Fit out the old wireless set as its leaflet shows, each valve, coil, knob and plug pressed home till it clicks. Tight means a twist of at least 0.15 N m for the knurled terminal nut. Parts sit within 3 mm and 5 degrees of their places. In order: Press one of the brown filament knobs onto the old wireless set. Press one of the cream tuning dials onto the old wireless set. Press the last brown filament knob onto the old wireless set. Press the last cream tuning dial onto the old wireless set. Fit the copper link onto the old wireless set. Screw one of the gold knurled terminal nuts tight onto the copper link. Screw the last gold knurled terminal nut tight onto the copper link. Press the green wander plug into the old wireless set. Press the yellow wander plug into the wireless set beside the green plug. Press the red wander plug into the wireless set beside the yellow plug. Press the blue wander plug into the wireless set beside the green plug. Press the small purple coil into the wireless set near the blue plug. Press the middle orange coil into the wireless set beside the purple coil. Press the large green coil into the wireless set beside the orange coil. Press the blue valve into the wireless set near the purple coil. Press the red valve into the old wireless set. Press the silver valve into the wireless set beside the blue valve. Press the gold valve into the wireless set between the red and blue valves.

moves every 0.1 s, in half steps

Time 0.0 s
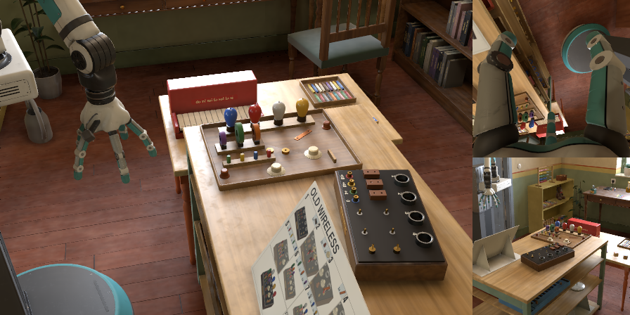C535 R428676505500600500453500588158t500410647i585472647m553573647r447573647l415472647e369542548

R499498501
R499486501
R497468500500502500500
R489458497500510497500
R475458493502520493500
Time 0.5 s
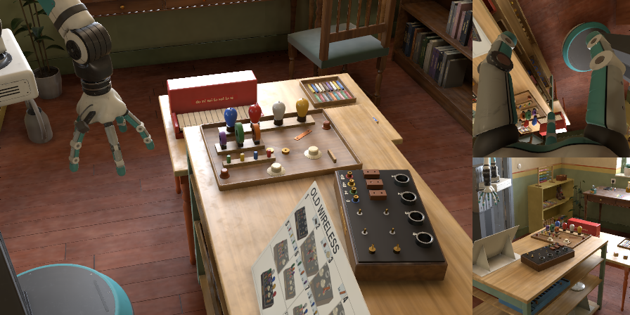C535 R427670504502600500458500591158t500410647i585472647m553573647r447573647l415472647e366541550

R465464492503528489500
R459470488506534489500
R459474488506534489500
R462476489506534489500
R462476489507534490500
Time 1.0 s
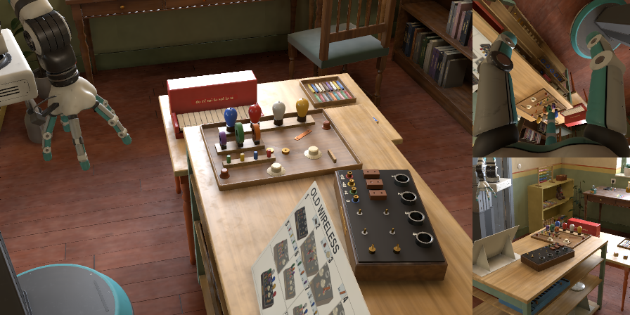C535 R417662501513599503489498599158t500410647i585472647m553573647r447573647l415472647e354536555

R461474487507534490500
R461474490507534490500
R461474490509534492500
R462476489510534490500
R462476489510534490500
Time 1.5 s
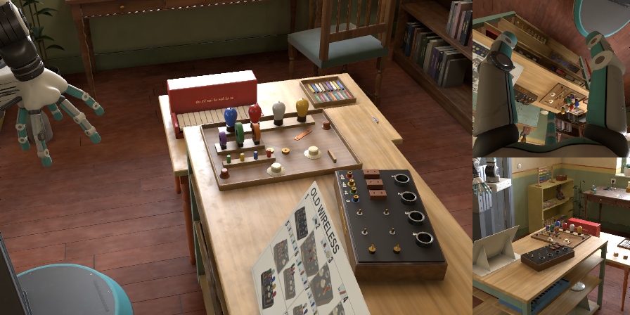C535 R406655498525597506522489597158t500410647i585472647m553573647r447573647l415472647e345534561

R464478490512530492500
R466478490510526493500
R475482491509522495500
R485490495507516496500
R492494497503508497500
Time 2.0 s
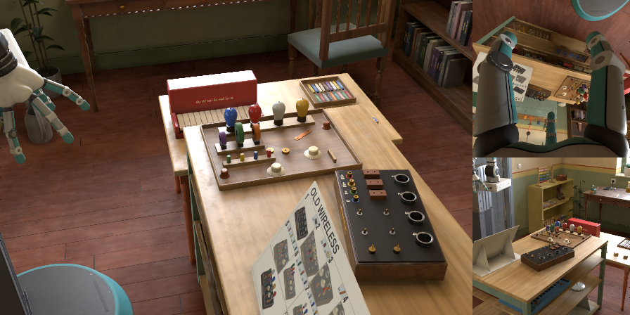C535 R399650495532595508540479589158t500410647i585472647m553573647r447573647l415472647e341534564

hold
R499498501500502500500
hold
hold
hold
B502498499
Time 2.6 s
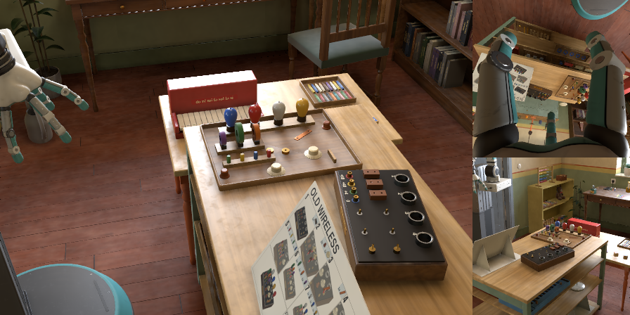C535 R399650495532594508541479589158t500410647i585472647m553573647r447573647l415472647e340533565

B507492495
B515484489
B522475484
B528468480
B534462477
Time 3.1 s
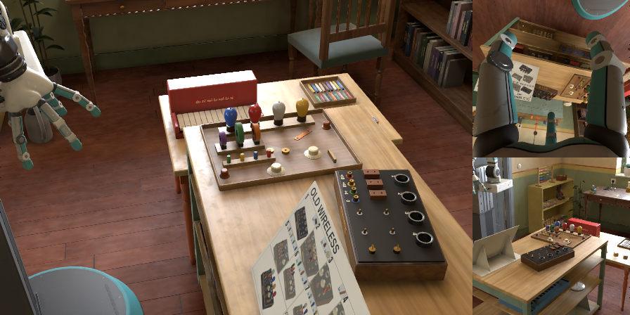C535 R408650487532594506545479587158t500410647i585472647m553573647r447573647l415472647e354534559

B538458473
B540454471
B542452470
B543451469
B542452469
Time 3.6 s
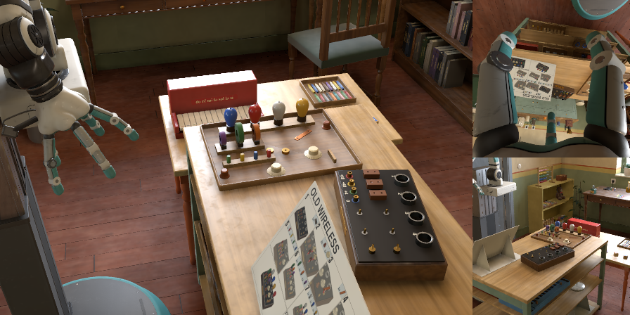C535 R431650465533594502555479581158t500410647i585472647m553573647r447573647l415472647e384533543

B540454471
B537458473
B533463476
B528469480
B521476485
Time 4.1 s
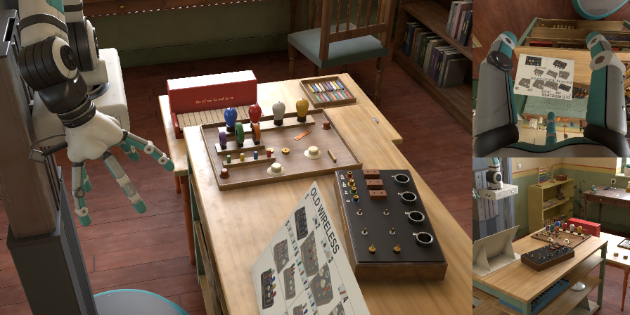C535 R449650443533595499563479575158t500410647i585472647m553573647r447573647l415472647e410533526

B514484490
B507492495
hold
hold
hold
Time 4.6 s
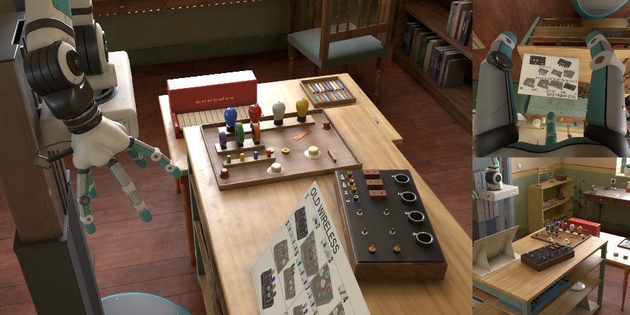C535 R451650440533594498564479574158t500410647i585472647m553573647r447573647l415472647e414533523

hold
hold
hold
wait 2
Ri502499499l498499499
Ri510497495l490497495
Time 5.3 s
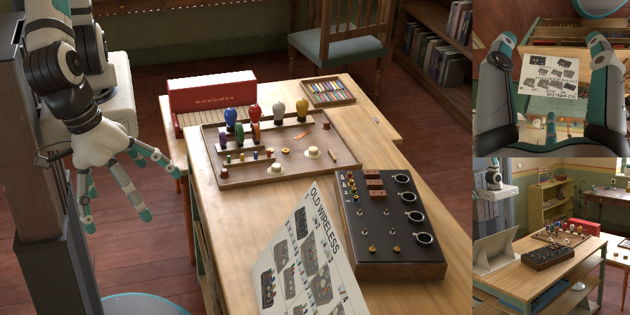C535 R451650439533594498564479574158t500410647i586472647m553573647r447573647l414472647e414533523

Ri519494489l481494489
Ri518494489l482494489
Ri516495489l484495489
Ri512496491l488496491
Ri507498494l493498494
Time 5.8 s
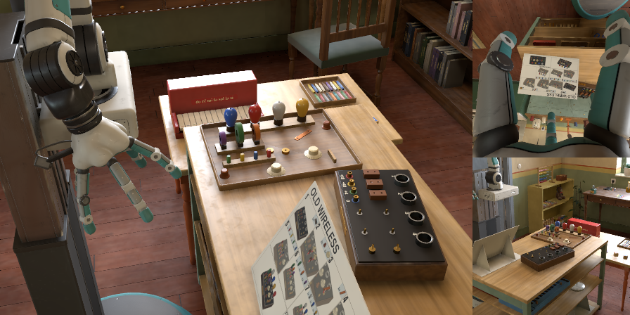C535 R451650439533594498564479574158t500410647i608465633m553573647r447573647l392465633e414533523

Ri504499496l496499496
hold
R501488501t500504500m498497500r502497500
R503470503t500507500m496494500r504494500
R516472518500496503500t500510500m494492500r506492500
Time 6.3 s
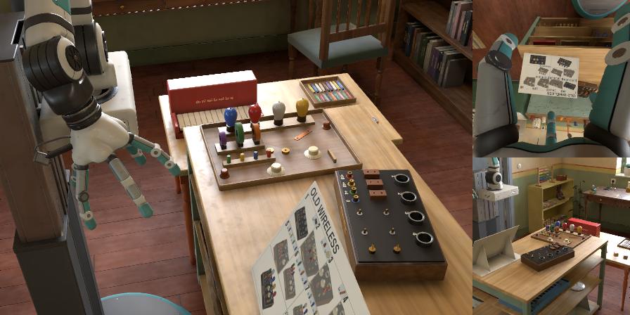C535 R451647439533594498564479574156t500414647i612464629m551570647r449570647l388464629e414533525

R538492544498492507500t500510500m494492500r506492500
R558512563497490508500t500509500m494491500r506491500
R567524572497488511500t500507500m494491500r506491500
R568530573497488511500t500505500m494491500r506491500
R568532573498488510500t500505500m493491500r507491500
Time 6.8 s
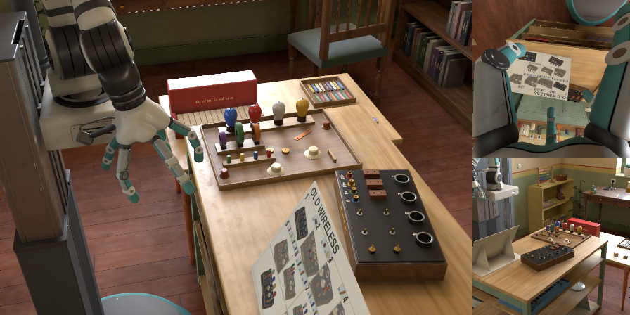C535 R466650456524597498558487580126t500427647i612464629m541556647r459556647l388464629e411533532

R568532576498488510500t500506500m493491500r507491500
R568532576498486510500t500507500m493491500r507491500
R568532576501486510500t500508500m493491500r507491500
R565532576501488510500t500508500m493491500r507491500
R561532580500486508500t500509500m493491500r507491500
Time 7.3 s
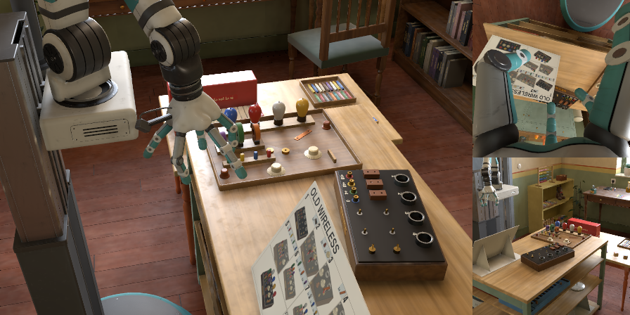C535 R484660478513599499549495587097t500438647i612464629m531543647r469543647l388464629e414533528

R553532584501486507500t500509500m493490500r507490500
R546534588501486507500t500508500m493490500r507490500
R540534591501486507500t500509500m493490500r507490500
R535534593500486506500t500510500m493490500r507490500
R527536594501486504500t500511500m493490500r507490500
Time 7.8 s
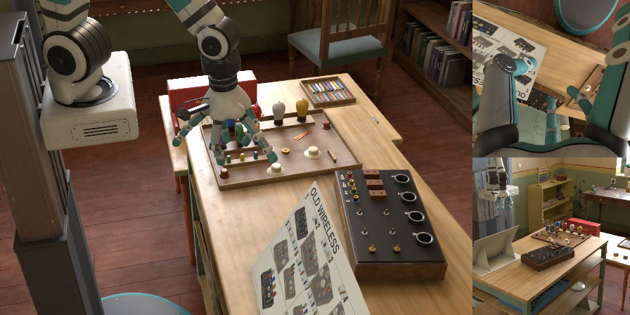C535 R496669503506600499537499593065t500451647i612464629m521530647r479530647l388464629e424534525

R520536596503486506500t500511499m493490499r507490499
R516534597503486503500t500511499m496495499r504495499
R509534598503486503500t500511500m496495500r504495500
R502534599503486503500t500512500m498497500r502497500
R499534599501486501500t500511500
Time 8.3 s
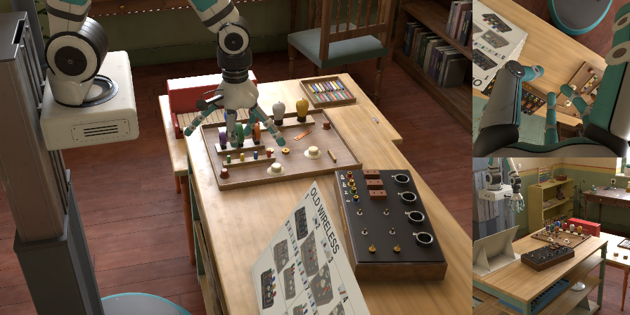C535 R499679531501600499524501597038t500468647i612464629m514520647r485520647l388464629e436536530

R493534599501486501500t500504498m497495498r503495498
R489534597503486503500t500513493i499500502m492488493r509488493l501500502
R486532597504486502500t500502500i501500500m500500501r501500500l499500500
R483532597503486500500t500503499i499500501m499498499r501498499l501500501
R479532598503488500500t500509496i495501504m495494496r504494496l505501504
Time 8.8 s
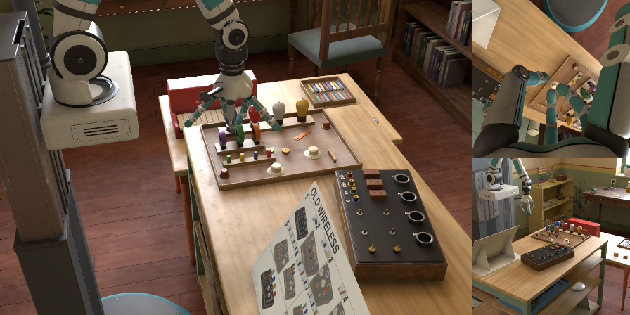C535 R496689558500600499510501599023t500478644i613463629m511515645r490515645l387463629e445540540

R478532597503488500500t500497502i500499500m502504501r497504502l500499500
R476532595503488500500t500499501i501500499m500501500r499501500l499500499
R477528590503488500500t500493505i503499498m506508504r495508504l497499498
R480526581503488500500
R486520562503492500500
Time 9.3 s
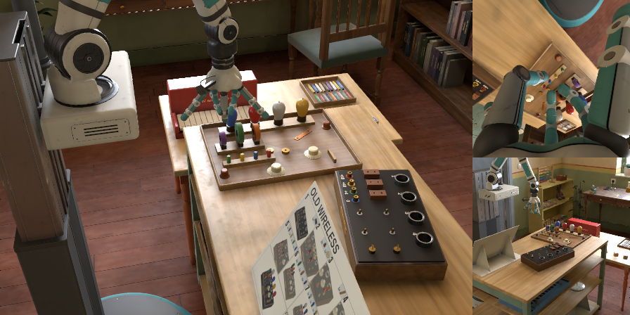C535 R490697584500600499499501600027t500477646i612463630m512517646r488517646l388463630e449545555

R491512541503494500500i501500499l499500499
R494506520
R497502508
R497500503
hold
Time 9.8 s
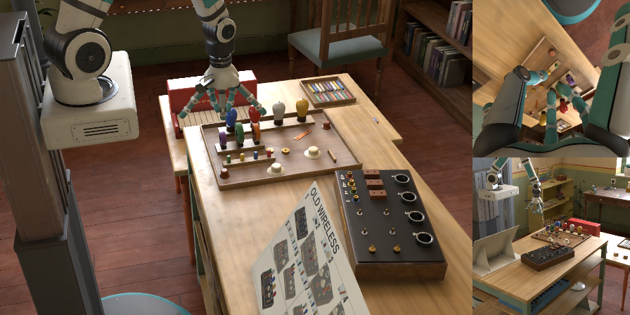C535 R488699591500600500496500600030t500477647i613463629m514519646r487519646l387463629e450547559

hold
hold
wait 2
R497496494
hold
hold
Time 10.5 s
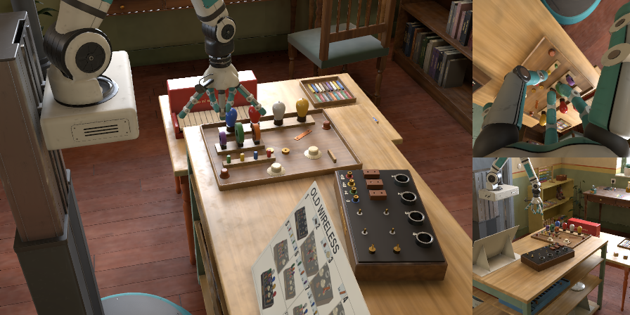C535 R488699591500600500496500600030t500477647i613463629m514519646r487519646l387463629e450547559

hold
R499500499
R499506499e501510501
R499518499e501520501
R497530497e501532501
R497540497e503540503
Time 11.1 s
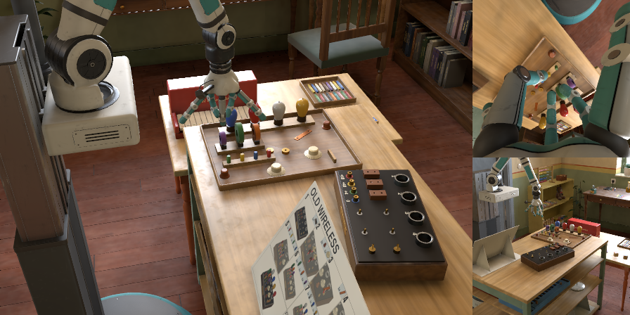C535 R488705591500600500496500600030t500477647i613463629m514519646r487519646l387463629e450551560

R499548499e505546506
R500546497e504546504
R500540497e500542500
R497536497e497540500
R497536497e499540501
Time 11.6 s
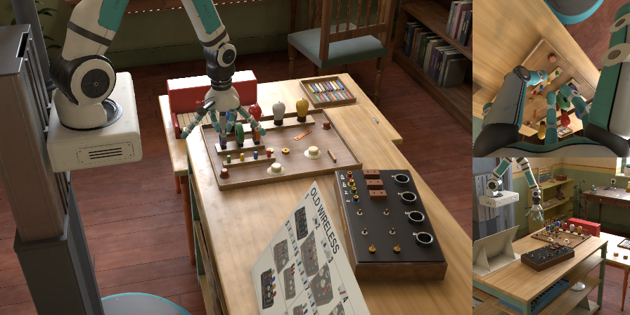C535 R488717591500600500496500600030t500477647i613463629m514519646r487519646l387463629e451563560

R499538499e501540501
R499538499e501540501
R499536499e500540500
R497534497e497538500
R500536497e500538500
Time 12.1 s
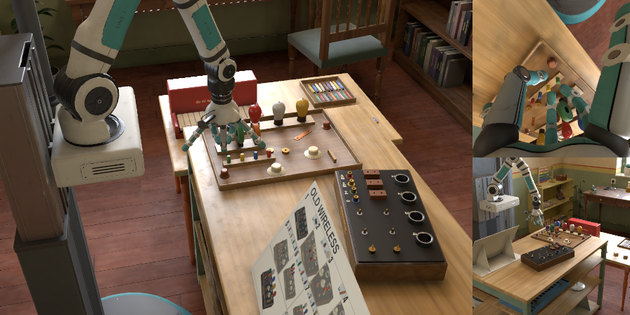C535 R488728591500600500496500600030t500477647i613463629m514519646r487519646l387463629e451574560

R500536497e501540501
R499536499e499538501
R497532497e496536498
R497522497e492530494
R499508499e493516495
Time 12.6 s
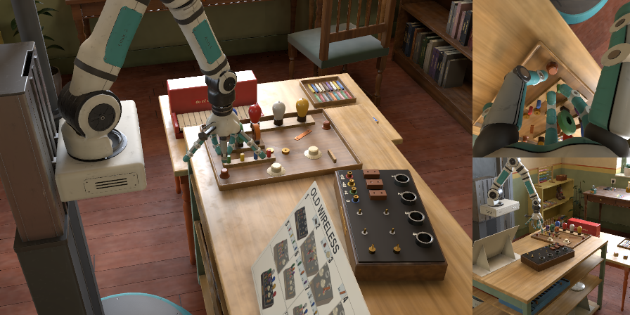C535 R488737591500600500496500600030t500477647i613463629m514519646r487519646l387463629e450584559

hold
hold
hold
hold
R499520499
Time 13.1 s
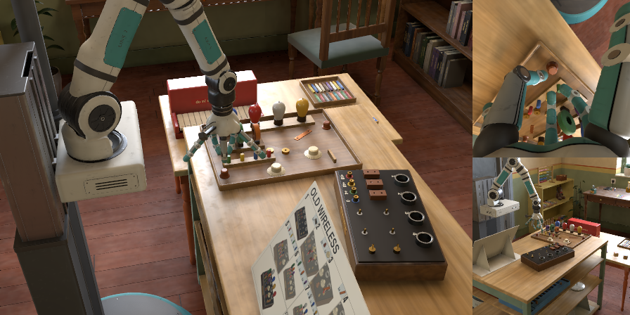C535 R488737591500600500496500600030t500477647i613463629m514519646r487519646l387463629e450585559

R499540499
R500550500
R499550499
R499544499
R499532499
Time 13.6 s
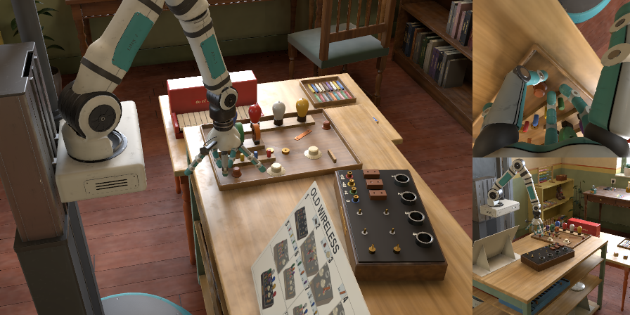C535 R488750591500600500496500600030t500477647i613463629m514519646r487519646l387463629e458592566

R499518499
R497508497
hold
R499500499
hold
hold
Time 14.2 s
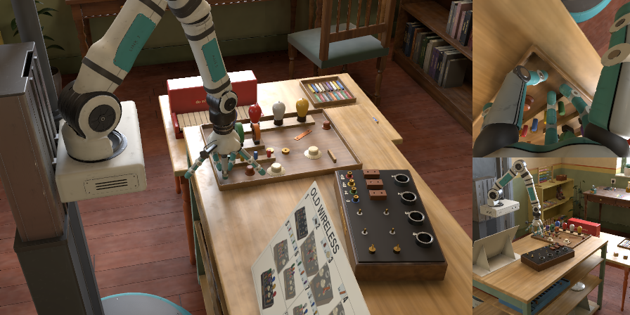C535 R488752591500600500496500600030t500477647i613463629m514519646r487519646l387463629e460595567

R499484499
R497470497
R497458497
R500454497
R500458497
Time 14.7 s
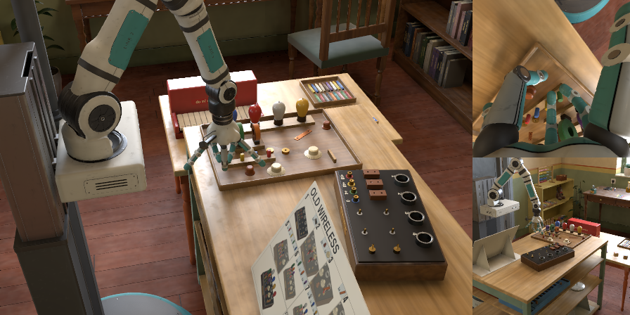C535 R488743591500600500496500600030t500477647i613463629m514519646r487519646l387463629e455589563

R499470499
R499484499499500501500
hold
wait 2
Rr499500501
Rt500491503i496501503m505508503r494508503l504501503
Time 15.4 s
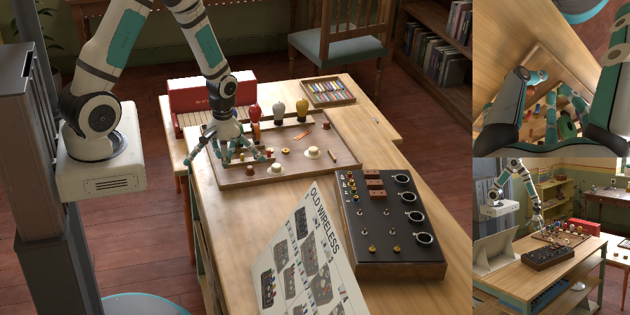C535 R488740591500600500496500600030t500477647i613463629m514519646r487519646l387463629e453587561

Rt500469507i488504510m518525507r481525507l512504510
Rt500447503i479507514m531543503r469543503l521507514
Rt500446497i477507514m533546497r467546497l523507514
Rt500463494m524533494r476533494
Rt500480494i491503504l509503504
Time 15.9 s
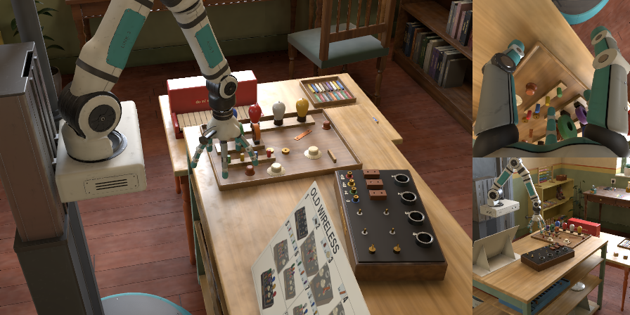C535 R488740591500600500496500600148t500417649i589471645m548566649r452566649l411471645e453587561

Rt500492497
hold
Rt500499500r499501499
Rt500506500i498501500m500499499r501499499l502501500
R504492499500506500500t500511500i494502500m498496499r503496499l506502500
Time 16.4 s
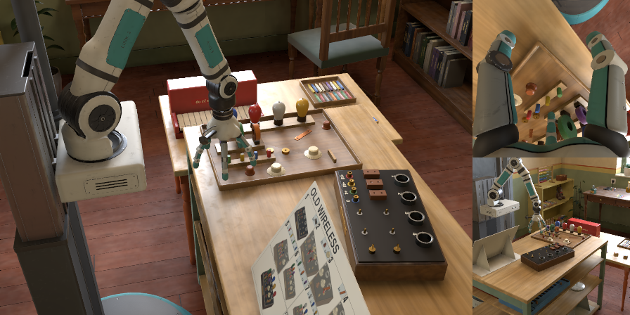C535 R488740591500600500496500600158t500410646i585472646m552572647r448572647l415472646e453587561

R510484499500514500500t500513500i491503500m496494500r505493500l509503500
R518478502501522499500t500510500i490503500m494492500r505492500l510503500
R528472504501528499500t500507500i490503500m494492500r506492500l510503500
R538468503500532500500t500505500i490503500m493491500r506492500l510503500
R544466503499536499500t500504500i490503500m493491500r506491500l510503500
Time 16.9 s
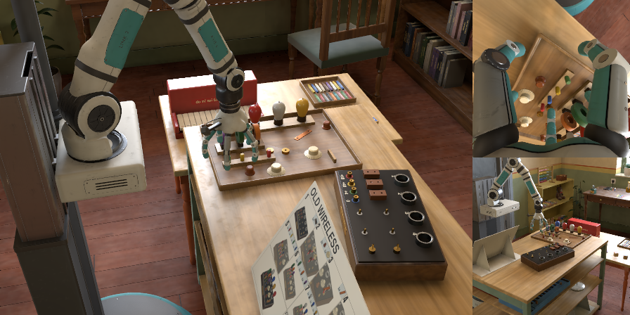C535 R495734592500600500519500598133t500426647i571477647m544561647r456561647l429477647e452585559

R548468505499536499500t500504500i489504500m493491500r507491500l511504500
R549474506500534500500t500506500i489504500m493491500r507491500l511504500
R544498506500526500500t500507500i489504500m493491500r507491500l511504500
R535524503501518499500t500508500i489504500m493491500r507491500l511504500
R523534501t500508500i488504500m493490500r507490500l512504500
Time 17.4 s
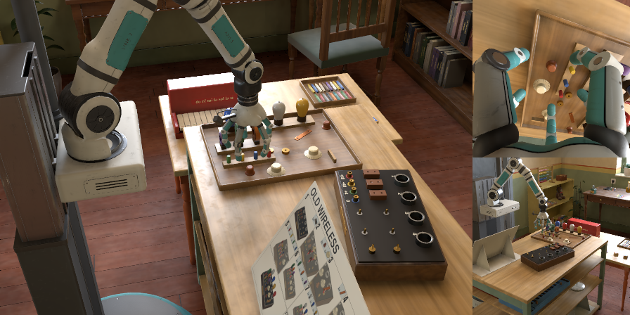C535 R507732594500600500545500589105t500435647i555482646m534547647r466548647l445482646e457588559

R511530500t500508500i488504500m493490500r507490500l511504500
R504520499t500509500i489503500m493490500r507490500l511503500
R500508497t500509500i489503500m493490500r507490500l511503500
Rt500510500i489503500m493490500r507490500l511503500
R499498499t500510500i489504500m493490500r507490500l511504500
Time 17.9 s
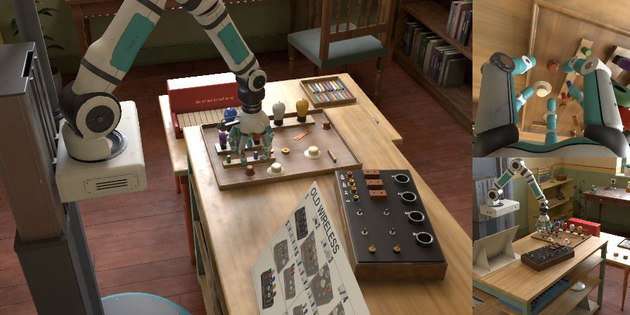C535 R509737594500600500546500589073t500448647i539487647m524533647r476533647l461487647e460591561

Rt500511500i489504500m493490500r507490500l511504500
Rt500511500i489504500m493490500r507490500l512504500
Rt500511500i493502500m497495500r504495500l510503500
Rt500511500i495502500m496495500r504495500l505502500
Rt500511500i496501500r503496500l503501500
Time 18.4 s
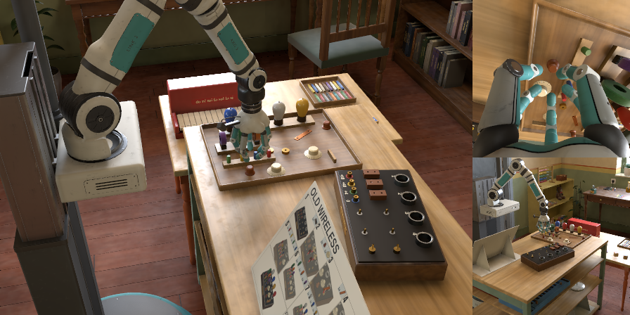C535 R509737594500600500546500589044t500465647i526492647m516522647r484522647l476492647e460591561

Rt500507499i498500499m499498499r501498499l502500499
Rt500508497i486504494m491488494r508488494l513504494
Rt500501500i498501500m499498500r501498500l502500500
R497504497500506500500t500503501m500500501r500500501
R496510498500510500500
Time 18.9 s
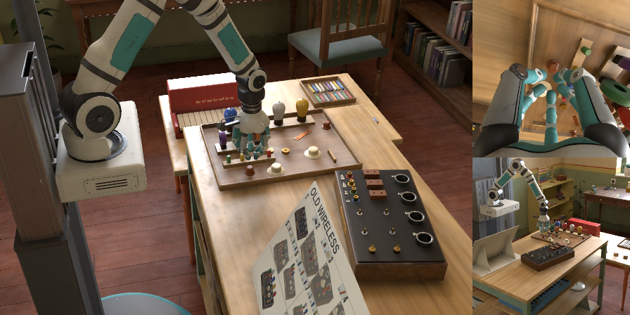C535 R509738594500600500547500588029t500474646i519494646m512516646r488516646l481493646e460591561

R494514500500514500500t500499500i501500500m501501500r499501500l499500500
R494516500500516500500t500502500i501499500m501501500r499501500l499500500
R496518498500514500500
R496518498500512500500
R496518498500510500500
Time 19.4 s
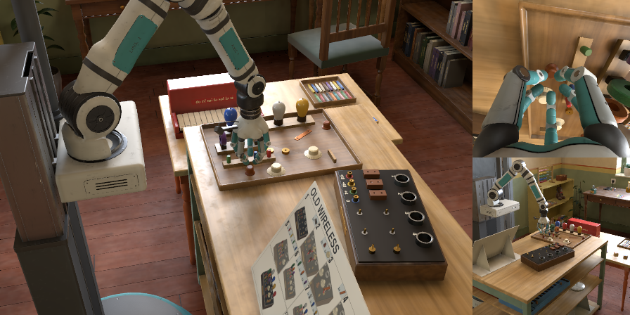C535 R508743595500600499558500581030t500477647i522493646m514518646r486518646l479493646e463594563

R497518497500508500500
R497518497
R499518499
R499518499
R497518497
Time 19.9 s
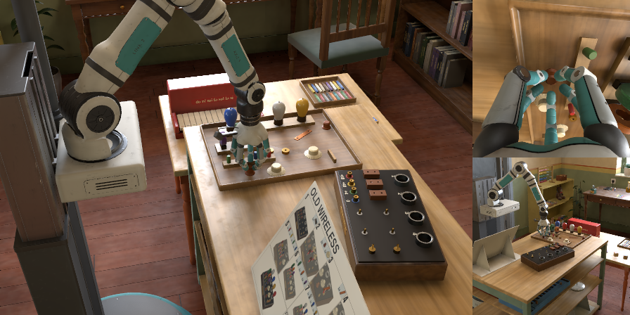C535 R508748595500600499561501579030t500477647i522493646m514519646r486518646l479493646e465598565

R497516497
R499516499
R499510499
R499504499
hold
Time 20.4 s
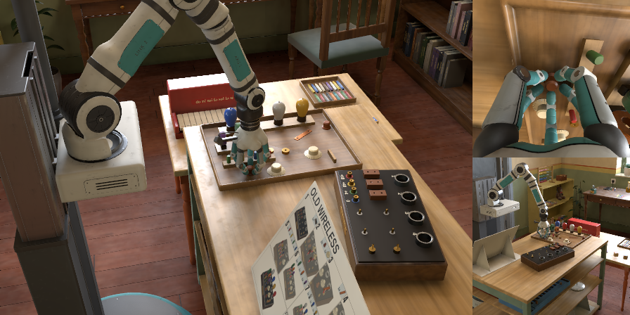C535 R508752595500600499561501579030t500477647i522493646m514519646r486518646l479493646e467600567

hold
Rt500501500r501500500
Rt500505500i497501500m498497500r503497500l503501500
Ri496502500m497496500l504501500
Rt500505500r503496500
Rt500505500i496502500m497496500r503496500l504502500
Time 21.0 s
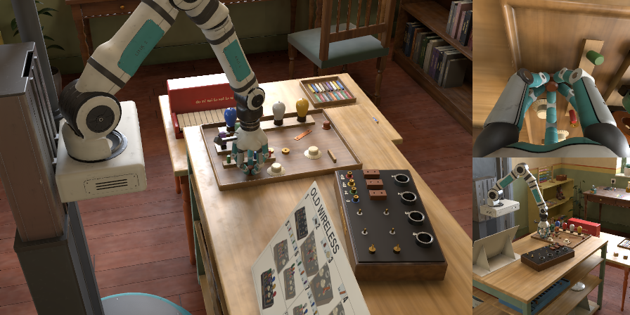C535 R508752595500600499561500579021t500482647i518494646m511516647r489515647l482494646e467600567

Rt500505500i496501500m497496500r503496500l504502500
Rt500500499i495501500m500500499r500499500l504502500
Rt500504498i496501498m497496497r503496497l504501498
Rt500513492i484505490m489485489r510485489l515505490
Rt500521487i474508481m483476481r517476480l525508481
Rt500523485i470510478m481474478r519474477l529510478
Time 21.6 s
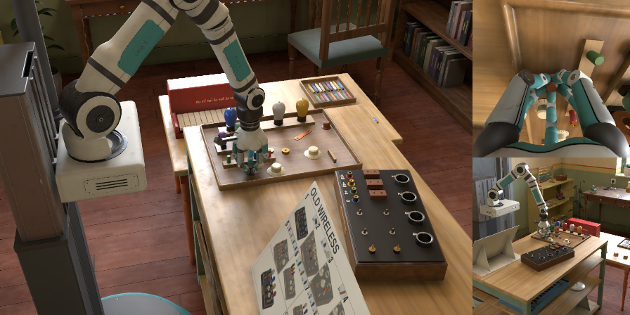C535 R508752595500600499561501579017t500484646i516495646m510514646r490514646l485495646e467600567

R499482499
R500462497i472509479l527510479
R509450492
R519448485
R541456473
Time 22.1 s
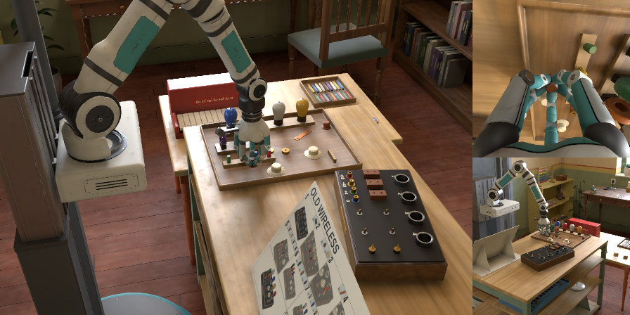C535 R510743593500600500561500579016t500485646i515495646m510514646r491514646l485495645e464595563

R562470464
R580478454
R587478447500498500500
R590476444
R590476441
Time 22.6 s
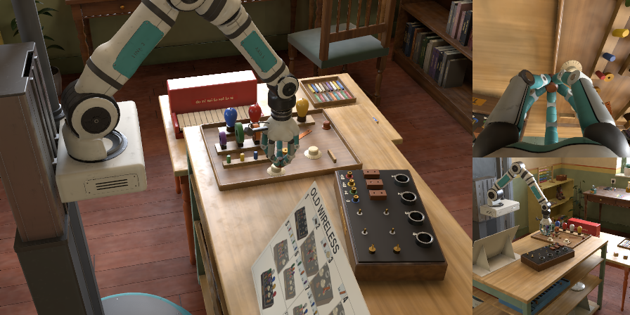C535 R532736581500600500561500580016t500485646i515495646m510514646r491514646l485495645e470597554

R586476437
R583476434
R578476428500498500500
R571476421
R564476416
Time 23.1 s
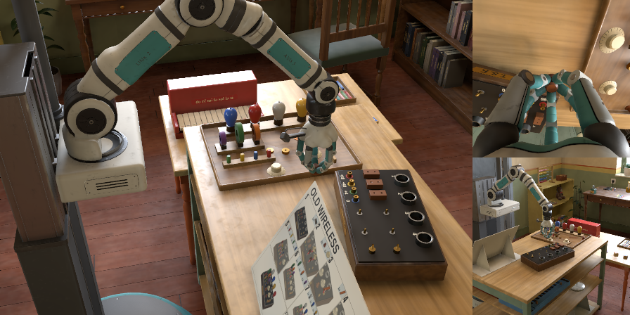C535 R555730562499600500560500580016t500485646i515495646m510514646r491514646l485495645e479602544

R559476410i472510478r518474477l527511479
R550478404
R543476403
R538476400500498497500
R534478398
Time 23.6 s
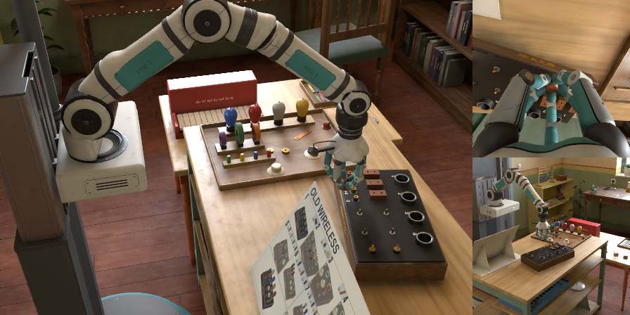C535 R570724536500600501559500581016t500485646i515495645m510514646r491514646l485495645e484606532

R530478396
R528480401
R525504412
R520530427
R512540451
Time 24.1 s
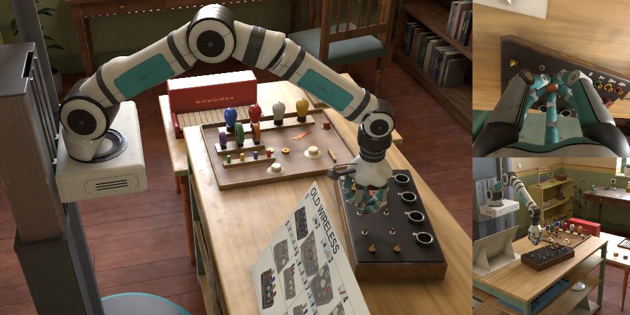C535 R578724511500600501559499581016t500485646i515495645m510514646r491514646l485495645e488613521

R507534475
R500522489
R499510496500500500500
Rl527512479
hold
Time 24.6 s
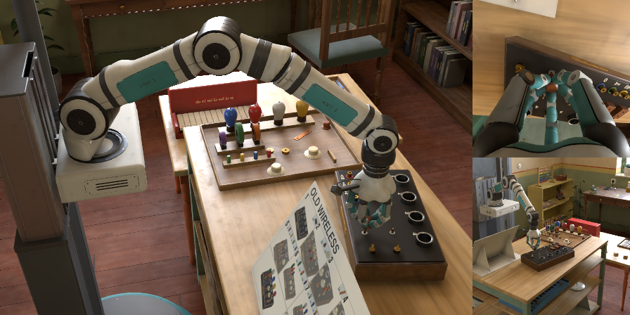C535 R579730507500600501559500581016t500485646i515495645m510514646r491514646l485495645e490617519

hold
hold
hold
R497498503
hold
hold
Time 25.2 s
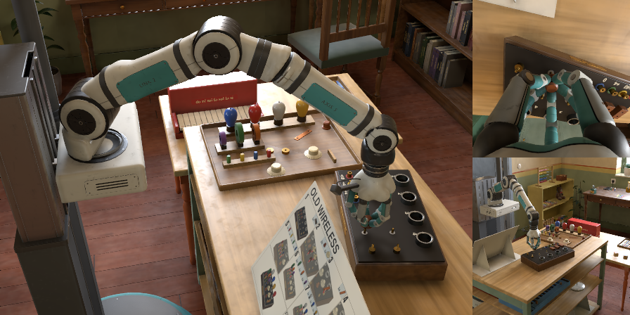C535 R579730508500600501559500581016t500485646i515495645m510514646r491514646l485495645e490617519

hold
R497504500501500499500
R496508498
R496508496501500499500
hold
hold
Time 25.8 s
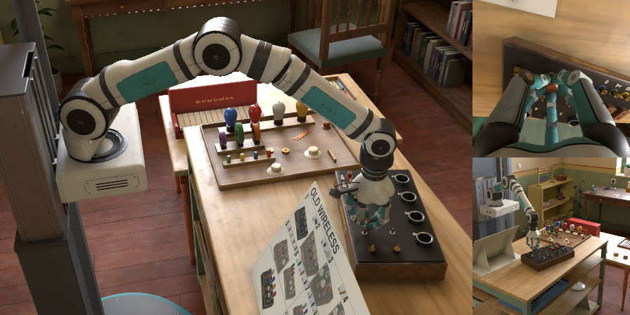C535 R578731507501600502559498581016t500485646i515495645m510514646r491514646l485495645e490617518

R499498501
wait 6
Rt500521487i472511479r518473477
hold
R496498498
R494500497
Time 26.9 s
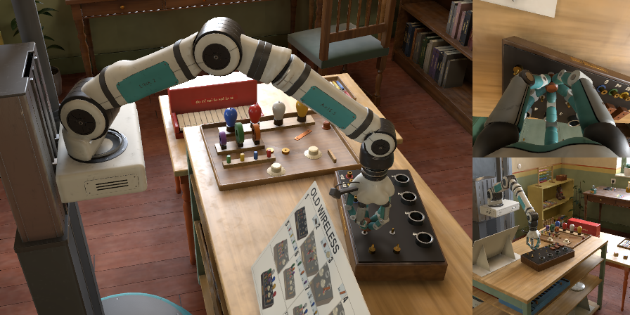C535 R578731507501600502559498581016t500485646i515496646m510514646r491514646l485495645e490617518

R496502498
R497506500
R497510500
R497508500
R497504500l526513479
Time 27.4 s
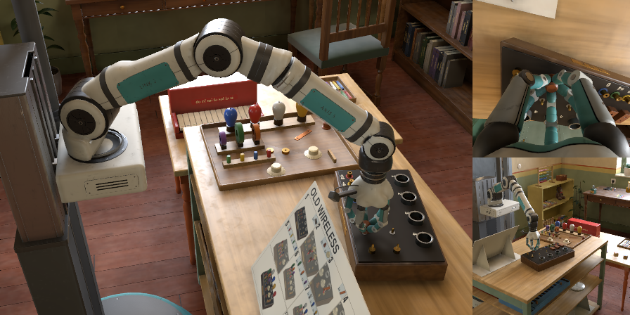C535 R578734507501600502559498581016t500485646i515496646m510514646r491514646l485495645e491618518

hold
hold
R500504500
R500512500
R497516500
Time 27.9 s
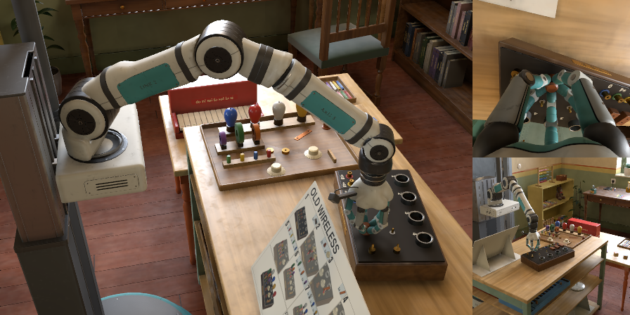C535 R578735507501600502559498581016t500485646i515496646m510514646r491514646l485496645e491619518

R497514500
R497516500
R497518500
R497518500
Rt500520487i472510478r518472476l526512480
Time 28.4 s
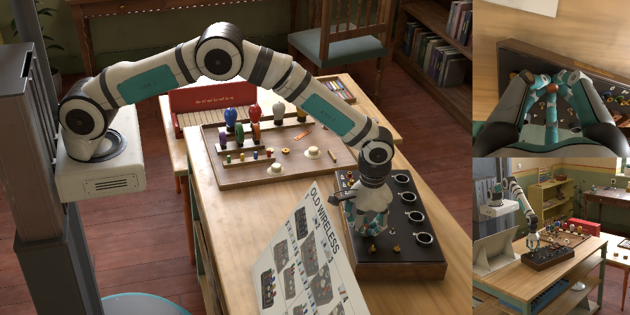C535 R578737507501600502559498581016t500486646i515496645m510514646r491514646l486495645e492620518

Rt500521486i472508479r518474478l528508480
hold
Rt500516490i478507486m485480485r514480485l521507486
R497506500t500506497i492503496m495493496r505493496l507504496
R497496500t500499500i500501500m500500501r499500500l499501500
R497480500i501500500m501500500
R497462503t500500499m500500499r500500499l500501499
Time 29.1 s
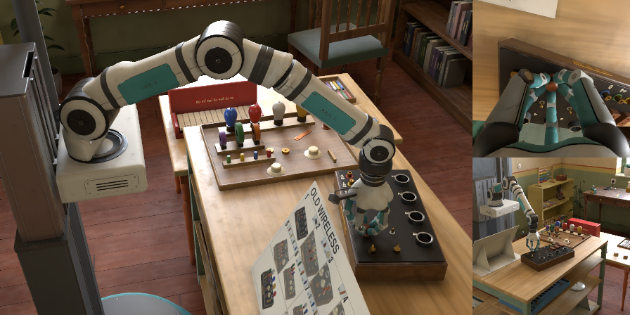C535 R578734507500600502559498581020t500483647i517495646m511515647r489515647l483494646e491619518

R497440511t500500499i500500499m500500499r500500499l500501499
R492438524500498500500t500497500i503499500m502503500r499502500l497499500
R490462548500498500500t500492500i507498500m504506500r496506500l492497501
R487488569t500489501i510496501m506508501r494508501l489496502
R485500587500498500500i508497501
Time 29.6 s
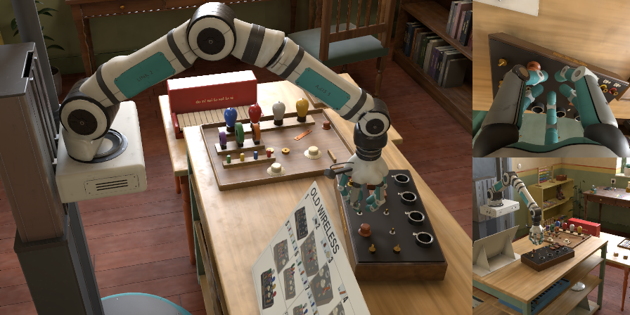C535 R576725520501600502558498581034t500475646i524493646m515520646r486520646l476492646e487611523

R483500597l495498501
R482500604500498500500
R482500604t500499500
R483500603500498500500
R482500601
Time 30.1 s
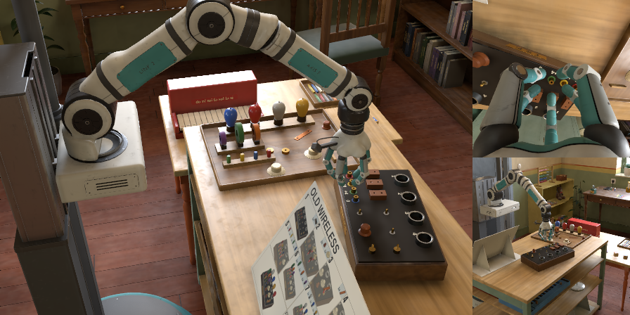C535 R571725549501600501556499583041t500472647i527491647m517523647r484523647l473491647e485608536

R480502603
R482500601500498500500
R483500603
R483502603501498501500
R482502601
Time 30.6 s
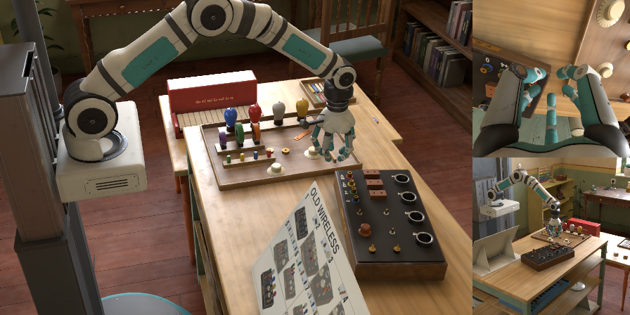C535 R566726578500600500555500583041t500471647i527491647m517523647r484523647l473491647e483609550

R482500601
R482500601500498500500
R482500601
R482502598
R484506594501498499500
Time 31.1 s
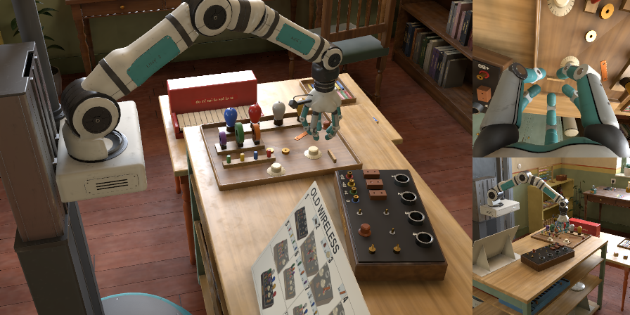C535 R561727606500600500554500584041t500471647i527491647m517523647r484523647l473491647e481615563

R486526579
R491542560
R494542535
R495530515
R497516503
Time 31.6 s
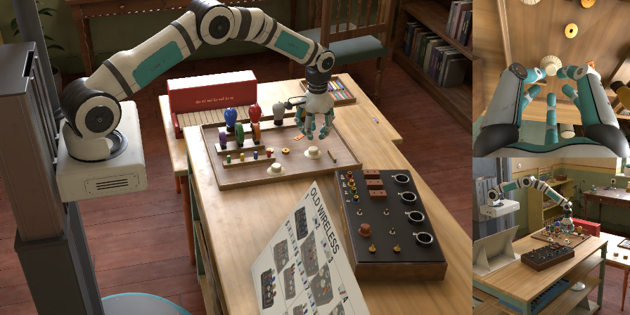C535 R559736619500600500554500584041t500471647i527491647m517523647r484523647l473491647e482624571

R497508500
hold
hold
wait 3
R499496496
hold
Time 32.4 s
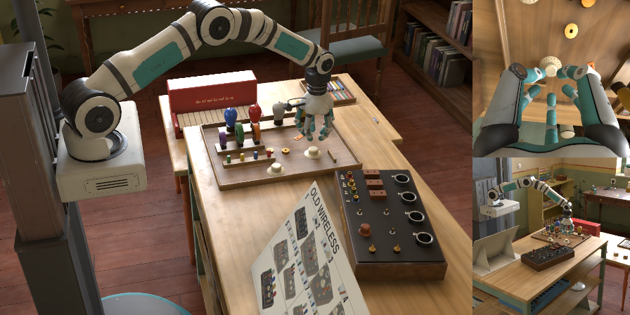C535 R559737619501600500554500584041t500471647i527491647m517523647r484523647l473491647e483625572

R499498496
hold
hold
R500516497
R500538497499500501500
R500550497
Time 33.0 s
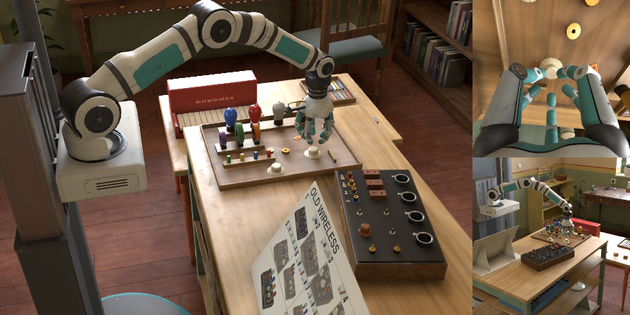C535 R560742618500600500554500584041t500471647i527491647m517523647r484523647l473491647e484628572

R500550497
R499542496
R497530497
R499518499
R499508499
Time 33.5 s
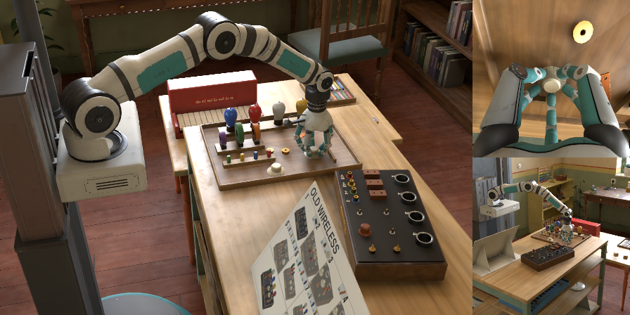C535 R560752618500600499554501584041t500471647i527491647m517523647r484523647l473491647e486635573

hold
hold
hold
Rt500503500i497501500m497496500r502496500l503501500
Rt500505500i495501500m496495500r503495500l505502500
Rt500505500
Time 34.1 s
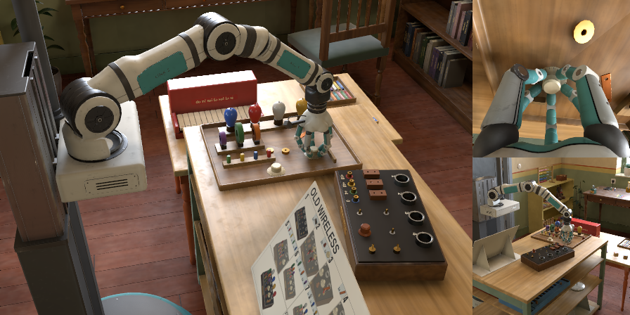C535 R560753618500600499554501584033t500475647i524492647m514520647r485520647l476492647e486635573

Rt500505500i495502500m496495500r504495500l505502500
Rt500505500i495502500m496495500r504495500l505502500
Rt500500499i495502500m499499499r504495499l505502500
Rt500505498i493502497m495492496r505493496l507502497
Rt500516491i479507487m486481486r513482486l521507487
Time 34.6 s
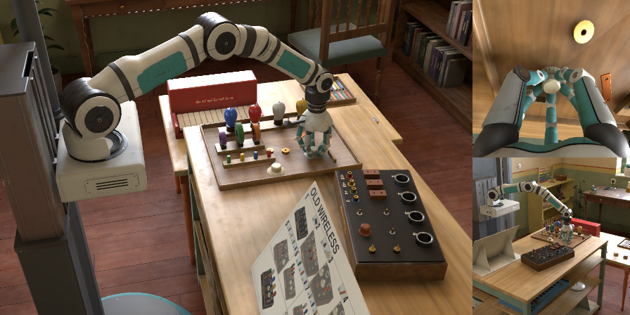C535 R560753618500600499554501584027t500477647i521493647m513517647r488516647l480493647e486635573

Rt500525486i469510477m479472476r520473476l531510477
Rt500520489i474509482m483477482r516478482l525508483
R499488499r516479483
R499468499t500518490i475507483m483477482
R500446494
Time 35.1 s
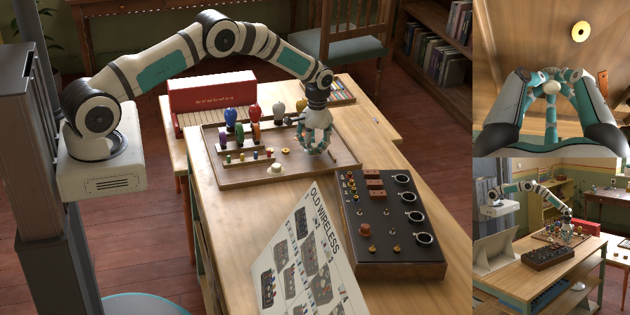C535 R560748618500600499554501584024t500479646i520494646m513516647r488515646l481494646e485633573

R502428490
R507430475
R516448453
R524468429
R530476415501498501500
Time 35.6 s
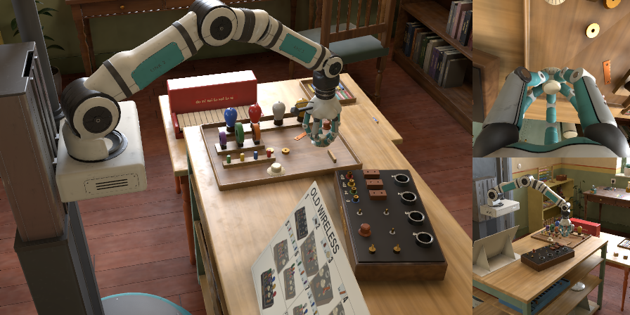C535 R565735606500600500554500584024t500479646i520494646m513516647r489516646l481494646e484623567

R534478404
R535478399m482478483
R535478399
R536476401
R536478401
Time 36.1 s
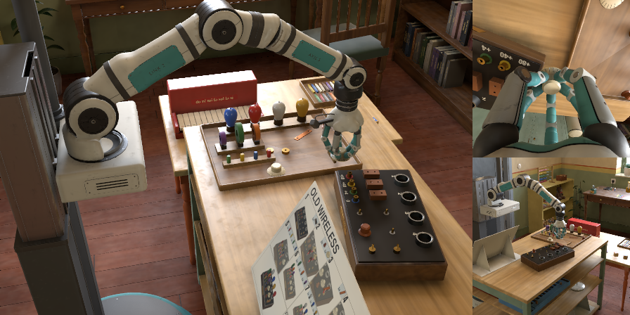C535 R575729579500600500553500585024t500479646i520494646m513516647r489516646l481494646e488619553

R535478399499498499500
R535478399
R535478399
R535480399
R536480401500500500500
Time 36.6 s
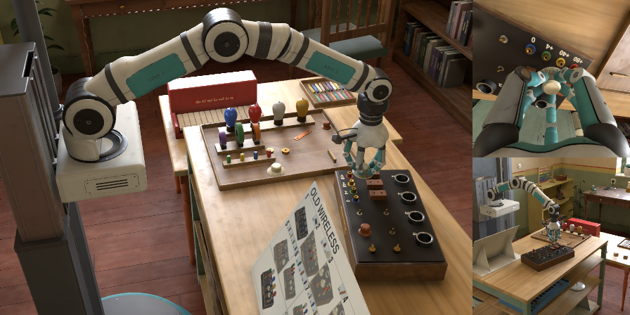C535 R586723551500600500552500585024t500479646i520494646m512516647r489516646l481494646e492621540

R535480402500498500500
R534480404
R530496412
R524524426i474507484m481479483r517479483
R518540448t500520487i471508480m479476479r519477479l527509481
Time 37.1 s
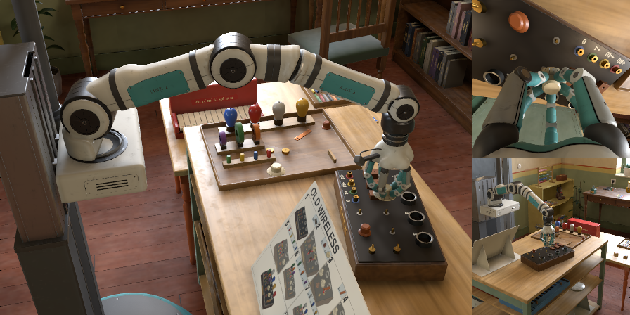C535 R595725528499600500551500586024t500479646i520494646m512516647r489516647l481494646e497631529

R510538472
R502524487
R500512494t500520488
hold
hold
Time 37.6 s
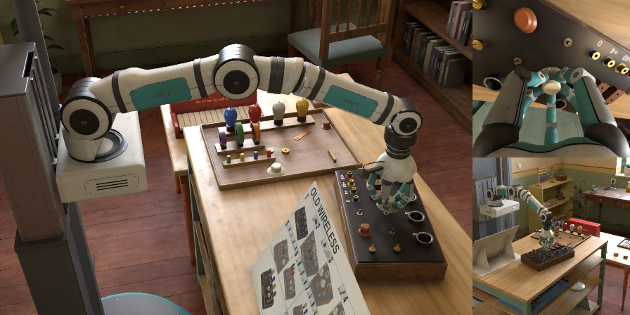C535 R596730525500600500551500586024t500479646i520494646m512516647r489516646l481494646e499637527

R497498500
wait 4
R496498501
hold
hold
hold
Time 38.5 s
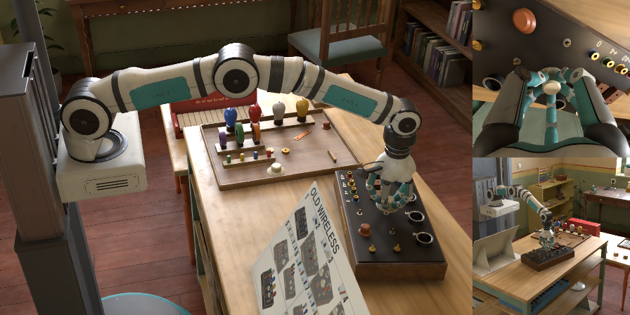C535 R596730526500600500551500586024t500479646i520494646m512516647r489516646l481494646e499636527

R499506499504500499500
R500514497507500499500
R500514497504500499500
R499510499
R497508500
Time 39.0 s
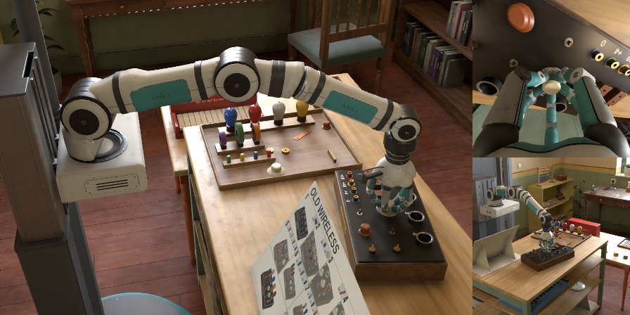C535 R596733526501600503551497586024t500479646i520494646m512516647r489516646l481494646e499638526

R497508500i471507480m478477479r520477479l527509482
Rt501521488i469508479m477476478r521476478l528510481
Rt501523485i467509475m475473474r522473474l531511477
hold
Rt501525484i466510474m475472472r523472473l533510476
R497498500t501525484
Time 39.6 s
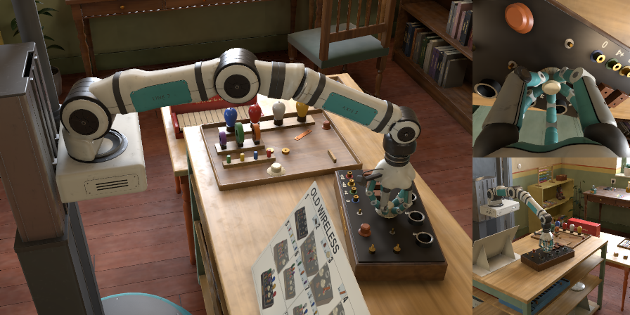C535 R596735526500600503551497586024t500480646i519493646m512516647r489516646l481494645e499639526

R497504500
R499512499
R499516499
R497516500
R497522500
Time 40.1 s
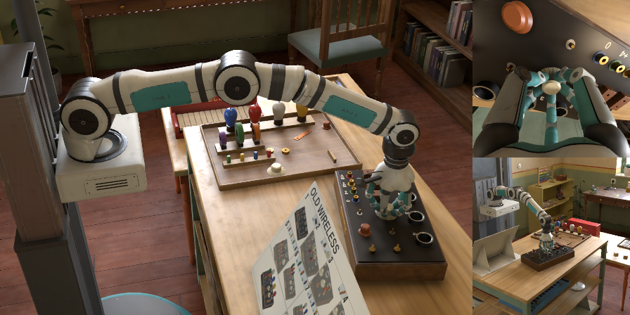C535 R596736526501600503551497586024t500479646i519493646m512516646r489516646l481494645e499640526

R499526501
R497528500i467511475m478470473r521471473l533511475
hold
hold
R497512500t500513493i481506490m487483489r512484489l519506490
R497496500t500501500i499500500m499500500r500500501l501500500
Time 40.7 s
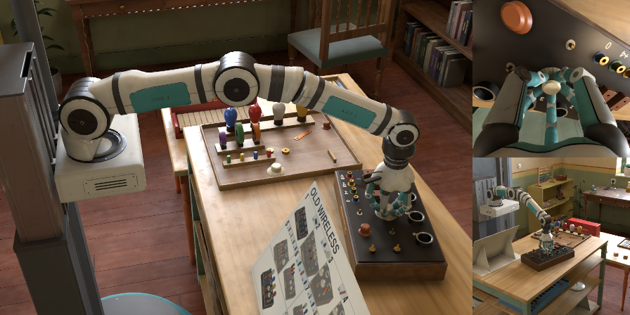C535 R596737526501600503552497586024t500479646i520493646m513516646r489516646l481494645e500641526

R499478501t500499500i501500500m500501500r500501500l499500500
R498458504
R496436525t500501499m500500499r500500499l500500499
R495436554500500497500t500501498i500500499m501501499r499501499
R494466582t500495500i505498500m504506500r495506500l495498500
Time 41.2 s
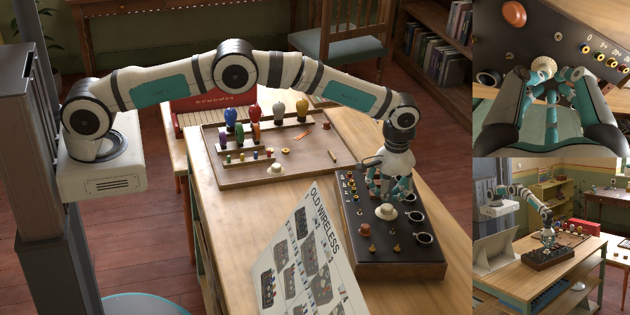C535 R596726532502600503551496586027t500478646i521493646m513517646r488517646l479493646e498633529

R495494600499500499500r495506500l494498500
R494508609499500499500i505499501l495498501
R494506609500502497500t500498501l497499501
R496506607500502497500
R494506606500500497500
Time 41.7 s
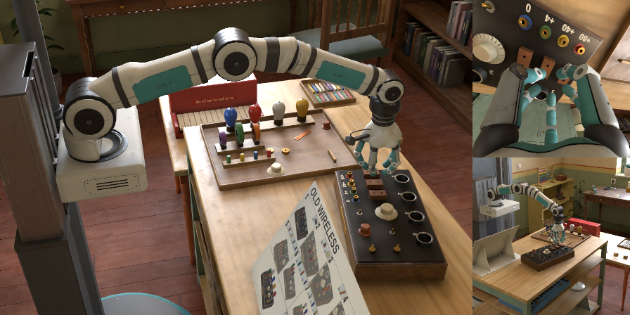C535 R595727561503600502552496585040t500472647i526491646m517523647r484523646l474491646e497634543

R495506597500500497500l499500500
R495504583
R498502562
R497502541
R496500520500500497500
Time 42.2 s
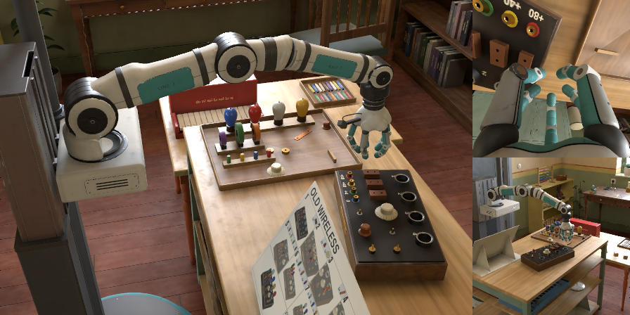C535 R594728582504600502552496585040t500472647i527491646m517523647r484523646l473491646e496641553

hold
hold
hold
hold
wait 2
R499498496
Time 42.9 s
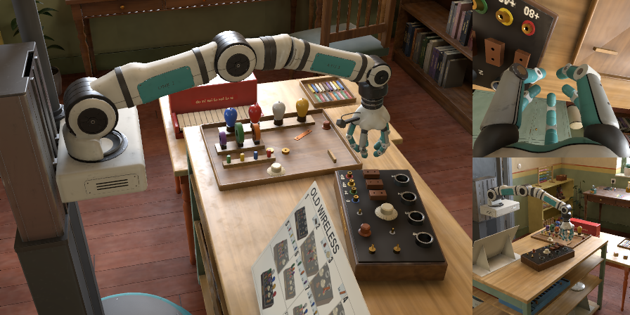C535 R594729583505600502552496585040t500472647i527491646m517523647r484523646l473491646e496640554

hold
hold
hold
B500503500
B500510500
B499520500
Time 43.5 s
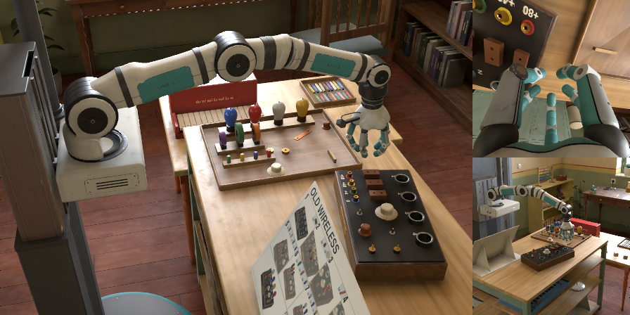C535 R594729584505600502552496585040t500472647i527491646m517523647r484523646l473491646e496640555

B499531500
B499540501
B499548501
B499555501
B499559501
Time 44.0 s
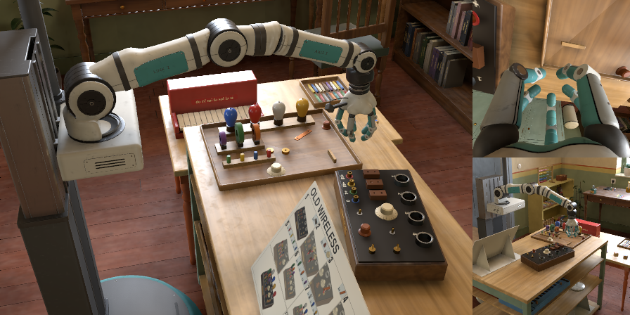C535 R588729607505600502552496585040t500472647i527491646m517523647r484523646l473491646e490640578

B499562501
B498563501
B498562501
B499559501
B499554500
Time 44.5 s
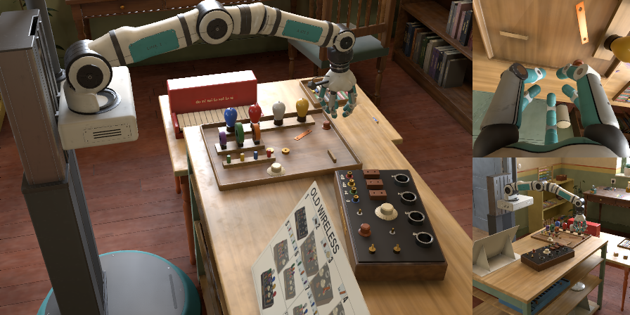C535 R580728642506600502552496586040t500472647i527491646m517523647r484523646l473491646e482640612

B499548500
B499540501
B499531501
B499521500
B500511500
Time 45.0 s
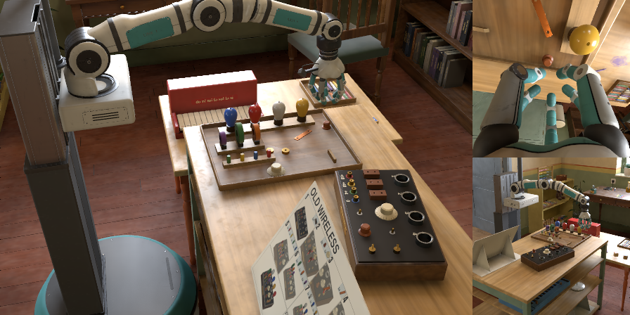C535 R575729662506600501552496586040t500472647i527491646m517523647r484523646l473491646e477640631

hold
hold
hold
hold
hold
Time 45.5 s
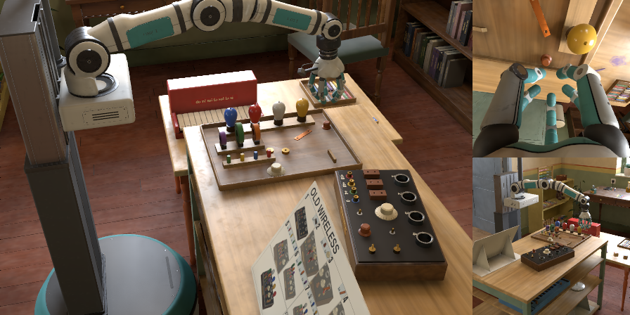C535 R575729662505600502552496586040t500472647i527491646m517523647r484523646l473491646e477640632

hold
hold
R499494493500502500500t500503500i498501500m499499500r501499500l501500500
R499494487t500506500i495502500m496496500r503496500l505502500
R501512483500502500500t500509500i492503500m494493500r505493500l508503500
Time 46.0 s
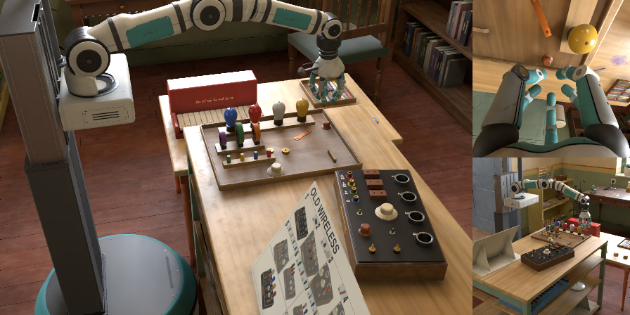C535 R575728661506600501552496585035t500476647i524492647m515521647r485521647l475492646e477639632

R501534483t500511500i490503500m493491500r506491500l510503500
R499538487t500512500i489503500m493490500r507490500l511504500
R497524494t500506500i495501500m497495500r505493500l510503500
R497512497t500505500i494502500m497495500l505502500
R499504499t500502499i498501499m498498499r501498499l502500499
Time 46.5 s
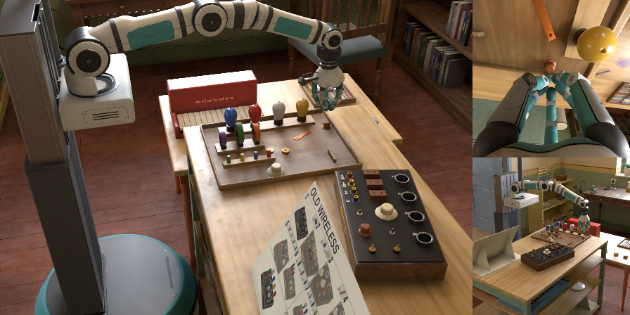C535 R576736659505600501553496585011t500488647i514495647m508511647r492511647l487496647e478644631

Rt500507496i491503495m494492495r505493495l507502495
Rt500501500i497501500m498498500r501498500l502501500
hold
Rt500499501i499500501m500500501l501500501
R497500497
R497512494
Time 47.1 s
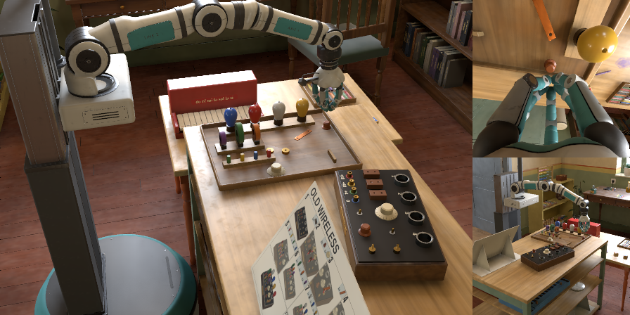C535 R576737659505600501553496585008t500488647i512496648m507510647r493510647l488496647e478644631

R497524494
R499530493
R499532493
R499528496
R497524497
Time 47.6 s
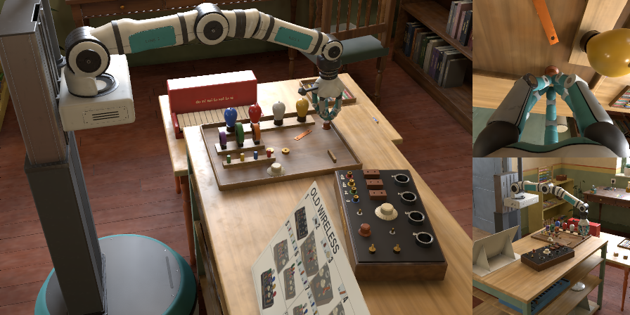C535 R576745658505600501553496585008t500488647i512496648m507510647r493510647l488496647e479650631

R499518499
R497516497
R497510497
hold
hold
R497502497
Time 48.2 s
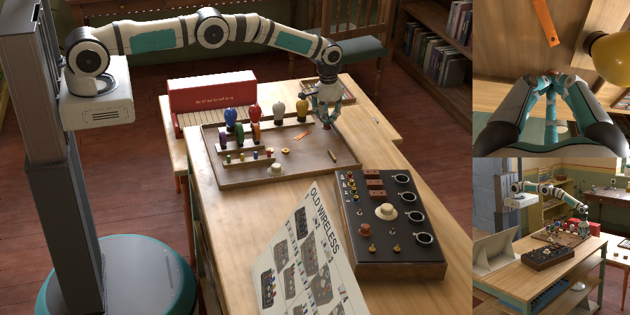C535 R576749658505600501553496585008t500488647i512496648m507510647r493510647l488496647e479653631

hold
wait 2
R496502498
R496504498m499498499
hold
R497504497501500501500t500501499
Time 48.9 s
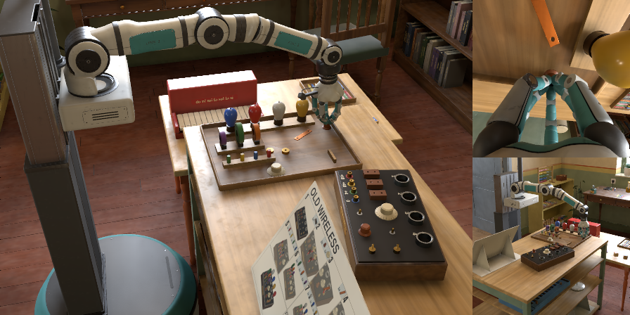C535 R576749658506600501553496585008t500488647i512496647m507510647r492510647l488496647e479653631

hold
hold
hold
R493504490
R491502478m499498499
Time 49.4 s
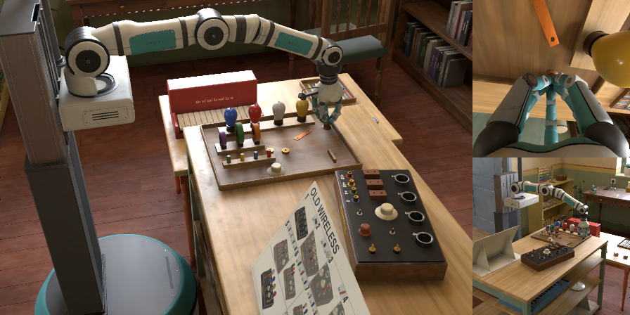C535 R576749658505600502553496585008t500488647i512496647m507510647r492510647l488496647e479653631

R487502468m499497498
R486502461
R486502458
R486502461t500501500
R487502468m499496498r501499499
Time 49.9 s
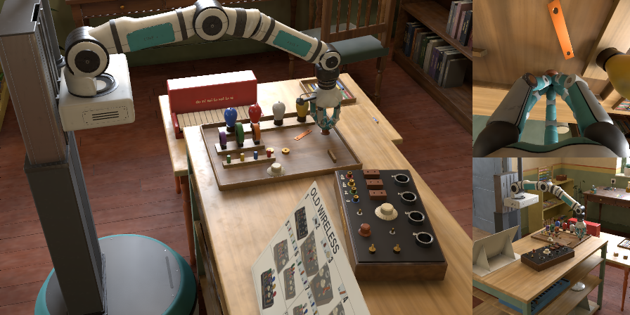C535 R573749649505600502553495585008t500488647i512496647m507510647r492510647l488496647e479644627

R490504477i498501499
R493504487r502499499
Rr501499499
Rt500501499i498501498
Rm499495498
R496502496t500499499i499500498m500497498r500501499l500500499
R496498496t500495499i503499499m502500498r498503499l497499499
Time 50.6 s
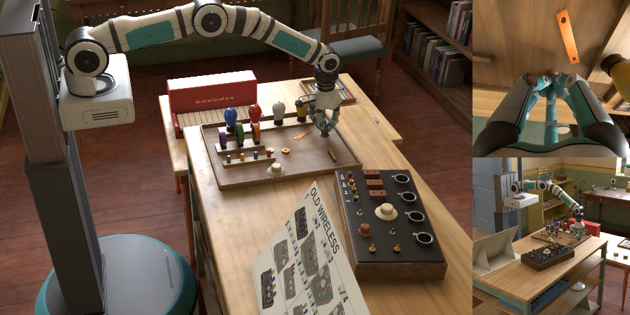C535 R572749646505600502553496585008t500488647i512496647m507510646r492510647l488496647e479642625

R496490496t500491499i507498500m505504499r496506500l493498499
R497476497t500489500i510497500m507509500r494508500l490497500
R499462499500498500500m506509502r495508501
R499450499499490501500i506498501
R500442497497484506500
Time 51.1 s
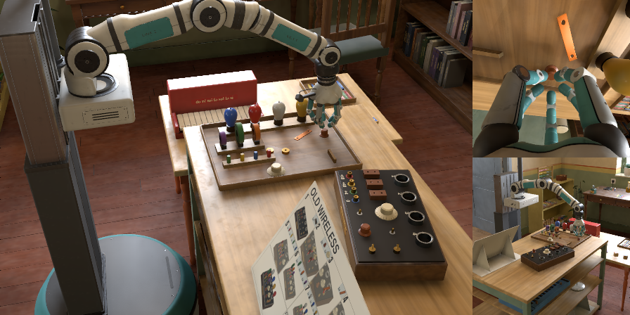C535 R572742646504600502550496587030t500476646i521493646m514518646r487519647l478493646e478637625

R500454497498482507500r499501500
R500472497498482507500m500501500
R497496497498488504500
R497514497
R499514499500498500500
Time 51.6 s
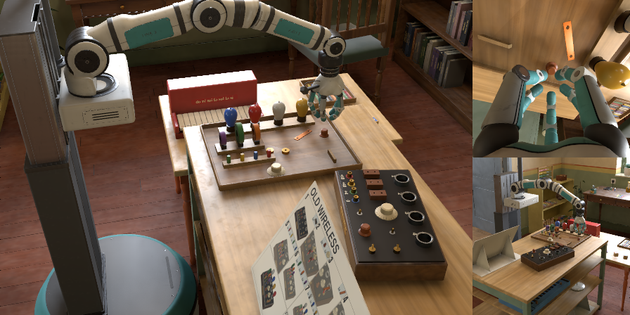C535 R572737646500600500539500592032t500476646i523493647m514519647r486519647l478493647e478639625

R499506499
hold
hold
hold
R499516499
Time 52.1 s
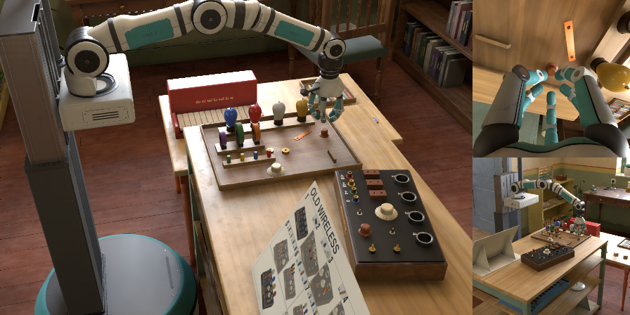C535 R572738646500600500538500592032t500476646i523493647m514519647r486519647l478493647e479639625

R499536501
R499548501
R500548500
R499542499
R497530497
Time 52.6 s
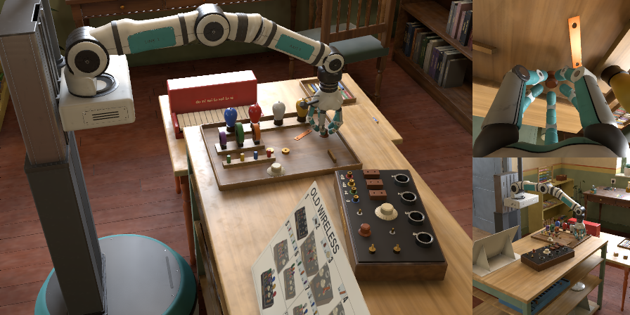C535 R572751646499600500538500592032t500476646i523493647m514519647r486520647l478493647e480648626

R497516497
R499506499
hold
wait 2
Rt500503501i496501500m498497500r502497500l503501500
Rt500504501i495502500m497496500r503496500l505502500
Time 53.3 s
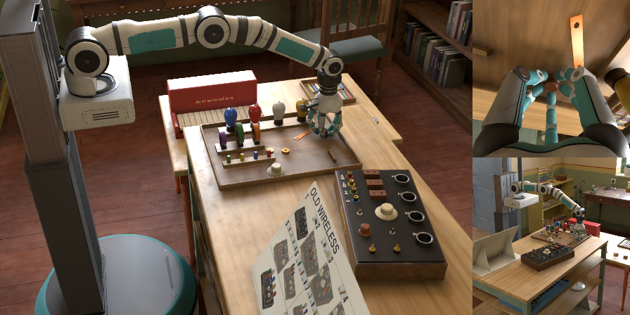C535 R572753646500600500538500592029t500477647i521493647m513518647r487519647l479493647e480650626

Rt500505500i494502500m497496500r503496500
Rt500506500i494502500m497496500r503496500l505502500
Rt500506500i494502500m497496500r503496500l505502500
Rt500505500i494502500m496495500r503495500l505502500
Rt500505497i492503495m495494496r505494496l507502496
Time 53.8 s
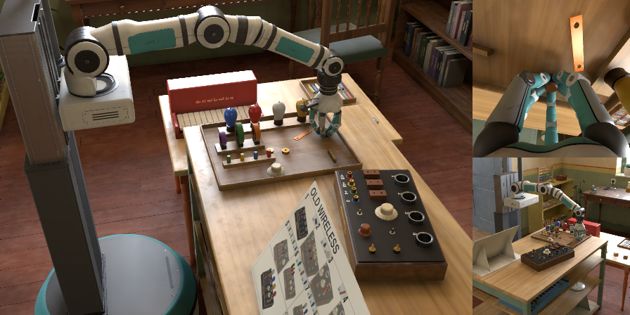C535 R572752646500600500538500592020t500483648i516495649m511515648r489515648l483495648e480650626

Rt500513491i480506486m488484487r512484487l519505487
Rt500521485i471509476m482475477r518475477l529509477
Rt500522485i469510476m482474477r518474477l530509477
R497488497r517476479
R499472499i470510477r516476479l528510479
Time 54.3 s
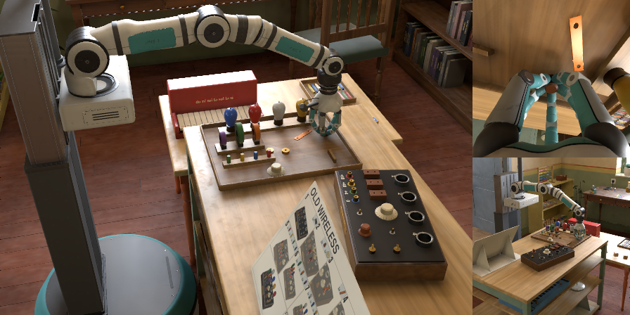C535 R572751646500600500538500592016t500484646i515495646m509513646r491513646l485495646e480650626

R496456493
R489444480
R483442455
R477450431
R471458415500498500500
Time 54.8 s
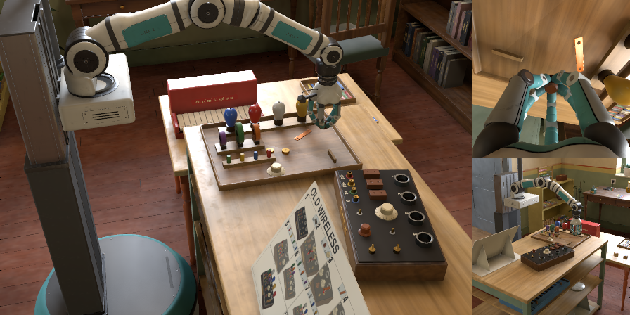C535 R569738635500600500538500592016t500484646i514495646m509513646r491513646l485495646e478633621

R469458414
R468458415500498500500
R468460415m484474478
R472464420500498500500
R476468430
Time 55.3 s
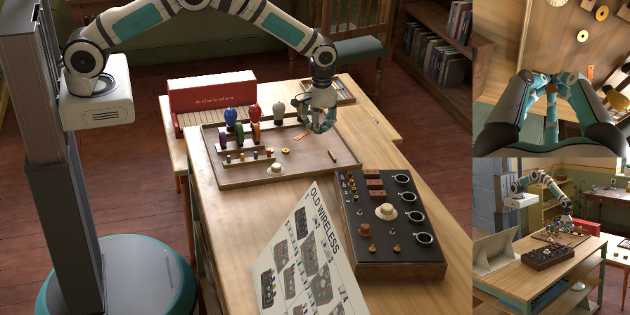C535 R561728612501600501536499593016t500484646i514495646m509513646r491513645l485495646e472616610

R480474445
R486480461m484474478r515475480l528509479
R491488476
hold
R497496497
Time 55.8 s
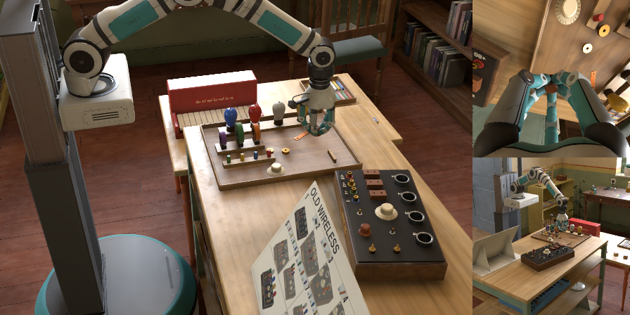C535 R559724604501600501536499593016t500484646i514495646m509513646r491513646l485496646e469612606

hold
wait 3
R499500501i470511477r514474480
hold
hold
hold
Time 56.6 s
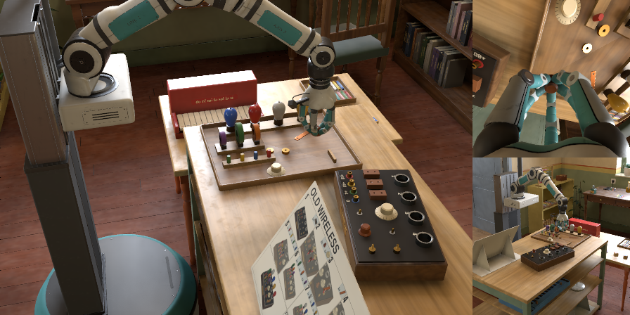C535 R559724605501600500536499593016t500484646i515495646m509513646r491513646l485495646e469612606

Ri470511476m485473478 B500497500
B500490500
B501479500
B501468501
B501458501
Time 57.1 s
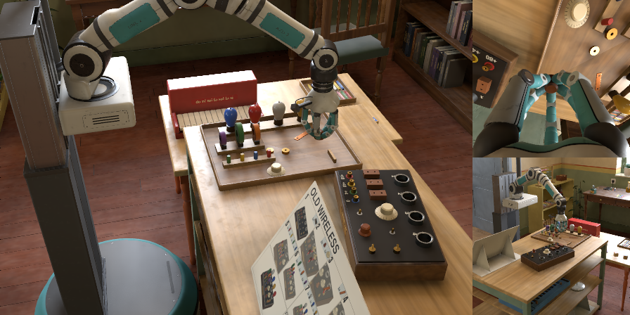C535 R561724597501600500536500593016t500484646i515496646m509513646r491513646l485495646e471612598

Rm486472478r515475480 B502450501
B502444501
B502439501
Ri470510476l527511480 B502436501
B502435501
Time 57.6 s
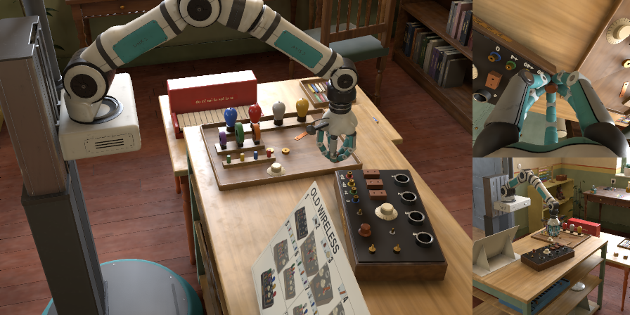C535 R569724566501600500536500593016t500484646i515495646m509513646r491513646l485495646e479612567

B502436500
B502439500
B502444501
Rr513474480l528507480 B501450501
B501458501
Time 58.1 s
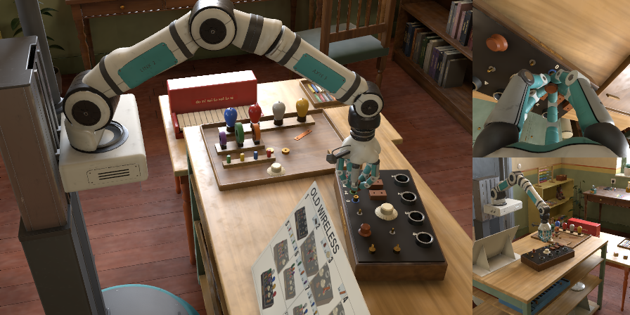C535 R577724535500600501536499593016t500484646i513492646m512511646r493514645l485498646e487612536

R497496503i472515477m483476478r511472480l529504480 B501467501
B501478500
B500489500
Ri472515477m483476479r510472480
Ri472516477l529504480
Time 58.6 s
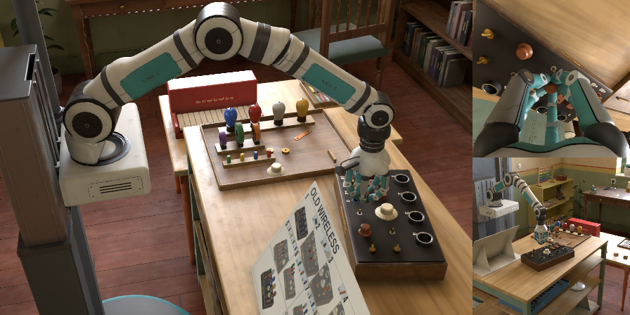C535 R580724525500600501535499593015t500484646i513493646m511511646r492514645l485497646e490612526

hold
hold
Rm483476479l530504479
hold
hold
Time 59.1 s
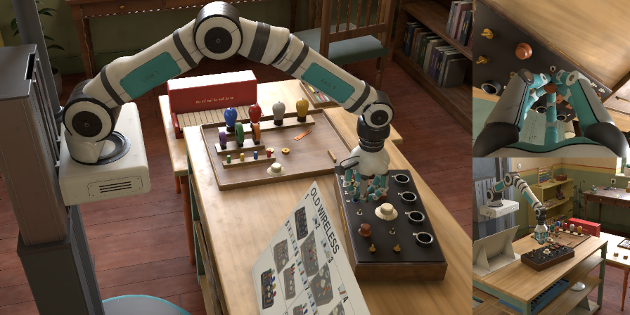C535 R580724525501600500536499593016t500484646i514495646m509513646r490512646l485494646e490612526

R496490501
R494486500t500522485i472509478m488473479r517477480l528513478
R493506501i473505480m492473481r521480480l527518478
R493530501499500501500i473503480r523481480l527521477
R496534501
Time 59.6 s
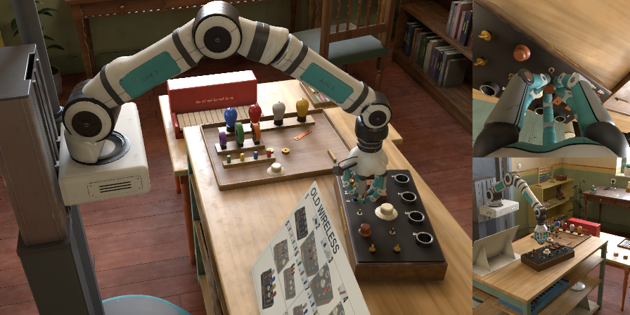C535 R578726526500600500535500593016t500484646i513500645m505513645r485509645l485489646e490612526

R499524501i473502481m493472481r523481480l526521478
R497510500
R497504500i472502480m491473480r522479479l527520477
hold
R499500499i470505478m485475479r518477480l527515478
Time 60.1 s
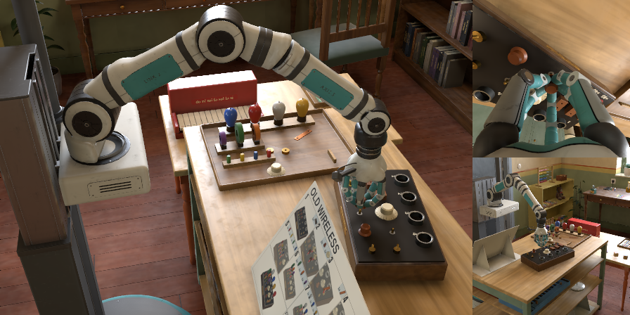C535 R578730526500600500536500593016t500485645i513493646m514509645r493515646l484499645e491614526

Rt500521487i471509478m480479480r513473480l528508479
Ri472513477m476482479r509470479l528501480
Ri472514477m474483480r507469479l529499480
R499502499497500494500
R499506499495500491500t500520486i472514477m474483479l530500479
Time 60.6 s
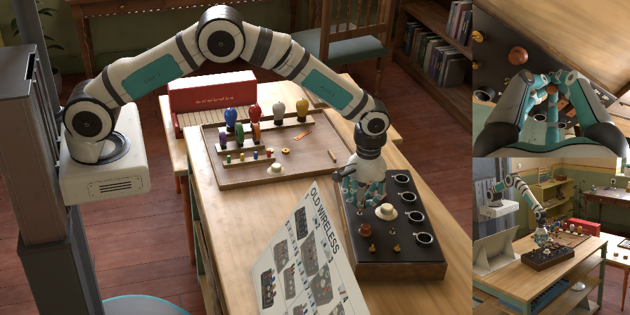C535 R579731526502600499536500593015t500485645i513493646m514508645r493515646l484498645e491614527

R496506498493500490500
R496506498493500490500
R497506500495500494500i474511480m479482481l531507478
R497508500i475509481r518474478l531510477
R499510499i474504481m485478482r522477478l530515477
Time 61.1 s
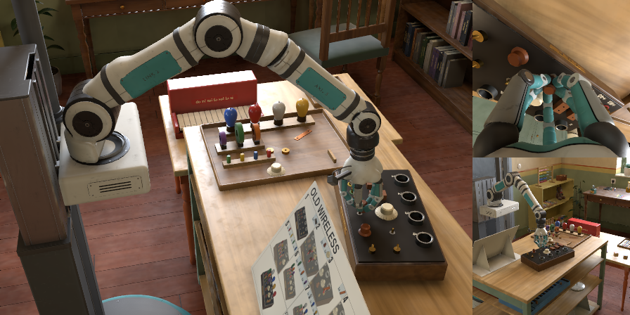C535 R579733526508600494536503593016t500485645i512501644m504513644r483509646l484489646e490612528

R499510499i475501482m488477482r525479478l529519476
hold
Ri474499482m489477482r526480478l528521476
hold
Rt499520487i474498483m488477482r526480478l528521476
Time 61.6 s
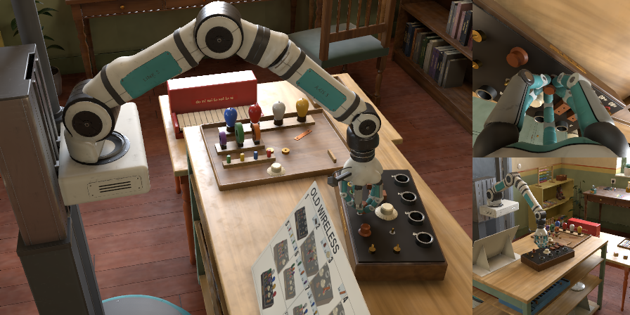C535 R579734526508599494536503593016t500485645i512499644m506513645r485511646l484491646e490613528

hold
hold
Rt499520487i474502482m482479481r521475477l530514476
R496504496t499519487i474506481m479482481r517472477l532509475
Rt499519488m476483481r515471477l533506476
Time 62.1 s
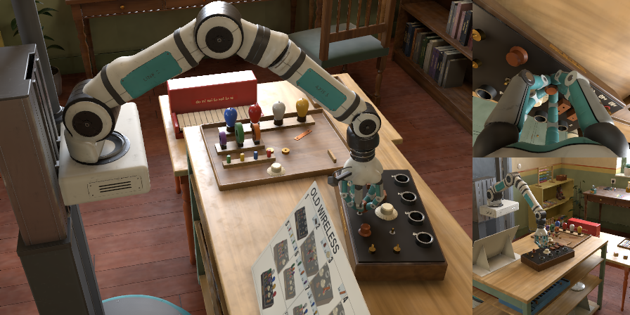C535 R579734526508599494536503593015t500487644i511493645m513509645r493517646l483500645e490613528

R496502493t499518488i475508482m476484481l533505476
R493500493t499519488m475484481r515471477l532504477
R493500495
Rt499519488i476509482m475484481r515471476l532505477
R496498501
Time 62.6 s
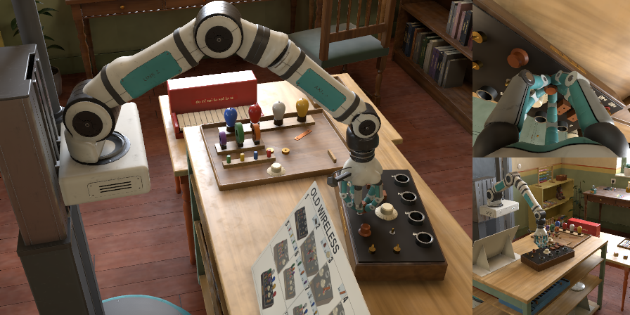C535 R578734525508600494536503593015t500486645i512494645m511510645r491516646l483497646e490612528

R498500504
R500502503t499519487i477508483m475485481r517471476
R500504500
hold
R501504501
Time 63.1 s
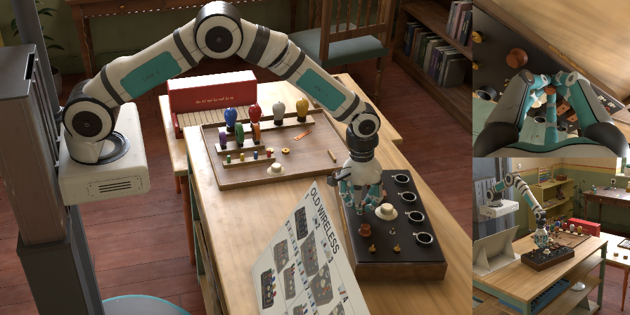C535 R578734526508600494536503593015t500486645i512495645m510511645r490515646l483496646e490612528

R504502502t499519487i478508484m476485481l533507475
R506500503
R500502500
Rt499519488i479507485m476485482r518472475l533508475
R496504498
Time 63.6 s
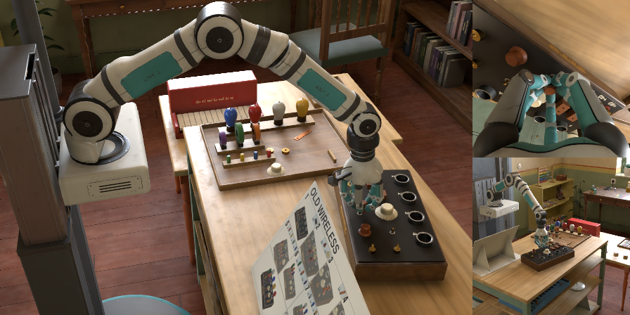C535 R579734526508600494536503593015t500486645i511496645m508512645r488514646l483494646e490613528

hold
R497506497t499519488i480505486m477485482r520472474l533510474
R500504497t499519488i480505487
R500502497t499518488r521472474
Rt499518488
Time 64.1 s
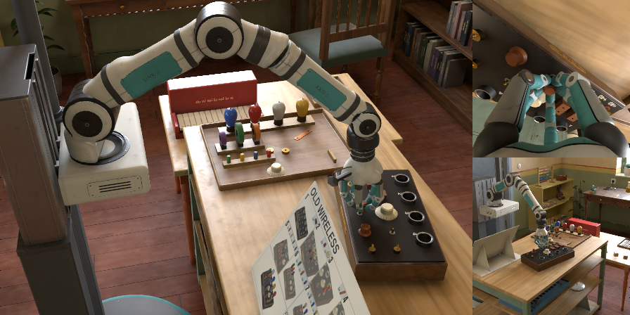C535 R579734526508600494536503593015t500486645i511497645m508512645r488514647l483494646e490613528

R499502499t499518488l533511474
R499504499t498518488i481504488m477486483
Rt498518489
Rt498518489r521472474
R500502494t498518489
R500502492t498518489
R502502493t498518489i482503489
R499498493t498518488r522472473l533512473
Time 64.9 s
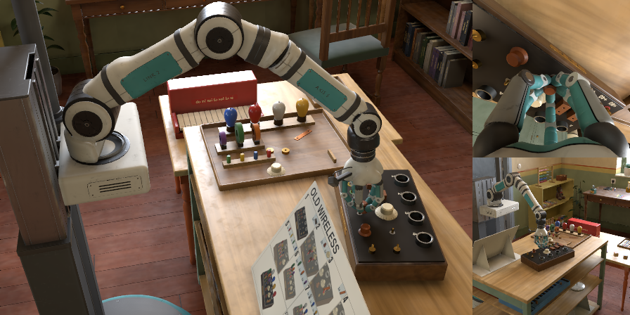C535 R579734526508600494536503593015t500486645i511496645m508512645r488514646l483494646e490613528

R499498496t498518488
R499502499t498518488m477486483
Rt498518489
R497504500t498518489l534512473
Rt498518489i483503490
Rt498518489
R494502500t498518488m477487483r522472472
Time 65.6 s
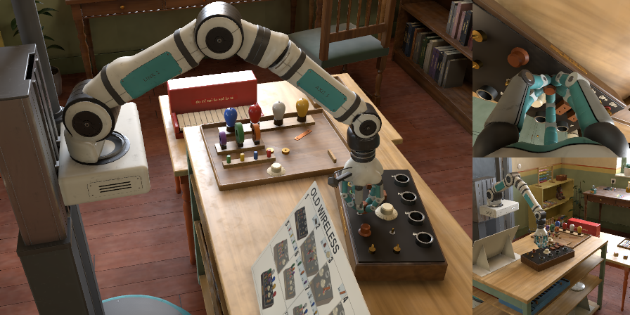C535 R579734525508600494536503593015t500486645i511496645m508512645r488514646l483495646e490613528

R493502498t497518488
R494500500t497518488i484502490
R493498504t497517489m477487484r523472472
R493500504t497517489
R496498501t497517489i484502491l534512472
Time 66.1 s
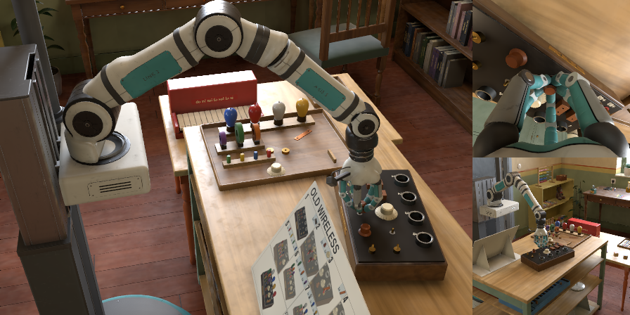C535 R578734526508600494536503593015t500486645i511496645m508512645r488514646l483495646e490612528

Rt497517489
R500500500t497517489m477486483
R500502500t497517489l534512472
R499506499t497517489
Rt497517489i484503491
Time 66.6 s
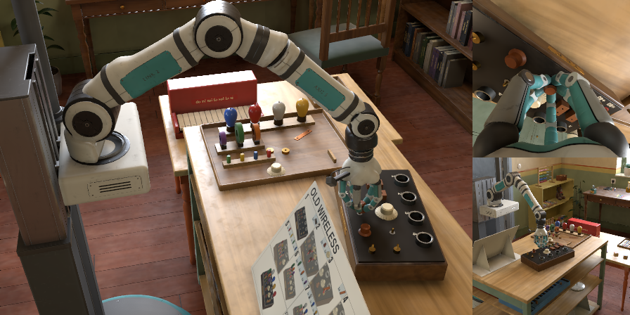C535 R578734526508600494536503593015t500486645i512496645m509512645r489514646l483495646e490612528

R499506499t497517489i485503491
R501506499t497517489
R499504499t497517489r522471471
R499500499t497517489
R499500499t497517489l534512472
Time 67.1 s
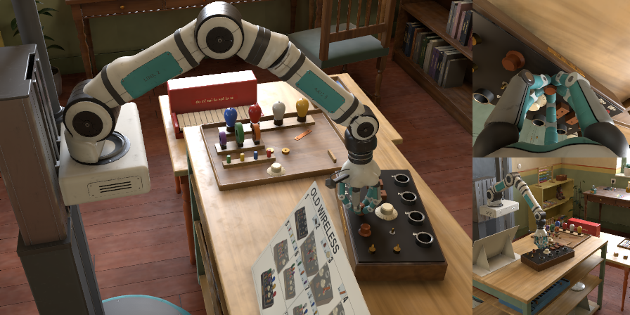C535 R577736526508600494536503593015t500486645i512496646m509512645r489514646l483495646e490613528

R499504499t497517489
R499506499t497517489
R499508499500498500500t497517489r521471471
R499508499t497517489
R499510499t497517490
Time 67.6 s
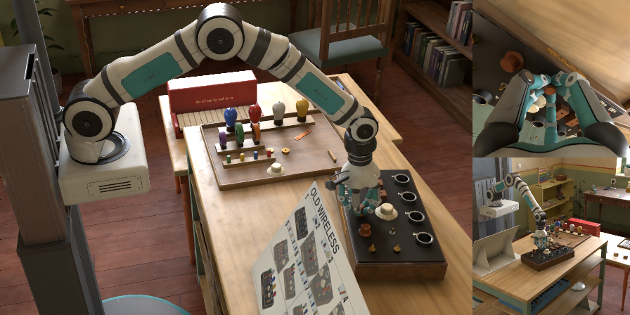C535 R577737526508600494535503594015t500486645i512496646m509512645r489514646l483495646e491613528

Rt497517490i486503492
R497510500t497517490m477487484l534513472
R497508500501500501500t497517489
Rt497517489
R496508498501498501500t497517489
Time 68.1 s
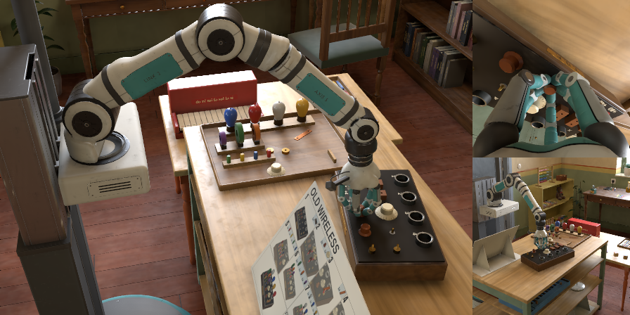C535 R577737526507600495535502594015t500485645i512495646m509512645r489514646l483495646e491614528

Rt497517489
R499498499499502499500t497517489
R499498499499502499500t497517489l534513471
Rt497517489r521471471
Rt497517489
Rt497517489
Rt498509495i493502496m490491493r512483488l519507488
Rt500501500i499500500m500499500r501500500l501500500
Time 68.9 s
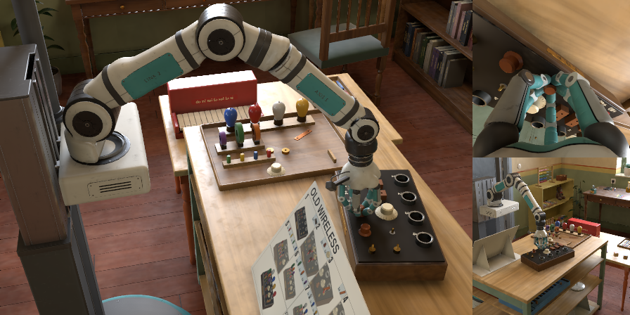C535 R577737526507600495535502594016t500485645i512495646m509512645r489514646l483495646e491614528

Rt500499500i501500500m500501500r500501500l499500500
Rm500501500
Rt500499499i501500499m500501499r500500499l500500499
Ri501499500m500502500r500500499
R499498501t500495500i505498500m502505500r498503499l497499499
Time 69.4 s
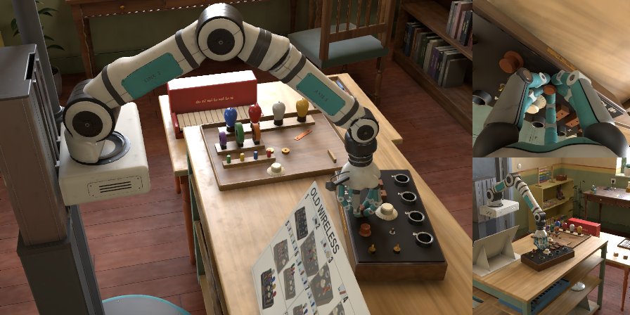C535 R577737526507600495535502594021t500482645i514495646m511513645r487516646l480494647e491614528

Rt500490500i513496500m506510500r496507499l492497499
Rt500488501i513496501m506510501r495508500l490496499
Rt500493501m505507501r497505501l493497500
Rr499502501l498499501
hold
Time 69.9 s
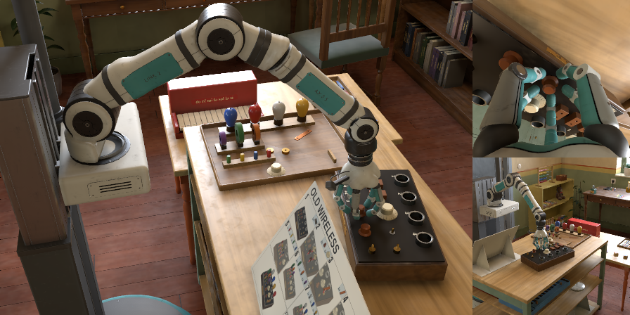C535 R578737526507600495535502594041t500471647i527491646m516523646r483523647l471491646e491613528

R499488499
R499470499
R494452503500496500500i500501500
R487442512500488503500l501500500
R478452529500478503500
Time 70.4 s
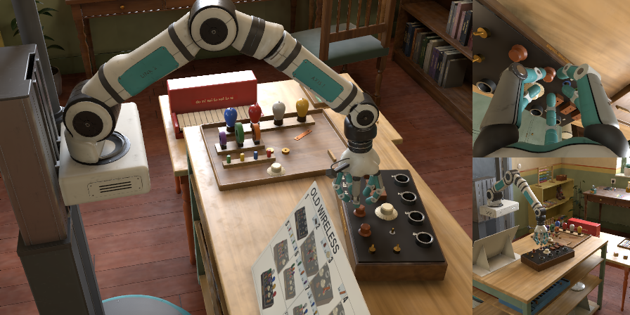C535 R576726528507600495528503596041t500471647i527491647m517523646r483523647l473491647e487608528

R466476548500468503500
R455494566500464506500
R447500576500464506500
R445502578500464503500
R443502580500464503500
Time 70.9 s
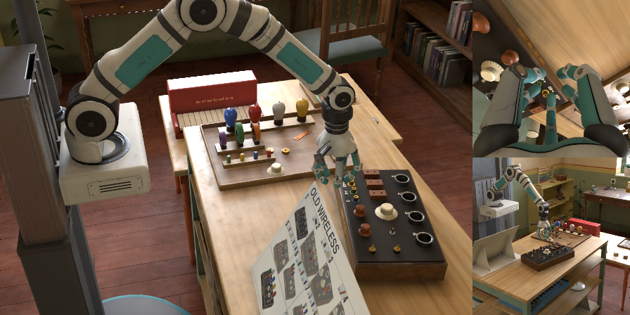C535 R562726548505600496494504600041t500471647i527492647m517523646r483523647l473491647e481600536

R443500580501464504500
R443500580501464504500
R442502578501464504500
R445500578501464504500
R445500578503464503500
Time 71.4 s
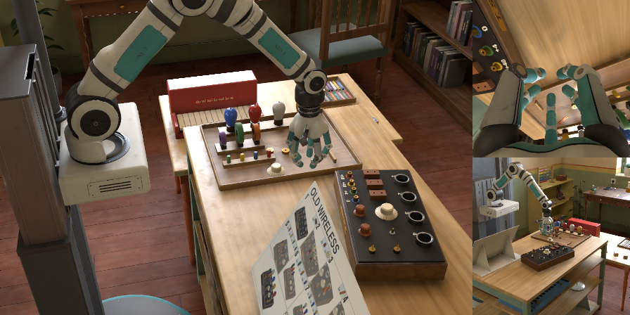C535 R547726570503600498460503592041t500471647i527492647m517523646r483523647l473491647e474596546

R445500578503464503500
R443502577503466503500
R443502577503466503500
R449514569503472503500
R458536555501482501500
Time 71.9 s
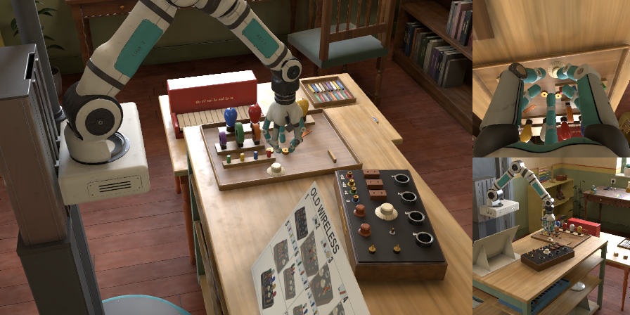C535 R532729591501600500435501576041t500471647i527492647m517523646r483523647l473491647e468594555

R472544537501490501500
R484538521
R493524510
R494512503
R497504500
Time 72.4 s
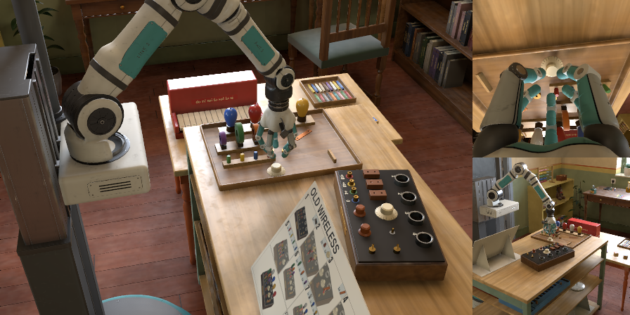C535 R528737596500600500433500574041t500471647i527492647m517523646r483523647l473491647e470598560

hold
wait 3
R499498496
hold
R499498496
hold
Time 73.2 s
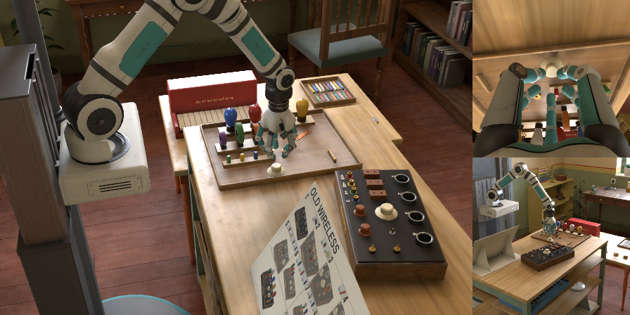C535 R529737596500600500433500574041t500471647i527492647m517523646r483523647l473491647e470599560

hold
hold
R499516499
R497538500
R497550500
R499550499
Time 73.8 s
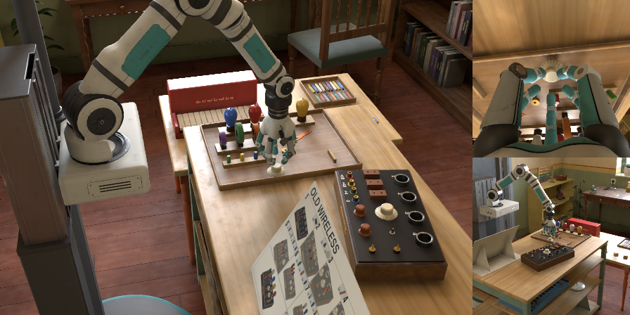C535 R528745596500600500433500574041t500471647i527492647m517523646r483523647l473491647e473603562

R497540497
R499530499
R499518499
R499508499
hold
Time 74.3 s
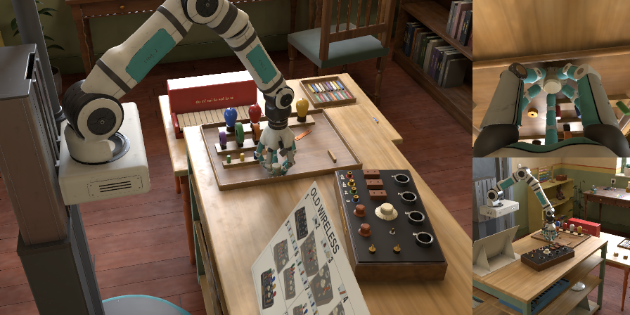C535 R528753596500600500433500574041t500471647i527492647m517523646r483523647l473491647e477608564

hold
hold
Rt500504500i497501500m499498500r502497500l503501500
Rt500505500i495501500m498497500r503496500l505502500
Rt500505500r503496500
Rt500505500i495501500m498497501r503496500l505502500
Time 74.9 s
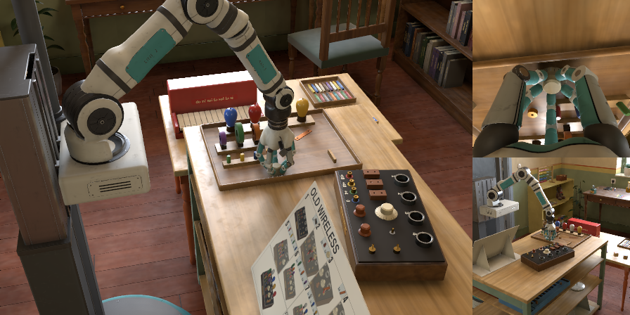C535 R528753596500600500433500574033t500476647i523492647m515521646r486520647l477493647e477608564

Rt500505500i495502500m498497501r503496500l505502500
Rt500505500i495502500m497496500r503496500l505502500
Rt500500499i499500500m496495500r501500500l501500500
Rt500506497i491503496m495493496r505492496l508503496
Rt500516491i478507486m487481487r514481486l522507486
Rt500526484i467511475m480472475r521471475l533511475
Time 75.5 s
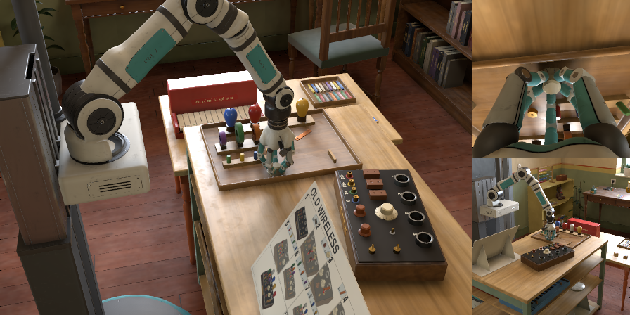C535 R528753596500600500433500574026t500480646i520493647m513518647r487517647l481493647e477608564

R500488497t500527482i465512472m479470473r522470472l535512472
R499470496t500526483i465511473r521471474l533513474
R500448494
R503428492t500525484m480470474
R514430479
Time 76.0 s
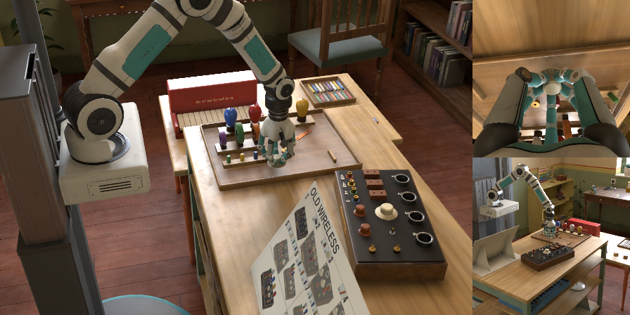C535 R529742595500600500433500574024t500481646i519494646m512518646r488517646l482493646e472601561

R527452459
R542470439
R554478426
R560480417497498500500
R561480413
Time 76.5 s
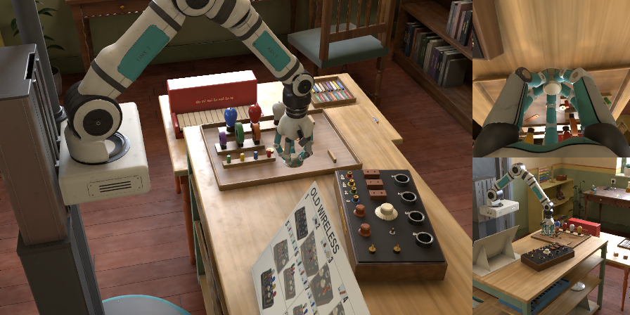C535 R542733579500600500432500574024t500481646i519494646m512518646r488517646l482493646e475598551

R561480413
R561482413m481470474r520470474l532514475
R560482415
R560480415500498500500
R561480413
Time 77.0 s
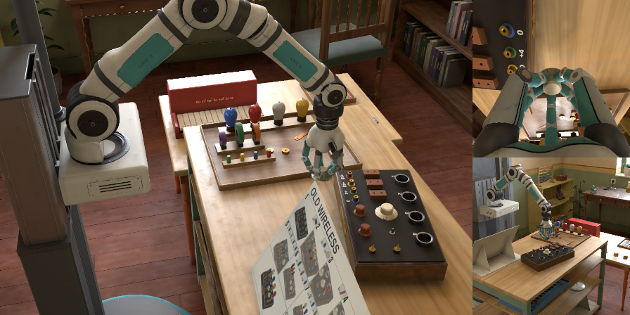C535 R559728555500600500432500573024t500481646i519494646m512518646r488517646l482494646e481602540

R561480413
R561482413
R561480413
R560482415
R560482415499498499500m481469473l531514475
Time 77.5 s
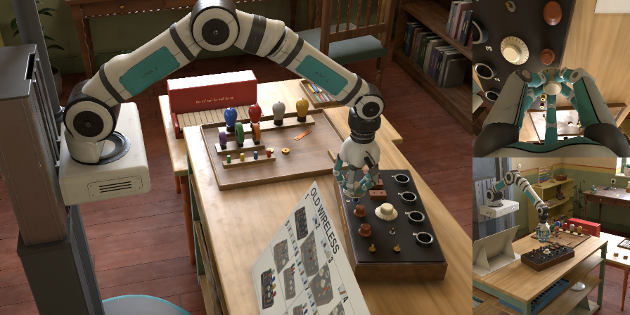C535 R577724532499600500431500573024t500481646i519494646m512518646r488517646l482494646e489610529

R561482416
R560482417
R553498424
R544526435
R530540456
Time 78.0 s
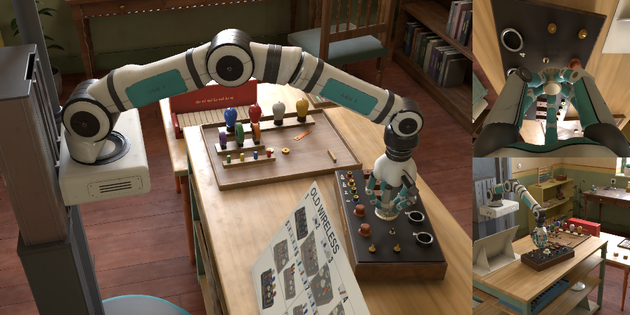C535 R593723510499600500431500572024t500481646i519494646m512518646r489517646l482494646e497627519

R516538477
R507524490
R502512496m482469473r519470474l530515475
hold
R497500500
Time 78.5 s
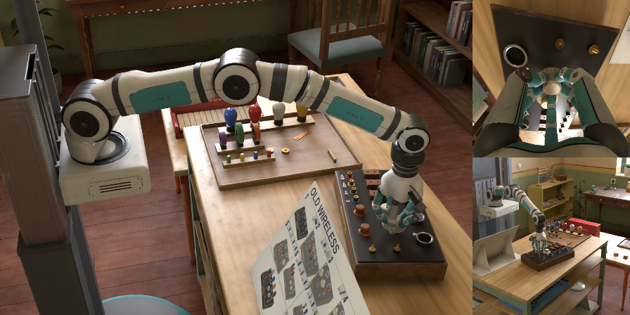C535 R596730507500600499431500572024t500481646i519494646m512518646r489517646l482494646e500635518

hold
R497498500
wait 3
R497498503
hold
hold
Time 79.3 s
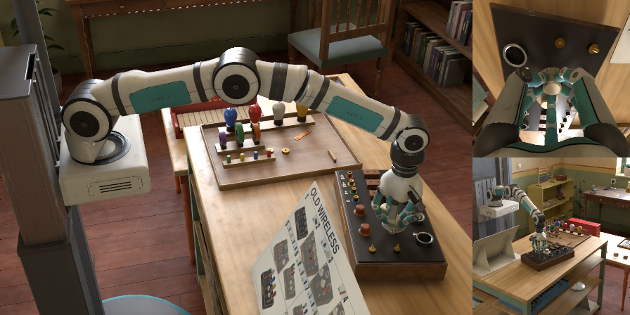C535 R596730507500600499431501572024t500481646i519493646m512518646r489517646l482494646e499634518

Ri466512473m482468473r518469474l530516476
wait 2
R500506500503500503500
R500514500504500507500
R500514500
R499510499
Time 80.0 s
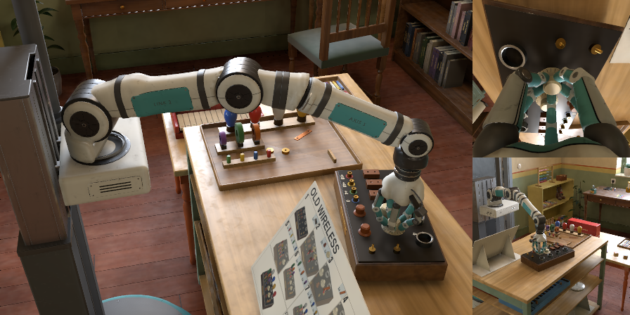C535 R596733507497600501431497572024t500481646i519494646m512518646r489517646l482494646e501640517

R497508500
R497508500
hold
Rm483467472l529517476
hold
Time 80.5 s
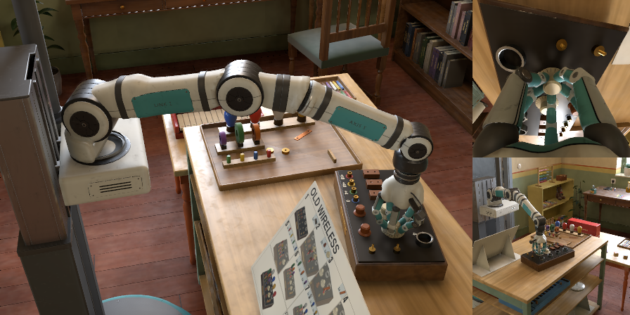C535 R596735507497600501431497572024t500481646i519494646m513517646r489517646l482494646e501641517

hold
R497504500
R497512500
R497516500
R497516500
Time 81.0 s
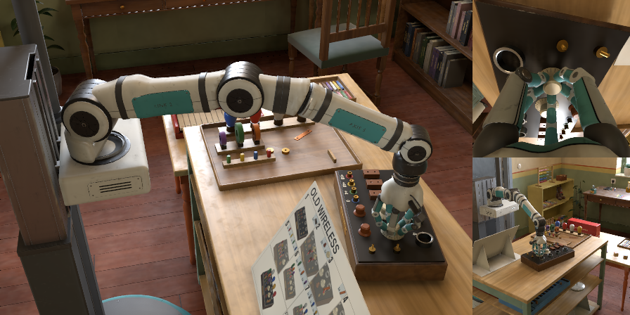C535 R596736507497600501431497572024t500481646i519493646m513517646r489517646l482494645e501642517

R497522500
R497526500
R497528500i466511474m479471474r520470474l533511474
hold
hold
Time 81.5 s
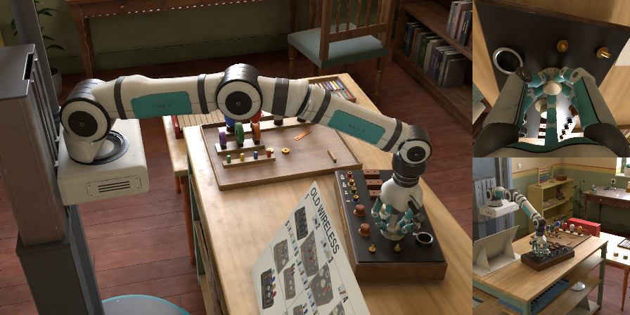C535 R596737507497600501431497572025t500481646i520494646m513518646r489517646l483494645e502644517

R497512500t500513493i481506489m488484489r511483489l518506489
R497498500t500501500i499500500m500499500r500499500l500501500
R497484500t500499500i501500500m501500500r500501500l499500500
R497472500500500500500
R497456500t500500499i499500499m500500499r500500499l500500499
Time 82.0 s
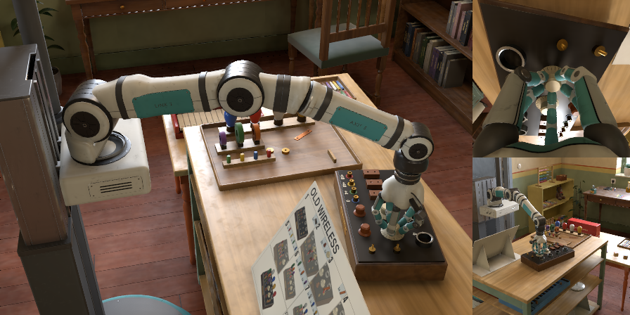C535 R596734507496600501431497572029t500479646i522493647m515519647r488519647l481494646e501642517

R496448501t500499499i499500499r500500499l500500499
R494460500t500495500i504499500m502504500r497503500l494498500
R497474500t500493501i505498500r496504501l493498501
R497486500i505498500r496504501l493498501
hold
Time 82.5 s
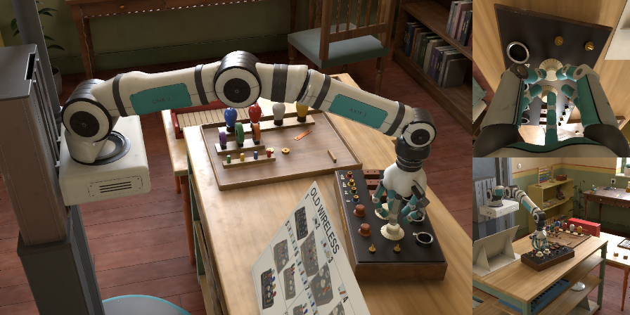C535 R596725507497600501431497572038t500473646i526491646m516522647r485522647l475492646e500636517

R497498500t500498500
hold
Rr499500500
Rt500507501i499501502m500500502r500500502l500501502
Rt500526498i505501507m498498504r502498504l501503505
Rt500543490i501504508m498498507r503499507l496504508
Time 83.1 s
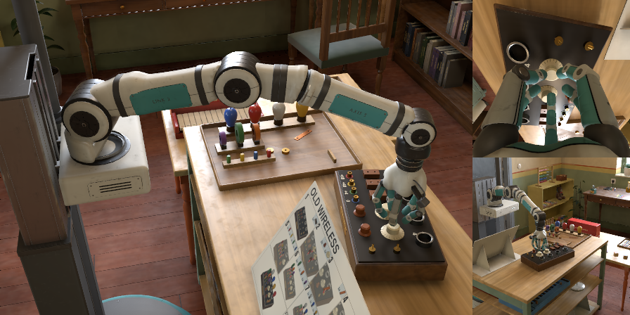C535 R596726507496600501431497572036t500479647i528491649m517523649r484523649l473492649e500636517

Rt500543485i497505506m501502507r501503507l500506507
Rm498497503r504498503l503505503
Ri495503501l505504501
Rt500505496i496502500m497496500r502498500
Rt500500501i496501496m497497497r501498498l504500497
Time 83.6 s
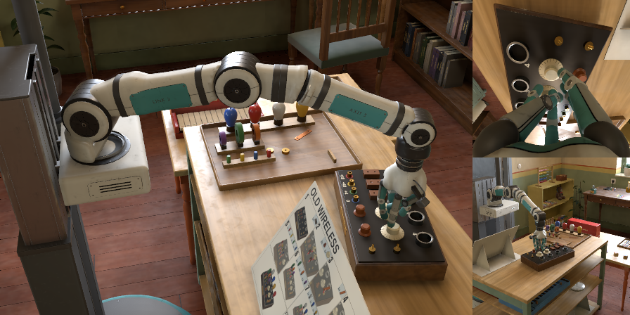C535 R596726507496600501431497572033t500522632i526496656m515521655r487522655l473498656e500636517

Rt500491507i494500484m497496486r501496486l507498485
Rt500487509i498497466m499498467r500496467l504495467
Rt500484510i505495462m504504460r497500459l499494459
Rt500485509i508495469m504507467r496505469l492494470
Rt500488508i508496484
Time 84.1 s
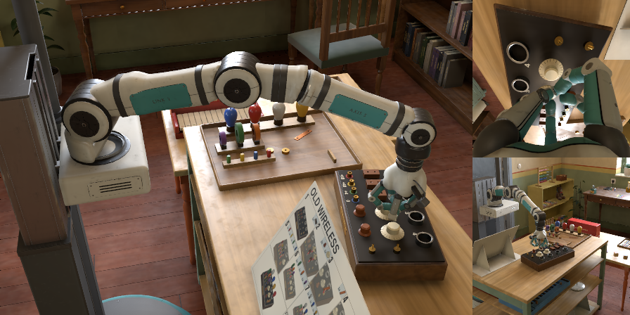C535 R596726507496600501431497572019t500508642i521494615m514518615r487517615l481494615e500636517

Rt500492504i504498494
Ri503499498m501502498r499503497l497499497
Rr499502497l498500497
R494498508500502500500
R492500521500506500500l499500499
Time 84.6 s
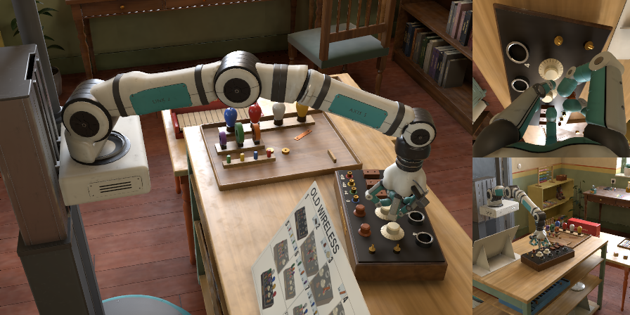C535 R596726508496600501431497572020t500500646i526492609m516522608r484522609l475492609e500636518

R487500539499510499500
R482500557499512499500
R476500577500514500500
R472502588500516500500
R471502595499518499500
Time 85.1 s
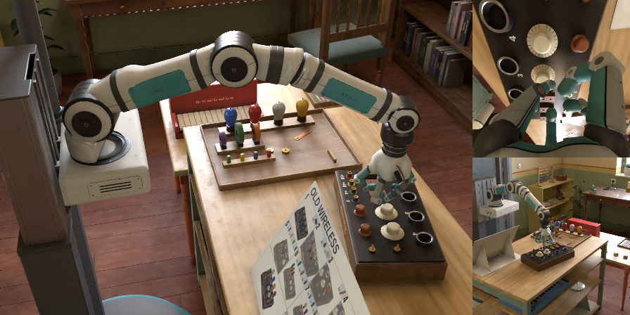C535 R591727525497600501441498580020t500500646i526492609m516522608r484522609l474492608e497627526

R471502598500518500500
R469502599500516500500
R469502599500516500500
R469500599500516500500
R469502599501516499500
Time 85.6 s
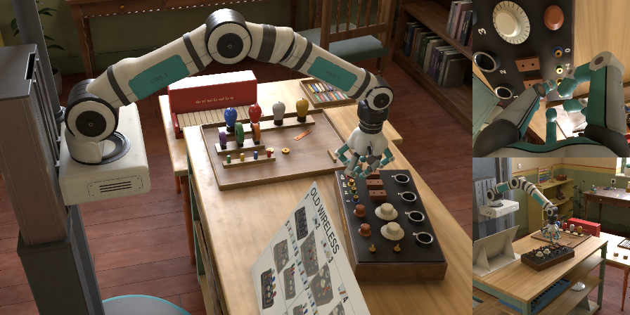C535 R582728553497600500455499589020t500500646i526492609m516522608r484522609l474492608e493620539

R469502599501516499500
R469502599500516500500
R471502598500516500500
R471502598500518500500
R471504598500518500500
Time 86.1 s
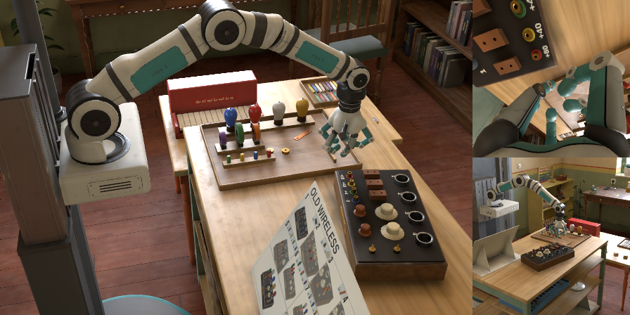C535 R574729581498600500470500595020t500500646i526492609m516522608r484522609l474492608e489619552

R471502598501516499500
R469502596501516499500
R469502596501516499500
R471502598500516500500
R471502598500516500500
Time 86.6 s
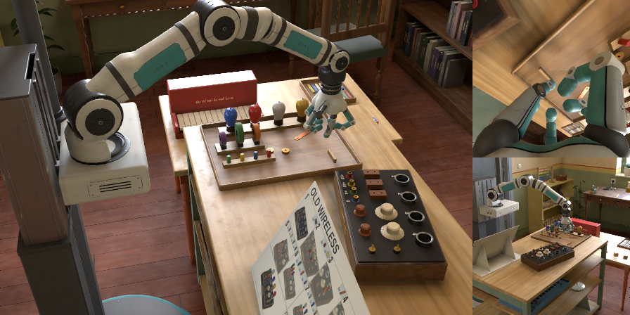C535 R566730609499600500485500599020t500500646i526492609m516522608r484522609l474492608e486623565

R468502598501516499500
R471502598501516499500
R471502595501516499500
R472508591501514499500
R476526577500510500500
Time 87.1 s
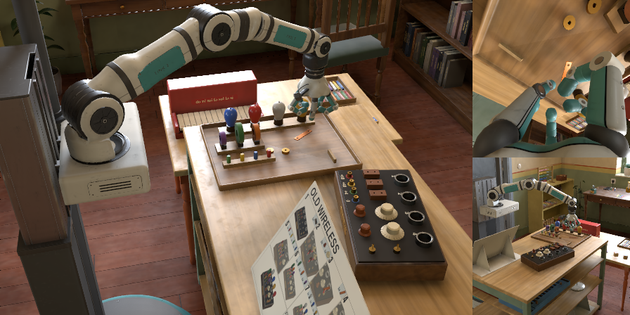C535 R558732637500600500501500600020t500500646i526492609m516522608r484522609l474492608e482633578

R482544557500506500500
R489542532
R494530514
R496516504
R497506500
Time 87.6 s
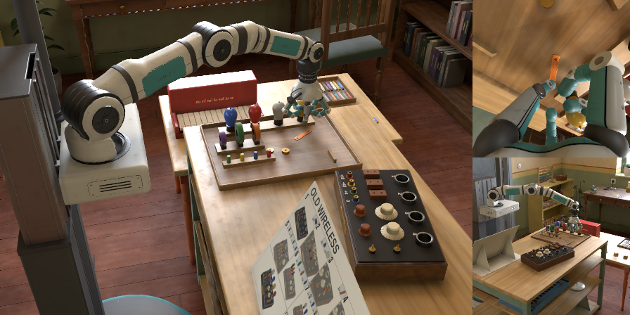C535 R555742646500600499503501600020t500500646i526492609m516522608r484522609l474492608e482645583

hold
hold
hold
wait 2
R499498496
hold
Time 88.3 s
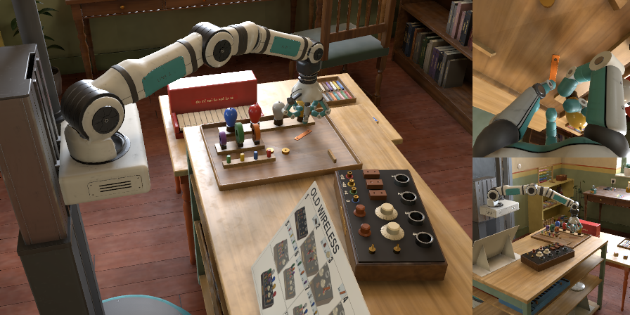C535 R555742646500600500503500600020t500500646i526492609m516522608r484522609l474492608e482645583

R499496496
hold
hold
hold
R497512500
R494526503
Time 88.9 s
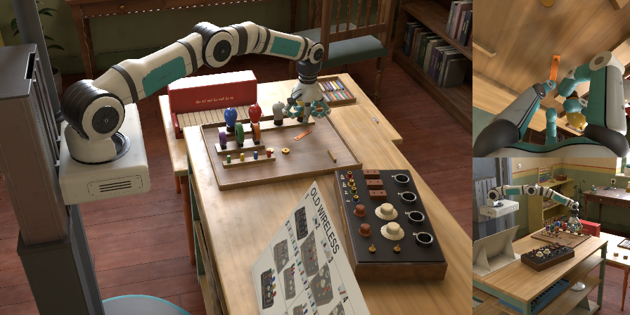C535 R555743646500600500503500600020t500500646i526492609m516522608r484522609l474492608e482646583

R494532503501500499500
R496528501
R494528500
R497524500
R499518499
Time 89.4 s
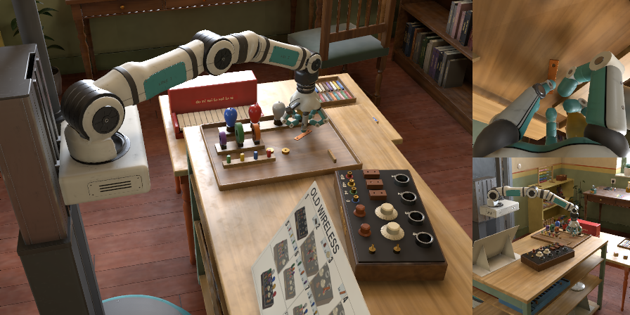C535 R554752647500600500503500600020t500500646i526492609m516522608r484522609l474492608e482652584

R499516496
R499508496
R497504497
hold
Rt500498501
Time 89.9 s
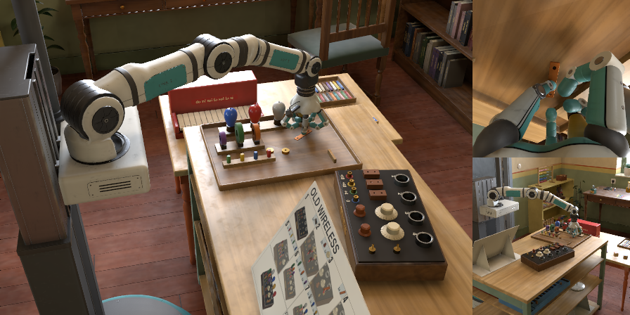C535 R555754647501600500503500600021t500501645i526492609m516522608r484522609l474492608e482654584

hold
Rt500498502
hold
R493504490t500497502
R491504481
R488502470t500496502
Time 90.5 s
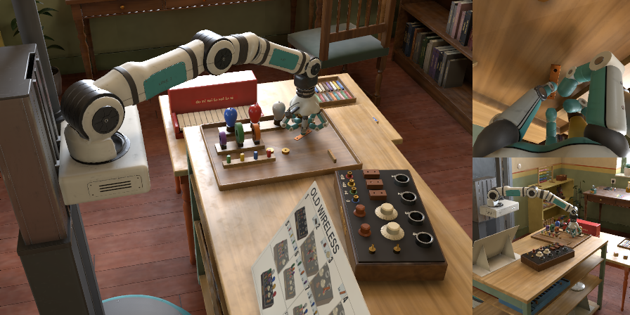C535 R554754645501600500503500600023t500504644i526492609m516522608r484522609l474492608e482651584

R487500463t500494503
R487502463t500493504
R487502466t500492504
R488502473t500495503
R491500478
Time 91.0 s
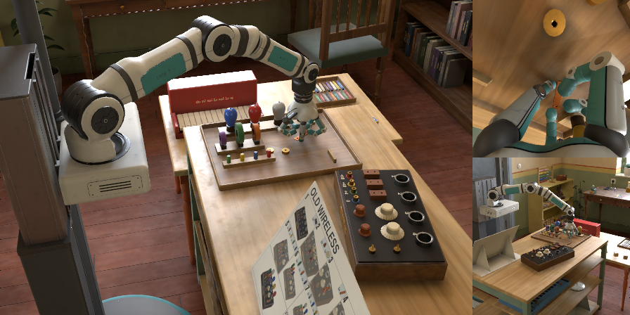C535 R551754637501600501503499600020t500500647i526492609m516522608r484522609l474492608e482640581

hold
hold
hold
R497494497
R497488497
R497476497t500498501
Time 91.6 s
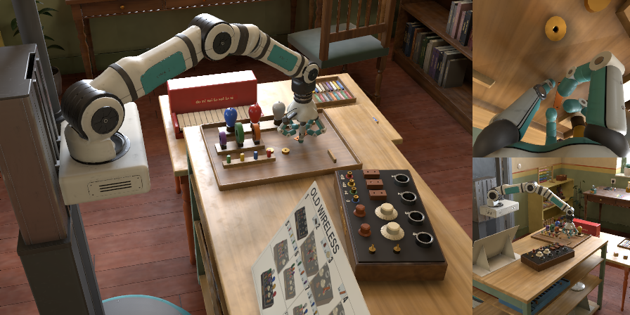C535 R551753636500600500503500600022t500497648i526492609m516522608r484522609l474492608e482638581

R497464497t500502499
R499448499t500503498
R499436499
R499434499
R500438497
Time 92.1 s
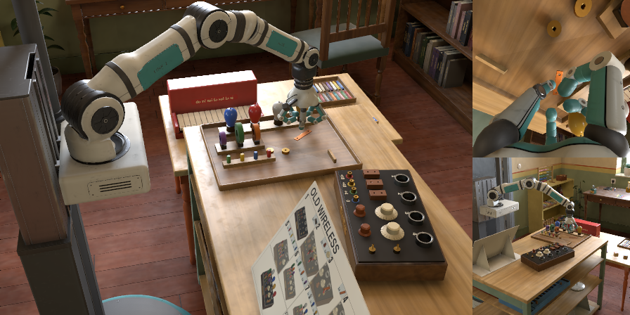C535 R551740636501600500503500600020t500500646i526492609m516522608r484522609l474492608e480629579

R500452497
R497466497
R497482497
hold
hold
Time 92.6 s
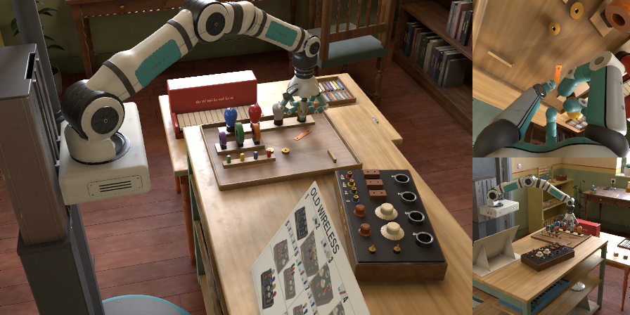C535 R551732636500600500503500600020t500500646i526492609m516522608r484522609l474492608e479625578

hold
Rt500495502i501499505m501501504r500500504l498499505
Rt500473509i515495524m506508521r495507521l484495524
Rt500441509i549484535m520527537r481527537l451484535
Rt500429502i572476523m529540534r471540534l427476522
Rt500441494i567478502m531543518r469543518l430477499
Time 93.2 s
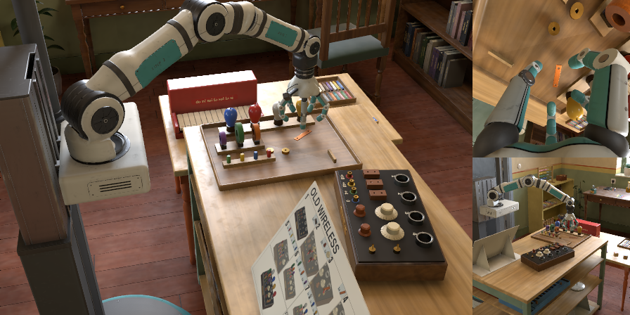C535 R551732636500600500503500600091t500448657i567478645m532544644r468544644l433478644e479625578

Rt500463490i545485486m520528503r479528503l456486486
Rt500481493i521493486m510514498l481494488
Rr497504498l492498494
Rl497499498
Rl498499499
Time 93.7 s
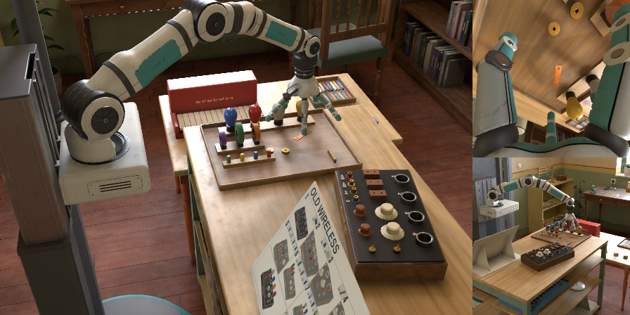C535 R551732636500600500503500600158t500410647i612463630m553573647r448572647l388464629e479625578

R499492499t500509500m498497500r502498500
R499480499500494500500t500513500m496494500r504495500
R499476499500486500500t500512500m494492500r506492500
R497484497500476500500t500508500m494492500r506491500
R497494497500470500500t500506500m494492500r506491500
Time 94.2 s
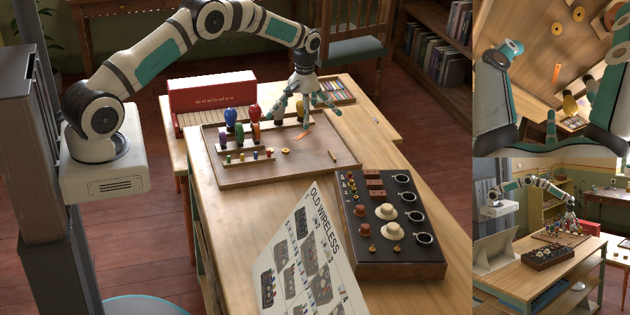C535 R551729636500600500493500600141t500424647i612463629m547564647r453564647l388464630e478623577

R499498499500466500500m494491500r506491500
R499500499500464500500t500504500m494491500r506491500
R497502500500462500500t500505500m494491500r507491500
R497504500500462500500t500506500m493491500r507491500
R499506499500464500500t500507500m493491500r507491500
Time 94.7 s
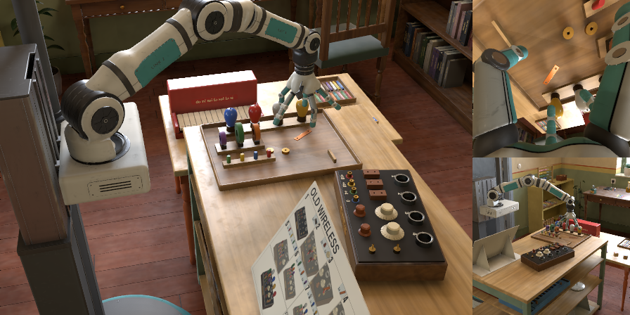C535 R551729636500600500459500591114t500432647i612463629m538552647r463551647l388464630e478624578

R499512499500464500500t500507500m493491500r507491500
R499516499500464500500t500508500m493491500r507490500
R499524499500468500500t500508500m493491500r507490500
R497534497500472500500t500508500m493490498r507490497
R497540497501482501500t500508500m493490494r507490493
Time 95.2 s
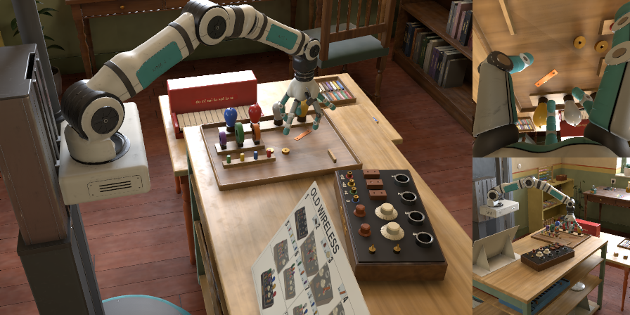C535 R551736636500600499432500573084t500443647i612463629m528538647r473537646l388464630e480628579

R499534499501492499500t500509500m493490490r507491490
R499526499t500511499m494491488r506491488
R497512497500500500500t500511495m494492491r506492492
Rt500512492m494492495r506492496
Rt500511489m494491498r506492499
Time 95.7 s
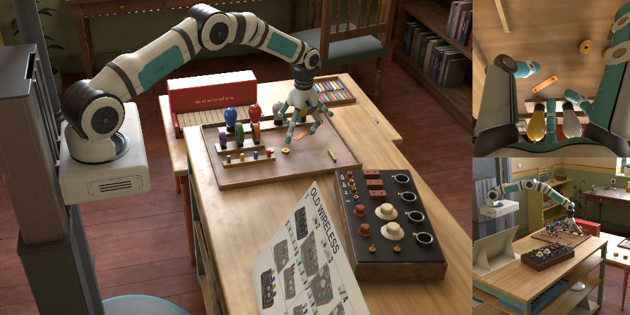C535 R551742636500600500429500570051t500459643i612463629m518524633r483524633l388464630e481632580

R499498499t500511490m497495499r503495499
Rt500510494m497496500r503496500
Rt500509497m498498500
Rt500507499
Rt500505500
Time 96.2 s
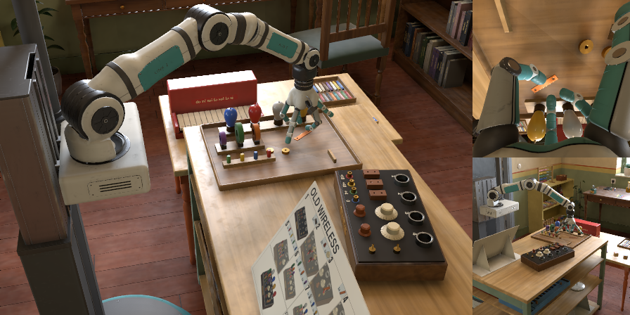C535 R551742637500600500429500571030t500475633i612463629m513518633r487518633l388464630e481632580

Rt500498499m499499499r501499499
R499498499t500502500m500499500r500500499
R500506506500494500500
R501514518500488500500
R503522530500482500500
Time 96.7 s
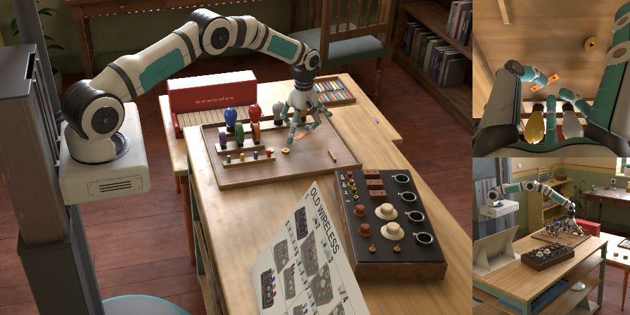C535 R551745640499600500425500566027t500478633i612463629m513517633r488517632l388464630e481635581

R504530537501478499500
R502538528501482499500m500501500
R499544514501490499500
R500540503501496499500
R500530500
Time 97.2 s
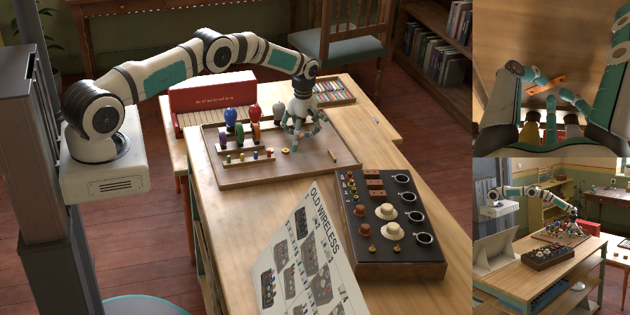C535 R552756645500600500418500557027t500478633i612463629m513518633r487517632l388464630e482650584

R499518499
R497508497
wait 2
Rt500503500m498498500r501498500
Rt500505500m497496500r502496500
R497500497
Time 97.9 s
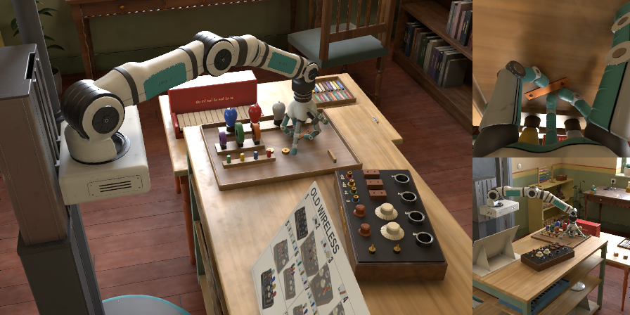C535 R552758645500600500418500557023t500481632i612463629m511516632r488516632l388464630e482652584

Rt500505500m498496500r503496500
Rt500504500m498496500r503497500
Rt500499500m501500500r503497500
Rr501499500
Rt500502499i500500501m499498499r500499499
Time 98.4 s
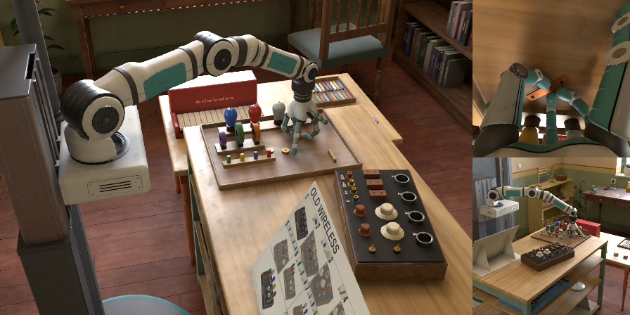C535 R552758645500600500418500557016t500483632i612463629m510514632r492512632l388464630e482652584

R500498497t500505498i498501503m498497498r501498498l503501502
Ri494502505l505502505
Rl506502505
R497500497t500503498i492503507l505502504
Ri495502504
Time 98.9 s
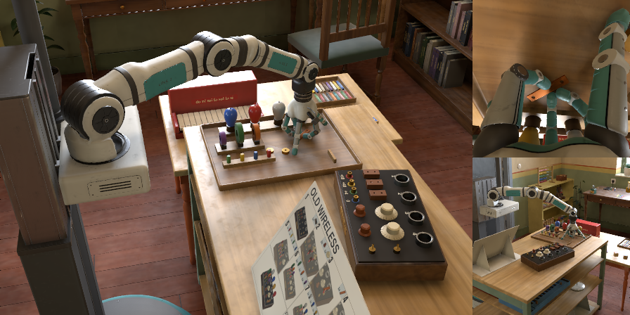C535 R552758645500600500418500557015t500485632i607465634m509513632r492513632l393465634e482652584

Rl506502504
hold
R497500497i495502504m499498499l506502505
R497496497
R497490497i494502505l506502504
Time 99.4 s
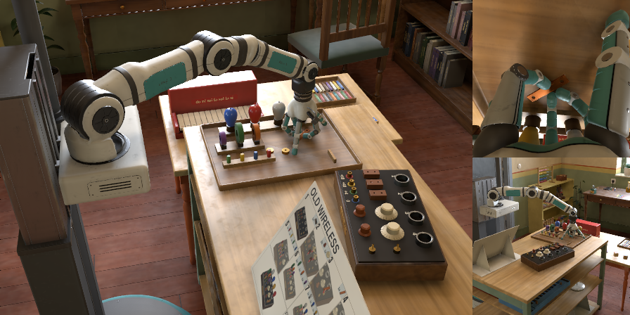C535 R552758645501600500418501557015t500485632i606466635m509513632r492513632l395466636e482651584

R497484497l503501502
R497476497
R499462499i499500500r500496498l504501502
R499450493
R502446479501506501500
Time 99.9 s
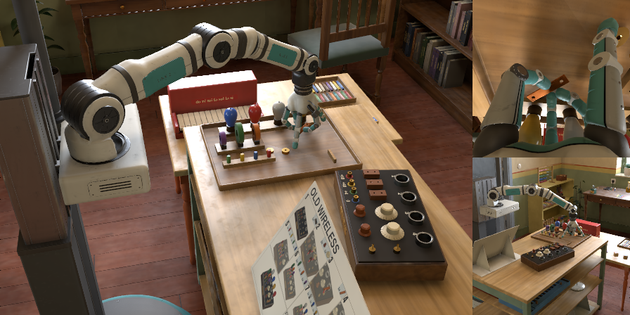C535 R552750645500600500418500557015t500485632i599468641m509513632r492513632l402468640e481645584

R507452458501512501500i503499498l505502503
R511468433499516501500
R515478413499518501500
R518480399500518500500
R518480393500518500500
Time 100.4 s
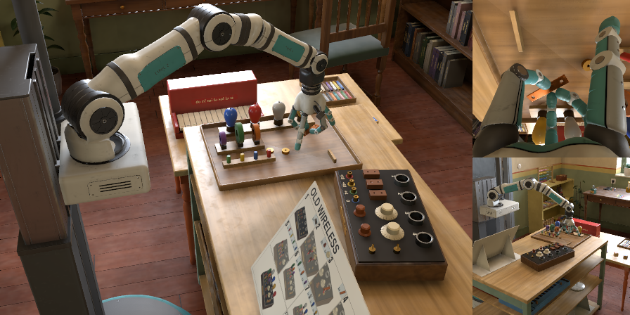C535 R556742626500600501427499569015t500485632i602467639m509513632r492513632l406470643e483629574

R520482392500520500500
R520482392500520500500
R518482390500518500500
R518482390499518501500
R521480390497518500500
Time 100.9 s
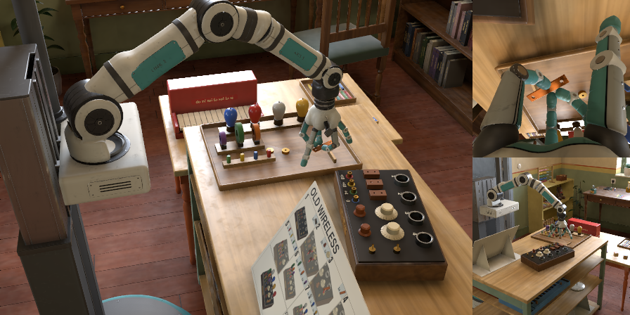C535 R562737596500600501441499581015t500485632i602467639m509513632r492513632l406470643e486617559

R521480390499518499500
R520482392500520500500
R520482392500520500500
R518482390499518501500t500504497m501498499r500496498
R520480392499518501500
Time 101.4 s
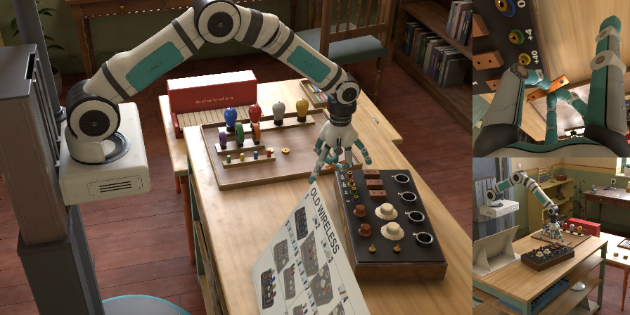C535 R569733566500600501457499590015t500485632i602467639m509513632r492513632l406470643e487612545

R520482392500520500500
R520482392500520500500
R518482390499518499500
R520482392499518499500
R520482392500518500500
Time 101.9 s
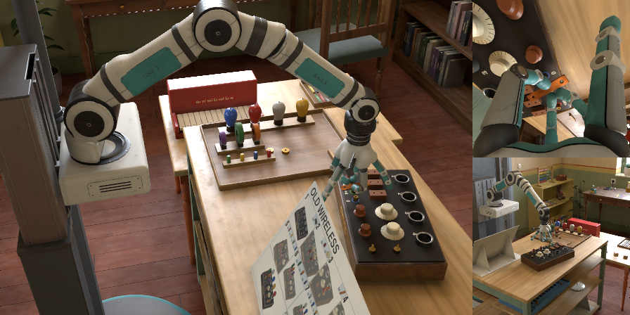C535 R575728536500600501474499597015t500485632i602467639m509513632r492513632l406470643e489610531

R520482392499518501500
R520482392500520500500
R518484393500520500500
R520482395499518499500
R519494403499514499500
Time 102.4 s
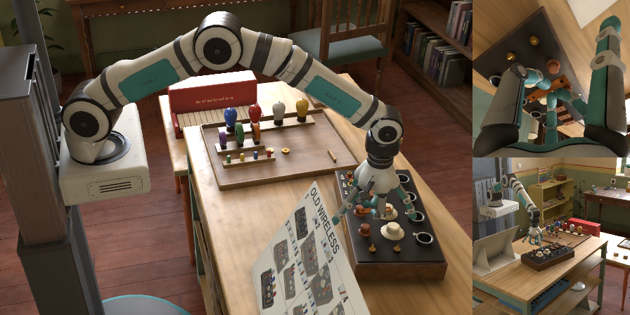C535 R581724506500600501492499600015t500485632i602467639m509513632r492513632l406470643e491615517

R513522417499510501500
R509540440499506501500
R506538465m501499500r499496498
R502526485
R499514493
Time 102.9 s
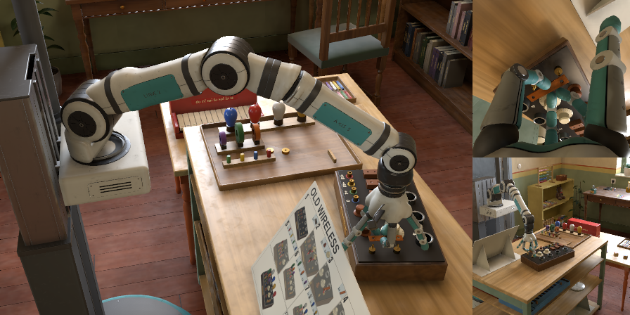C535 R584732491499600501497499600015t500485632i602467639m509513632r492513632l406470643e495625510

R499506499
hold
hold
hold
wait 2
R497498503
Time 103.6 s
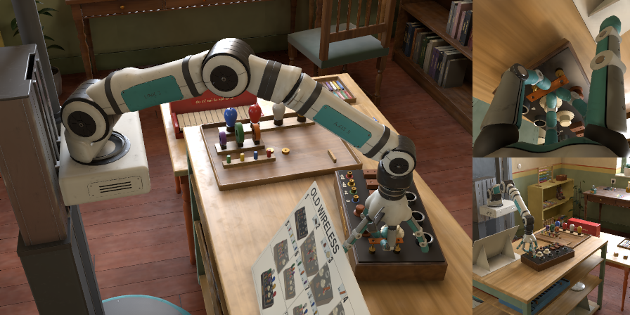C535 R585733491499600501497499600015t500485632i602467639m510513632r491513632l406470643e495625510

hold
hold
hold
R499502501497500503500
R499506501496500504500
R499506501497500506500
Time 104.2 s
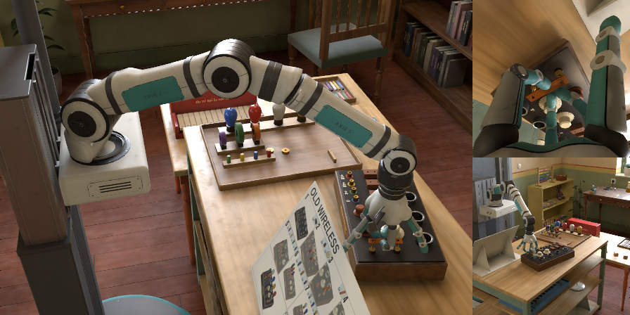C535 R584734492498600499497501600015t500485632i602467639m510513632r491513632l406470643e496627510

hold
hold
R497498500
hold
hold
R499500499497498500500
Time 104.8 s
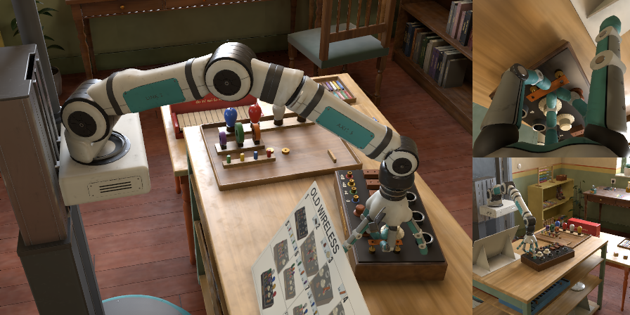C535 R584735491496600498497502600015t500485632i602467639m510513632r491513632l406470643e496628511

R499504499
R500508500
R499508499
R497504500
Rm499499499r500496498
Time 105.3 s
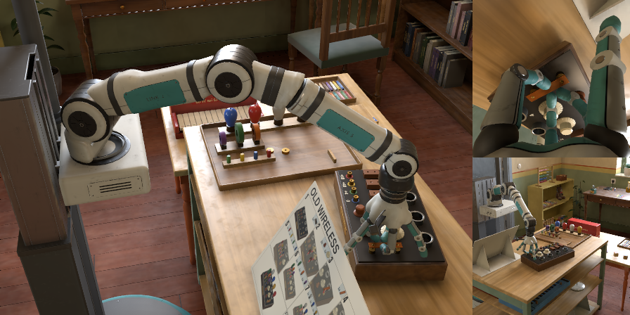C535 R585737491496600497496503600015t500485632i602467639m510513632r491513632l406470643e497629511

hold
hold
R497504500
R497512500
R499512499
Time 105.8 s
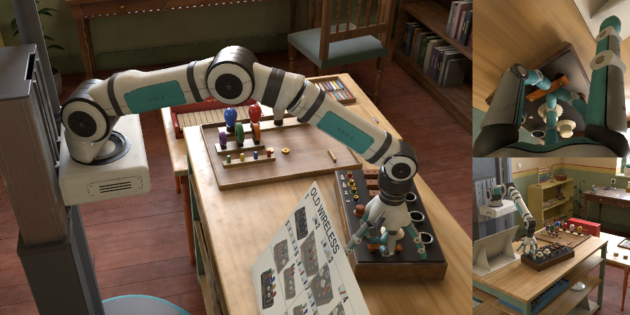C535 R584739491496600497496503600015t500485632i602467639m509514632r491513632l406470643e497630511

R500506500
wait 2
R497500500
hold
Rt500503498r501497499
Rt500501500m500499500r500499500
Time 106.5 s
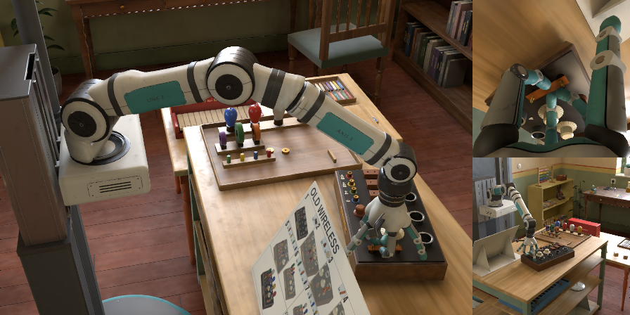C535 R585739491497600497496503600015t500485632i602467639m509514632r491513632l406470643e497631511

Rt500499500m500501500r500501500
Rm501501500r499501500
Rt500498500
Rt500498500m501502500r499502500
Rt500497500m502503500r498503500
Rt500497500m501502500
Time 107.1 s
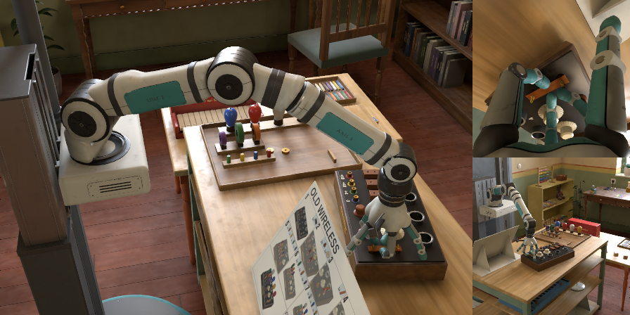C535 R585739491497600497496503600020t500482633i602467639m510516632r490514633l406470643e497631511

Rm501501500
hold
R497496500
R497482500
R499466501
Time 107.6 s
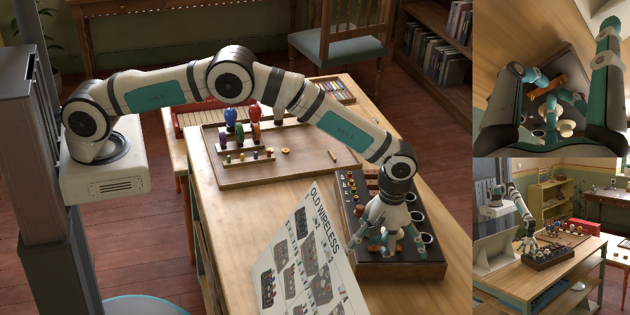C535 R585737491496600497496503600024t500480633i602467639m511517632r489516633l406470643e497630511

R499452501i504499497l493498496
R497446500i506498496m501500500r499500500l487496492
R497450500i508497493l487496491
R497464500i507498493l490496492
R499480501i506498494
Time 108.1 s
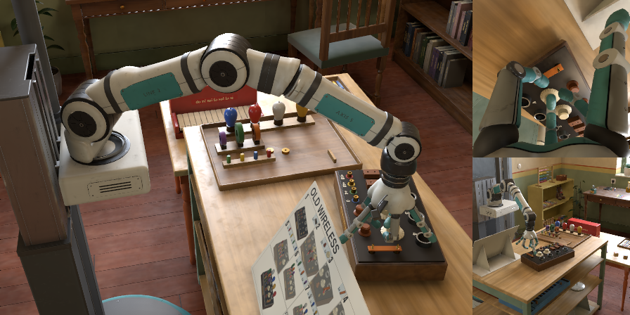C535 R585725491496600497496503600024t500480633i607465634m512517632r488516633l395466636e494623511

Ri506498494
Ri505498495
hold
Rt500499501i504499497m500500501l492498493
Rt500491507i500501500m505507507r495507506l495499496
Rt500474514i491503506m518524516r483524515l505502503
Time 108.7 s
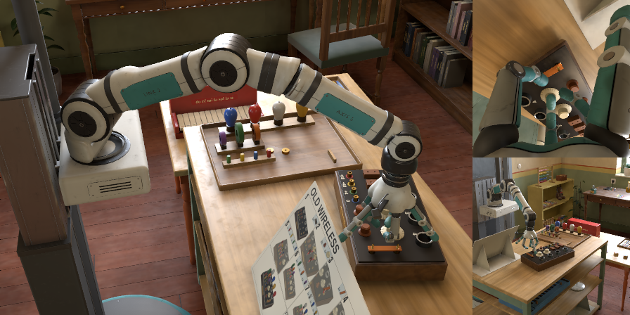C535 R585725491496600497496503600033t500475637i609465633m514520636r486519636l391465633e494623511

Rt500450515i481506512m531542516r469543516l517506511
Rt500442508i479507513m532544509r468545509l522507513
Rt500456501i484505509m526536499r474536500
Rt500476496r486520496
hold
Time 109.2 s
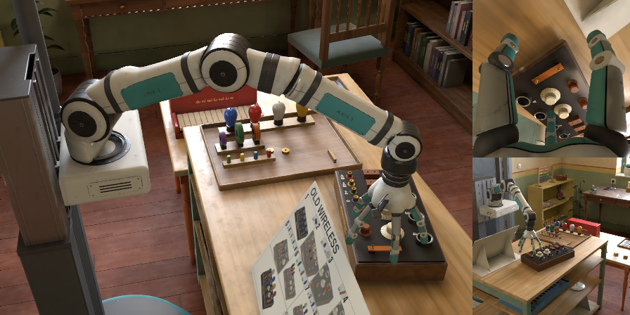C535 R585725491496600497496503600158t500411647i587472647m552571648r449571648l413472646e494623511

hold
Rl501500500
hold
Rt500505501i498501500m499499500r501499500l502501500
R494498508500498500500t500509501i495502500m497496500r503496500l505502500
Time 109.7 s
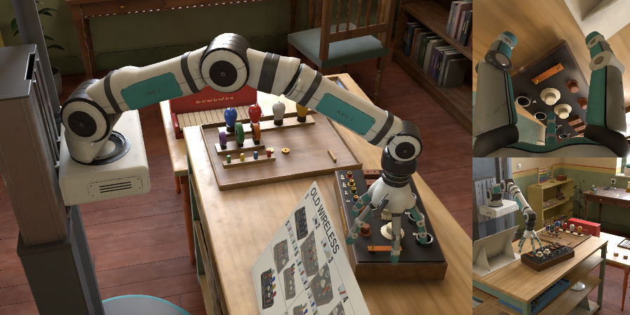C535 R585725492496600497496503600158t500412647i584473647m552572647r448572647l415473647e494623511

R491498519500496500500t500511500i492503500m495493500r505493500l508503500
R486496538500494500500t500510500i491503500m494492500r506492500l510503500
R478496556501494499500t500508499i490503499m494492499r506491499l510503499
R472496572501492499500t500506500i490503500m494492500r506491500l510503500
R467496585501490499500t500504500i490503500m494492500r506491500l510503500
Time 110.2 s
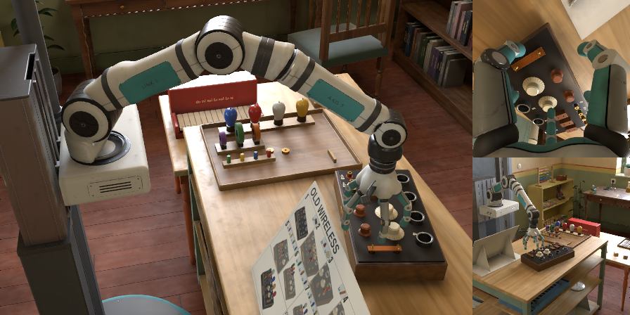C535 R579725506497600497490502599131t500426647i570477647m543559647r457559647l430477647e492616517

R465496592500490500500t500504500i490503500m494491500r506491500l510503500
R464496596500492500500t500506500i490503500m494491500r507491500l511504500
R464496596501490499500t500507500i490503500m494491500r507491500l511504500
R464496596503490500500t500508500i489503500m493491500r507491500l511504500
R464496596503490500500t500508500i489504500m493491500r507490500l511503500
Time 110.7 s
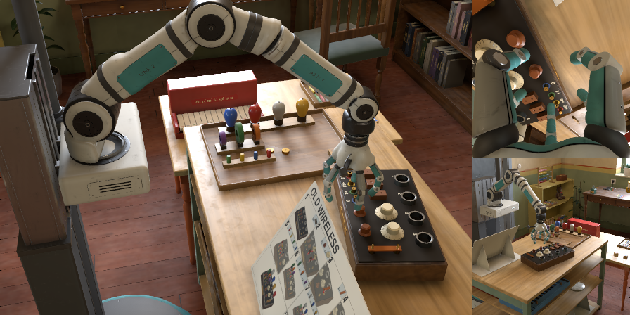C535 R569724533498600498480502598103t500436647i555482647m534547647r467546647l446483647e486606529

R464496596501490499500t500508500i489504500m493491500r507490500l511503500
R464496596501492499500t500509500i489504500m493491500r507490500l512503500
R464496596503492500500t500509500i489504500m493490500r507490500l511504500
R464496596501490501500t500510500i489504500m493490500r507490500l511504500
R465496595501490499500t500510500i488504500m493490500r507490500l511504500
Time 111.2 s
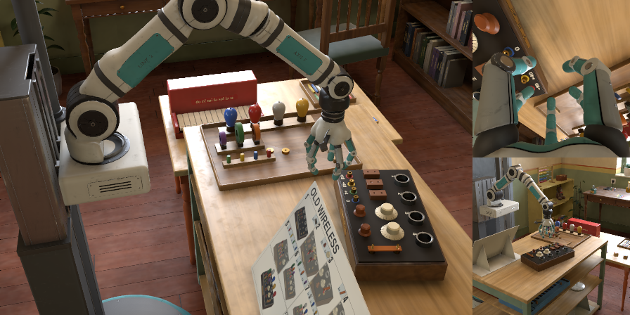C535 R559724560499600498472501596071t500450647i539488647m524533647r477531647l462488647e480601541

R462498595501490499500t500511500i488503500m493490500r507490500l512504500
R462496595503490500500t500511500i488503500m493490500r507490500l512504500
R465496595503490500500t500511500r504495500l507502500
R465496595501490499500t500511500i494502500m496495500r504495500l505502500
R464496593501490499500t500511500i495502500m497496500l504501500
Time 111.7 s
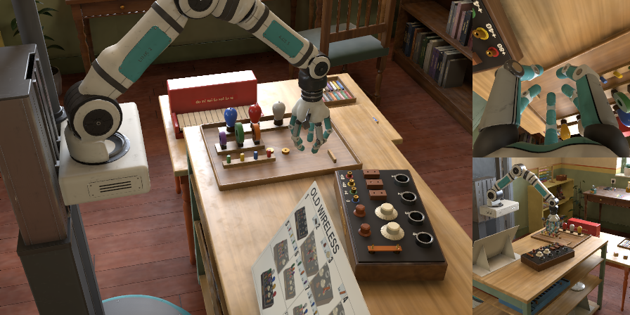C535 R549723587500600499463501593042t500466647i526491647m516522647r484521647l474492647e475600553

R464496593503490500500t500509499i498501499m499498499r501499499l501500499
R464498593503492500500t500503498i493503497m496494497r504495497l507502497
R464502593500492500500t500501500i499500500m499499500r500500499l501500500
R468514586500492500500t500503500
R472532575503494500500t500502500i498501499m499499499r501499500l501500500
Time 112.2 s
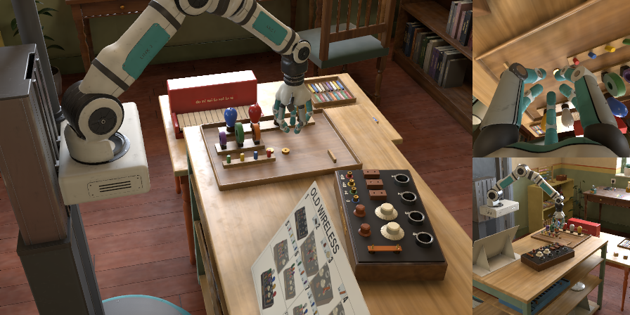C535 R540726613500600499455501589033t500474646i522492647m514519647r486519646l477492646e472603565

R479546554503496500500t500505498i493502497m496494497r504494498l506502497
R486552535t500501500i501500500m501501500r500501501l499500500
R491546517t500501500i499500500m499499500r500500499l502501500
R494532505t500503499i497501498m498497498r501498498l504501498
R497516500t500500501i503499501m502502501r498502501l498499501
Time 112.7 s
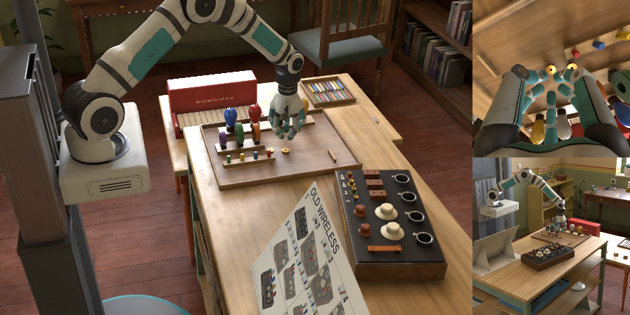C535 R537738620500600499454500589025t500477645i518494644m511515645r488516644l481494645e474611572

R499506499
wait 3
Rm500501500
hold
R499498496
hold
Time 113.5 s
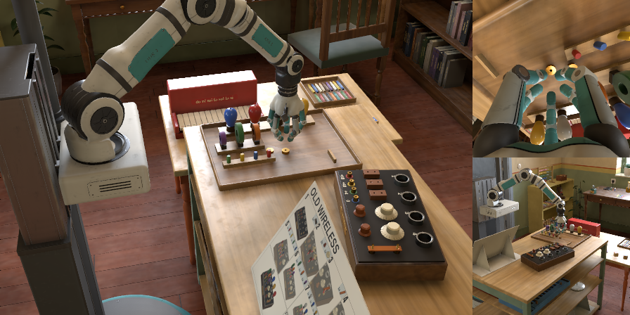C535 R537739620500600500454500589033t500475647i523492646m514520646r486519646l477492646e474611572

hold
R500496497
hold
R499500499
R499518499
R500536497501500499500
R500548497
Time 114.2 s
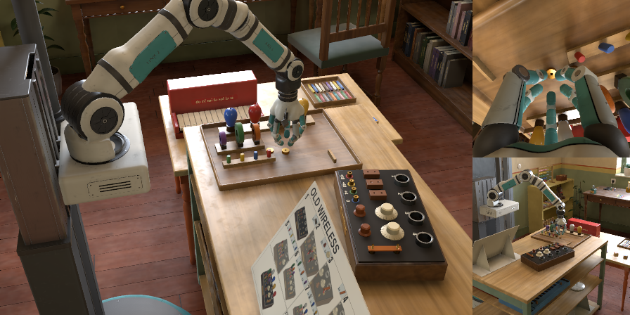C535 R537744620500600500454500589033t500475647i523492646m514520646r486519646l477492646e475614573

R500548497
R497542497
R497532497
R499518499
R499506499
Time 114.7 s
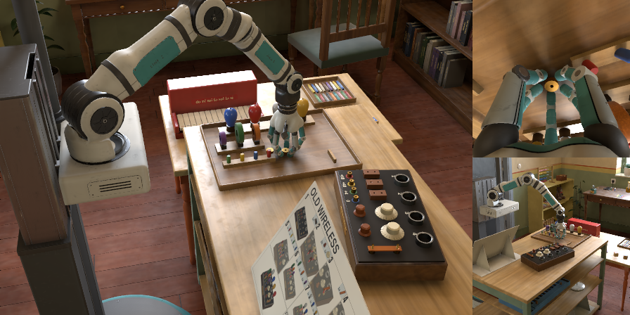C535 R537754620500600500454500589033t500475647i523492646m514520646r486519646l477492646e478620575

R499500499
hold
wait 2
Rt500504500i497501500m498498500r502498500l503501500
Rt500505500i496501500m497496500r503497500l504502500
Rt500505500i496502500r503496500l504502500
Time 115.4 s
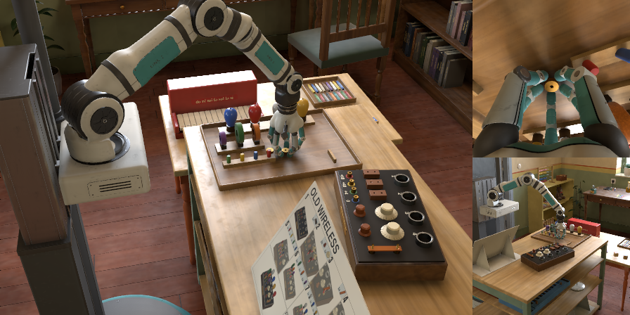C535 R537754620500600500454500589028t500478647i521493647m513518647r487518646l479493647e478620575

Rt500505500i496502500m497496500r503496500l505502500
Rt500505500i496502500m497496500r503496500l505501500
Rt500505500i495501500m497496500r503496500l505501500
Rt500503498i496501498m498497498r502497498l503501498
Rt500507496i490503494m494491494r506491494l510503494
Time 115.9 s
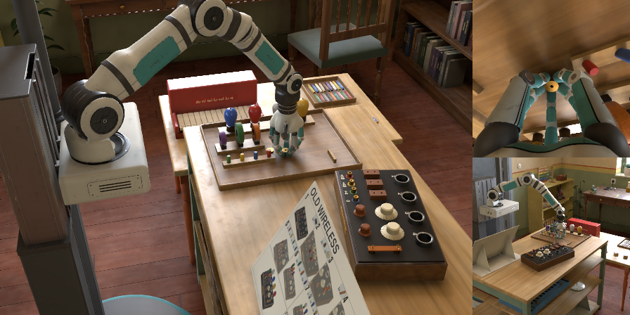C535 R537754620500600500454500589020t500483648i518494648m511515648r489515648l483495647e478620575

Rt500512492i483505489m490486489r510486489l516505489
Rt500513492i482506489m489485489r511485489l518505489
R499486499m490486490r511486490l517505490
R499466499t500512493
R502452490500498500500
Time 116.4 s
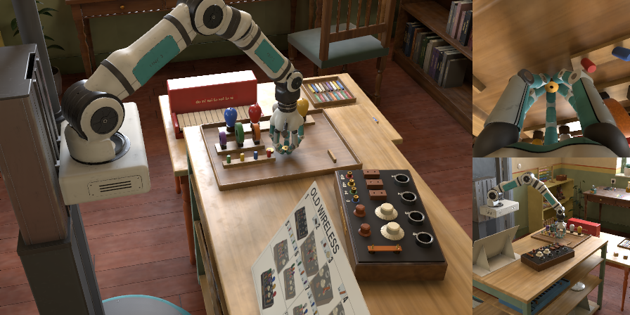C535 R537751620500600500454500589018t500484646i517495646m510514646r490514646l484495646e477618574

R505448479500496500500r511487490
R514454460500492500500
R525466439500490500500
R533476421500488500500
R538478408500488500500
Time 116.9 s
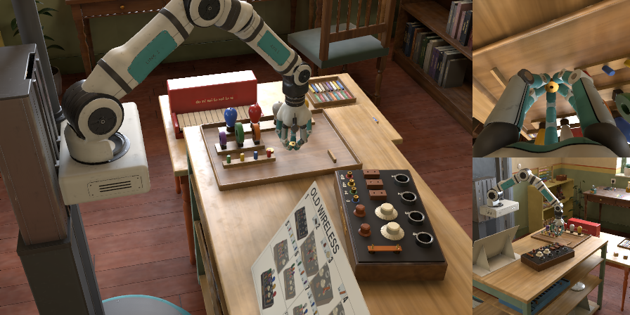C535 R543741607501600501447500585018t500484646i517495646m510514646r490514646l484495646e478610566

R539478401499488501500
R541478400499488501500
R541478400499488499500l517503491
R541478400499488499500
R541478400500488500500
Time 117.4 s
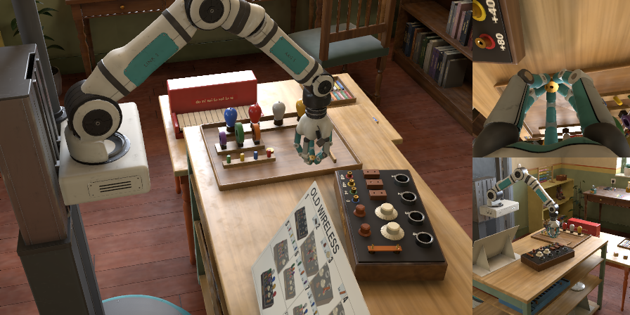C535 R555735580500600500438500578018t500484646i517495646m510514646r490514646l484495646e482607552

R541478400500488500500
R541478400499488499500
R541478400499488499500
R539478401500488500500
R541478400500488500500
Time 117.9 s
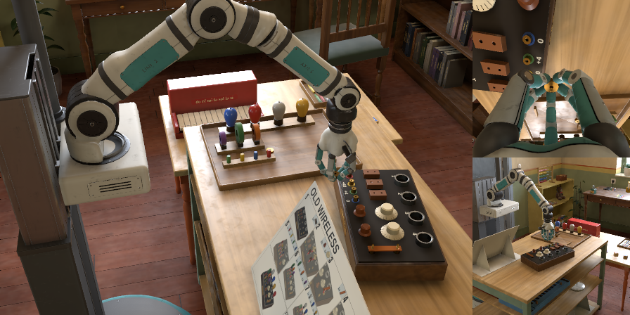C535 R567729553500600501429500570018t500484646i517495646m510514646r490514646l484495646e485607538

R541478400497488500500
R539478401499488499500
R541478403500488500500
R541478400500488500500m489487490r512488490
R541480400500488500500
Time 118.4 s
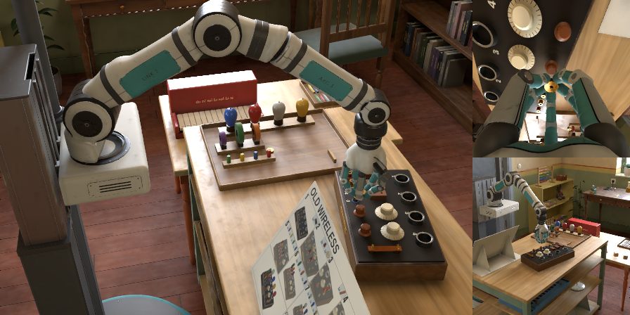C535 R579724525500600501421500561018t500484646i517495646m510514646r490514646l484495646e490612526

R539478401499488499500
R539480404499488499500
R539480404500488500500
R536496412500492500500
R530524426499494499500
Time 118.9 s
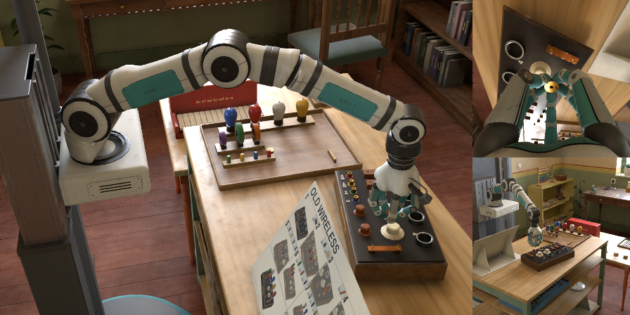C535 R591720499500600501415499553018t500484646i517495646m510514646r490514646l484495646e495625514

R520540448
R511536471
R503524486
R500512494
hold
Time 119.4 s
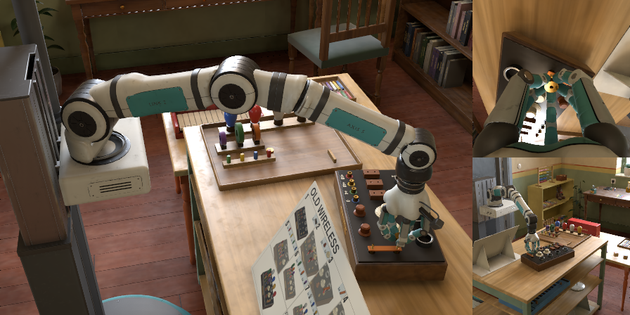C535 R595728490500600500414500551018t500484646i517495646m510514646r490514646l484495646e499636510

R499498501
hold
hold
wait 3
R496498501
hold
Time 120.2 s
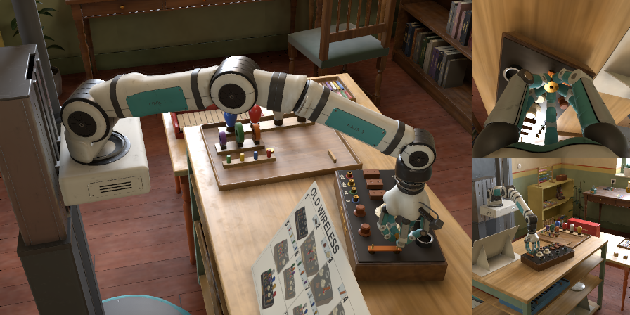C535 R595729491500600500414500551018t500484646i517495646m510514646r490514646l484495646e499635510

R497496503
hold
hold
R497508500497500500500
R496516501496500498500
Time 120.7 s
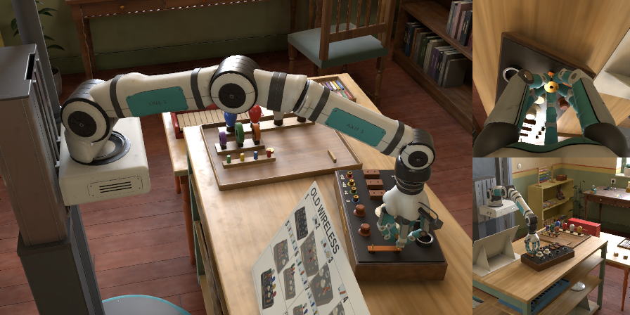C535 R594730491501600499414501551018t500484646i517495646m510514646r490514646l484495646e499635510

R496514501
R497508500
R497508500
R497508500
Ri482505490m490486491r512489491l517503490
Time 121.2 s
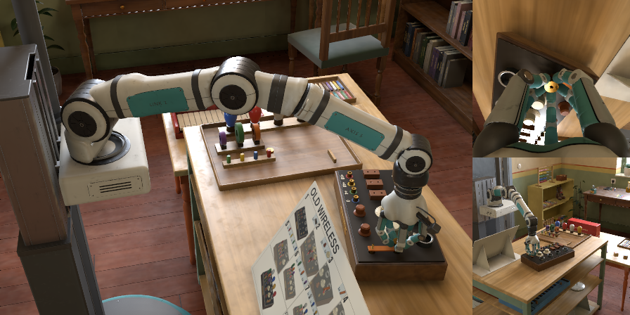C535 R594733491501600498414502551018t500483646i517495646m510514646r490514646l484495646e499636510

hold
hold
R497502500
R497504500
R497504500
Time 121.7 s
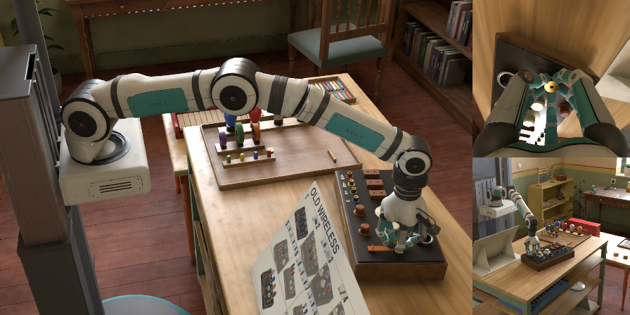C535 R594734491501600498414502551018t500483646i517494646m510514646r490514646l484495646e499637510

R497502500
hold
hold
R497500500500510500500i481507488m488486489r512488490l518503489
R497500500500528500500
R496500501501560499500
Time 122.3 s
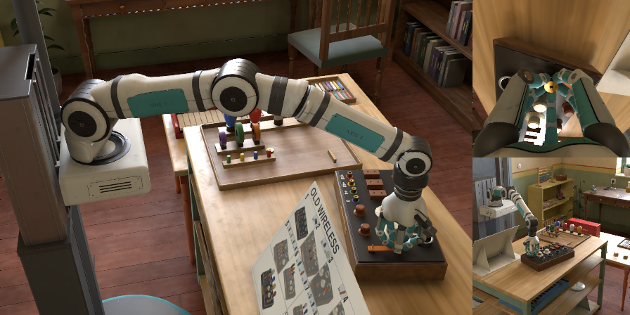C535 R594734491501600498424502565018t500483646i517494646m510514646r491514645l484495646e499637510

R496500501501588499500
R497500500501602499500
R497500500501600499500
R496500501501574499500
R496500501500548500500
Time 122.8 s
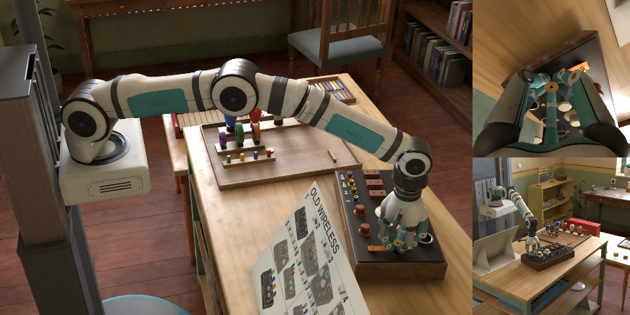C535 R594734491501600499494501600018t500483646i517494646m510513646r490514646l484495646e499637510

R497500500500536500500t500513493l519502489
R497500500500534500500
R496500501500534500500
R496500501501536499500
R496500501501560499500
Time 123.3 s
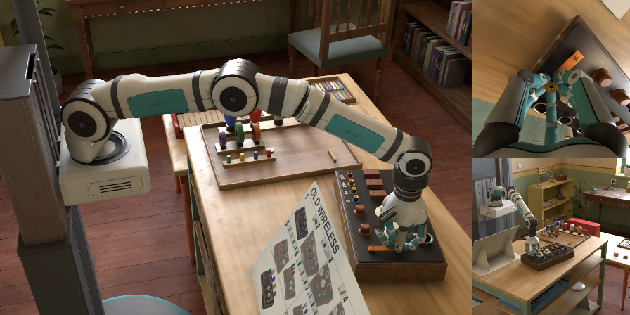C535 R594734491501600499531501595018t500483646i517494646m510514646r490514646l484495646e499637510

R496500501501584499500
R496500501500574500500
R497500500500550500500
R499500501500538500500
R496500501501534499500
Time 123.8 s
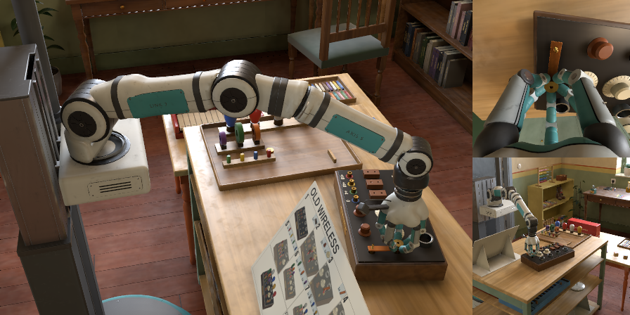C535 R594734491501600499577500564018t500483646i517495646m510514646r490514646l484495646e499638510

R496500501500532497500
R499500501499536499500
R499500501500558500500
R499500501501586499500
R497500500503600497500
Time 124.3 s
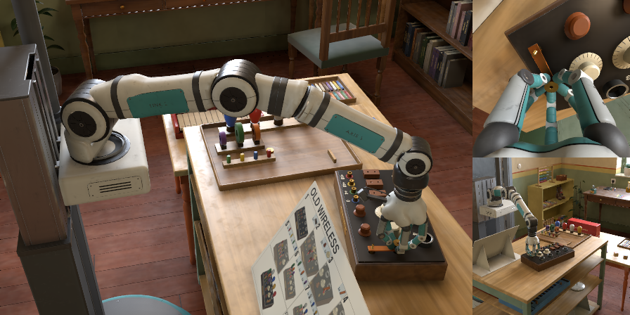C535 R594734491501600499600499510018t500484646i517495646m510514646r490514646l484495646e499638510

R497500500500604497500
R499500501500604497500
R499500501501604499500
R499500501503604497500
R497500500500604497500
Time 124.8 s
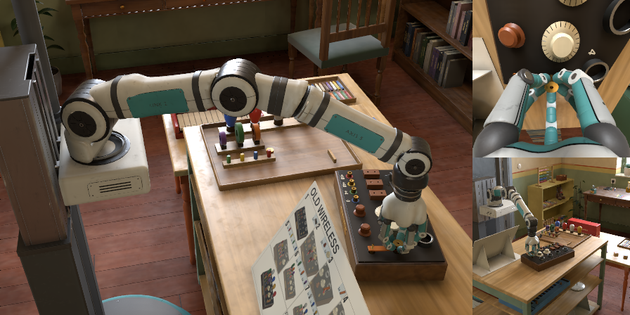C535 R594734491501600499562498422018t500484646i517495646m510514646r490514646l484495646e499637510

R497500500500604497500
R499500501501604499500
R497500500501604499500
R497500500500602497500
R497500500500580497500
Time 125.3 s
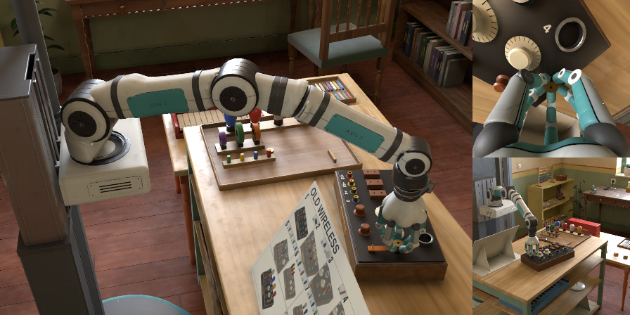C535 R594734491501600498470499404018t500484646i517495646m510514646r490514646l484495646e499637510

R497500500501552499500
R497500500500538500500
R497500500499534499500r511487491
R497500500499534499500
R497500500501534499500
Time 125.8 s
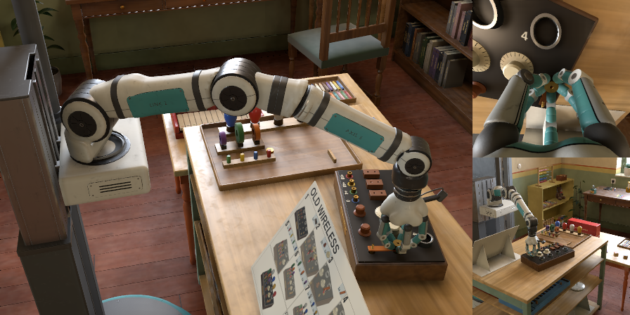C535 R594734491501600498438499422018t500484646i517495646m510514646r490514646l484495646e499637510

R497500500501534499500
R497500500500534500500
R497500500500532500500
R497500500500532500500
R497500500500534500500
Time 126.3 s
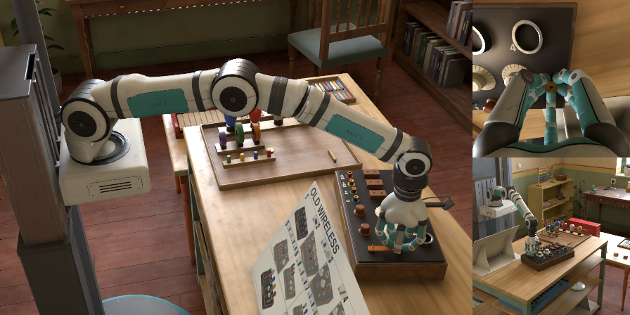C535 R594734491501600499416500446018t500484646i517495646m510514646r490514646l484495646e499637510

R497500500499534499500
R497500500500552497500
R497500500501580499500
R497500500501570499500
R497500500500534500500
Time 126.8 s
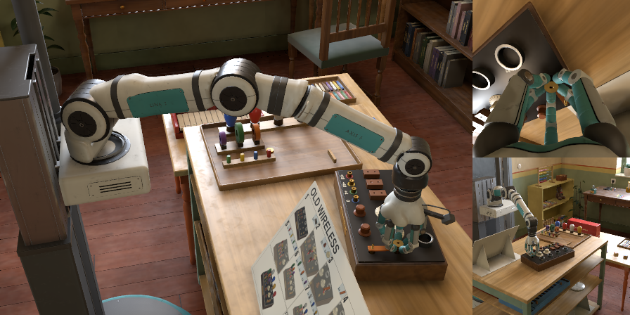C535 R594734491501600499400501496018t500483646i517495646m510514646r490514646l484495646e499637510

hold
Ri481506488r512488491
Ri482505489m489487490r512489491l517502490
Rt500506497i491503495m495493496r506494496l509501496
R497500500500496500500t500499500i500501500m500499500r500499500l501500500
R497500500500492500500i501500500m500501500r499500500l499500500
R497500500500488500500m500501500r500501500
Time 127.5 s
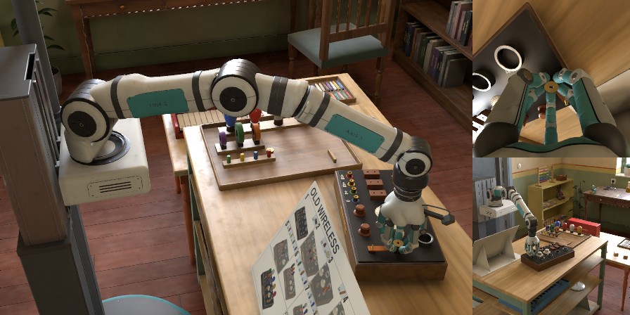C535 R594734491501600499400501496021t500482647i518494646m511515646r489514646l483494646e499638510

R497500500500462500500t500500499i500500499m500501499r500501499l499500499
R497500500499424501500t500499500i501500500m501501500r500502500
R497500500499402501500t500497500i503499500m502502500r499503500l497499500
R499498501499398501500t500497500m502502500r499503500l497499500
R497496500499398501500i501499500r499501500l498499500
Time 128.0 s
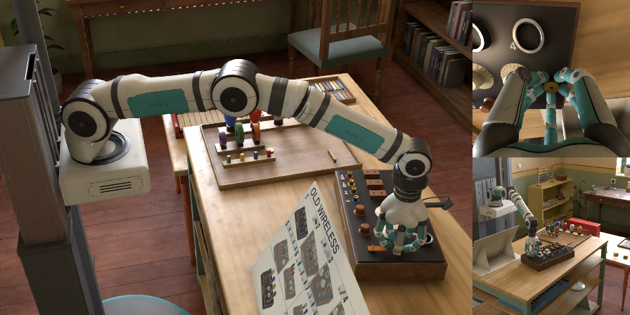C535 R594735491501600498426500433026t500479646i521494646m512517646r487517646l480493646e499638510

R497496500499398501500l499500500
R497496500500398500500i500499500r500501500
R499496501500398500500t500499500i501500500
R499496501499398501500m501501501r500501501l499500501
R499498501499396501500
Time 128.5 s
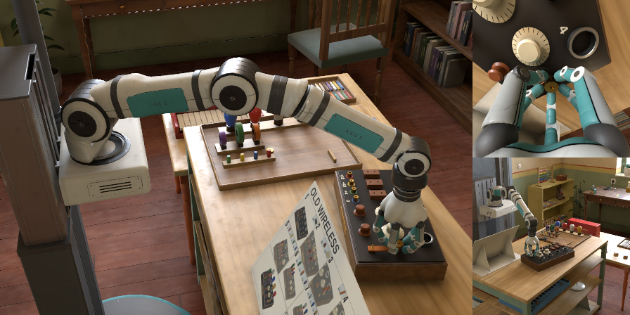C535 R594735491502600498515498401029t500477646i521493646m513518646r487518646l479493646e499637510

R497498500499396501500
R497498500499398501500
R497498500499398501500
R497498500499398501500
R497496500499398501500
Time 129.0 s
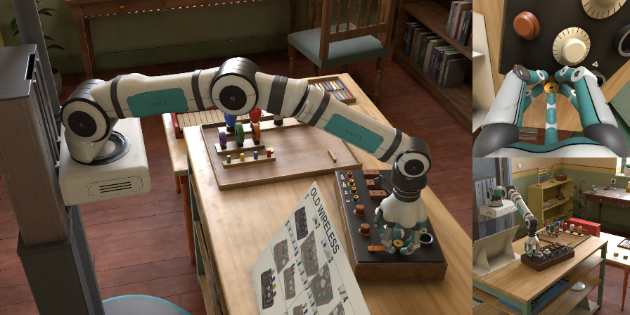C535 R594735491502600499591498458030t500477646i522493646m513519647r487519647l478493647e499637510

R497496500499398501500
R497498500497398503500
R499498501497398503500
R499498501500398503500
R497498500500398503500
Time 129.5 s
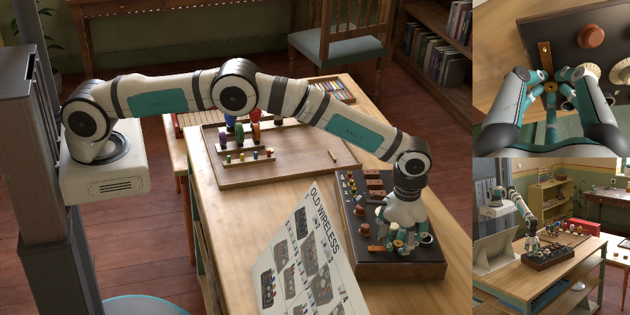C535 R594734491501600499585500553030t500477646i522493646m513519647r487519647l478493647e499637510

R497498500499398501500
R499498501499398501500
R499498501499398501500
R497498500499398501500
R497496500499398501500
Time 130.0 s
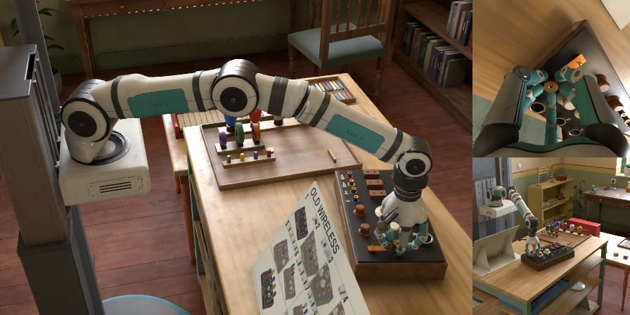C535 R594735491501600498503502600030t500477646i522493646m513519647r487519647l478493647e499638510

R497496500499398501500
R497498500499398501500
R497498500499398501500
R497498500499398501500
R499496501500410500500
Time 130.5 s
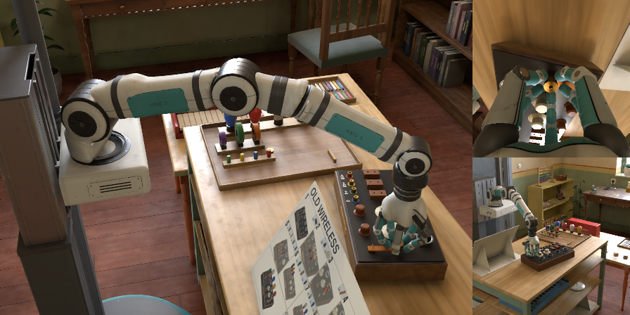C535 R594734491501600498419502558030t500477646i522493646m513519647r487519647l478493647e499637510

R499496501500450500500
R497498500500486500500
hold
hold
R497498500500502500500t500502501i498500501m499498500r502497500l502501500
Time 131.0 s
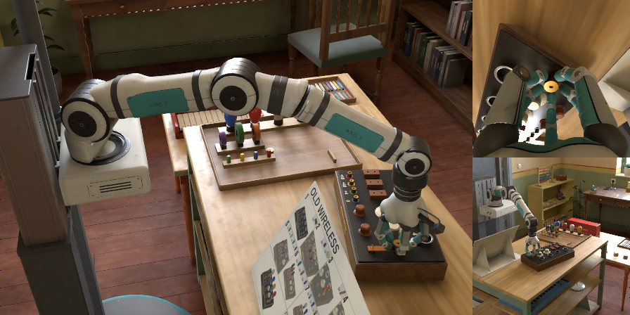C535 R594734491501600498408502538030t500477646i522493646m513519647r487519647l478493647e499637510

R497498500500506500500t500504501i496501501m497496500r503495500l505501500
R499496501500512500500t500505500i496501500
R499496501500524500500t500506500i494502500m497495500r504495500l505501500
R497498500501556499500t500501499i494502499m497495499r501499499l505502499
R497498500501586499500t500502499i498501499m499499499r501497498l501500499
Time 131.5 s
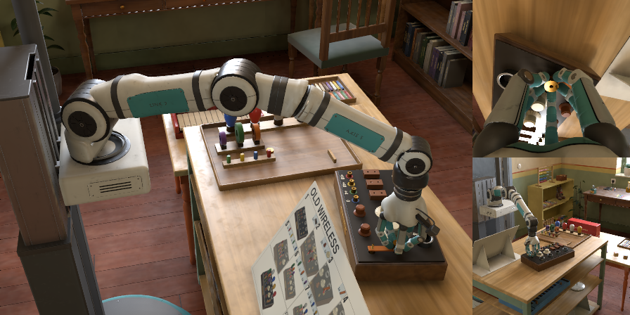C535 R594734491501600499420502560021t500481648i518494648m511514647r490515648l483495647e499637510

R497500500501598499500t500507497i492503495m495494496r505491495l508502496
R497500500500602497500t500512494i486506491m491488492r510485491l515504491
R497498500500602497500t500515492i480508488m488484488r513481487l521506488
R497498500501602499500i481508488l520505488
R497496500501602499500
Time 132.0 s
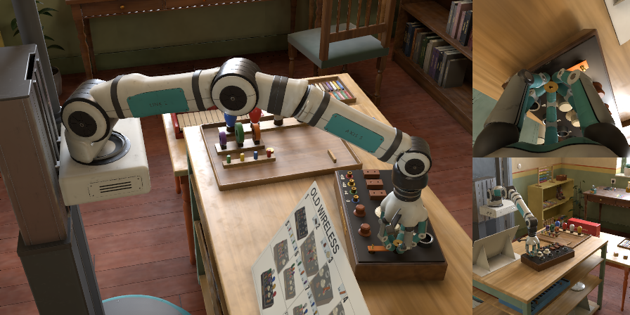C535 R594735491501600499504501600018t500483647i516493646m510513646r490514647l483496646e499637510

R497496500501602499500i483508489l520504488
R497496500501602499500
R497496500501602499500
R497496500501602499500
R497496500501602499500
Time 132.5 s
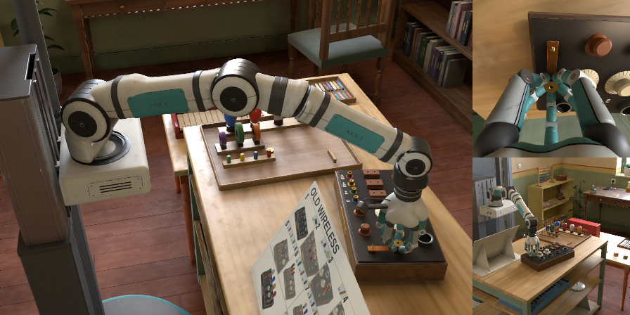C535 R594735491501600499585500552018t500483646i516494646m510513646r490514647l484496646e499637510

R497496500501602499500
R496496501500602497500
R496496501500602497500i483509489m488486489l520503488
R497496500501602499500
R497496500501602499500
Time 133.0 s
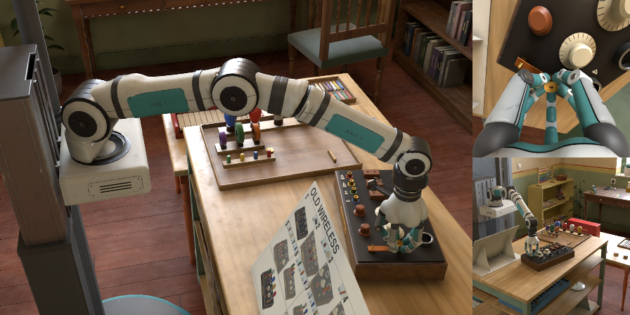C535 R594735491501600499591499458018t500483646i516494646m510514646r490514647l484495646e499637510

R497496500500602497500
R496496501500602497500
R497496500503602497500
R497496500503600497500
R497496500500600497500
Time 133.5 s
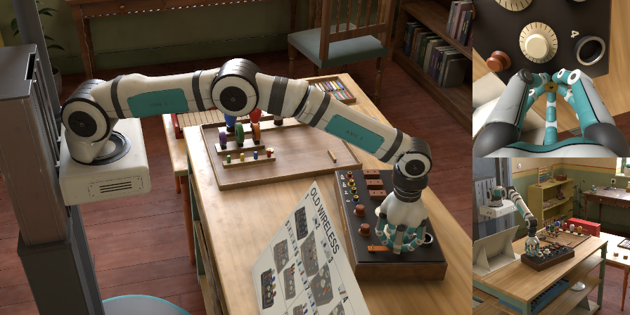C535 R594735491501600499516499401018t500483646i516494646m510514646r490514647l484495646e499637510

R499496501500602497500
R499496501501602499500i483510489
R497496500501602499500
R497496500500602497500
R497496500500602497500
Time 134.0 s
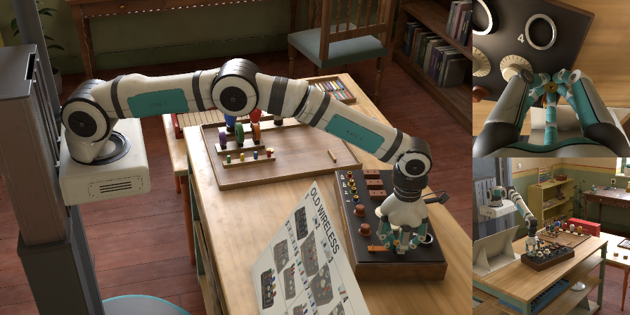C535 R594735491501600499427500431018t500483646i517495646m509514646r490514647l484495646e499637510

R497496500501602499500
R497496500501602499500
R497496500500576497500
R496496501499532499500
Rt500511494i486508491m490487491r511484489l517502491
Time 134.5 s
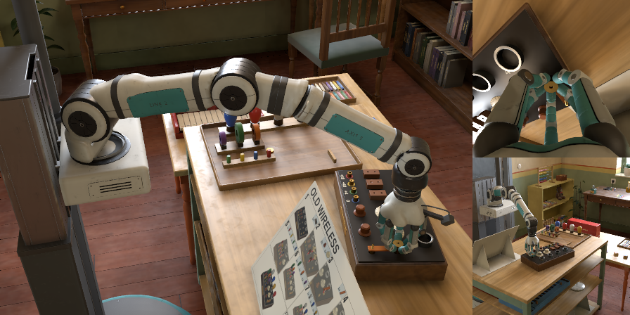C535 R594735491501600498400501498018t500483646i517495646m509514646r490514647l484495646e499637510

R499496501500500500500t499510495i487508492m491489492r510485490l515502492
Rt499511494i485508491m490487491r512484489l517502491
Rt499510495i488507492m491489492r510486490l514502492
Rt500505498i494504497m496495497r505493496l507501497
R497496500500498500500t500500499i499500500m500500501r500499500l500501500
R497496500500494500500t500499500i501500500m500501500r499500500l499500500
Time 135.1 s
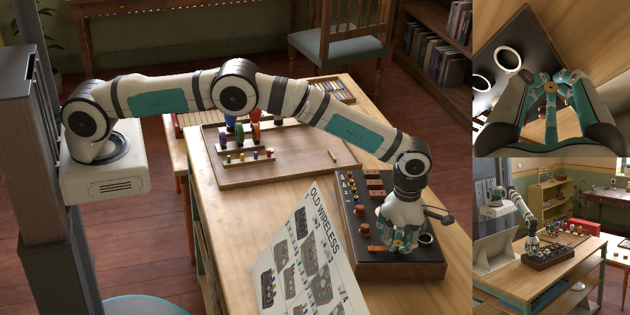C535 R594734491501600499400501497020t500482647i518494647m510515647r489515647l483495647e499637510

R497498500500488500500r500501500
R499498501499462501500t500499500i501500499m501500499r500501499l500500499
R499498501499426501500i501500499m501501499r500501499l499499499
R496498501499404501500t500496499i504499499m503503499r498503499l496499499
R497498500499398501500i503499500l497499500
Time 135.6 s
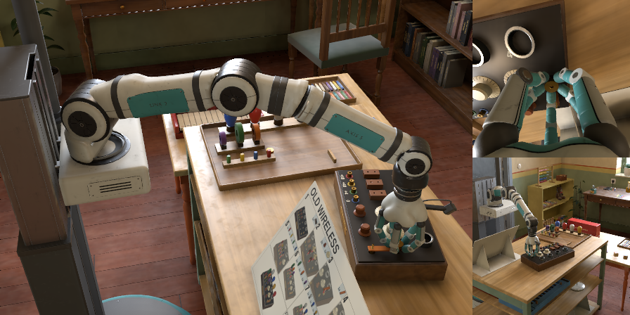C535 R594734491501600498414500449025t500480647i520494646m511517646r488516647l481494646e499637510

R497498500499398501500
R497498500499398501500t500499500
R497498500499398501500m501500501l499500501
R497498500500398503500
R499498501500398503500
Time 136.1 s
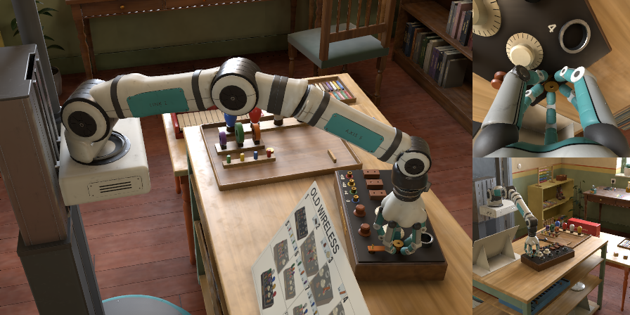C535 R594735491501600498495498400030t500477646i522493646m514519647r486519647l478493647e499637510

R499498501499398501500
R497498500499398501500
R497496500499398501500
R497498500500398503500
R497498500500398503500
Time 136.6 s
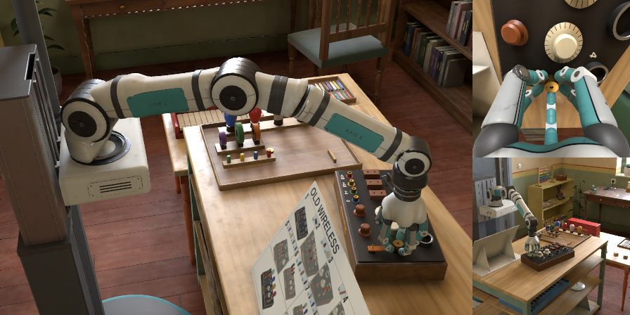C535 R594734491501600498581498441030t500477646i522493646m514519647r486519647l478493647e499637510

R497498500499398501500
R497496500499398501500
R499496501499398501500
R499498501499398501500
R497498500499398501500
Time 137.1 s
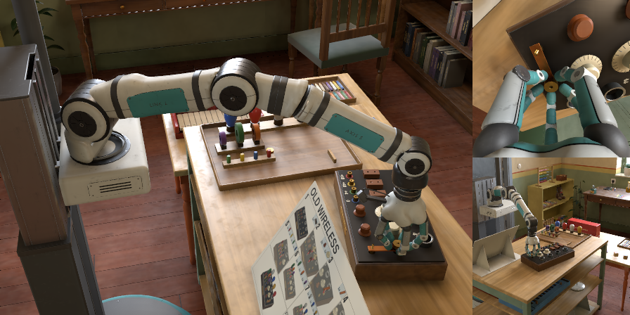C535 R594734491501600498594499534030t500477646i522493646m514519647r486519647l478493647e499637510

R497498500499398501500
R497498500499398501500
R499498501499398501500
R499498501499398501500
R497498500499396501500
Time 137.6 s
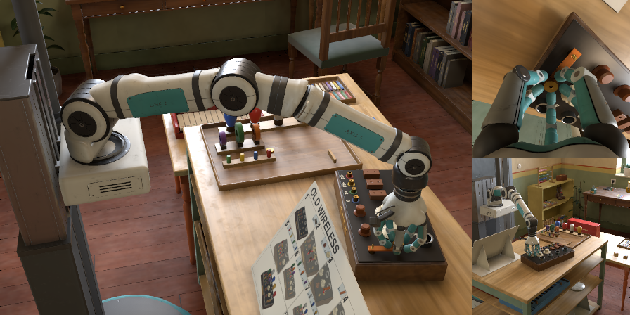C535 R594735491501600499524501597030t500477646i522493646m514519647r486519647l478493647e499637510

R497498500499396501500
R497496500499398501500
R497498500499398501500
R497498500499398501500
R499498501499398501500
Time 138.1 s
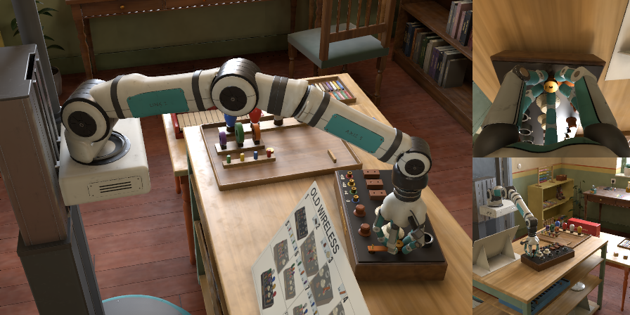C535 R594735491501600499432502573030t500477646i522493646m514519647r486519647l478493647e499637510

R499496501499412501500
R497498500499450501500
R497498500
hold
hold
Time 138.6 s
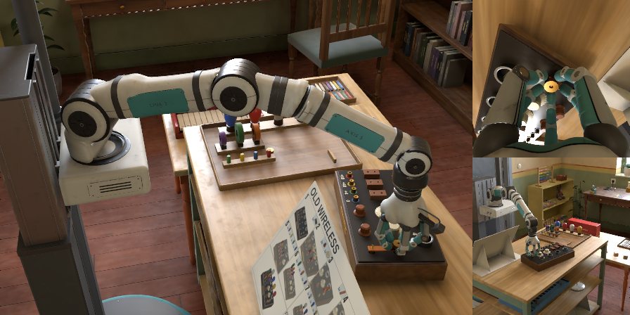C535 R594735491501600498408502539030t500477646i522493646m514519647r486519647l478493647e499637510

R497498500500502500500t500502501i498500501m498498500r502498500l503501500
R497498500500506500500t500504501i496501501m497496500r503496500l506502500
R497498500501512499500t500505500i495501500m497495500r503496500
R497498500501524499500t500506500i494502500m497495500r503495500l506502500
R497498500500556500500t500502499i494502499m496495499r503495499l502500499
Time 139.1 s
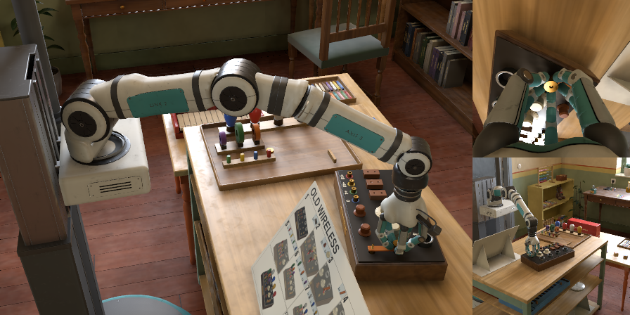C535 R594734491501600499415502553022t500481648i518494648m511515648r489515647l482495648e499637510

R497498500500586500500t500501499i499501499m499499499r502497500
R497498500500598497500t500506497i492503495m494493495r505494496l510502495
R497498500500602497500t500512494i485505491m491487491r509488492l517505491
R497498500501602499500t500516491i480507487m487482487r512483486l523507486
R497498500501602499500m488483488r511483488l522506487
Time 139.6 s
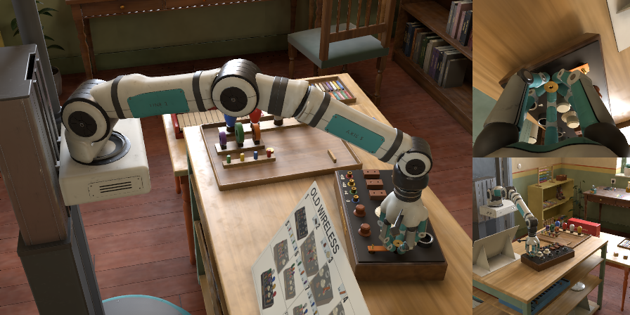C535 R594735491501600499494501600018t500482646i516494646m510514647r491514646l484496647e499637510

R497496500501602499500t500515492i481507488
R497496500500602497500
R497496500500602497500
R497496500501602499500
R497496500501602499500
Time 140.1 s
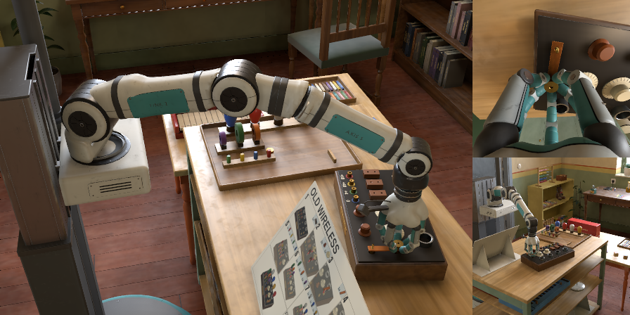C535 R594735491501600499580500560018t500482646i516494646m510514647r491514647l484496647e499638510

R496496501501602499500
R496496501501600499500r509482488
R497496500500600497500
R497496500500602497500
R496496501501602499500
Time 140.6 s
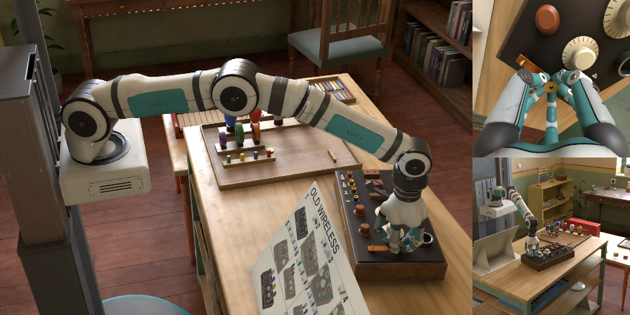C535 R594735491501600498595499468018t500482646i516494646m510514647r491514647l484496647e499637510

R497496500503602497500
R497496500500602497500
R497496503500602497500
R499496501501602499500
R497496500501602499500
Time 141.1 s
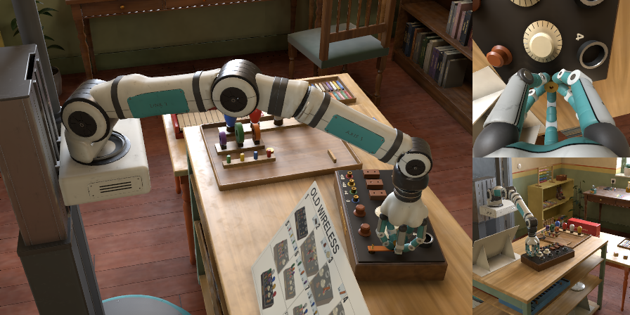C535 R594735491501600499526499403018t500482646i516494646m510514647r491514647l484496647e499638510

R497496500500602497500i482508489m489482488r509481488
R499496501500602497500
R499496501500602497500
R499496501500602497500
R497496500500602497500
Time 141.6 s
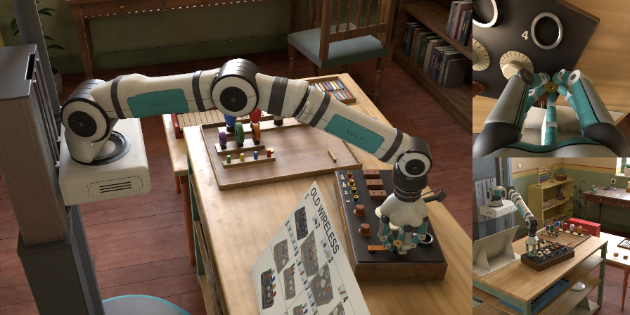C535 R594735491501600498434499425018t500482646i516495647m510514647r491514647l484495647e499637510

R497496500500602497500
R497496500500602497500
R497496500501600499500
R497496500501574499500
R497496500500534497500t500514492i481507488r508481487l520506488
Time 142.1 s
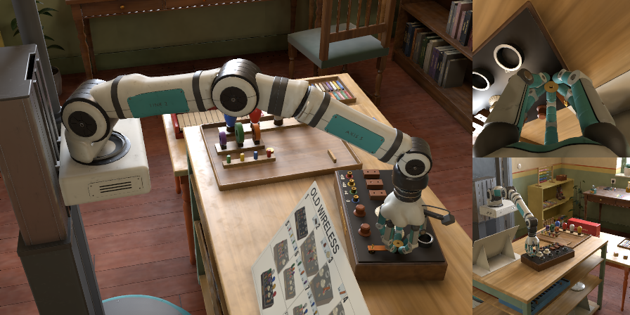C535 R594735491501600499400501497018t500482647i516495647m510514647r491514646l484495647e499637510

hold
hold
R499496501499498501500t500510495i486505492m492487492r506487492l514505492
R499496501499496501500t500503499i496502498m498496498r502496498l504502498
R497496500500492500500t500499500i501500500m501500500r500501500l499500500
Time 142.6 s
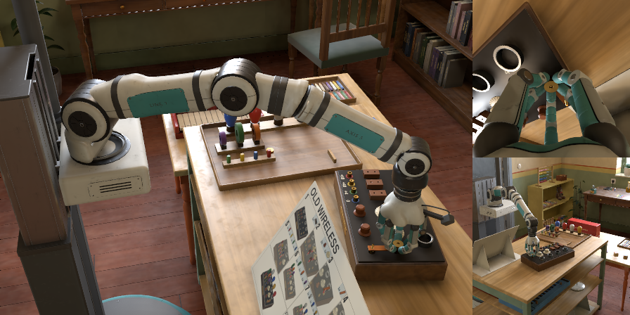C535 R594735491501600498400501496020t500481647i517495647m510514647r490514647l483495647e499637510

R497496500500480500500m501500500
R497498500500448500500m501500500r500501500
R499498501499414501500t500500499i501500499m501500499l500500499
R497498500499400501500t500497499i503499499m502502499r498502499l497500499
R497498500499398501500t500496500i504498499m503503499r497503499l496500499
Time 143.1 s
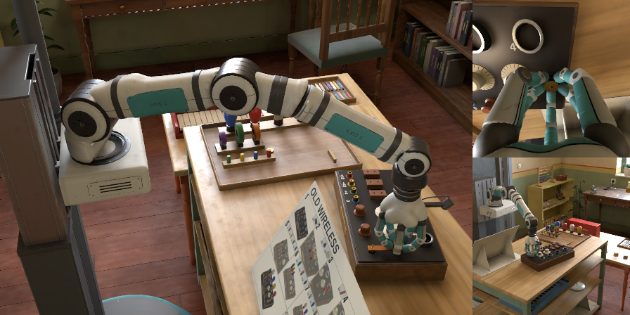C535 R594735491502600498425500434025t500479646i520494646m512516647r489516646l481494647e499637510

R497498500499398501500t500497501i504498500m502503500
R499498501500398503500t500499500i502499500l497499500
R499498501500398503500
R497498500499398501500i499500500r500501501
R497498500499398501500
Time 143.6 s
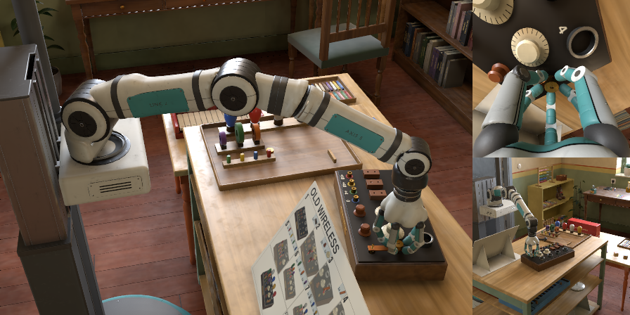C535 R594735491501600498513498401030t500477646i522493646m514519647r486519646l478493646e499637510

R497498500499398501500
R497498500499398501500
R497496500499396501500l501500500
R497496500500398503500
R497498500500398503500
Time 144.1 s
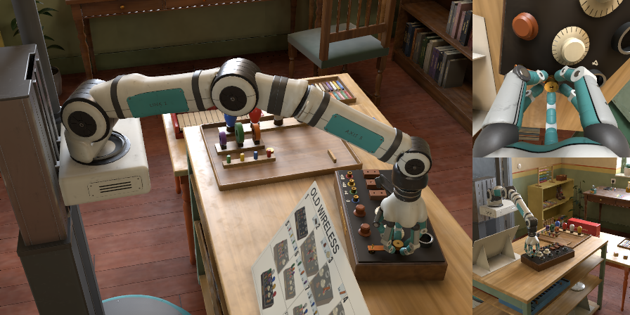C535 R594735491501600499590498456030t500477646i522493646m514519647r486519647l478493646e499637510

R499500501499398501500
R499498501499398501500
R497496500499398501500
R497498500499398501500
R497498500499398501500
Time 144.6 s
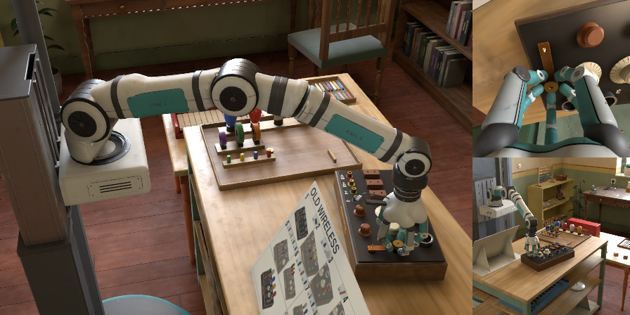C535 R594735491501600499586500551030t500477646i522493646m514519647r486519647l478493646e499637510

R499498501499398501500
R499498501499398501500
R497498500499398501500
R497498500499398501500
R497496500499398501500
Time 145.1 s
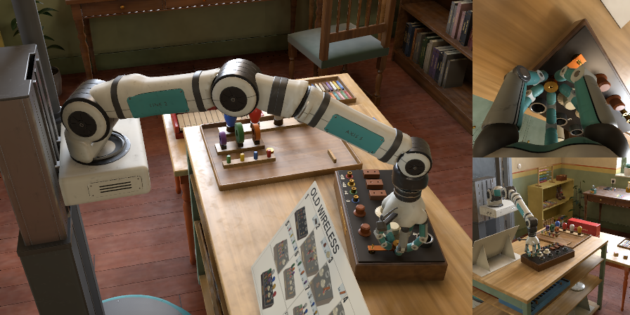C535 R594735491501600499506501600030t500477646i522493646m514519647r486519647l478493646e499637510

R497496500499398501500
R497498500499398501500
R497498500499398501500
R499498501499398501500
R499498501499398501500
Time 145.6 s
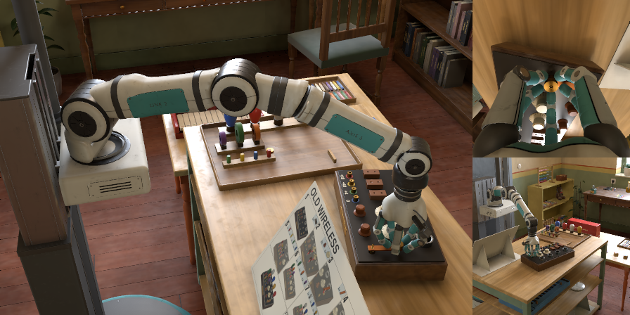C535 R594735491501600498420502560030t500477646i522493646m514519647r486519647l478493646e499637510

R497498500499424501500
R497498500500466500500
hold
hold
R497496500500504500500t500501500i499500500m498498500r502498500l502500500
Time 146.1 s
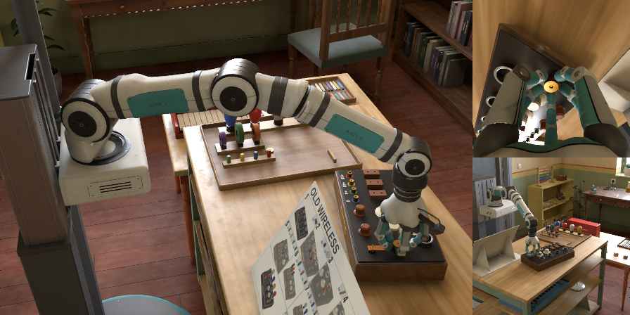C535 R594735491501600498408502539030t500477646i522493646m514519647r486519647l478493646e499637510

R497496500500506500500t500504500i496501500m497496500r503495500l504501500
R499498501500512500500r503495500l505501500
R499498501500524500500t500504500i496502500m497495499r503495499l505502500
R497498500501556499500t500504500i496502500m496495499r504495499l505502500
R497498500500586497500t500499500i495502500m499499499r501499499l501500500
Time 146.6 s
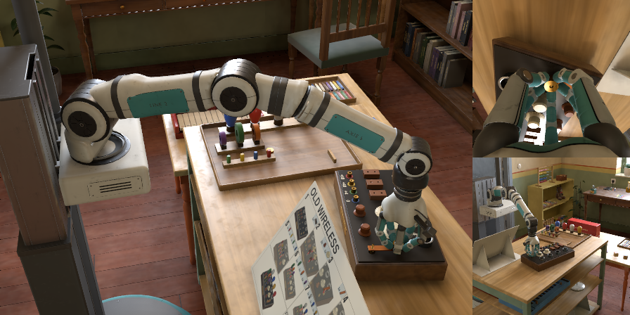C535 R594734491501600499426502567021t500481647i518494647m511515648r490515648l483495648e499637510

R497498500500598497500t500504498i494502497m495495496r504494496l506502496
R497500500501602499500t500509494i488504492m491488491r508488491l514504491
R497498500501602499500t500515492i482507488m487483488r512482487l521506487
R497498500501602499500m488484489l520506488
R497496500501602499500t500513493
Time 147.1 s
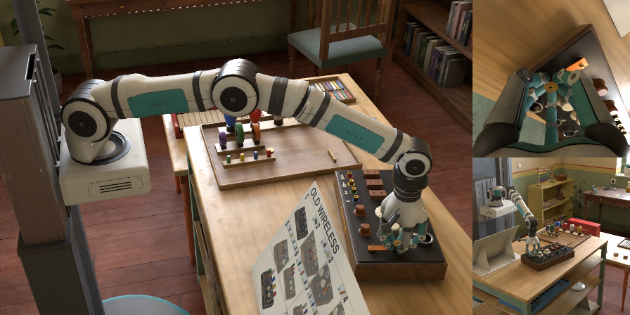C535 R594735491501600499514501599018t500482646i516494646m510514646r491514646l484495646e499637510

R497496500501602499500r510483489
R497496500501602499500m489485489
R497496500500602497500
R496496501500602497500
R496496501501602499500
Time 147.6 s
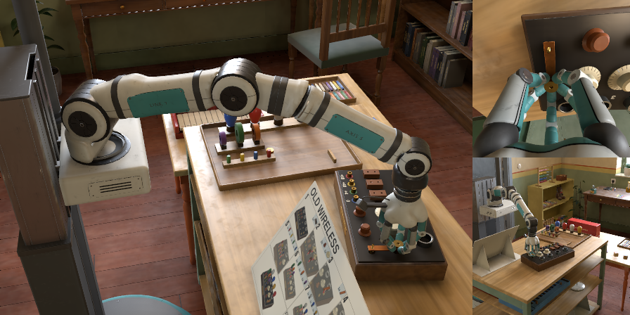C535 R594735491501600498590500544018t500482646i516494646m510514646r491514646l484495646e499637510

R497496500501602499500
R497496500501602499500
R497496500501602499500
R496496501500602497500i484507490m490484490r510482488
R496496501500602497500
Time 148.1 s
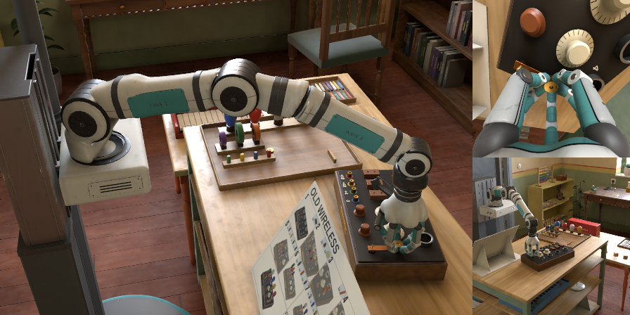C535 R594735491501600498586498450019t500482646i516495646m510514646r491514646l484495646e499637510

R497496500503602497500
R499496501503602497500
R499496501500602497500
R499496501500602497500
R499496501501602499500
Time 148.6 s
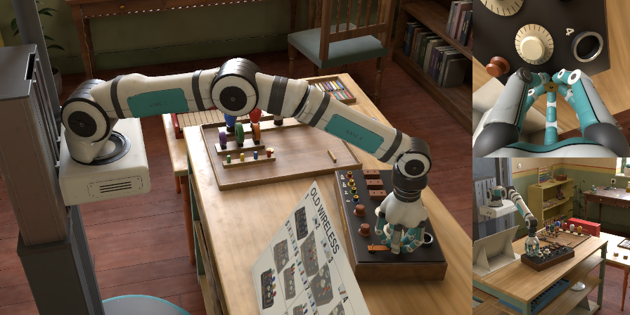C535 R594735491501600498506498400019t500482646i516495646m510514647r491514646l484495646e499637510

R499496501501602499500
R497496500500602497500i483506489m490483488r509481488l518505489
R497496500500602497500
R499496501501602499500
R499496501501602499500
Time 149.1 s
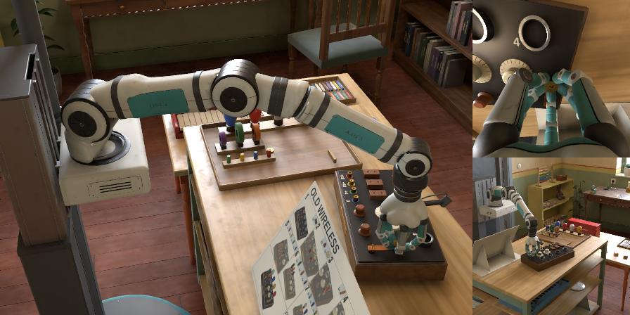C535 R594735491501600499420500440018t500482646i516494646m510514646r491514646l484495646e499638510

R499496501500602497500
R499496501500600497500
R499496501500574497500
R497496500501534499500
R497496500500508500500
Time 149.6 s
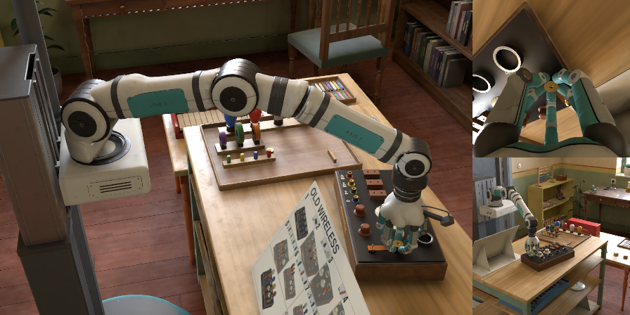C535 R594735491501600499400501499018t500482646i516494646m510514646r491513646l484494646e499637510

hold
Ri484507490m491485490r508483490l517506490
Rt500506497i492504495m495492495r504491495l509503495
R499496501500498500500t500499500i499500500m500499500r501500500l501500500
R499496501500492500500i501500500m500501500r500501500l499500500
R497498500499488499500t500499500r499500500l499500500
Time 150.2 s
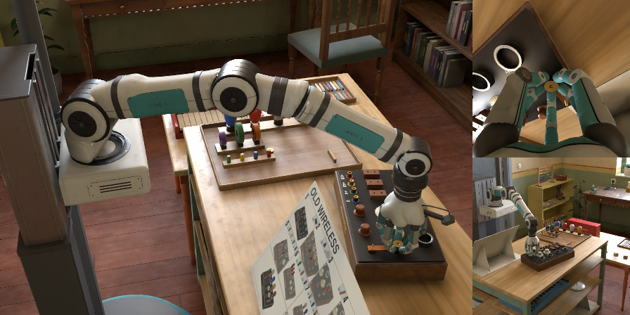C535 R594735491501600498400501495022t500480646i518494647m511516647r490515647l483494647e499638510

R497498500499462499500i500500499m500500499r499500499l499500499
R497498500499426501500t500499499i501499499m501500499r499501499l499500499
R497498500499404501500t500498499i502498499m502501499r499502499l498500499
R499498501499398501500t500498500
R497498500500398503500t500499500
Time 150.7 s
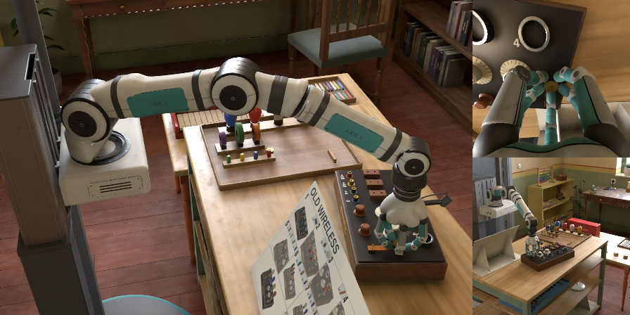C535 R594735491501600498433500426026t500478646i520493646m512517646r488516646l481494646e499637510

R497498500500398503500
R497498500499398501500r500501500
R497498500499398501500t500500501i501501501m501501501r499502501l498499501
R499498501499398501500t500499501
R499498501499398501500
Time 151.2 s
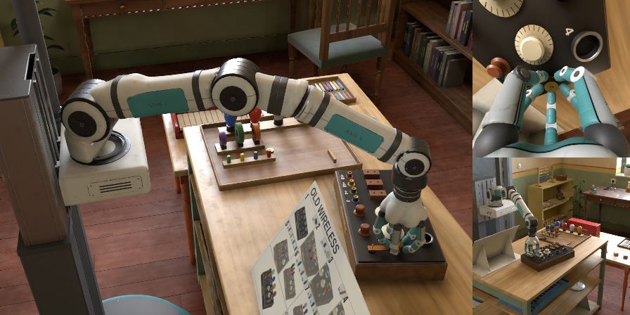C535 R594735491501600498524498403028t500478646i521493646m513518647r487518647l479493646e499637510

R497498500499396501500m500501500r499501500
R497498500500396503500l499500500
R497498500500398503500
R497498500499398501500
R497496500499398501500
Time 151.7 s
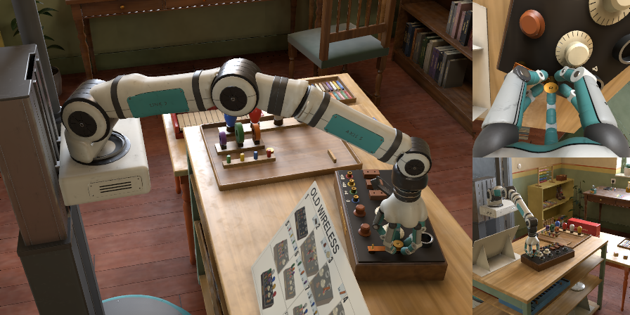C535 R594735492501600499594498467030t500476647i521493646m513518647r487519646l478493646e499637510

R499496499499398501500
R498498491499398501500
R496498484497396500500l504503499
R499498479497394500500l508506498
R499500496497396503500l504502499
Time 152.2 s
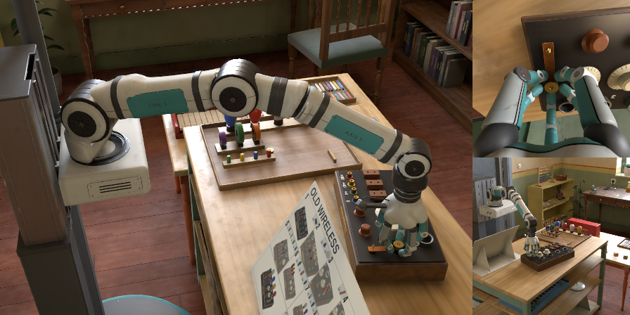C535 R594735490501600499580500560030t500477647i522493646m513518647r486519647l478493647e499637510

R499498501497396503500l501500500
R497498503499396501500
R497498503499398501500
R497496500499398501500i501499500
R497498500499398501500
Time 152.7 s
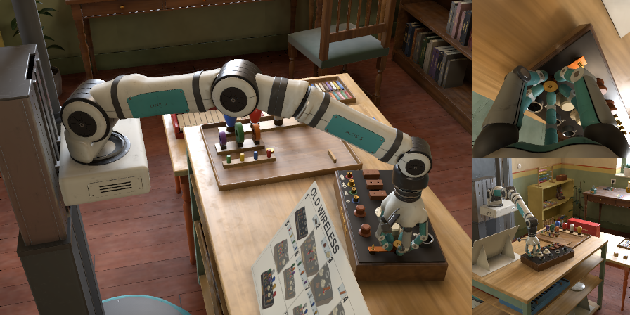C535 R594735491501600498494502600030t500477647i522493646m513518647r486519647l479493647e499638510

R497498500499398501500
R499498501499398501500
R499496501499398501500
R497498500499396501500
R497498500499410501500
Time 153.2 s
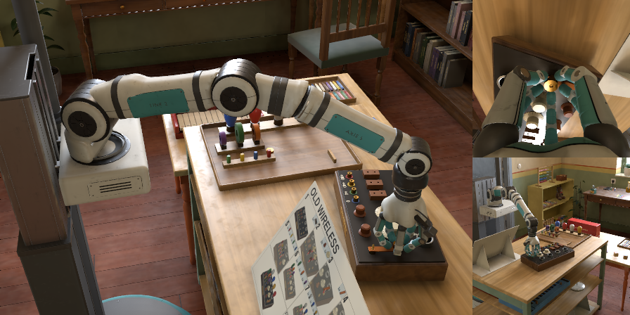C535 R594735491501600498414502551030t500477647i522493646m513518646r486519647l479493647e499637510

R497498500500450500500
hold
hold
R497498500500502500500l501501500
R497498500500506500500t500504500i497501500m498497500r502497500l504502500
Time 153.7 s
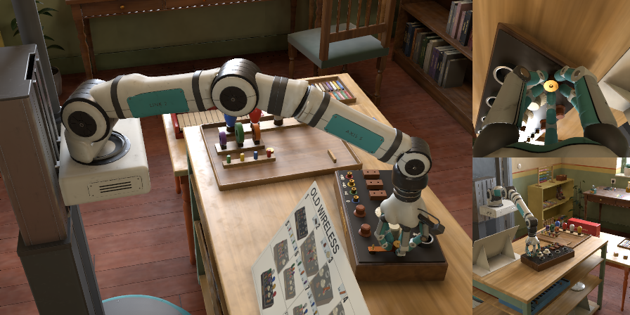C535 R594735491501600498408502539030t500477647i522493646m513518646r486519647l479493647e499637510

R499498501500512500500t500505500i496501500m497496500r503496500l505502500
R499498501500524500500t500505500r503496500l505502500
R497498500501556499500t500501500i495502500m497496500r503496500l506502500
R497498500501586499500t500499500i500501500m500499500r503496500l501500500
R497498500501600499500r503496500
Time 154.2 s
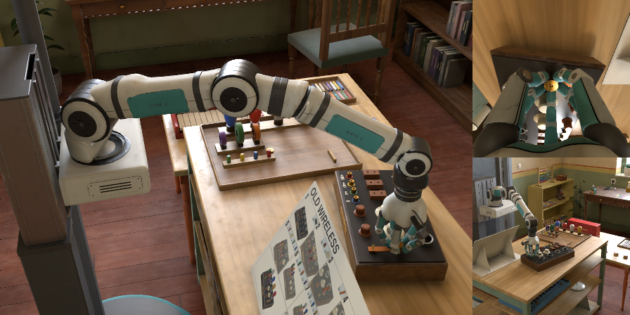C535 R594735491501600499440502580021t500480647i519494647m512515647r490514647l482495648e499638510

R496500501500602497500i501500499m500500499
R497498500500602497500t500507497i491502496m494494496r503495496l511502495
R496498498501602499500t500513494i484505492m490487492r507489492l519505490
R496498498501602499500t500517491i479507488m487483488r511485487l524506486
R494498500501602499500i481506489m490484489r511484488
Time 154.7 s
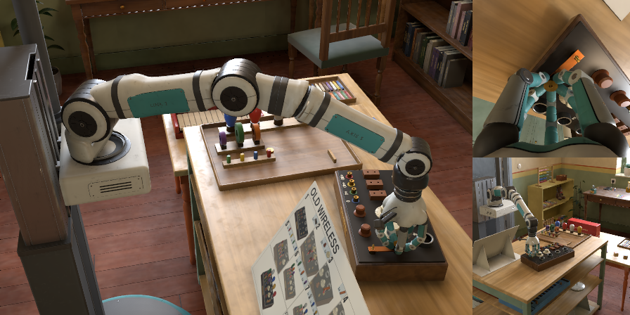C535 R595735491502600498533501595017t500481647i517495646m508514646r491512646l483496647e499637510

R494498500501602499500i482505490m491483489
R494498500501602499500i482504490
R493498501501602499500l523504487
R493498501501602499500
R494498503503602500500
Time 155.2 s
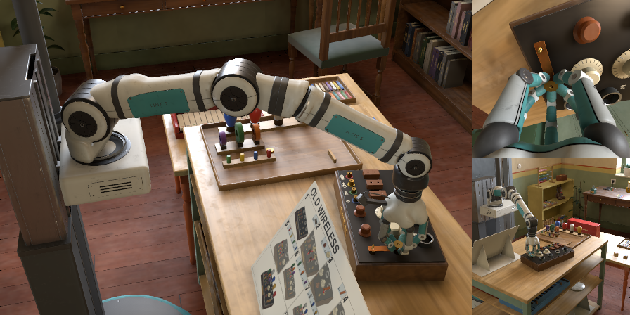C535 R595735490502600498597499525017t500482646i517496646m508514646r491513646l483496647e499637510

R494498503503602500500
R494498503501602499500
R493498504501602499500
R494498505501602499500
R494498505501602499500i481504489m491482488r509482488
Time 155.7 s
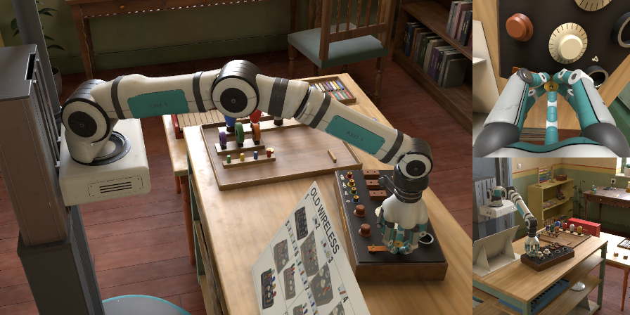C535 R595735490501600498575498434018t500482646i517495646m510514646r493514646l484497647e499638510

R494498505501602499500
R497498506501602499500t500514493r507482489l522501488
R497498506500602497500i482509489m487484488r505480489l523496488
R496496504500602497500i484513489m485487489r502479489l524490488
R497496506503600497500t500514492i485516489m483489489r500478489l523487489
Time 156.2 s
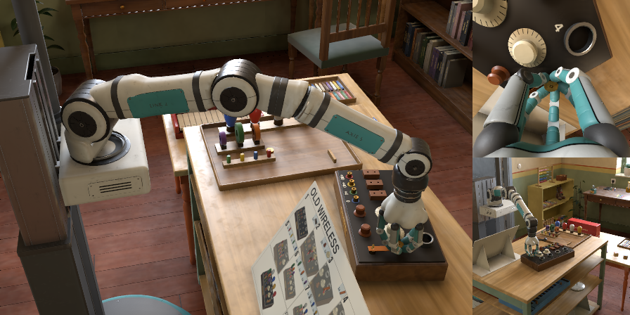C535 R594735490501600498488498401018t500482646i515489646m514510646r497516646l484503646e499637510

R497498506503576497500i485517489r499477489l523487489
R497498506501550499500i485518488m482489488r498477489l523486489
R498498504500538500500i485520488m481490489r498476489l523485489
R499498501500484500500i485521488r497476489
Rm480490488
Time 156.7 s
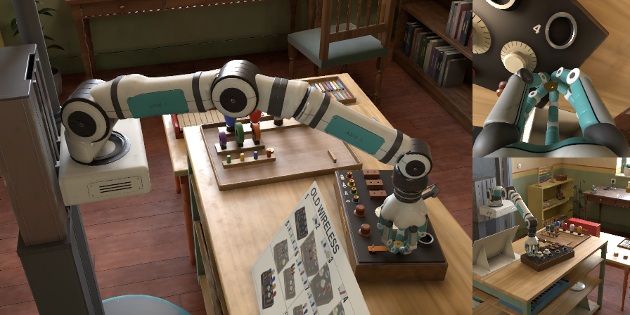C535 R594735490501600499466499406017t500482646i516491646m512511646r495515646l484500646e499638510

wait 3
Rt500507496i491507494m491494494r502489494l513497494
R497498503t500501500i499500500m500499500r501500500l501500500
Rt500499500i501500500m500501500r499500500l499500500
Rm500501500r499500500
Rt500499499i501501499r498499499l499498500
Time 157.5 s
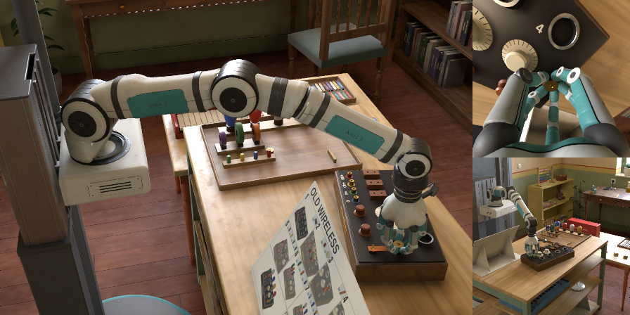C535 R594735490501600499467499406021t500480647i517490647m514512647r495517647l482501647e499638510

Rt500499499i501501499m499501499r498500499
Rt500495500i505500500m502505499r495503500l495496500
Rt500495500i507501500m502507499r491505500l492493500
Rt500497500i507502500m501507500r491504500l491492500
Ri503502500m500504501r495501500l495493500
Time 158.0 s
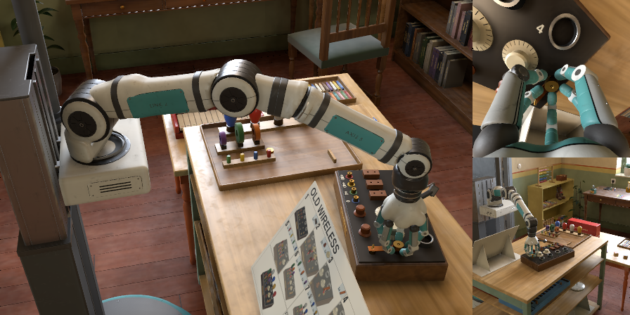C535 R594735490501600499467499406033t500475646i524492646m515519646r486521646l475494646e499638510

R497488500i500501500l500497500
R497472500
R497462500
R497462500
R497472500
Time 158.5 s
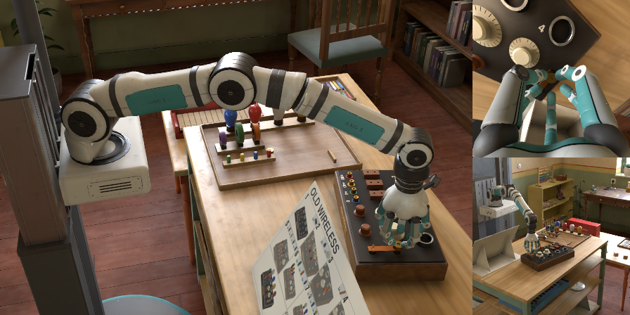C535 R594728490501600499467499406033t500475646i523492646m515520646r486520646l476492646e498634510

R499486501
hold
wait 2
Rt500497502i504499502m502503502r498502502l496499502
Rt500481506i524492507m511515506r489515506l477493506
Rt500458506i552483504m525534506r476533506l448483504
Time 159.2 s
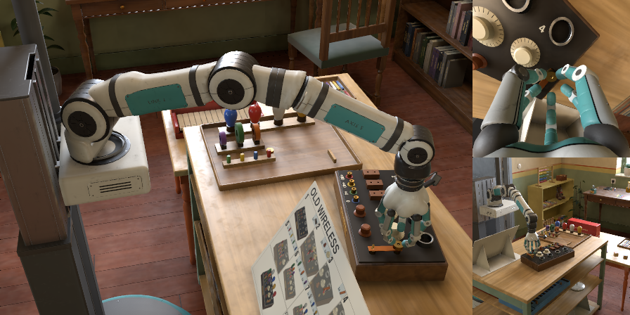C535 R594727490501600499467499406042t500471649i529491649m517523649r483523648l471491648e498633510

Rt500444500i578475485m531543500r467545500l422475486
Rt500456495i567478478m529540494r471540495l433478479
Rt500471493m518525493
Rl483494487
Ri506498495l493498494
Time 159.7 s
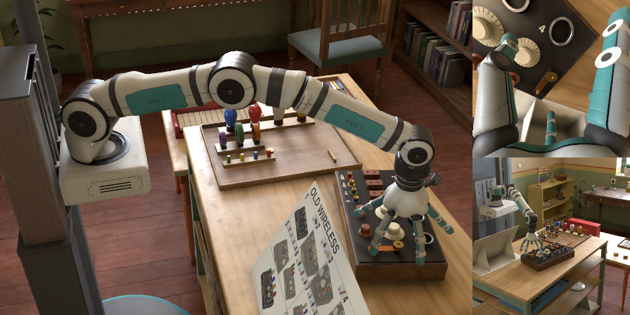C535 R594727490501600499467499406158t500410647i609464632m552571647r448572647l391465633e498633510

Ri503499497
Rt500501500
R496498504500496500500t500508501m498497500r502497500
R491496511500490500500t500511501i501500499m496494500r504495500
R485496525500484500500t500512500m494492500r506492500
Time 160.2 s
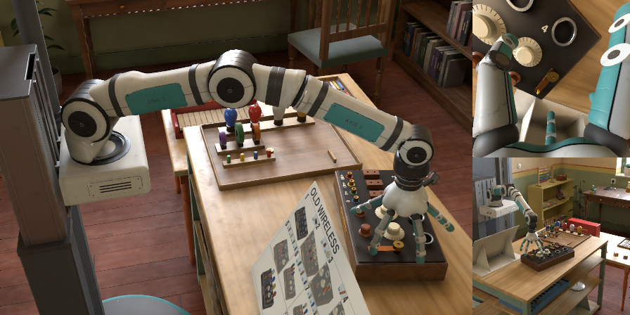C535 R594727491501600499470499405155t500415647i612463630m551569647r449570647l387464629e498632511

R477496540500476500500t500509499m494492499r506492499
R468496557500470500500t500507499m494492499r506492499
R462494568500466500500t500505500m494491500r506492500
R457494578500466500500t500505500m493491500r506491500
R456494582499466501500t500506500m493491500r506491500
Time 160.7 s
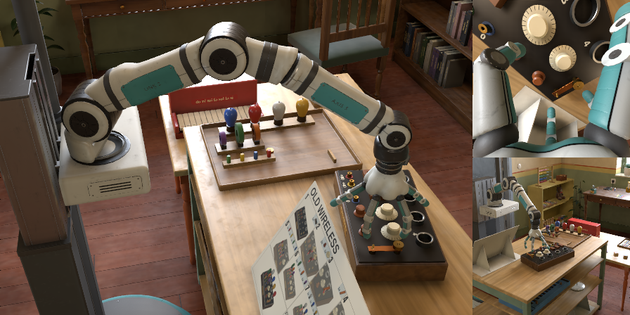C535 R585726508502600499498499400126t500427647i613463629m541556646r459557647l387464629e493618518

R454496583499464501500t500507500m493491500r507491500
R454496583501464501500t500507500m493491500r507491500
R454494583501464501500t500508500m493490500r507490500
R454494583501466501500t500508500m493490500r507490500
R454496583501466501500t500508500m493490500r507490500
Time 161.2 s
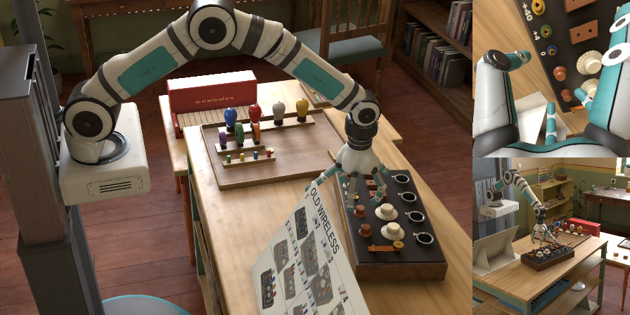C535 R572725531501600499532499405096t500439647i613463629m531543646r469543647l387464629e486606529

R454496583501464501500t500508500m493490500r507490500
R454496583501464501500t500509500m493491500r507490500
R456496582500466500500t500510500m493491500r507490500
R456496582500466500500t500511500m493491500r507490500
R456494582501464501500t500511500m493490500r507490500
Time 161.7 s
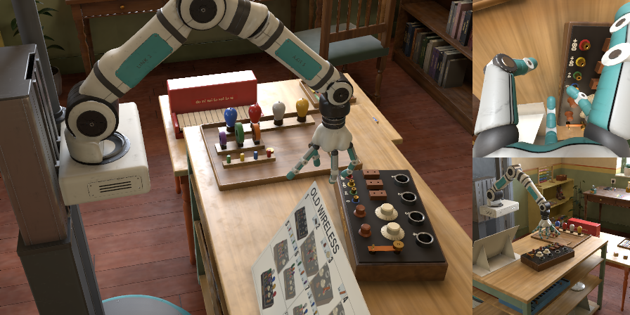C535 R560725554502600499562498422064t500453647i613463629m521529647r479529647l387464629e479600539

R456496582501464501500t500511500m493490500r507490500
R456496582501464501500t500511500m496494500r504495500
R453496582501466501500t500511500m497496500r504495500
R453494582501466501500t500511500m498497500
R456494582500464500500t500509500m500499500r501499500
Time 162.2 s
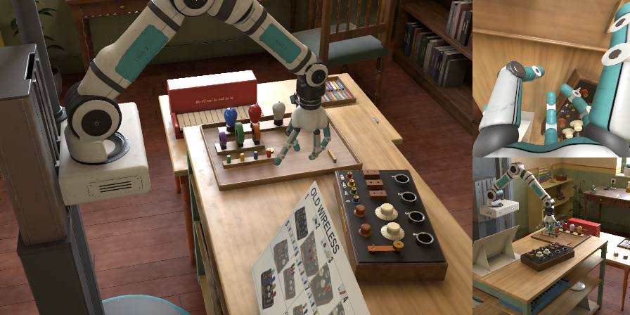C535 R547724578501600500585499447037t500470647i613463629m515520647r486520647l387464629e473596549

R456496582500464500500t500503498i499500501m497495498r503496498l501500500
R456496582501466501500t500501500i501500500m499499500r500499500l500500499
R454496580501466501500t500503500l499500499
R454496580501464501500t500505499i499500501m498498499r502497499l500500501
R454496580501464501500t500511496i496501504m495493496r506493496l503501503
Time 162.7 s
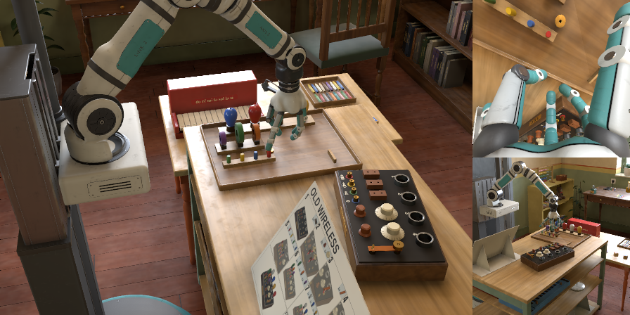C535 R535723601500600499598499480030t500476646i612464630m513518646r487518647l387464629e467596559

R457504578501468501500t500501500i500500499m501501500r500501500l501500500
R460522572503474500500l499499499
R468540560503482500500l498499498
R476552542500490500500t500498501
R485550525500496500500i501500500l498499498
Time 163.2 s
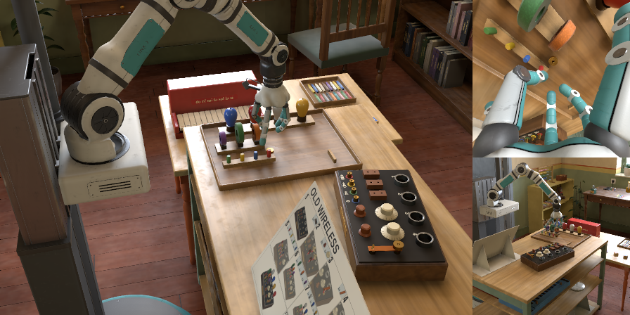C535 R525732619500600500600500501029t500477646i612464629m514518646r487518647l390464631e466601570

R491538511i500500501
R496524501i500500501
R499512499
hold
hold
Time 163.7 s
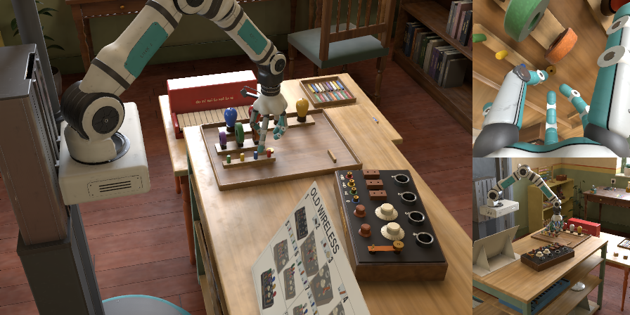C535 R524738621500600500600500502030t500477646i612464630m514519646r487519647l387463629e468605573

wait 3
R499498496
hold
hold
R500498497
hold
hold
R499504499
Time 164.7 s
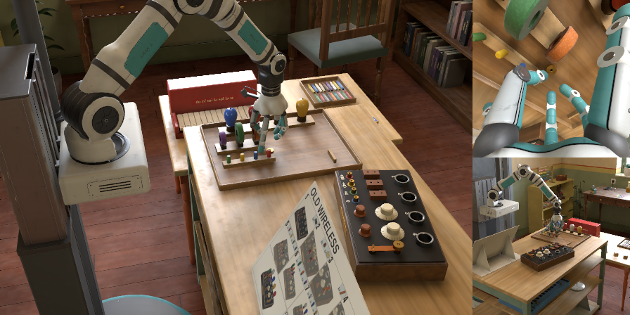C535 R524738621500600500600500502030t500477646i612464630m514519646r487519647l387463629e468605572

R499510499500498500500
R500520497
R500526497
R499530499
R499530499
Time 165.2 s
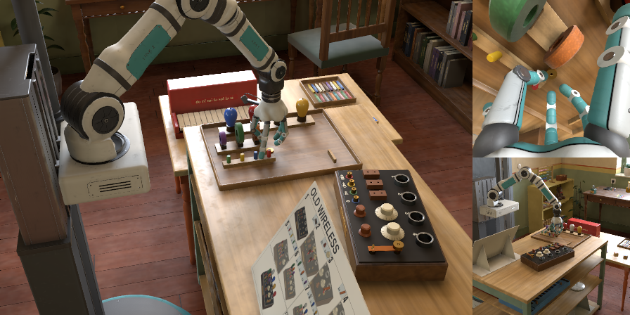C535 R525745621500600500600500503030t500477646i612464630m514519646r487519647l387463629e470609574

R499528499
R497526497
R499522499
R499520499
R499514499
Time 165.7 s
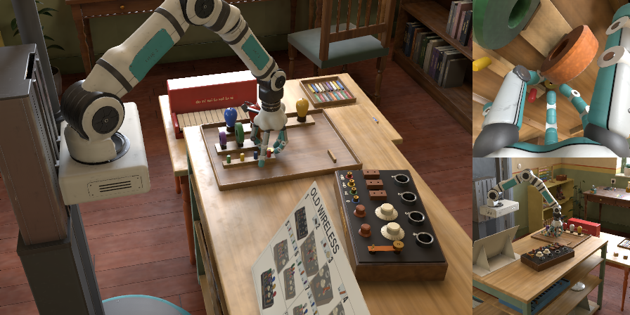C535 R525752621500600500600500503030t500477646i612464630m514519646r487519647l387463629e473614576

R499508499
hold
R499500496
hold
hold
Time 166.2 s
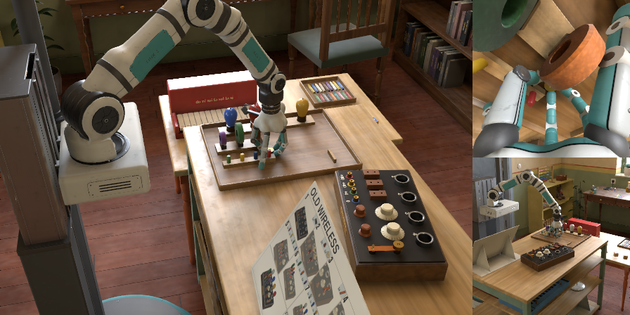C535 R525754621500600500600500503030t500477646i612464630m514519646r487519647l387463629e473615577

R499498499
hold
Rt500501500m499499500r501498500
Rt500504500m497497500r503496500
hold
Rt500504500m497496500r503496500
Rt500504500m498496500r503496500
Rt500499500m499498500r503496500
Rt500502499m499498499r501498499
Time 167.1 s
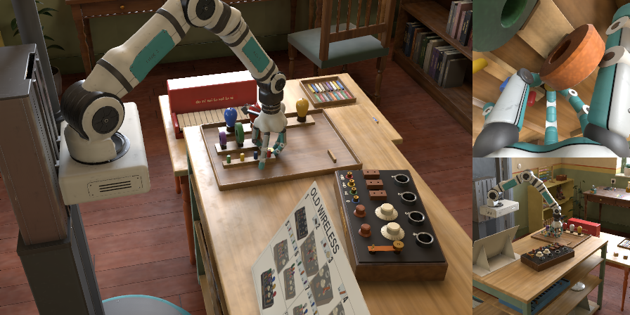C535 R525754621500600500600500503021t500480647i612464630m511515647r490514648l387463629e473615577

Rt500507496i499500501m496495496r504495496l502501502
Rt500513493i495501504m494492494r505493494l505502505
Rt500510495i492502506m495494496r504494496l507503506
R499494499i493502506l507502506
R499478499i494502505r505494496l506502505
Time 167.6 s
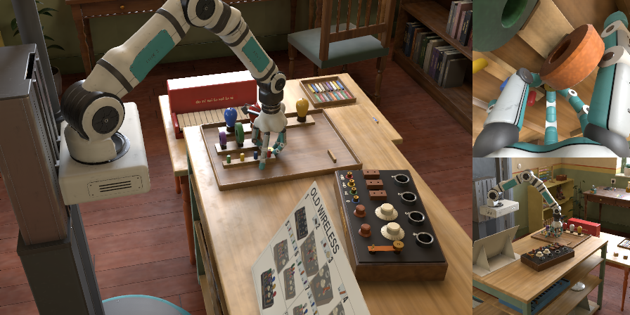C535 R525753621500600500600500503019t500482646i605466636m510515646r490513646l394466635e473615577

R499456499i494502504l506502505
R500432497501498499500m496493496
R505414493500496500500t500509495i497501502
R512412481500488500500t500510495i495502503m495493496r506493495
R525422468500480500500i494502504l501500501
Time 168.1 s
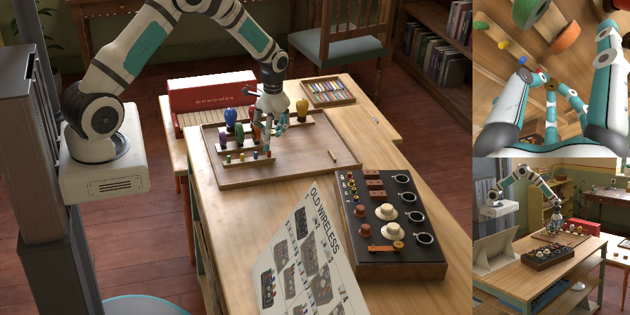C535 R527733618501600500600499510018t500482646i597468641m511514646r491513646l400467640e468603571

R543446452499472501500t500512494i495502503m494492495r506492495
R556468437499468501500i497501502
R565482429500466500500m493491495
R570488422500464500500
R571490418500464500500
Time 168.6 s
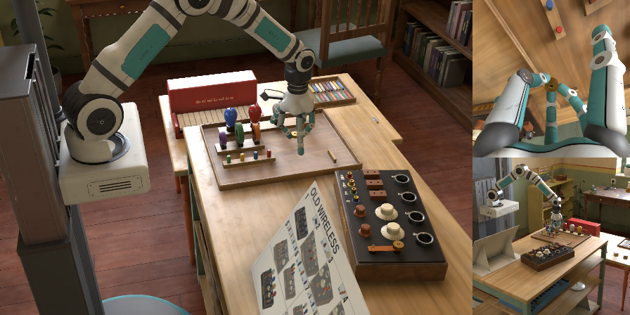C535 R544727600500600500591500541018t500483646i593470644m510515646r490513646l402468641e473601561

R571490418500466500500
R573490419499466499500
R573490419499464499500
R574488418500464500500
R570490416500466500500
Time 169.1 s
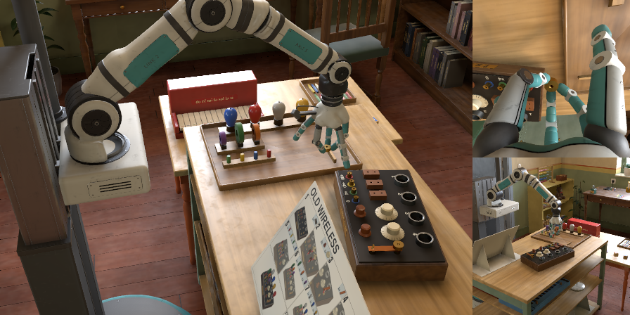C535 R565724578499600500573500569018t500483646i593470644m510515646r490513646l402468641e482607551

R568490415499466499500
R568490415500464497500
R564490413501464499500
R560490409500464500500
R555490406499462499500
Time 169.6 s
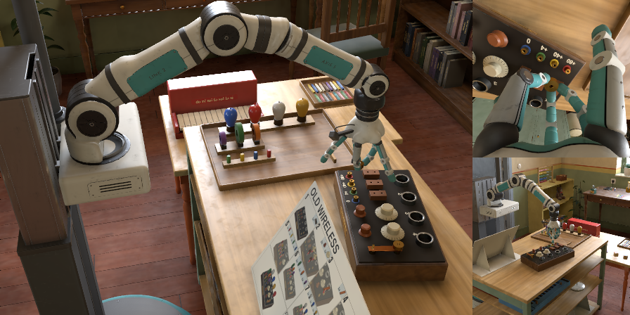C535 R584722554499600501545500590018t500483646i593470644m510515646r490513646l402468641e491616540

R548490404499462499500
R539488401499464499500
R530490396500464500500
R514490394500466500500
R500490394500470497500
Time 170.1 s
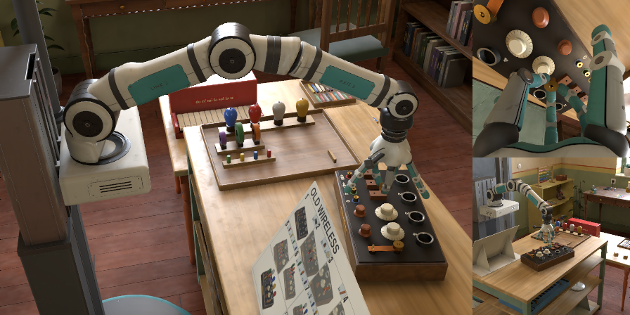C535 R593720526499600500512500599018t500483646i593470644m510515646r490513646l402468641e496624527

R482490395499472499500
R467492397500474500500
R459492402500476500500
R453498408500478500500
R458518422499484499500
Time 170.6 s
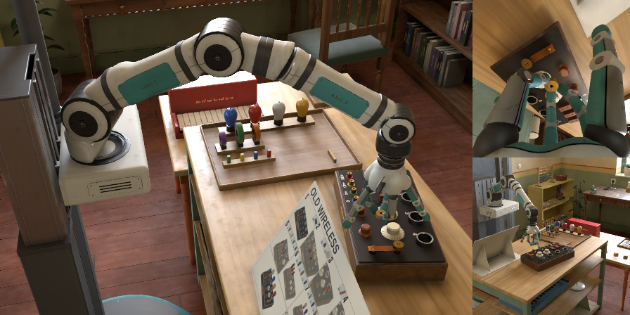C535 R583719498500600501488499599018t500483646i593470644m510515646r490513646l402468641e492616515

R467538438497492500500m493491494r507492495
R479542460499496501500
R488534481
R493520493
R496506498
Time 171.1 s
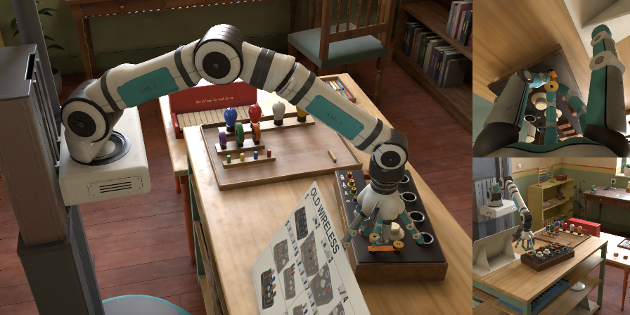C535 R580728491499600500485500599018t500483646i593470644m510515646r490513646l402468641e491618510

R497500500
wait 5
R497496503
hold
hold
hold
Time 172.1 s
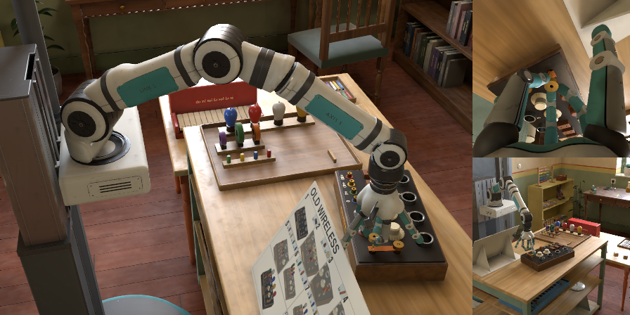C535 R579728491500600500486500599018t500483646i593470644m510515646r490513646l402468641e491618510

R499506501t500511494r508492494
R500514503503500500500
R501514501
R499510499
R497508500
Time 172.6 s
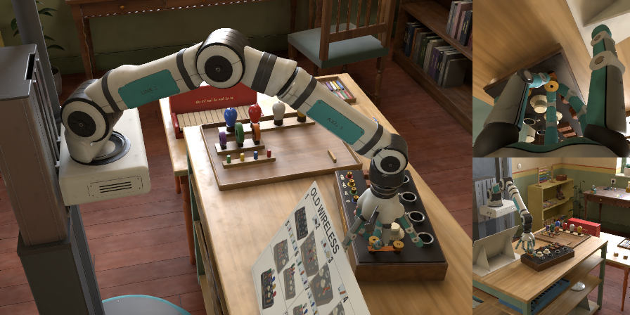C535 R580732491499600501486499599018t500483646i593470644m510515646r491513646l402468641e493620510

R497506500
R497506500
hold
hold
R497496503
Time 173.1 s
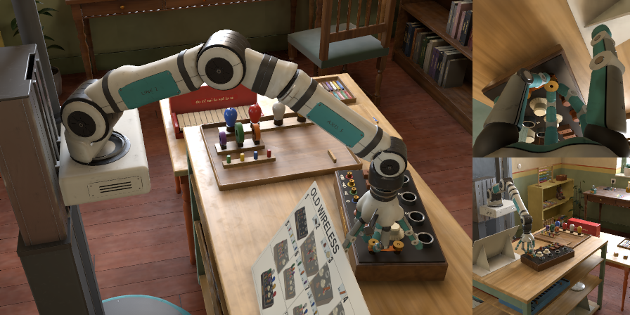C535 R580733491499600501486499599018t500482646i593470644m510514646r491513646l402468641e493621509

hold
R499502501
R499504501
R497504503
R497502503
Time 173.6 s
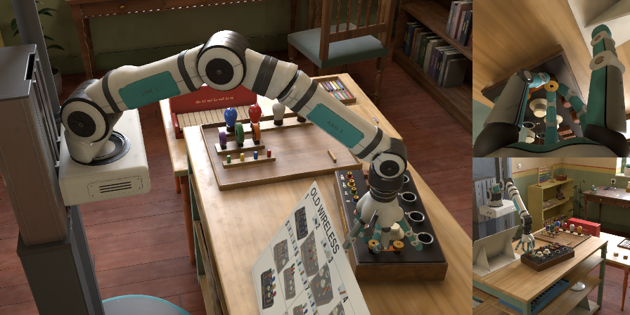C535 R580734491499600501486499599018t500482646i593470644m510514646r491513646l402468641e493621509

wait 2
Rt500506497m496496497r503496498l499500500
R497498503t500501500m500499500r500499500
R497496503t500499500m500501500r500501500
R497494503m501501500r500501500
R499486501t500500499r500501499l501500501
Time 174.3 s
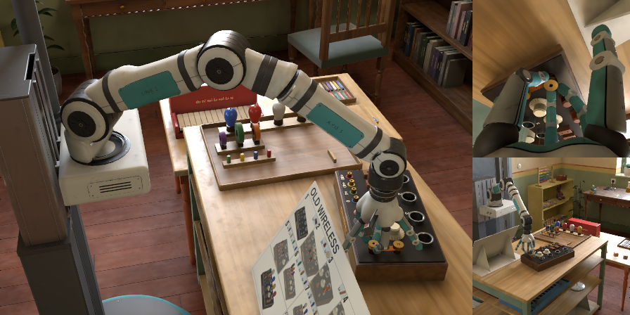C535 R580734491499600501486499599021t500479647i593470644m511515646r490514646l401468641e493621510

R499478501t500500499m501501500r499501500l500500501
R497468500t500497499i501500499m503504500r497504500
R497464500t500496499i510497493r496506500l493498495
R497470500t500497500i515495490r496505500l494498496
R497478500i515495489l489496491
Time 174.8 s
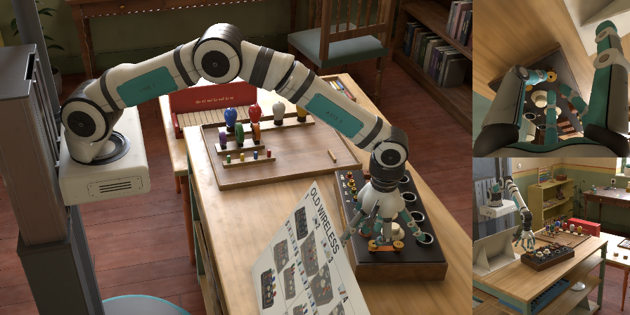C535 R580726491499600501486499599030t500476646i601467639m514518646r487518646l398467638e491617510

Ri511496491l494498495
R500496500l494498495
Ri504499496m500501500l494498495
R497498500
Rt500499501m501501501r500501501
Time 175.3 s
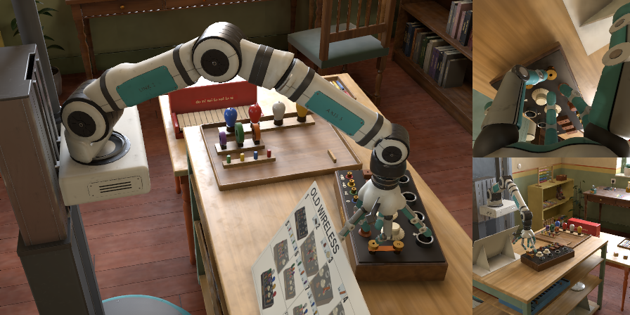C535 R580725491499600501486499599032t500476646i612464630m514519646r486520646l389464631e491617510

Rt500490504i497501503m506508504r494508504l502501502
Rt500470506i488504509m518525506r482525506l511504508
Rt500452504i479507515m530542503r470541503l520507513
Rt500446497i477507514m532545497r468544497l522507513
Rm524532494r476532494l516505508
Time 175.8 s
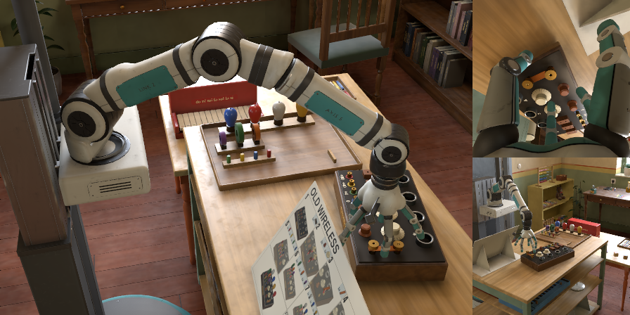C535 R580725491499600501486499599122t500430652i595469642m540556652r460555652l406469642e491617510

Rt500480494
Ri496501502r495507497l504501502
hold
Rt500499500
Rt500505500i498501500m499499500r501499500l502501500
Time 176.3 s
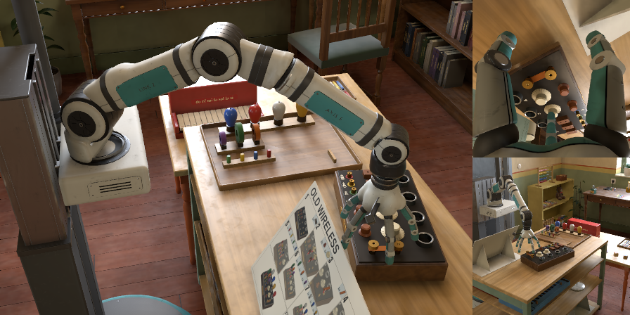C535 R580725491499600501486499599158t500410646i586472647m553572647r447572647l414472647e491617510

R499498501500494500500t500511500i495502500m497496500r503496500l506502500
R499498501500488500500t500512500i492503500m495494500r505493500l508503500
R497498500500482500500t500510500i491503500m494492500r506492500l510503500
R497500500499474499500t500507500i490503500m494492500r506492500l510503500
R497500500499470499500t500505500i490503500m494492500r506491500l510503500
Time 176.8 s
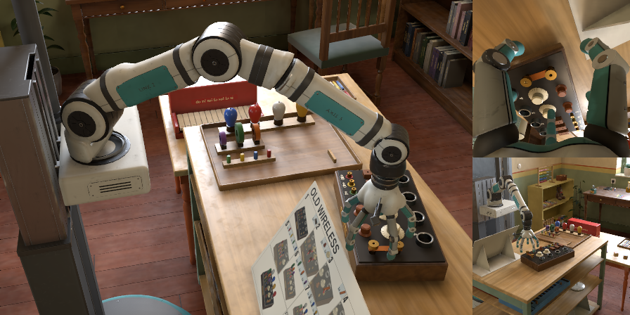C535 R580725491499600501472499596138t500425647i575476647m546563647r454563647l426476647e491617510

R497498500500468500500t500504500i490503500m494492500r506491500l510503500
R499498499500466500500t500504500i490504500m494492500r506491500l511504500
R499500499500466500500t500505500i490504500m494492500r507491500l511504500
R497500500500468500500t500507500i490504500m494492500r507491500l511504500
R497500500500468497500t500508500i489503500m494492500r507491500l511503500
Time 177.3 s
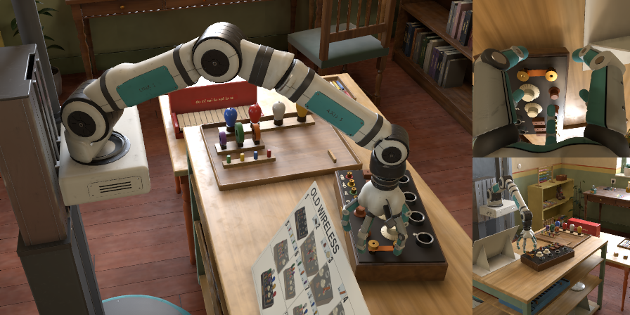C535 R580726491499600500443499582113t500432647i560481647m537551647r464550647l442481647e491617510

R497500500500466497500t500508500i489503500m494491500r507491500l511503500
R497498500500466500500t500508500i489503500m493491500r507491500l511503500
R499500501500466500500t500508500i489504500m493491500r507491500l511504500
R499500501500468500500t500508500i489504500m493491500r507490500l511504500
R497500500500472500500t500509500i488504500m493490500r507490500l512504500
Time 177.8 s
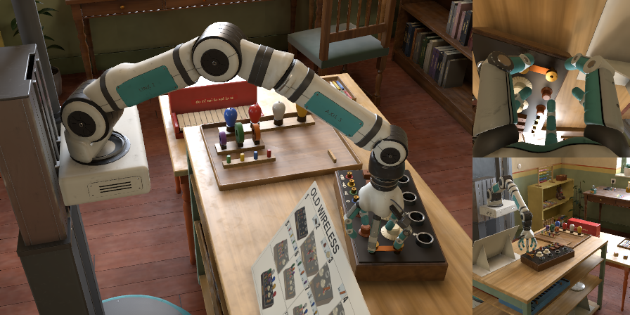C535 R580726491500600500420500559083t500445647i544486647m528539647r473537647l457486647e491617510

R497498500499476499500t500510500i488504500m493490500r507490500l512504500
R497498500499482499500t500511500i488504500m493490500r507490500l512504500
R497498500500488500500t500512500i488504500m493490500r507490500l512504500
R497498500500494500500t500512499i488504499m493490499r507490499l511504499
R499498501500498500500t500511499i494502499m496494499r504495499l506502499
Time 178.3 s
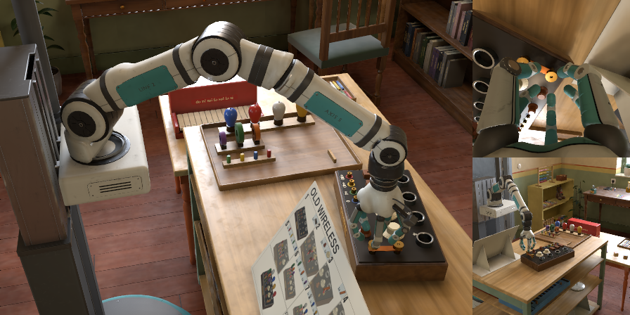C535 R579726491500600500411500546049t500462647i527491647m518525647r483523647l474492647e491616510

R499498501t500511500i495501500m496495500r503496500l504501500
Rt500511500m497496500r501498500
Rt500500499i497501499m498497499r502497499l503501499
Rt500504498i490503496m494491496r506492496l509503496
R497500500t500502501i499500500m499499500r501500500l500500499
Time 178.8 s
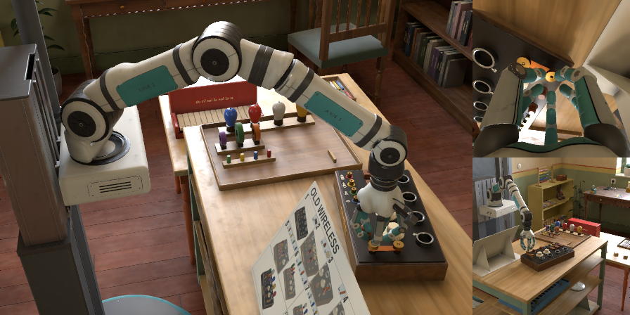C535 R579727491500600500411500546032t500471645i521493646m513518646r487517646l480493646e491617510

R497514500t500502501r499501501l498499501
R499528499t500502501m502503502l496499502
R499530499t500502499i498501499m499499499r501498499l502501500
R497522500t500507497i491503495m494492495r506492495l510503495
R497514500t500502500i501500500m501501500r499501500l499500500
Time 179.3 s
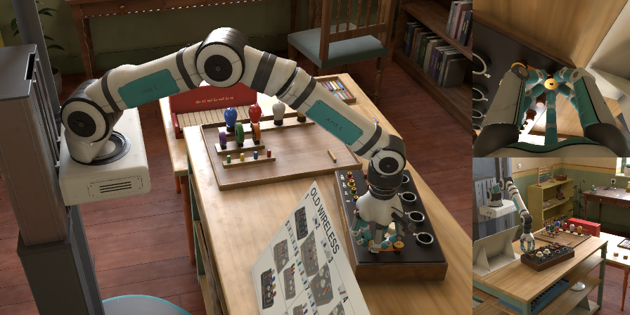C535 R579733491500600500411500546025t500477646i519494645m511516645r489515645l482494645e492620510

R499506501
Ri505499502m504505503r496505503l495498503
Rr498503501l497499501
Ri501500500m501501500
hold
Rt500501500i498500500m498498500r501499500l502501500
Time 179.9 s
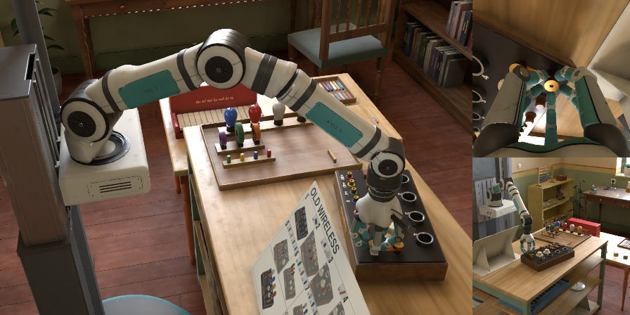C535 R579734491500600500411500546031t500477646i522493646m514519646r486519646l478493646e493620510

Rt500504500i496501500m497496500r503496500l504501500
R497498500500504500500t500504500i496501500
R497498500500512500500t500504500i495502500m497495500r503496500l505501500
R497498500500524500500t500501500i500501500m497496500r503496500l505502500
R497498500500554500500t500499500m497496500r503496500l505502500
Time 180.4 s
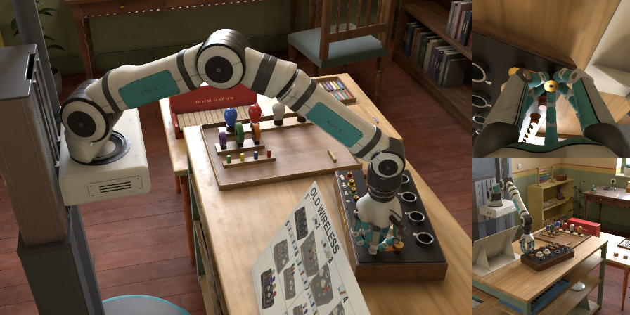C535 R579734491500600500419500559021t500480647i519494647m511514647r489514647l482495647e493620510

R499498501500586500500m500500499r503496500l500500499
R499500501500598500500t500504498i495501498m496496497r502497498l505501497
R499500499500600500500t500510496i487504494m491490493r506491493l513503493
R499498499499602499500t500514493i481506490m487484489r510486489l519506489
R497498500499602499500t500514493i481506489m487483488r511484488l521506488
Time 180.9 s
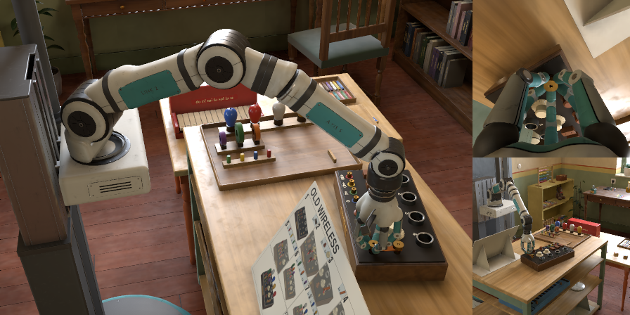C535 R580734491500600500501500600017t500481646i517496646m510512646r491512646l483496646e493620510

R497498500500600500500
R497496500500600500500i483504490l521505488
R496496498500602500500r512485489
R496498498500602500500
R494498500500600500500
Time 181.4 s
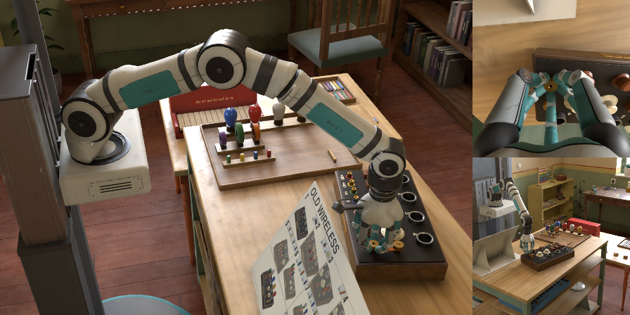C535 R580734491500600499583500556017t500482646i517496646m510512646r491512646l483496646e493621510

R496496501500600500500
R496498501500602500500
R494498503500602500500
R494498503500600500500t500513493i482503490m487484488
R494498503500600500500
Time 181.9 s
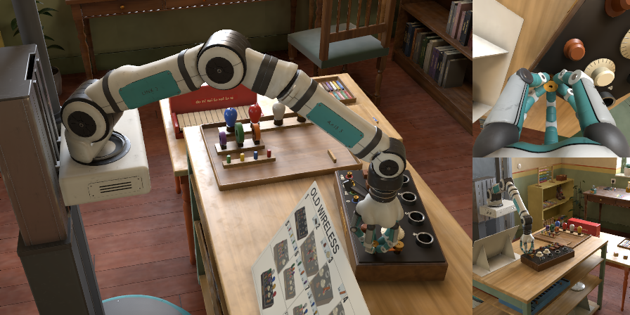C535 R580734490500600499593500463017t500482646i517496646m510512647r491513646l483496646e493621510

R494498503500600500500
R494498503501600499500
R496498504501602499500
R496498504501602501500
R496498504501600501500m486485488r512485489l521504488
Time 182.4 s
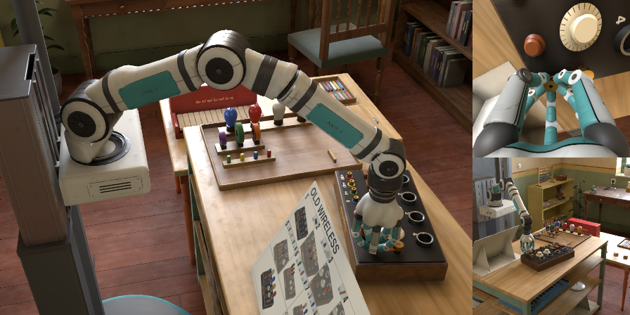C535 R580734490500600500522500402017t500482646i517496646m510512647r491513646l483496646e493621509

R497498506500600500500
R497498506500600500500
R497498506500600500500
R498498504500602500500
R498498504500602500500
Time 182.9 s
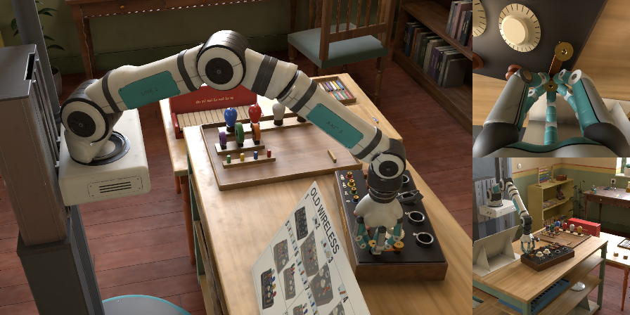C535 R579734490499600500432500427017t500482646i517496646m510513647r491513646l483496646e493621509

R498498504500600500500
R498498504499600499500
R500498503499600499500
R500496503501574499500
R500496503501534499500
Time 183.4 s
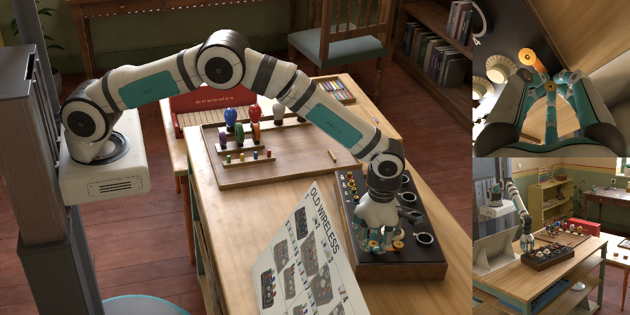C535 R579734491500600501400500499017t500482646i517496646m510513647r491513646l484496646e493621509

hold
hold
R500498503500496500500t499510495i487502493m489489492r508490493l515503492
Rt500503499i496501498m497497498r502497498l504501498
R500496503500490500500t500499500i501500500m501500500r500501500l499500500
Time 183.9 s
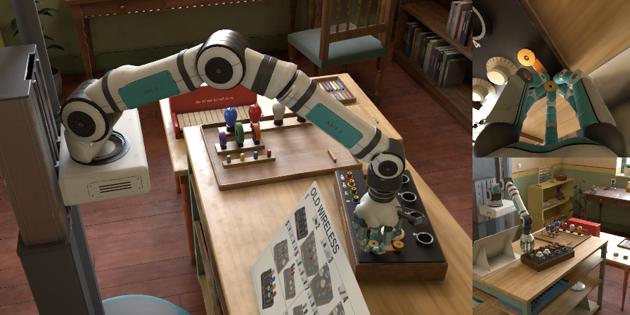C535 R579734491500600500400500499019t500481647i518496646m511513647r491513646l483496647e493621509

R500498503499478499500
R499498501500446500500t500499500i500499500m500500499r500500499
R499498501500414500500t500499500i500499500r500500499l499500500
R500498500501400499500t500496499i502498499m501502499r498502499l497499499
R499498501501398499500t500497500i502497500m502502500r498503500l497499500
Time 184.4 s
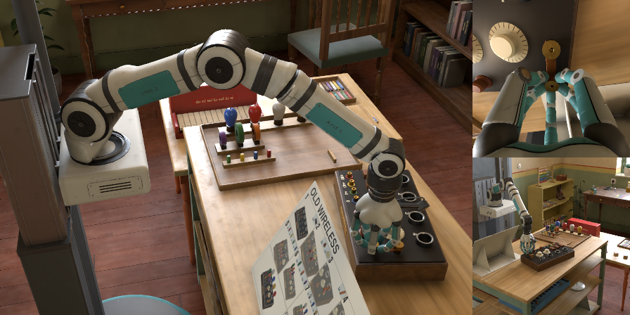C535 R579734491500600500423500436025t500478646i521496646m512516647r488515646l481496646e493621510

R499498501500398500500t500499500i502497499m502501499
R497498500500398500500i501499500
R497498500500398500500
R499498499500398500500i499501500
R500496500500398500500i499500500m501502500r499501500l499499500
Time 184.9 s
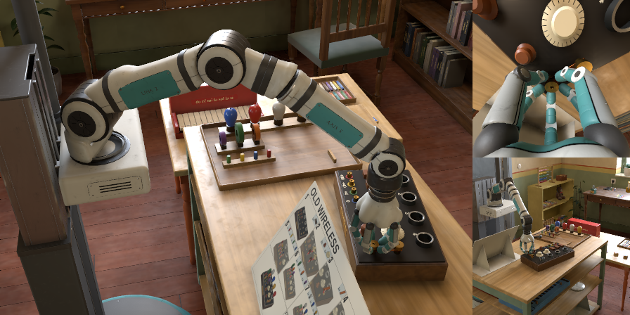C535 R580734491500600500511500401027t500478646i522494646m513517646r487517646l479495647e493621510

R497498500500398500500t500499500i500499500l499498500
R497498500500398500500m500502500r499501500
R497498500500398500500
R499498501500398500500
R499498501500398500500
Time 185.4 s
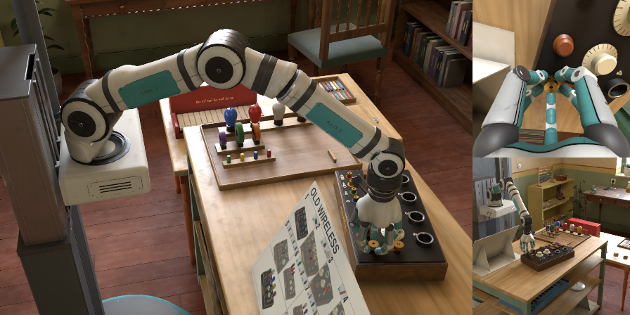C535 R579734491500600500589500454030t500477646i522493646m514519646r487518646l479493647e493621510

R497498500500398500500
R497498500500398500500
R497496500500398500500
R500496500500398500500
R500498500500398500500
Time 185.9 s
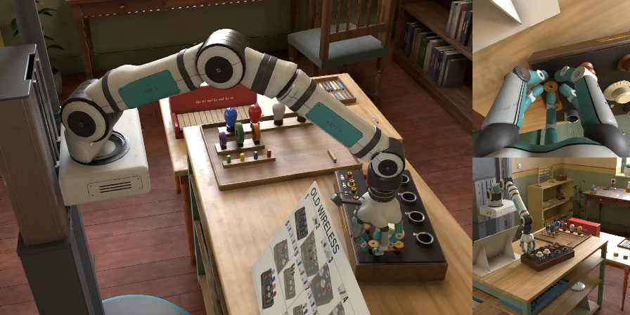C535 R580734491500600500587500548030t500477646i522493646m514519646r486518646l479493647e493620510

R497498500500398500500
R497498500500398500500
R497498500500398500500
R499498501500398500500
R499498501500398500500
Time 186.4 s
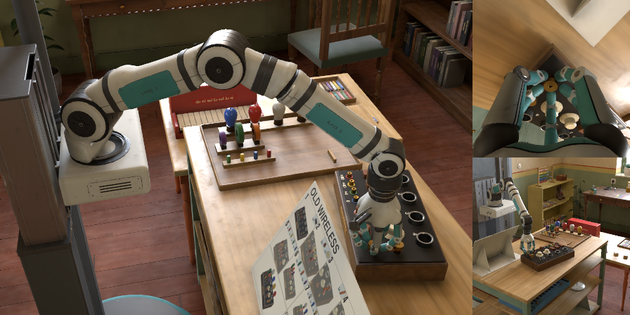C535 R580734491500600500508500600030t500477646i522493646m514519646r486518646l479493647e493621510

R497498500500398500500
R497498500499398499500
R497498500499398499500
R499498501500398500500
R499498501500398500500
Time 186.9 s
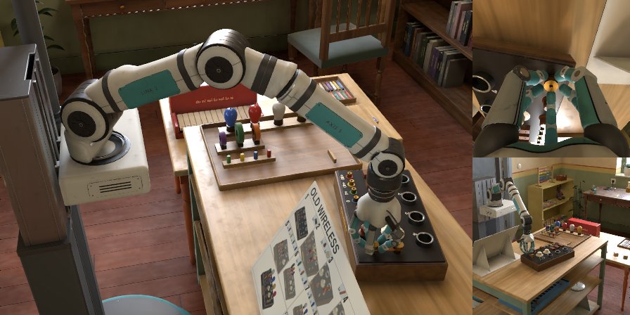C535 R579734491500600500422500562030t500477646i522493646m514519646r486518646l479493647e493621510

R497498500500426500500
R497496500500468500500
hold
hold
hold
R499498499500502500500t500503500i497501500m498498500r502497500l504501500
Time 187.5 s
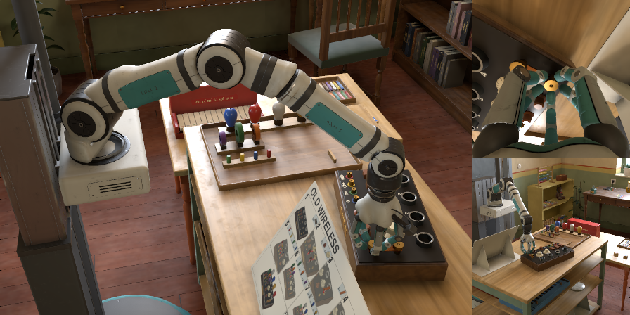C535 R579734491500600500409500542030t500477646i522493646m514519646r487518646l479493647e493620510

R497498500500506500500t500505500i496501500m498497500r503497500l505501500
R499498501500512500500r503496500l505502500
R499498501500522500500t500505500i496501500m498497500r503496500l505502500
R497500500500554500500t500499500i500499500m498497500r503496500l500500499
R497500500500586500500i501500500m497497500r503496500
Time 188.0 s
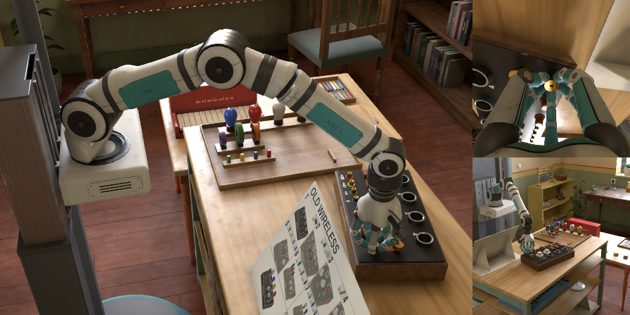C535 R580734491500600500427500569021t500480647i519493647m512515647r490514647l482495647e493621510

R497500500500600500500t500504498i496502498m498497498r502497498l506501497
R497498500500602500500t500511495i488504494m494492495r506491494l514504494
R497498500500602500500t500517492i481506490m491487491r509486489l520506490
R497498500500602500500t500517491i481506489m490486490r510484488l520506488
R496498501500602500500m491486490
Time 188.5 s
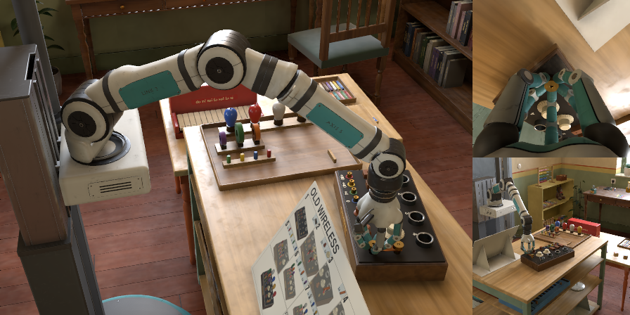C535 R580734491500600500516500599018t500482646i517495646m510514646r492513646l484495646e493621510

R496498501500602500500t500515492r509484489l519505489
R496496501500602500500i482504490
R494496503500602500500
R494498503500602500500
R494498503500602500500m492485490r508483488
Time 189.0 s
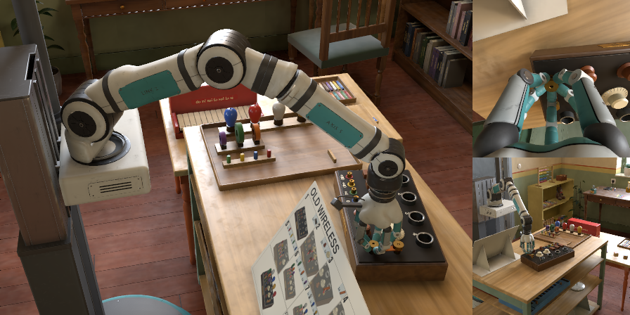C535 R580734490500600499591500541018t500482646i517495646m509514646r491514646l484495646e493620510

R496496504501602501500
R496496504501600501500
R496498504500600500500
R496498504500602500500
R496496504500602500500
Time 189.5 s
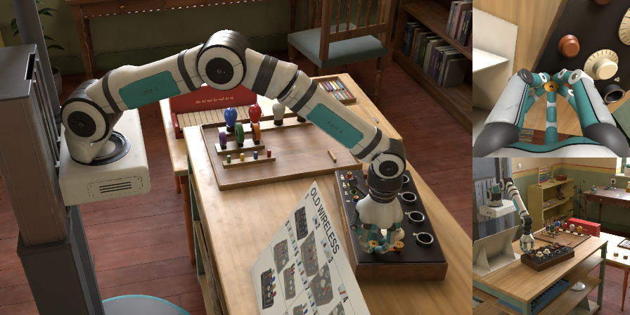C535 R580734490500600500585500448018t500482646i517495646m509515646r491513646l484495646e493621510

R497496503500602500500i482502490m493484490r508482489l519506489
R498498504500602500500
R498496504500602500500
R498496504499602499500
R498498504500602497500
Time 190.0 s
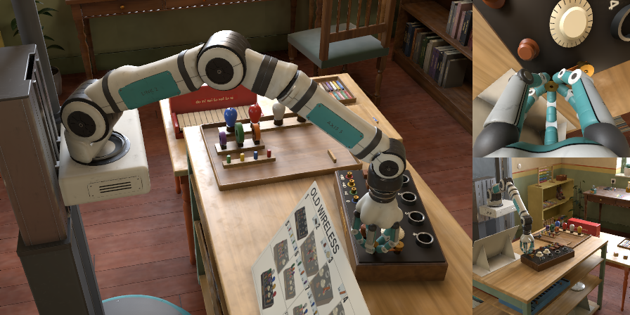C535 R579734490499600500504500400018t500482646i517495646m510514646r491513646l484496646e493621510

R498498504501602499500
R498496504500602500500
R500496503500602500500
R500498503499600499500
R500498503499600499500
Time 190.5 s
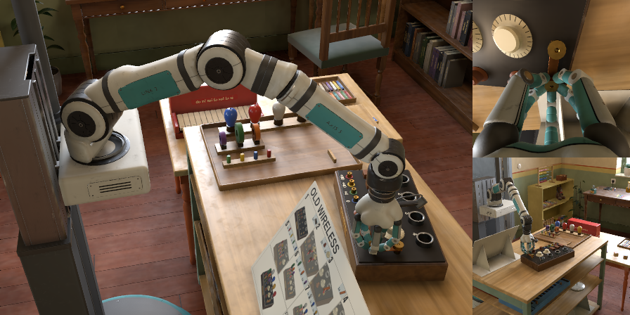C535 R579734491500600500419500441018t500482647i517495646m510514646r491513646l485496646e493621510

R499496501500602500500
R499496501500602500500
R499498501500574500500i481503489m493485490r506482489l518506489
R499496501500532500500
R499496501500508500500
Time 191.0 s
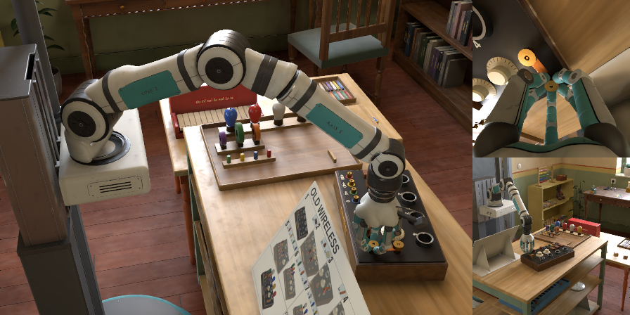C535 R579734491500600501400500500018t500482647i517494646m510514646r491513646l485496646e493621510

hold
Rt500514492i482503490m493486491r507484490l517505490
Rt500507497i491502496m497493497r503491496l508503496
R497496500499498499500t500499500i499500500m500499500r500499500l501500500
R497498500499494499500i501500500m500501500r499500500l499500500
R500498500500488500500m500500499r499500499
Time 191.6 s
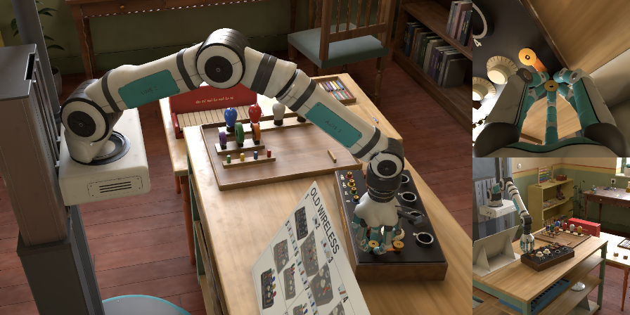C535 R579734491500600500400500497021t500480647i519494647m511515646r491514647l483495647e493620510

R500498500501462501500t500500499i500499499m501500499r499501499l499500499
R497498500500426500500t500499499i501499499m501500499
R497498500500404500500t500497500i503498500m503502500r498503500l497499500
R499498501500398500500i503498500m503502500l497499500
R499498501500398500500m502501500r499502500
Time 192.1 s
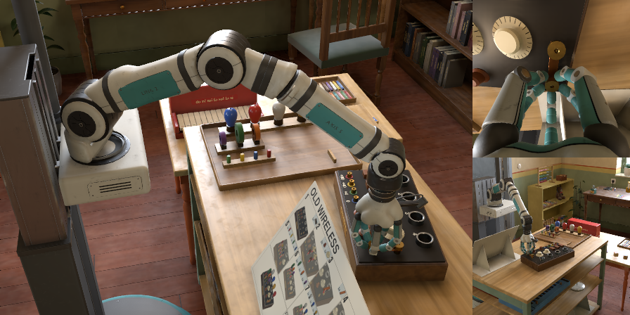C535 R579734491500600500431500428027t500478647i522493646m513518646r488517646l480494647e493621510

R497498500500398500500t500499500i500500499m500499500r499501500
R497498500500398500500i499501500m499500500r499501500l498499500
R497498500500398500500
R499498499500398500500i500500501m500501501
R499498499500398500500r499501501
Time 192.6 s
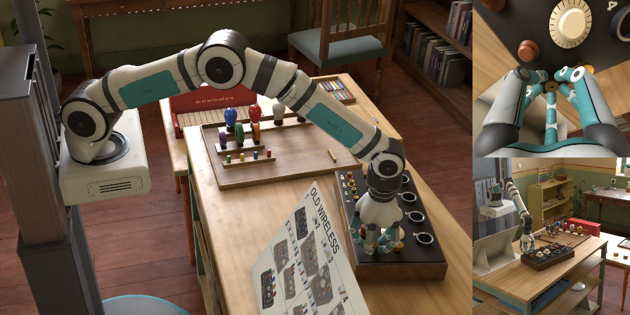C535 R579734491500600500522500402029t500477647i522493646m513518646r488518646l478493647e493621510

R499498501500398500500r499500500
R499498501500398500500
R497498500501398501500
R497498500501398501500
R497498500500398500500
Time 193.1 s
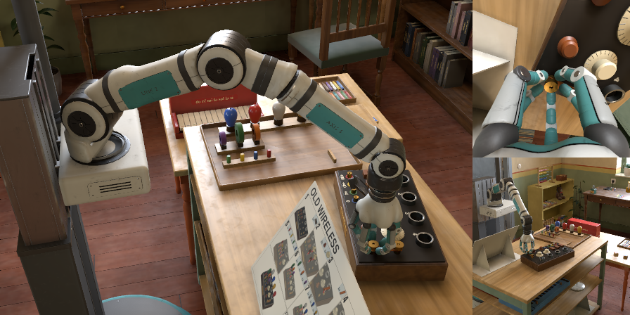C535 R579734491500600500593500464029t500477647i522493647m513518647r487518646l478493647e493621510

R499498501500398500500
R499498501500398500500
R497498500500398500500
R497498500500398500500
R499496499500398500500
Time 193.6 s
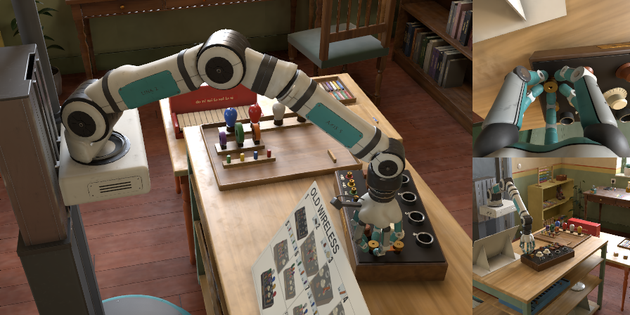C535 R579734491500600500582500558029t500477647i522493647m513518647r487518646l478493647e493621510

R500496500500398500500
R499498501500398500500
R496498501500398500500
R497498500500398500500
R499498499500398500500
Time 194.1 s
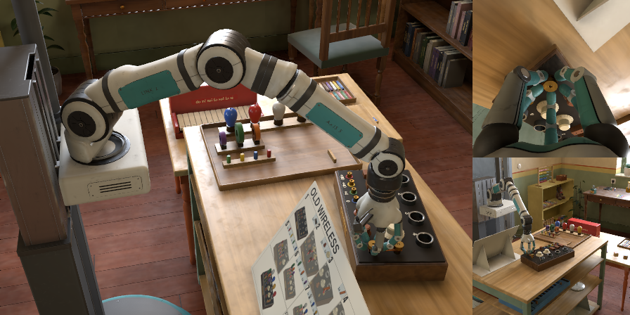C535 R579734491500600500497500600029t500477647i522493647m513518647r487518646l478493647e493621510

R499498501500398500500
R499498501500398500500
R497498500501398499500
R497498500501398499500
R497498500500410500500
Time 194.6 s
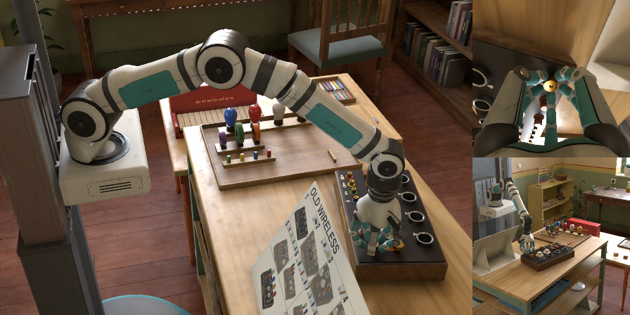C535 R579734491500600500416500554029t500477647i522493647m513518647r487518646l478493647e493621509

R499498501500450500500
R499498501500486500500
hold
hold
R499498499500502500500t500503500i497501500m498498500r501499500l502501500
R499498499500506500500t500505500i495502500m497496500r503497500l505501500
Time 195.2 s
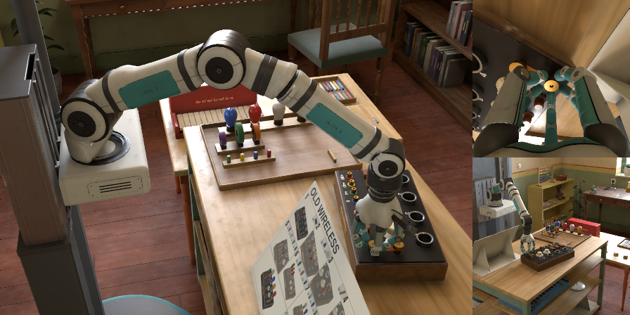C535 R579734491500600500409500542029t500478647i522493647m513518647r487518646l478493647e493621510

R497498500500512500500t500505500i495502500m497495500
R497498500499524499500t500505500i495502500m497495500r503496500l505502500
R499498501499554499500t500500499i499500500m499499500r502496501l505502500
R497498503500586500500t500500499i500500499r502496500l501500499
R497498500500600500500t500504498i495502497m496495497r501498498l504501497
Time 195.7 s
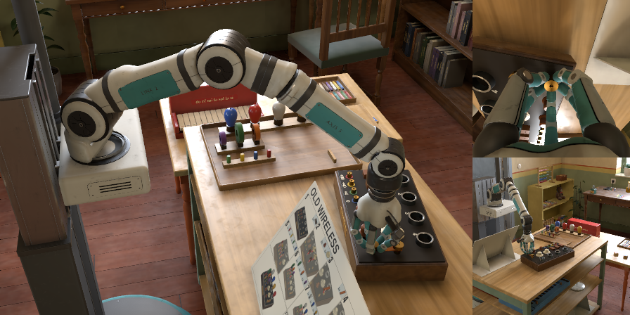C535 R580734491500600500435500576021t500480647i519493648m512515648r490514647l482494648e493621510

R497498500500602500500t500510496i487505493m492489493r505493494l511503494
R497498500500602500500t500515493i481507490m488484489r509487490l518506490
R497498500500602500500t500516491i479507488m487482487r511485489l521506488
R496496501500602500500t500516492
R497496503500602500500t500515492m489481487
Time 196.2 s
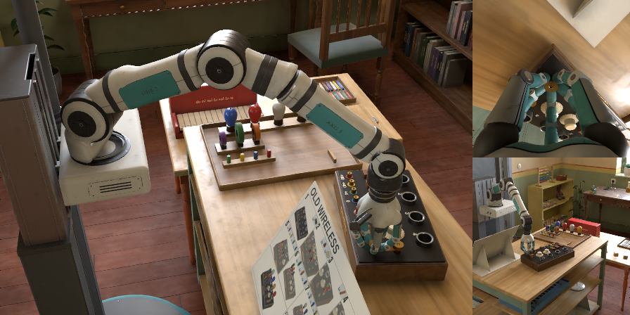C535 R580735491500600500527500596018t500483646i516495646m509514647r491514646l483494646e493621510

R497496503500600500500r511485489
R497496503500600500500
R496496501500602500500
R496496501500602500500
R497496503500602500500
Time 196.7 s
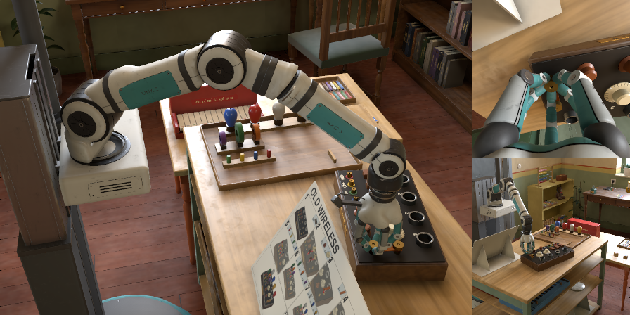C535 R580735491500600500595500532018t500483647i516495646m510514647r491514646l484495646e493621510

R497496503500602500500
R497496503499602499500i481505489r510484489l519507488
R497496503499602499500
R497496503500602500500
R497496503500602500500
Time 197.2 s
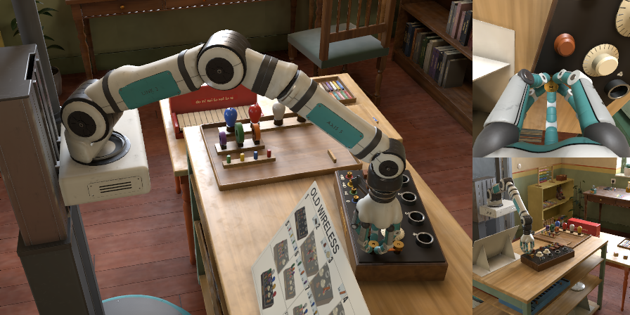C535 R580735490499600500579500439018t500483647i516495647m510514647r491514646l483495646e493621510

R497496503500602500500
R497496503501602499500
R497496503500602500500m490480488
R497496503500602500500
R497496503499602499500
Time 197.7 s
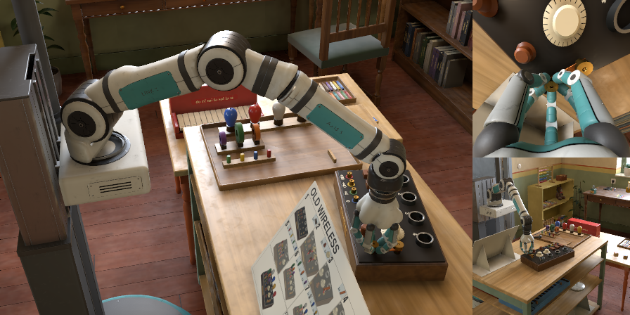C535 R579735491500600500493500400018t500483647i516495647m511514647r491514646l484495646e493621509

R497496503499602499500
R499496501500600500500
R499496501500600500500
R499496501500602500500
R499496501500602500500i480505488m488481487l518505489
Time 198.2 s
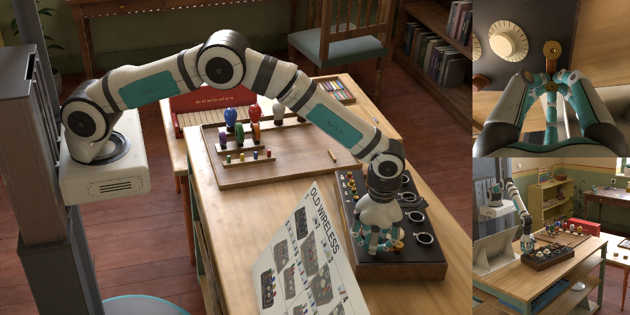C535 R579735491500600500414500449018t500483647i517495647m511514647r492514646l484496646e493621510

R499496501500602500500
R499496501500574500500
R499496501500532500500
hold
hold
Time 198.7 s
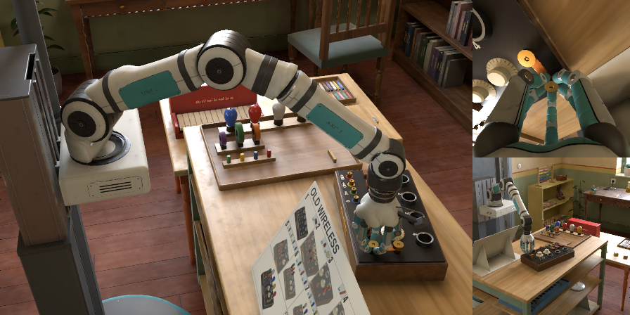C535 R580735491500600500400500500018t500483647i516494647m511514647r492514646l484495646e493621510

Rt500511495i485504492m491486491r506488493l513504493
R497496500501498499500t500503499i496501498m497496498r502496498l504501498
R497496500501492499500t500499500i501500500m501500500r500501500l499500500
R499498501500480500500m501500500r500501500
R499498501500448500500t500500499m501500499r500501499l500500499
R499498501500414500500t500499499i500499499m501500499r500501499l500500499
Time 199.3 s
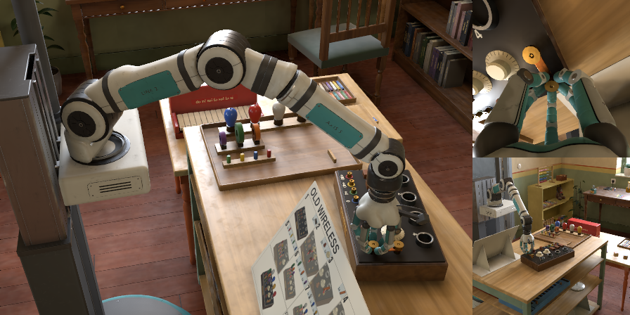C535 R579734491500600500402500480022t500481647i519495647m512516648r490516646l482495647e493621510

R497498500500400500500t500497499i502498499m502502499r498502499l497499499
R497498500500398500500t500496500i503497499m503503500r497504500l495499500
R497498500500398500500i503498499m502503500l497499500
R499498501500398500500i502499500r499502500
R499498501500398500500r499500500
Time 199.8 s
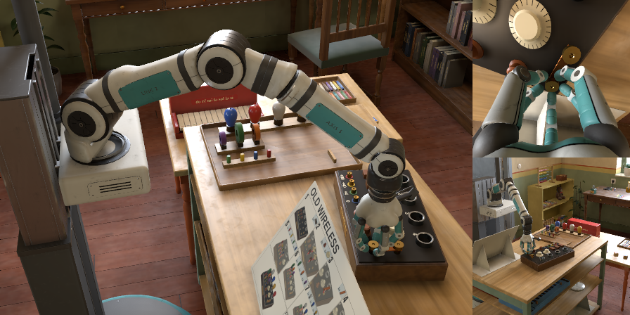C535 R579734491500600500462500408030t500477647i522492646m515519647r488519646l479493646e493621510

R497498500500398500500m499500500r499499501
R497498500500398500500i500501500l499500500
R499498499500398500500
R499498499500398500500
R497498500500398500500
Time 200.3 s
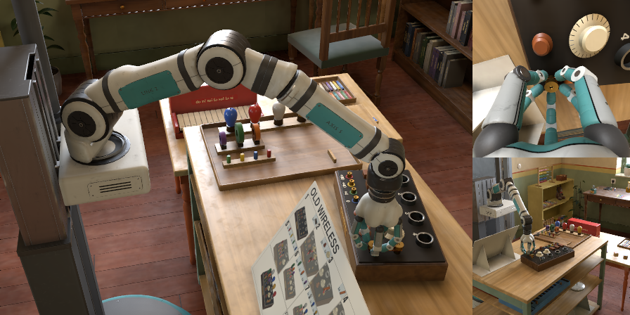C535 R580735491500600500556500417030t500477647i522493646m514519647r487518647l478493646e493621510

R499498501500398500500
R499496501500398500500
R497498500500398500500
R497498500500398500500
R499498501500398500500
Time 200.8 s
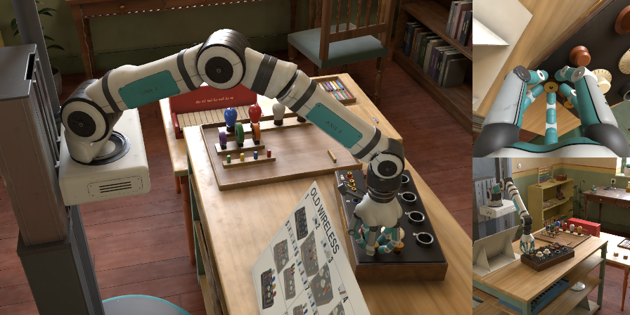C535 R579735491500600500600500501030t500477647i522493646m514519647r487518647l478493646e493621510

R499496501500398500500
R497498500499398501500
R497498500499398501500
R499498501500398500500
R500498500500398500500
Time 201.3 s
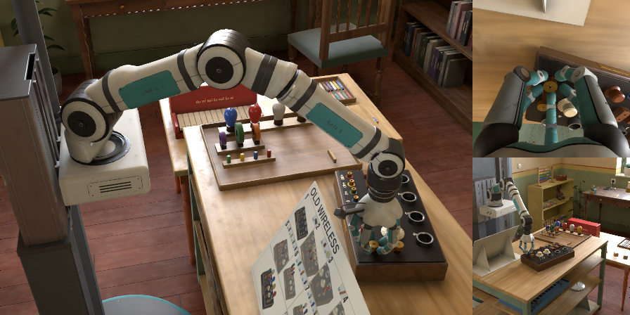C535 R579734491500600500555500584030t500477647i522493646m514519647r487518647l478493646e493621510

R499498499500398500500
R497498500500396500500
R497498500500398500500
R497498500500398500500
R497498500500398500500
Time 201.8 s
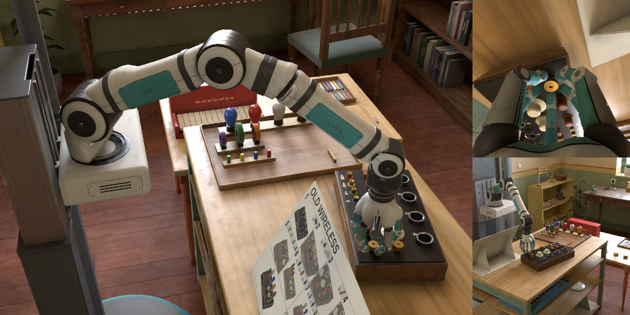C535 R579735491500600500460500592030t500477647i522493646m514519647r487518647l478493646e493621510

R499498501500398500500
R499496501500398500500
R497498500500424500500
R497498500500468500500
hold
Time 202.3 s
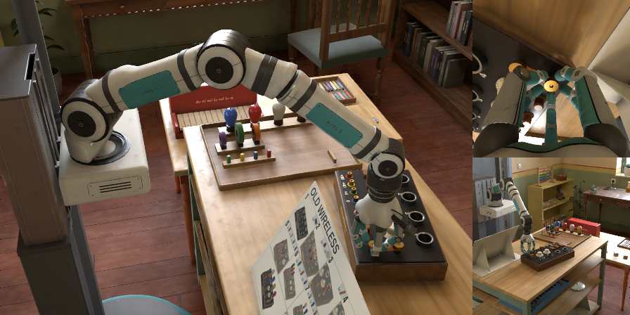C535 R579735491500600500409500542030t500477647i522493646m514519647r487518647l478493646e493621510

R499498501501500499500
hold
Rm499499499l499499500
R499496499500502500500t500504500i497501500m497496499r502497500l503500500
R499496499500504500500t500505500i496501500m496495499r503496500
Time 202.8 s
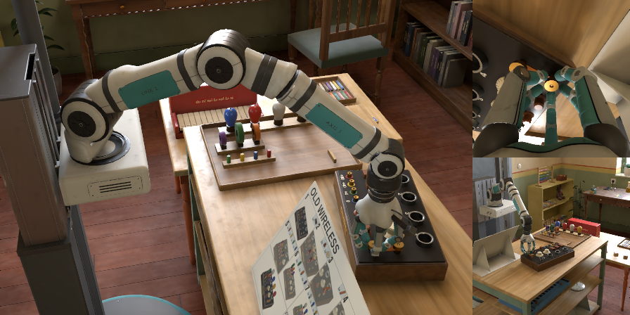C535 R579734491500600500409500542028t500478647i522493646m513518647r487518647l478493646e493621510

R497498500500508500500t500505500i496501500m497496500r503496500
R497498500500516500500t500505500i495501500m497496500r503496500l504501500
R499498501500542500500t500500499i495501500m500501500r503496500
R499500501500576500500i497501500r502497500l504502501
R499500501500596500500t500503499i498501499m498498499r501498499l500501500
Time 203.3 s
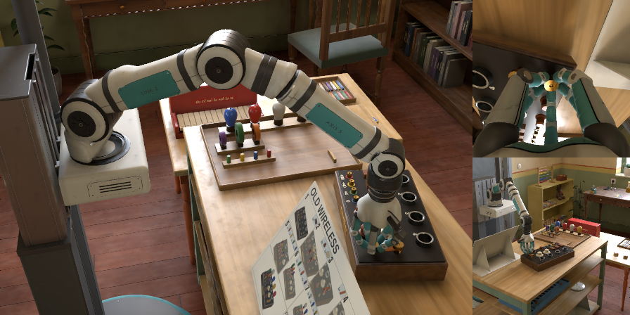C535 R580734491500600500429500570021t500480647i518494648m512516647r490514648l482494647e493621510

R497500500500600500500t500509497i491504495m493491495r505492495l507502496
R497500500500602500500t500514494i484506490m489485491r509486490l514504491
R497500500500602500500t500516491i480508487m487482488r512482487l519505488
R496498501500602500500i481507488l518505489
R496498501500602500500m489483489
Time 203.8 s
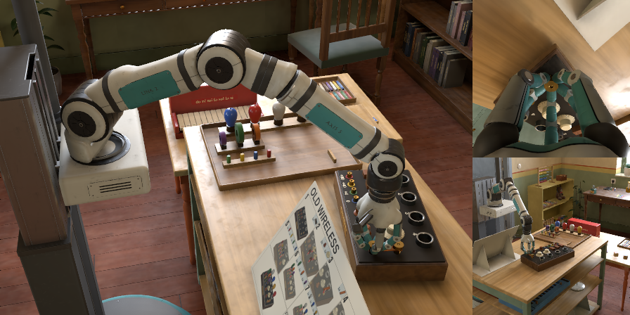C535 R580735491500600500518500598018t500482647i516494646m509515646r491513647l484494646e493621510

R496498501500602500500t500515492l517506490
R496498501500602500500m491482488
R497498503500602500500
R497498503501602501500
R496498501501602501500
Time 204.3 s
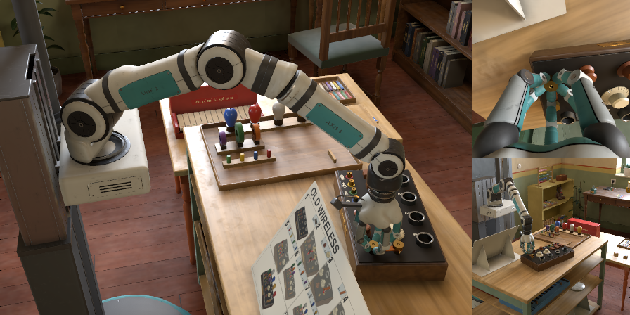C535 R580735491500600500592500539018t500483647i516494646m509514646r491513647l484494646e493621510

R496498501500602500500
R497498503500602500500
R497498503500602500500m490481488r510482487
R497498503500602500500
R497498503500602500500
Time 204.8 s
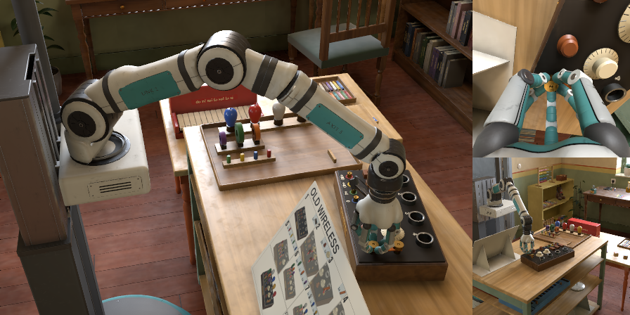C535 R580735490500600500584500445018t500483647i516494646m509514647r491513647l484494646e493621510

R497498503500602500500
R497498503500600500500
R497498503500600500500
R497498503500602500500
R497498503500602500500i482507489m491481488
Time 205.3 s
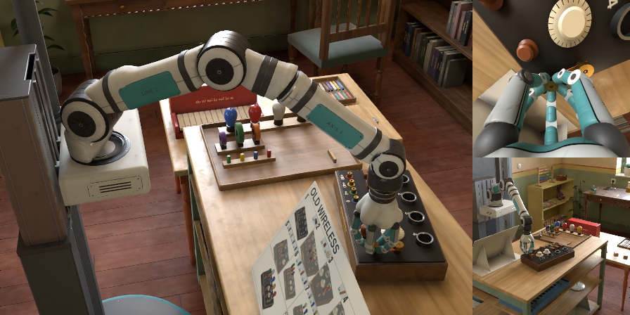C535 R579735490499600500502500400018t500483647i516494646m510514647r491513647l484494646e493621509

R497498503500602500500
R498498504500602500500
R498498504499602499500
R497498503499602499500
R499498501500602500500
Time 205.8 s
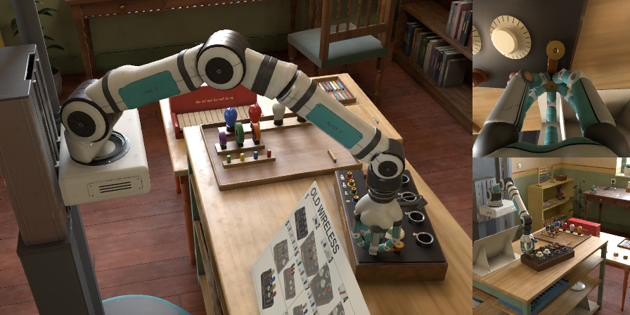C535 R579735491500600500418500443018t500482647i517494646m510514647r491513646l484494646e493621510

R499498501501602499500
R499498501500590500500m490480487r509482488l516506490
R499498501500550500500
hold
hold
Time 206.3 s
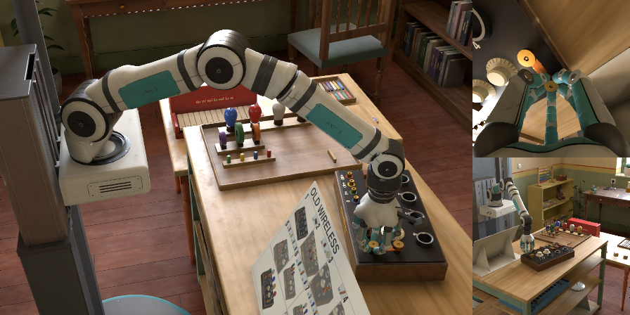C535 R579735491500600500400500501018t500482647i517494646m510514647r491513646l484494646e493621510

Rt500512494i486506492m492485491r507486492l512504493
R499498501500498500500t500505498i493503497m497493496r503493497l505502497
R499498501500492500500t500499500i499500500m500499500r500499500l500501500
R499498501500480500500i501500500m501500500r500500499l499500500
R499498501500448500500r500500499
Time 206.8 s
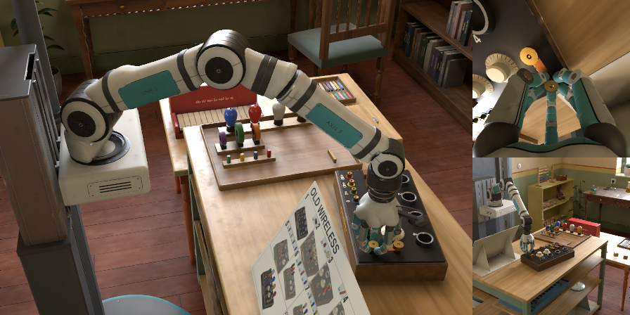C535 R579735491500600500401500488021t500481647i519494647m511516647r490514647l482494646e493621510

R499498501500414500500t500499499i500500499m501500499r500501499l500500499
R499498501500400500500t500498499i501499499m501501499r499501499l498500499
R499498501500398500500t500496500i503498499m502502499r498503500l496499500
R497498500500398500500i503497499m502503499r498503499l497499500
R499498499500398500500i502498500r498503500
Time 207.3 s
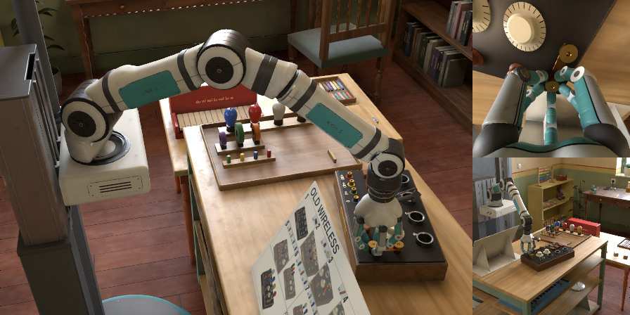C535 R579735491500600500453500412028t500477647i522493646m513518646r488517646l479493646e493621510

R499498499501398501500i500499500m501501500r499501500l501500500
R497498500501398501500i500501501r499501501l500500501
R497498500501398499500l499500501
R497498500501398499500i500501500
R497498500500398500500
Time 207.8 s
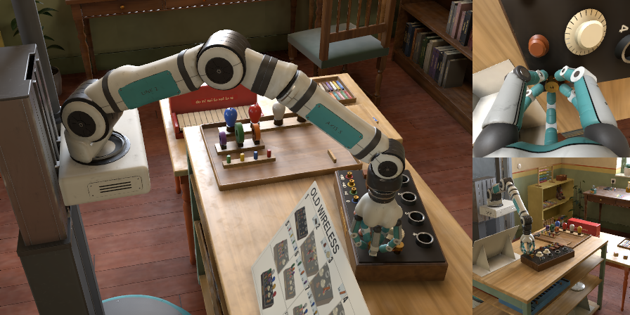C535 R579735491500600500547500412030t500477647i522493647m514519646r487519647l479493646e493621510

R499498501500398500500
R499498501500398500500
R497498500500398500500
R497498500500398500500
R500496500500398500500
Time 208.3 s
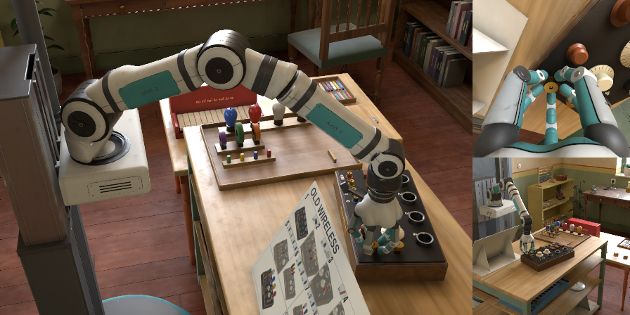C535 R579735491500600500600500490030t500477647i522493646m514519646r487519647l479493646e493621510

R500496500500398500500
R497498500500398500500
R497500500500396500500
R497498500500396500500
R497498500500398500500
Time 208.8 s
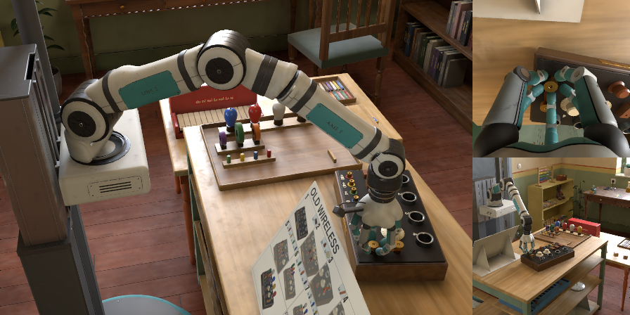C535 R579735491500600500562500578030t500477647i522493646m514519646r487519647l479493646e493621510

R499498501500398500500
R499498501500398500500
R497498500500398500500
R497498500500398500500
R497498500501398499500
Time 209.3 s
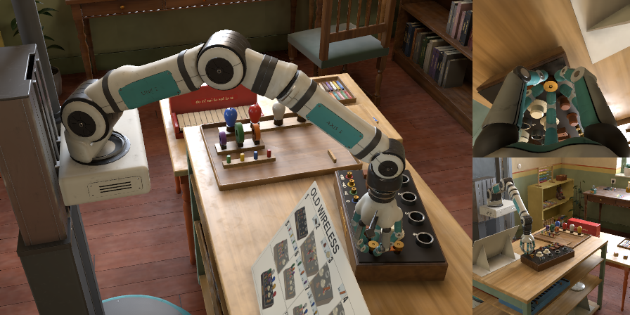C535 R579735491500600500469500595030t500477647i522493646m514519646r487519647l479493646e493621510

R499498501501398499500
R500496500499398499500
R499496501499398499500
R497498500500426500500
R497498500500468500500
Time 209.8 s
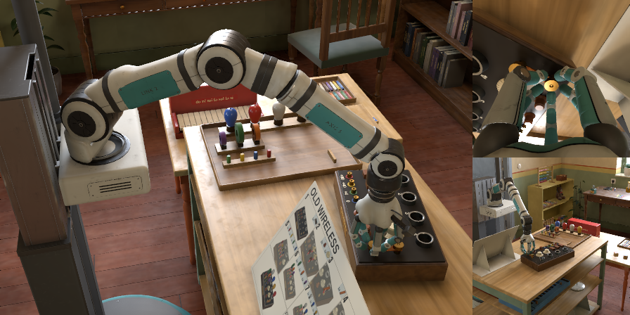C535 R579735491500600500409500543030t500477647i522493646m514519646r487519647l479493646e493621510

hold
hold
R497498500500502500500t500503499i498500500m499499500r501498499l501501500
R499498499500506500500t500506499i496501500m497497500r503495499l504502500
R499498499500512500500t500506500i496501500r503496500
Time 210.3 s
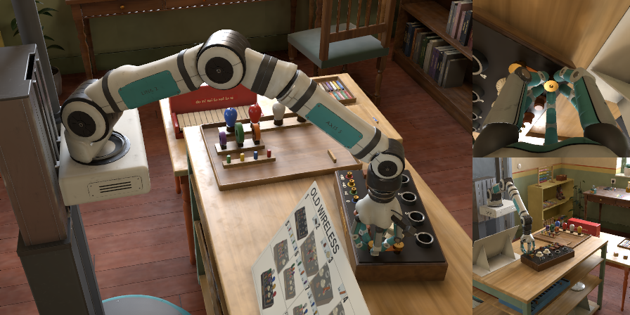C535 R579735491500600500410500544025t500480646i520493647m513518646r488516646l480494647e493621510

R499498501500524500500i496502500m497496500r503496500l505501500
R499498501500556500500t500499500i495502500m497496500r503496500l505501500
R496498501500586500500i499500500m497496500r503496500l505501500
R496500501500598500500t500504498i496501498m498497498r502497498l503501498
R497500500500602500500t500511496i490505494m494492495r506492494l510503494
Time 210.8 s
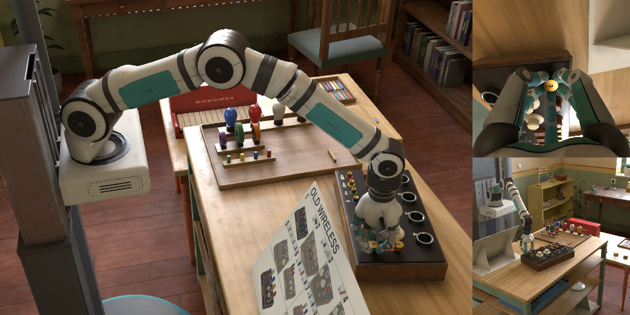C535 R580734491500600500459500591020t500480647i518493647m511514647r491514647l483495647e493621510

R497500500500602500500t500516492i483507489m491487490r509486489l517505488
R497498500500602500500t500517491i481508488m490485489r511484488l520506487
R496498501500602500500l519505488
R496498501500602500500t500515492i482506489r510484489l518505489
R496496501500602500500
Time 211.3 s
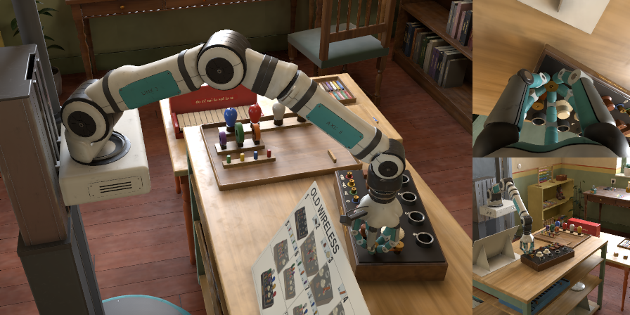C535 R580735491500600500553500585018t500482647i517495646m509514646r491514646l484495646e493621510

R496496501500602500500
R496498501500602500500
R496496504500602500500
R496496504500602500500
R497498503500600500500
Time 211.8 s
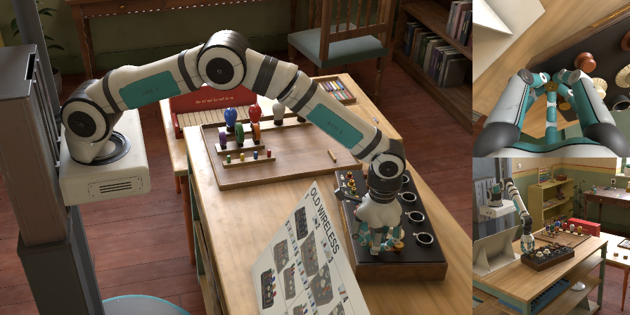C535 R580735490500600499600500503018t500483646i517495646m509515646r491514646l484495646e493621510

R497498503500600500500m492484489r509483488
R497496503501602499500
R497496503501602499500
R497496503500602500500
R498496504500602500500
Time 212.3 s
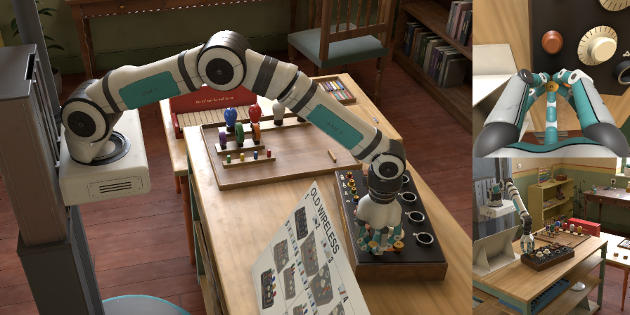C535 R579735490499600500558500419018t500483646i517495646m509515646r491514646l484495646e493621509

R498496504500602500500i482505489m493483490l518506489
R498496504500602500500
R498496504499602499500
R498496504499602499500
R499496501500602500500
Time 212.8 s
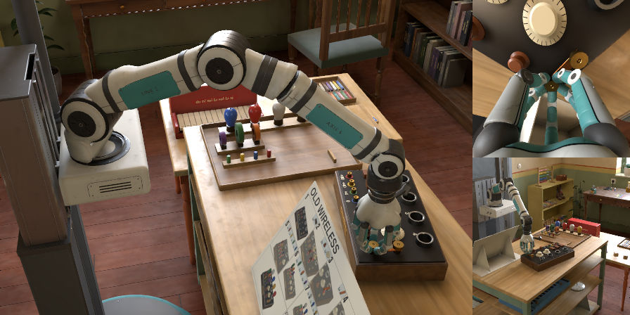C535 R579735491500600500465500406018t500483646i517493646m511514646r492515646l485497646e493621510

R499496501500602500500m491484489r507481488l518503489
R499496501499602499500
R499496501499602499500i483510489m488486490r504479489l518500490
R499496501500602500500
R499496501500602500500i485515489m486490490r502478488l519496490
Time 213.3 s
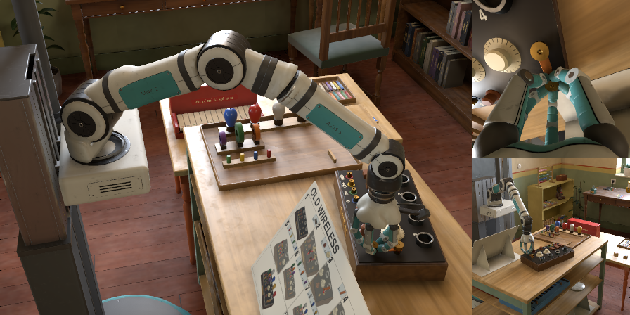C535 R579735491500600500403500476018t500483646i514488646m516509645r494514645l485501645e493621510

R500496500500576500500i486518489m482492490r503480489l518491491
R499496499500534500500i486520489m481493490l518489491
R497498500500490500500i486521489m480493490l518488491
Ri487522488m479494490r502479489l519487491
hold
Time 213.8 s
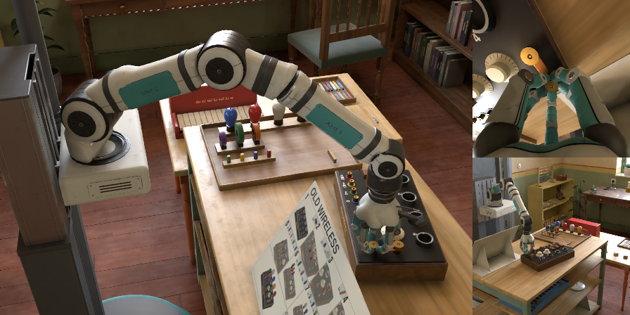C535 R579735491500600500400500492017t500483646i515489646m514511645r492513646l485499645e493621510

hold
Rm479493490l520489490
Rt500510495i487511492m485494493r505488493l515493493
Rt500503498i497503498m497498498r503497498l505499498
R497498503500498500500t500499500i500498500m502499500r502501500l500502500
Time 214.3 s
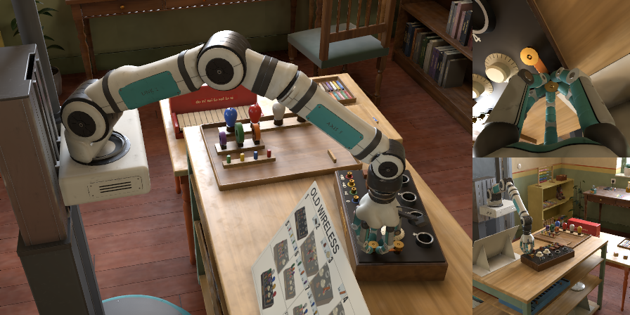C535 R579735491500600500400500491019t500482647i516490646m513512646r490513646l484497646e493621509

R497498503500492500500i501499500r501501500
R497498500500480500500m501500500r500501500l499501500
R497498500500446500500t500500499i500500499l499500499
R497498500500414500500t500497499i503499499m502502499r499503499l497499499
R499498501500402500500t500496499m502503499r499504499l496499499
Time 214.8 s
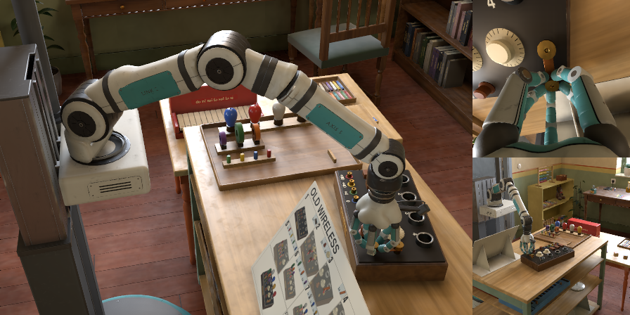C535 R579735491499600500417500445024t500479646i519488646m516514646r489515646l482498645e493621510

R499498501501400499500i503499500
R497498500501398499500t500499500i502500500m500502500l498499500
R499498499500400500500i501503501m498502501r499501501l499498501
R499496499500400500500t500500501i501504501r499501501l499497501
R499498501501398499500m498502501l499497501
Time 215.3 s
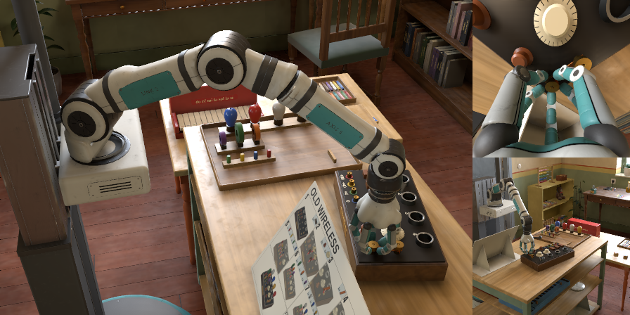C535 R579735491500600500499500400029t500477646i521491647m515517646r487518646l479495646e493621510

R497498500501400499500i501502500m498501500
R497498500500400500500r499500500
R499496501500398500500i500501500
R499498501500408500500
R497498500500448500500
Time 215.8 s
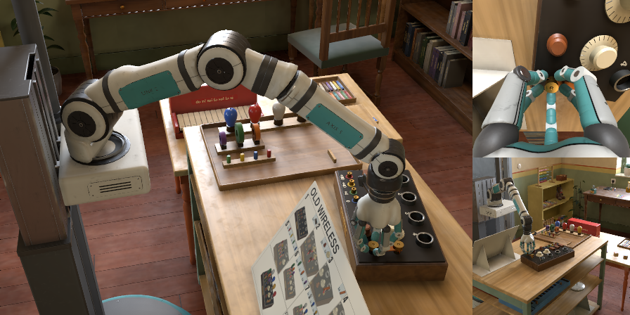C535 R579735491500600500577501436030t500477647i522492647m514518646r487518646l478494646e493621510

R497498500500484500500
Rl500499500
hold
Rt500503500i498501500m499499500r501499500l501500500
R500498500500502500500t500506500i495502500m497496500r503496500l504501500
R500498500500506500500
R497498500500514500500t500506500i495502500m497496500r503496500l504501500
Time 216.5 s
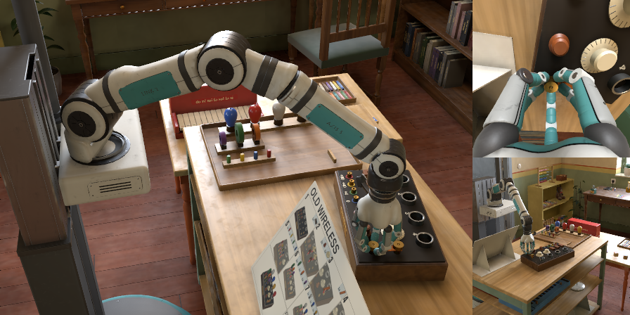C535 R580735491499600500577501437023t500482647i518494647m512516647r488516647l481494647e493621510

R496498501500524500500t500506500i495502500m497496500r500501500l499500500
R496498501500546500500t500502499i498501499m498498499r501497499l502501499
R497500500500568500500t500506496i490503494m493492494r506490494l509503495
R499500499500576500500t500510493i485505490m488487489r510484490l515505492
R497498500500578500500t500514492i483507489m484485487r512480487l518505490
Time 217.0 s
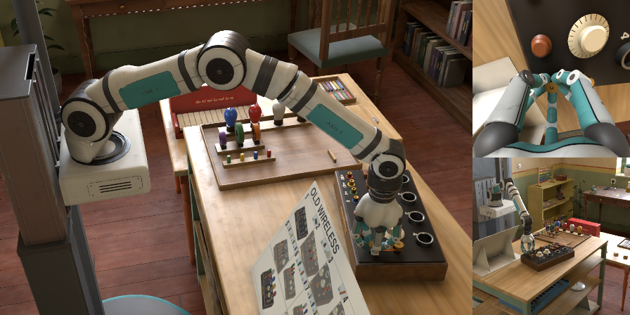C535 R580735491499600501538501408020t500484646i514493646m514512646r491517647l483496645e493621510

R497498500500578500500t500513492i485509490m483488488r509480488
R496496498500578500500i487511490m481491489r506478488l518501490
R497498500500496500500i488513491m478493490r502477489l518498491
Ri489516491m477494489r499476489l519494490
Ri490516491m477494489r499476489l519494490
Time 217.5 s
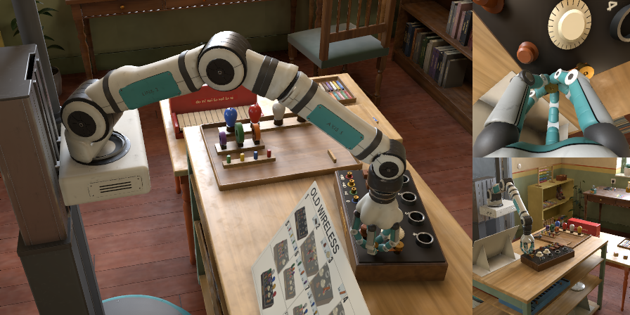C535 R580735491499600501512501401018t500485646i512491645m515510646r494518646l483498645e493621509

hold
Ri490517491m478493488r501476488
R496498501500502500500t501512493i491517491r500475488l520495489
R496498501500524500500t501512493i491518491m478493488
R496498501500554500500
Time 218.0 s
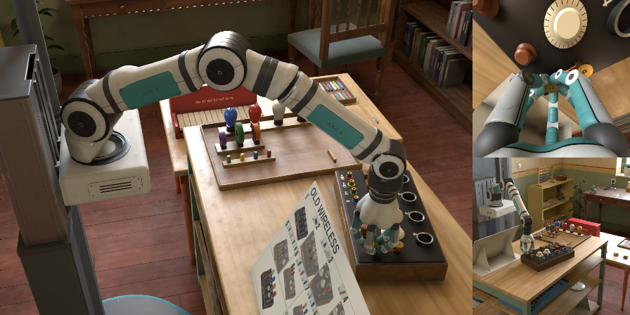C535 R580735491500600500500500400018t500485646i513492645m511513646r493517646l483496645e493621510

R496498501500550500500
Rt501512493m481491489r500475488l521494490
hold
R497498500500500500500
hold
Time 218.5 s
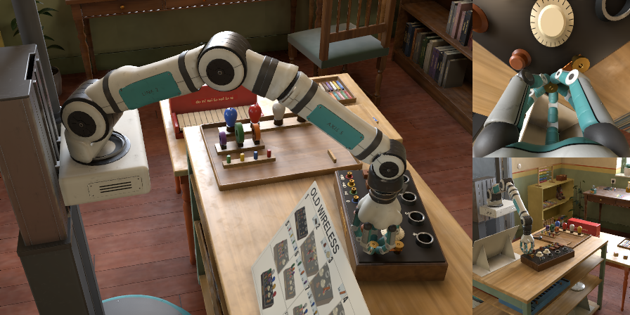C535 R580735491500600500486500401018t500484646i513492645m510513646r493517646l482496646e493622509

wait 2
Rt501513493l521493489
Rt501512493i489513491m486489490r503478488l520497489
Rt500505497i495505497m493496496r500490496l509499496
Rt500499500i500501500m499500500r499500500l500500501
R499496501i501501500m500501500l499500500
Ri501501500r499500500l499499500
Rt500499500i501501500m499501500r498500500
Rt500498500i502501500m500502500r498501500l499498500
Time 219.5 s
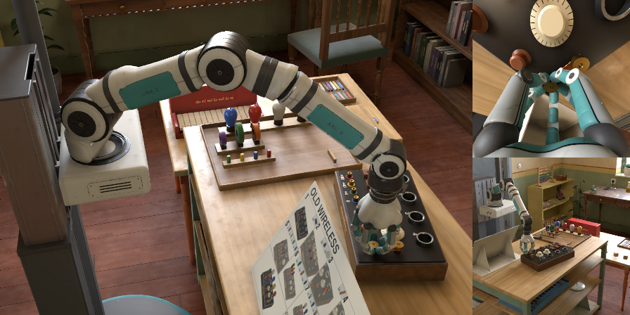C535 R580735491500600500485500401022t500482646i514490646m512515646r493520647l480497646e493622509

Rt500494500i507500500m502505500r495503500l495496500
Rt500494500i509501500m503506500r493502500l494495500
Ri507501500m503504500r495501500l496497500
Ri504501501m501502500r497499500l499499500
R497484500l501500501
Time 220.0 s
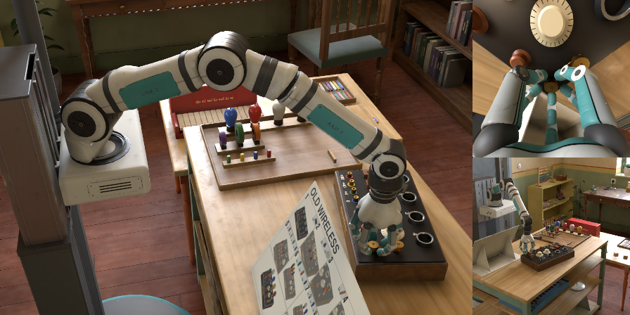C535 R580735491500600500485500401033t500476646i523492646m514520646r486521647l475492646e493622509

R496466501
R488460511500498500500r500499500
R479464525500494500500l501500500
R466474545500490500500
R452482563500490500500
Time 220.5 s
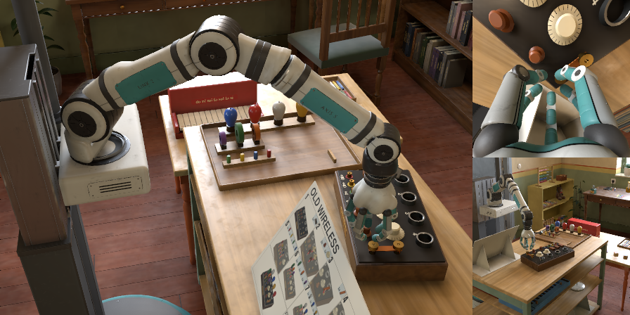C535 R575727496500600500489500401033t500476646i523492647m514520646r486520646l477492647e489612513

R442486576500490500500
R434486582500488500500
R432486585500488500500
R433488584500488500500
R436488584501488501500
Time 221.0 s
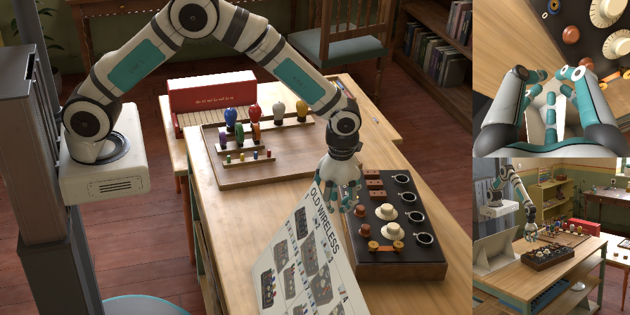C535 R558723519500600500500500400033t500476646i523492647m514520646r486520646l477492647e478597523

R436488584501490501500
R433486584501490501500
R433486584500488500500
R433488584500488500500
R433488584501490501500
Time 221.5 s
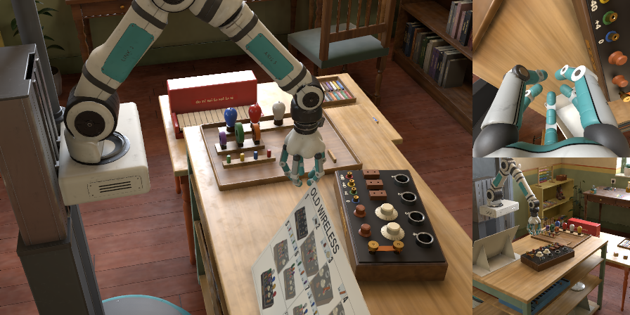C535 R540720542501600499511499401033t500476646i523492647m514520646r486520646l477492647e466587533

R434488582501490501500
R434488582501488501500
R434488582503488500500
R434488582503490500500
R434488582501490501500
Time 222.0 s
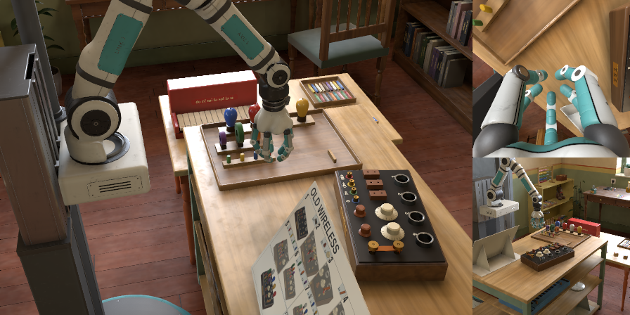C535 R521717566501600500521500402033t500476646i523492647m514520646r486520646l477492647e454581541

R434488582501488501500
R434486582501488501500
R434488582501488501500
R436494581500490500500
R436506578500490500500
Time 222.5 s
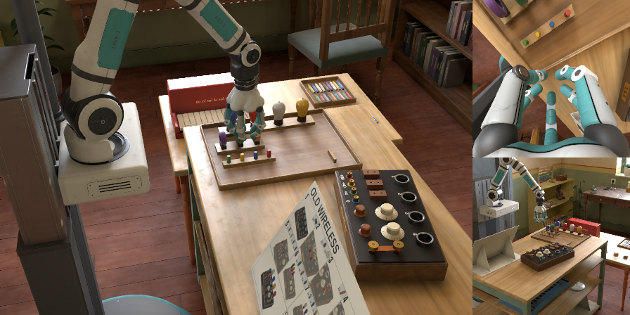C535 R503715589501600499532499405033t500476646i523492647m514520646r486520646l477492647e445579548

R443524571503492500500
R454542559503494500500
R467554541501496501500
R479560525
R488552511
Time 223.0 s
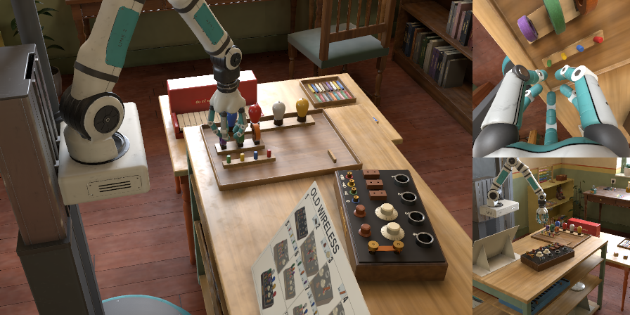C535 R492727604500600499537499407033t500476646i523492647m514520646r486520646l477492647e448584560

R494538503
R496522498
R497510497
R499502499
hold
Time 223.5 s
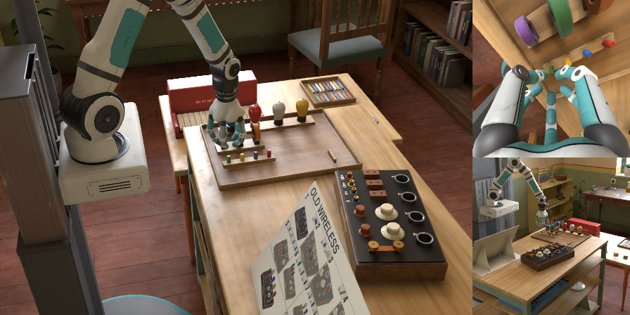C535 R491733605500600500537500407033t500476646i523492647m514520646r486520646l477492647e450587563

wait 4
R499498496
hold
R499498496
hold
hold
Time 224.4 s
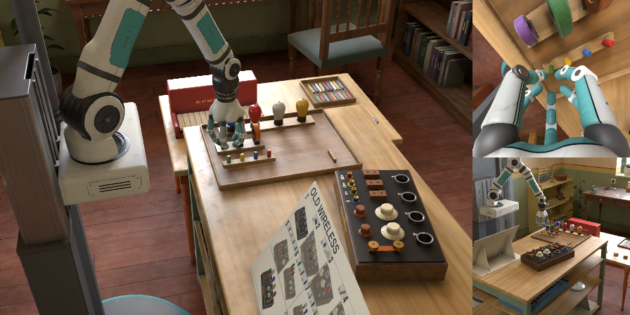C535 R491733604500600500537500407033t500476646i523492647m514520646r486520646l477492647e450587563

R499518499500498500500t500502500i498501500m499498500r501498500l503501500
R500540497t500505500i495502500m498496500r503496500l505502500
R500550497500498500500
R499550499t500502500i498501500m499498500r501499500l501501499
R499542499t500504498i494502497m496495498r504495497l507502497
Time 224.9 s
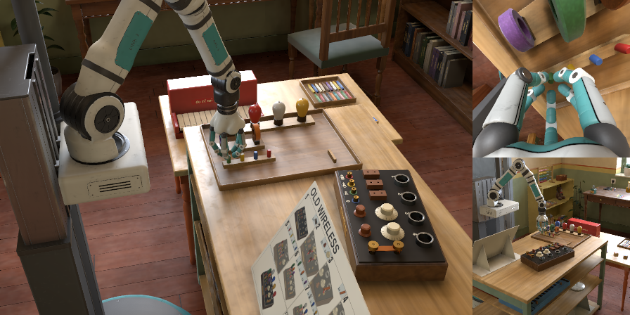C535 R491745604500600499538500407025t500480646i519494647m512517646r488517647l481494646e456593568

R497532497t500501500i499501500m499500500r501499500l501500500
R497518497t500502499i497501499m498498499r502497499l503501499
R499508499t500506498i492503496m495493496r505493496l508502496
Rt500499501i501500501m500500501r499501501l499500501
hold
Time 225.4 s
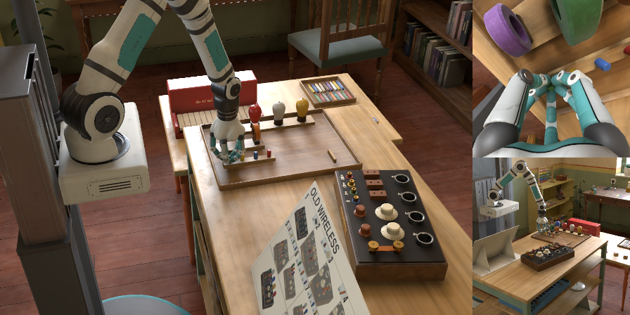C535 R491749604500600500538500407015t500484645i514495645m509513645r491512645l486495645e458596571

Ri505498503l494498503
Rl497499501
Rt500502500i499500500m500499500r501499500l501500500
Rt500505500i495502500m497496500r503496500l505502500
Rt500505500
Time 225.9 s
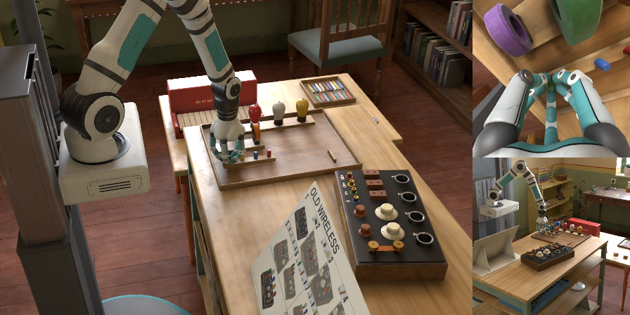C535 R491749604500600500538500407016t500484647i516495647m509513647r490514647l484495647e458596571

Rt500505500i495502500m497496500r503496500l505502500
Rt500505500i494502500m497496500r503496500l506502500
Rt500505500i494502500m497496500r503496500l506501500
Rt500502499i497501499m499498499r501498499l503501499
Rt500507495i490503493m494492493r506492493l510503493
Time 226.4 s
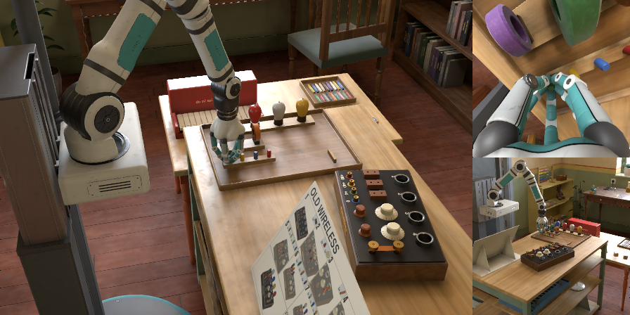C535 R491749605500600500538500407010t500487648i512496648m508511648r492511648l488496648e458596571

Rt500512492i483505487m490485488r511485488l518505487
Rt500515490i479507484m487482485r513482485l521507484
R497494497
R497478497i480506486m488483487r512483487l520506486
R502460496
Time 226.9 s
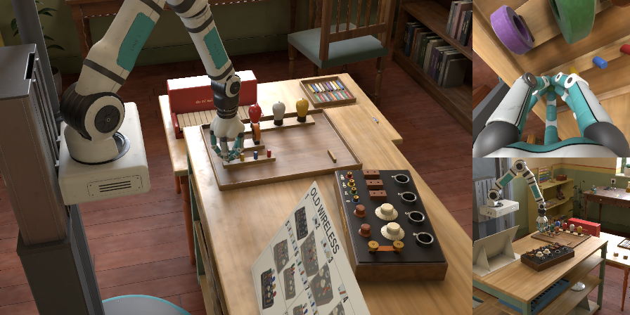C535 R491746604500600500538500408007t500489646i511497646m507510646r493510646l489497646e457594570

R510450490
R522448482
R541456470
R561468457501502501500
R577476448
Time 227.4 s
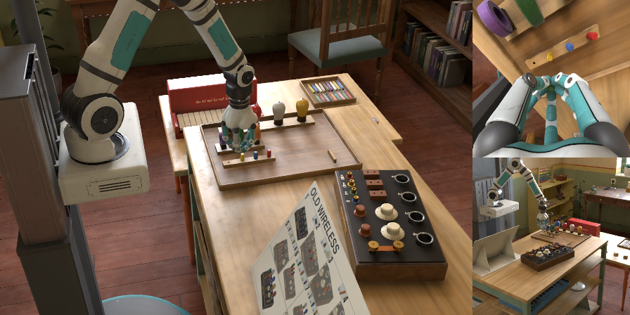C535 R502735597499600501537501407007t500489646i511497646m507510646r493510646l489497646e456589561

R583476442
R586474440499502499500
R586474440
R587476441
R587476441
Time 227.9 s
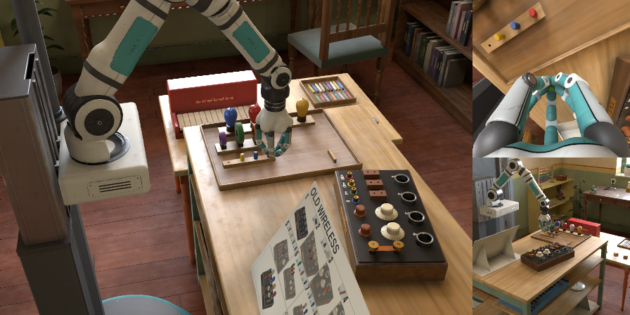C535 R527728581499600501536501407007t500489646i511497646m507510646r493510646l489497646e464590552

R586474440500502500500
R586474440
R586474440499502499500
R586474440
R586474440
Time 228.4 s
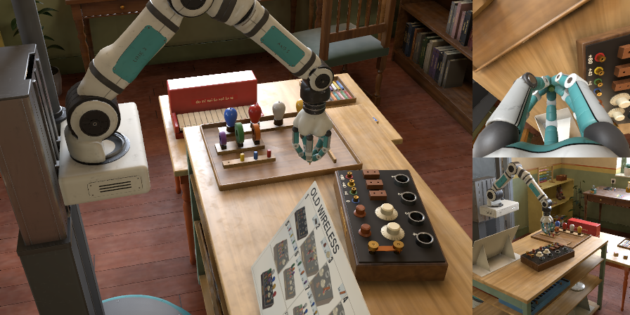C535 R552722565499600500535501406007t500489646i511497646m507510646r493510646l489497646e474595544

R586476440501502499500
R586476443
R581482444499502499500
R571508450
R555532460
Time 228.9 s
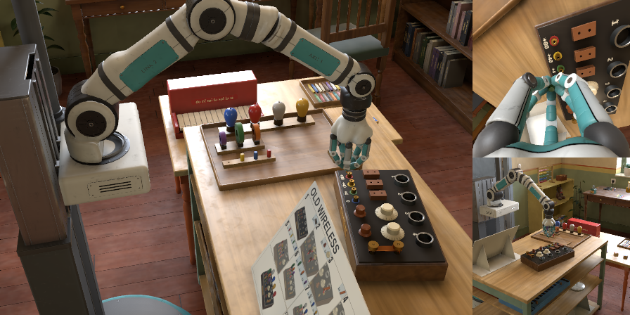C535 R574720551499600501534501406007t500489646i511497646m507510646r493510646l489497646e485606538

R534538474
R518532487
R506518495
R500508497
hold
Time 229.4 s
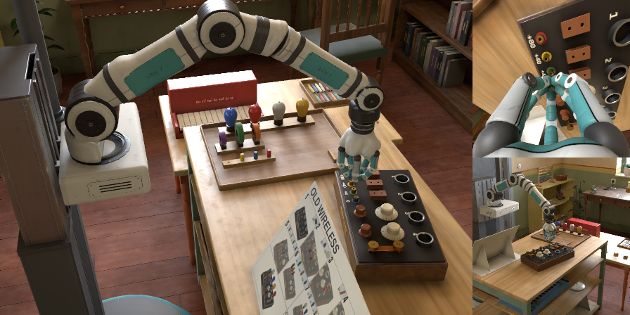C535 R578727548500600500534500406007t500489646i511497646m507509646r493510646l489497646e490613536

hold
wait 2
R499506501
R499514501499500499500
R497514500
R497510500
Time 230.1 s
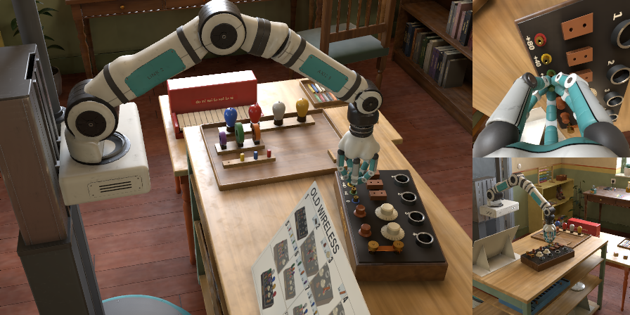C535 R578729548500600500534500406007t500489646i511497646m507509646r493510646l489497646e491614537

R499508499
R499508499
hold
hold
Rt500513492r511482487l520507486
hold
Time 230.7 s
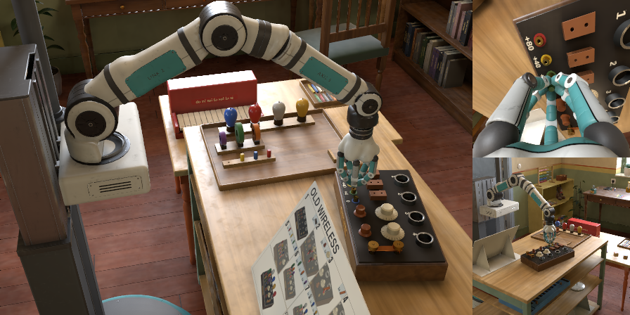C535 R578731548500600500534499406007t500489646i511497646m507509646r493510646l489497646e491615537

R499502499
R499508499
R499514499
R497516500
R497516500
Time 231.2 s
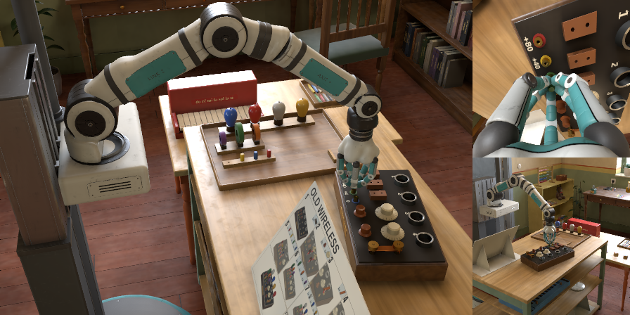C535 R578732548501600500534499406007t500489646i511497646m507509646r493510646l489497646e492616537

R497518500
R499520499
hold
R497512500t500514492r512483487
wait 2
R497504500t500507496i490503494m494491494r506491494l511503494
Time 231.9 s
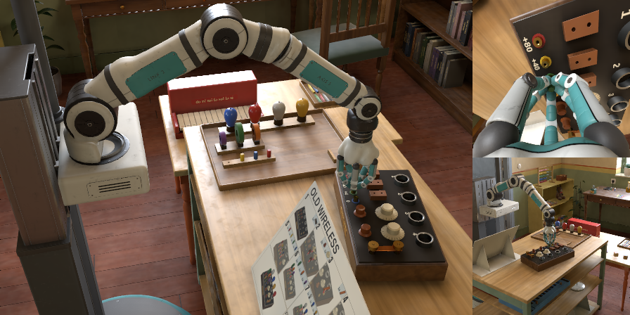C535 R578733548501600500534499406007t500489646i511497646m506509646r493510646l489497646e492617537

R497496500t500500499i499500500m500499500r500499500l501500500
R497480500t500499500i501500500m500501500r499500500l499500500
R497462500r500501500
R491440505t500500499i500500499m500500499r500500499l500500499
R481436512t500499499i501499499m501501499r500501499l499500499
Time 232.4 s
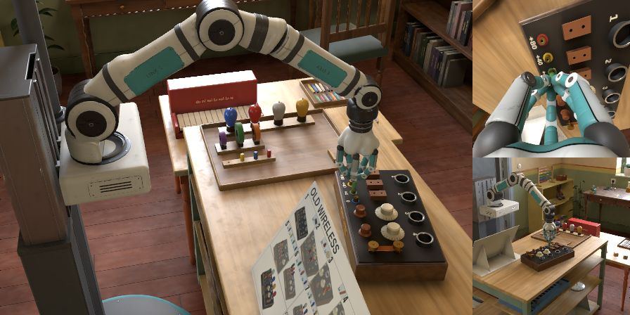C535 R577724549501600500534499406010t500487646i512496646m507511646r492511646l487496646e489612537

R465460524t500494500i505498500m503504500r497504500l495498500
R449486536t500494501i505498500m503504500
R434496550500498500500m503503501
R423498558i503499501
R417500560l499499500
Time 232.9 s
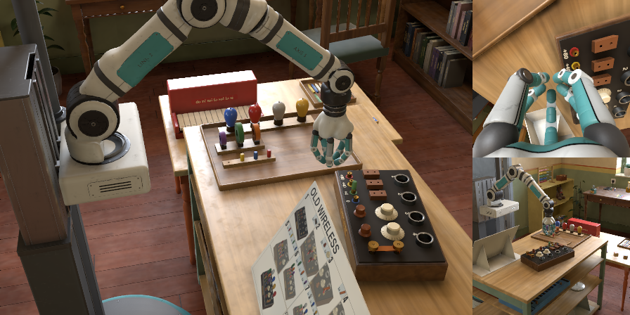C535 R560721562501600499535499406021t500481647i517494646m511515646r489515646l483495647e480601542

R417502560501498501500
R420502561
R420502561
R418500559
R418500559501498501500
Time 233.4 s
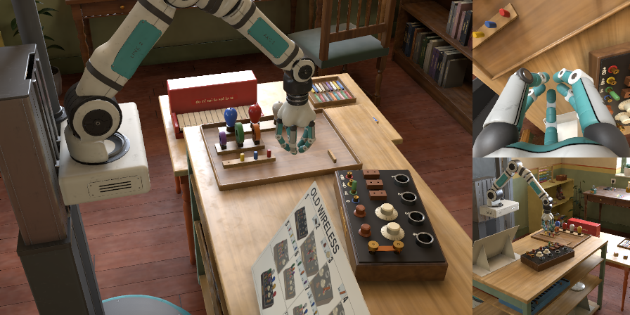C535 R538722579501600500536499407021t500481647i518494647m511515647r489515647l482494646e468592549

R418500559
R420502561
R418500562501498501500
R418502559
R420502558
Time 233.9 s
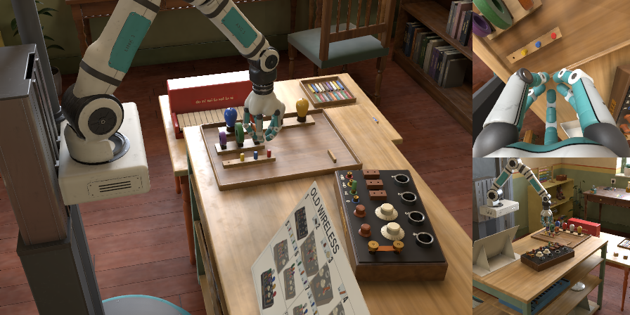C535 R515723597500600500537500407021t500481647i518494647m511515647r489515647l482494646e458587555

R426508555
R439526546
R452544533501498501500
R471542519
R487530507
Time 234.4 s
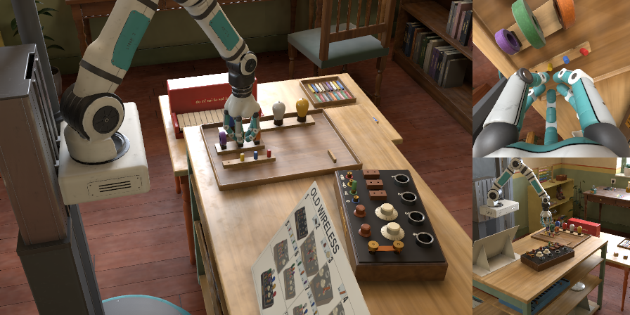C535 R502732607500600500538500407021t500481647i518494647m511515647r489515647l482494646e455589563

R494516500
R497506500
hold
R499498499
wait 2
R497518497
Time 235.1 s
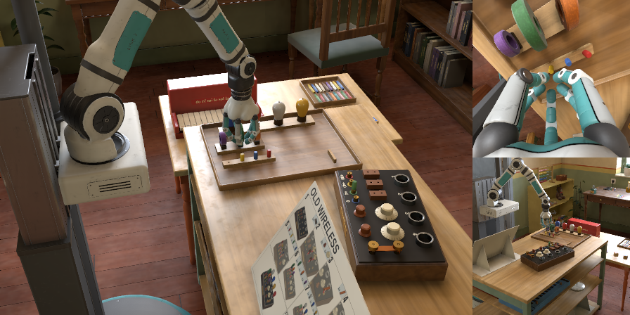C535 R502733607500600500538501407021t500481647i518494647m511515647r489515647l482494646e456590564

R497538497
R499550499
R499550499
R500542497
R500532497
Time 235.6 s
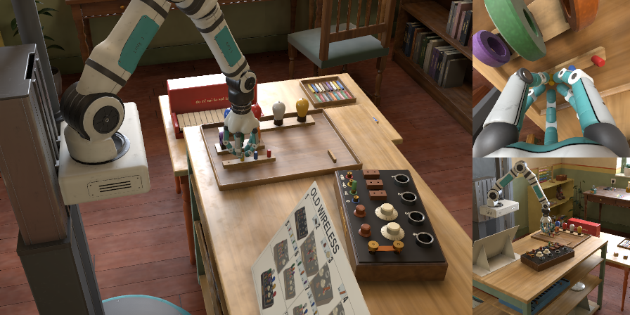C535 R502746607500600500538500407021t500481647i518494647m511515647r489515647l482494646e462597570

R497518497
R499506499
R499502499
hold
hold
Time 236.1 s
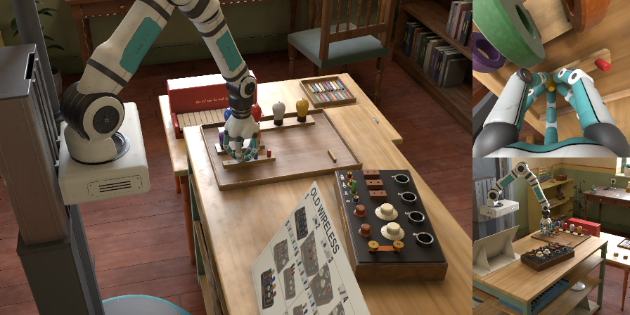C535 R502749607500600500538500407021t500481647i518494647m511515647r489515647l482494646e463599571

hold
Rt500503500i496501500m498497500r502497500l503501500
Rt500505500i495502500m497496500r503496500l504502500
Rt500505500i495502500m497496500r503496500l504502500
Rt500505500i494502500m497496500r503496500l505502500
Rt500505500i494502500m497496500r503496500l505501500
Rt500503500i494502500m497495500r503495500l505501500
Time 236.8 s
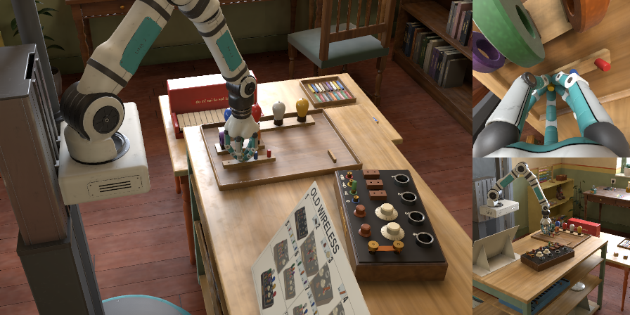C535 R502749607500600500538501407010t500487647i512496648m508511648r492511647l487496647e463599571

Rt500503498i494502496m497495497r503495497l505501497
Rt500509494i486504491m492489491r508489491l512504492
Rt500515490i480506484m488483485r512483485l519507486
Rt500515490i478507484m487483485r513483485l520507485
R499486499i479507485l520507486
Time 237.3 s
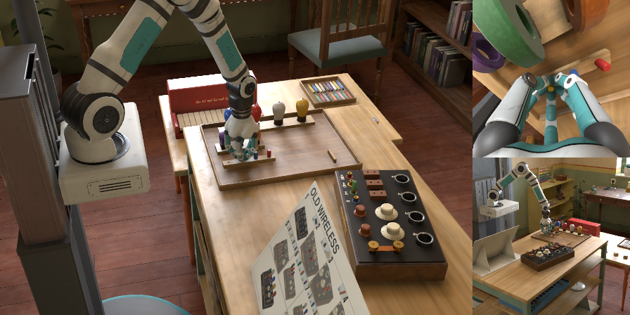C535 R502749607500600500538500407007t500489646i511497646m507509646r493510646l489496646e463599571

R497468497i480506486
R505454493500502500500t500514492
R515444486500506500500
R531448477500508500500
R551462464500510500500
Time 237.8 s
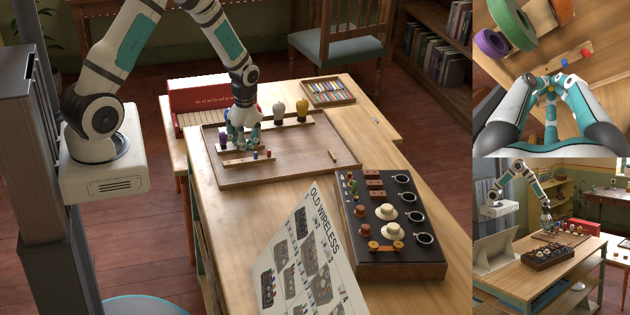C535 R505737604500600501534501406007t500488646i511497647m506509646r493509646l489496646e459593565

R568470453500512500500
R580472445499514499500
R584472441499514499500
R586472440500514500500
R586472440500512500500
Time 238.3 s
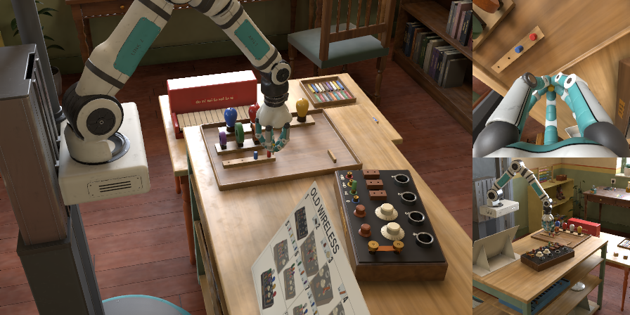C535 R528730590500600501522501402007t500488646i511497646m507509646r493509646l489496646e466593555

R586472440499512499500
R584470441499514499500
R584470441499514499500
R586472440499512499500
R586472440500512500500
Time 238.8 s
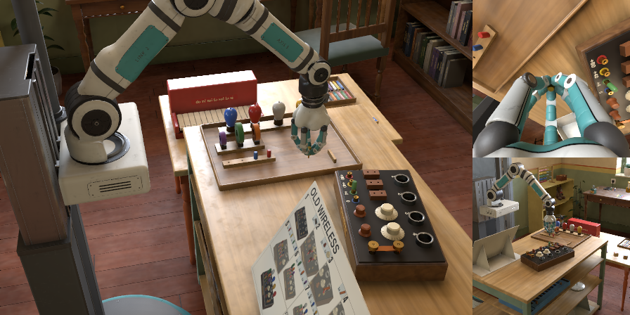C535 R552722574500600500510500400007t500488646i511497646m507509646r493509646l489496646e475598547

R584472441500514500500
R583474442499514499500
R576492446499510499500
R564520454499506499500
R545536466
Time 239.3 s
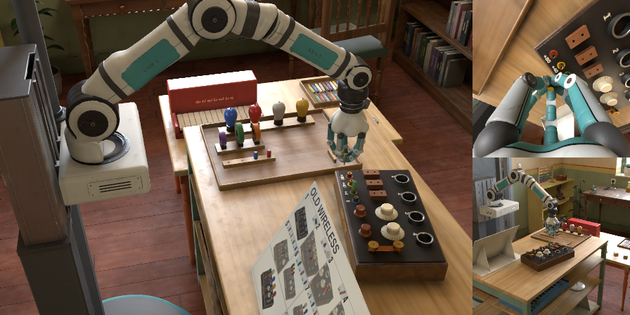C535 R574720560500600500499500400007t500488646i511497646m507509646r493509646l489496646e486609542

R526536481501502499500
R510524490
R502512496
R499504499
R499502499499500499500
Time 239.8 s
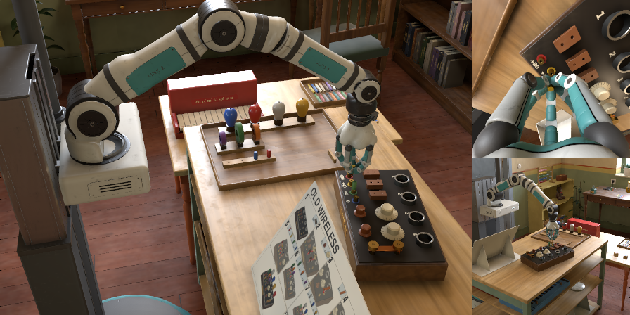C535 R578726557500600500498500400007t500488646i511497646m507509646r493509646l489496646e490614541

hold
hold
hold
R499504499503500500500
R497512497
R497514497
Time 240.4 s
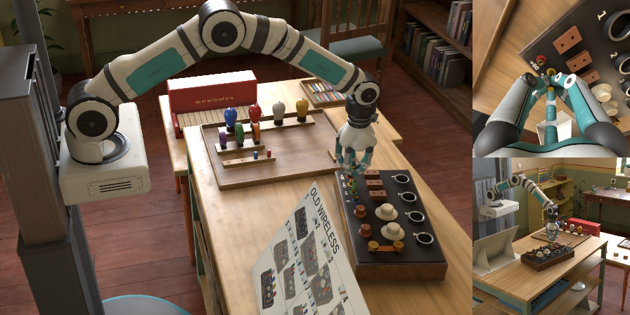C535 R578728557500600501498501400007t500488646i511497646m507509646r493509646l489496646e491615541

R499510499
R499508499
R499506499
R499504499
hold
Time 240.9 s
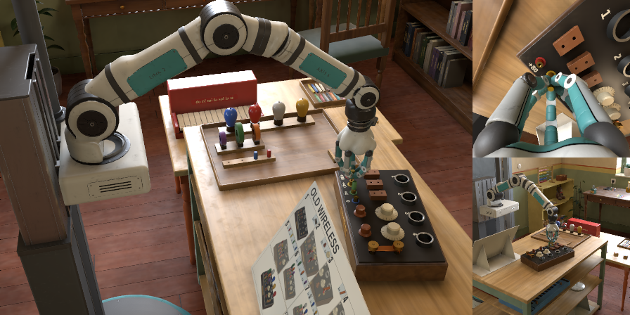C535 R579731557500600501498501400007t500488646i511497646m506509646r493509646l489496646e491616541

hold
R497506497
R497514497
R499518499t500514491i480505486m488484487r512484487l519508487
R499516499
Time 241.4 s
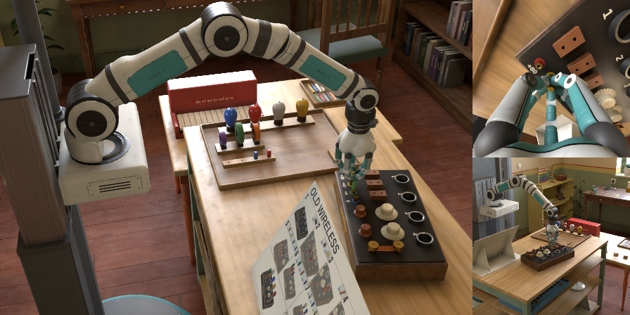C535 R579732557501600501498501400007t500489646i510497646m506509646r493509646l489496646e492617541

R496518498
R496518498
R499516499
hold
hold
R497504497t500507496i490502494m494491494r506491494l510504494
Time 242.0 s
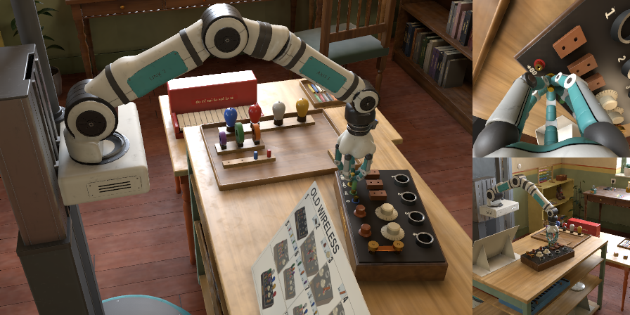C535 R579733557501600501498501400007t500489646i510497646m506509646r493510646l488497646e492618541

R496494498t500499500i499500500m500499500r500499500l501500500
R497478497i501500500m500501500r500501500l499500500
R497458500r500501500
R491438505501500499500t500500499i500500499m500500499r500500499l500500499
R481438515t500498500i502499500m502502500r499501500l498499500
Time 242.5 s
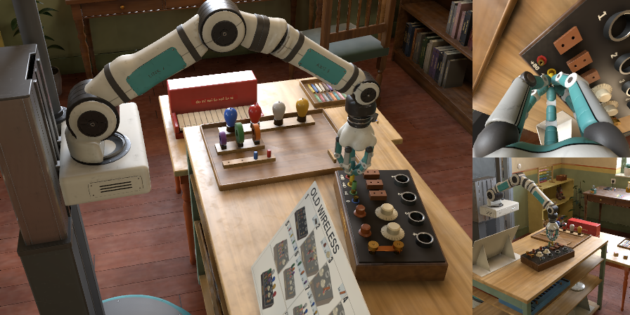C535 R578726558501600501498501400010t500487646i512496647m507510647r492511646l487496646e489613541

R465462533t500494500i506498500m504505500r497504500l495498500
R450488549
R437498561499502501500
R428500569
R425502572r499501500
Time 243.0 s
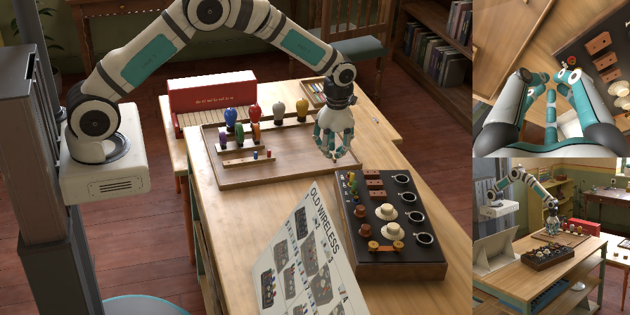C535 R563721572501600500498500400021t500481646i518494647m511515647r490515646l483494646e481603547

R424502573501502501500
R424502573
R425502572
R425502572500502500500
R425502572
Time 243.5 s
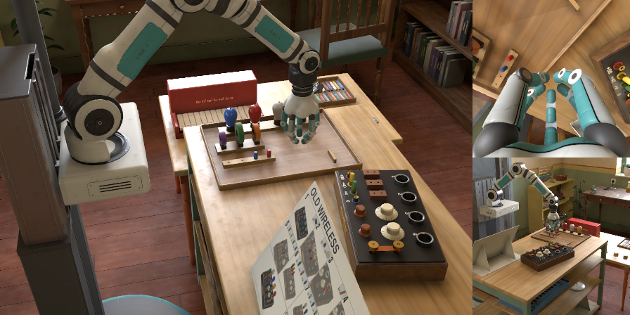C535 R542722593501600500496500400022t500481646i518494647m511515647r489515646l482494646e471597556

R425502569
R429506565
R440526556t500500501
R454544542
R471544524
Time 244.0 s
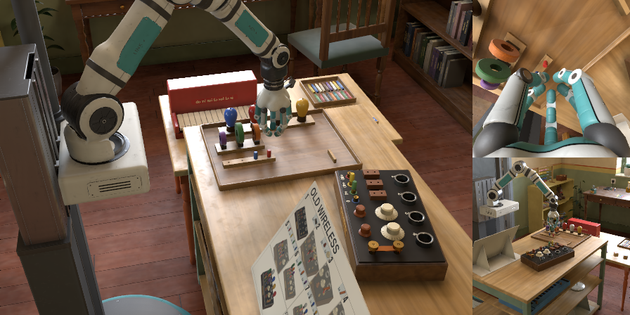C535 R525728610500600500496500400022t500481647i518494647m511515647r489515646l482494646e465596564

R487530512501502501500
R494516503
R497506500
hold
hold
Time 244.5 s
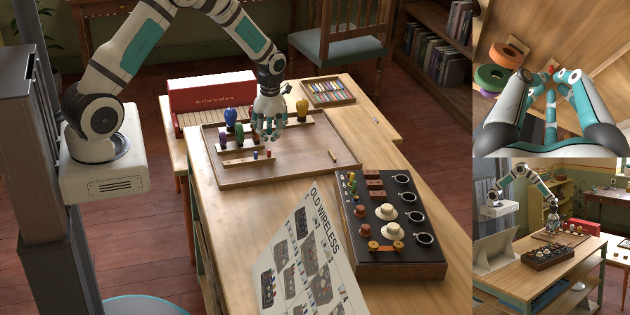C535 R523733612500600500495500400022t500481647i518494647m511515647r489515646l482494646e466599567

hold
R499518496
R499540496
R499550499499498499500
R499550499
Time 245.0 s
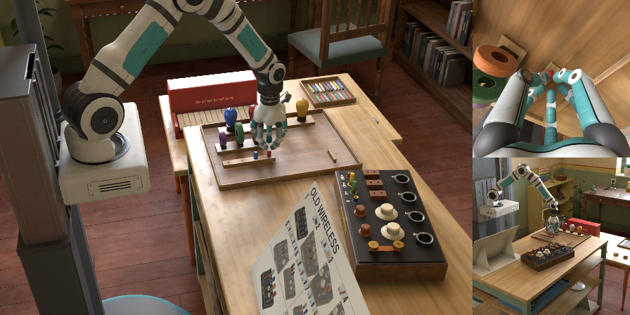C535 R523742611500600499496499400022t500481647i518494647m511515647r489515646l482494646e469603569

R497542497
R499532499
R499518499
R499508499
hold
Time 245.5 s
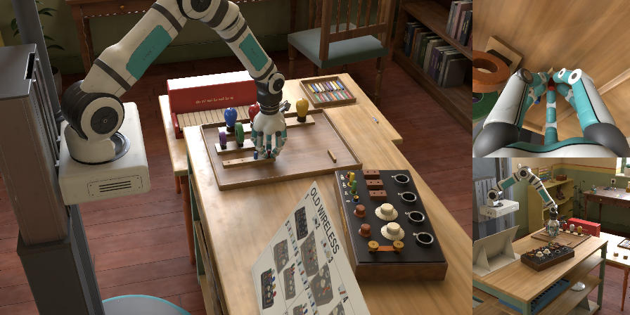C535 R523749611500600500496500400022t500481647i518494647m511515647r489515646l482494646e472608571

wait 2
Rt500504500i497501500m498497500r502498500l503501500
Rt500506500i495501500m497496500r503496500l504501500
Rm497496500
Rt500506500i495502500m497496500r503496500l504501500
Rt500506500i495502500m497496500r503496500l504501500
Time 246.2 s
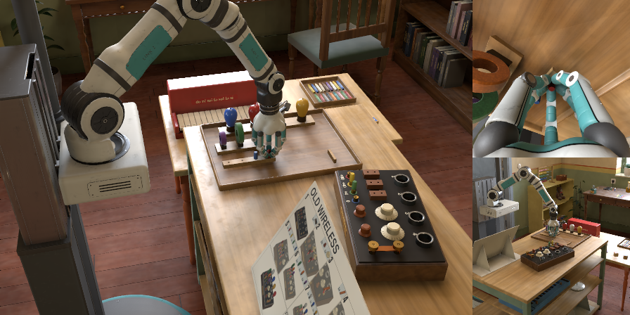C535 R523749611500600500496500400012t500487647i513495647m509512647r492512647l486495646e472608571

Rt500501499i495502500m498497500r503496500l504502500
Rt500500499i499500499m500500499r500500499l505502500
Rt500504498i496501498m498497498r502497498l502501499
Rt500511495i489504493m493490493r506491493l509503494
Rt500516492i482506488m489484489r511485489l515505489
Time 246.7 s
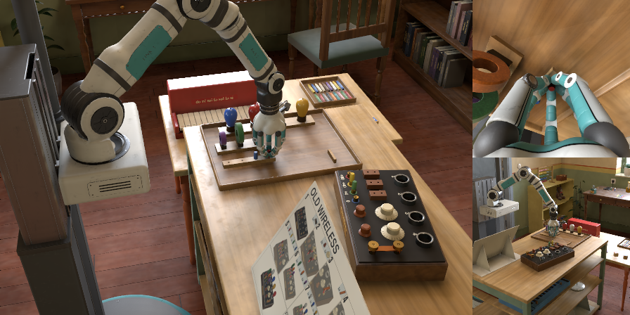C535 R523749611500600500496500400009t500489647i512496647m508511647r492511647l488496647e472608571

R499488496t500514493i483505490m489485490r510486490l515504490
R499472496
R503454494
R509442489
R524446478
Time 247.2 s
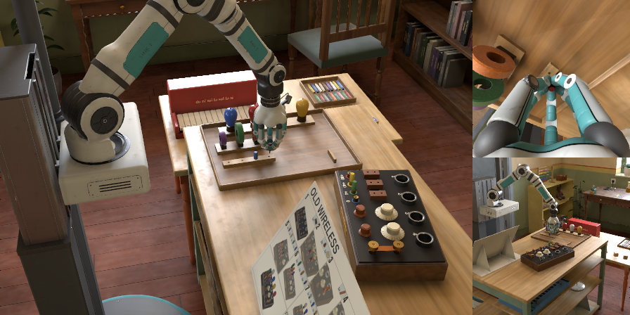C535 R524740610500600500496500400008t500490648i511497647m507511647r493510647l489497646e469602568

R540458463
R556464451
R567466443501498501500
R572466436
R573468435
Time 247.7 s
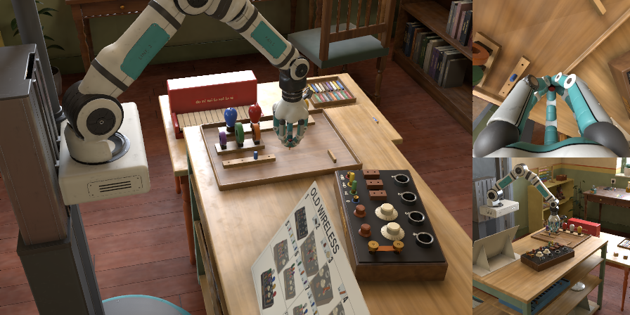C535 R540730597500600501497501400008t500490648i511497647m507511647r493510647l489497646e473601559

R572468436
R572466436499498499500
R573464435
R572466436
R572470436
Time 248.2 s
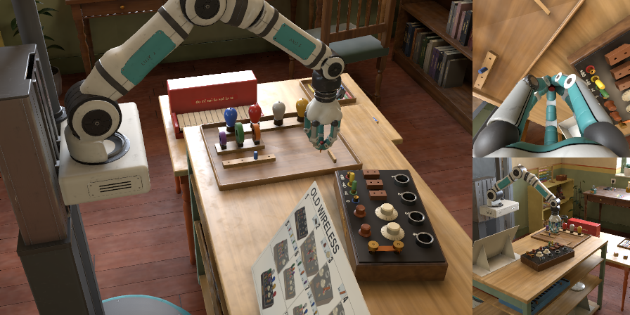C535 R561721580500600500498500400008t500490648i511497647m507511647r493510647l489497646e480604550

R570470438500498500500
R563488444
R553520454
R535538467t500513492i483505489m490484488r510486490
R518536481t500514492i482506489m489483488r511485490l516504490
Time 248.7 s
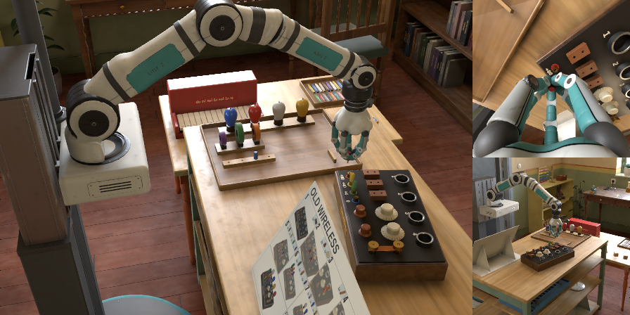C535 R577723567499600500499500400008t500490647i511497647m507511647r493510647l489497646e489614545

R506522492t500515491i481506488m489482487r512484489l517504489
R502510496
R500504497
Ri481506487m488482487r512484488
hold
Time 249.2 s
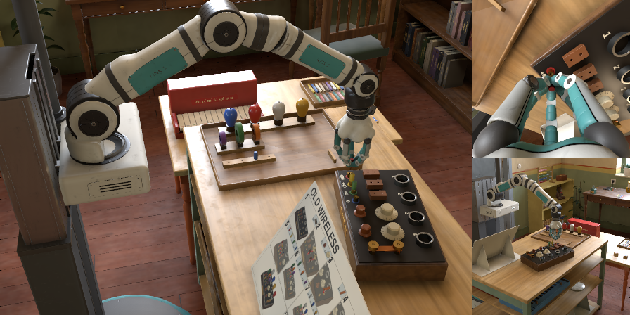C535 R579727566500600500499500400007t500490647i511497647m507510647r493510647l489497646e491617545

Rt500516490i480506486m488482486r512483487l518504488
hold
R497500500i479507486m487481485r513483486l519505487
R497508500499500499500t500517490r513482486
R497512500m487480485l520505487
R499512499499500499500i479507485
R499508499
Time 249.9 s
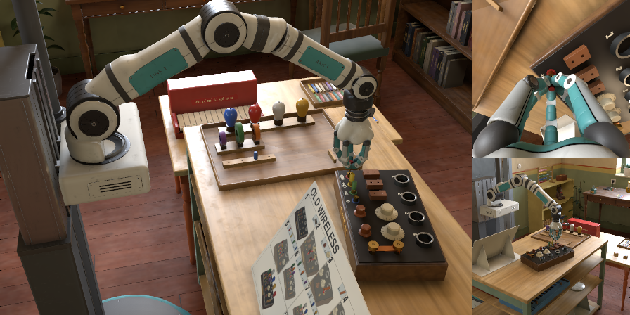C535 R579729566501600499499499400007t500490647i511497647m507510647r493510647l489497646e491618545

R497508497
R497506497
hold
hold
R499506499
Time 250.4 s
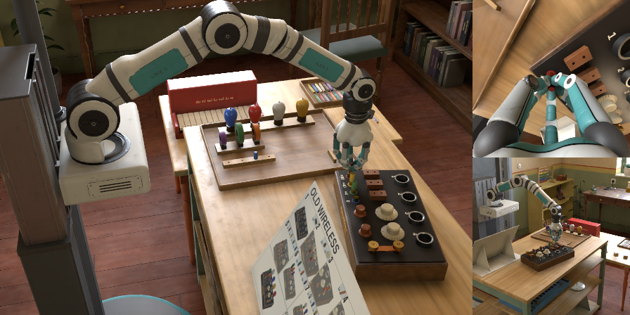C535 R578730566501600499499499400007t500490647i511497647m507510647r493510647l489497646e491618545

R499514499
R497518497
R497516497
R497518497
R497520497
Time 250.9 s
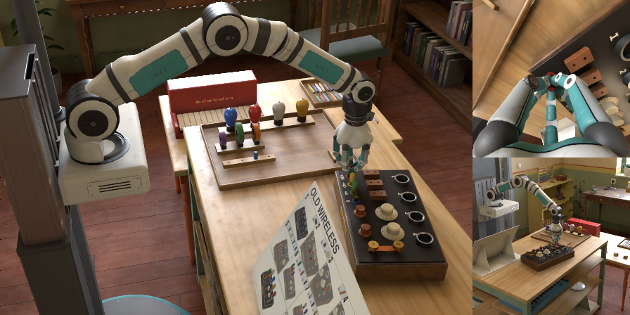C535 R579732566501600499499499400007t500490647i511497647m507510647r493510647l489497646e492619546

hold
Rt500517489i479507485m487481485r513482485l519506486
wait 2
R497504497t500509495i489503493m493490493r507490493l510503494
R497494497t500500501i500500501m500499500r500500501l500500501
R497478497t500499500i501500500m501500500
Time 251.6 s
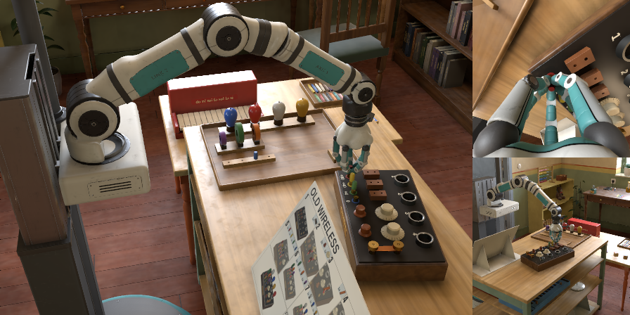C535 R578733566500600499499499400010t500488648i512496648m508511648r492511648l488496647e492620546

R496458498m500501500r500501500l499500500
R490438504t500500499i500500499m500500499r500500499l500500499
R477436510500502500500t500498499i501499499m501501499r499501499l498499499
R459462524t500494500i504498500m503504500r497504500l495498500
R440488539t500493499i506498499m504505499r496505499l493497500
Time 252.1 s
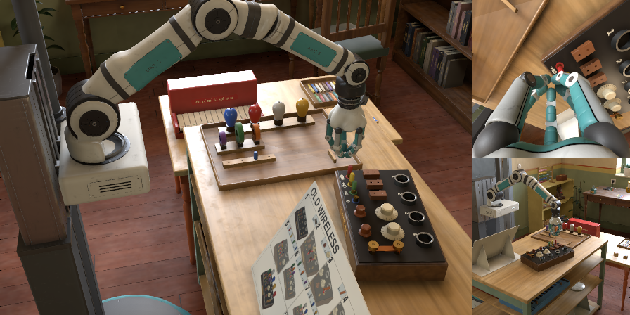C535 R572721570501600499498499400015t500485647i514496647m509513647r491513647l485495646e486610546

R424500551i505498500m503503500r497503500l495498501
R414502555501502501500l498499500
R410502556
R410502556
R410502556
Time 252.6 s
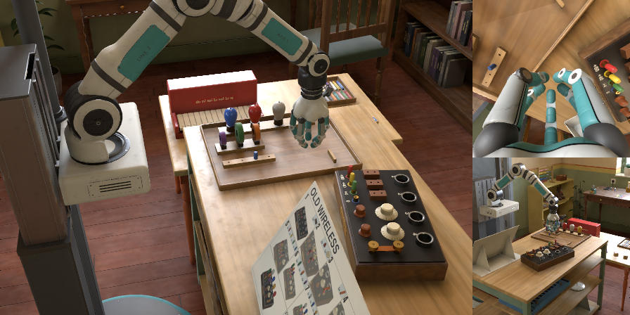C535 R548722586501600499497499400022t500481646i518494647m511515647r488515647l482494646e474598552

R410502556501502501500
R412502555
R412502555
R412502555501502501500
R416506553
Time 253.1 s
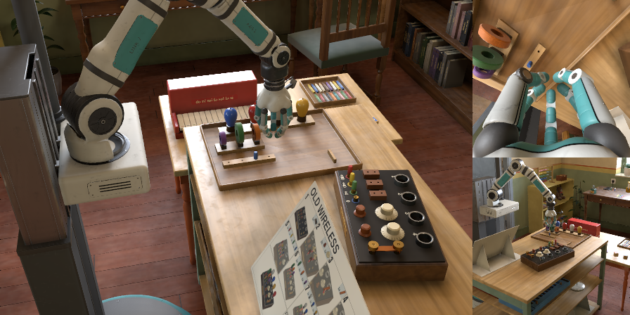C535 R523723602500600500495500400022t500481646i518494647m511515647r488515647l482494646e462591558

R429524544
R443544533
R467544520
R484532509503500500500
R493518501
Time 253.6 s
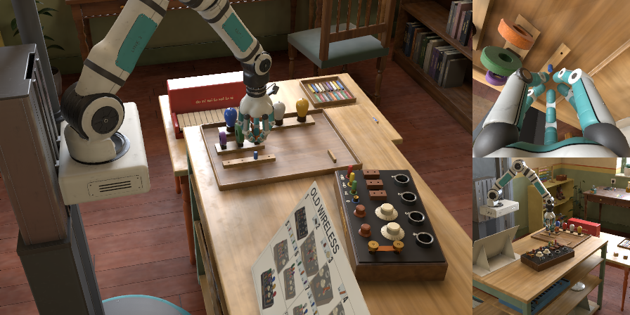C535 R513733609500600500495500400022t500481646i518494647m511515647r488515647l482494646e461593565

R496506498
R496500498
hold
hold
hold
R500518497
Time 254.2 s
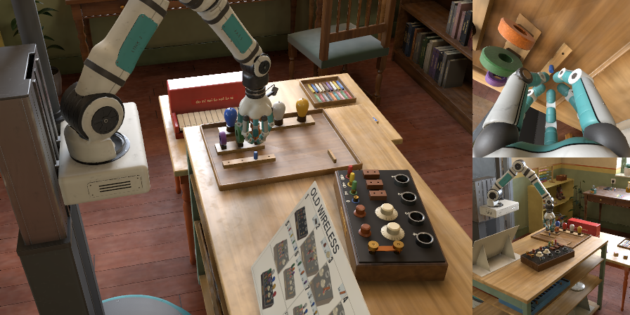C535 R512733609500600501495501400022t500481646i518494647m511515647r488515647l482494646e461594565

R499538499
R499550499
R499550499
R499542499499500499500
R499532499
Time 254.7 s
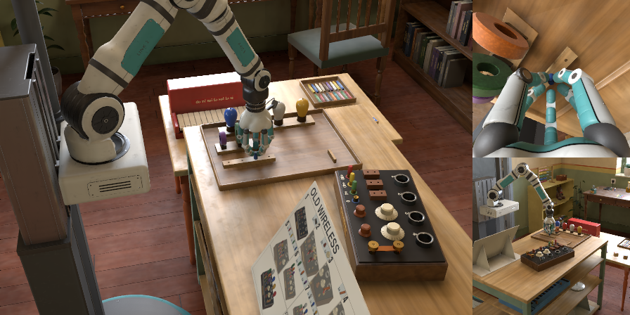C535 R512746609500600500495500400022t500481646i518494647m511515647r488515647l482494646e466601570

R497520497
R499508496
hold
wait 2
Rt500503500i497501500m498497500r503497500l503501500
R499498499t500505500i495502500m497496500r504496500l504501500
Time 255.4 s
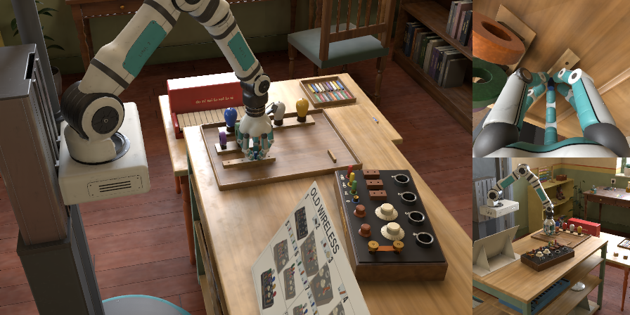C535 R512749609500600500495500400021t500481646i518494647m511515647r489515647l482494646e467603571

Rm497496500r504496500
Rt500505500i495502500m497496500r504495500l504501500
Rt500505500i495502500m497496500r503495500l504502500
Rt500505500i495502500m496495500r503495499l504502500
Rt500499500i499500499m499498499r501499499l505502500
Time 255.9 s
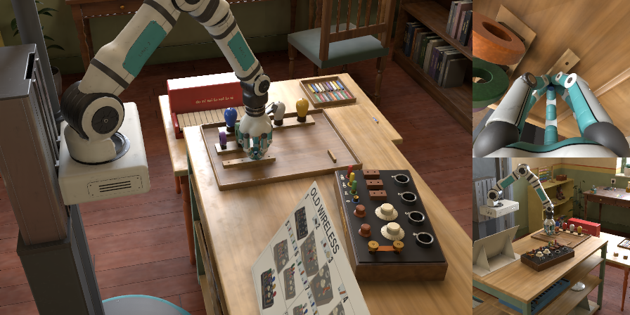C535 R512749609500600500495500400010t500487647i512496648m508510648r493511648l487496647e467603571

Rt500506497i491503495m495493495r506491494l508502496
Rt500512493i484505489m490486489r511485489l515505490
Rt500516490i478507485m486482485r514480484l520507485
R499488499
R499470499
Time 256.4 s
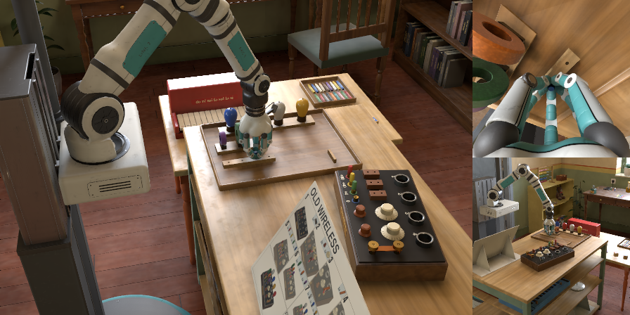C535 R512748609500600500495500400007t500489646i511497647m507509647r494509647l489496646e467602571

R502456493500498500500l519506487
R509446486501494501500
R522450474501488501500
R537462458500484500500
R550472443500482500500
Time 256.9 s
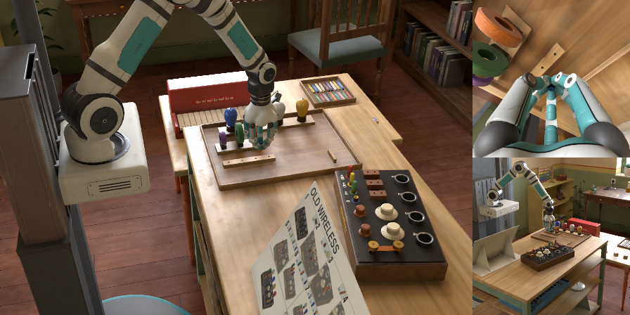C535 R517736604500600500503500400007t500489646i511497647m507509647r494509647l489496646e465596564

R561474430500482500500
R565474426500480500500
R567474425499480499500
R567474425499482499500
R564474425500482500500
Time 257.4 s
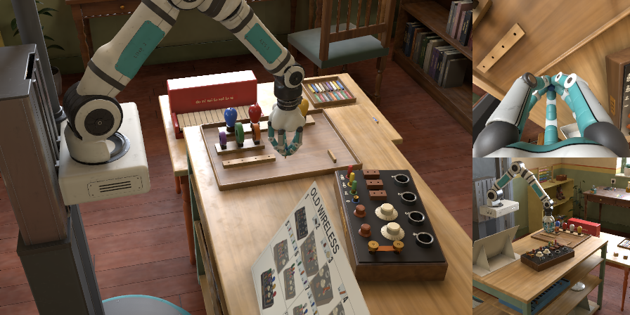C535 R536730584500600500522500402007t500489646i511497647m507509647r494509647l489496646e470595553

R564474425500480500500
R567474425499480499500
R567474425499480499500
R567474425500482500500
R567476425500482500500
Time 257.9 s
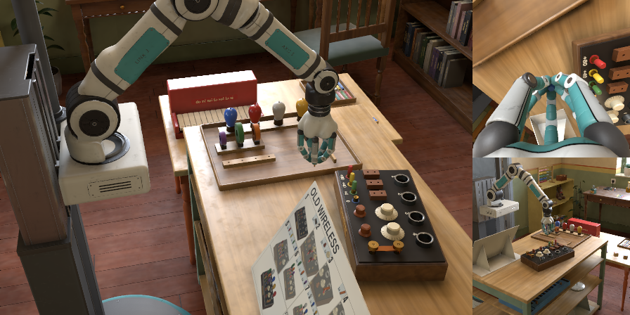C535 R555723564500600501540501408007t500489646i511497647m507509647r494509647l489496646e477598543

R567474425499480499500
R565476426499480499500
R564478427500482500500
R556496434500486500500
R546524447499492499500
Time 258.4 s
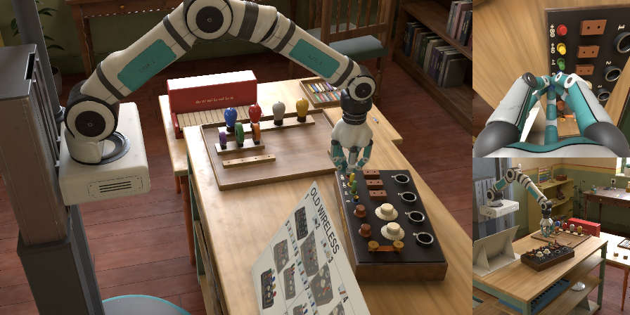C535 R573718544499600501555501416007t500489646i511497647m507509647r494509647l489496646e485605534

R531538463499496499500
R515536481
R505524490
R500512494
hold
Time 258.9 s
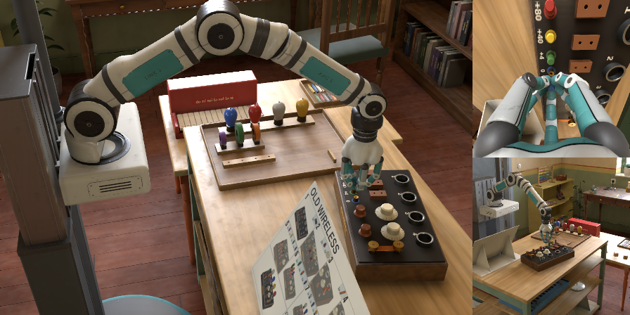C535 R578726539500600500556500417007t500489646i511497647m507509647r494509647l489496646e490613532

hold
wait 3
R499498501
hold
Rm486483485r513482485l519506486
hold
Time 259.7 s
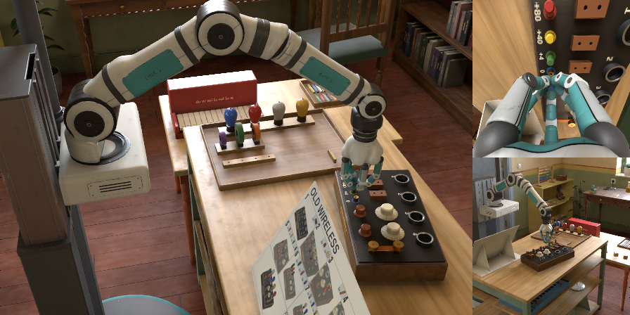C535 R578727539500600500556500417007t500489646i511497647m507509647r494509647l489496646e490613532

hold
R496506498
R496512498499500499500
R497512500
R497510500
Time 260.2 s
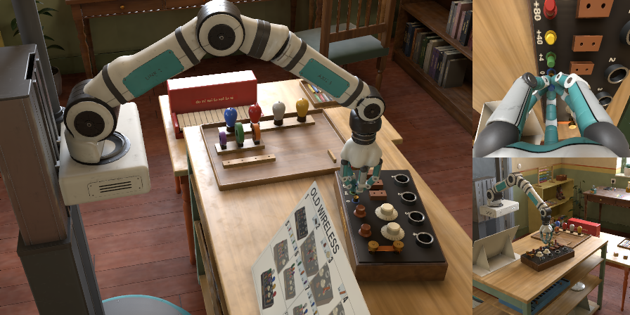C535 R578729539500600499556499417007t500488646i511497647m507509646r494509647l489496646e490613533

R499508499
R499508499
hold
hold
hold
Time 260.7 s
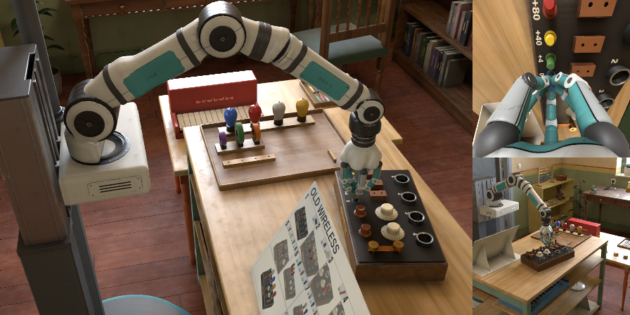C535 R578730539501600499556499417007t500488646i511497647m507509646r494509647l489496646e491614533

R497508497
R497514497
R497516500
R497516500
R496518498
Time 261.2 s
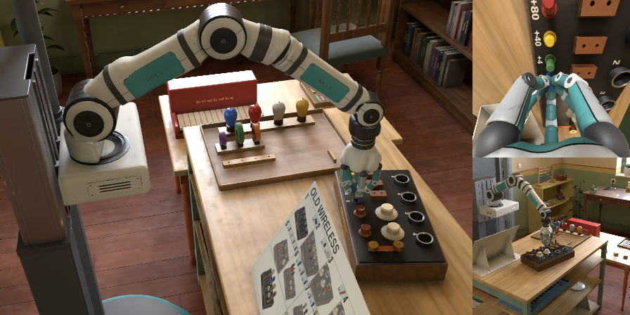C535 R578732539501600499556499417006t500489646i511497646m507509646r494509647l489496646e492615533

R496520498
hold
hold
R496504498t500511493i484505490m490487490r510487490l515505490
R496496498t500504498i494502497m496495497r504495497l505502497
R496480498t500499500i501500500m500500499r499500500l499500500
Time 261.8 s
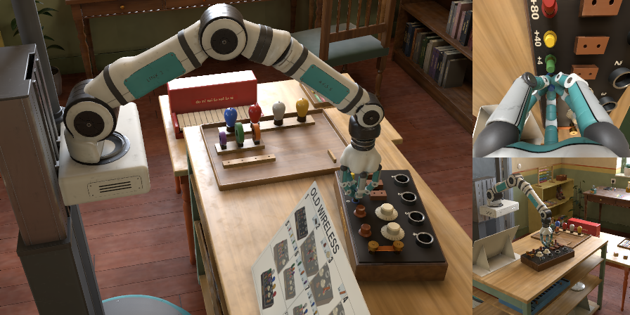C535 R578733539501600499556499417007t500488646i511496647m507509647r493510647l488496646e492616533

R496464498m500501500
R499452499t500500499i500500499m500500499r500500499
R499458499t500499499i500500499r500500499l500500499
R499478499t500495500i505498500m503504500r497505500l495498500
Rt500495501m504505500
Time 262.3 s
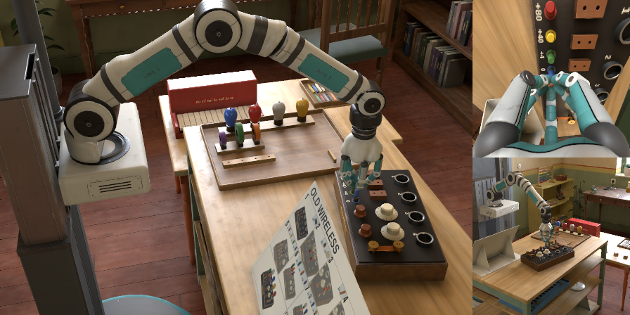C535 R578725539501600499556499417011t500486646i513496646m508511646r492511647l487496645e489611532

Rt500496501i505498500
hold
Rt500498500i502499501m501502501r499502500l498500501
Rt500489504i513496505m506509504r493509503l486496505
Rt500466507i542487507m519527507r480527506l456486507
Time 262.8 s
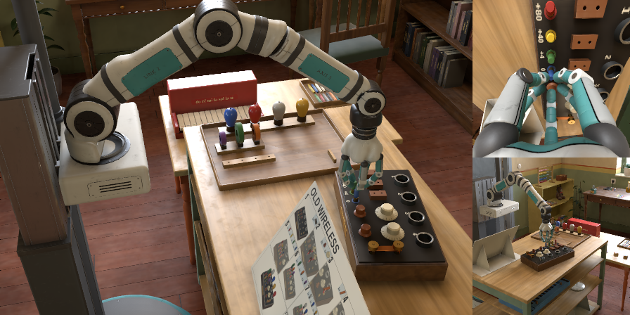C535 R578725539501600499556499417025t500479647i520493648m512517647r488517647l480493647e489611532

Rt500447504i574476495m533545503r469543504l424475494
Rt500445498i574476485m535549497r467545499l421474481
Rt500459493i553483481m526536493r474536493
Rt500477494m514519494
Ri512496491r493510496l489497491
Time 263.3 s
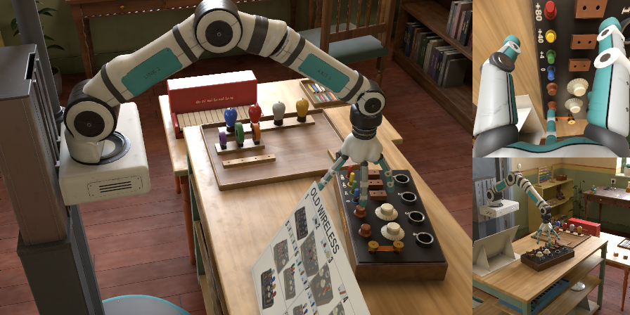C535 R578725539501600499556499417157t500412648i603467637m551571648r450569648l393465634e489611532

Ri510497492
R497498500t500506500m500499500r501499500l496499496
R491496505500494500500t500511500m497496500r504495500l498499498
R484494515500488500500t500512500m495493500r505492500
R469492529500482500500t500510499m494492499r506492499
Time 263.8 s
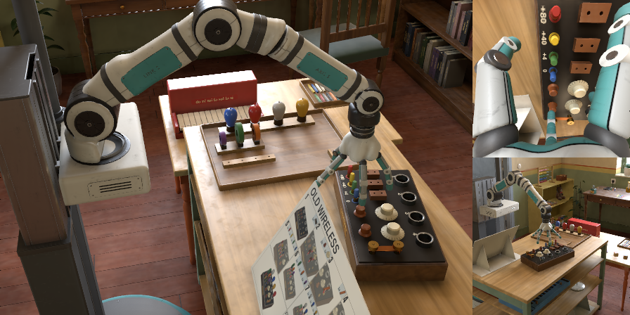C535 R576724541501600499560499420150t500419647i613464630m550568647r451568647l387463629e488610533

R453492543500478500500t500507499m494492499r506492499
R438490557500474500500t500505500m494492500r506491500
R429488565500472500500t500504500m494492500r506491500
R425488569500472500500t500505500m493491500r507491500
R422490572501470501500t500506500m493491500r507491500
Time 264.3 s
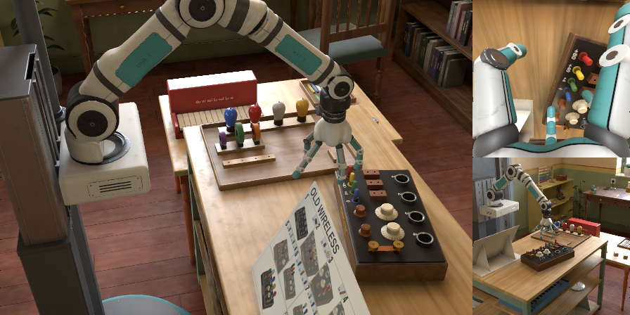C535 R560722557501600499578498437122t500429647i613464630m540556647r460554647l387463629e478599540

R422490575501470501500t500507500m493491500r507491500
R422488575501472501500t500507500m493491500r507490500
R422488572501472501500t500508500m493490500r507490500
R422490572501472501500t500508500m493490500r507490500
R421490573501472501500t500508500m493490500r507490500
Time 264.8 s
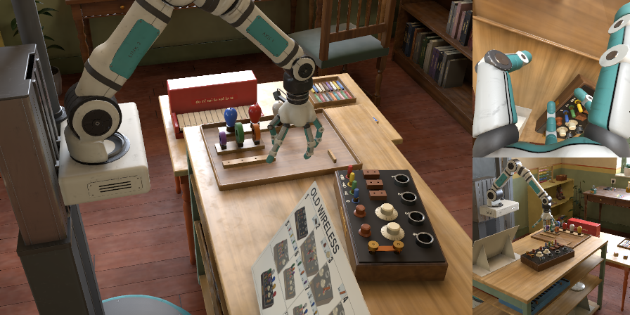C535 R538720578501600500592499462092t500440647i613464629m530542647r470541647l387463629e466590548

R421488573501470501500t500508500m493490500r507490500
R422488572501470501500t500509500m493490500r507490500
R424490573500472500500t500510500m493490500r507490500
R424490573500472500500t500511500m493490500r507490500
R422488572501470501500t500511500m493490500r507490500
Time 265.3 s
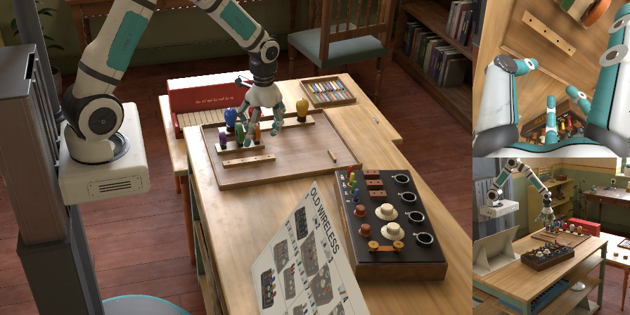C535 R516717599501600499599499489060t500454647i613464629m520528647r480527647l387463629e454585555

R422488572501470501500t500512500m493491500r504494500
R421490570501472501500t500512500m497495500r503496500
R422490572501472501500t500512500m497496500r502497500
R426494571501474501500t500511500
R437516558501482501500t500502499m497497499r502497499
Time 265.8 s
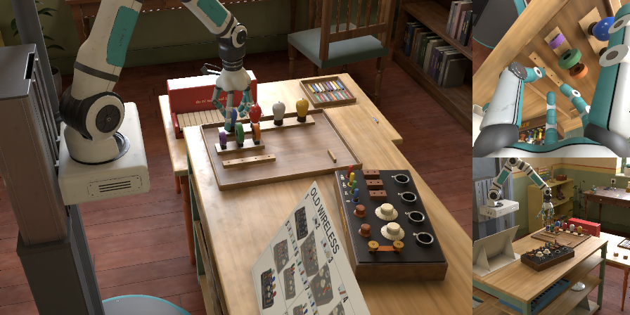C535 R494715619501600500599499516035t500472647i613464629m514519647r486519647l387463629e445583562

R452538545501490501500t500506497i498500502m496494497r505494497l502501502
R469542529501494501500t500503500i500499500m500500499r501500500l500501500
R482532513t500504499m499498499r502498499l501500500
R491518502t500507497i498501502m497496497r503496497l502501502
R496508498t500500501i501500499m501502501r498502501l499499499
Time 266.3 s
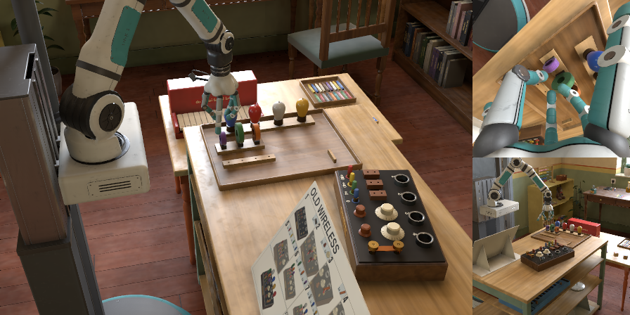C535 R487724627500600500598500522024t500478645i612463630m511516645r489516645l388464630e445587569

Ri501500499
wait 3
Ri502499498
hold
hold
R500498497i501500499
hold
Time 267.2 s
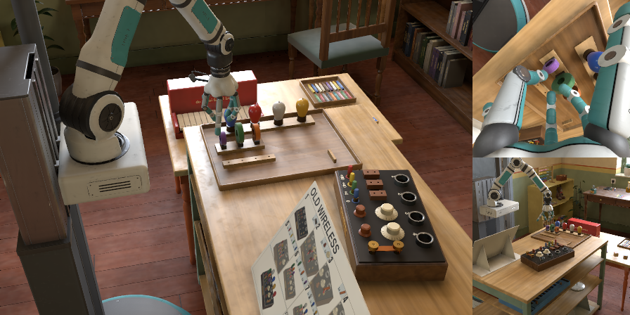C535 R487725626500600500598500522030t500477647i613463629m513518646r486519647l387463629e446588569

hold
hold
R497518497
R497538497i502499498
R499548499
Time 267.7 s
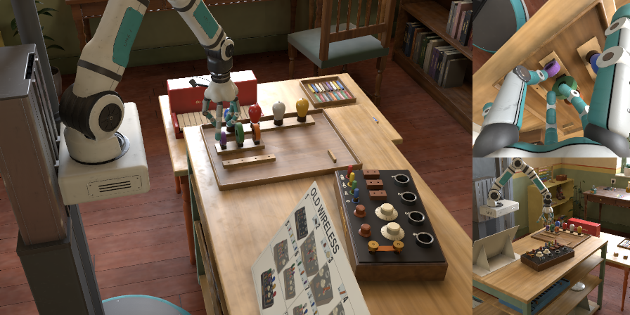C535 R487730626500600500598500522030t500477647i611464630m513518646r486519647l387463629e447590571

R499548499500502500500
R499542499i501500499
R497532497
R497518497
R500508497
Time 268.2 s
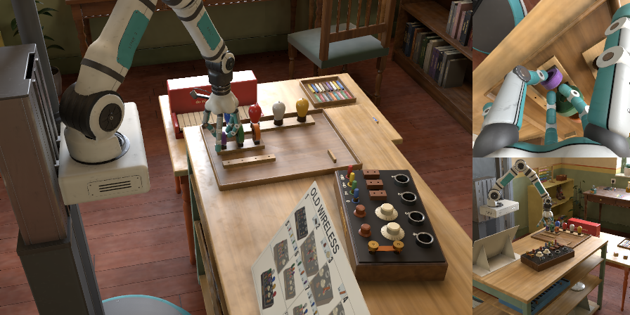C535 R486740626500600500598500521030t500477647i611464631m513518646r486519647l387463629e451595576

hold
R499498499i502499498
hold
hold
Rt500502500i501500499m499499500r501499500
Rt500506500m498496500r503496500
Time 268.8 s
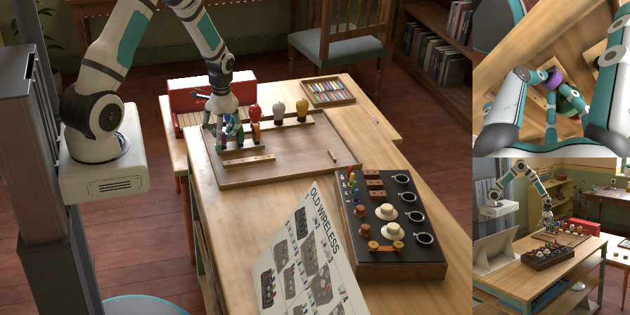C535 R487740626500600500598500521030t500477647i613463629m513518646r486519647l387463629e451595577

hold
Rt500506500m497496500r503496500
Rt500506500m497496500r503496500
Rt500504500m497496500r503496500
Rt500505497m498497498r502497498
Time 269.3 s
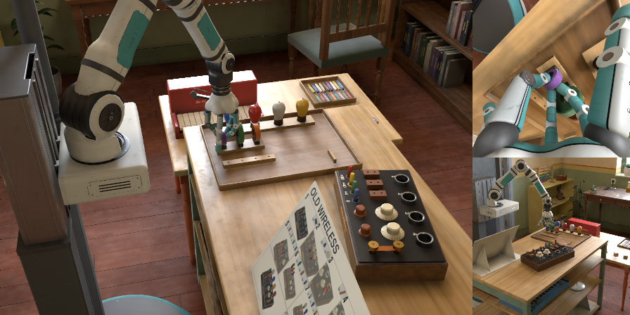C535 R487740626500600500598500521019t500483648i611464631m510514647r490514648l387463629e451595577

Rt500512492i499500501m494491494r506491494l503501503
Rt500520487i496501503m490486489r510486489l506502505
Rt500521486i493502506m489485488r511484488
R499494499i493502505m490484489l506502505
R499478499i494502505m491485490l506502505
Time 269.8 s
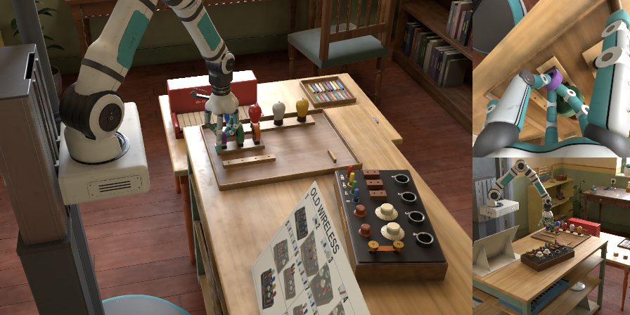C535 R487740626500600500598500521015t500485646i606466636m508513645r492513646l393465634e451595577

R499458496500498500500i494502505m492485490r509484490l506502505
R503438492500496500500i494502504l506502504
R511426485500492500500i497501502m492484490r508484490l506502504
R524442467500482500500i498501501
R539464451500474500500i497501502l505502503
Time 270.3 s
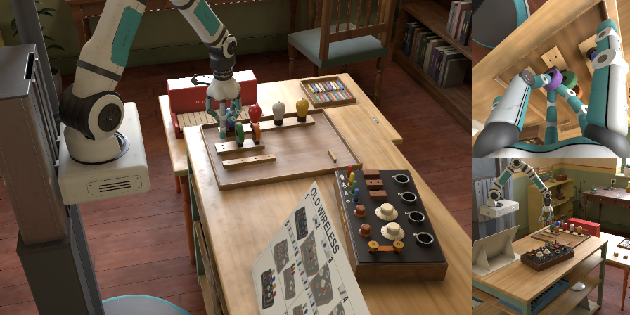C535 R490725623500600500596500529015t500485646i599468640m508513646r492513646l402468641e447587568

R555478436499472501500
R564482425499470501500
R568484418500470500500m493484490l503501502
R568484418499470499500
R570484419499470499500
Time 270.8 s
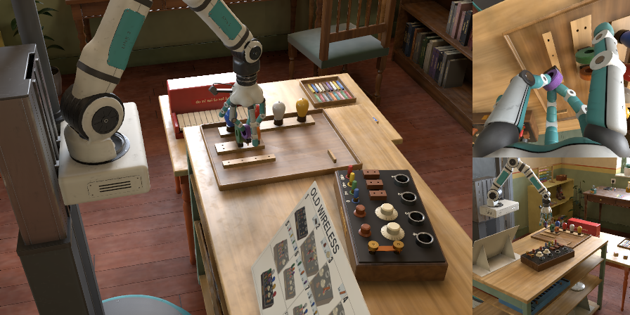C535 R507720603499600500584500555015t500485646i596469643m509513646r492513646l406470644e452585557

R571484421499470499500
R574484421499470499500r507483489
R575484422499470499500
R576484427500470500500
R579484430500470500500
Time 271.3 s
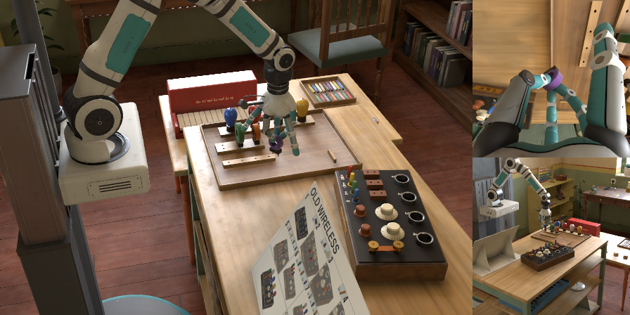C535 R529716582499600500564500576015t500485646i596469643m509513646r492513646l407470644e460586548

R581484431499470499500
R583482434499468499500
R586484437499468499500
R589484440500470497500m494483490r507483490l499500499
R589484443500472497500
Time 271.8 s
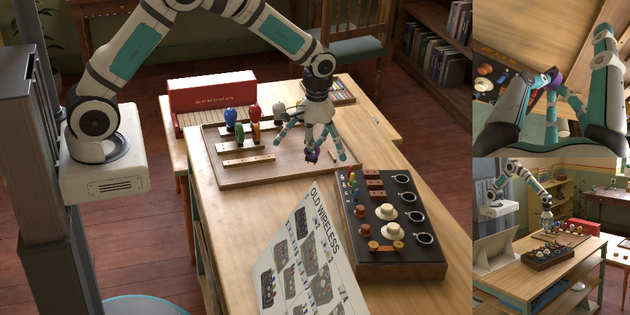C535 R553712565500600500539500592015t500485646i596469643m509513646r492513646l407470644e471593542

R590484444500472500500
R591484446500470500500r506483490l502500501
R593484447499470499500
R591484448500470497500
R588490451500474497500
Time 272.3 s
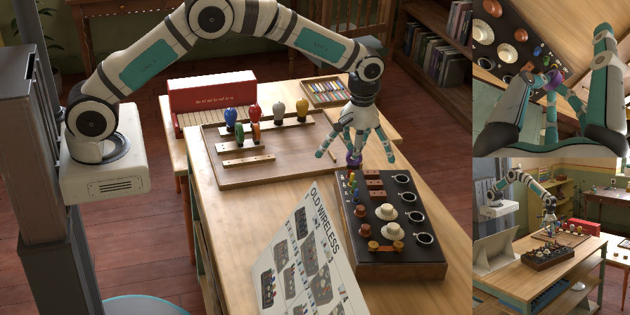C535 R579708550499600500511500599015t500485646i596469643m509513645r491513646l409470645e486607537

R575514458499482499500
R557538467499488499500
R535542479
R517532489
R506516495
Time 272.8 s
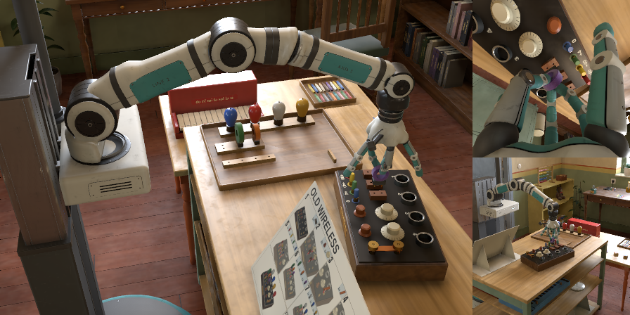C535 R594716543499600500501500600015t500485646i596469643m509512645r491513646l409470645e496624534

R500506497501500499500
R499502499
hold
hold
hold
Rt500521487m495483491r505482490
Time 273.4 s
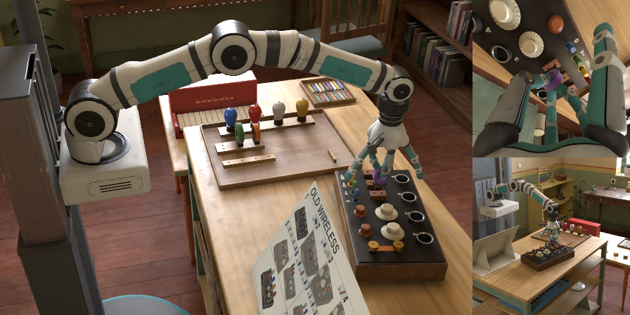C535 R594717543500600500501500600015t500485646i596469643m509512645r491513646l409470645e496625534

hold
R497496500
hold
R497498500
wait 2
R497504500497500500500
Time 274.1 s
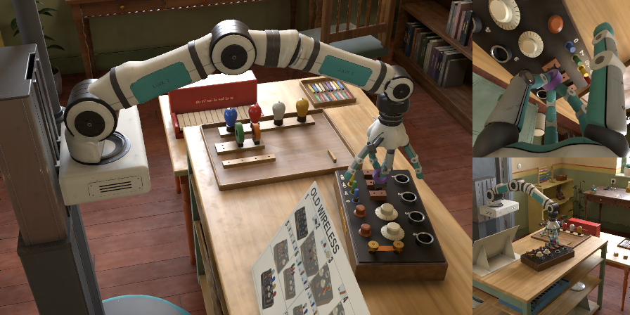C535 R594717543500600500501500600015t500484647i596469643m509512646r491512646l409470645e496625534

R497508500494500503500
R499508501
hold
hold
hold
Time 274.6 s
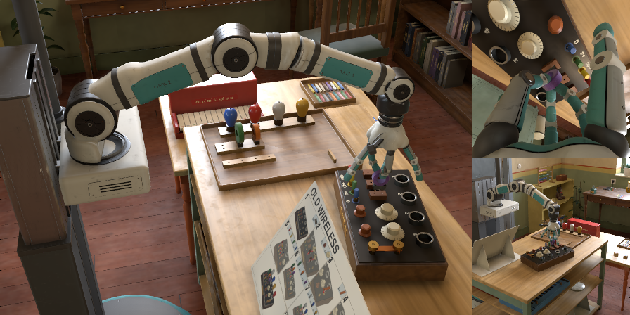C535 R594719543499600498501502600015t500484647i596469643m509512646r491512646l409470645e497627535

R499502499
R499508499497502500500
R497510500
R497508500500500500500
hold
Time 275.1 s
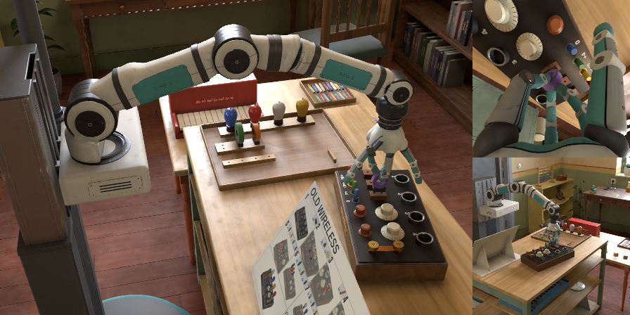C535 R594722543498600497502504600015t500484647i596469643m509512646r491512646l409470645e498628535

R497500497
hold
Rm496483490r504483490
hold
hold
R499504499
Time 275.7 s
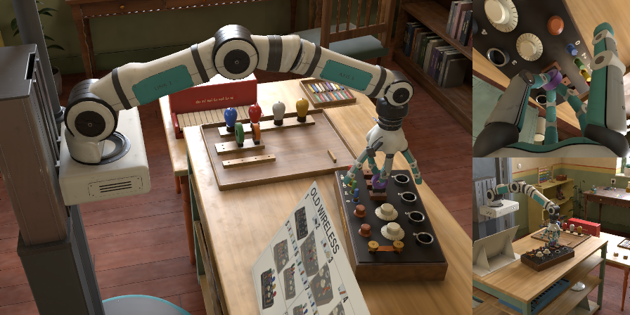C535 R594722543499600497502503600014t500484647i596469643m509512646r491512646l409470645e498628535

R499510499
R497514500
R497512500t500523485m496484491r504484491
R497512500
R497514500
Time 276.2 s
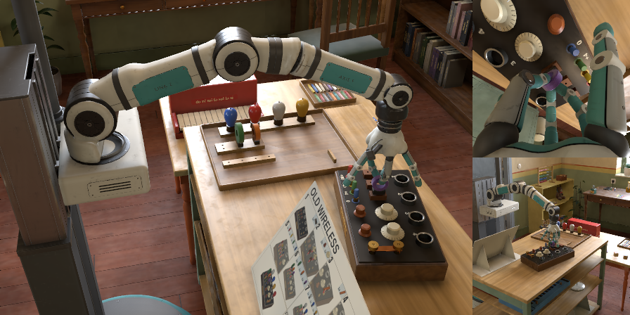C535 R594724543499600497502503600014t500484647i596469643m509512645r491512645l409470645e498630535

R496514498
hold
R496514498
hold
R496514498
R497518497
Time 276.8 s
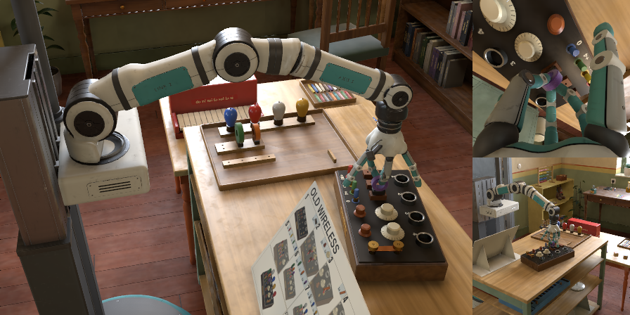C535 R594724543499600496502504600014t500484647i596469643m509512645r491512645l409470645e498630535

R497522497
Rt500522486m490487490r510486490
hold
hold
R497508500t500511494m495493496r504492496
R497494500t500499500m501499500r499499500
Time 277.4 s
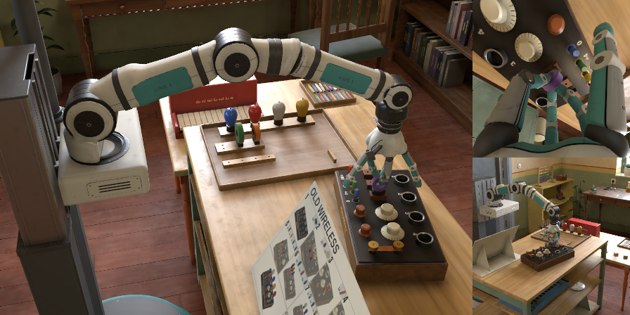C535 R594724543499600496502504600014t500484646i596469643m508513645r492513645l409470645e498631535

R497478500m501500500r499500500
R494460500t500499500
R487450509501508499500m501500499r499500499
R475458523501520499500t500497500i506498496m503503501r497503501l493498496
R460474542500528500500t500495500i509497493m504505501r496505501l487496492
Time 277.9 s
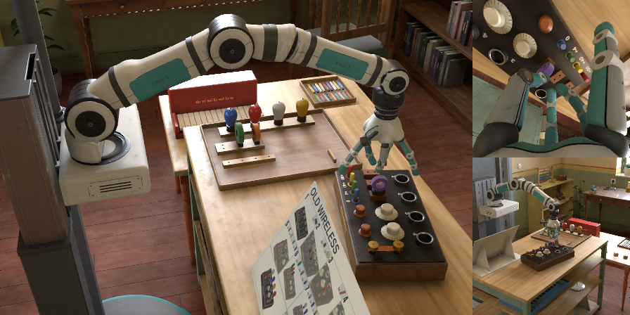C535 R590715547499600497512503599019t500481647i598468641m510514645r490514645l406469643e495623536

R445488559500532500500t500495500i513496491m503505501r496505501l487496492
R435494571500534497500i512496491m502504501r497504501l488496492
R428494578501536499500i509497493l491497493
R425494581500536500500
R427496581500534500500i502499498
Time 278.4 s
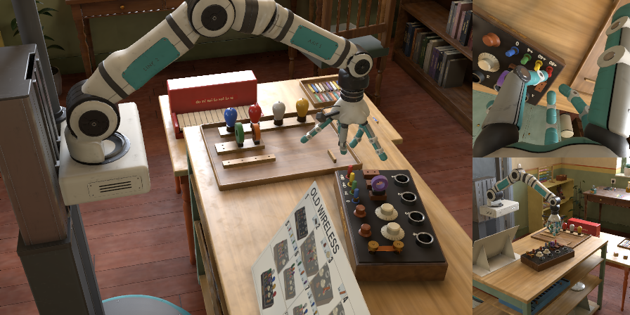C535 R572714568500600497544503590029t500477647i611464631m513518646r487518646l391464633e484607544

R429496579501534499500l496499496
R426494579503536500500
R426494579501536501500
R428494578500534500500l496499496
R428496578501534499500l496499496
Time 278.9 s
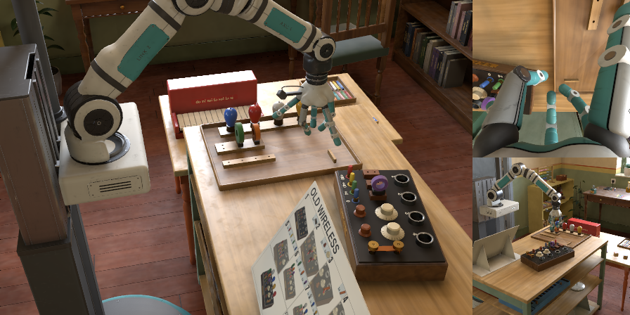C535 R551713590500600498571502570029t500477647i612463630m513518646r487518646l390464632e473598553

R427494581503536500500
R427494581501536501500
R428496578501534501500
R428494578503534500500
R426494579501534499500
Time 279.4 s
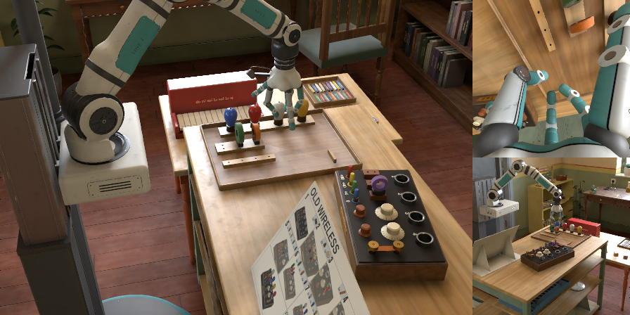C535 R531712613500600499591501542029t500477647i612463630m513518646r487518646l390464632e464594562

R428496578501534499500
R431500575503532500500
R441520563501524501500
R453540549501514501500
R472542531
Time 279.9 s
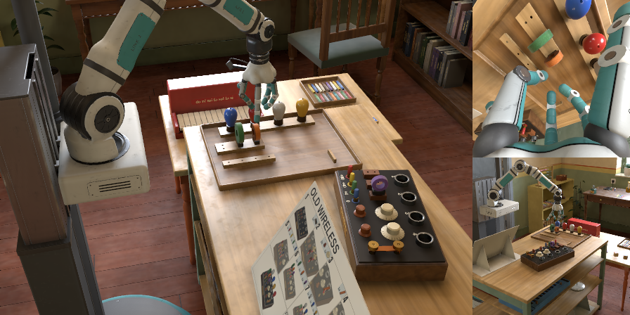C535 R515718631500600499598501521029t500477647i612463630m513518646r487518646l390464632e458595571

R485532514
R493518504
R494508500
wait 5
R500498497
hold
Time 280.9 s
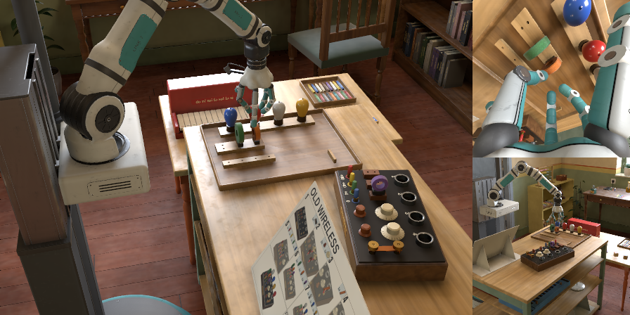C535 R514722632499600500598501521029t500477647i612463630m513518646r487518646l390464632e458597573

hold
hold
R500516497
R500538497501500499500
R499550499
R497550497
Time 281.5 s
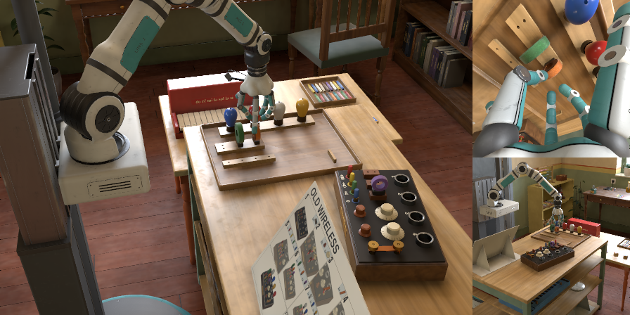C535 R514729632500600500598500521029t500477647i612463630m513518646r487518646l390464632e461601575

R497542497
R499532499
R499518499
R500506497
hold
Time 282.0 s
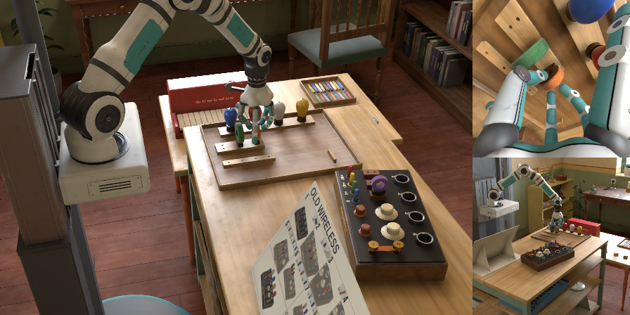C535 R514737632500600500598500521029t500477647i612463630m513518646r487518646l390464632e463605578

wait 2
Rt500503500m499498500r502497500l497499497
Rt500505500m498496500r503496500
Rt500505500
Rt500505500m497496500r503496500
Rt500505500m497496500r503496500
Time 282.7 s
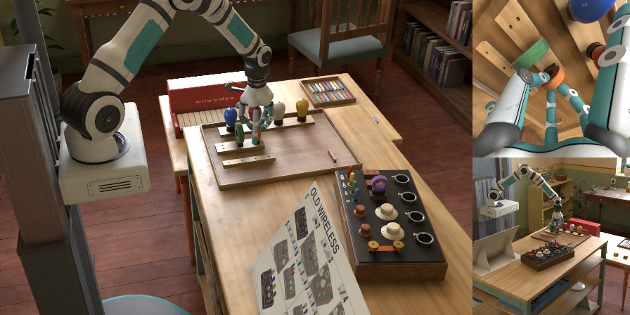C535 R514737632500600500598500521020t500482647i612463630m511515647r490515647l390464632e463605578

Rt500501500m497496500r503496500
Rt500504498m498497498r502496498
Rt500513492i498501502m494492493r506491493l500500499
Rt500521487i495502505m491487490r509486489l503501502
R499498499t500522486i493503506m490486490r510485489l505502505
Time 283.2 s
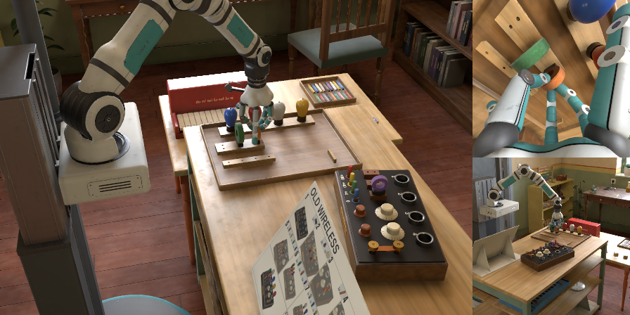C535 R514737632500600500598500521015t500484646i611464631m509513645r492513646l393465634e463605578

R499488499i493502506m491486491l505501504
R499470499t500520487i494502505l504501503
R502454493500496500500i494502505m492486491r508485490
R509444486500490500500l503501502
R524450473500480500500
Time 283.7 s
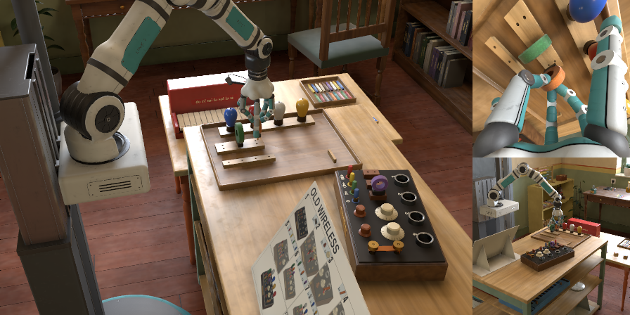C535 R515729631500600500597500525014t500485646i601467639m508513645r492513646l399467639e461600574

R541464456500470500500
R555476441500466500500m493485491l503501502
R566478430500466500500
R571476426499464499500
R571476426499464499500
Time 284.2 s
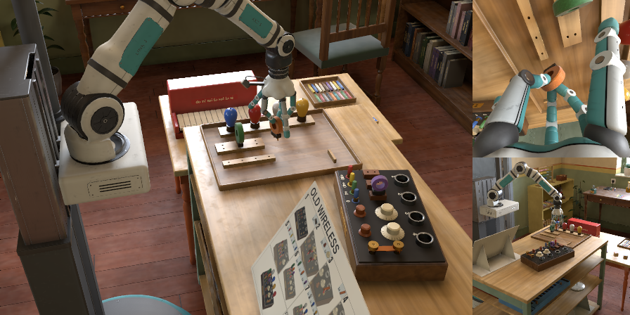C535 R532721615500600500584500554014t500485646i600467640m509513645r492513646l402468641e466598565

R571476426500464500500r507484490
R571476426500464500500
R571476426499466499500
R571478426499466499500
R569478425500464500500
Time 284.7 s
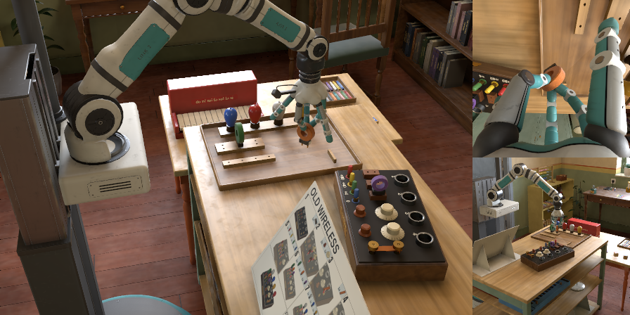C535 R552715596500600500561500579014t500484646i600467640m508513645r492513646l403468642e474600556

R571476426500464500500
R571476426499464499500
R571476426500464497500
R571476426501464499500m494485491r506484490l501500500
R569476425500466500500
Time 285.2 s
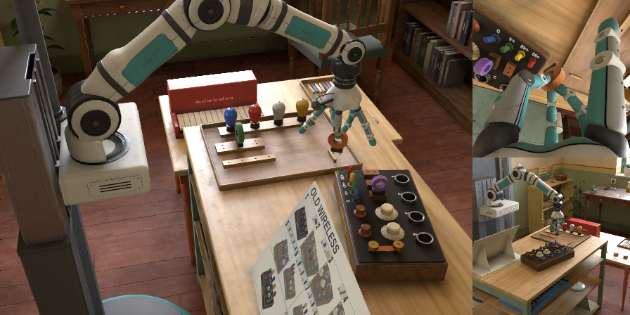C535 R573709576500600501530499595014t500484646i600467640m509513645r492513646l403468642e483606547

R569478425499466499500
R569480428499466499500l503501502
R562496435500472500500
R550524445500482500500
R535540462499492499500
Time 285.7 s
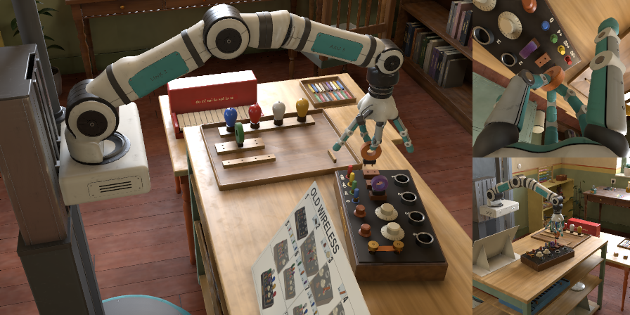C535 R591708558499600501503499600014t500484646i600467640m509513645r492512646l406469644e494621540

R519536480500498497500
R506522492m495484491r506483490l499500499
R500512494
hold
R499500499r505483490l502501501
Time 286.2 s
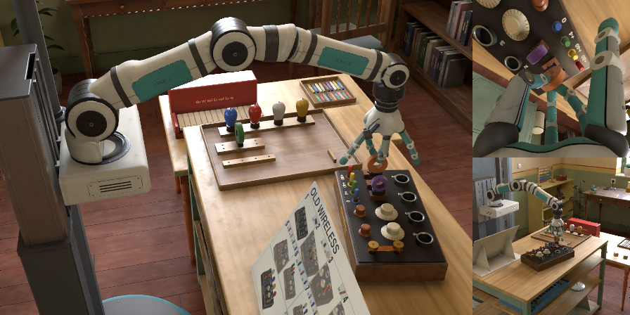C535 R594715555500600501502499600014t500484646i600467640m509512645r492512646l406469643e496626539

hold
hold
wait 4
R496498498
hold
hold
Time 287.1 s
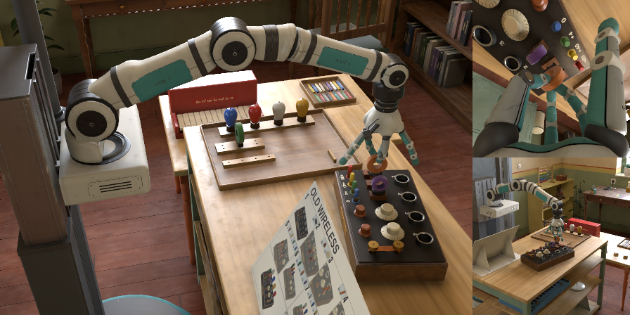C535 R594715555500600501502499600014t500484646i600467640m509512645r492512646l408470644e496625539

hold
R501502499497500500500
R501508499497498500500
R500508500m496484491r505483490l501500500
hold
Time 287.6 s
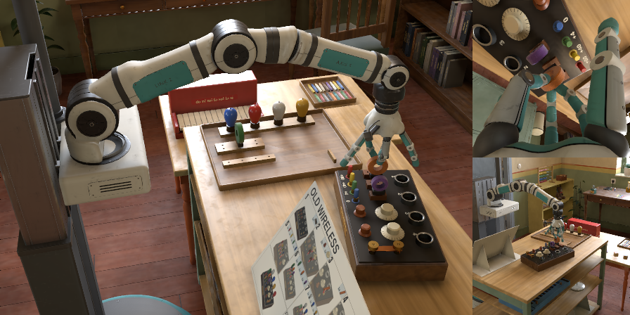C535 R594717555500600499501501600014t500484646i600467640m509512645r492512646l409471645e497627540

hold
Rr504483490l502501501
hold
hold
R497502497
R497508497499502501500
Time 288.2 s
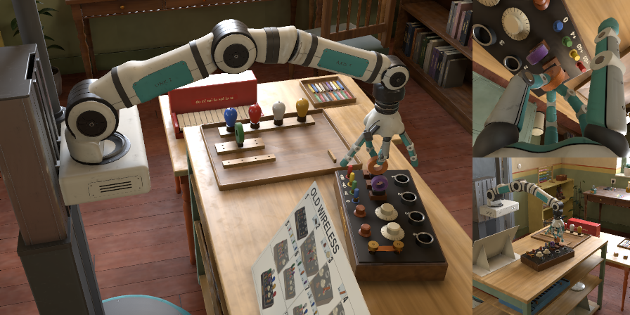C535 R594717555500600499501501600014t500484646i600467640m509512645r491512646l411471645e497627540

R497510497
R499508499
R497504500
hold
hold
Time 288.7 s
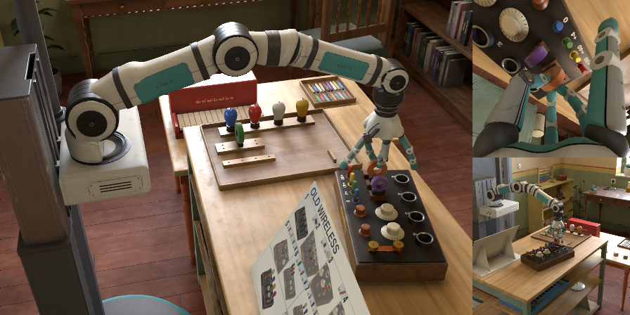C535 R594719555499600498502502600014t500484646i600467640m509512645r492512646l411471645e497629540

R497498497
R497500497
R499504499
R499510499
R499514499t500521486m497484491r503483491
R497516497
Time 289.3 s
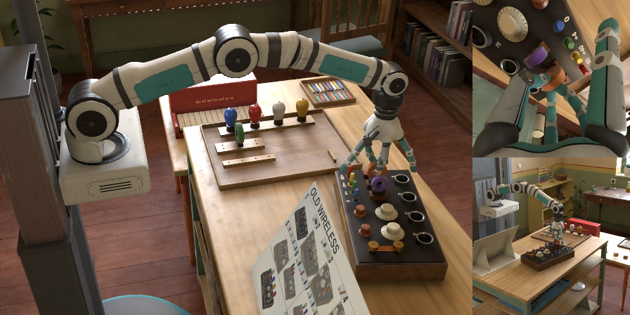C535 R594721555500600499502501600014t500484646i600467640m509512645r491512645l411471645e498630540

R496520498
R496522498500500500500
R496522498
Rt500521487m490487491r510487490
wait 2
R497508497t500510495m496493496r504493496
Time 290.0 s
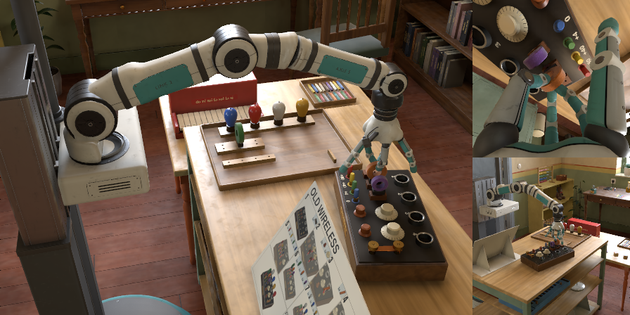C535 R594722555501600498502502600013t500484646i600467640m508512644r493512645l411471645e498630540

R496496498t500499500m500499500r499499500
R497480497m501500500r499500500
R496462498500502500500t500499500
R486450505501510499500m501500499r499500499
R471456519503518500500t500497500i504499497m502503500r497503500l493498496
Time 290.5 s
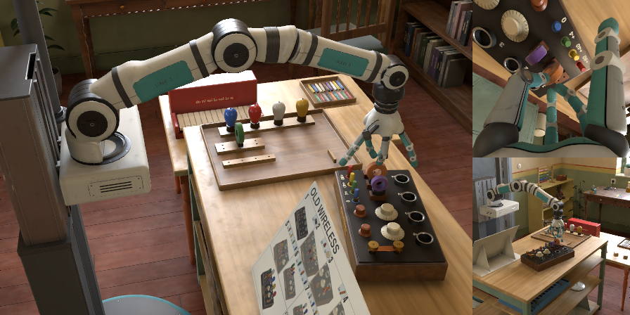C535 R593715555500600499505501600016t500482646i600467640m509512645r492512645l411471645e496625540

R453474535504526502500t500495500i506498495m504505501r496505501l487496492
R437490547504532502500i506498495r496505502l482494488
R423494558504534502500i507498494m503504502l485495490
R415494565506534503500i508497493r498502501l488496491
R414496566506536503500t500499501l493497494
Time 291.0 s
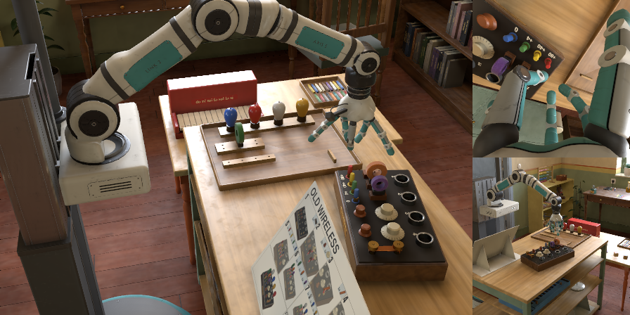C535 R575712570499600503534498594028t500478646i609465633m513518646r487518646l392465633e485608545

R415498565506536503500l496498496
R415496565506534503500
R415496565504534504500l498500499
R413496564504534504500
R413496564505534506500
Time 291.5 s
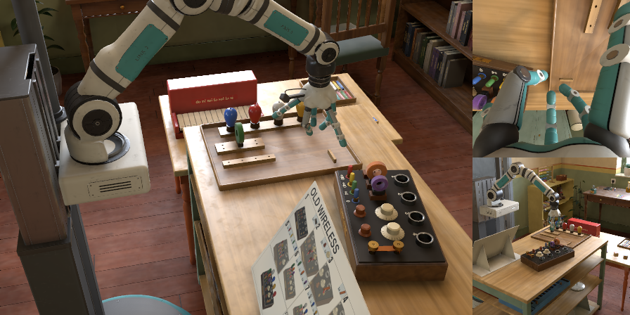C535 R552711588498600507564496577030t500477647i612463630m513518647r487518647l387463629e472595550

R415496565505534506500
R415496565505534506500
R414496563505534506500
R415496565505534506500
R415496565505534506500
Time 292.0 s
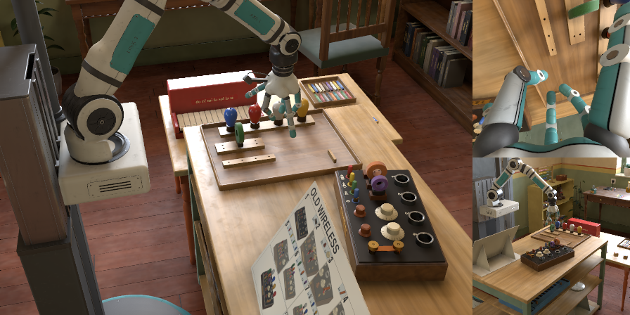C535 R528711607497599512586496551030t500477647i612463630m513518647r487518647l387464629e460588555

R415496565504534507500
R417496563504534507500
R420500561505532506500
R430522551504522504500
R445540540503512503500
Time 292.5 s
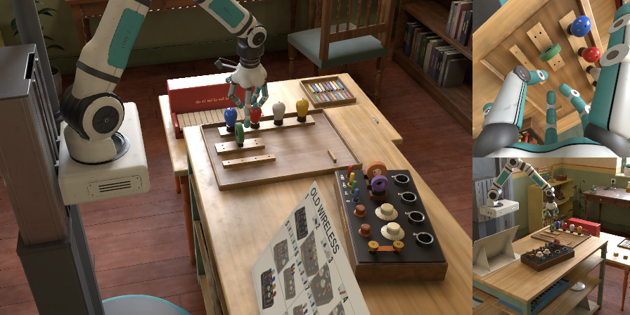C535 R506713624496599516597500524030t500477647i612463630m513518647r487518647l387464629e451585560

R465542524
R483532511
R491518502
R496508498
hold
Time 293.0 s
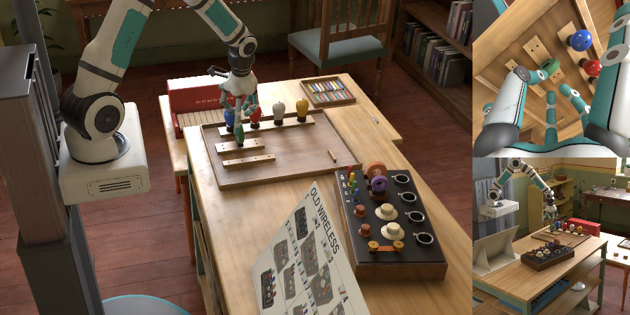C535 R500721628496598517598500522030t500477647i612463630m513518647r487518647l387464629e452588565

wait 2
R499498499
R499500499
R499518499500502500500
R499536499
R500546500
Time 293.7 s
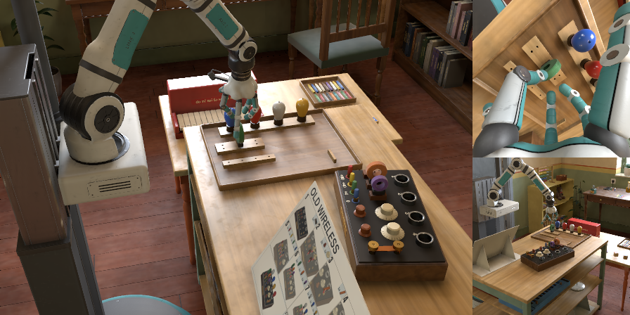C535 R500725628496598517598501521030t500477647i612463630m513518647r487518647l387464629e454590567

R500548497
R499544496
R497532497
R499518499
R497508497
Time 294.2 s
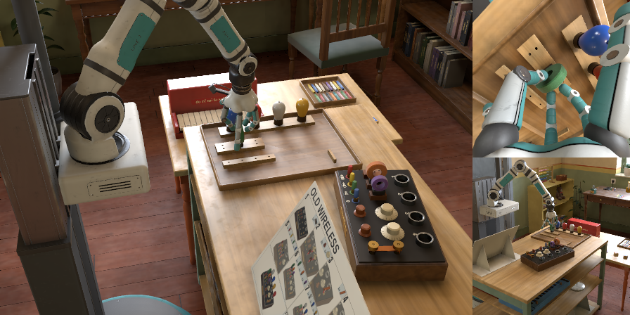C535 R501736628496598517598501521030t500477647i612463630m513518647r487518647l387464629e458595571

hold
hold
hold
Rt500504500m498497500r502497500
Rt500506500m497496500r503496500
Rt500506500m497496500
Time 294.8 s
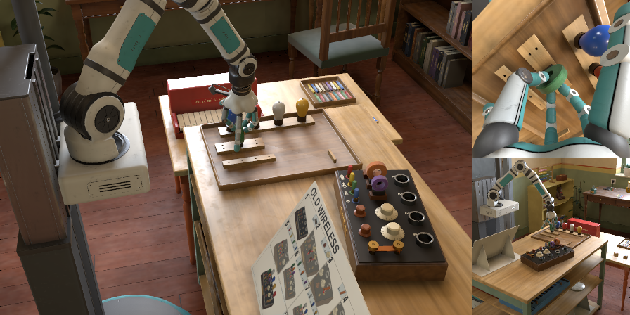C535 R501736628496598517598500521023t500481647i612463630m512516647r488516647l387464629e458595571

Rt500506500m497495500r503496500
Rt500506500m497495500r503496500
Rt500501499m499499499r502497499
Rt500509495i499501501m495494496r504494496l501500501
Rt500517489i496502504m491488491r508488491l504501504
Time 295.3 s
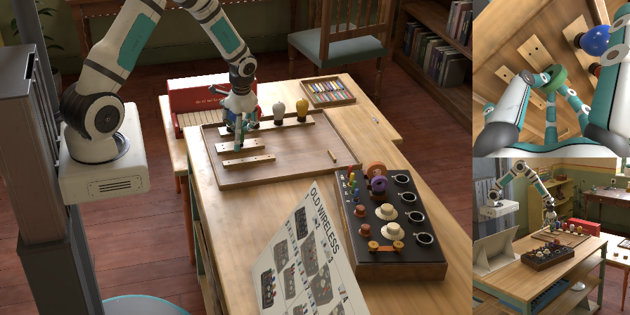C535 R501736628496598517598501521017t500484647i612464630m509514647r490513647l387464629e458595571

Rt500523485i494502505m489484488r511485488l507502506
Ri494502505l507502506
R499488499i494502505r510485490l506502505
R499468499t500521487i494502505r509485490l506502505
R503454494499504499500i494502505m491484490l506502505
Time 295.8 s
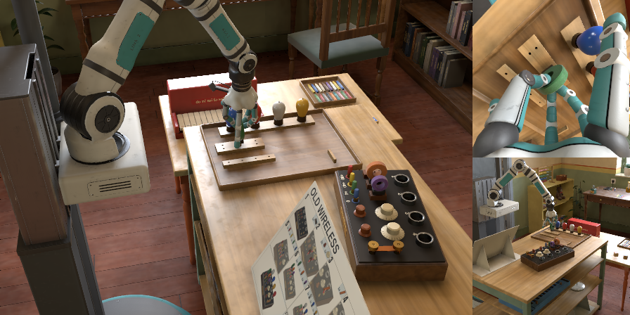C535 R501732628496598517598500520015t500485646i604467637m508513646r492513646l396466637e457594570

R510448488497514500500i494502504l506502504
R523454481499524501500i497501502l503501502
R539468472496530501500
R551480464496534501500i497501501r508484490l503501502
R558482457496536501500
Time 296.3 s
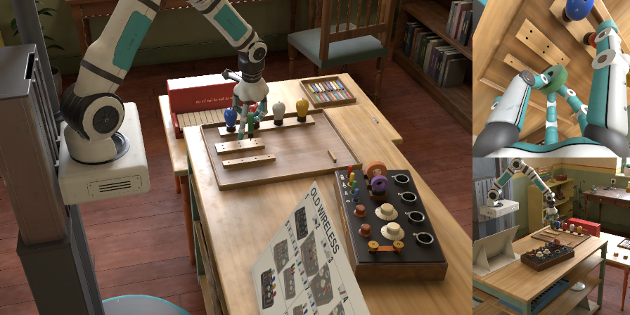C535 R511723621499599514600502494015t500485646i597469641m508513646r491513646l402468641e456590564

R561480454497536500500
R561482454497536500500i495502503m492483489
R561482454497536500500i494502503
R561482454497536500500
R561482454496536498500
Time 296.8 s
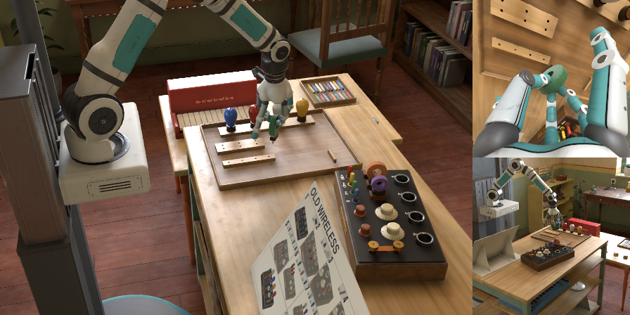C535 R529718609503599511592501460015t500485646i590471644m508513646r491513646l404469642e461591559

R561482454496536498500
R563480456499536499500
R561482454499536499500
R561482454497534497500
R561482454499534499500
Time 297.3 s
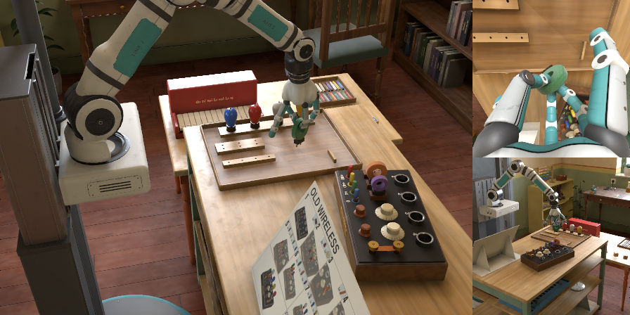C535 R547714597507599507573500432015t500485646i590471645m508513646r491513646l404469642e467593554

R561482454500536497500i499500500m493483489r507484490
R561480454500536497500
R561480454500536497500
R561482454499536496500
R561482454499536496500
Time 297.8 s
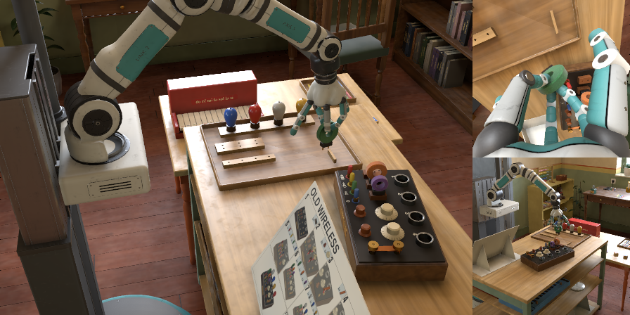C535 R565709585511599504545498411015t500485646i589471645m508513646r491513646l404469642e474597550

R561482454502536496500
R561482454502534496500
R561482454502534496500
R561482454502536496500m494482489
R560482456502534496500
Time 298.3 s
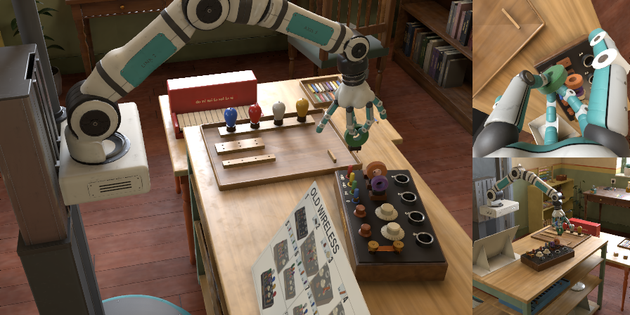C535 R583705573515599501512499401015t500485647i589471645m509512646r491513646l404469642e481604546

R555500460502528496500
R547526465502520496500
R531538474500510497500
R518534484
R507524490
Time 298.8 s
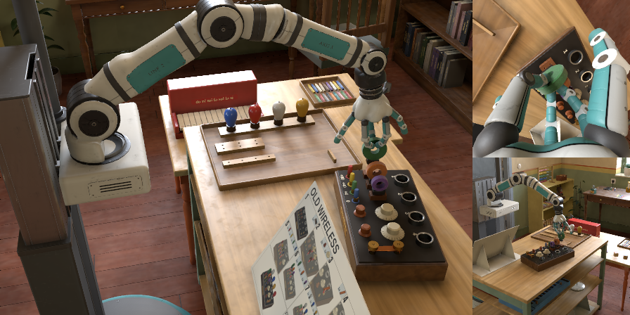C535 R593712566517599499499499400015t500484647i589471645m509512646r491513646l404469642e489614544

R502512496t500522486r506484490
R499504499
hold
hold
hold
R497504497504502499500
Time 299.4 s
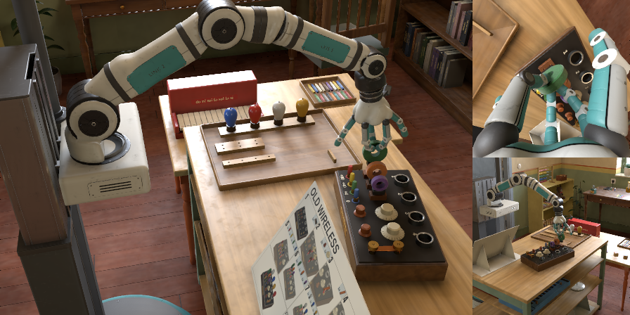C535 R593713566517599499499499400015t500484647i589471645m509512646r491512646l404469642e489615544

R497508497
R497506497504502499500
R499502499
hold
Rm495482490r505483491
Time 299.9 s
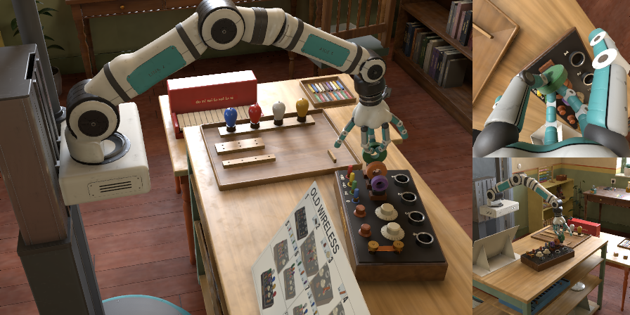C535 R593715566518598502498502400015t500484647i589471645m509512646r491512646l404469642e490615544

hold
hold
R496502498
R494506497500498500500
R497510497
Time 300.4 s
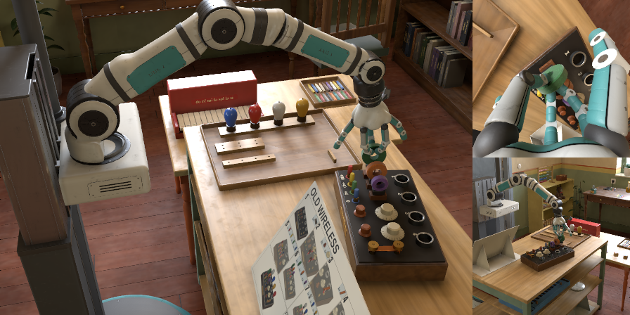C535 R593716566518598502499502400015t500484647i589471645m509512646r491512646l404469642e490615544

R499510499
R499504499
hold
hold
R497504497
R499512499
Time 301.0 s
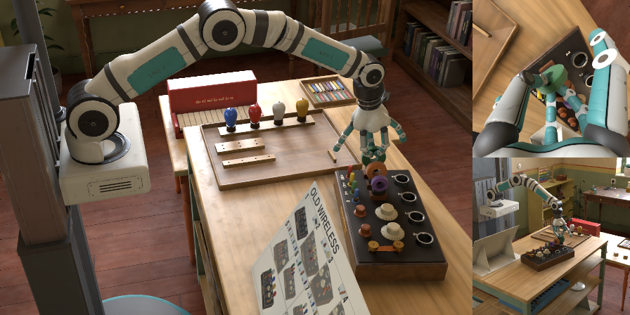C535 R593719566518598502499502400015t500484647i589471645m509512646r491512646l404469642e490615544

R499516499
R499516499
R496518498
R496522498
R497524497
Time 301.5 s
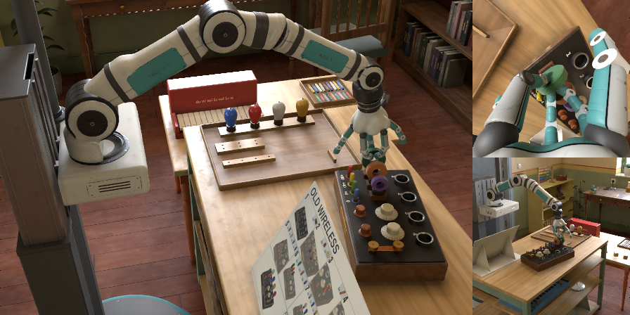C535 R593720566519598502499502400014t500484647i589471645m509512646r491512646l404469642e491617544

Rt500521486m489485489r510486489
hold
hold
R496508498500500503500t500511495m495492496r505492496
R496496498t500500501m501499500r500499500
R497486497t500499500m501500500r499500500
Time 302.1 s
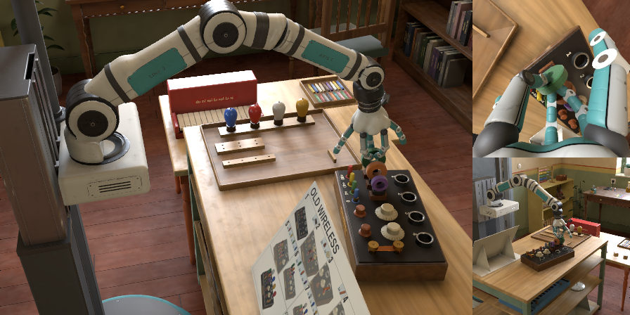C535 R593720566518598502499502400016t500484647i589471645m508513646r491513646l404469642e491617544

R497476497
R499462499t500500499m501500499r500500499
R496456498t500499499i502499499r499500499l499500499
R496462498t500495500i504499498m503504500r497504500l497499498
R499474499i514496493m504505501r496504501l491497493
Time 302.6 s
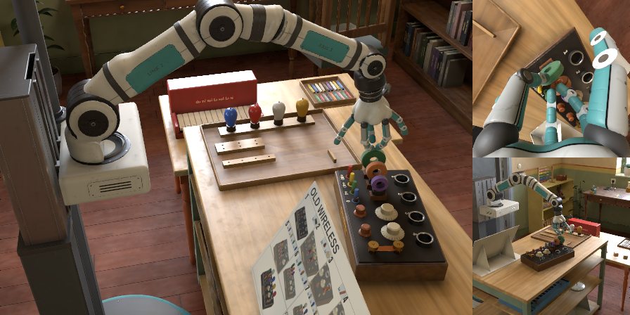C535 R592712566517598502499502400020t500481646i590471644m510514646r490514645l403469642e489613543

Rt500496500i516495491l489496492
Ri513496492r498502501l490496492
R497498497i510496492l491497493
Ri508497493l494498495
Rl496499496
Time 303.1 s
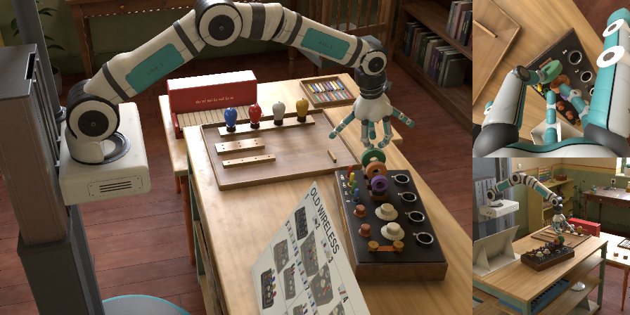C535 R593710566517598502499502400029t500477646i609464633m513518647r487518646l389464631e488612543

hold
Rt500496501i500500499m502503501r497503501l501500500
Rt500480506i493502505m512516505r488516506l505502504
Rt500459506i484505511m526535505r474536506l513504509
Rt500445501i478507514m534547500r466547500l519506511
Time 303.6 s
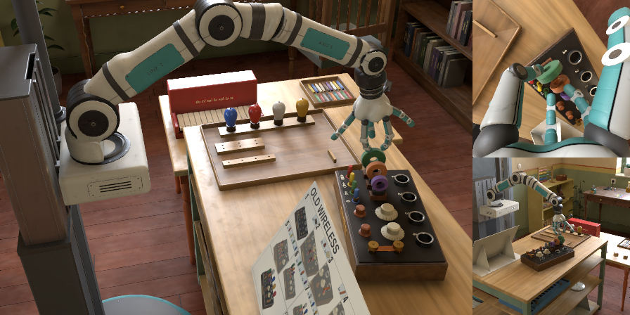C535 R593710566517598502499502400065t500458652i605466635m523532651r477532652l398467638e488612543

Rt500451495i480507512m529541495r471541495l517505508
Rt500471494m518525494
Rt500488496
Rr497504498
hold
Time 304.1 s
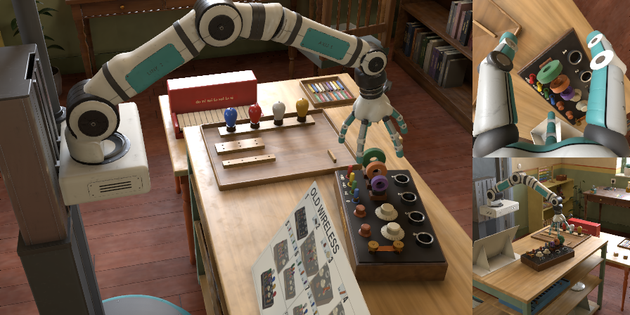C535 R593710566517598502499502400158t500411647i586472646m552572647r448572647l415472646e488612543

hold
R491498505500496500500t500508500i496501500m498498500r502497500l504502500
R482498513500490500500t500512500i493502500m496495500r504494500l507503500
R468498524500486500500t500511500i491503500m495492500r505492500l510503500
R453500535500482500500t500508499i490503500m494491499r506492500l510503500
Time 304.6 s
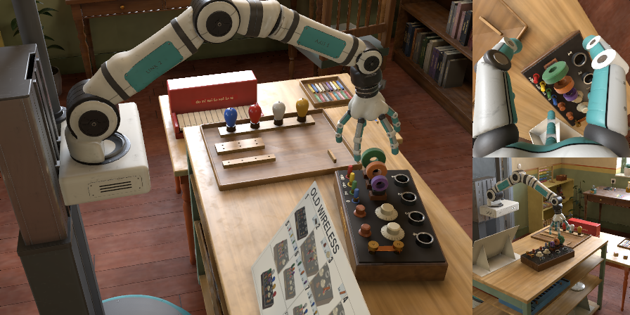C535 R589710569517598503505502400147t500421647i579474647m549567647r451567647l422475647e486610544

R441500549500478500500t500505500i490503500m494492500r506492500l510503500
R430500560500476500500t500505500i490503500m494492500r506491500l510504500
R424500565500474500500t500505500i489503500m494492500r506491500l511504500
R421500565500474500500t500505500i489504500m494491500r506491500l511504500
R421500565500476500500t500506500i489504500m494491500r507491500l511503500
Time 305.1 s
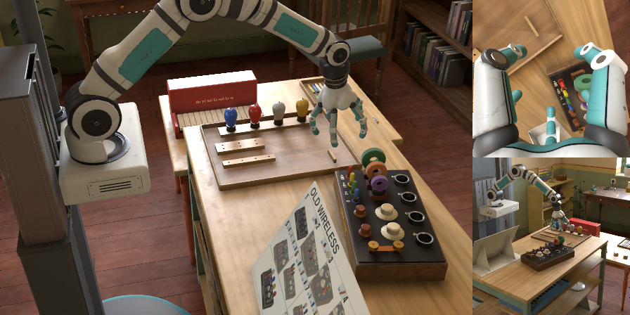C535 R570711586517598506528501404121t500430647i563479647m540555647r460554647l438480647e476599550

R421500568500476500500t500507500i489504500m494491500r507491500l511503500
R421500568500474500500t500508500i489503500m493491500r507491500l511504500
R420500566500474500500t500508500i489503500m493491500r507491500l511504500
R421500565500476500500t500509500i489504500m493491500r507491500l511504500
R422500566500476500500t500508500i489504500m493491500r507490500l511504500
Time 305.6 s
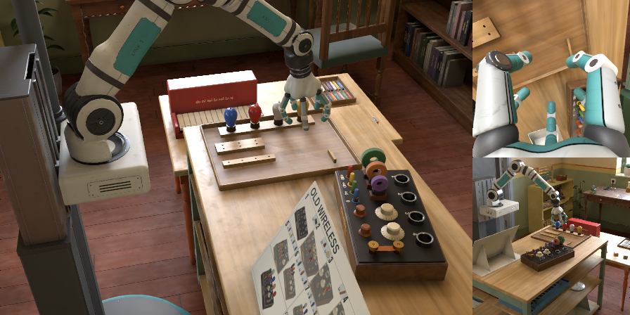C535 R548711605516598509550500414092t500441647i548484647m530542647r470541647l453485647e465592556

R421500568500476500500t500509500i488504500m493490500r507490500l512504500
R420500566501476499500t500510500i495502500m493491500r504494500l505501500
R421500565501474499500t500511500i495502500m497495500r503495500l505501500
R422500566501474499500t500511500i497501500m498496500r502497500
R421500568501476499500t500502499i498500499m499498499r501498499
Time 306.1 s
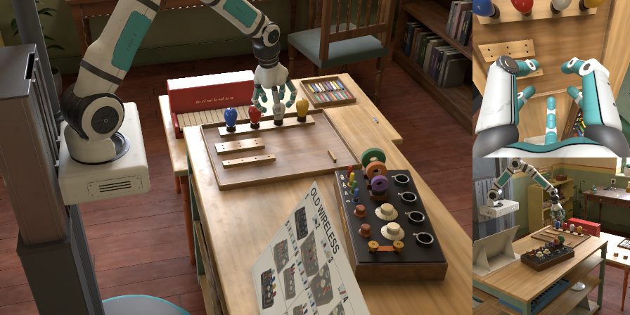C535 R526712624515598513570499428065t500456647i537488647m523531647r477532647l464488647e455589562

R420500566500476500500t500506498i489503497m494491497r507491497l510503497
R422500566501474499500t500502500i499500500m499500500r501499500l501500500
R422500566501474499500t500504500
R422500563501476499500t500503501l496499501
R425506561501478499500t500506498i491503497m495493497r505493497l508503497
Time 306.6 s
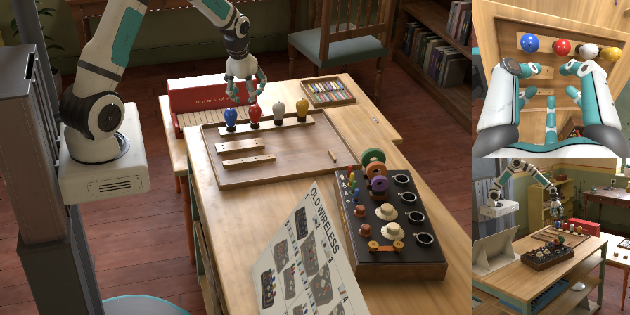C535 R504713643513598516585498447058t500461646i535489647m521529647r479529647l466489646e447588569

R437526553501486499500t500502500i501500500m501500500r499501500l499500500
R453542541501492499500m501501500
R471542521
R486530508
R493518501
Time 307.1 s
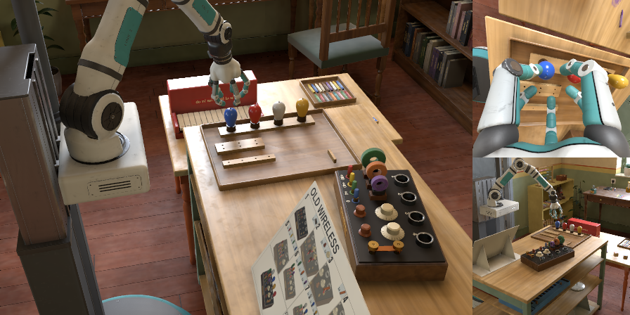C535 R493722653513598518588497453057t500463646i535489646m521529646r478530646l466489646e445593577

hold
R499500499
hold
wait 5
R499498496
hold
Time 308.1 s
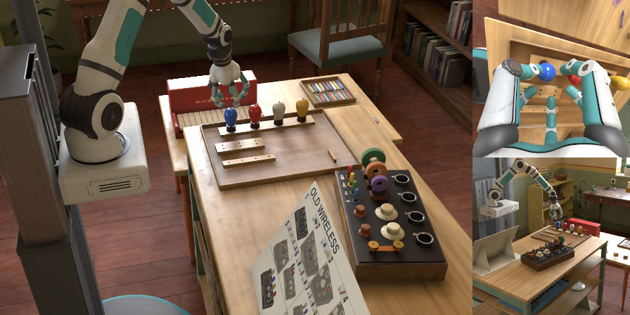C535 R493723653513598518588497453057t500463646i535489646m521529646r478530646l465489646e446593577

hold
hold
R499518499
R499538499
R497548497
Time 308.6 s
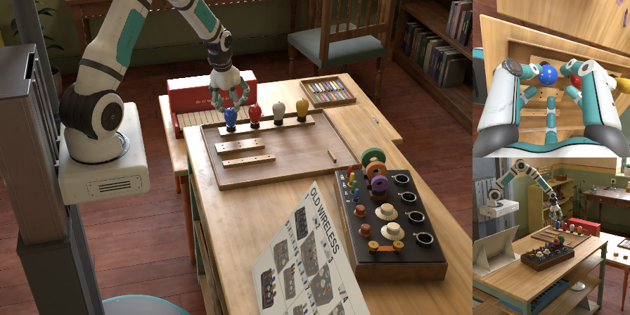C535 R493729653512598518588497453057t500463646i535489646m521529646r478530646l465489646e447595579

R497550497500500500500
R497542497
R499530499
R500518497
R500508497
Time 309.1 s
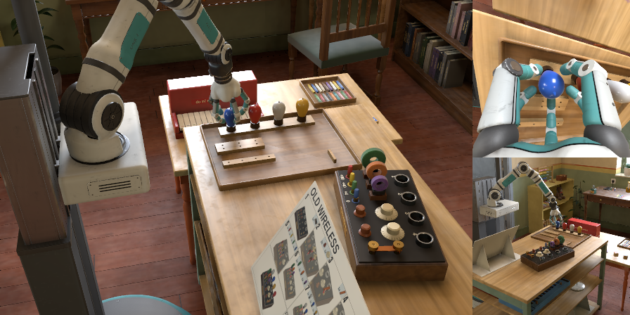C535 R493739653512598518588497453057t500463646i535489646m521529646r478530646l465489646e450601584

hold
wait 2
Rt500503500i497501500m498498500r502497500l503501500
Rt500504500i496501500m497497500r503496500l504501500
Rt500504500i496501500m497496500
Rt500504500i496501500m498496500r503496500l504501500
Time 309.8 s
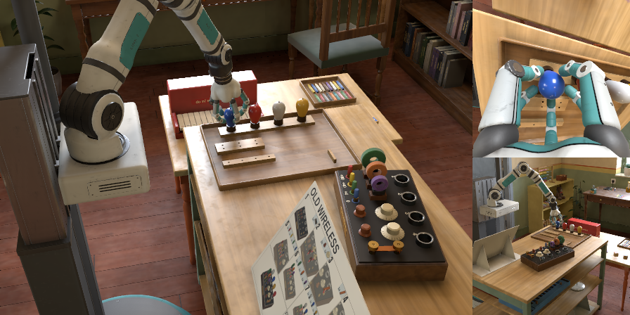C535 R493739653512598518588497453049t500467646i532490646m519526646r481526647l469490646e450601584

Rt500504500i496501500m498496500r503496500l504502500
Rt500504500i496502500m498496500r503496500l504502500
Rt500504500i496502500m497496500r503496500l504502500
Rt500499500i496502500m500501500r503496500l504501500
Ri499500500m500501500r503496500l504501500
Rt500504499i495501498m496495498r503496498l504501499
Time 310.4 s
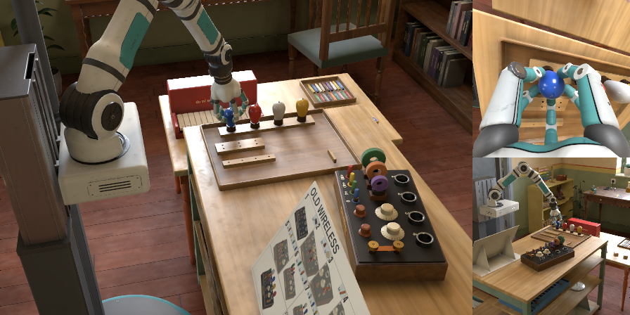C535 R493739653512598518588497453042t500469647i528491647m518524647r484522647l474491647e450601584

R499498499t500513495i484505492m489485492r510487492l515505492
Rt500520491i473509485m483477485r515479484l525508485
R499488499t500522489i471510482m483475483r517476482l528509482
R497468497i471509483l526510484
R502452493500502500500r516478484
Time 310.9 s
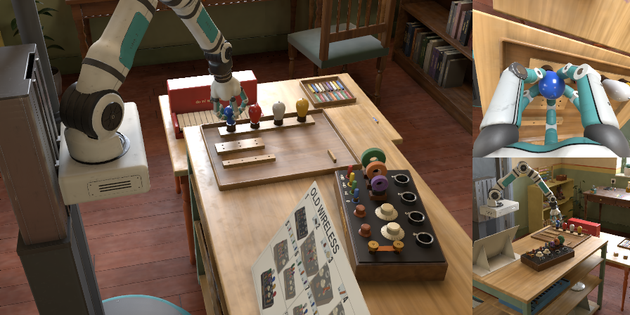C535 R492736653512598518588497453037t500472646i527492646m515522646r486520645l476491645e449599583

R511444485500504500500
R522450468500508500500
R535462449499512501500
R547472432499512501500
R557474423500512500500
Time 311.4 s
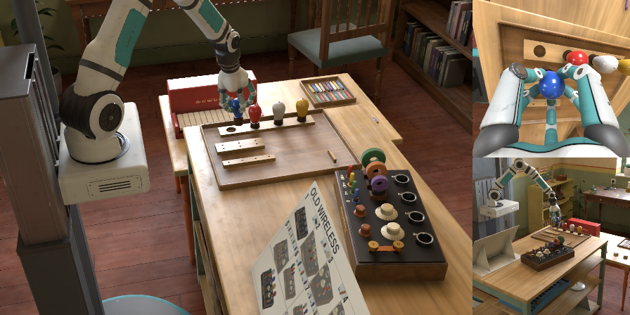C535 R501725642513598516584498446037t500472646i527492646m515522646r486520646l476492645e449592573

R560474417500514500500
R561474416497514500500
R561474416497514500500
R561476416500514500500
R563474418500512500500
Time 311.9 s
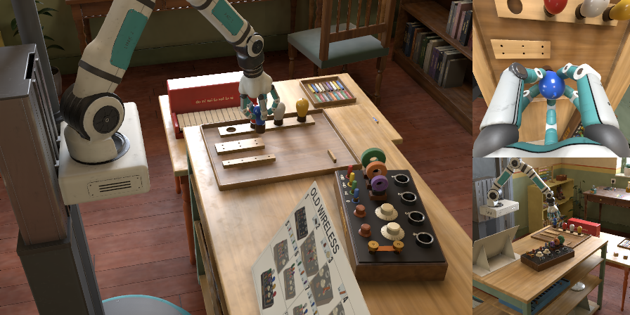C535 R518718620515598514576498435037t500472646i527492646m515522646r486520646l476492645e453587561

R564472416499512499500
R564472419499514499500t500521489m485475484r515477484l525511485
R565474420499514499500
R570474422499514499500
R570474422500514500500
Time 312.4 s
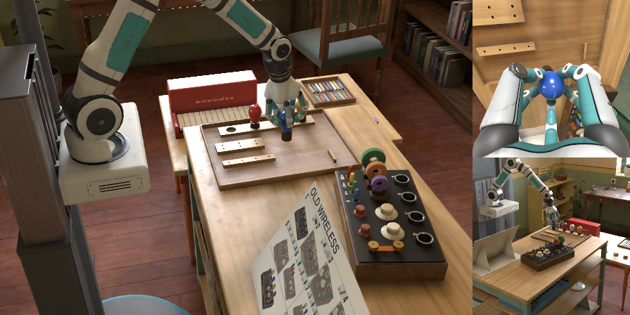C535 R537711598517598512568497426037t500472646i527492646m515522646r486520646l476492645e458586551

R571474424500514500500
R572474425499514499500
R572474428499514499500
R575474431499514499500
R578474431499514499500
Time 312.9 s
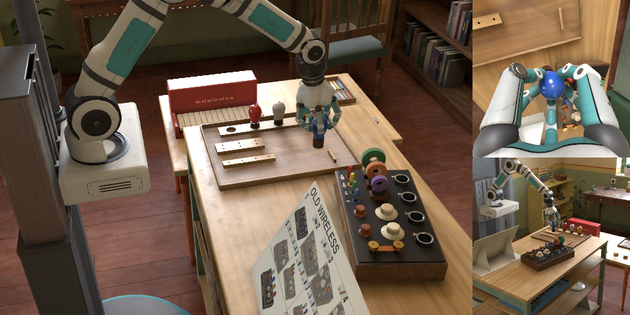C535 R558705578518598509557497418037t500472646i527492646m515522646r486520646l476492645e466589544

R579474432499512499500
R578474434500512500500
R579474435500514500500
R582474435500514497500
R583474437500514497500
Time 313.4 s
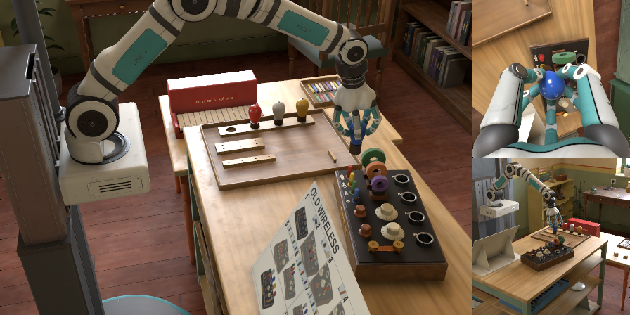C535 R582698560519598507546497411037t500472646i527492646m515522646r486520646l476492645e477597538

R582476438500514497500
R582482438500514497500t500521488m486474484r514477485l524512485
R580496439499512499500
R574516445499510499500
R563536453500508497500
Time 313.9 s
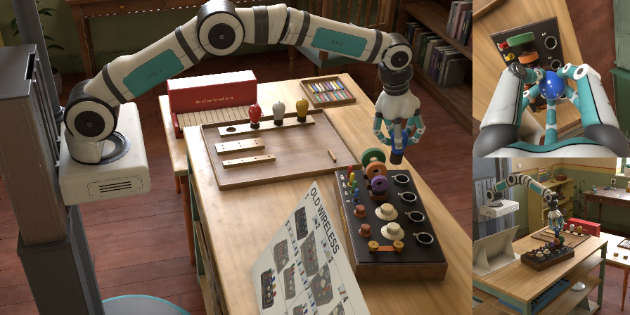C535 R604696544520598504535497407037t500473646i527492646m515522646r486520646l476492645e492616533

R548548464500506497500
R532556476
R519560485
R506552492
R502540496
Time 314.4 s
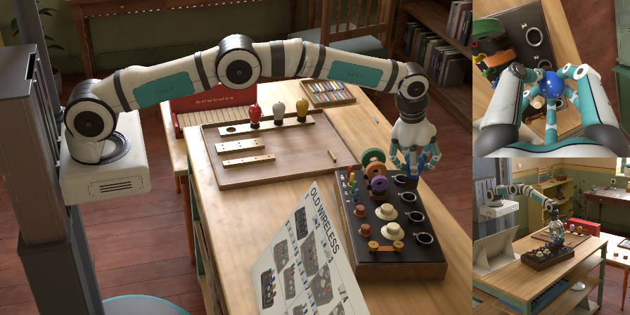C535 R613712538521598504533497406037t500473646i527492646m515522646r486520646l476492645e499633531

R499524499
R497512500
R497504500
hold
hold
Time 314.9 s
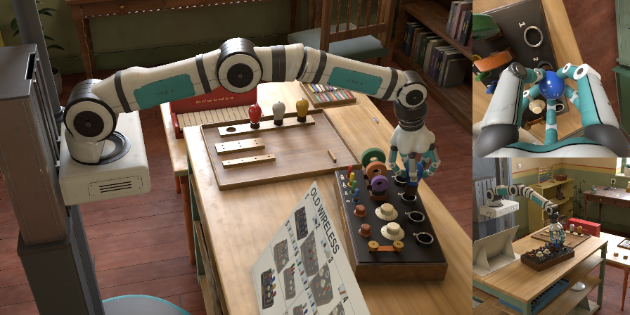C535 R613716538521598504533496406037t500473646i527492646m515522646r486520646l476492645e500634531

hold
hold
hold
R494498500
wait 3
R497506497503500500500
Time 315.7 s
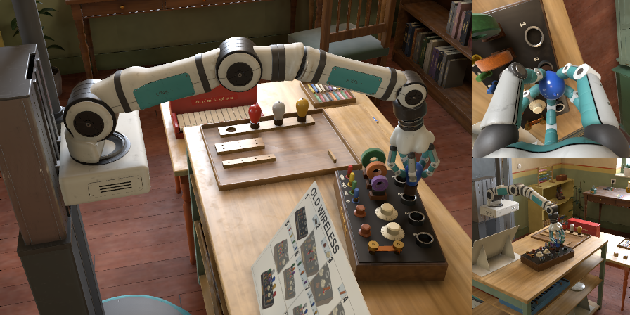C535 R613716538521598504533496406037t500473646i527492646m515522646r486520646l476492645e500634531

R497514497506500500500
R497514497
R497510497t500521489i471509483m486474483l523511486
R497508500
R497506500
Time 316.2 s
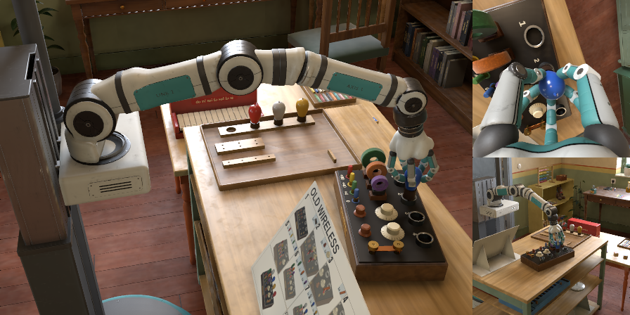C535 R613720538521598506533499406037t500473646i527492646m515522646r486520646l476492645e500636530

R497502500
hold
hold
R497508500r513477486
R497518500
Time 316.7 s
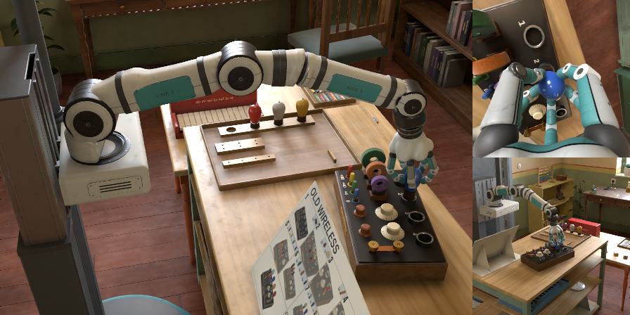C535 R613721538521598506533499406037t500473646i527492646m515522646r486520646l476492645e500636530

R497524500
R497526500
R497526500
R497528500
R494528500t500520490m483476484r516477484l525508485
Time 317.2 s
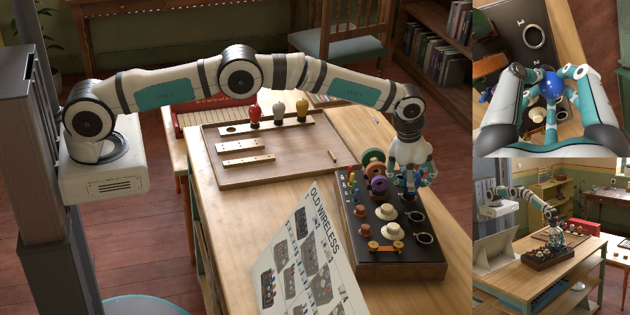C535 R613723538522597506533499406037t500473645i527492646m515522646r486520646l476492645e501638530

hold
hold
R497510500t500515493i478507489m487481489r512482489l520507490
R497500500t500505498i492503497m495493497r504494497l507502497
R497496500t500499500i500500501m500500501r500500501l500501500
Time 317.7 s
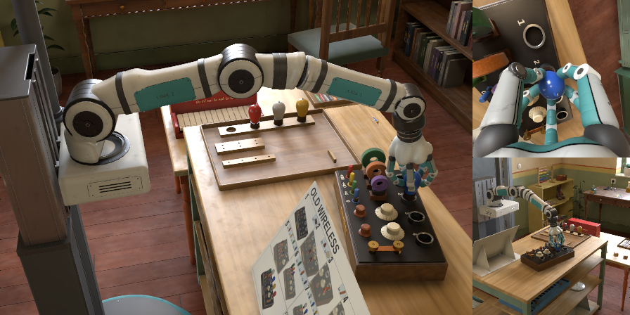C535 R613723538521598506533499406038t500472646i527491646m516523646r486521646l476492646e501638530

R497492500i501500500m501500500r500501500l500500499
R497478500m500500499l500500499
R497458500t500500499i500500499m500500499r500500499l500500499
R494434503t500498499i502499499m501502499r499501499l498500499
R490426507t500493500i506498500m505506500r495507499l493498500
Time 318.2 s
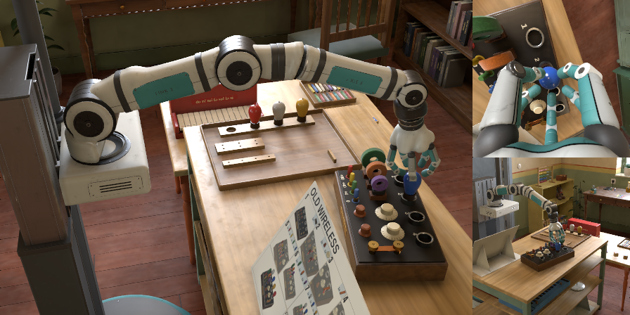C535 R613713538521598506533499406042t500470645i529491646m517525646r485523646l473491645e499633530

R478452523500498500500t500493501i506498500r494507500l492498501
R463484540501496501500m504504501r495506501
R448500559501496501500i503499500r497503501l496499501
R438500574501496501500
R430500581501494501500
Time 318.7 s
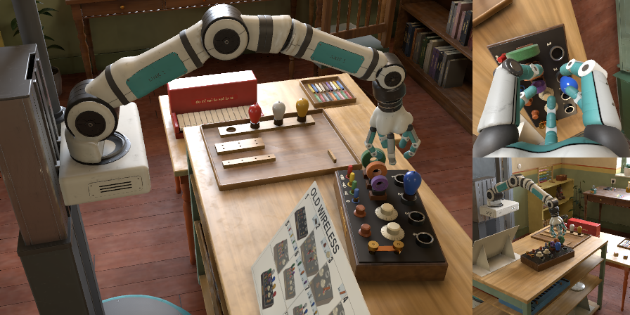C535 R600709554520598508536500407056t500464646i535489646m521529647r479529646l466489646e492617536

R430500581503494500500
R432500579503496500500
R432500579501496501500t500499500
R432502579503494503500
R433502578
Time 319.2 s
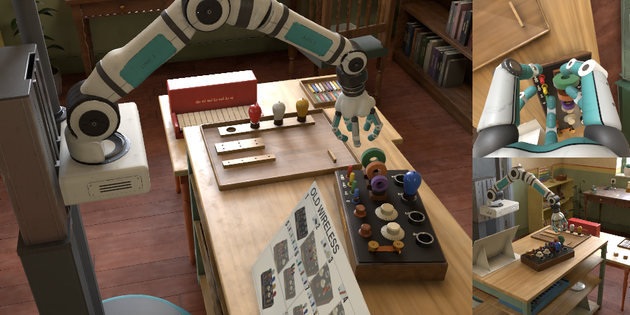C535 R581710576519598510541502409057t500463646i535489646m521529647r479530646l466489646e482604544

R433500578501496501500
R432500579501494501500
R432500579
R433500578503496503500
R433502578504494502500
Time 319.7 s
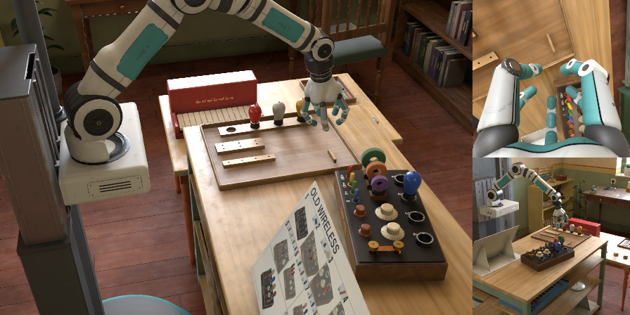C535 R562711599518598512544503410057t500463646i535489646m521529647r479530646l466489646e473597553

R433502578503494500500
R432500579501496501500
R433500578501496501500
R433500578503494500500
R433500578504494502500
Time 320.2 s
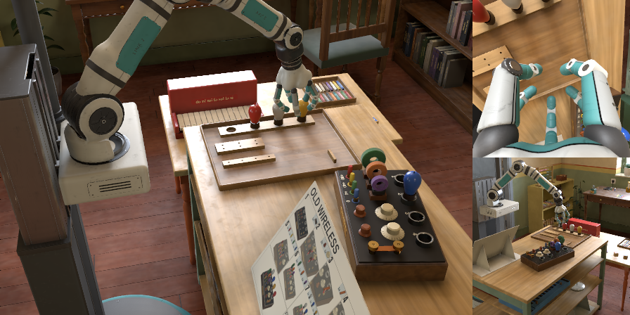C535 R544712622517597515549504413057t500463646i535489646m521529647r479530646l466489646e464594561

R433500578
R433500578503496500500
R432500579503494500500
R433500578501494501500
R435502577501496501500
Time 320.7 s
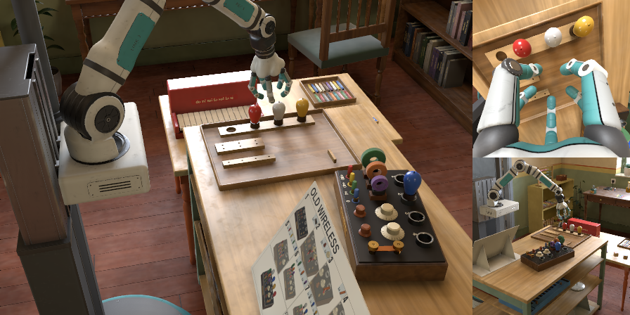C535 R525712644516597516552506415057t500463646i535489646m521529647r479530646l466489646e457595570

R436508573504496502500
R445524562
R459540546
R473542527
R488532511
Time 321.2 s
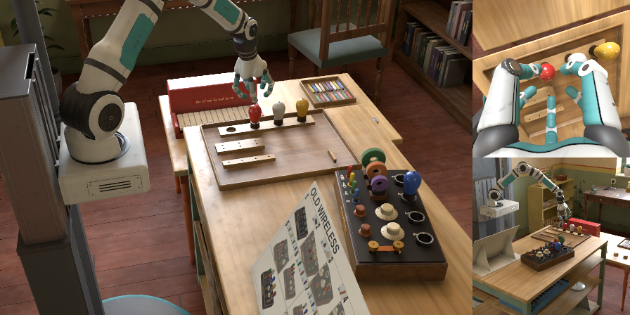C535 R513721657515597518553507416057t500463646i535489646m521529647r479530646l466489646e454600579

R494518503
R497506500
hold
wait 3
R499498496
R500498494
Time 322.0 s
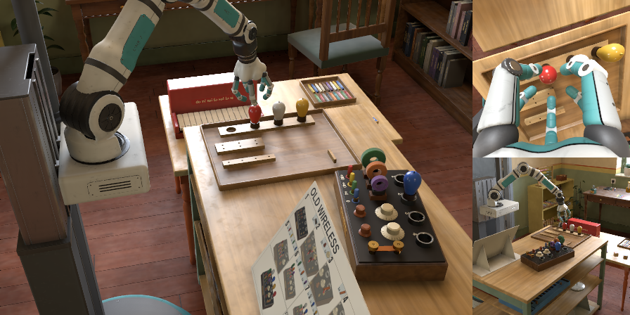C535 R513723658515597518554508416057t500463646i535489646m521529647r479530646l466489646e455601580

hold
hold
R499498499
hold
R499508499
R497526497499498499500
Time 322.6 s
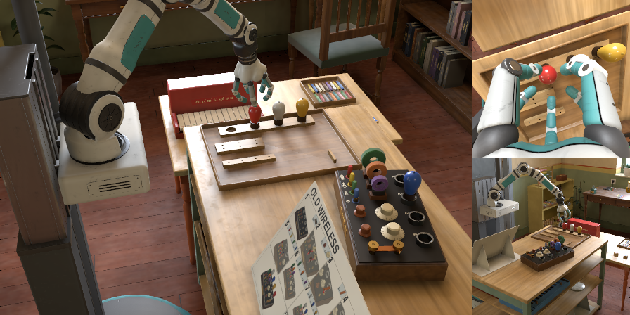C535 R513725658515597518554507416057t500463646i535489646m521529647r479530646l466489646e455602581

R497542497
R499550499
R499548499
R497538497
R497524497
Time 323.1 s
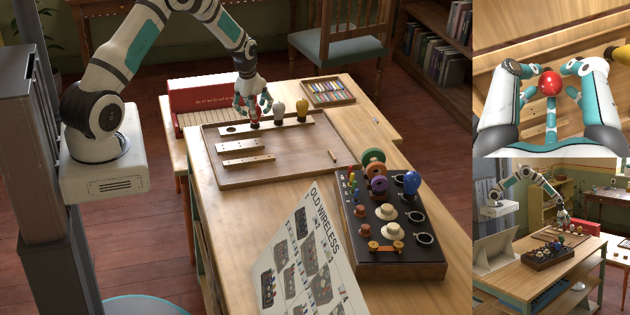C535 R513738658515597518554507416057t500463646i535489646m521529647r479530646l466489646e458608585

R499512496
R500502497
hold
R499498499
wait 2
Rt500503500i497501500m498497500r501497500l502501500
Rt500504500i496501500m497496500r502496500l504501500
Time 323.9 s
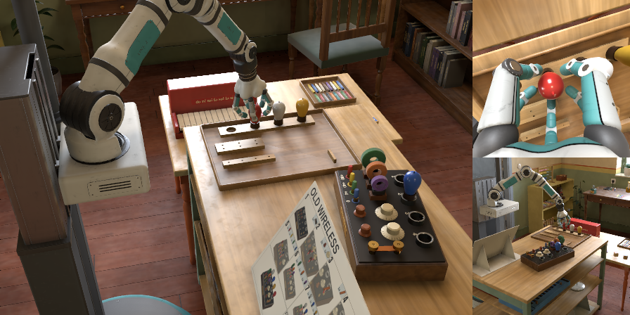C535 R513739658515597518554507416055t500464646i534489646m520528647r479529646l466489646e459609585

Rt500504500m497496500
Rt500504500i496501500m497496500r503496500l504501500
Rt500504500i496501500m497496500r503497500l504501500
Rt500504500i496501500m497496500r503497500
Rt500504500i496501500m497496500r503496500l504501500
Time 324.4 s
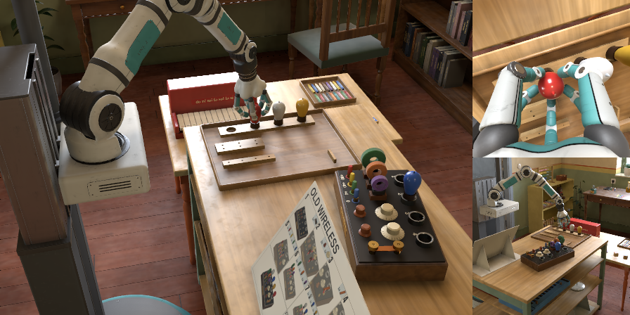C535 R513739658515597518554507416042t500470646i529491646m516523647r483524646l471491646e459609585

Rt500504500i496501500m497496500l504501500
Rt500499500i498501500m500500499r503496500l499500500
Rt500504498i494502497m496493496r504495497l506502497
Rt500512494i483506491m489484490r510486491l517506491
Rt500520490i474509485m483477484r516478484l527509485
R497486497t500521489i473509484m482477483r517478483l528509484
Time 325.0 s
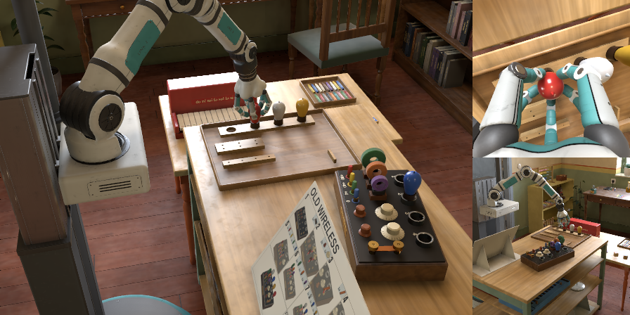C535 R513739658515597518554507416036t500472646i526492645m515520646r485520646l473491645e459609585

R497466497m483478484r517478484
R502452490500502500500t500520490i474507485l527508485
R508448479498506504500
R517454460498510507500l527507485
R527468437497514506500
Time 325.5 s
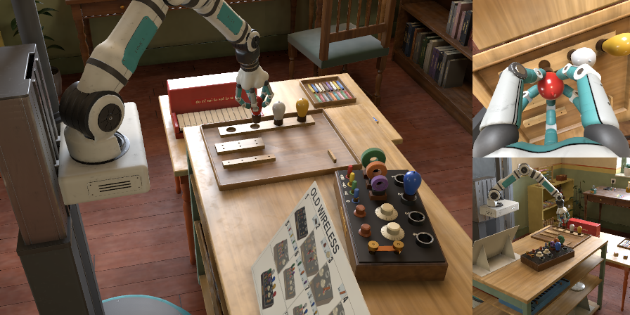C535 R515728653513598516550507414036t500473645i526492645m515520646r485520645l473492645e457603580

R536478418495516507500
R541482405497516508500
R544482400495518507500
R542480398495518507500
R542480398495516507500
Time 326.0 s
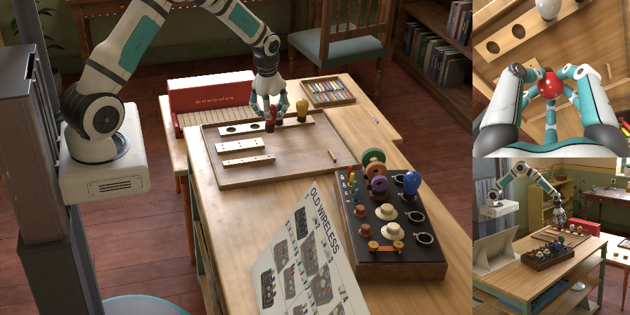C535 R527723628509599511535507407036t500473645i526492645m515520646r485520645l473492645e462596568

R542482398494516505500
R544482400494516505500
R544482400494518505500
R546482400496518504500i473506485m482478484r517479484l527506485
R548480401494516503500
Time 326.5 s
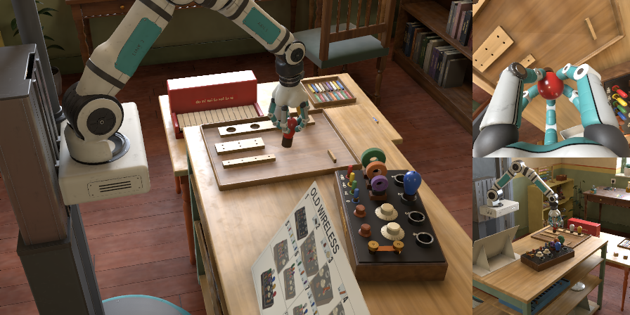C535 R540719600505600506519505402036t500472645i526492645m515520646r485520645l473492645e467593556

R549480403496516501500
R549480403496518501500
R552480403494518500500
R555482403496516498500
R556482405497516497500
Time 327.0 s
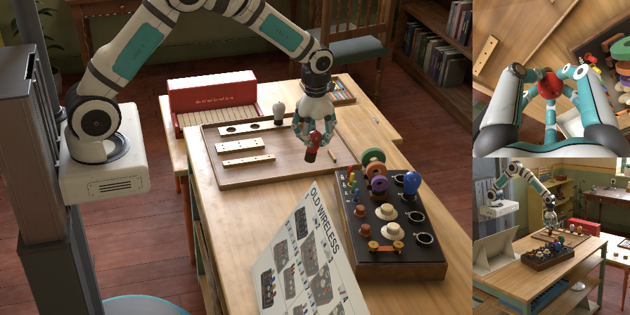C535 R555714573505600501503501400036t500472645i526492645m515520645r485520645l473491645e472594546

R556482407497518497500
R557482409499518496500
R559482407497516494500i473505485m482479485r518479484l528506485
R562480408499516493500
R562482410499518493500
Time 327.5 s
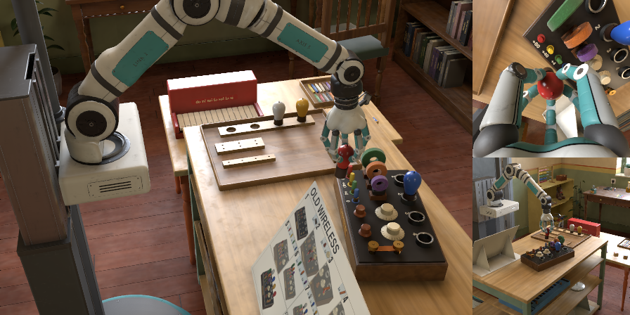C535 R572709548509600499487500401036t500472646i526492645m515520646r485520645l473491645e478598536

R563482412500518492500
R564482413500516492500
R566480415500516492500
R566482415499516490500
R564482413500516489500
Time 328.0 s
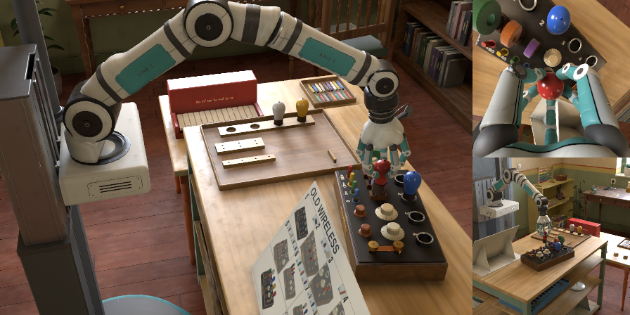C535 R591705524515599498471502404036t500472646i526492645m515520646r485520645l473491646e486606526

R567482413502516490500
R564490416500516492500
R561506422500514492500
R551526434502510493500
R537548449502506496500
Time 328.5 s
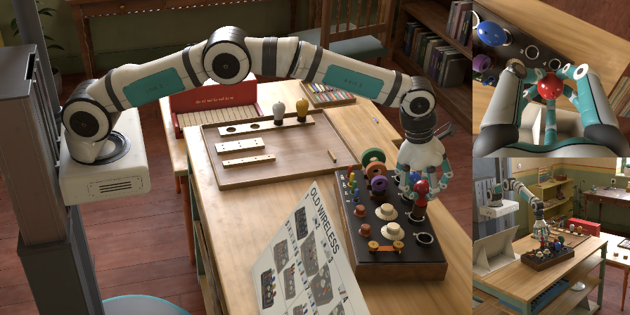C535 R609705502522598497459507409036t500472646i526492645m515520646r485520645l473491646e496624517

R522552468
R511542485i473504485m482480485r518480484l528505484
R502526496
R499512499
R497504500
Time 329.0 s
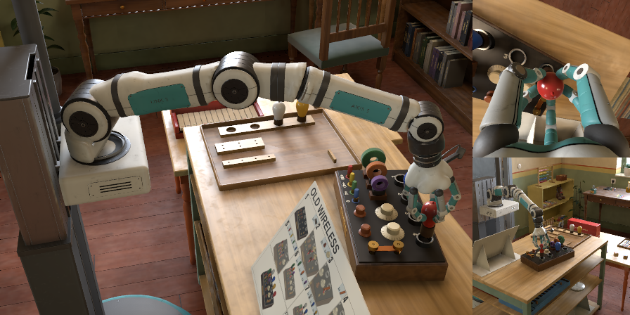C535 R613716498523597497458507410036t500472646i526491645m515520645r485520645l473491645e499635514

hold
hold
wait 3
R497498503
R496498504
hold
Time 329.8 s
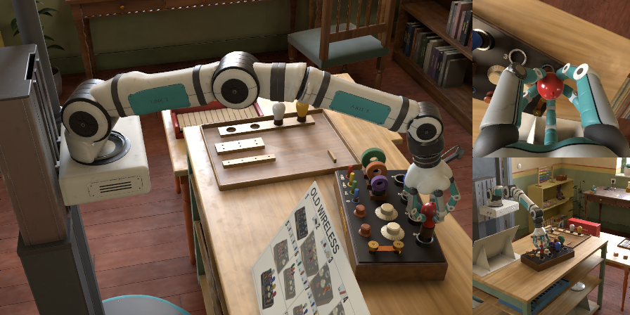C535 R613716498523597497458507410036t500472646i526491645m515520645r485520645l473491645e499635514

hold
hold
R497504497503500500500
R497512497
R497514497
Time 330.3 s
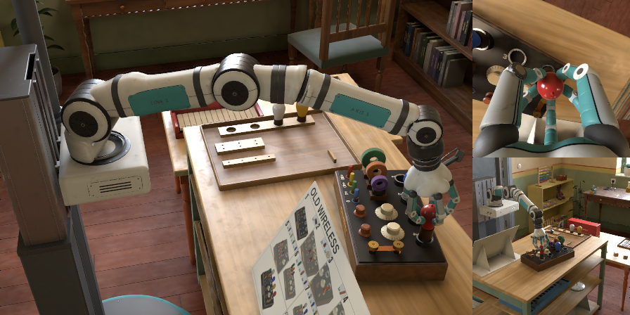C535 R613718498522597498458508410036t500472646i526491645m515520645r485520645l473491645e499636514

R497508500t500521489i472503485m482481486r519480484l529504484
R497506500
R497506500
R497504500
hold
hold
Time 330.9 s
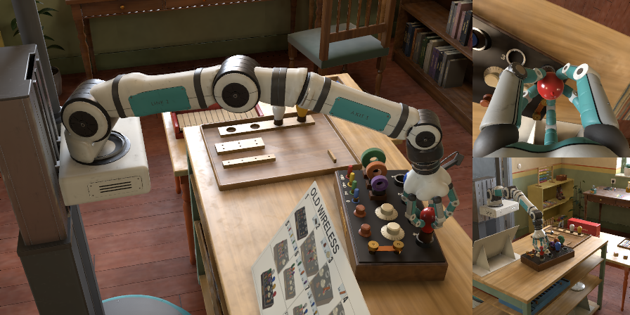C535 R613720498523597498458508410036t500472646i526491645m515520646r485520645l473491645e500637514

R497508500
R497518500
R497524500
R497526500501500501500
R497526500
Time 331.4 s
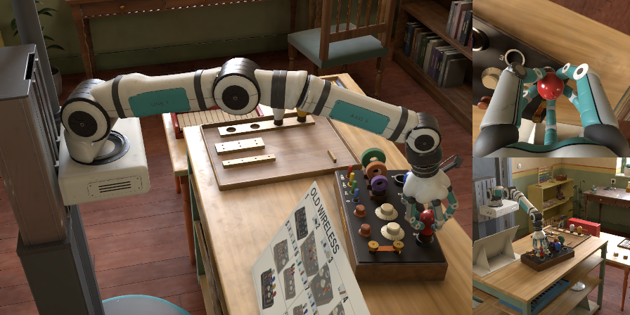C535 R613722498523597499458509410036t500472646i526491645m515520645r485520645l474491645e500639514

R497528500
Rt500520490i473509485m483477484r516478485l527509485
R496520501
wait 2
R497510500t500510496i486505494m491488494r509488494l514505494
R497500500t500499500i499500500m500499500r500499500l501500500
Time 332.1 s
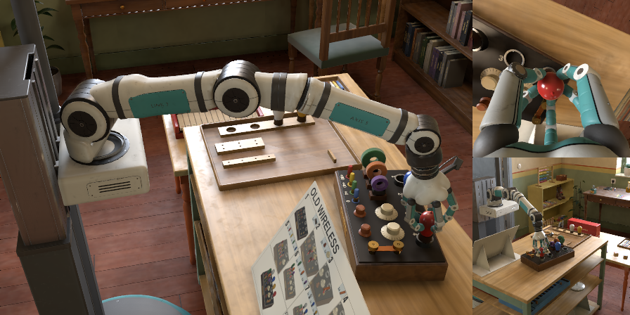C535 R613723498523597499458509410036t500472646i526492646m515520645r485520645l473492645e500640514

R497498500i501500500m500501500r500501500l500499500
R496494501l500500499
R496478501t500500499i500500499m500500499r500500499l500500499
R497456500t500499499i500500499m500500499r500500499
R496432504499498499500t500495500i504498500m503503500r497503500l496498500
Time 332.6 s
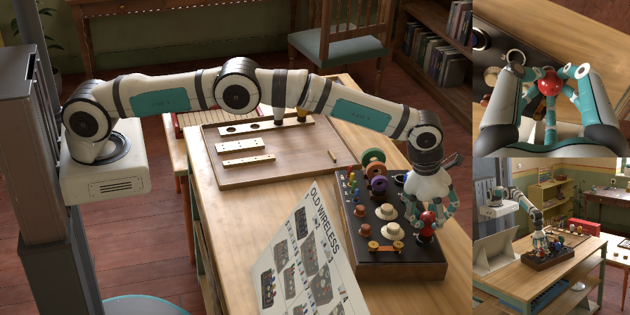C535 R613719498522598499458508410040t500470645i528491645m516521645r483522645l471491645e500637514

R491426511499492499500t500494501i507498501m505508501r495507501l493497501
R483452529497480500500t500495501i506498501r495507501l494498501
R475484547496468501500t500497501r497505501
R466500567494464503500i502499500r499503500
R461500579496464501500
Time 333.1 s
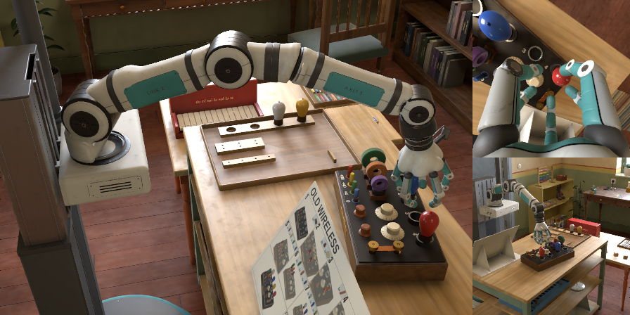C535 R608709508522598500478505403056t500464647i534489646m521529647r479529646l466489646e495623518

R458500585496464501500m501501500
R457500583496464501500
R458500585494464500500
R458500585494464500500
R458500585497464500500
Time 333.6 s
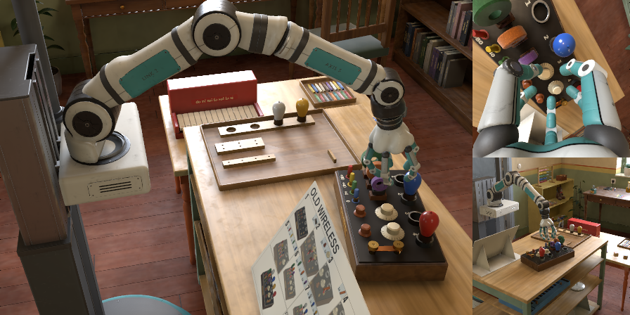C535 R596710532522598502513500401057t500463647i535489646m522530647r479530646l465489646e488610528

R459500582497464500500
R459500582496464501500
R460500583494464500500
R460500583496464498500
R459500582497464500500
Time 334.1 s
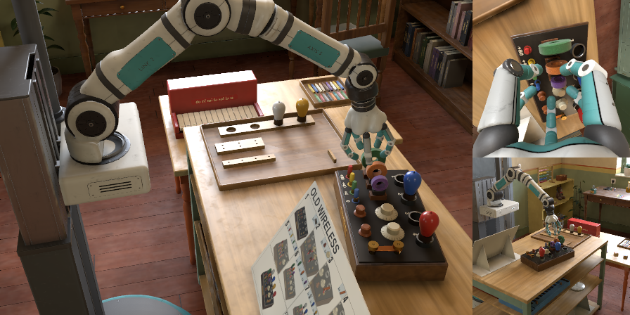C535 R585710555521598505547495412057t500463647i535489646m522530647r479530646l465489646e482602537

R459500582497464500500
R459500582496464498500
R459500582496464498500
R459500582497464497500
R459500582497464497500
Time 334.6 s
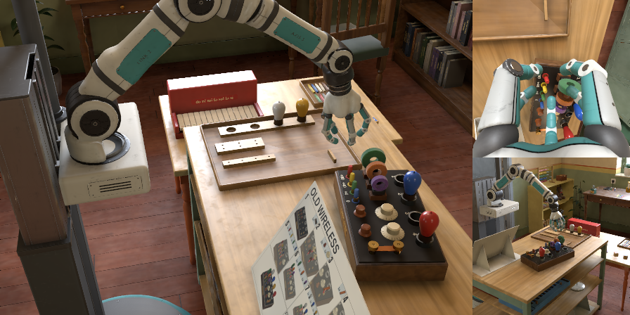C535 R574711579520598509574490433057t500463647i535489646m522530647r479530646l465489646e477599546

R461500582496464498500
R461500582496464498500
R460500581497464497500
R459500582497464497500
R459500582497464497500
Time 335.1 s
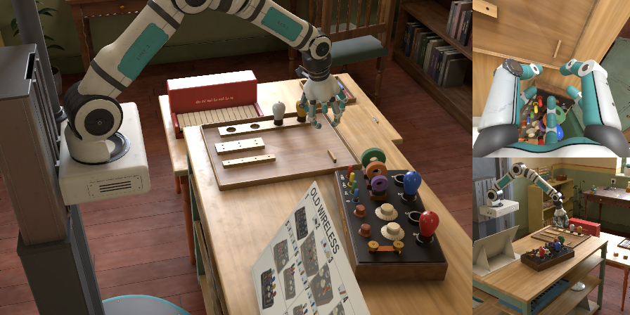C535 R563711602519597511592486463057t500463647i535489646m522530647r479530646l465489646e472598556

R460500581497464497500
R460500581497464497500
R459500582496464496500
R459500582496464496500
R460500581499464496500
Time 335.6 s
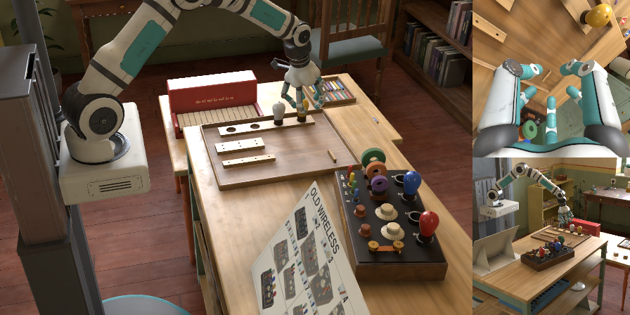C535 R551712626519597514598482498057t500463647i535489646m522530647r479530646l465489646e468600565

R460498581499464496500
R460498581497464494500
R459500582496464496500
R460500581496466496500
R462506576499468496500
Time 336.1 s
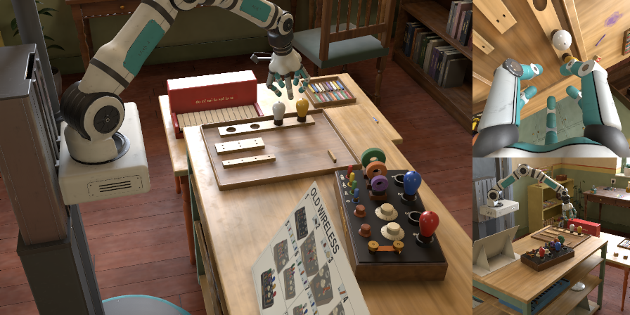C535 R540713649518597516592478532057t500463647i535489646m522530647r479530646l465489646e464604575

R466524567500476497500
R472540553500486497500
R483542532
R491532514501498499500
R496518504
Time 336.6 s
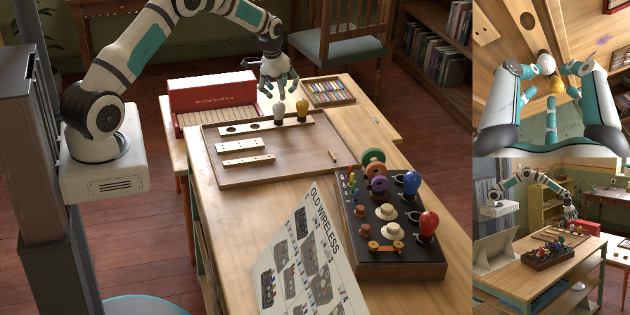C535 R534722662517597518587476543057t500463647i535489646m522530647r479530646l465489646e464612583

R496506501
hold
R499498499
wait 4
R499496496
R500496494
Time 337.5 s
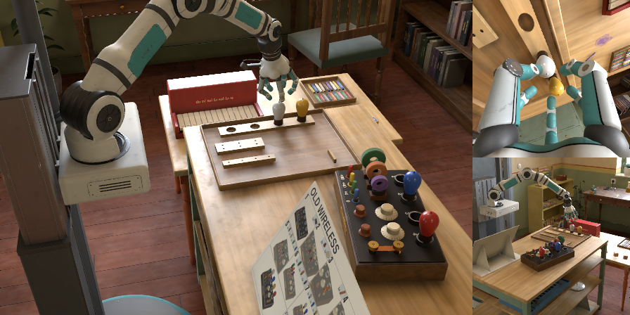C535 R534723662517597518587476543057t500463647i535489646m522530647r479530646l465489646e464612583

hold
hold
hold
R497518497
R497538497
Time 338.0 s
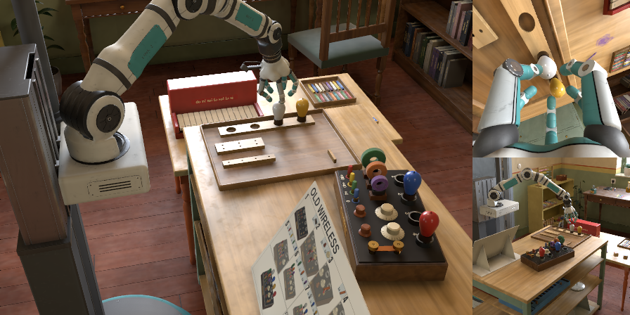C535 R534726662517597518587476543057t500463647i535489646m522530647r479530646l465489646e465613584

R499550499
R499550499
R500542497500500500500
R499530496
R497518497
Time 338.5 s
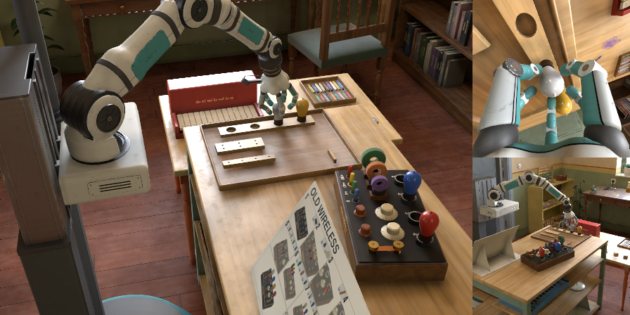C535 R534738662517597518587477543057t500463647i535489646m522530647r479530646l465489646e467620587

R497508497
hold
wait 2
Rt500504500i498501500m498497500r501498500l502501500
Rt500505500i496501500m497496500r502497500l504501500
Rt500505500r502497500
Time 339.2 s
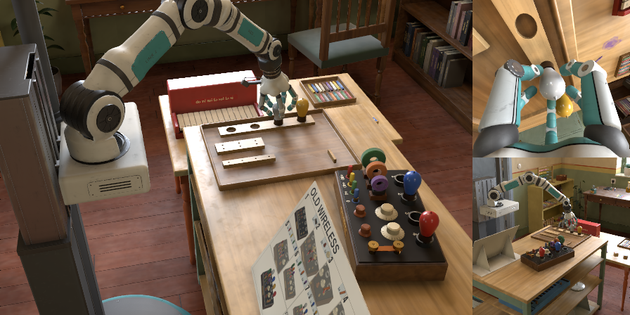C535 R534739662517597518587476543053t500466647i533489646m521528647r479528646l467489646e467621587

Rt500505500i496501500m497496500r502497500l504501500
Rt500505500i496501500m497496500r502497500l504501500
Rt500505500i496501500m497496500r502497500
Rt500505500i496501500m497496500r502497500l504501500
Rt500500499i496501501m500500499r502497501l504501501
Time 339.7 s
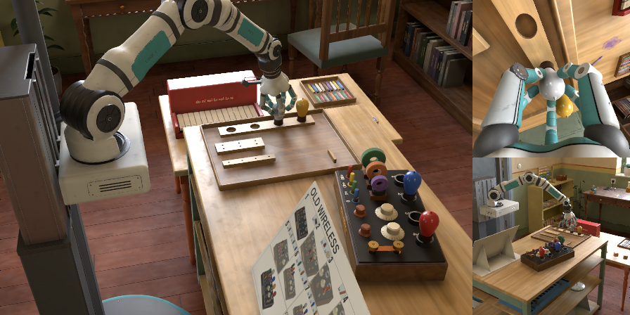C535 R534739662517597518587476543042t500473647i528491646m517524647r482524646l472491646e467621587

Rt500500499i496501500m500500499r502497500
Ri501500500r503496500l499500500
R499498499t500504499i494502497m496494498r503495498l506502497
Rt500513495i483506491m489485492r510486492l517506491
Rt500520491i472509485m483477486r516478485l527509485
Rt500521489i471509483m482476484r517476483l529510483
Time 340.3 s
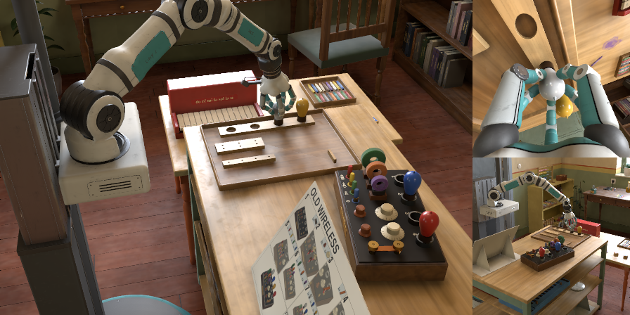C535 R534739662517597518587476543038t500474646i526492646m517523646r484522646l474491646e467621587

R499486499m482476484
R499468499
R505454493
R512446486500504500500r517477483
R527452473499510501500
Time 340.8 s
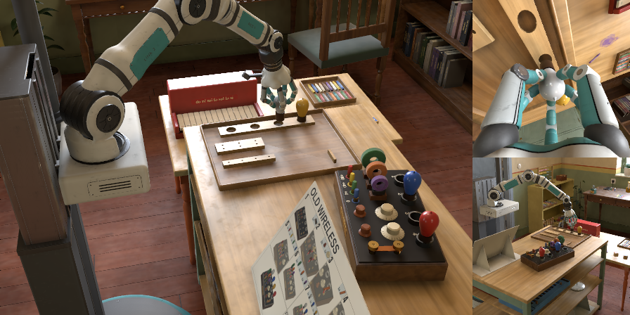C535 R535730661517597518587476542037t500475646i526492646m517522646r484521646l475491646e466616585

R546466458499514501500
R563476444500514500500
R573480435500514500500
R578480431499514501500
R578480431500516500500
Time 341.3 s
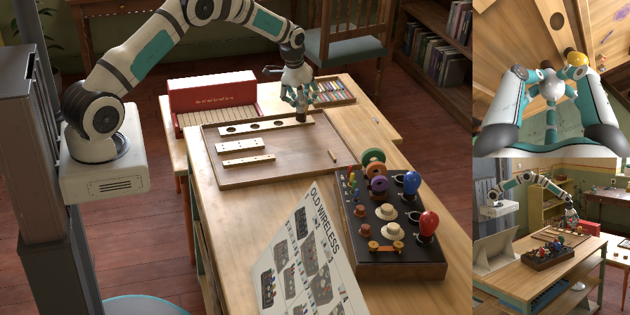C535 R553724646518597515593478531037t500475646i526492646m517522646r484521646l475491646e473616577

R578478431500516500500t500520489i472507484m482477484l527511484
R576478429500514500500
R576480429499514499500
R576478429499516499500
R576478429500516500500
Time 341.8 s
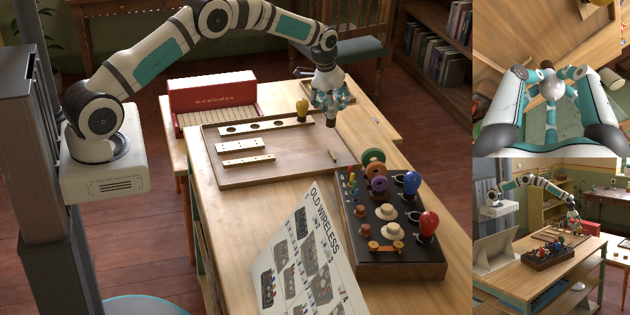C535 R576719627520597511596478517037t500475646i526492646m517522646r484522646l475491646e482620569

R575478428500514500500
R574478426499514499500
R571478424500516497500
R567480422500516497500
R564480419500516500500
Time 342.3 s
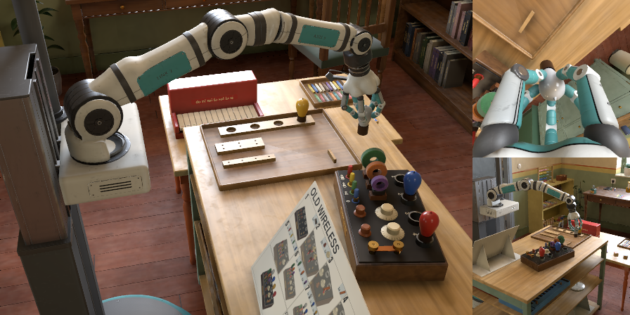C535 R597713607522597508597478503037t500475646i526492646m517522646r484522646l475491646e491630561

R560480415500516500500
R556480410500514497500i472506484m481477483r517477483l526512484
R545478407500514497500
R532480402500514497500
R521482399500514497500
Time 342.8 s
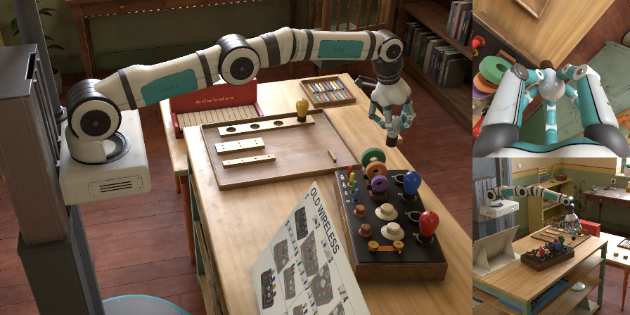C535 R611708582524597505597477489037t500475646i525492646m517522646r485522646l475492646e498640551

R510482398500512500500
R502498405500510500500
R500526421
R499540443499504499500
R498538469500502500500
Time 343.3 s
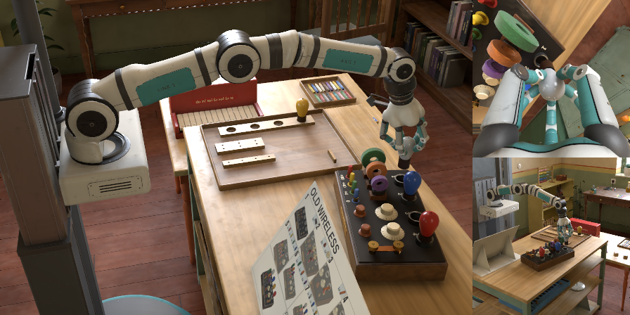C535 R614712560525597503595476481037t500475646i525492646m517522646r485522646l474492646e499634541

R498524486
R497512494
R497504497
hold
hold
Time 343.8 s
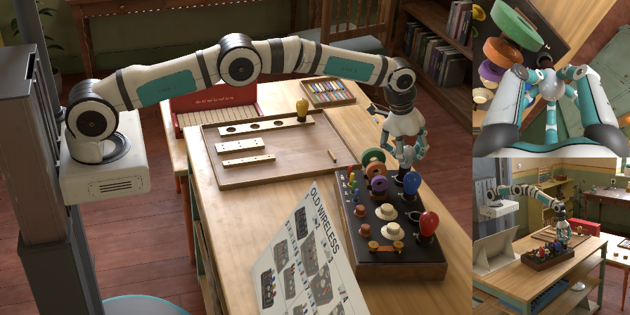C535 R614716558524597504595477481037t500475646i525492646m517522646r485522646l474492646e499635540

hold
hold
R497496500t500521488i472505485m480478483l526511485
hold
R494498500
R496498498
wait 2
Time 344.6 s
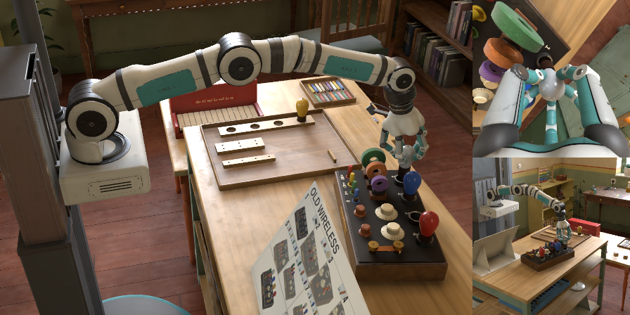C535 R614716558524597504595477481037t500475646i525492646m516523646r484522646l474492646e499635540

R497504500500500503500
R497512500500500506500
R497514500
R496510498
R496506498
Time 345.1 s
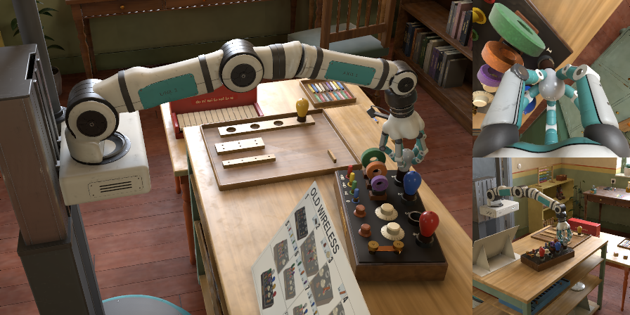C535 R613719558522598503596479481037t500475646i525492646m516523646r484522646l474492646e500639540

R497506497
hold
hold
hold
R497508500
R497518500
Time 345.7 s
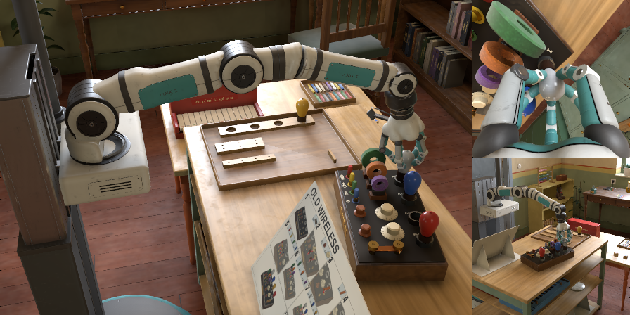C535 R614720558522597503596479481037t500475646i525492646m516523646r484522646l474492646e500640540

R496524498
R496526498
R496524498
R497528500
Rt500519490i472509483m483476484l528509483
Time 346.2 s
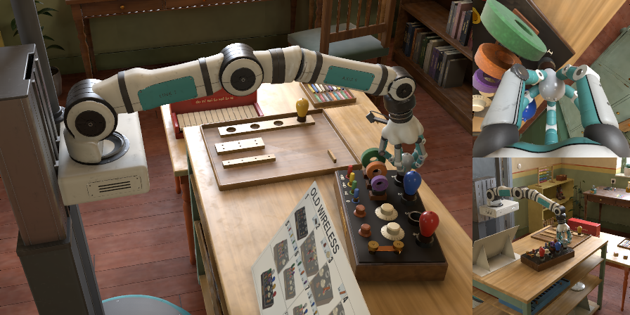C535 R614723558522597503596479481037t500475645i525492646m516523646r484522646l474492646e501643540

hold
hold
R496510498t500510495i485504493m490487493r509487493l515505493
R496500498t500500499i499500500m499500500r500499500l500500501
R497498500t500499500i500499500m500501500r499500500l499500500
R496494498
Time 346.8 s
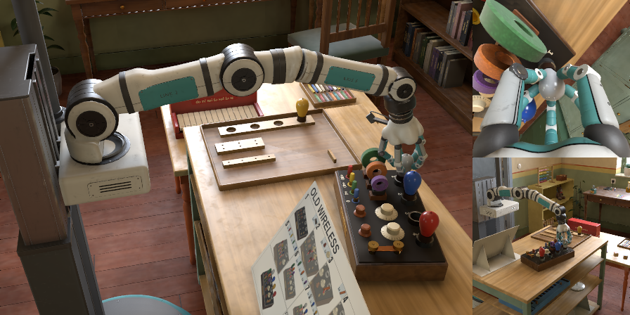C535 R614723558522598503596479481040t500473646i527492646m517524646r483523646l473491647e501642540

R496478498t500500499i500500499r500501500l500500499
R497458500t500500499i500500499m500500499l500500499
R496432501500498500500t500496500i504499500m502503500r498504500l496499500
R491426508497492503500t500491501i508497501m505506501r496506500l493498500
R484452523494482505500m504505501
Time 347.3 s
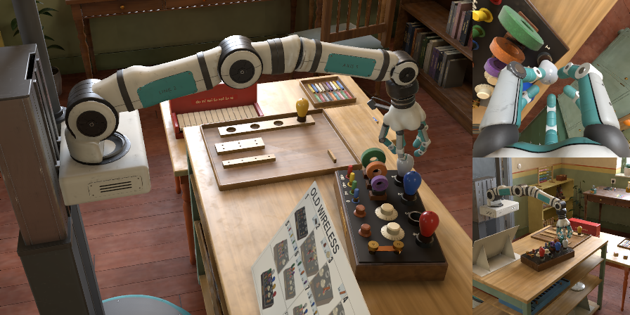C535 R613711559521598503597480484048t500469646i530491646m519527646r481526646l469490646e500637541

R476484542494472508500
R465496559494466508500r498502500
R459496573494466508500
R454496580494466508500
R454498580494466508500
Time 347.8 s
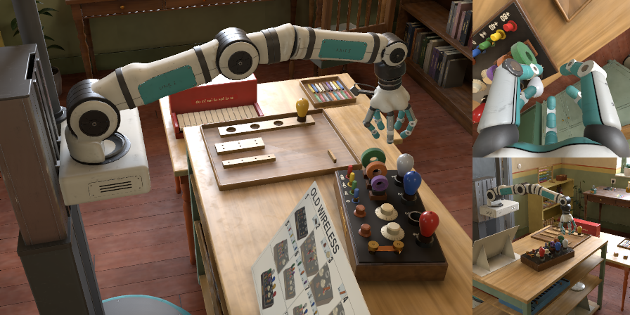C535 R604709577513599502598487515057t500463646i535489647m521529647r478530646l465488646e497635549

R456496579494466508500
R454498577497466508500
R454498577498464507500
R454496577498464504500
R454498580500464503500
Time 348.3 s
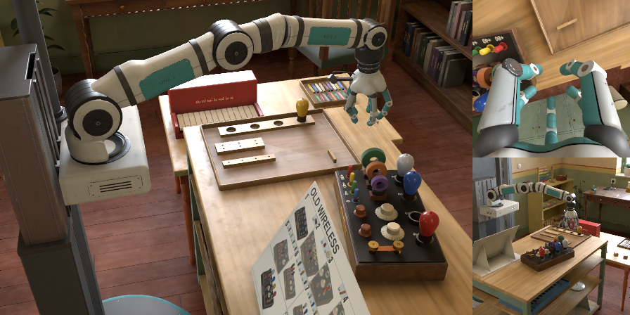C535 R591708599506600501588494547057t500463646i535489647m521529647r478530646l465488646e493634559

R454498580500464503500
R454496580501466501500
R454496580503466500500
R453496579503464497500
R453498579503464494500
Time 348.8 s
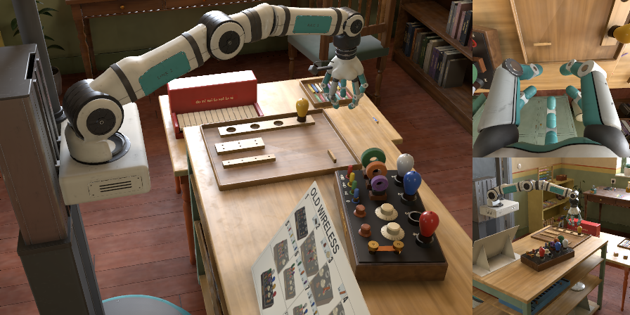C535 R579708622505600504567494574057t500463646i535489647m521529647r478530646l465488646e488632569

R453496579505466493500
R453496579505466493500
R454498577503466492500
R454498577503466492500
R454496577505466490500
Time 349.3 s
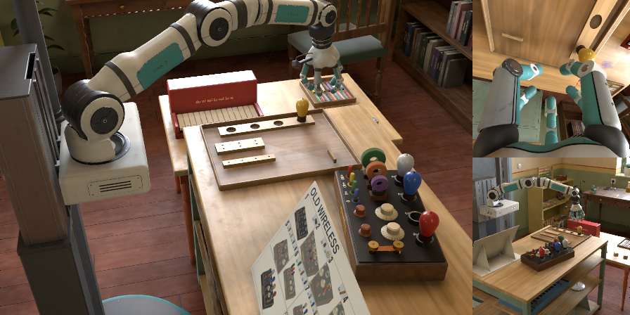C535 R566708645510599509538488592057t500463646i535489647m521529647r478530646l465488646e480628578

R456500576503466489500
R459514571502470490500
R462532565502478493500
R471546548502486496500
R480552532
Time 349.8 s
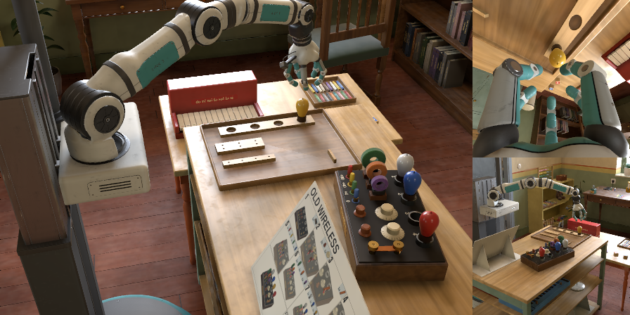C535 R556715664515598514513484598057t500463646i535489647m521529647r478530646l465488646e475632586

R488544517501498499500
R494532505
R496518498
R497506497
R499500499
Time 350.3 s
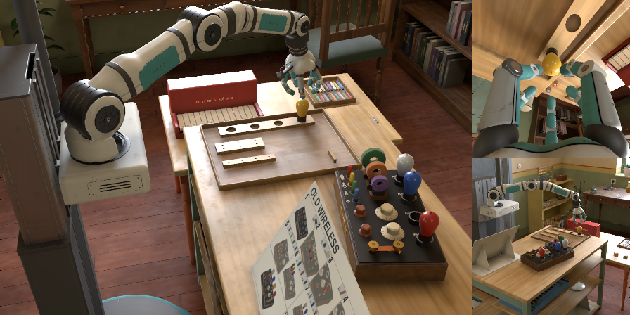C535 R555723667515598514512484598057t500463646i535489647m521529647r478530646l465488646e475636587

hold
hold
R497496497
R497500497
R497516497
R499534496
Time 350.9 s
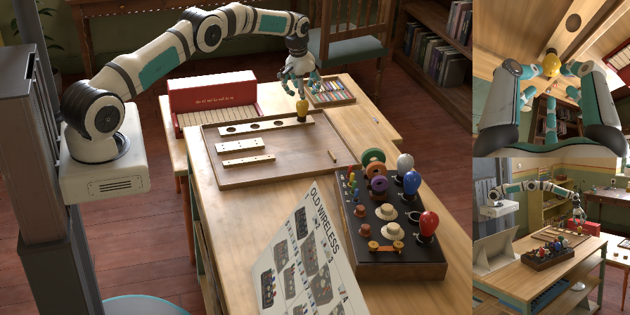C535 R555725667515598514512484598057t500463646i535489647m521529647r478530646l465488646e475637588

R499546496
R499548496
R497542497
R497530497
R497518497
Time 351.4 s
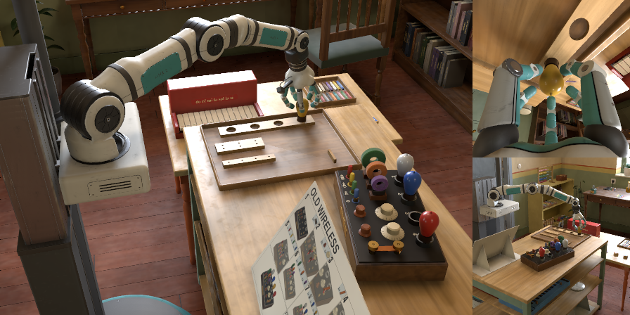C535 R555738667515598514512484598057t500463646i535489647m521529647r478530646l465488646e477644589

R500506497
hold
R497498497
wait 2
Rt500501500i498501500m499499500r501499500l501501500
Rt500504500i495502500m497496500r503496500l504502500
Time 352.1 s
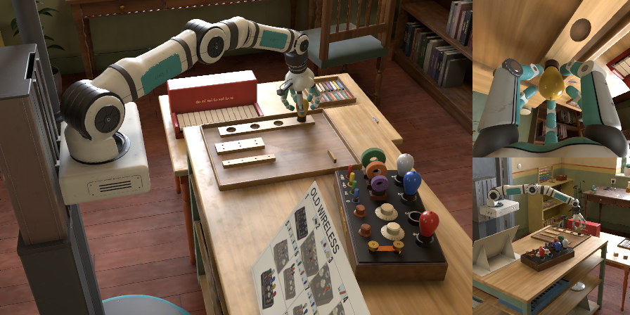C535 R555739667515598514512484598057t500464646i534489647m521529647r478530646l465489646e477645589

hold
Rt500504500i495501500m497496500r503496500l504501500
Rt500504500i494501500m497496500r503496500l504501500
Rt500504500i495501500m497496500r503496500l504501500
Rt500504500i494502500m497496500r503496500l504501500
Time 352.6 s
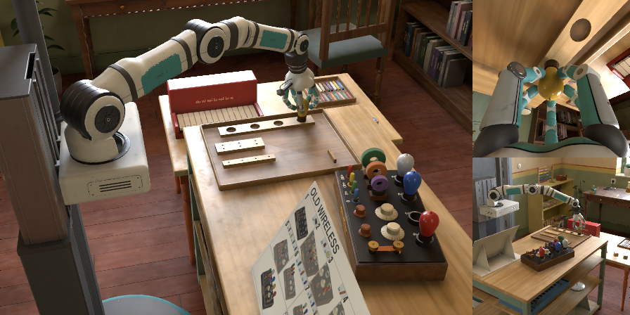C535 R555739667515598514512484598043t500470646i527491647m517523647r483524647l471491646e477645589

Rt500504500i499500499m497496500r503496500l504501500
Rt500504500m497496500r500500499l499500500
Rt500503499i492503497m496495498r504495498l505502498
Rt500511495i480507491m490486491r511485492l517505492
Rt500518490i471510484m484478484r517477485l527509485
R497494497t500520489i470510482m483476482r518475483l529509483
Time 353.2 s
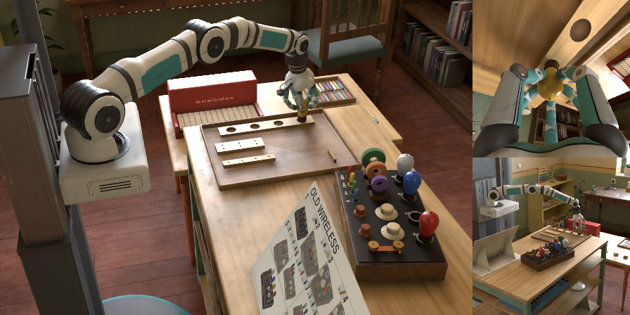C535 R555739667515598514512484598037t500473646i525492646m515520646r484522646l473492646e477645589

R497476497
R499458496i471509482
R501446486499500501500r518477483l528508484
R503446468497502503500
R506456445498504504500
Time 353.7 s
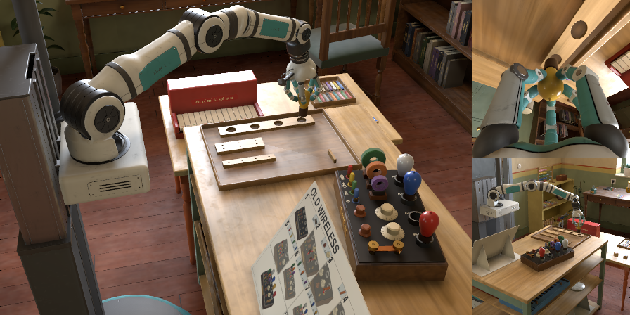C535 R555728662514598513513485598036t500474646i525492646m515520646r484522646l473492646e476637587

R510468423498506504500
R514474406497506506500
R515474396497506506500
R516476393497506506500
R516476393496506504500
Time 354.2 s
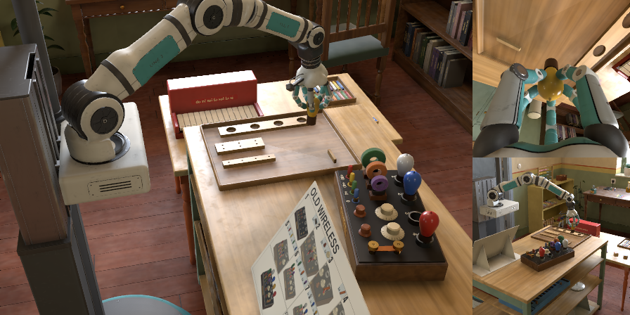C535 R560721636510599510520488597036t500474646i525492646m515520646r484522646l473492646e478619575

R514476394496506504500i471508482m482478483l528507484
R514474394497506506500
R516474393497506506500
R516476393496506504500
R517476395496506504500
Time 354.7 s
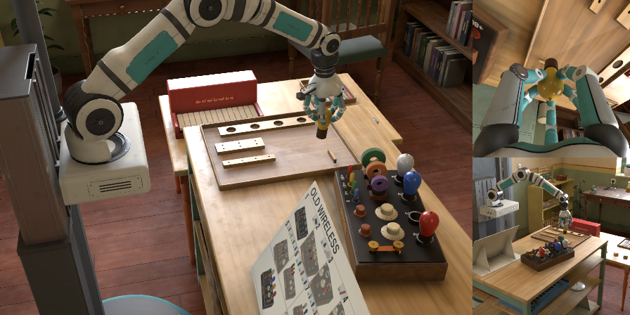C535 R565715606507600507526492596036t500474646i525492646m515520646r484522646l473492646e479608561

R517476395496506504500
R518476393497506503500
R520474395497506503500
R523474395497506503500
R524476396497506503500
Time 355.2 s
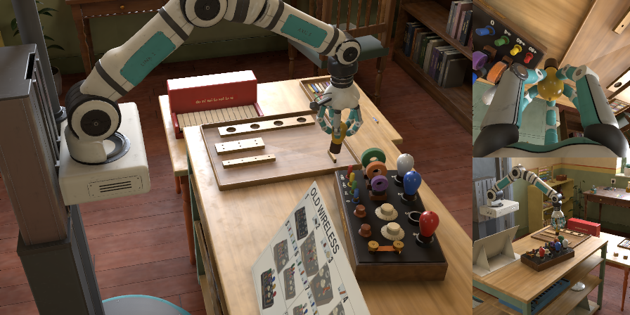C535 R571709577504600504531495595036t500474646i525492646m515520646r484522646l473492646e480603548

R525476395499506501500t500520489i471507483r519478484l528506484
R530476396497506500500
R534476398499506499500
R538476400500506497500
R543476403500506497500
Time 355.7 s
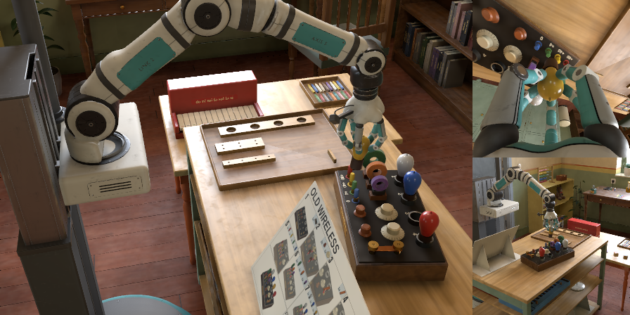C535 R581703549505600503537495593036t500474646i525492646m515520646r484522646l473492646e483603536

R550476407500506494500
R559478413503506492500
R565480420506504489500
R571488426505504487500
R575500434505506487500
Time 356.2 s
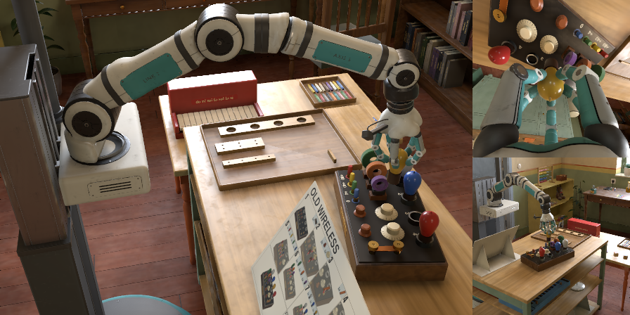C535 R600698527514599507540488591036t500474646i525492646m515520646r484522646l473492646e491613526

R570522443505504490500
R558542454503502492500
R538556468
R523558481
R510548490
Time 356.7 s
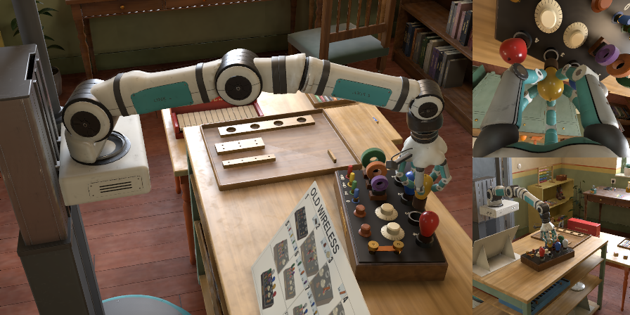C535 R613712518518598509541484590036t500474646i525492646m515520646r484522646l473492646e500636520

R502534496
R497518500
R497508500
hold
hold
hold
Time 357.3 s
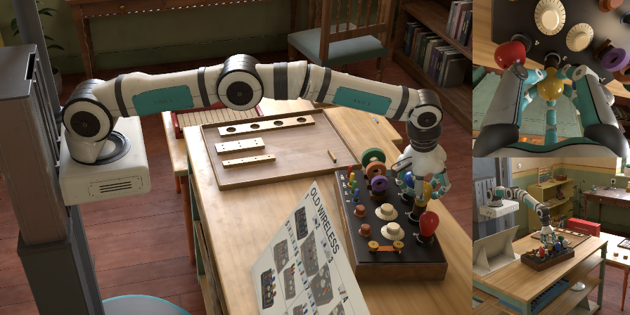C535 R613716518518598509541484590036t500474646i525492646m515520646r484522646l473492646e501639520

R494506503i471506483m481479483l529505484
R494512505499500499500
R496512504
R496508501
R497508500
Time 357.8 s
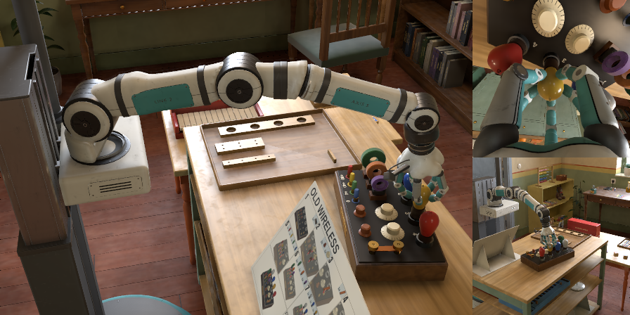C535 R613719518519598508541485590036t500474646i525492646m515520646r484522646l473491646e501638520

R499506499
hold
hold
R497498500
hold
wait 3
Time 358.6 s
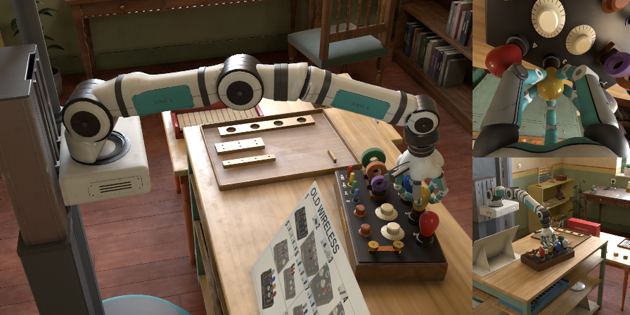C535 R613720518519598508541485590036t500473646i525492646m515520646r484522646l473491646e501639520

R496500501
hold
R497498500
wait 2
R497508500
R497518500t500521488i471505484l529505484
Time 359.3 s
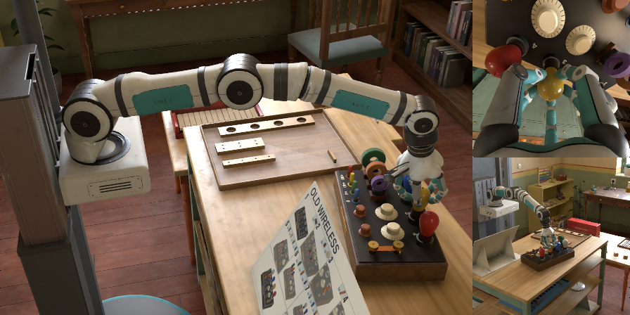C535 R613720518519598508541485590036t500474646i525492646m515520646r484522646l473491646e501639520

R497524500
R497526500
R497526500
R497528500
R497528500t500519490i471510482m483477483r518477483l528509484
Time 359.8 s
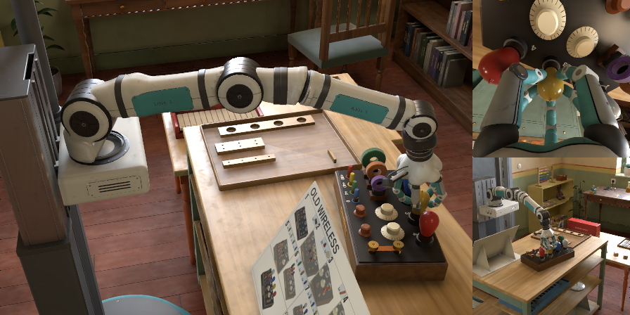C535 R613723518519598508541484590036t500474645i525492646m515520646r484522646l473491646e502642520

hold
hold
R497510500t500510496i484505493m491488493r510487493l515504494
R497502500t500499500i500500501m499500500r501500500l501500500
R497498500m500501500r500501500l500499500
R497494500i500500499l499500500
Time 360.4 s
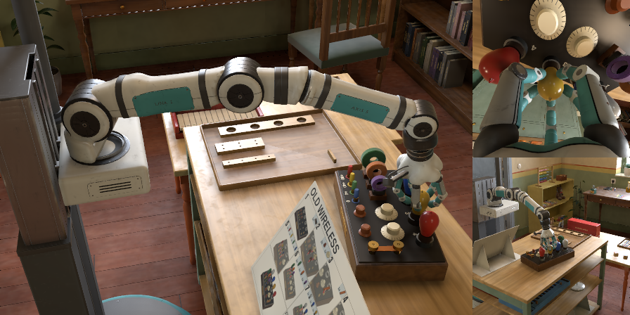C535 R613723518519598508541485590040t500472646i527492647m516521646r483523646l472491646e501641520

R497478500t500500499i500500499m500500499r500500499
R497456500t500500499m500500499l500500499
R492430500500500500500t500496499i504498499m503504499r497504499l496498499
R479418501500500503500t500492500i508497499m506508500r496507500l493497500
R450424499497500508500t500493501i508497500m505508501r496506501l494498501
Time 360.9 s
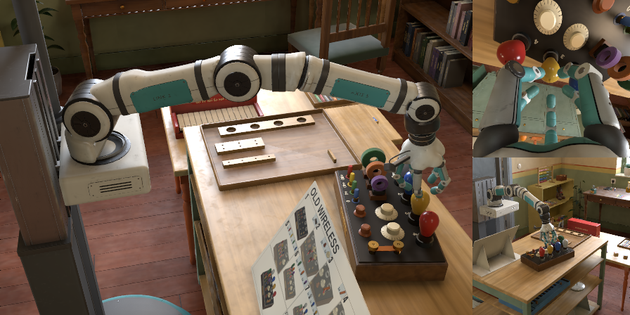C535 R611710518518598508541485590047t500467645i530490646m518524645r481526645l468490645e499632521

R425434498495500513500
R412438499494500514500r499502501
R409440499492500515500
R414446501495500515500
R424452500495500515500m501500500
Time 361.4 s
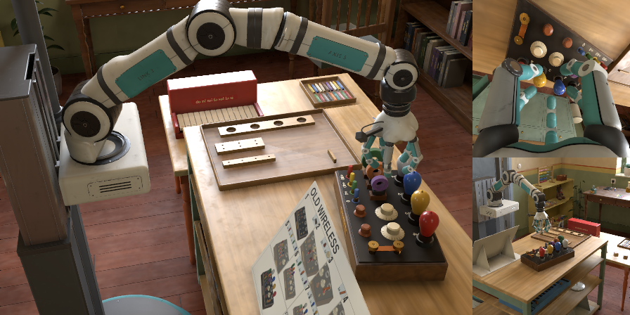C535 R589693518507600503543495590057t500463646i535489646m521530646r479530647l465489646e486606522

R442464499497500511500
R462476500497500508500
R480488499
R492494500
R494496500
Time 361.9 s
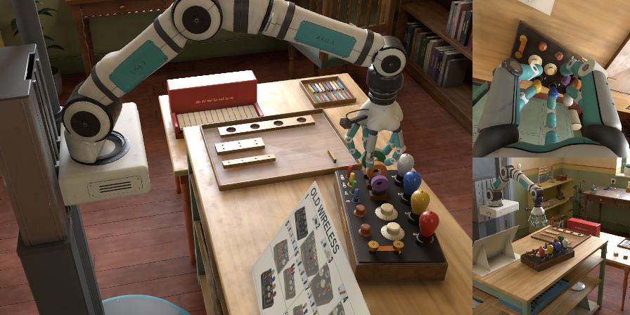C535 R580687518501600500543500590057t500463646i535489646m522530646r479530647l465489646e480600523

hold
hold
hold
hold
hold
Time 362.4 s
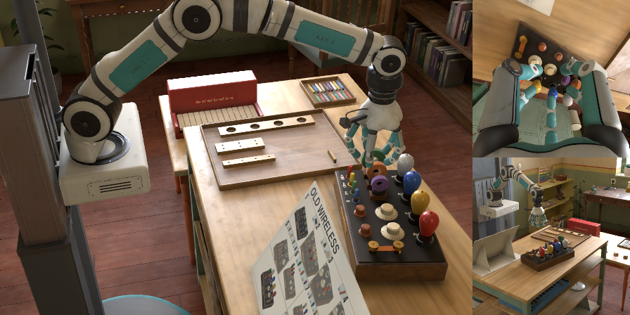C535 R579687518500600500543500590057t500463646i535489646m522530646r479530647l465489646e480599523

hold
hold
hold
hold
hold
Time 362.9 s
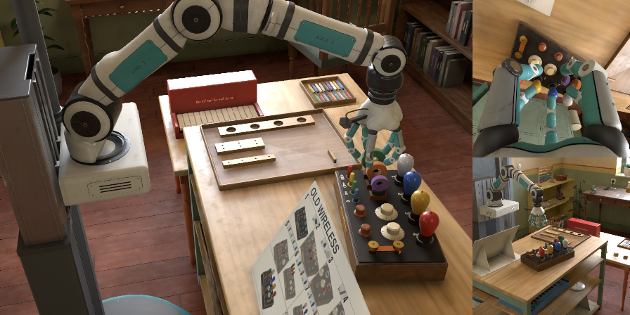C535 R579687518500600500543500590057t500463646i535489646m522530646r479530647l465489646e480599523

done
